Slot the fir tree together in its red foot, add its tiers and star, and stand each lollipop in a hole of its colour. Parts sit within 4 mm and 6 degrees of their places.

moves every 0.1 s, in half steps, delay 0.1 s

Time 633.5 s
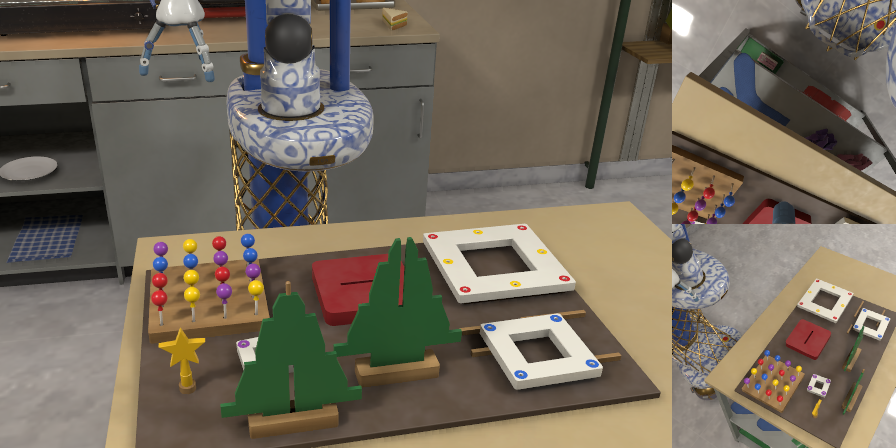C529 R427611613500600499597501524142t500418647i571541647m429541647e471529680

hold
R500494500
R500480500e500482500
R500464500e500464500
R500452500e500456500
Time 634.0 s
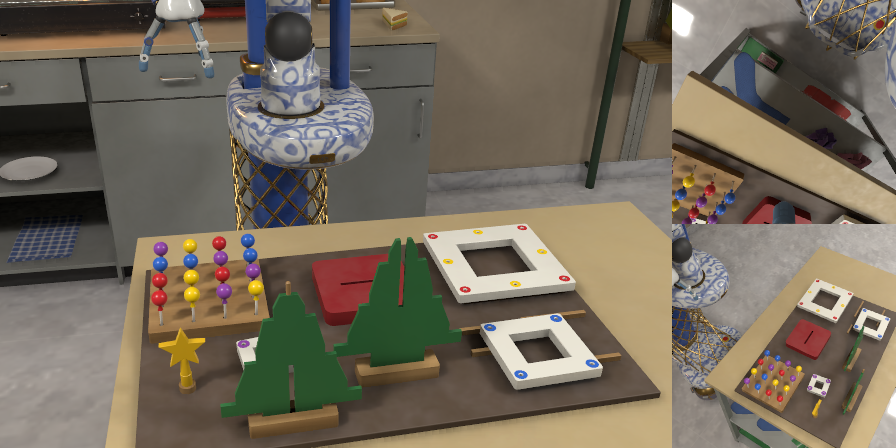C529 R427608613500600499597501524142t500418647i571541647m429541647e471528680

R500450500e500458503
R500454500e500458500
R500466500e500458497
R500482500e500468494
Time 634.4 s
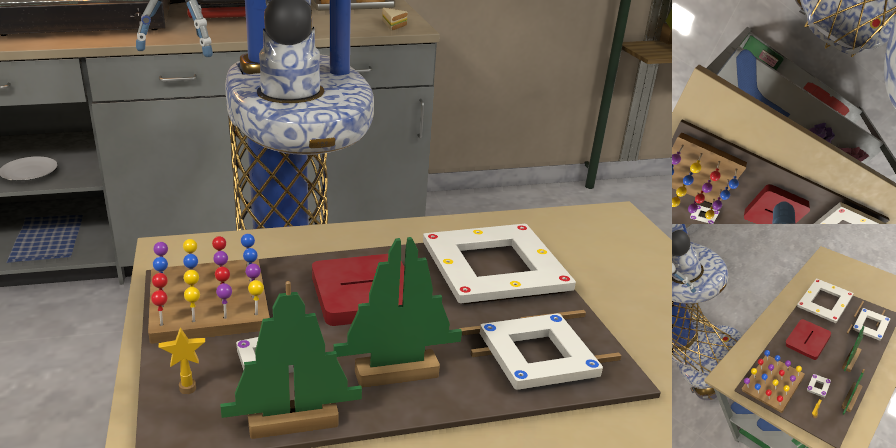C529 R427597613500600499597501524142t500418647i571541647m429541647e471517680

hold
R500500500
hold
hold
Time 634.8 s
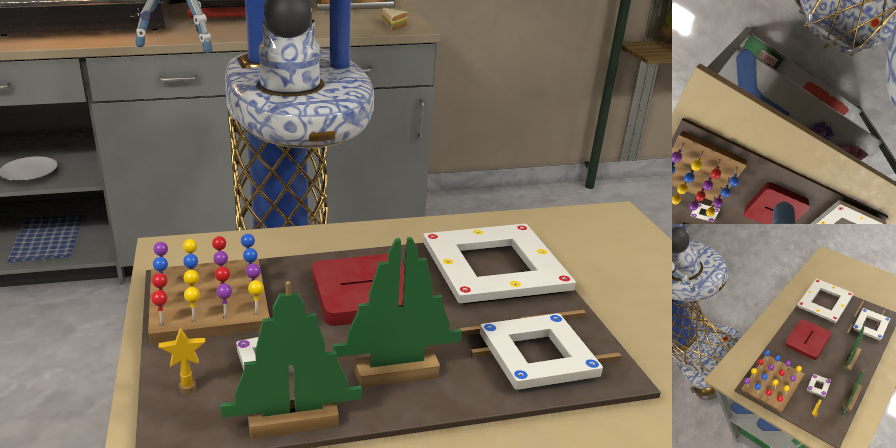C529 R427597613500600499597500524142t500418647i571541647m429541647e471515679

hold
B504497499
B512489496
B521480493
B530472490
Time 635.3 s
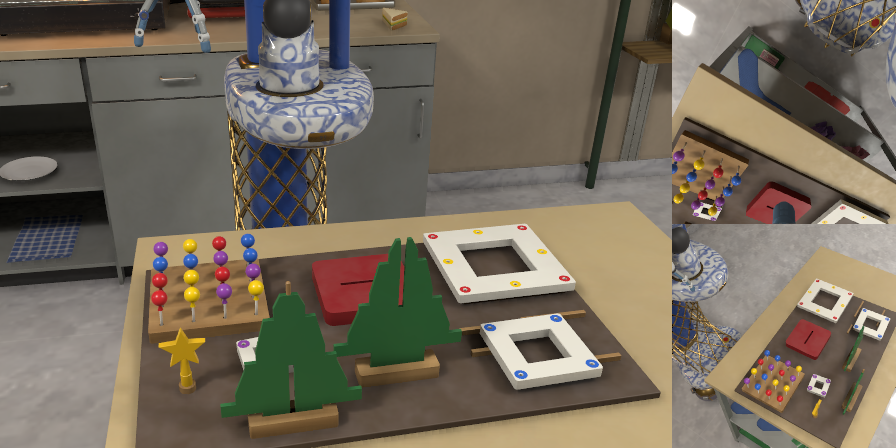C529 R426597611499600499597501524142t500418647i571541647m429541647e470515677

B536467488
B541463487
B544460486
B544459486
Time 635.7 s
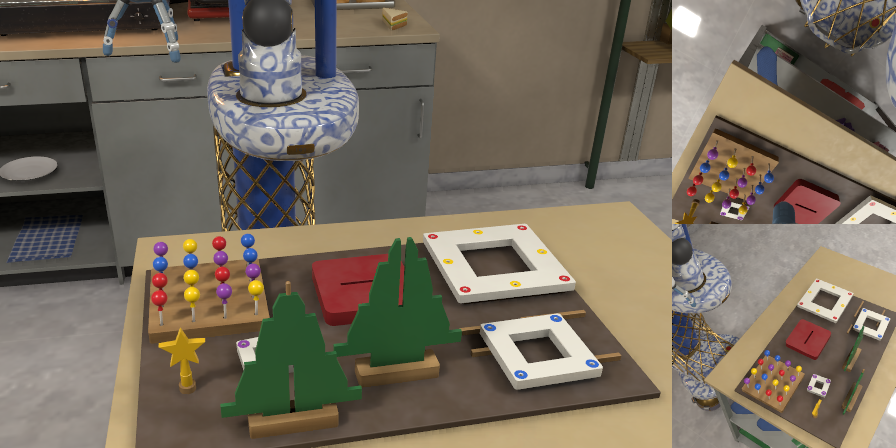C529 R414597595500600499598501520142t500418647i571541647m429541647e460515660

B541462487
B536467489
B530472490
R500500500 B521480493
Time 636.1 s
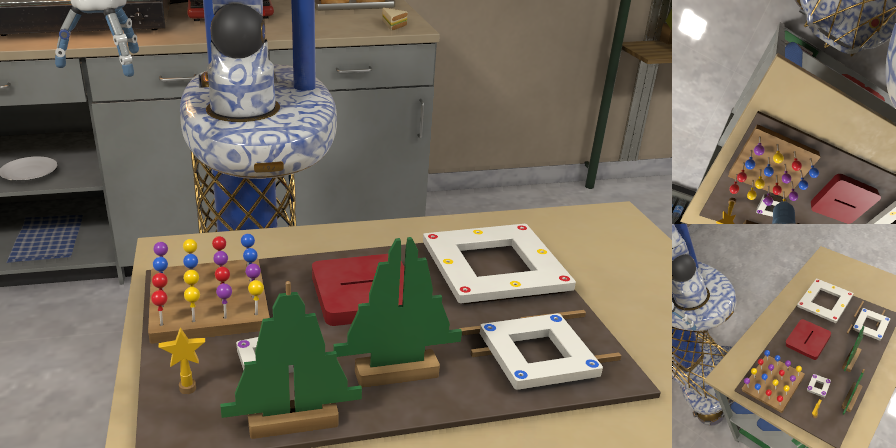C529 R398597576500600499599500516142t500418647i571541647m429541647e447515639

B512489496
hold
hold
hold
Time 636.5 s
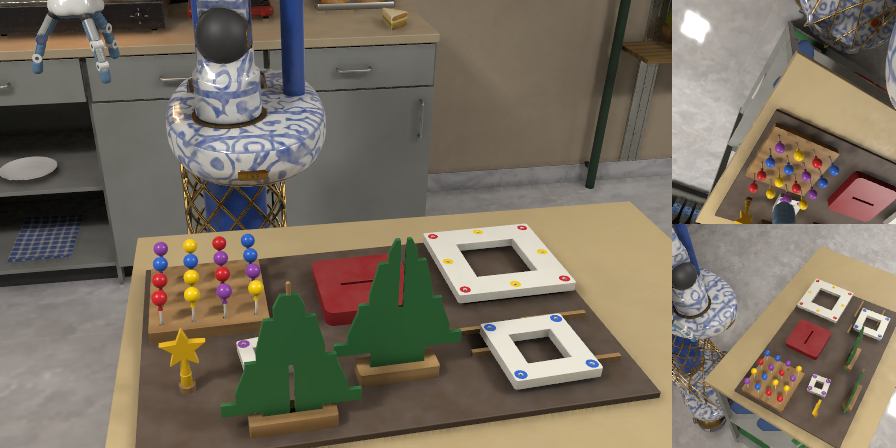C529 R392597570500600499599500515142t500418647i571541647m429541647e442515632

hold
hold
hold
R508490494500502500500t500502500i498499500m502499500
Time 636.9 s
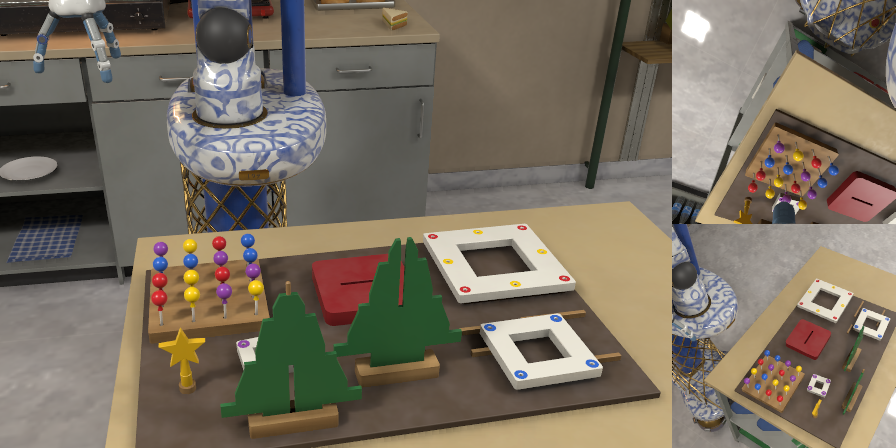C529 R393597570500600499599500515142t500418647i571541647m429541647e442515632

R519482484498506499500t500508500i493496500m507496500
R539484467497514497500t500512500i490494500m510494500
R557492452497520497500t500511500i491495500m509495500
R568500442498524496500t500508500i491495500m509495500
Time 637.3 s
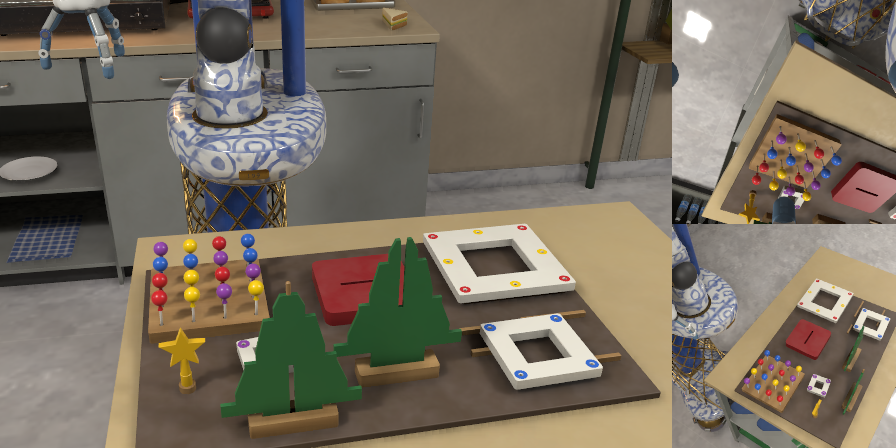C529 R397594566500600498600500510131t500426647i564537647m436537647e443515633

R573506439497526495500t500506500i491495500m509495500
R572510438495526493500t500505500i491495500m509495500
R575510438495524493500t500506500i491495500m509495500
R575510438495524493500t500507500i491495500m509495500
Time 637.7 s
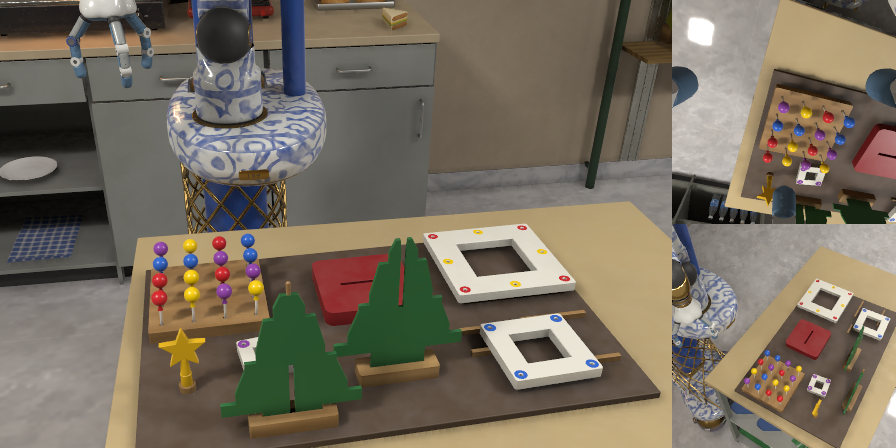C529 R413595553503600496600497491108t500436647i553531647m447530647e443514628

R575512438495526493500t500507500i491494500m509495500
R572510438497526492500t500508500i490494500m510494500
R573510436497526492500t500508500i490494500m510494500
R573510436497526495500t500508500i490494500m510494500
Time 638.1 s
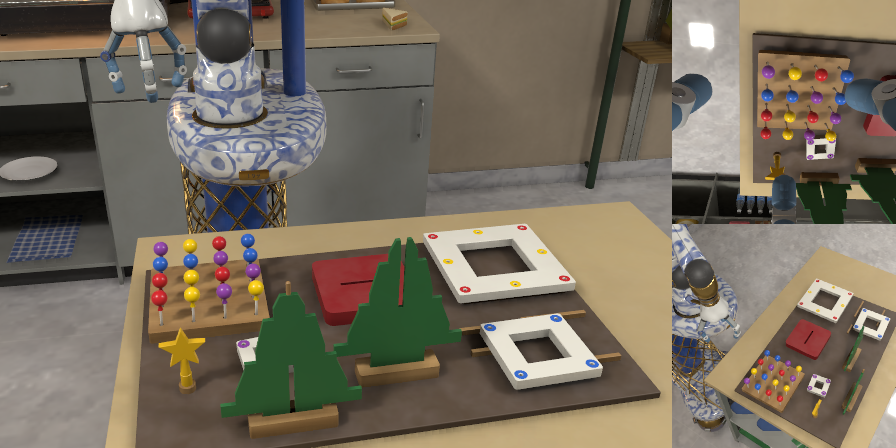C529 R429598540507600493596492473085t500445647i542524647m458524647e444514621

R575510438497524495500t500508500i489494500m511494500
R575510438497524492500t500510500i490494500m510494500
R573510436497526492500t500512499i495497499m505497499
R573510436497526492500t500513499i497498499m504498499
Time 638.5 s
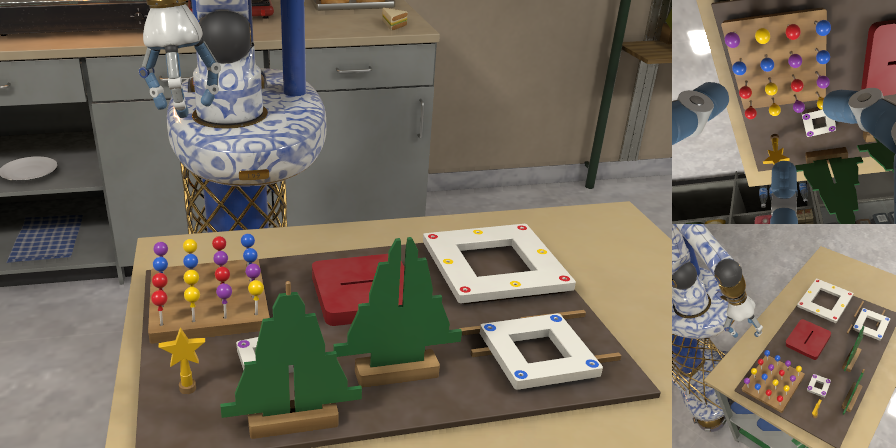C529 R445600527509599490589487455059t500456647i529517647m471517647e446515611

R574510435497526492500t500502499i496498499m504497499
R573512436497524492500t500508498i486492495m514492495
R573512436498526490500t500504500i499500500m500500501
R573512436498526490500t500503501i503502501m496502501
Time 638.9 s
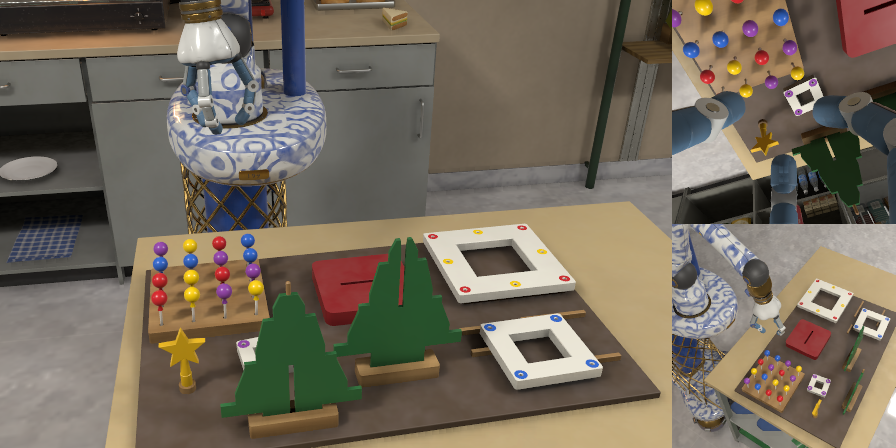C529 R462602513513598487578482439042t500465646i523513645m478513645e450517599

R572512438498524493500t500500501i503502501m497502501
R573512436499524492500t500501500i503502501m497502500
R573512436498524490500t500501500i502501501
R572512438498524490500m498501501
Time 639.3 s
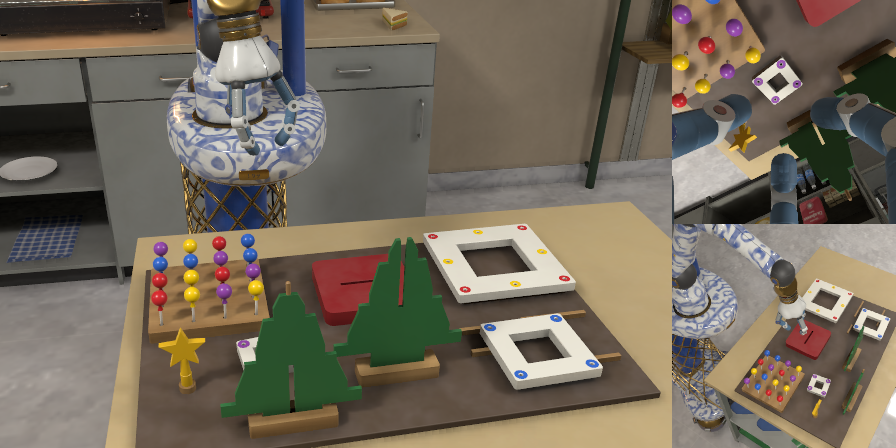C529 R478605500516598485563478426041t500469646i524514646m476514646e456522587

R572512438498526490500
R572512435498526490500
R573512433498524490500
R572510435499524492500
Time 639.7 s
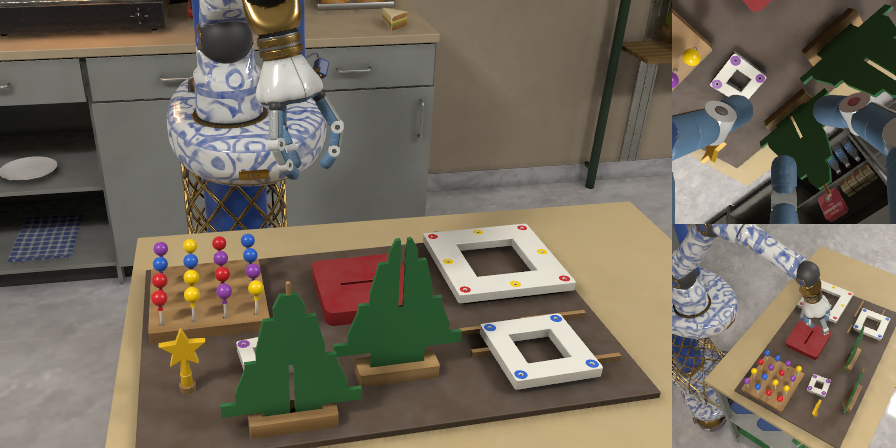C529 R495607486519596481547474415044t500470646i525515647m474515647e463530575

R573512436501524490500
R573514436499524489500
R572516435498526490500
R566518438498524490500
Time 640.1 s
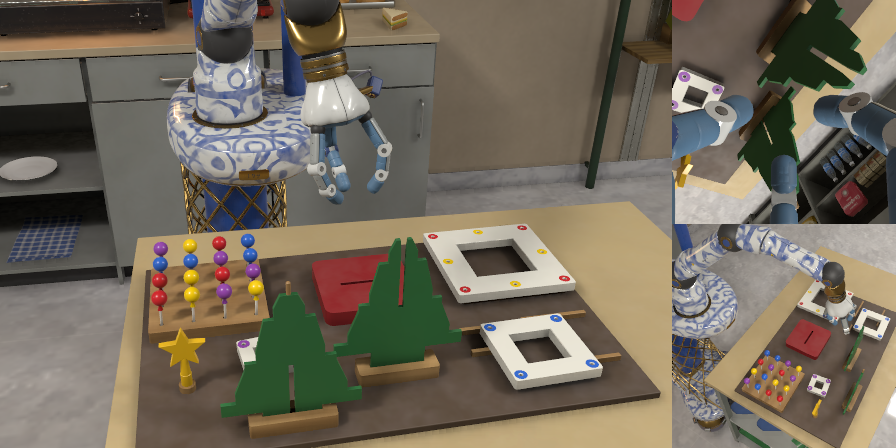C529 R511610473522595479529473408044t500470646i525515647m474515647e471543563

R560522446499520492500
R541524461498514493500
R522524477498506496500
R509514489
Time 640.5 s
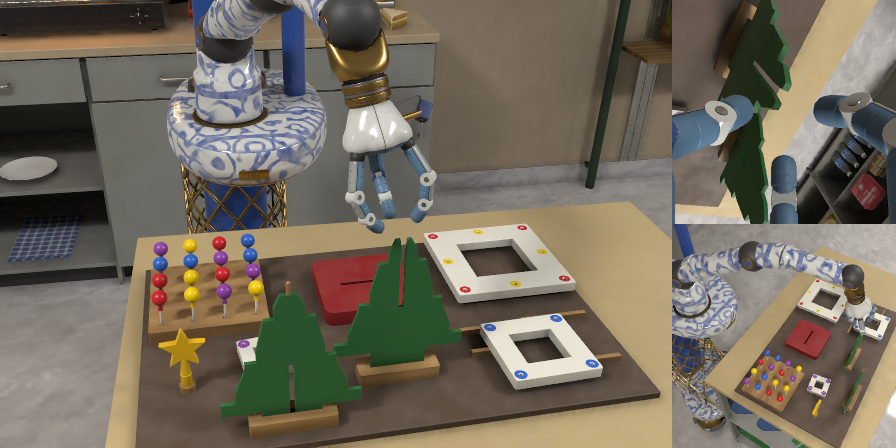C529 R524615462524594476513472405044t500470646i525515647m474515647e478560553

R501506496498500499500
hold
hold
hold
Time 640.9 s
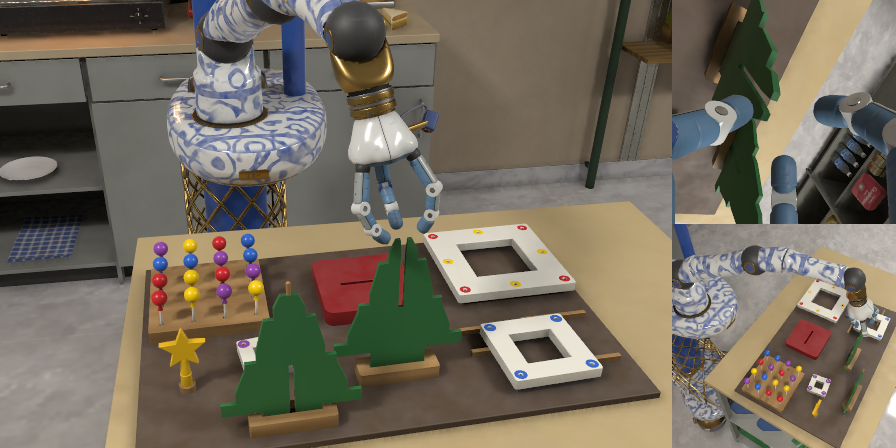C529 R525617461525594475512472405044t500470646i525515647m474515647e479563552

hold
R504510501
R506524502501502498500t500502500i497498500m503498500
R506538502t500504500i496497500m505497500
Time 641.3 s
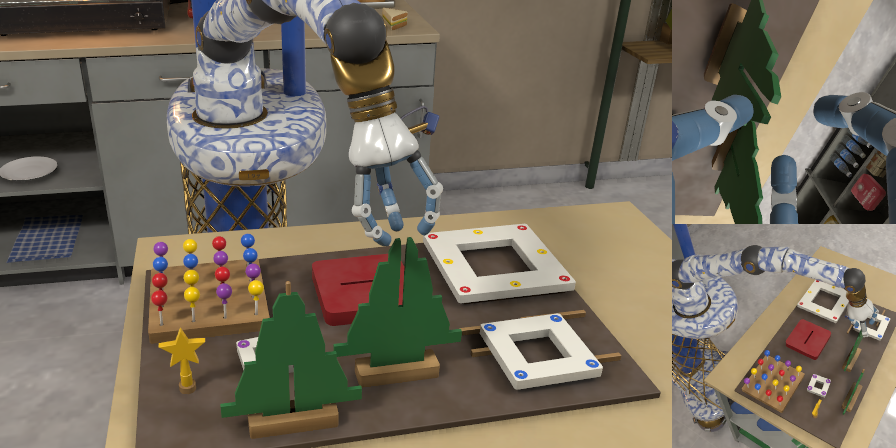C529 R525619461525594475512472405044t500470646i525515647m474515647e479563552

R504546501500500500500t500504500i495497500
R502548501t500504500i496498500m505497500
R500544500t500504500
R500532500t500501500i497499499m503499499
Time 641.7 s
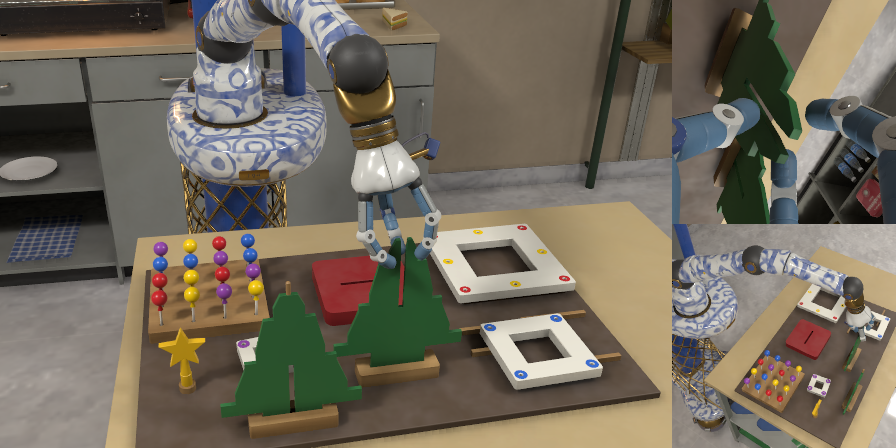C529 R526628461525594476512472405032t500475646i520512647m480512647e480564552

R500522500t500505499i492495497m508496497
Rt500501500i498499499m502499499
Rt500505499i495497498m505497498
Rt500500501i504502502m496502502
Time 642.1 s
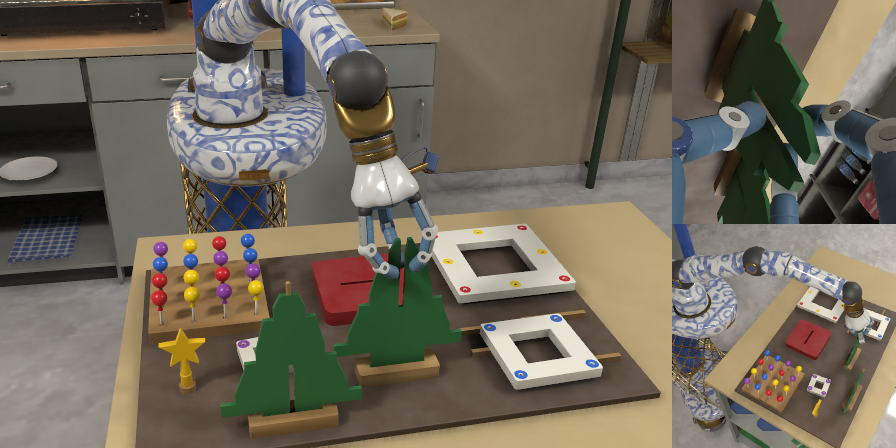C529 R526632461525594476512472405021t500480646i515509645m485509645e480565552

Rt500503501i499499502m501499502
Rt500503501i499499502
Rt500505500i496498500m504498500
Rt500506500i495497500m505497500
Rt500505500i495497500m505497500
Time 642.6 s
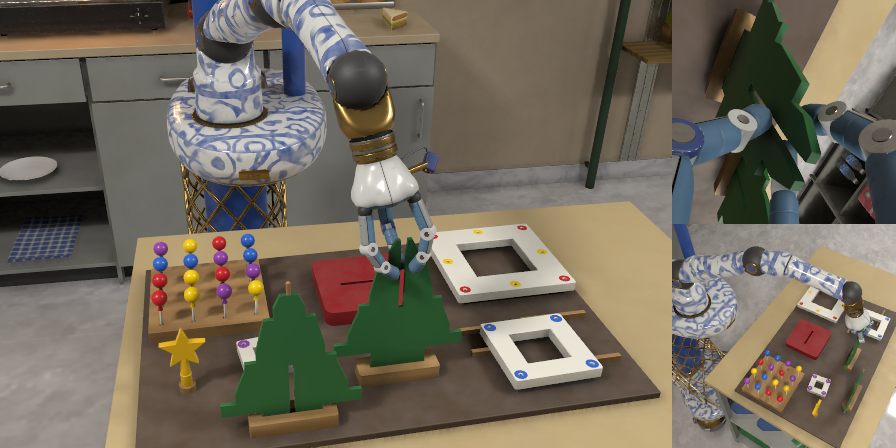C529 R526632461525594476512472405016t500483647i514508647m486508647e480565552

Rt500505500i495497500m505497500
Rt500501499i495497499m505497499
Rt500500499i494497499m506496499
Ri494496499m506496499
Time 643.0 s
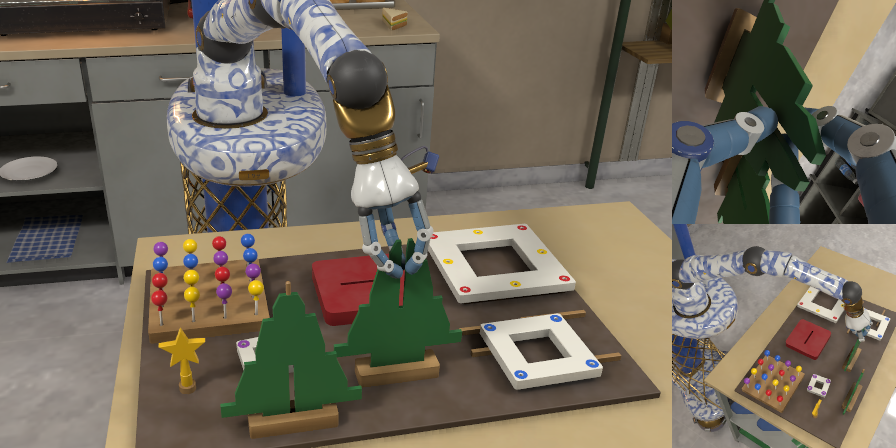C529 R526632461525594476512472405008t500486647i509506647m491506647e480565552

hold
Rt500506498i494496496m506496496
Rt500511495i489493491m512493491
Rt500515493i484491488m516490488
Ri485491489
R499496504m515491489
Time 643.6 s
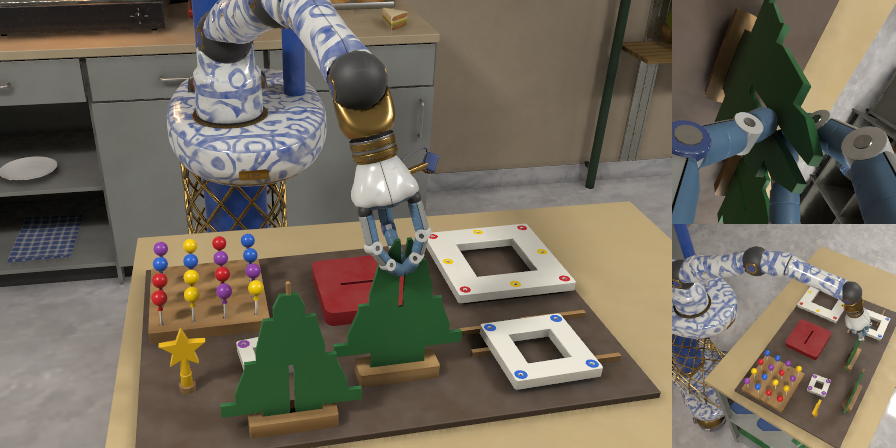C529 R526632461525594476512472405002t500487646i506504646m494504646e480565552

R498492509
R498484514503500500500
R497480519507498501500
R495476525511496502500
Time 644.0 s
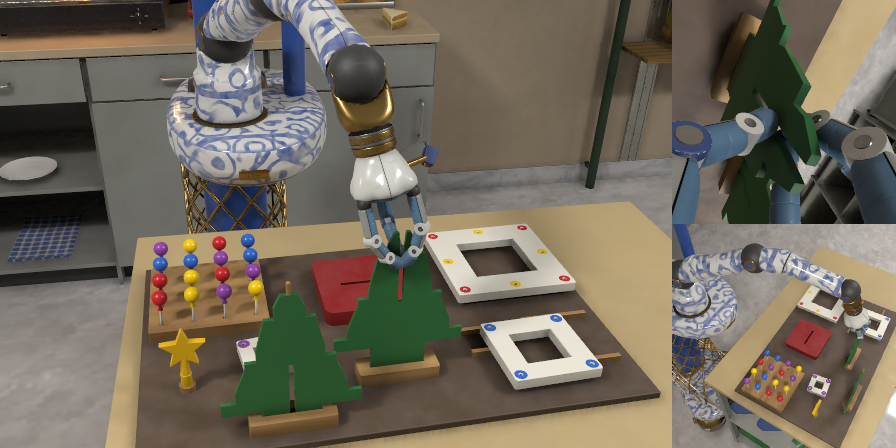C529 R526630464525594478512474404001t500487646i506504646m495504646e479562553

R494472529516496503500
R494468534520496504500
R493466539522496505500
R492468538520496504500
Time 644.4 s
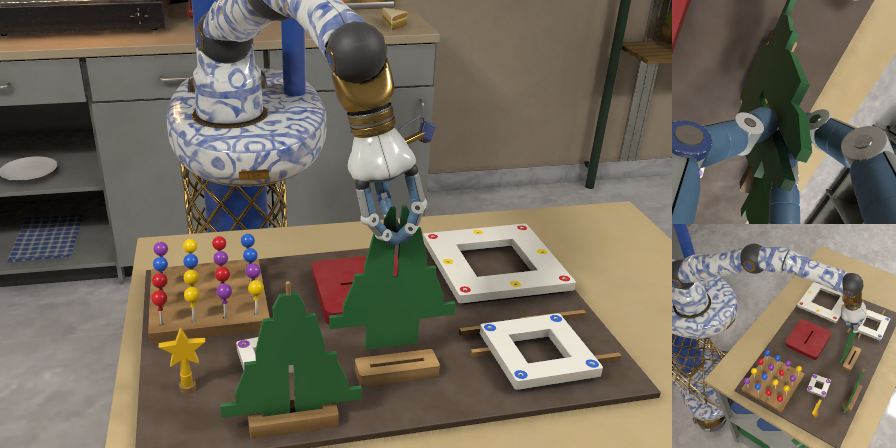C529 R524623472523597491516487402001t500487646i506503646m495504646e479562552

R492474530516496503500
R494484519510498501500
R498494509
hold
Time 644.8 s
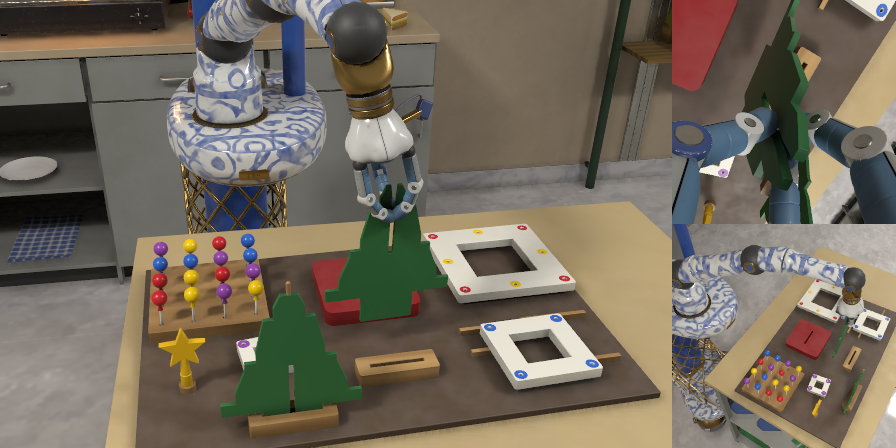C529 R523620476522598499518495402001t500487646i506503646m495504646e478563552

R499500502502500501500
hold
hold
hold
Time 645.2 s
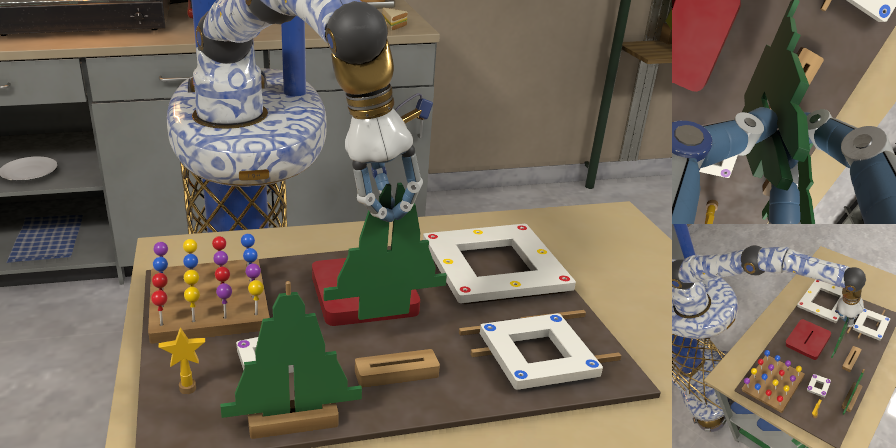C529 R523620476521598500518496402001t500487646i506503646m495504646e478563552

R499482504
R498468511
R493470536498502499500
R488482563497502497500
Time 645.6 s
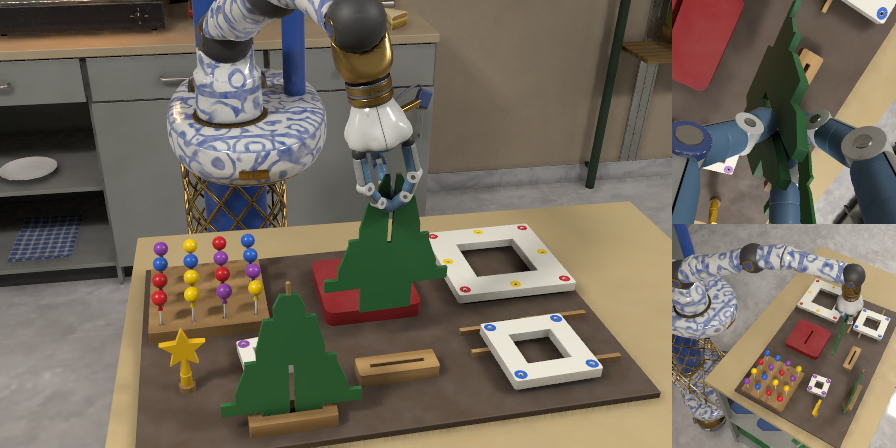C529 R523616478522598499517496402001t500487646i506503646m495504646e478561553

R482492595497504497500e487380595
R478500615496504499500
R477506620497504500500
R477514607500504500500
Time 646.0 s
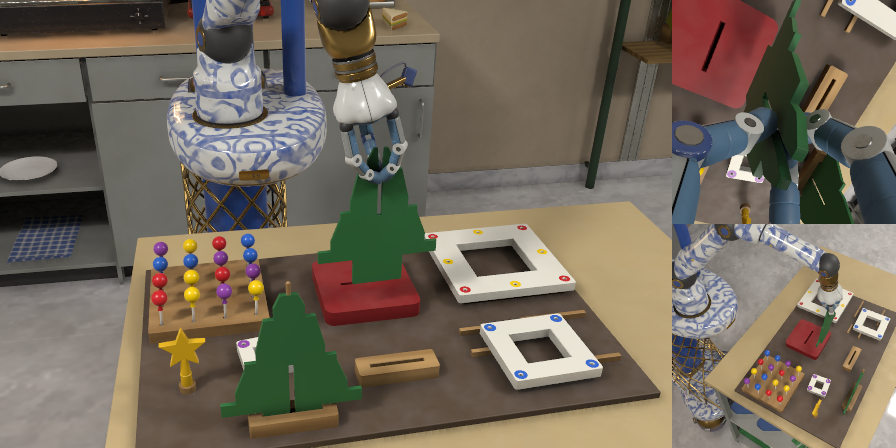C529 R519615498524597495514491401001t500487646i506503646m495504646e475536572

R485530576
R491542545502502501500
R496542520
R498530506
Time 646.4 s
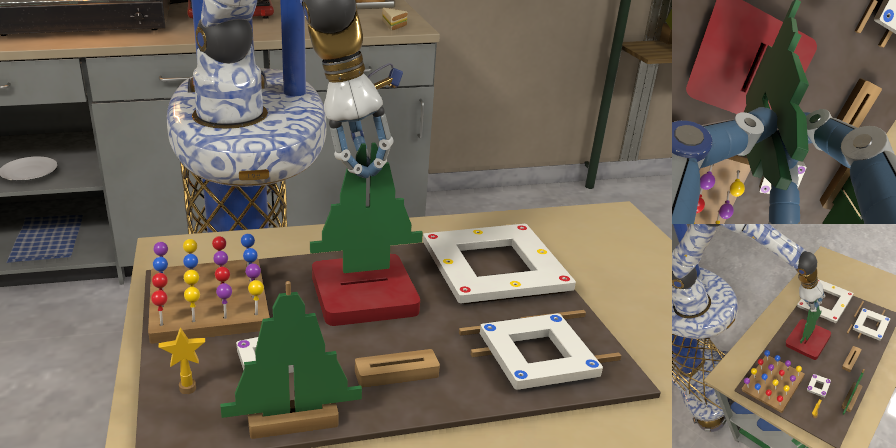C529 R516622513524597494512491401001t500487646i506503646m495504646e470527584

R498518499
R500510500
hold
hold
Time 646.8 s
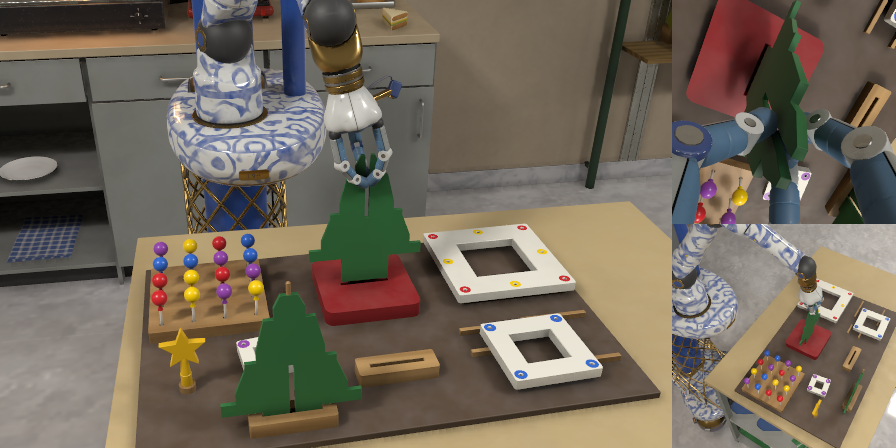C529 R516625513523597494512491401001t500487646i506503646m495504646e471528583

hold
R498500499
R499502502
R499506504
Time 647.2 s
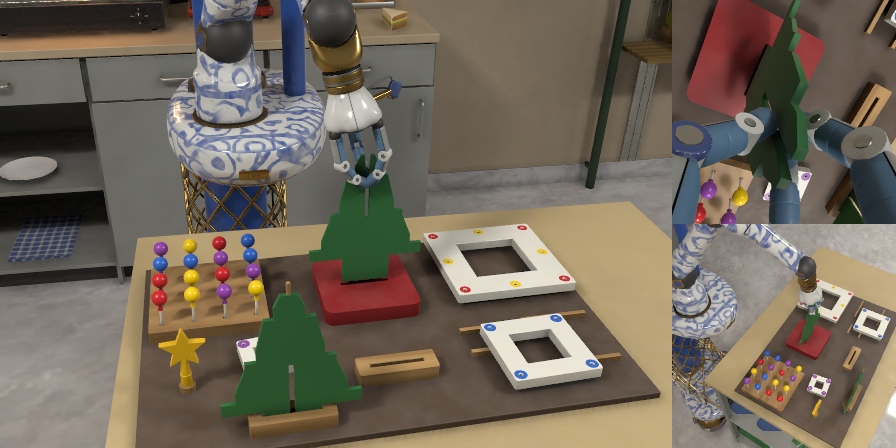C529 R516625513523597494512491401001t500487646i506503646m495504646e471528583

R499508504
R499510502
R498510499
R498510499
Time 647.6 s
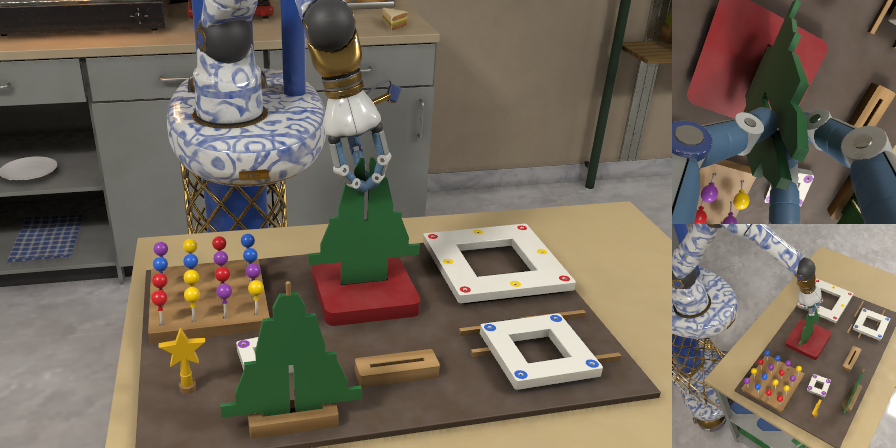C529 R516628513523597494512491401001t500487646i506503646m495504646e471528582

R498510499
R501510498501500498500
R501512498
R498512499
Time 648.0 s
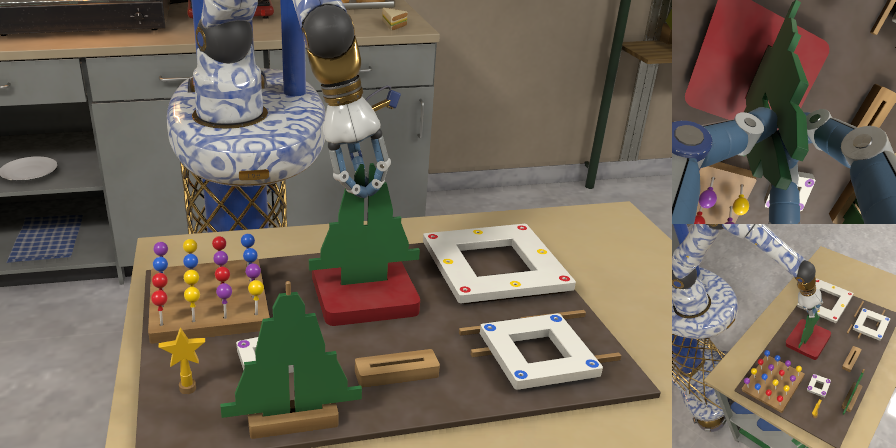C529 R516630513524597495512492401001t500487646i506503646m495504646e472529581

R498510499
R498506499
hold
R500500500
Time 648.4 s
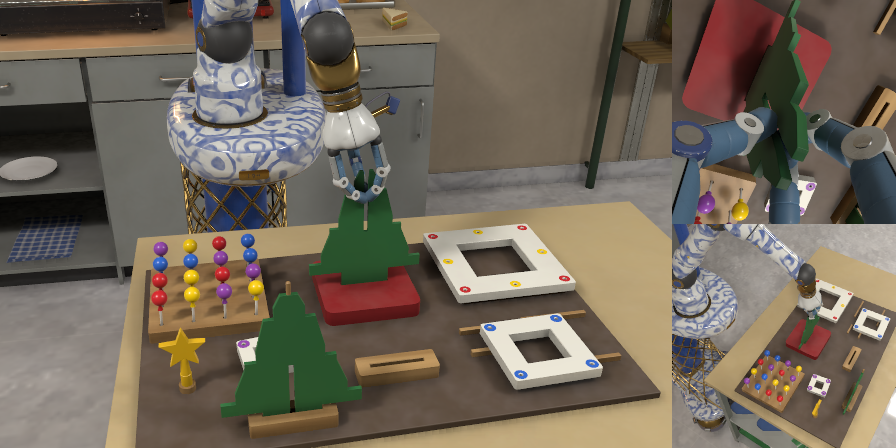C529 R516632512524597495512492401001t500487646i506503646m495504646e472530580

R500500500
hold
R500500500502500501500t500510495i489494493m511493493
Rt500503499i496498498m504498498
Rt500499500i501500500m499500500
Rt500499500i501500500m499500500
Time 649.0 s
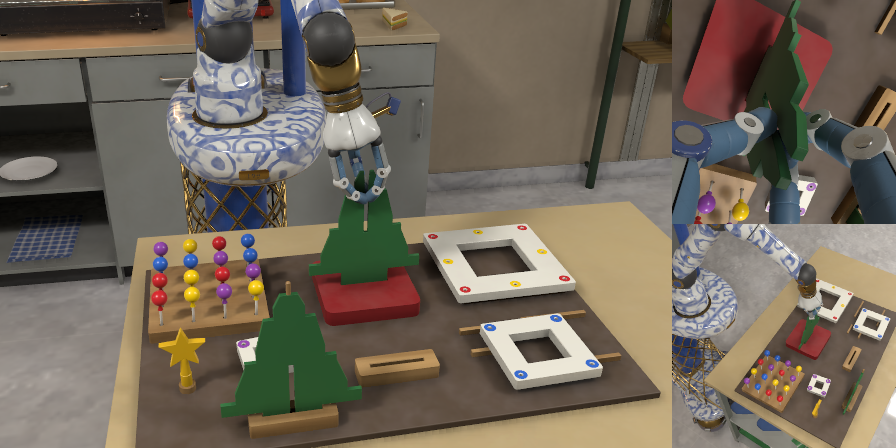C529 R516632512524597495512492401003t500486647i506504646m494504646e472530580

Rt500499500i501501500m498501500
Rt500498499i502501499
Rt500495499i506503499m493503499
Rt500494499i507504500m491505499
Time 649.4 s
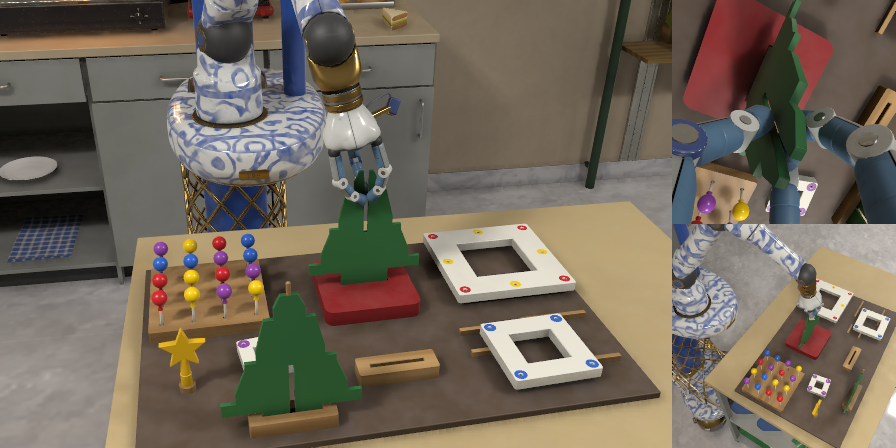C529 R516632513523597496512493401008t500484647i508505646m492505646e472530580

Rt500497500i507504501m493504500
Rt500501500m496502501
hold
hold
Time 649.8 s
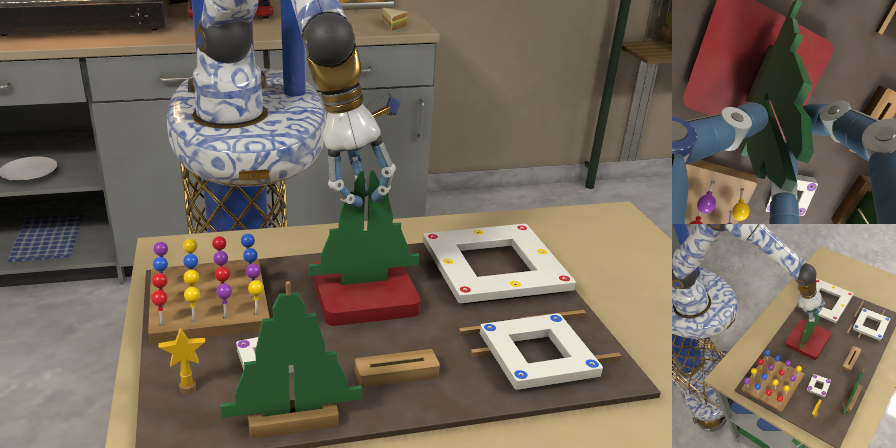C529 R516632513523597496512493401021t500480646i516509646m484509646e472530580

hold
hold
R500484500
R500468500498500499500
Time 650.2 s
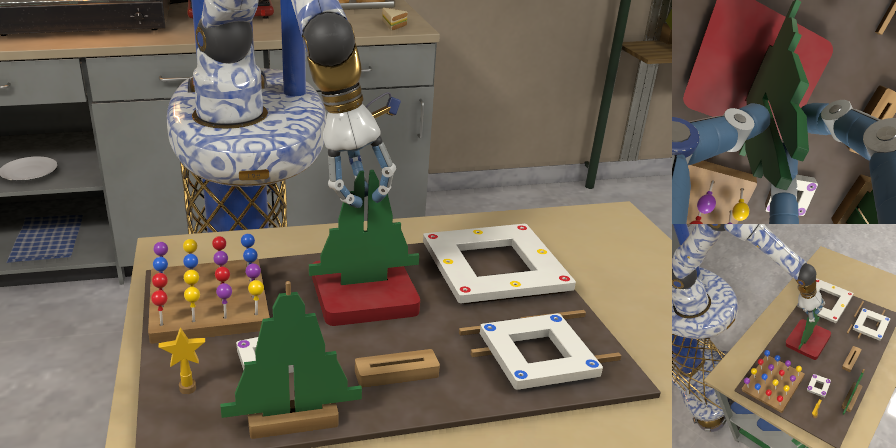C529 R516631512523597496512493401021t500481646i516509646m484509646e472530580

R499458502
R499454502
R498452499
R498452496501504498500
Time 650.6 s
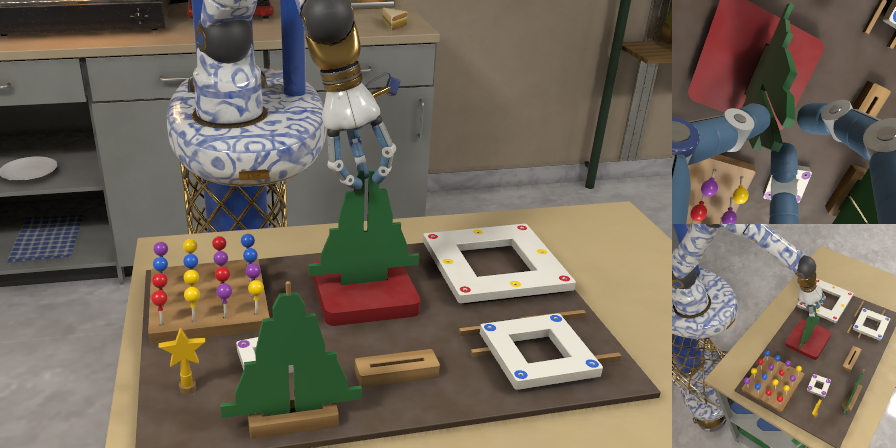C529 R515621513524597495512492401021t500481646i516509646m484509646e470527584

R488462490503516497500
R474470481505528494500
R461482469508544491500
R453492460510558488500t500496500i503502500m497502500
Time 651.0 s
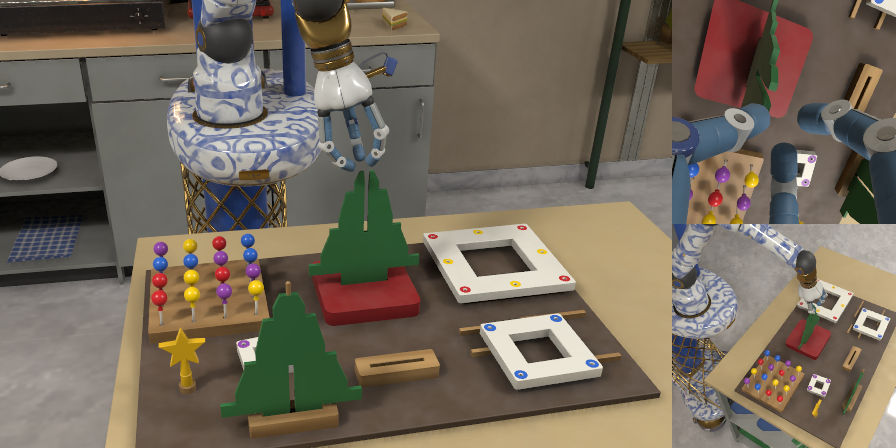C529 R512615510527596494497494400021t500481646i516509646m484509646e468526585

R447502454512564486500t500492500i507504500m493504500
R447508452512566486500m493504500
R449512449513568485500
R452516446514568483500
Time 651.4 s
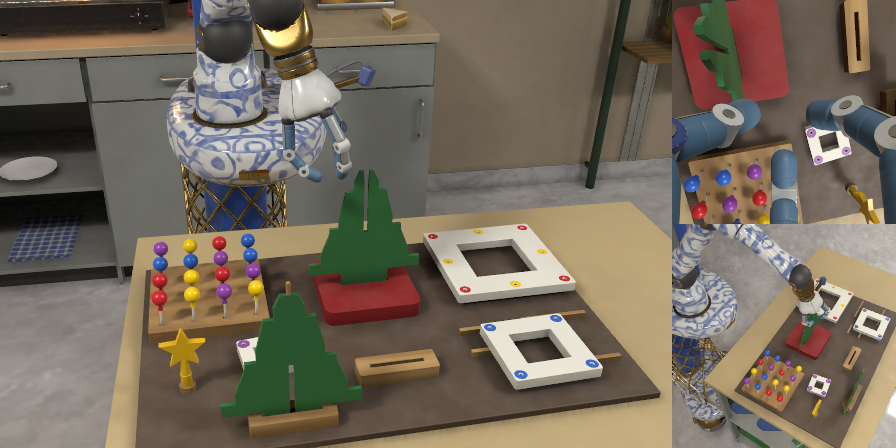C529 R501615499532594488451506413035t500474646i522512646m478513646e466527581

R455520445516568482500i501501500
R456522444516566482500
R457524442515566479500
R457524442515566479500
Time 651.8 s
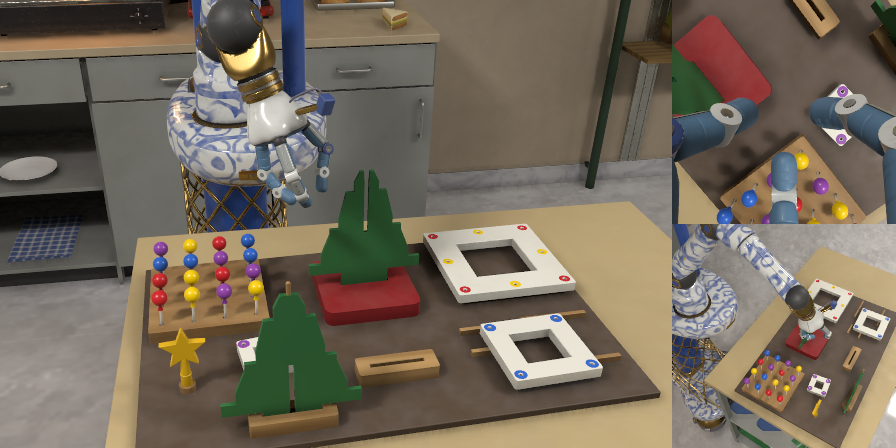C529 R491620487537591483417524449037t500473646i523513646m477513646e464531574

R460524442518564479500
R459526441520564477500
R457526439518564476500
R457524439519564474500
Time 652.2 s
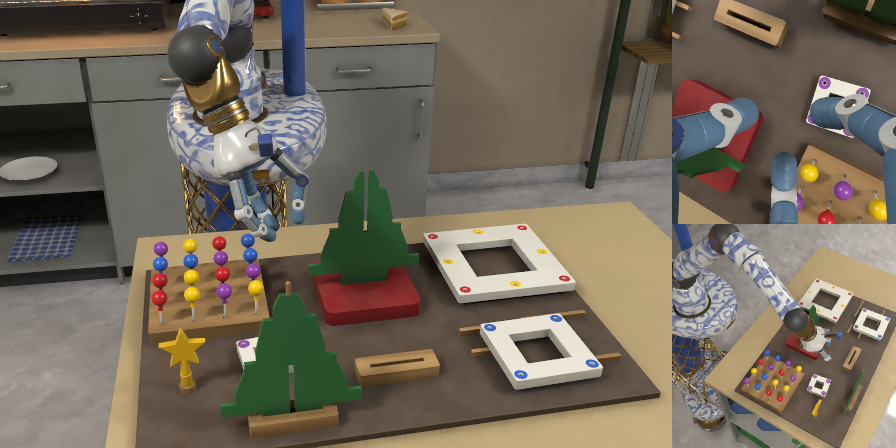C529 R483625474543587477410543498038t500473646i523514646m477513646e462538564

R459524441521562473500
R461526441521560473500
R464526440523560473500
R468526439525560471500
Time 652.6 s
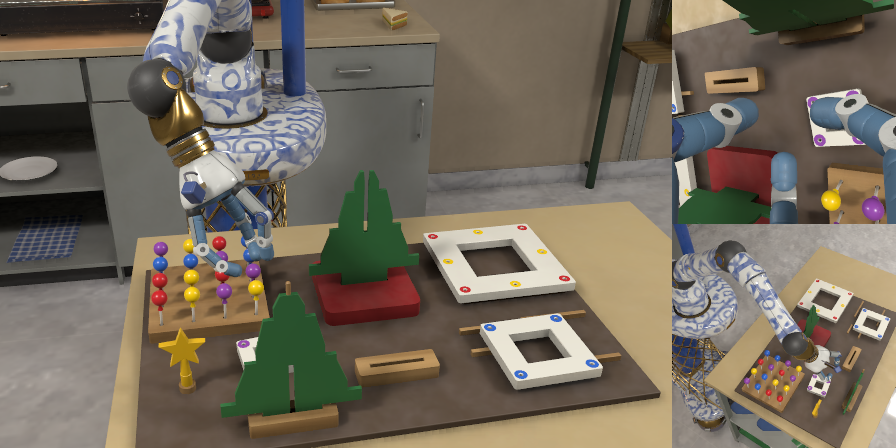C529 R473631459548583470434556550038t500473646i523514646m477513646e456551553

R475528437525558468500
R481528436525558468500
R488530437526556467500
R495532438525554468500
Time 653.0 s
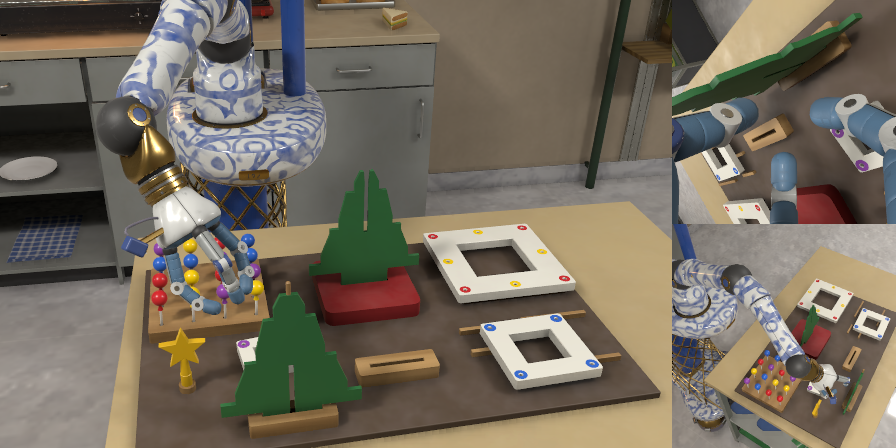C529 R469637447552578466470554578038t500473646i523514646m477513646e452562546

R503534444523546473500
R508534457518536479500
R511528472510522485500
R512522486505512491500
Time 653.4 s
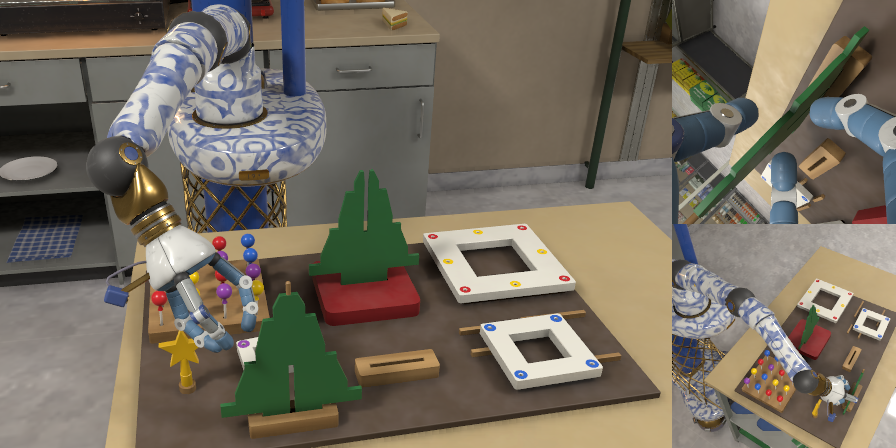C529 R470644436555574462507542591038t500473646i523514646m477513646e447582539

R508514497
R504504498
hold
hold
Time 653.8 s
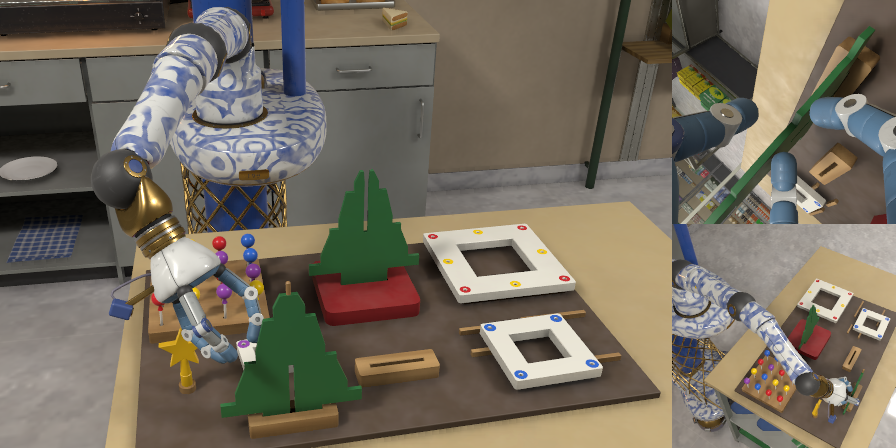C529 R472646435556574461509541591038t500473646i523514646m477513646e447584538

R510512503498500499500
R520524507
R526534507498498499500
R525538505
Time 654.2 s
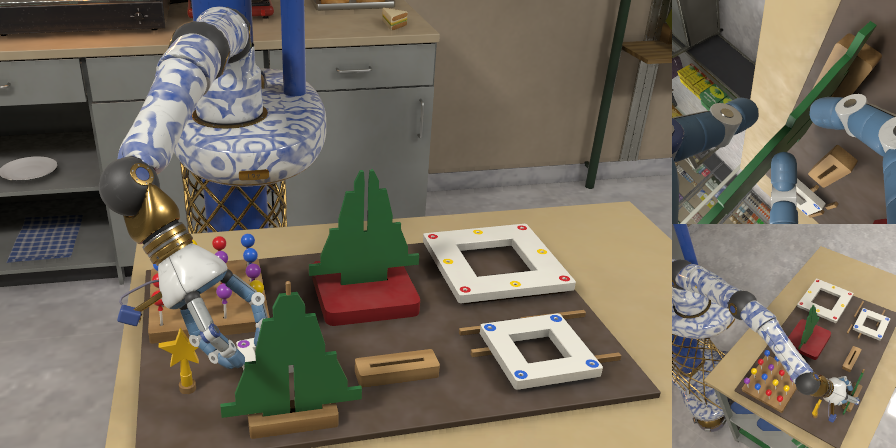C529 R474650436556573461509541591038t500473646i523514646m477513646e448583539

R519532503
R513520503
R507510504
hold
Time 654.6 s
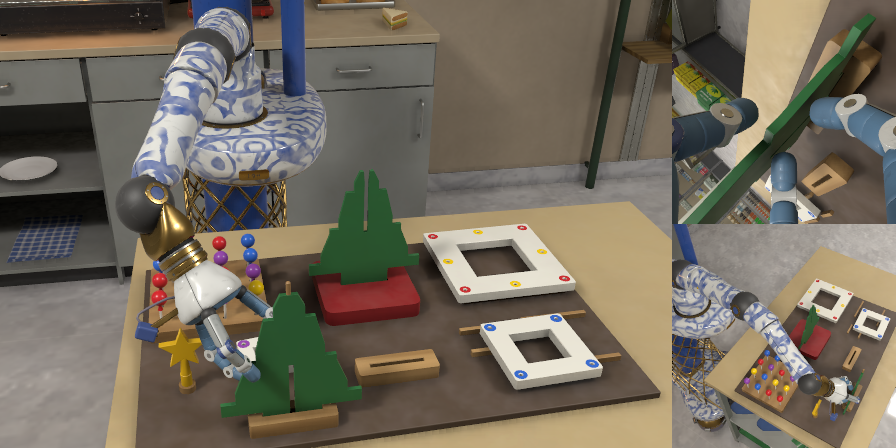C529 R478656437557573461509542590038t500473646i523514646m477513646e451585538

hold
Rt500502500i498499500m502499500
Rt500504500i496498500m504498500
Ri496498500
Rt500504500i496498500m504498500
Rt500504500i496497500m504498500
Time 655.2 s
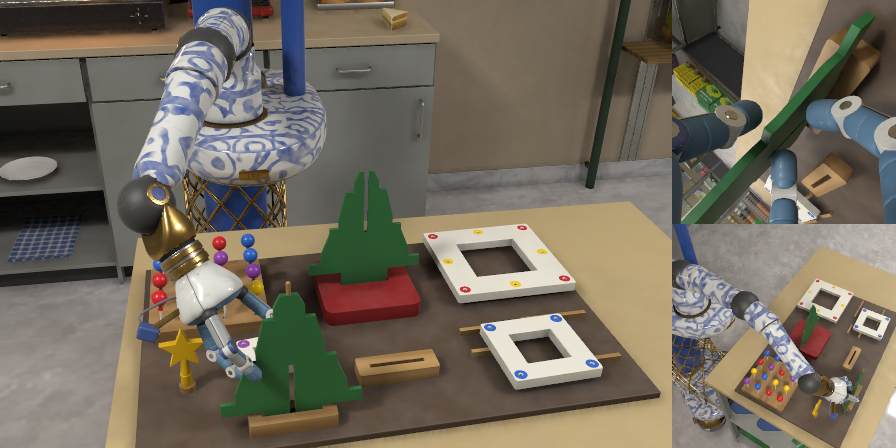C529 R478656437557573461509542590030t500477646i520512646m480512646e451585538

Rt500504500i496497500m504498500
Rt500504500i496497500m504497500
Rt500504500i496498500m504497500
Rt500504500i496498500m504497500
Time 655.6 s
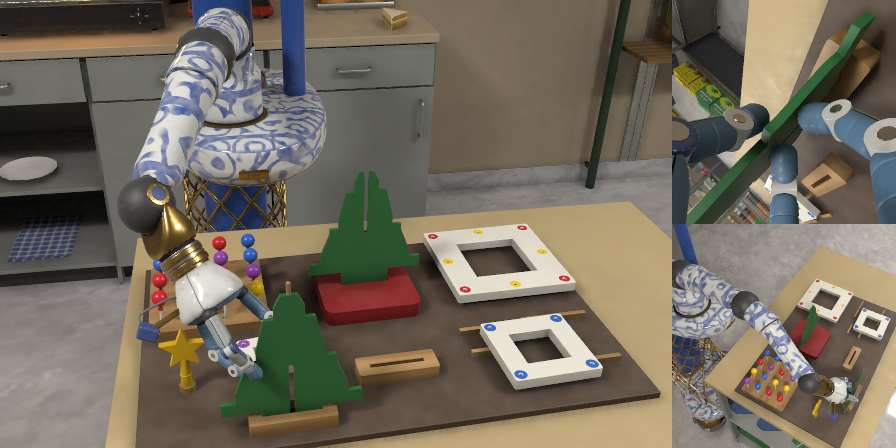C529 R478656437557573461509542591020t500482646i515509647m484509647e451585538

Rt500504500i496497500m504498500
Rt500499500i495497500m505497500
Ri495496500m505497500
R501500498i494496499m505496499
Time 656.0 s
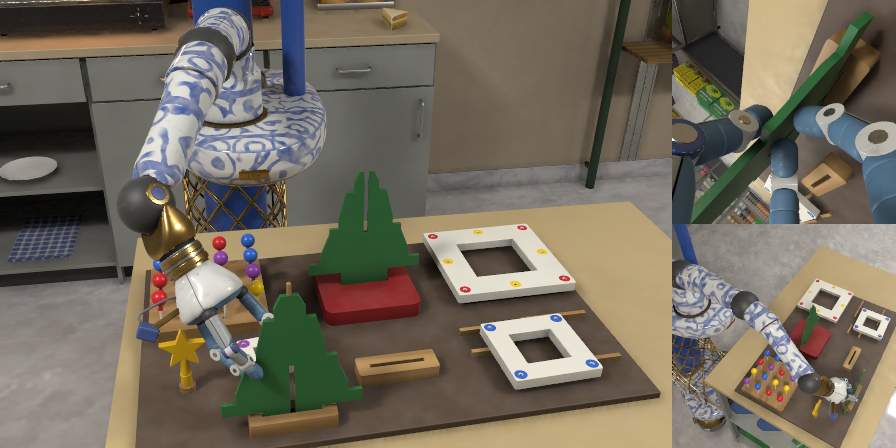C529 R478656437557573461509541591015t500483647i513508647m488508647e451585538

Ri494496499m505496499
Ri494495499m505496500
hold
Rt500508497i492494494m508495495
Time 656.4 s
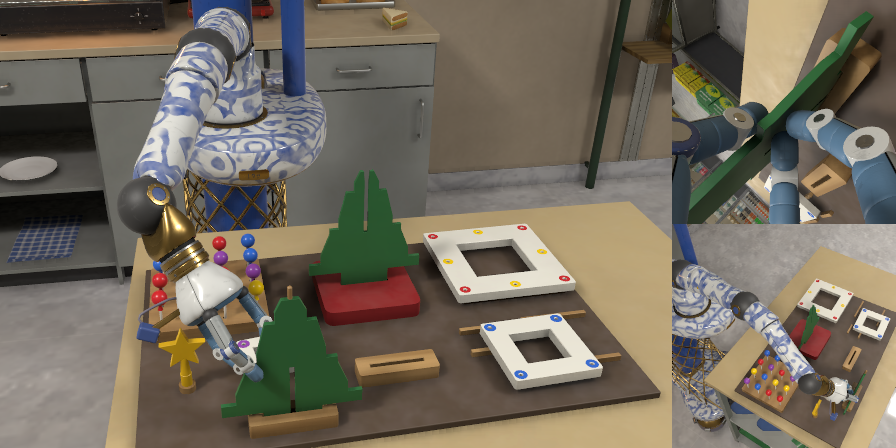C529 R478656437557573461509541591009t500480647i507506648m493505647e451586538

Rt500515493i484490488m515491488
R500498500t500520490i479486482m521487482
R497490503500500500500i480487484m520487484
R498484509503500500500t500519491
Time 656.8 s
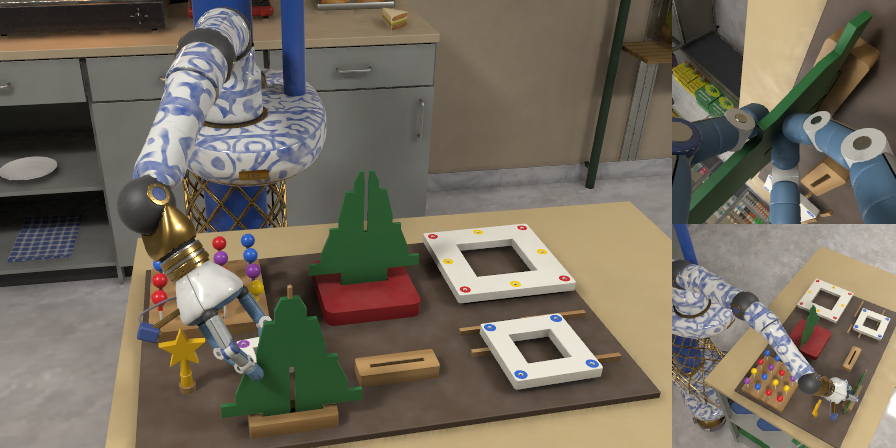C529 R478656437557573462509541591005t500482647i505505646m494504646e451586538

R498480511507496501500
R495478515511492502500
R493478523514490502500
R491478535517490504500
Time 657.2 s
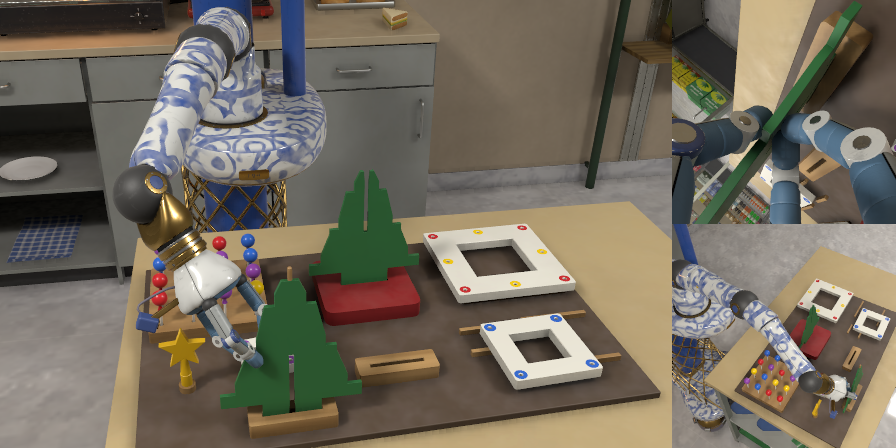C529 R478652440557575468505536593003t500484646i505504646m495504646e450585538

R491474545520488504500t500515492i480488485
R491474553521486503500i480488485m520488485
R489474556523484504500
R489476556523484504500
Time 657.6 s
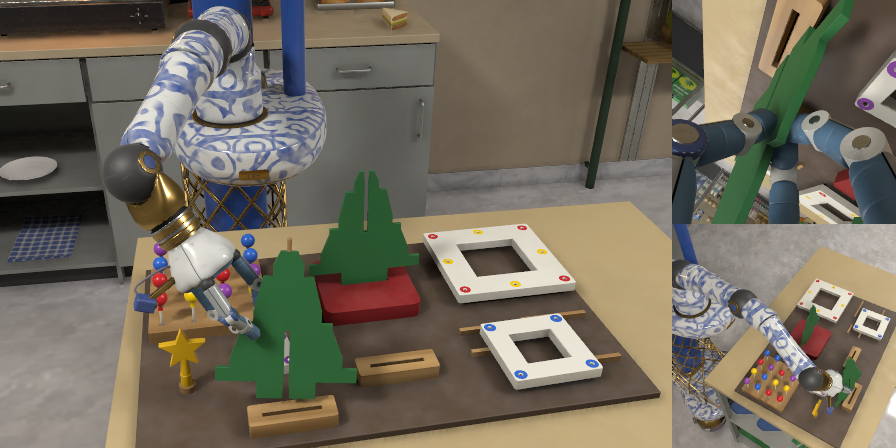C529 R476648449557580484496523597001t500487645i505503646m495503646e449582539

R491480545519488503500
R493486533514490502500
R496492520
hold
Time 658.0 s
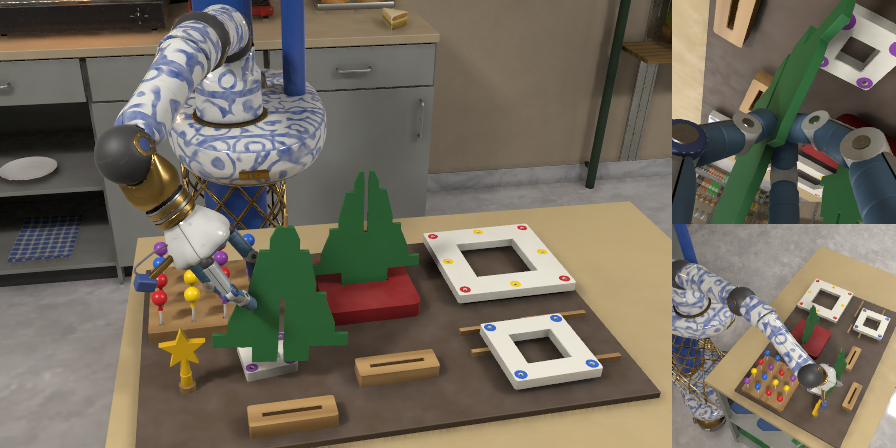C529 R474644459556583500486510599001t500487645i505503646m495503646e449580539

hold
hold
R502488501500496500500e506502502
R503476505494492500500
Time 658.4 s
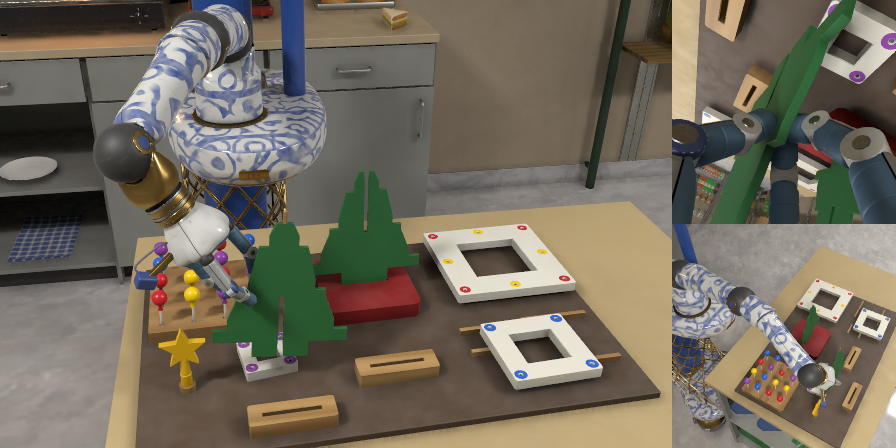C529 R474643460556583501486508599001t500487645i505503646m495503646e449579539

R507470511487484502500
R510466516479476503500
R514464520472466505500
R516464524468460507500
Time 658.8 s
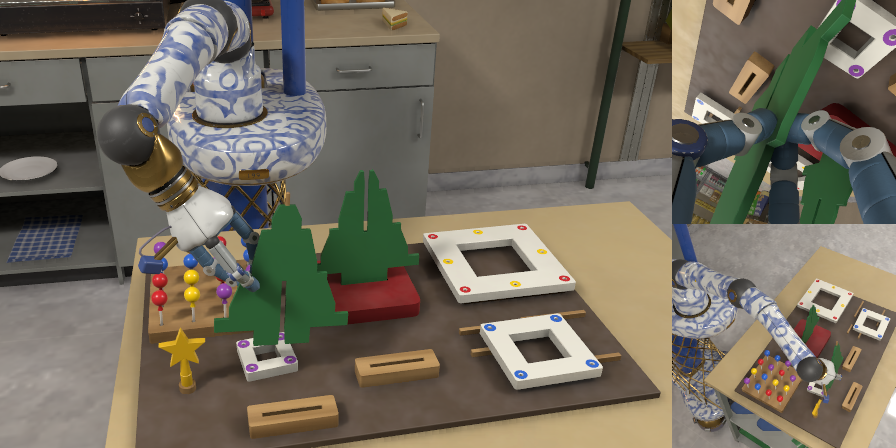C529 R475638462554584500474517595001t500487645i505503646m495503646e453572542

R518468526467458508500
R516472527467458508500
R516474527467456508500
R516474527468456510500
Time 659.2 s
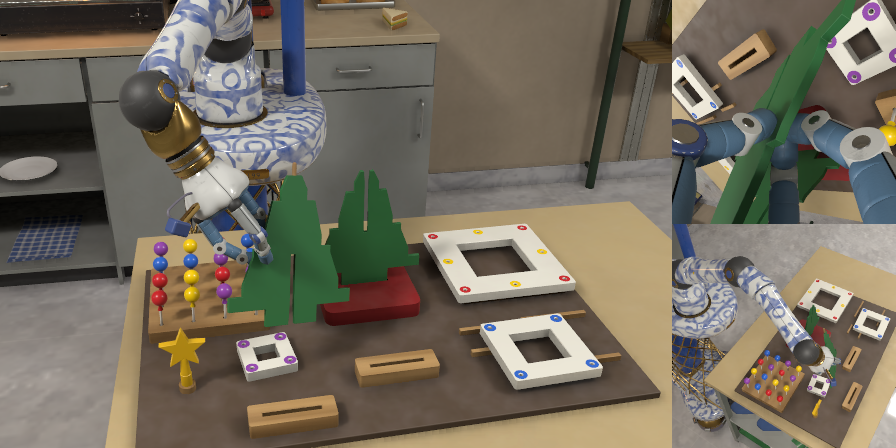C529 R478631467551586494447537576001t500487645i505503646m495503646e458557549

R516474524470456511500
R518476526468456512500
R518476526468456512500
R516476527470456511500
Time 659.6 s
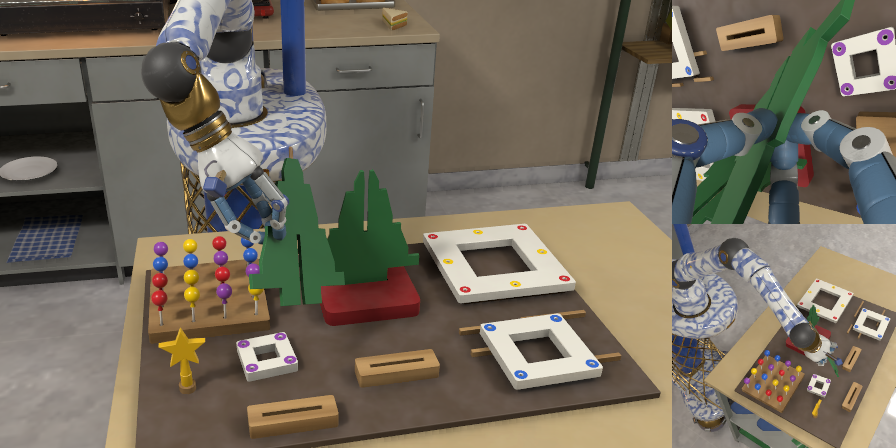C529 R482626472547588489423547544001t500487645i505503646m495503646e462547557

R516476527471454512500
R515476526470456514500e511466539
R518476526470456514500
R518476526471454515500
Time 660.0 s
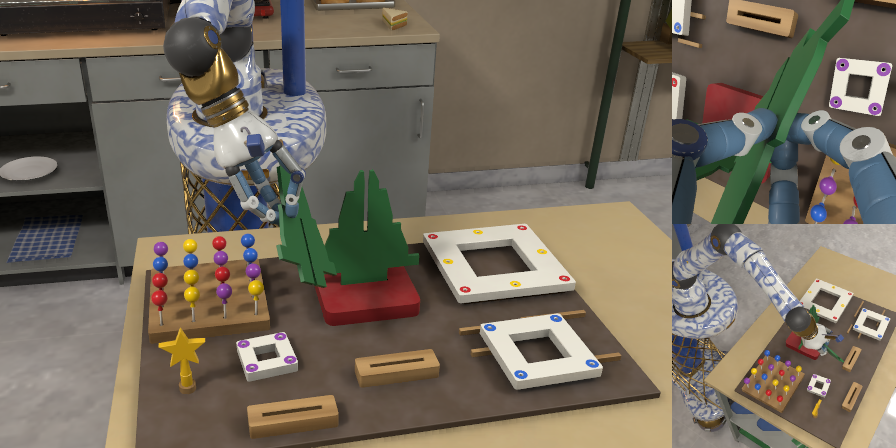C529 R485621478543589483411545506001t500487645i505503646m495503646e464538565

R518478526473454516500
R516478527473456516500
R516476527473456516500
R515476526474456518500
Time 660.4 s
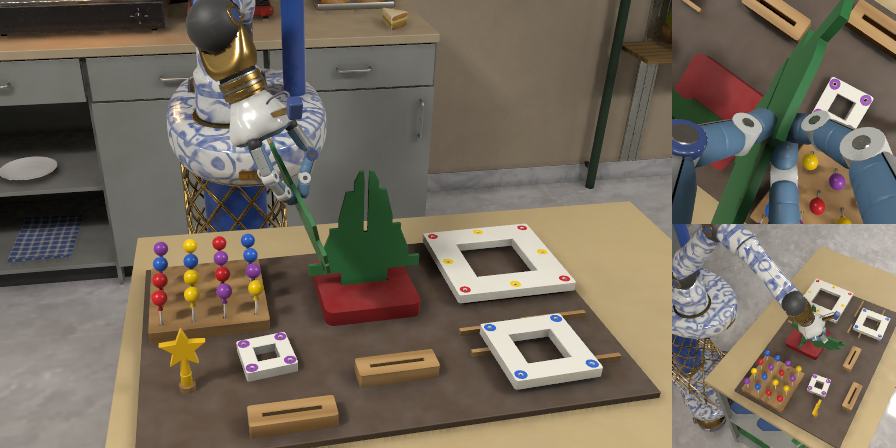C529 R489616483539589477411531466001t500487645i505503646m495503646e464531574

R518478526476454519500
R518478526476456519500
R516478524473456519500
R516478527475456520500
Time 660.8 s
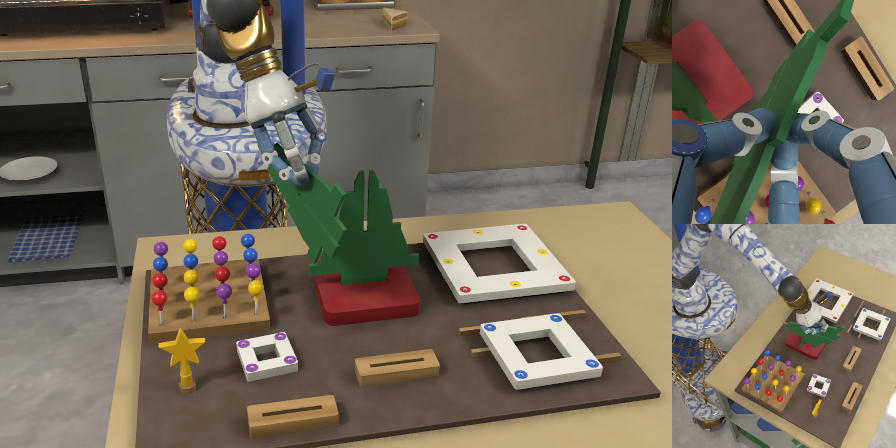C529 R492612489536589472425510435001t500487645i505503646m495503646e463526582

R518478526477456520500
R518478526476454522500
R516478524478456523500
R515478526478456523500
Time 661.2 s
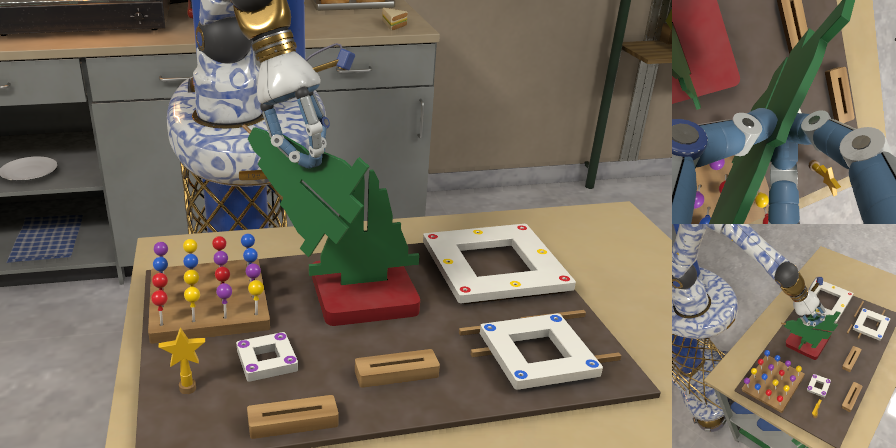C529 R496606495532588466455482412001t500487645i505503646m494503646e461521592

R518480526478456523500
R518480526479456524500
R518478526479456524500
R516480527479456524500
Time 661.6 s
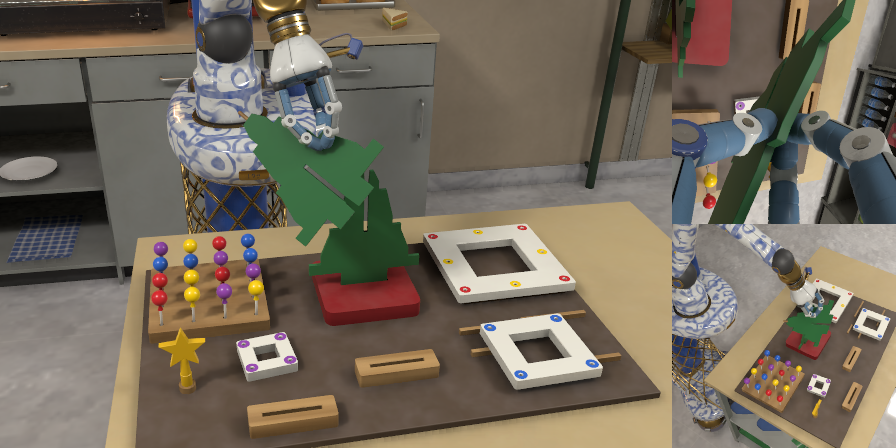C529 R499603500529588461486464408001t500487645i505503646m494503646e459519597

R515480526479456527500
R516482524479458527500
R519482524481458528500
R516484527482458527500
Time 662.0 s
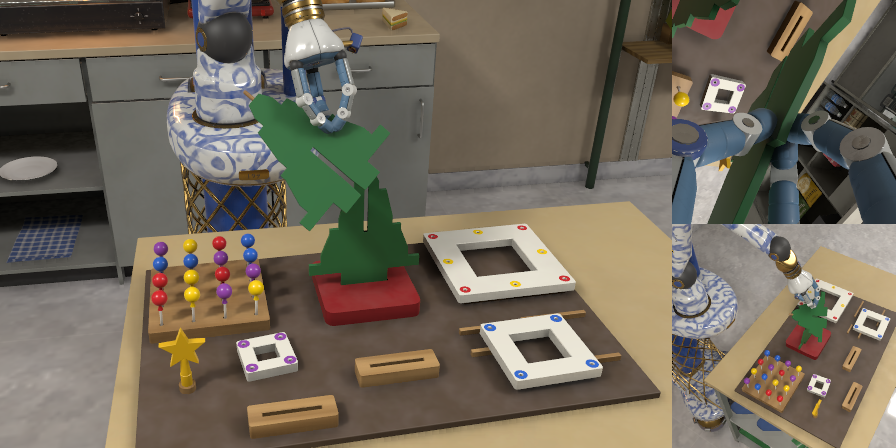C529 R503598505525586456523450416001t500487645i505503646m494503646e457517603

R515484526481456528500
R516484527482456530500
R518484526484458531500
R518486526484458531500
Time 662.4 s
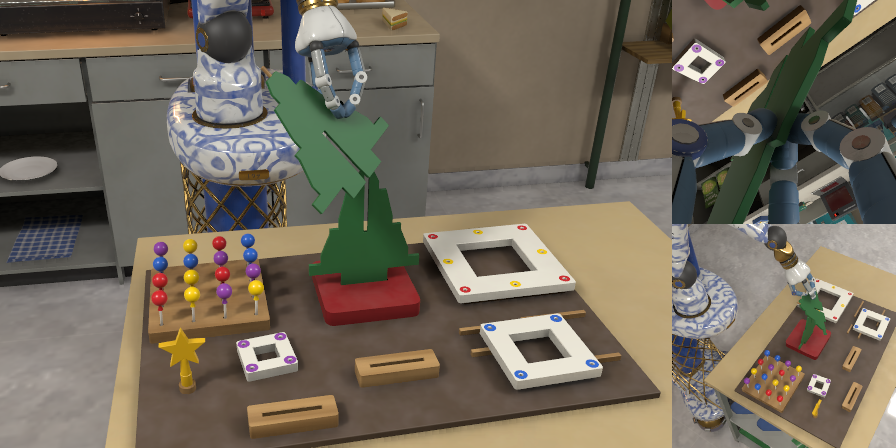C529 R506595511522585451559449437001t500487645i505503646m494503646e455515609

R516488527484458531500
R515490526484460531500
R518490526484458534500
R516490527484458534500
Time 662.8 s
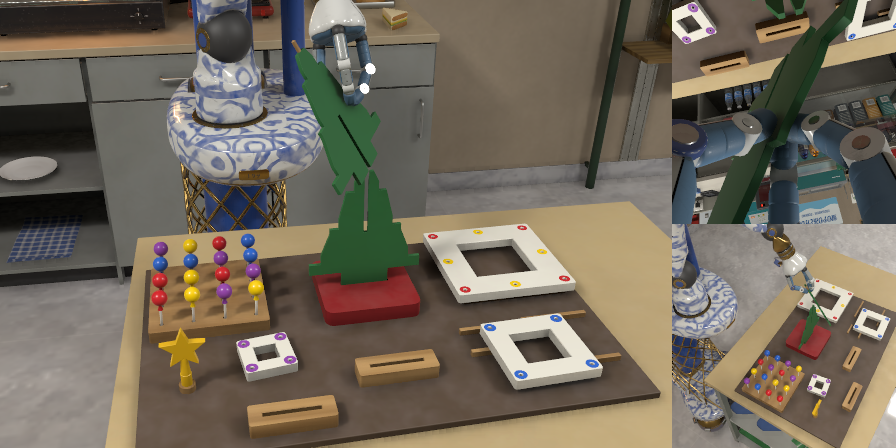C529 R509592516518583447585460466001t500487645i505503646m494503646e453515613

R516492527487460534500
R516494527487460534500
R516498524488464532500
R513500522489468528500
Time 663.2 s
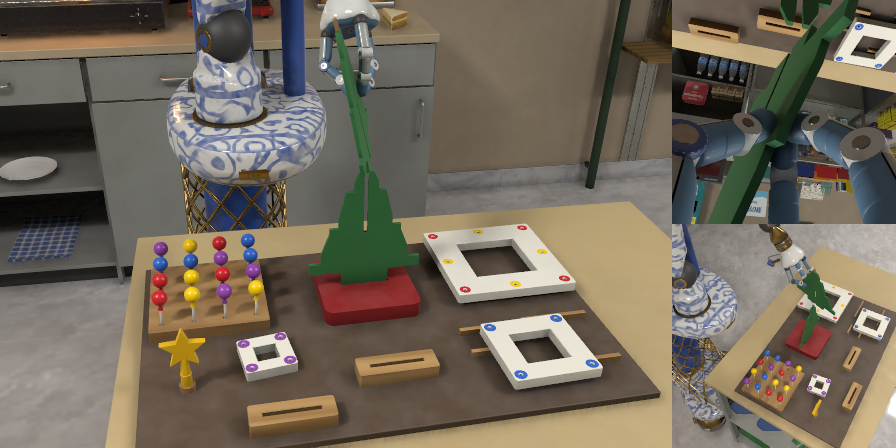C529 R513591522514581443598481498001t500487645i505503646m494503646e452514615

R510506516492474522500
R507510511494484516500
R503512505498492509500
R500512503
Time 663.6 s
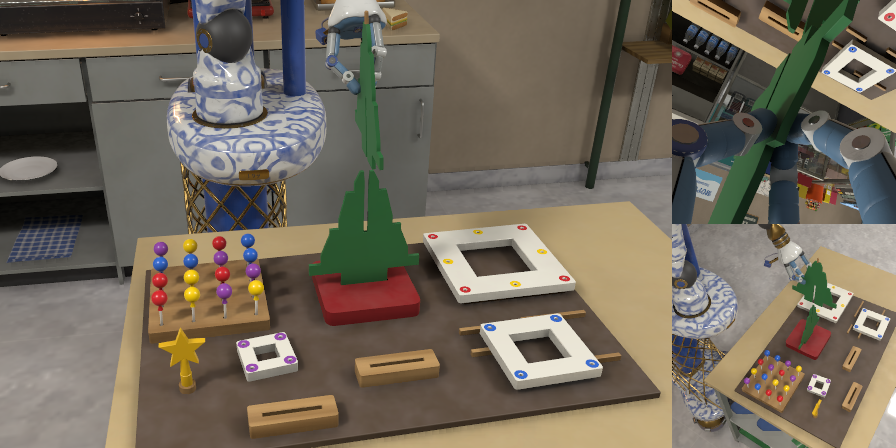C529 R515592526512579440598499518001t500487645i505503646m494503646e452514616

R499510502
R500506500
R500506500
R500506500
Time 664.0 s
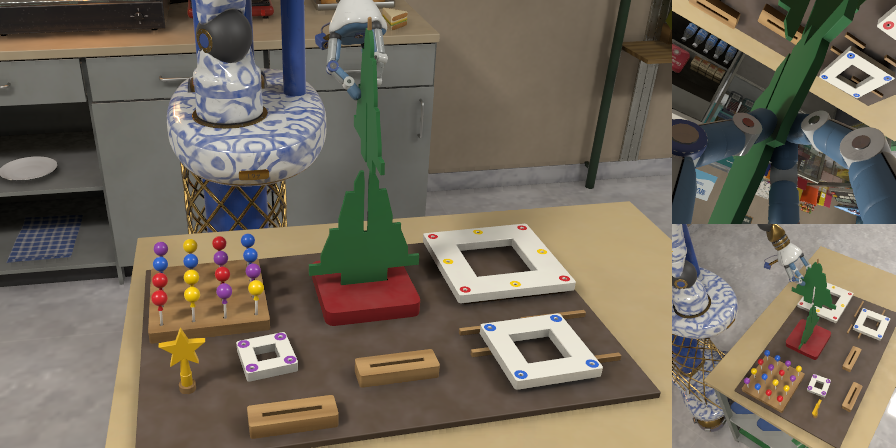C529 R515594526511579440598500519001t500487645i505503646m494503646e453514616

R500504500
R500504500
hold
hold
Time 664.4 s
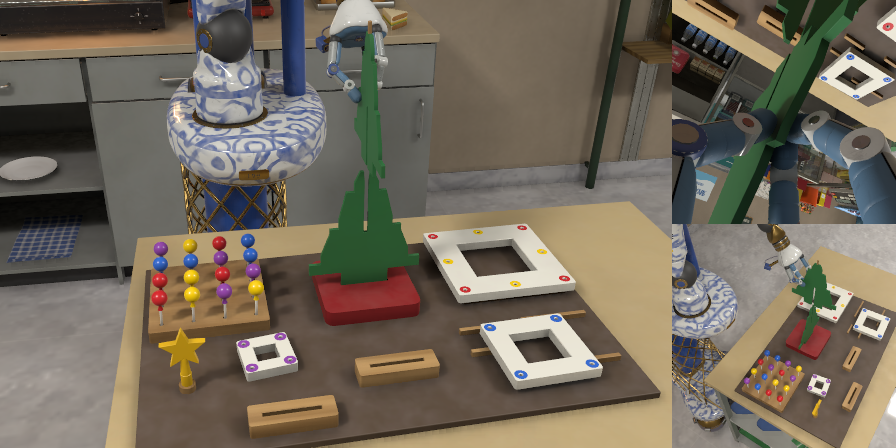C529 R515595526511579440598500519001t500487645i505503646m494503646e453515615

hold
R497500500
R496504499
R496506499
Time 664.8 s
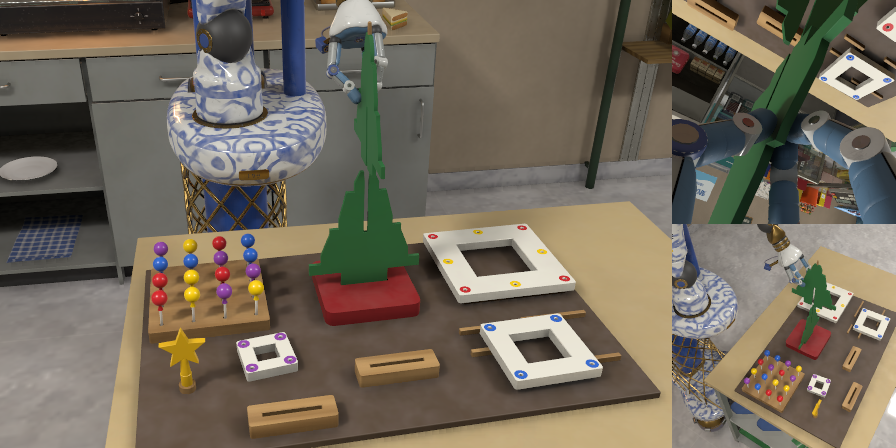C529 R515596526511579440598500519001t500487645i505503646m494503646e453515615

R498508499
R500510500
R499510502
R499510502
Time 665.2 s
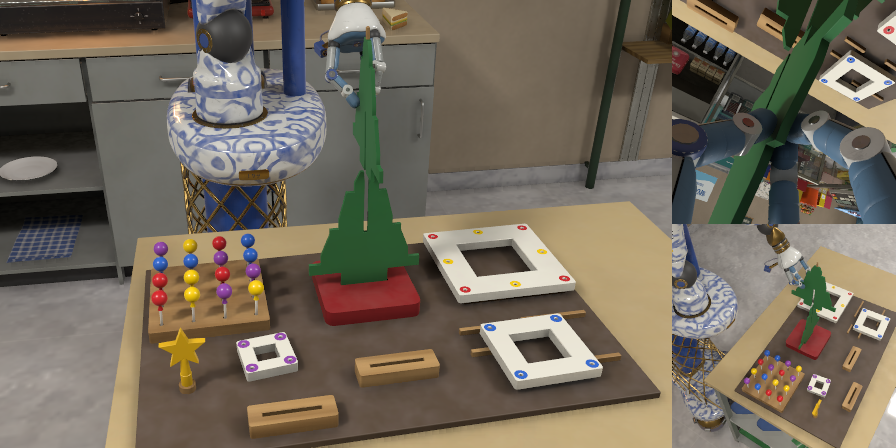C529 R515597526511579440598500519001t500487645i505503646m494503646e454515615

R500510500
R500506500
R500502500
hold
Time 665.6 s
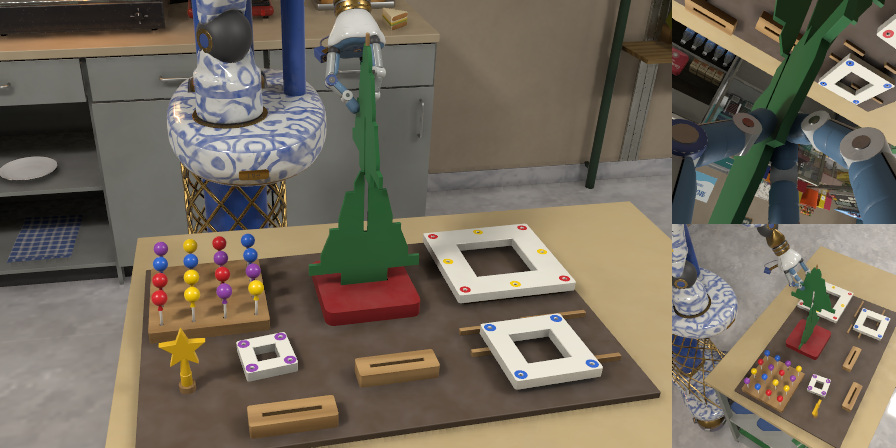C529 R515600526511579440598500519001t500487645i505503646m494503646e454515614

hold
R500512500
R500526500
R500542500
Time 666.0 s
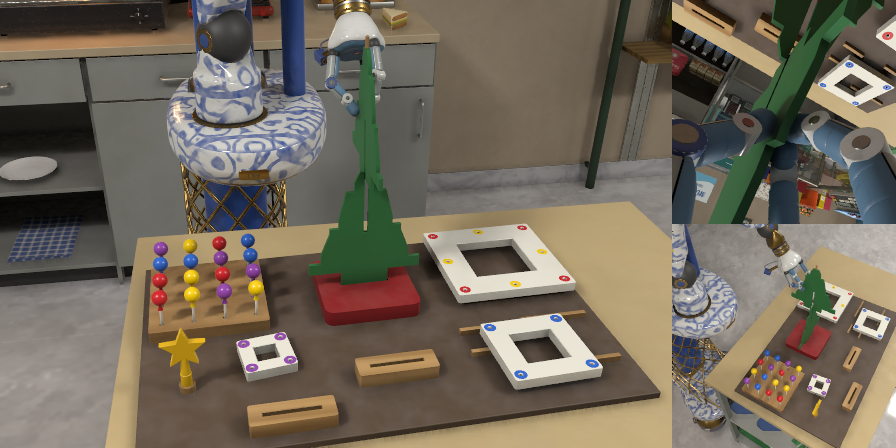C529 R515601526511579440598500519001t500487645i505503646m494503646e455515614

R500556500499500502500
R502562501
R502562501
R502554501499498502500
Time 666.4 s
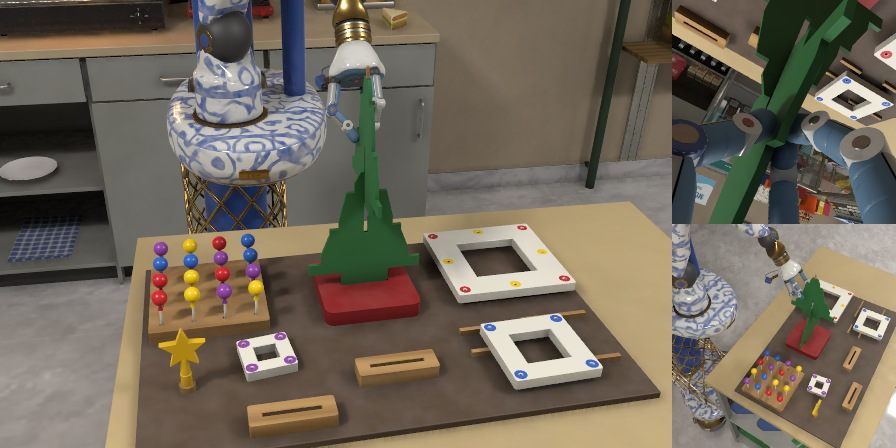C529 R515613526511579439598501519001t500487645i505503646m494503646e460516610

R500544503
R499526502
R497512500
R500506500
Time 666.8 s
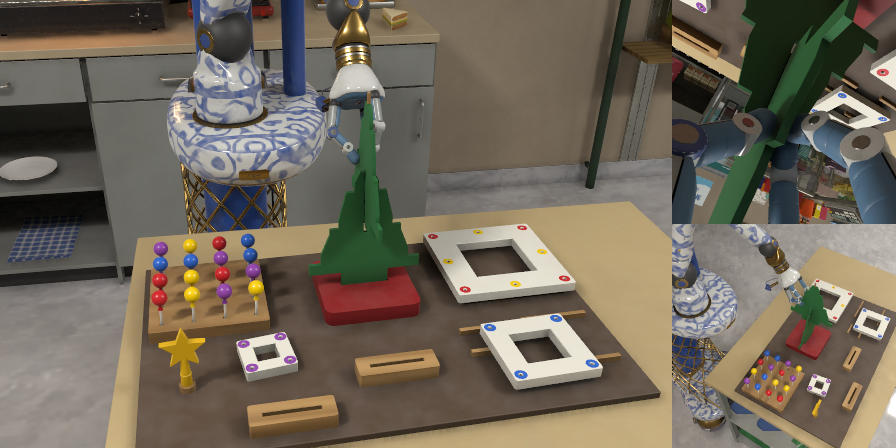C529 R515622526511579439598502519001t500487645i505503646m494503646e465518606

R500504500
R500504500
R500504500
hold
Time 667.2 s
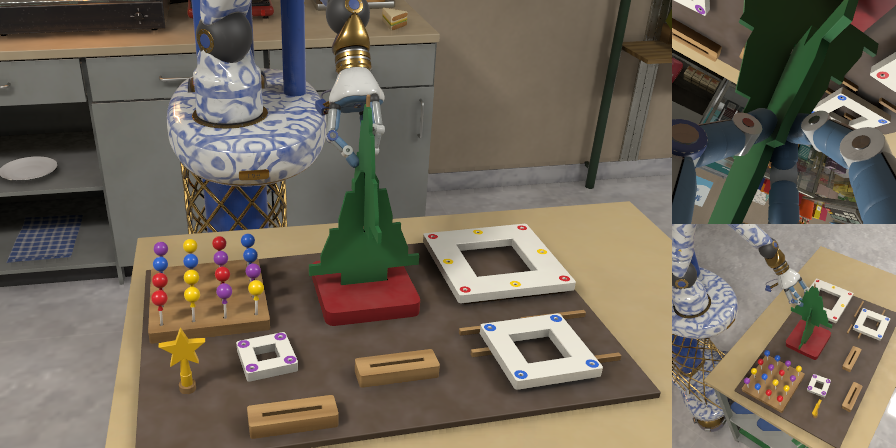C529 R515623526511579439598502519001t500487645i505503646m494503646e466518605

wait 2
R500500500
R500504500
R500508500
R500510500
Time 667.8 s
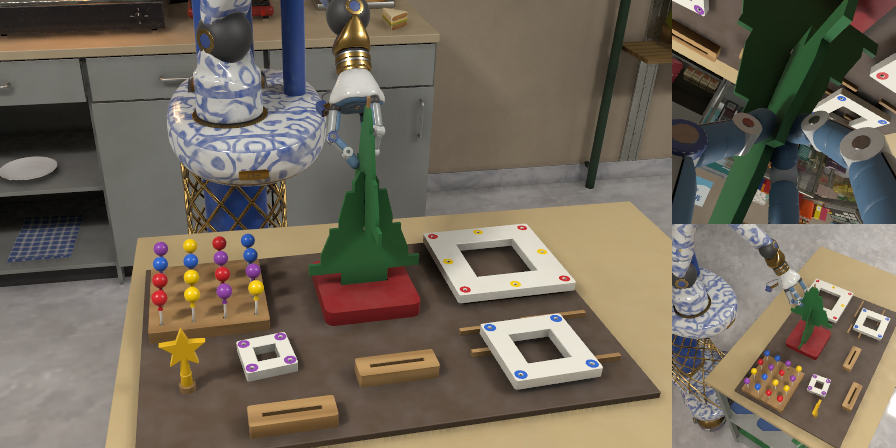C529 R515624526511579439598502519001t500487645i505503646m494503646e466518605

R500510500
R499508502e511502502
R499508502
R500508500
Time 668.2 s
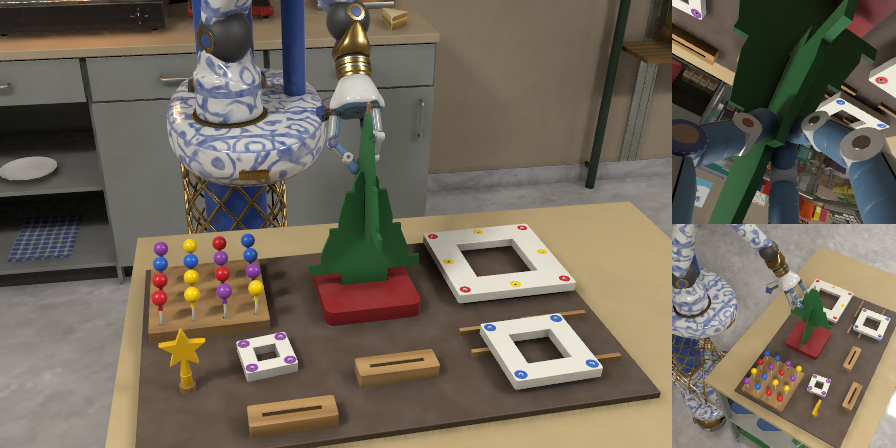C529 R515626526511579439598502519001t500487645i505503646m494503646e468519604

R500506500
hold
hold
hold
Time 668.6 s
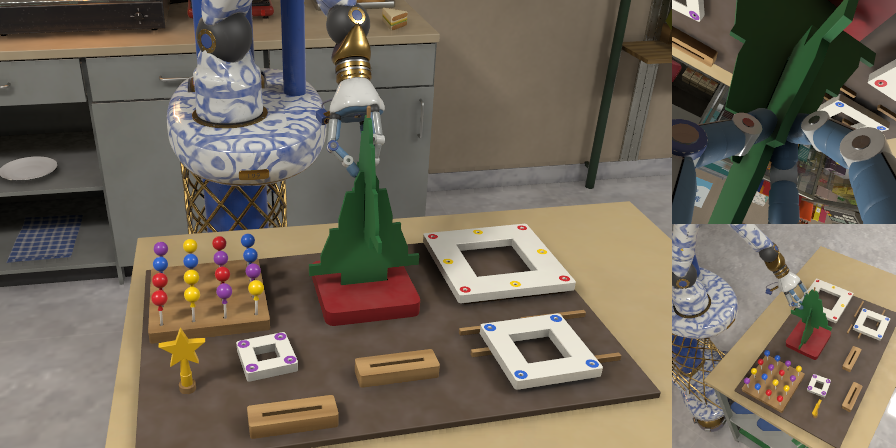C529 R515627526511579439598502519001t500487645i505503646m494503646e469519604

hold
R500514500
R500530500
R500546500
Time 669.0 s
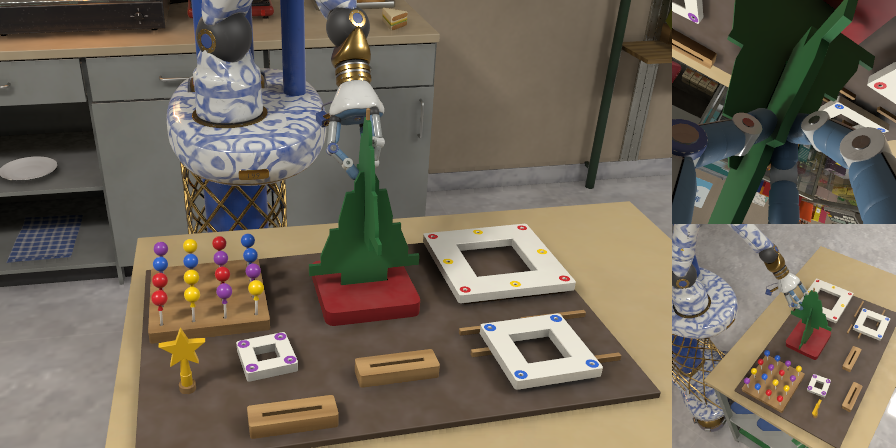C529 R515630526511579439598502519001t500487645i505503646m494503646e470519604

R498556499
R500560500
R500558500
R499548502
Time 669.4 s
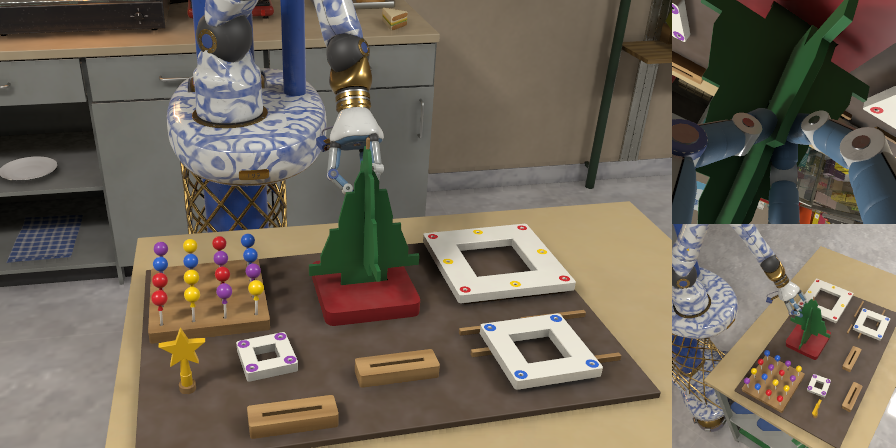C529 R515642526510579439598502519001t500487645i505503646m494503646e479524599

R499536502
R500522500
R500514500
hold
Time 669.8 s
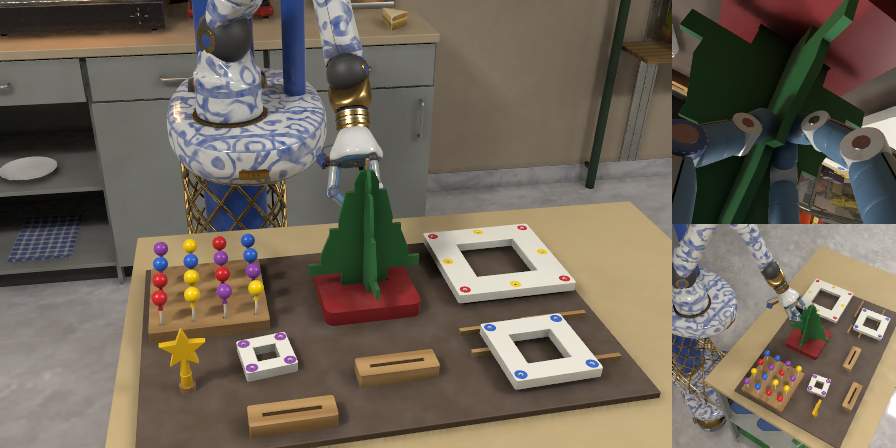C529 R515649526510579439598502519001t500487645i505503646m494503646e483528593

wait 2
R500500500
Rt500511494i485491489m516491489
Rt500504498i495497497m506497497
Rt500499500i501500500m499500500
Rt500499500i501500500m499500500
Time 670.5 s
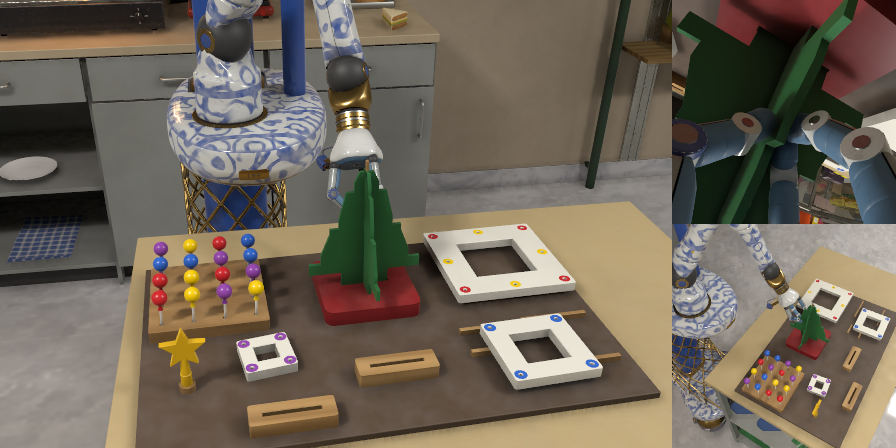C529 R515650526511579439598502519002t500486645i505504646m494503646e484528592

Rt500499500i501501500m499501500
Rt500498499i501501499m498501499
Rt500495500i505503500m494503500
Rt500493501i508504500m492504500
Rt500496501i508504500
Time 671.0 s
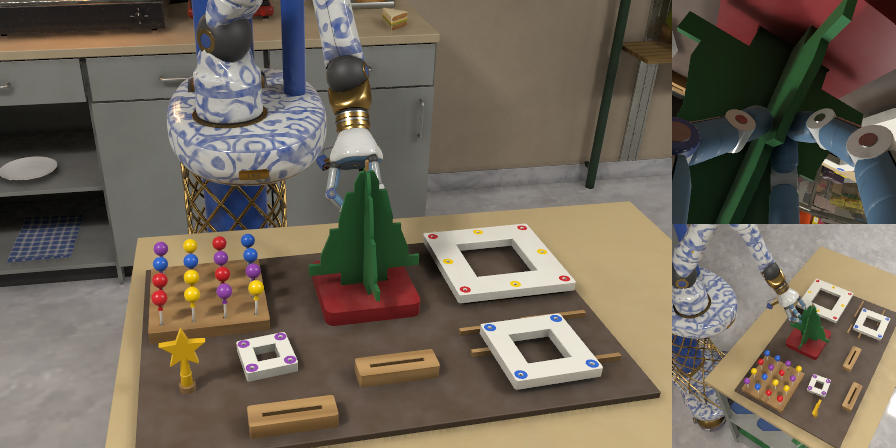C529 R515650526511579439598502519009t500482645i508506646m491505646e483528592

Rt500499501i506502501
Rt500502500m498502500
Rt500503500
Rm499501500
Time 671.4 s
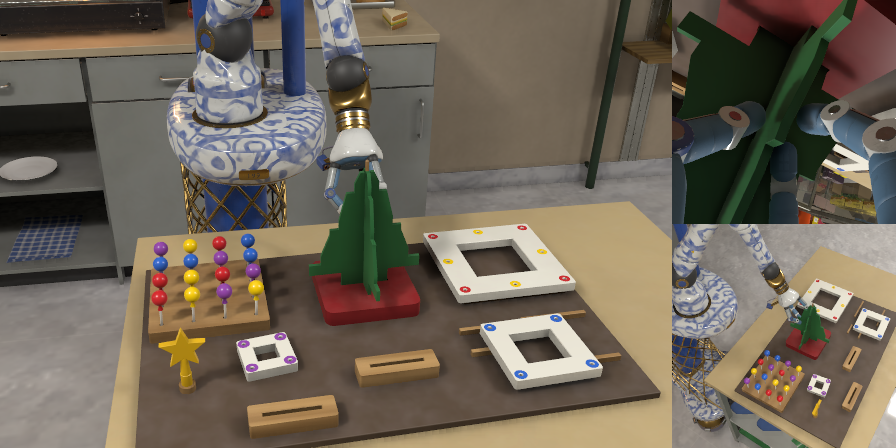C529 R515650526511579439598502519022t500479646i516509647m484509646e483528592

hold
hold
R498488509
R494474519
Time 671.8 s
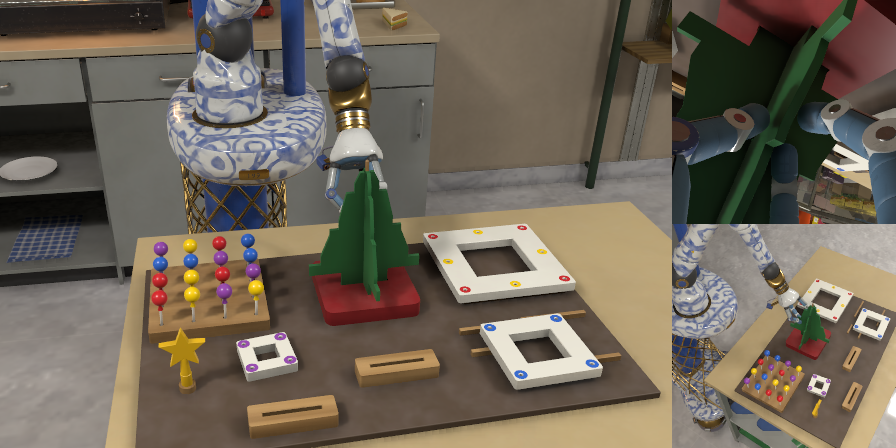C529 R515649526511579439598502519022t500481646i516509647m484510646e483528592

R493464526
R494462529
R498466527
R502470525503502500500
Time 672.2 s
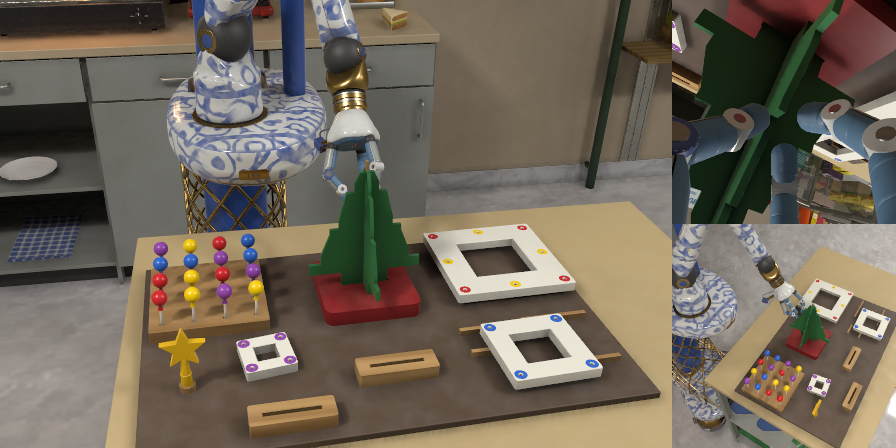C529 R514641532511579439598502520022t500481646i516509647m484510646e477522601

R511476520506502502500
R521482515510502503500t500497500i503502499m497501500
R529492512512502505500t500491500i508505499m492504500
R533500507512502505500t500486500i512507500m488507500
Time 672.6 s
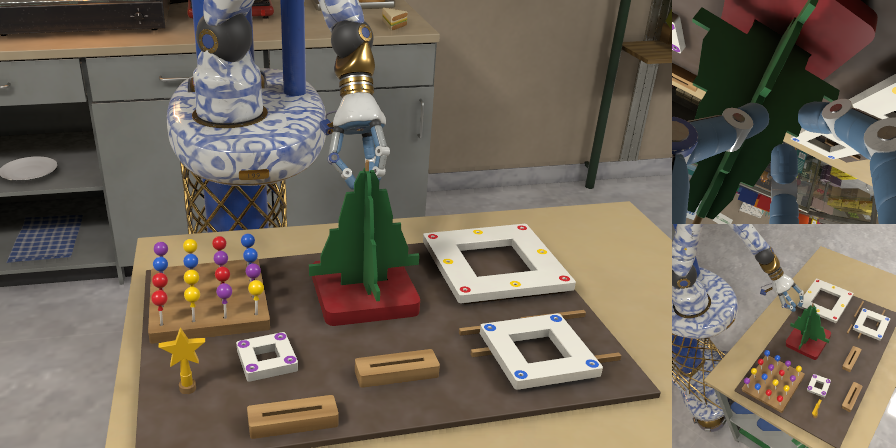C529 R517637536509582443598502518025t500479646i518510646m482510646e475521604

R536506504515502505500t500483500i515509500m485509500
R537506503516502503500t500483500i516509500m484509500
R536508502515500505500t500483500i516510500m484509500
R534510500513500503500t500485500i514509500m486508500
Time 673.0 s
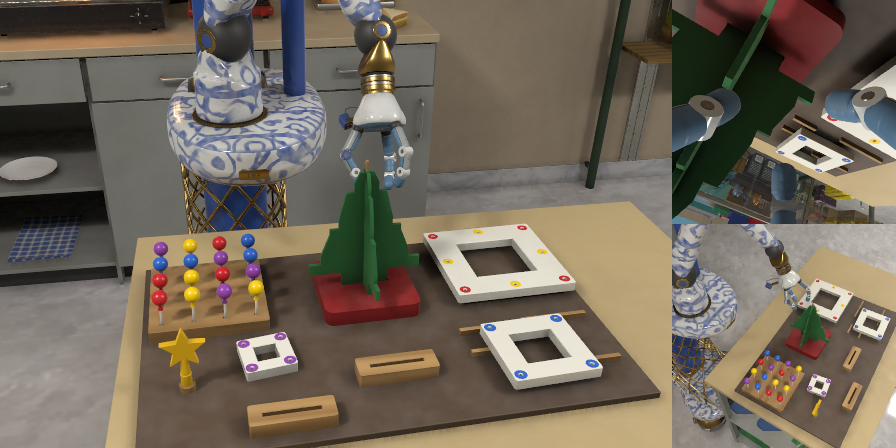C529 R525639537505587452598504517065t500459646i535520646m465520647e477523600

R534512500514502502500t500490500
R533512499516502503500i505503500
R534512497515500505500
R534514495513500503500m499501500
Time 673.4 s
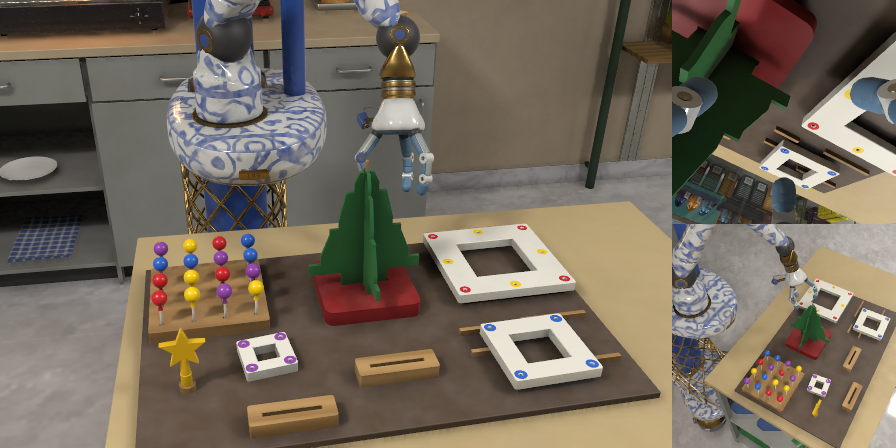C529 R532641538502592462598505517090t500447646i546527647m454526647e480526594

R531516495514500502500
R529518493514500502500
R529518493511500502500
R531520492511500502500
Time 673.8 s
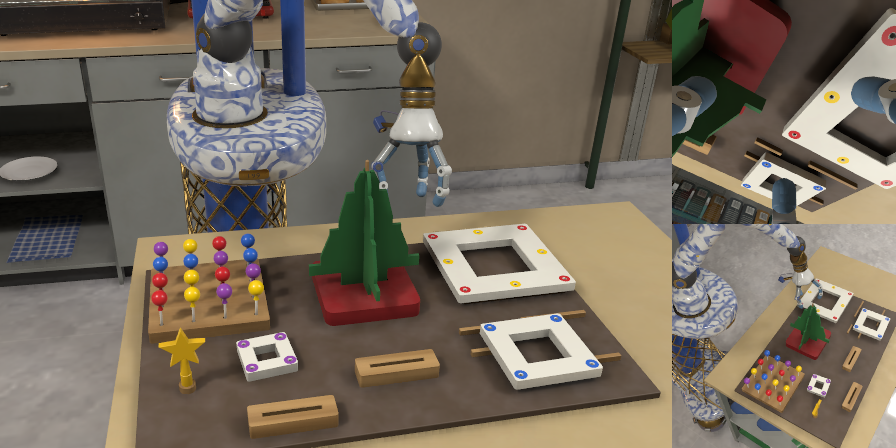C529 R539645537500596471598506517091t500446646i546527647m454527647e484532586

R528520492514500502500
R528520489514500502500
R529520491511500502500
R529520491511500502500
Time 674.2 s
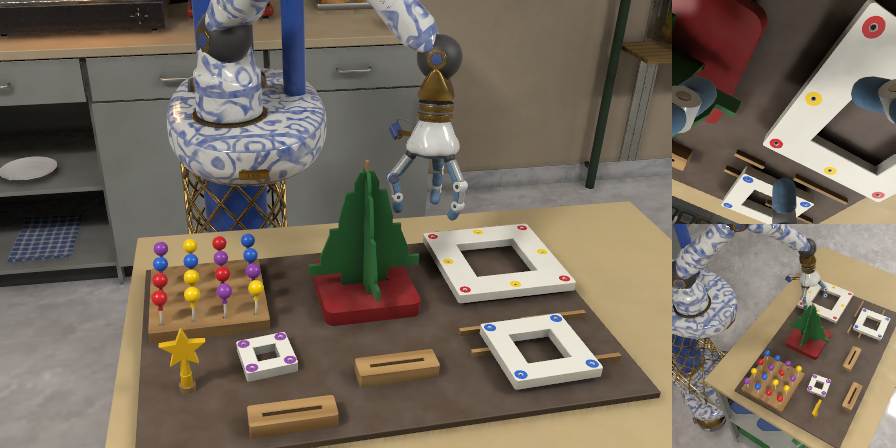C529 R545649535497598481598506518091t500446646i546527647m454527647e488539579

R528520492513500500500
R526520491513500500500
R529522491513500500500
R529520491513500503500
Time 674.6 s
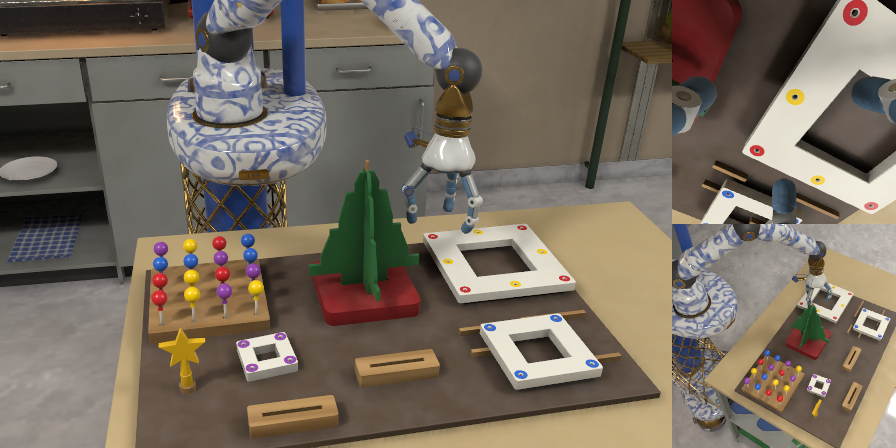C529 R551654534496599490598506518091t500446646i546527647m454527647e492547572

R525518492511500502500
R521516494510500501500
R513508498
hold
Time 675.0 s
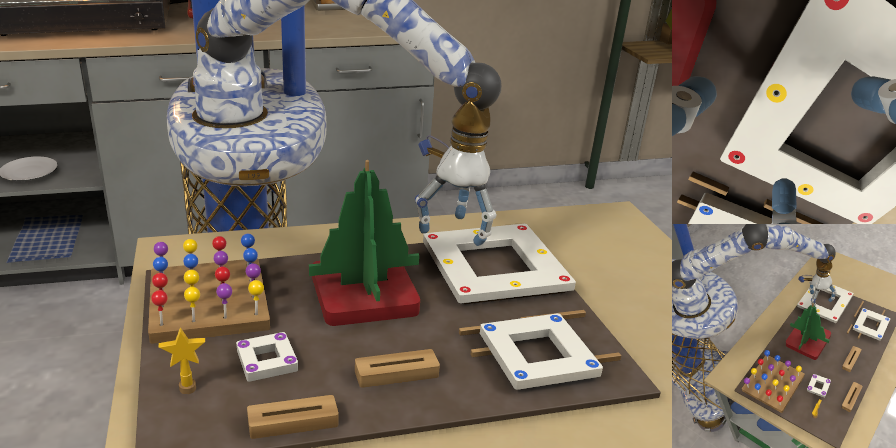C529 R557658532494600499598506518091t500446646i546527647m454527647e496557567

R500500500
hold
hold
B500505500
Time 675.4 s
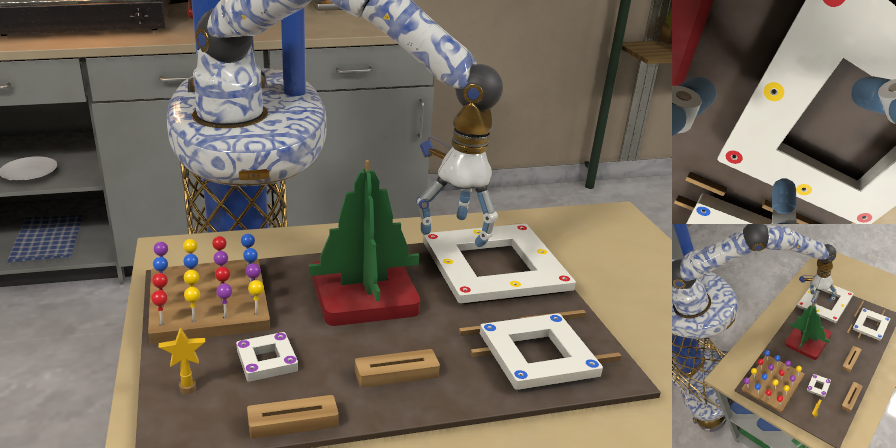C529 R557658532494600499598506519091t500446646i546527647m454527647e496557567

B500513500
B500523500
B500531500
B500537500
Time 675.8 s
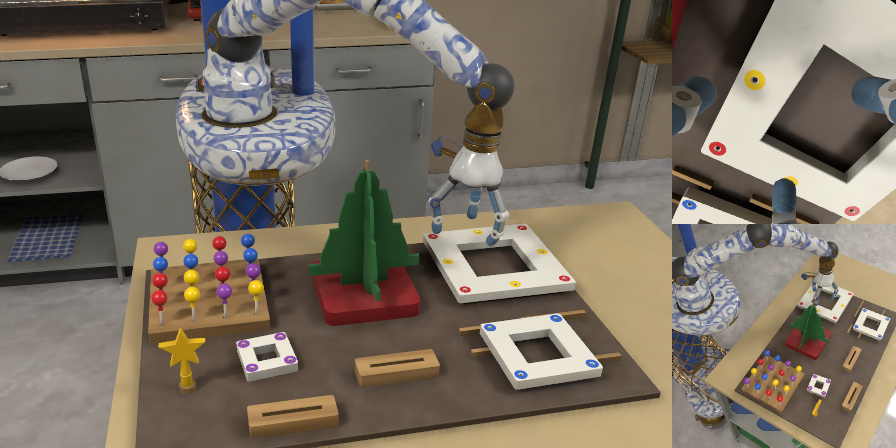C529 R563658533495600499598506519091t500446646i546527647m454527647e501557568

B500541500
B500543500
B500544500
B500542500
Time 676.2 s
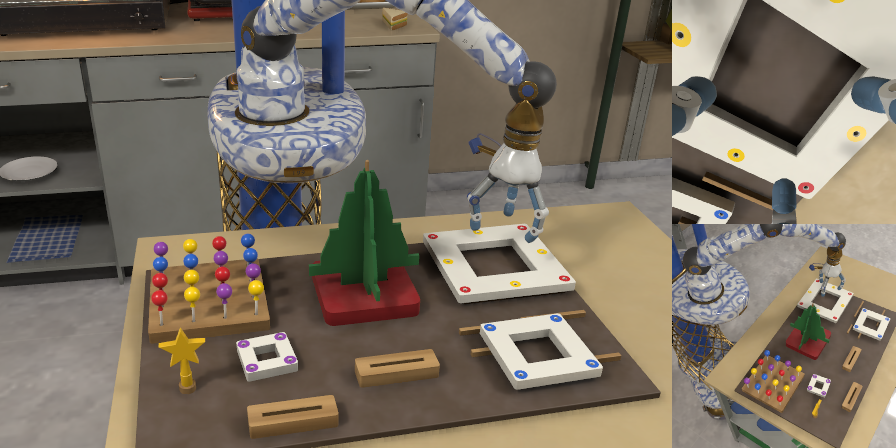C529 R581658536494600499598506519091t500446646i546527647m454527647e519557570

B500537500
B500531500
B500524500
B500515500
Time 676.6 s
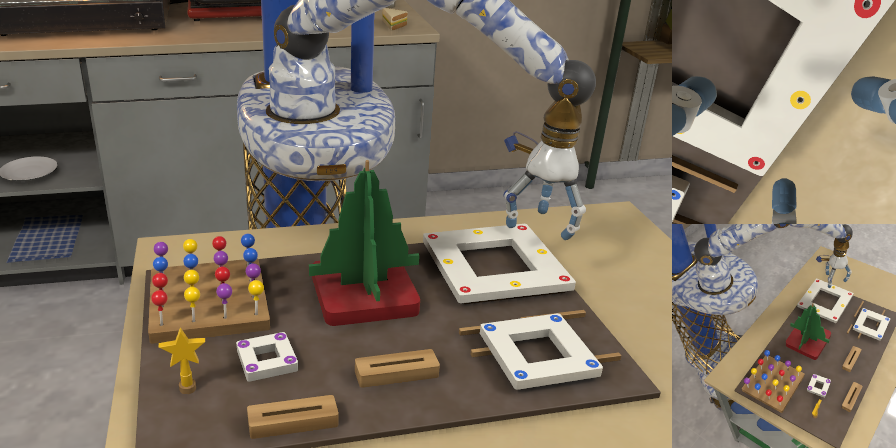C529 R598658539494600499598506519091t500446646i546527647m454527647e537557573

hold
hold
R497496500 B500500500
R500488500
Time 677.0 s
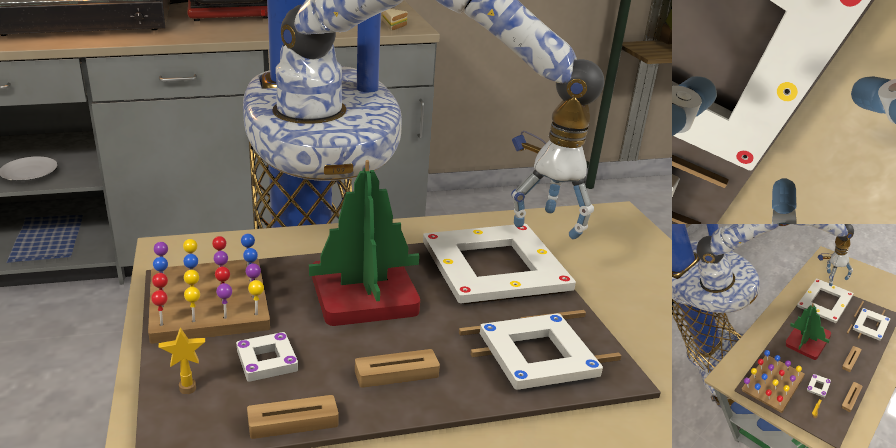C529 R599658539494600499598506519091t500446646i546527647m454527647e539557573

R502480501
R498488499
R496506499
R498532499
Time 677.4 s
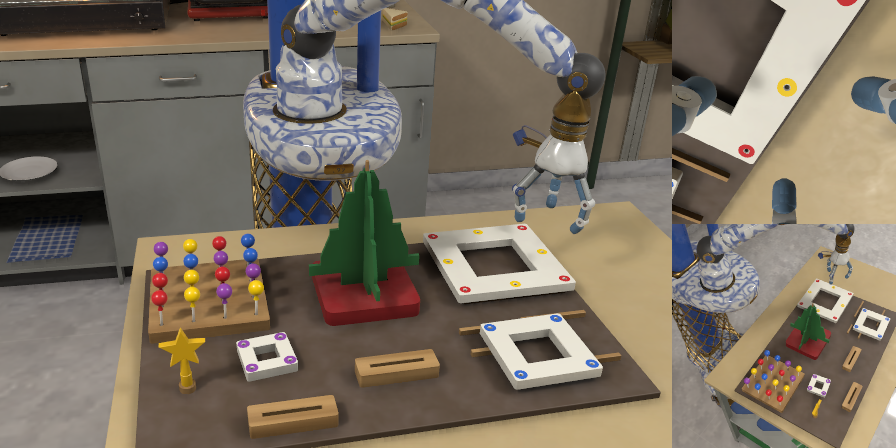C529 R599656539495600499598506519091t500446646i546527647m454527647e538556574

R497550500
R497550500
R499536502
R500518500
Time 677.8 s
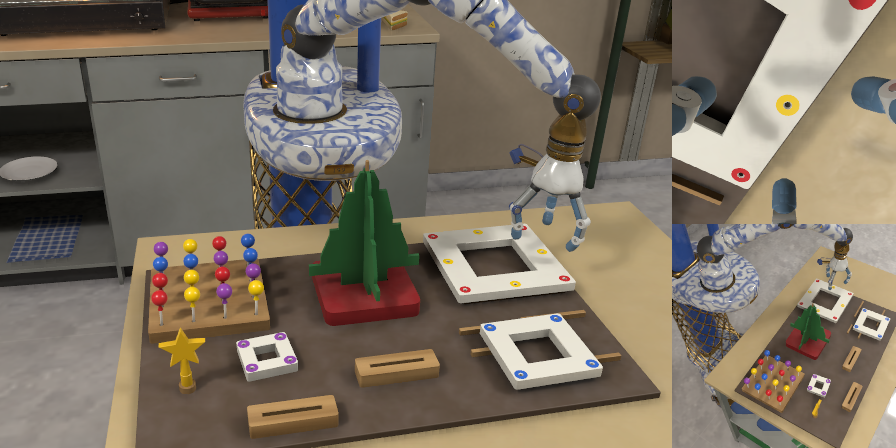C529 R598665539494600499598506519091t500446646i546527647m454527647e540560572

R500506500
hold
hold
R500510500
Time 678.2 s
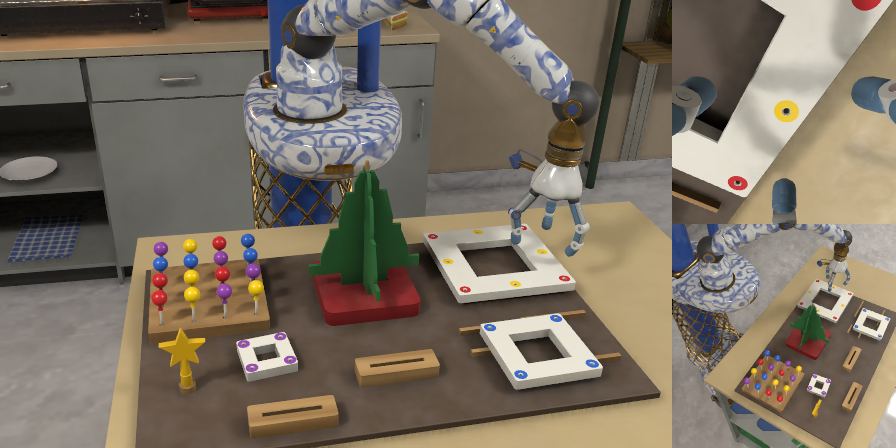C529 R598667539494600499598506519091t500446646i546527647m454527647e540561572

R500522500
R500532500
R500532500
R500526500
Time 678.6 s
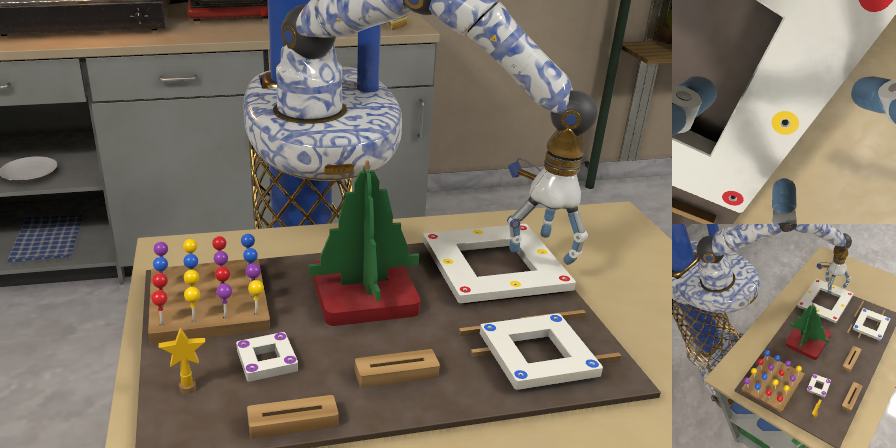C529 R598672539494600499598506518091t500446646i546527647m454527647e541564571

R500520500
hold
hold
Rt500503500i498498500m502498500
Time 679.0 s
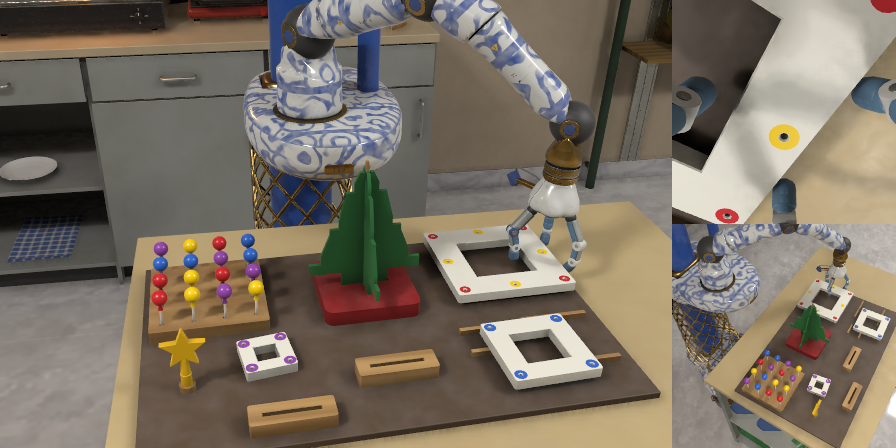C529 R599675539494600499598506518091t500446646i546527647m454527647e542567571

Rt500505500i496497500m504497500
Rt500505500m504497500
Rt500505500i496498500m504498500
Rt500505500i496498500m504498500
Rt500505500i496498500m504498500
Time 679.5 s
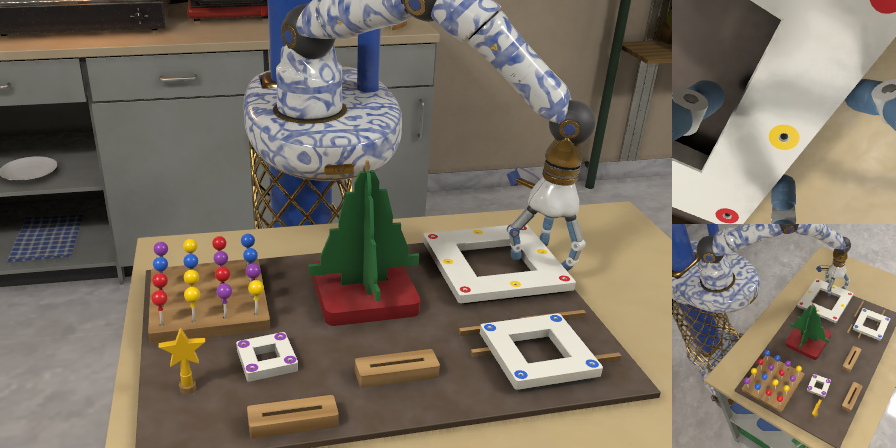C529 R599675539494600499598506519081t500452646i543524647m458524647e542566571

Rt500505500i496498500m504498500
Rt500505500i496498500m504498500
Rt500505500i496497500m504497500
Rt500505500i496497500m504497500
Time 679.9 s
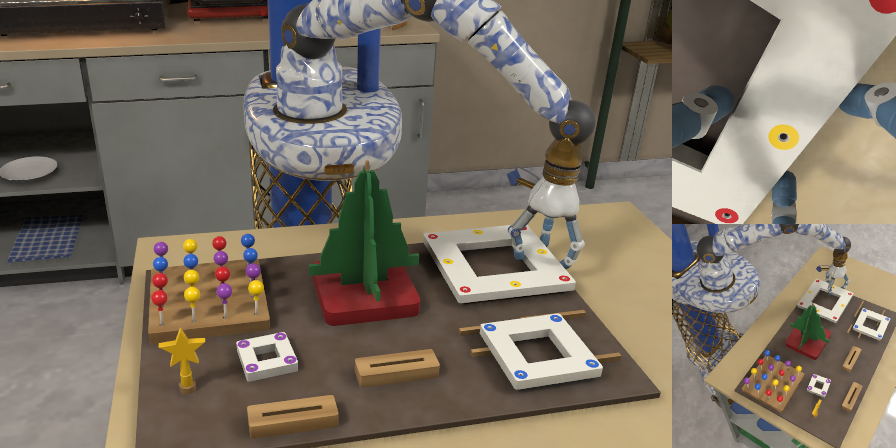C529 R599675539494600499598506519071t500458646i538523647m462522647e542566571

Rt500499500i496497500m499500500
Rt500499500i496497500m499500500
Ri496497500
Ri496497500
Ri496496500
Ri495496500
hold
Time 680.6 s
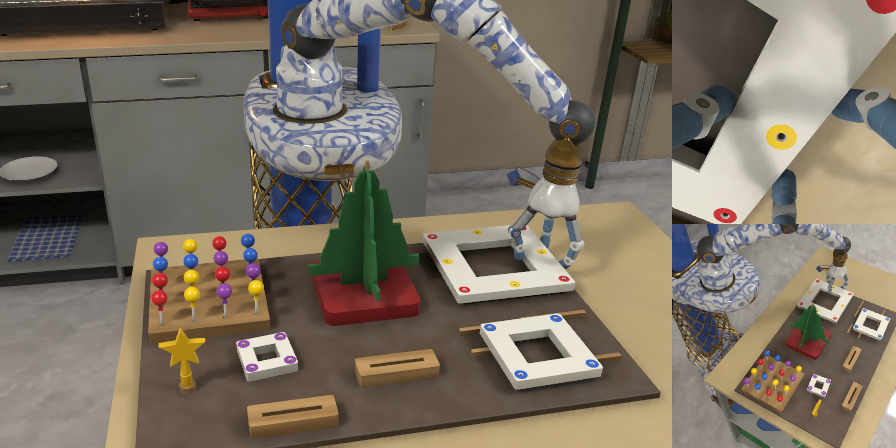C529 R599675539494600499598506518067t500458647i533520647m462522647e542566571

Ri495496499
Ri495495499
Ri495495499
Rt500501500
Rt500501500i495495500
hold
Ri495495499
Rt500501500i494494499
Ri494494499
hold
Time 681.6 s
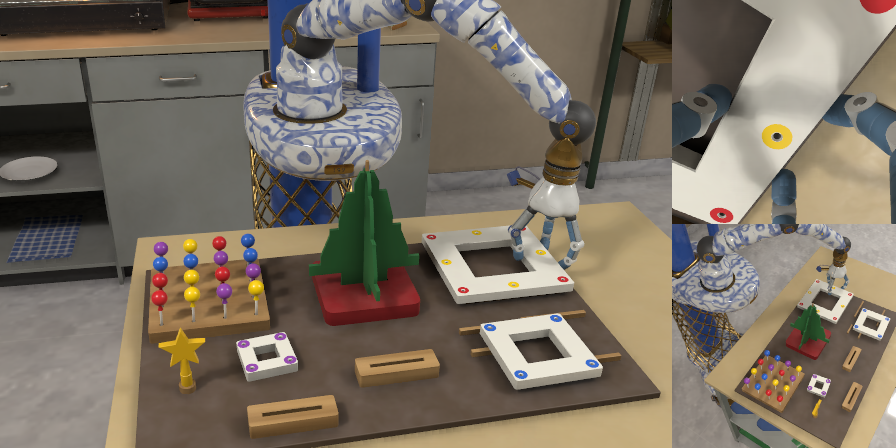C529 R599675539494600499598506518064t500455647i526517648m462522647e542566571

Ri494494499
Rt500501500i494494499
Ri493494499
Ri493494499
Rt500501499i493493498
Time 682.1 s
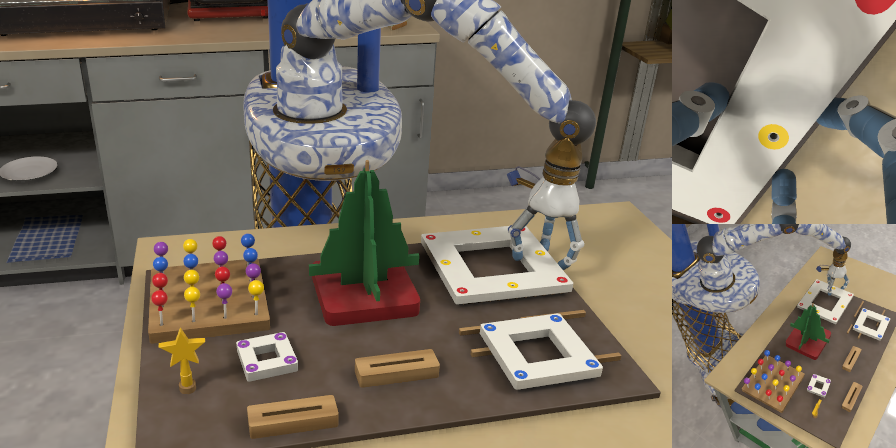C529 R599675539494600499598506518062t500454647i523516648m462522647e542566571

Ri493493498
hold
Rt500501500i494493499
Ri494493499
Rt500501500i494493499
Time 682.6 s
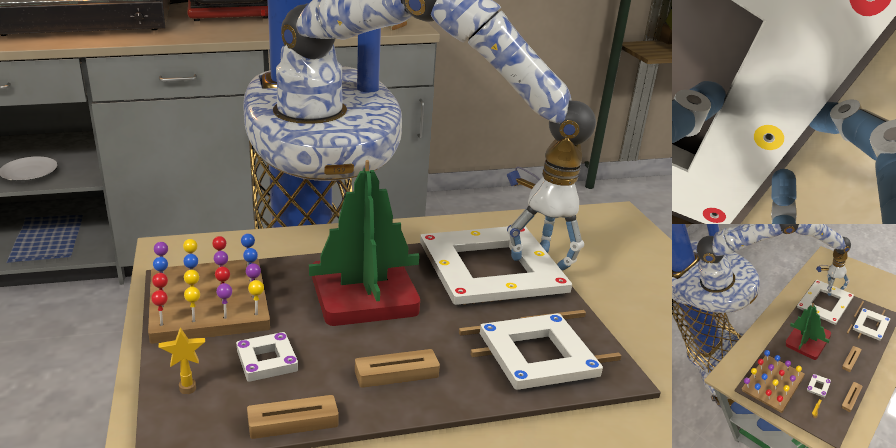C529 R599675539494600499598506518061t500452647i519514648m462522647e542566571

Rt500501500i493493498
Rt500501500i493493498
Rt500501500i493493498
Rt500500499i493493498
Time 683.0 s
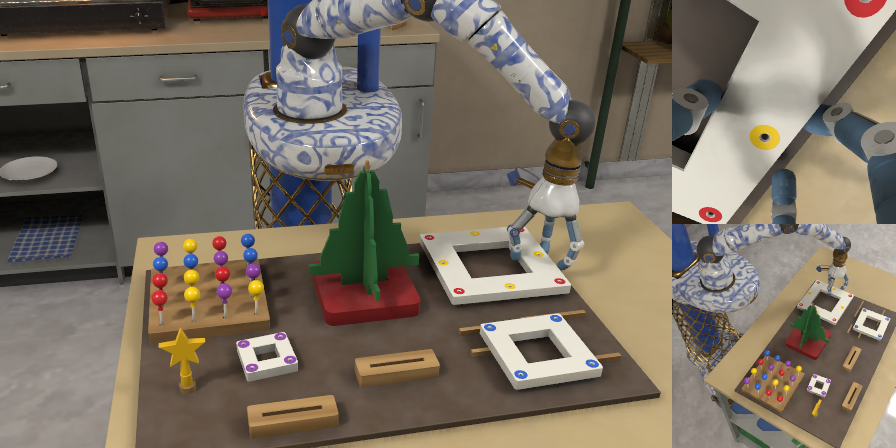C529 R599675539494600499598506519059t500450647i515512649m462522647e542566571

Ri493493498
Rt500501500i493493498
Rt500501500i493493498
Rt500501500i493493498
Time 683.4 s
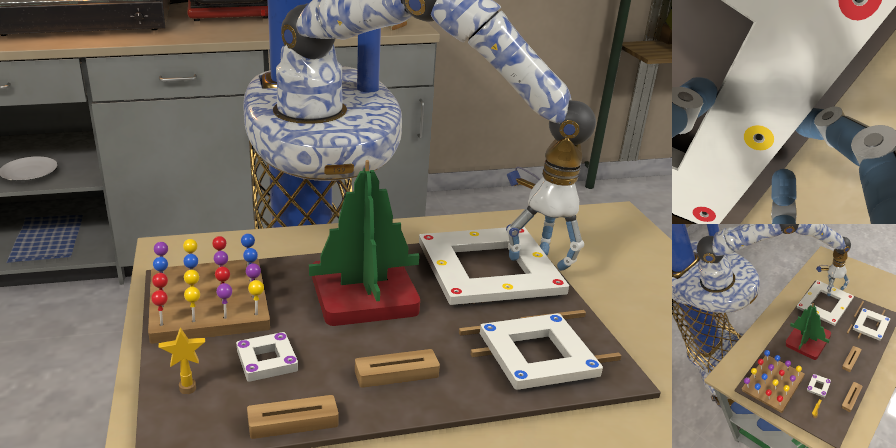C529 R599675539494600499598506519058t500447646i510509649m462522647e542566571

Rt500504500i494494496m504498499
Rt500512499i488490491m512493497
Rt500519498i482486485m520489494
Rt500520497i482485485m518489494
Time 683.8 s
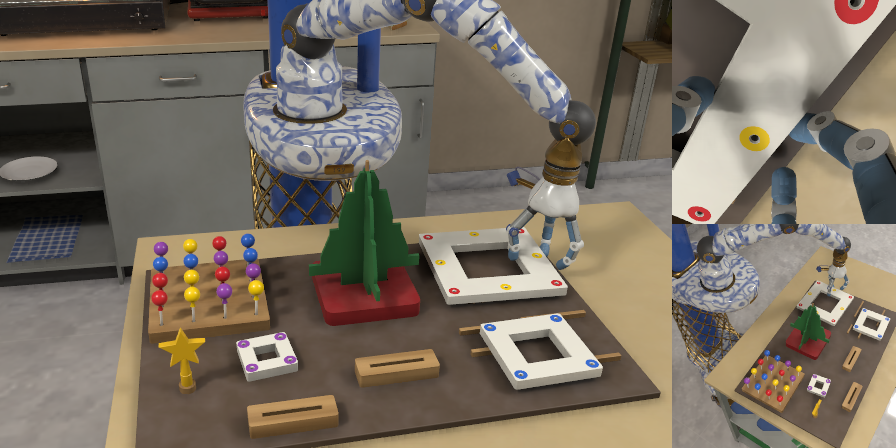C529 R598675539494600499598506519052t500446646i505508647m467519646e542566571

Rt500521497i483483487m513492496
Rt500521497
R499488502
R500476500
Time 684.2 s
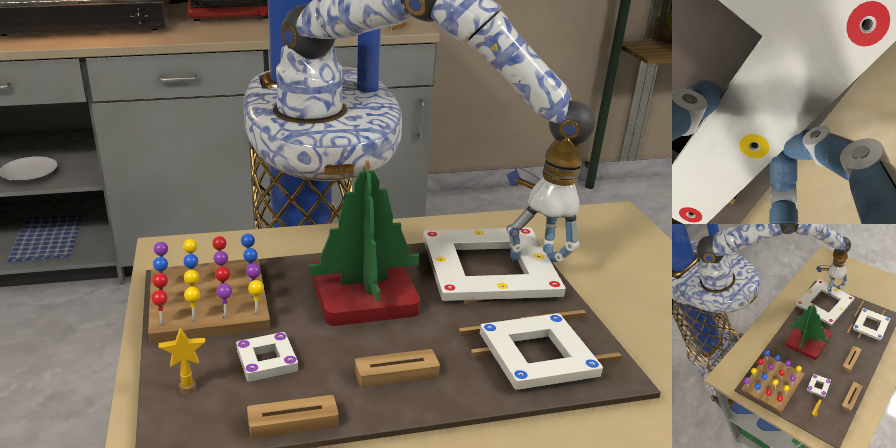C529 R598675539494600499598506519037t500450646i496510643m483509641e542567571

R500464500
R500458500t500519497i493481490
R500456500
R500462500
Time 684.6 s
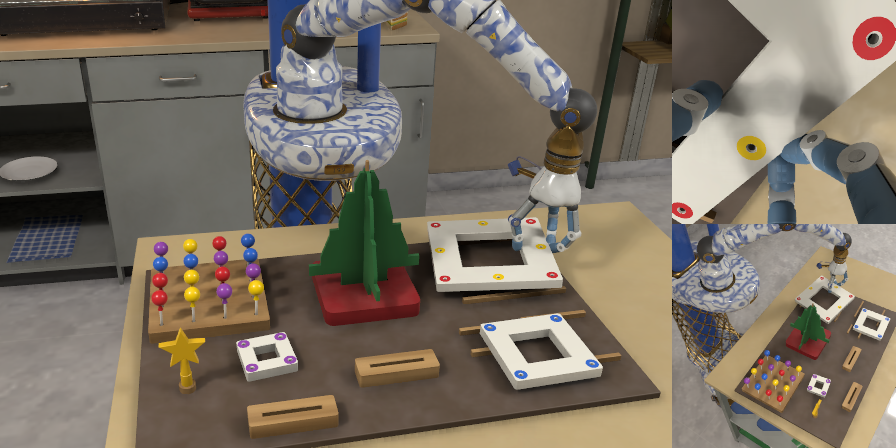C529 R599669539495600499598505519039t500451646i493510642m481509642e541562572

R498478499
Ri494480491
hold
R499498502499500504500
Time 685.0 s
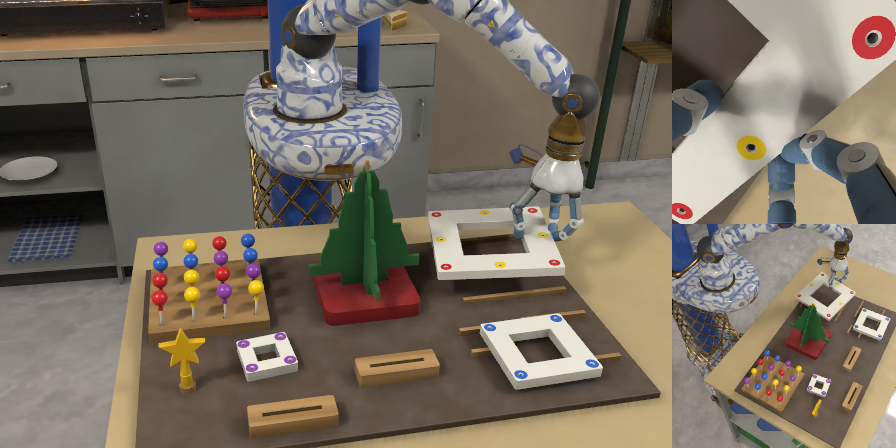C529 R599664538495600499598505519039t500450646i493509642m481509642e539560572

hold
hold
R498482499i496479491
R494462495499502504500
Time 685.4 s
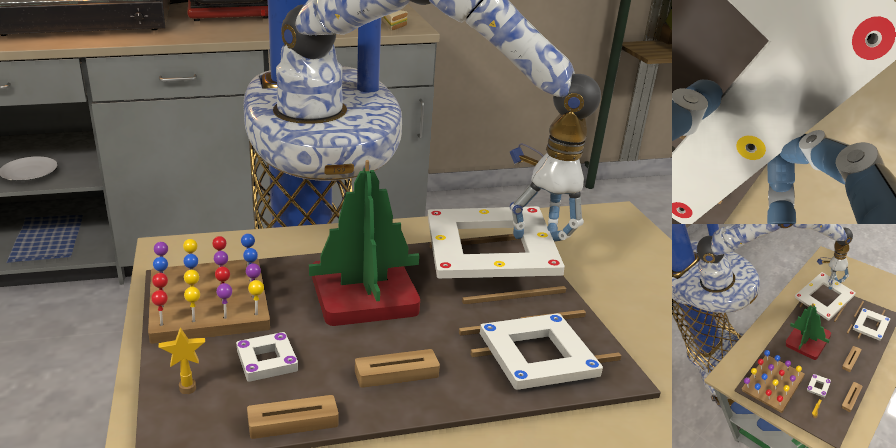C529 R598664539494600498598506519039t500450646i493509642m481509642e540560573

R480438483499504510500
R468420473500508513500i492482490
R454410461498510517500
R447402454497512521500
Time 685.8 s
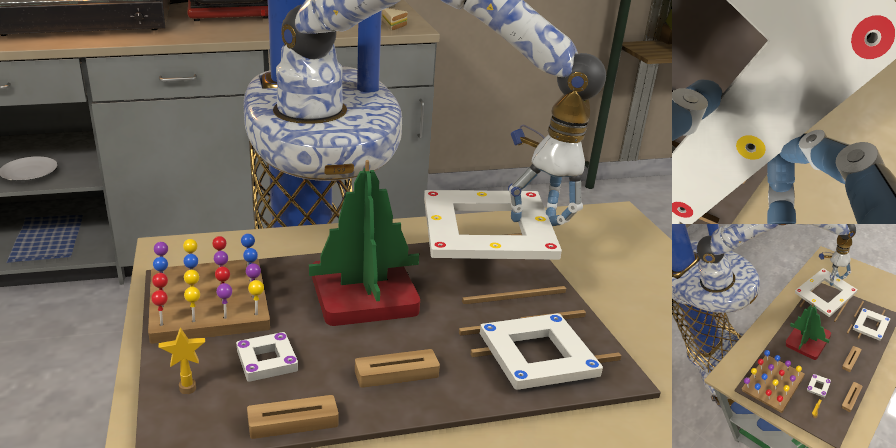C529 R595652535490599498598511515039t500450647i493509642m481509642e537555574

R445402453497512521500
R444402452497512521500
R434406451497514519500
R428414452497518513500
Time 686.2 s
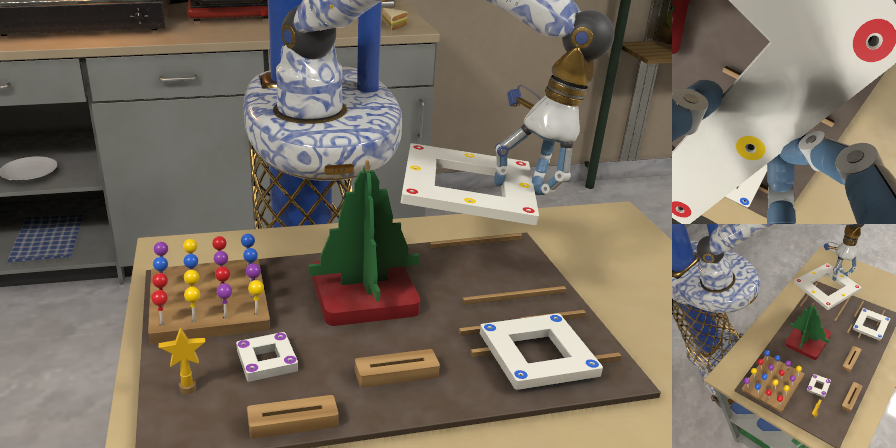C529 R583631525476597498597524506039t500451647i492509642m481509642e534551574

R414426453496524505500
R404436452495526496500
R396446456497528492500
R396454458498532487500
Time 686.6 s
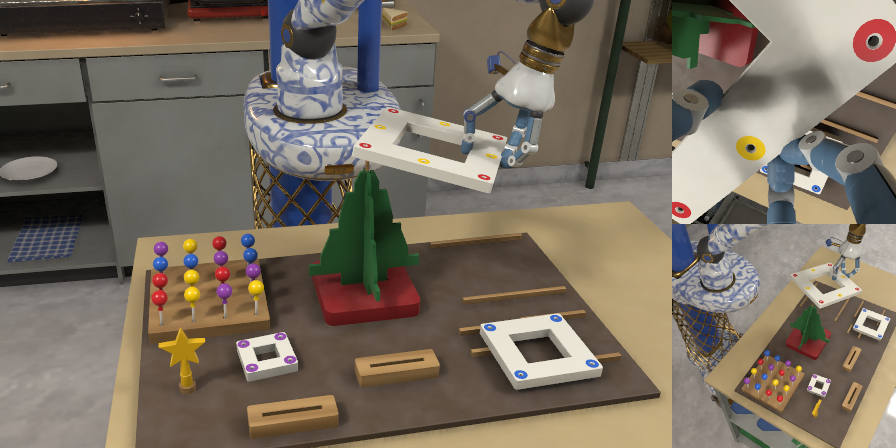C529 R565615514474597500596526490039t500451647i492509642m481509642e525545573

R403464462499530486500
R414476468500526487500
R440498478499518492500
R464516487501512496500
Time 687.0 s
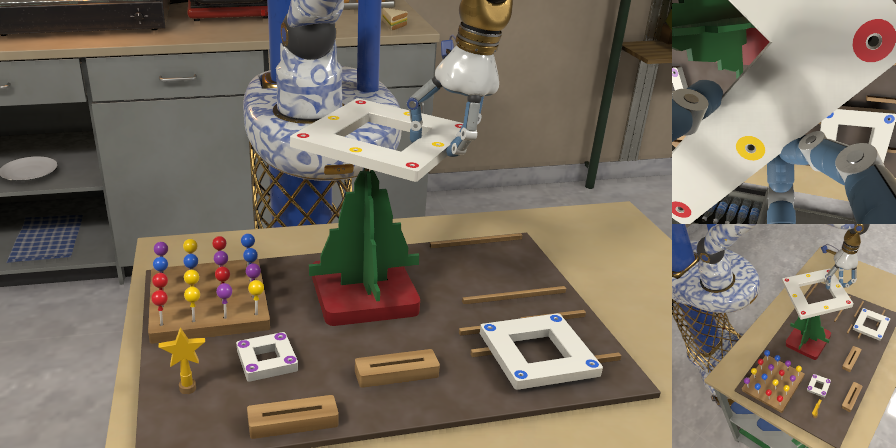C529 R544608506485599503594515469039t500451647i492509642m480509642e511538573

R482522493
R494520498
R499514502
R500508503
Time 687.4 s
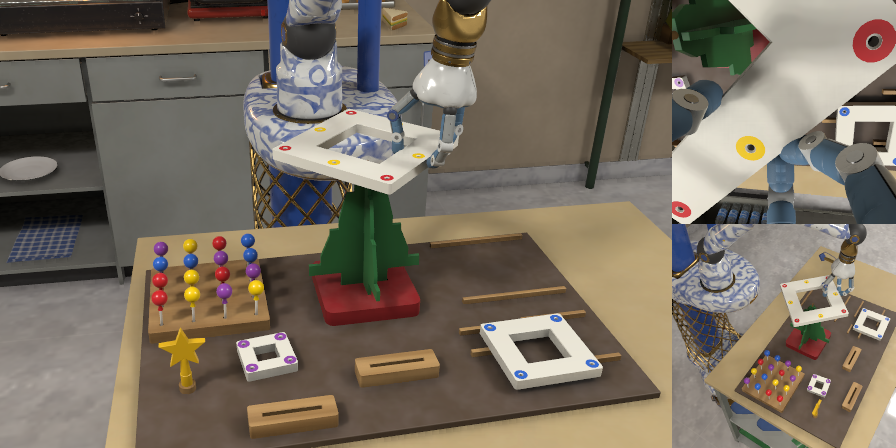C529 R539612504488599504592513464039t500451647i492509642m480509642e508538572

hold
hold
hold
R502514501
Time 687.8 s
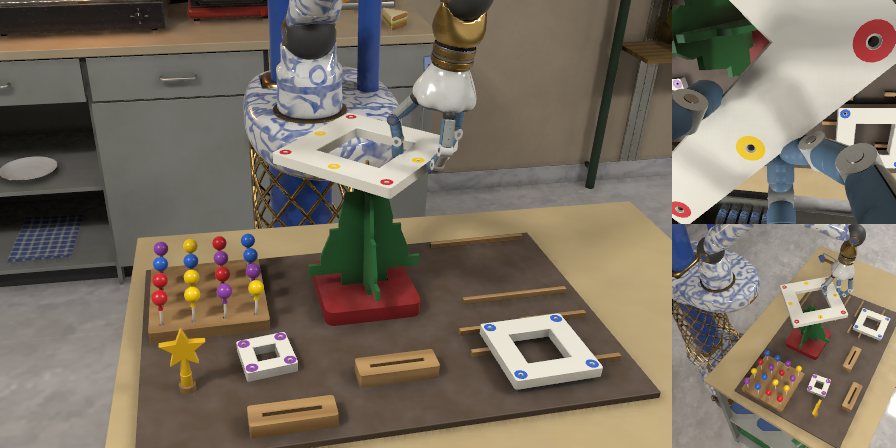C529 R539613504488599504592513464039t500451647i492509642m480509642e508538572

R503534500500498500500
R501560498
R500578500i494481490
R499586502
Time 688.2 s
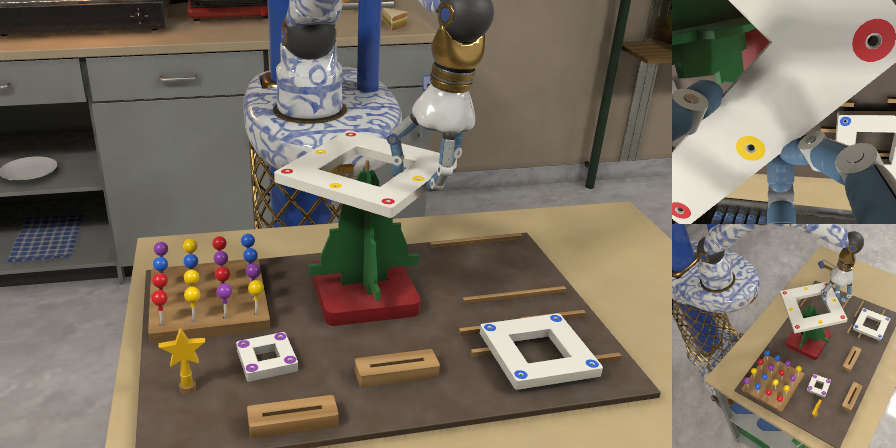C529 R540623504489599504593512465039t500451647i492509642m480509642e508539571

R499588502
R500588500
R502588501
R502580501
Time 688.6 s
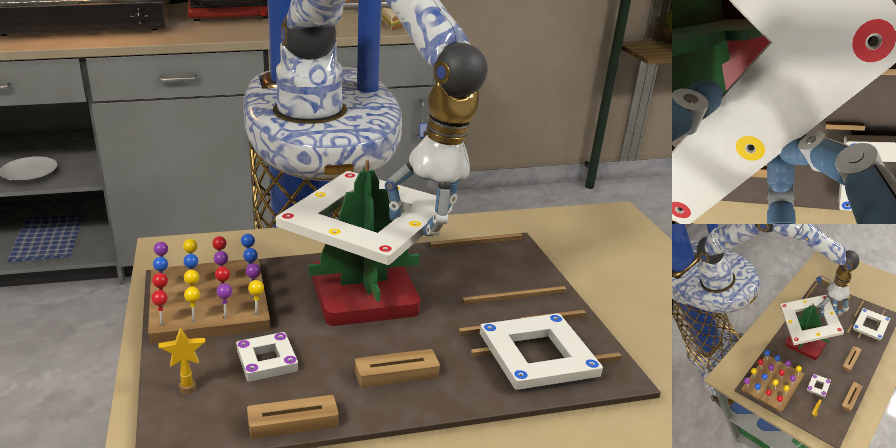C529 R540643504489599504593512465039t500451647i492509642m480509642e510545566

R499568502
R499548502
R500530500
R499520502
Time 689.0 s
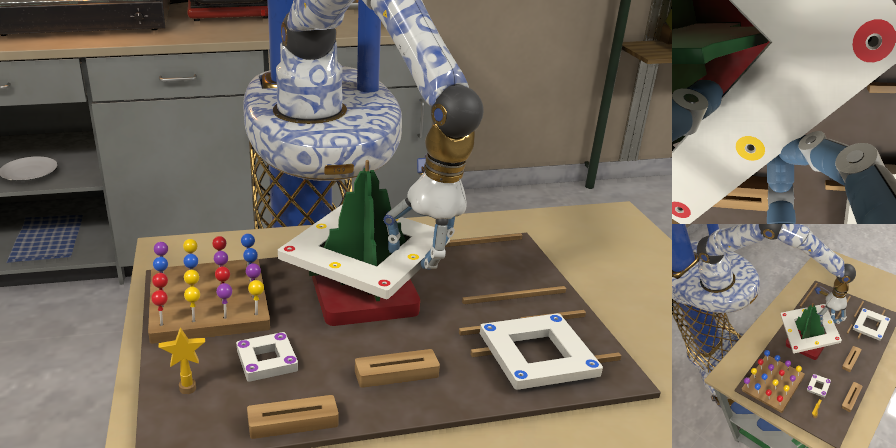C529 R540657504489599504593512465039t500451647i492509642m480509642e512552561

R499516502
R500512500
R500508500
R500504500
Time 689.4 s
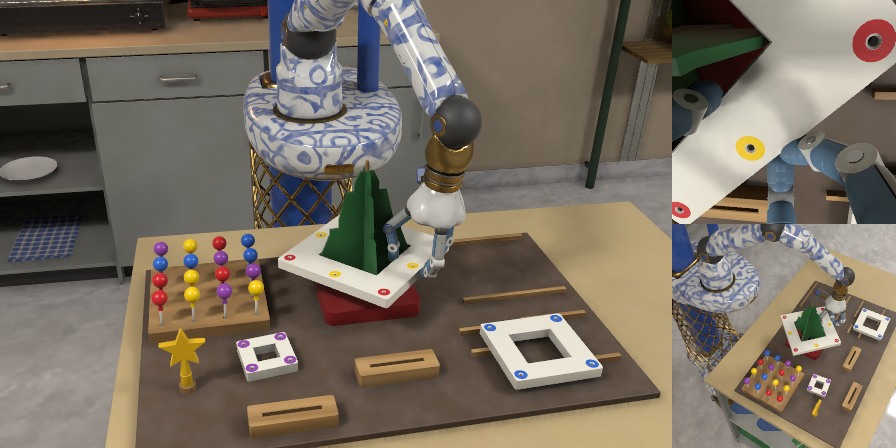C529 R540660504489599504593512465039t500451647i492509642m480509642e512553561

hold
hold
R499500502500500500500t500515498i494488493m504499499
Rt500505500i498495498m502500500
R500498500t500499500i501500500m499500500
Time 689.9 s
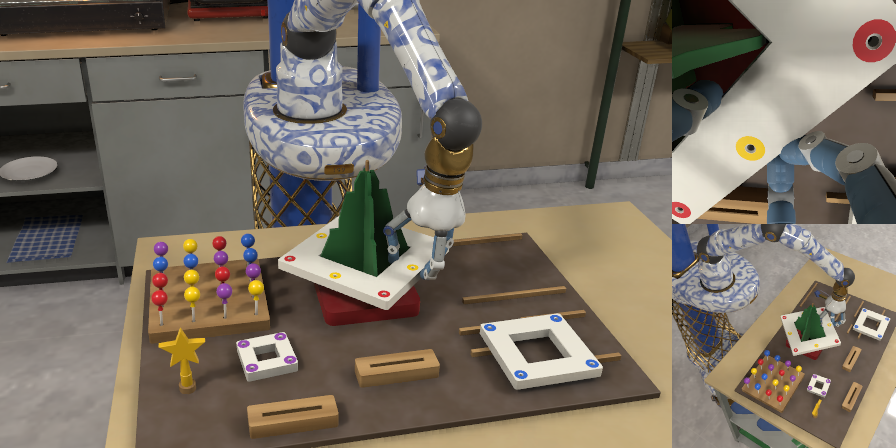C529 R540661504489599504593512465040t500451647i492510642m480509642e512553560

Rt500499500i501500500m499500500
Rt500498500i502500500m499501500
Rt500498500i503501500m499501500
Rt500495500i509502501m493505501
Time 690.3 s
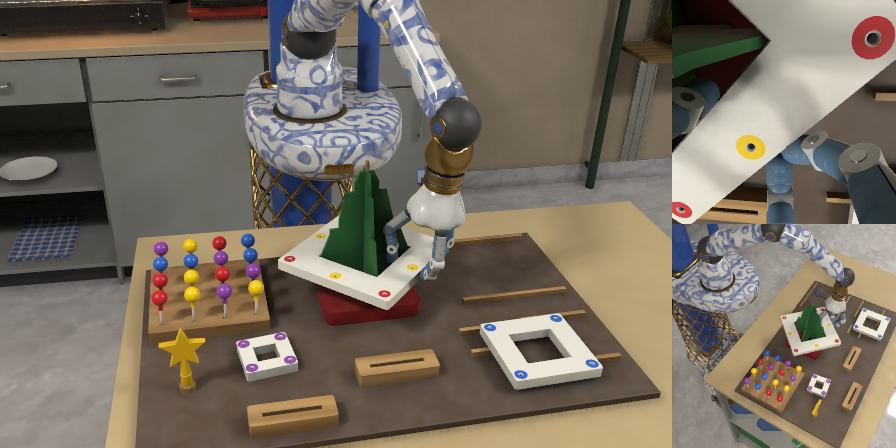C529 R540661504489599504593512465043t500447647i494511642m478509642e512554560

Rt500490500i524506503m485510503
Rt500486500i535512502m480514504
Rt500490500i544512500m483512503
Rt500497500i538511499
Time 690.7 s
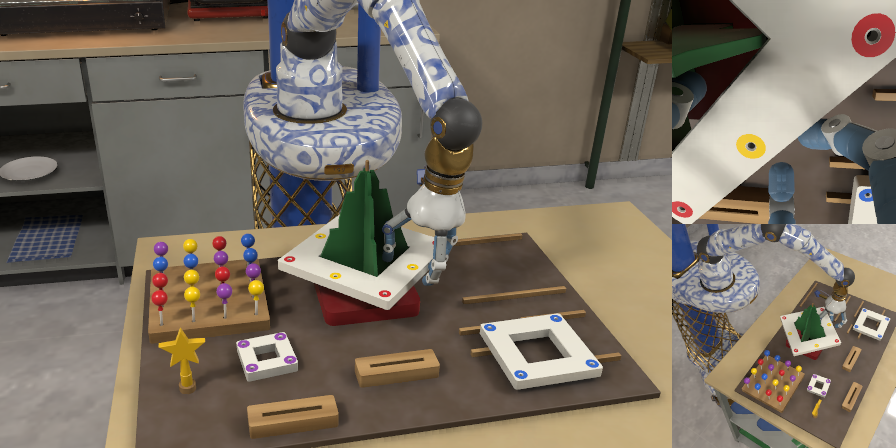C529 R540661504488599504593512465066t500437647i514516645m465518645e512554560

Rt500502500i521507501
Rt500504500i506503502m498502500
Rt500504500
Rt500504500m499501500
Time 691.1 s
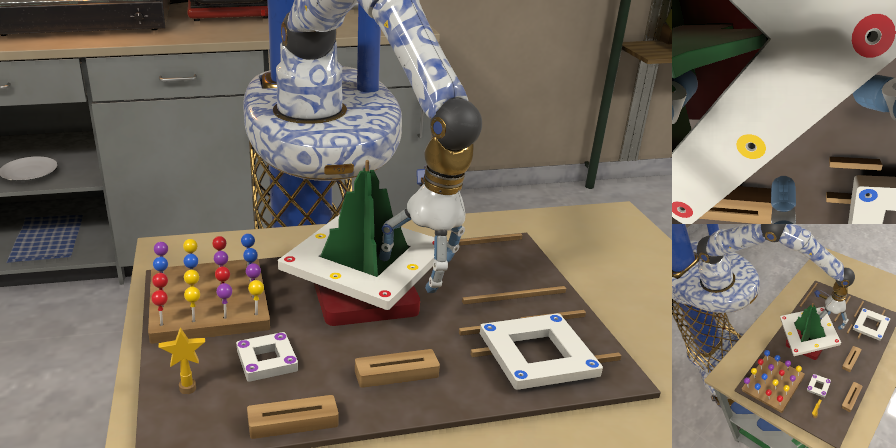C529 R540661504488599504593512465097t500436647i547527646m455526647e512554560

Rt500504500
Rt500505500i499500500
R499498502t500505500
R499488502t500505500
R500478500i497499500m502499500
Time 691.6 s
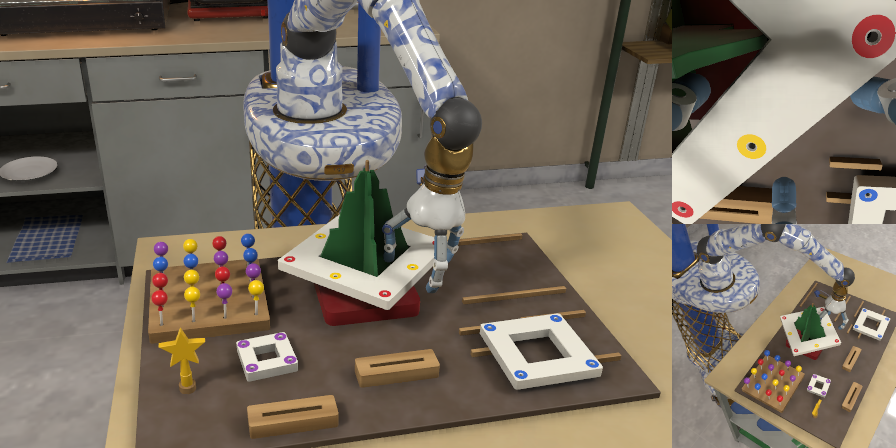C529 R540660504488599504593512465092t500443647i546526646m455526647e512553560

R501472498t500507500i493496500m507496500
R504470498500498500500t500511500i489494500m510494500
R514466493500490500500t500511500i490494500m509494500
R526466488501478498500t500510500i496497500m504497500
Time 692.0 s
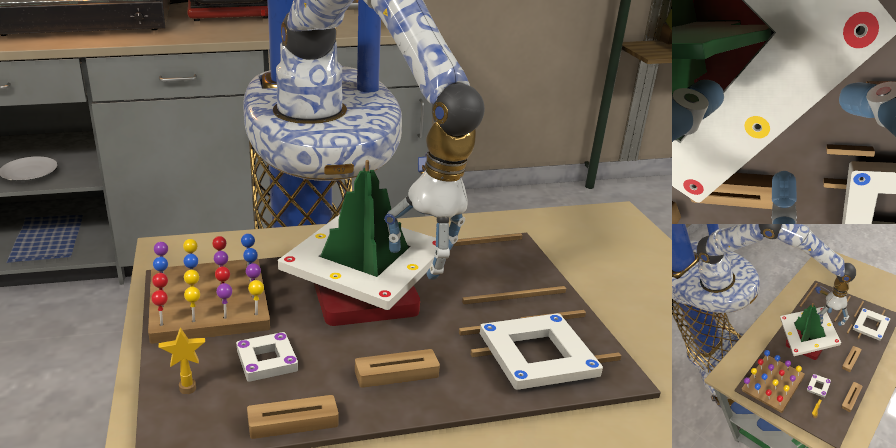C529 R540654504489599504593512466074t500453647i538522647m462522647e512551562

R536478483503458497500t500505500i497498500m503498500
R540490481503442497500t500502499i497498499m504498499
R541500480501436496500t500506498i490494498m510494498
R540506481501432496500t500501500i500500501m501500500
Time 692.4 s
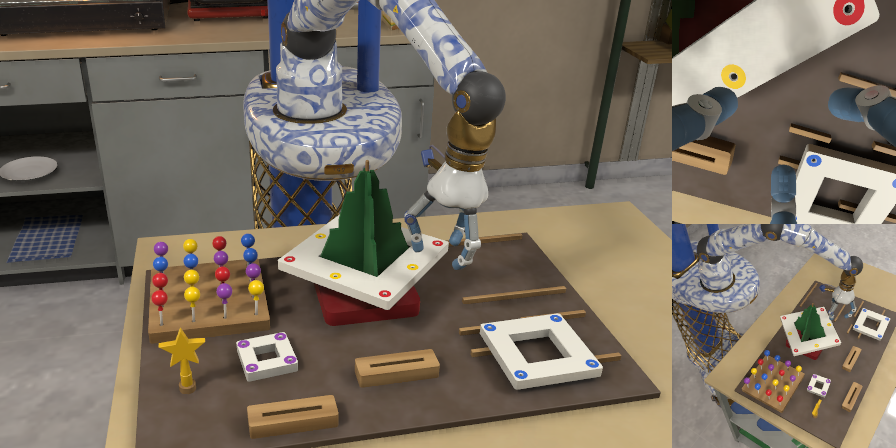C529 R548650500489599501599511500061t500460646i533519646m467519646e513553561

R538510480501430496500i502501501m498502501
R541512480501428496500
R541512480501430496500i502501500
R540514481500430494500
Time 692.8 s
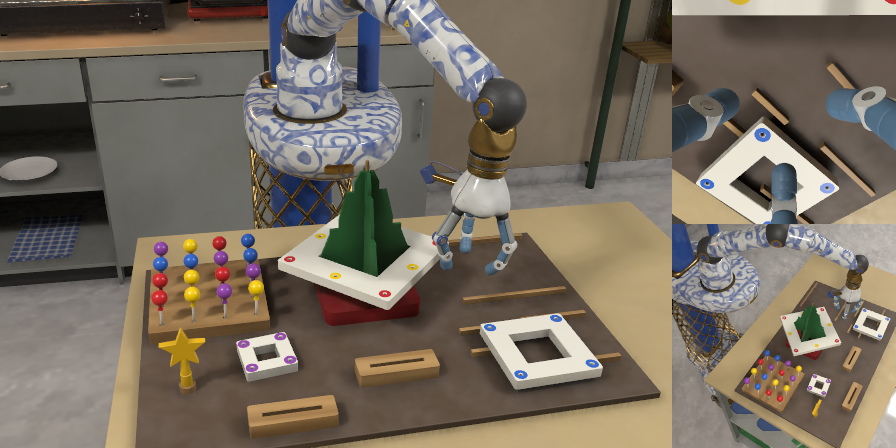C529 R557652496493600498586508550061t500461647i533519647m467519647e515559558

R538516483498430496500m499500500
R538518483497430497500
R540518481497430497500
R538518480497428497500
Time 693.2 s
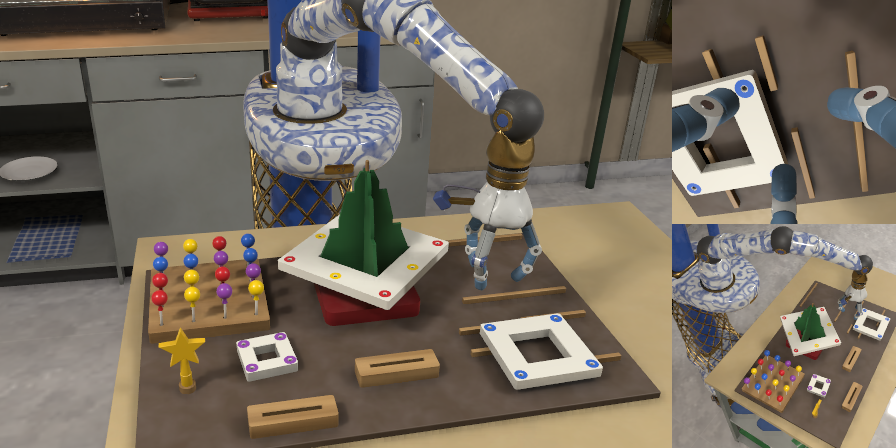C529 R566656492497600494550507586062t500461647i534519647m466519647e517567555

R537518482496430499500
R537520482496432499500
R534522485494438500500
R529526488494450500500
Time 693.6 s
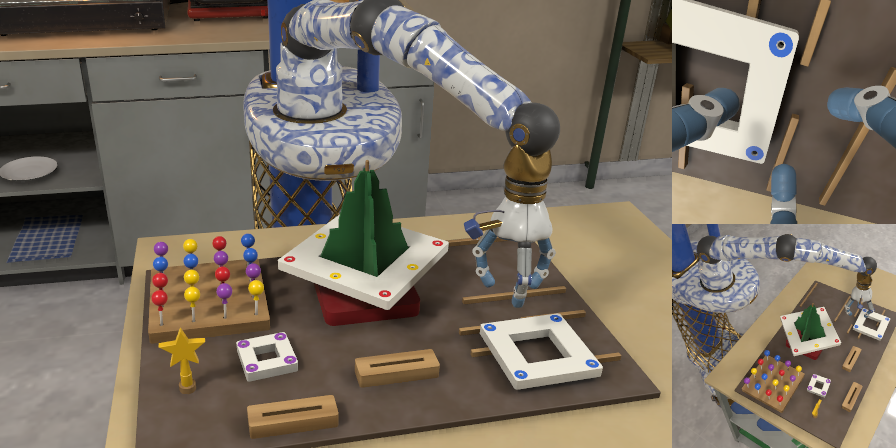C529 R574661487501600491495509599062t500461647i534519647m466519647e522578553

R519526490496468499500
R510526495498482499500
R504518498
hold
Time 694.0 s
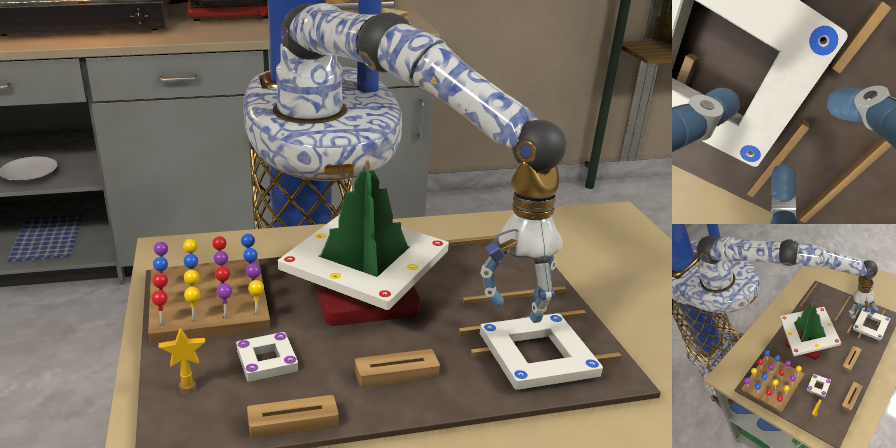C529 R577666486503599490479511597062t500461647i534519647m466519647e523583552

hold
hold
R498510499
R500522500499500502500
R500530500
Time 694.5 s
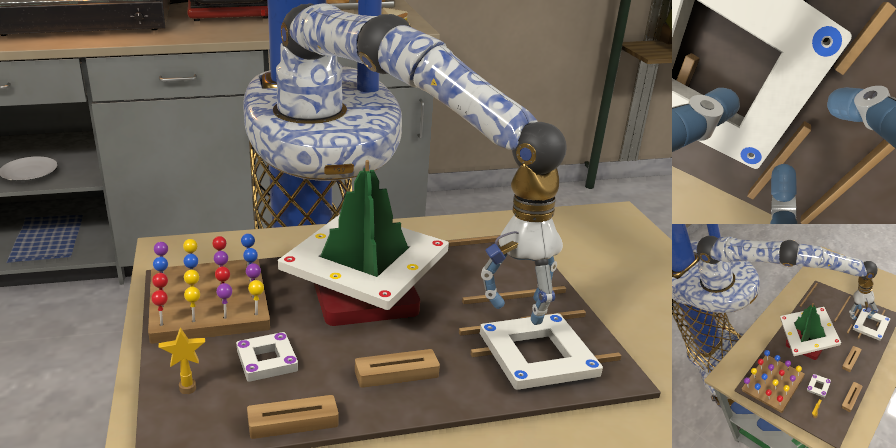C529 R577667486503599490479511597062t500461647i534519647m466519647e523584552

R500532500
R500526500
R500520500
hold
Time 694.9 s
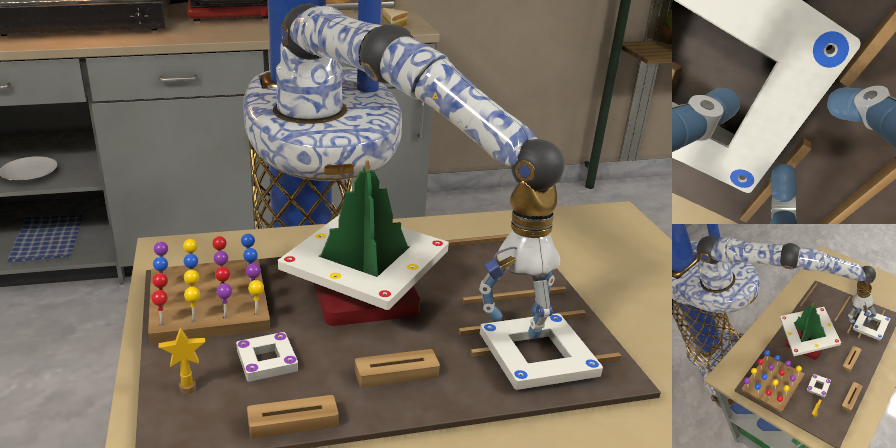C529 R577673486502599489479511597062t500461647i534519647m466519647e525588552

hold
Rt500503500i497499500m503498500
Rt500505500i495498500m505497500
Rt500505500
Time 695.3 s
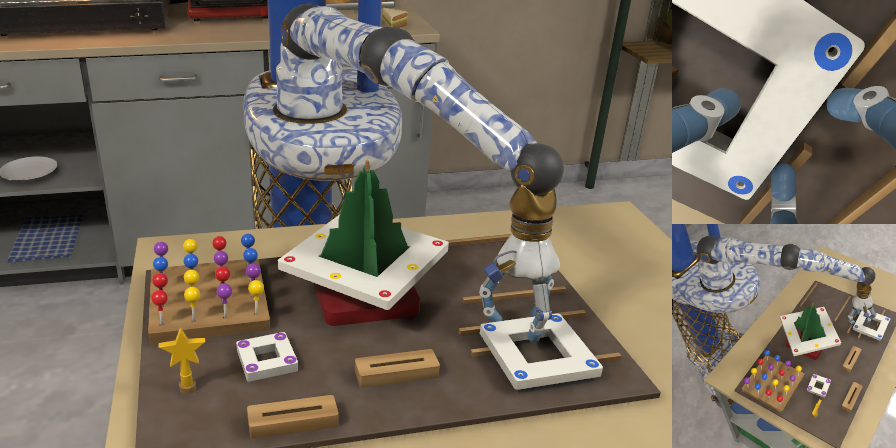C529 R577674486503599489479511597059t500462647i532519647m468519647e525589552

Rt500505500i496497500m505497500
Rt500505500i496497500m505497500
Rt500505500i496497500m505497500
Rt500501500i496497500m502499500
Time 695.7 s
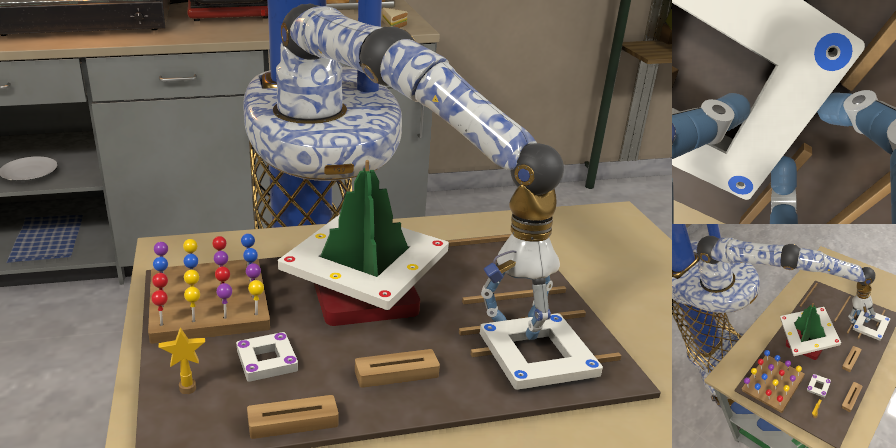C529 R577674486503599489479511597046t500468647i527516647m474515647e525589552

Ri495497500m500500499
Ri495497500
Ri495497500
Ri495496499
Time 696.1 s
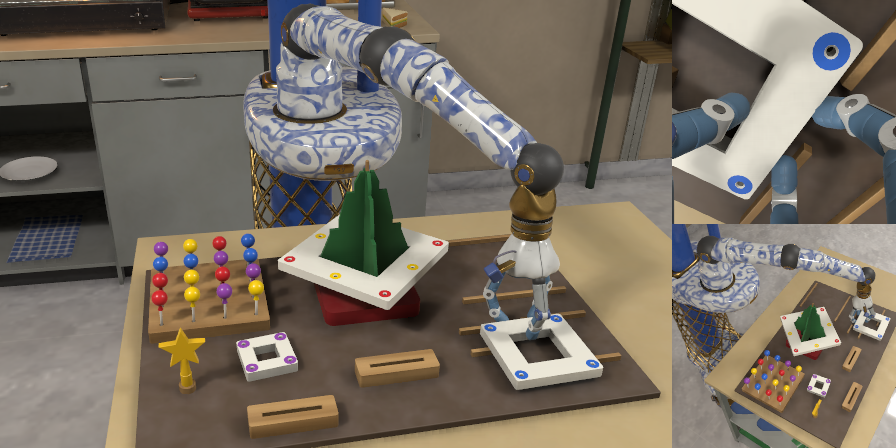C529 R577674486503599489479511597044t500467647i523514647m474515646e525589552

Rt500501499i494496499
Rt500502499i498498499
Rt500507498i494495497m505497498
Rt500512497i490492495m510494497
Rt500514496i487490493m513492495
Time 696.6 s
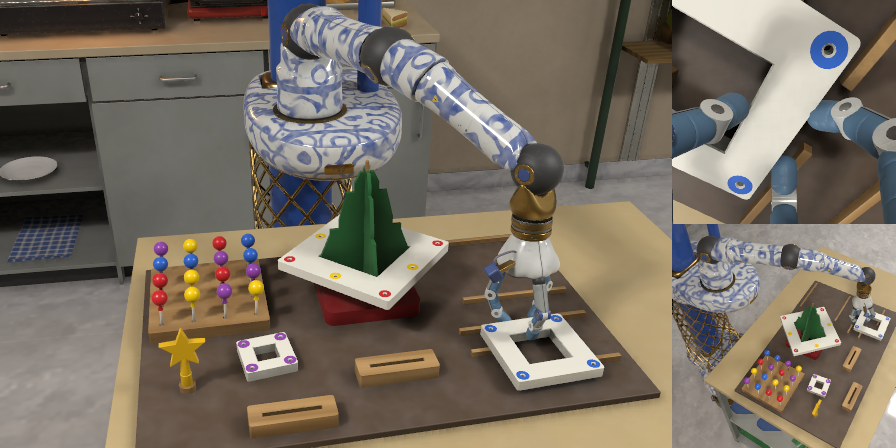C529 R577674486503599489479511597041t500467647i520513647m475515646e525589552

Ri490490494m509493496
Rt500513496i493490496m505493498
Rt500512496i495489496m502494499
R500490500m501493499
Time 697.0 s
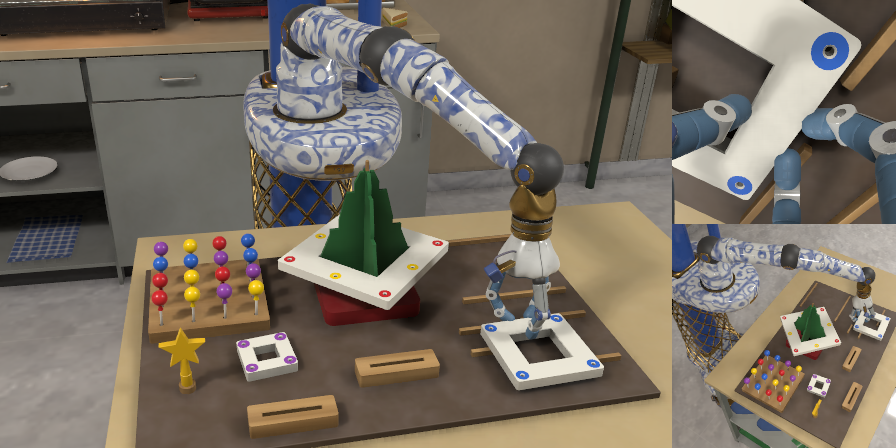C529 R577674486503599489479511597032t500469647i515513645m482513644e525589552

R500478500i496488496
R498464499i492491495m506494497
R498458499t500506499i495496498m504498499
R500460500t500503500i495500499m505499499
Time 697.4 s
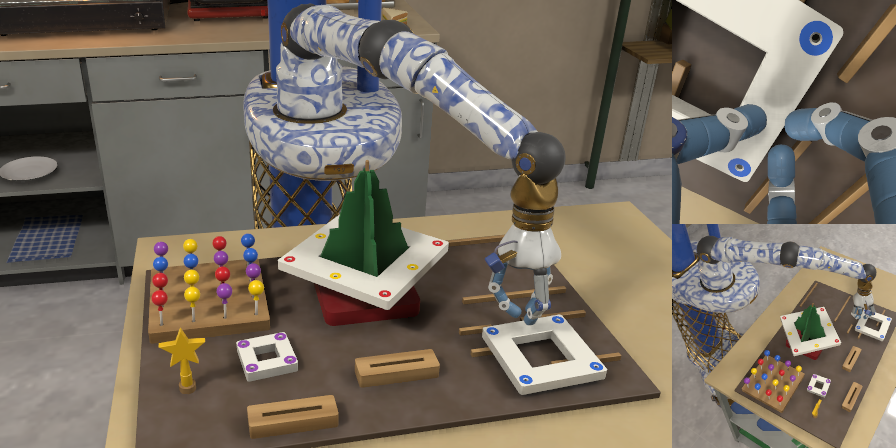C529 R577669485503599489479512597015t500480643i509503641m485507642e524586552

R502466501t500494504i507505506m495504505
R500482503t500498503i504503505m497502504
Rt500500502i503502504m499501503
Rt500504501i498499502m503498501
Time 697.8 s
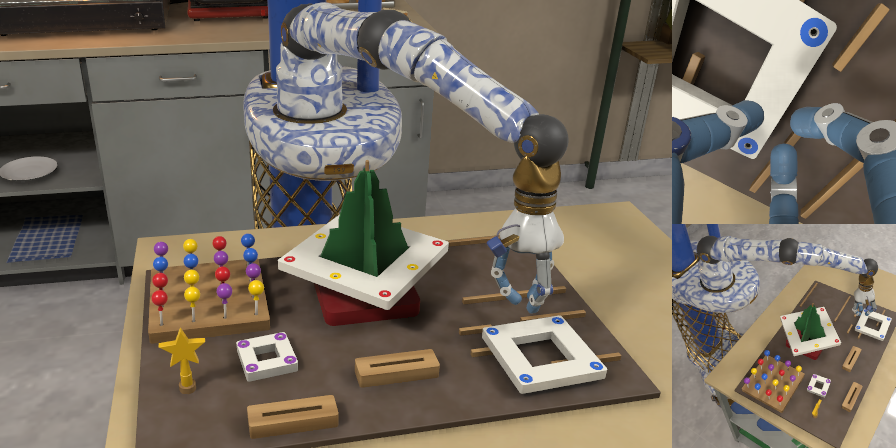C529 R577663486503599489479511597021t500477646i512507646m483510646e524582553

Rt500505500i496498500m504498500
Rt500505500i495497500m504498500
Rt500505500i495497500m505497500
Rt500505500i495497500
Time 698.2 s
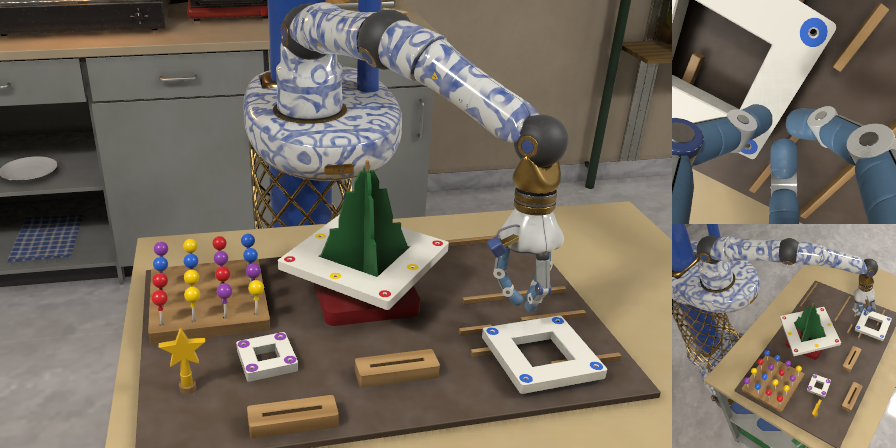C529 R577663486503599489479511597011t500484647i508505647m487507647e524582553

Rt500505500i496498500m505497500
Rt500505500m505497500
Rt500501500i504503500m499501500
R500502497t500494500i510506499m493504499
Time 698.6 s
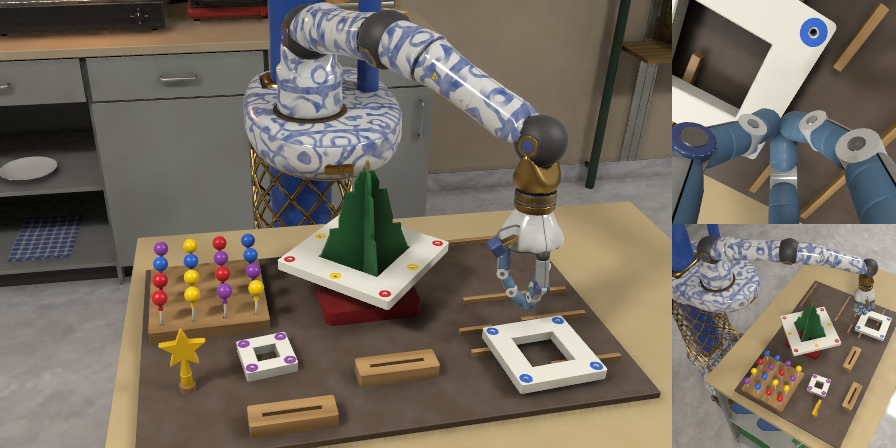C529 R577663486503599489479511597002t500489647i505503648m492505648e524582553

R501508496500498500500t500488500i514508499m488507499
R501512496500496500500t500484500i517509500m485509500
R500512494t500482500i517510500m484509500
R501510493501498498500t500483500i516509500m485509500
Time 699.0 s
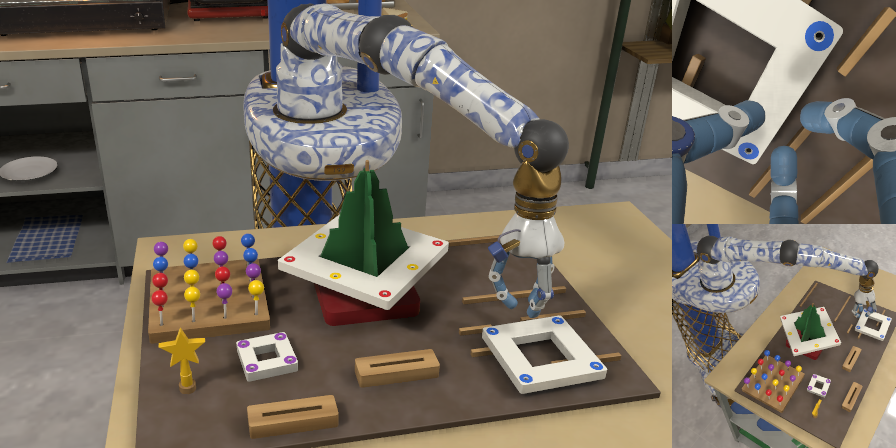C529 R577665485503599489477511597032t500475647i521512647m479512647e524584552

R502510494
R500506497500498500500
R498502499
hold
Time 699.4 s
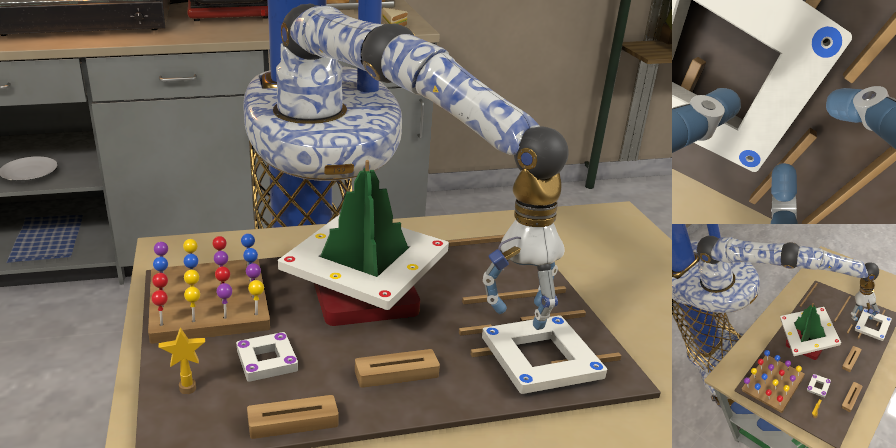C529 R578667484503599490476511596061t500461647i533519646m467519647e525587552

hold
R503512500
R503524500
R501532498
R500532500
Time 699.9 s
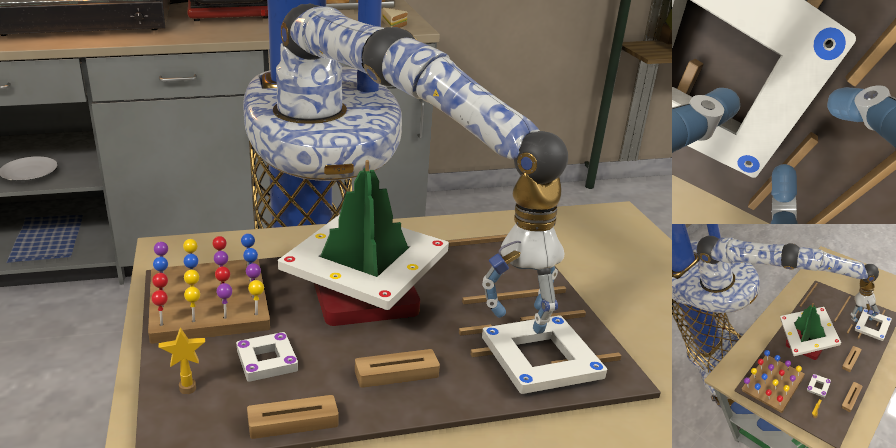C529 R578670484503599490476511596062t500461647i534519646m466520646e526590552

R500524500
R500518500
hold
hold
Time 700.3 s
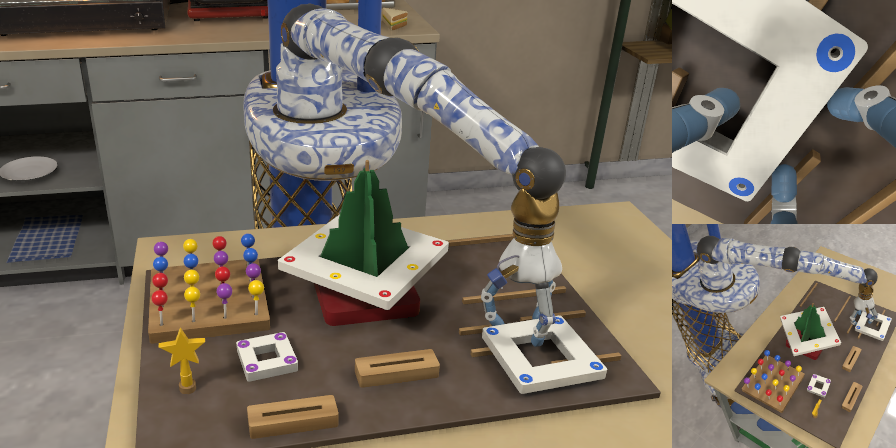C529 R578675484503599490476511596062t500461647i534519646m466520646e527594552

hold
Rt500506500i496498500m504497500
hold
Rt500506500i496498500m504497500
Rt500506500i496498500m504498500
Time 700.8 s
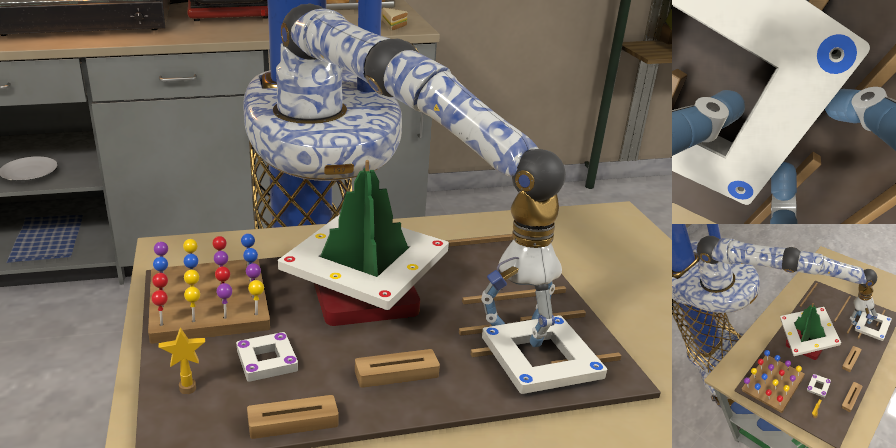C529 R578676484503599490476511596053t500466647i531518646m470517646e527594552

Rt500506500i496498500m504498500
Rt500503500i496498500m504498500
Rt500500499i496497500m499500500
Ri496497500m499500500
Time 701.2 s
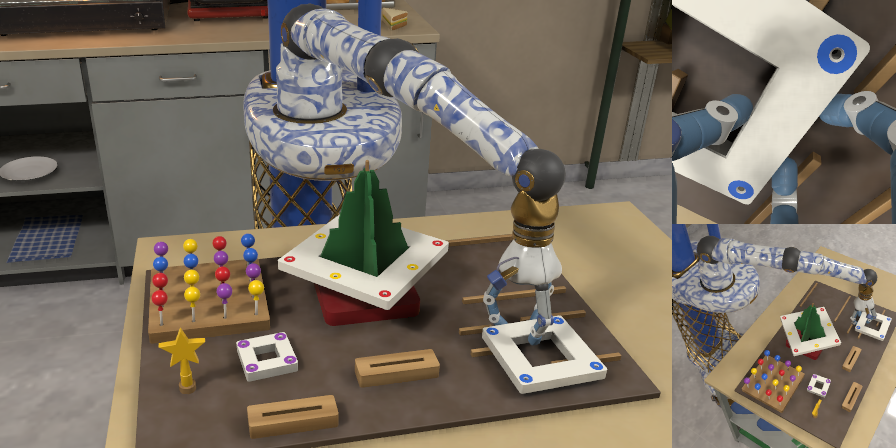C529 R578676484503599490476511596047t500468647i526516647m472516647e527594552

Ri496497500
Ri495497500
Ri495496500
Ri495496499
Rt500501500i494495499
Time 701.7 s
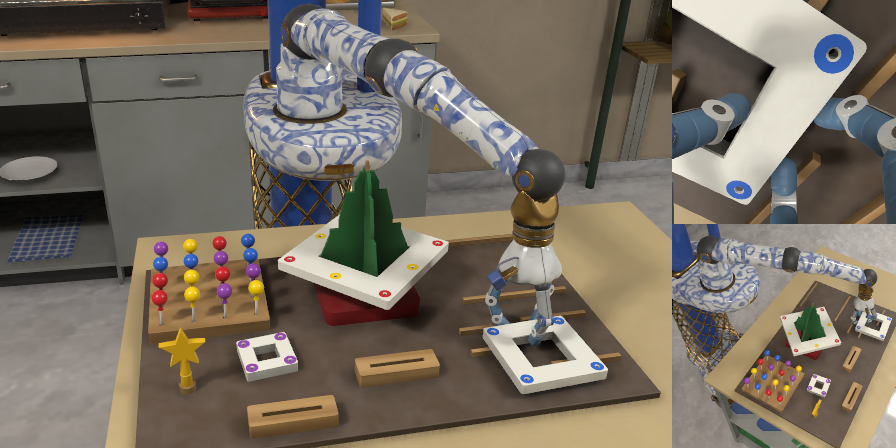C529 R578676484503599490476511596045t500468647i523515648m472516647e527594552

Rt500501500
Rt500504499i496496498m504498499
Rt500510497i492493495m510494496
Rt500515495i486490492m516491494
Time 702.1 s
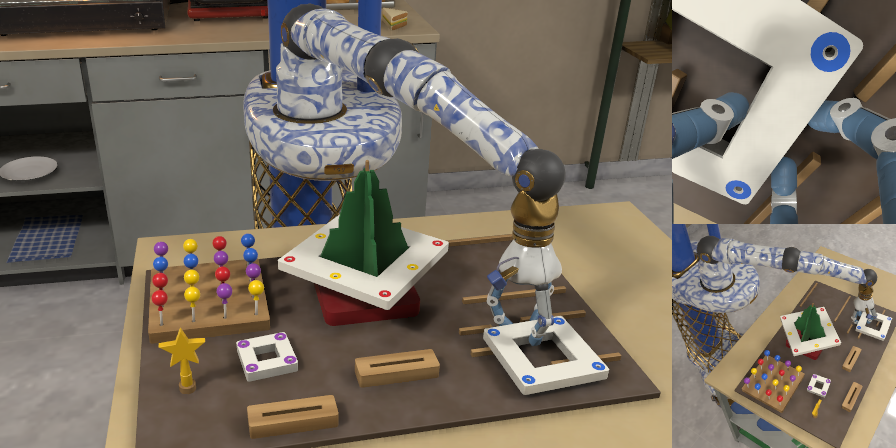C529 R578676484503599490476511596042t500467647i520513647m474515646e527594552

Ri487489493
Rt500515495m507493497
Rt500514495i490489494m506493497
hold
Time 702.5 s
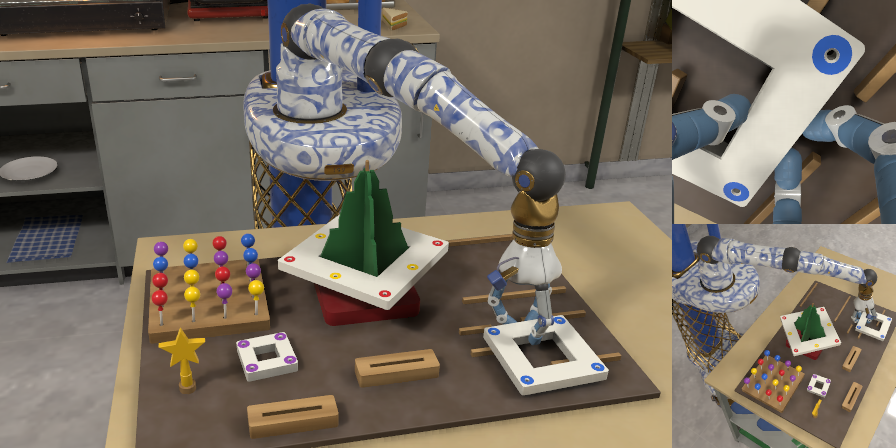C529 R578676484503599490476511596031t500469646i513513644m483513643e527594552

hold
R500488500
R500476500
R500464500i494489495
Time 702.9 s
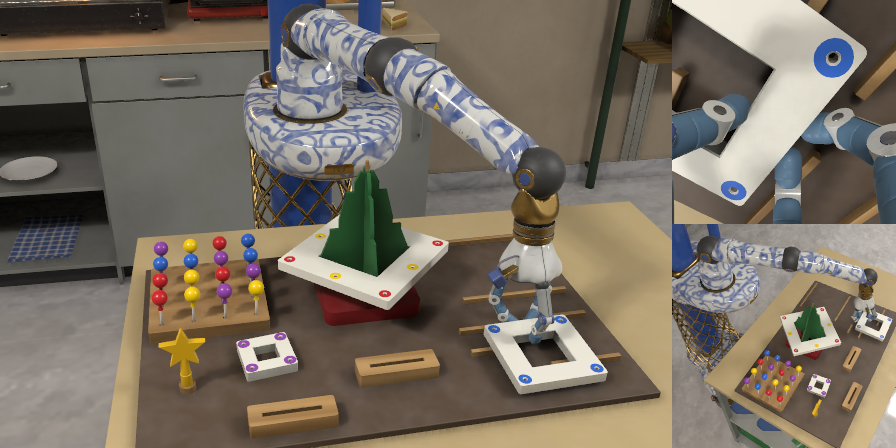C529 R578674484503599490476511596030t500468646i512513644m484513643e527593552

R500458500
R499460502
R500464500
R500478500
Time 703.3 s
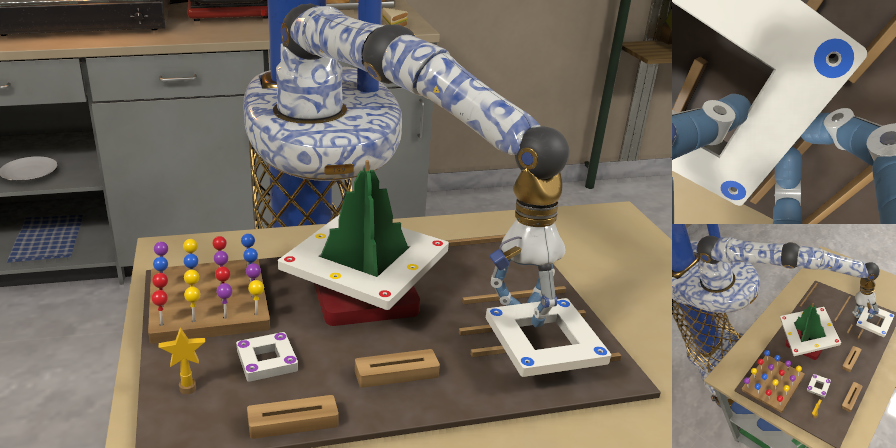C529 R578666484503599490476511596030t500468646i512513644m485512643e526588553

Ri495488495
hold
hold
R497484503
R492464506497504500500
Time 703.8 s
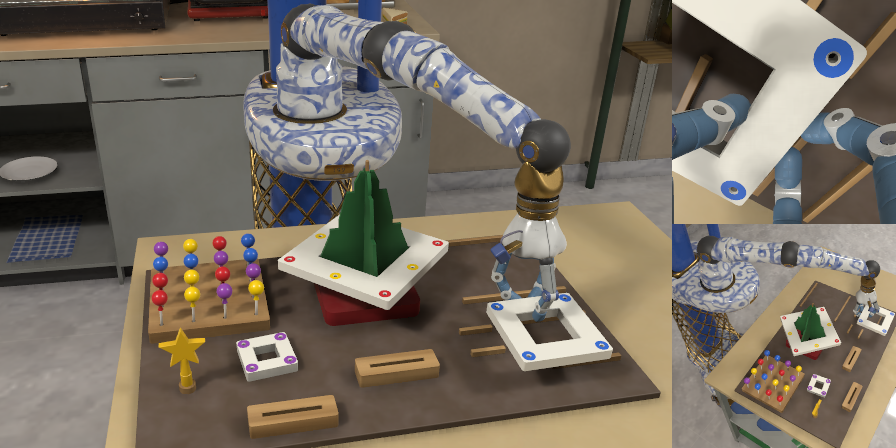C529 R578664484503599490476511596030t500468647i512513644m485512643e525585553

R479442519497510500500i495487496m503493498
R463428531497516503500
R448420545496522505500
R440416554496528505500
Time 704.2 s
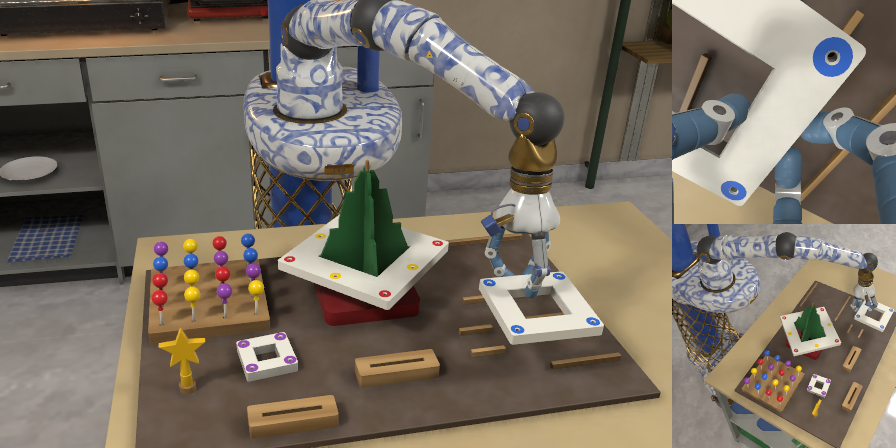C529 R574654487502599488482512598030t500468647i512513644m485512643e519571554

R434412559496530505500
R434412559496530505500i496486495
R434414559496530505500
R432416561495530506500
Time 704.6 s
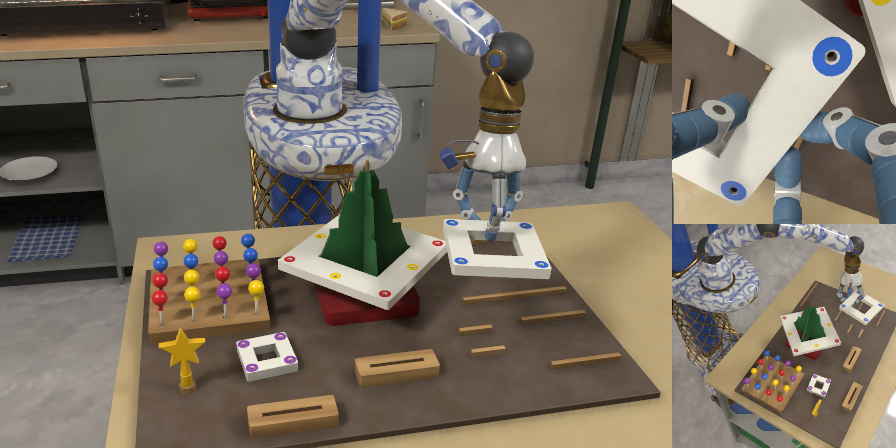C529 R560635499496599484503516599030t500468647i512512644m485512643e509546564

R429418561493532505500
R428422562495532503500
R424430564494534500500
R420438563493534499500
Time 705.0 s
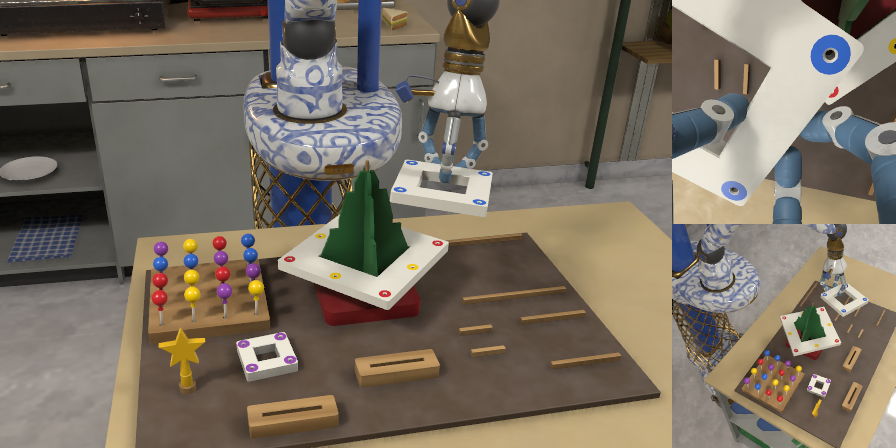C529 R543616514489597480527522594029t500468647i512512644m485512643e499525587

R421452559494532498500
R430470551495528496500
R449498535497522497500m501493498
R468518522498514499500
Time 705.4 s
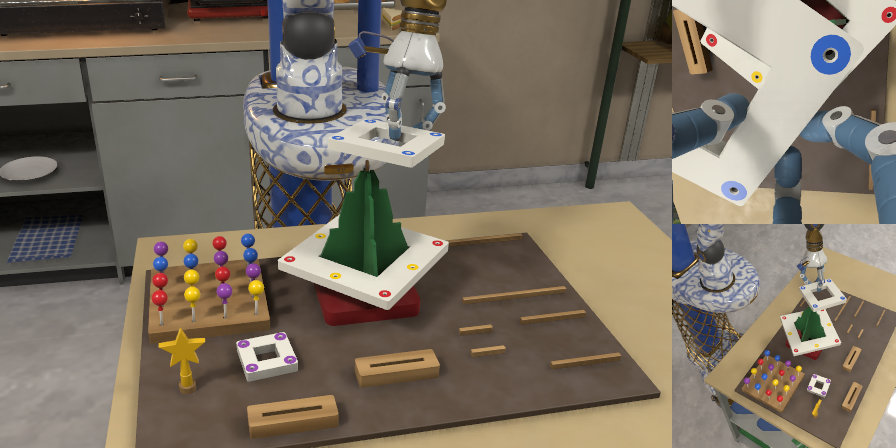C529 R529608524488597478546525585029t500468647i512512644m485512643e494518602

R487524510
R497520503
R500514500
R500508500
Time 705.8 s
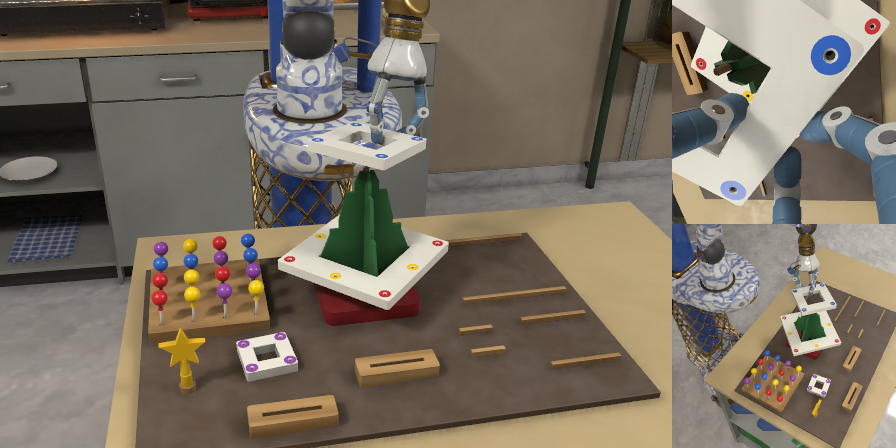C529 R524613527487597478551525582029t500467647i512512644m485512643e494518604

Ri497486495
hold
hold
R500512500502504501500
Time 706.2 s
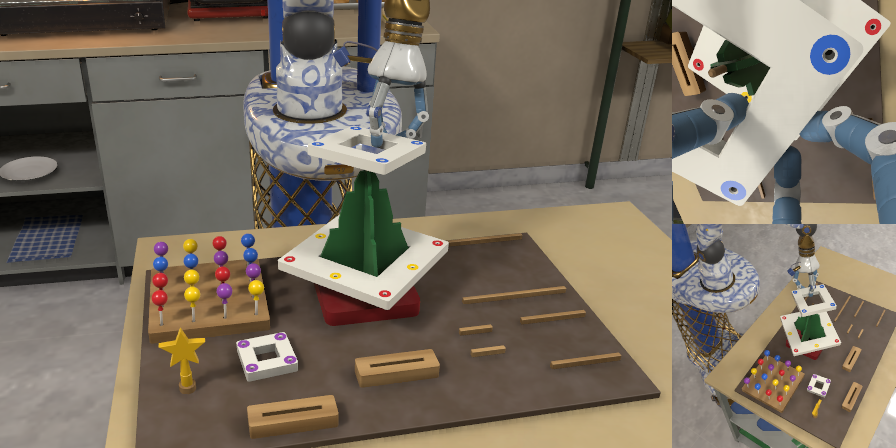C529 R524614527487597478551525582029t500467647i512511644m485512643e494518603

R502528501
R503542500500502500500
R500548500
R499552502i497486496m500493499
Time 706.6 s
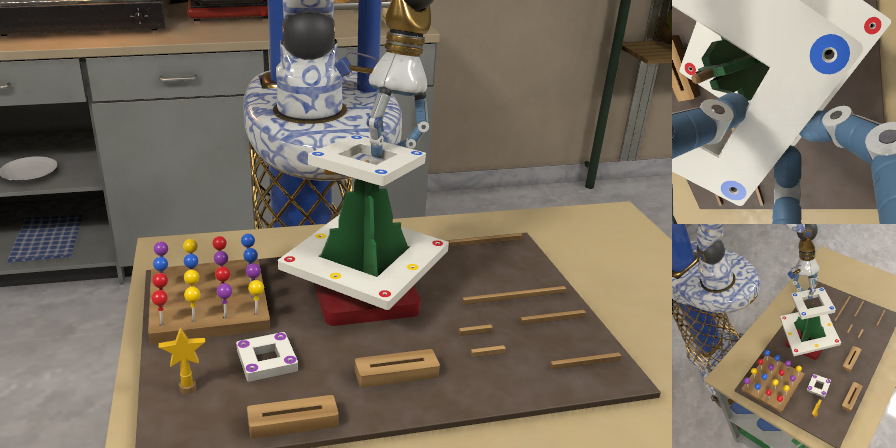C529 R525619527486597479553525581029t500467647i512511644m485512643e494519600

R500554500
R502554501
R502554501
R500546500
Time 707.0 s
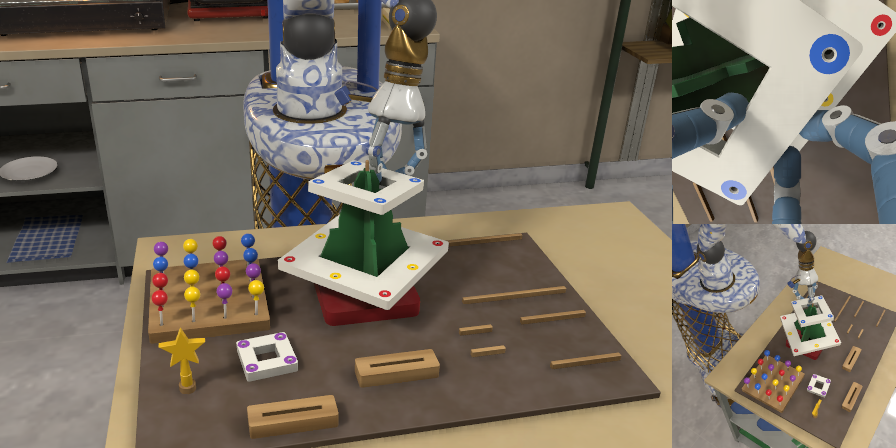C529 R525633527487597479553525581030t500467647i513511644m485511643e496522592

R500540500
R499532502
R499522502
R500518500
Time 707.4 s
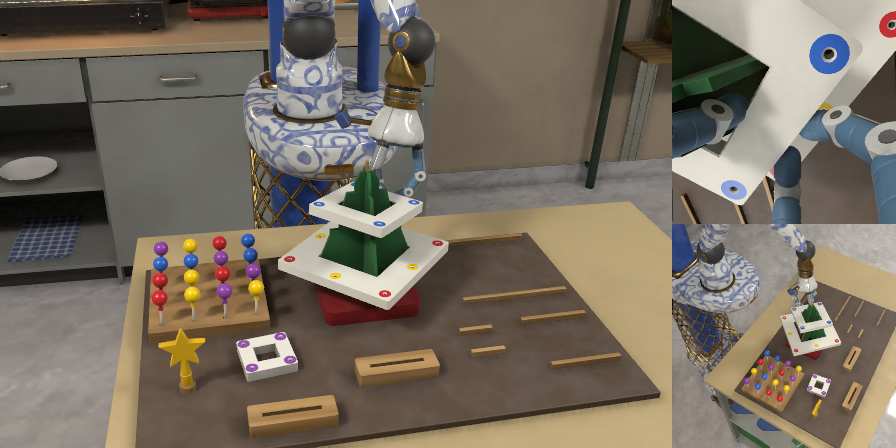C529 R525641527486597479553525581030t500467647i513511644m485511643e497524588

R500516500
R500512500
R500508500t500516495i498486496m499492499
hold
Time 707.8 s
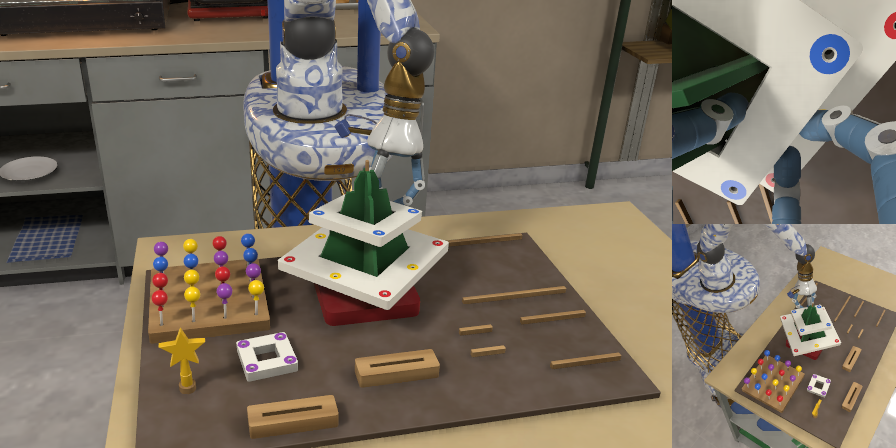C529 R525644527486597479553525581030t500467647i513511644m485511643e498526586

hold
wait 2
R500500500t500513496i496494497m500496499
Rt500504499i499497499m500498500
Rt500499500i501500500m499500500
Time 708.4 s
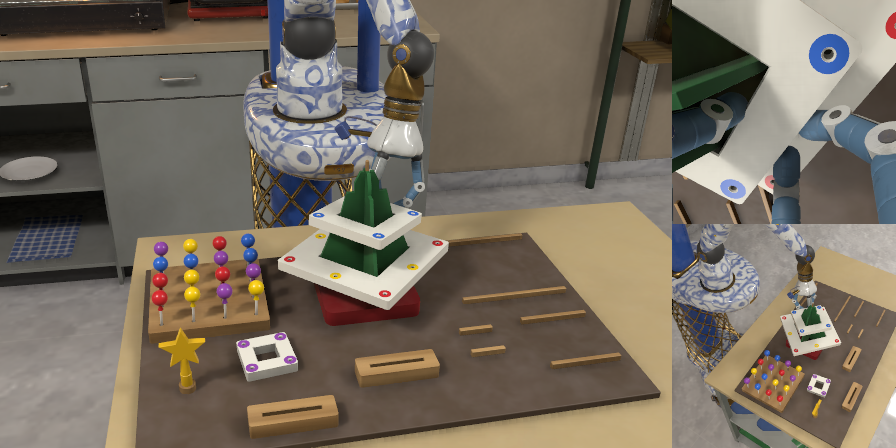C529 R525645527487597479553525581030t500467647i512511644m485511643e499526586

Rt500498500i502500500m499501500
Rm498501500
hold
Rt500499499i503501500m497501500
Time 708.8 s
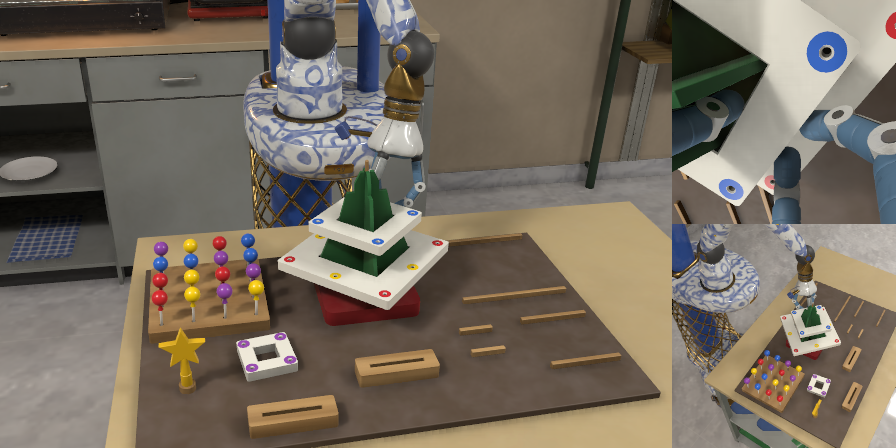C529 R525645527486597479553525581034t500464647i513512644m484512643e499526586

Rt500495499i513505501m491504501
Ri518507501m489504502
Rt500496500i513505502m491504503
Ri506502501m494502502
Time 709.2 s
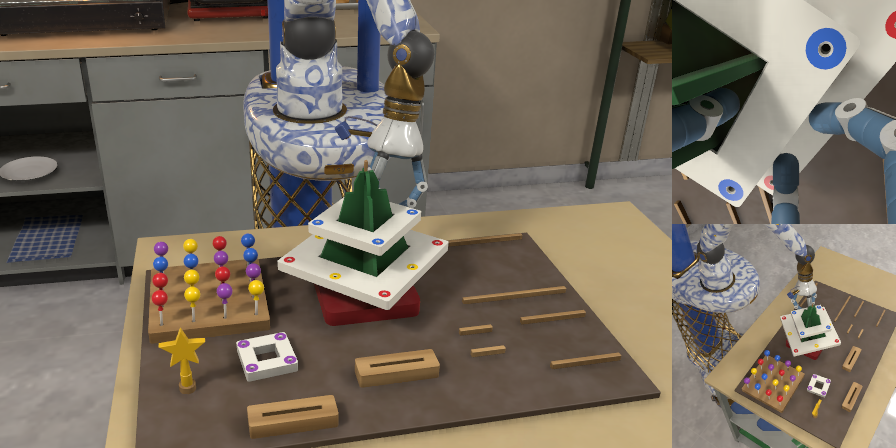C529 R525645527486597479553525581052t500459646i527517645m475516645e499526586

hold
Rm498501500
hold
Rt500501500
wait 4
R499488502
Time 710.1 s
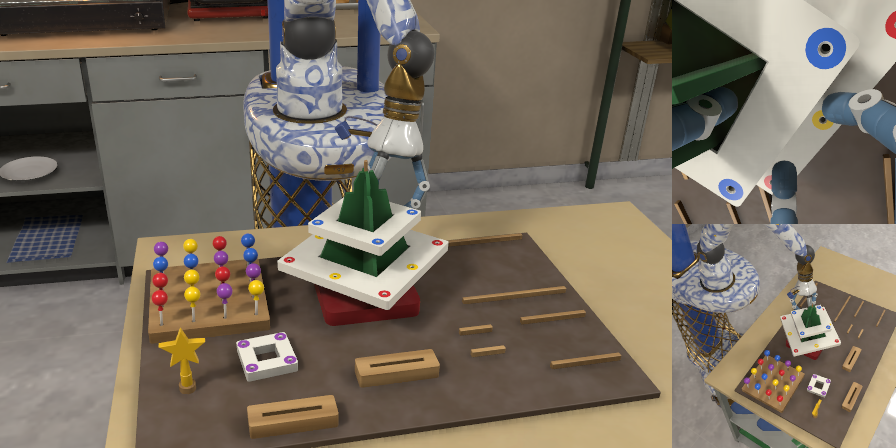C529 R525645527486597479553525581057t500460647i530518646m470518646e499526586

R499478502t500501500
R500476503
R505480504
R505480507501502498500
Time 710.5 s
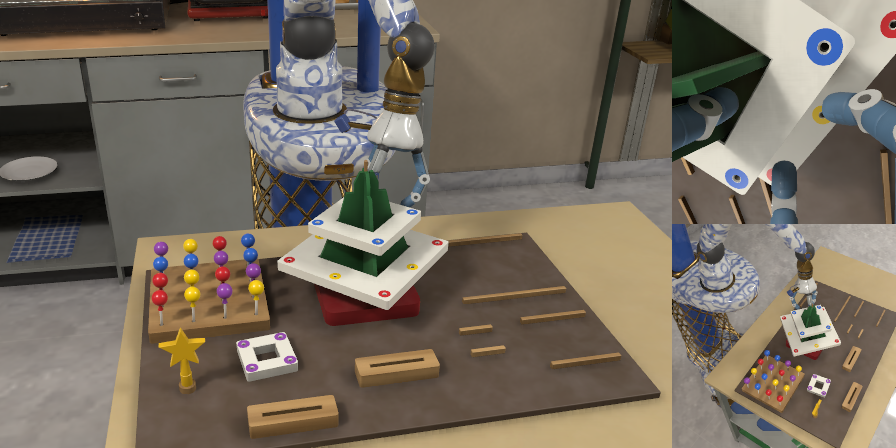C529 R525641527486597479553525581057t500460647i530518646m470518646e498525588

R505480507
R503482505500502500500t500501500
R505482507t500503500
R505480507t500504500
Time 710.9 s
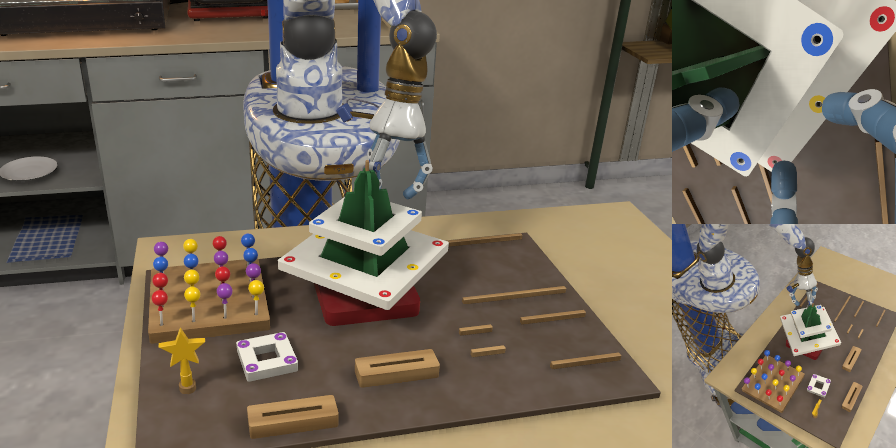C529 R526637529487597479554525580057t500461647i530518646m470518646e497523591

R505478507500502500500
R505476507499504502500
R506472508499504502500
R506466508500506500500
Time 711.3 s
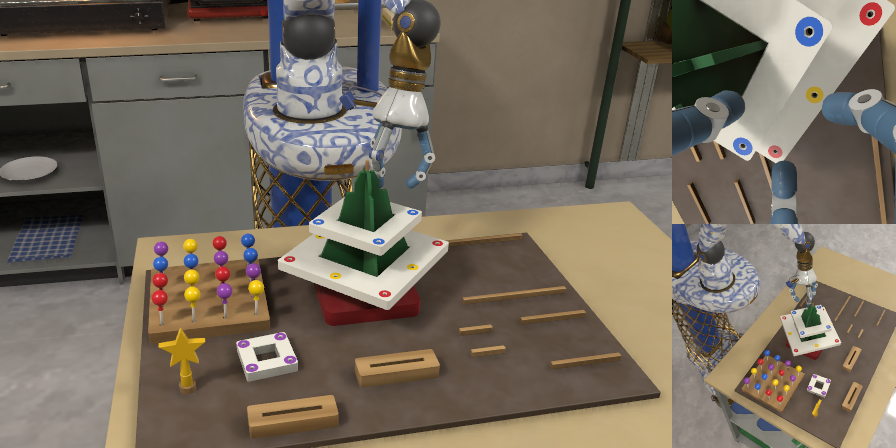C529 R527633530486597479555525579054t500464647i530518646m470518646e497521594

R505458507498506499500t500497500i503501500m497502500
R503448503498508499500t500491500i508504500m492504500
R500440497498512499500t500486500i513507500m488507500
R484436481498516496500t500484500i515508500m485508500
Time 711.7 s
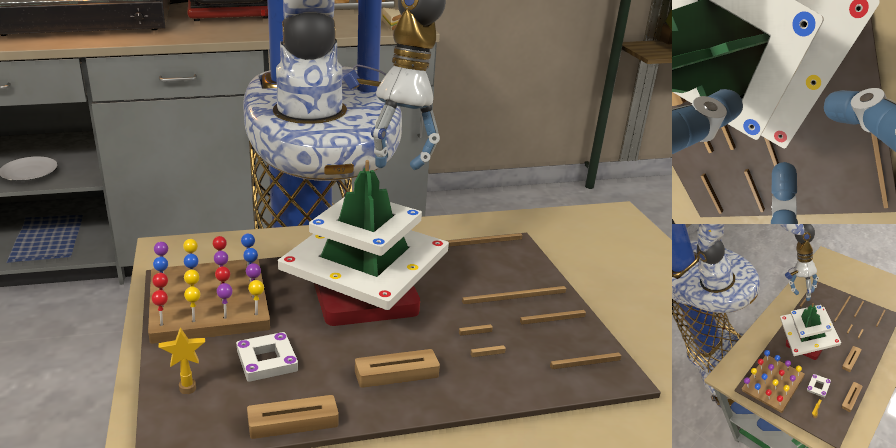C529 R528623532486597478559526576060t500461647i533519646m467519646e496519600

R466440460500518494500t500485500i514508500m486508500
R444458433504520493500
R426482411505522491500i505503500m495503500
R420510400506520490500
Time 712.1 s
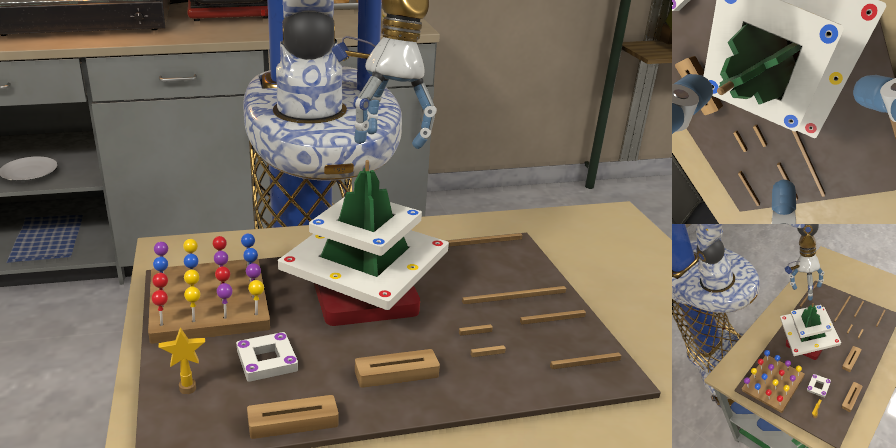C529 R521611523487597481570523568097t500443647i549528646m451528647e494518601

R420532403508518491500
R422554407507518492500
R426570411505518494500
R434584417505518494500
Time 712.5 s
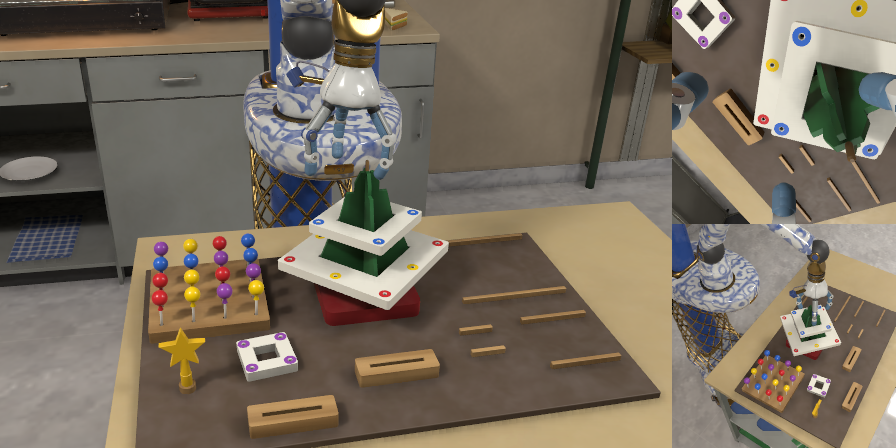C529 R503619500492599489581513557101t500441647i550529647m449529647e486530578

R440592422505518494500
R442598426504518493500
R445602432504518493500
R447608436502518494500
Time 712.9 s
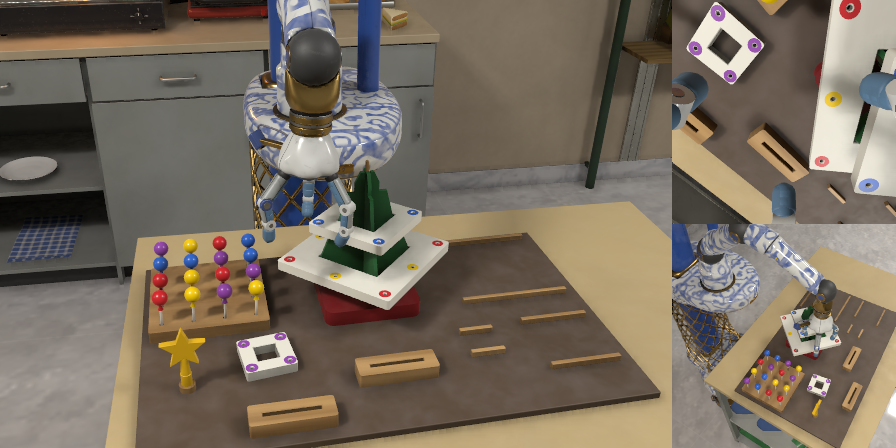C529 R491636486495600495588506547101t500441647i551529647m449529647e482544564

R450608441504518495500
R458600451504518495500
R467590461501514496500
R481568476498508499500
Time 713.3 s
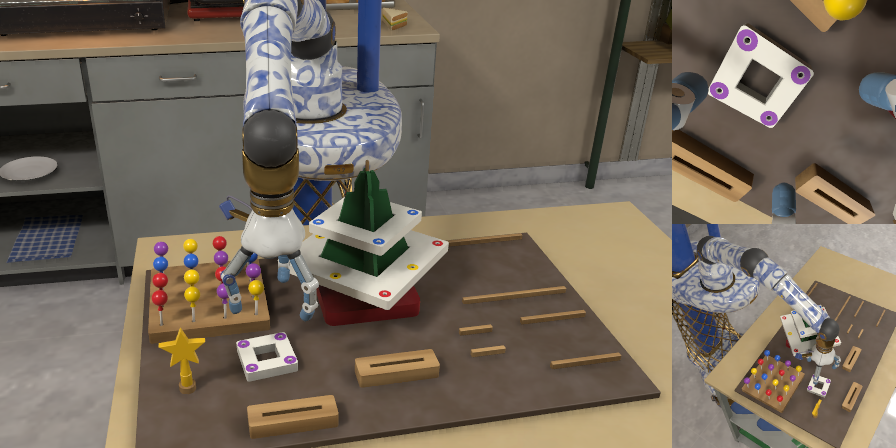C529 R480658473500600500594500535101t500441647i551529647m449529647e477568550

R492546488498504499500
R498524496
hold
R500500500499500502500
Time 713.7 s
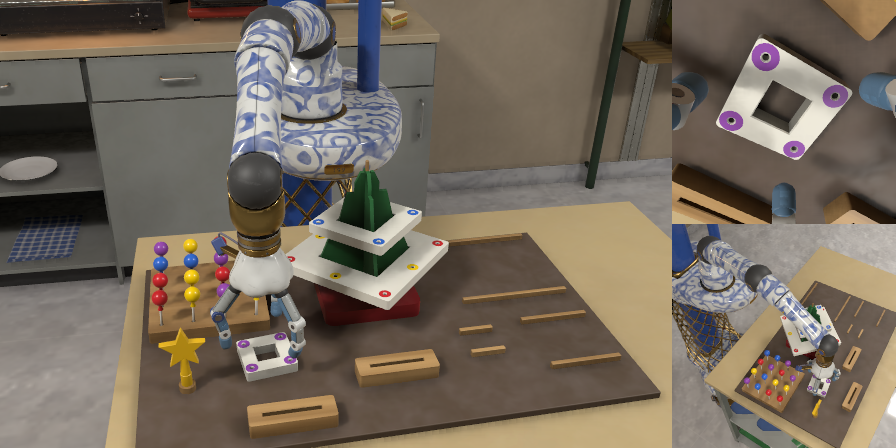C529 R477669470501600500595499531101t500441647i551529647m449529647e476579547

hold
R501502498
R501510498
R503522500499500502500
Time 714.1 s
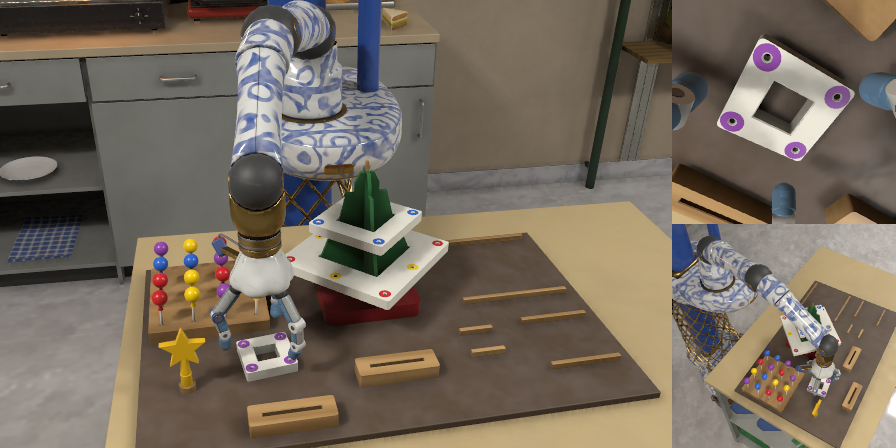C529 R477669470501600500595500531101t500441647i551529647m449529647e476579547

R503530500
R500532500
R500526500
R500518500
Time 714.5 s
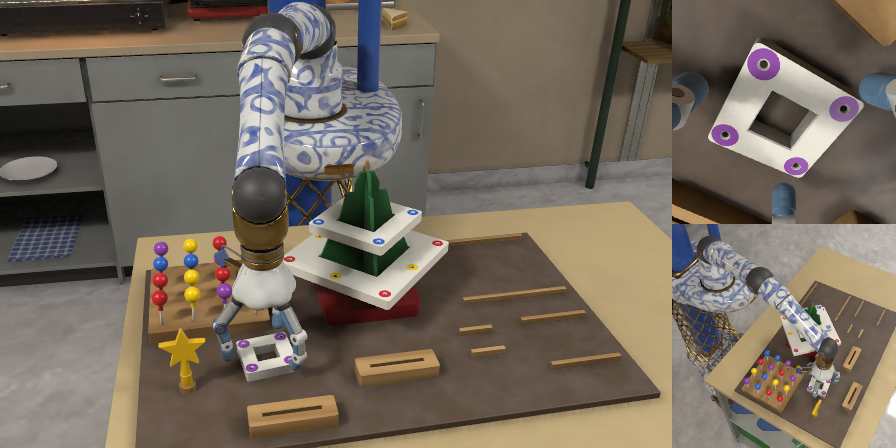C529 R478675469500600499595500531101t500441647i551529647m449529647e477582546

R500510500
hold
hold
Rt500505500i497498500m502499500
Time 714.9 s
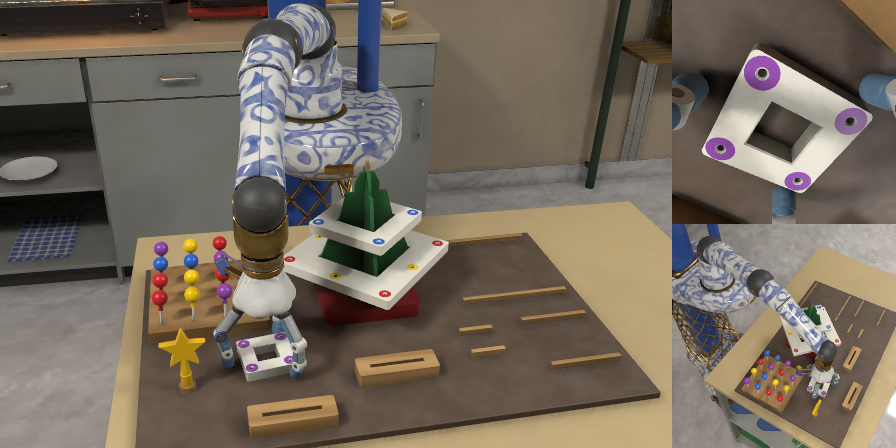C529 R478678469500600499595500531101t500441647i551529647m449529647e477584546

Rt500507500i496497500m504497500
Ri496497500
Rt500502500i495497500m504498500
Ri495498500m505498500
Ri495498500m505498500
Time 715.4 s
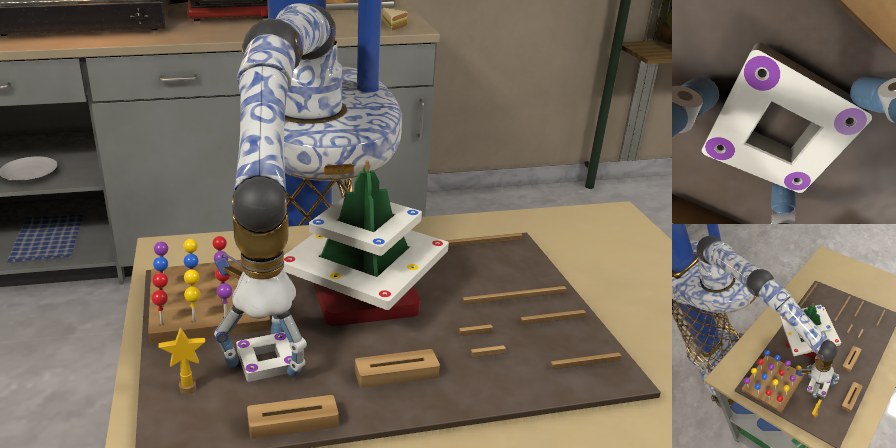C529 R478677469500600499595500531090t500448647i546526647m453527647e477584546

Rt500503500i500501500m500501500
Rt500504500i500501500m500501500
Rt500505500
Rt500505500
Rt500505500
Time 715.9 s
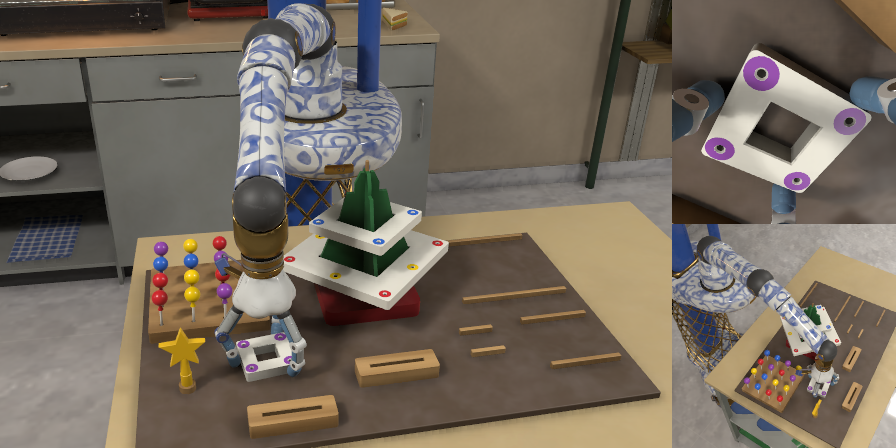C529 R478677469500600499595500531087t500452647i546526647m453527647e477584546

Rt500505500
Rt500502500i495497500m505497500
Rt500506499i488493499m512493499
Rt500511497i481489497m519489497
Rt500512497i481490497m519490497
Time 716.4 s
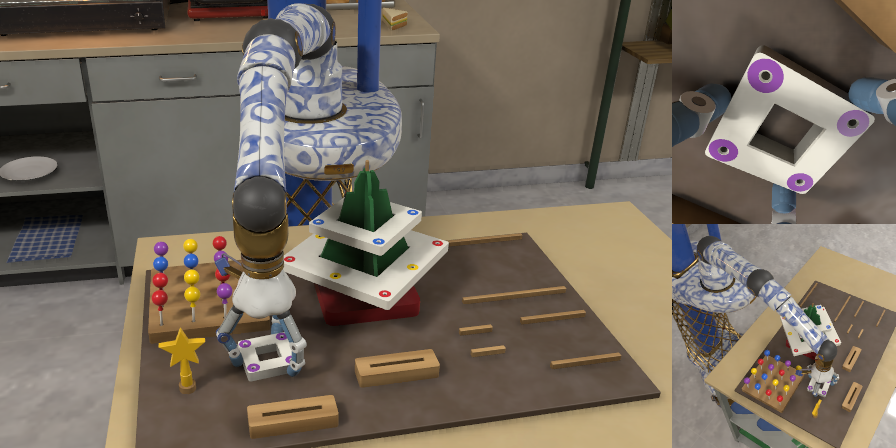C529 R478677469500600499595500531083t500455647i545526647m455526647e477584546

hold
hold
R500498500
R500488500
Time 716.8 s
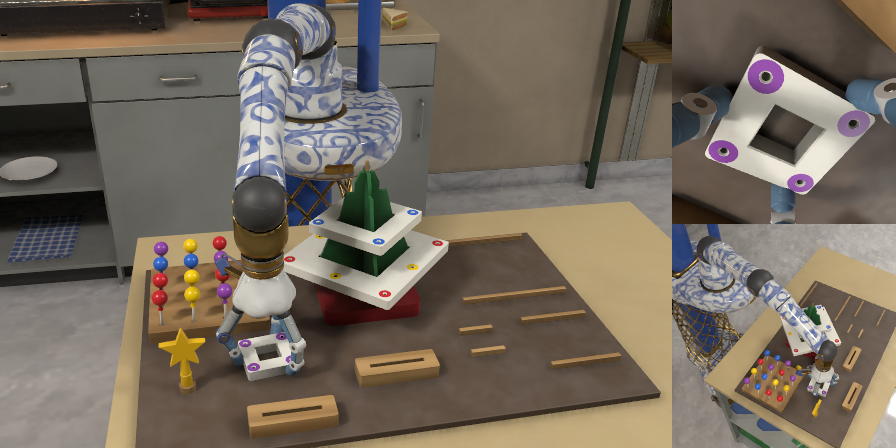C529 R478677469500600499595500531080t500457646i544525646m455525646e477584546

R500476500
R500466500
R500460500
R500460500i481492497m519492497
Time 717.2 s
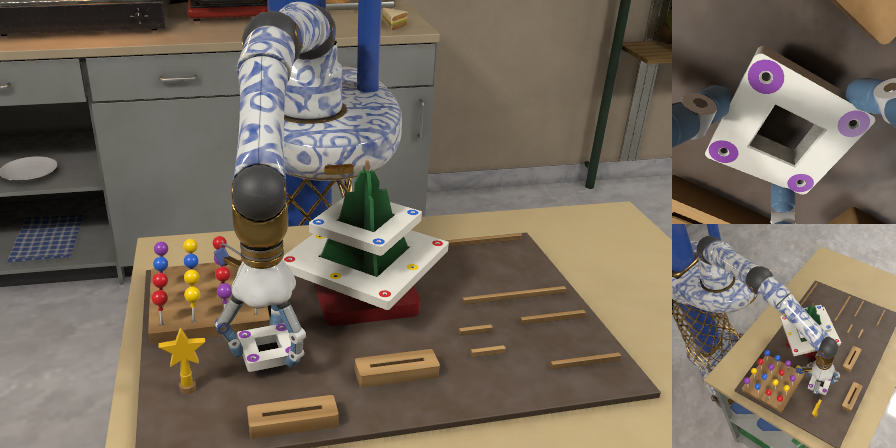C529 R478672469500600499595500531080t500457646i544525646m455525646e477581546

R499466502
R500480500
R500492500
hold
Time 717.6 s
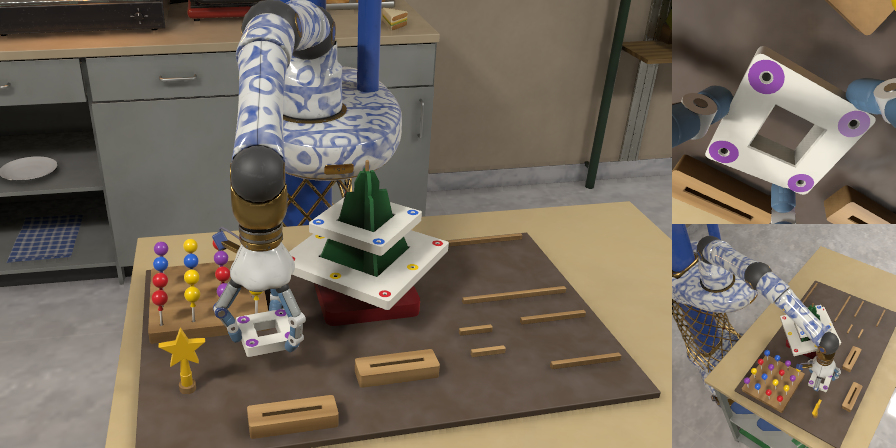C529 R478666469500600499595500531080t500457646i544525646m455525646e477577547

hold
R503484503500502500500
R506468505500504500500i480493497m519493497
R514446515500512500500
R526432525501520498500
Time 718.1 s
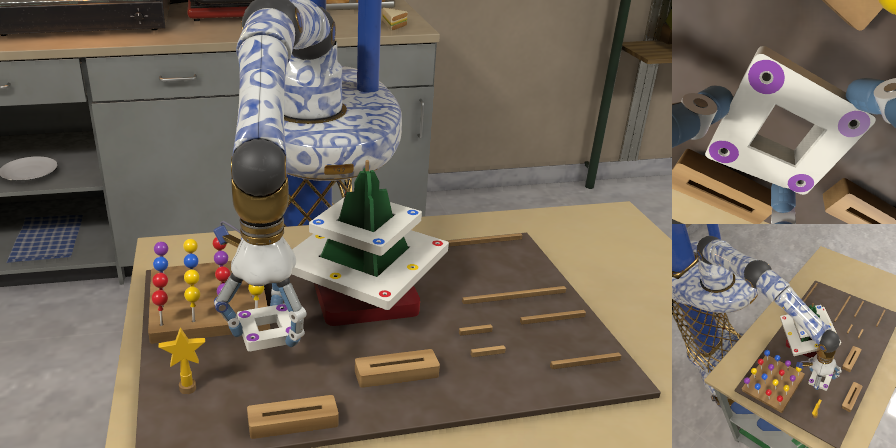C529 R478663470500600499595500530080t500457646i544525646m455525646e477574548

R540418537501528498500
R550410546501534498500
R554406551503538497500
R554408551504538498500m520494497
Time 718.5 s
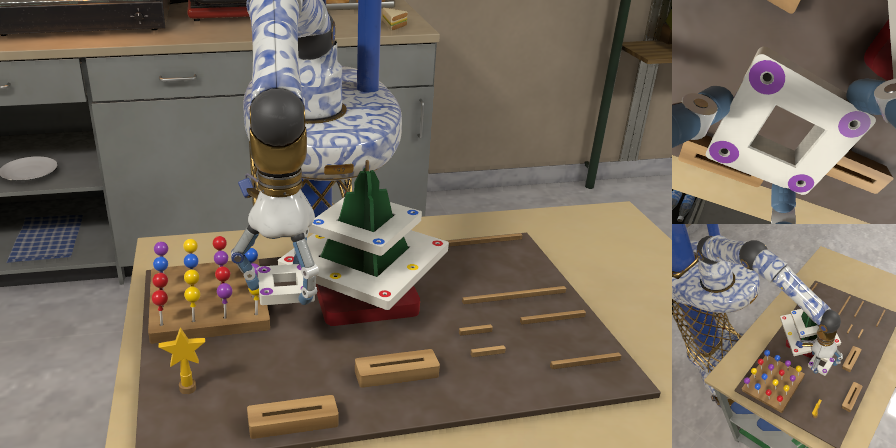C529 R486646477501600499599500511080t500457646i544525646m455525646e480557555

R554410551504538498500
R554410551504540498500
R555410555504540498500
R557412559503540500500
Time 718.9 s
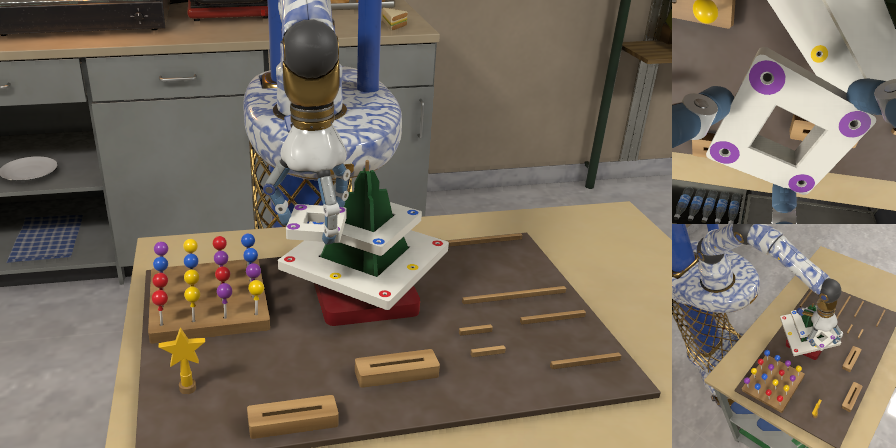C529 R499624490502600500598498478080t500458646i544525646m456526646e488538569

R555422568503538500500
R554434575500536500500
R547454574500530500500
R541476566502524501500
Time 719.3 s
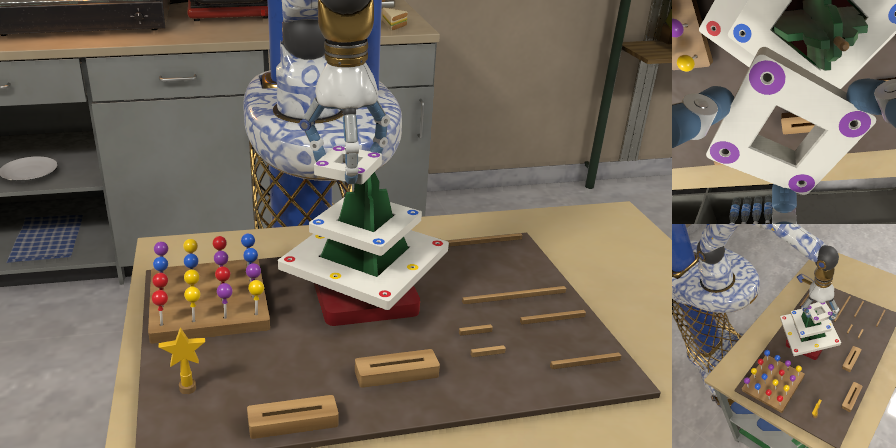C529 R509610503502600499589498455080t500458646i544525646m456526646e492528581

R528502548502516501500
R515520529500508500500
R507526514t500509499i480494497
R502520504
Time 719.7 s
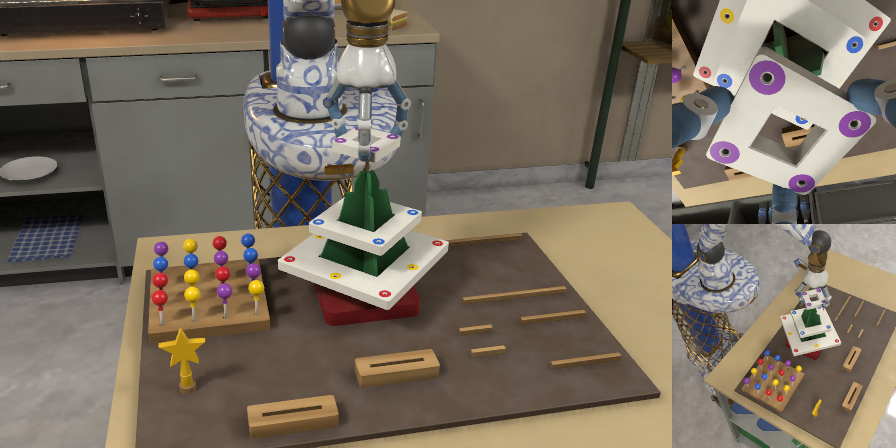C529 R515610513501600499583498444080t500458646i544525646m456526646e494523590

R500512500
R498506499
R500502500
hold
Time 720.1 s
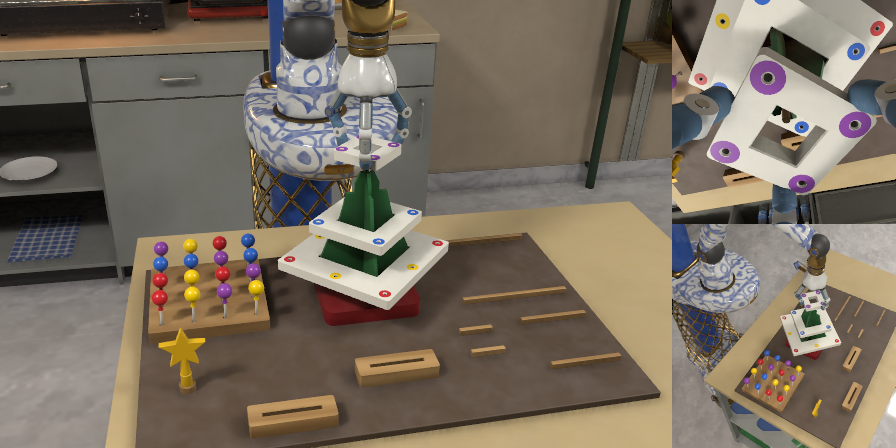C529 R516613514501600499583498444080t500458646i544526646m455526646e494524589

R500500500
hold
R500502500
R500514500t500508498m521494497
R499528502500500503500
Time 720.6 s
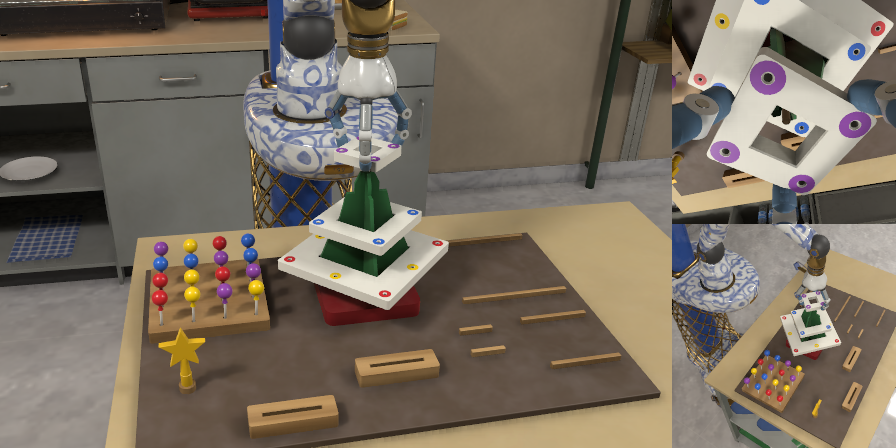C529 R516614514501600499583498444080t500458646i544526646m456526646e494524588

R498538499
R500540500
R499534502
R500526500
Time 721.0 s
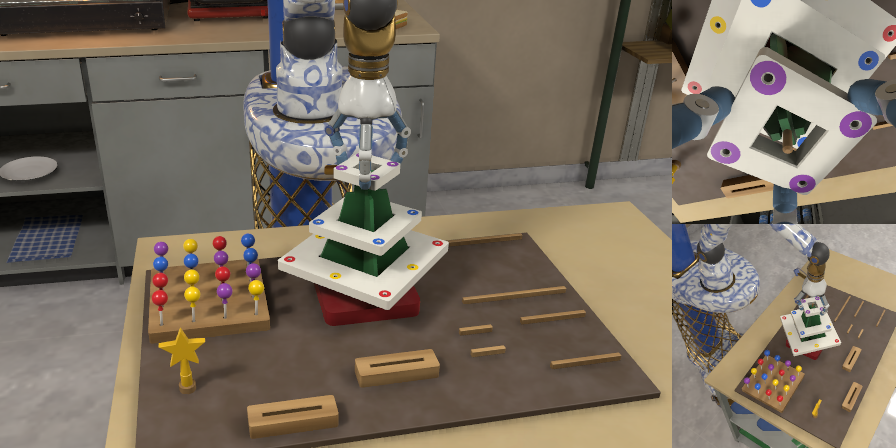C529 R515622514500600499583499444080t500458646i544526646m456527646e495525586

R500522500
R500518500
R499512502
R500510500
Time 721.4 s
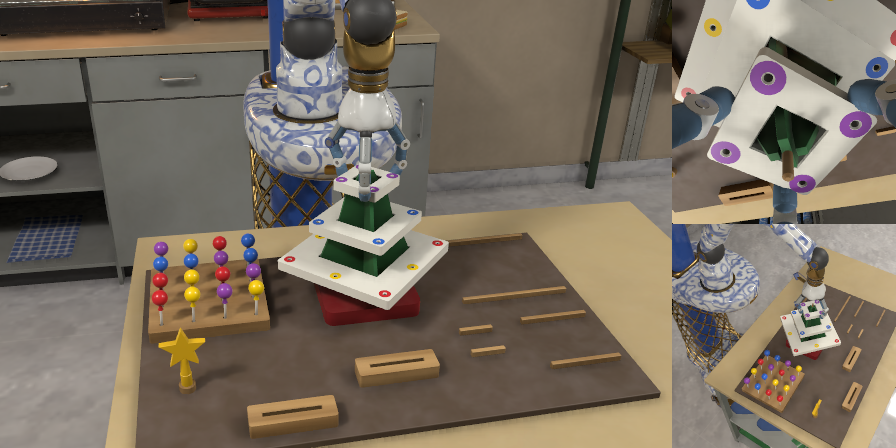C529 R515626514500600499583499444080t500458646i544526646m456527646e495526584

Rt500507499i480494497m520494497
hold
hold
Rt500505499i485495498m515495498
Rt500502500i495499500m505499500
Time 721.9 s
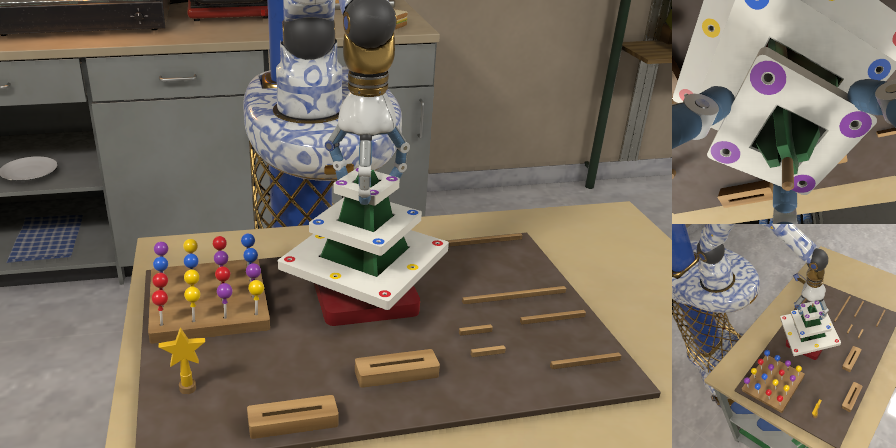C529 R515627514500600499583499444082t500458646i545526646m455527646e495527584

Rt500499500i501500500m499500500
Rt500499500i501501500m499501500
Rt500498500i501501500m499501500
Rt500497500i501501500m499501500
Rt500493500i504503500m496503500
Rt500488500i507504500m493504500
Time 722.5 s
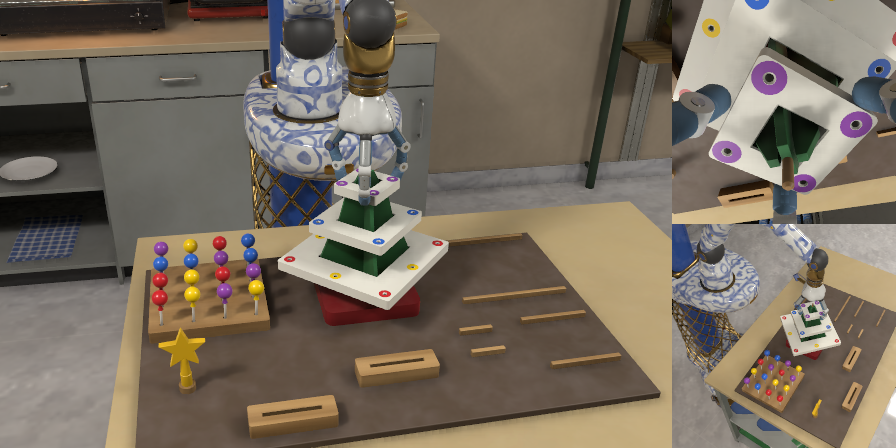C529 R515627514500600499583499444087t500455646i547527646m453528646e495527584

Ri505502500m495502500
Ri501500500m499500500
Ri498499500m502498500
Rt500499500i498499500m503498500
Ri498499500
hold
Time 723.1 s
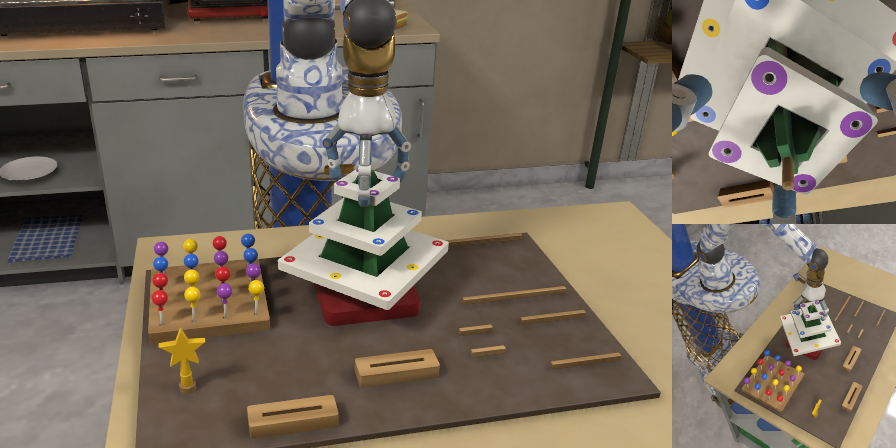C529 R515627514500600499583499444098t500443646i550529646m450529646e495527584

hold
R500490500
R500478500t500501500i497498500m503498500
R498472499t500507500i493495500m508495500
R498472499t500511500i489494500m511494500
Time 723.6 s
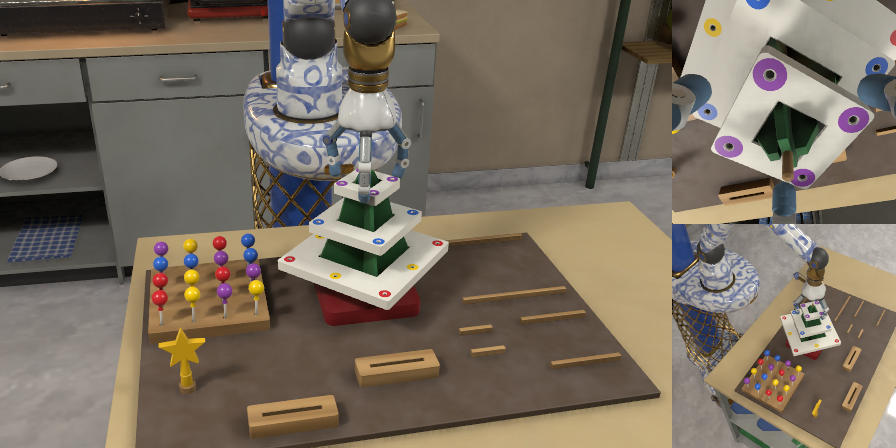C529 R516624514500600499583499444095t500444646i548528646m452528646e495526585

R498474493500502500500i489494500m511494500
R496476486500504500500t500509500i490494500m510494500
R492476475499510502500t500511500i490494500m510494500
R489478461497516503500t500511500i490494500m510494500
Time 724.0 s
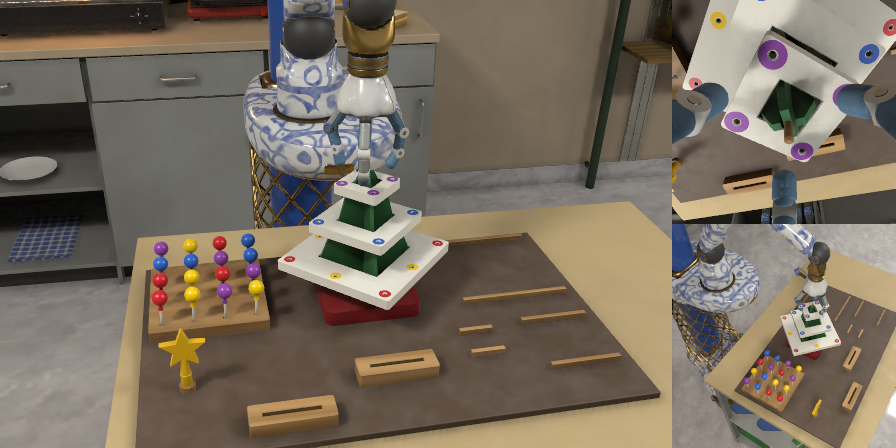C529 R515619512500600499582499443071t500455646i537522646m463521646e495526586

R477484441496522505500t500511500i490494500m510494500
R463494426493526508500t500511500i491495500m505497500
R440508417491530511500t500504500i496498500m504498500
R423522415490532512500t500504500i497498500m503498500
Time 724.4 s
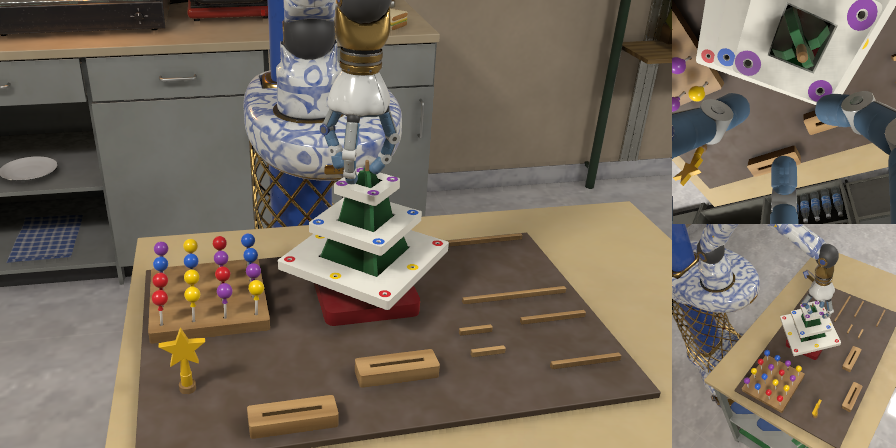C529 R510616500496600497572500431044t500469646i525515647m474515646e495530579

R410534420488528511500t500502499i496498499m504497499
R405542426487526512500t500509497i489493495m511493495
R403546432487524515500t500501500i499499500m501499500
R404550431485524514500t500505499i494497498m506497498
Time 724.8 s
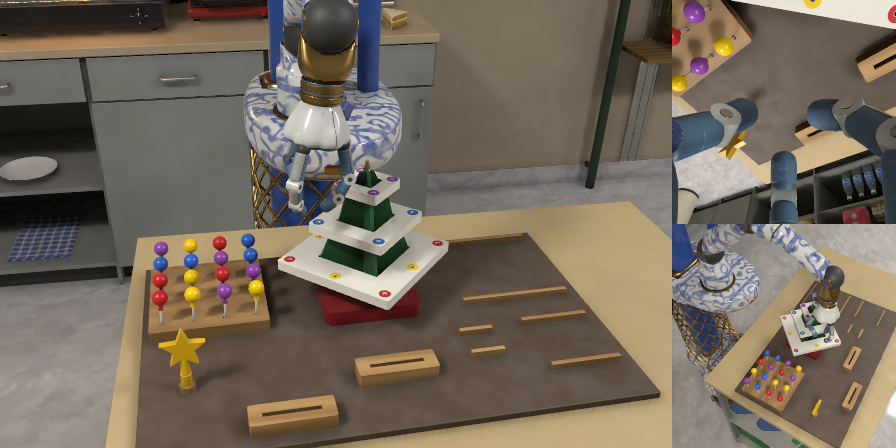C529 R489624481485598491553500415027t500477645i517510644m482510644e493543564

R404552431485524514500t500497502i505503503m495503503
R405554429484524513500
R407554431484524513500i505503502
R408554435483522514500
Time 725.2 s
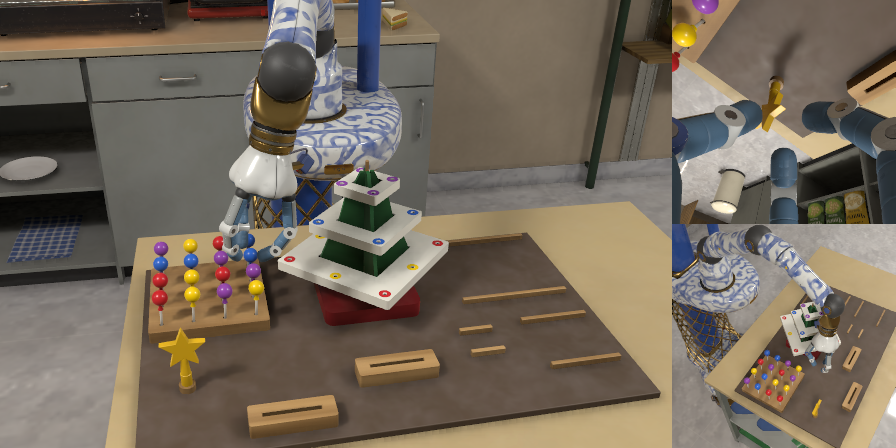C529 R471633468476596486539496408032t500475646i520512646m479512646e490555556

R420552442484518513500
R435550452487516510500
R458542469490510505500
R479534485495504503500
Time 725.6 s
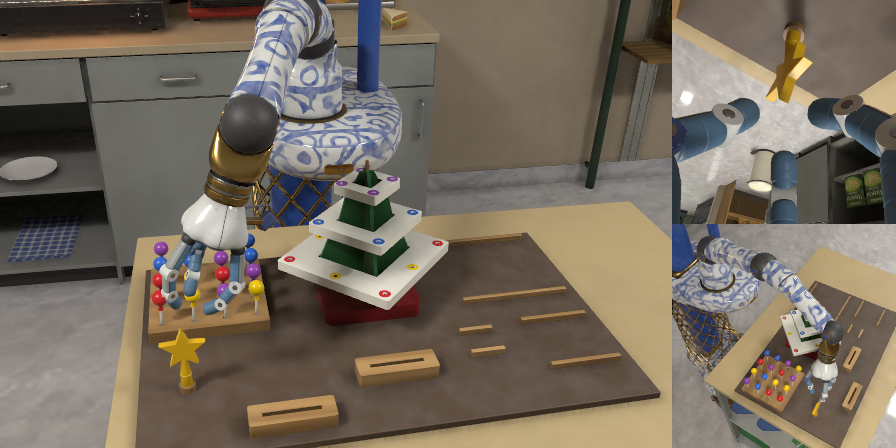C529 R454644455466592481526490404035t500474647i522513647m478513647e484575547

R492518493
hold
hold
R500500500
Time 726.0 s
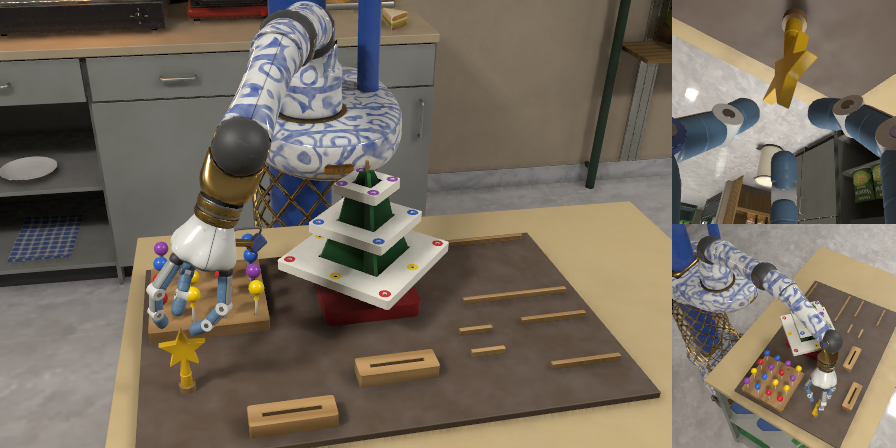C529 R451649453464591480524488404036t500474647i522513647m477513647e483580546

R502504501
R500518500499500502500
R501534498t500503500i498499500m503499500
R501548498t500503499i496497498m505498498
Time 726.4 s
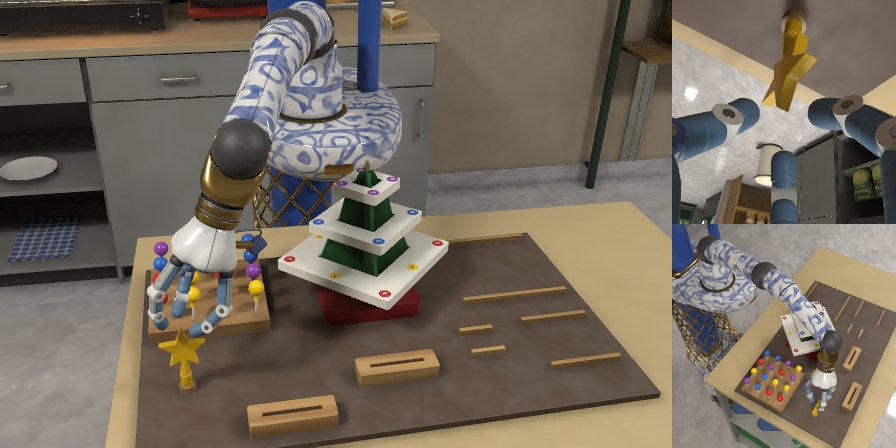C529 R451650453464591479524488404036t500474647i522513647m477513647e483580546

R500552500t500502500i498499500m502499500
R502544501t500503499i496498499m504498499
R500528500t500506498i493496497m507496497
R500514500t500500501i501500500m499500500
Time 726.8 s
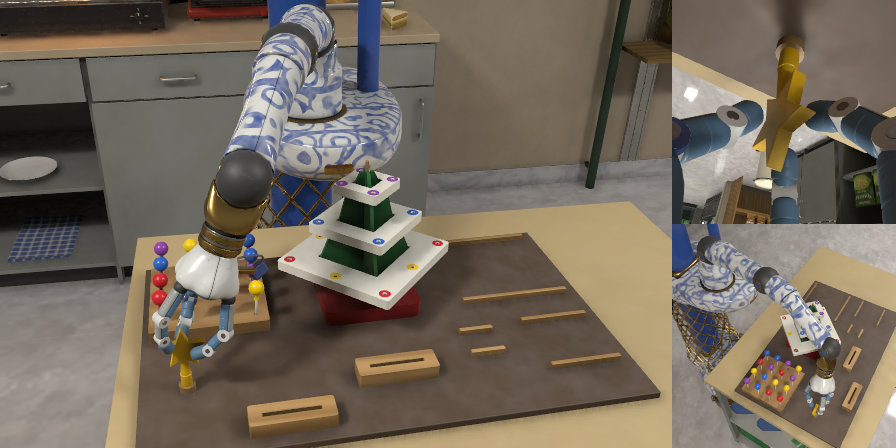C529 R451661453463591479524488404029t500477646i519511646m481511646e484585545

Rt500498501
hold
Rt500502500i499500501m501500501
Rt500505500i497499501m503498501
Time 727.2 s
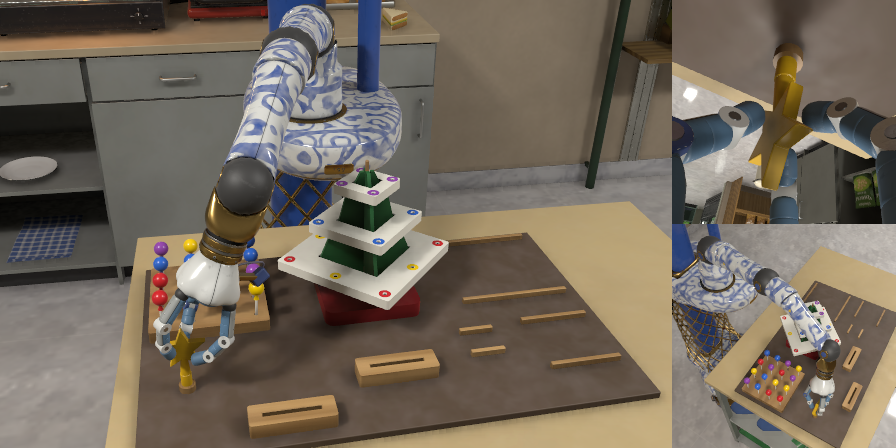C529 R451663453463591479524488404028t500478646i519511646m481511646e484587544

Ri496498500
Rt500505500i496498500m504497500
Rt500505500i496497500m505497500
Rt500505500i496498500m505497500
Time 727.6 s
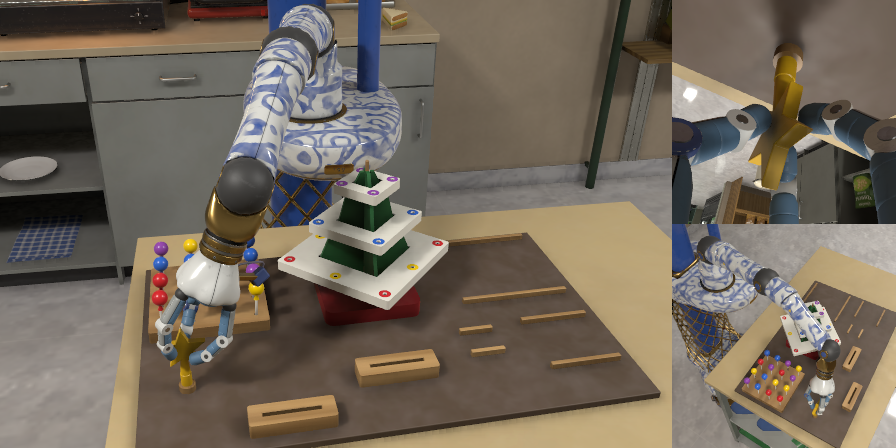C529 R451663453463591479524488404020t500483646i516509646m484509647e483587544

Rt500499500i495497500m501500500
Ri495497499
Rt500499499i495496499
Rt500505498i497498498m505497498
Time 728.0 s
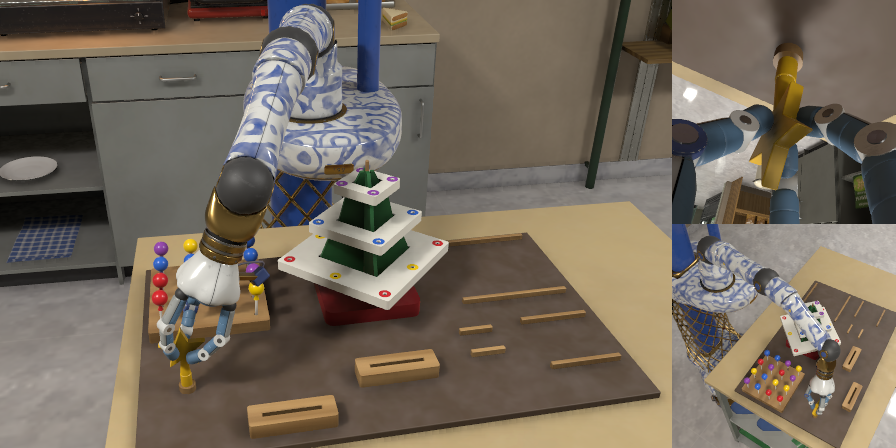C529 R451662453463591479524488404015t500483647i512507647m486508647e484587544

Rt500510496i494496496m510494495
Rt500513494i490493493m514491492
R500498500t500512495i490492493
R500488503t500512495m508491495
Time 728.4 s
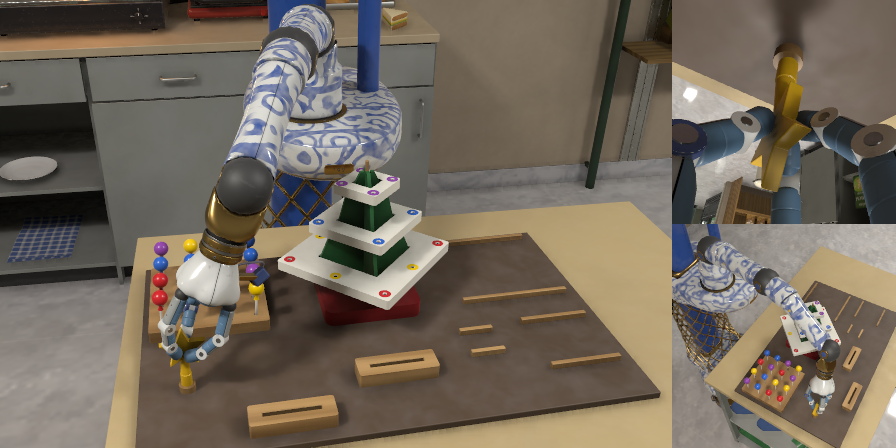C529 R451663453463591479524488404008t500485646i508507645m492507645e483587544

R499478504500502500500t500511496i493492495m505491496
R498466511504504501500t500511495
R497460519509504502500i493491495
R496458520511504502500
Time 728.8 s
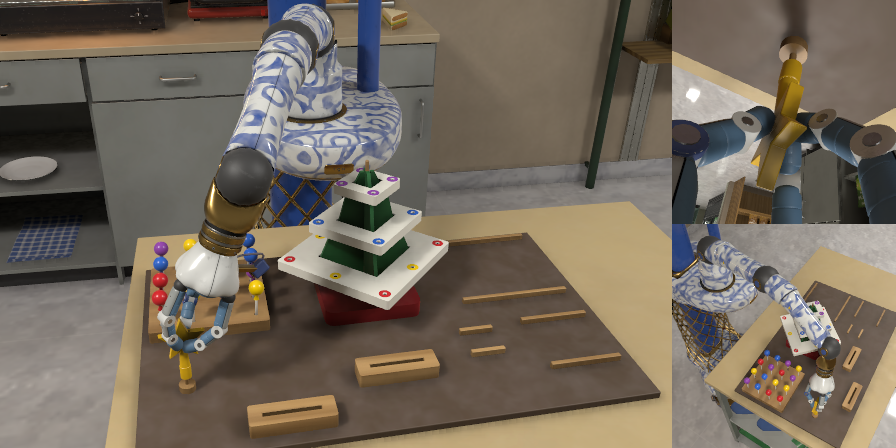C529 R451658454463591481523489403007t500485647i507506645m493506645e484583545

R497464519510504501500
R498480511t500512494i495491495m505491495
hold
hold
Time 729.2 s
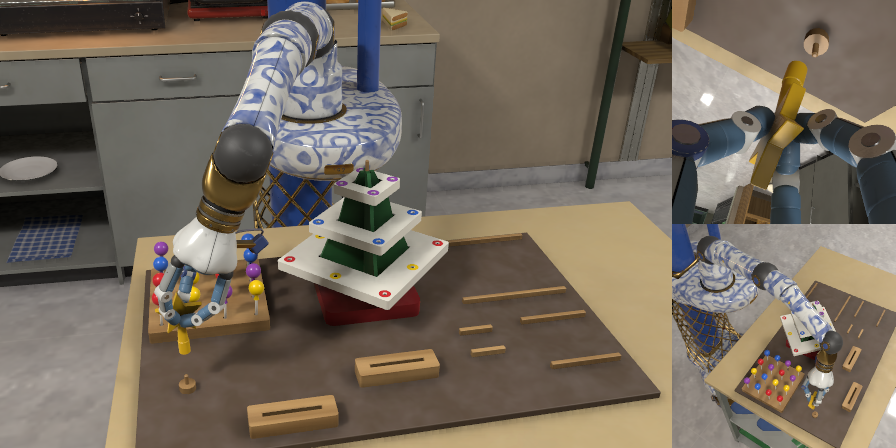C529 R450651458462591487521495402006t500485647i507506645m493506645e484580546

Ri496491496m504491496
R500496500
R503484503
R509468508502500501500
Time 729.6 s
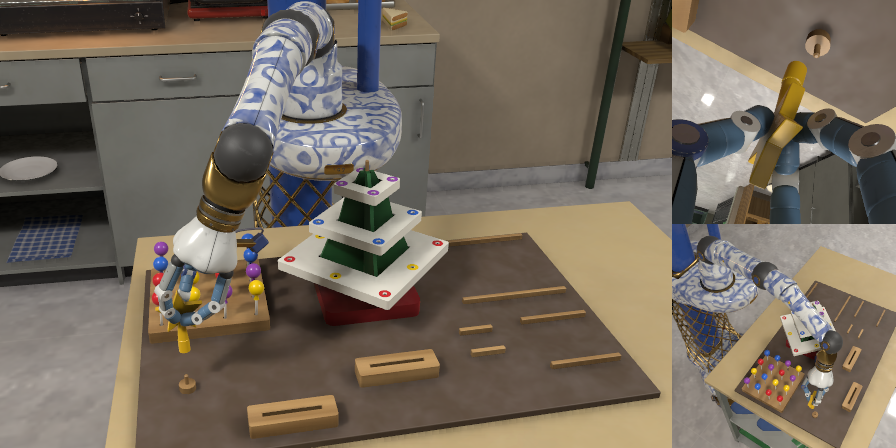C529 R450651458462591487521495402006t500484647i507505645m493505645e484579546

R527452523t500513493i497491496m503491496
R547440538502502501500
R564434552503504500500
R574434558504504501500t500514493i498491497m502491497
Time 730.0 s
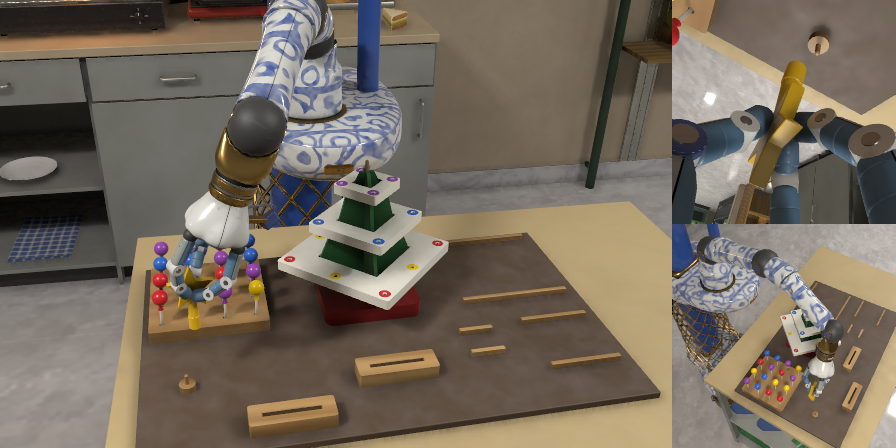C529 R456642462461591488521496402006t500484647i507505645m492505645e489568549

R577434564
R579434565504502501500
R579434565506504500500
R579436562506504500500
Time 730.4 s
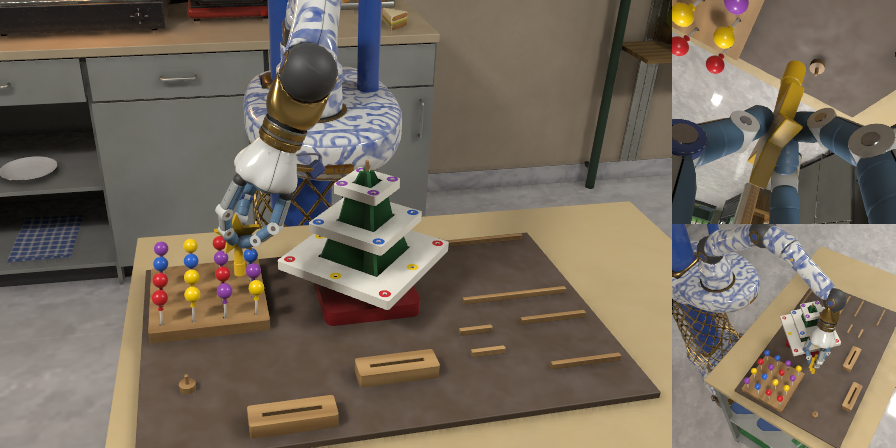C529 R472628476460591490519497402007t500484647i508505645m492505645e499549560

R579438562504504501500
R580438563504504501500
R580438563506504502500
R580438563
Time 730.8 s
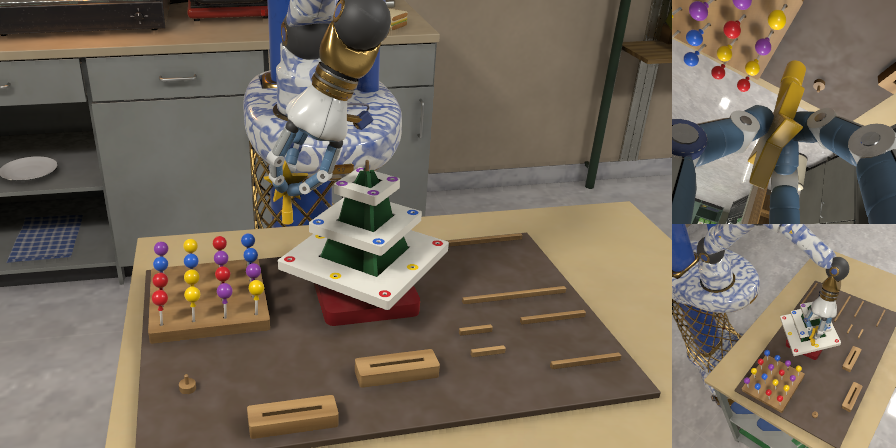C529 R489614490460591493517500401007t500484647i508505645m492505645e506537573

R580438563504504501500
R579440562506504500500
R571448556
R565460550504502501500
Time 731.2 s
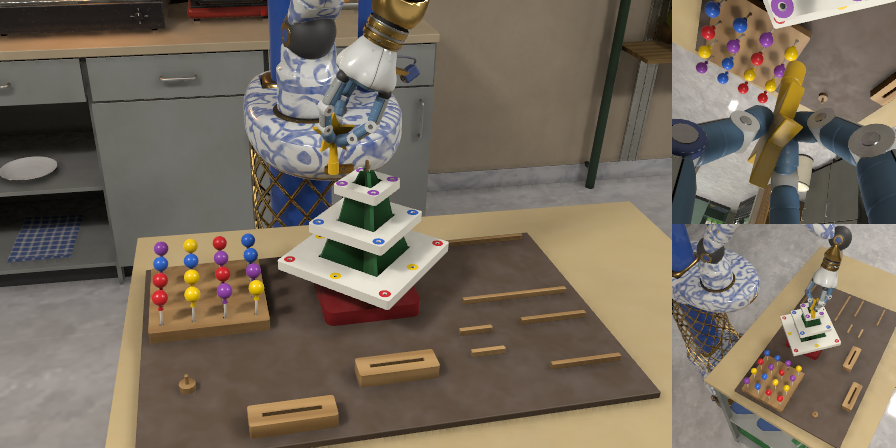C529 R506601503459591496515502401007t500484647i508505645m492505645e510530583

R548484539
R530506523504502501500
R513516509
R504518501
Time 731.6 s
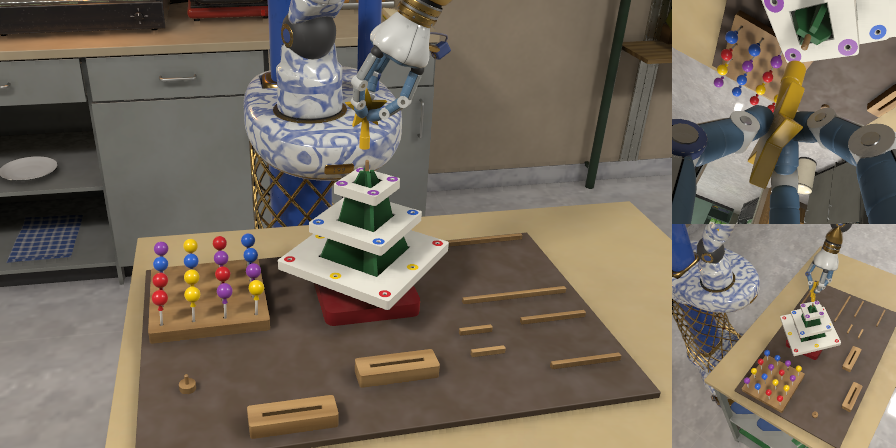C529 R516597512458591498514505401007t500484647i508505645m492505645e513528588

R500514500
R500508500
hold
hold
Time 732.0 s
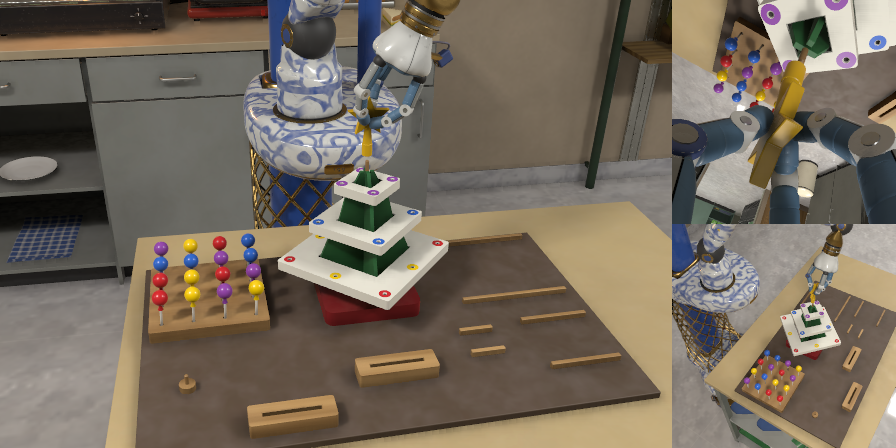C529 R517600512458591499514505401007t500484647i508505645m492505645e513528587

hold
R500502500
R500506497
R500508497
R501508498
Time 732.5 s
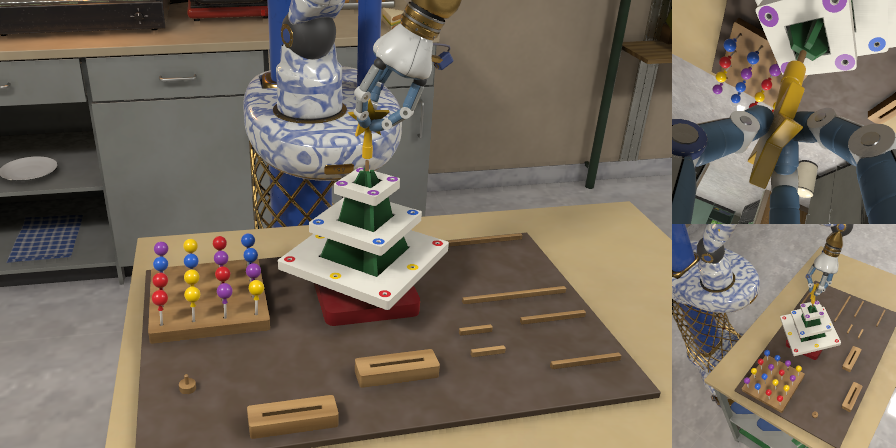C529 R517601512458591499514505401007t500484647i508505645m492505645e514529587

R500510500
R500510500
R499510502
R499510502
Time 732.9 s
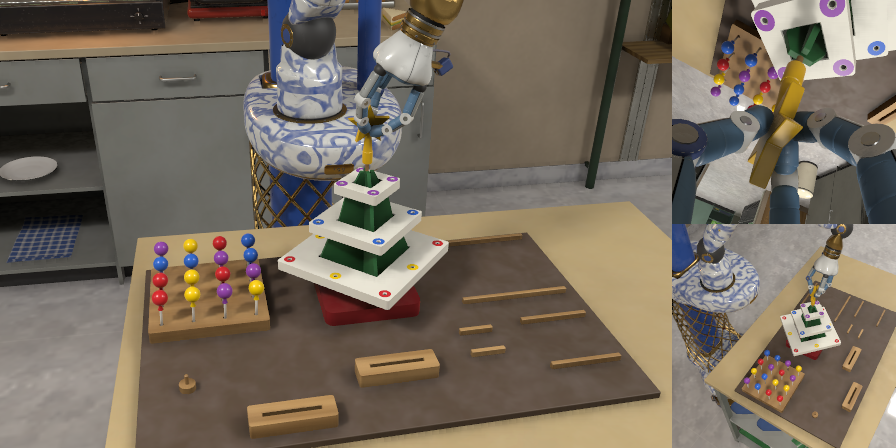C529 R517603512458591499514505401007t500484647i508505645m492505645e514529587

R499510502
R500510500
R500510500
R500508500
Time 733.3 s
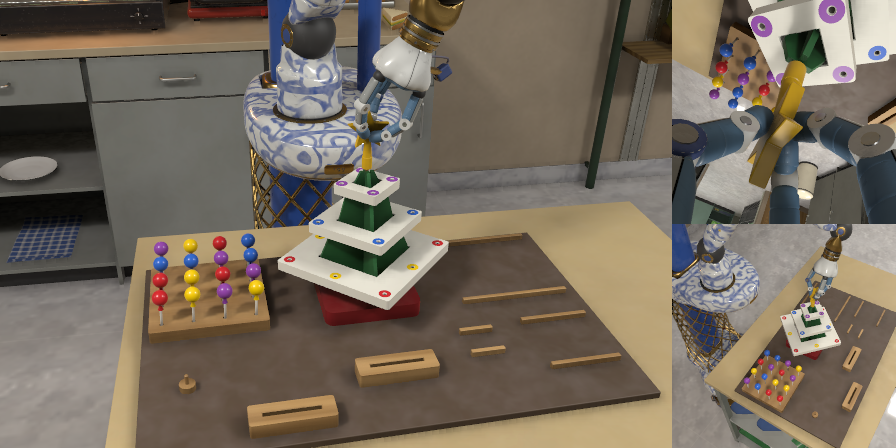C529 R517606512458591499513505401007t500484647i508505645m492505645e514529586

R499506502
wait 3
Rt500508497i499496499m501496499
Rt500501500i499500500m501500500
Rt500499500i501500500m499500500
Rt500498500i502500500m498501500
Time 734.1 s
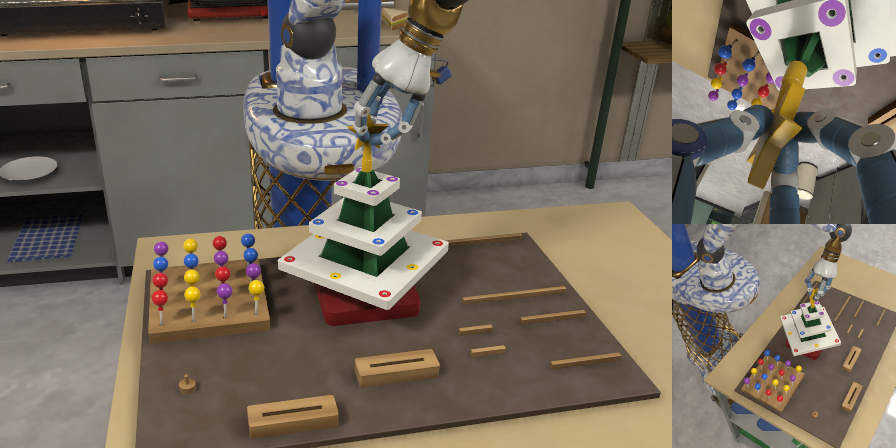C529 R517607512458591499514505401008t500483647i507506645m492506645e514529586

Rt500498499i503501500m497501500
Rt500498499i504501500m497501500
Rt500495500i510505501m492504501
Rt500496500m492504501
Rt500498500
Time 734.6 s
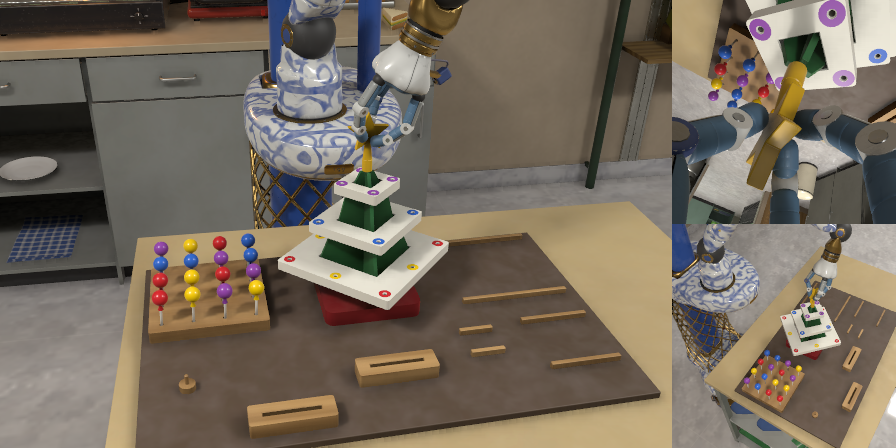C529 R517607512458591499514505401017t500479647i512507645m488508645e514529586

Ri503501501
Rt500501500m498501501
Ri501500501
hold
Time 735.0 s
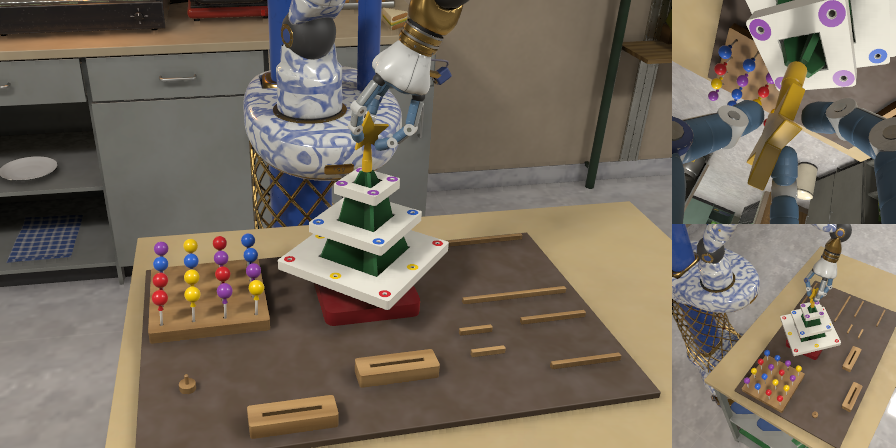C529 R517607512458591499514505401027t500477647i518511646m482511646e514529586

hold
hold
hold
hold
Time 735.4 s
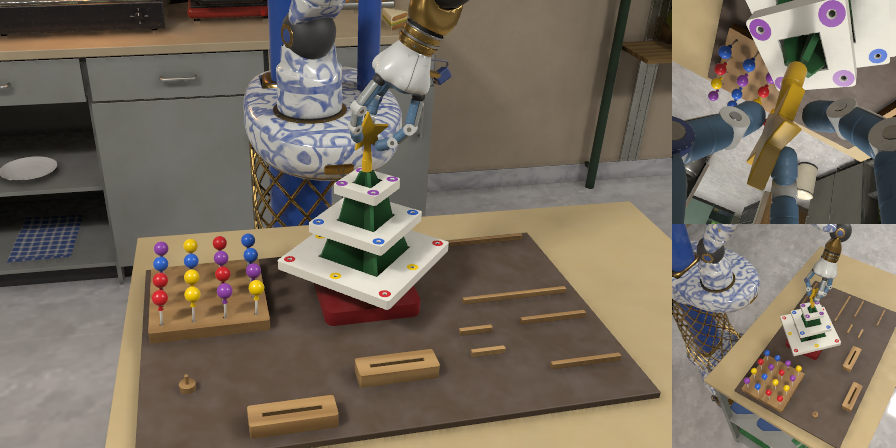C529 R517607512458591499514505401028t500478647i519511647m481511647e514529586

R500486500
R500470500
R500458500
R498454499
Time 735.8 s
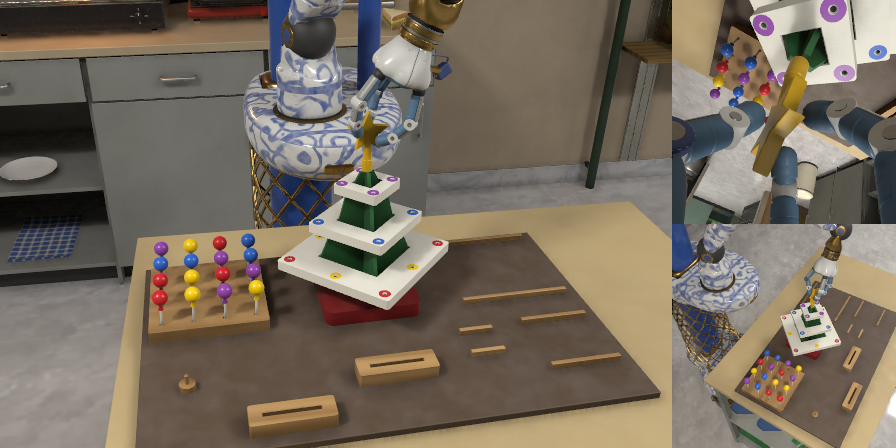C529 R517604512458591499514505401028t500478647i519511647m481511647e514529587

R498454499
R494454498498502499500
R482466490497506497500
R464480480497512495500
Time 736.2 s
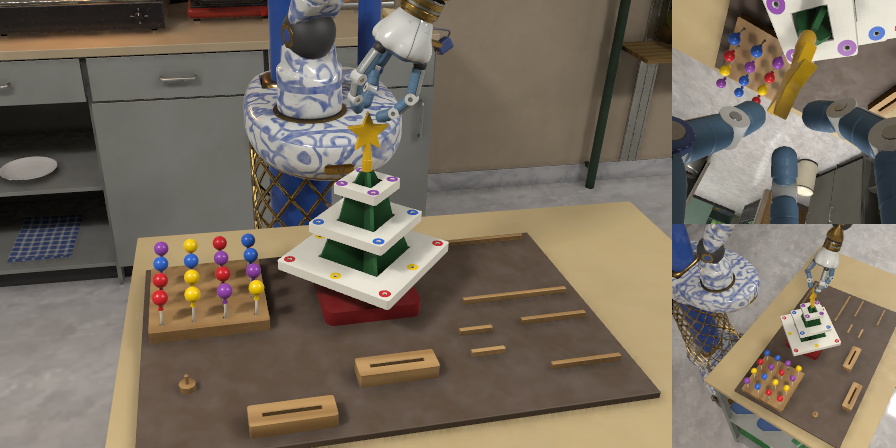C529 R516594512459591499513505401028t500478647i519511647m481511647e512528588

R445506466495520490500
R433530456493528486500
R427556450490536484500
R426576442487542481500
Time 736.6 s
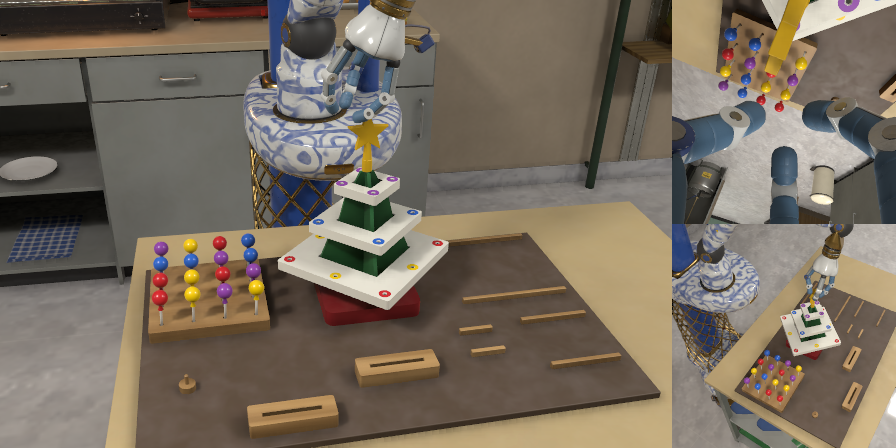C529 R506595505465594501499501400028t500478647i519511647m481511647e509529583

R433590443487544481500
R440596444490546481500
R445600445492546482500
R446600446493544484500
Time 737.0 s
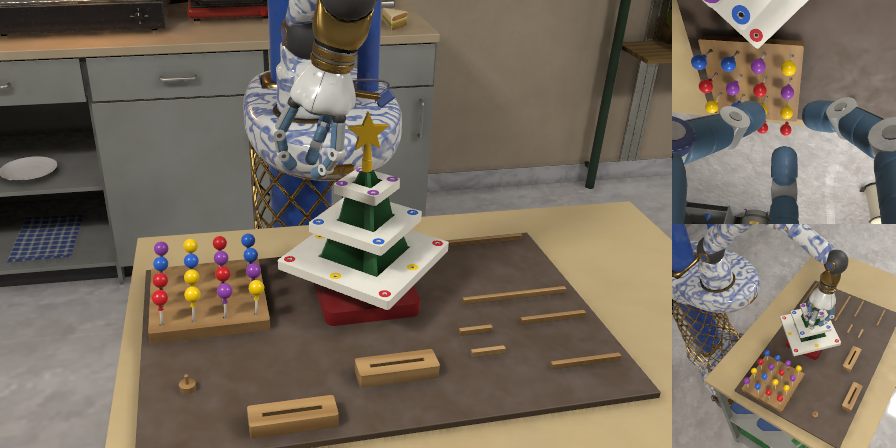C529 R491616491481598504462496407028t500478647i519511647m481511647e501541567

R448598447493544484500
R451594450495542485500
R458584456496538486500
R467566464496530489500
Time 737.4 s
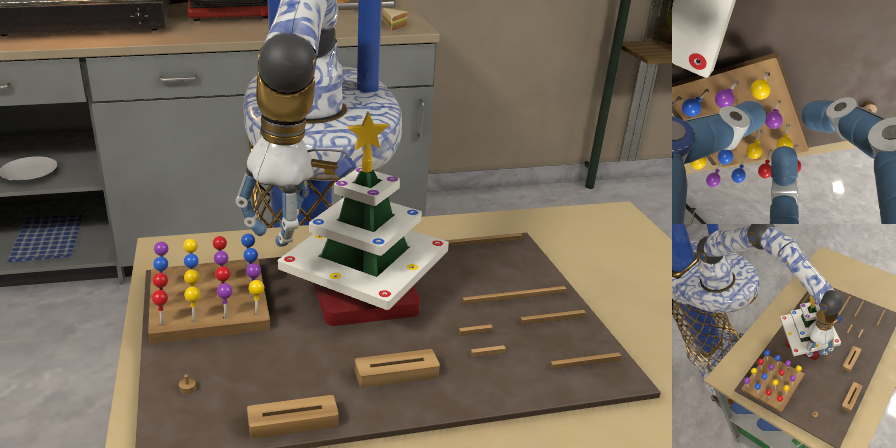C529 R481634481492600505437499422028t500478647i519511647m481511647e494553557

R478546476498520493500
R486530485498514496500
R494514492
hold
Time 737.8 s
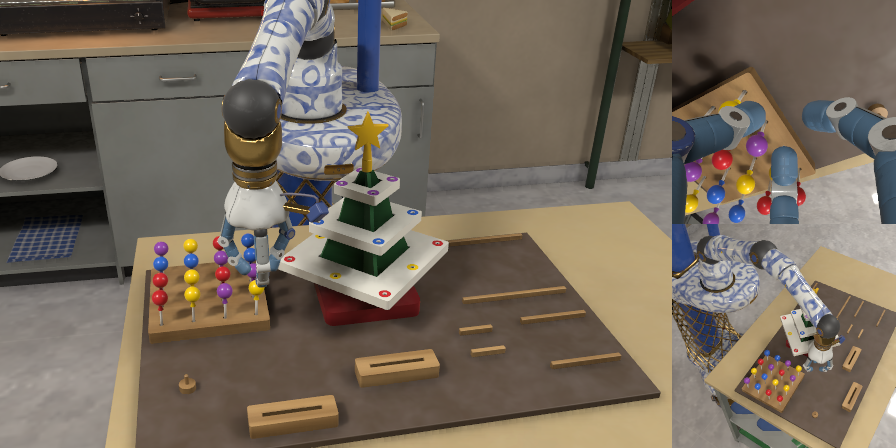C529 R476645476499600505425503434028t500478647i519511647m481511647e489564551

hold
R502500501
B499500500
B490500500
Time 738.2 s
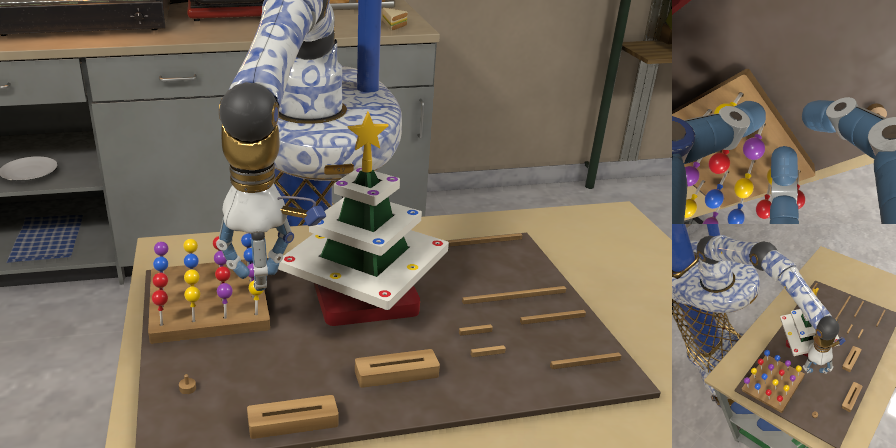C529 R476646475499600505425503434028t500478647i519511647m481511647e488564551

B475499500
B463499501
B460499501
B467500501
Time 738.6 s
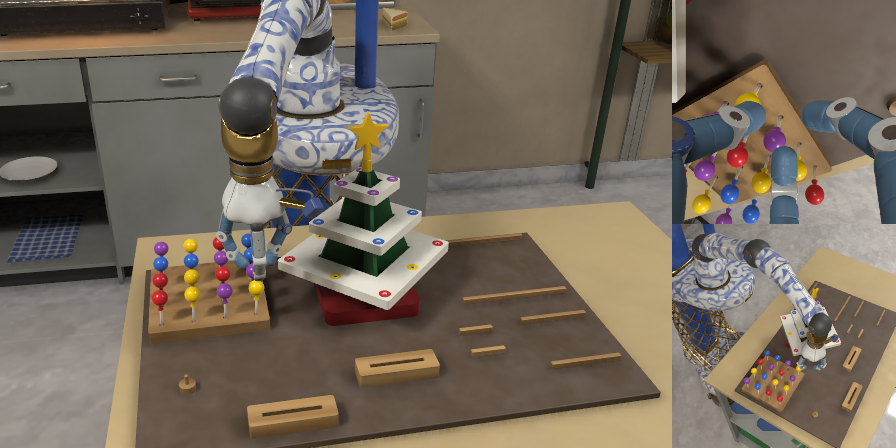C529 R474645487499600504425502434028t500478647i519511647m481511647e486564564

B482500500
hold
hold
hold
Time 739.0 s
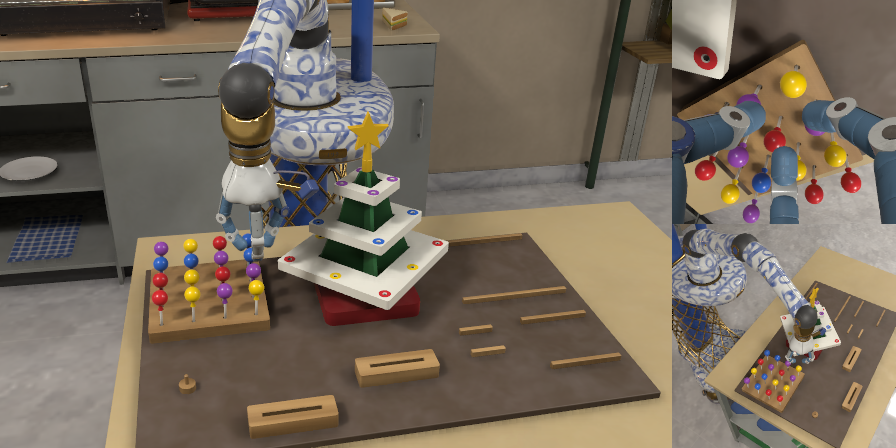C529 R473645494499600504425502434028t500478647i519511647m481511647e486564569

hold
hold
hold
R500486500
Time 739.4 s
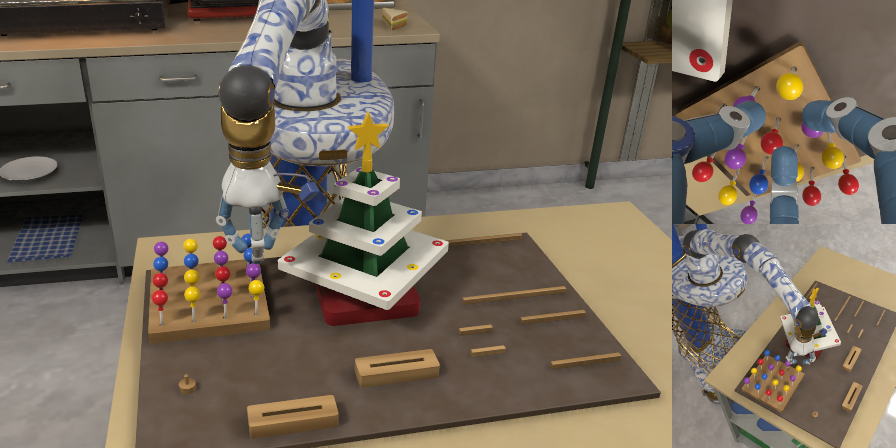C529 R473646493499600505425502434028t500478647i519511647m481511647e486564568

R500478500
R498490499
R497512497
R498540496
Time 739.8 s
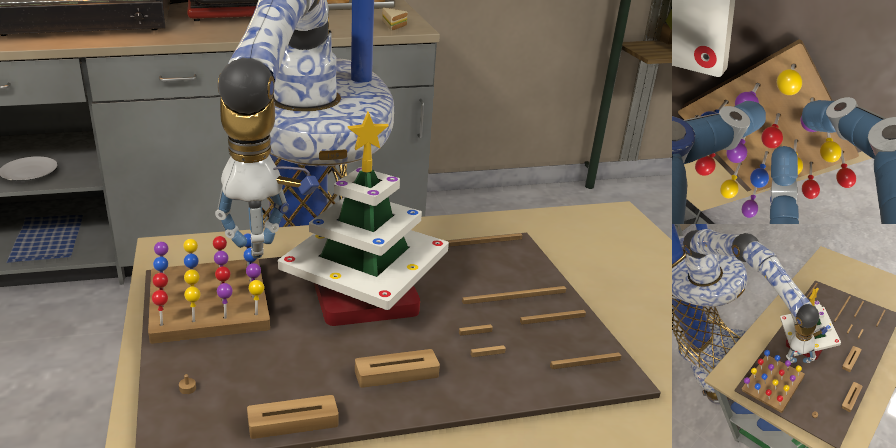C529 R473643493499600505425502434028t500478647i519511647m481511647e485564569

R498560496501500498500
R498556499
R500540500
R500520503
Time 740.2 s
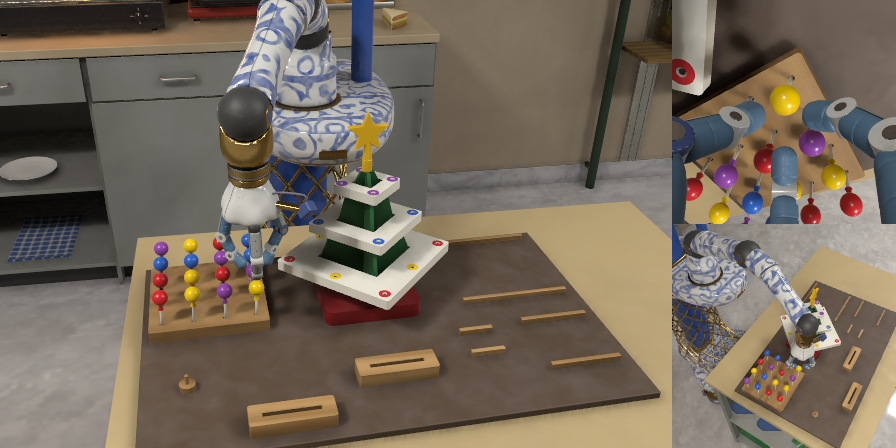C529 R472654492500600505425504434028t500478647i519511647m481511647e485570566

hold
hold
hold
R502514501
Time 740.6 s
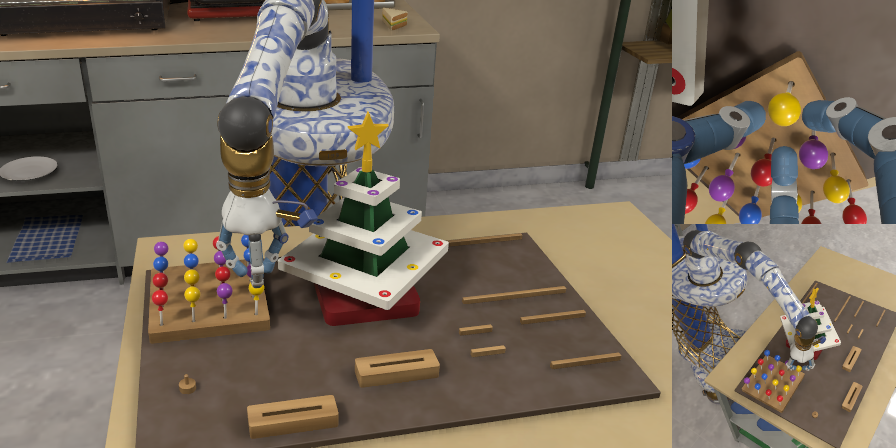C529 R472656492500600505425503434028t500478647i519511647m481511647e485570566

R502528501
R502532501
R502528501
R500516503
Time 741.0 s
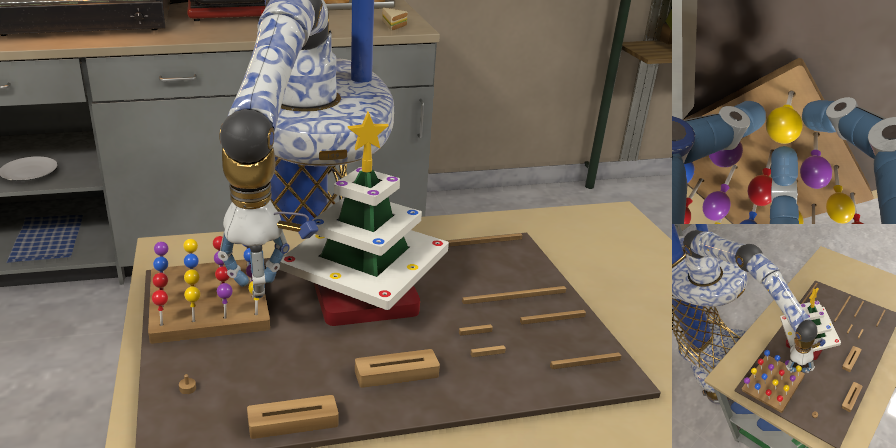C529 R473662493500600505425503434028t500478647i519511647m481511647e485573565

hold
hold
Rt500503500i497498500m503498500
Rt500505500i495497500m505497500
Rt500505500i495497500
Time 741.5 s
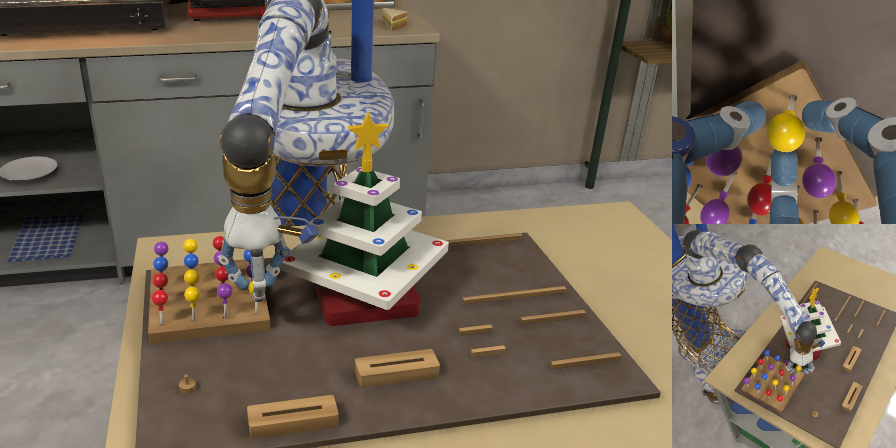C529 R473663493500600505425503434025t500480647i518510647m482511647e485573565

Rt500505500i499500500m501499500
Rt500503498i495497497m505497497
Rt500506497i491495495m509494495
R500498500t500508495i487492493m513492493
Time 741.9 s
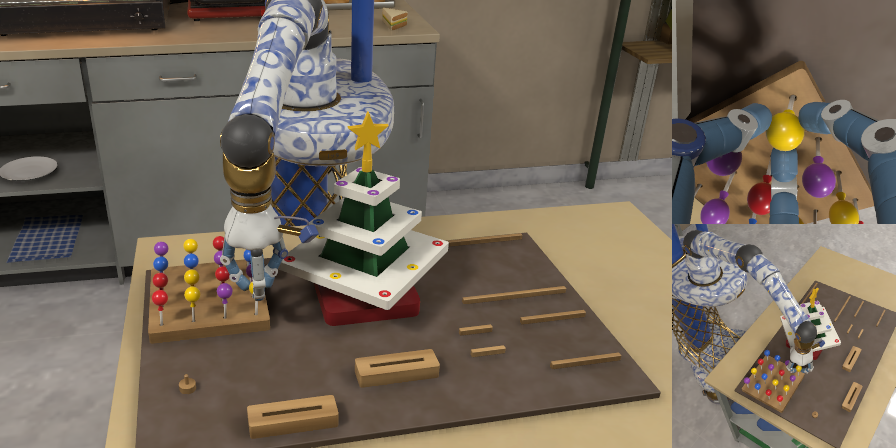C529 R473663493500600505425503434021t500482647i516510647m483510647e485573565

R500484500i488493494m512494494
R502466501i489493494
R502444501
R502428501
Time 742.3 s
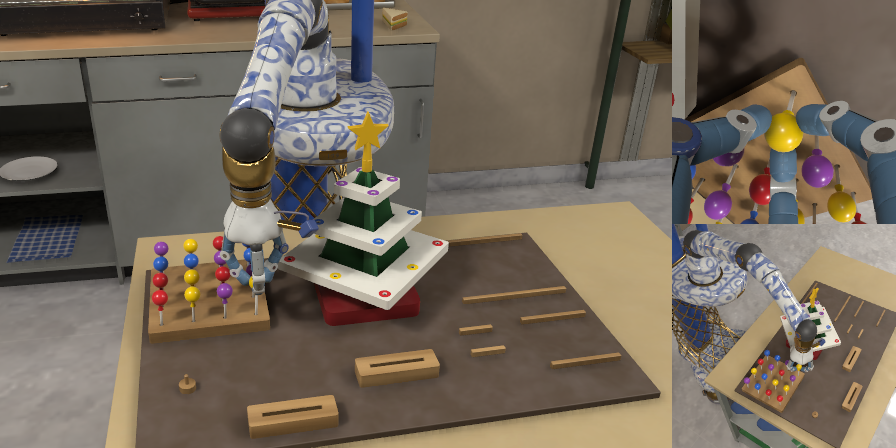C529 R473658493500600505425503434019t500482646i515509646m484509646e485569567

R502434501
R500452500
R500474500
hold
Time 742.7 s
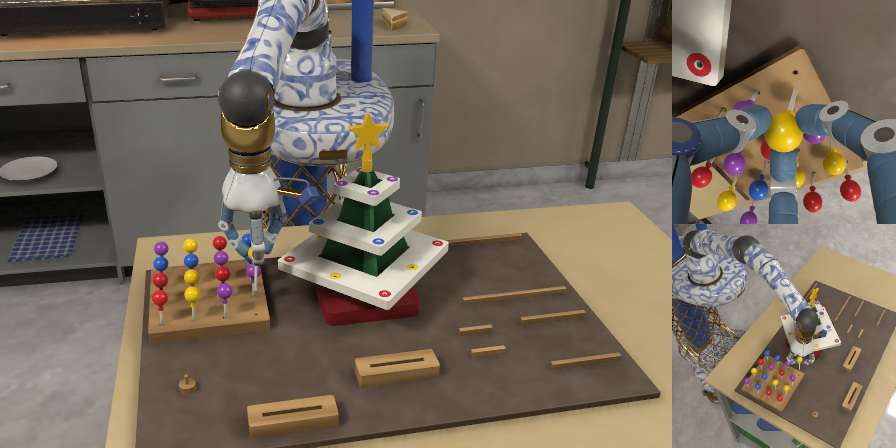C529 R473646493500600505425503434019t500482646i515509646m484509646e485565568

hold
hold
R499488504500496500500
R501472508498492499500
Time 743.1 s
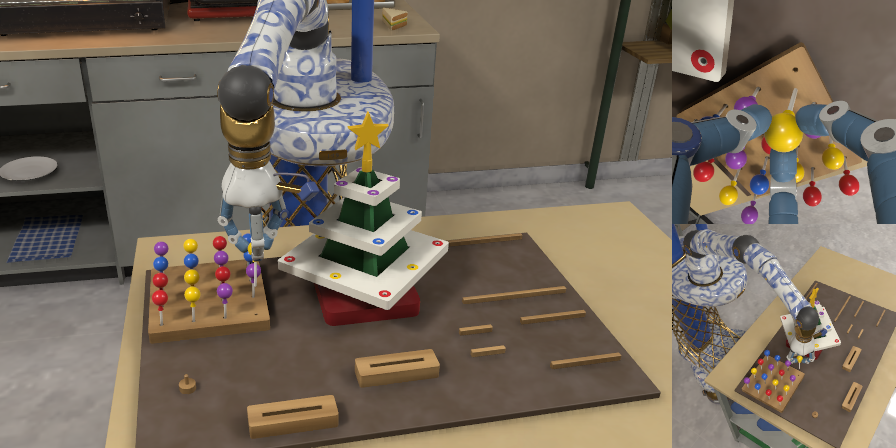C529 R473645493500600505425503434019t500482646i515509646m484509646e485564568

R506458521497480495500
R510452535497466492500
R512450550497450492500
R520452559494440492500
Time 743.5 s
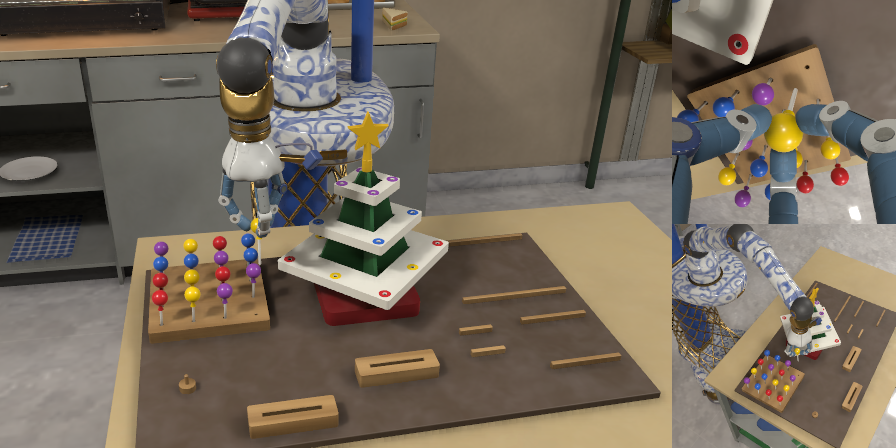C529 R474636499503600503440504420019t500482646i515509646m484509646e485555573

R529456564492434493500
R538458569493432496500i490493495m513495494
R548462567494432500500
R557464565495432503500
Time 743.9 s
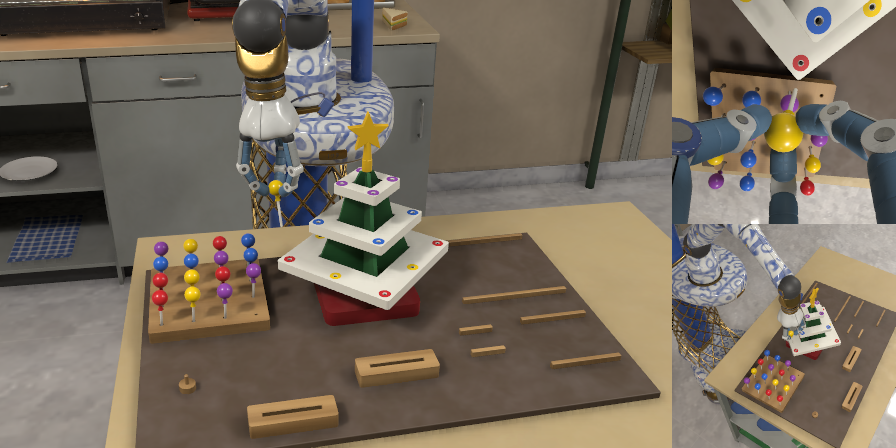C529 R481627513506600498485499401019t500482646i515508646m484509646e485537588

R567470563495432506500
R576474562495432509500
R578478559495432512500
R581482556497432513500
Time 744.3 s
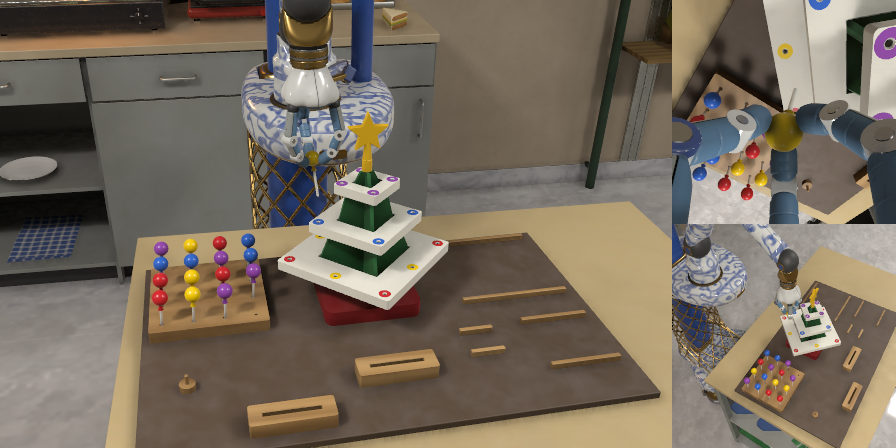C529 R498620528500600495542495409019t500482646i515508646m484509646e490524606

R583490550500432513500
R583500545501432514500
R579516531500432516500
R575530520498434517500
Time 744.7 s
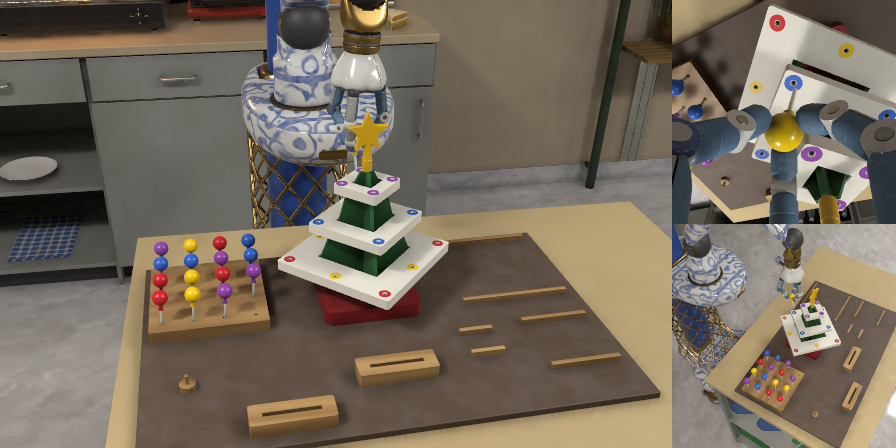C529 R514620537494599492577500437019t500482646i515508646m485509646e493522611

R567544508498436517500
R559556495500440518500
R546560487498450517500
R531558482498462514500
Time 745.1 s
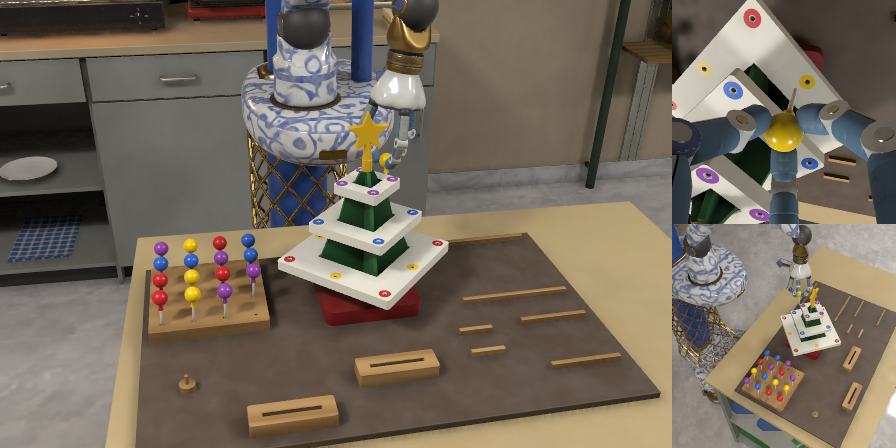C529 R528632537484598485597513482019t500482646i515508646m485509646e502526605

R513544485498478509500
R503532487499490504500
R498518493
hold
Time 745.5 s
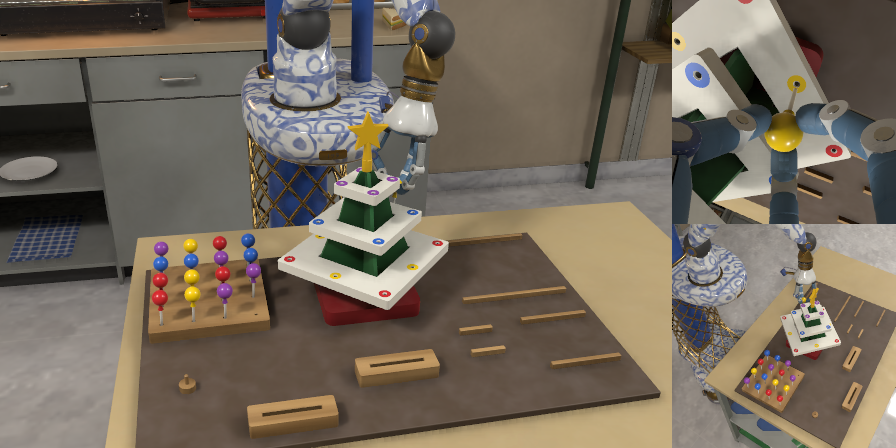C529 R530639535481597483598518492019t500482646i515508646m485509646e505530601

R499498502498500499500
R500498500
hold
hold
R498502499
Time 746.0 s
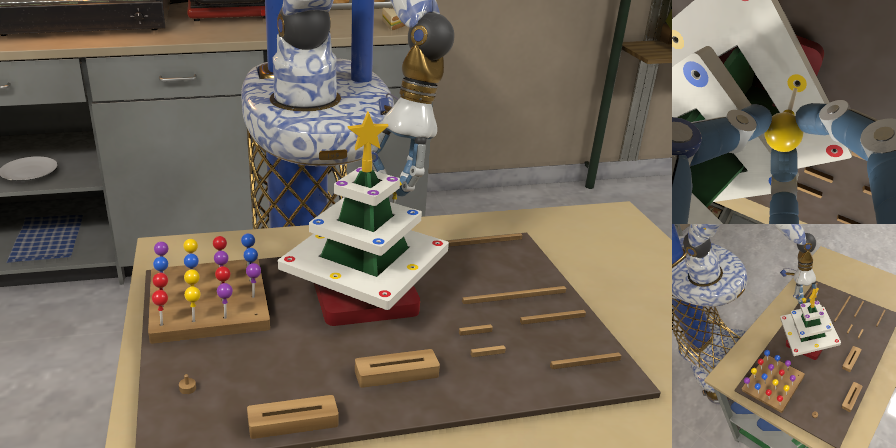C529 R530639534481597482598518493019t500482646i515508646m485509646e505530600

R498506499
R498510499
R500510500
R500510500
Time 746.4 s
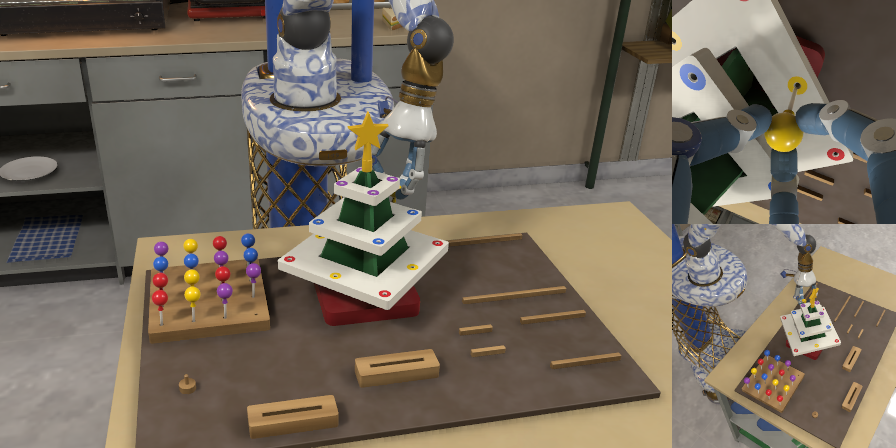C529 R530641534481597482598518492019t500482646i515508646m485509646e506530600

R500510500
R500510500
R500510500
R498510499
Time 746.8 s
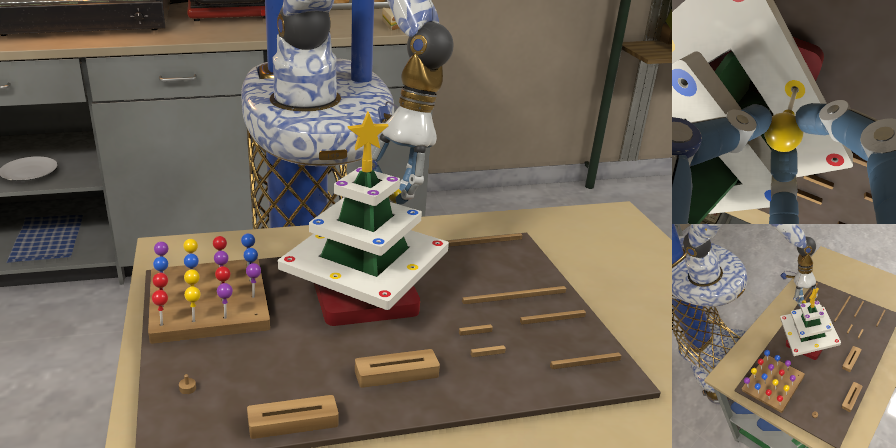C529 R530643534481597482598518492019t500482646i515508646m485509646e506531599

R498508499
R501508498
R501508498
hold
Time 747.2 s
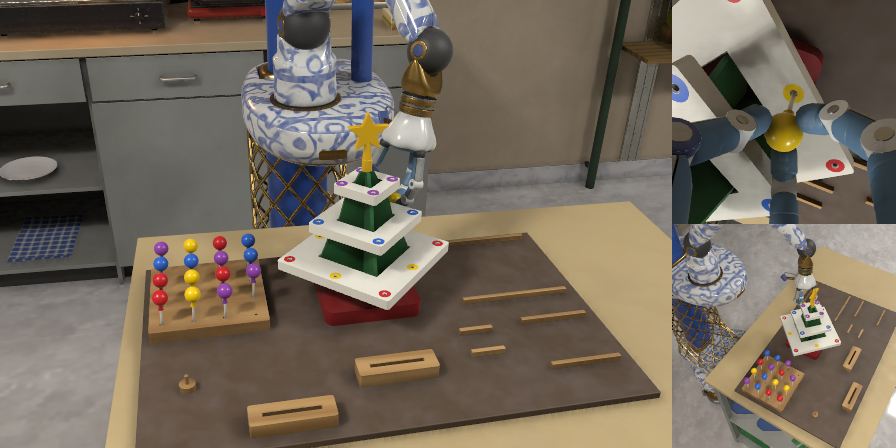C529 R530645534481597482598518492019t500482646i515508646m485509646e507533597

hold
hold
Rt500504498i494497497m506497497
Rt500501500i499500500m501500500
Rt500499500i501500500m499501500
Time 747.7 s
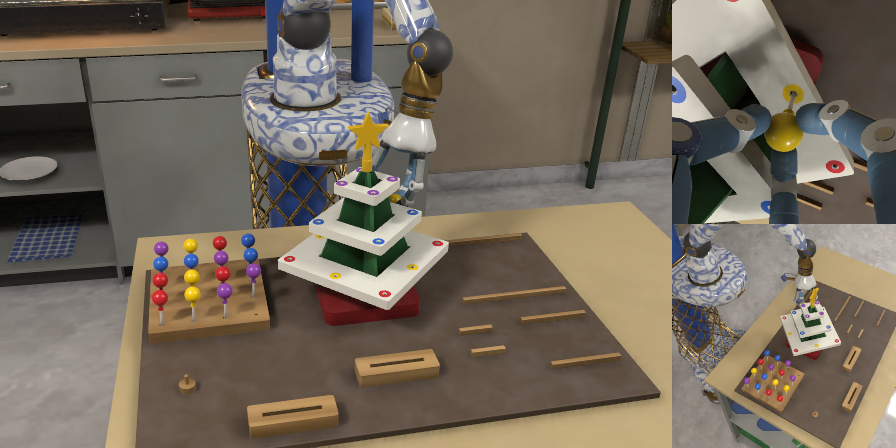C529 R530645534481597482598518492020t500482646i516508646m484509647e507533597

Rt500498500i501501500m499501500
Rt500498500i502501500m498501500
Rt500497500i502501500
Rt500498500i503501500m498501500
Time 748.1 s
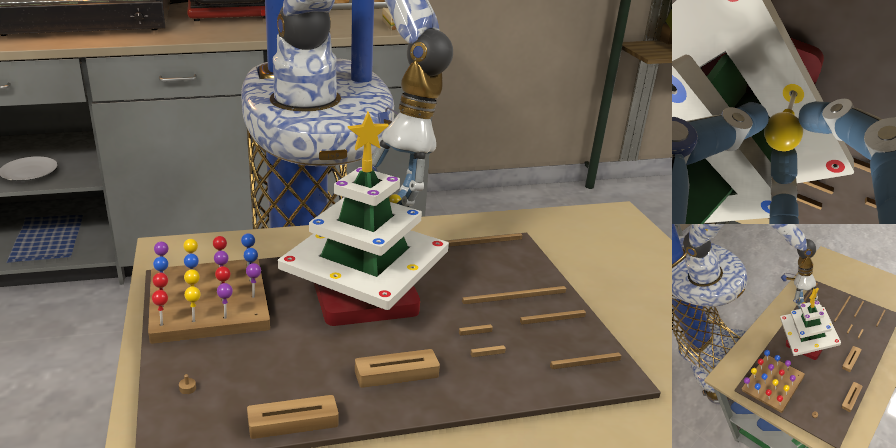C529 R530645534481597482598518492025t500480646i518510647m482510647e507533597

Ri502501500
Rt500499500i501501500
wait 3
R502490501
R503478505
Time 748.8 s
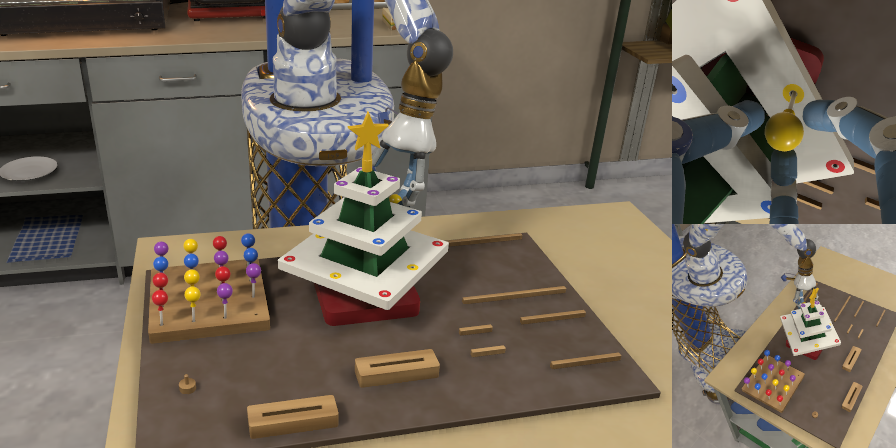C529 R530645534481597482598518492029t500477646i520511647m481511647e507533597

R502468510500502500500
R495464515498506499500
R475466526494516498500
R452470538491526495500
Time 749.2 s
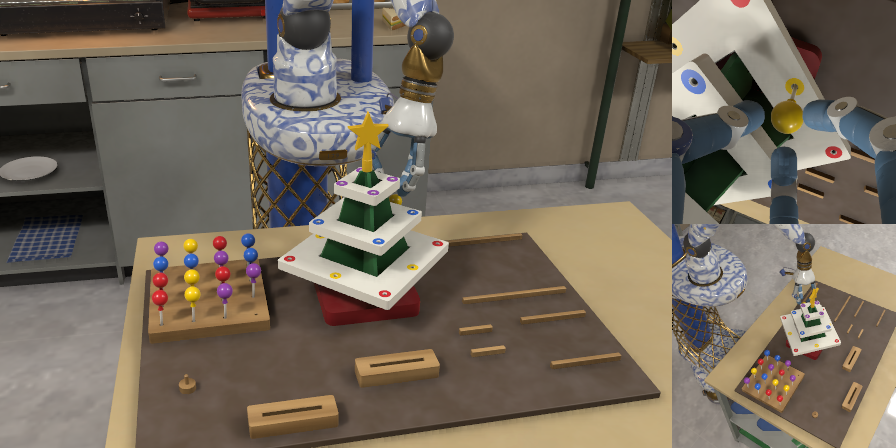C529 R529638536481597482598517489029t500477646i520511647m481511647e506529601

R427480545489538491500
R404490541488548490500
R387500524489556488500
R381510503492560488500
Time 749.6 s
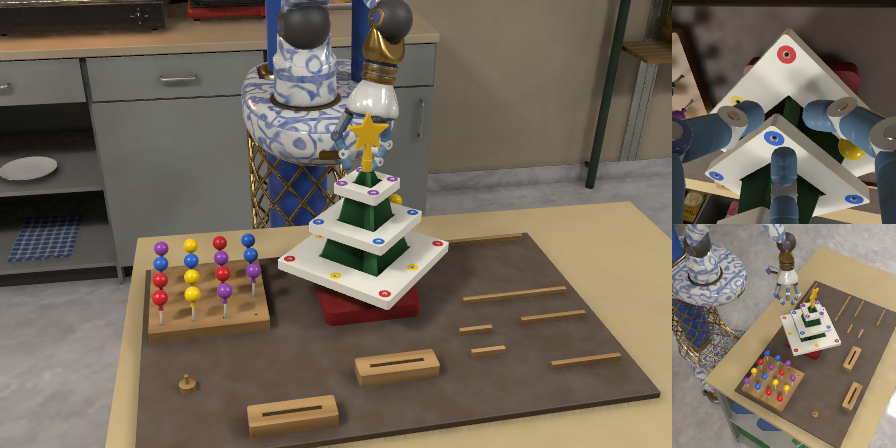C529 R509635545482596479588506454029t500477646i520511647m481511647e497521615

R380518484495562488500
R383522471496560489500
R381528464498558490500
R381530461498558490500
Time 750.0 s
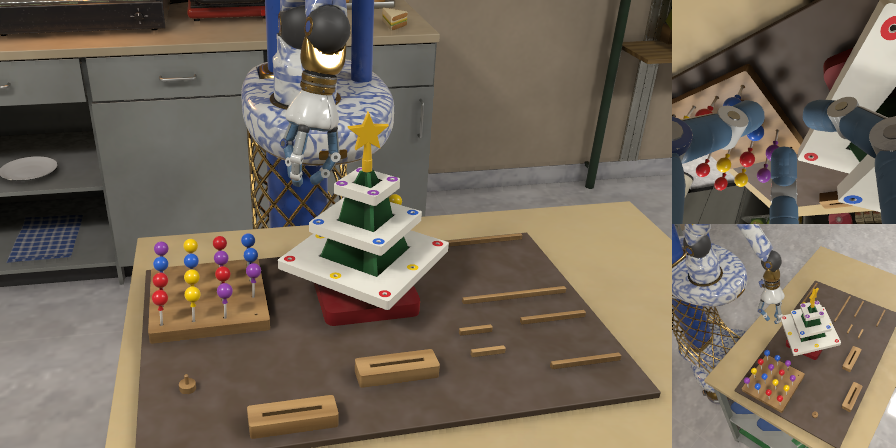C529 R486639540483597483563498423029t500477646i520511647m481511647e492522611

R385530462497558492500
R385530462498558493500
R388530462498554493500
R397530464498550496500
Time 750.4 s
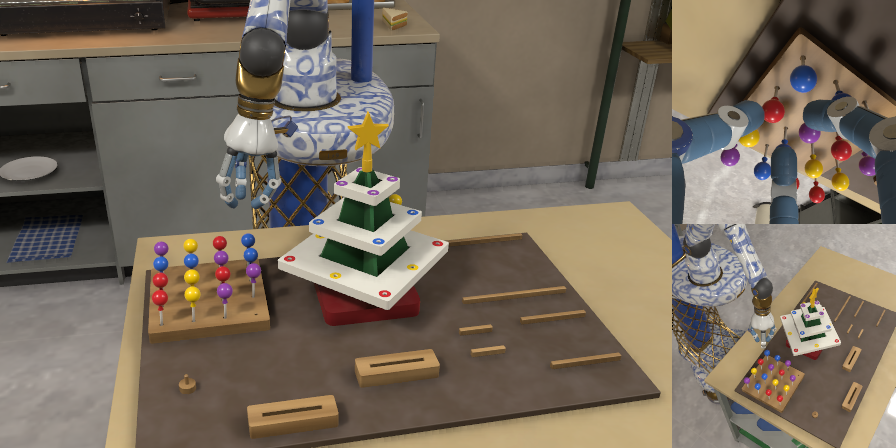C529 R461646532484598490524494403029t500477646i520511647m481511647e484528599

R414532471497542497500
R434534478498532499500
R458534485498520499500
R478530492
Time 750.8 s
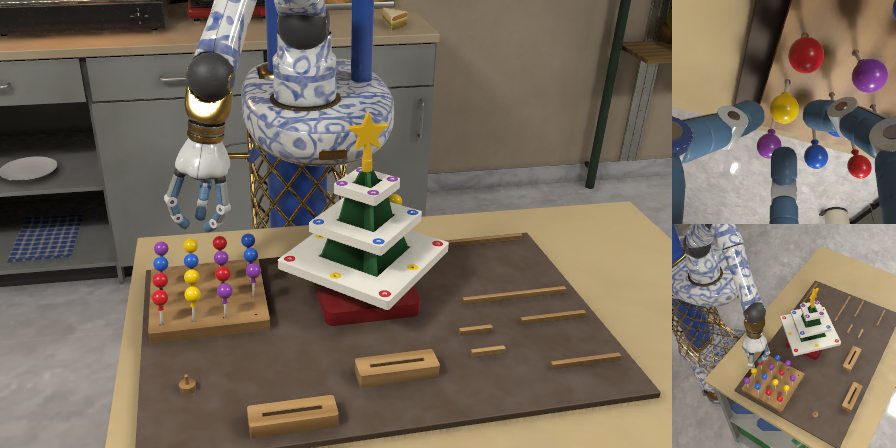C529 R443653526484599494496494400029t500477646i520511647m481511647e476537588

R493516499499502502500
R500504500
hold
hold
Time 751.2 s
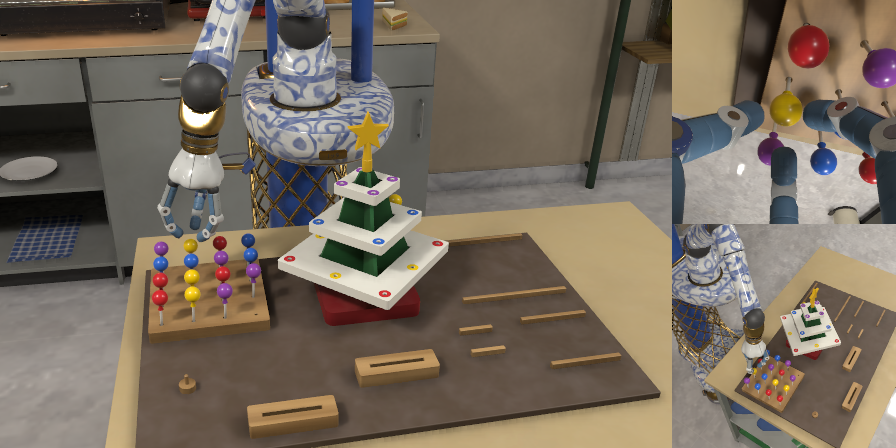C529 R442656525484598494493493400029t500477646i520511647m481511647e475540585

R498514499
R497526497
R495532496
R496528499
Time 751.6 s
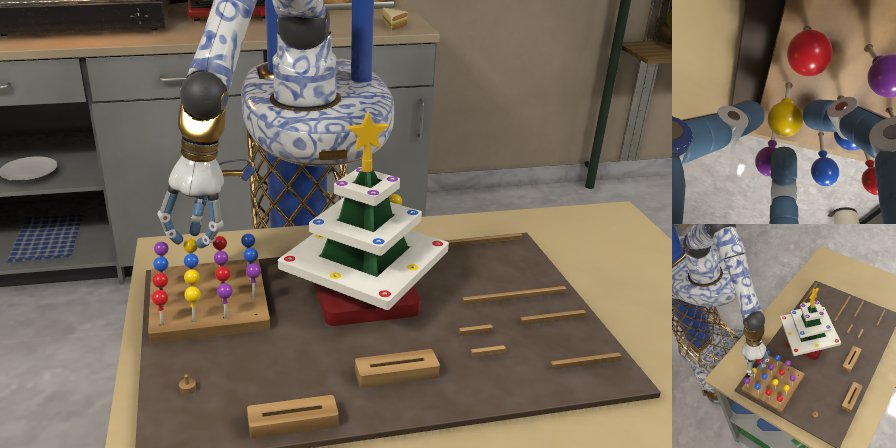C529 R441660525484598494494493400029t500477646i520511647m481511647e474542584

R497516500
R500504500
hold
Rt500502500i497499500m503498500
Rt500505500i495497500m505497500
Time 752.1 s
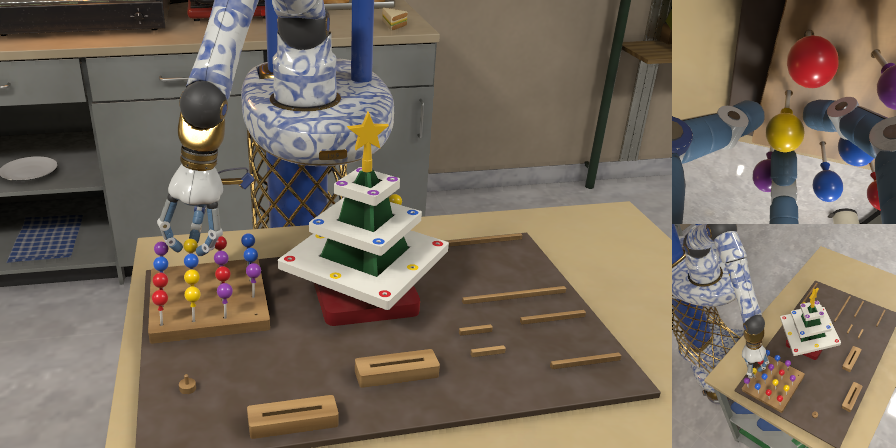C529 R441663525484598494494493400029t500477646i519511647m481511647e474544582

hold
Rt500505500i495497500m505497500
Rt500501499i497498498m503498498
Rt500504498i493496496m507496496
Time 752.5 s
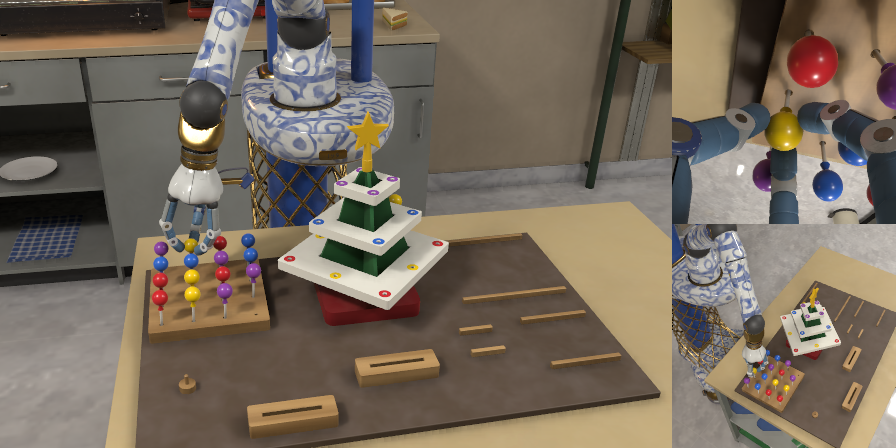C529 R441663525484598494494493400021t500481647i516509648m484509648e474544582

Rt500508496i489494494m511494494
Rt500509496i488494494m512494494
R500496500i489494494
R502484501
R502466501
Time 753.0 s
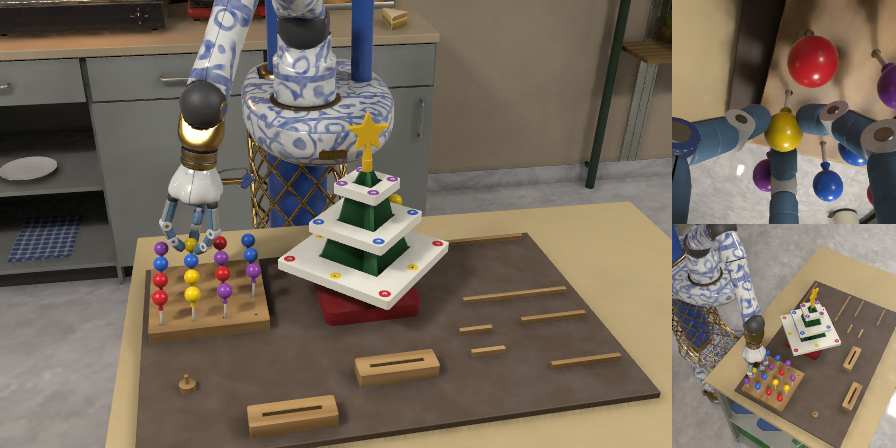C529 R441663525484598494494493400019t500482646i515508646m485509647e474544582

R502442501
R502428501
R502436501
R500454500
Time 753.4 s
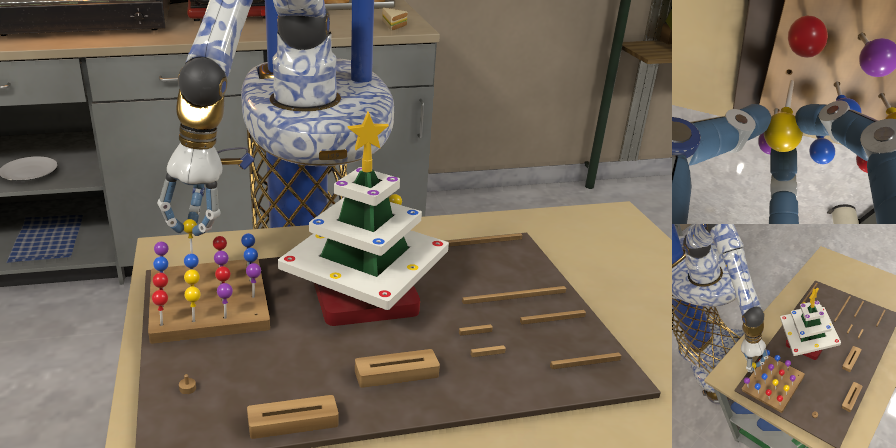C529 R441652525484598494494492400019t500482646i515508646m485509647e475538588

R498476499
R497492500
hold
hold
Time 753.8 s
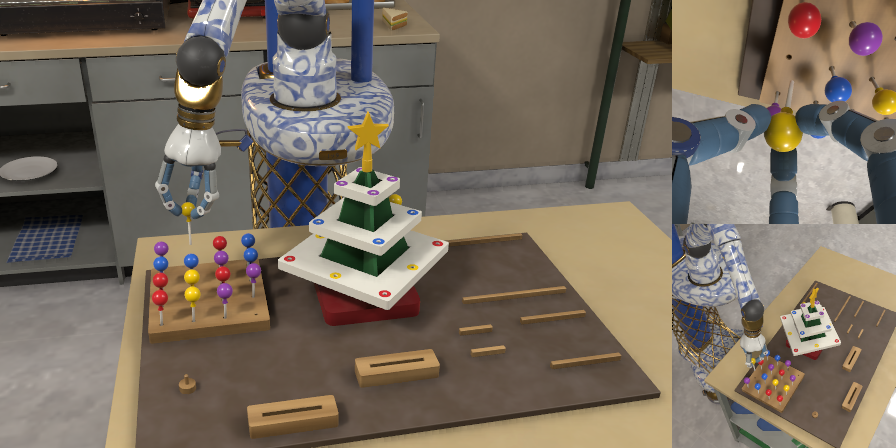C529 R441645525484598494494493400019t500482646i515508646m485509647e475536590

R504486501498506499500
R508472499497514497500
R518470500495530493500
R527476499492548491500
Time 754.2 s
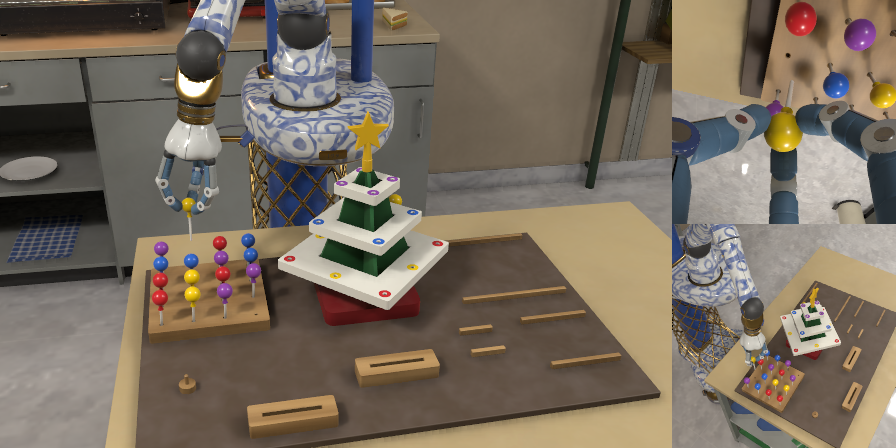C529 R442642525484599494489492401019t500482646i515508646m485509647e476534592

R535482499492562488500
R538488501492568488500
R541492501492572485500
R541494501492572485500
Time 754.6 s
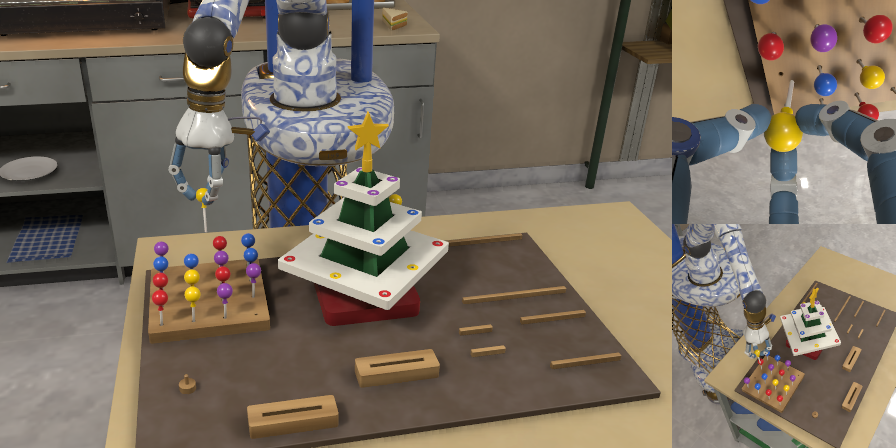C529 R449639525490599493448489415019t500482646i515508646m485509647e480532593

R541494501495572485500
R543494502497572485500
R544494504499574483500
R544494504500574484500
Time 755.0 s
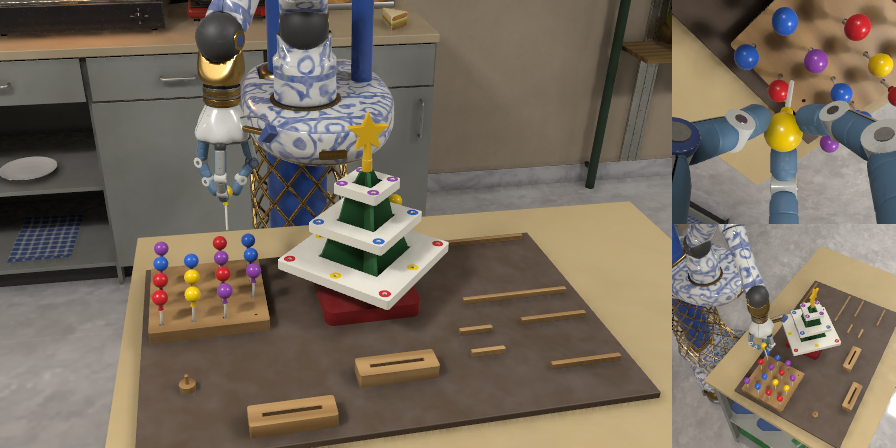C529 R458637526498600492411494455019t500482646i515508646m485509647e485531595

R543494502502572486500
R544496504503574484500i490495495m511493494
R544498504504574483500
R543498502504572483500
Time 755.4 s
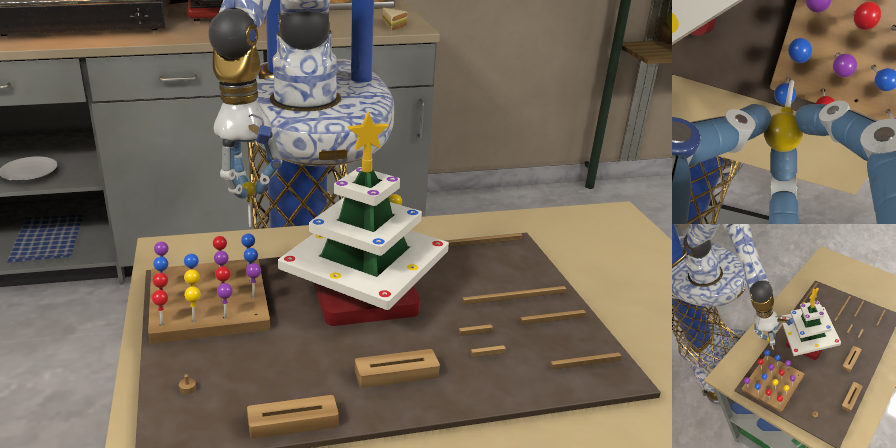C529 R470636527507599492402508516019t500482646i515508646m485508647e491530596

R543498502506572484500
R543498502509572484500
R544498504510572485500
R543498502510572485500
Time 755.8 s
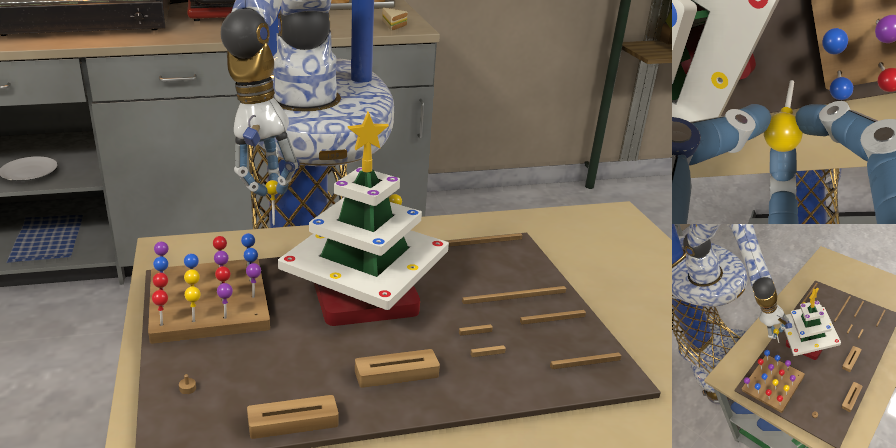C529 R478636527514599492421516559019t500482646i515508646m485508647e494530596

R544498504511574484500
R543500502514570483500
R541504501513562485500
R539510497512554486500
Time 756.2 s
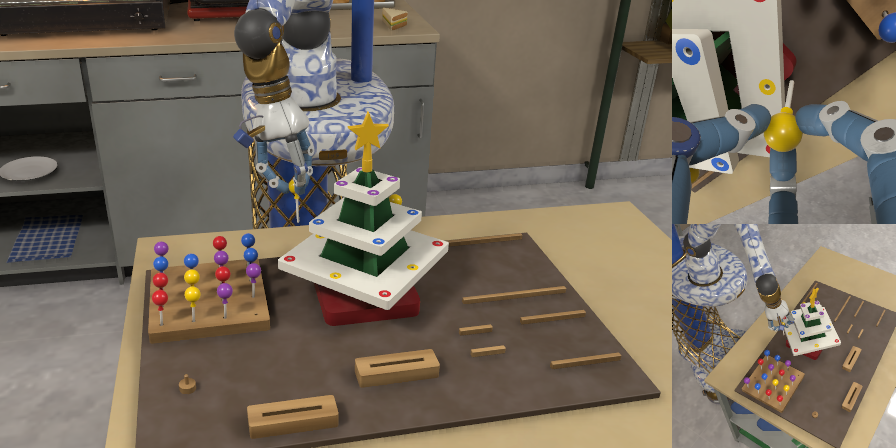C529 R488636528521597491465516592019t500482646i515509646m485508647e498530597

R531516495509536492500
R521520494505520497500
R511514496501508498500
Ri491494495
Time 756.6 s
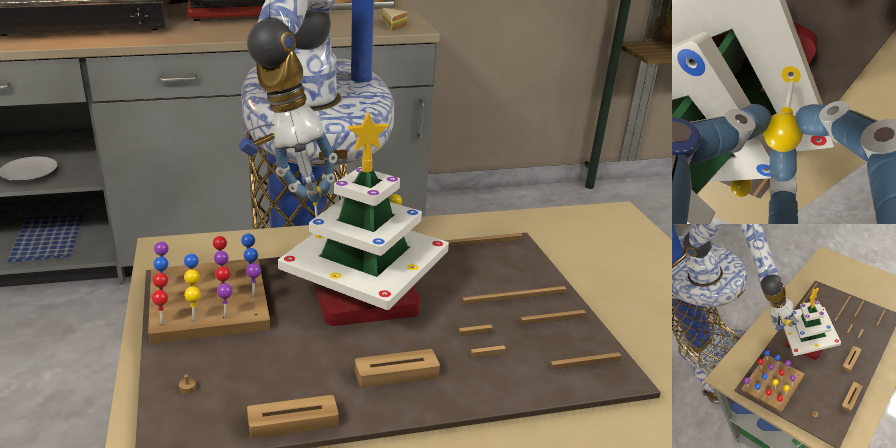C529 R495639527525596491494510599019t500482646i515509646m485508647e501532596

hold
hold
R500500500
R500504500
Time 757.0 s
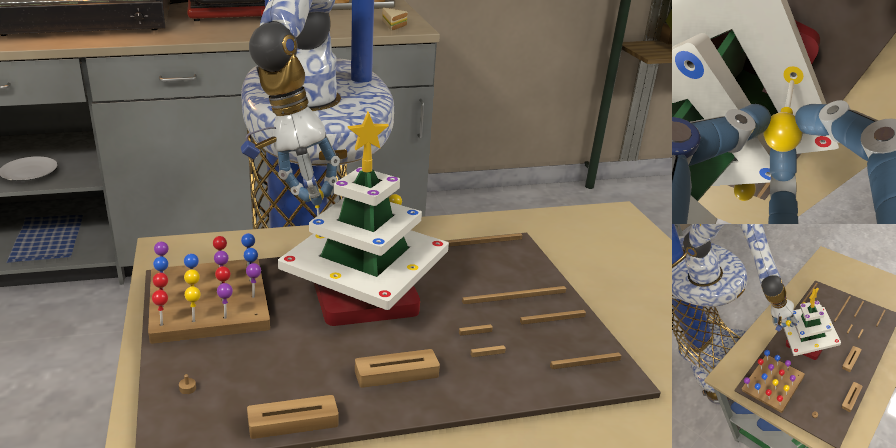C529 R495639527525596491495510599019t500482646i515508646m485508646e502532595

R500508500
R500510500
R501510498
R501510498
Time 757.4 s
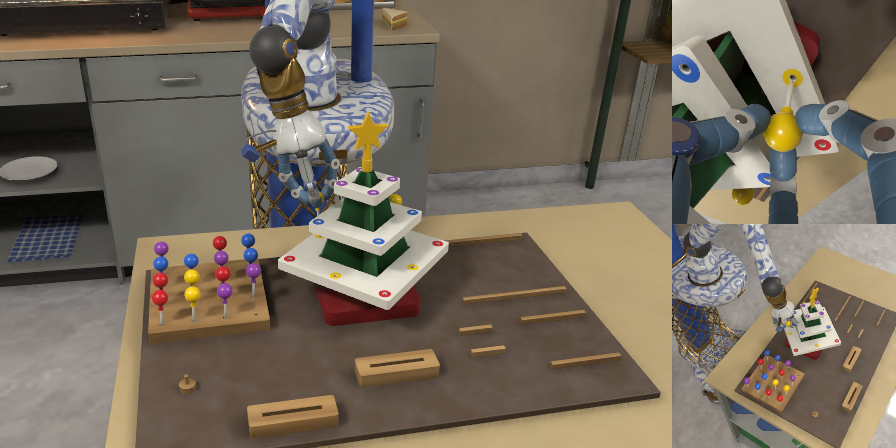C529 R495641527525596491495510599019t500482646i515508646m485508646e502533594

R500510500
R500510500
R500510500
R502510501
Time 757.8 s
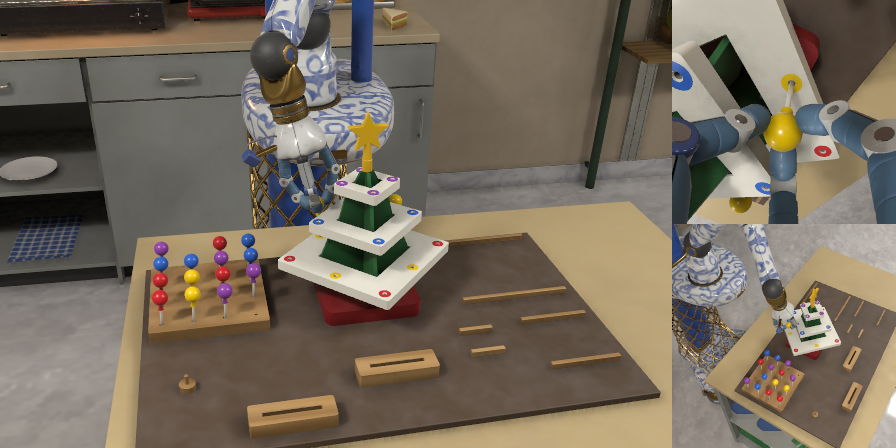C529 R495643527525596491495510599019t500482646i515508646m485508646e502534593

R502510501
hold
hold
hold
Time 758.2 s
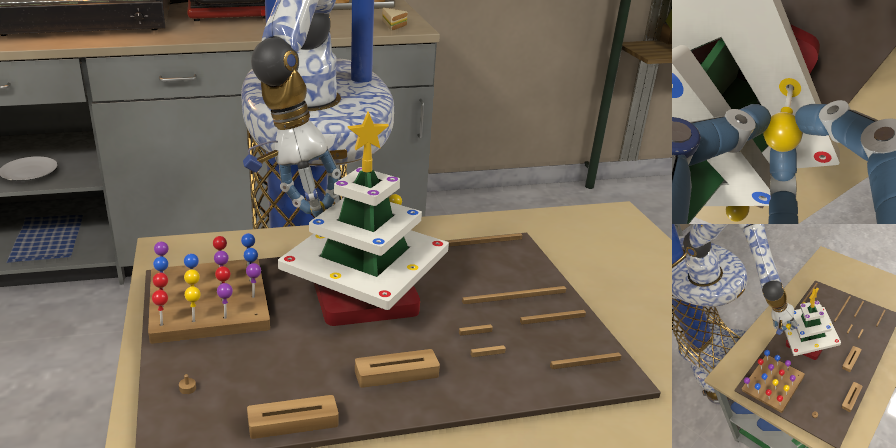C529 R496645527525596491495510599019t500482646i515508646m485508646e502535592

Rt500504498i495497498m506497497
Rt500499500i499500500m501500500
Ri501500500m499500500
Rt500499500i501501500m499501500
Rt500498500i502501500m498501500
Rt500497500i502501500m498501500
Rt500498500
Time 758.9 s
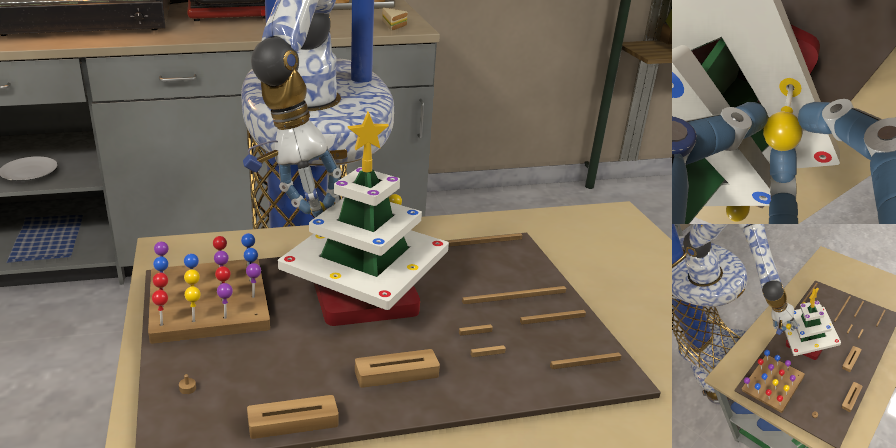C529 R496645527525596491495510599024t500479646i517509647m483509647e502535592

Ri502502500m498502500
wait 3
Ri501500500
Rt500499500
hold
hold
R497490500
R493478502
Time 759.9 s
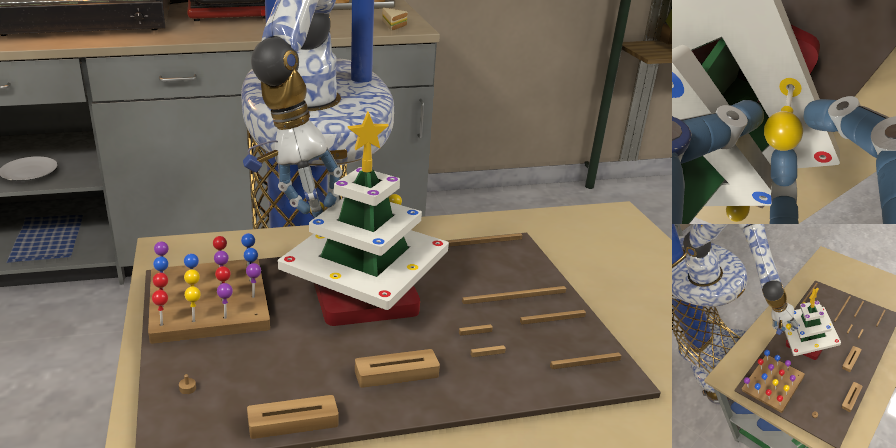C529 R496645527525596491495511599030t500477646i520511647m480511647e502535592

R489468501500498500500
R484466497499490502500
R475472489495476506500
R464482480492462509500
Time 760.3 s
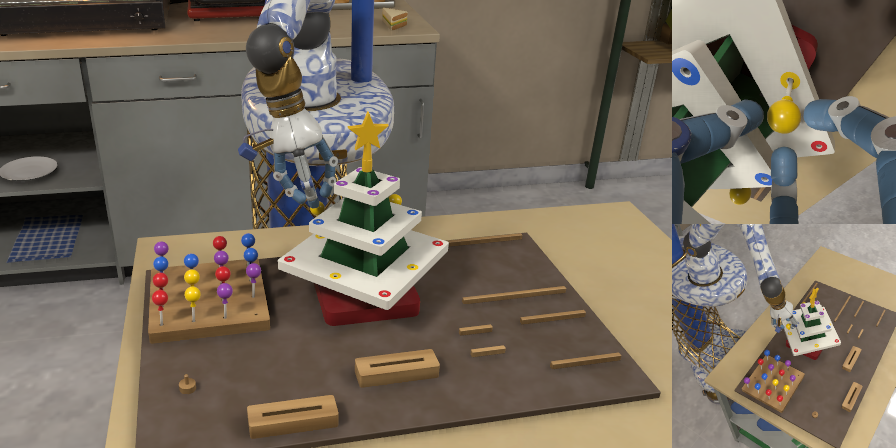C529 R493639526525596491492511599030t500477646i520511647m480511647e501533595

R457494471489448509500
R452502464487436512500
R452508461487432515500
R453512460487432515500
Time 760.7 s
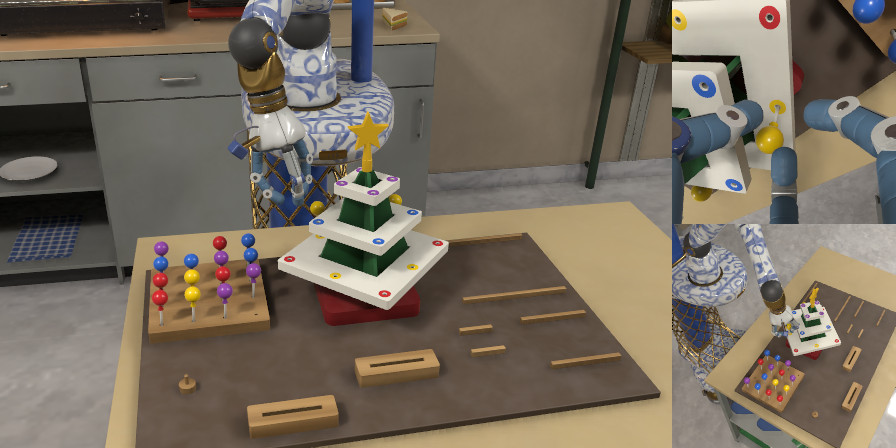C529 R483638520520598492450517585030t500477646i520511647m480511647e495536589

R451514458488432514500
R451514458490432515500
R453514460490432515500
R454516458491434513500
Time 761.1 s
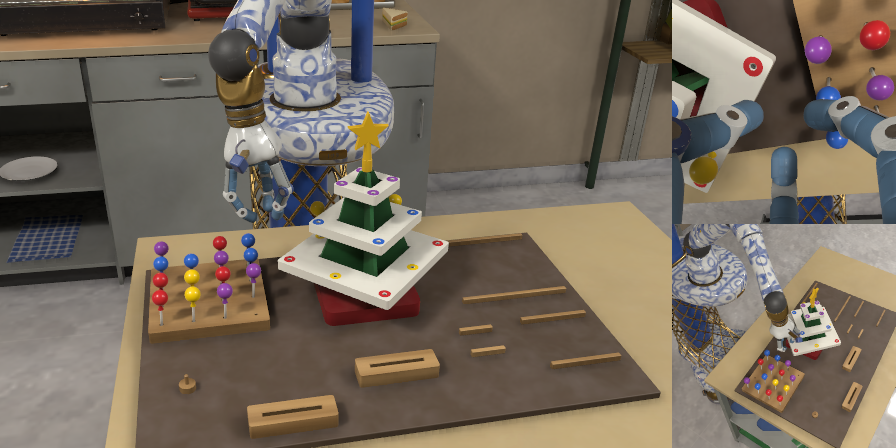C529 R474640512513599493416515553030t500477646i520511647m480511647e491541584

R453518457494432513500
R453520457495432515500
R453520457495432515500
R453518460495432515500
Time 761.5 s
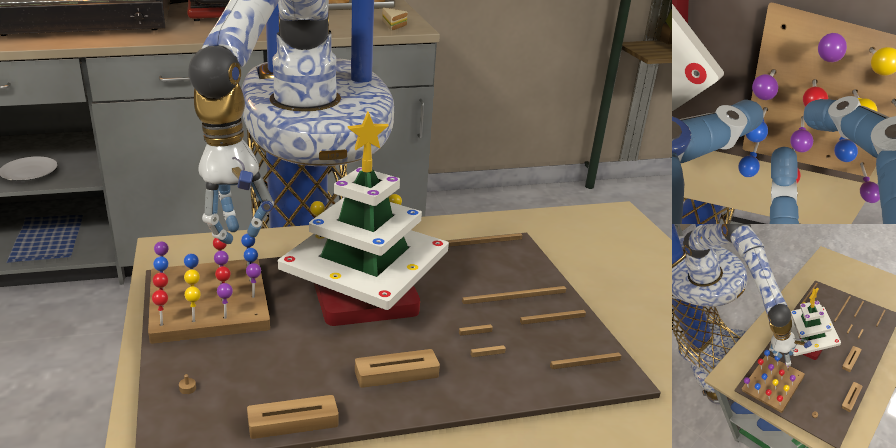C529 R464644502506600494400507504030t500477646i520511647m480511647e484550577

R453520460498432514500
R454520458498434514500
R460526463498444511500
R469530471499454510500
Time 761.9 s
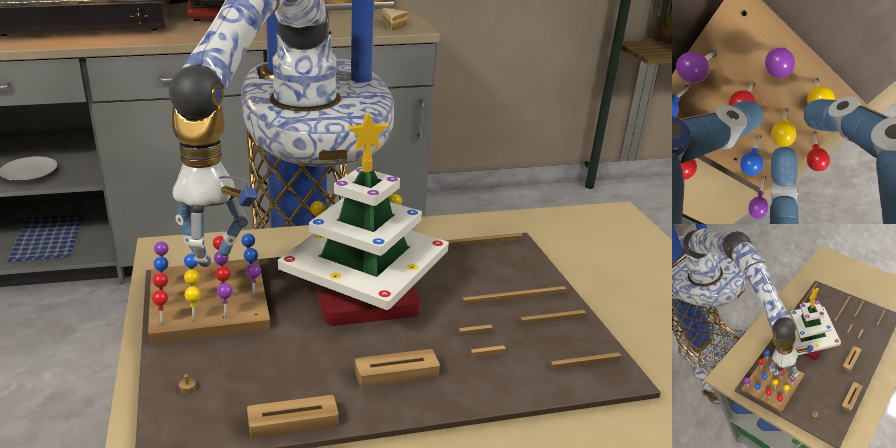C529 R453649493499600494411496455030t500477646i520511647m480511647e477560571

R479532482500472506500
R491530489500486503500
R495518496
hold
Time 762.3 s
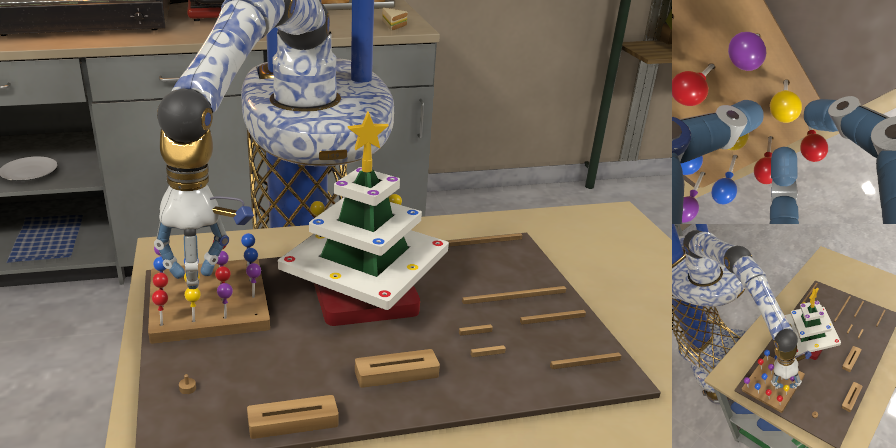C529 R448655489496600493424492435030t500477646i520511647m480511647e474569567

hold
hold
R500514500
R500528500
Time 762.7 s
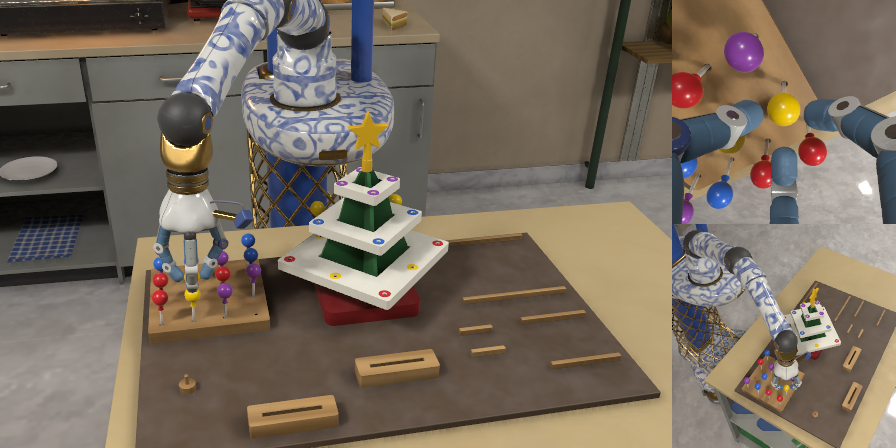C529 R448657489495600493424492435030t500477646i520511647m480511647e474570567

R500532500
R500528500
R500516500
hold
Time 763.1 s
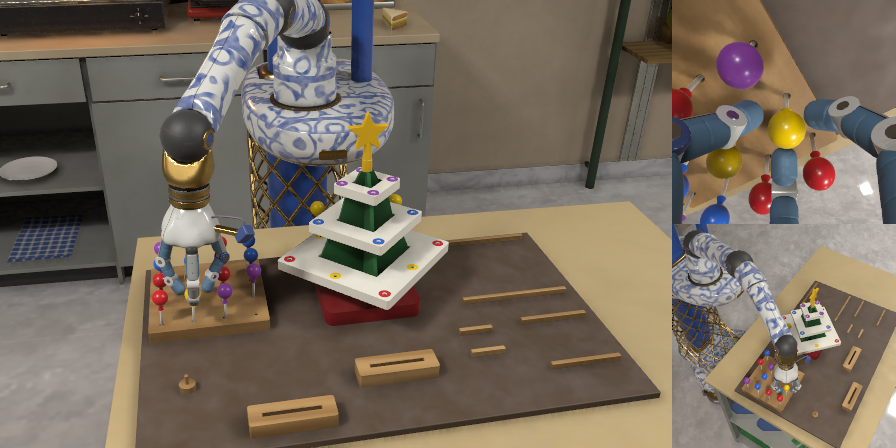C529 R448663489496600493424492435030t500477646i520511647m480511647e474573566

hold
R500500500t500505500i496498500m505497500
hold
Rt500505500i495498500m505497500
Rt500505500i499500500m501499499
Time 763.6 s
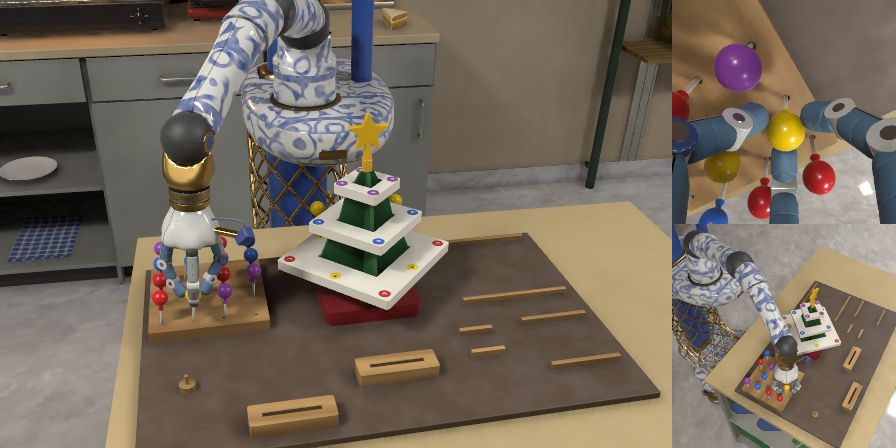C529 R448663488495600493424492435023t500481646i518510647m483510647e473573566

Rt500501500i498499499m503498499
Rt500503498i493496497m508496496
Rt500506496i489493494m512493494
Ri489494495
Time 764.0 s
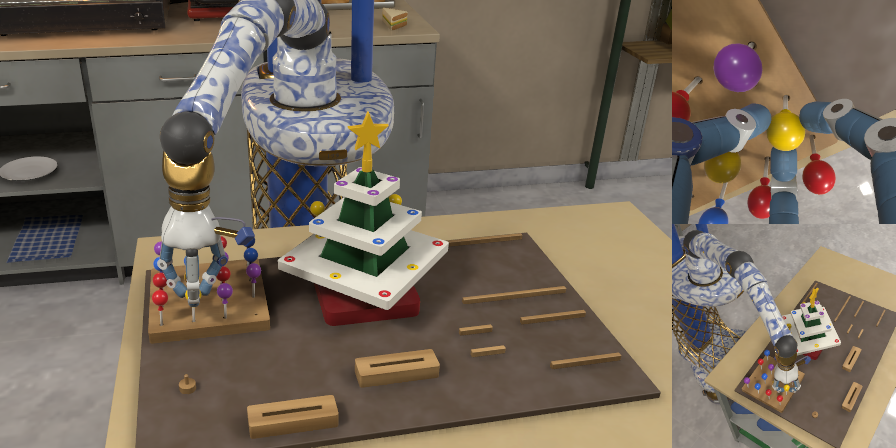C529 R448663488496600493424492435021t500482646i517510647m484509647e473573566

R500490500
R502474501m511495495
R502454501
R502434501
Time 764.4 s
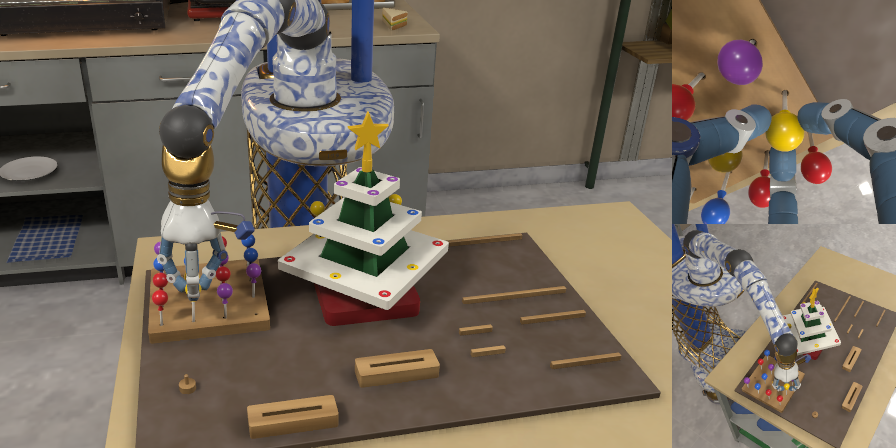C529 R448658488495600493424492435020t500482646i516509646m484508647e474570567

R502428501
R500444503
R499464502t500507497m512495494
Ri489494495
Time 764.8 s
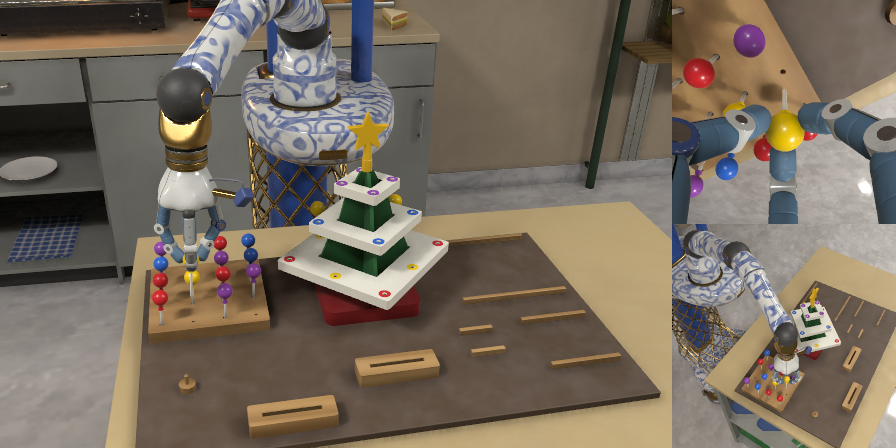C529 R448646489495600493424492435020t500482646i517509646m485508647e474565569

R500498500
hold
hold
R503486500
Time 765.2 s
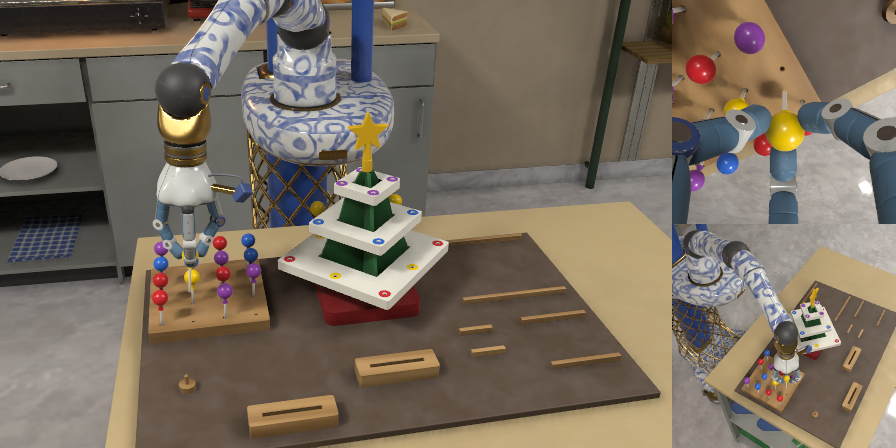C529 R448645489495600493424492435020t500482646i517509646m485508646e474565569

R510470501500504500500
R530462499501512498500
R552464497501522496500
R581472498502534494500
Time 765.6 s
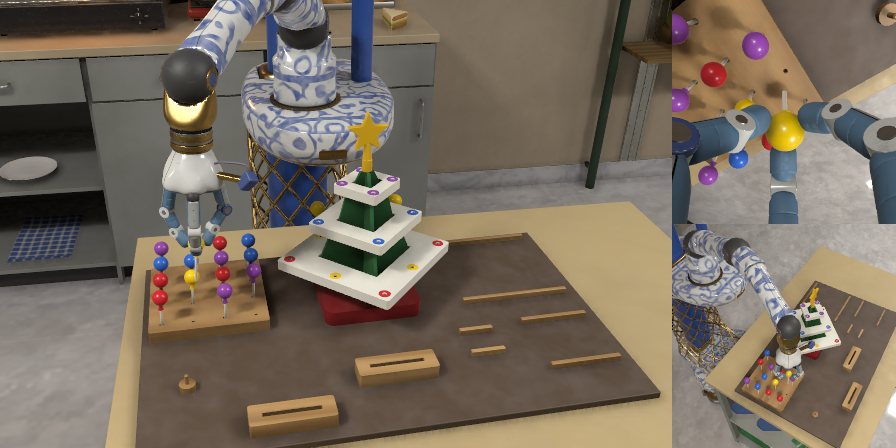C529 R455638488496600494419493442020t500482646i517509646m485508646e477562570

R601478502507544492500
R614484503507548492500
R621488503508550491500
R618492507508550491500
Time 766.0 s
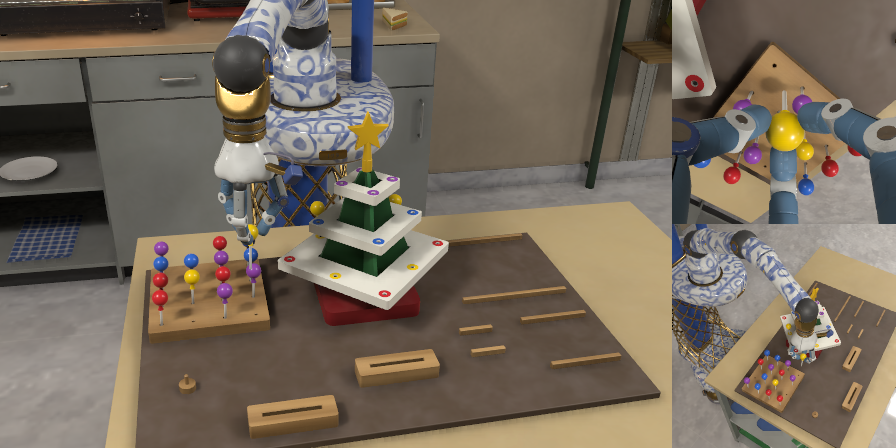C529 R475635489500600498405500468020t500482646i517509646m485508646e485561570

R611496506509546492500
R594502507508538494500
R574510508505530497500
R548516512503518497500
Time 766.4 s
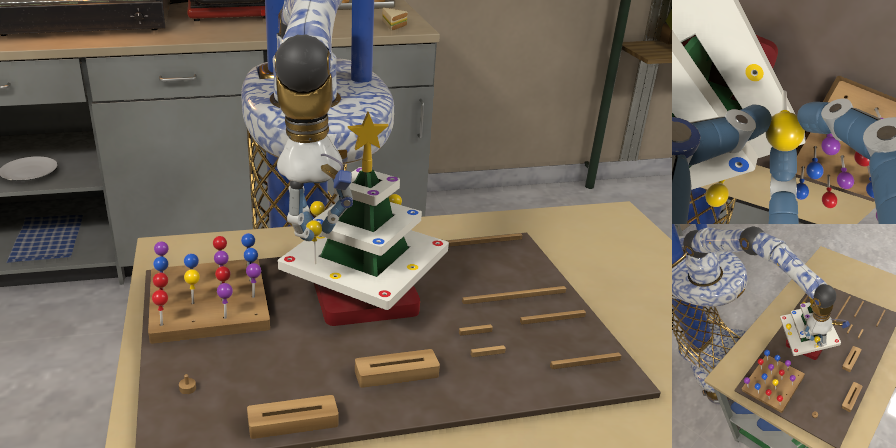C529 R498635491505600503400505500020t500482646i517509646m485508646e495562570

R526518512503508497500
R509512508
R503506503
hold
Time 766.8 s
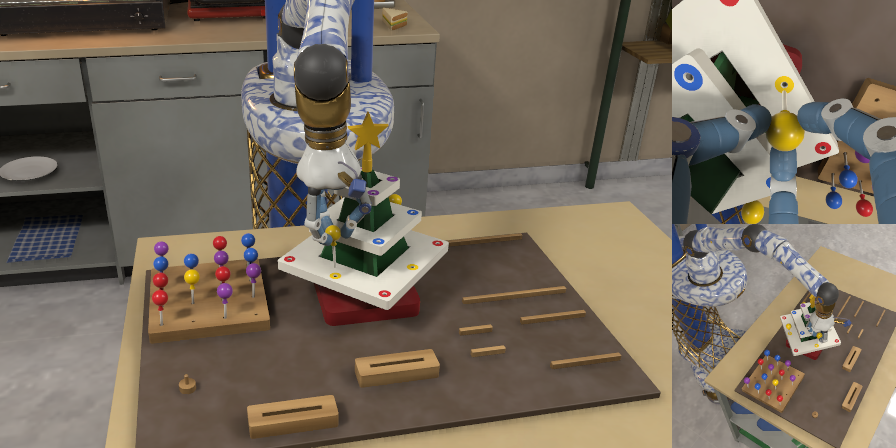C529 R503638493507600504400506506020t500482646i517509646m485508646e499562571

hold
hold
R499504502t500508497i488494494m512496495
R499508502
R500510500
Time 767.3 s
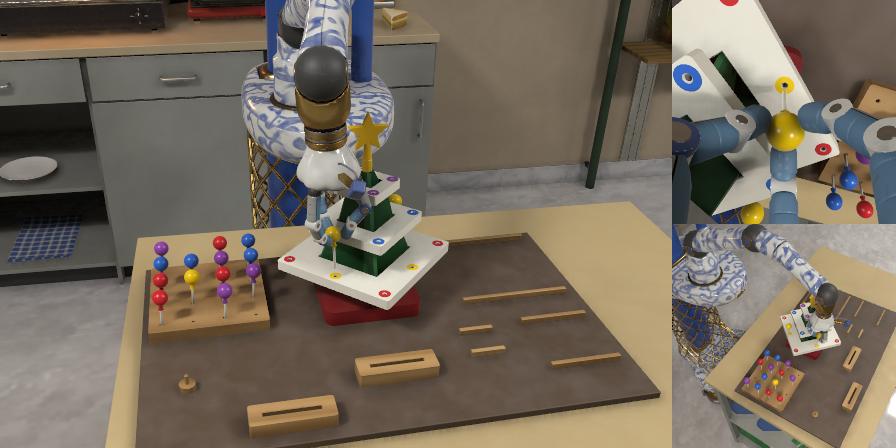C529 R503639493507600504400506506020t500483646i517509646m485509646e499562571

R502510501
R502512501
R500510500
R499510502
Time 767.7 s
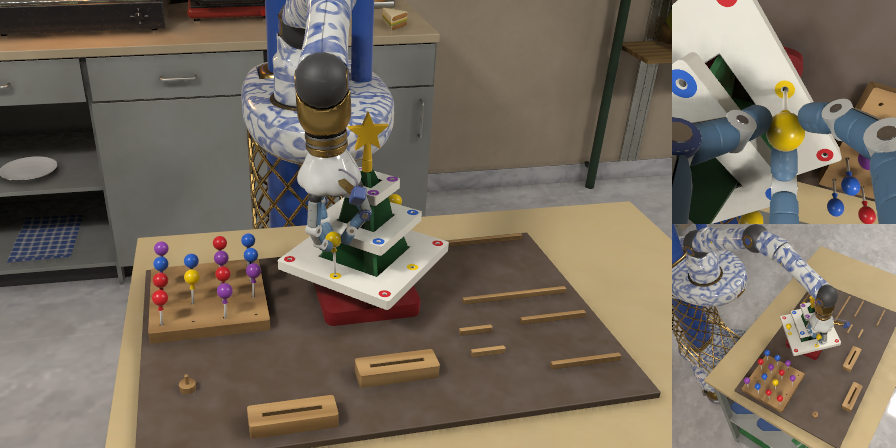C529 R503641493507600504400506505020t500483646i517509646m485509647e499563570

R499510502
R500510500
R500512500
R500510500
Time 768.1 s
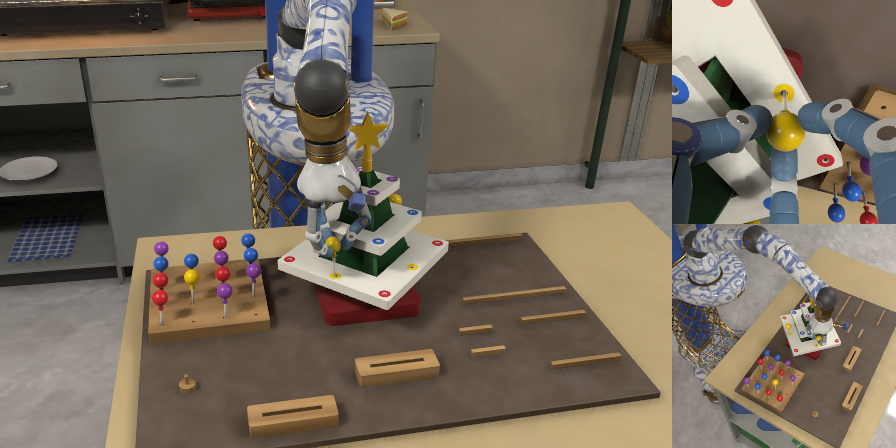C529 R503644493507600504400506506020t500483646i517509646m485509647e499563570

R499508502
R499506502
hold
R500500500499500502500
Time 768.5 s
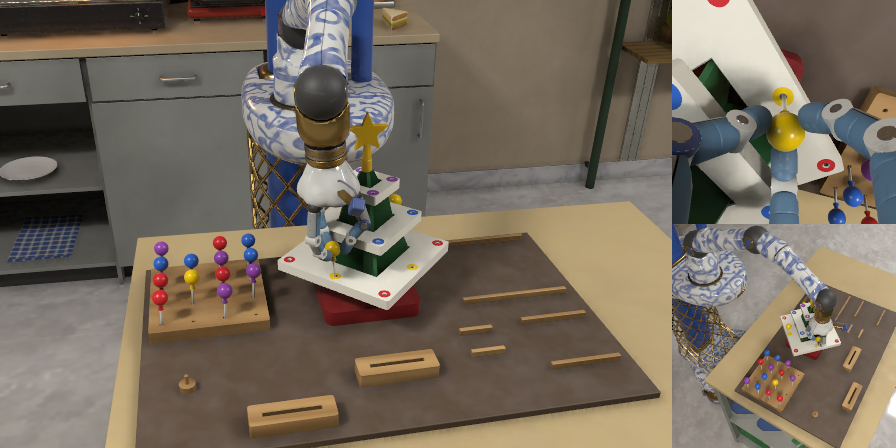C529 R503645494507600504400507505020t500483646i517509646m485509647e500564570

hold
hold
hold
Rt500507497i487495494
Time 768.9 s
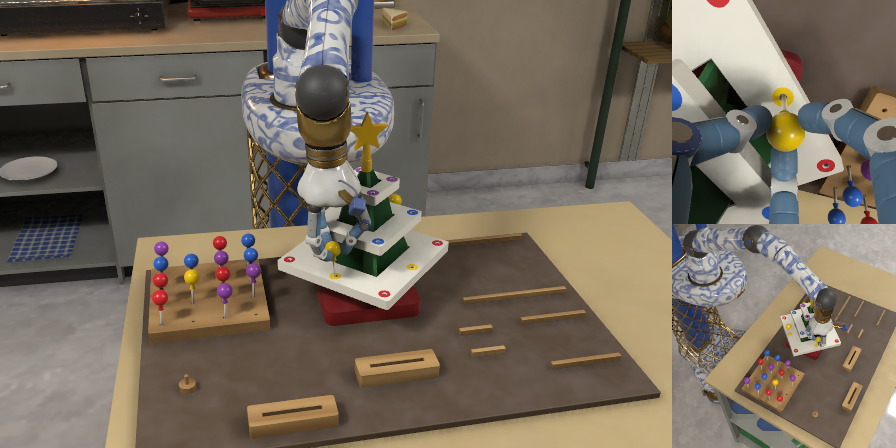C529 R503645494506600504400506505020t500483646i517509646m485509647e500563570

Rt500504498i493497497m507497497
Rt500501500i499499500m501500500
Rt500499500i501500500m499500500
Rt500498500i501500500m499501500
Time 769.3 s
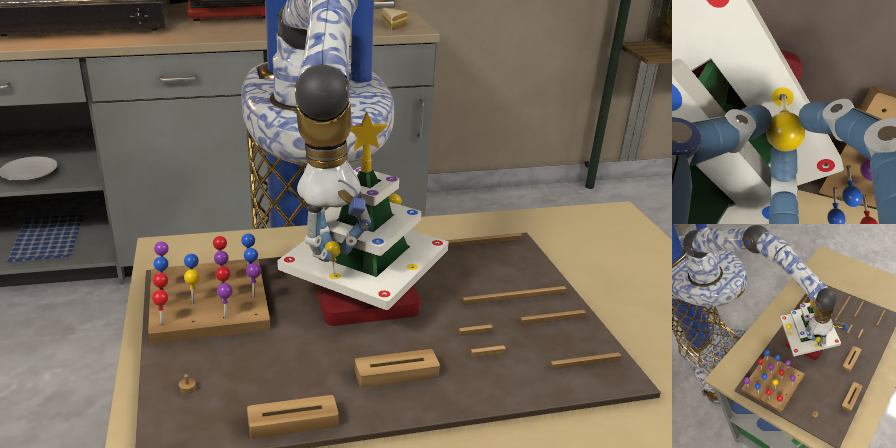C529 R503645493506600504400506505022t500482646i517510647m484509647e500563570

Rt500498500i502501500m499501500
Rt500497500m498502500
Ri502501500
Rm497501500
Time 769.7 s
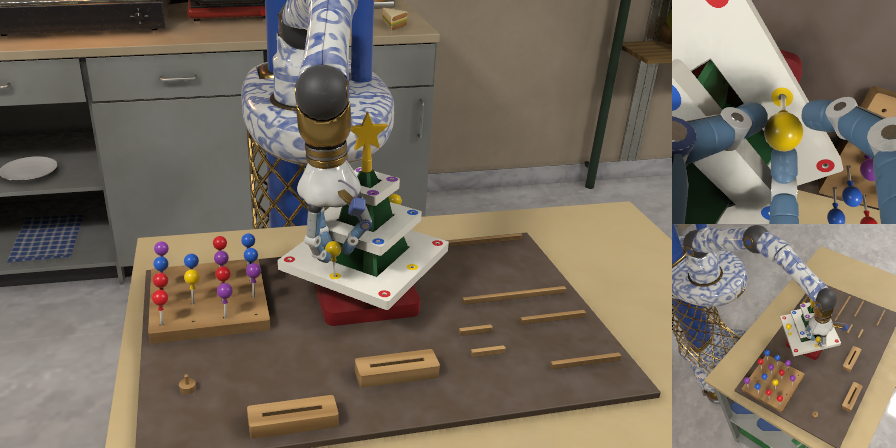C529 R503645493506600504400506505026t500479646i519511647m482511647e500563570

Rt500499500
hold
Rt500499500
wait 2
R500488500
R499476502
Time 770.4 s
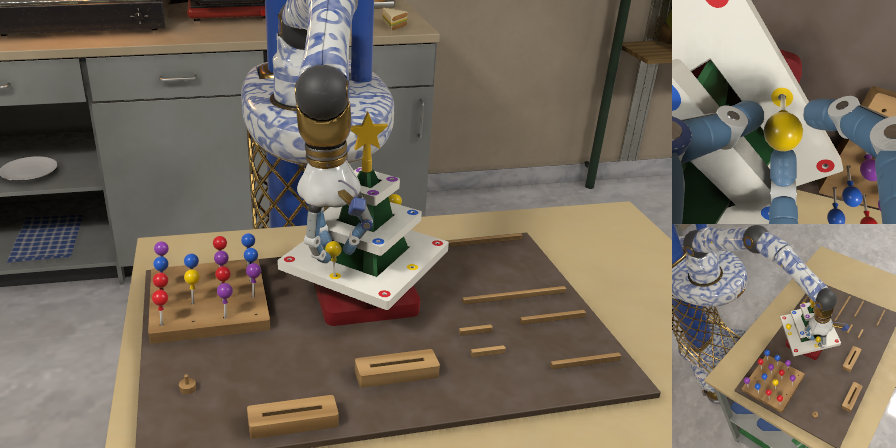C529 R503645493506600504400506505030t500477646i520511647m480511647e500563570

R493466502500502500500
R485462505500504500500
R461470514500510500500e494472513
R438484526502516501500
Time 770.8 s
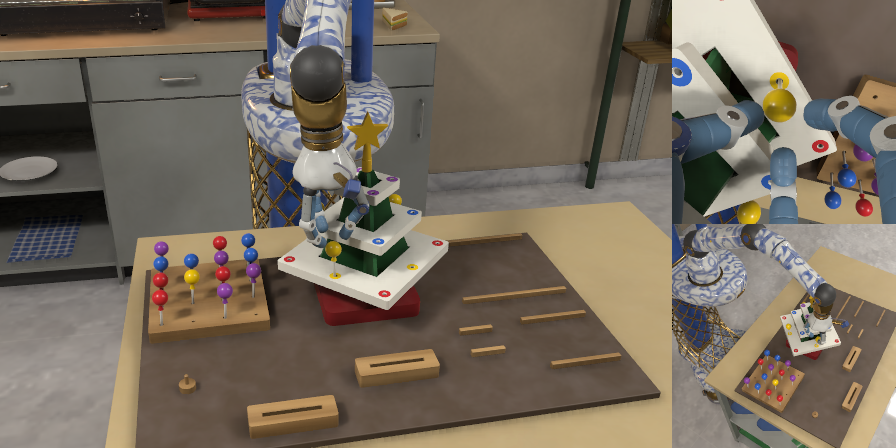C529 R500638494506600503400506508030t500477646i520511647m480511647e499560571

R417500542502524501500
R401514557502528504500
R396524569502528504500
R399532574500528506500
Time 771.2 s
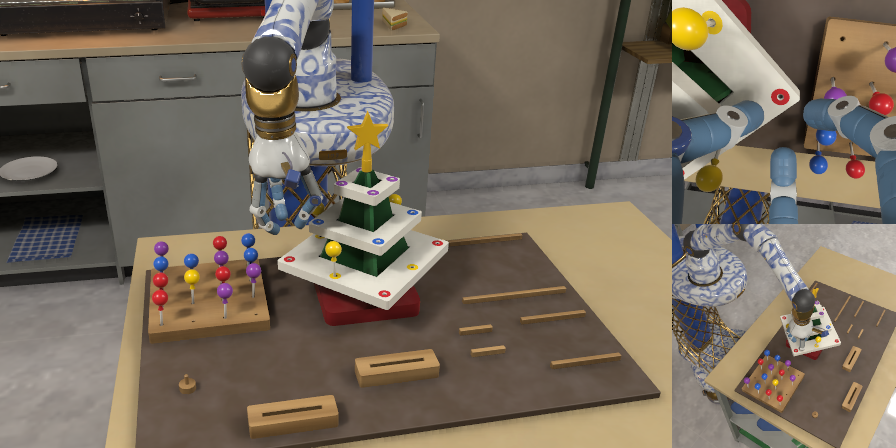C529 R481639504505600503403504526030t500477646i520511647m480511647e495551576

R403536580500528506500
R407540581502528504500
R420542571502524504500
R439544556502518504500
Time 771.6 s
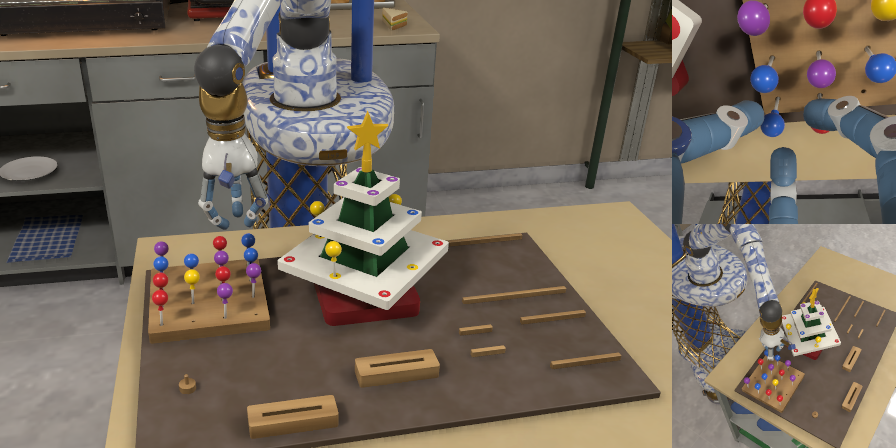C529 R460648521503600502411502545030t500477646i520511647m480511647e490544582

R463540534502510504500
R481534516500504503500
R496520505
R500506500
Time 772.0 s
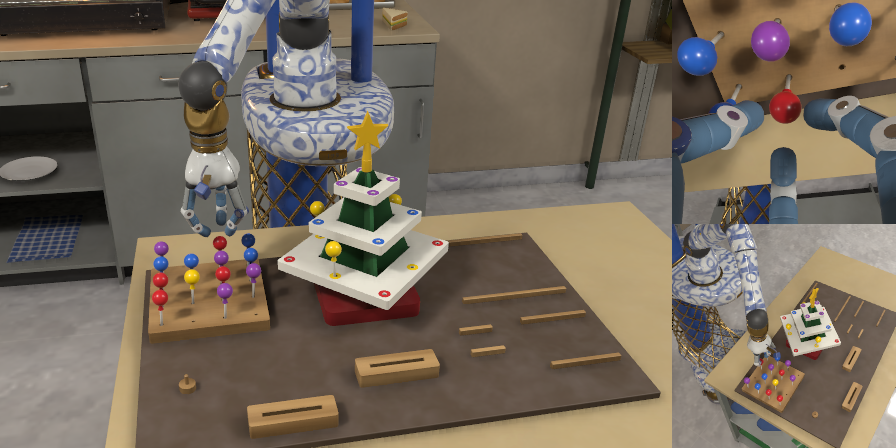C529 R453656527501600502414500551030t500477646i520511647m480511647e486544581

R500500500
hold
R500502500
R501514498
R501526498
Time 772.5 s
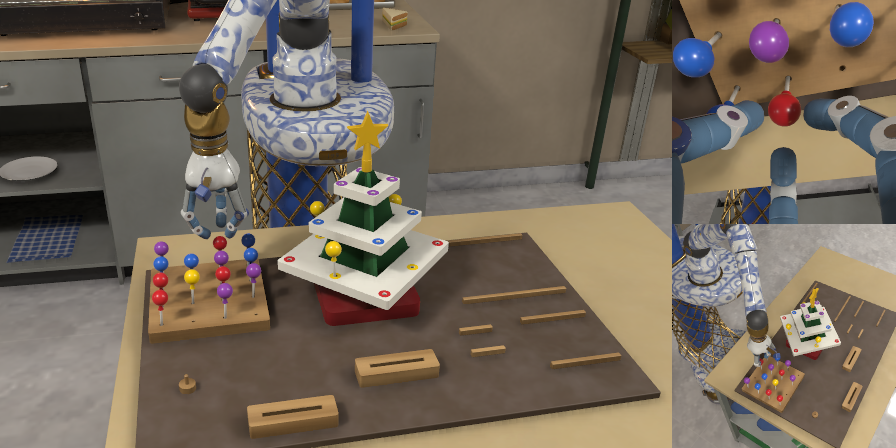C529 R453657527501600502414500551030t500477646i520511647m480511647e486545580

R500532500
R502530501
R500516500
hold
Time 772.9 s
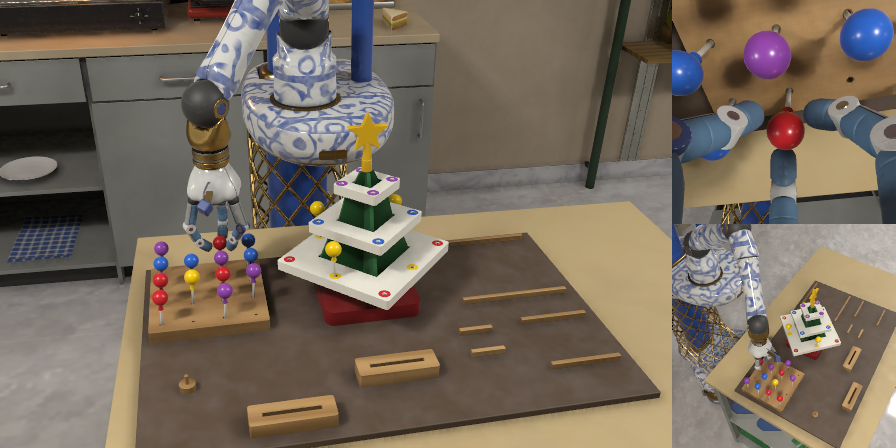C529 R453663527501600503414500551030t500477646i520511647m480511647e486548578

R499500502
Rt500502500i497499499m504498499
Rt500504500i495498499m506497499
Ri495498500
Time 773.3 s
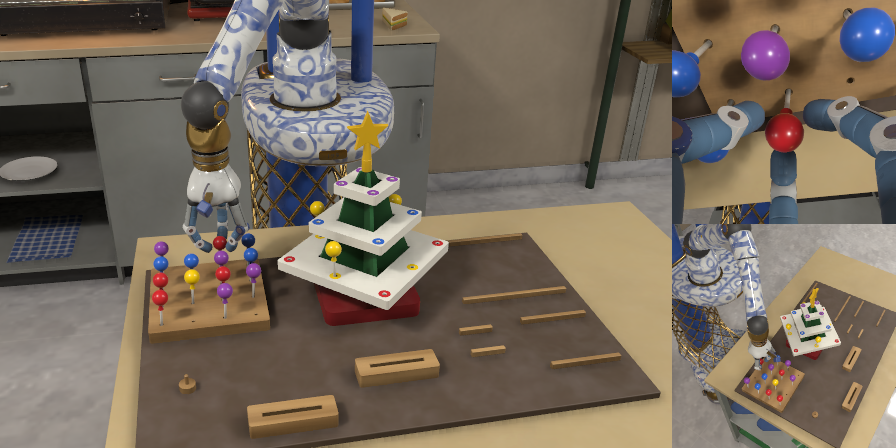C529 R453663527501600502414500551027t500478646i519511647m481510647e485548578

Rt500504500i496498500m504498500
Rt500500501i499500500m501500500
Rt500503499i496498498m504498498
Rt500506497i492495495m509495495
Rt500508496i489494494m511494494
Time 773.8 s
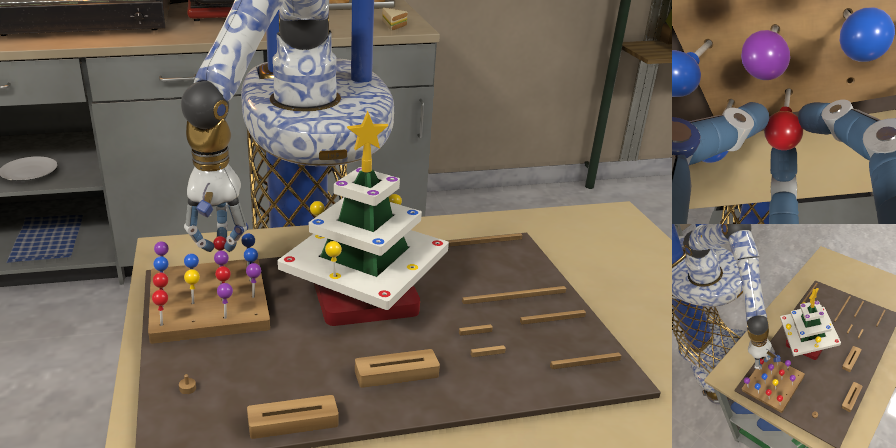C529 R453663527501600502414500551021t500480647i516509647m484509647e485548578

R500498500
R502484501
R502466501
R502442501
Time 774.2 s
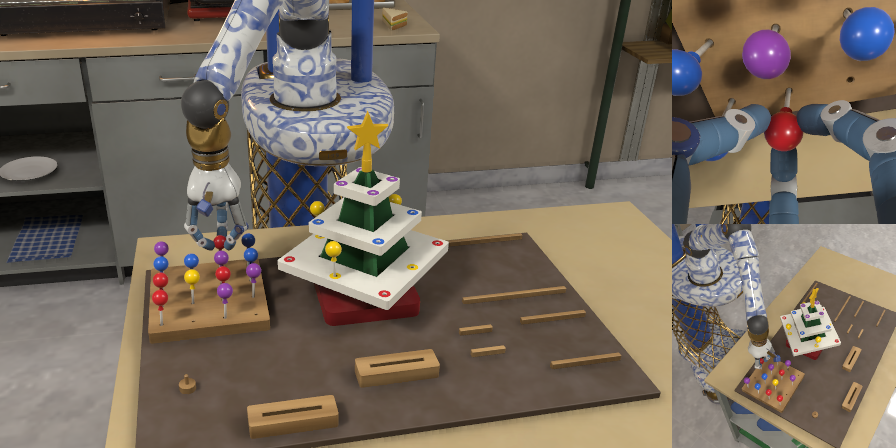C529 R453662527501600502414500551019t500482646i515509646m485508646e486547578

R502428501
R502434501
R500452500
R500476500
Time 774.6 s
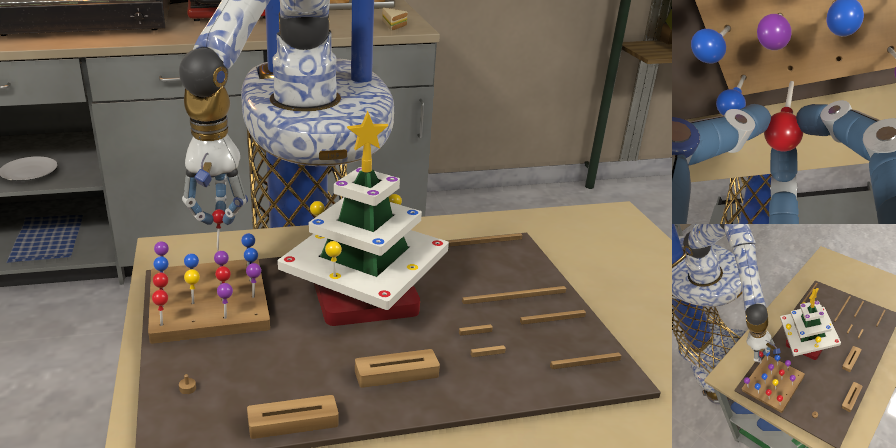C529 R453649527501600502414500551019t500482646i515509646m485508646e487541584

hold
hold
hold
R503482497
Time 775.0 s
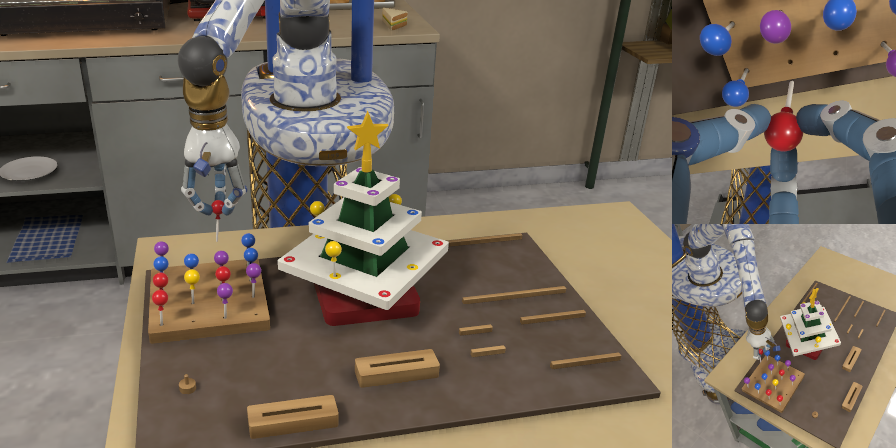C529 R453646527501600502414500551019t500482646i515509646m485508646e487539585

R509466492501500498500
R530464478501500493500
R549470461502498489500
R575476440502498486500
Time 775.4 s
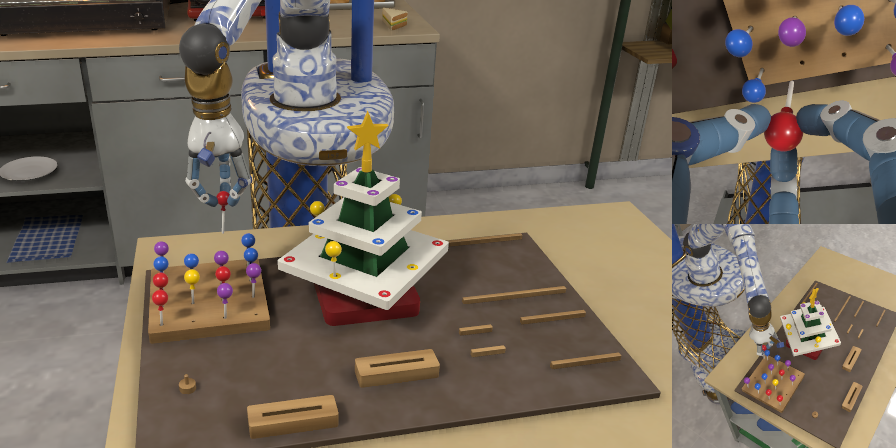C529 R460639523506600503414503551019t500482646i515509646m485508646e488539585

R591480431502498483500
R589488436503498481500
R573500449500498484500
R550514469499500489500
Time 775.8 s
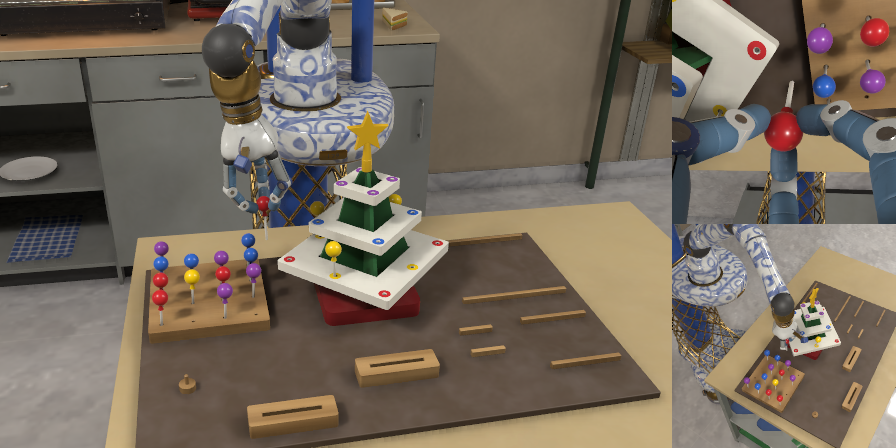C529 R476636511516599505414511549019t500482646i515509646m485508646e490545581

R533522486500500494500
R515516497
R506506500
R500500500498500499500
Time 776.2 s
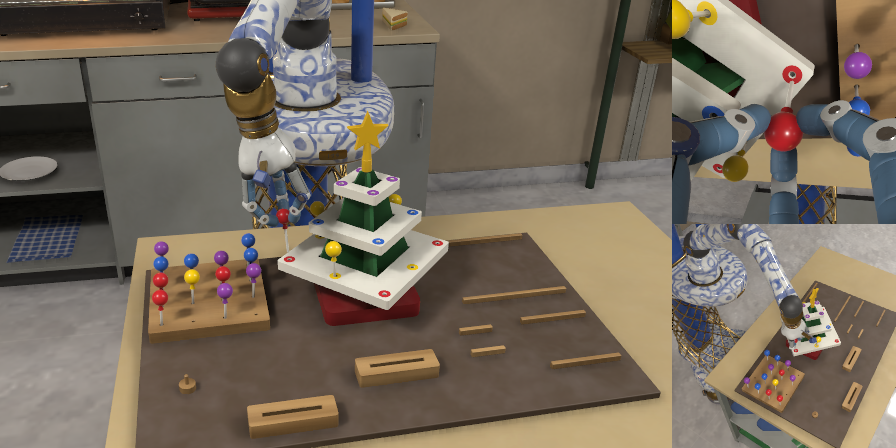C529 R483639508519598505414514549019t500482646i515509646m485508646e491549578

hold
hold
R500502500
R500506500
R500510500i491495496m509494495
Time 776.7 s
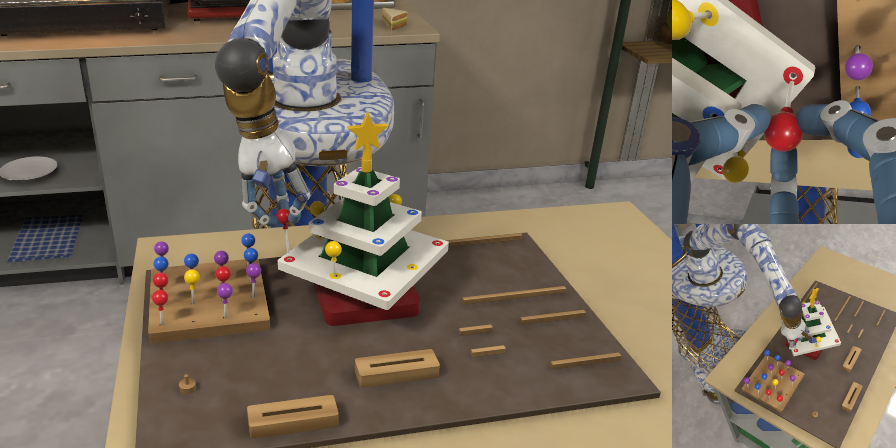C529 R483639508520598505414515549019t500482646i515509646m485508646e491548578

R502510501
R502510501
R500510500
R500510500
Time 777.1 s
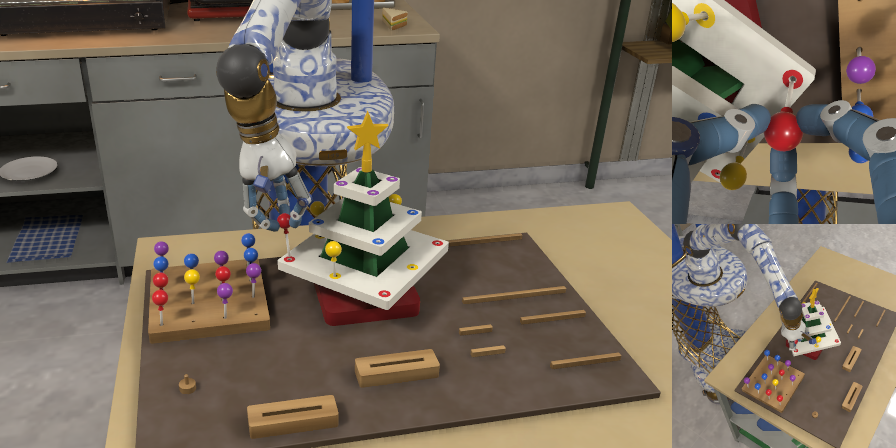C529 R483642508520598505414515549019t500482646i515509646m485508646e491549577

R500510500
R500510500
R498510499
R498510499
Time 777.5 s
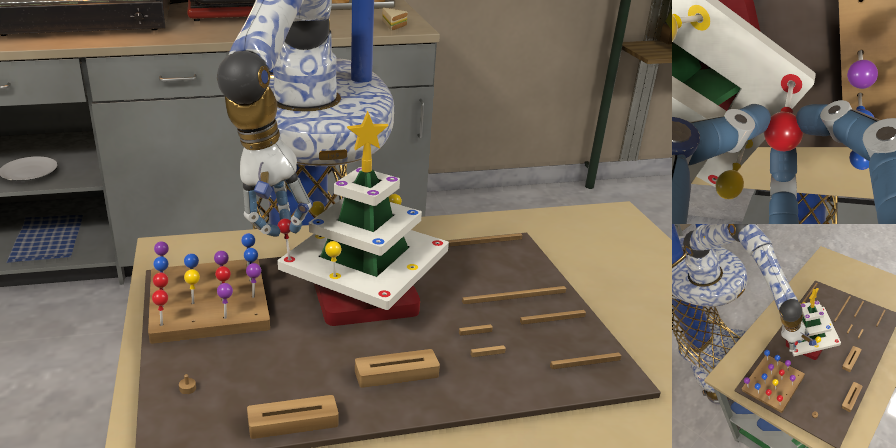C529 R483644508520598505414515549019t500482646i515509646m485508646e491550577

R501508498
R500504500
hold
hold
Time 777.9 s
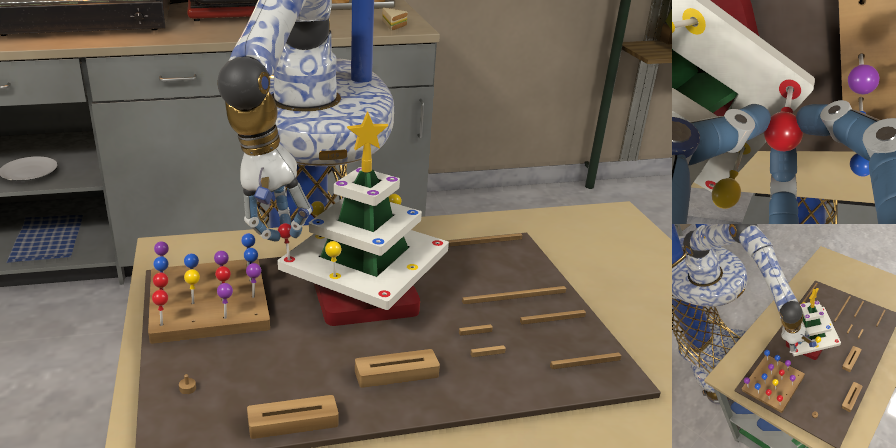C529 R483646508520598505414515549019t500482646i515509646m485508646e491551576

hold
Rt500504498i496497498m505497498
Rt500501500i499500500m501500500
Rt500499500i501501500m499500500
Rt500498500i501501500m499501500
Rt500498500i502501500m498501500
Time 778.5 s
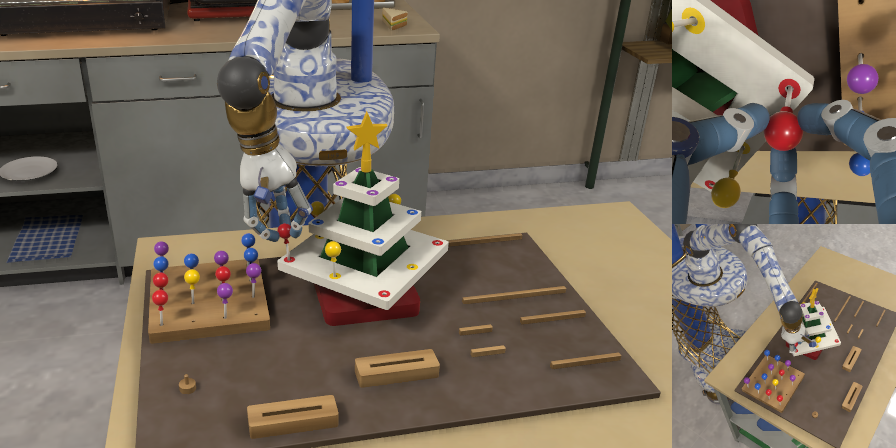C529 R483646508520598505414515549021t500481646i516509646m484509646e491551576

Rt500497500i502501500m498501500
Rt500498500m498501500
Ri502501500m497502500
Rt500499500i502501500
hold
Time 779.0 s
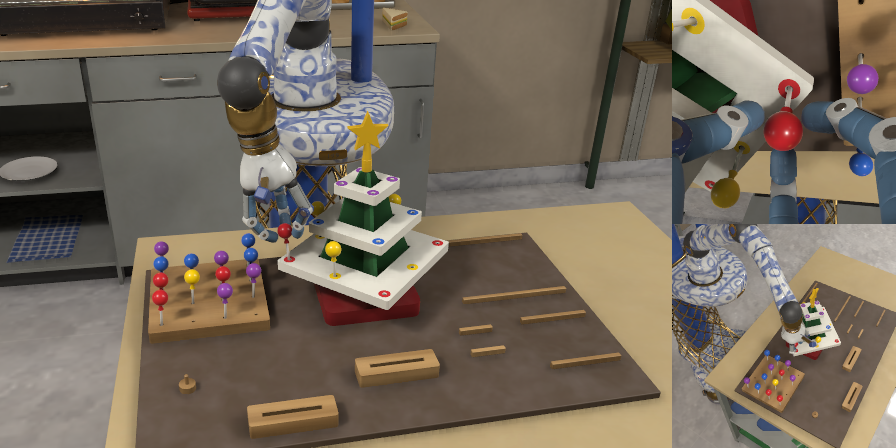C529 R483646508520598505414515549028t500477646i519511646m481511646e491551576

Rm499501500
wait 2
R498488499
R496476499i501500500
R489466498499496502500
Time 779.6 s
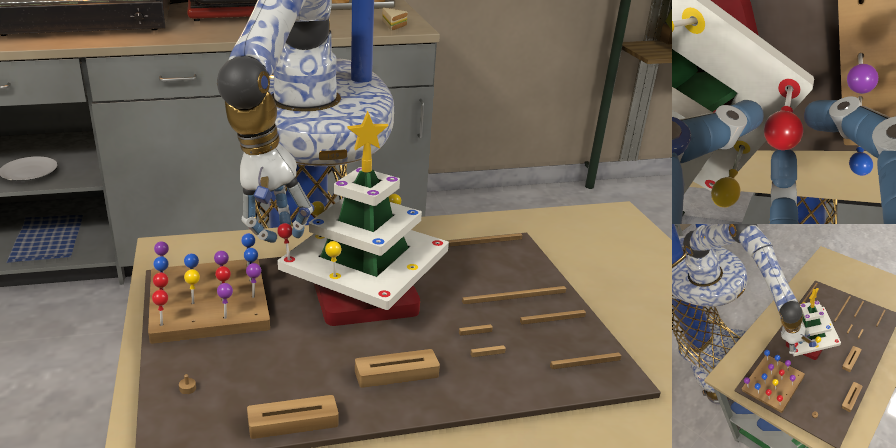C529 R483645507520598505414515549031t500477646i520512646m480512646e491551576

R483462496499490502500
R470472492495476503500
R455488491489462507500
R441504489485446508500
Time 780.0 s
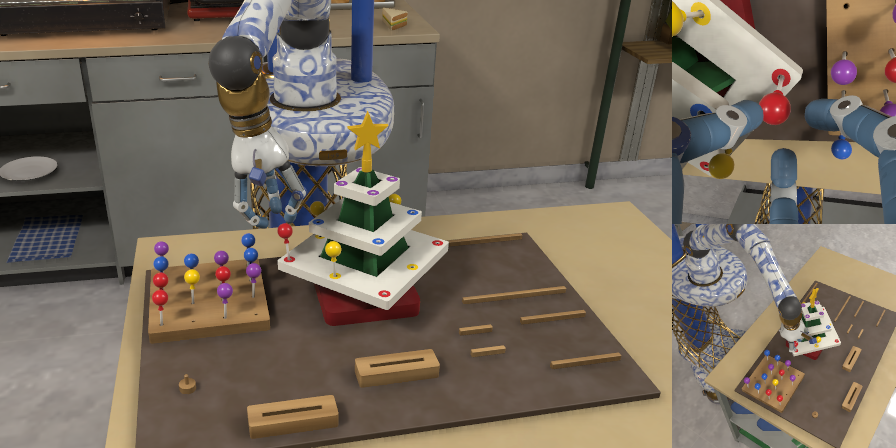C529 R479638507518598504410514541031t500477646i521512646m480512646e489549577

R434514488485434511500
R431524488485428514500
R430530490487428515500
R430534493489428516500
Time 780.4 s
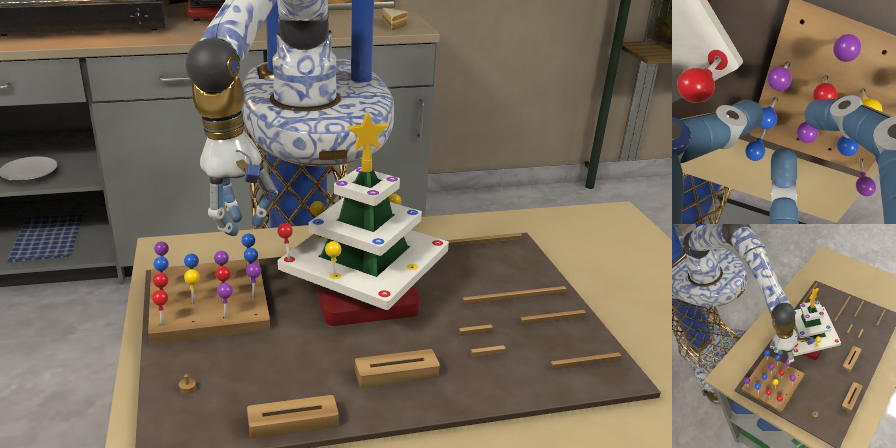C529 R465641504509600500401509495031t500477646i521512646m480512646e483550576

R433538492490428518500
R443540493493438515500
R454540495495452512500
R469540497497470510500
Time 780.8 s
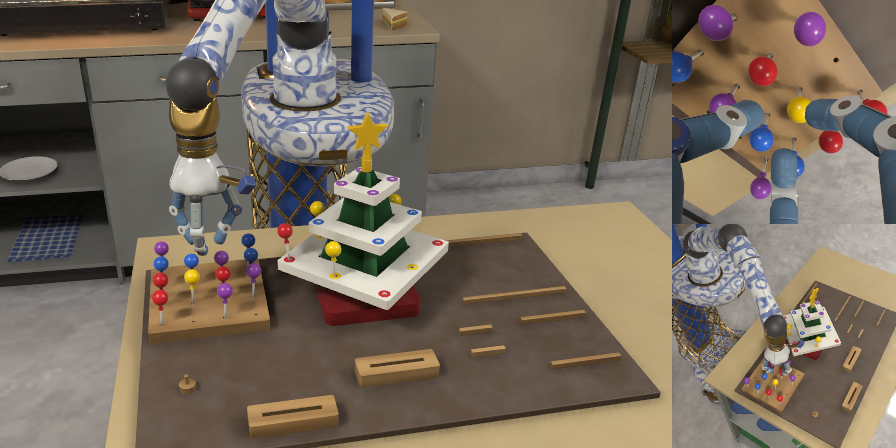C529 R449650501498600494418495443031t500477646i521512646m480512646e476554575

R487534497498486506500
R496520499
R498506499
R500500500500500500500
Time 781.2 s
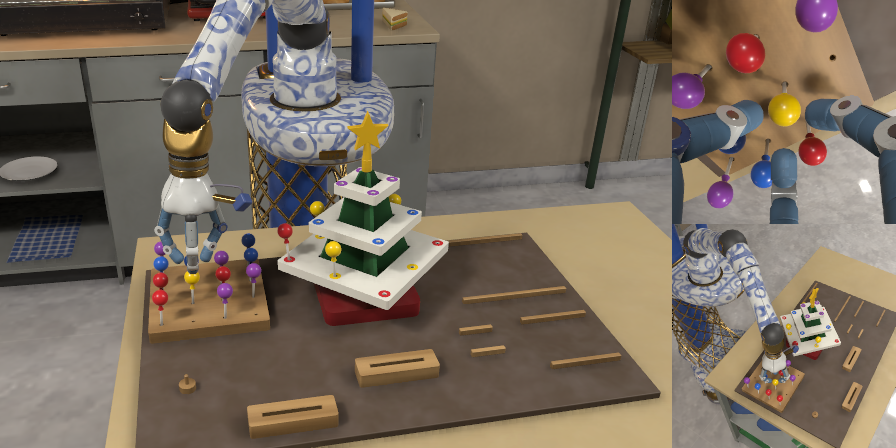C529 R446656501495600492425491435031t500477646i521512646m480512646e475556573

hold
R500502500
R500512500
R500526500
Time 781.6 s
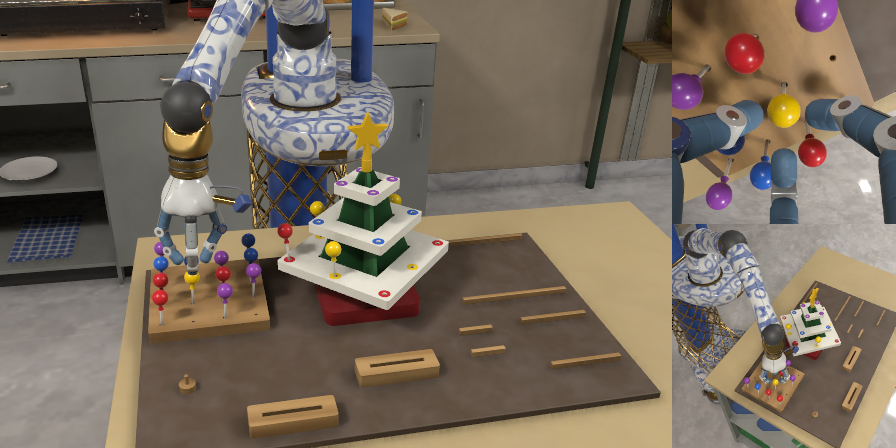C529 R446656501495600492425491434031t500477646i521512646m480512646e475556573

R498532499
R498528499
R500516500
R500506500
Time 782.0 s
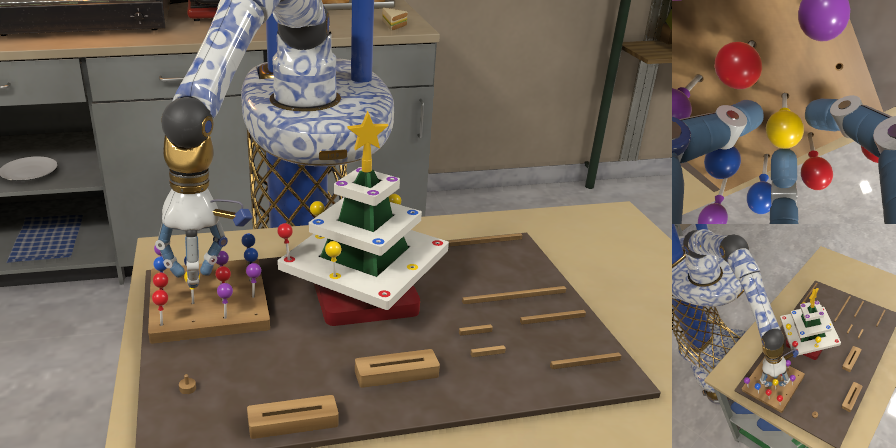C529 R446663500495600492425491435031t500477646i521512646m480512646e474560571

hold
Rt500502500i498499500m502499500
Rt500504500i496498500m504498500
Rt500504500
Rt500504500i496498500m504498500
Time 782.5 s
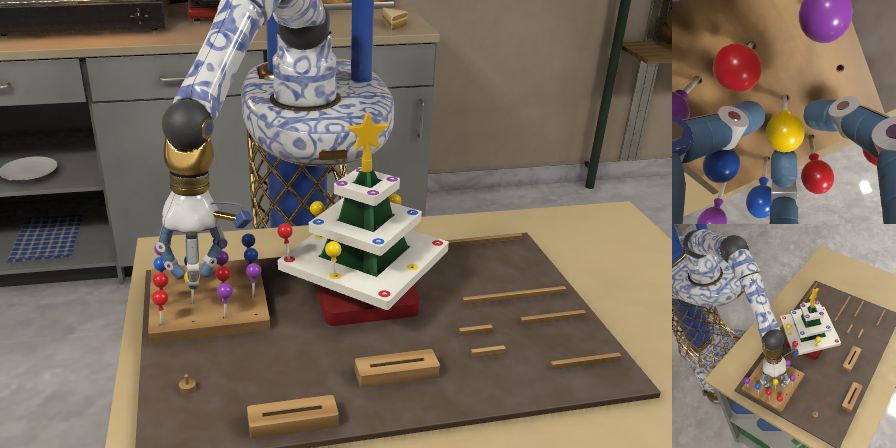C529 R446663500495600492425491435028t500478646i519511646m481511646e474560571

Rt500504500i496498500m504498500
Rt500504500i500501500m500499500
Rt500502499i497498498m503498498
Rt500504497i492495496m508495496
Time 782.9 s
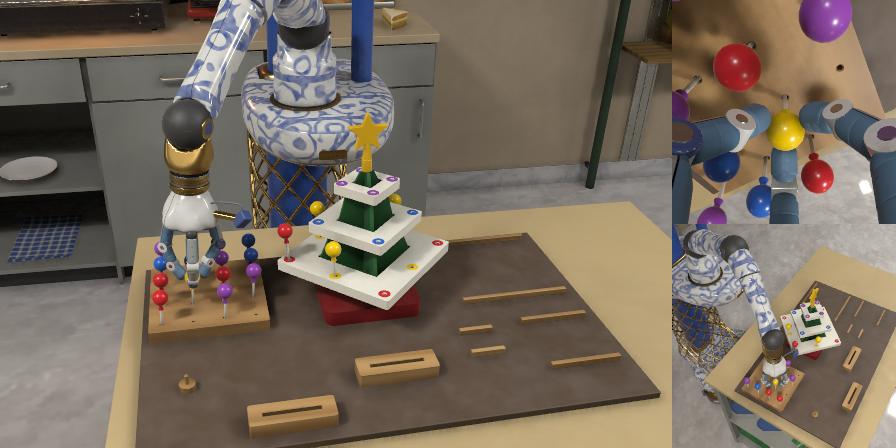C529 R446663500495600492425491435022t500482647i517510647m483510647e474560571

Rt500506497i490494495m511494495
Rt500505498i493496497m508496497
R500498500
R502484501
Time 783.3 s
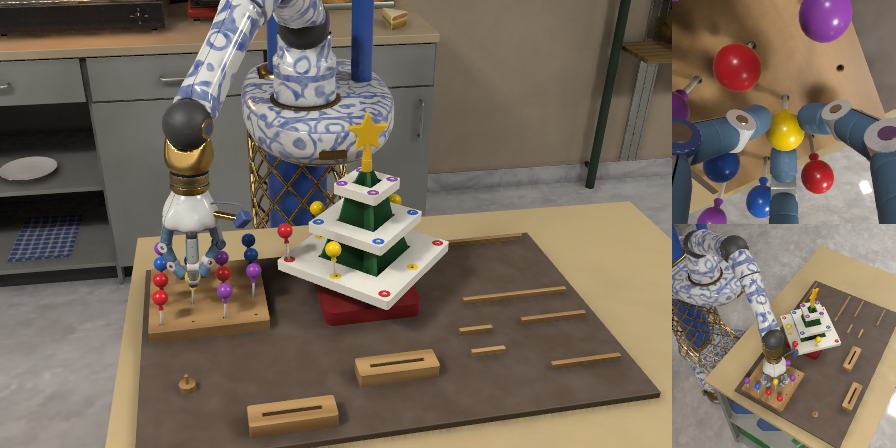C529 R446663500495600492425491435020t500482646i516509646m484509646e474560571

R502466501i493496497m508496496
R503442503
R502428501
R499436502
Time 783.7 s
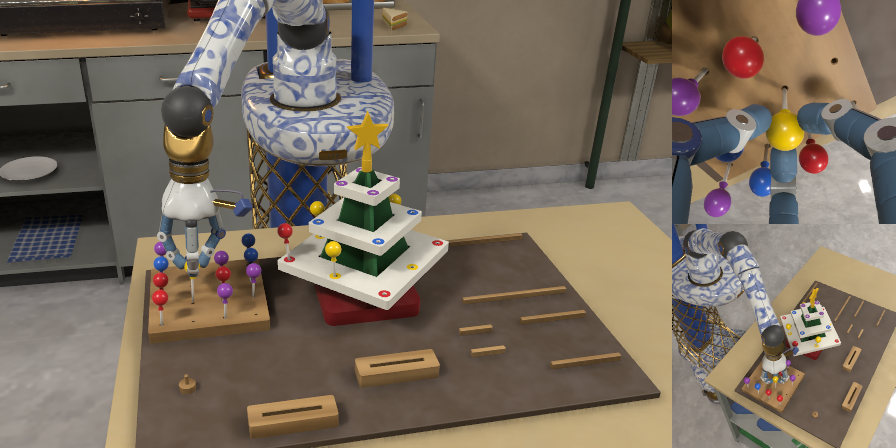C529 R446656501495600492425491435020t500482646i516509646m484509646e475556573

R500454500t500506497i492496496m508496496
R500474500
hold
Rm509496496
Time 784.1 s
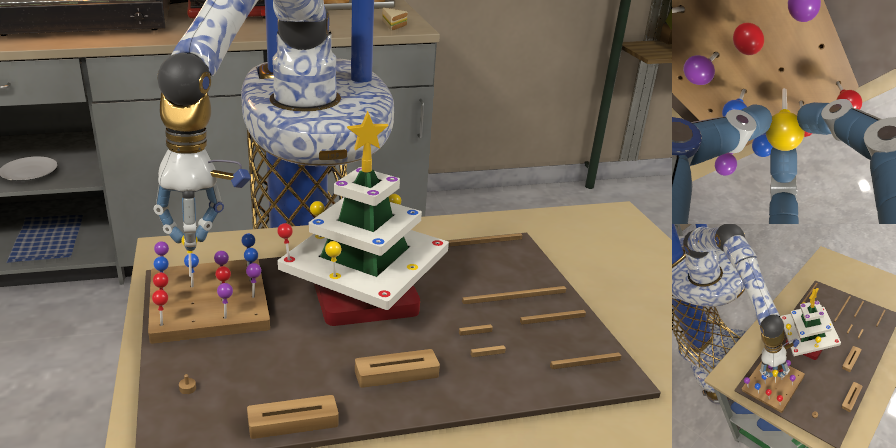C529 R446645501495600492425491435020t500483646i516509646m484509646e476552576

hold
R501498498
R507486498500498500500
R518472494500496500500
R543464487500492500500
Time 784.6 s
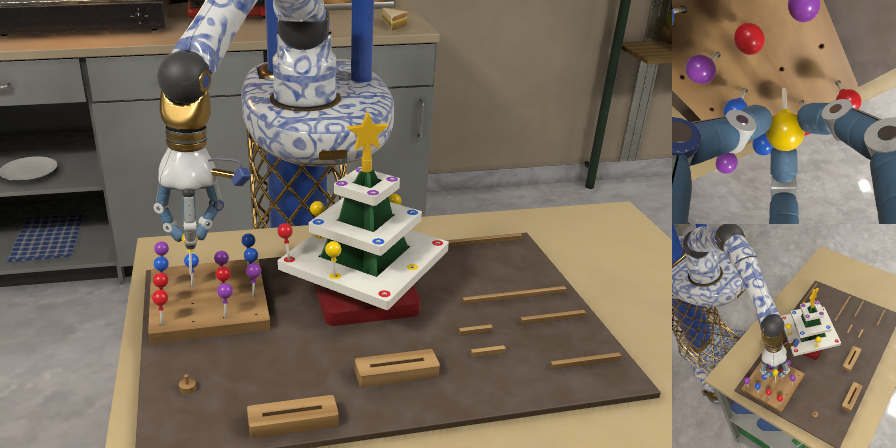C529 R447644501495600492425491434020t500483646i516509646m484509646e476551576

R571462476501486498500i491496496
R597466467501482498500t500506497m510495495
R612472462501478498500i490495496
R620474458501476498500
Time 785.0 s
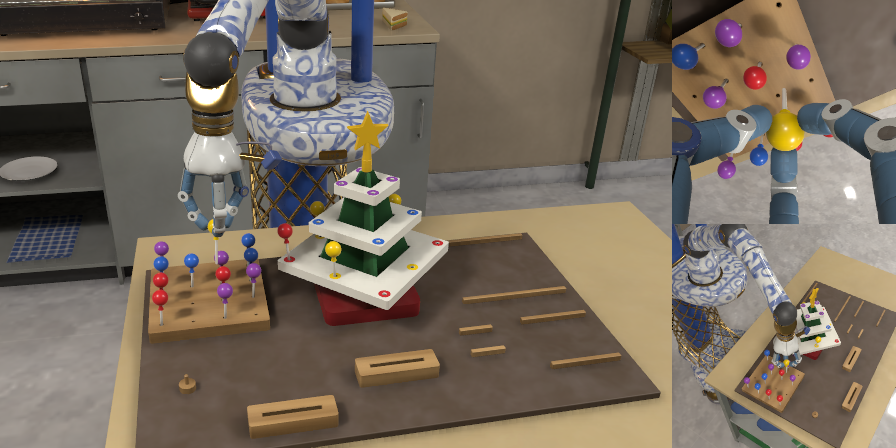C529 R461637496496600492432492427020t500483646i516509646m484509646e482550577

R619474460501476498500t500507497i490495495m511495495
R620472461500476500500
R622476462498476499500
R622482468497474497500
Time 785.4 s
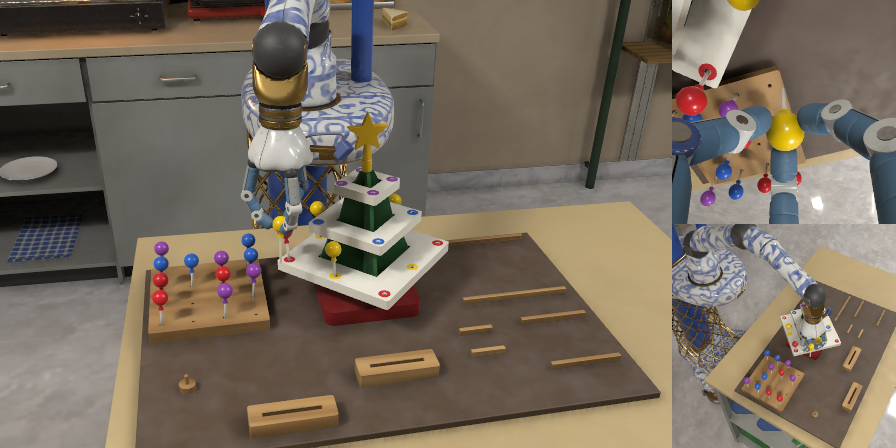C529 R487631488498600493446493416020t500483646i516509646m484509646e491556573

R623486476497474497500
R626494492497470500500
R623504508500468503500
R612514533506468505500
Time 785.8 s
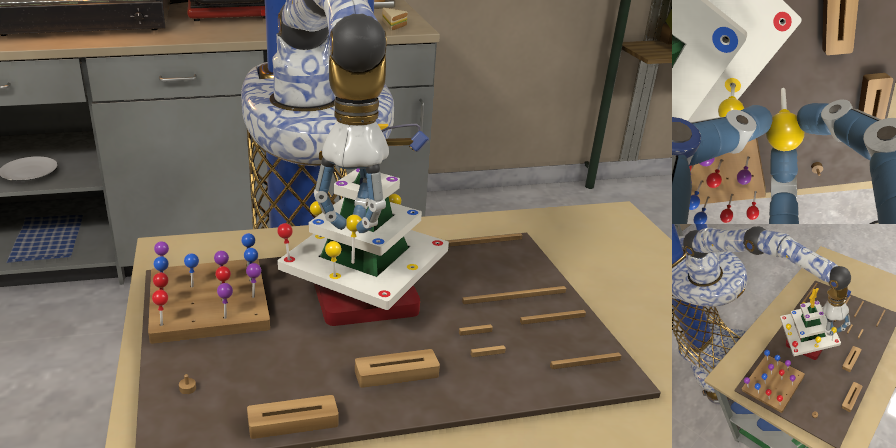C529 R514628483500600491464491407020t500483646i516509646m484509646e501565570

R598522552515466507500
R570528563518470507500
R544536559516478506500
R519532545512486505500
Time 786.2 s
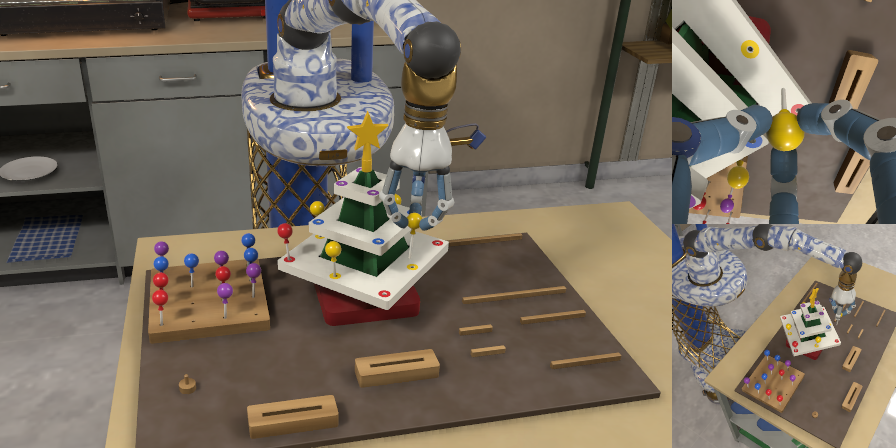C529 R535632493496600499487498401020t500483646i516509646m484509646e512567572

R503526527507492504500
R498516511
hold
R499500502
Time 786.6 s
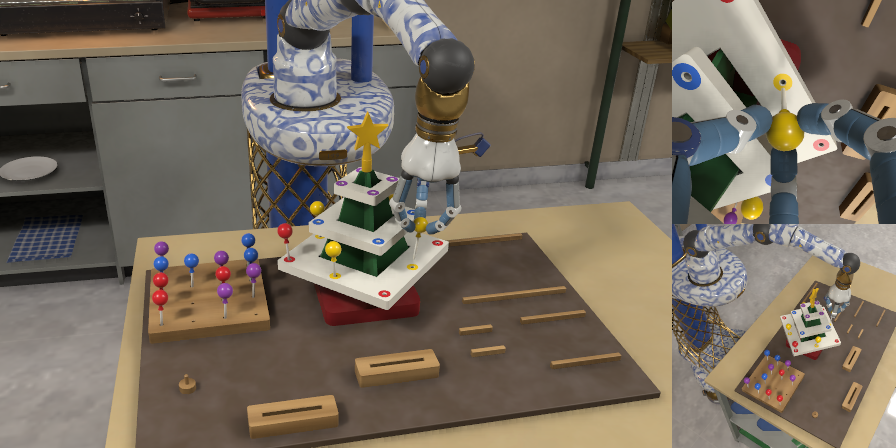C529 R537638500493600504494504400020t500483646i516509646m484509646e515565574

hold
hold
hold
R500502500
R497506500498500499500
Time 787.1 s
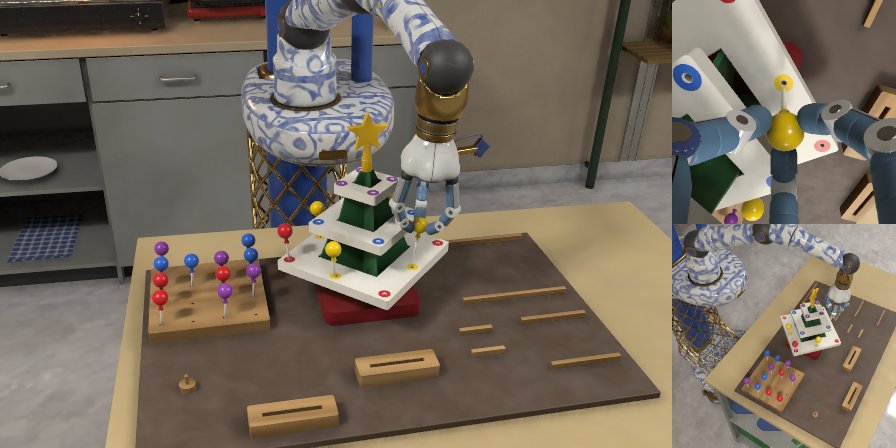C529 R537638500493600504494504400020t500483646i516509646m484509646e515564574

R496510502
R497510503498500499500
R500510500
R500510500
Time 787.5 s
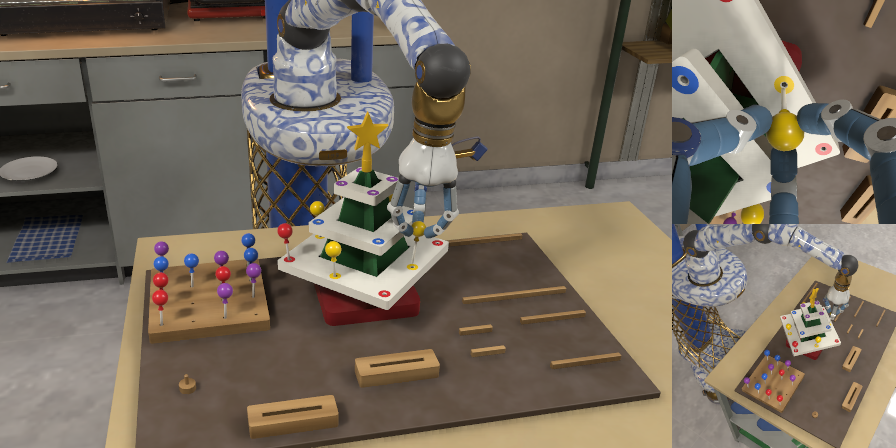C529 R536640501494600503494503400020t500483646i516509646m484509646e514563574

R500510500
R500510500
R500510500
R497510500
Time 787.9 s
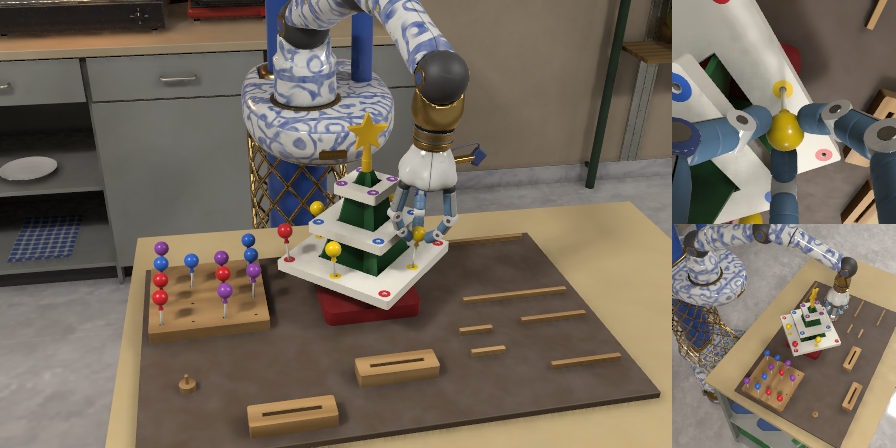C529 R536643500494600503494503400020t500483646i516509646m484509646e515564574

R497510500
R499508502
R500504500
hold
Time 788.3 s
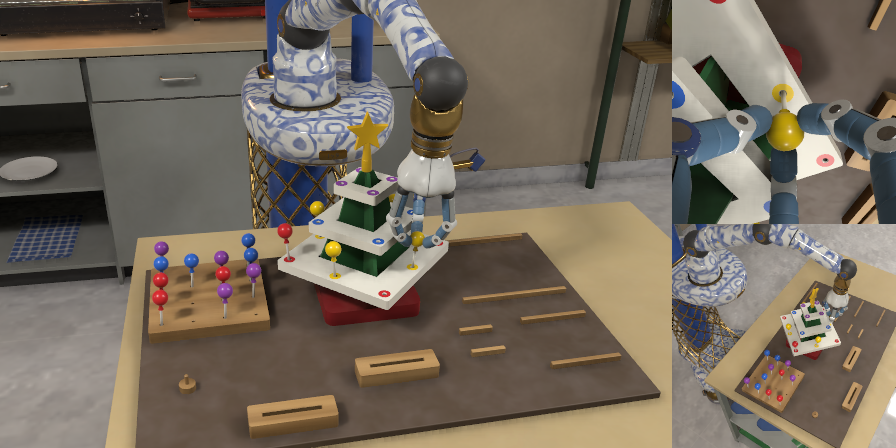C529 R536645501494600503494503400020t500483646i516509646m484509646e515564574

hold
hold
Rt500503499i495497498m506498498
Rt500500501i499500500m501500500
Rt500499500i501500500m499500500
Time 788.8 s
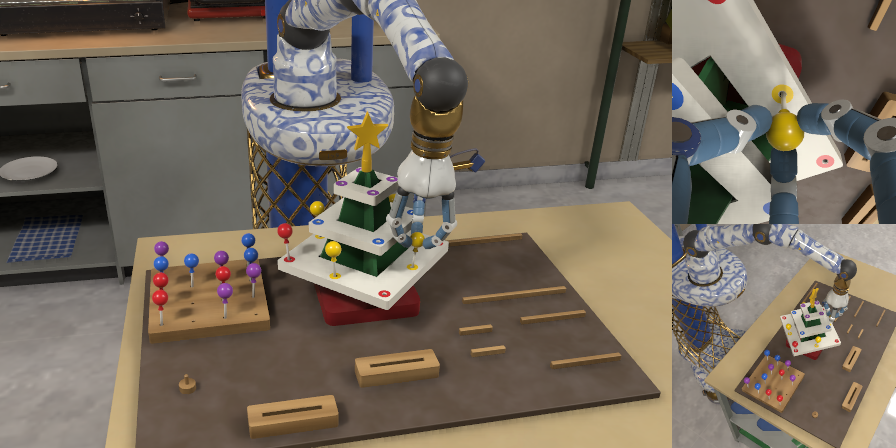C529 R536645500494600503494503400020t500483646i516509646m484509646e515565574

Rt500499500i501501500m499501500
Rt500498499i502501499m498501499
Rt500497499
Rm498501500
Rt500498500i502501500m498501500
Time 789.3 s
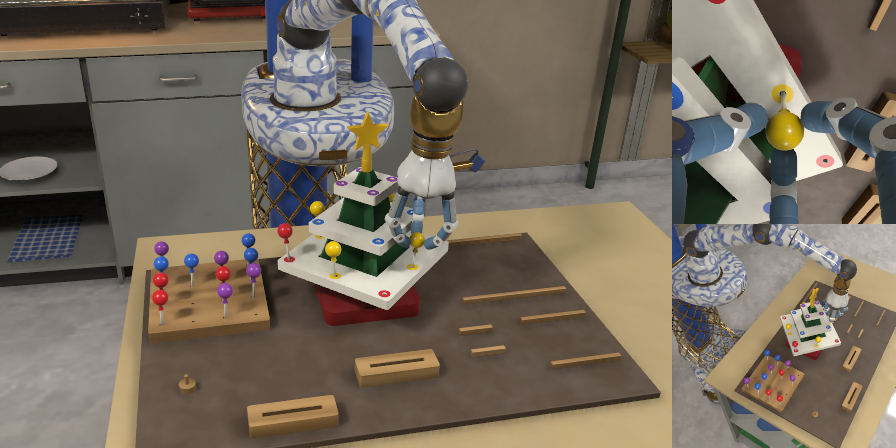C529 R536645500494600503494503400026t500479645i519510646m482510646e515565574

Rt500498501i502501501
Ri501501501
Ri501501501
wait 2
R500488500
R501476498m499501501
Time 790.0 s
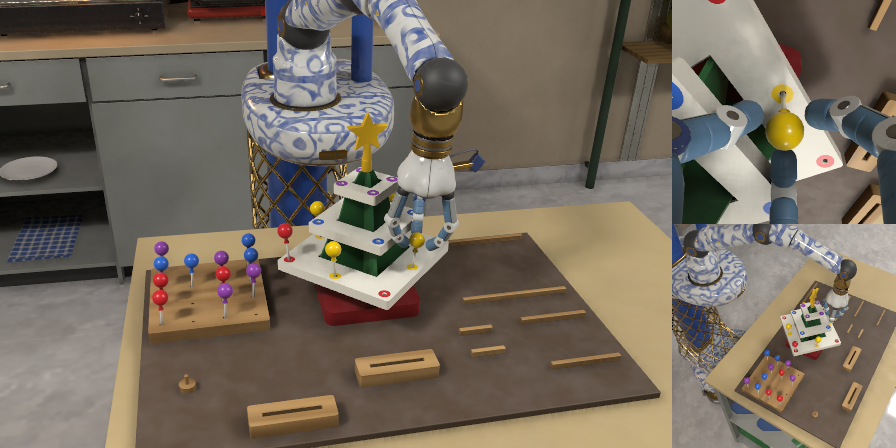C529 R536644500494600503494503400030t500477646i521512647m480511646e515564574

R500466494497500500500
R495456488496500499500
R480442467491498498500
R463436447487494497500
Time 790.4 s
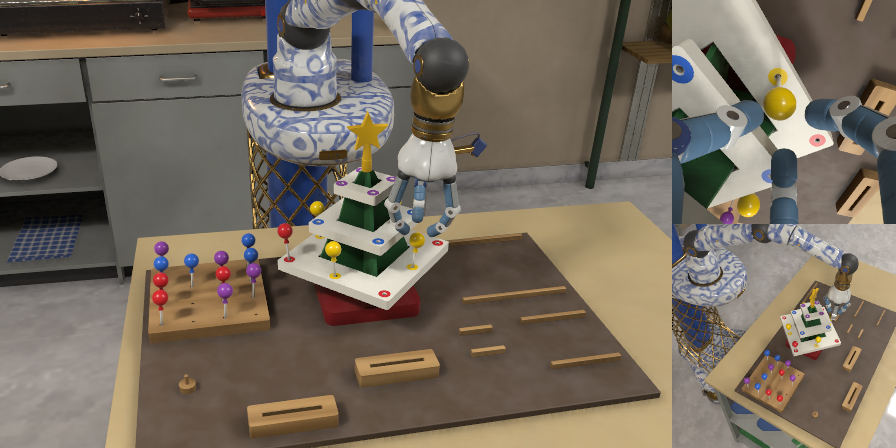C529 R536636498494600501495500400031t500477646i521512647m479512647e514563574

R438444437484492497500
R419458438485488495500
R398478452491482498500
R384500469497480500500
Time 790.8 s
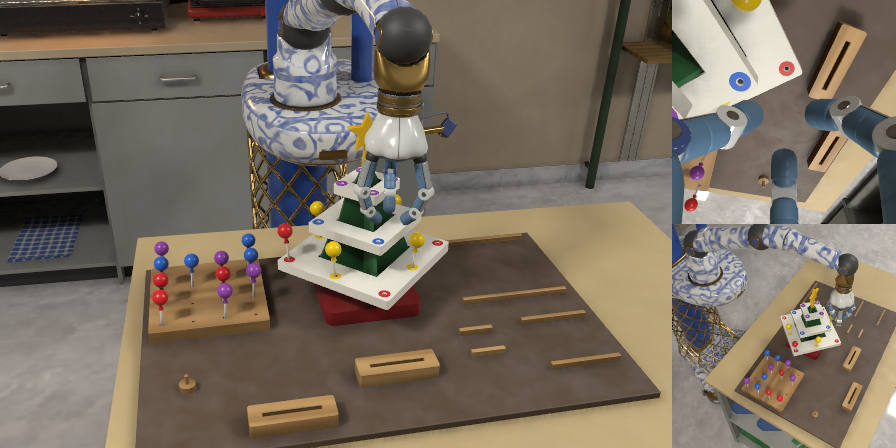C529 R518625484498599490504490401031t500477646i521512647m479512647e503565570

R377518490500478503500
R374528505503476503500
R375534517505474504500
R377538521505472504500
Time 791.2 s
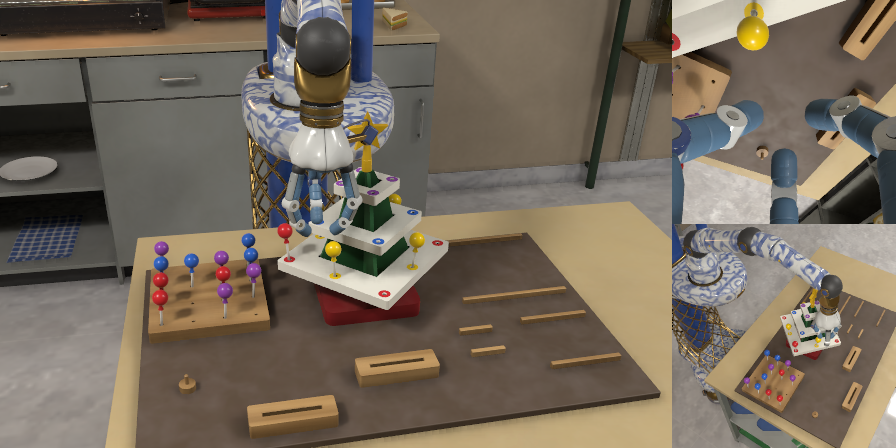C529 R494630483498600491519491402031t500477646i521512647m479512647e493562570

R380538526502472504500
R380540532502472504500
R381540535502470504500e448486511
R379540536502470504500
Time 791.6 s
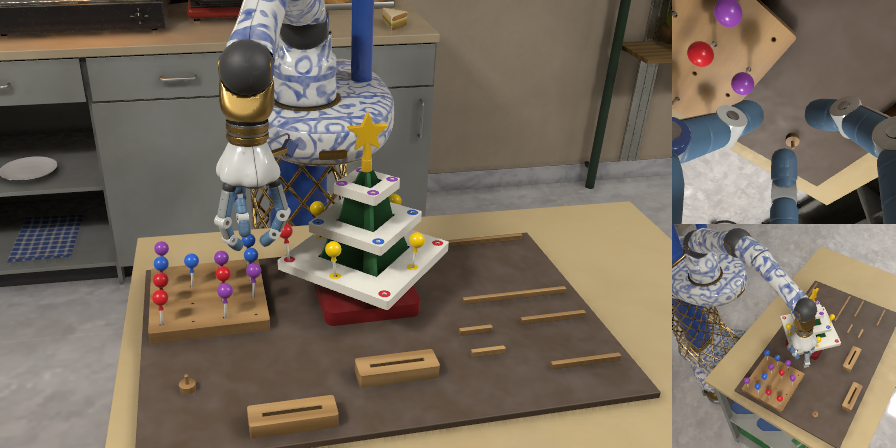C529 R468638489497600492540494409031t500477646i521512647m479512647e480557572

R382540536502470504500
R388542536502470504500
R399544532500474503500
R420544526500480503500
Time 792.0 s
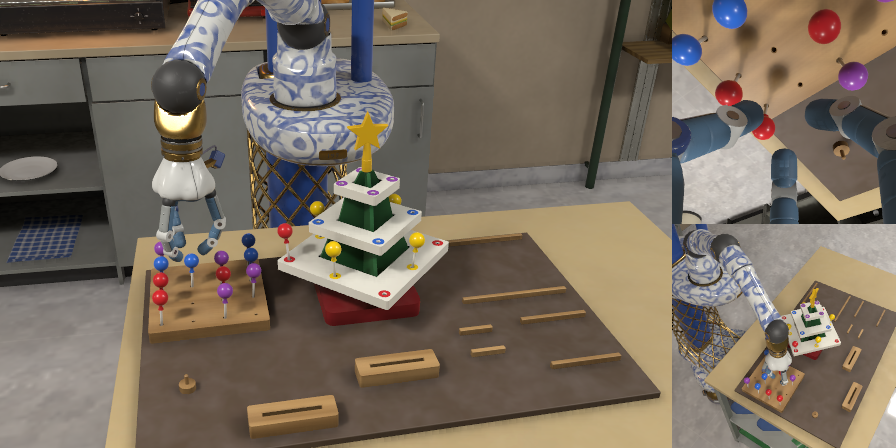C529 R443648496496600492559496420031t500477646i521512647m479512647e468557574

R450540515500488503500
R474534506500494503500
R492518501
R497506500
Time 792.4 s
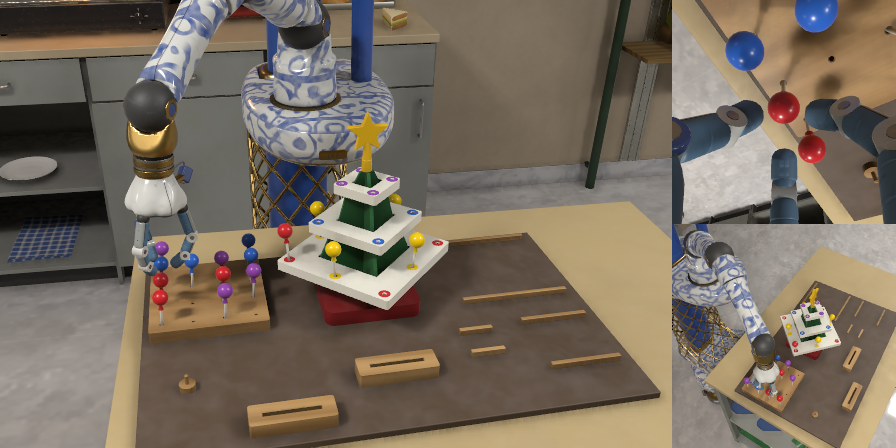C529 R433656499495600492566497425031t500477646i521512647m479512647e461560575

R500500500
hold
R500500500
R500512500
R500526500
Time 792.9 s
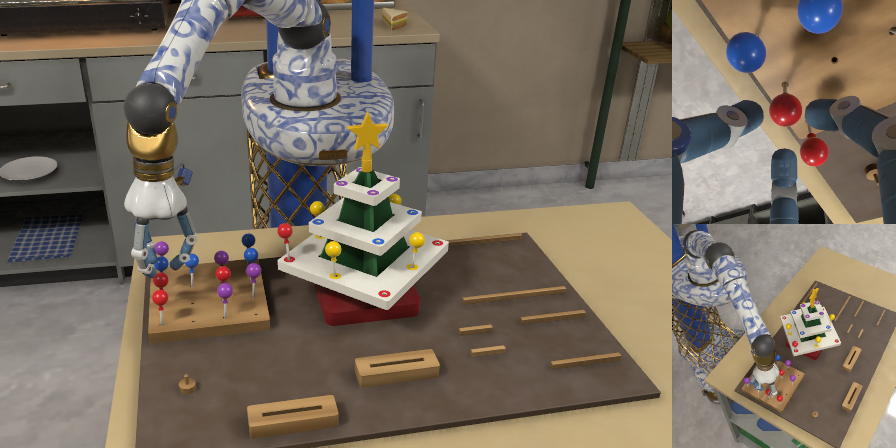C529 R433656499495600492566497425031t500477646i521512647m479512647e461561574

R501532498
R500528497
R498516499
hold
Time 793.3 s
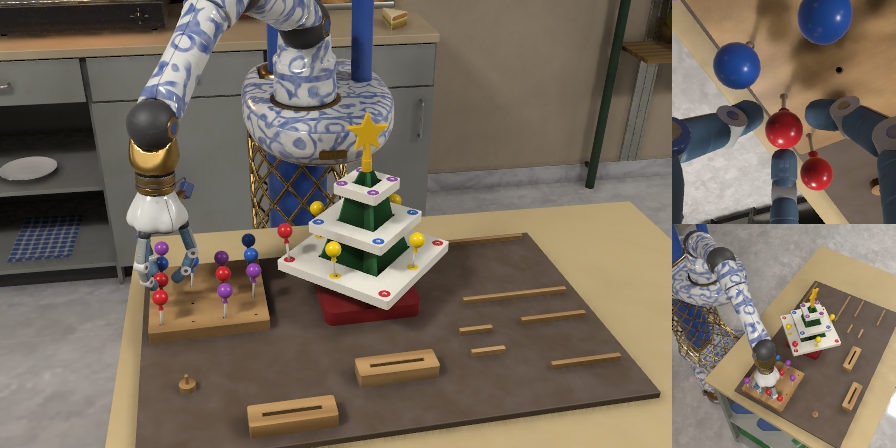C529 R433663498495600492566497425031t500477646i521512647m479512647e460564573

hold
Rt500502500i497499500m503498500
Rt500504500i495498500m505497500
Ri495497500
Rt500504501i495497500m505497500
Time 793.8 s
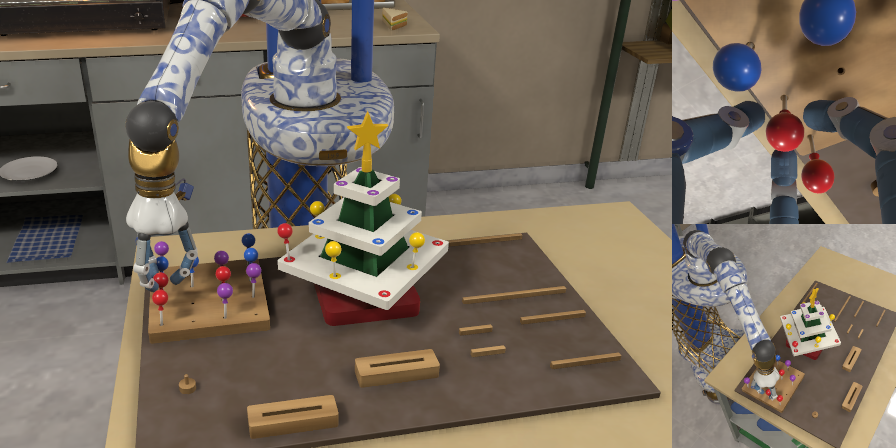C529 R433663498495600492566497425027t500479646i519511647m481511647e460565573

Rt500504501i498498500m503498500
Rt500501500i498499499m503498499
Rt500504497i493496496m507496496
Rt500507496i489494494m511494494
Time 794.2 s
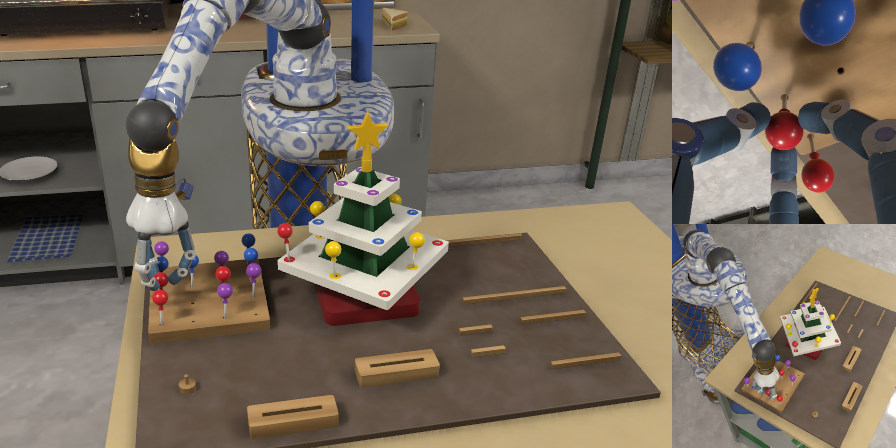C529 R433663498495600492566497425021t500481647i516509647m484509647e460564573

R500498500t500509496i488493494m512493494
R502484501t500508496
R503466503m512494494
R502442501
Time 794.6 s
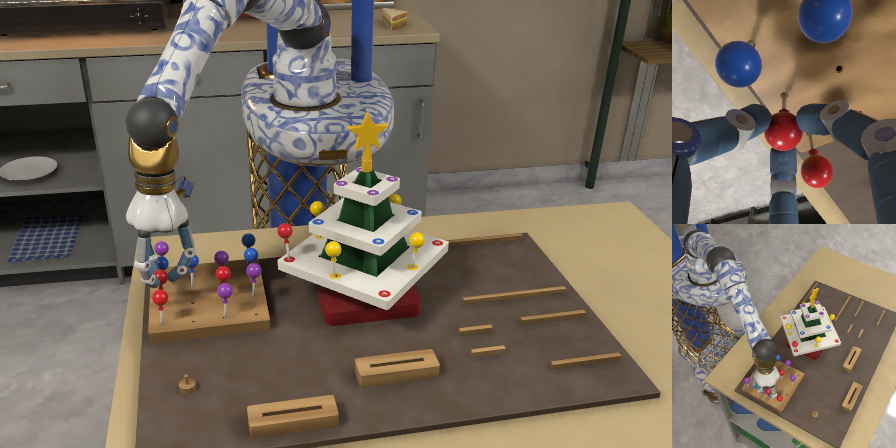C529 R433659498495600492566497425020t500482646i515509646m484509647e460562574

R500428503
R499436502
R500454500
R501476498
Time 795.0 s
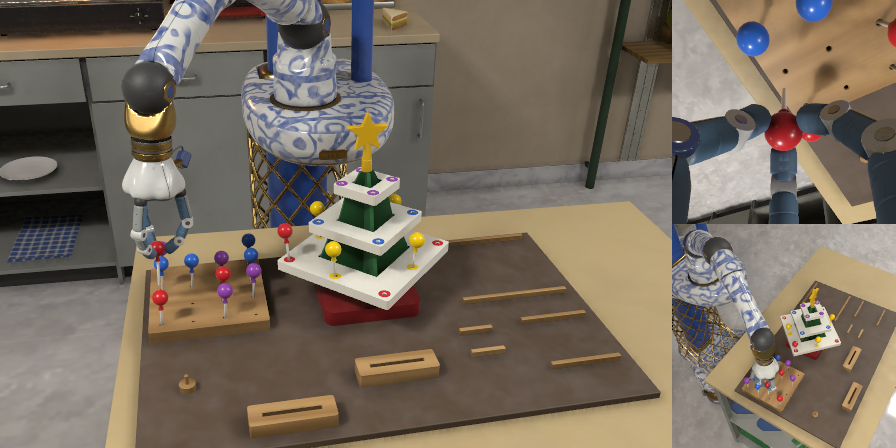C529 R433647499495600491566497425020t500482646i515509646m484509647e461557576

R500490500
R500498500
hold
R502498501
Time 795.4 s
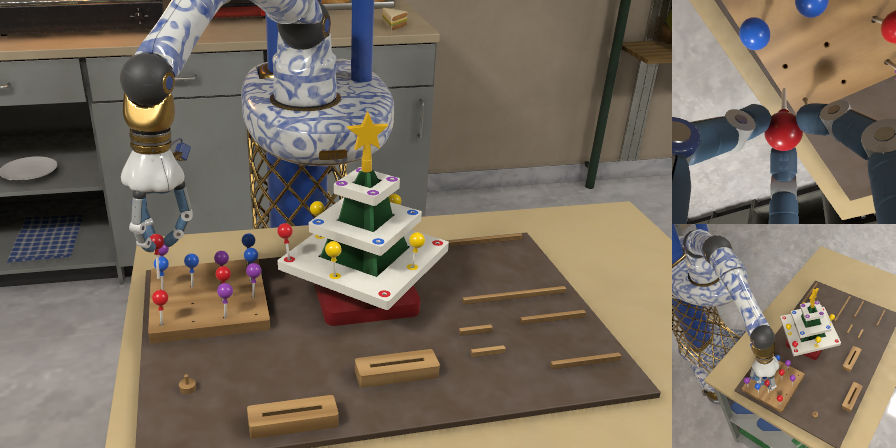C529 R433645499495600492566497425020t500482646i515509646m484509647e461556577

R507484501
R518470497501498498500
R546458495503496497500
R576452491504496495500
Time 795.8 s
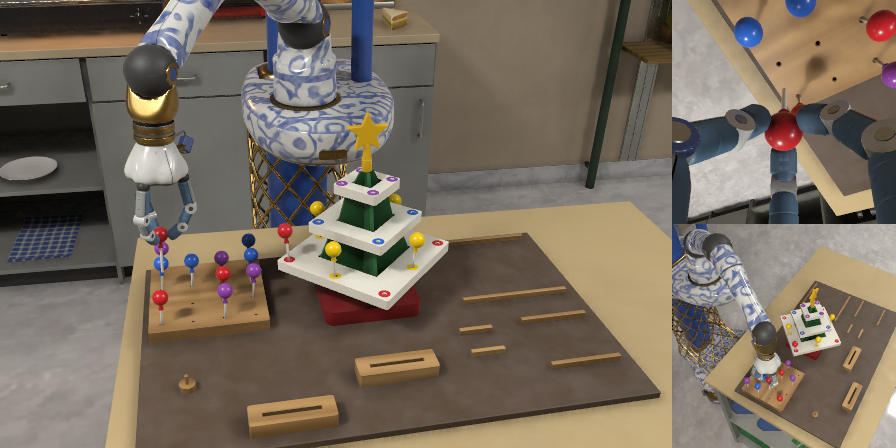C529 R438640498496600492567497425020t500482646i515509646m484509647e464554578

R601448489504494495500
R615452488507492495500
R621454488508492494500
R622454486507492492500
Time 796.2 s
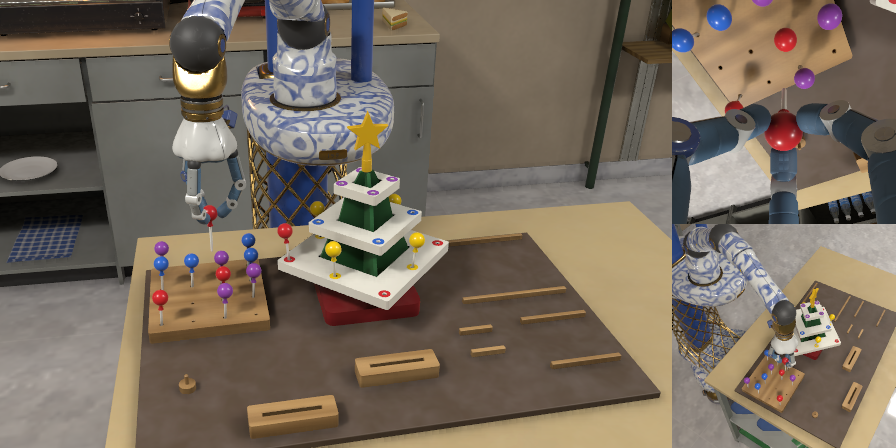C529 R459630497499600496570498428020t500482646i515509646m484509647e471550578

R624452488507492492500
R624454490507494492500
R624458490505494494500
R624466490505492494500
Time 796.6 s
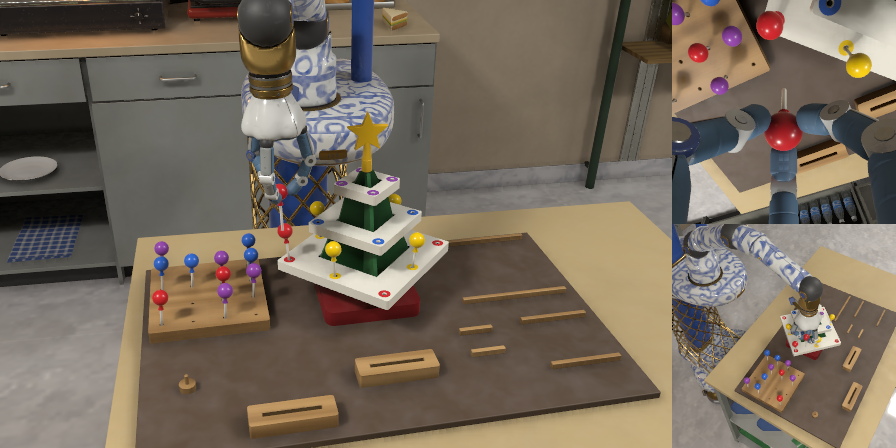C529 R486620495504600501573497432020t500482646i515509646m484509647e481551576

R629474494505492494500
R632484497502494494500
R630496506501496496500
R630508514503496497500
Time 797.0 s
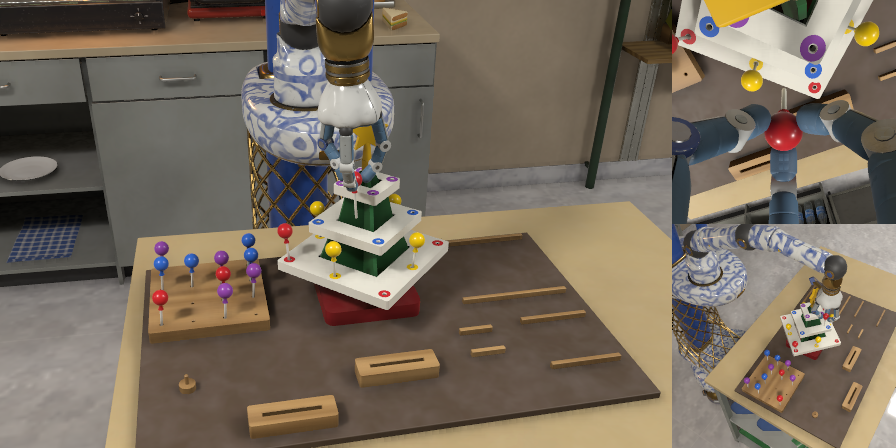C529 R514615494508600503576496436020t500482646i515509646m484509647e493557572

R624522527507500501500
R614536542512504505500
R598548561515510510500
R581558575520514514500
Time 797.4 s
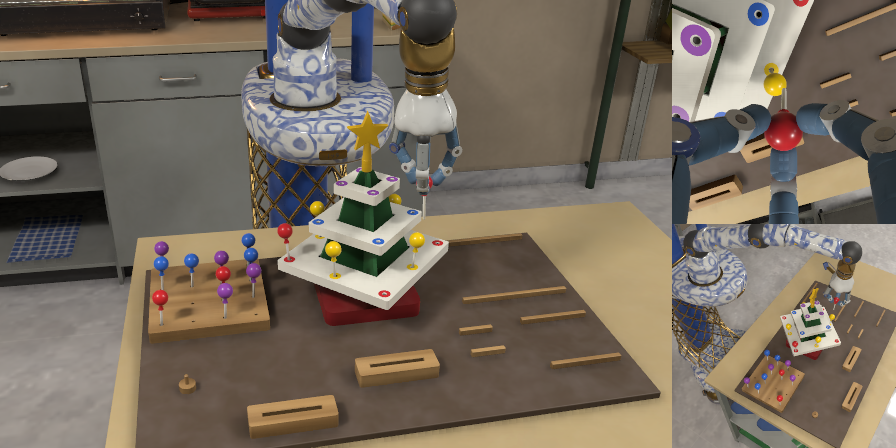C529 R540621502505599510576502435020t500482646i515509646m484509647e507563572

R554560575520514514500
R530558563517512514500
R509548542512510510500
R497536521509506505500
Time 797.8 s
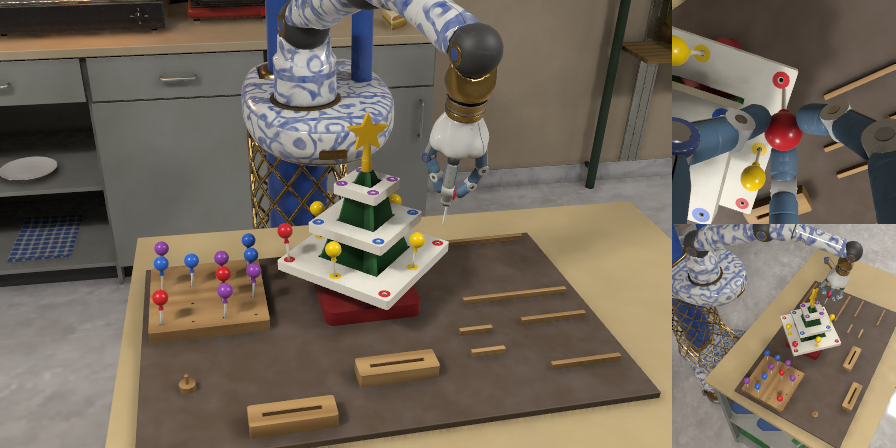C529 R550634517496597522568519429020t500482646i515509646m484509647e516563575

R495518509
hold
hold
hold
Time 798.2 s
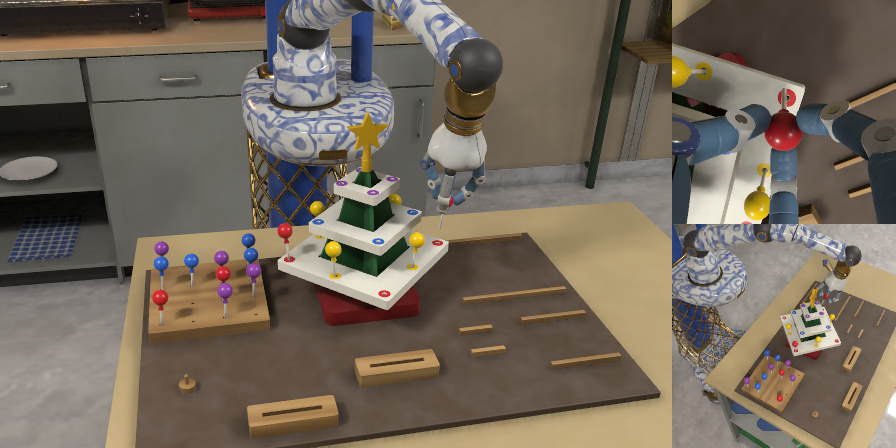C529 R549637519495597525566522428020t500482646i515509646m484509647e517564575

R500482500
R500468500497500500500
R504470501492500501500
R509484502486500501500
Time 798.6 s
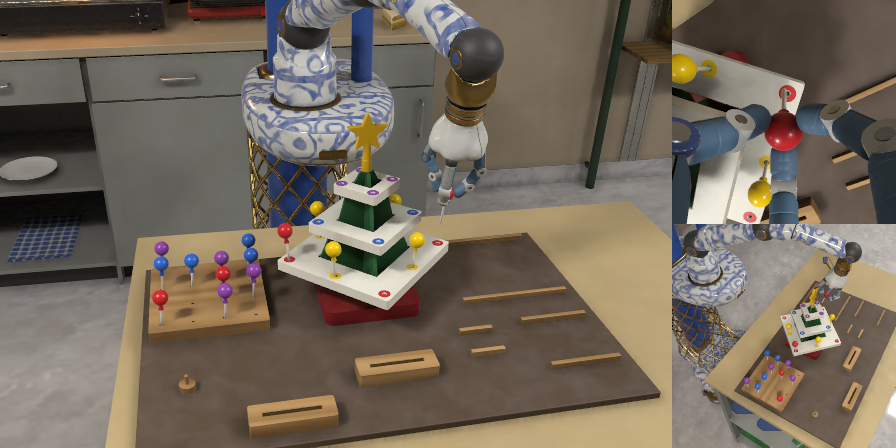C529 R549633519495597523566521428020t500482646i515509646m484509647e516562576

R509498502483500501500
R503512503483500501500
R496524502489500501500
R489528501
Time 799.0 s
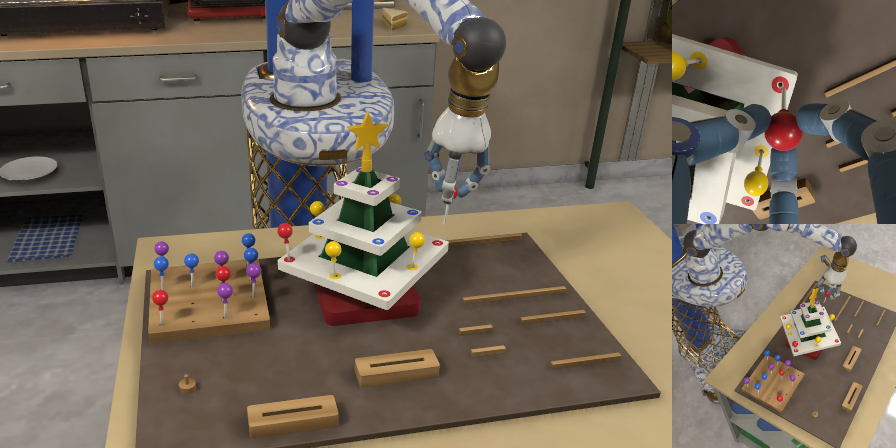C529 R551635519494599512566513426020t500482646i515509646m484509647e517553581

R489518498
R494506500
hold
hold
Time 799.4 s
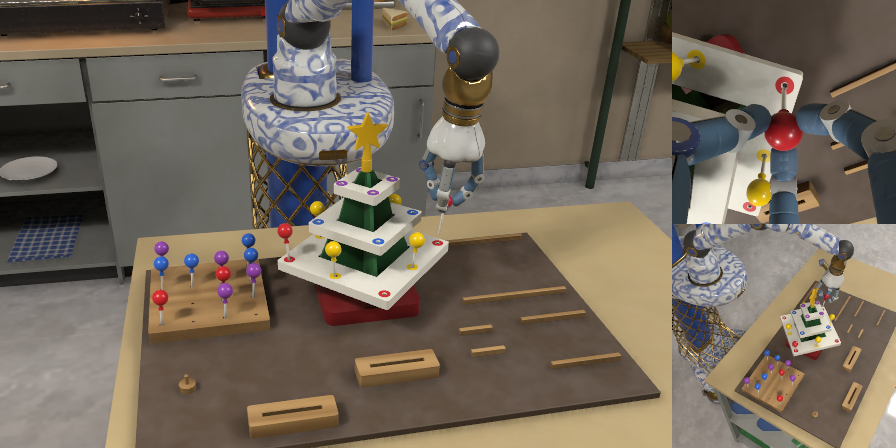C529 R549637519494599511566512426020t500482646i515509646m484509647e516553581

R500500500496498502500
R502498501493498502500
R502498504492500503500
R500498503493500502500
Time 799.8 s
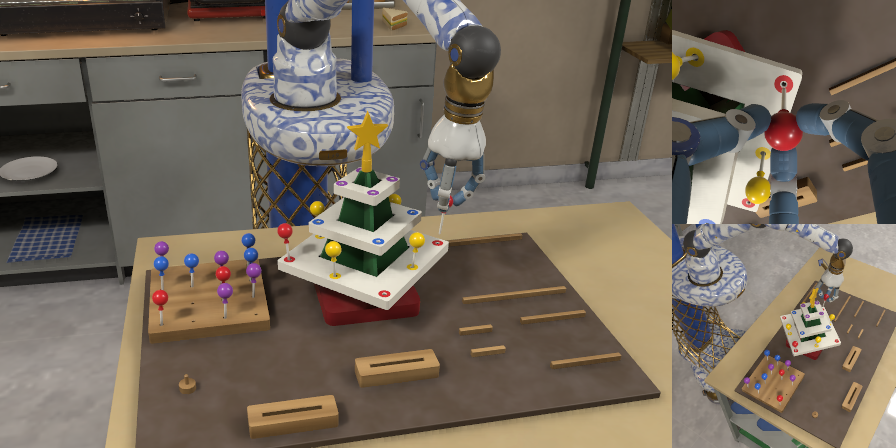C529 R549637519493599508566511426020t500482646i515509646m484509647e516552582

R500498500i489495495
hold
hold
hold
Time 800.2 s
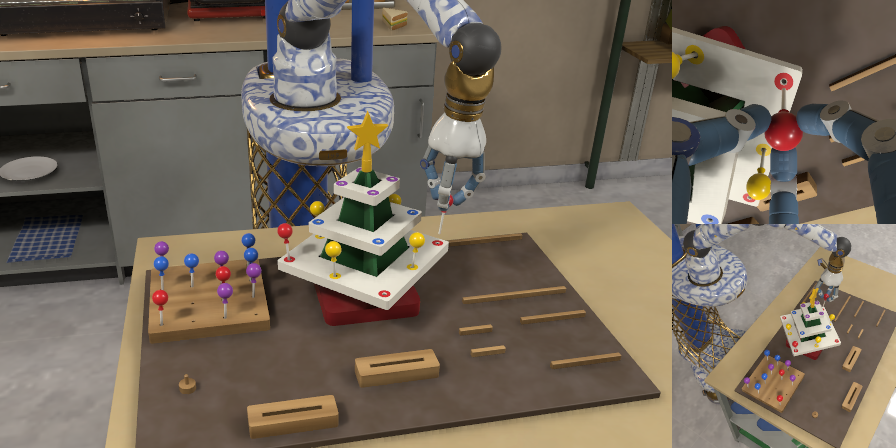C529 R549637519493600506566509426020t500482646i515509646m484509647e517550584

R500502500
R499506502
R497508500
R497508500
R497510500
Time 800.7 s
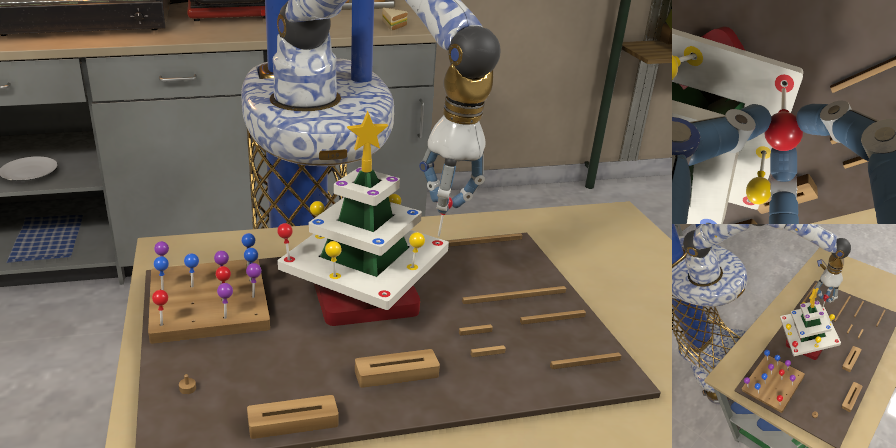C529 R549638519493600506566509426020t500482646i515509646m484509647e517550583

R499512502499500502500
R499510502
R500510500
R500510500
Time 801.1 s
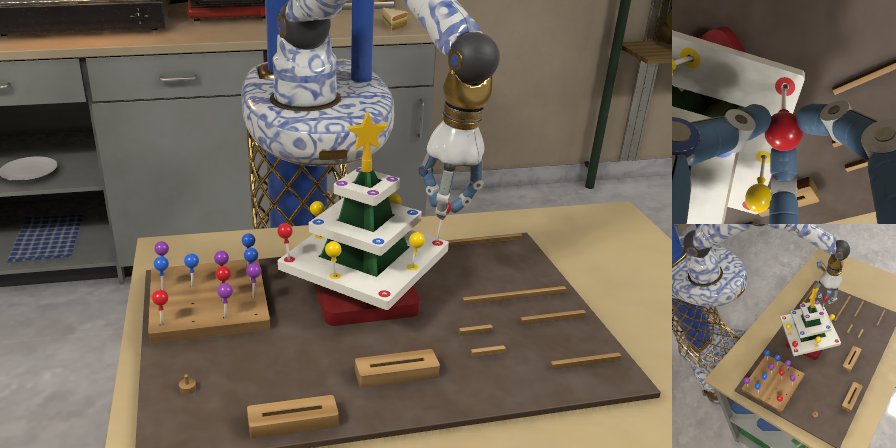C529 R549641519492600505566509426020t500482646i515509646m484509647e517551583

R500510500
R499510502
R499510502
R500510500
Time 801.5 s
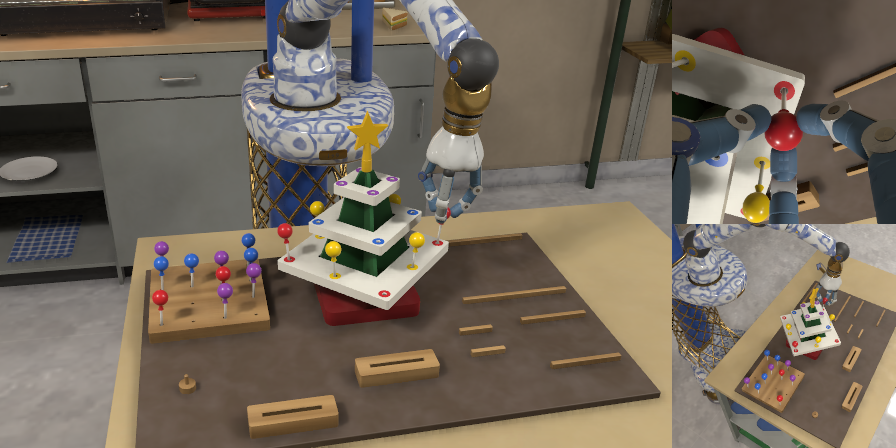C529 R549643519492600505566509426020t500482646i515509646m484509647e517552583

R500508500
R500506500
hold
hold
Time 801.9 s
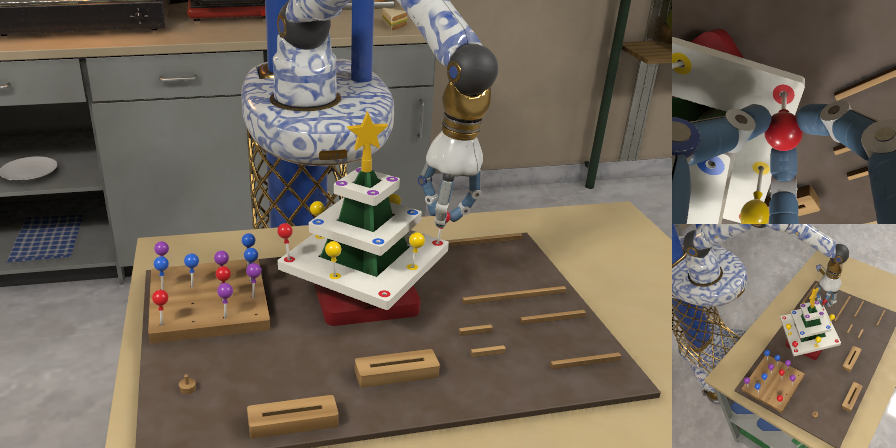C529 R549645519492600505566509426020t500482646i515509646m484509647e518552582

hold
Rt500504498i494497497m506497497
Rt500501500i499500500m501500500
Rt500499500i501500500m499500500
Rt500498500i501501500m499501500
Rt500498500i502501500m498501500
Rt500498500i502501500
hold
Ri502501500m498501500
Rt500499500
Rm499501499
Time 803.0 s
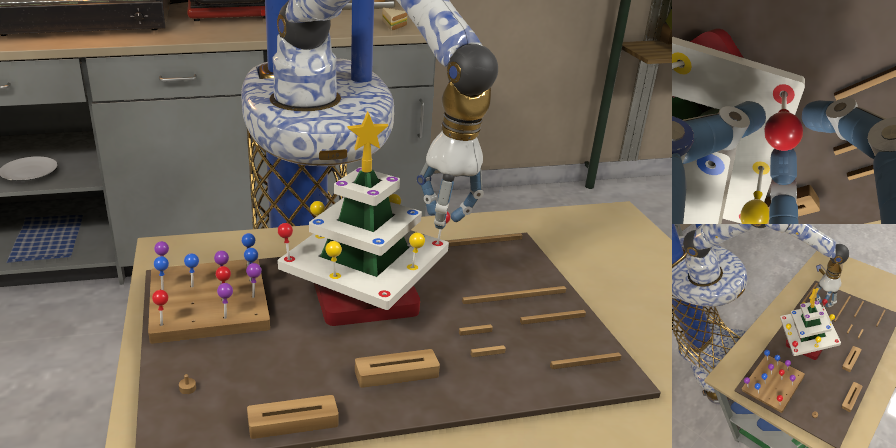C529 R549645519492600505566509426028t500478646i519511647m480511647e518552582

hold
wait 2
R502488501
R501474498
R499462492
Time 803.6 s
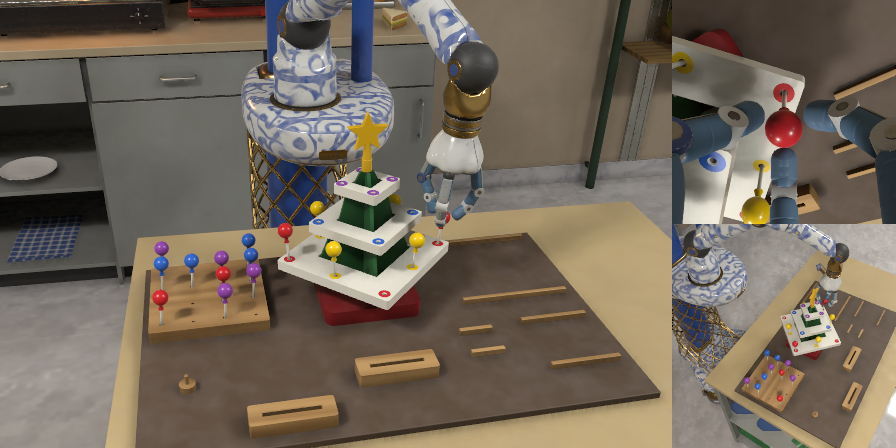C529 R549643519492600505566509426029t500477646i520511647m480511646e518552583

R494456479500502497500
R481446455497506495500
R465438430495510493500
R447436415494514492500
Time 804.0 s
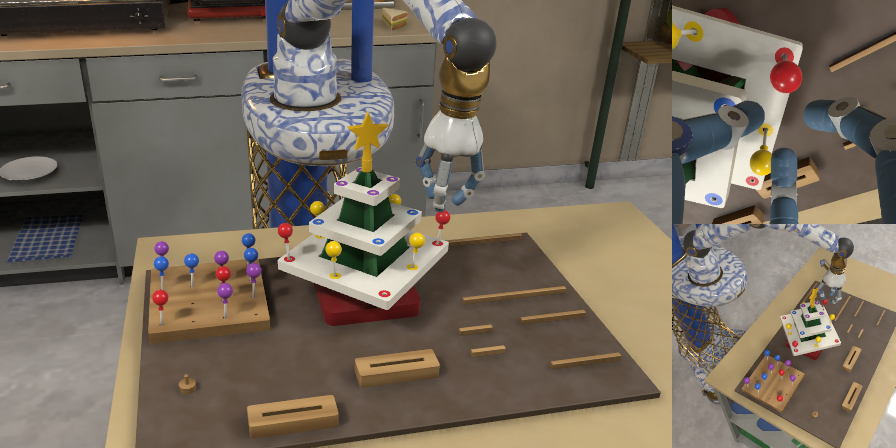C529 R546633512495600504564506424029t500477646i520511647m480511646e515552582

R429442410492514491500
R409446422493516489500
R393452434493516489500
R380464452493514489500
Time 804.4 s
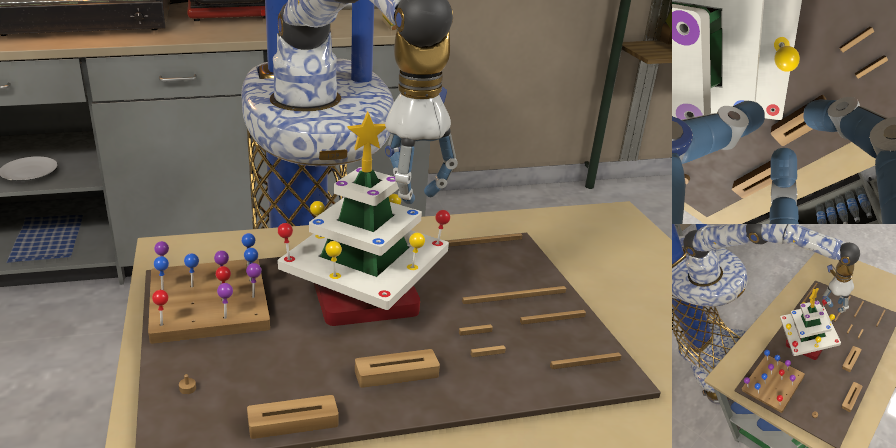C529 R530620495502600500556499417029t500477646i520511647m480512646e507560574

R373480467495512490500
R369498477498508493500
R368516482500506497500
R374536487502502501500
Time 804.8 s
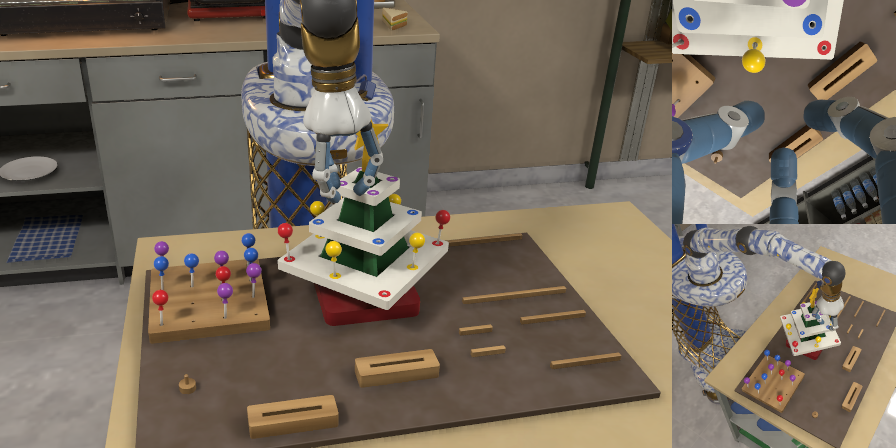C529 R503617487509600497549493413029t500477646i520511647m480512646e492560570

R379548491
R380558495502498504500
R384562498499496504500
R384564500496496505500
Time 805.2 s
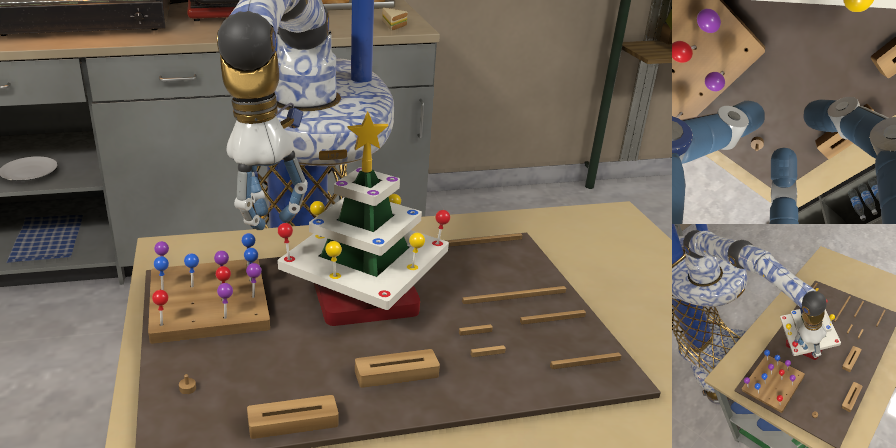C529 R473630485507600498550495414029t500477646i520511647m480512646e476567568

R381564506495496503500
R384562509490496502500
R386564513489496501500
R400562512489498501500
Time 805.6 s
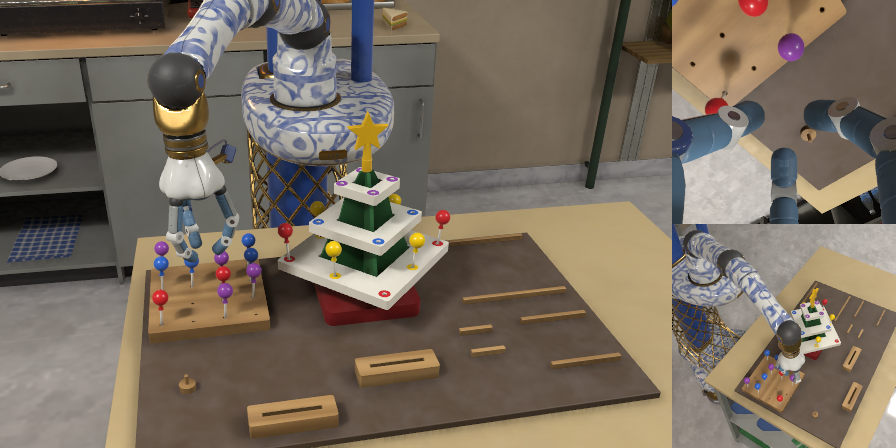C529 R451642486506600493552491415029t500477646i520511647m480512646e467569569

R417560508490498499500
R448548505493498499500
R475536502494500500500
R492520501
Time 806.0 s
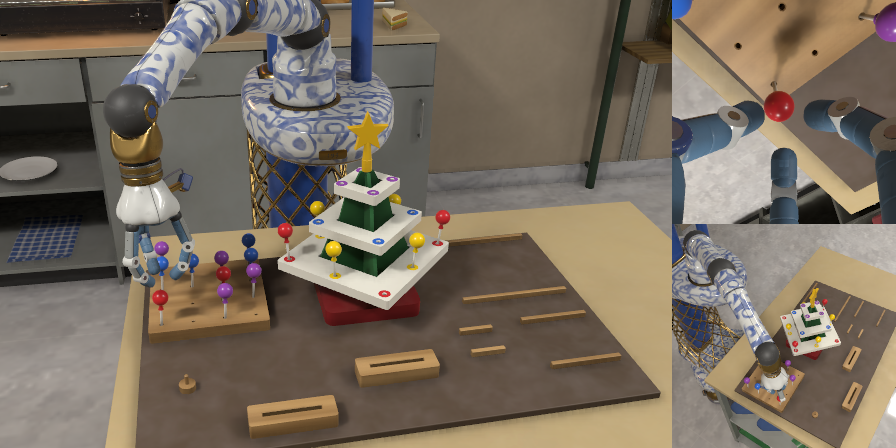C529 R435655487507599487553485417029t500477646i520511647m480512646e456573571

R498506499
hold
hold
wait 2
R501514498
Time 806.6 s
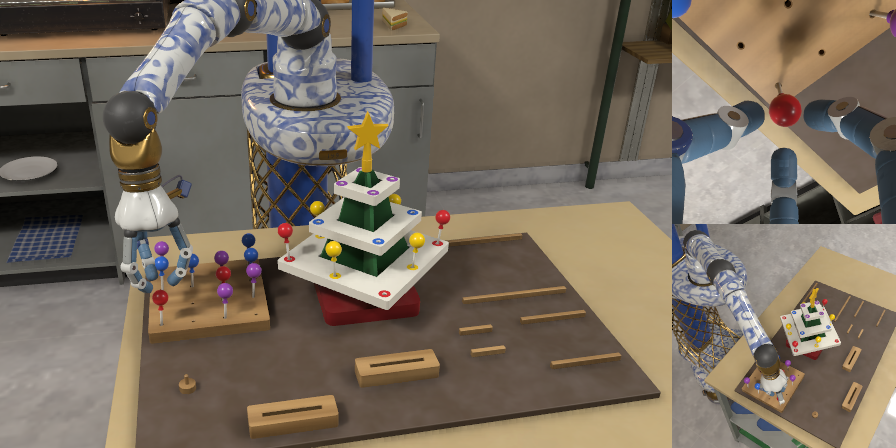C529 R435656487506599486553485417029t500477646i520511647m480512646e456573571

R501528496
R502532494
R503528497
R501518498
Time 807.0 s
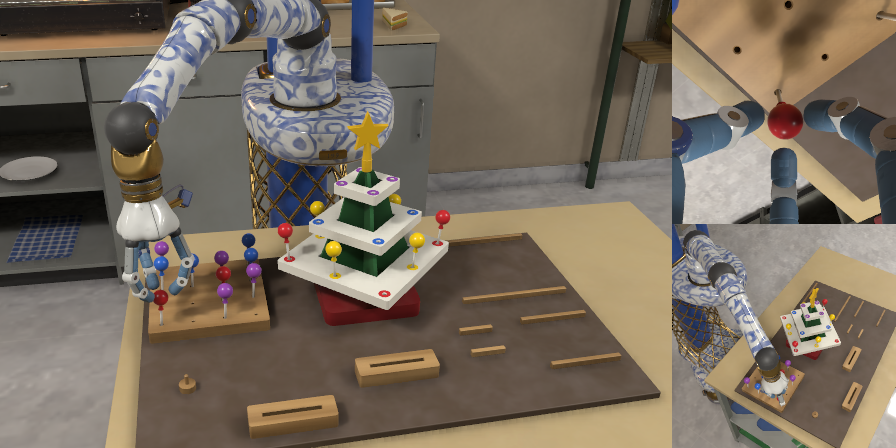C529 R435661487506599486553485417029t500477646i520511647m480512646e456577570

hold
hold
Rt500502500i497498499m502499500
Rt500504500i495497499m504498500
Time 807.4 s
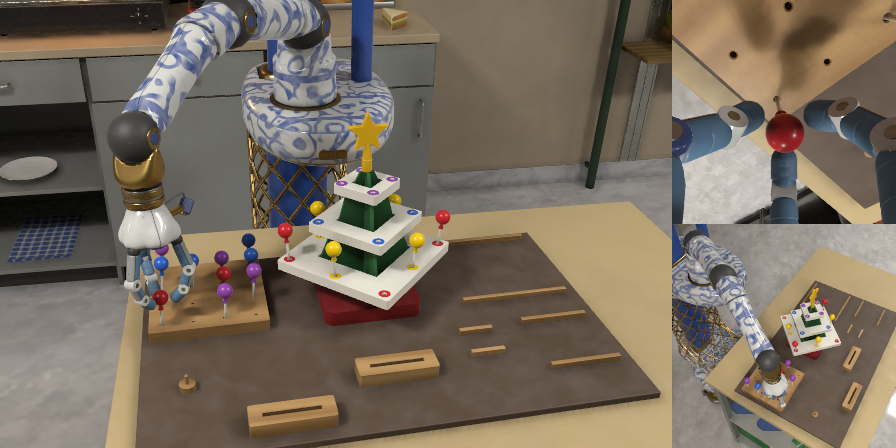C529 R435663486506599486553485417029t500477646i520511647m480512646e456578569

Rt500504500i495497500
Rt500504500i496498500m504498500
Rt500504500i501500500m500499500
Rt500502499i497498498m503498498
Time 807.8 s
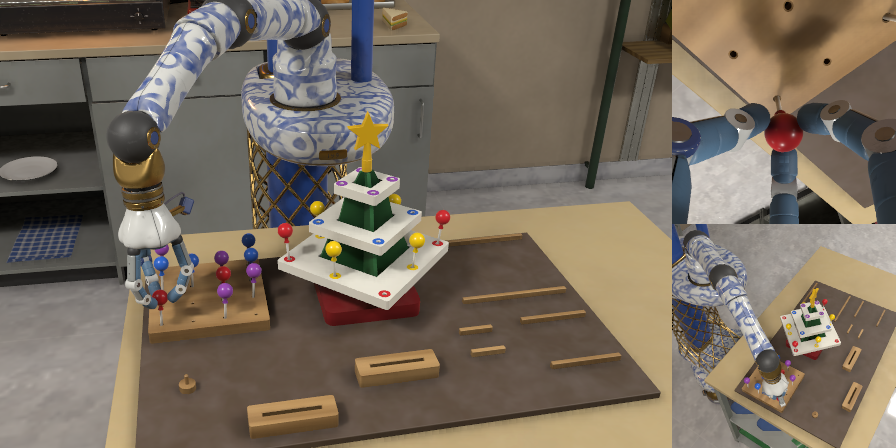C529 R435663486506599486553485417022t500481647i516509647m483510647e456578569

Rt500505497i492495496m508495496
Rt500507496i488493494m512493494
R500496500m511494495
R502484501
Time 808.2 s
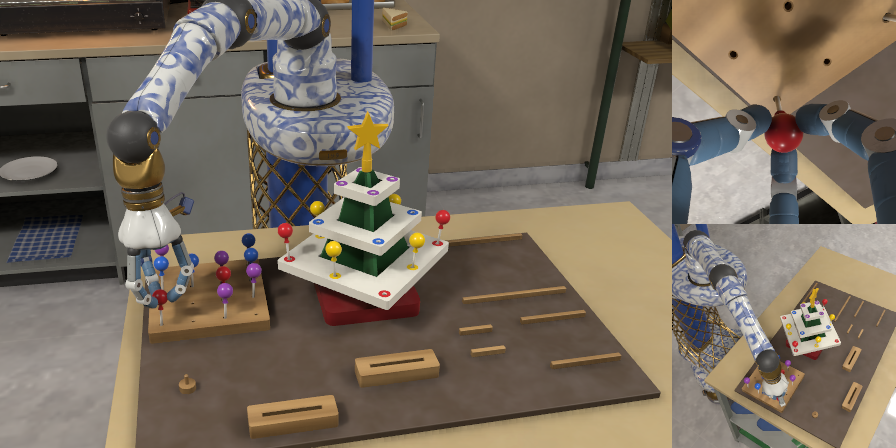C529 R435663486506599486553485417019t500482646i515508646m484509646e456578569

R502466501i489495495
R502442504
R500426503
R502434501
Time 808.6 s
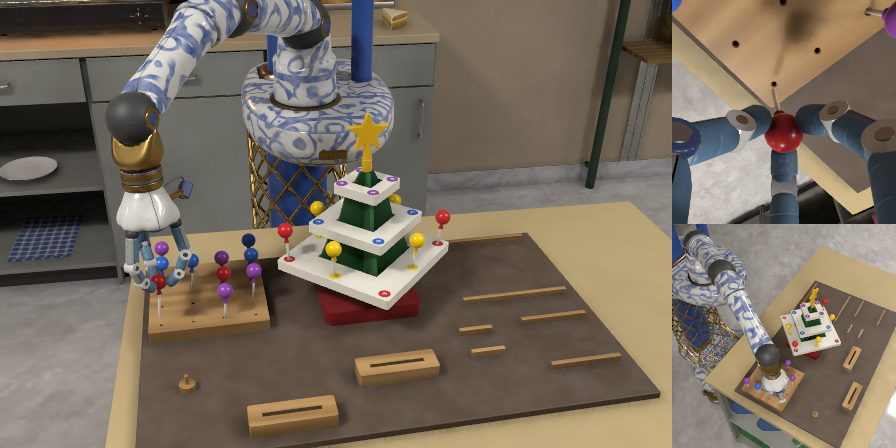C529 R436651487506599486553485417019t500483646i515508646m484509646e457572571

R500454500
R500476500
hold
hold
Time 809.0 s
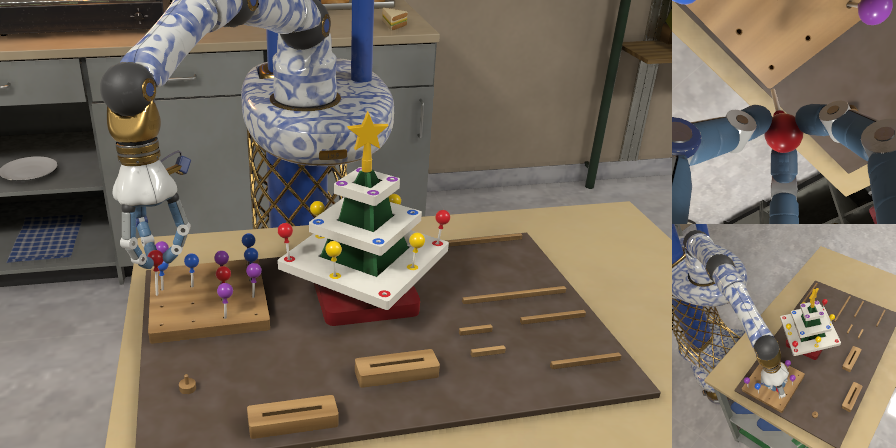C529 R436645487506599486553485417019t500483646i515508646m484509646e457569572

hold
R506484505
R515470513
R538466535
R563470559
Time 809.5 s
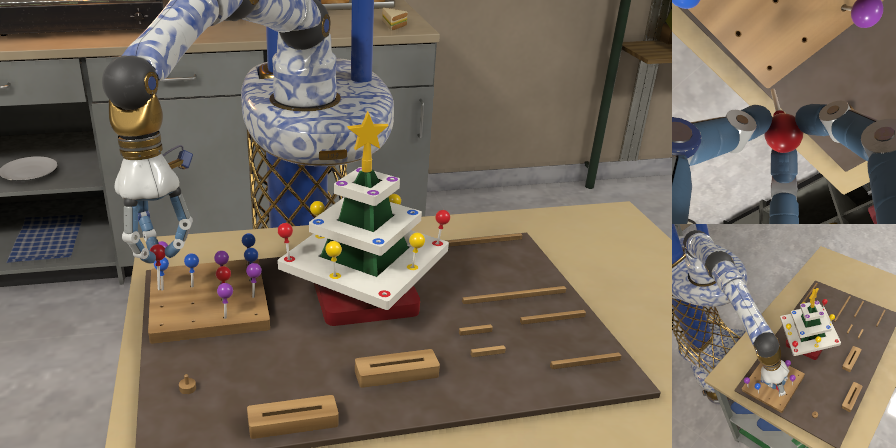C529 R437642488506599486553485417019t500483646i515508646m484509646e458565573

R581476577
R595484589500498500500
R598490592
R601490592
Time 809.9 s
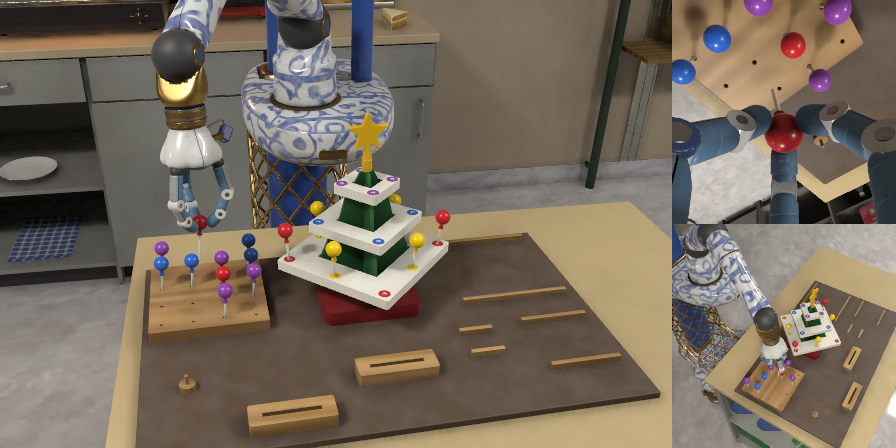C529 R456637506506599485554484417019t500483646i515508646m484509646e469538589

R599490590501500498500
R602492590
R603496589501500498500
R604498584500498500500
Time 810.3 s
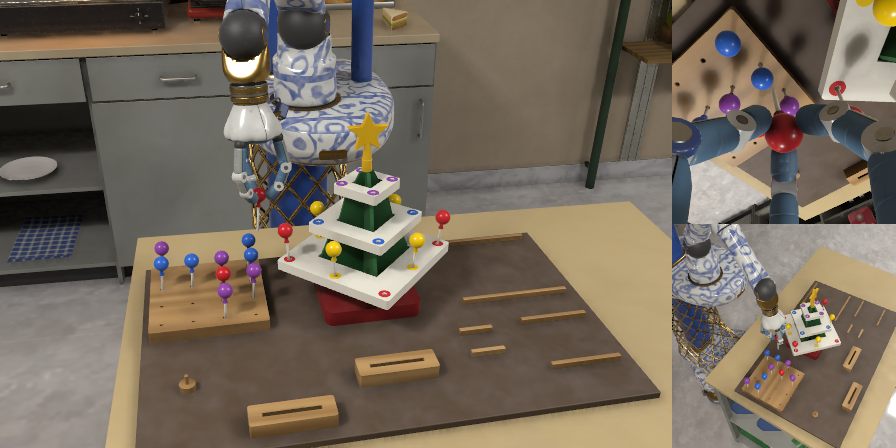C529 R475636523506599484554483417019t500483646i515508646m484509646e477528600

R607498581498498499500
R607498576
R597502562500500497500
R581508543
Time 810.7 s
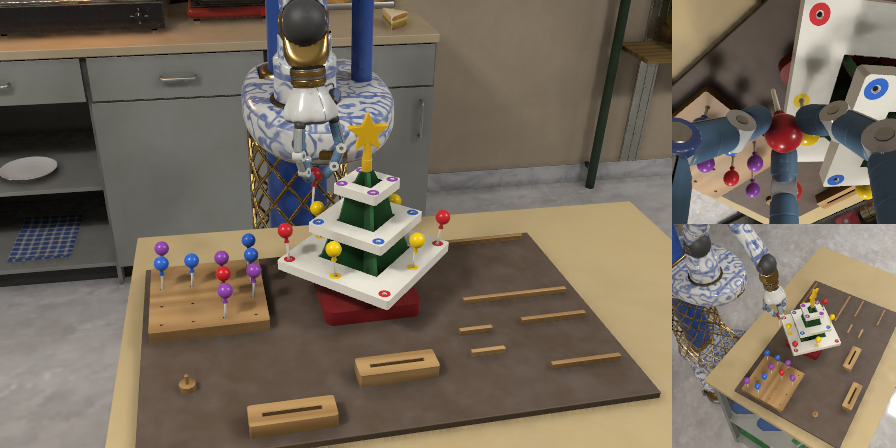C529 R497635541506598482554482418019t500483646i515508646m484509646e486520613

R554516520
R530520502
R512514495
R504506498
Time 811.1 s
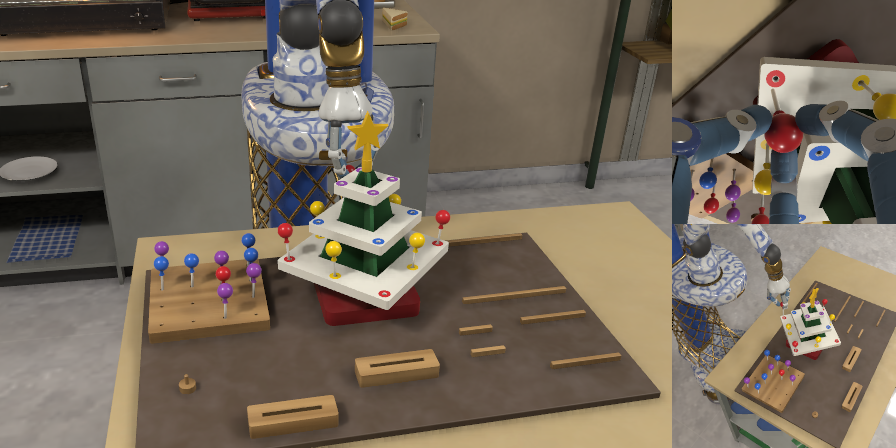C529 R510639546507598482554481418019t500483646i515508646m484509646e490520614

R500500500
R500500500498500499500
hold
hold
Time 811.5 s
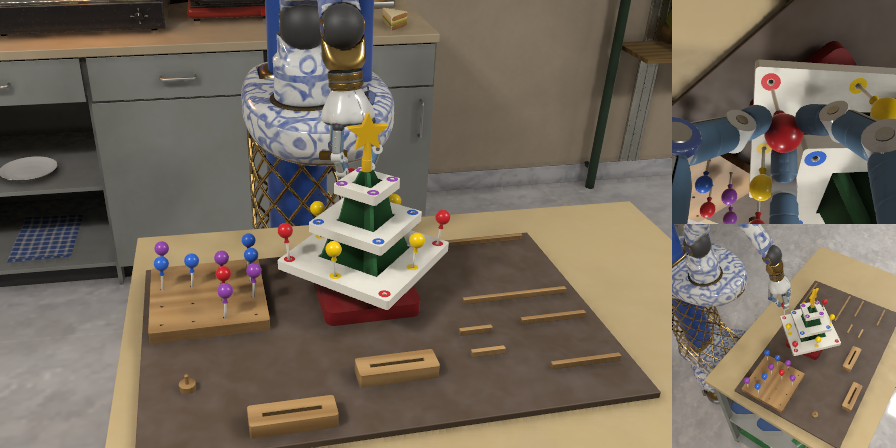C529 R511639546508598482554481418019t500483646i515508646m484509646e490520614

hold
R498502499
R498506499503500500500
R498510499
R498510499
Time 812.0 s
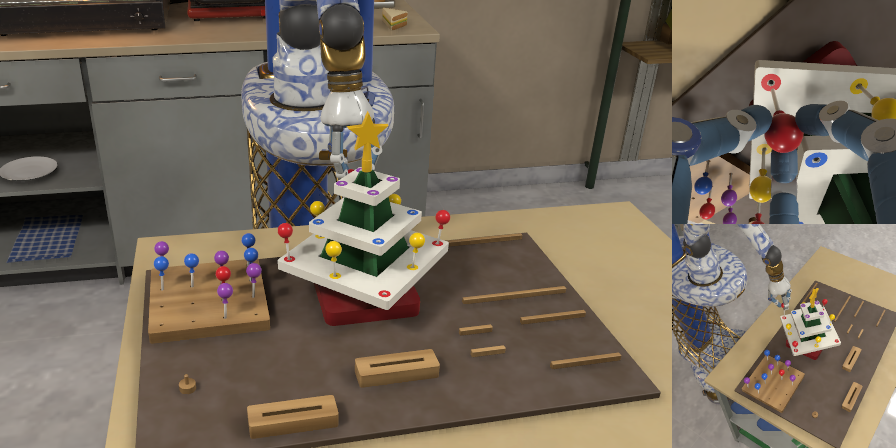C529 R511640546508598483554481418019t500483646i515508646m484509646e490521613

R500510500
R500510500
R500510500
R499510502
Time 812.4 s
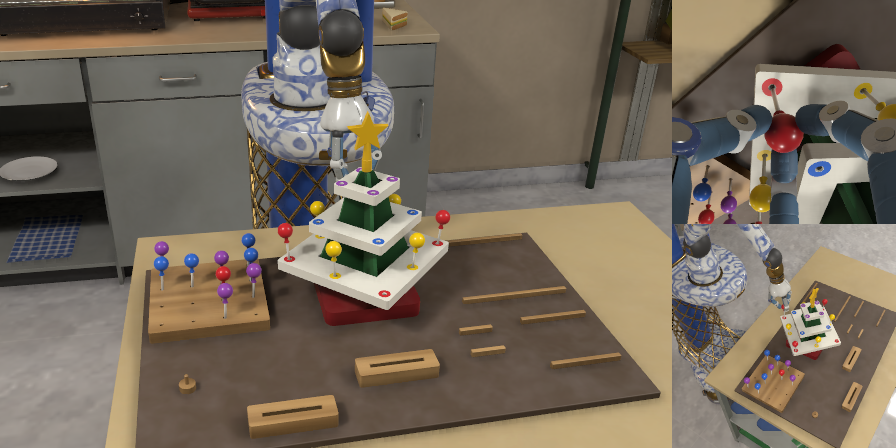C529 R511642546508598483554482418019t500483646i515508646m484509646e490522611

R499510502
R498510499
R498508499
R498506499
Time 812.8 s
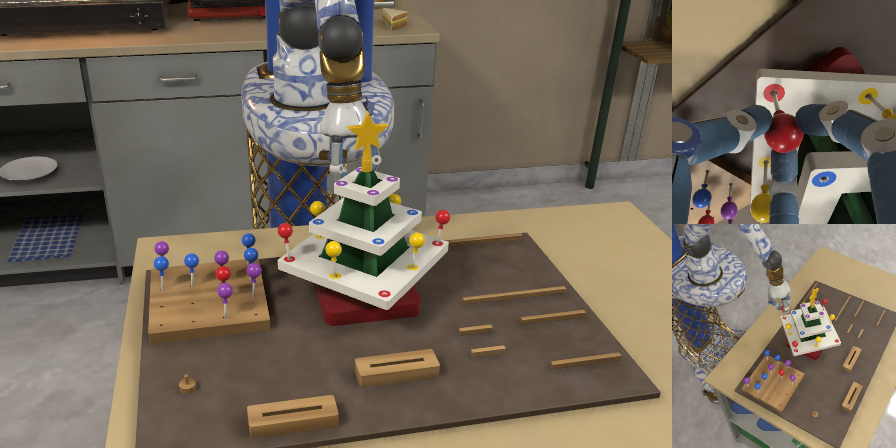C529 R510645546508598483554482418019t500483646i515508646m484509646e491522609

R499504502
hold
R500500500
hold
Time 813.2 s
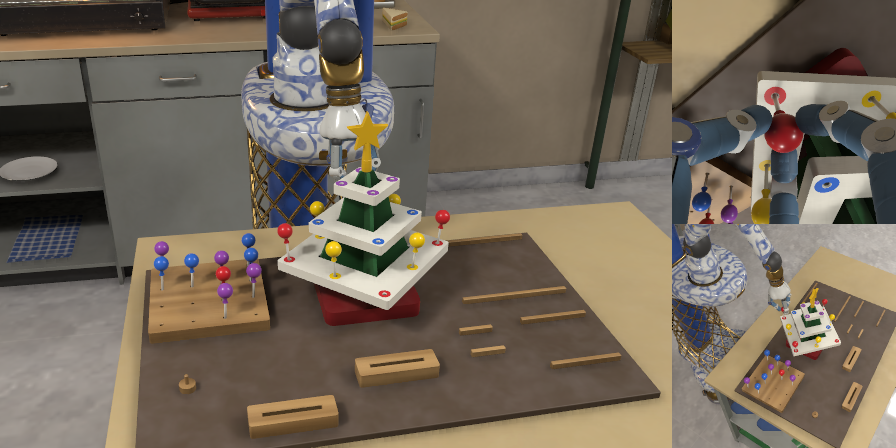C529 R510645546508598483554482418019t500483646i515508646m484509646e491523609

Rt500505498i492496496m508496497
Rt500502499i497499499m503499499
Rt500499500i501500500m499500500
Rt500499500i501501500m499500500
Rt500498500i501501500m498501500
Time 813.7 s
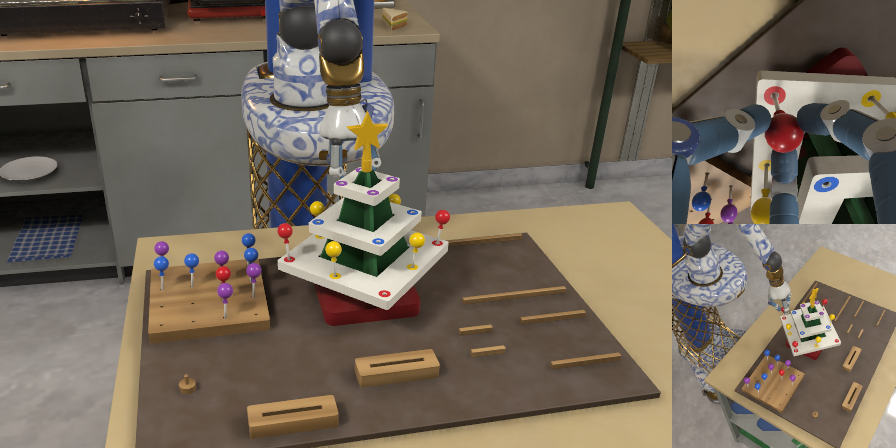C529 R510645546508598483554482418022t500481646i516509646m483510646e491523609

Rt500498500i502501500
Rt500497500i503502500m497502500
Ri503502500m498501500
Rt500497500i503502500m498501500
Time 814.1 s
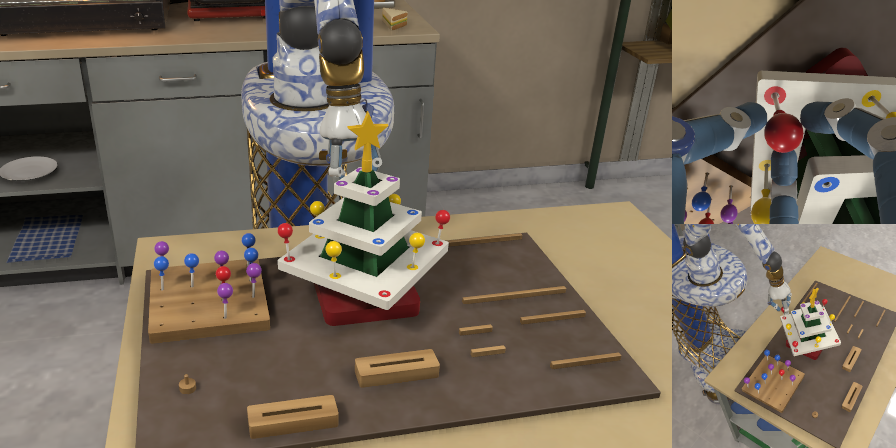C529 R510645546508598483554482418027t500479646i518511646m481511646e491523609

hold
hold
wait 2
R499488502
R497476503
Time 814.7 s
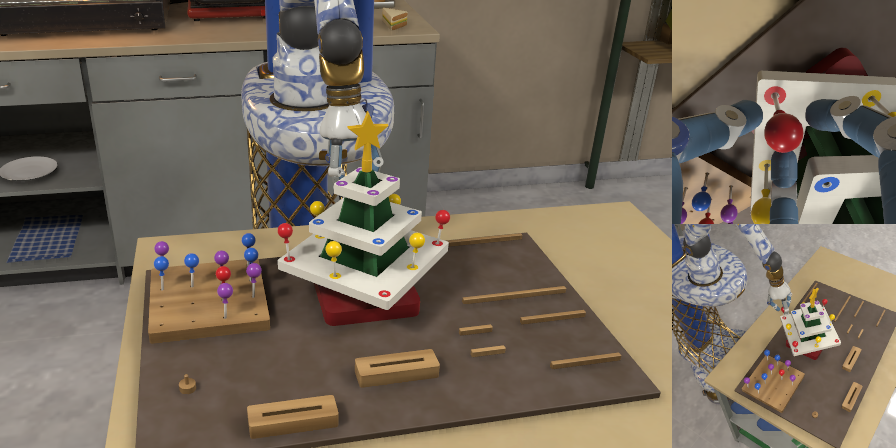C529 R510645546508598483554482418031t500476646i521512646m479512647e491523609

R493466505501502498500
R487464502501506498500
R469466490500516497500
R449472477498530496500
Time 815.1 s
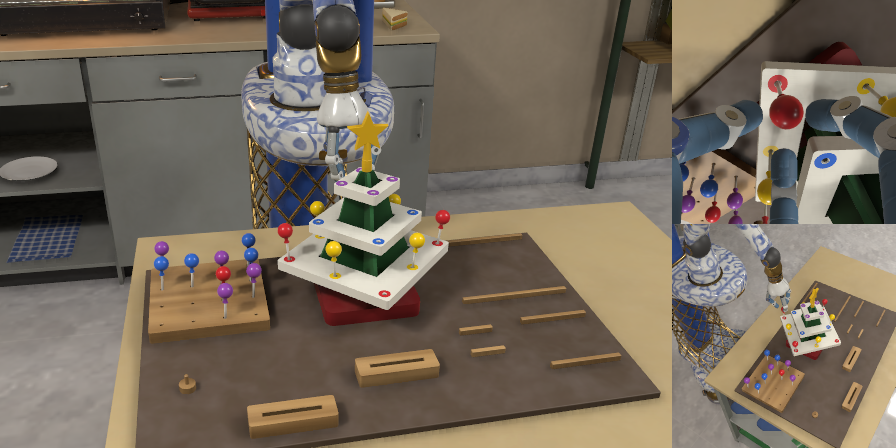C529 R509639547508598483552481417032t500476646i521512646m479512647e489520614

R426482460498544493500
R409494446496556489500
R400506435496564486500
R400516430496566486500
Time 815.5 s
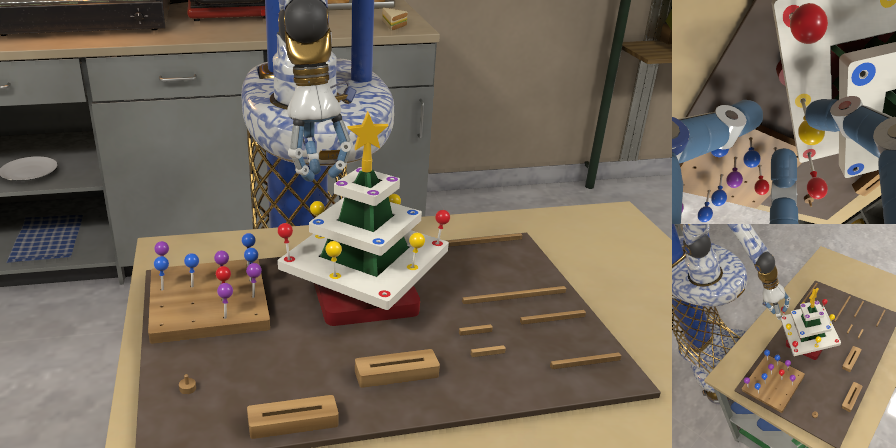C529 R494635538508597479523478405032t500476646i521512646m479512647e485521613

R403532425496566489500
R409544422496566489500
R416548423495562488500
R422550428495558488500
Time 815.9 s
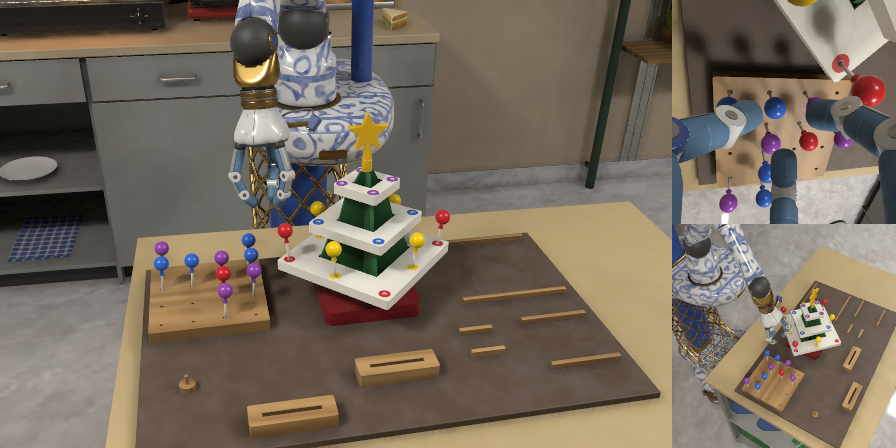C529 R473641522506596474473477407032t500476646i521512646m479512647e480528599

R437550438495548490500
R454548450495536493500
R475542465495522496500
R490534481498510499500
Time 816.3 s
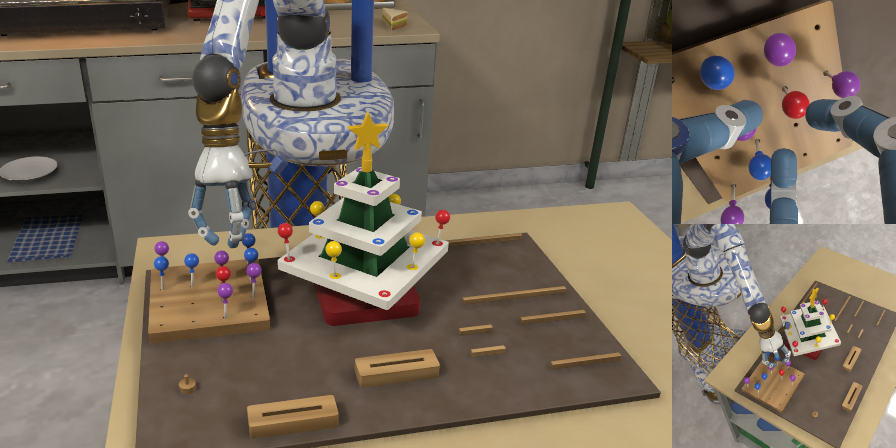C529 R459652508504595470440479423032t500476646i521512646m479512647e474539587

R499520492
hold
hold
R500498500
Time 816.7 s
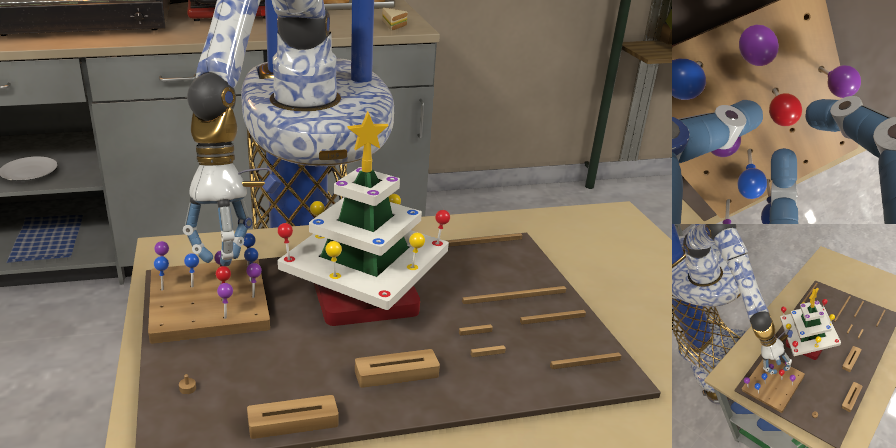C529 R457656505503595470436479426032t500476646i521512646m479512647e474543583

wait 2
R501512496
R502526491
R502532489
R502528491
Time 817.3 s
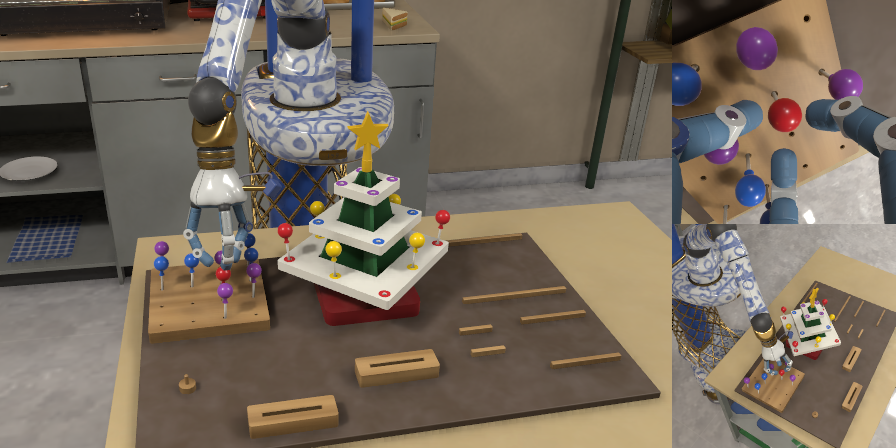C529 R458659504503595470437479426032t500476646i521512646m479512647e473545582

R501516496
hold
hold
Rt500501500i498499500m502499500
R500500500t500504500i496498500m504498500
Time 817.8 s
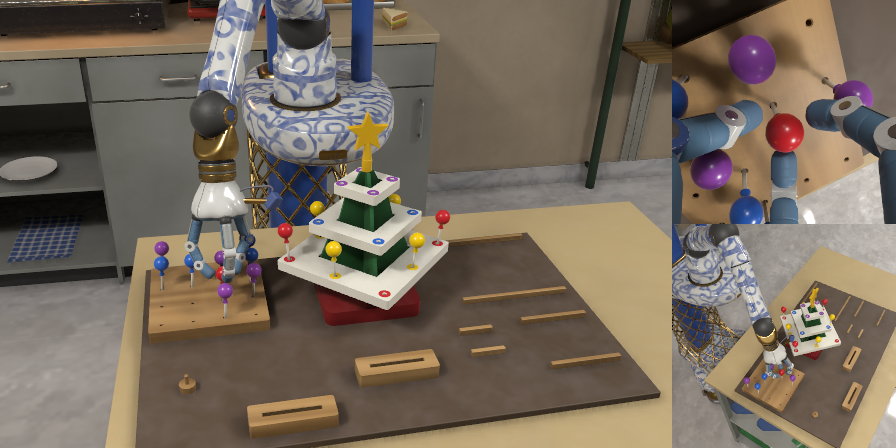C529 R458663503503595470437479426032t500476646i521512646m479512647e473548579

hold
Rt500504501i496498500m504497500
Rt500504501i496497500m504497500
Rt500504500i496497500m505497500
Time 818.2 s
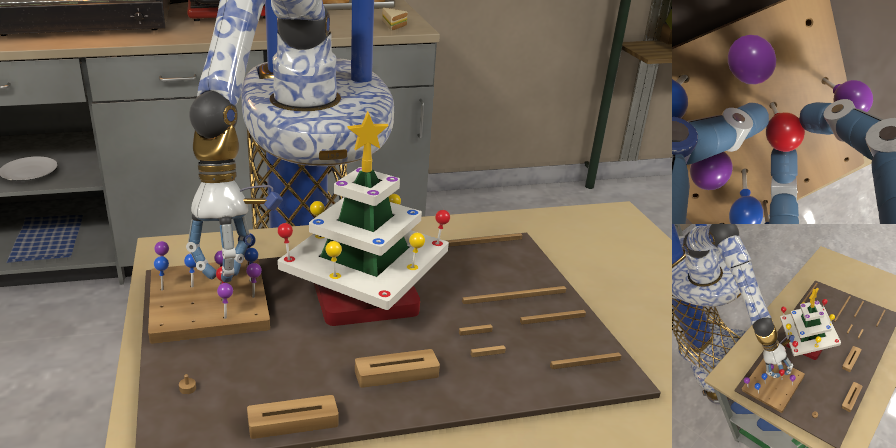C529 R458663503503595469437478426023t500481647i517510647m483510647e473548579

Ri501500500m500500499
Rt500504498i496498497m505497497
Rt500507497i491495495m509495495
Rt500509496i488493494m513493494
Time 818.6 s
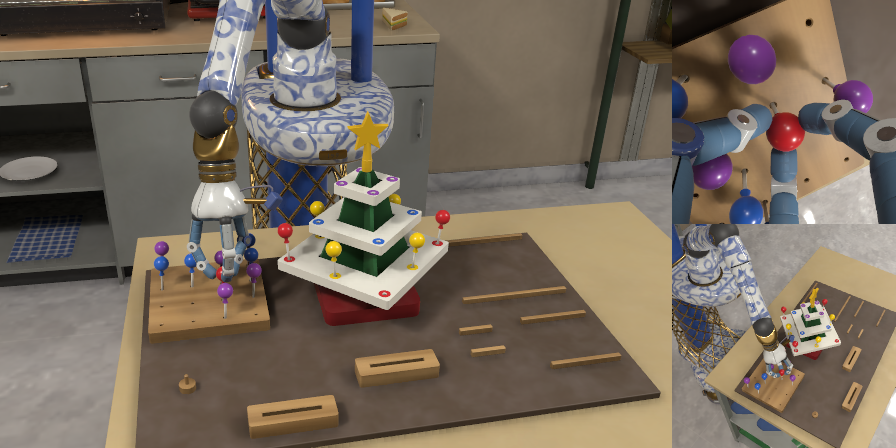C529 R458663503503595470437479426020t500483647i516509646m484509647e473548579

R500496500m512493494
R502484501
R502466501
R500442503e517470523
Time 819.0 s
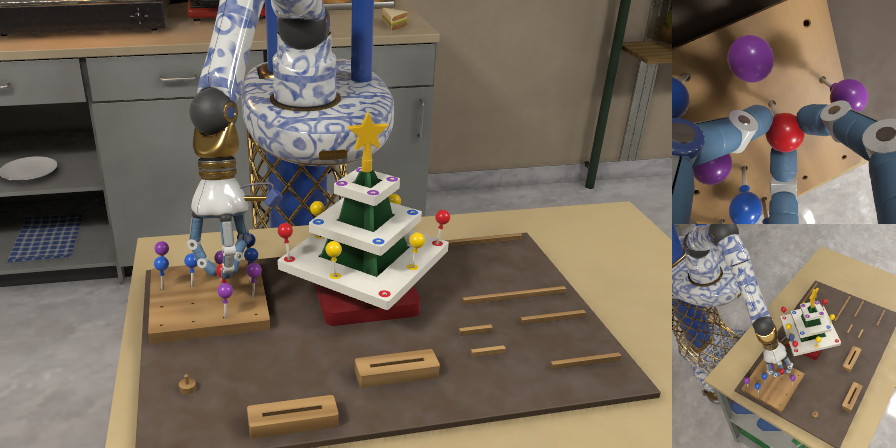C529 R458661503503595469437478426018t500483646i515509646m485509646e473547580

R500428503e519466527
R502436501e516470524
R500456500
R501476498
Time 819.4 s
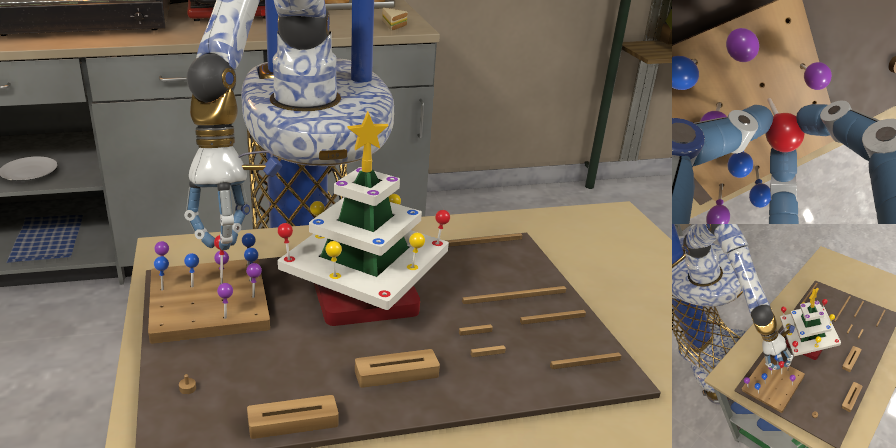C529 R458646504503595469437478426018t500483646i515509646m485509646e477539586

hold
R500498500
hold
R500498500
R505484497
R516468490501500498500
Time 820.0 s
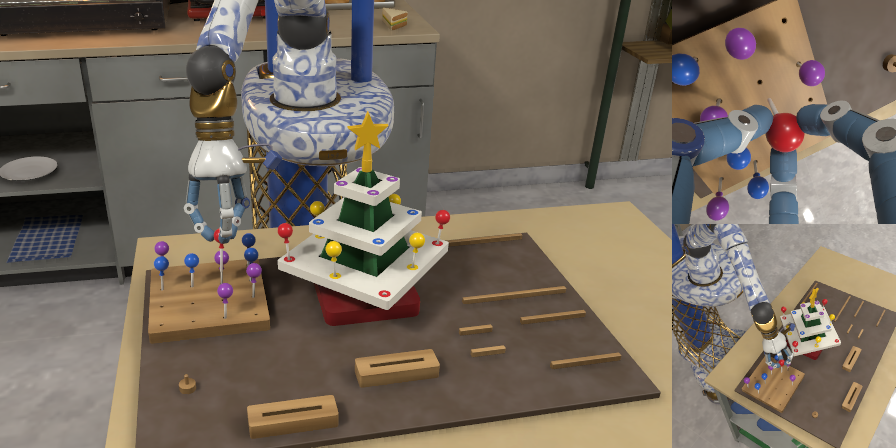C529 R458645504503595469437478426018t500483646i515509646m485509646e477539586

R544466477503500497500
R572470462504500495500
R595476447505500494500
R612480438507500492500
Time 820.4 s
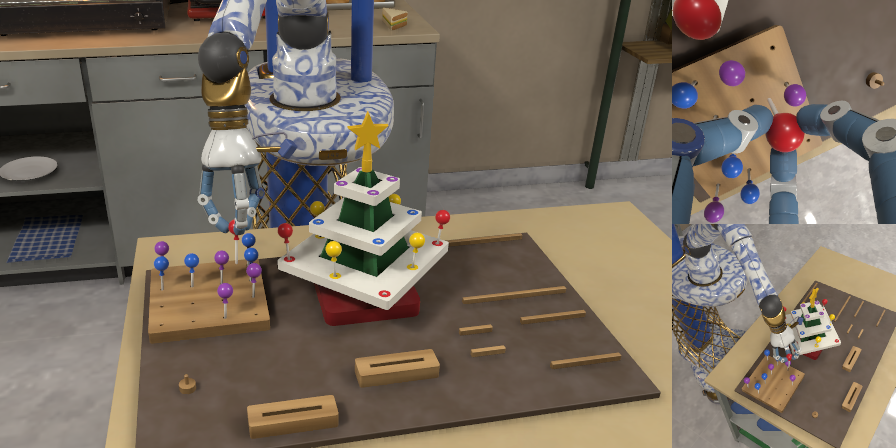C529 R467639499505596471436481425018t500483646i515509646m485509646e482539586

R621482435507498492500
R624484438507498492500
R623486445509500492500
R623492452509500492500
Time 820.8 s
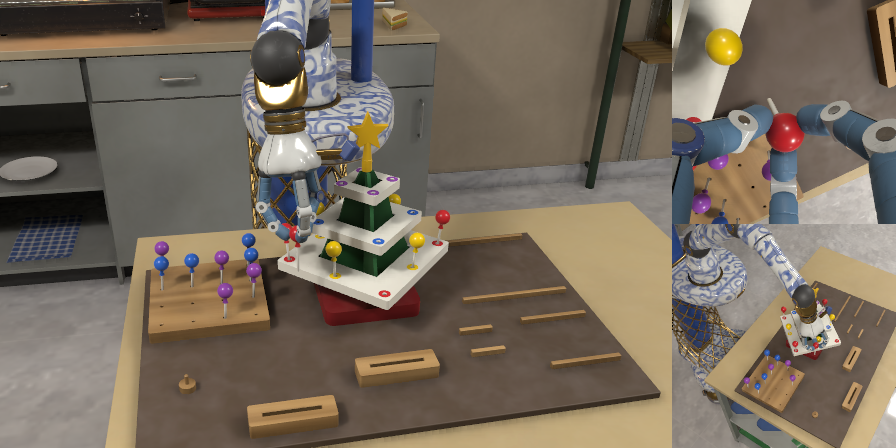C529 R493634486511597477436489424018t500483646i515509646m485509646e492548578

R612500467507500492500
R594508486504500493500
R557514501501498496500i489495495m512495494
R529520509501498498500
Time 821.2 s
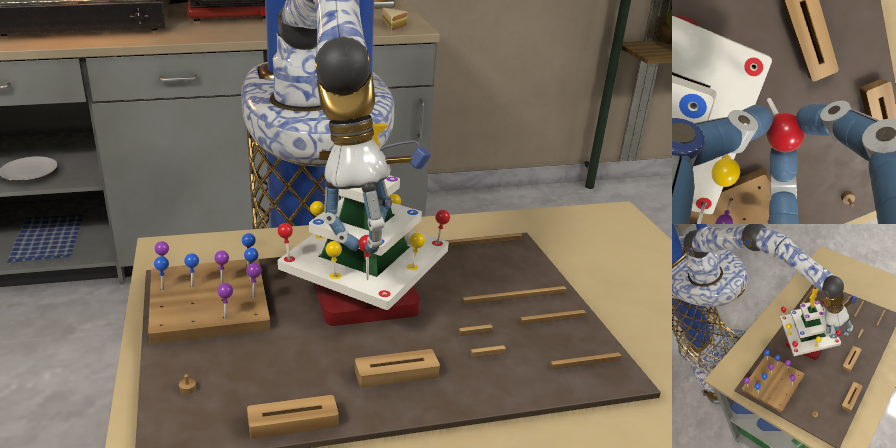C529 R519635480516597483436497423018t500483646i515509646m485509646e501563571

R509516508
R503506503
R500498500498500499500
hold
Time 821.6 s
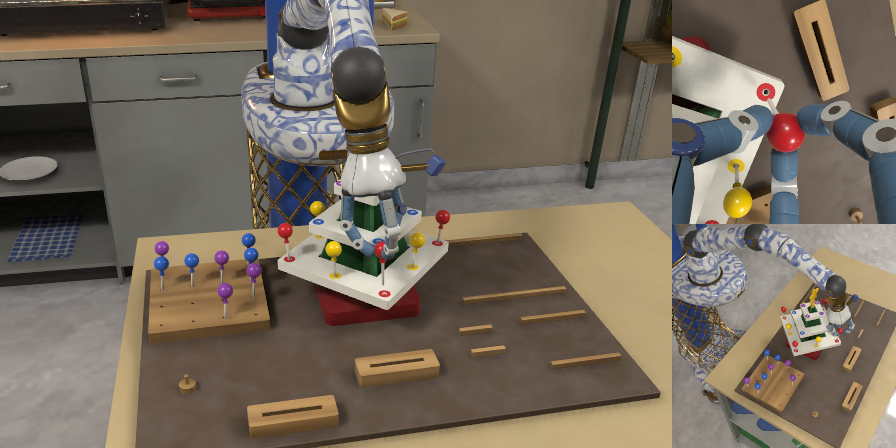C529 R521638481516597484436498423018t500483646i515509646m485509646e502562571

hold
R500500500
R502504501
R502508501
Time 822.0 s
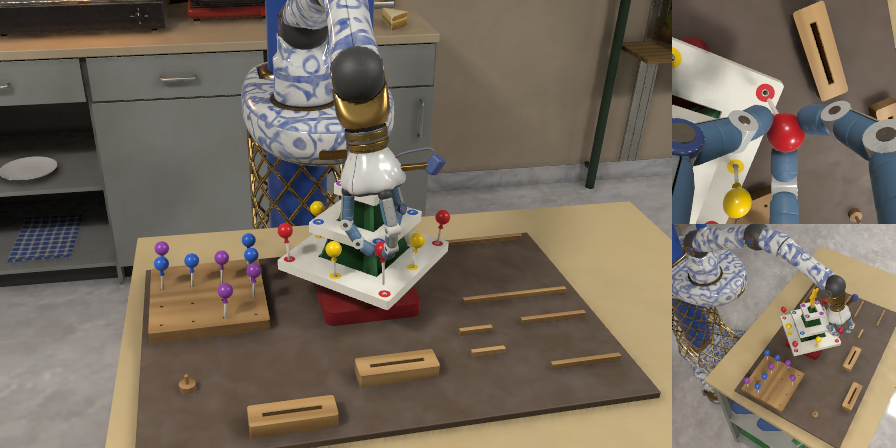C529 R521637481516597483436498423018t500483646i515509646m485509646e502562571

R502510501
R502510501
R502508501
R500510503
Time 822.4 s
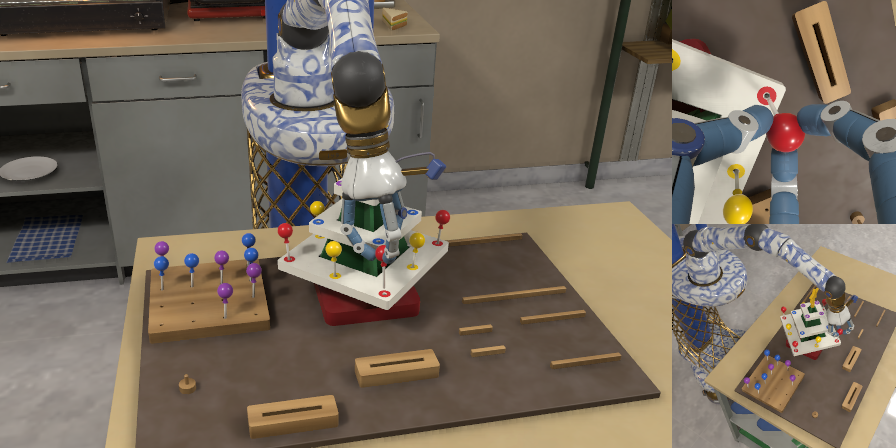C529 R521640481516597483436498423018t500483646i515509646m485509646e502562571

R499510502
R500510500
R500510500
R500510500
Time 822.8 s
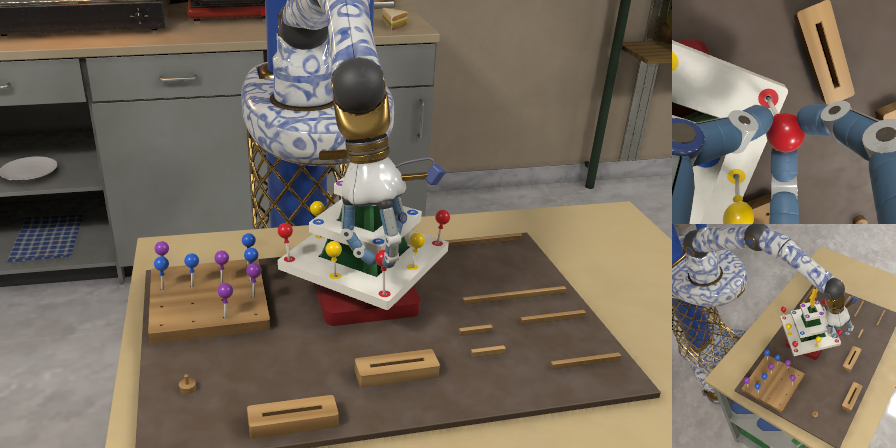C529 R522642481516597483436498423018t500483646i515509646m485509646e502563571

R500510500
R502510501
R502508501
R500506500
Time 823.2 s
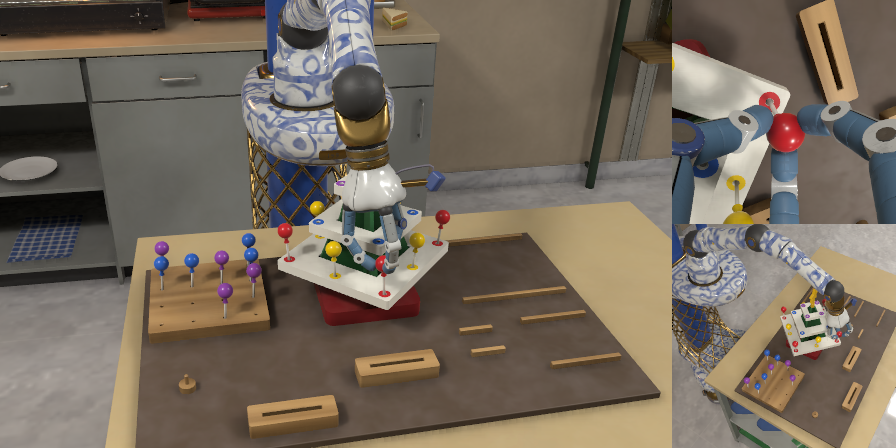C529 R522644482516597483436498423018t500484646i515509646m485509646e503564570

R500504500
R500502500
hold
hold
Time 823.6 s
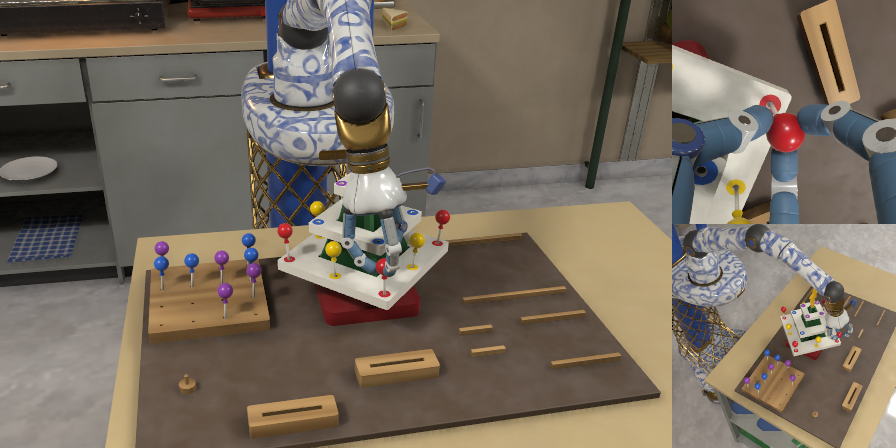C529 R522645482516597483436498423018t500484646i515509646m485509646e503564570

Rt500506497i491496496m508496496
Rt500502499i497499499m503498499
Rt500499500i501500500m499500500
Rt500499500i501500500m499501500
Rt500498500i502501500m499501500
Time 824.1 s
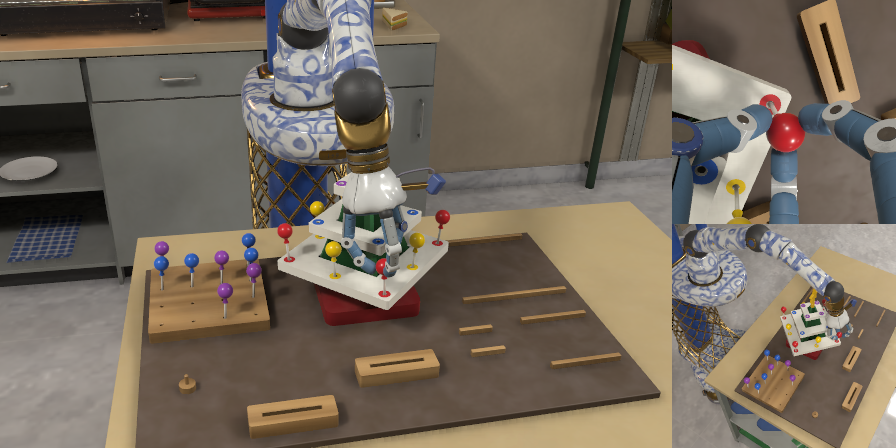C529 R522645482516597483436497423021t500482647i516510646m484510647e503564570

Rt500498500i502501500m498501500
Rt500496500i503502500m497502500
Rt500496500
Rm498501500
Ri501500500
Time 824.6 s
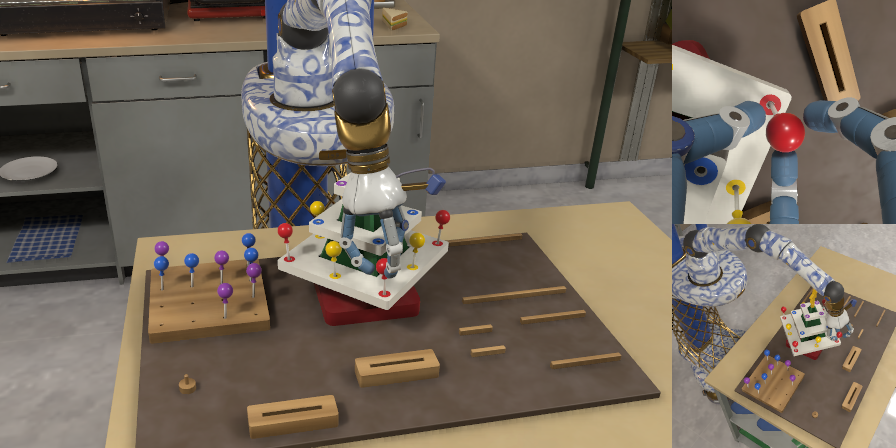C529 R522645482516597483436498423030t500477647i520512646m480512647e503564570

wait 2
R499488502
R496476505
R490462505503502500500
R482456506504508498500
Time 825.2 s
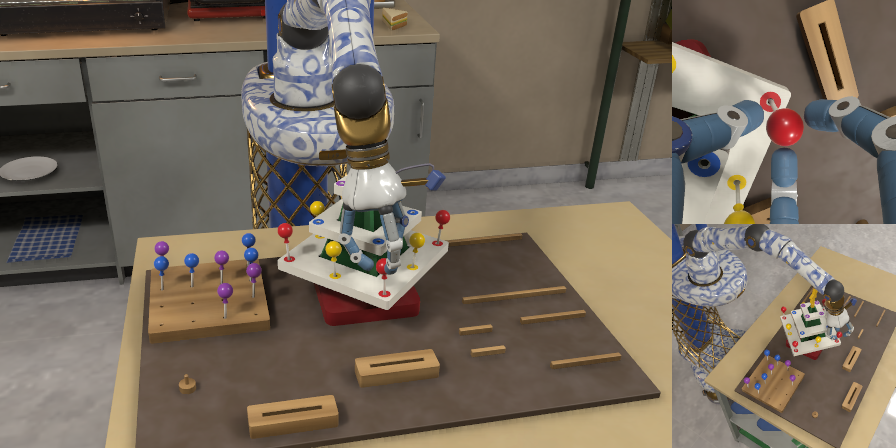C529 R522643482516597483436497423030t500477647i520512646m480512647e502562571

R461450506508520499500
R440448509516530500500
R415460525517534502500
R401476544516534503500
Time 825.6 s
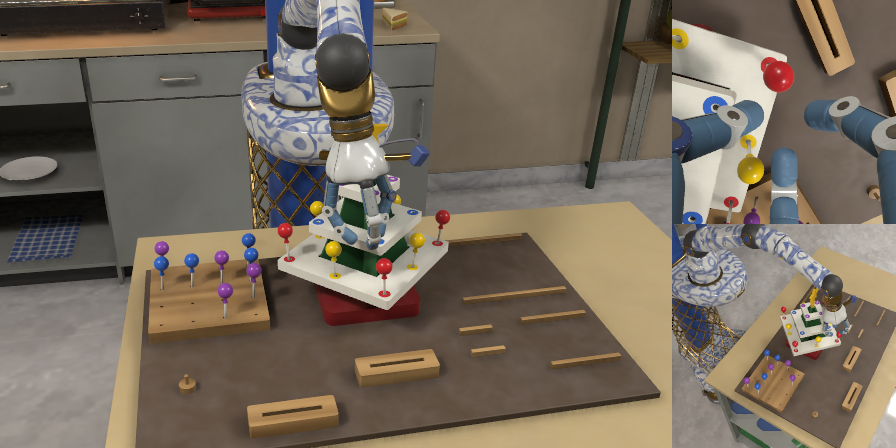C529 R513632483515598488426503432030t500477647i520512646m480512647e499560572

R396488566510528503500
R398500582506522505500
R405514592505520510500
R414526595504520511500
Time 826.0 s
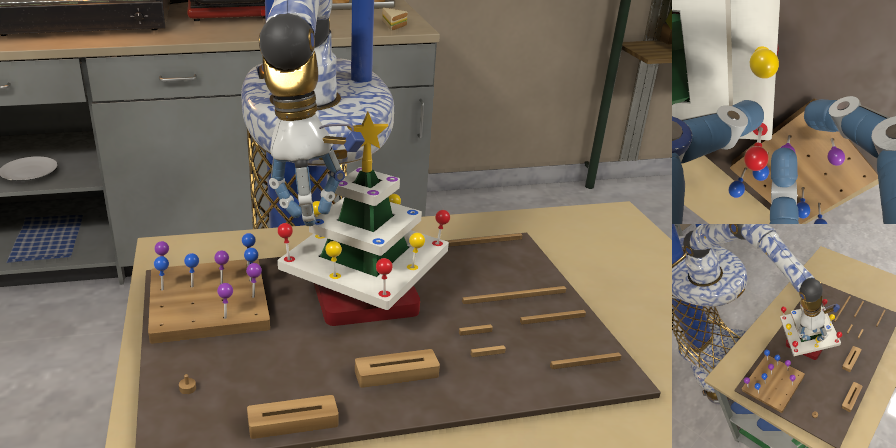C529 R491630496511599492413505450030t500477647i520512646m480512647e493547579

R424550588502524513500
R433572575501526514500
R449586551500524513500
R464586530498518511500
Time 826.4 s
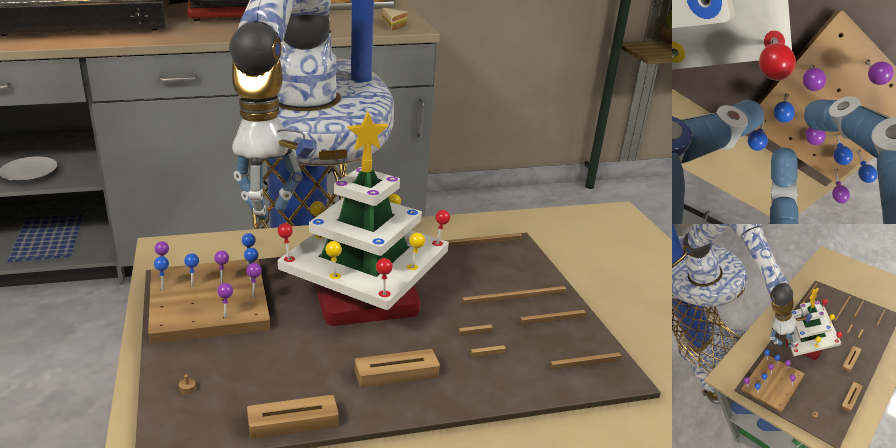C529 R472643516500600492405497468030t500477647i520512646m480512647e492538587

R480568514499512507500
R492546503
R497524500499502502500
hold
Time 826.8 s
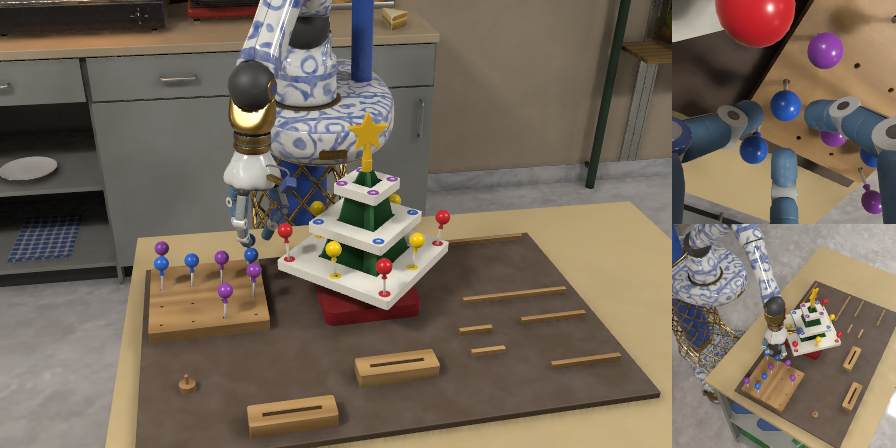C529 R468656518495600492403493476030t500477647i520512646m480512647e492542583

hold
hold
R498514499
R500528497
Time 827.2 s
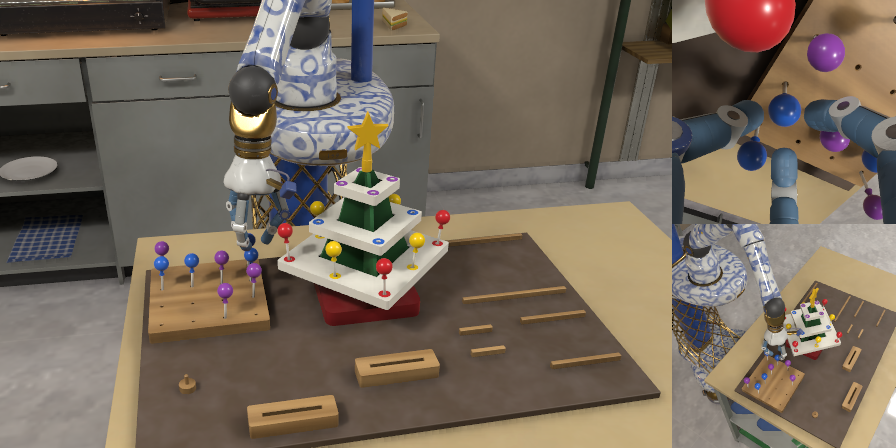C529 R468656518495599491403493476030t500477647i520512646m480512647e492542583

R500532497
R498528499
R498516499
hold
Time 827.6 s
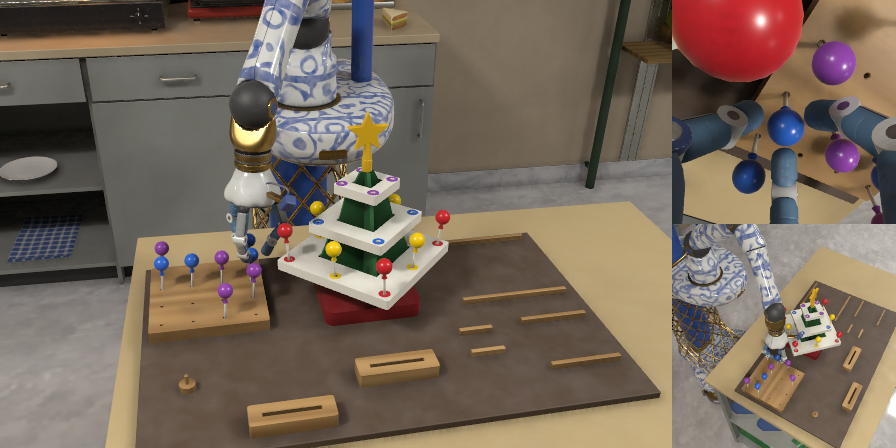C529 R468662518495599491403493476030t500477647i520512646m480512647e492545580

hold
Rt500503500i498499500m502498500
Rt500505500i496498500m504497500
Rt500505500m504497500
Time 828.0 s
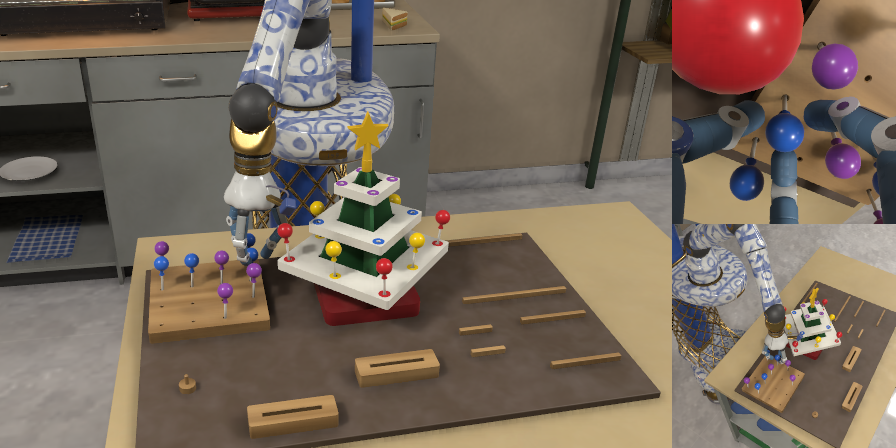C529 R468663517495599491403493476028t500478647i519511646m481511647e492546580

Rt500505500i496498500m505498500
Rt500503500i499500500m501500500
Rt500503499i496497498m505498498
Rt500505497i491495495m509495495
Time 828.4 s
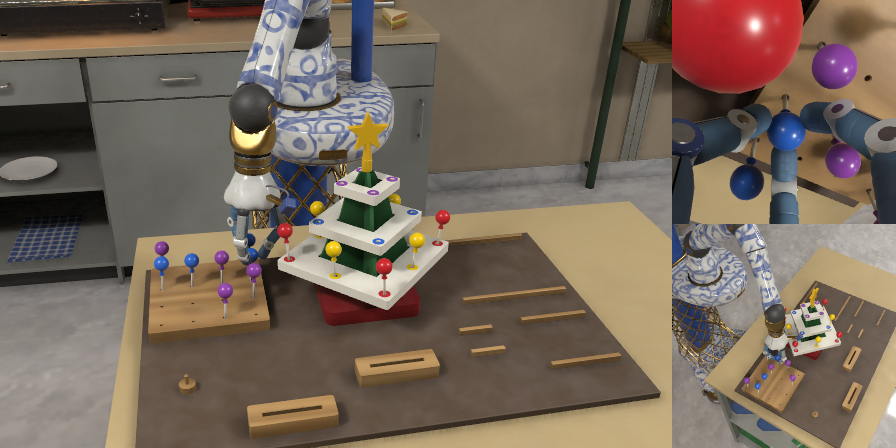C529 R468663517495599491403493476022t500482647i517510647m483510647e492546580

Rt500508496i488493494m512493494
R500498500
R502484501i490494495
R503466503
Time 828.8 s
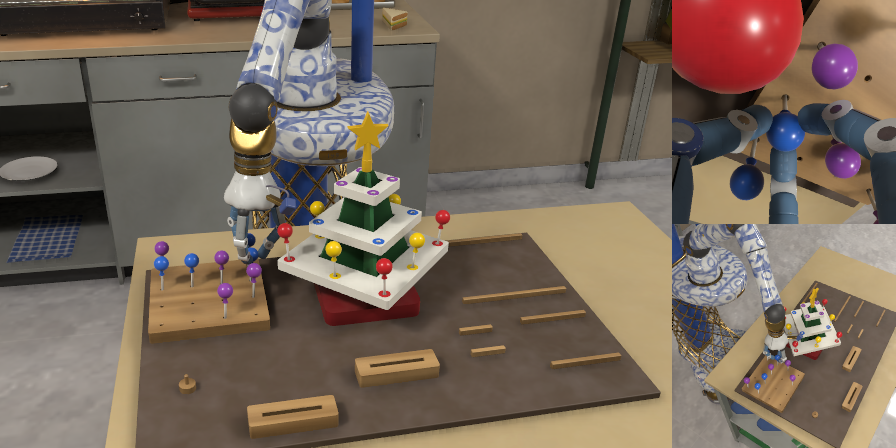C529 R468663517495599491403493476020t500483646i516509646m484509646e492546580

R502444504
R500428503
R500436500
R500452500
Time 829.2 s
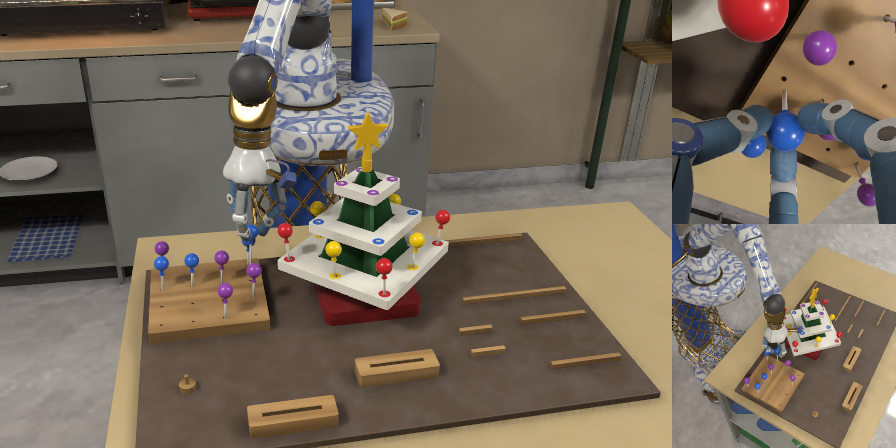C529 R468650518495599491403493476020t500483646i516509646m484509646e493540585

R498476499
hold
hold
hold
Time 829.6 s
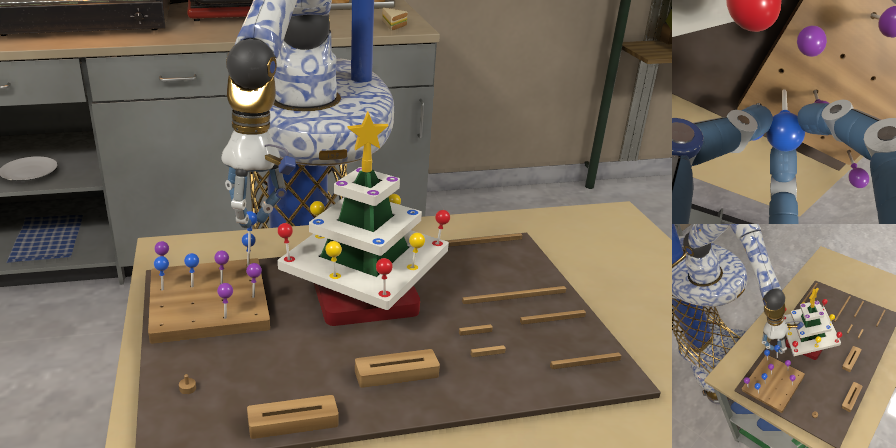C529 R468646518495599491403493476020t500483646i516509646m484509646e493537588

R505482504
R511464509500498500500
R528446529497496500500
R548434546496496499500
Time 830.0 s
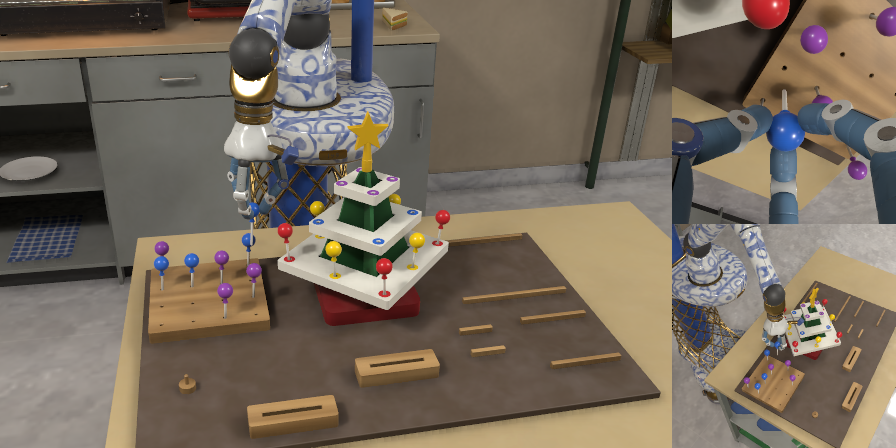C529 R470641519495599491403493475020t500483646i516509646m484509646e493535590

R570430557494496498500
R587432561496494499500
R605442556499492502500
R617450545502494504500
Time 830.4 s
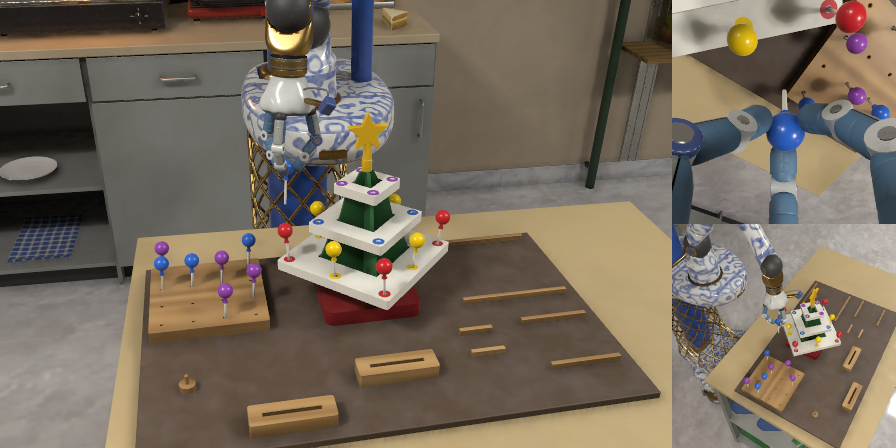C529 R486626532496599486404492472020t500483646i516509646m484509646e497524608

R626464529503496505500
R630476517506496505500
R631490501509496505500
R628498483509498505500
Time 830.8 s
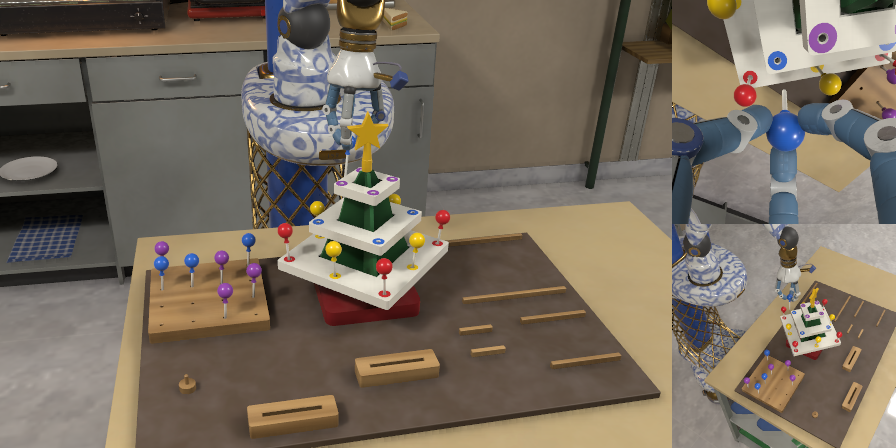C529 R516619537492599489406489468020t500483646i516509646m484509646e506522616

R613498454511504502500
R591498431513508498500
R560502417512508495500
R533508418512510495500
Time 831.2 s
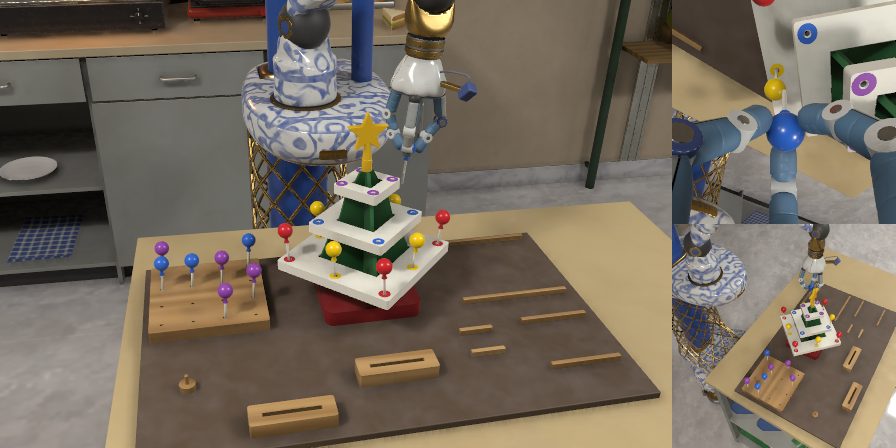C529 R537619525491600498405491471020t500483646i516509646m484509646e518534601

R510514440508508497500
R494520464503504497500
R490512487
R495504496
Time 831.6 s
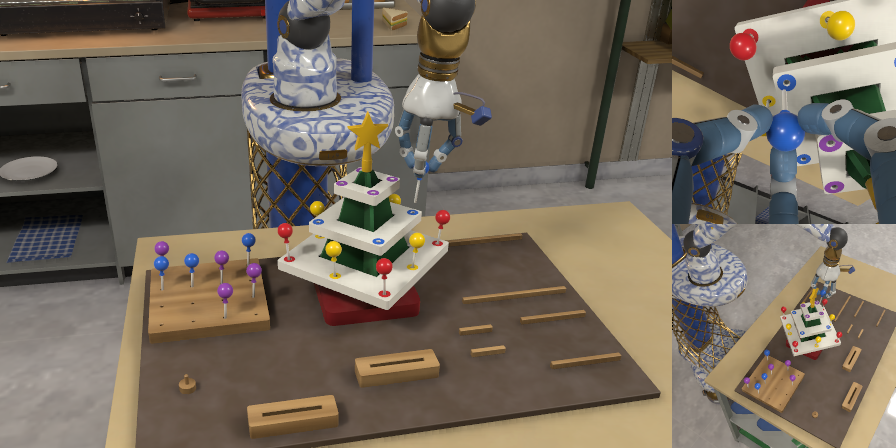C529 R538622517493600503404494474020t500483646i516509646m484509646e520543591

hold
hold
R497500500
R497504500
R499508502
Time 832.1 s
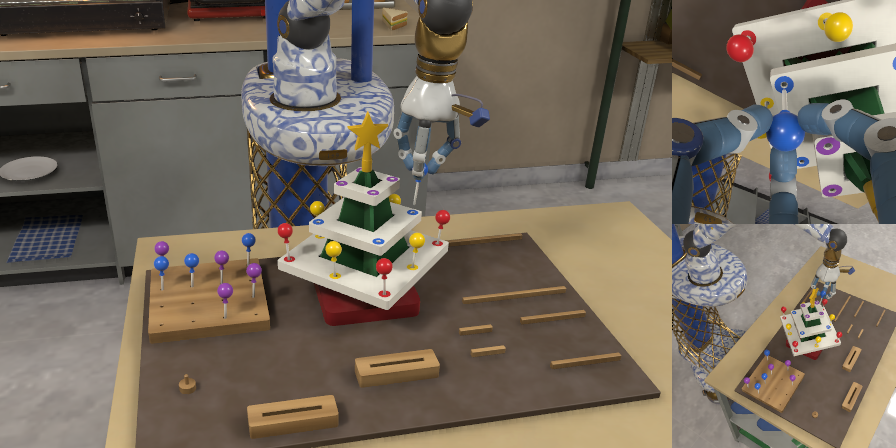C529 R538622517493600503404494474020t500483646i516509646m484509646e519543591

R499510502
R500512500
R500512500
R500510500
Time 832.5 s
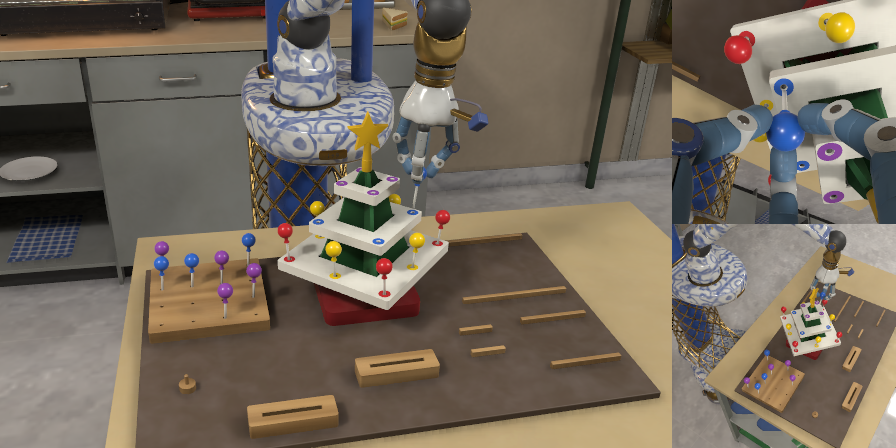C529 R538624517493600503404494474020t500483646i516509646m484509646e520543591

R499510502
R499510502
R500510500
R500510500
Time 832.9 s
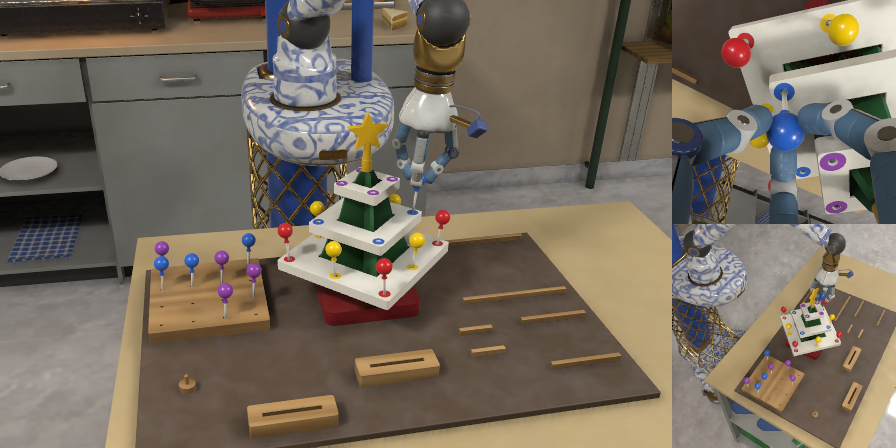C529 R537627517493600503404494474020t500483646i516509646m484509646e520544591

R499510502
R499508502
hold
hold
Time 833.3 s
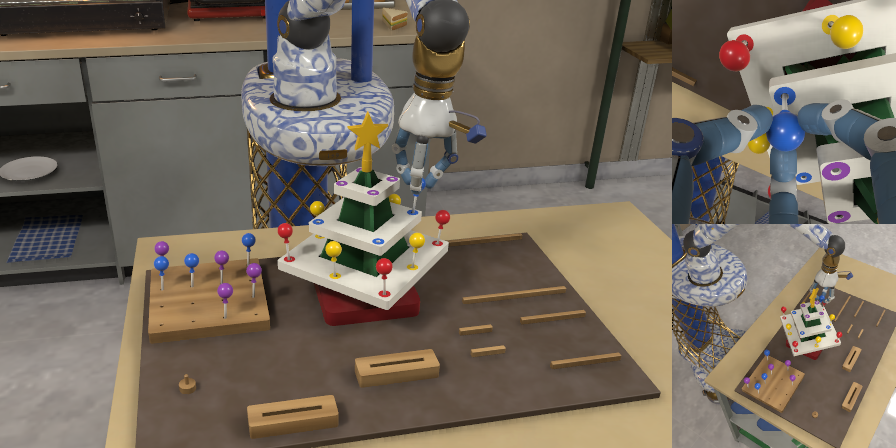C529 R537629517493600503404494474020t500483646i516509646m484509646e520544591

hold
Rt500504498i495498498m505497498
Rt500501500i499500500m501500500
Rt500499500i501500500m499500500
Rt500498500i501500500m499501500
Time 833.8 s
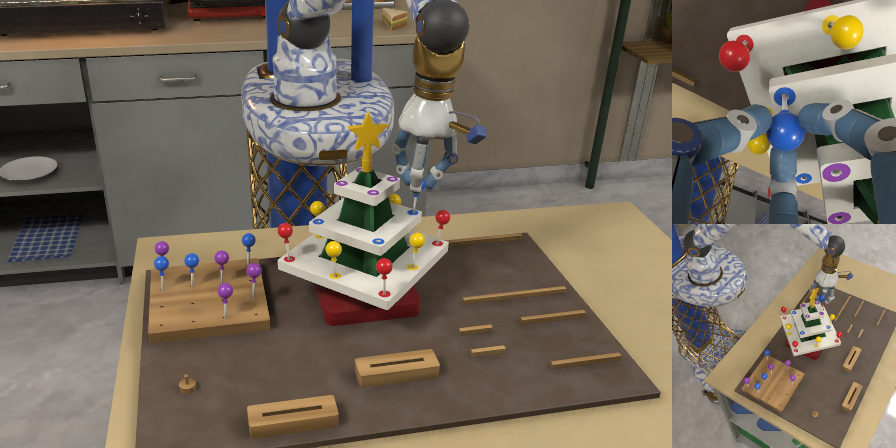C529 R537629517493600503404494474021t500483646i517510646m484509647e520544591

Rt500498499i502501499m498501499
Rt500497500i502501500
Rt500498500i502501500m498501500
Rt500498500
Rt500498500m499501500
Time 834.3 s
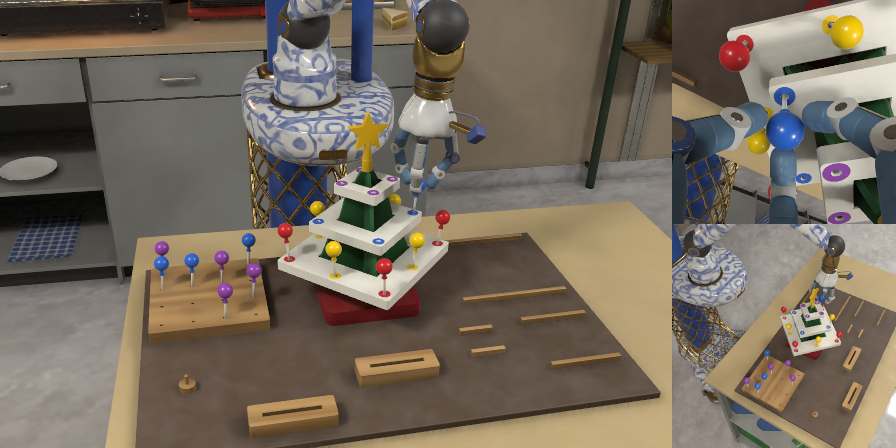C529 R537629517493600503404494474028t500479646i519511646m481511646e520544591

hold
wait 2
R500488500
R502476501
R501466508
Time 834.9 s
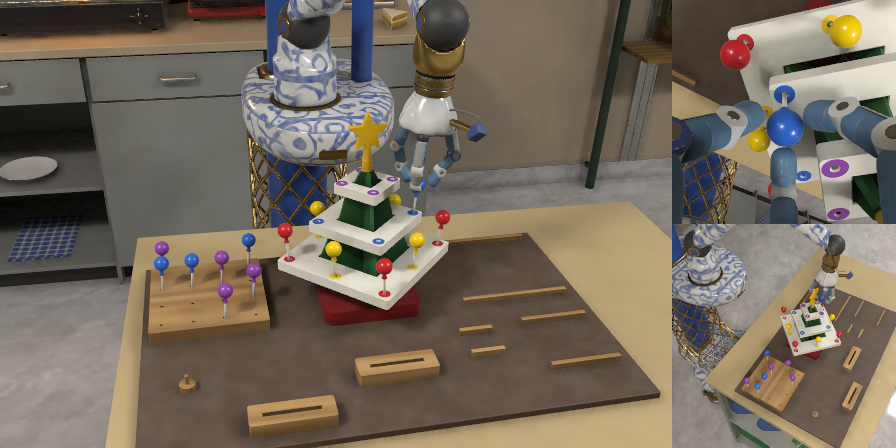C529 R538627517493600502404494474029t500477646i520511646m480511646e520544591

R497464519499498502500
R489472543496496505500e502460549
R479488571493494508500
R457502590493496508500
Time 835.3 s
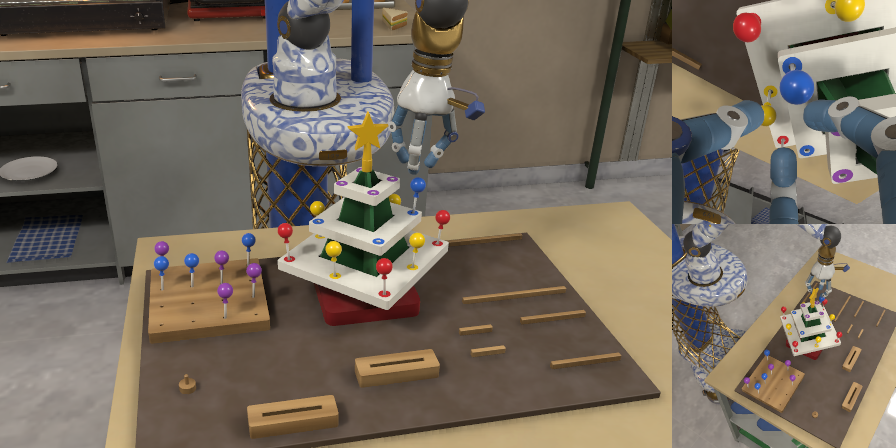C529 R536621523491600500404491472029t500477646i520511646m480511646e520538597

R432514595492498506500
R407524578495502503500
R388532557497508497500
R377542526500510497500
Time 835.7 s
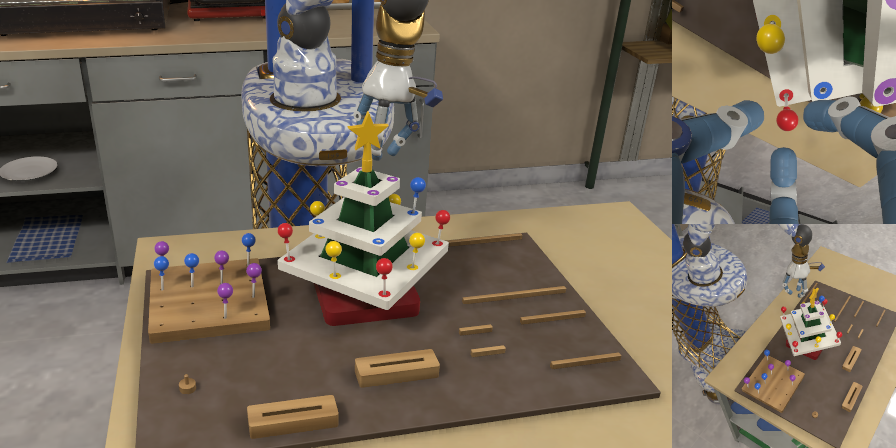C529 R519625541488599494405487473029t500477646i520511646m480511646e513525613

R377548502501512496500
R380554484504512495500
R383556471505512497500
R386560461505512497500
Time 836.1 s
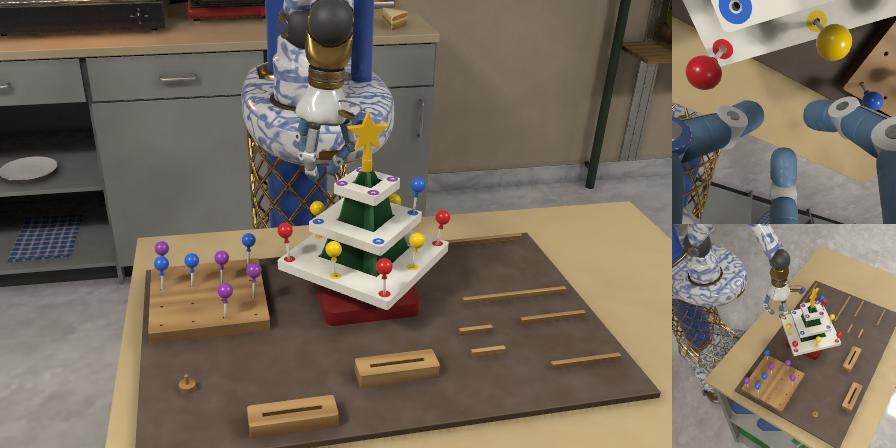C529 R493636540492600497402491481029t500477646i520511646m480511646e504524609

R390560456505512497500
R403560459506510500500
R421560466506510500500
R450550478
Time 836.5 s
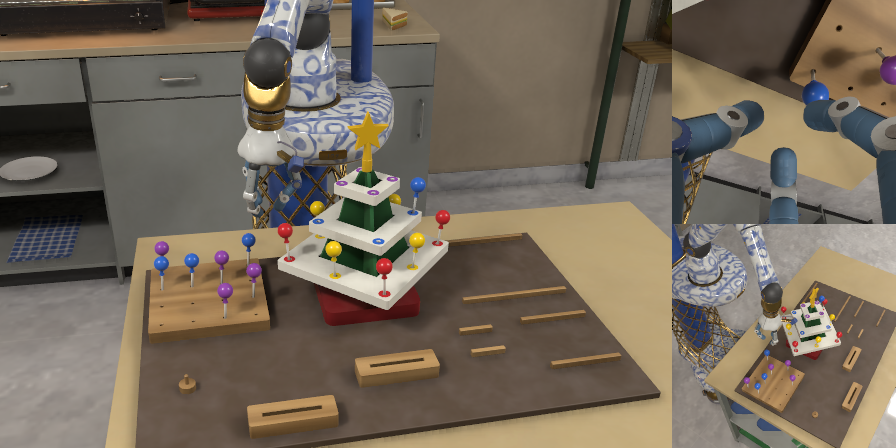C529 R471649532493600503401494489029t500477646i520511646m480511646e497535592

R475538489500502500500
R494520498
hold
hold
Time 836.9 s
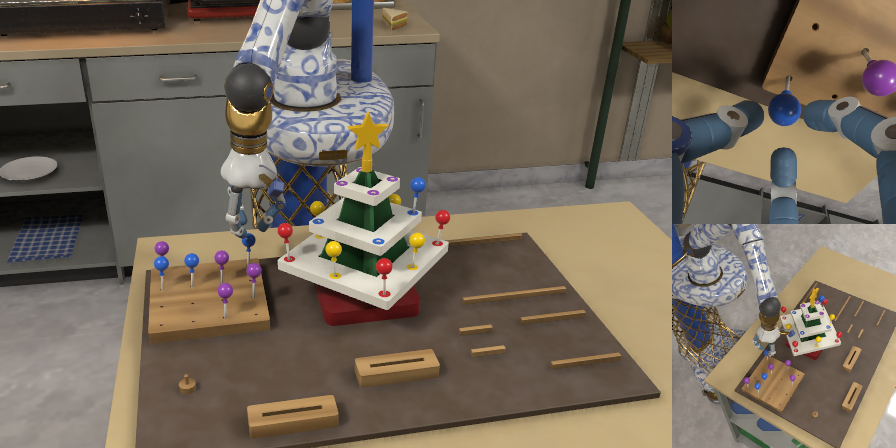C529 R466656529494600504401494491029t500477646i520511646m480511646e494541584

hold
R500512500
R498528499
R497534500
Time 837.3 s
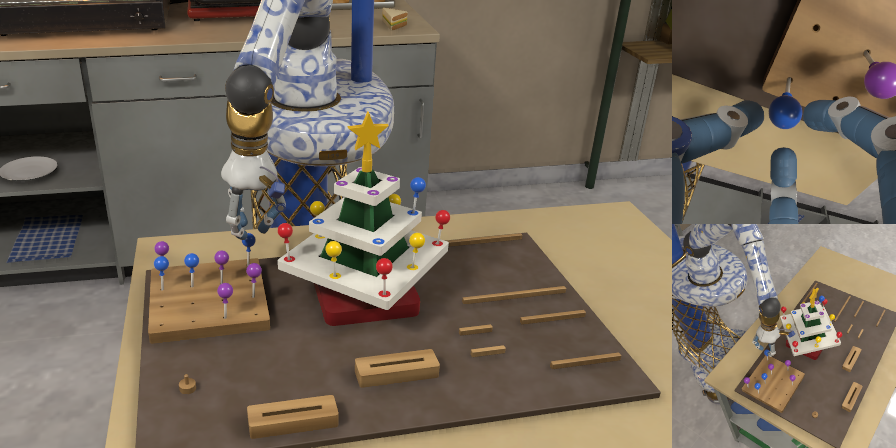C529 R466658529494600504401494491029t500477646i520511646m480511646e494541584

R499528502
R502516501
hold
R500500500
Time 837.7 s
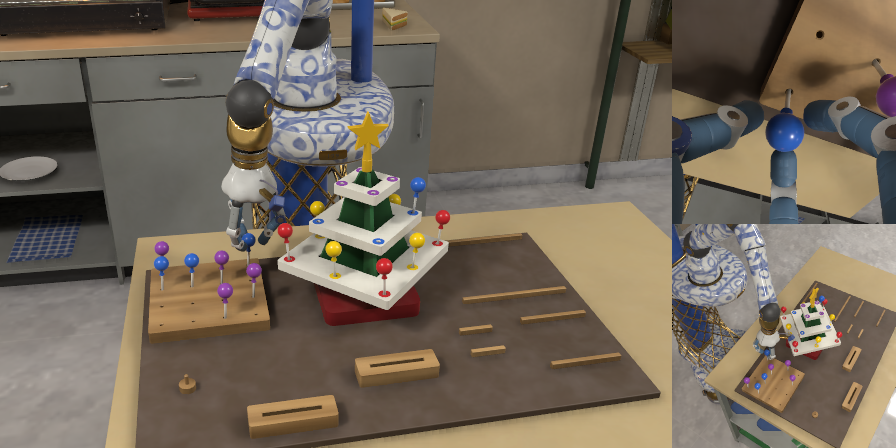C529 R466663529494600504401494491029t500477646i520511646m480511646e493544581

Rt500502500i498499500m502499500
Rt500504500i496498500m504498500
Rt500504500
Rt500504500i496498500m504498500
Rt500504500i498499500m500501500
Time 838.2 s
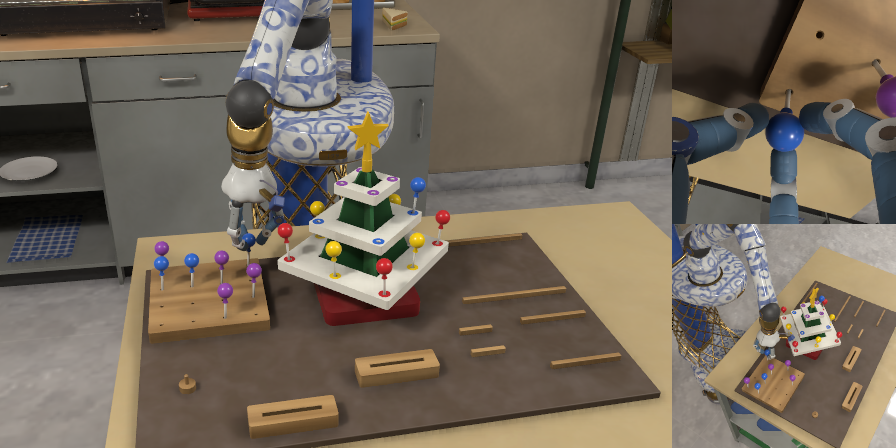C529 R466663529494600504401494491023t500481646i517510647m483510647e493544581

Rt500501500m501500500
Rt500503498i495497497m505497497
Rt500506497i491494495m510493495
R500498500t500505498i492495496m508495496
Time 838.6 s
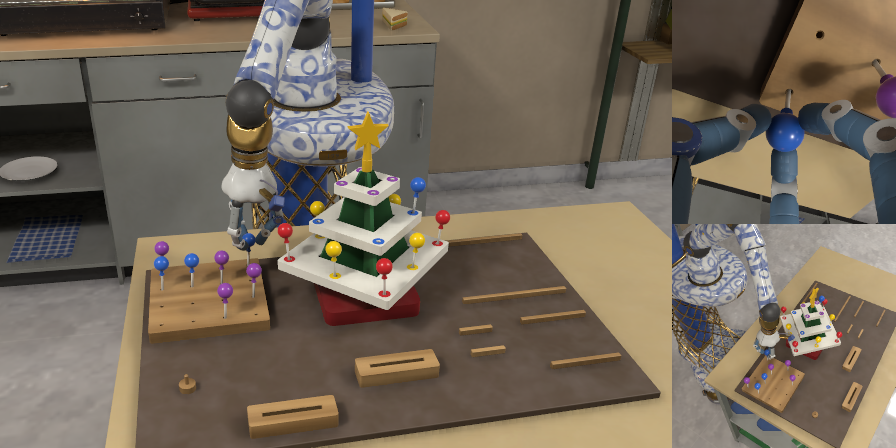C529 R466663529494600504401494491021t500482646i516509646m484510646e493544581

R502484501t500505498
R502466501i492497497
R500442503
R500428503m508496497
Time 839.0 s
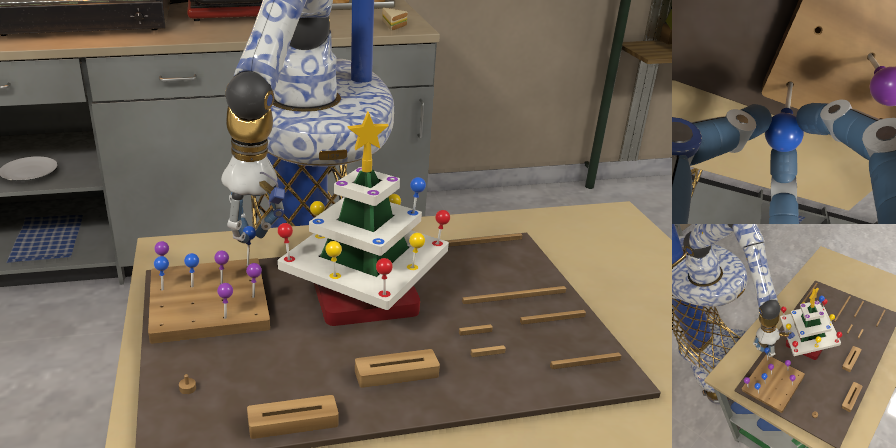C529 R466656530494600503401494491020t500482646i516509646m484509646e494541585

R500436500t500506497i491496496m508495496
R500454500t500507497m509494496
R500476500i490495495m510494495
R500490500t500507497
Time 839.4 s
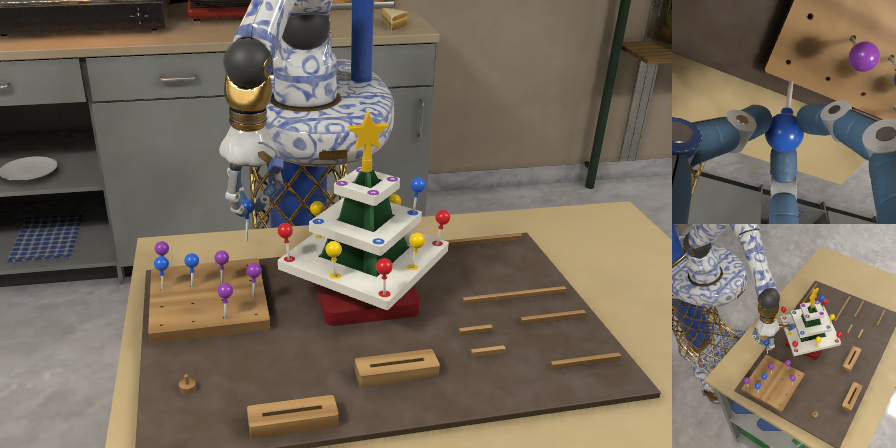C529 R466646530494600503401494491019t500483646i515509646m484509646e494536589

hold
hold
R501484498500502500500
R507466495501506498500
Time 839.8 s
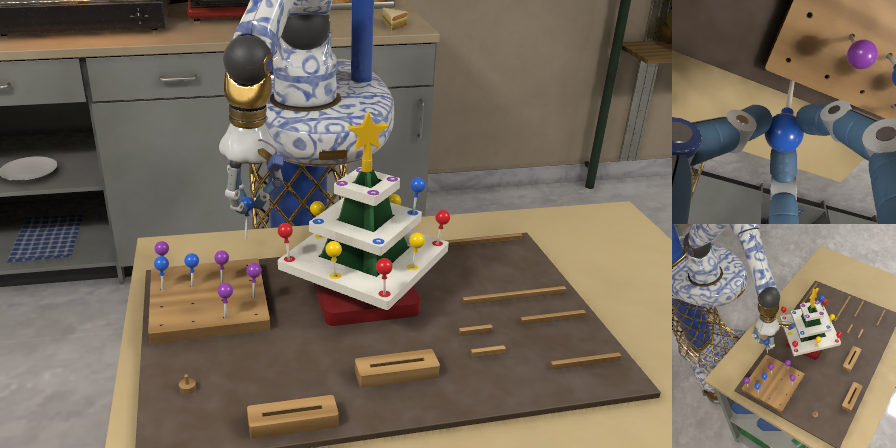C529 R466644530494600504401494491019t500483646i515509646m484509646e494535590

R521452484500518494500
R536446473501532490500
R555440460502548486500
R567438449504558483500
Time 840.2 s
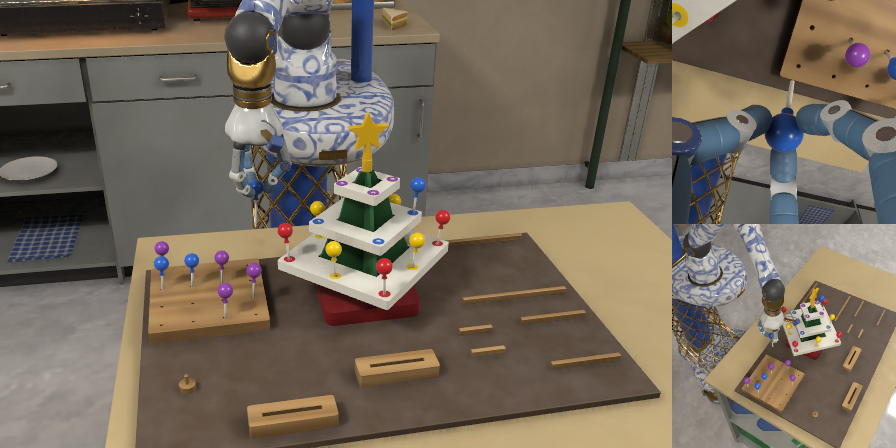C529 R472634526500600504400499509019t500483646i515509646m484509646e495534592

R572440443506562481500
R569448444507560480500
R559464453506548484500
R547482461505536488500
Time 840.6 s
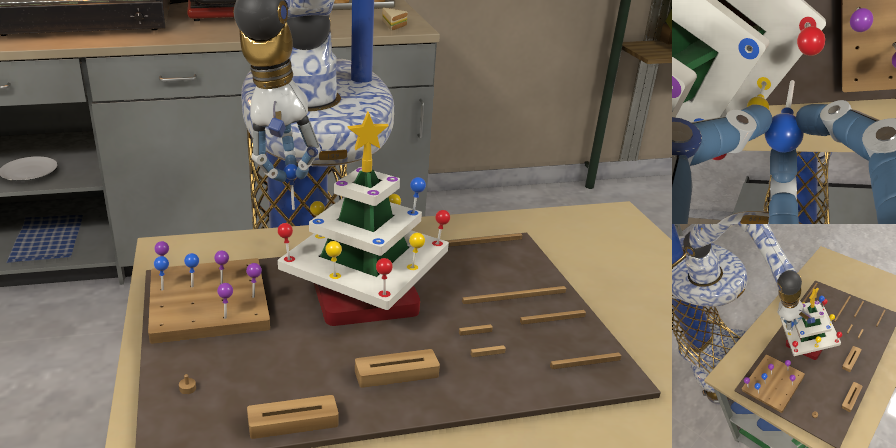C529 R489622513517598506416511553019t500483646i515509646m484509646e497539586

R535502477502522491500
R525514490501510496500
R513512498500504497500
hold
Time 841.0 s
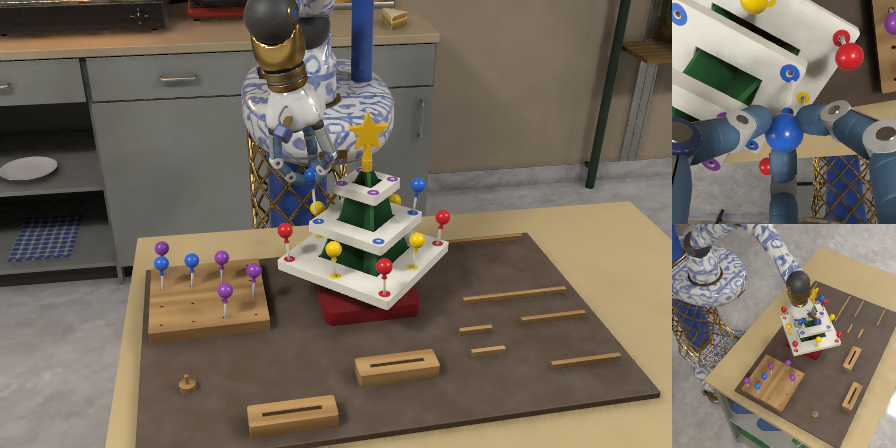C529 R495623510521598505423513562019t500483646i515509646m484509646e498542584

hold
hold
R500500500
R500504500
R501508498
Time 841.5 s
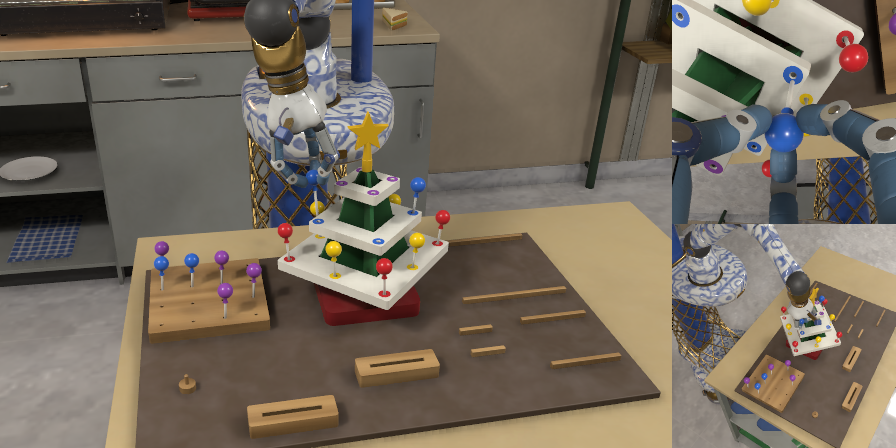C529 R495623510521598505423514562019t500483646i515509646m484509646e498542584

R501512498
R500512500
R502510501
R502510501
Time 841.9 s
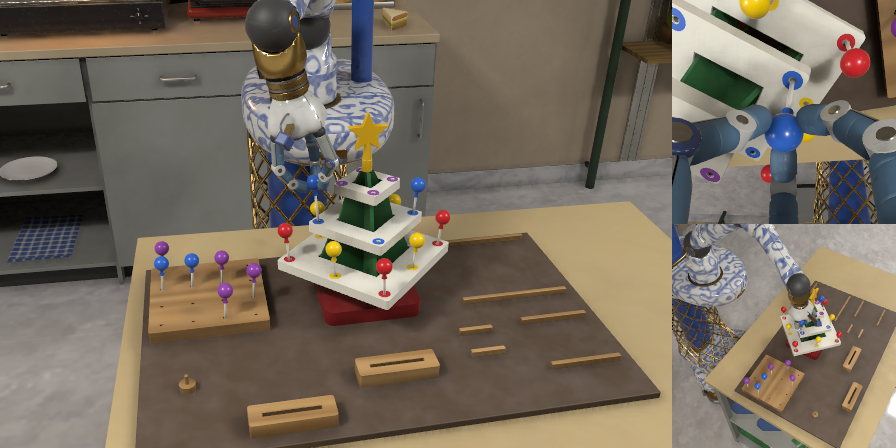C529 R495625510521598505423514562019t500483646i515509646m484509646e498543584

R500510500
R498510499
R500510497
R501510498
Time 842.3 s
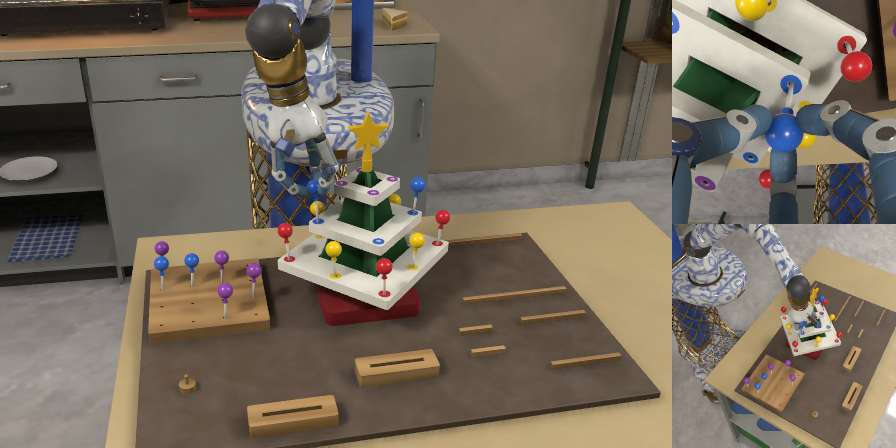C529 R495628510521598505423514562019t500483646i515509646m484509646e499543583

hold
hold
hold
R500500500t500504498i495498498m505497497
Rt500501500i499500500m501500500
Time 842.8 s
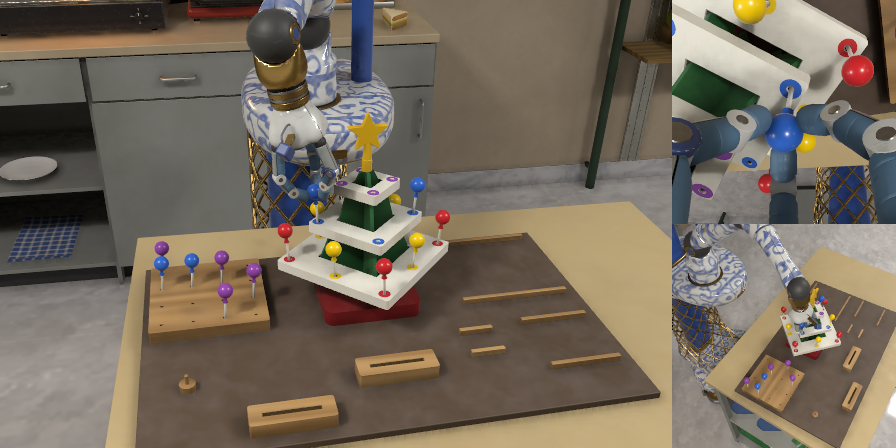C529 R495629510521598505423514562019t500483646i515509646m484509646e499544583

Rt500499500i501500500m499500500
Rt500498500i501501500m499501500
Rt500498500i502501500m498501500
Rt500497500i502501500m498501500
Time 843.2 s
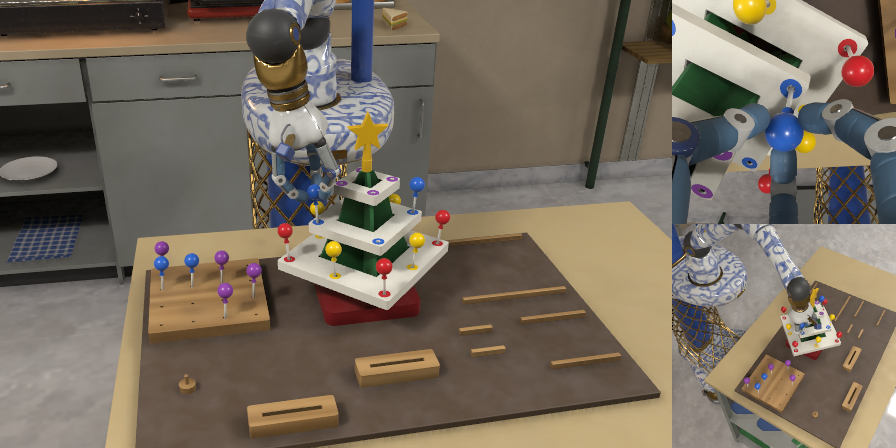C529 R495629510521598505423514562023t500481646i517509646m483510646e499544582

hold
Rt500498500i502501500m498501500
hold
Rt500499500m499501500
Ri501501500
Rt500499500
hold
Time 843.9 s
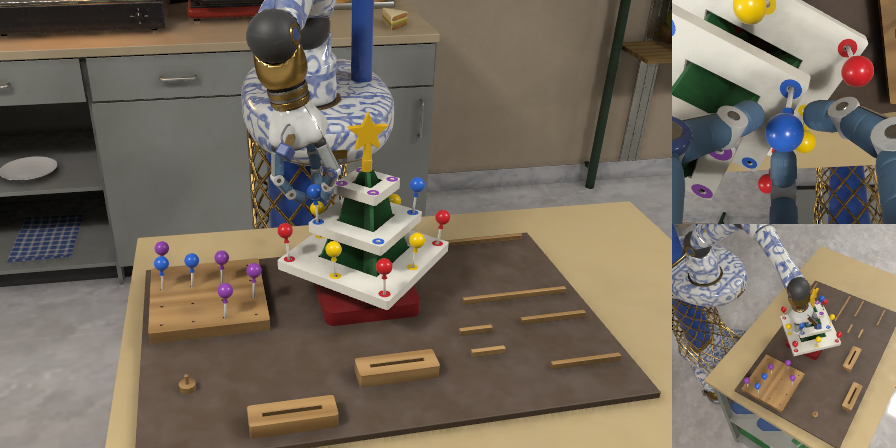C529 R495629510521598505423514562030t500477646i520512646m480512646e499544583

hold
R497488500
R493476499
R486468498500498500500
R477468499499492502500
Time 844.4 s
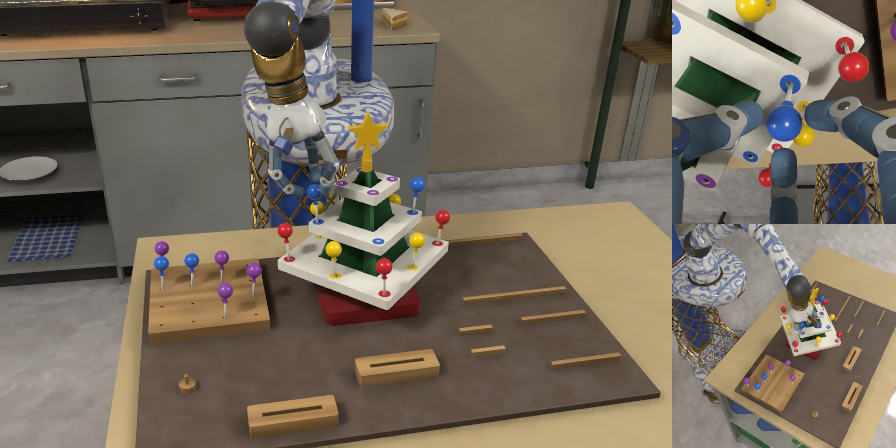C529 R494626510521598505423514562031t500477646i520512646m480512646e498543583

R459478499493480502500
R439496500487466502500
R415518504482452506500
R400536506478440507500
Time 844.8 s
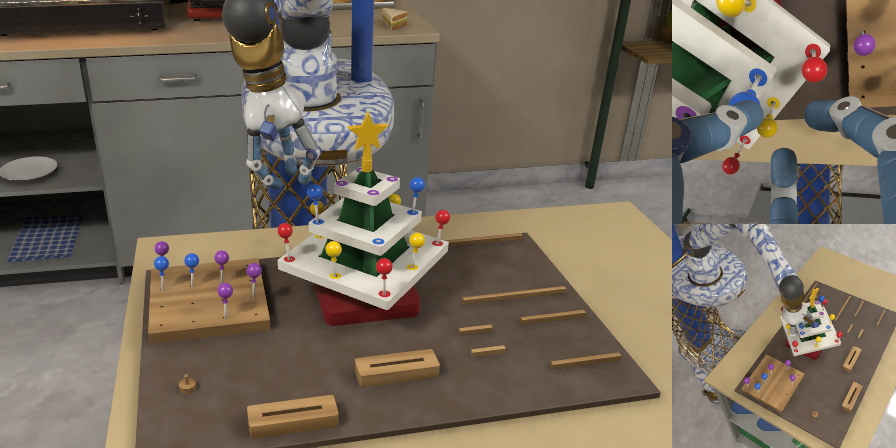C529 R484623509519598502412516545031t500477646i520512646m480512646e494542584

R393548508478434510500
R390554511478430513500
R392558513479430516500
R390560511480428517500
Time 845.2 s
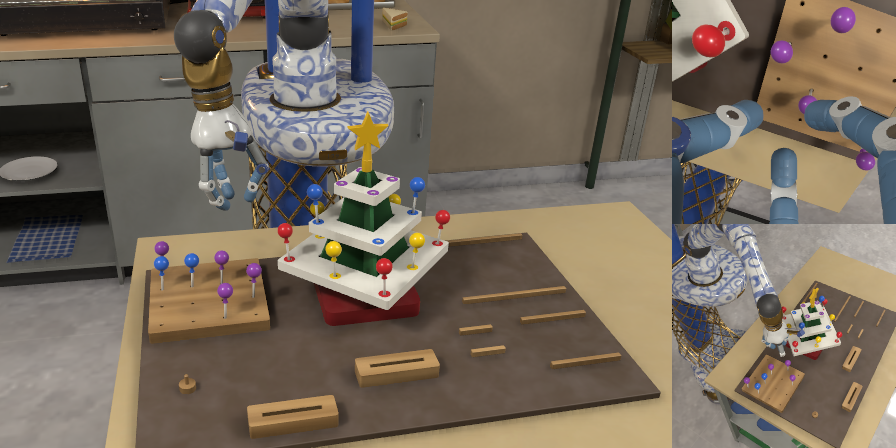C529 R460634511512599494401512495031t500477646i520512646m480512646e484541584

R394558510482430518500
R402558510484436518500
R416556509487444515500
R436552503490458512500
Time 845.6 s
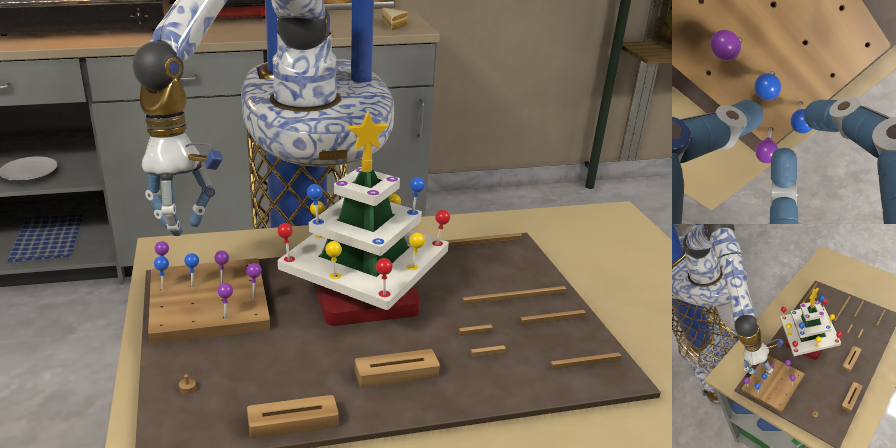C529 R438647512505599485415496448031t500477646i520512646m480512646e472544583

R463544500495476509500
R484536497498488506500
R495520496
hold
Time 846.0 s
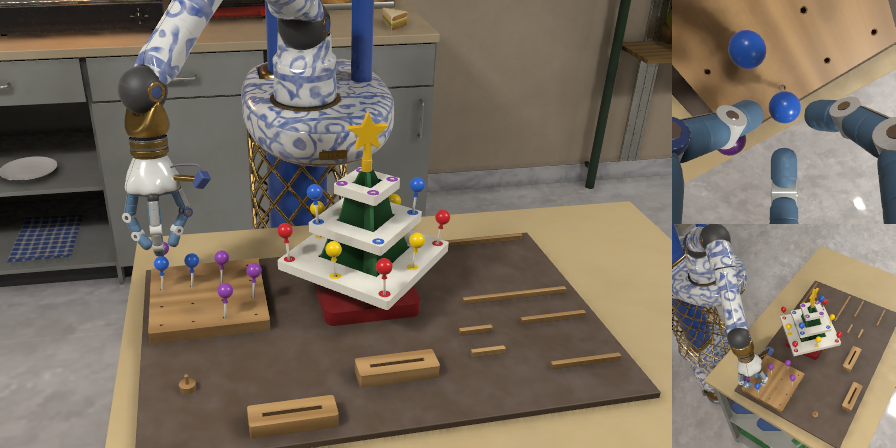C529 R430656512502598482425490435031t500477646i520512646m480512646e465548581

hold
hold
hold
R501514498
R504528495
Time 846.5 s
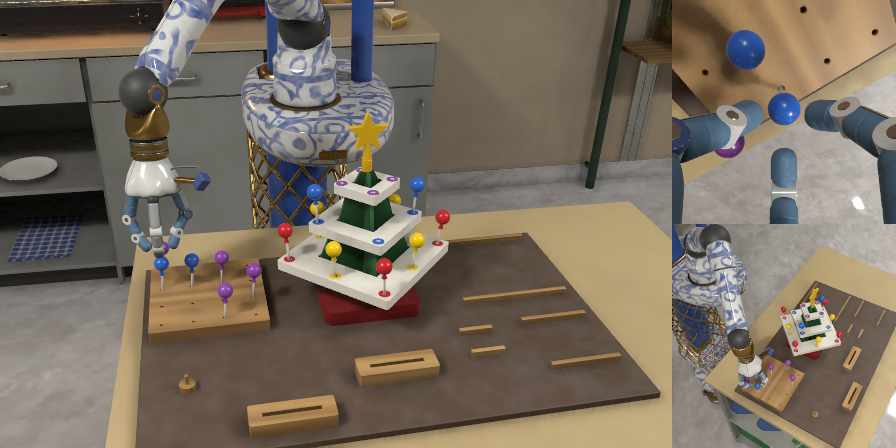C529 R430656512502598482425489435031t500477646i520512646m480512646e464549581

R502532494
R501528496
R500518497
hold
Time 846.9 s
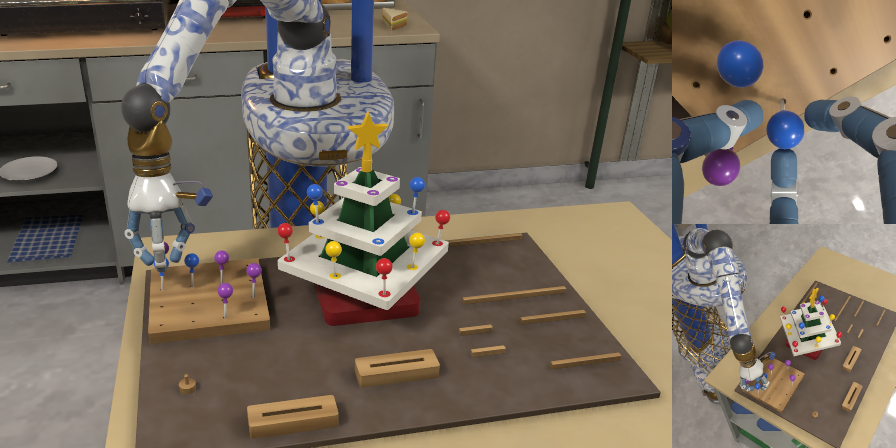C529 R431663511502598482425490435031t500477646i520512646m480512646e464553578

hold
Rt500502500i498499500m502499500
Rt500504500i496498500m504498500
Rt500504500i496498500
Rt500504500i496498500m504498500
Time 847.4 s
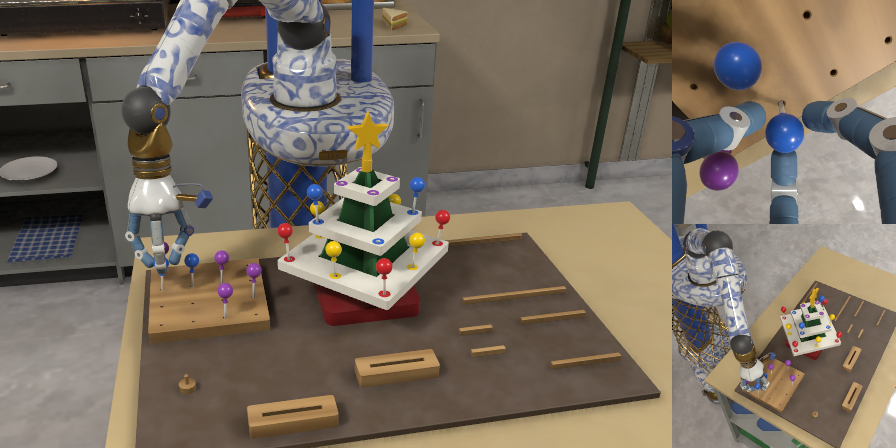C529 R431663511502598482425489435025t500479646i518511646m482510647e463553578

Rt500504500i496497500m504497500
Rt500505500i501500500m500500499
Rt500502499i496498498m504498498
Rt500505497i491495495m509495495
R500498500t500507496i487493494m512492494
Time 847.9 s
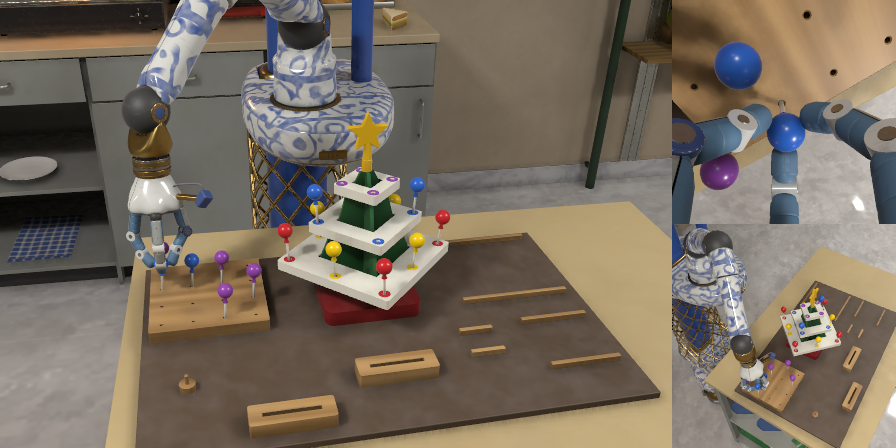C529 R431663511502598482425489435022t500483647i517510647m483510647e463553578

R502484501i489493494m511493494
R503464503i489494495m511494495
R503442503m511495495
R502428501
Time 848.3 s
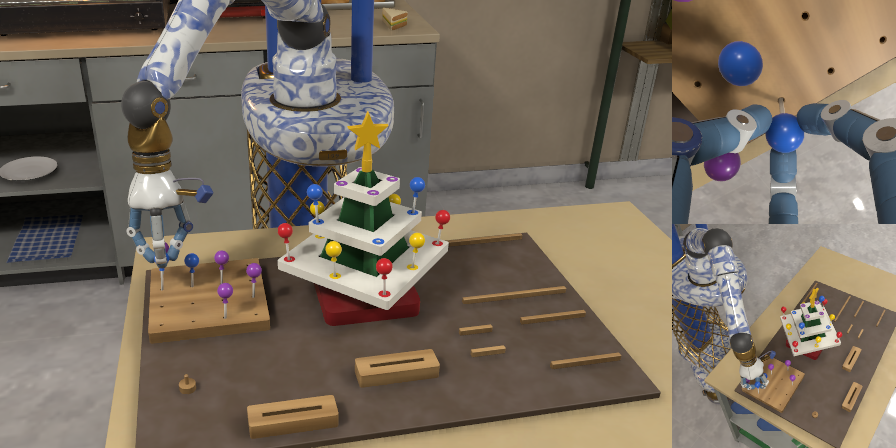C529 R431658511502598482425489435020t500483646i516509646m484509646e465549581

R500434500
R500454500
R500476500
hold
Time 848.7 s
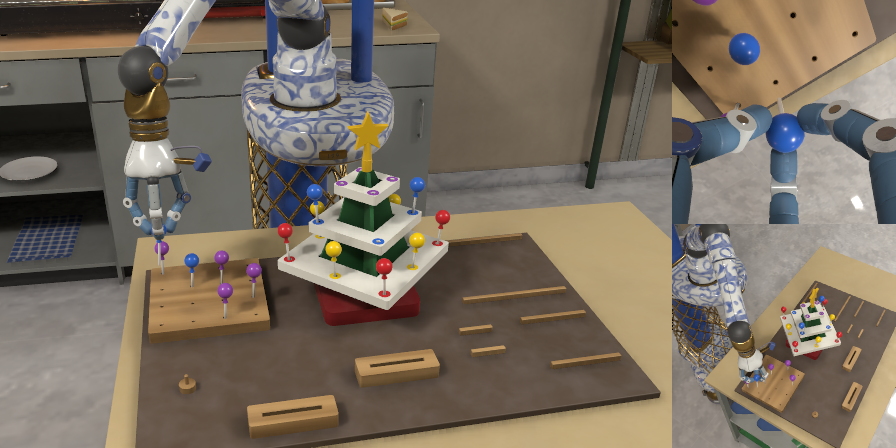C529 R431646511502598482425489435020t500483646i516509646m484509646e467545583

hold
hold
R504484498
R515468495
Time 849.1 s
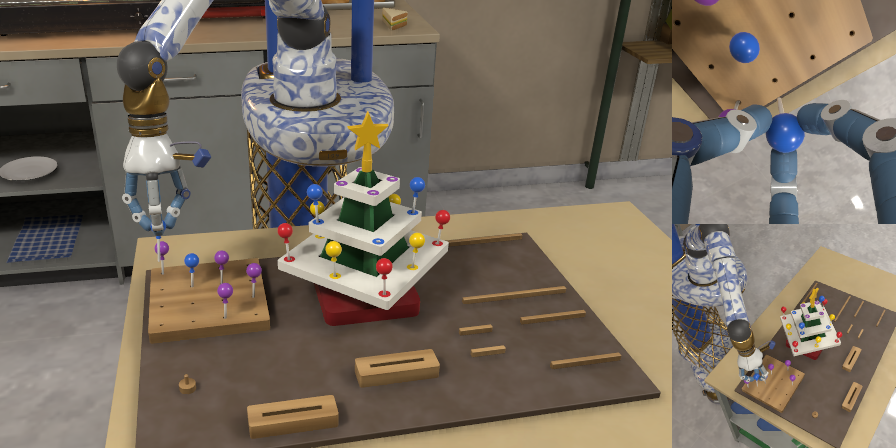C529 R431645511502598482425490435020t500483646i516509646m484509646e467544584

R543458487501500498500
R572454480504500495500
R598454471507500495500
R612458467507500495500
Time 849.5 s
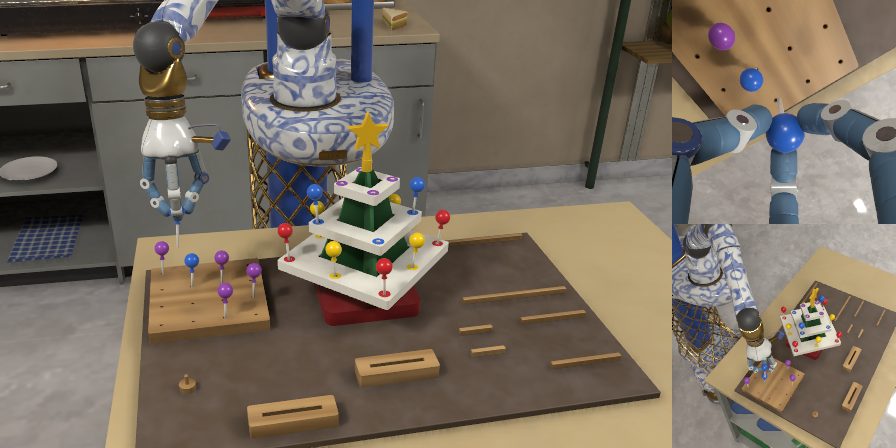C529 R443636508504599484425492435020t500483646i516509646m484509646e472541585

R619460465505500494500
R619462465505500494500
R619464465505500494500
R619464465505500494500
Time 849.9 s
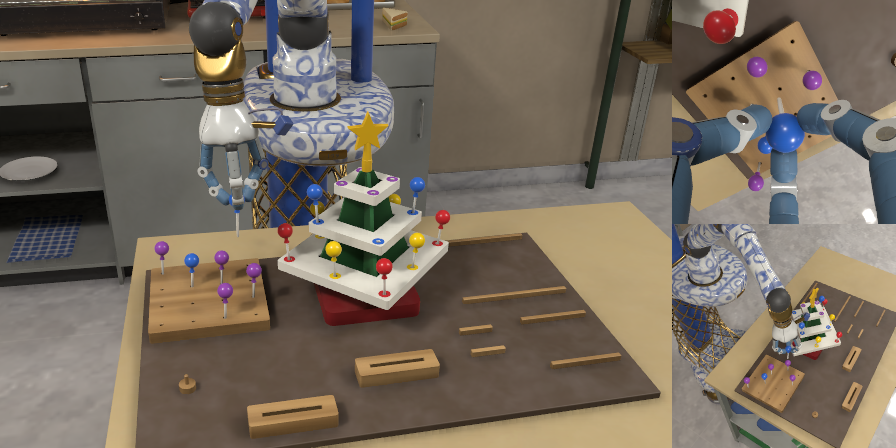C529 R472627500508599488424498435020t500483646i516509646m484509646e485541583

R622466468507500492500
R624470469507500492500
R624474469505500494500
R618480472505498494500
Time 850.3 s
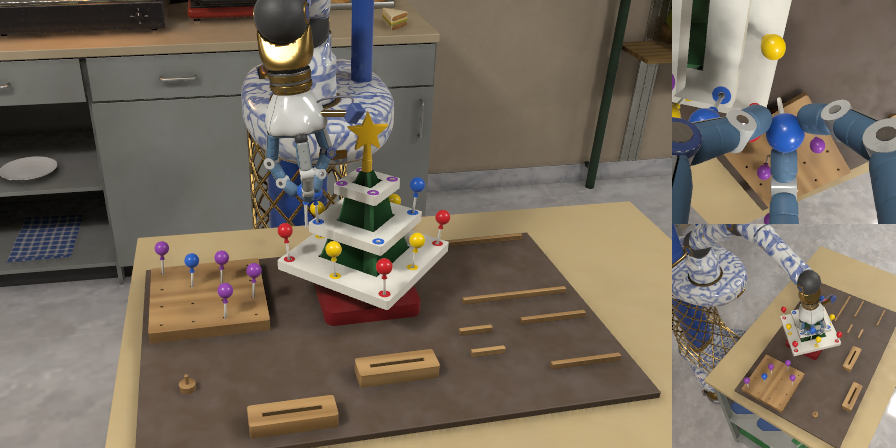C529 R496620494512599493424504435020t500483646i516509646m484509646e492546580

R605490482502498494500
R584502491502498494500
R556512503
R526520507
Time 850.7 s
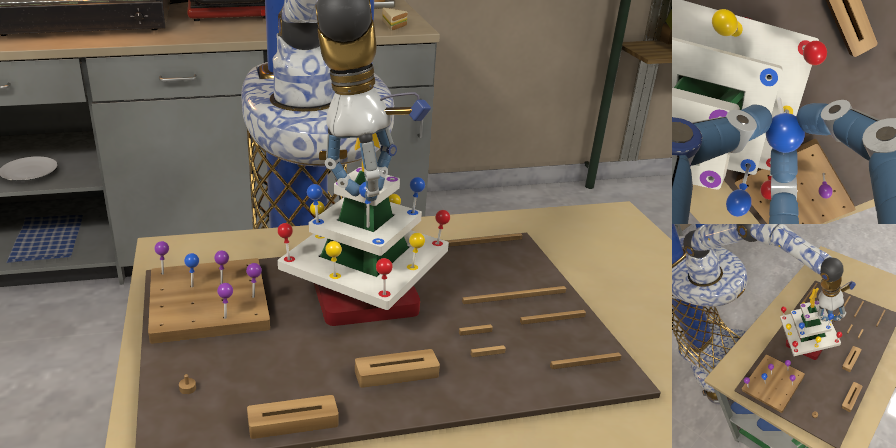C529 R517619492515599496426509434020t500483646i516509646m484509646e499553576

R508512507
hold
Ri488495494m510496495
hold
hold
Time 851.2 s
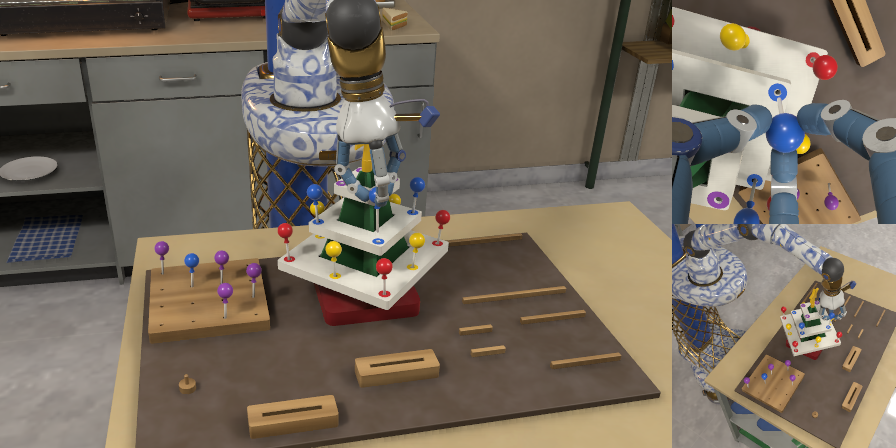C529 R519621493516599496426509434020t500483646i516509646m484509646e501553576

R500504500
R502508501
R503510503
R502508504
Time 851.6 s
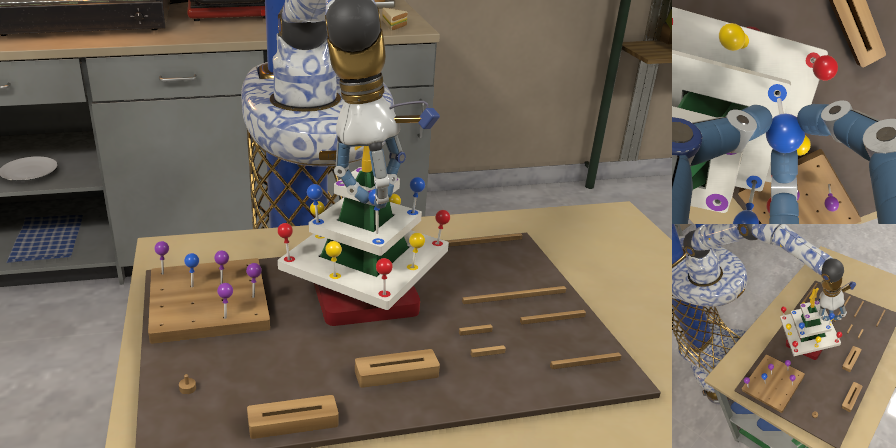C529 R519622493516599496426509434020t500483646i515509646m484509646e501553576

R500508503
R500510500
R500510500
R500510500
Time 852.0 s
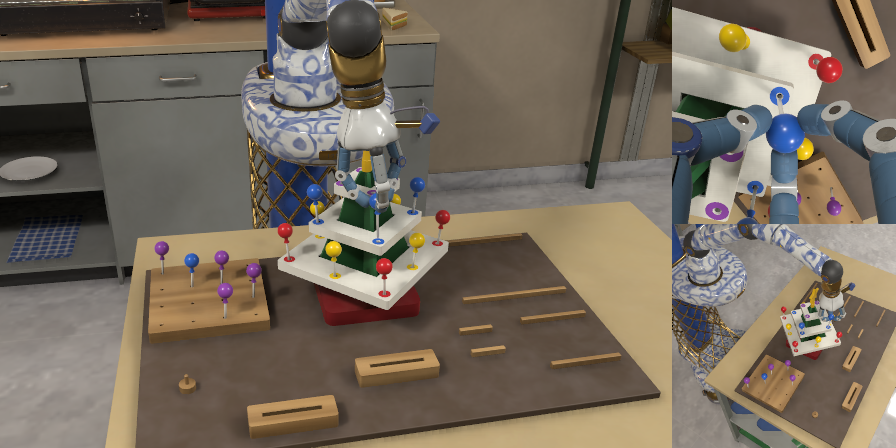C529 R519625493516599496426509434020t500483646i515509646m484509646e501553576

R500510500
R500510500
R500510500
R500510500
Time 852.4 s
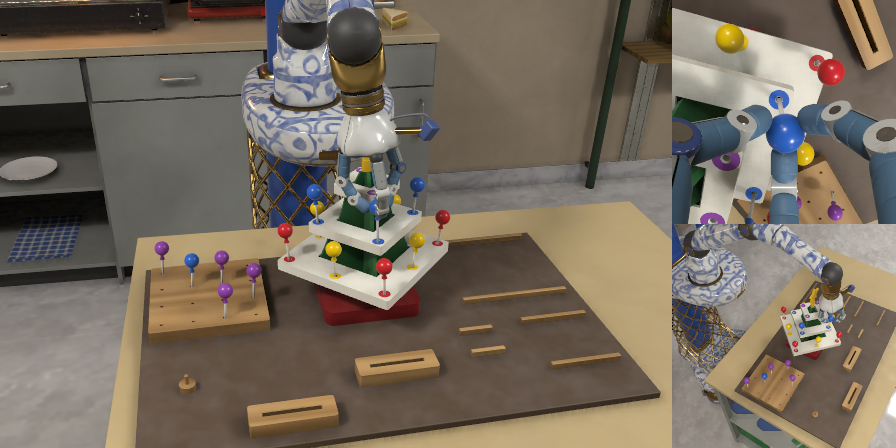C529 R519627493516599496426509434020t500483646i515509646m484509646e501553576

R500510500
R502508501
hold
hold
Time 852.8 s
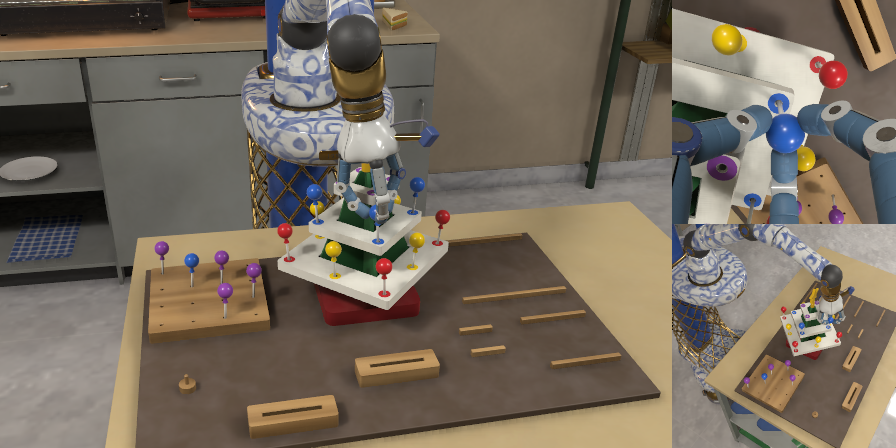C529 R520629493516599496426509434020t500483646i515509646m484509646e502554576

hold
hold
Ri490495495m509497497
Rt500503499i495498498m504498499
Rt500499500i501500500m499500500
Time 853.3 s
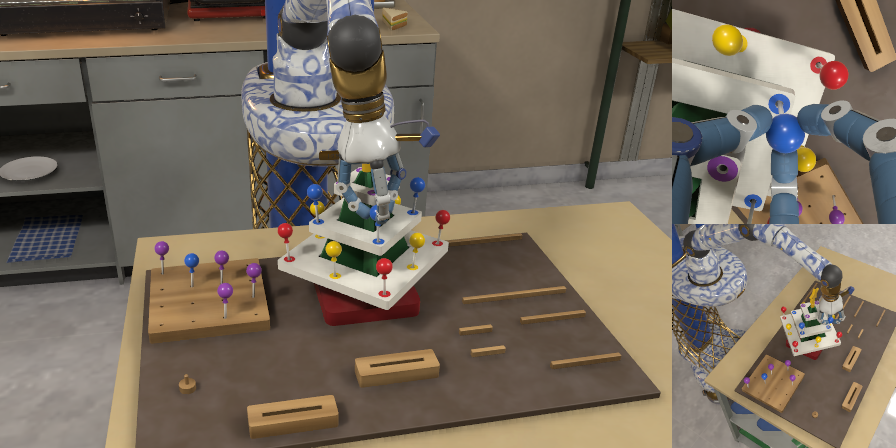C529 R520629493516599496426509434020t500483646i516509646m484510646e502554576

Ri501500500
Rt500498500i501501500m499501500
Rt500498500i501501500m498501500
Rt500497500i503502500m497502500
hold
Rt500497500
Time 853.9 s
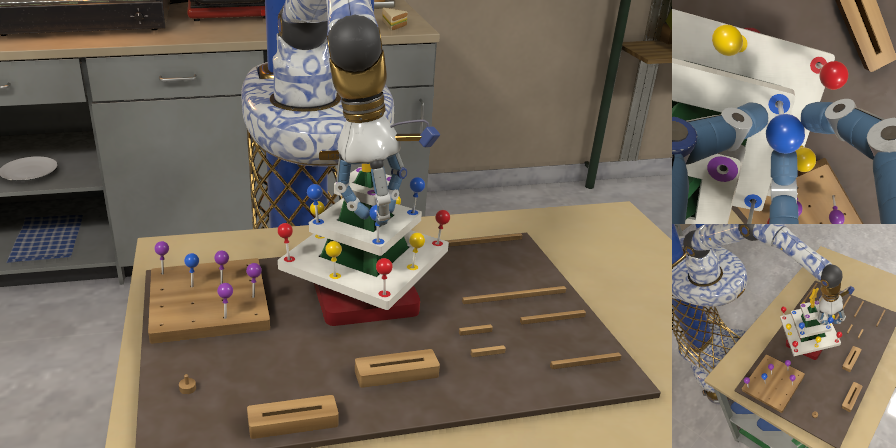C529 R520629493516599496426509434026t500479646i518511647m481511646e502554576

hold
Ri501500500
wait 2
R497490500
R494478500
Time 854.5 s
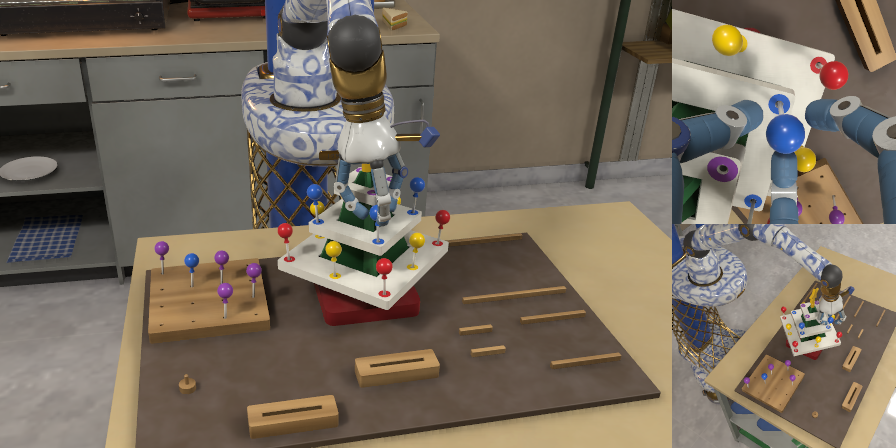C529 R520628493516599496426509434031t500476646i521512647m480512646e502554576

R490468502500498500500
R483466501
R459472499502498501500
R433484495505498504500
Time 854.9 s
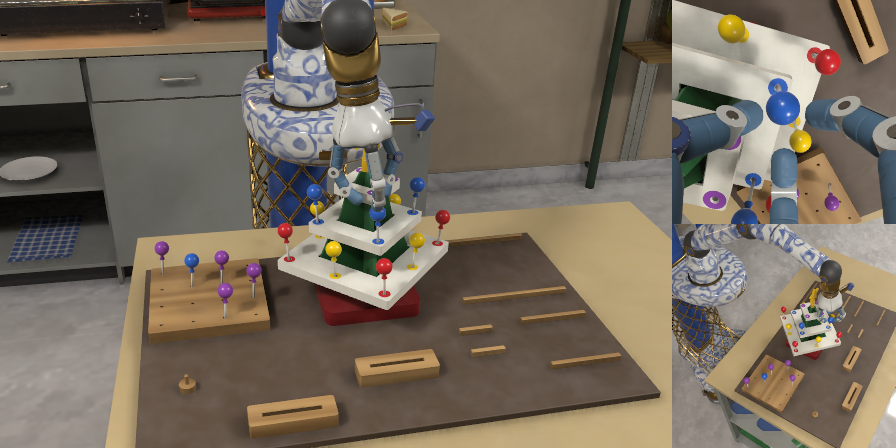C529 R517622493516599496426509433031t500476646i521512647m480512646e500552577

R406500499506498505500
R390516503506496505500
R382530512505496507500
R385538520503494508500
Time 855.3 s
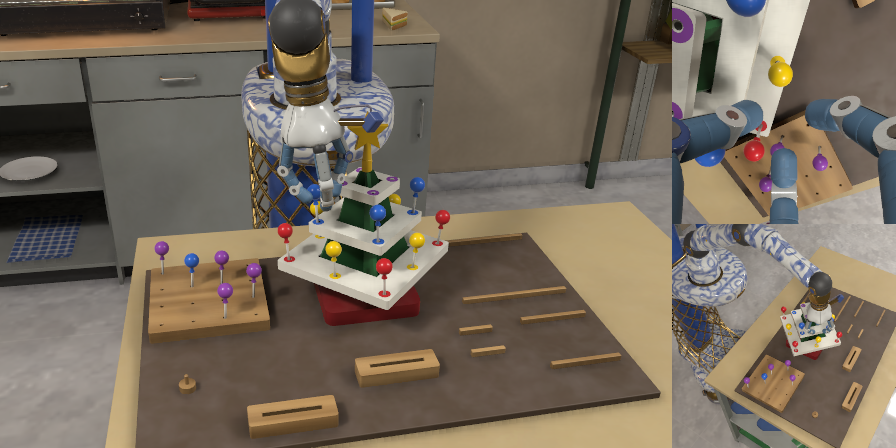C529 R496624493512599500428509432031t500476646i521512647m480512646e492553575

R390542530501494508500e472486508
R395548536501494508500
R398554542502492510500
R401556544502492510500
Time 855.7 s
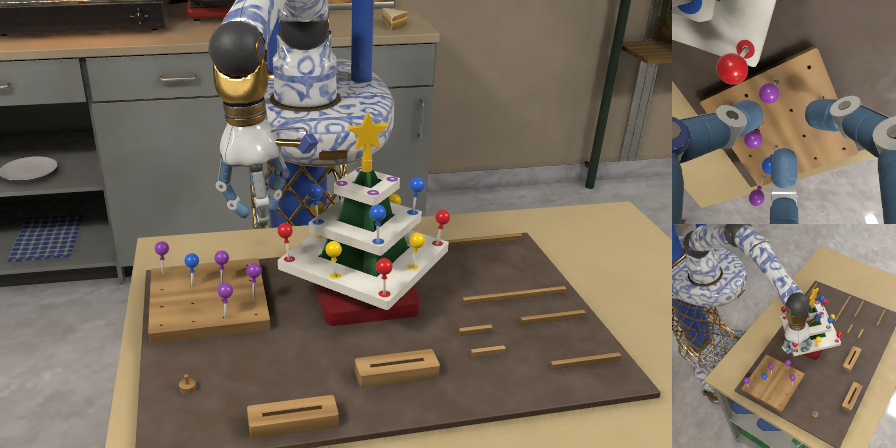C529 R472634500506600501430505428031t500476646i521512647m480512646e485551576

R403558546502492510500
R407558547502492510500
R421558540501492508500
R439554532500494506500
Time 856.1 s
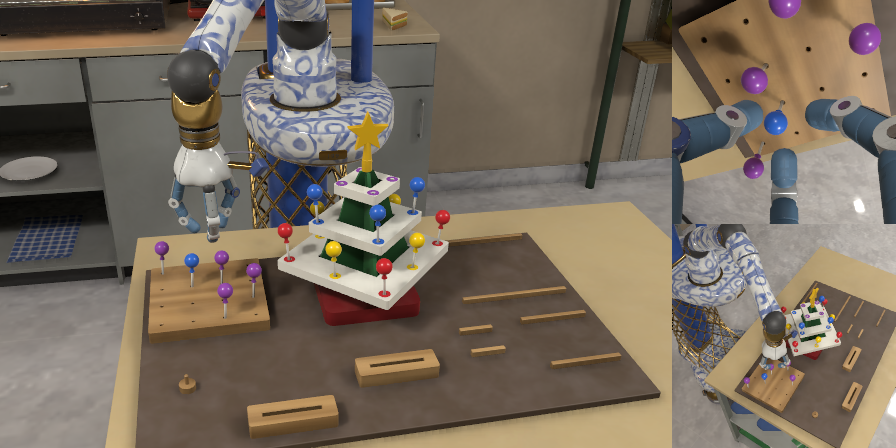C529 R450647509499600503435502424031t500476646i521512647m480512646e478550577

R463546518502498504500
R482534508
R495520503
hold
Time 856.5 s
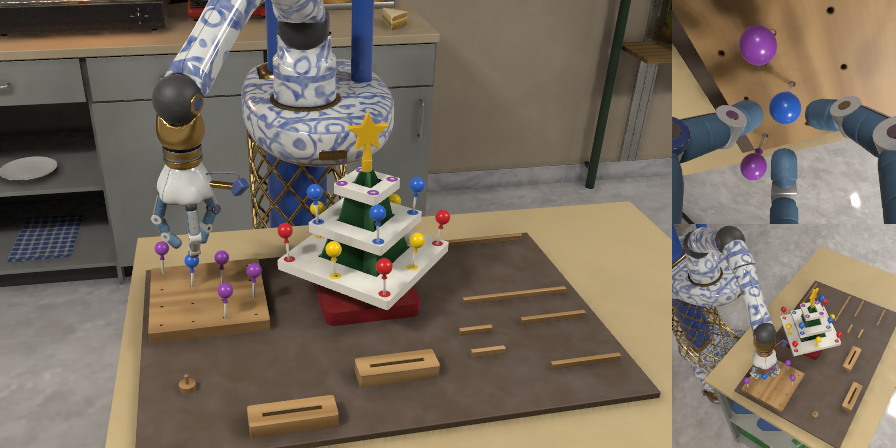C529 R443656513497600503436501423031t500476646i521512647m480512646e475553575

hold
hold
hold
R500512500
R500526500
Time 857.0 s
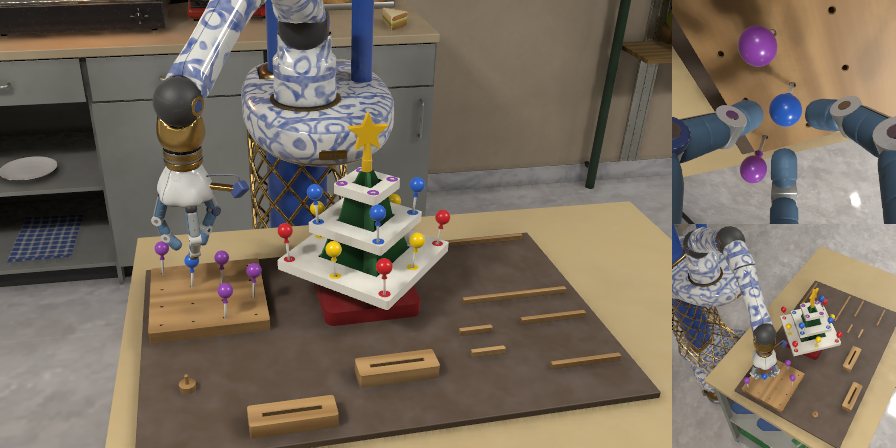C529 R443657513497600503436501423031t500476646i521512647m480512646e475554575

R500532500
R499528502
R499516502
hold
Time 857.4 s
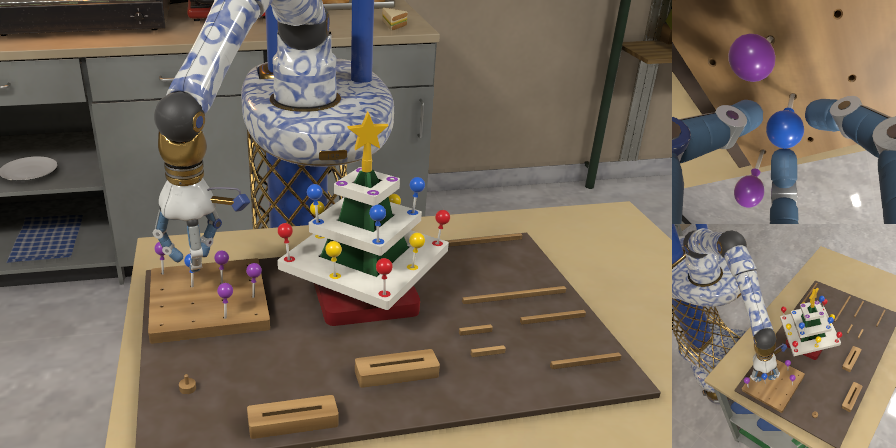C529 R443663513497600504436501423031t500476646i521512647m480512646e474557573

hold
Rt500502500i498499500m502499500
R500500500t500504500i496498500m504498500
Rt500504500i496498500
Rt500504500i496498500m504498500
Rt500504500i496497500m504498500
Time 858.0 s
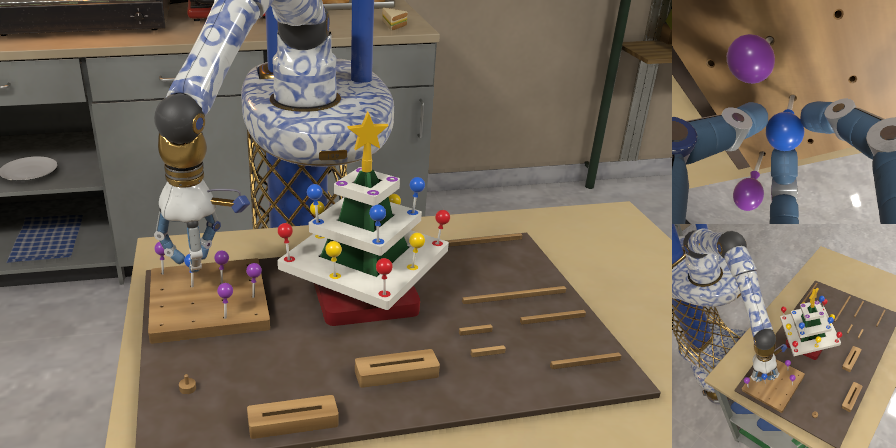C529 R443663513497600503436501423022t500481646i517510647m483510647e474557573

Rt500504500i495497500m500499500
Rt500501500i498499499m502499499
Rt500503498i494497497m506496497
Rt500507496i490494494m511494494
Rt500505497i492495496m509495496
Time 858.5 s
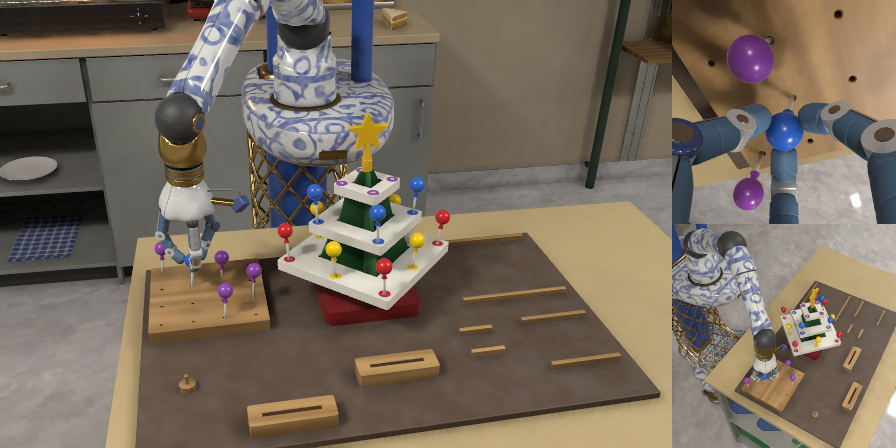C529 R443663513497600503436501423020t500482646i516509647m484509646e474557573

R500496500
R502484501t500505498m508496497
R503466503
R502442501t500506498i492496496
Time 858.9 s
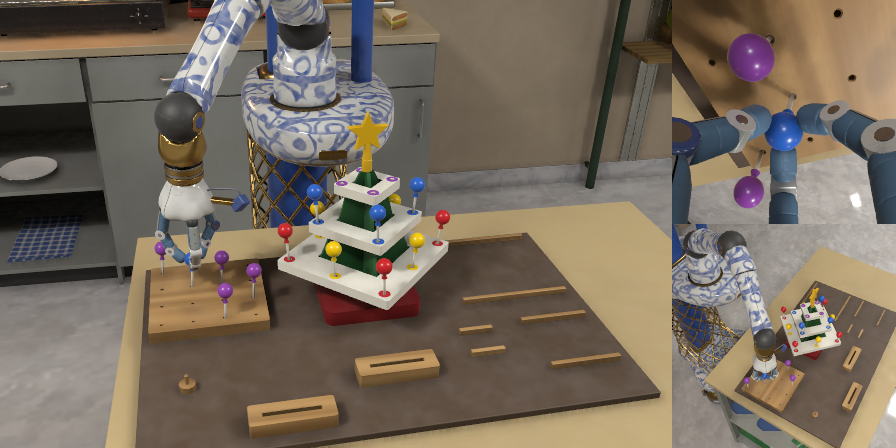C529 R443661513497600503436501423019t500482646i515509647m484509646e474555574

R502428501
R500434500i492495496m509496496
R500454500t500507497i491495495m510495495
R500476500
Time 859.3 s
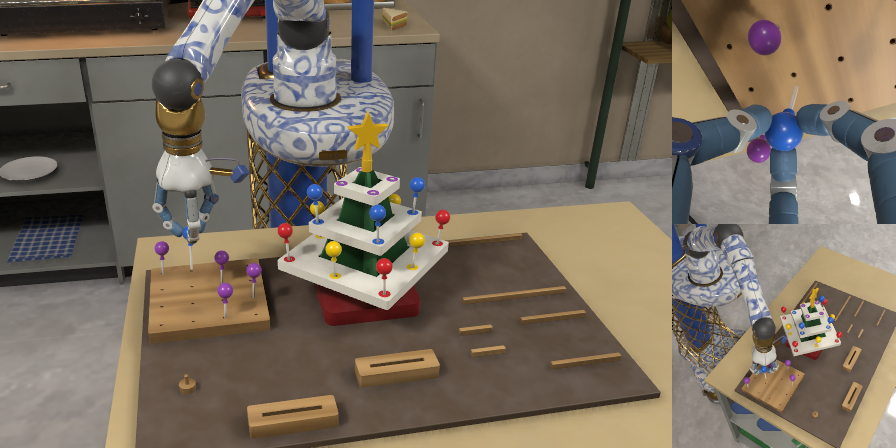C529 R444648513497600503436500423019t500483646i515509646m484509646e475550578

hold
Rm511495495
Ri491494496
R500498500t500508496
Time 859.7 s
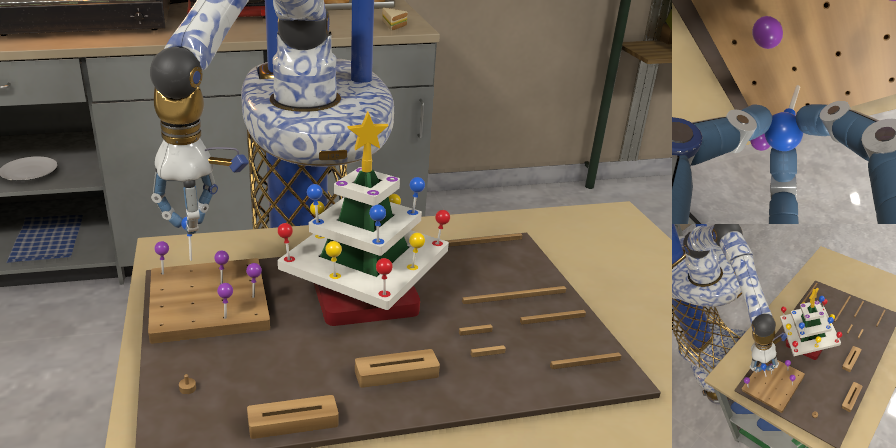C529 R444645513497600503436501423019t500483646i515509646m484509646e475548579

R504484501500498500500
R512470505500494500500
R534458513502488501500t500507497i489494495
R557452523502480501500
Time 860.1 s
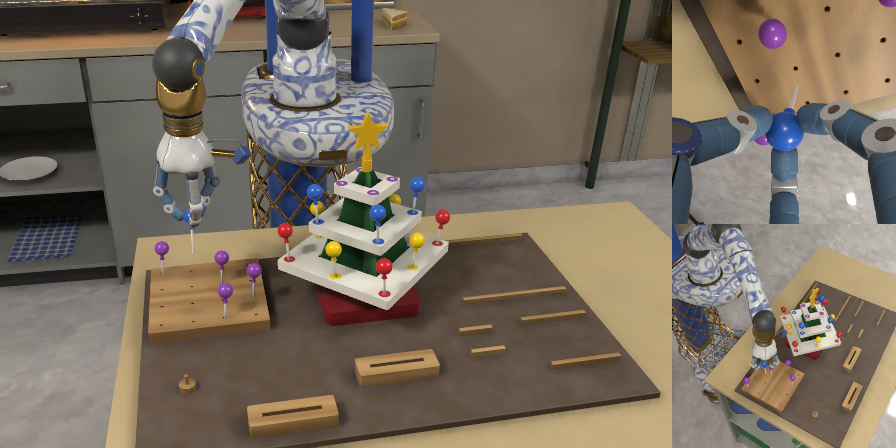C529 R445641514497600503438501421019t500483646i516509646m485509646e476547580

R583450532503472500500
R601452539506464500500
R610452541506462500500
R613452544506460500500
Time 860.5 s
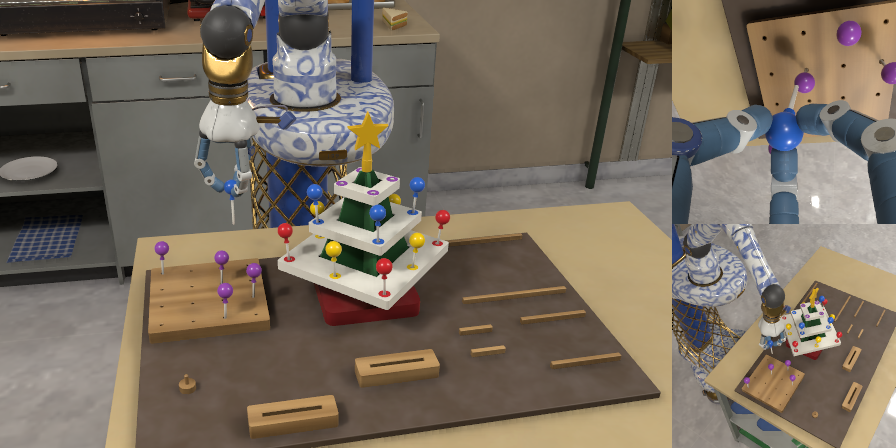C529 R467629522495600504461502408019t500483646i515509646m485509646e487533592

R614454542506460500500
R614458539506460500500
R616466536507460498500
R612476533505462497500
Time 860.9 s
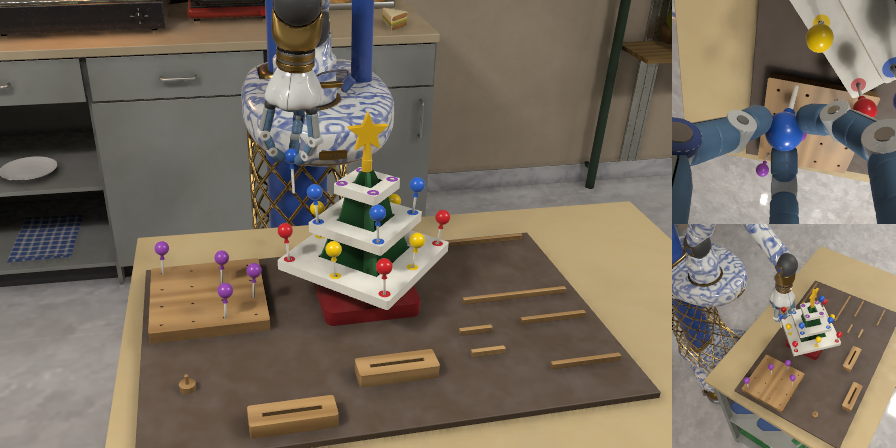C529 R489621530493600505486505401019t500483646i515509646m485509646e492527601

R598490521504468498500
R580504511504476498500
R552514500503486497500
R528520492501492498500
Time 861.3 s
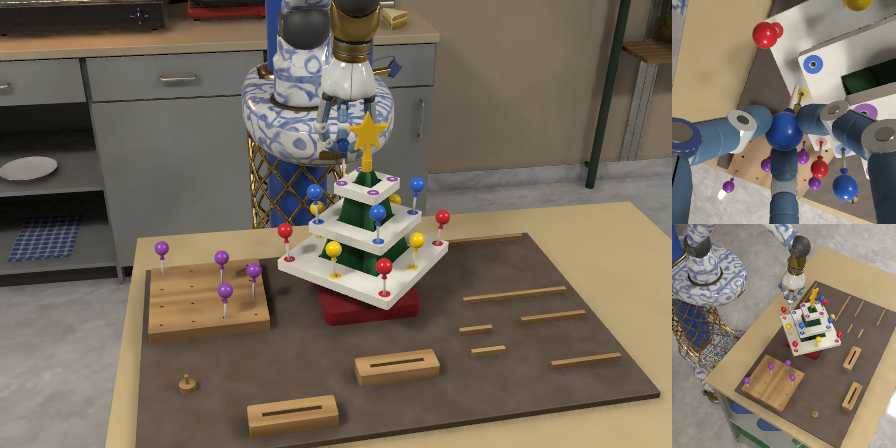C529 R508620535493600507508507401019t500483646i515509646m485509646e498526604

R511514493
hold
hold
R499500502498500499500
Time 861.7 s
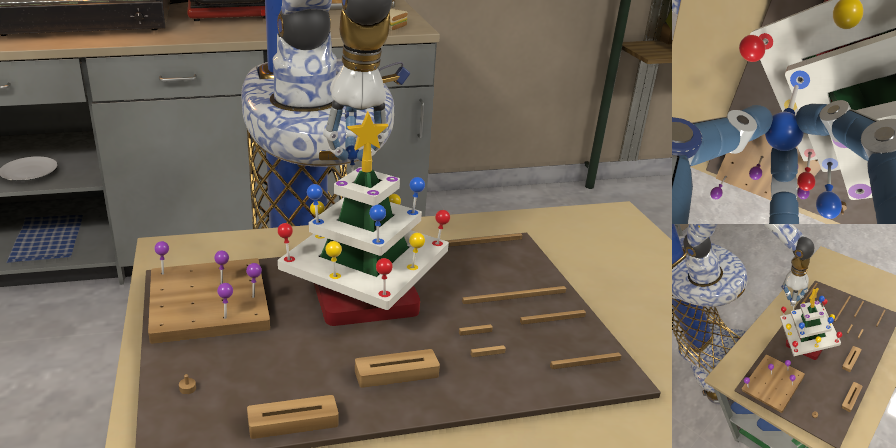C529 R511622534493600507510508401019t500483646i515509646m485509646e499527602

R500500500
hold
hold
R500502500
R500506500498500499500
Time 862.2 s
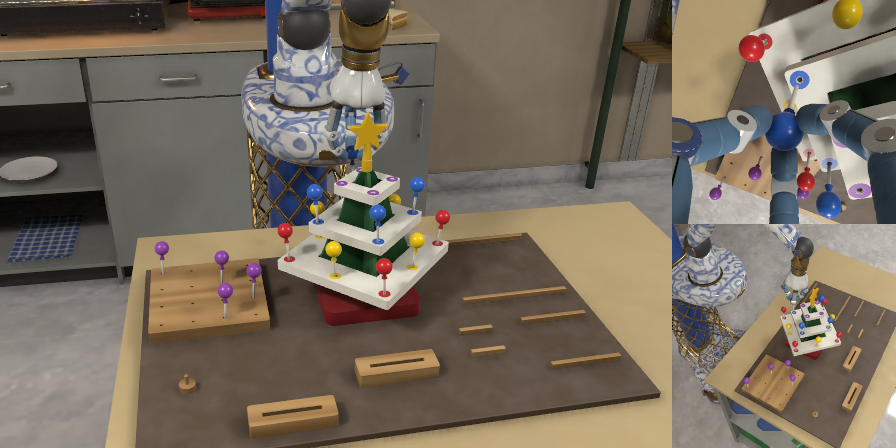C529 R511623534494600506510507401019t500483646i515509646m485509646e499527603

R500510500
R501510498498500499500
R501510498498500499500
R500510500
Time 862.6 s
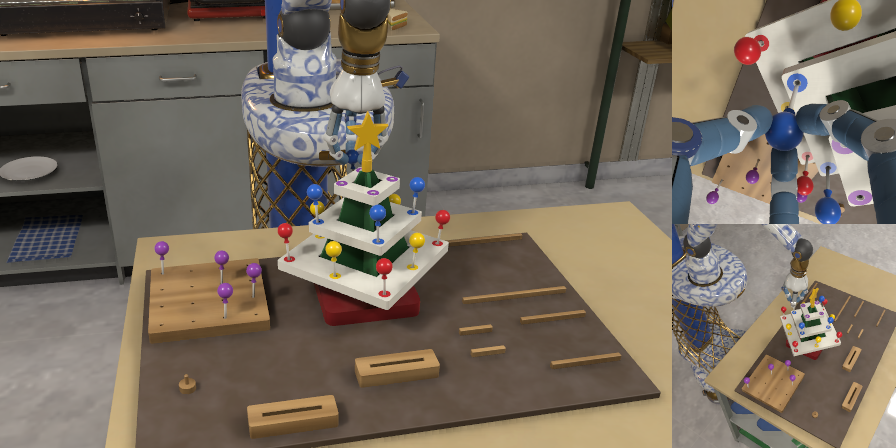C529 R511625533494600505510506401019t500483646i515509646m485509646e499527602

R499508502
R500508500
R502510501
R502510501
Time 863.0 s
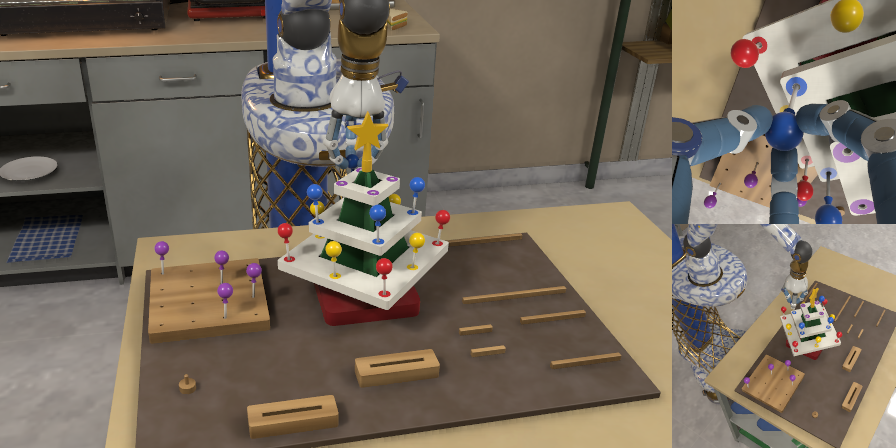C529 R511627533495600505510506401019t500483646i515509646m485509646e499528602

R501508498
R501506498
R500504500
hold
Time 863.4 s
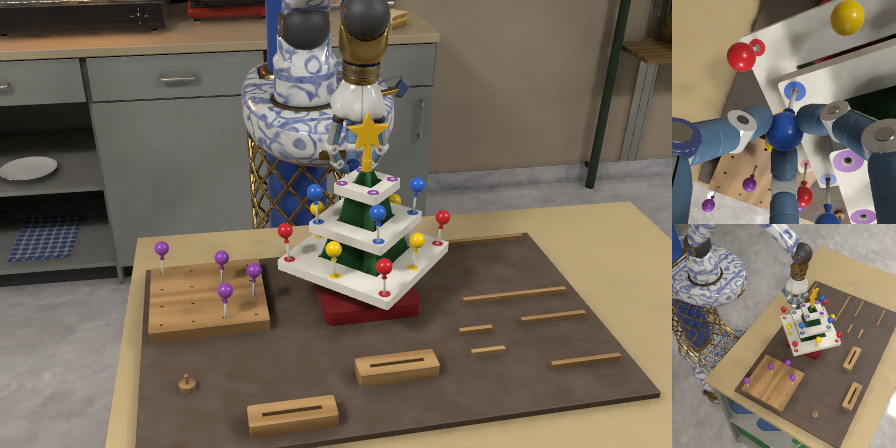C529 R511628533495600505510506401019t500483646i515509646m485509646e499528601

Ri490495495m510494494
hold
Rt500505498i492496497m508495496
Rt500502499i497498499m503499499
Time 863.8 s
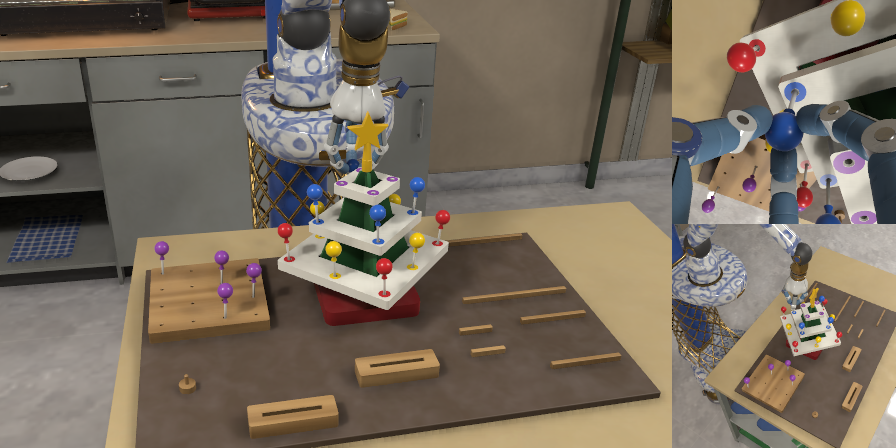C529 R511629533495600505510506401019t500483646i515509646m485509646e499528601

Rt500499500i501500500m500501500
R500500500t500499500i501500500m499501500
Rt500498500i502501500m499501500
Rt500498500i502501500m498501500
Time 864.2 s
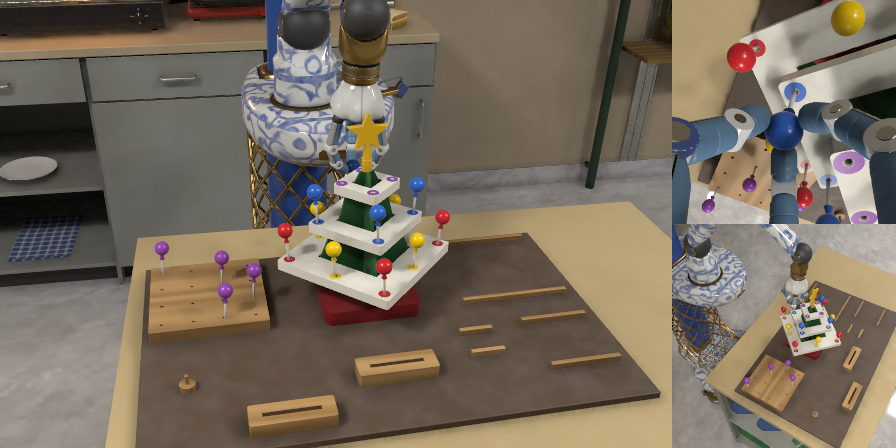C529 R511629533495600505510506401022t500481646i517509647m483510647e499528601

Rt500498500m498501500
Rt500498500i502501500m498501500
Rt500498500i502501500
Rm499501500
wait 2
R500488500
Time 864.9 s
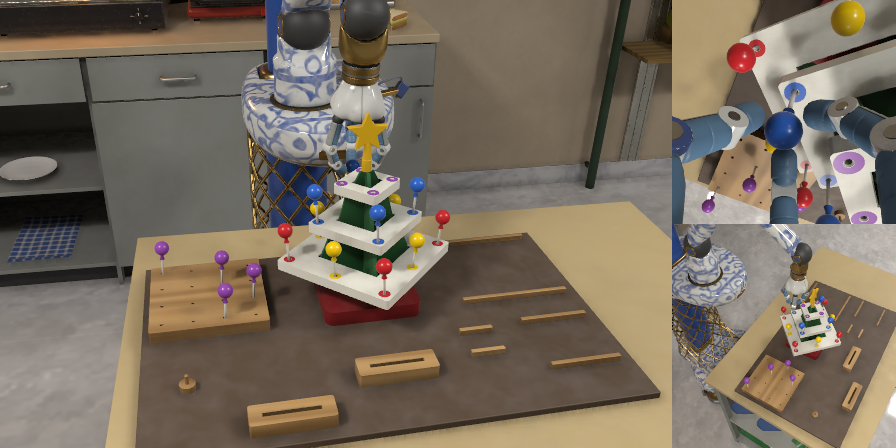C529 R511629533495600505510506401029t500478646i520511647m481511647e500528601

R500476500
R497468497499504502500
R491466498497508500500
R471474497497518497500
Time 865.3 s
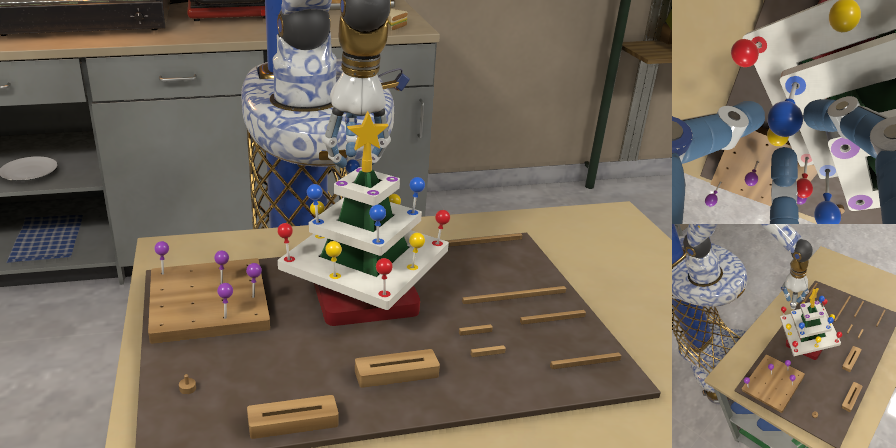C529 R511624533494600505509505401029t500478646i520511647m480512647e499527602

R447486497497530497500
R426506492496542499500
R410526486494554498500
R399544477494564498500
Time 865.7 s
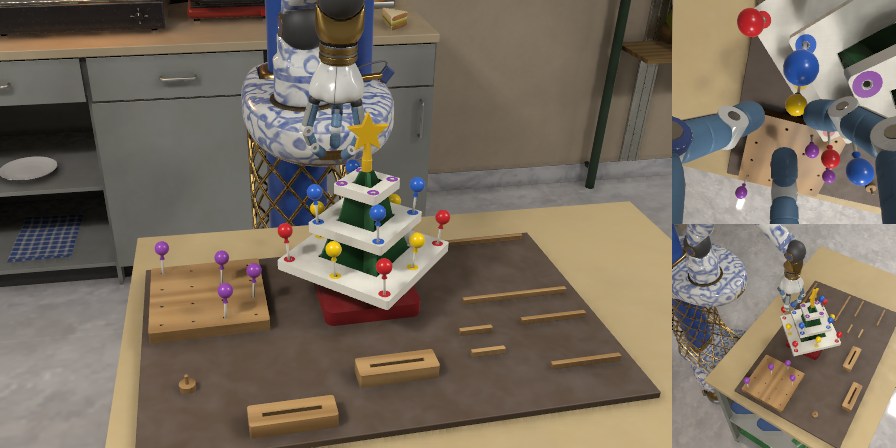C529 R501621532497600503488502401029t500478646i520511647m480512647e496526604

R394556467497568497500
R393566461498570499500
R399570461498568499500
R405570461497564500500
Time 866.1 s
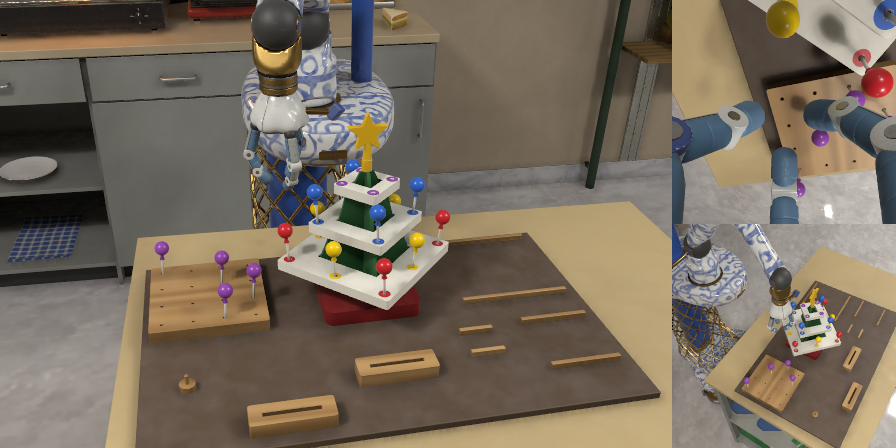C529 R478633525500600502442501419029t500478646i520511647m480512647e490531595

R410568460497560500500
R426564466500550500500
R447558476500536500500
R469550487499522502500
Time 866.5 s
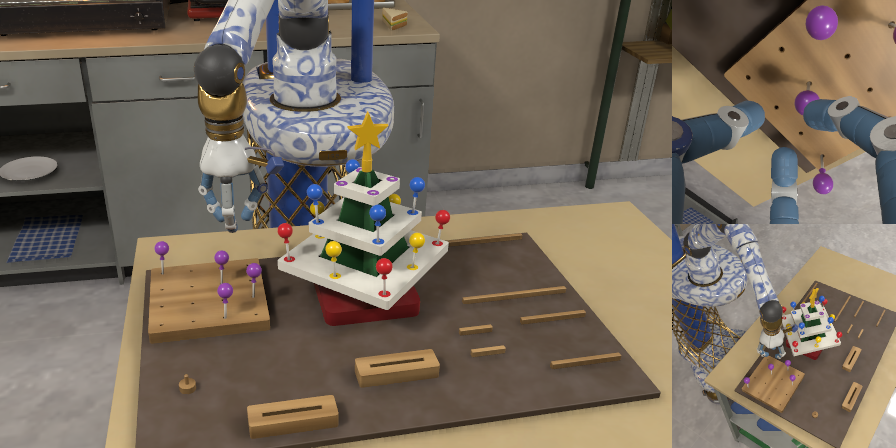C529 R460648517502600502413502451029t500478646i520511647m480512647e484544581

R487538494497510500500
R497520497
hold
hold
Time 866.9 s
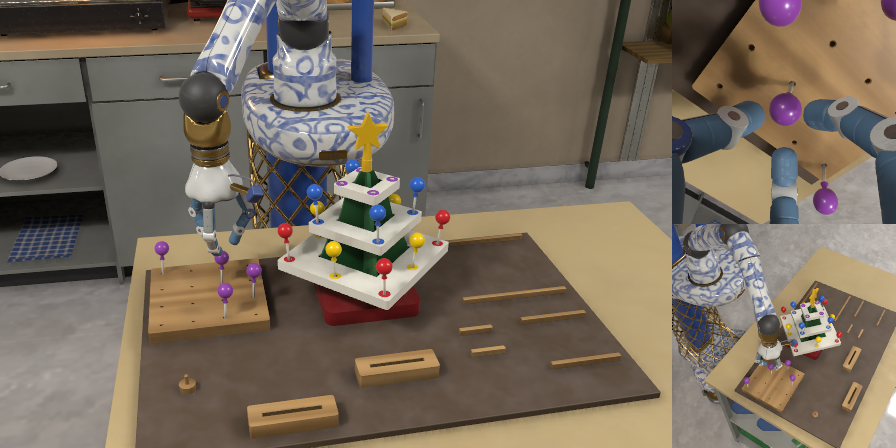C529 R455656515502600501408502461029t500478646i520511647m480512647e481549577

hold
hold
R502514501
R502528501
R500532500
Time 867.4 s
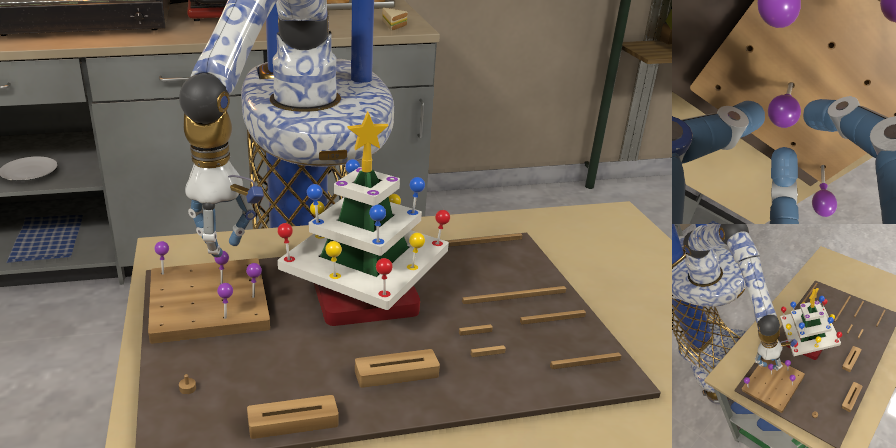C529 R455657515502600501408502460029t500478646i520511647m480512647e481550577

R500528500
R502516501
hold
R500500500
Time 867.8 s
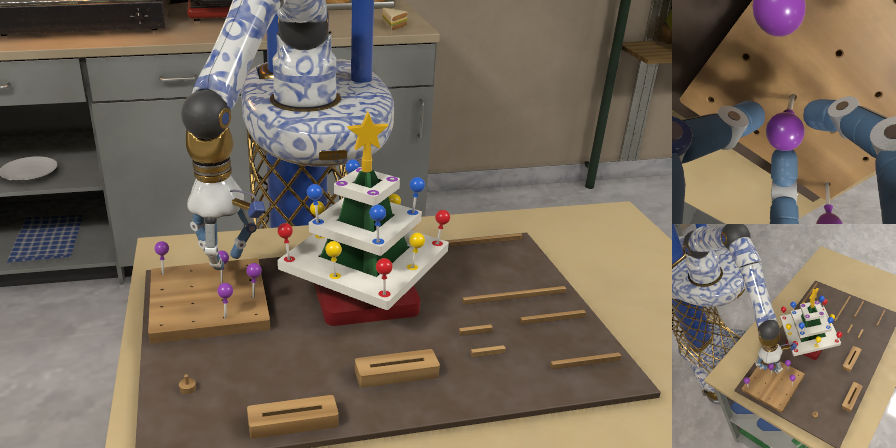C529 R456663515502600501408502460029t500478646i520511647m480512647e481553575

Rt500502500i497499500m502498500
Rt500504500i495497500m504497500
Rt500504500
Rt500504501i495497500m505498500
Rt500504501i499500500m501500500
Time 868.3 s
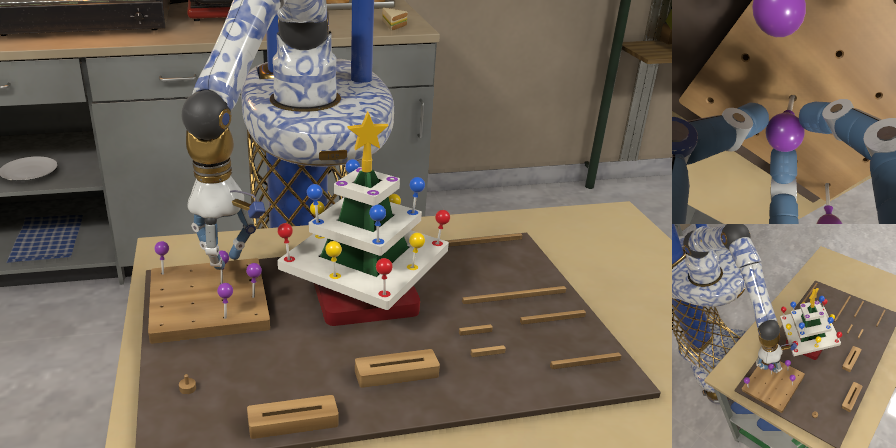C529 R456663515502600501408502460023t500481646i517509647m483510647e481553575

Rt500501500i497499499m502499499
Rt500503498i493496497m506496497
Rt500506496i489493494m511494494
R500498500t500508496i487492493m513493494
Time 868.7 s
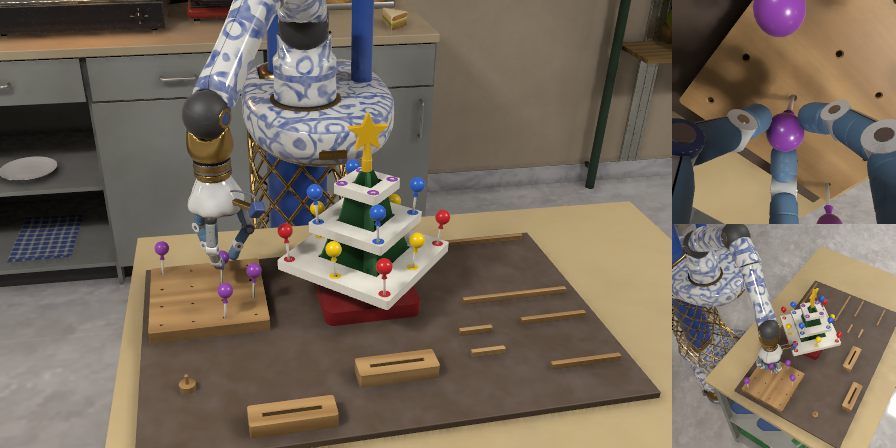C529 R456663515502600501408502460020t500483647i515509647m483509647e481553575

R502484501
R503464503i488493494
R503442503i488494494
R502428501
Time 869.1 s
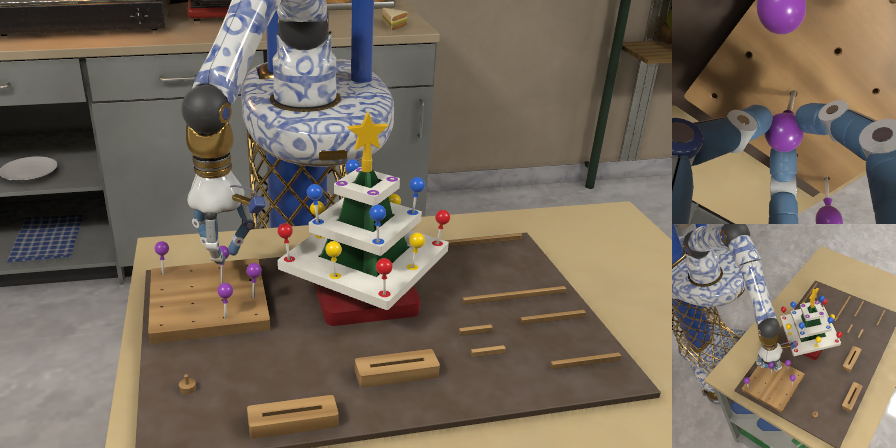C529 R456659515502600501408502460019t500483646i515508647m484509647e481550576

R500434500
R499454502
R498476499
hold
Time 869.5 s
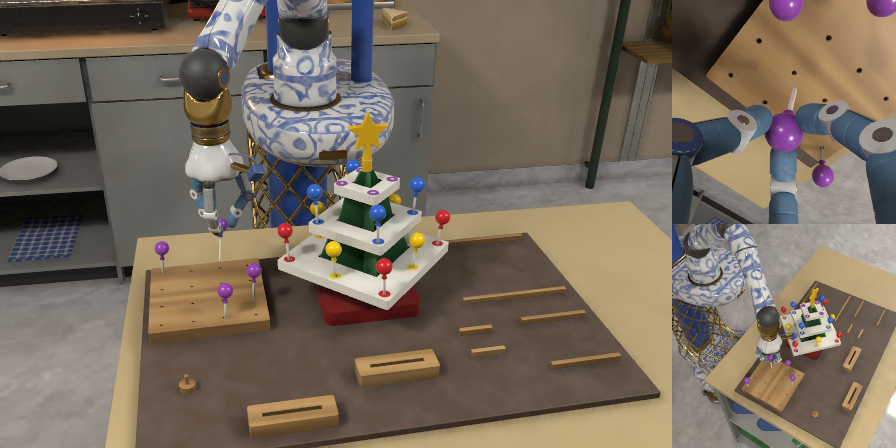C529 R456646516502600500408502460019t500483646i515508647m484509647e482544581

hold
hold
R506484502
R515466505
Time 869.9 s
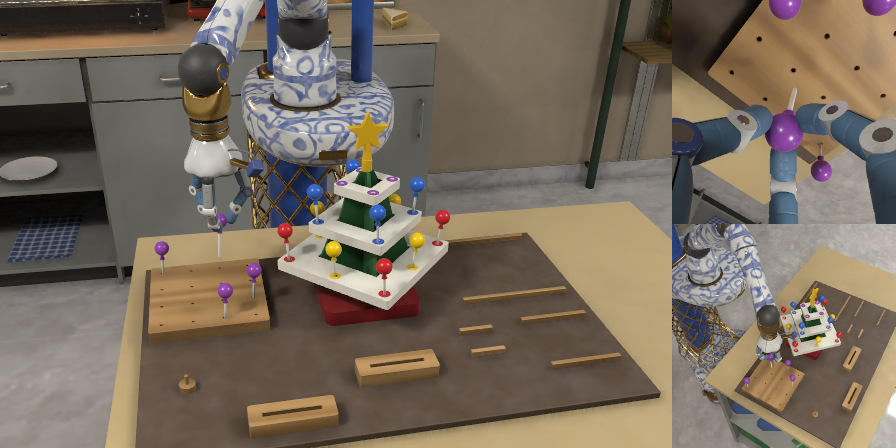C529 R456645515502600501408502460019t500483646i515508647m484509647e482544581

R536448513499500502500
R558436521497500500500
R580430529497500500500
R593428535496500499500
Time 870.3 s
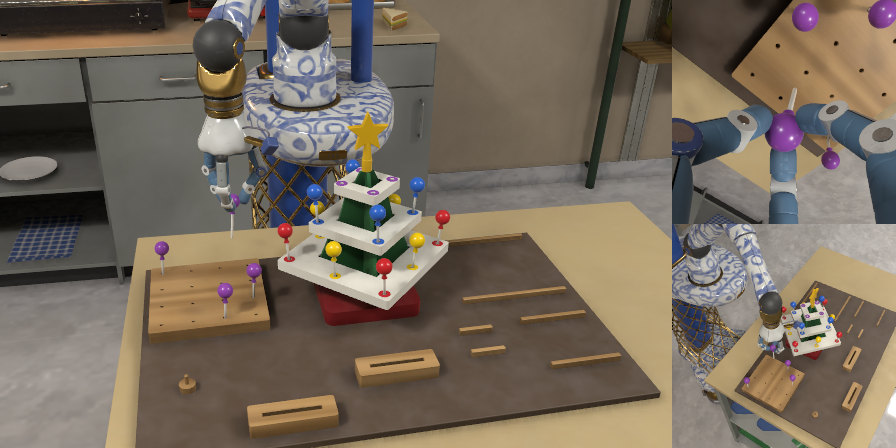C529 R463635518501600499408501460019t500483646i515508647m484509647e487537588

R599426538496500499500
R601426539497500500500
R603428536497498500500
R606430533497498500500
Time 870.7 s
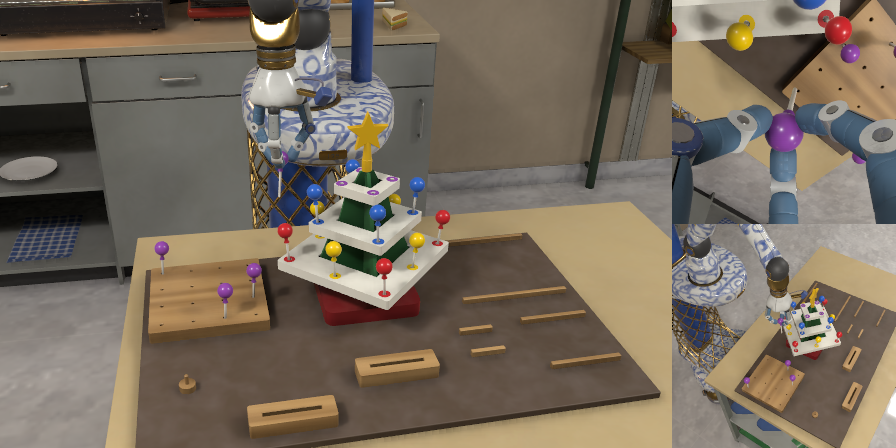C529 R484619526501600495408499460019t500483646i515508647m484509647e494526603

R608434527497498500500
R611442521498498499500
R613452507501498498500
R606460490504498498500
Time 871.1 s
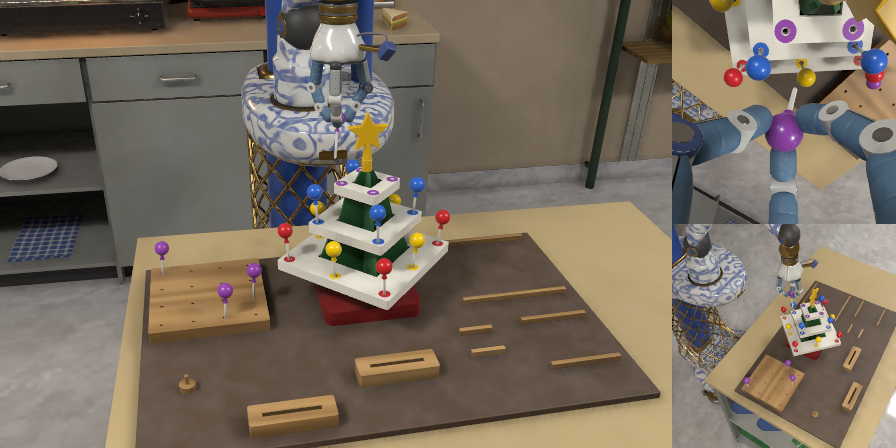C529 R508605532501600493409498459019t500483646i515508647m484509647e499521615

R587478466508500499500
R563496448511502499500e549544431
R535514438513504498500
R512526439511504496500
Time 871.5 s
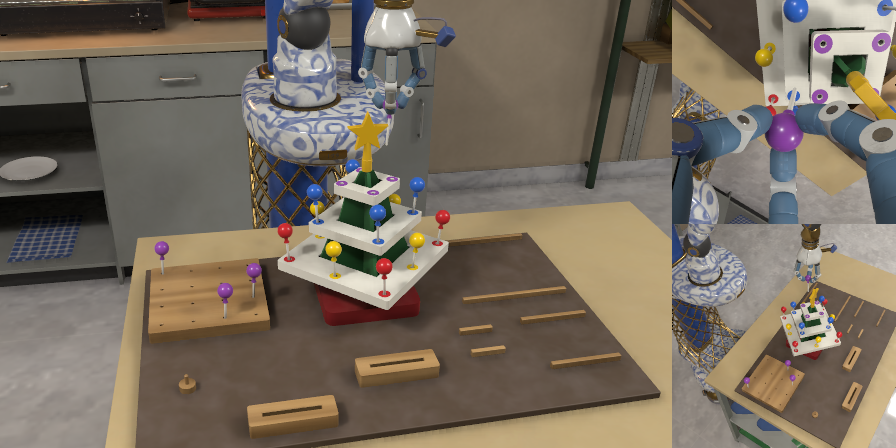C529 R528600525501600499409501459019t500483646i515508647m484509647e509530602

R495530456507504498500
R490526475
R492514491
hold
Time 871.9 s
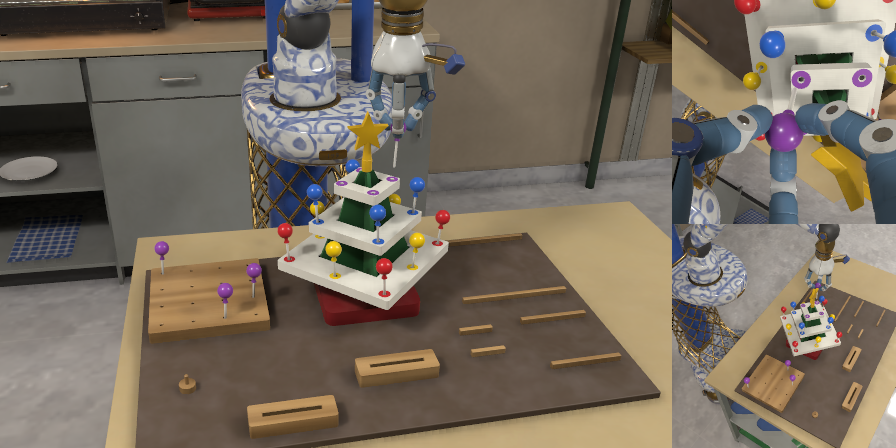C529 R528605518502600504408504461019t500483646i515508647m484509647e510536594

hold
R500500500
hold
R500504500
R498508499
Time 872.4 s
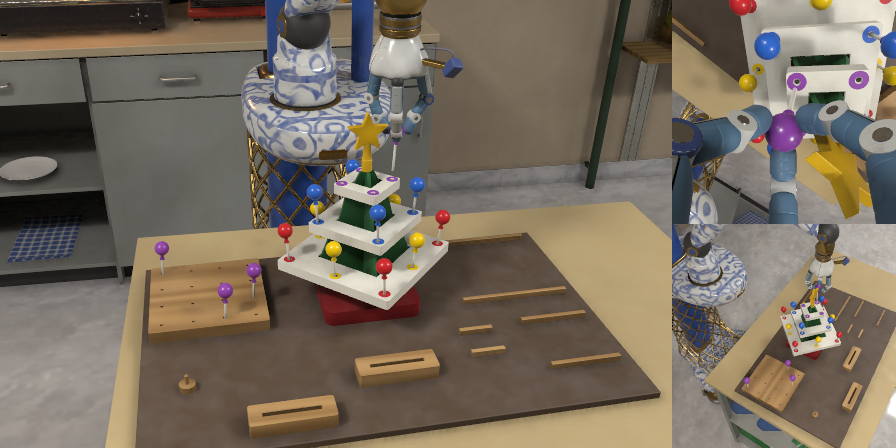C529 R528606517502600504408504461019t500483646i515508647m484509647e510536594

R500510497
R500510497
R500510500
R500510500
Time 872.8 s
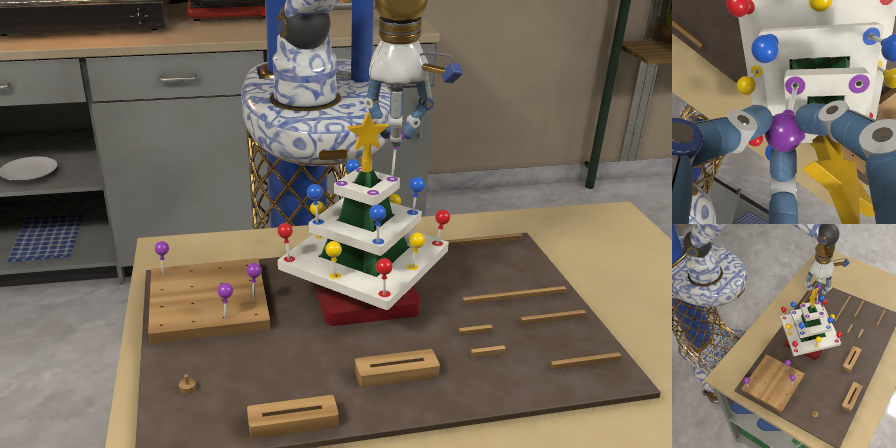C529 R528608517502600504408504461019t500483646i515508647m484509647e510536594

R500510500
R500510500
R500510500
R498510499
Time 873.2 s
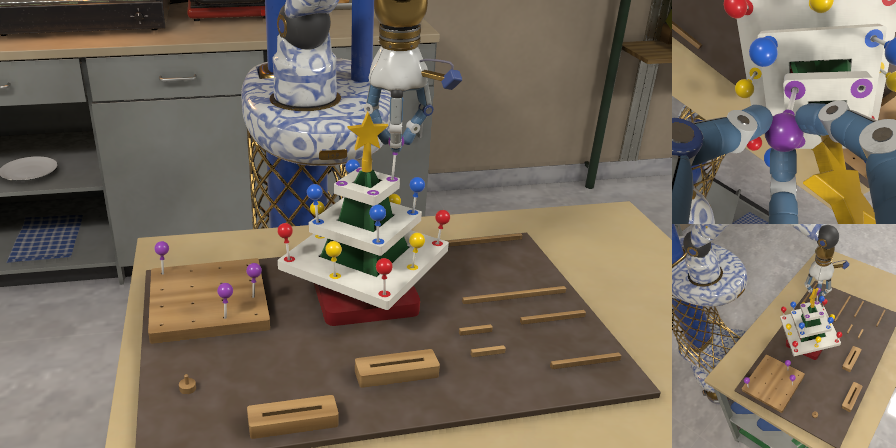C529 R528611517502600504408504461019t500483646i515508647m484509647e511537593

R498510499
R500508500
hold
hold
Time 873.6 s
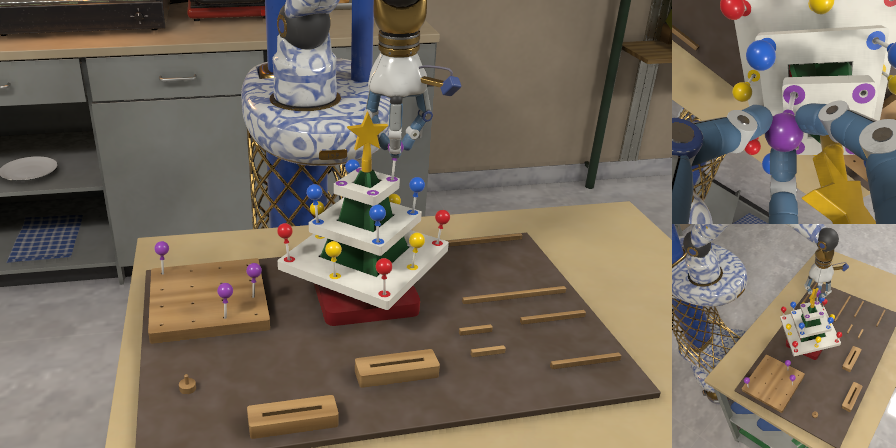C529 R528613517502600504408504461019t500483646i515508647m484509647e511537593

hold
Rt500504498i494497497m506497497
Rt500499500i499500500m501500500
Ri501500500m499500500
Rt500499500i501501500m499501500
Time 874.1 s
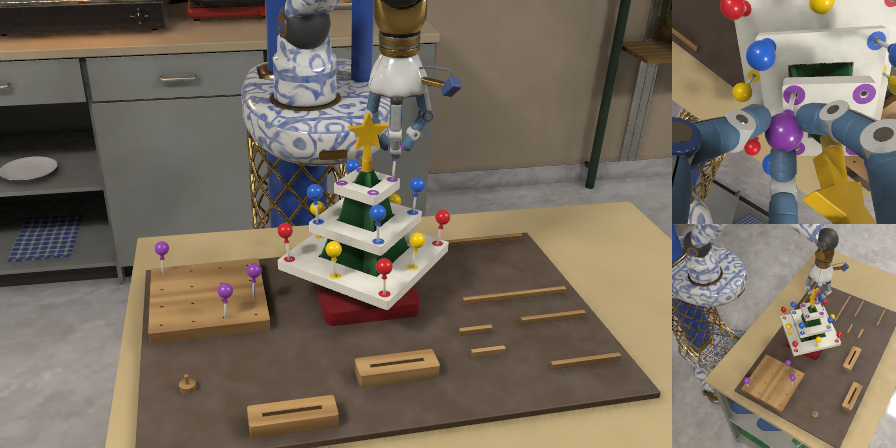C529 R528613517502600504408504461022t500481646i516509647m483509647e511537593

Rt500498500i502501500m498501500
Rt500497500i502501500m498502500
Ri502501500m498501500
Ri502502500
Rt500499500
hold
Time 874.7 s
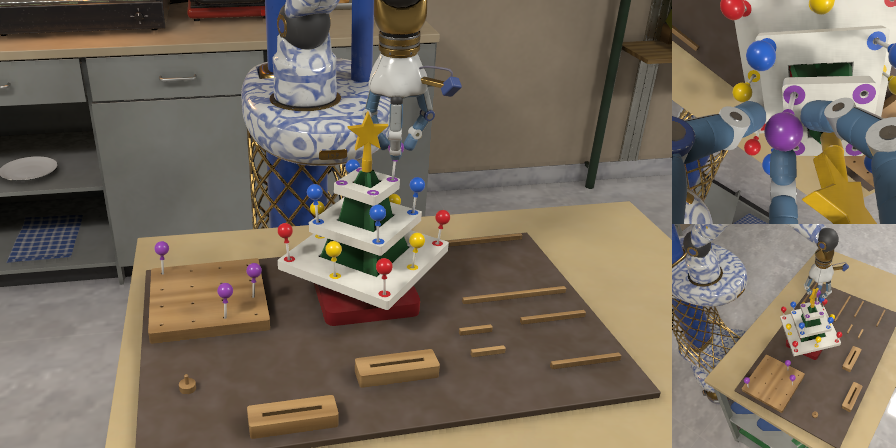C529 R528613517502600504408504461028t500478647i519511647m480511647e511537593

Ri500500499
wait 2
R498490499
R498476499
R500464500
R501458498502502501500
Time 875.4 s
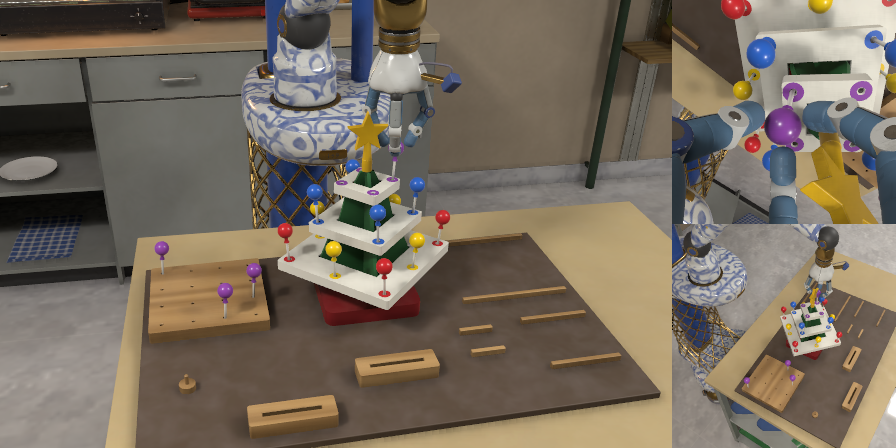C529 R527610516502600504408504461028t500478647i519511646m480511647e511537593

R501448498504504501500
R500440500504508501500
R493430496505512504500
R485428490505514507500
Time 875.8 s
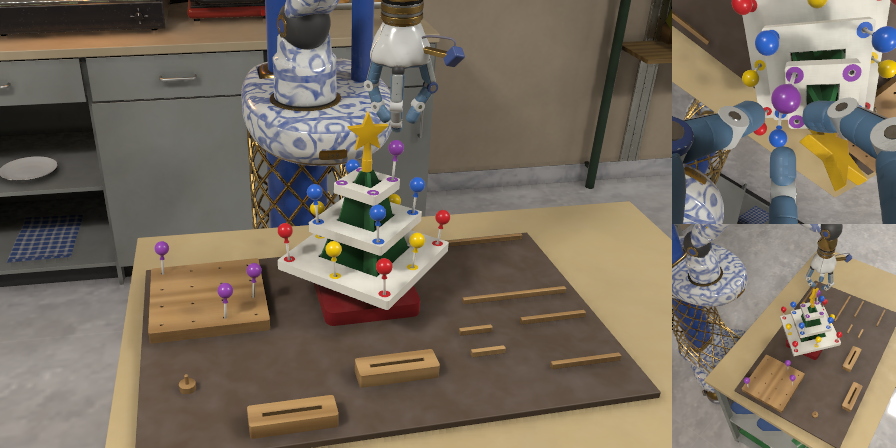C529 R528599516502600505407504464028t500478647i519511646m480511647e510537593

R468448475503512505500
R452476461500510503500
R429508447497506503500
R413534441494502500500
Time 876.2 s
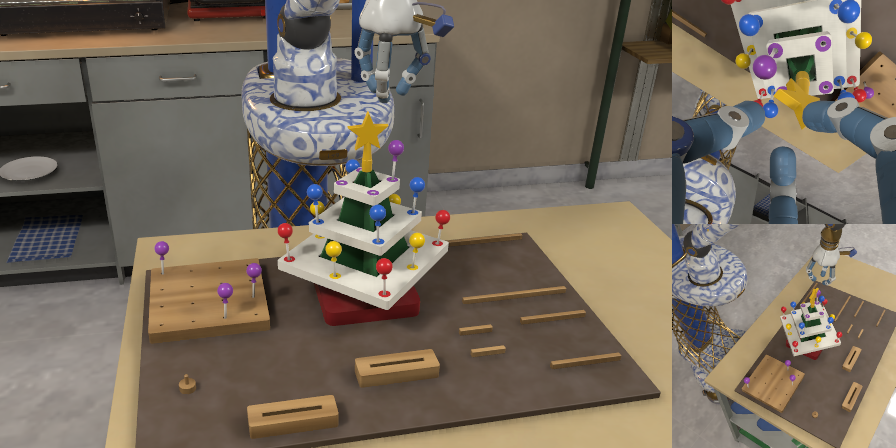C529 R521588512499600507404501473028t500478647i519511646m480511647e507543585

R406556443492500501500
R407570452490500499500
R414582465489500501500
R416592478486500501500
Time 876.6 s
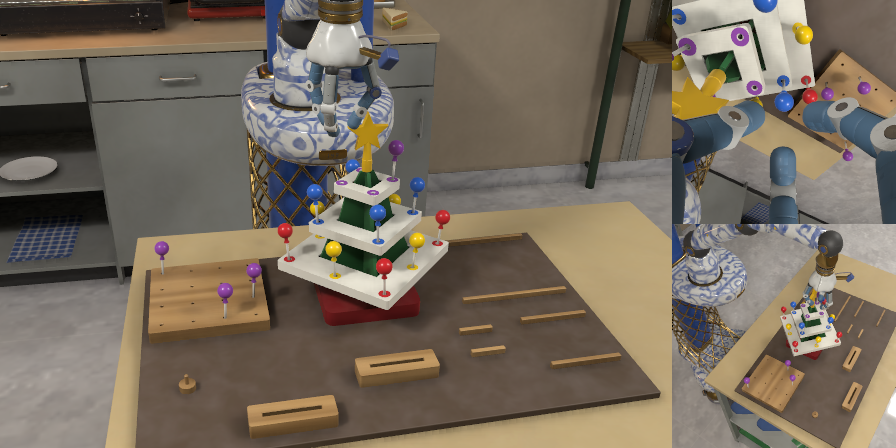C529 R502599500499600502404500473028t500478647i519511646m480511647e499549578

R420598492486502501500
R422602499486502501500
R423602500486500501500
R423602500486500501500
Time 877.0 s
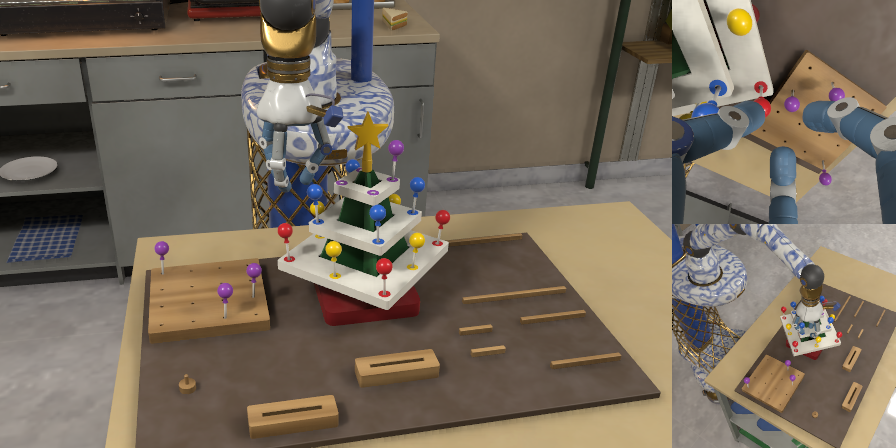C529 R485620496499600493403497475028t500478647i519511646m480511647e495546580

R423600497486500501500
R426600494487500502500
R437592491489500501500
R450582491492500501500
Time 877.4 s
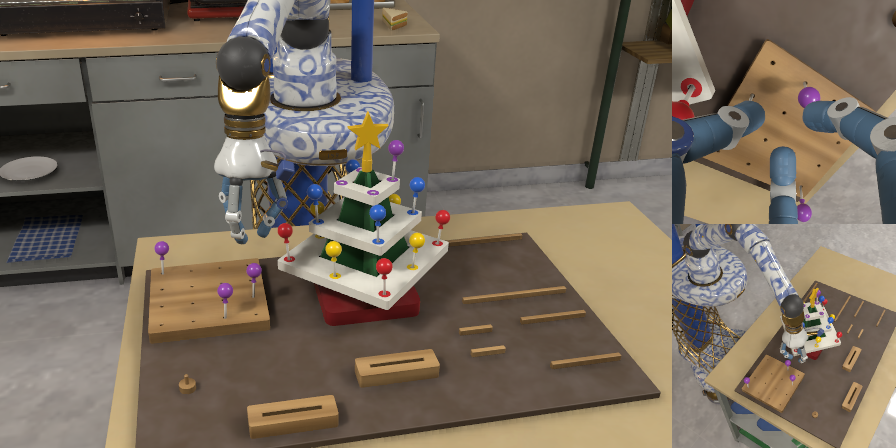C529 R468642494498599484403494475028t500478647i519511646m480511647e488549577

R470562492494500500500
R485540495
R496518499
R500506500
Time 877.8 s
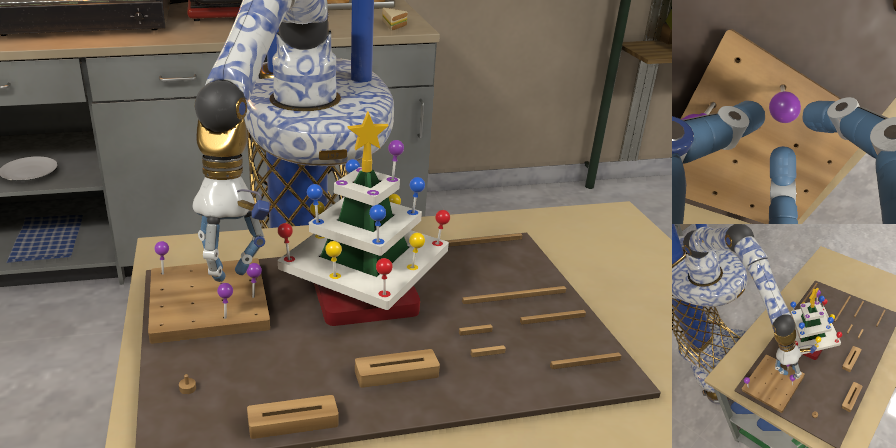C529 R460656492498598480403493476028t500478647i519511646m480511647e483556573

hold
hold
R500514497
R501526493
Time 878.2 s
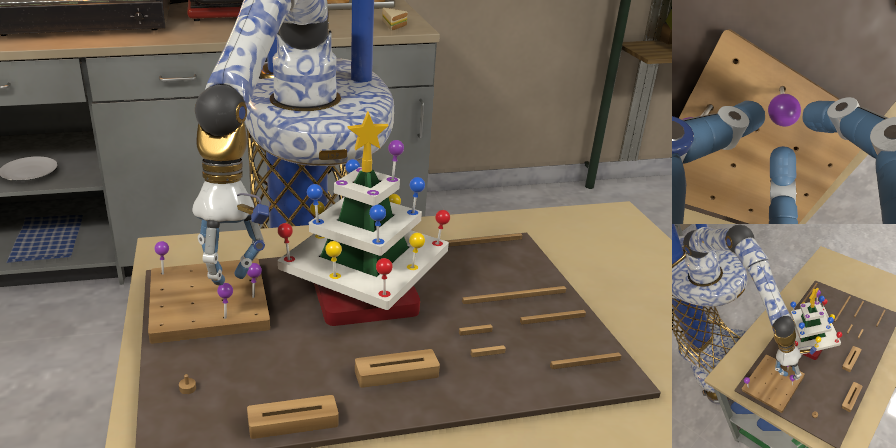C529 R461656492498598480403493476028t500478647i519511646m480511647e483556573

R501532493
R501528496
R500516497
hold
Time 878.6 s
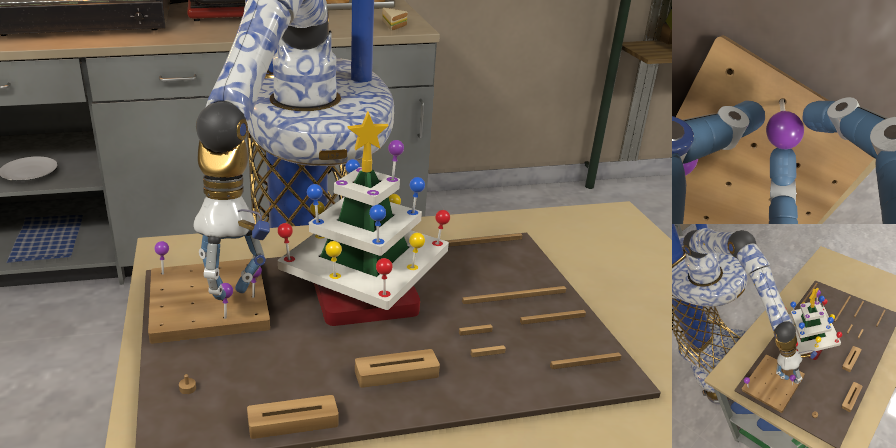C529 R461663491498598480403493476028t500478647i519511646m480511647e483560571

hold
Rt500503500i498499500m504499499
Rt500505500i496498500m506498499
Rt500505500
Rt500505500i496498500m504497500
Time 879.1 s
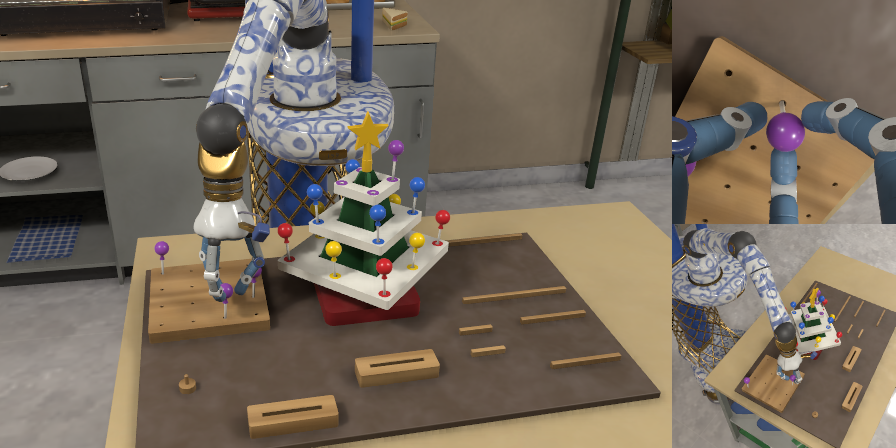C529 R461663491498598480403493476024t500480647i518510646m483510647e483560570

Rt500501499i498499499m502499499
Rt500504498i494496497m506496497
Rt500507496i490494494m510494494
Rt500508496i489494494m511494494
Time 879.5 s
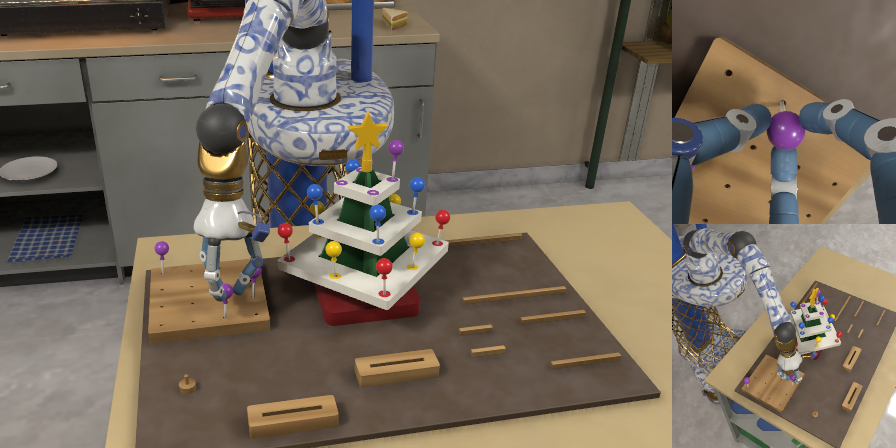C529 R461663491498598480403493476021t500482647i517510647m484509647e483560570

R500496500
R502484501
R503466503i490494495m511495495
R502444504
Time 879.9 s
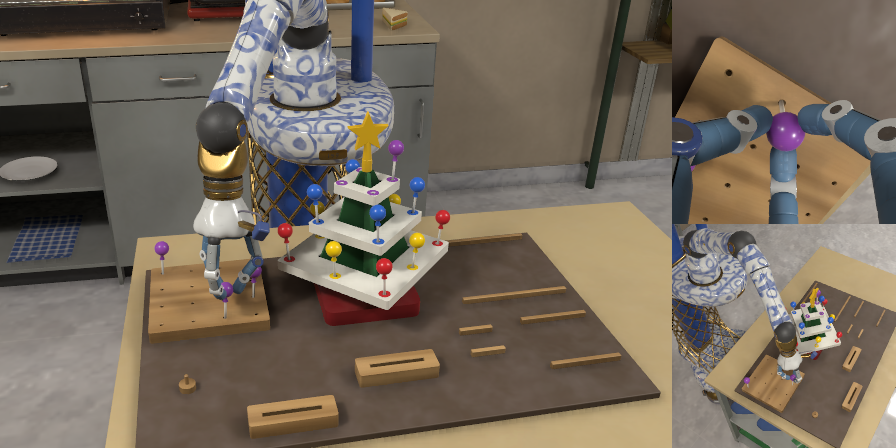C529 R461662491498598480403493476019t500483646i516509646m485508646e483559571

R502428501
R500434500
R500452500
R500476500
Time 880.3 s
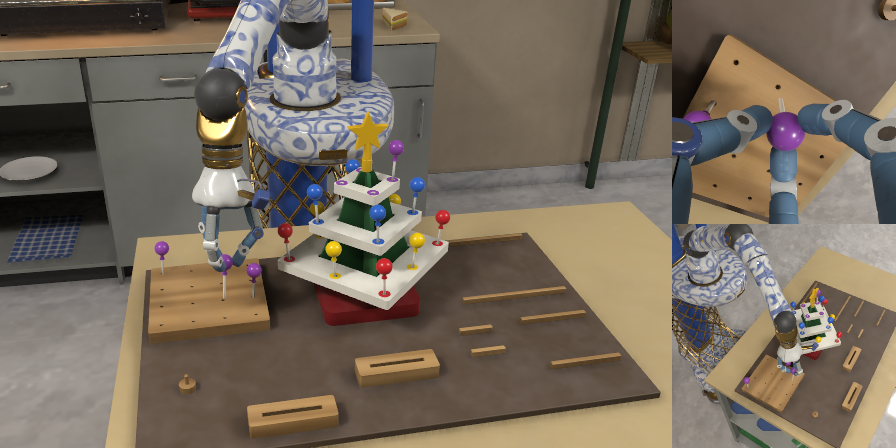C529 R461647491498598480403493476019t500483646i516509646m485508646e484552575

hold
hold
hold
R502482501
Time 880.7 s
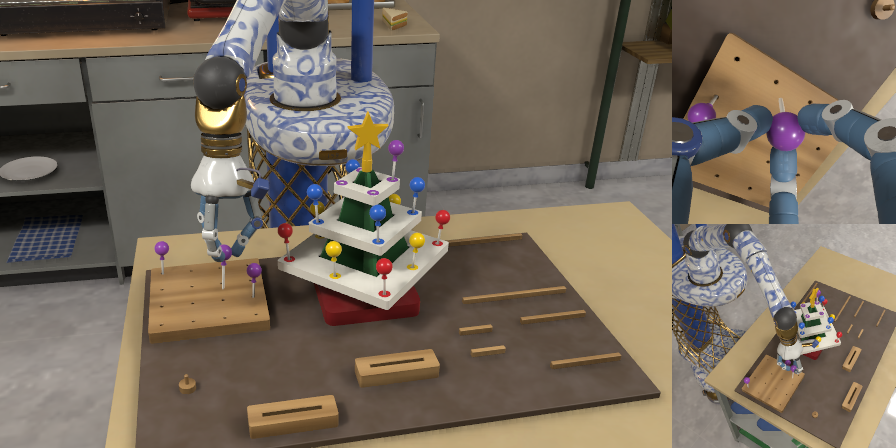C529 R461645491498598480403493476019t500483646i516509646m485508646e484552575

R507464504500504500500
R525444508501514498500
R545430512502524494500
R564414518504534493500
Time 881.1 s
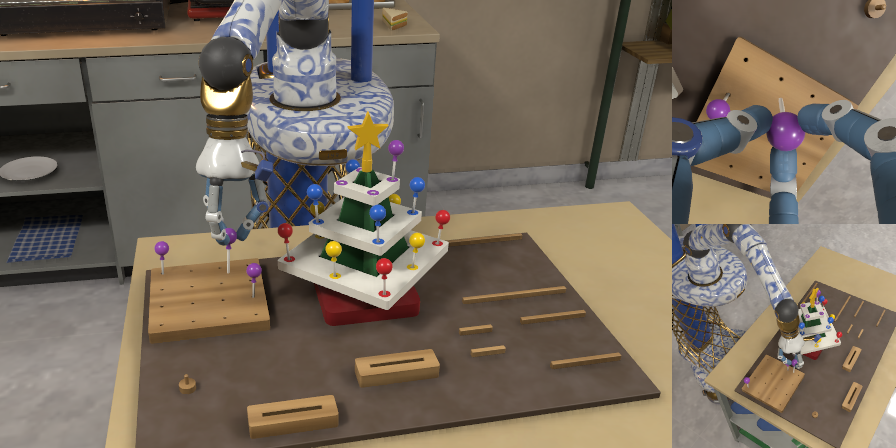C529 R465636492498598481402494482019t500483646i516509646m485508646e486548578

R579408525505542491500
R586404526507548492500
R589404529507550492500
R589412534508550494500
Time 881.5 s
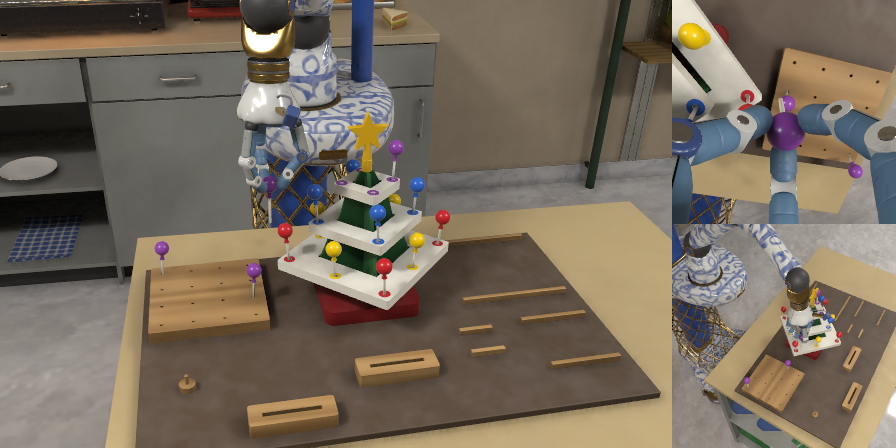C529 R482617498498599484401501514019t500483646i516509646m485508646e495540585

R590424540508548494500
R581450541510540495500
R567478539508532497500m512496495
R548502528505520497500
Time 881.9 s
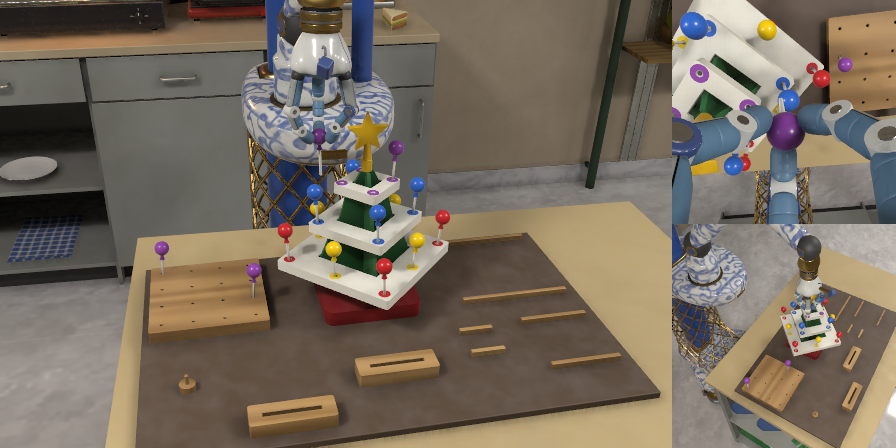C529 R500603507498600490411503545019t500483646i516509646m485509646e504535593

R530516518504508498500
R513514506503502500500
R503506503
hold
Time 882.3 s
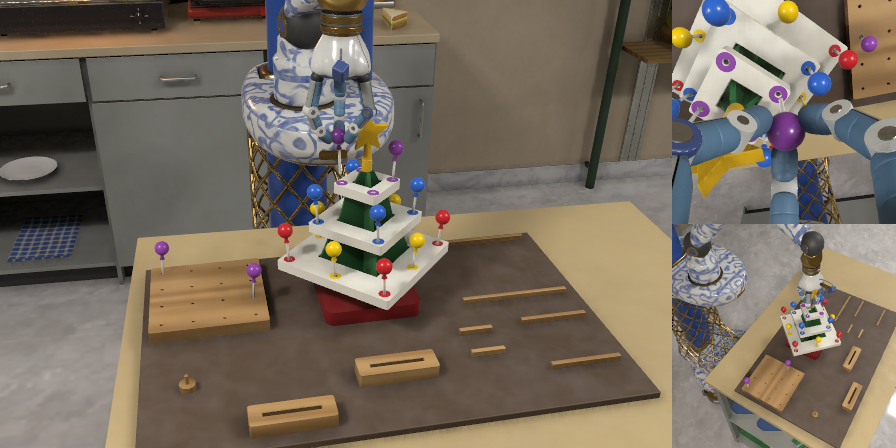C529 R505605510499600493414503551019t500483646i516509646m485509646e507534595

hold
hold
R501502498
R502508501
R503510503
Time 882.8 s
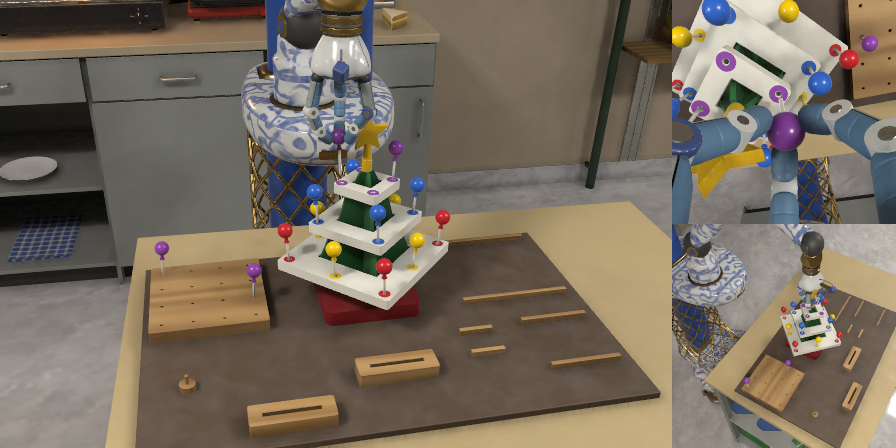C529 R505606510499600493414503551019t500483646i516509646m485509646e507534595

R503510503
R502510501
R500512500
R500512500
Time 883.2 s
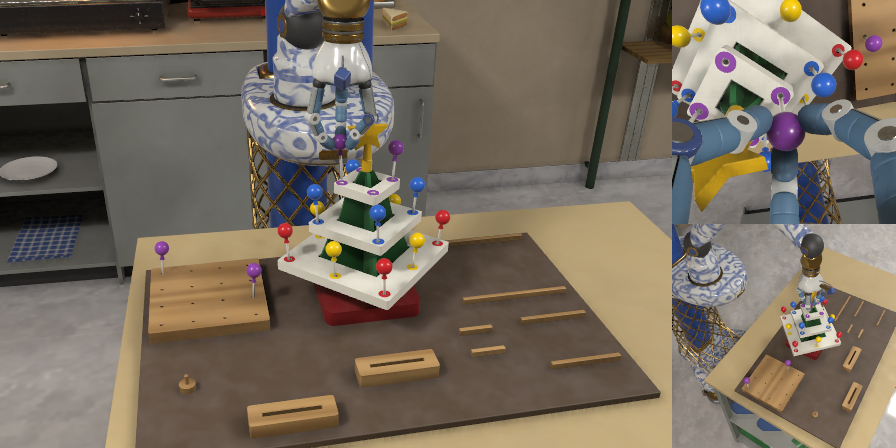C529 R506608510499600493414503551019t500483646i516509646m485509646e508534595

R500512500
R500510500
R499510502
R499510502
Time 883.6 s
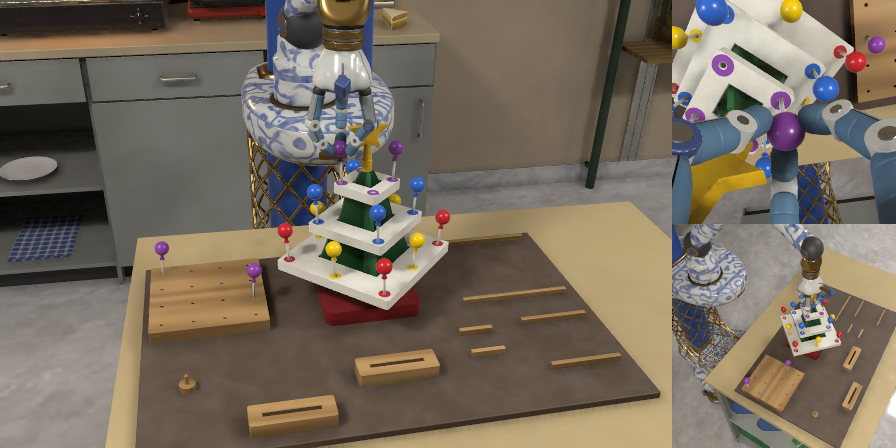C529 R506611510499600493414503551019t500483646i516509646m485509646e508534595

R499510502
R500506500
hold
hold
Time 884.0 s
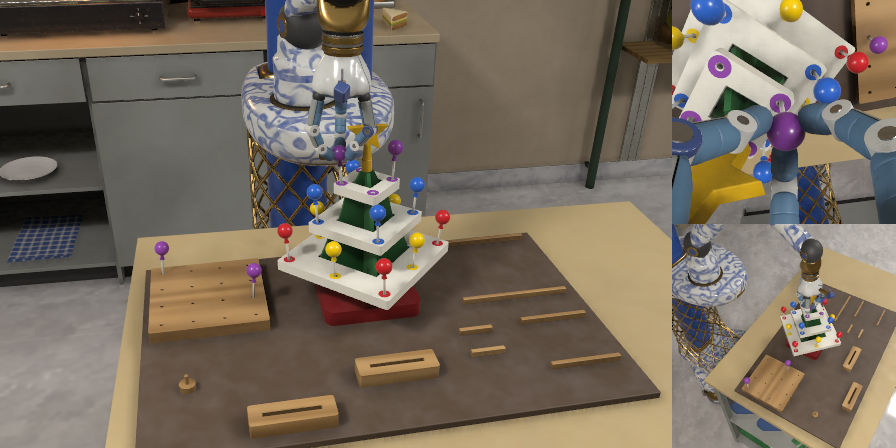C529 R506612510499600493414503551019t500483646i516509646m485509646e508535595

hold
Rt500504498i493497497m507497497
Rt500501500i499499500m501499500
Rt500499500i501500500m499500500
Rt500499500i501501500m499501500
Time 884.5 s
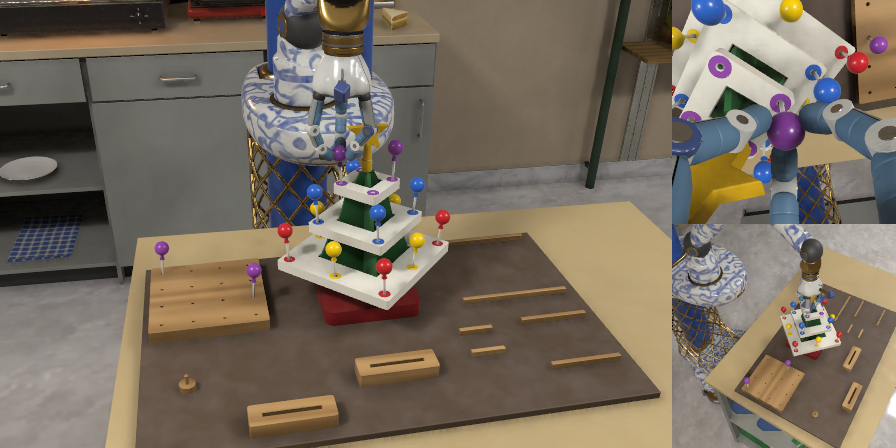C529 R506612510499600493414503551021t500482646i517510646m484509647e508535595

Rt500498499i501501499m499501499
Rt500497500i502501500m498502500
Ri502501500
Rt500498500m498501500
Rt500498500m498501500
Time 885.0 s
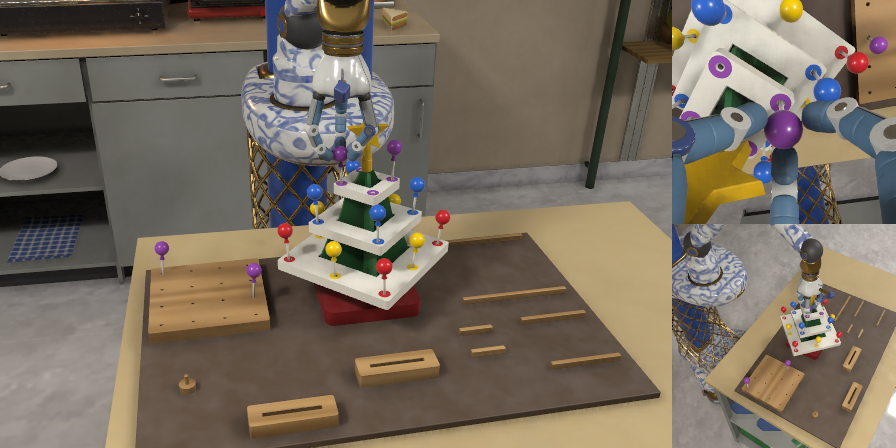C529 R506612510499600493414503551026t500479646i519511646m482511646e508535595

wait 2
Rm499500500
hold
R500494500
R500484503
R499474502
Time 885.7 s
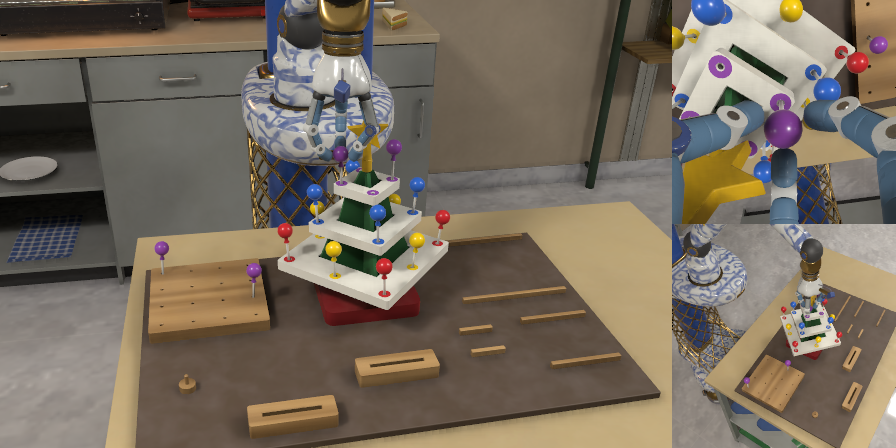C529 R506612510499600493414503551030t500477646i520511646m480512646e508534595

R493468499
R477472493503498500500
R454490487
R431512483506494500500
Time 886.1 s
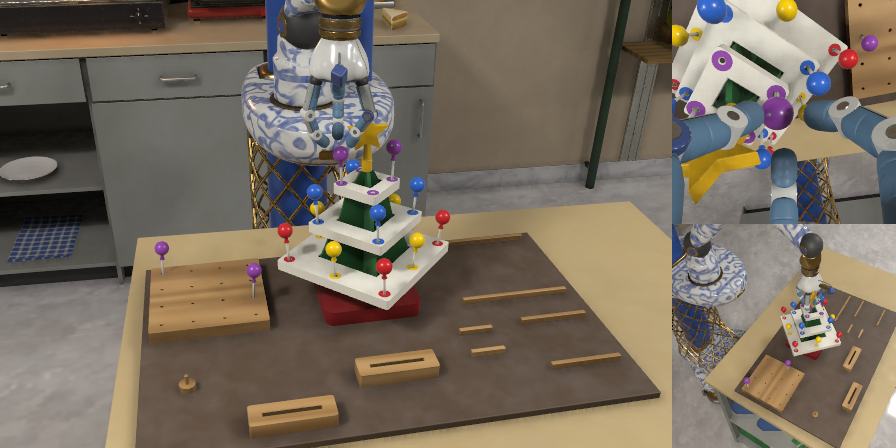C529 R504606510499600493414502550030t500477646i520511646m480512646e507534595

R412536485508490499500
R399552495510486501500
R390564511510482501500
R390568524510478501500
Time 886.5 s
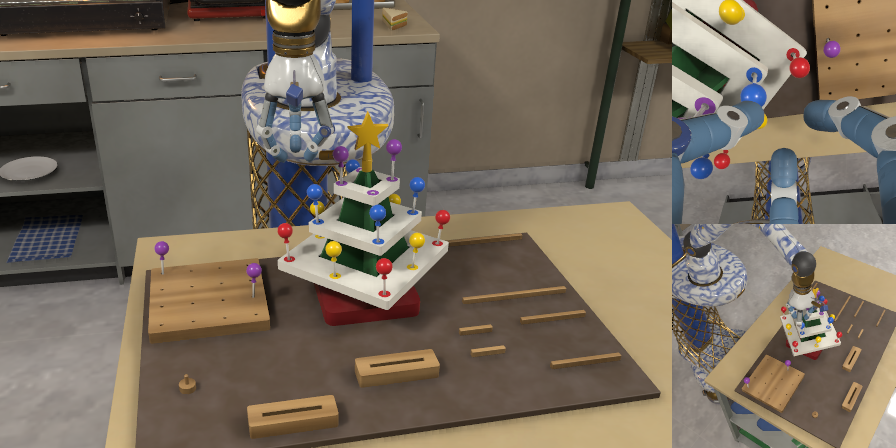C529 R486613507499600499410500544030t500477646i520511646m480512646e499538588

R390572530509476502500
R392574528509478502500
R393572527510480501500
R391574525510480501500
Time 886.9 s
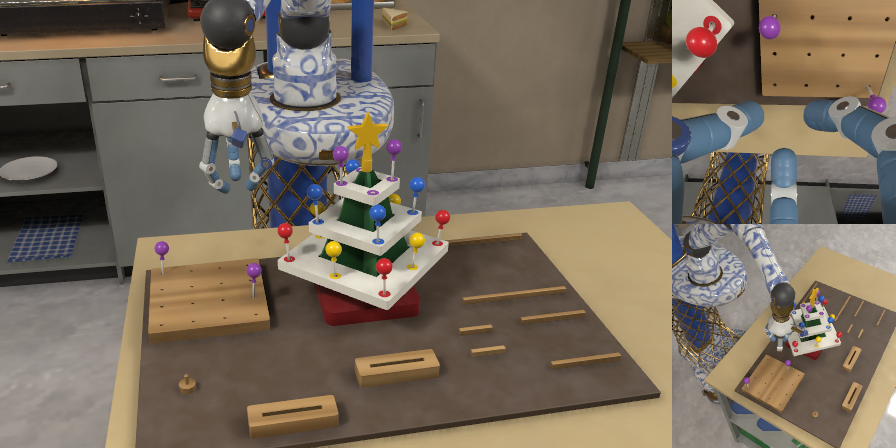C529 R462628513498600506404496529030t500477646i520511646m480512646e489542582

R393574524508480499500e448546469
R398572523508480499500
R411570524508482499500
R433562519506488500500
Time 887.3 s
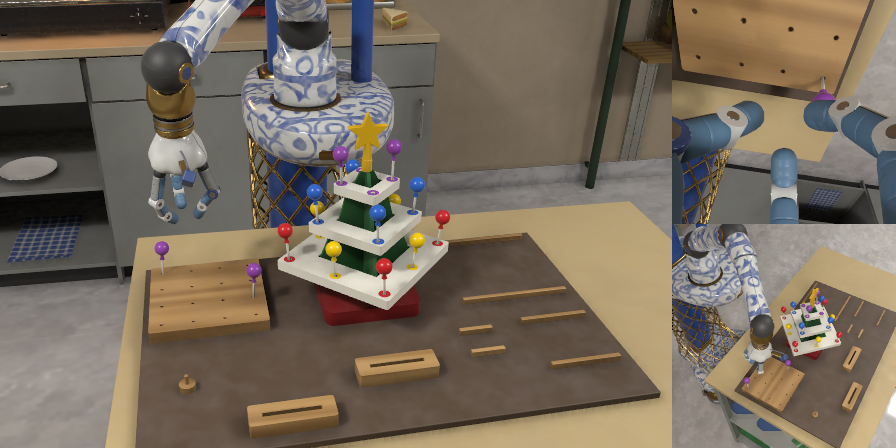C529 R436646519497599514401495512030t500477646i520511646m480512646e475555574

R461550514503494500500
R485534508500496500500
R497514503
hold
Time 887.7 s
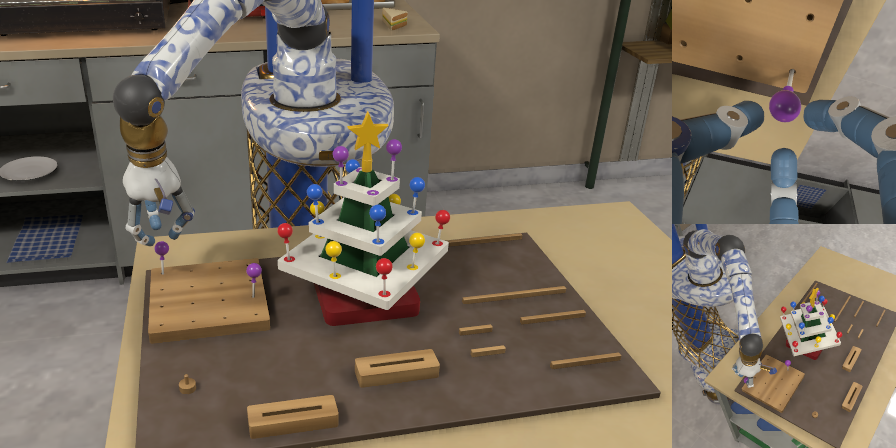C529 R429656521497599516400496507030t500477646i520511646m480512646e471559573

R500500500
hold
R502504501
R502518501
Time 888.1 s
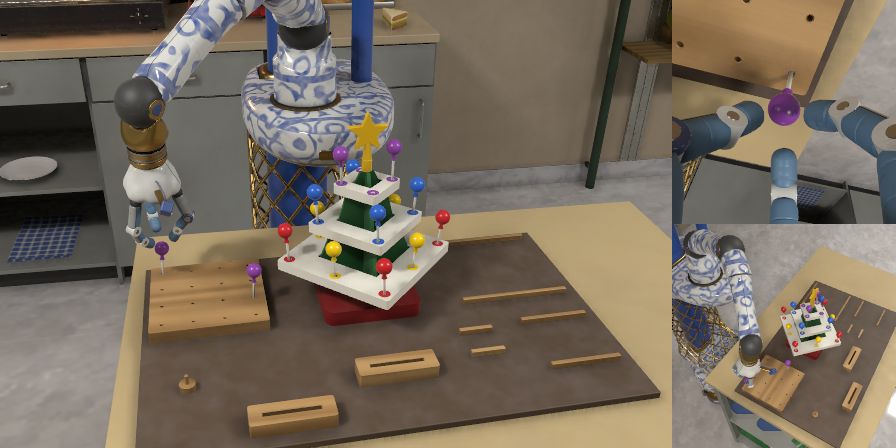C529 R429656521497599515400496507030t500477646i520511646m480512646e471559573

R500530503
R499532504
R499524504
R500512503
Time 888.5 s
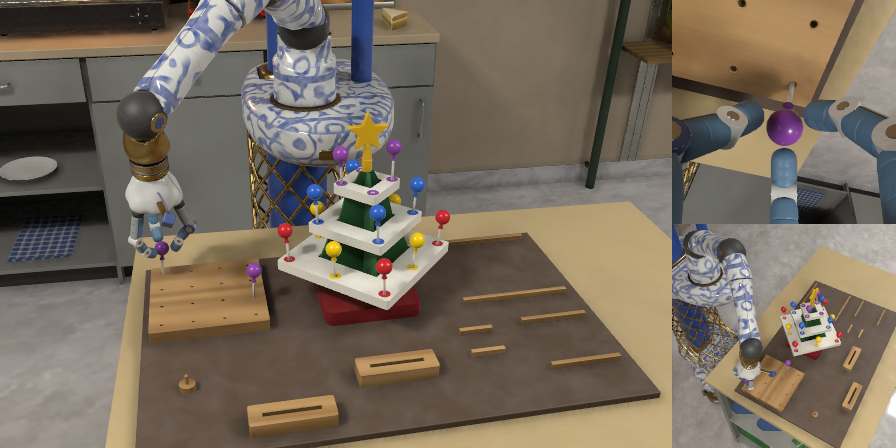C529 R429663522497599515400496507030t500477646i520511646m480512646e471562571

hold
hold
Rt500503500i497498500m503498500
Ri496498500m504498500
Rt500504500m504498500
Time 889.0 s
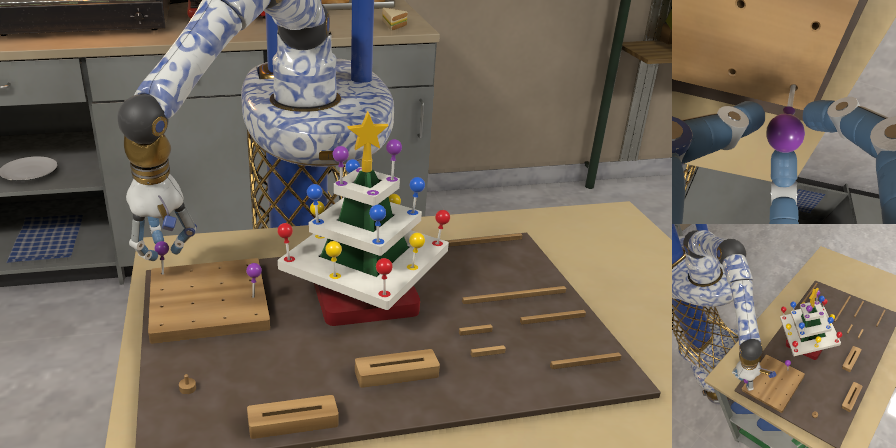C529 R429663522497599515400496507027t500479646i519511646m481511646e471562571

Rt500504500i496498500m504498500
Ri496498500m504498500
Rt500504501i500501500m499500500
Rt500501499i497498498m504498498
Rt500504498i492495496m508495496
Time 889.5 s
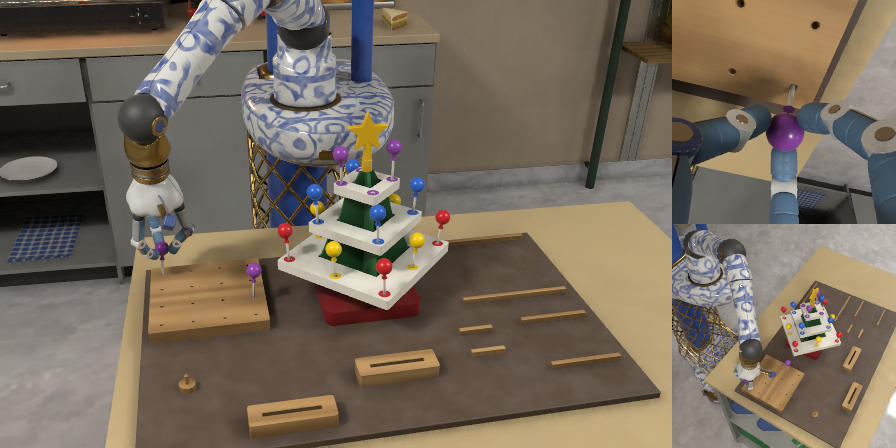C529 R429663522497599515400496507021t500482647i516509647m483510647e471562571

Rt500507496i488493494m513493494
Rm511494494
R502494501
R502480501
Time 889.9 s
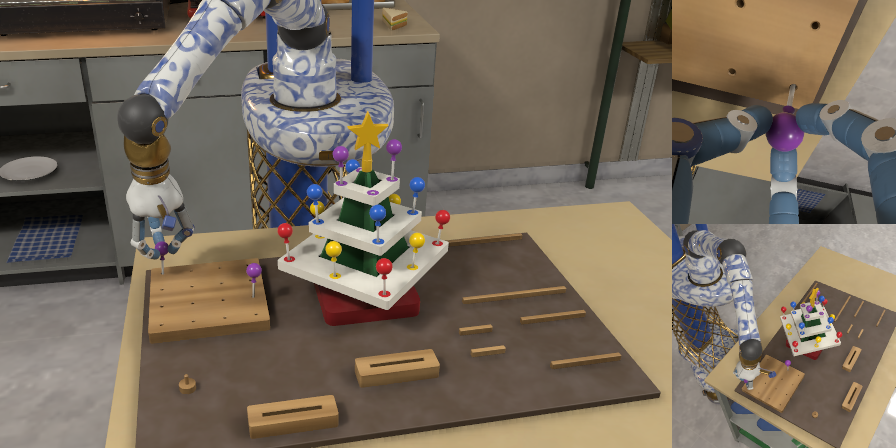C529 R429663522497599515400496507019t500483646i515508646m485509646e471562571

R502458501
R502436501
R502428501
R500440500
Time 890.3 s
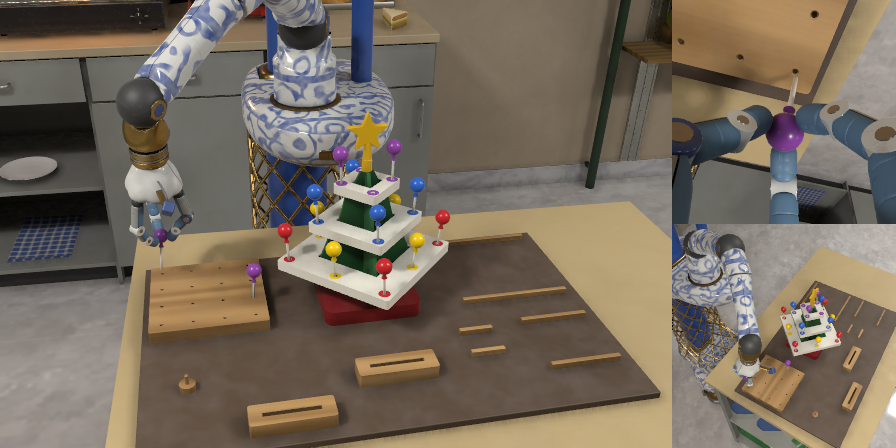C529 R429655522497599515400496507018t500483646i515508646m485509646e472557574

R500460500
R500482500
hold
hold
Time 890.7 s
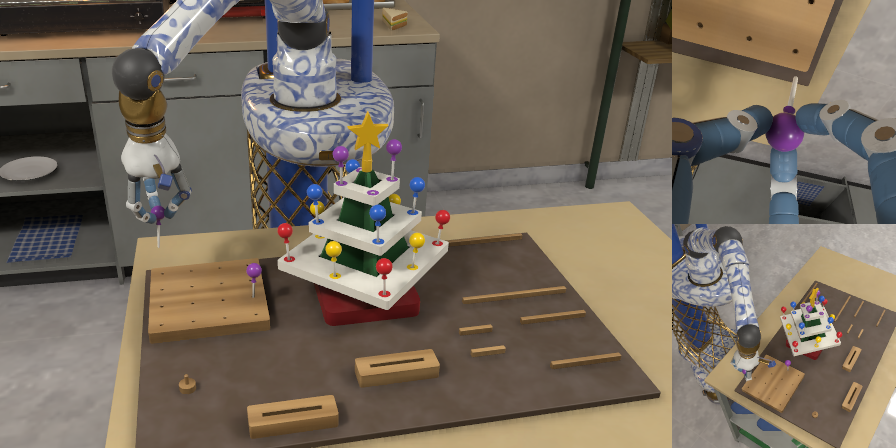C529 R429645522497599515400496506018t500483646i515508646m485509646e472553576

R504488501500496500500
R510474501498488499500
R521466503498474496500
R530464505497460492500
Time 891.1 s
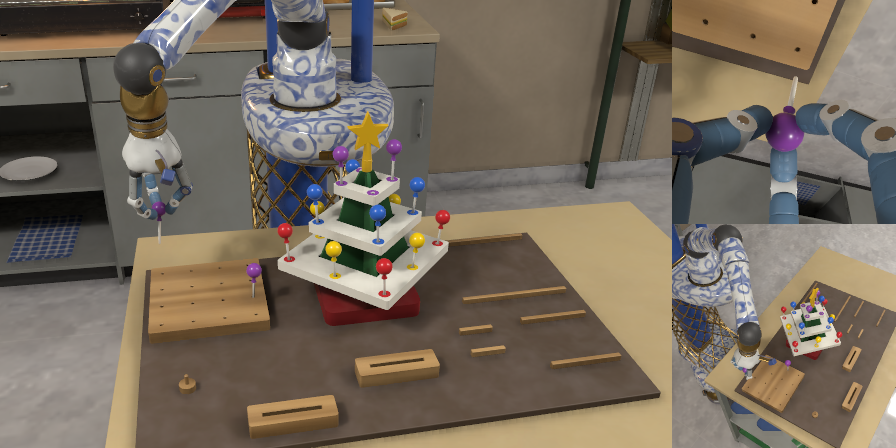C529 R430643522496599515400496502018t500483646i515508646m485509646e473551577

R543464505495444490500
R550468506495434490500
R553472506494430492500
R553474506494428492500
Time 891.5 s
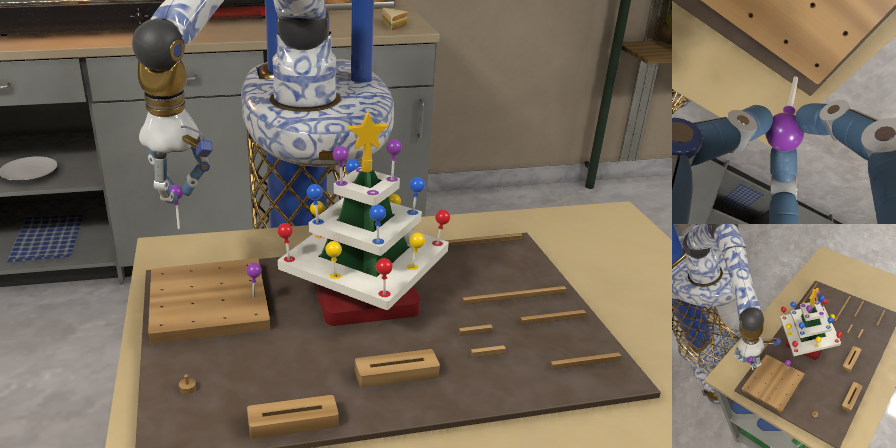C529 R439636524497599510407501464018t500483646i515508646m485509646e476542584

R554474507494430492500
R554474504492430493500
R554474504492430493500
R553474506494428495500
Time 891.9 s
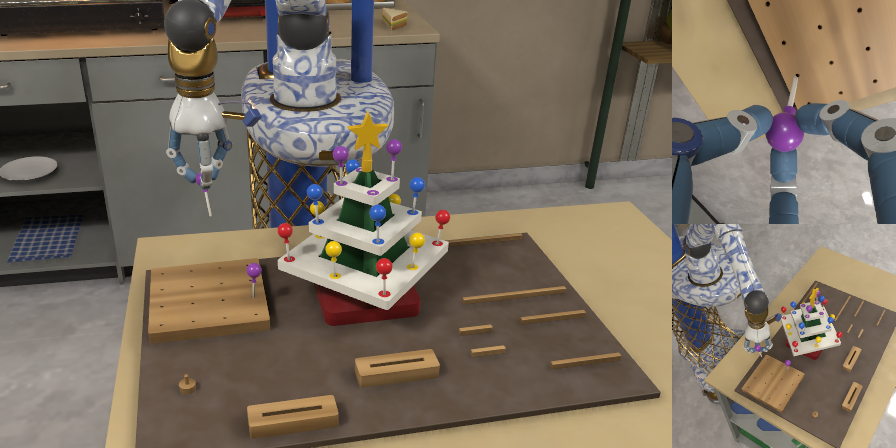C529 R450630525498600503438501422018t500483646i515508646m485509646e478534592

R553474506493428496500
R553476506491430498500
R553476506492430501500
R552474507492430501500
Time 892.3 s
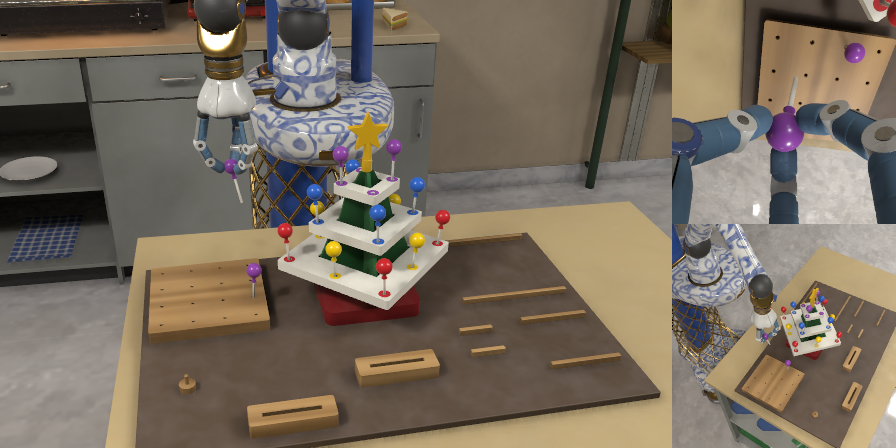C529 R462625526500600497487497401018t500483646i515508646m485509646e479528600

R553474506492430501500
R552476507493430502500
R553476506492428503500i489495495m510495496
R553476506490428505500
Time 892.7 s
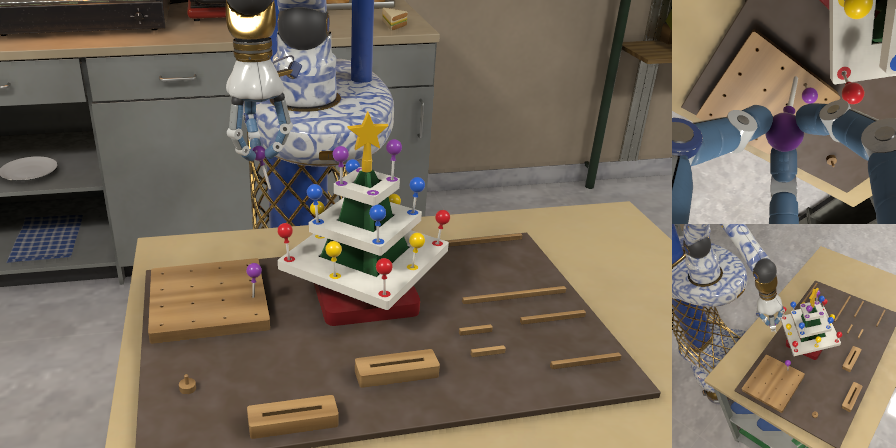C529 R475619527502599490545490411018t500483646i515508646m485509646e481523609

R553476506489430507500
R553478506489430507500
R553478506491430508500
R551478505491430511500
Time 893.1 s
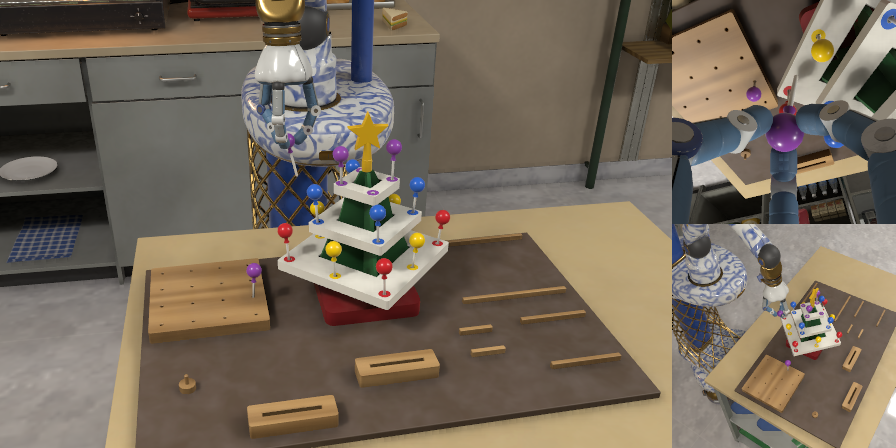C529 R485614528503599484581488442019t500483646i515508646m485509647e483521614

R553478503490430512500
R554478502490432512500
R555478500490432512500
R555478500490430512500
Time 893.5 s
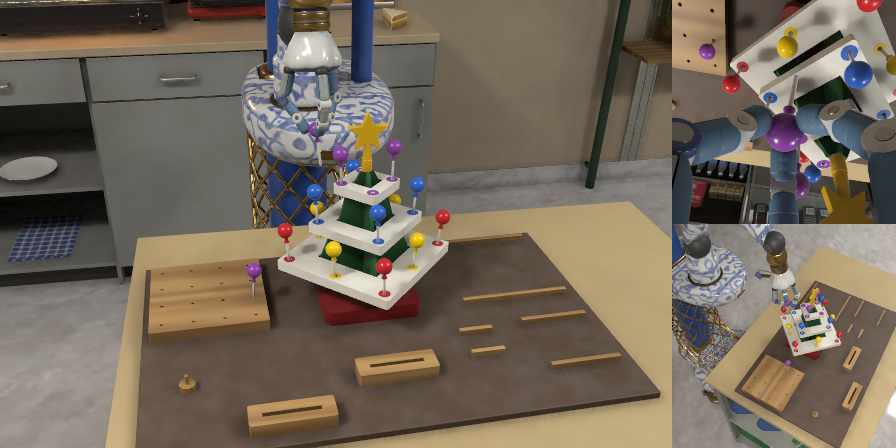C529 R497609529504598478599494491019t500483646i515508646m485509647e484519618

R555480497490432515500
R553484493490434515500
R548492491490440515500
R539500489492450512500
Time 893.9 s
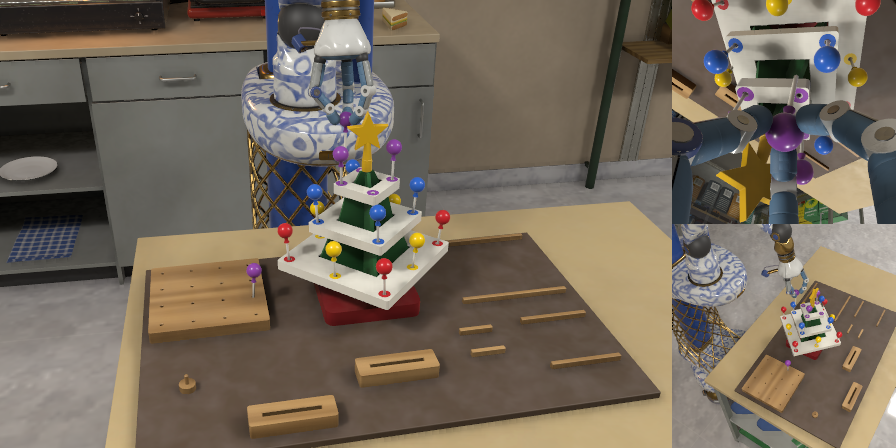C529 R509605528506596473591506541019t500483646i515508646m485509647e486518620

R526508488495466509500
R516512487496482505500
R508508491497492500500
hold
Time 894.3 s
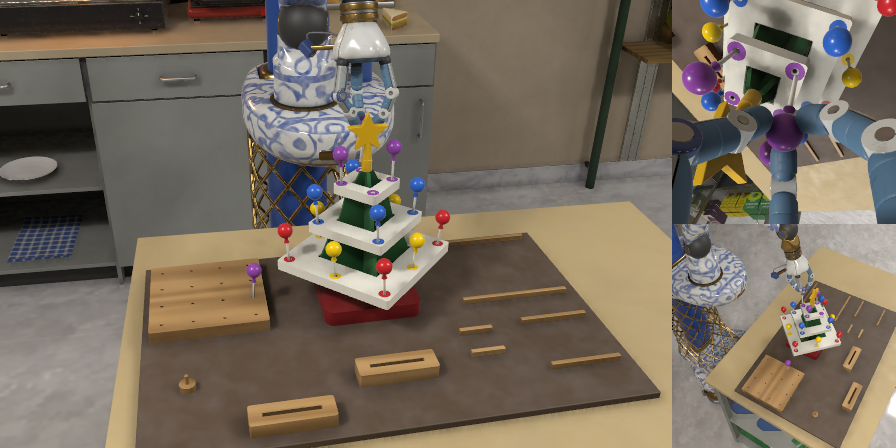C529 R515606526506595471576514564019t500483646i515508646m485509647e487519617

R499500502500500500500
hold
R500500500
R498504499498500499500
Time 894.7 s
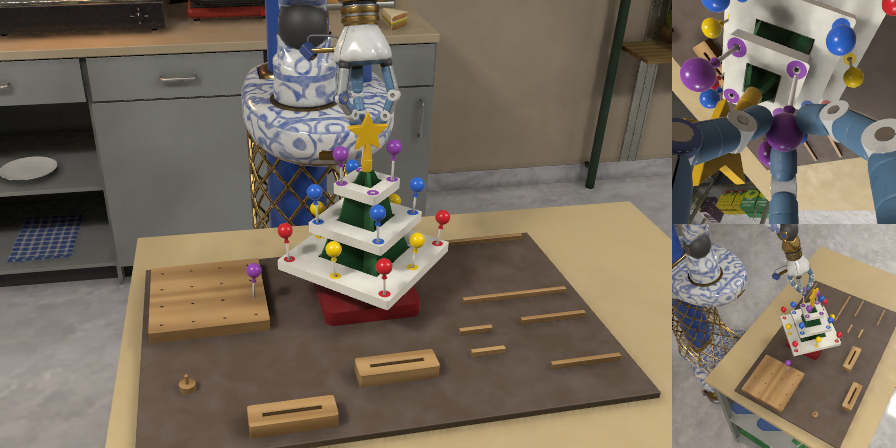C529 R516607526507595470575515564019t500483646i515508646m485509647e487519617

R496506499500500497500
R494508500500500497500
R496510499500500497500
R497512500500500497500
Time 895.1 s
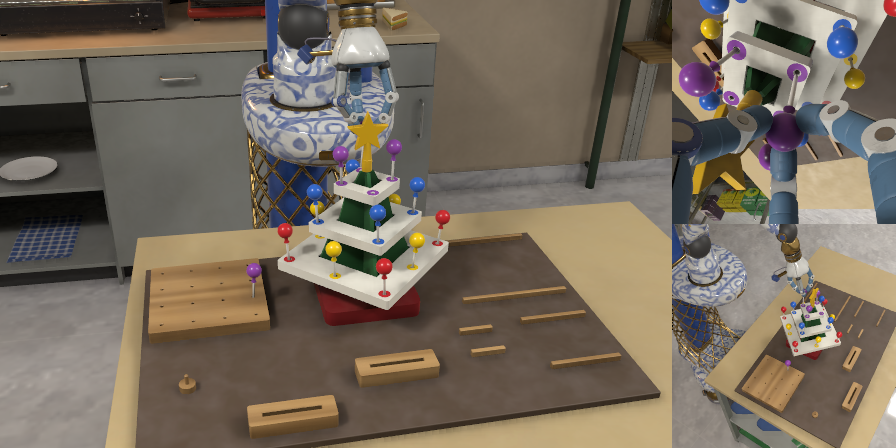C529 R515608525508595470575514564019t500483646i515508646m485509647e486519617

R500512500
R500510500
R498510499
R497510500
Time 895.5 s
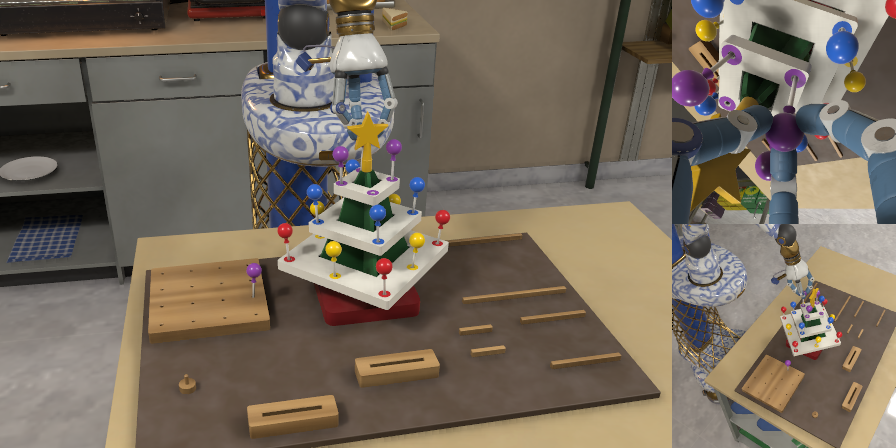C529 R515611525509595470575513564019t500483646i515508646m485509647e486520616

R497510500
R500506500
hold
hold
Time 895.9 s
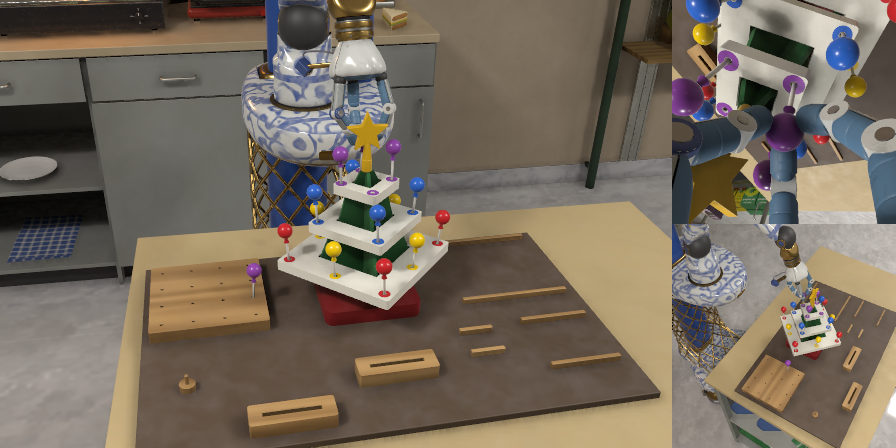C529 R514612525509595470576513564018t500483646i515508646m484509647e486520615

hold
Rt500504498i495498498m505497498
Rt500501500i499500500m501500500
Rt500499500i501500500m499501500
Rt500498500i501501500m499501500
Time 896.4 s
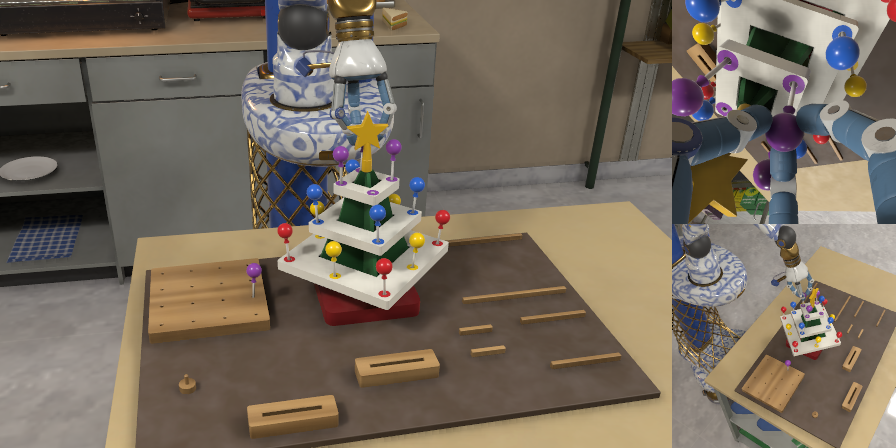C529 R515612525509595470576513564020t500482646i516509647m484509647e486520615

Rt500498500i502501500m498501500
Rt500497500i502501500m498501500
Ri502501500
Rt500498500i502501500m498501500
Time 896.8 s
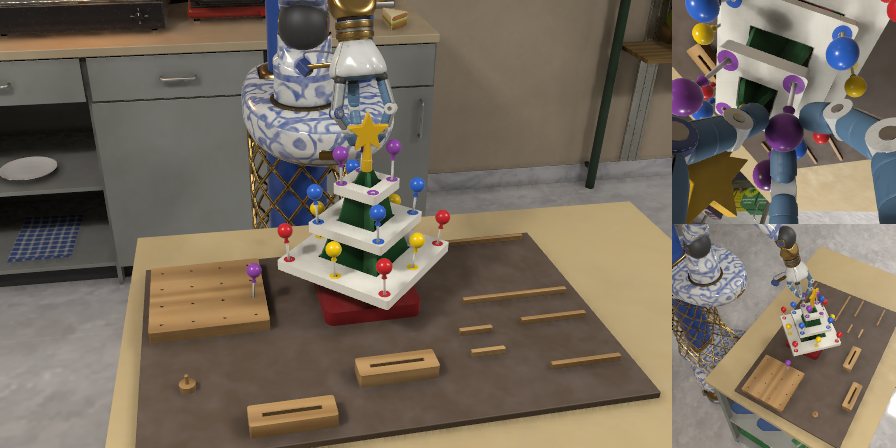C529 R515612525509595470576513564025t500480646i518510647m482510647e486520615

hold
Rt500499500
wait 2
R499490504
R496478507
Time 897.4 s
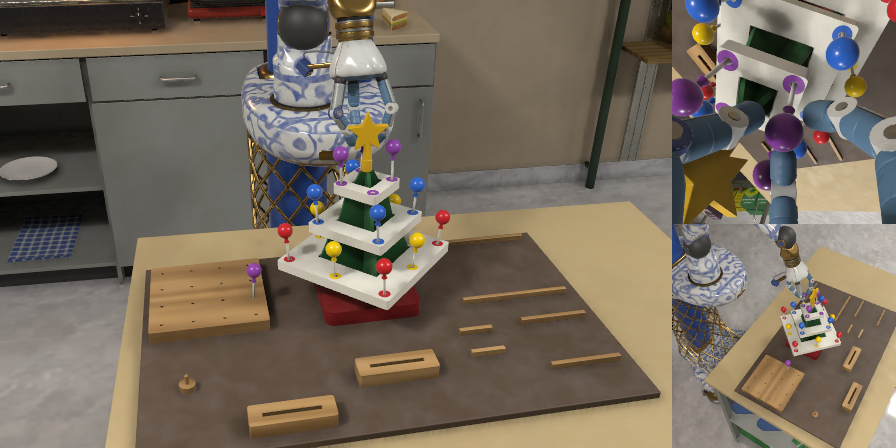C529 R515612525509595470576513564029t500478646i519511647m480511647e486520615

R491468511
R482466508500504497500
R461476503498512493500
R437492496498522490500
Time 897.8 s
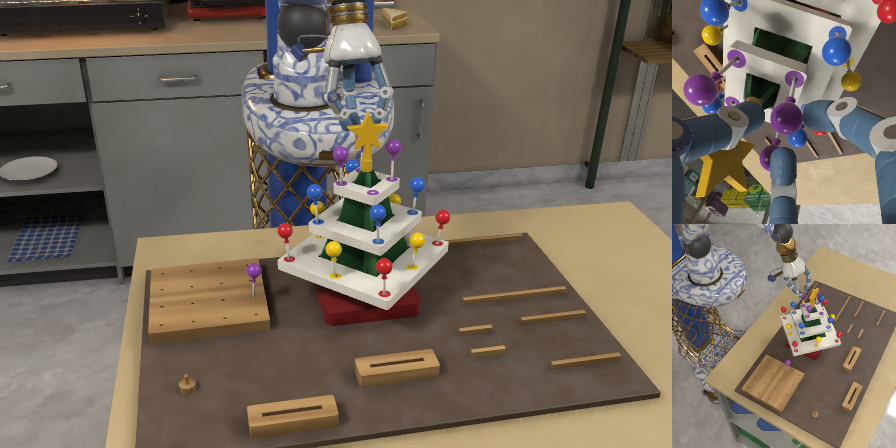C529 R512606527510595469577512563029t500478646i519511647m480511647e485518619

R417520489499530486500
R403548480497536485500
R402574474497538485500
R410586470499538486500
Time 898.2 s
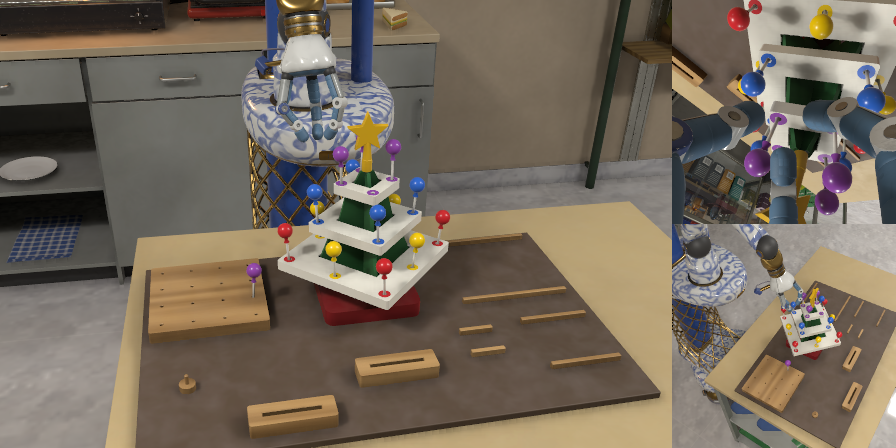C529 R493612524512593465590504543029t500478646i519511647m480511647e481518620

R412592467499538486500
R412592464500538487500
R424596466500536487500
R441602468499534489500
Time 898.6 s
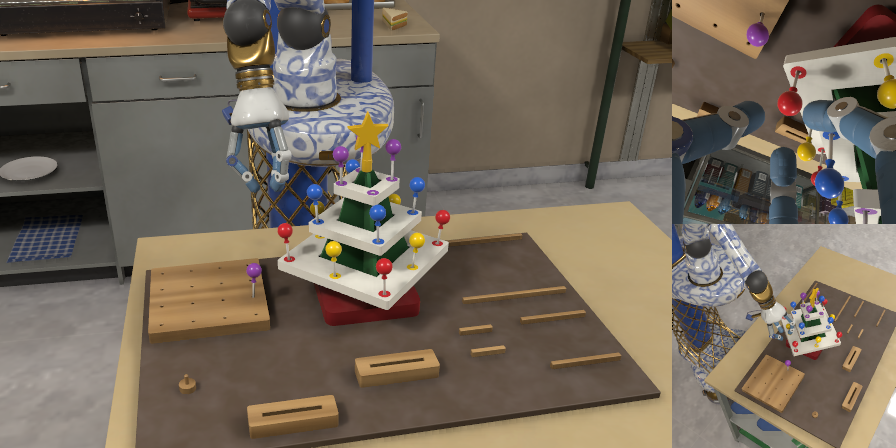C529 R474632516512592463598493516029t500478646i519511647m480511647e472525607

R467600471497526492500
R490592475497520495500
R501568480
R505542485500504500500
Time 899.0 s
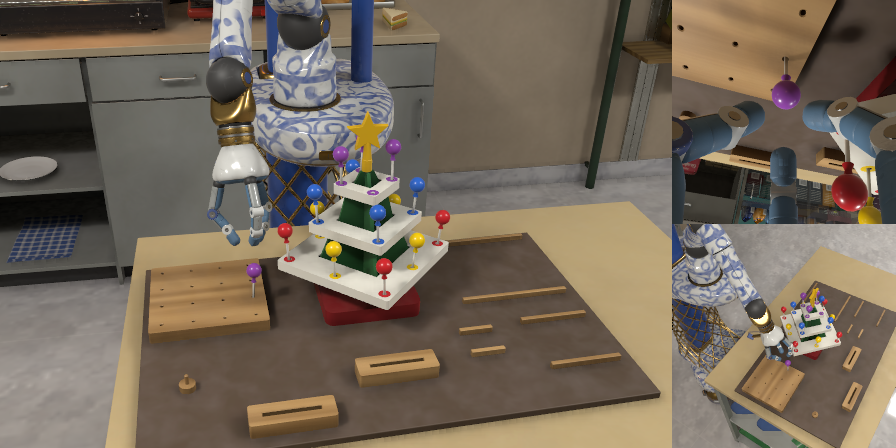C529 R468653510511591460599487499029t500478646i519511647m480511647e464536593

R504520493
hold
hold
hold
hold
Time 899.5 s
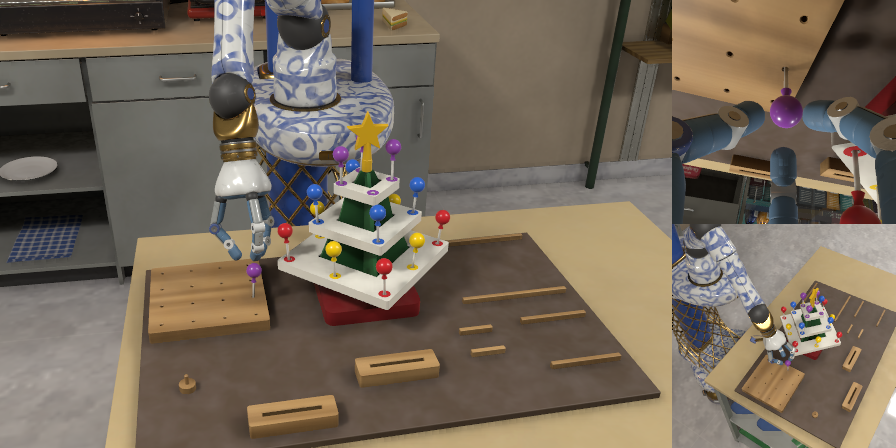C529 R468657509511591460599487498029t500478646i519511647m480511647e464540589

R504512493
R505526488
R505530485
R505526488
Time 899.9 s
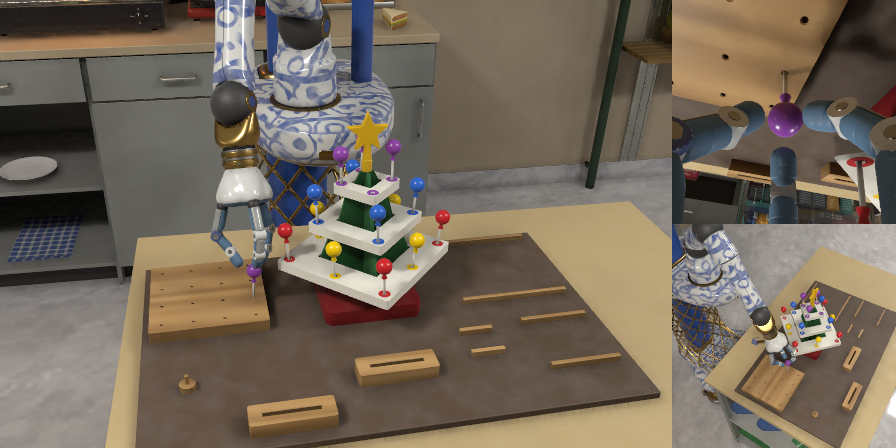C529 R469660507511591460599487498029t500478646i519511647m480511647e464542587

R502516494
hold
hold
Rt500502500i498499500m504498499
Rt500504500i496498500m506497499
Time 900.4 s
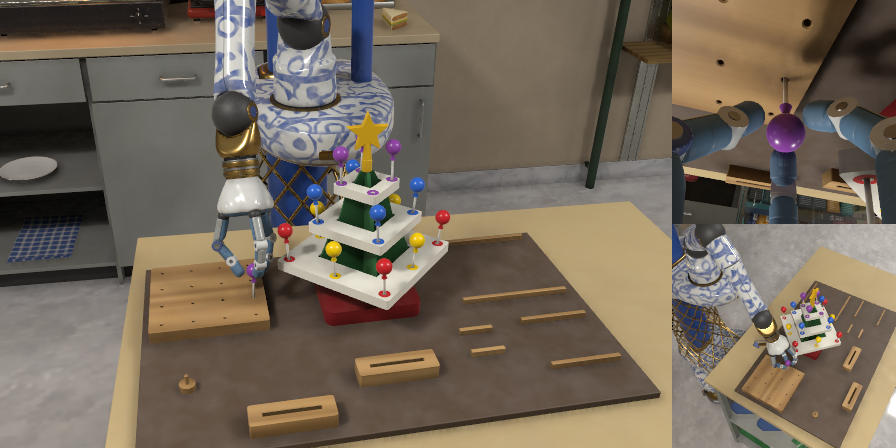C529 R469663506511591460599487498029t500478646i519511647m480511647e464545585

Rt500504500i496498500
Rt500504500i496498500m504498500
Rt500504500i499500500m500501500
Rt500501500i498499499m502499499
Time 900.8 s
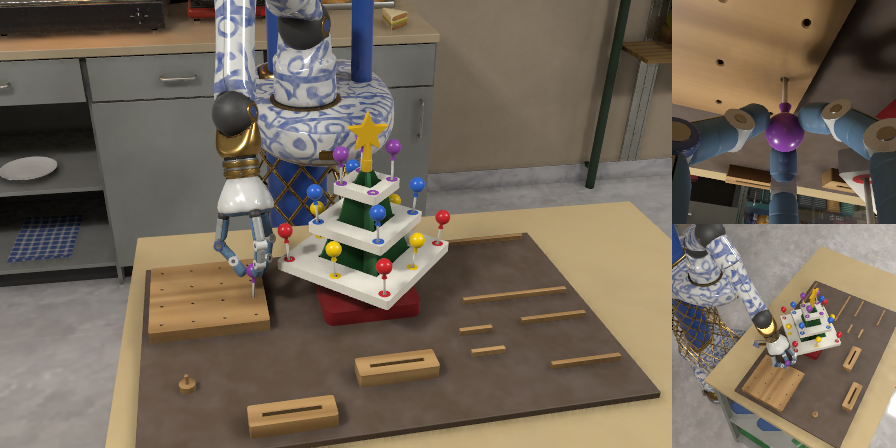C529 R469663506511591460599487498021t500482646i517509647m484509647e464545585

Rt500503498i493496496m507496496
Rt500504497i491494495m510494495
R501498498i492495496m509495496
R502484501t500505498i492496497m508496497
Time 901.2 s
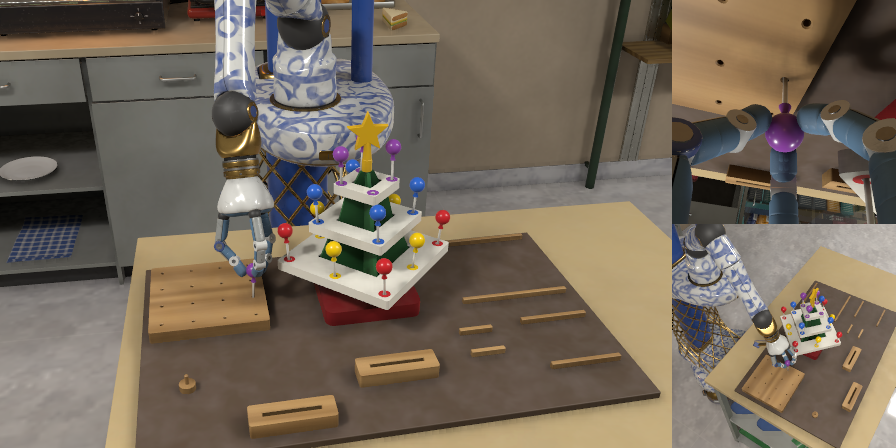C529 R469663506511591460599487498019t500482646i516508646m485508646e464545585

R502466504i492497497
R500442503
R500426500
R500434500e522466527
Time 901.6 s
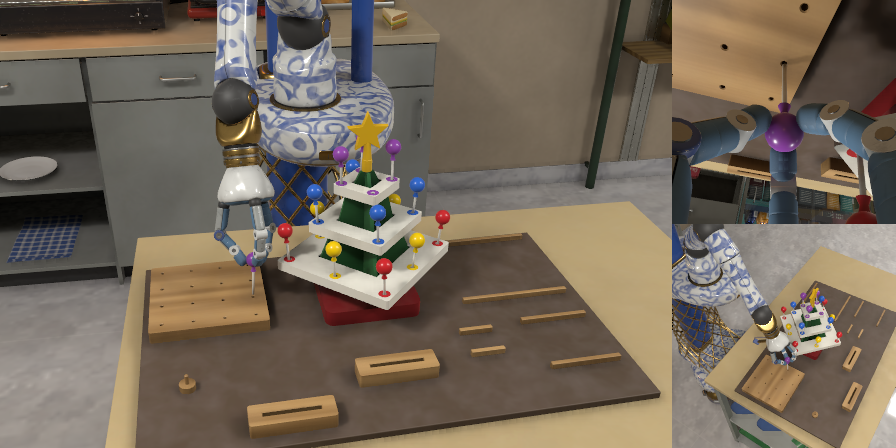C529 R470656506511591460599487498019t500482646i515509646m485508646e465540588

R500454500
R501476498
hold
hold
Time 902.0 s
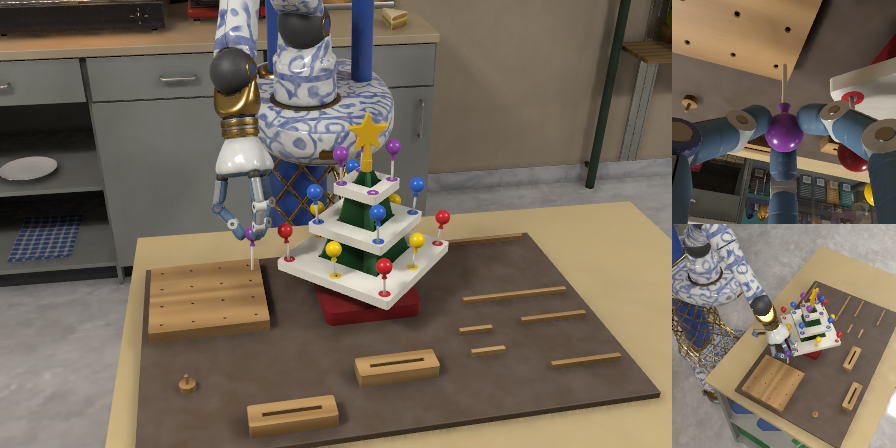C529 R470645506511591460599487498019t500483646i515509646m485508646e469535593

hold
R500486500501504498500
R500470497501508498500
R502452494507520495500
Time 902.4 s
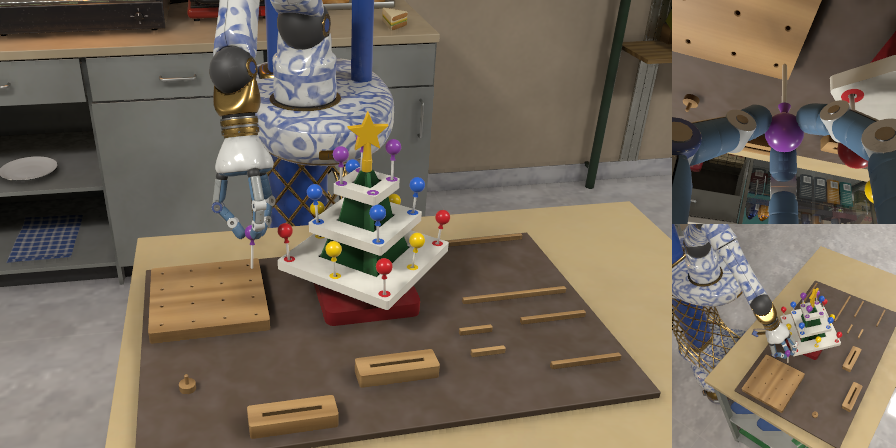C529 R470644506511591460599487497019t500483646i515509646m485508646e469534593

R509442489509532492500
R516436482515548489500
R521434479516560487500t500506497i491495495m510495495
R531438476518566489500t500507497i490495495m511495495
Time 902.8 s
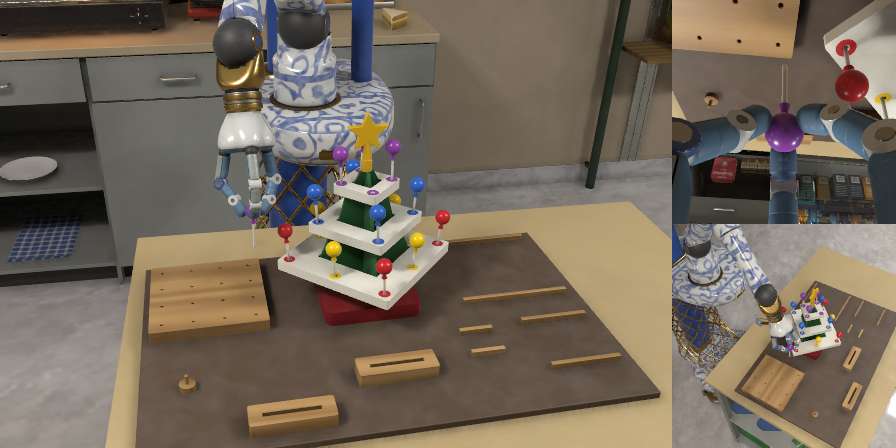C529 R471633504507593464595482473019t500483646i515509646m485508646e477531595

R539442476516568490500i489495495m511494494
R548448475515568492500t500507497
R555450473512568492500
R559454471510570495500
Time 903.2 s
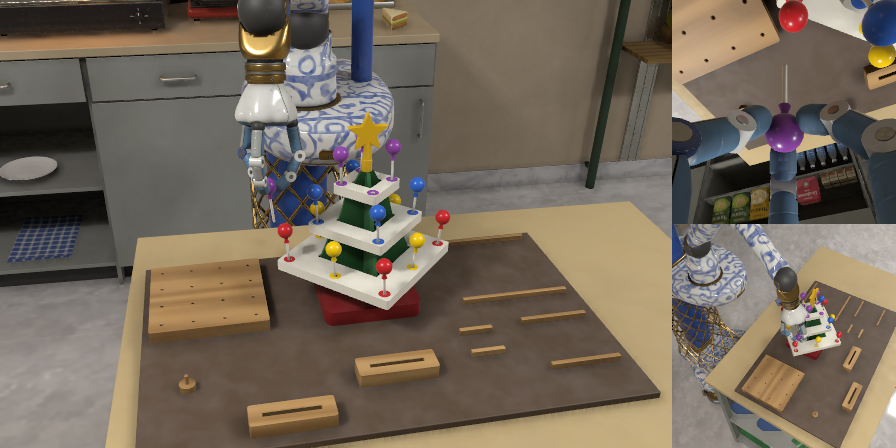C529 R480620499500597474569482430018t500483646i515508646m485508646e489533592

R560458473508570497500
R562462474504570498500
R561466475500570500500
R559470477499570502500
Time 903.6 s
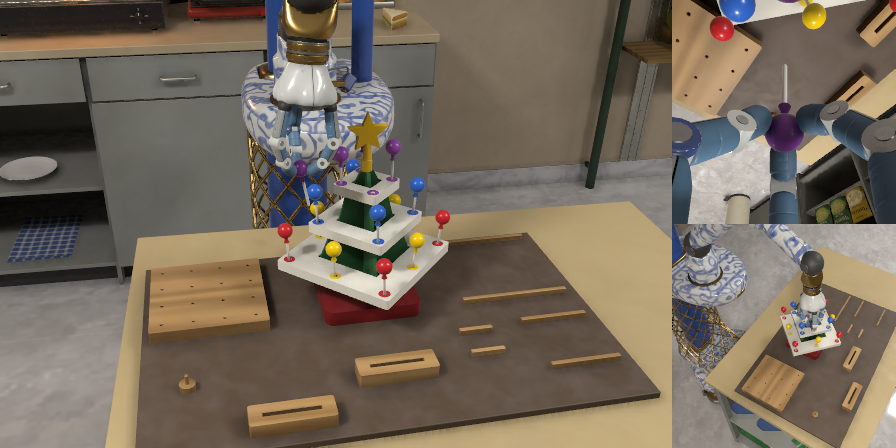C529 R494610494490598483518485403018t500483646i515508646m485508646e502543584

R560474483497570503500
R558480494496570507500
R559484508494570510500
R560490525494568513500
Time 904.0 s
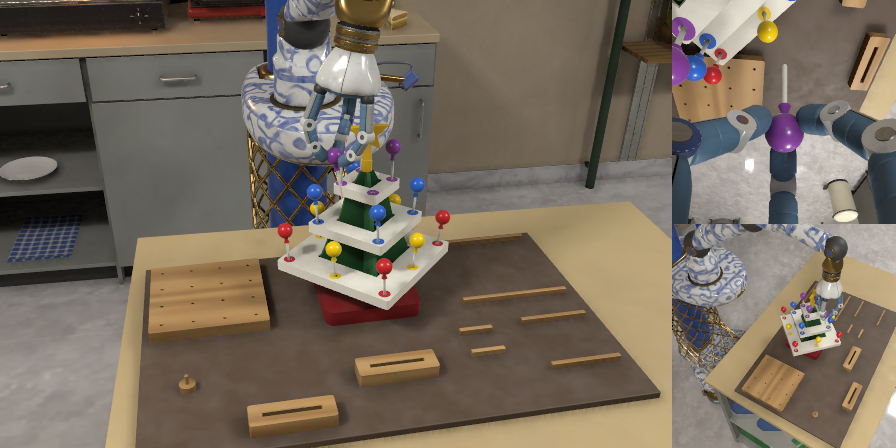C529 R505605491481598489473484405018t500483646i515508646m485508646e508551579

R557496541496564517500
R546506548497552519500
R535516548497540516500
R520520538498524509500
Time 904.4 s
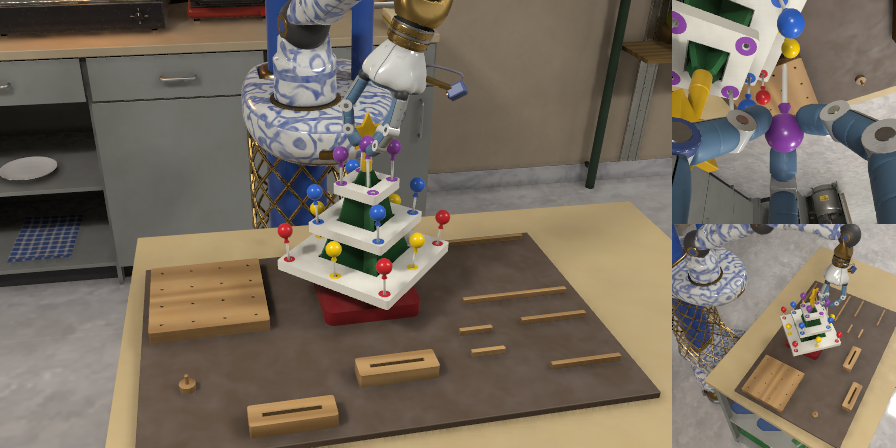C529 R517604499466594497436475427018t500483646i515508646m485508646e518557579

R509520526499512504500
R501514511t500505498i493497497m508497496
R500504503
hold
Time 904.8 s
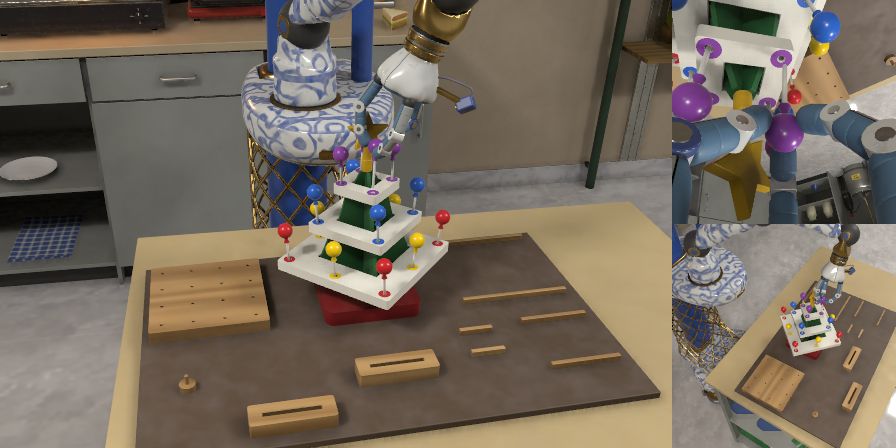C529 R520608505462592500429471436018t500483646i515509646m485508646e523554584

hold
hold
R498504499504500501500
R500506497507500501500
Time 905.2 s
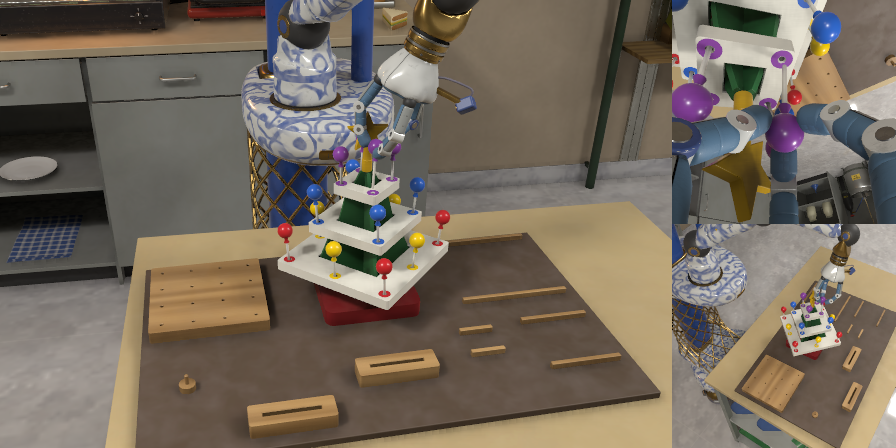C529 R520608505462592500429471436019t500483646i515509646m485509646e523554584

R501508498
R500510500503500500500
R502510501502500501500
R500510500
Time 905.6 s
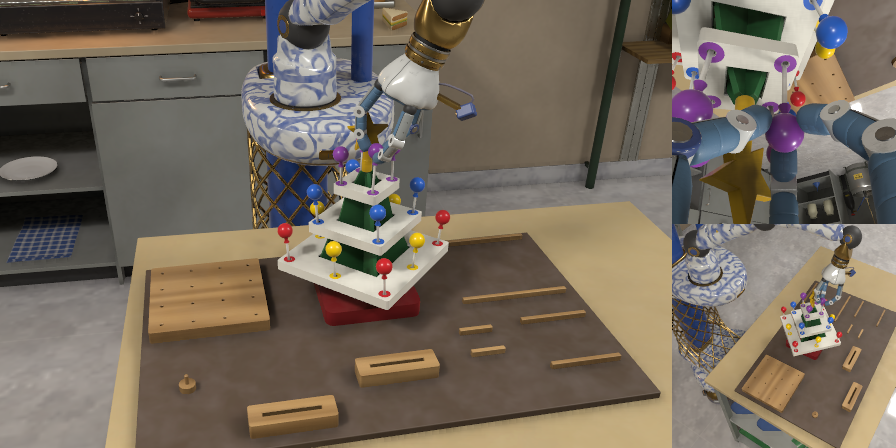C529 R520610505461592503429473435019t500483646i515509646m485509646e523558581

R500510500
R498508499
R500510497
R501508498
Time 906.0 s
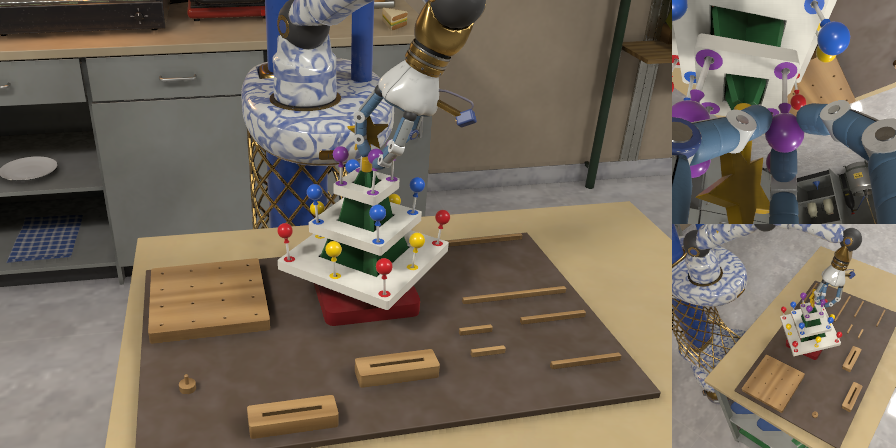C529 R520612505461592504430472435019t500483646i515509646m485509646e523558581

R500504500
hold
hold
hold
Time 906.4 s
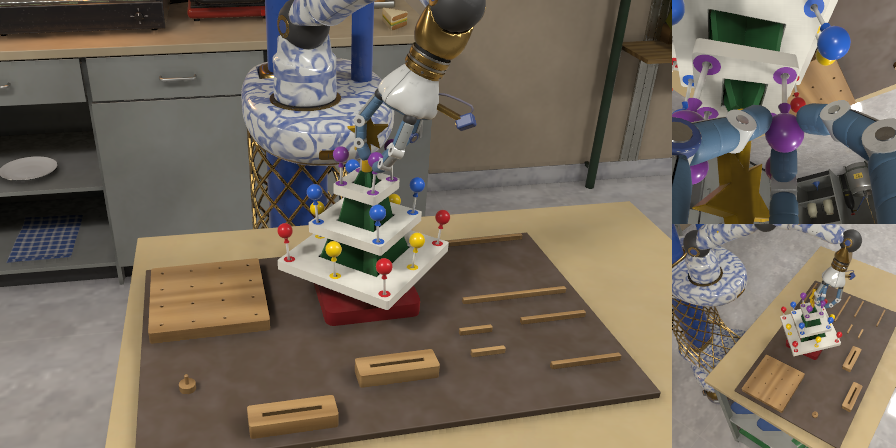C529 R520613505461592504430472435019t500483646i516509646m485509646e523559581

Rt500504499i494498498m506497498
Rt500501499i498499499m502499499
Rt500499500i501500500m499500500
Rt500499500i501500500m499501500
Rt500498500i501501500m499501500
Rt500497500i502501500m498501500
Rt500497500i503502500m498501500
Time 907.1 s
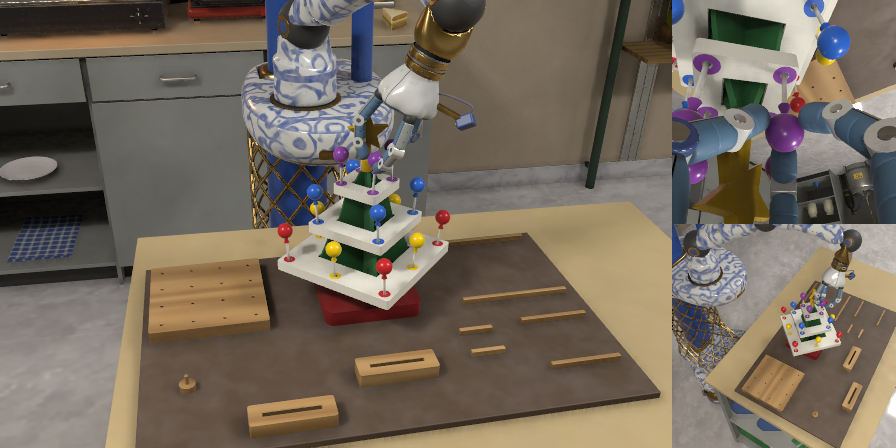C529 R520613505461592504430472435022t500481646i517509647m483510646e523559581

Rm498501500
Rt500498500m498501500
Ri501501500m498501500
hold
hold
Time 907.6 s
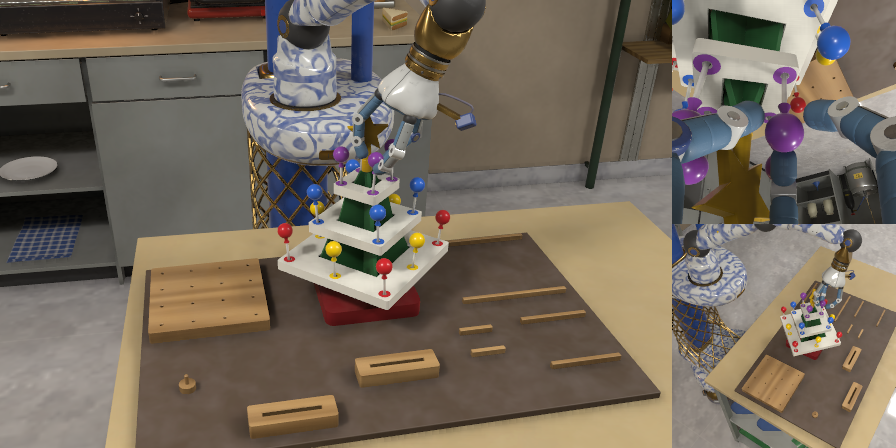C529 R520613505461592504430472435030t500477646i520511647m480511646e523559581

hold
R504490501
R510480501
R514470499498500499500
R521468497497502497500
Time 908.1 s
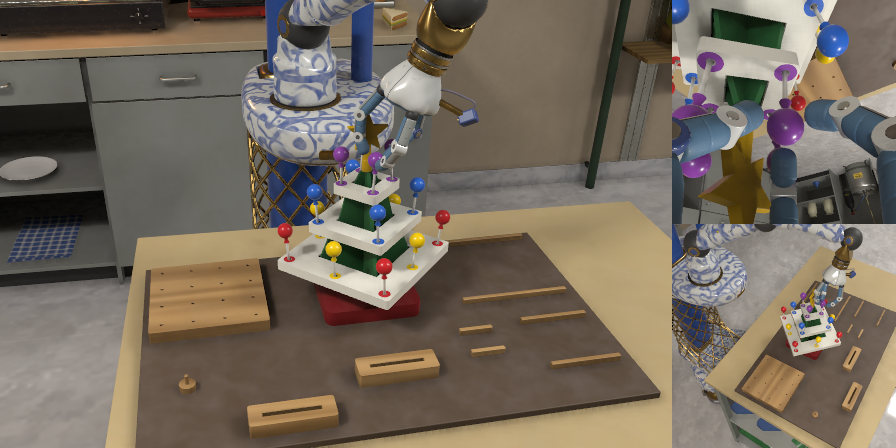C529 R521611505461592503430472435030t500477646i520512647m480511647e523559581

R532474496492504493500
R547484498487506491500
R554494507488514490500
R560502520492524488500
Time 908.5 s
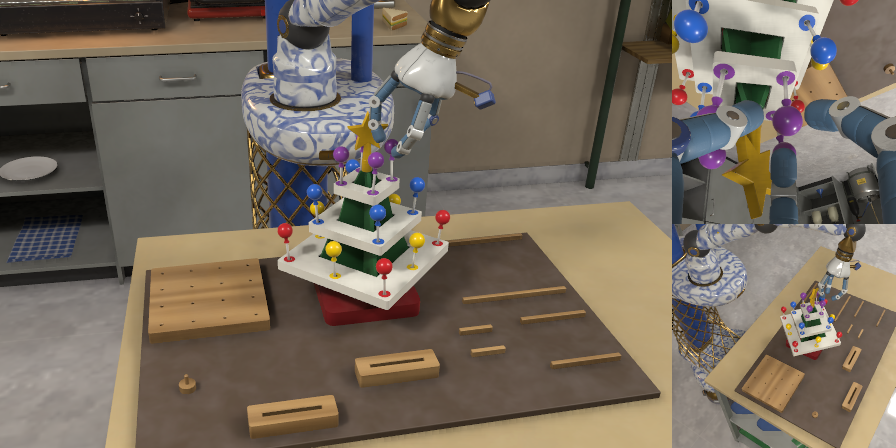C529 R529606505466594498426472439030t500477646i520512647m480511647e524559581

R550514537496534486500
R536520557496538486500
R516524564498536487500e522440564
R502528557498530490500
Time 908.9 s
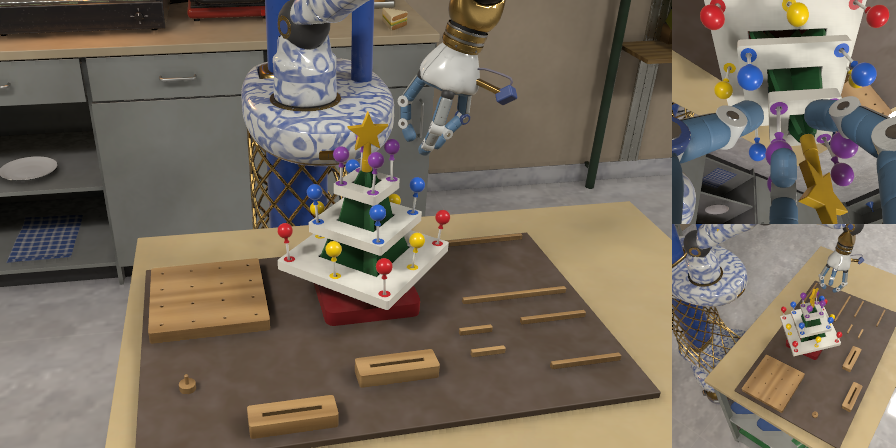C529 R539609512474596502412477458030t500477646i520512647m480511647e528554587

R487524536498522493500
R479514516500514494500
R474506496
R475504486
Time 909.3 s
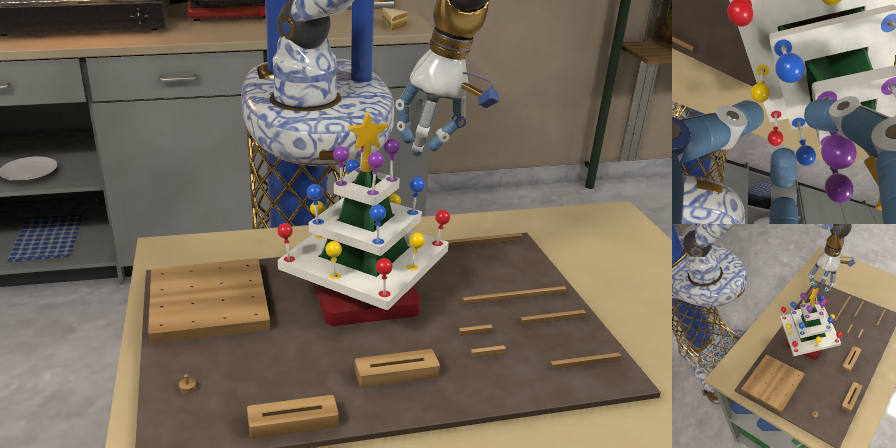C529 R537613521480598505405482474030t500477646i520512647m480511647e529545596

R484502489
R491498492500500500500
R495498493
R497500495
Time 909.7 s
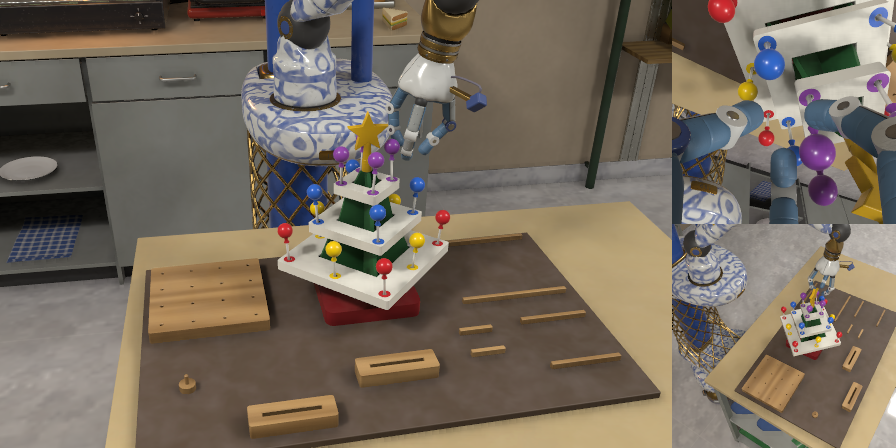C529 R533614518481598505405483475030t500477646i520512647m480511647e527546594

R498500496
hold
hold
hold
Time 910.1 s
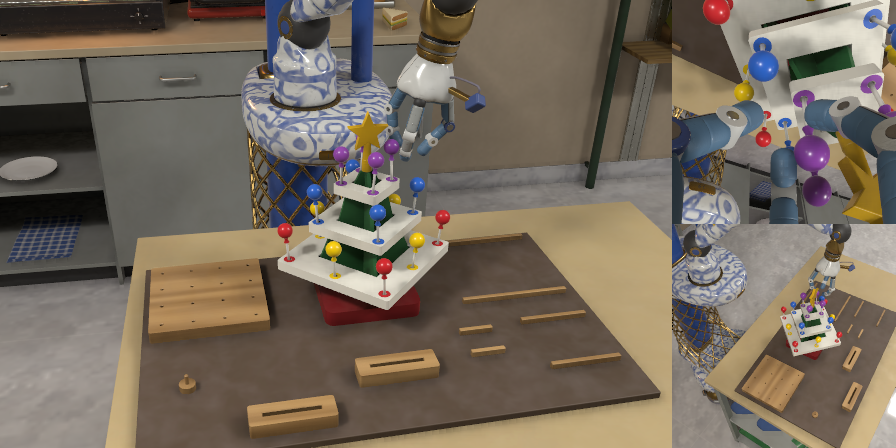C529 R533614517481598505405483475030t500477646i520512647m480511647e527547593

R498500499
R497498497
R497498497
R497500497
hold
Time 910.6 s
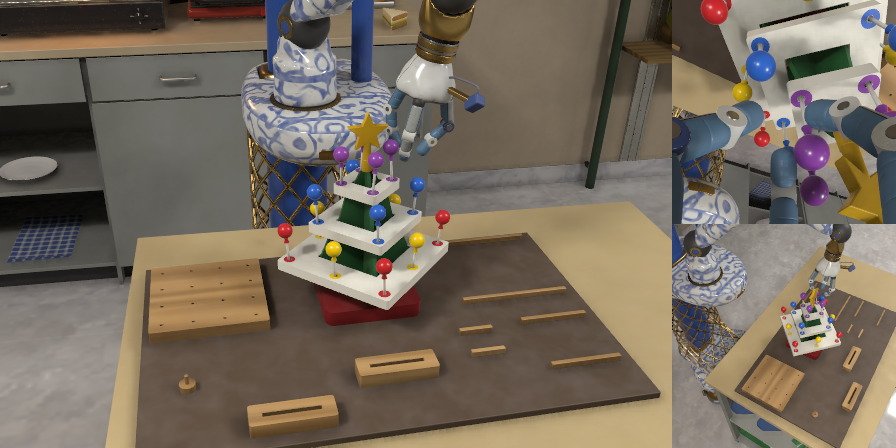C529 R532614517481598505405483475030t500477646i520512647m480511647e527547593

hold
hold
R498498499
hold
R498500499
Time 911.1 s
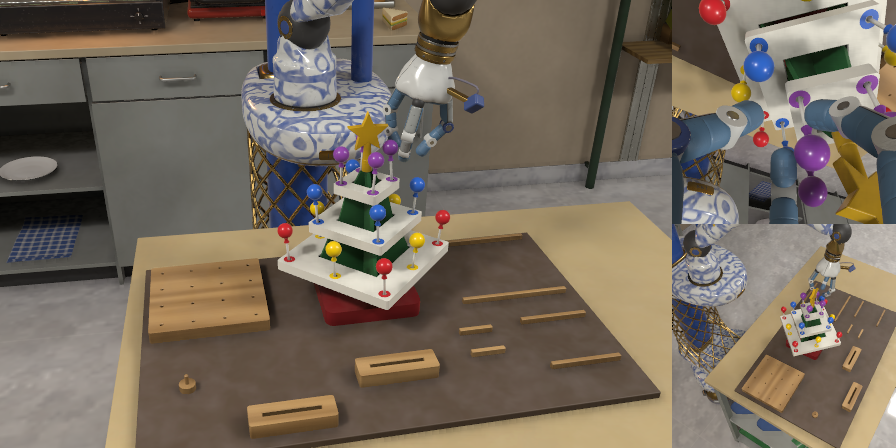C529 R532614516481598505405483475030t500477646i520512647m480511647e526547592

hold
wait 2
R502500501
R503500503
R505498507
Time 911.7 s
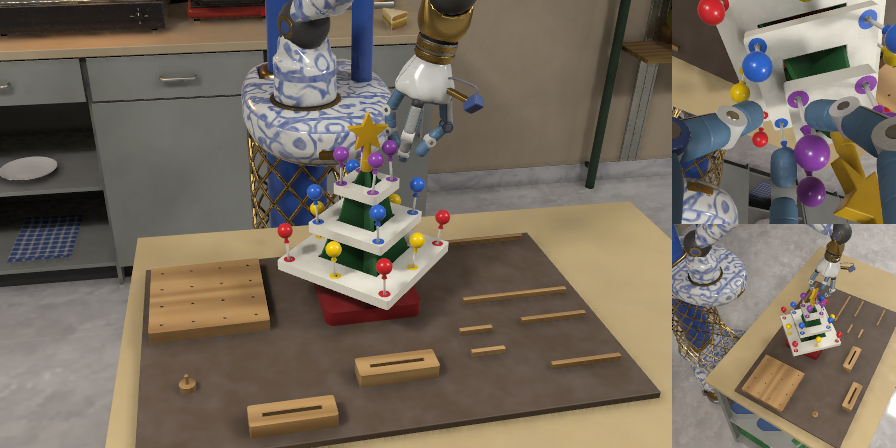C529 R532614516481598505405483475030t500477646i520512647m480511647e527547592

R512498510
R518498513
R523494507500498500500
R524484494498496499500
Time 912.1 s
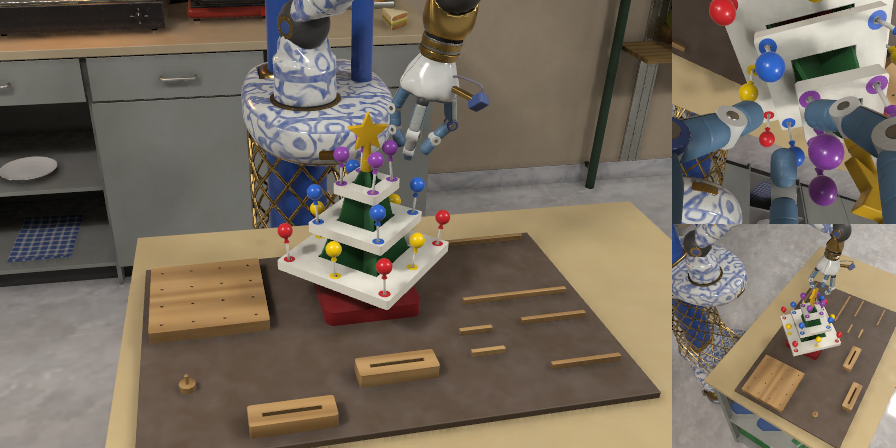C529 R535614518481598505405483475030t500477646i520512647m480511647e528546594

R515470468498492496500
R498458443500486494500
R473456430501482493500
R449460430501480490500
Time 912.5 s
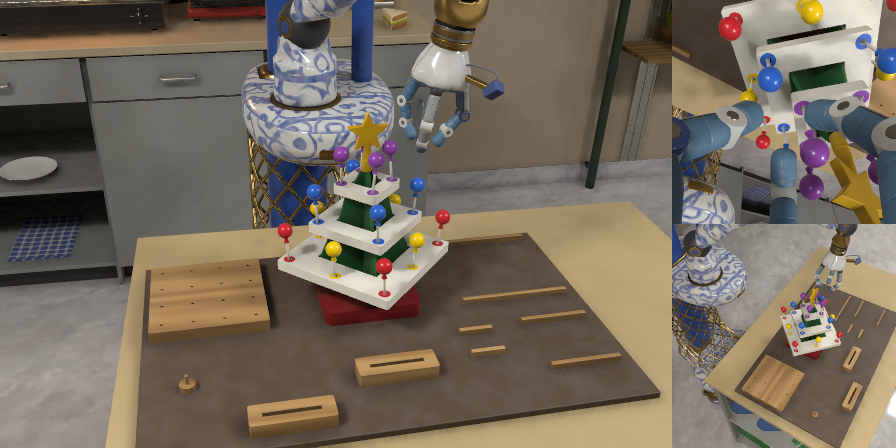C529 R538608512482598503406484469030t500477646i520512647m480511647e526551588

R424474451498480487500
R409488474495480488500
R407500494498484490500
R413514500505490491500
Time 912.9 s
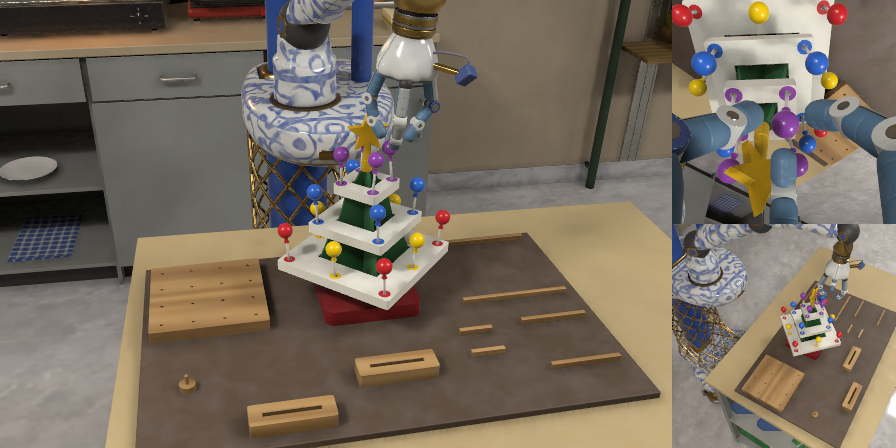C529 R523602501490600500411491455030t500477646i520512647m480511647e514553580

R430526495516496493500
R447530494527498497500
R466534500527500499500
R482536508520502498500
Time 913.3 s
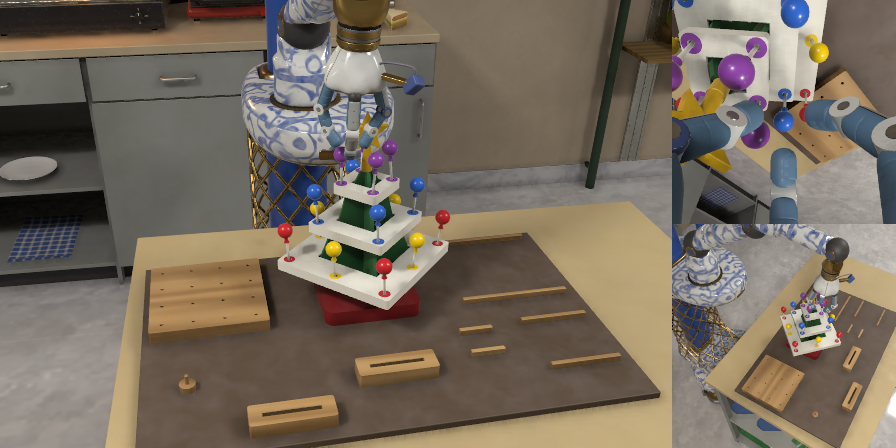C529 R508606501495599510413500451030t500477646i520512647m480511647e504557574

R494528516
R498520517504500501500
R498510511
R495504506
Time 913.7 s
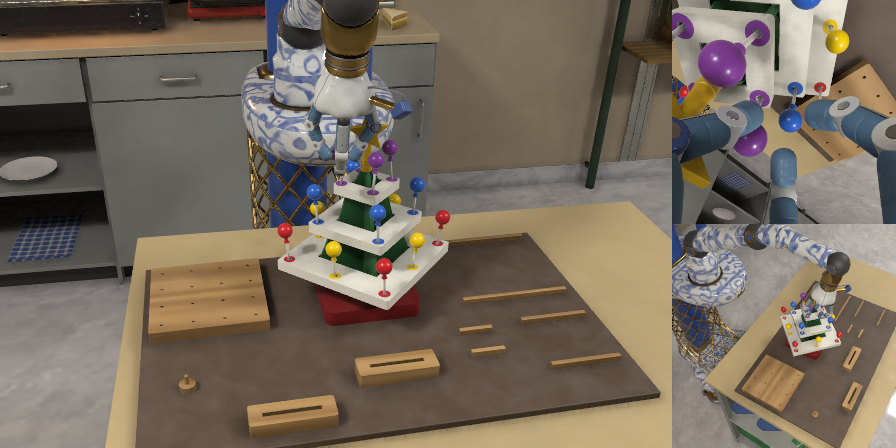C529 R506613503495598519413505452030t500477646i520512647m480511647e503561572

hold
hold
hold
hold
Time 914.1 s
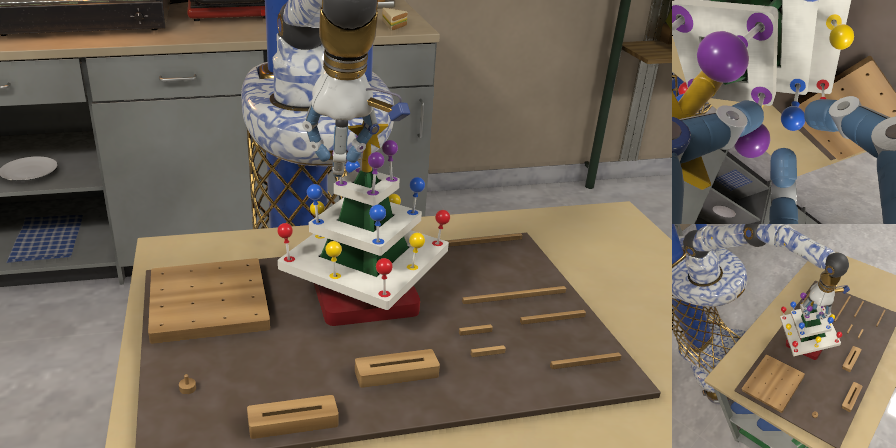C529 R505613504495598520413505451030t500477646i520512647m480511647e504560573

R499498502
R497498503
hold
R499500502
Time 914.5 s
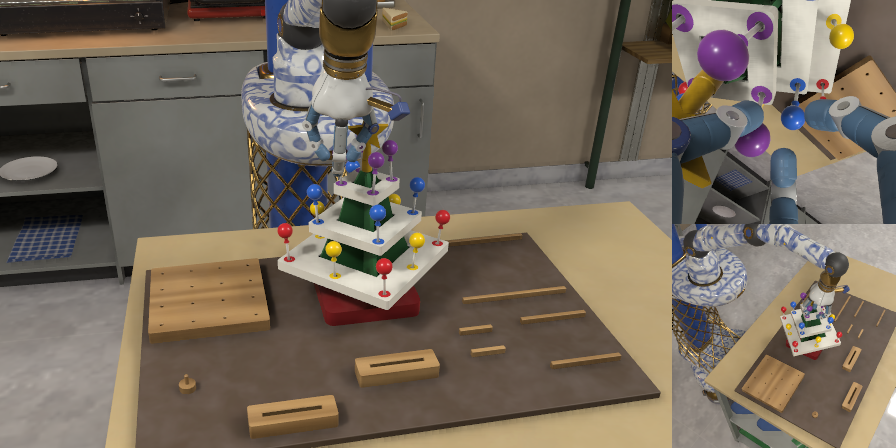C529 R505613504495598519413505451030t500477646i520512647m480511647e504559573

hold
hold
R500500500
R501500498
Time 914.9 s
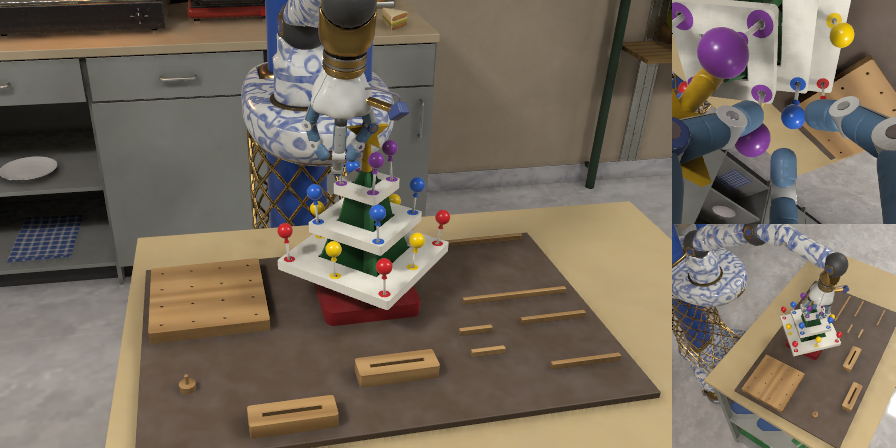C529 R505613505495598520413505451030t500477646i520512647m480511647e504559573

R502498494
R502496491
R502490483498500499500
R501484477
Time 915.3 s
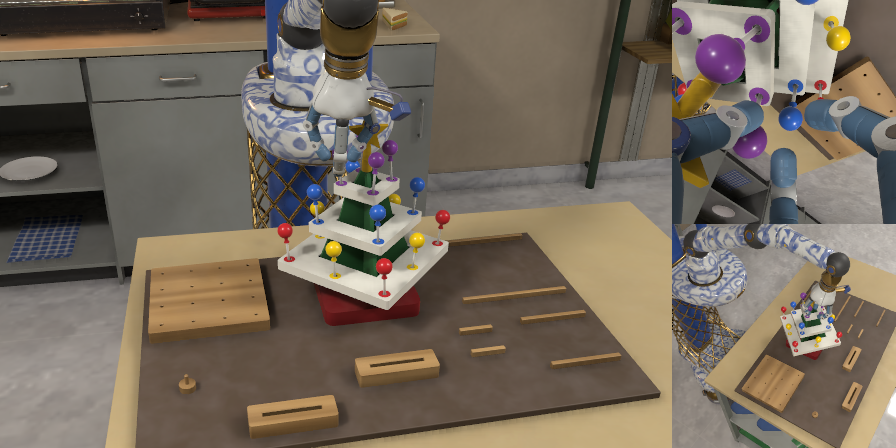C529 R505612503495598519413505451030t500477646i520512647m480511647e503561572

R497490479494500498500
R487506491488502495500
R485508503482502493500
R480516499479502490500
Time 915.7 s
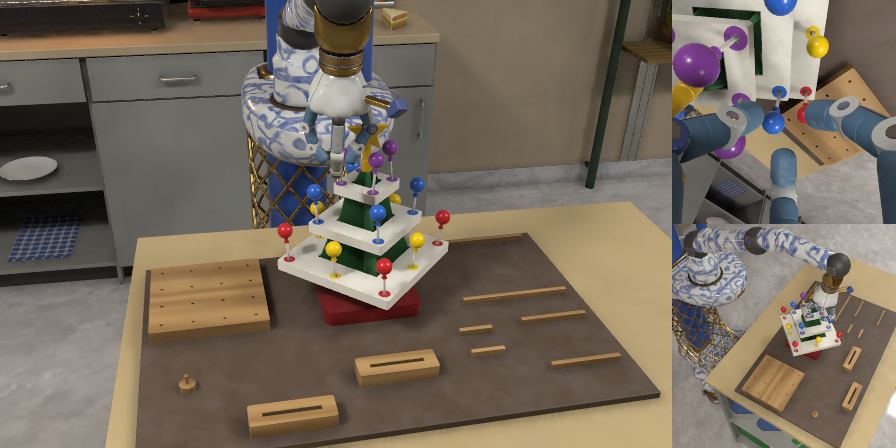C529 R504612499498599514412505452030t500477646i520512647m480511647e500564570

R473538485476502488500e508444536
R475556474479502485500e497474519
R484570460487500484500e482524482
R492584448493500484500
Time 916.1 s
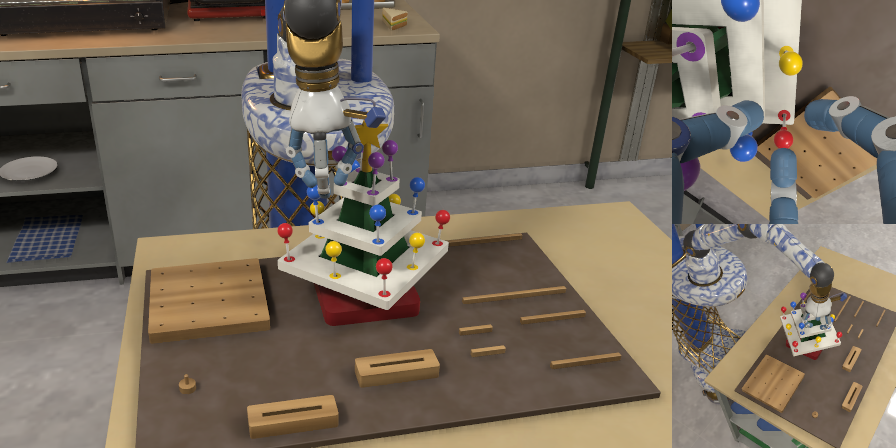C529 R500621495508600499412507452030t500477646i520512647m480511647e502552577

R499594449493498484500
R503588466489498485500
R509570487492500491500
R512552505497500495500
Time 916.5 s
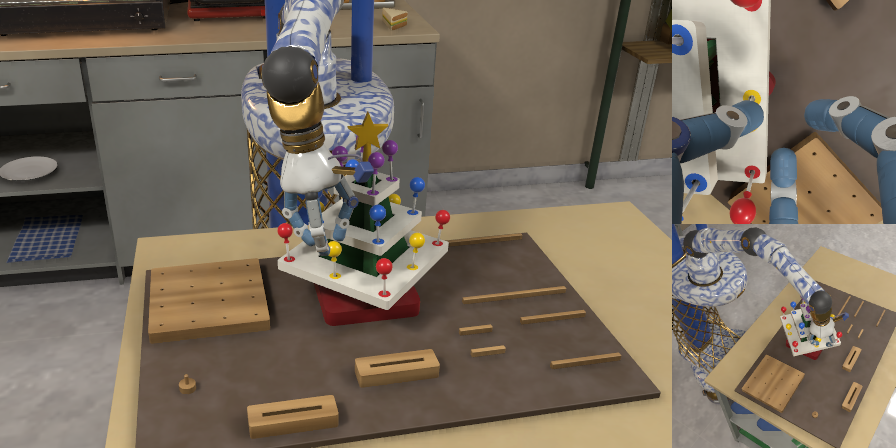C529 R500641486519598494414514451030t500477646i520512647m480511647e496564569

R510534513
R504516514
R499506510
R498502506
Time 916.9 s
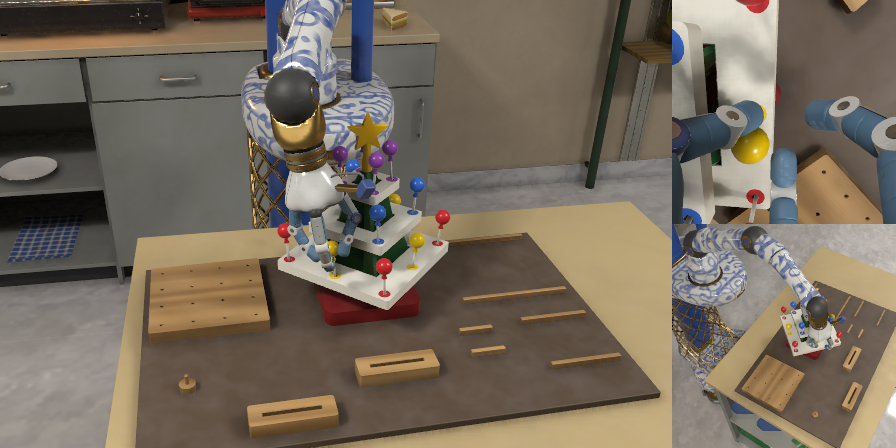C529 R501646488520598494414515451030t500477646i520512647m480511647e498563570

hold
hold
hold
hold
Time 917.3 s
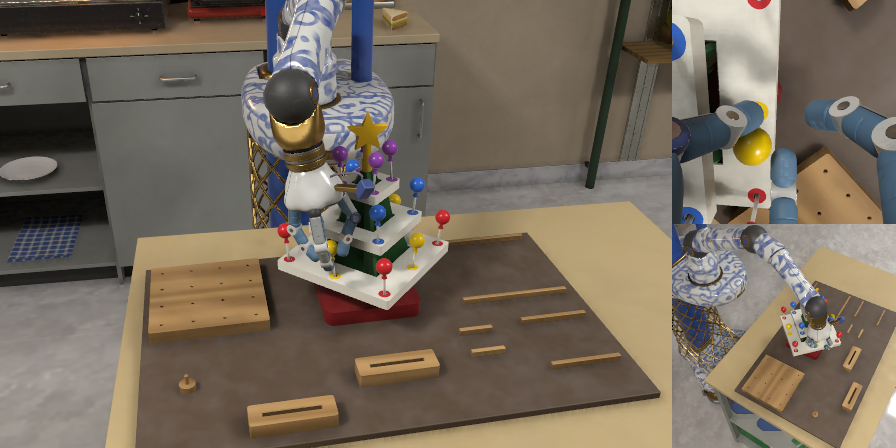C529 R501646489520598494414515451030t500477646i520512647m480511647e498562570

R501498498
R502498494
R505500488
R508500478
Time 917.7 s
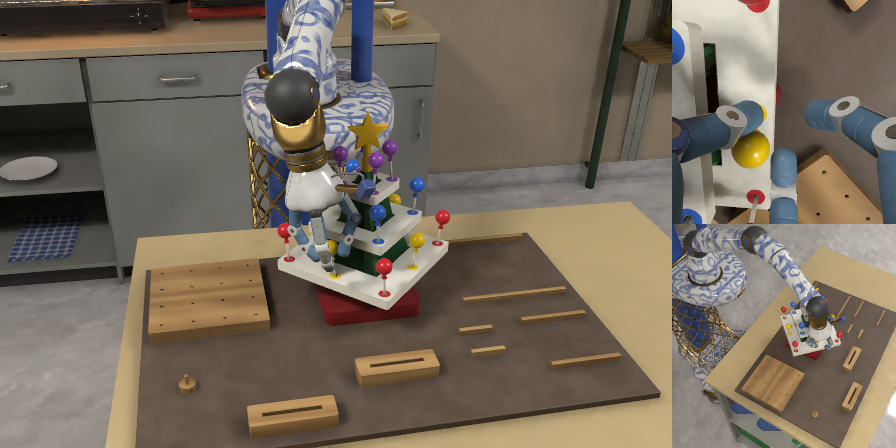C529 R502646487520598494414515451030t500477646i520512647m480511647e498564569

R506500468500502497500
R498496469499510492500
R488494477499518486500
R480490486500526476500
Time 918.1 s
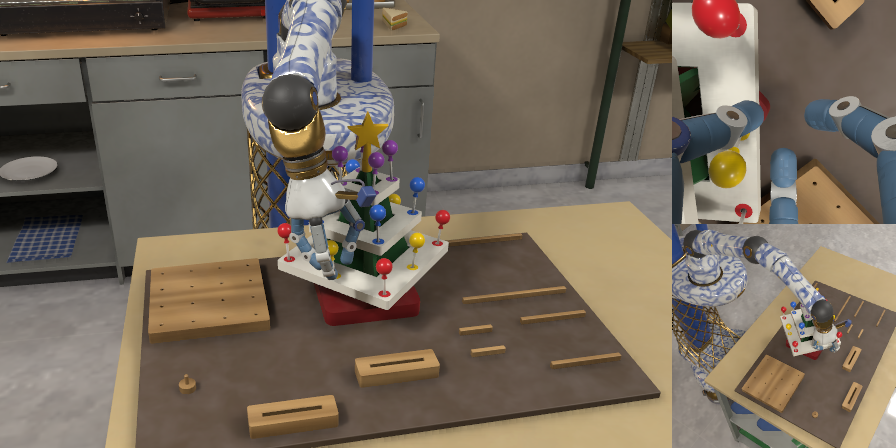C529 R502645482524597493413518455030t500477646i520512647m480511647e495570567

R478488492501528472500
R485490503501522477500
R498492514502516486500
R509496523
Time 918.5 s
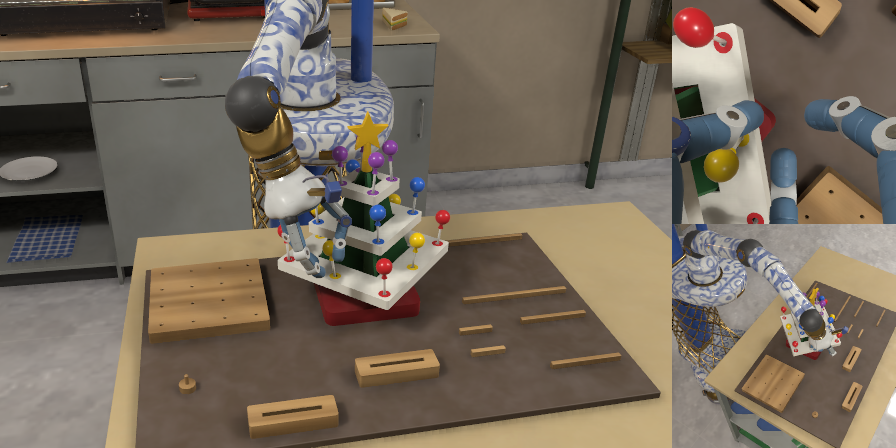C529 R499643481538592489410534471030t500477646i520512647m480511647e488569567

R513498527
R511498520500500500500
R508498512
R505500507
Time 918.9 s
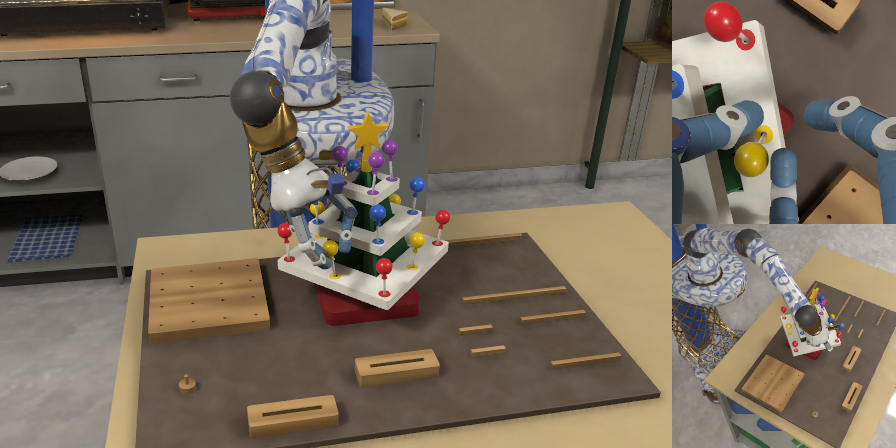C529 R501643486539591488410535473030t500477646i520512647m480511647e490562570

R503500505
hold
R502500501
hold
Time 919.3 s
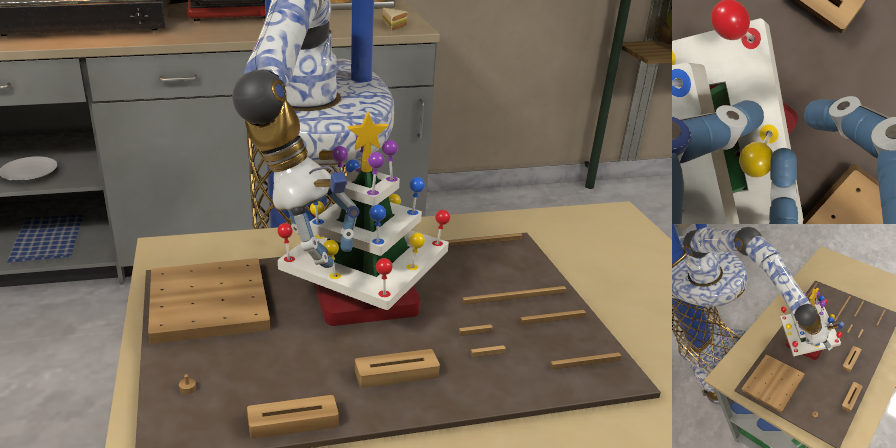C529 R502643487539591488410535473030t500477646i520512647m480511647e490560570

hold
R500500503
R502500504
R502498504
R502498504
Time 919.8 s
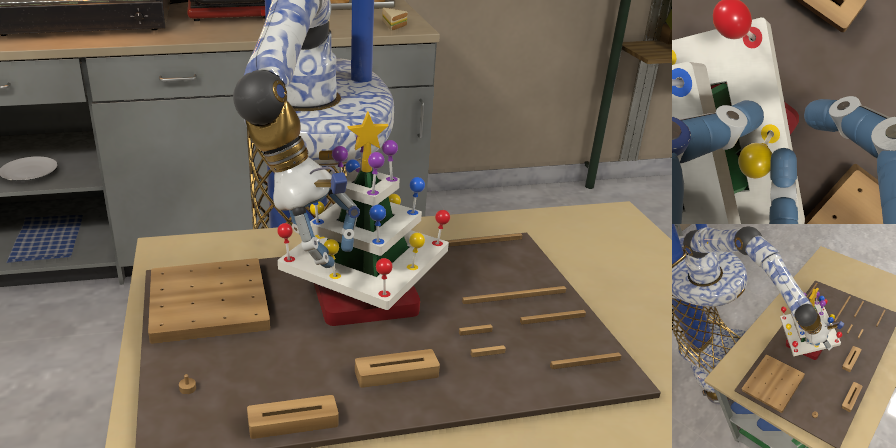C529 R502643487539591488410535473030t500477646i520512647m480511647e491560571

hold
R502500501
hold
hold
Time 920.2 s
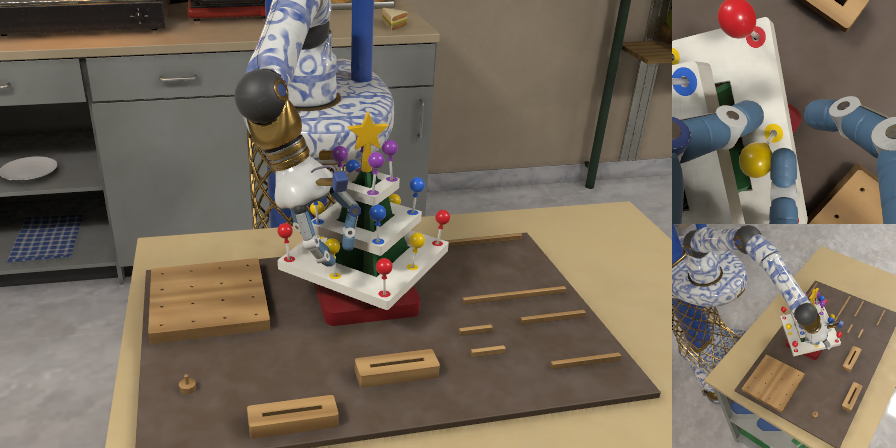C529 R503643488539591488410535473030t500477646i520512647m480511647e491559571

hold
R498500499
R497500495
R493500489
R489498482
R484496479500498500500
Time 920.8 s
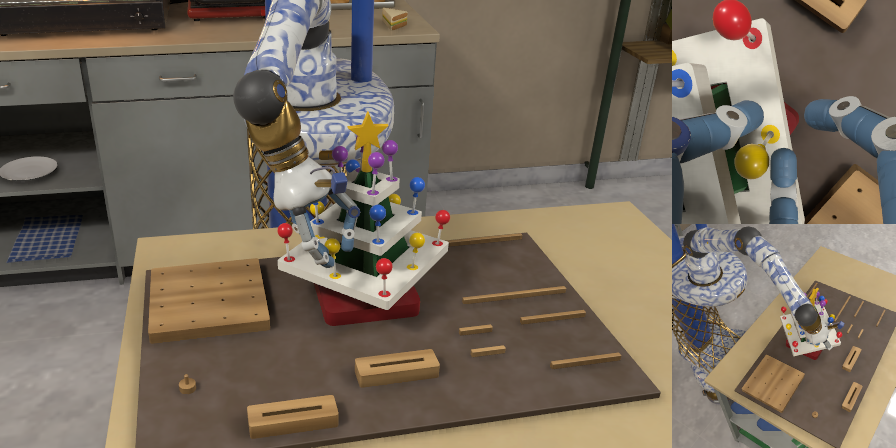C529 R502643486539591488410535473030t500477646i520512647m480511647e490561570

R485486484496490502500
R485470495490480502500
R488450514486466504500
R491434526483456504500
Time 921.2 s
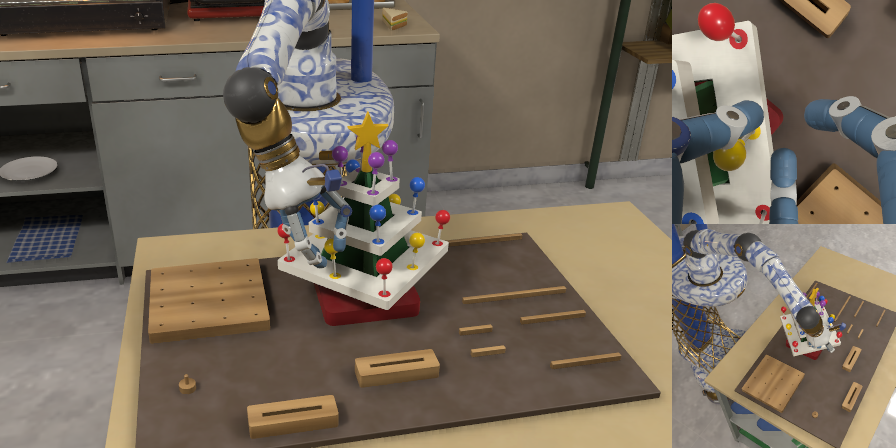C529 R499640483539591488412533465030t500477646i520512647m480511647e488563569

R493420536479446506500
R493410542475438508500
R492408546475436508500
R492410549475436508500
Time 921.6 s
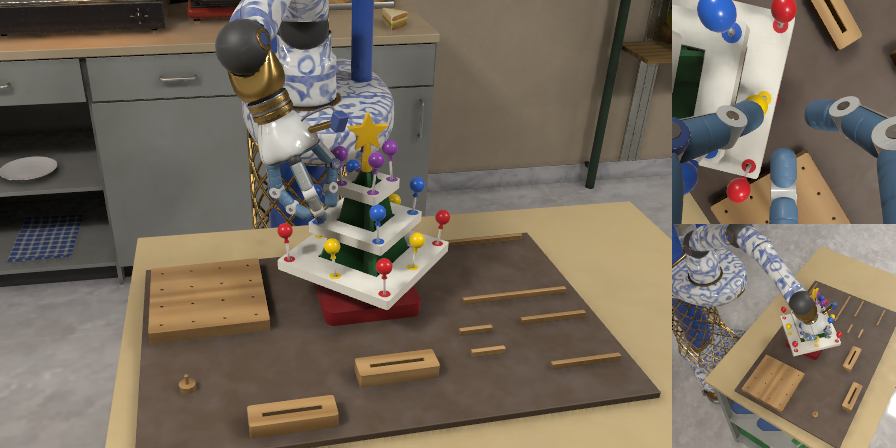C529 R497621492539591489436518426030t500477646i520512647m480511647e486547579

R501420554475436508500e501440554
R512434560475438508500e507442559
R526454559476444506500e509446557
R528476553482456506500
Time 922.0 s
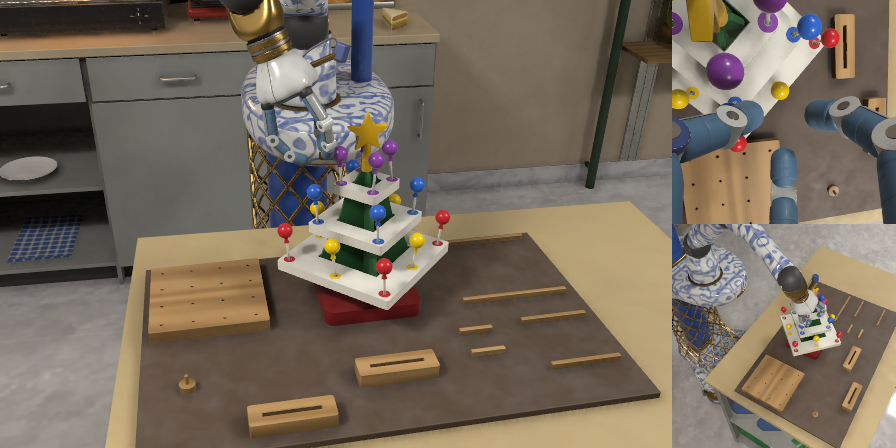C529 R497606502539591489471501404030t500477646i520512647m480511647e486537588

R527498539488468505500
R523514522493480502500
R515524507
R510532501500498500500
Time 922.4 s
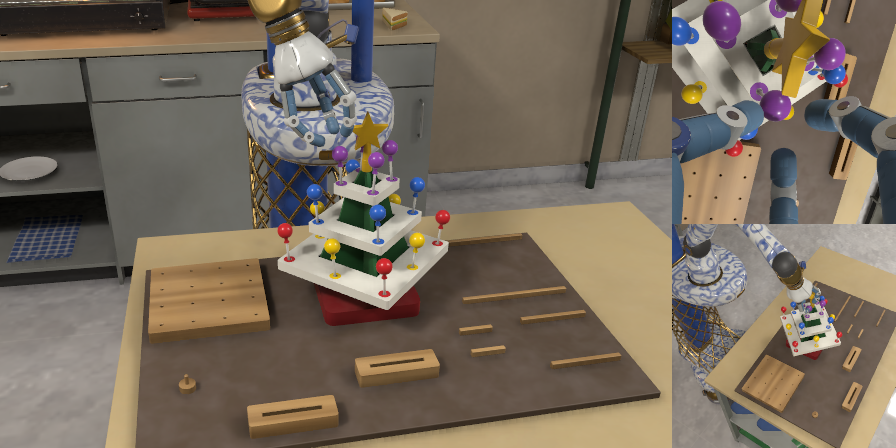C529 R503605510539591488496489401030t500477646i520512647m480511647e488530597

R507534498
R505534497
R504528498
R501520498
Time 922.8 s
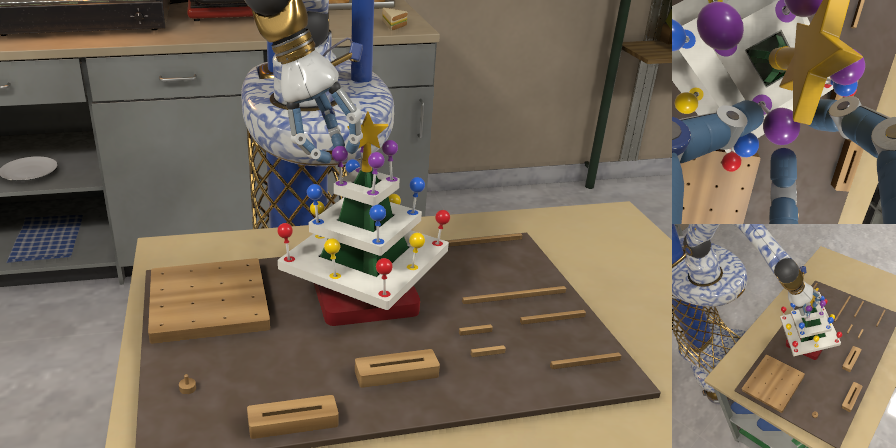C529 R504612510539591489497489401030t500477646i520512647m480511647e488531595

R499510502
R496504502
R496500502
hold
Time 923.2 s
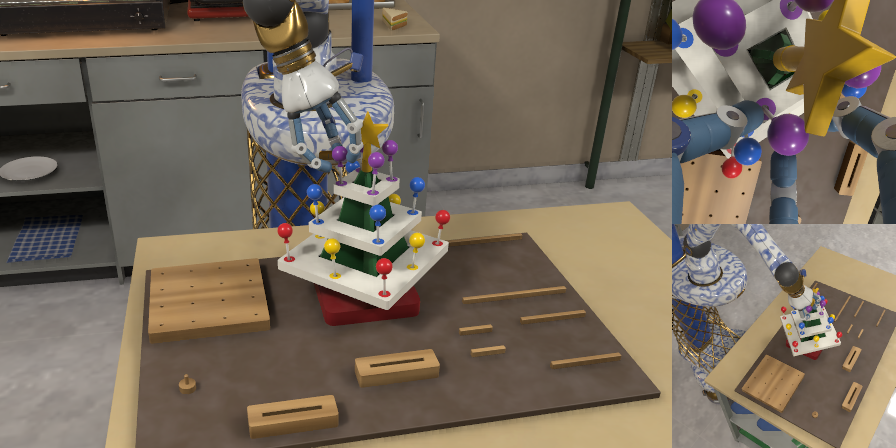C529 R504615510539591489497489401030t500477646i520512647m480511647e488532594

hold
R499500502
R497500503
hold
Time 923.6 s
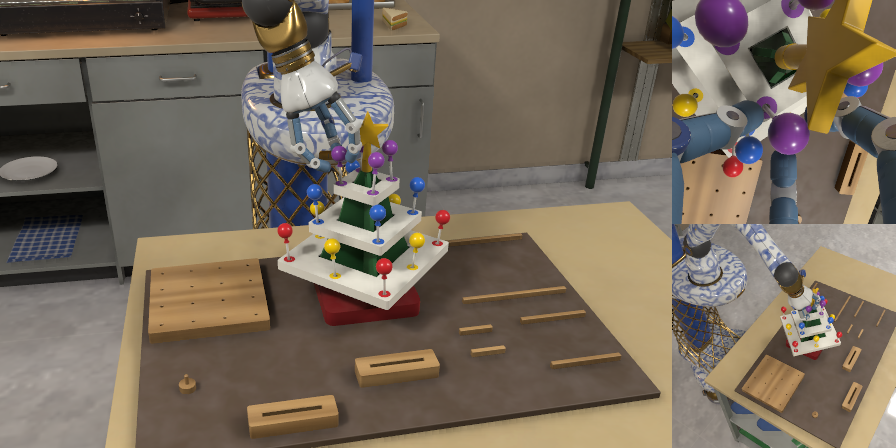C529 R504615510539591489496489401030t500477646i520512647m480511647e488531594

R496498502
hold
R499500502
hold
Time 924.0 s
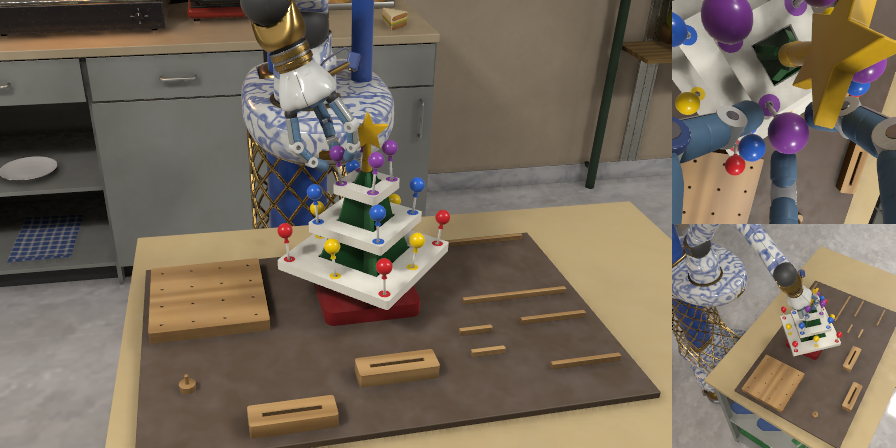C529 R503615511539591488496489401030t500477646i520512647m480511647e488531595

hold
R499500502
hold
R497498500
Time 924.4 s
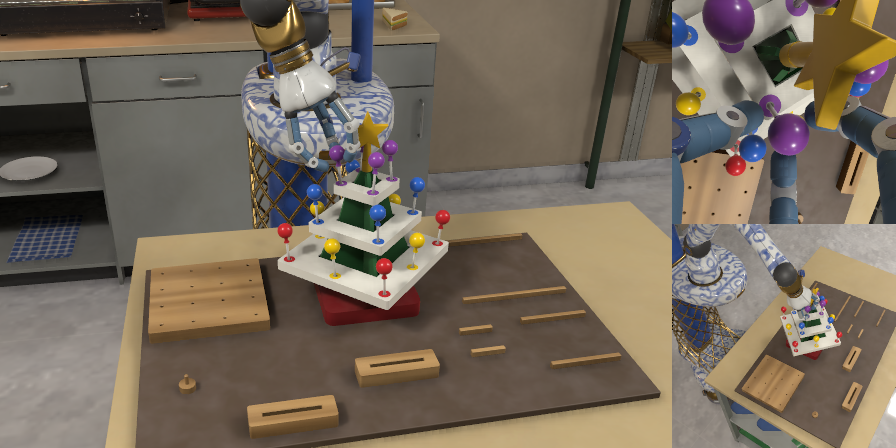C529 R503615511539591489496489401030t500477646i520512647m480511647e488531595

hold
hold
hold
hold
R503500500
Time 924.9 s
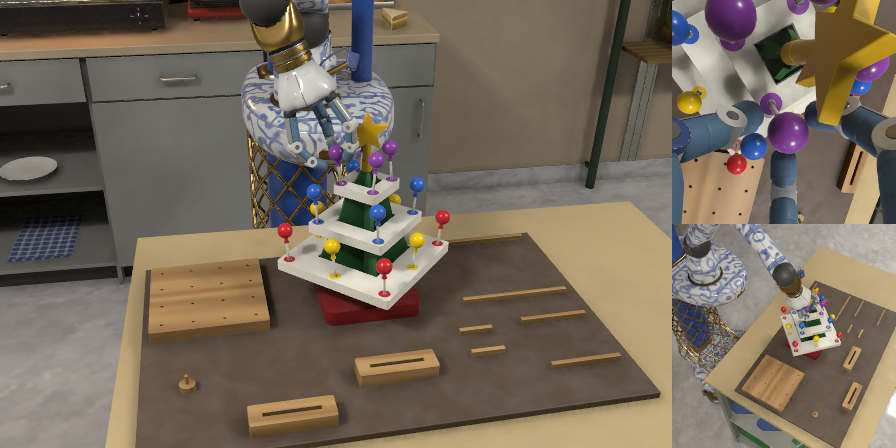C529 R503615511539591489496489401030t500477646i520512647m480511647e487531595

R504500501
R504498501
R500488503
R496478502
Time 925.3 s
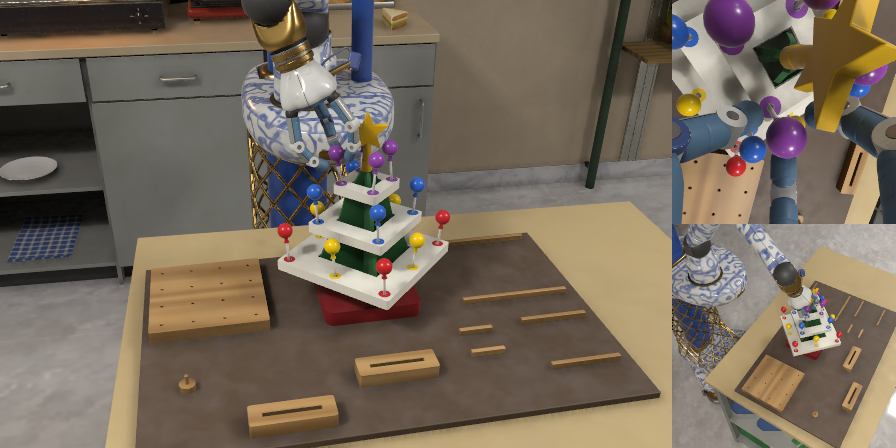C529 R504614511539591489496489401030t500477646i520512647m480511647e488531595

R493470499
R491468498
R490468499
R490468499
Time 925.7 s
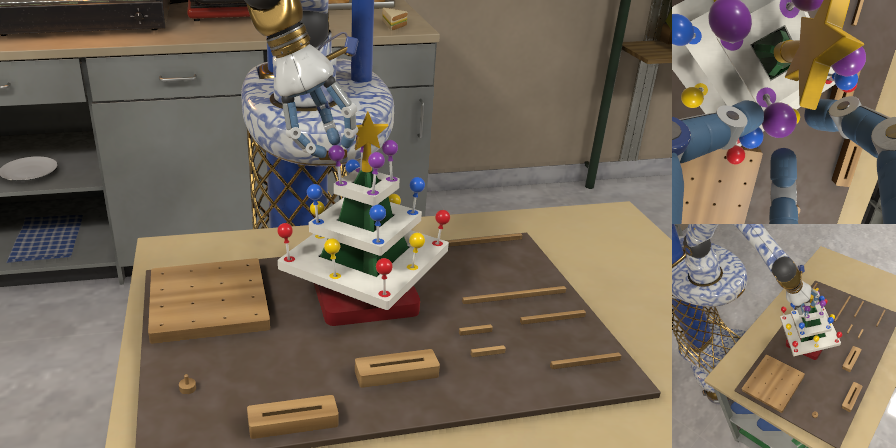C529 R502608511539591488496489401030t500477646i520512647m480511647e487530596

R487474497503504503500
R483488496505508507500
R475510492509514511500
R469528487513522516500
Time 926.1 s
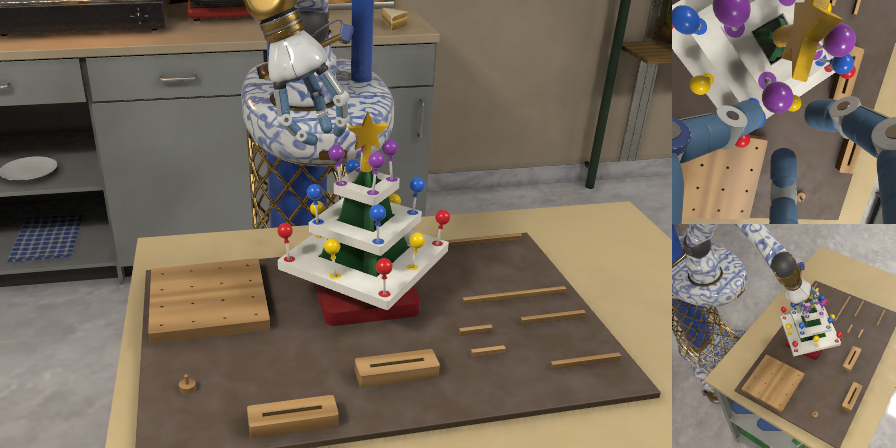C529 R498605510534593490491493401030t500477646i520512647m480511647e487530596

R469538484513526519500
R476540488511524518500
R491528498508516512500
R508516507505510507500
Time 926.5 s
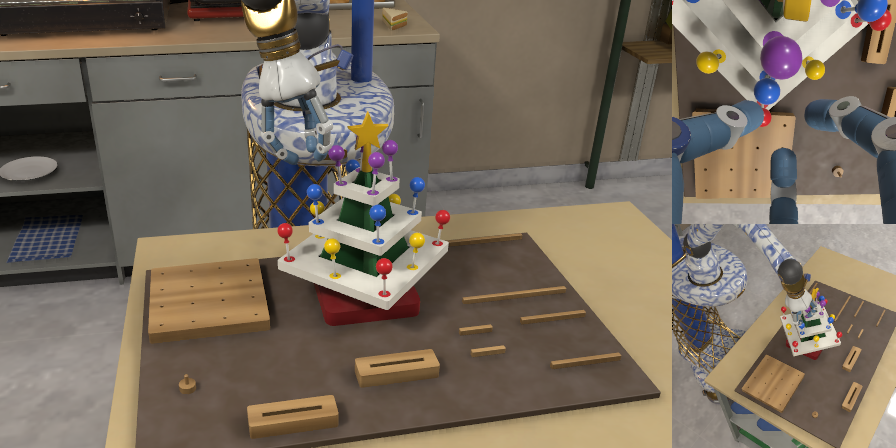C529 R493612508523597493476499403030t500477646i520512647m480511647e490534591

R518506513502506504500
R521502515
R518500513
R509500508
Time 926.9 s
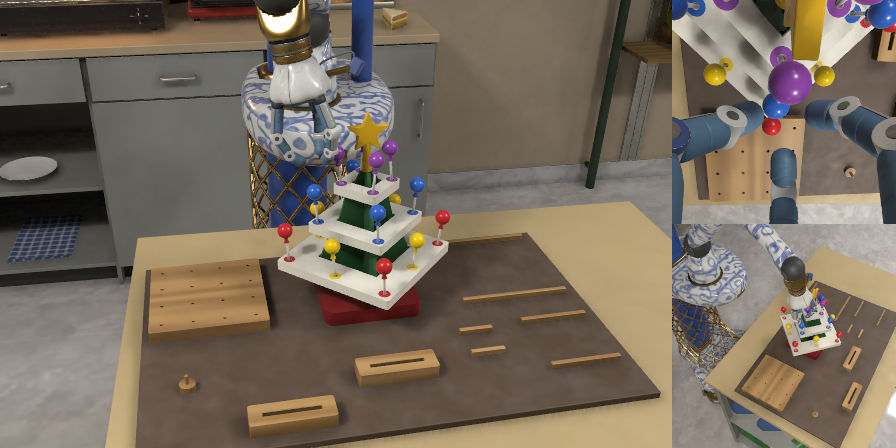C529 R496614510520598493473499404030t500477646i520512647m480511647e492533593

R506500505
R503498505
R502498504
hold
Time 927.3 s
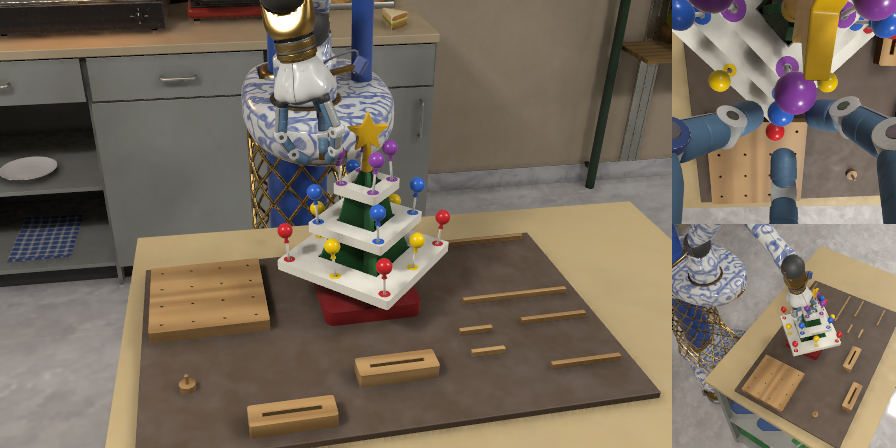C529 R497614512520598493473499404030t500477646i520512647m480511647e493532594

hold
R502500501
R503500505
hold
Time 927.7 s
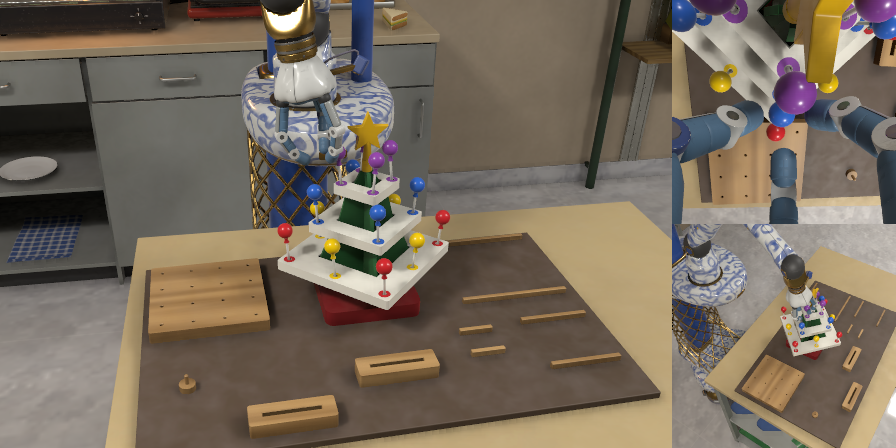C529 R498614512520598493473499404030t500477646i520512647m480511647e493532594

hold
hold
R498500499
hold
R495500496
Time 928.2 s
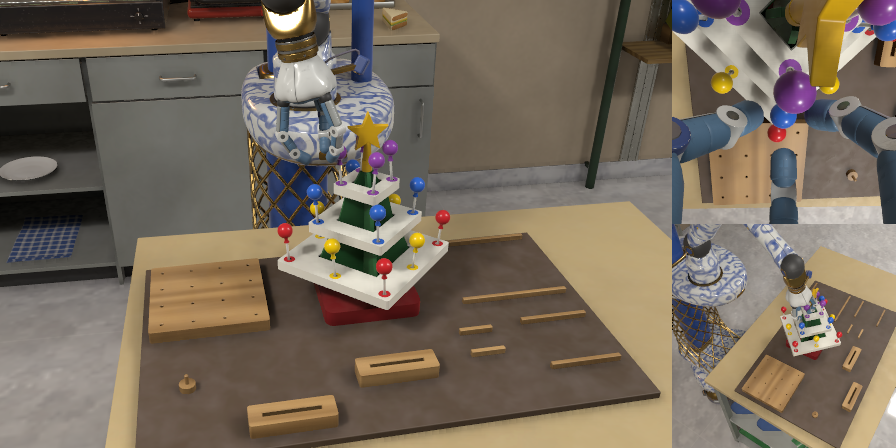C529 R498614512520598493473499404030t500477646i520512647m480511647e493532595

R491498492
R482498487
R472498489t500496501i503502500m497502500
R462494504500502503500t500491501i508504500m492505500
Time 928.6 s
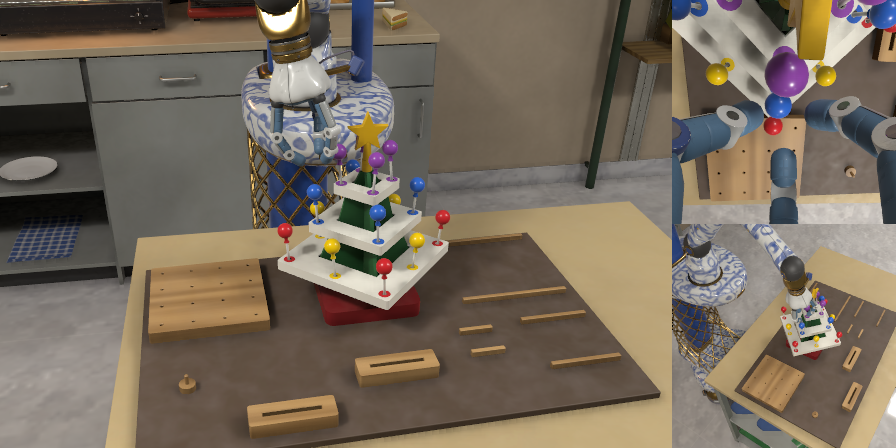C529 R495614510520598494473499404031t500477646i520512647m480512647e492533593

R457486526502504504500t500486500i512507500m488507500
R460482556502502507500t500485500i513508500m487508500
R466480576502502510500
R477480588504500511500
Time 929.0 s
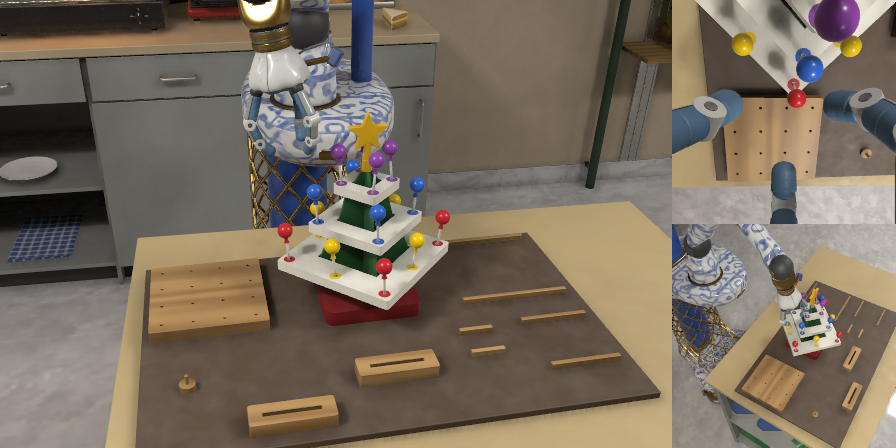C529 R485610520515599494471499404064t500460647i534520647m466520647e490527601

R484482592505498510500
R486486590505498510500
R487486583505498510500
R492488564505498507500
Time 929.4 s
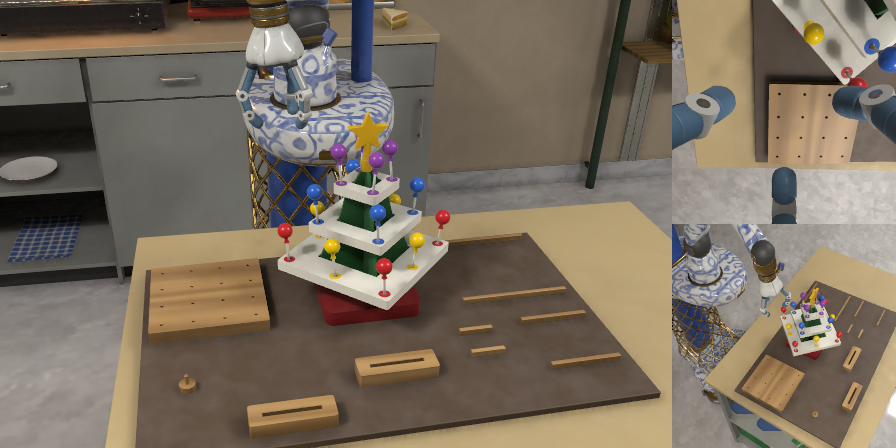C529 R482608537509599496472498404067t500458647i536521647m464521647e489520614

R495492543503498505500
R496498520
hold
hold
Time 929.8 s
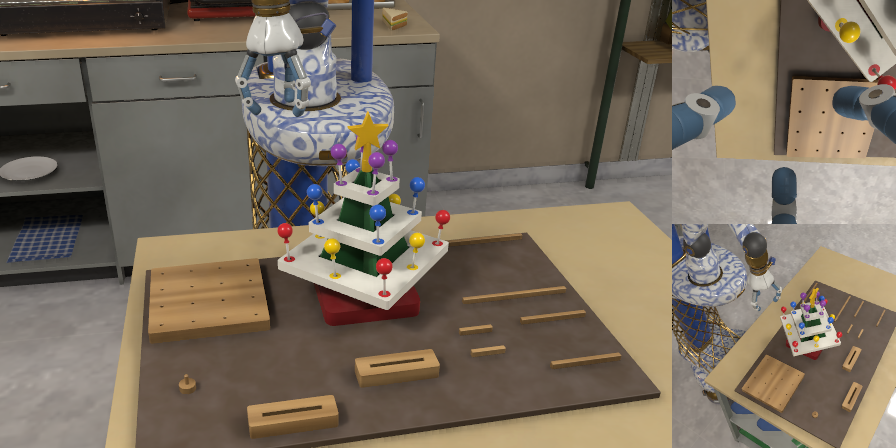C529 R480606545506600497473499404068t500458647i536521647m464521647e488517623

R500500500
hold
hold
hold
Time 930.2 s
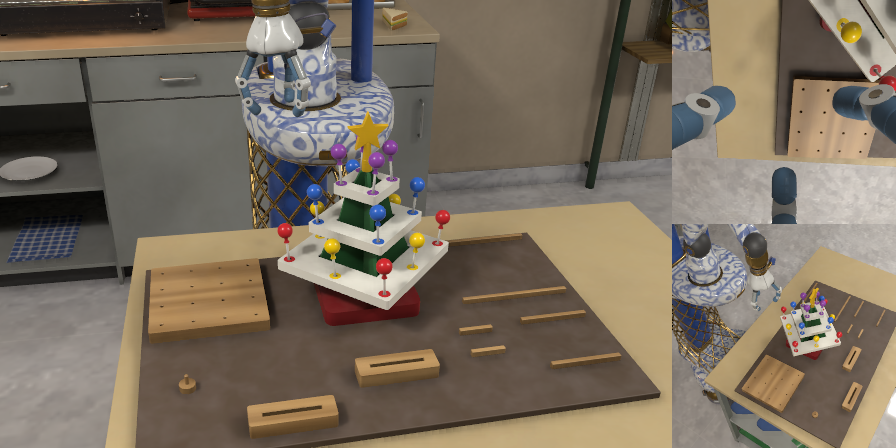C529 R480606545506600497473499404068t500458647i536521647m464521647e488517623

hold
hold
hold
hold
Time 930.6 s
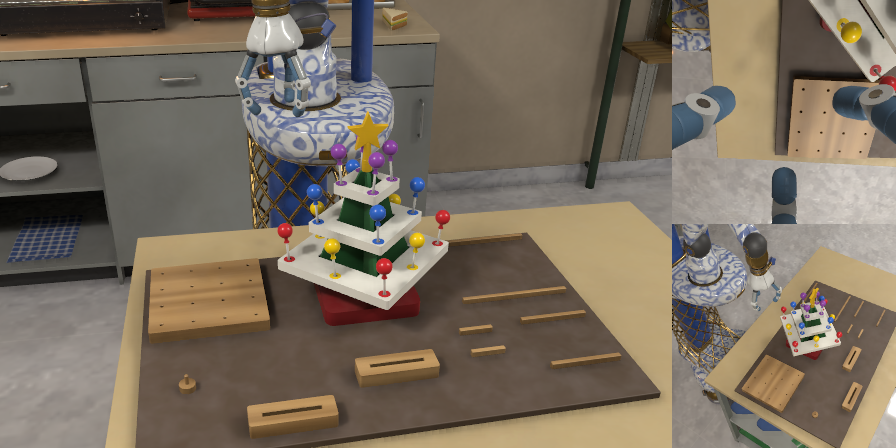C529 R480606545506600497473499404068t500458647i536521647m464521647e488517623

done
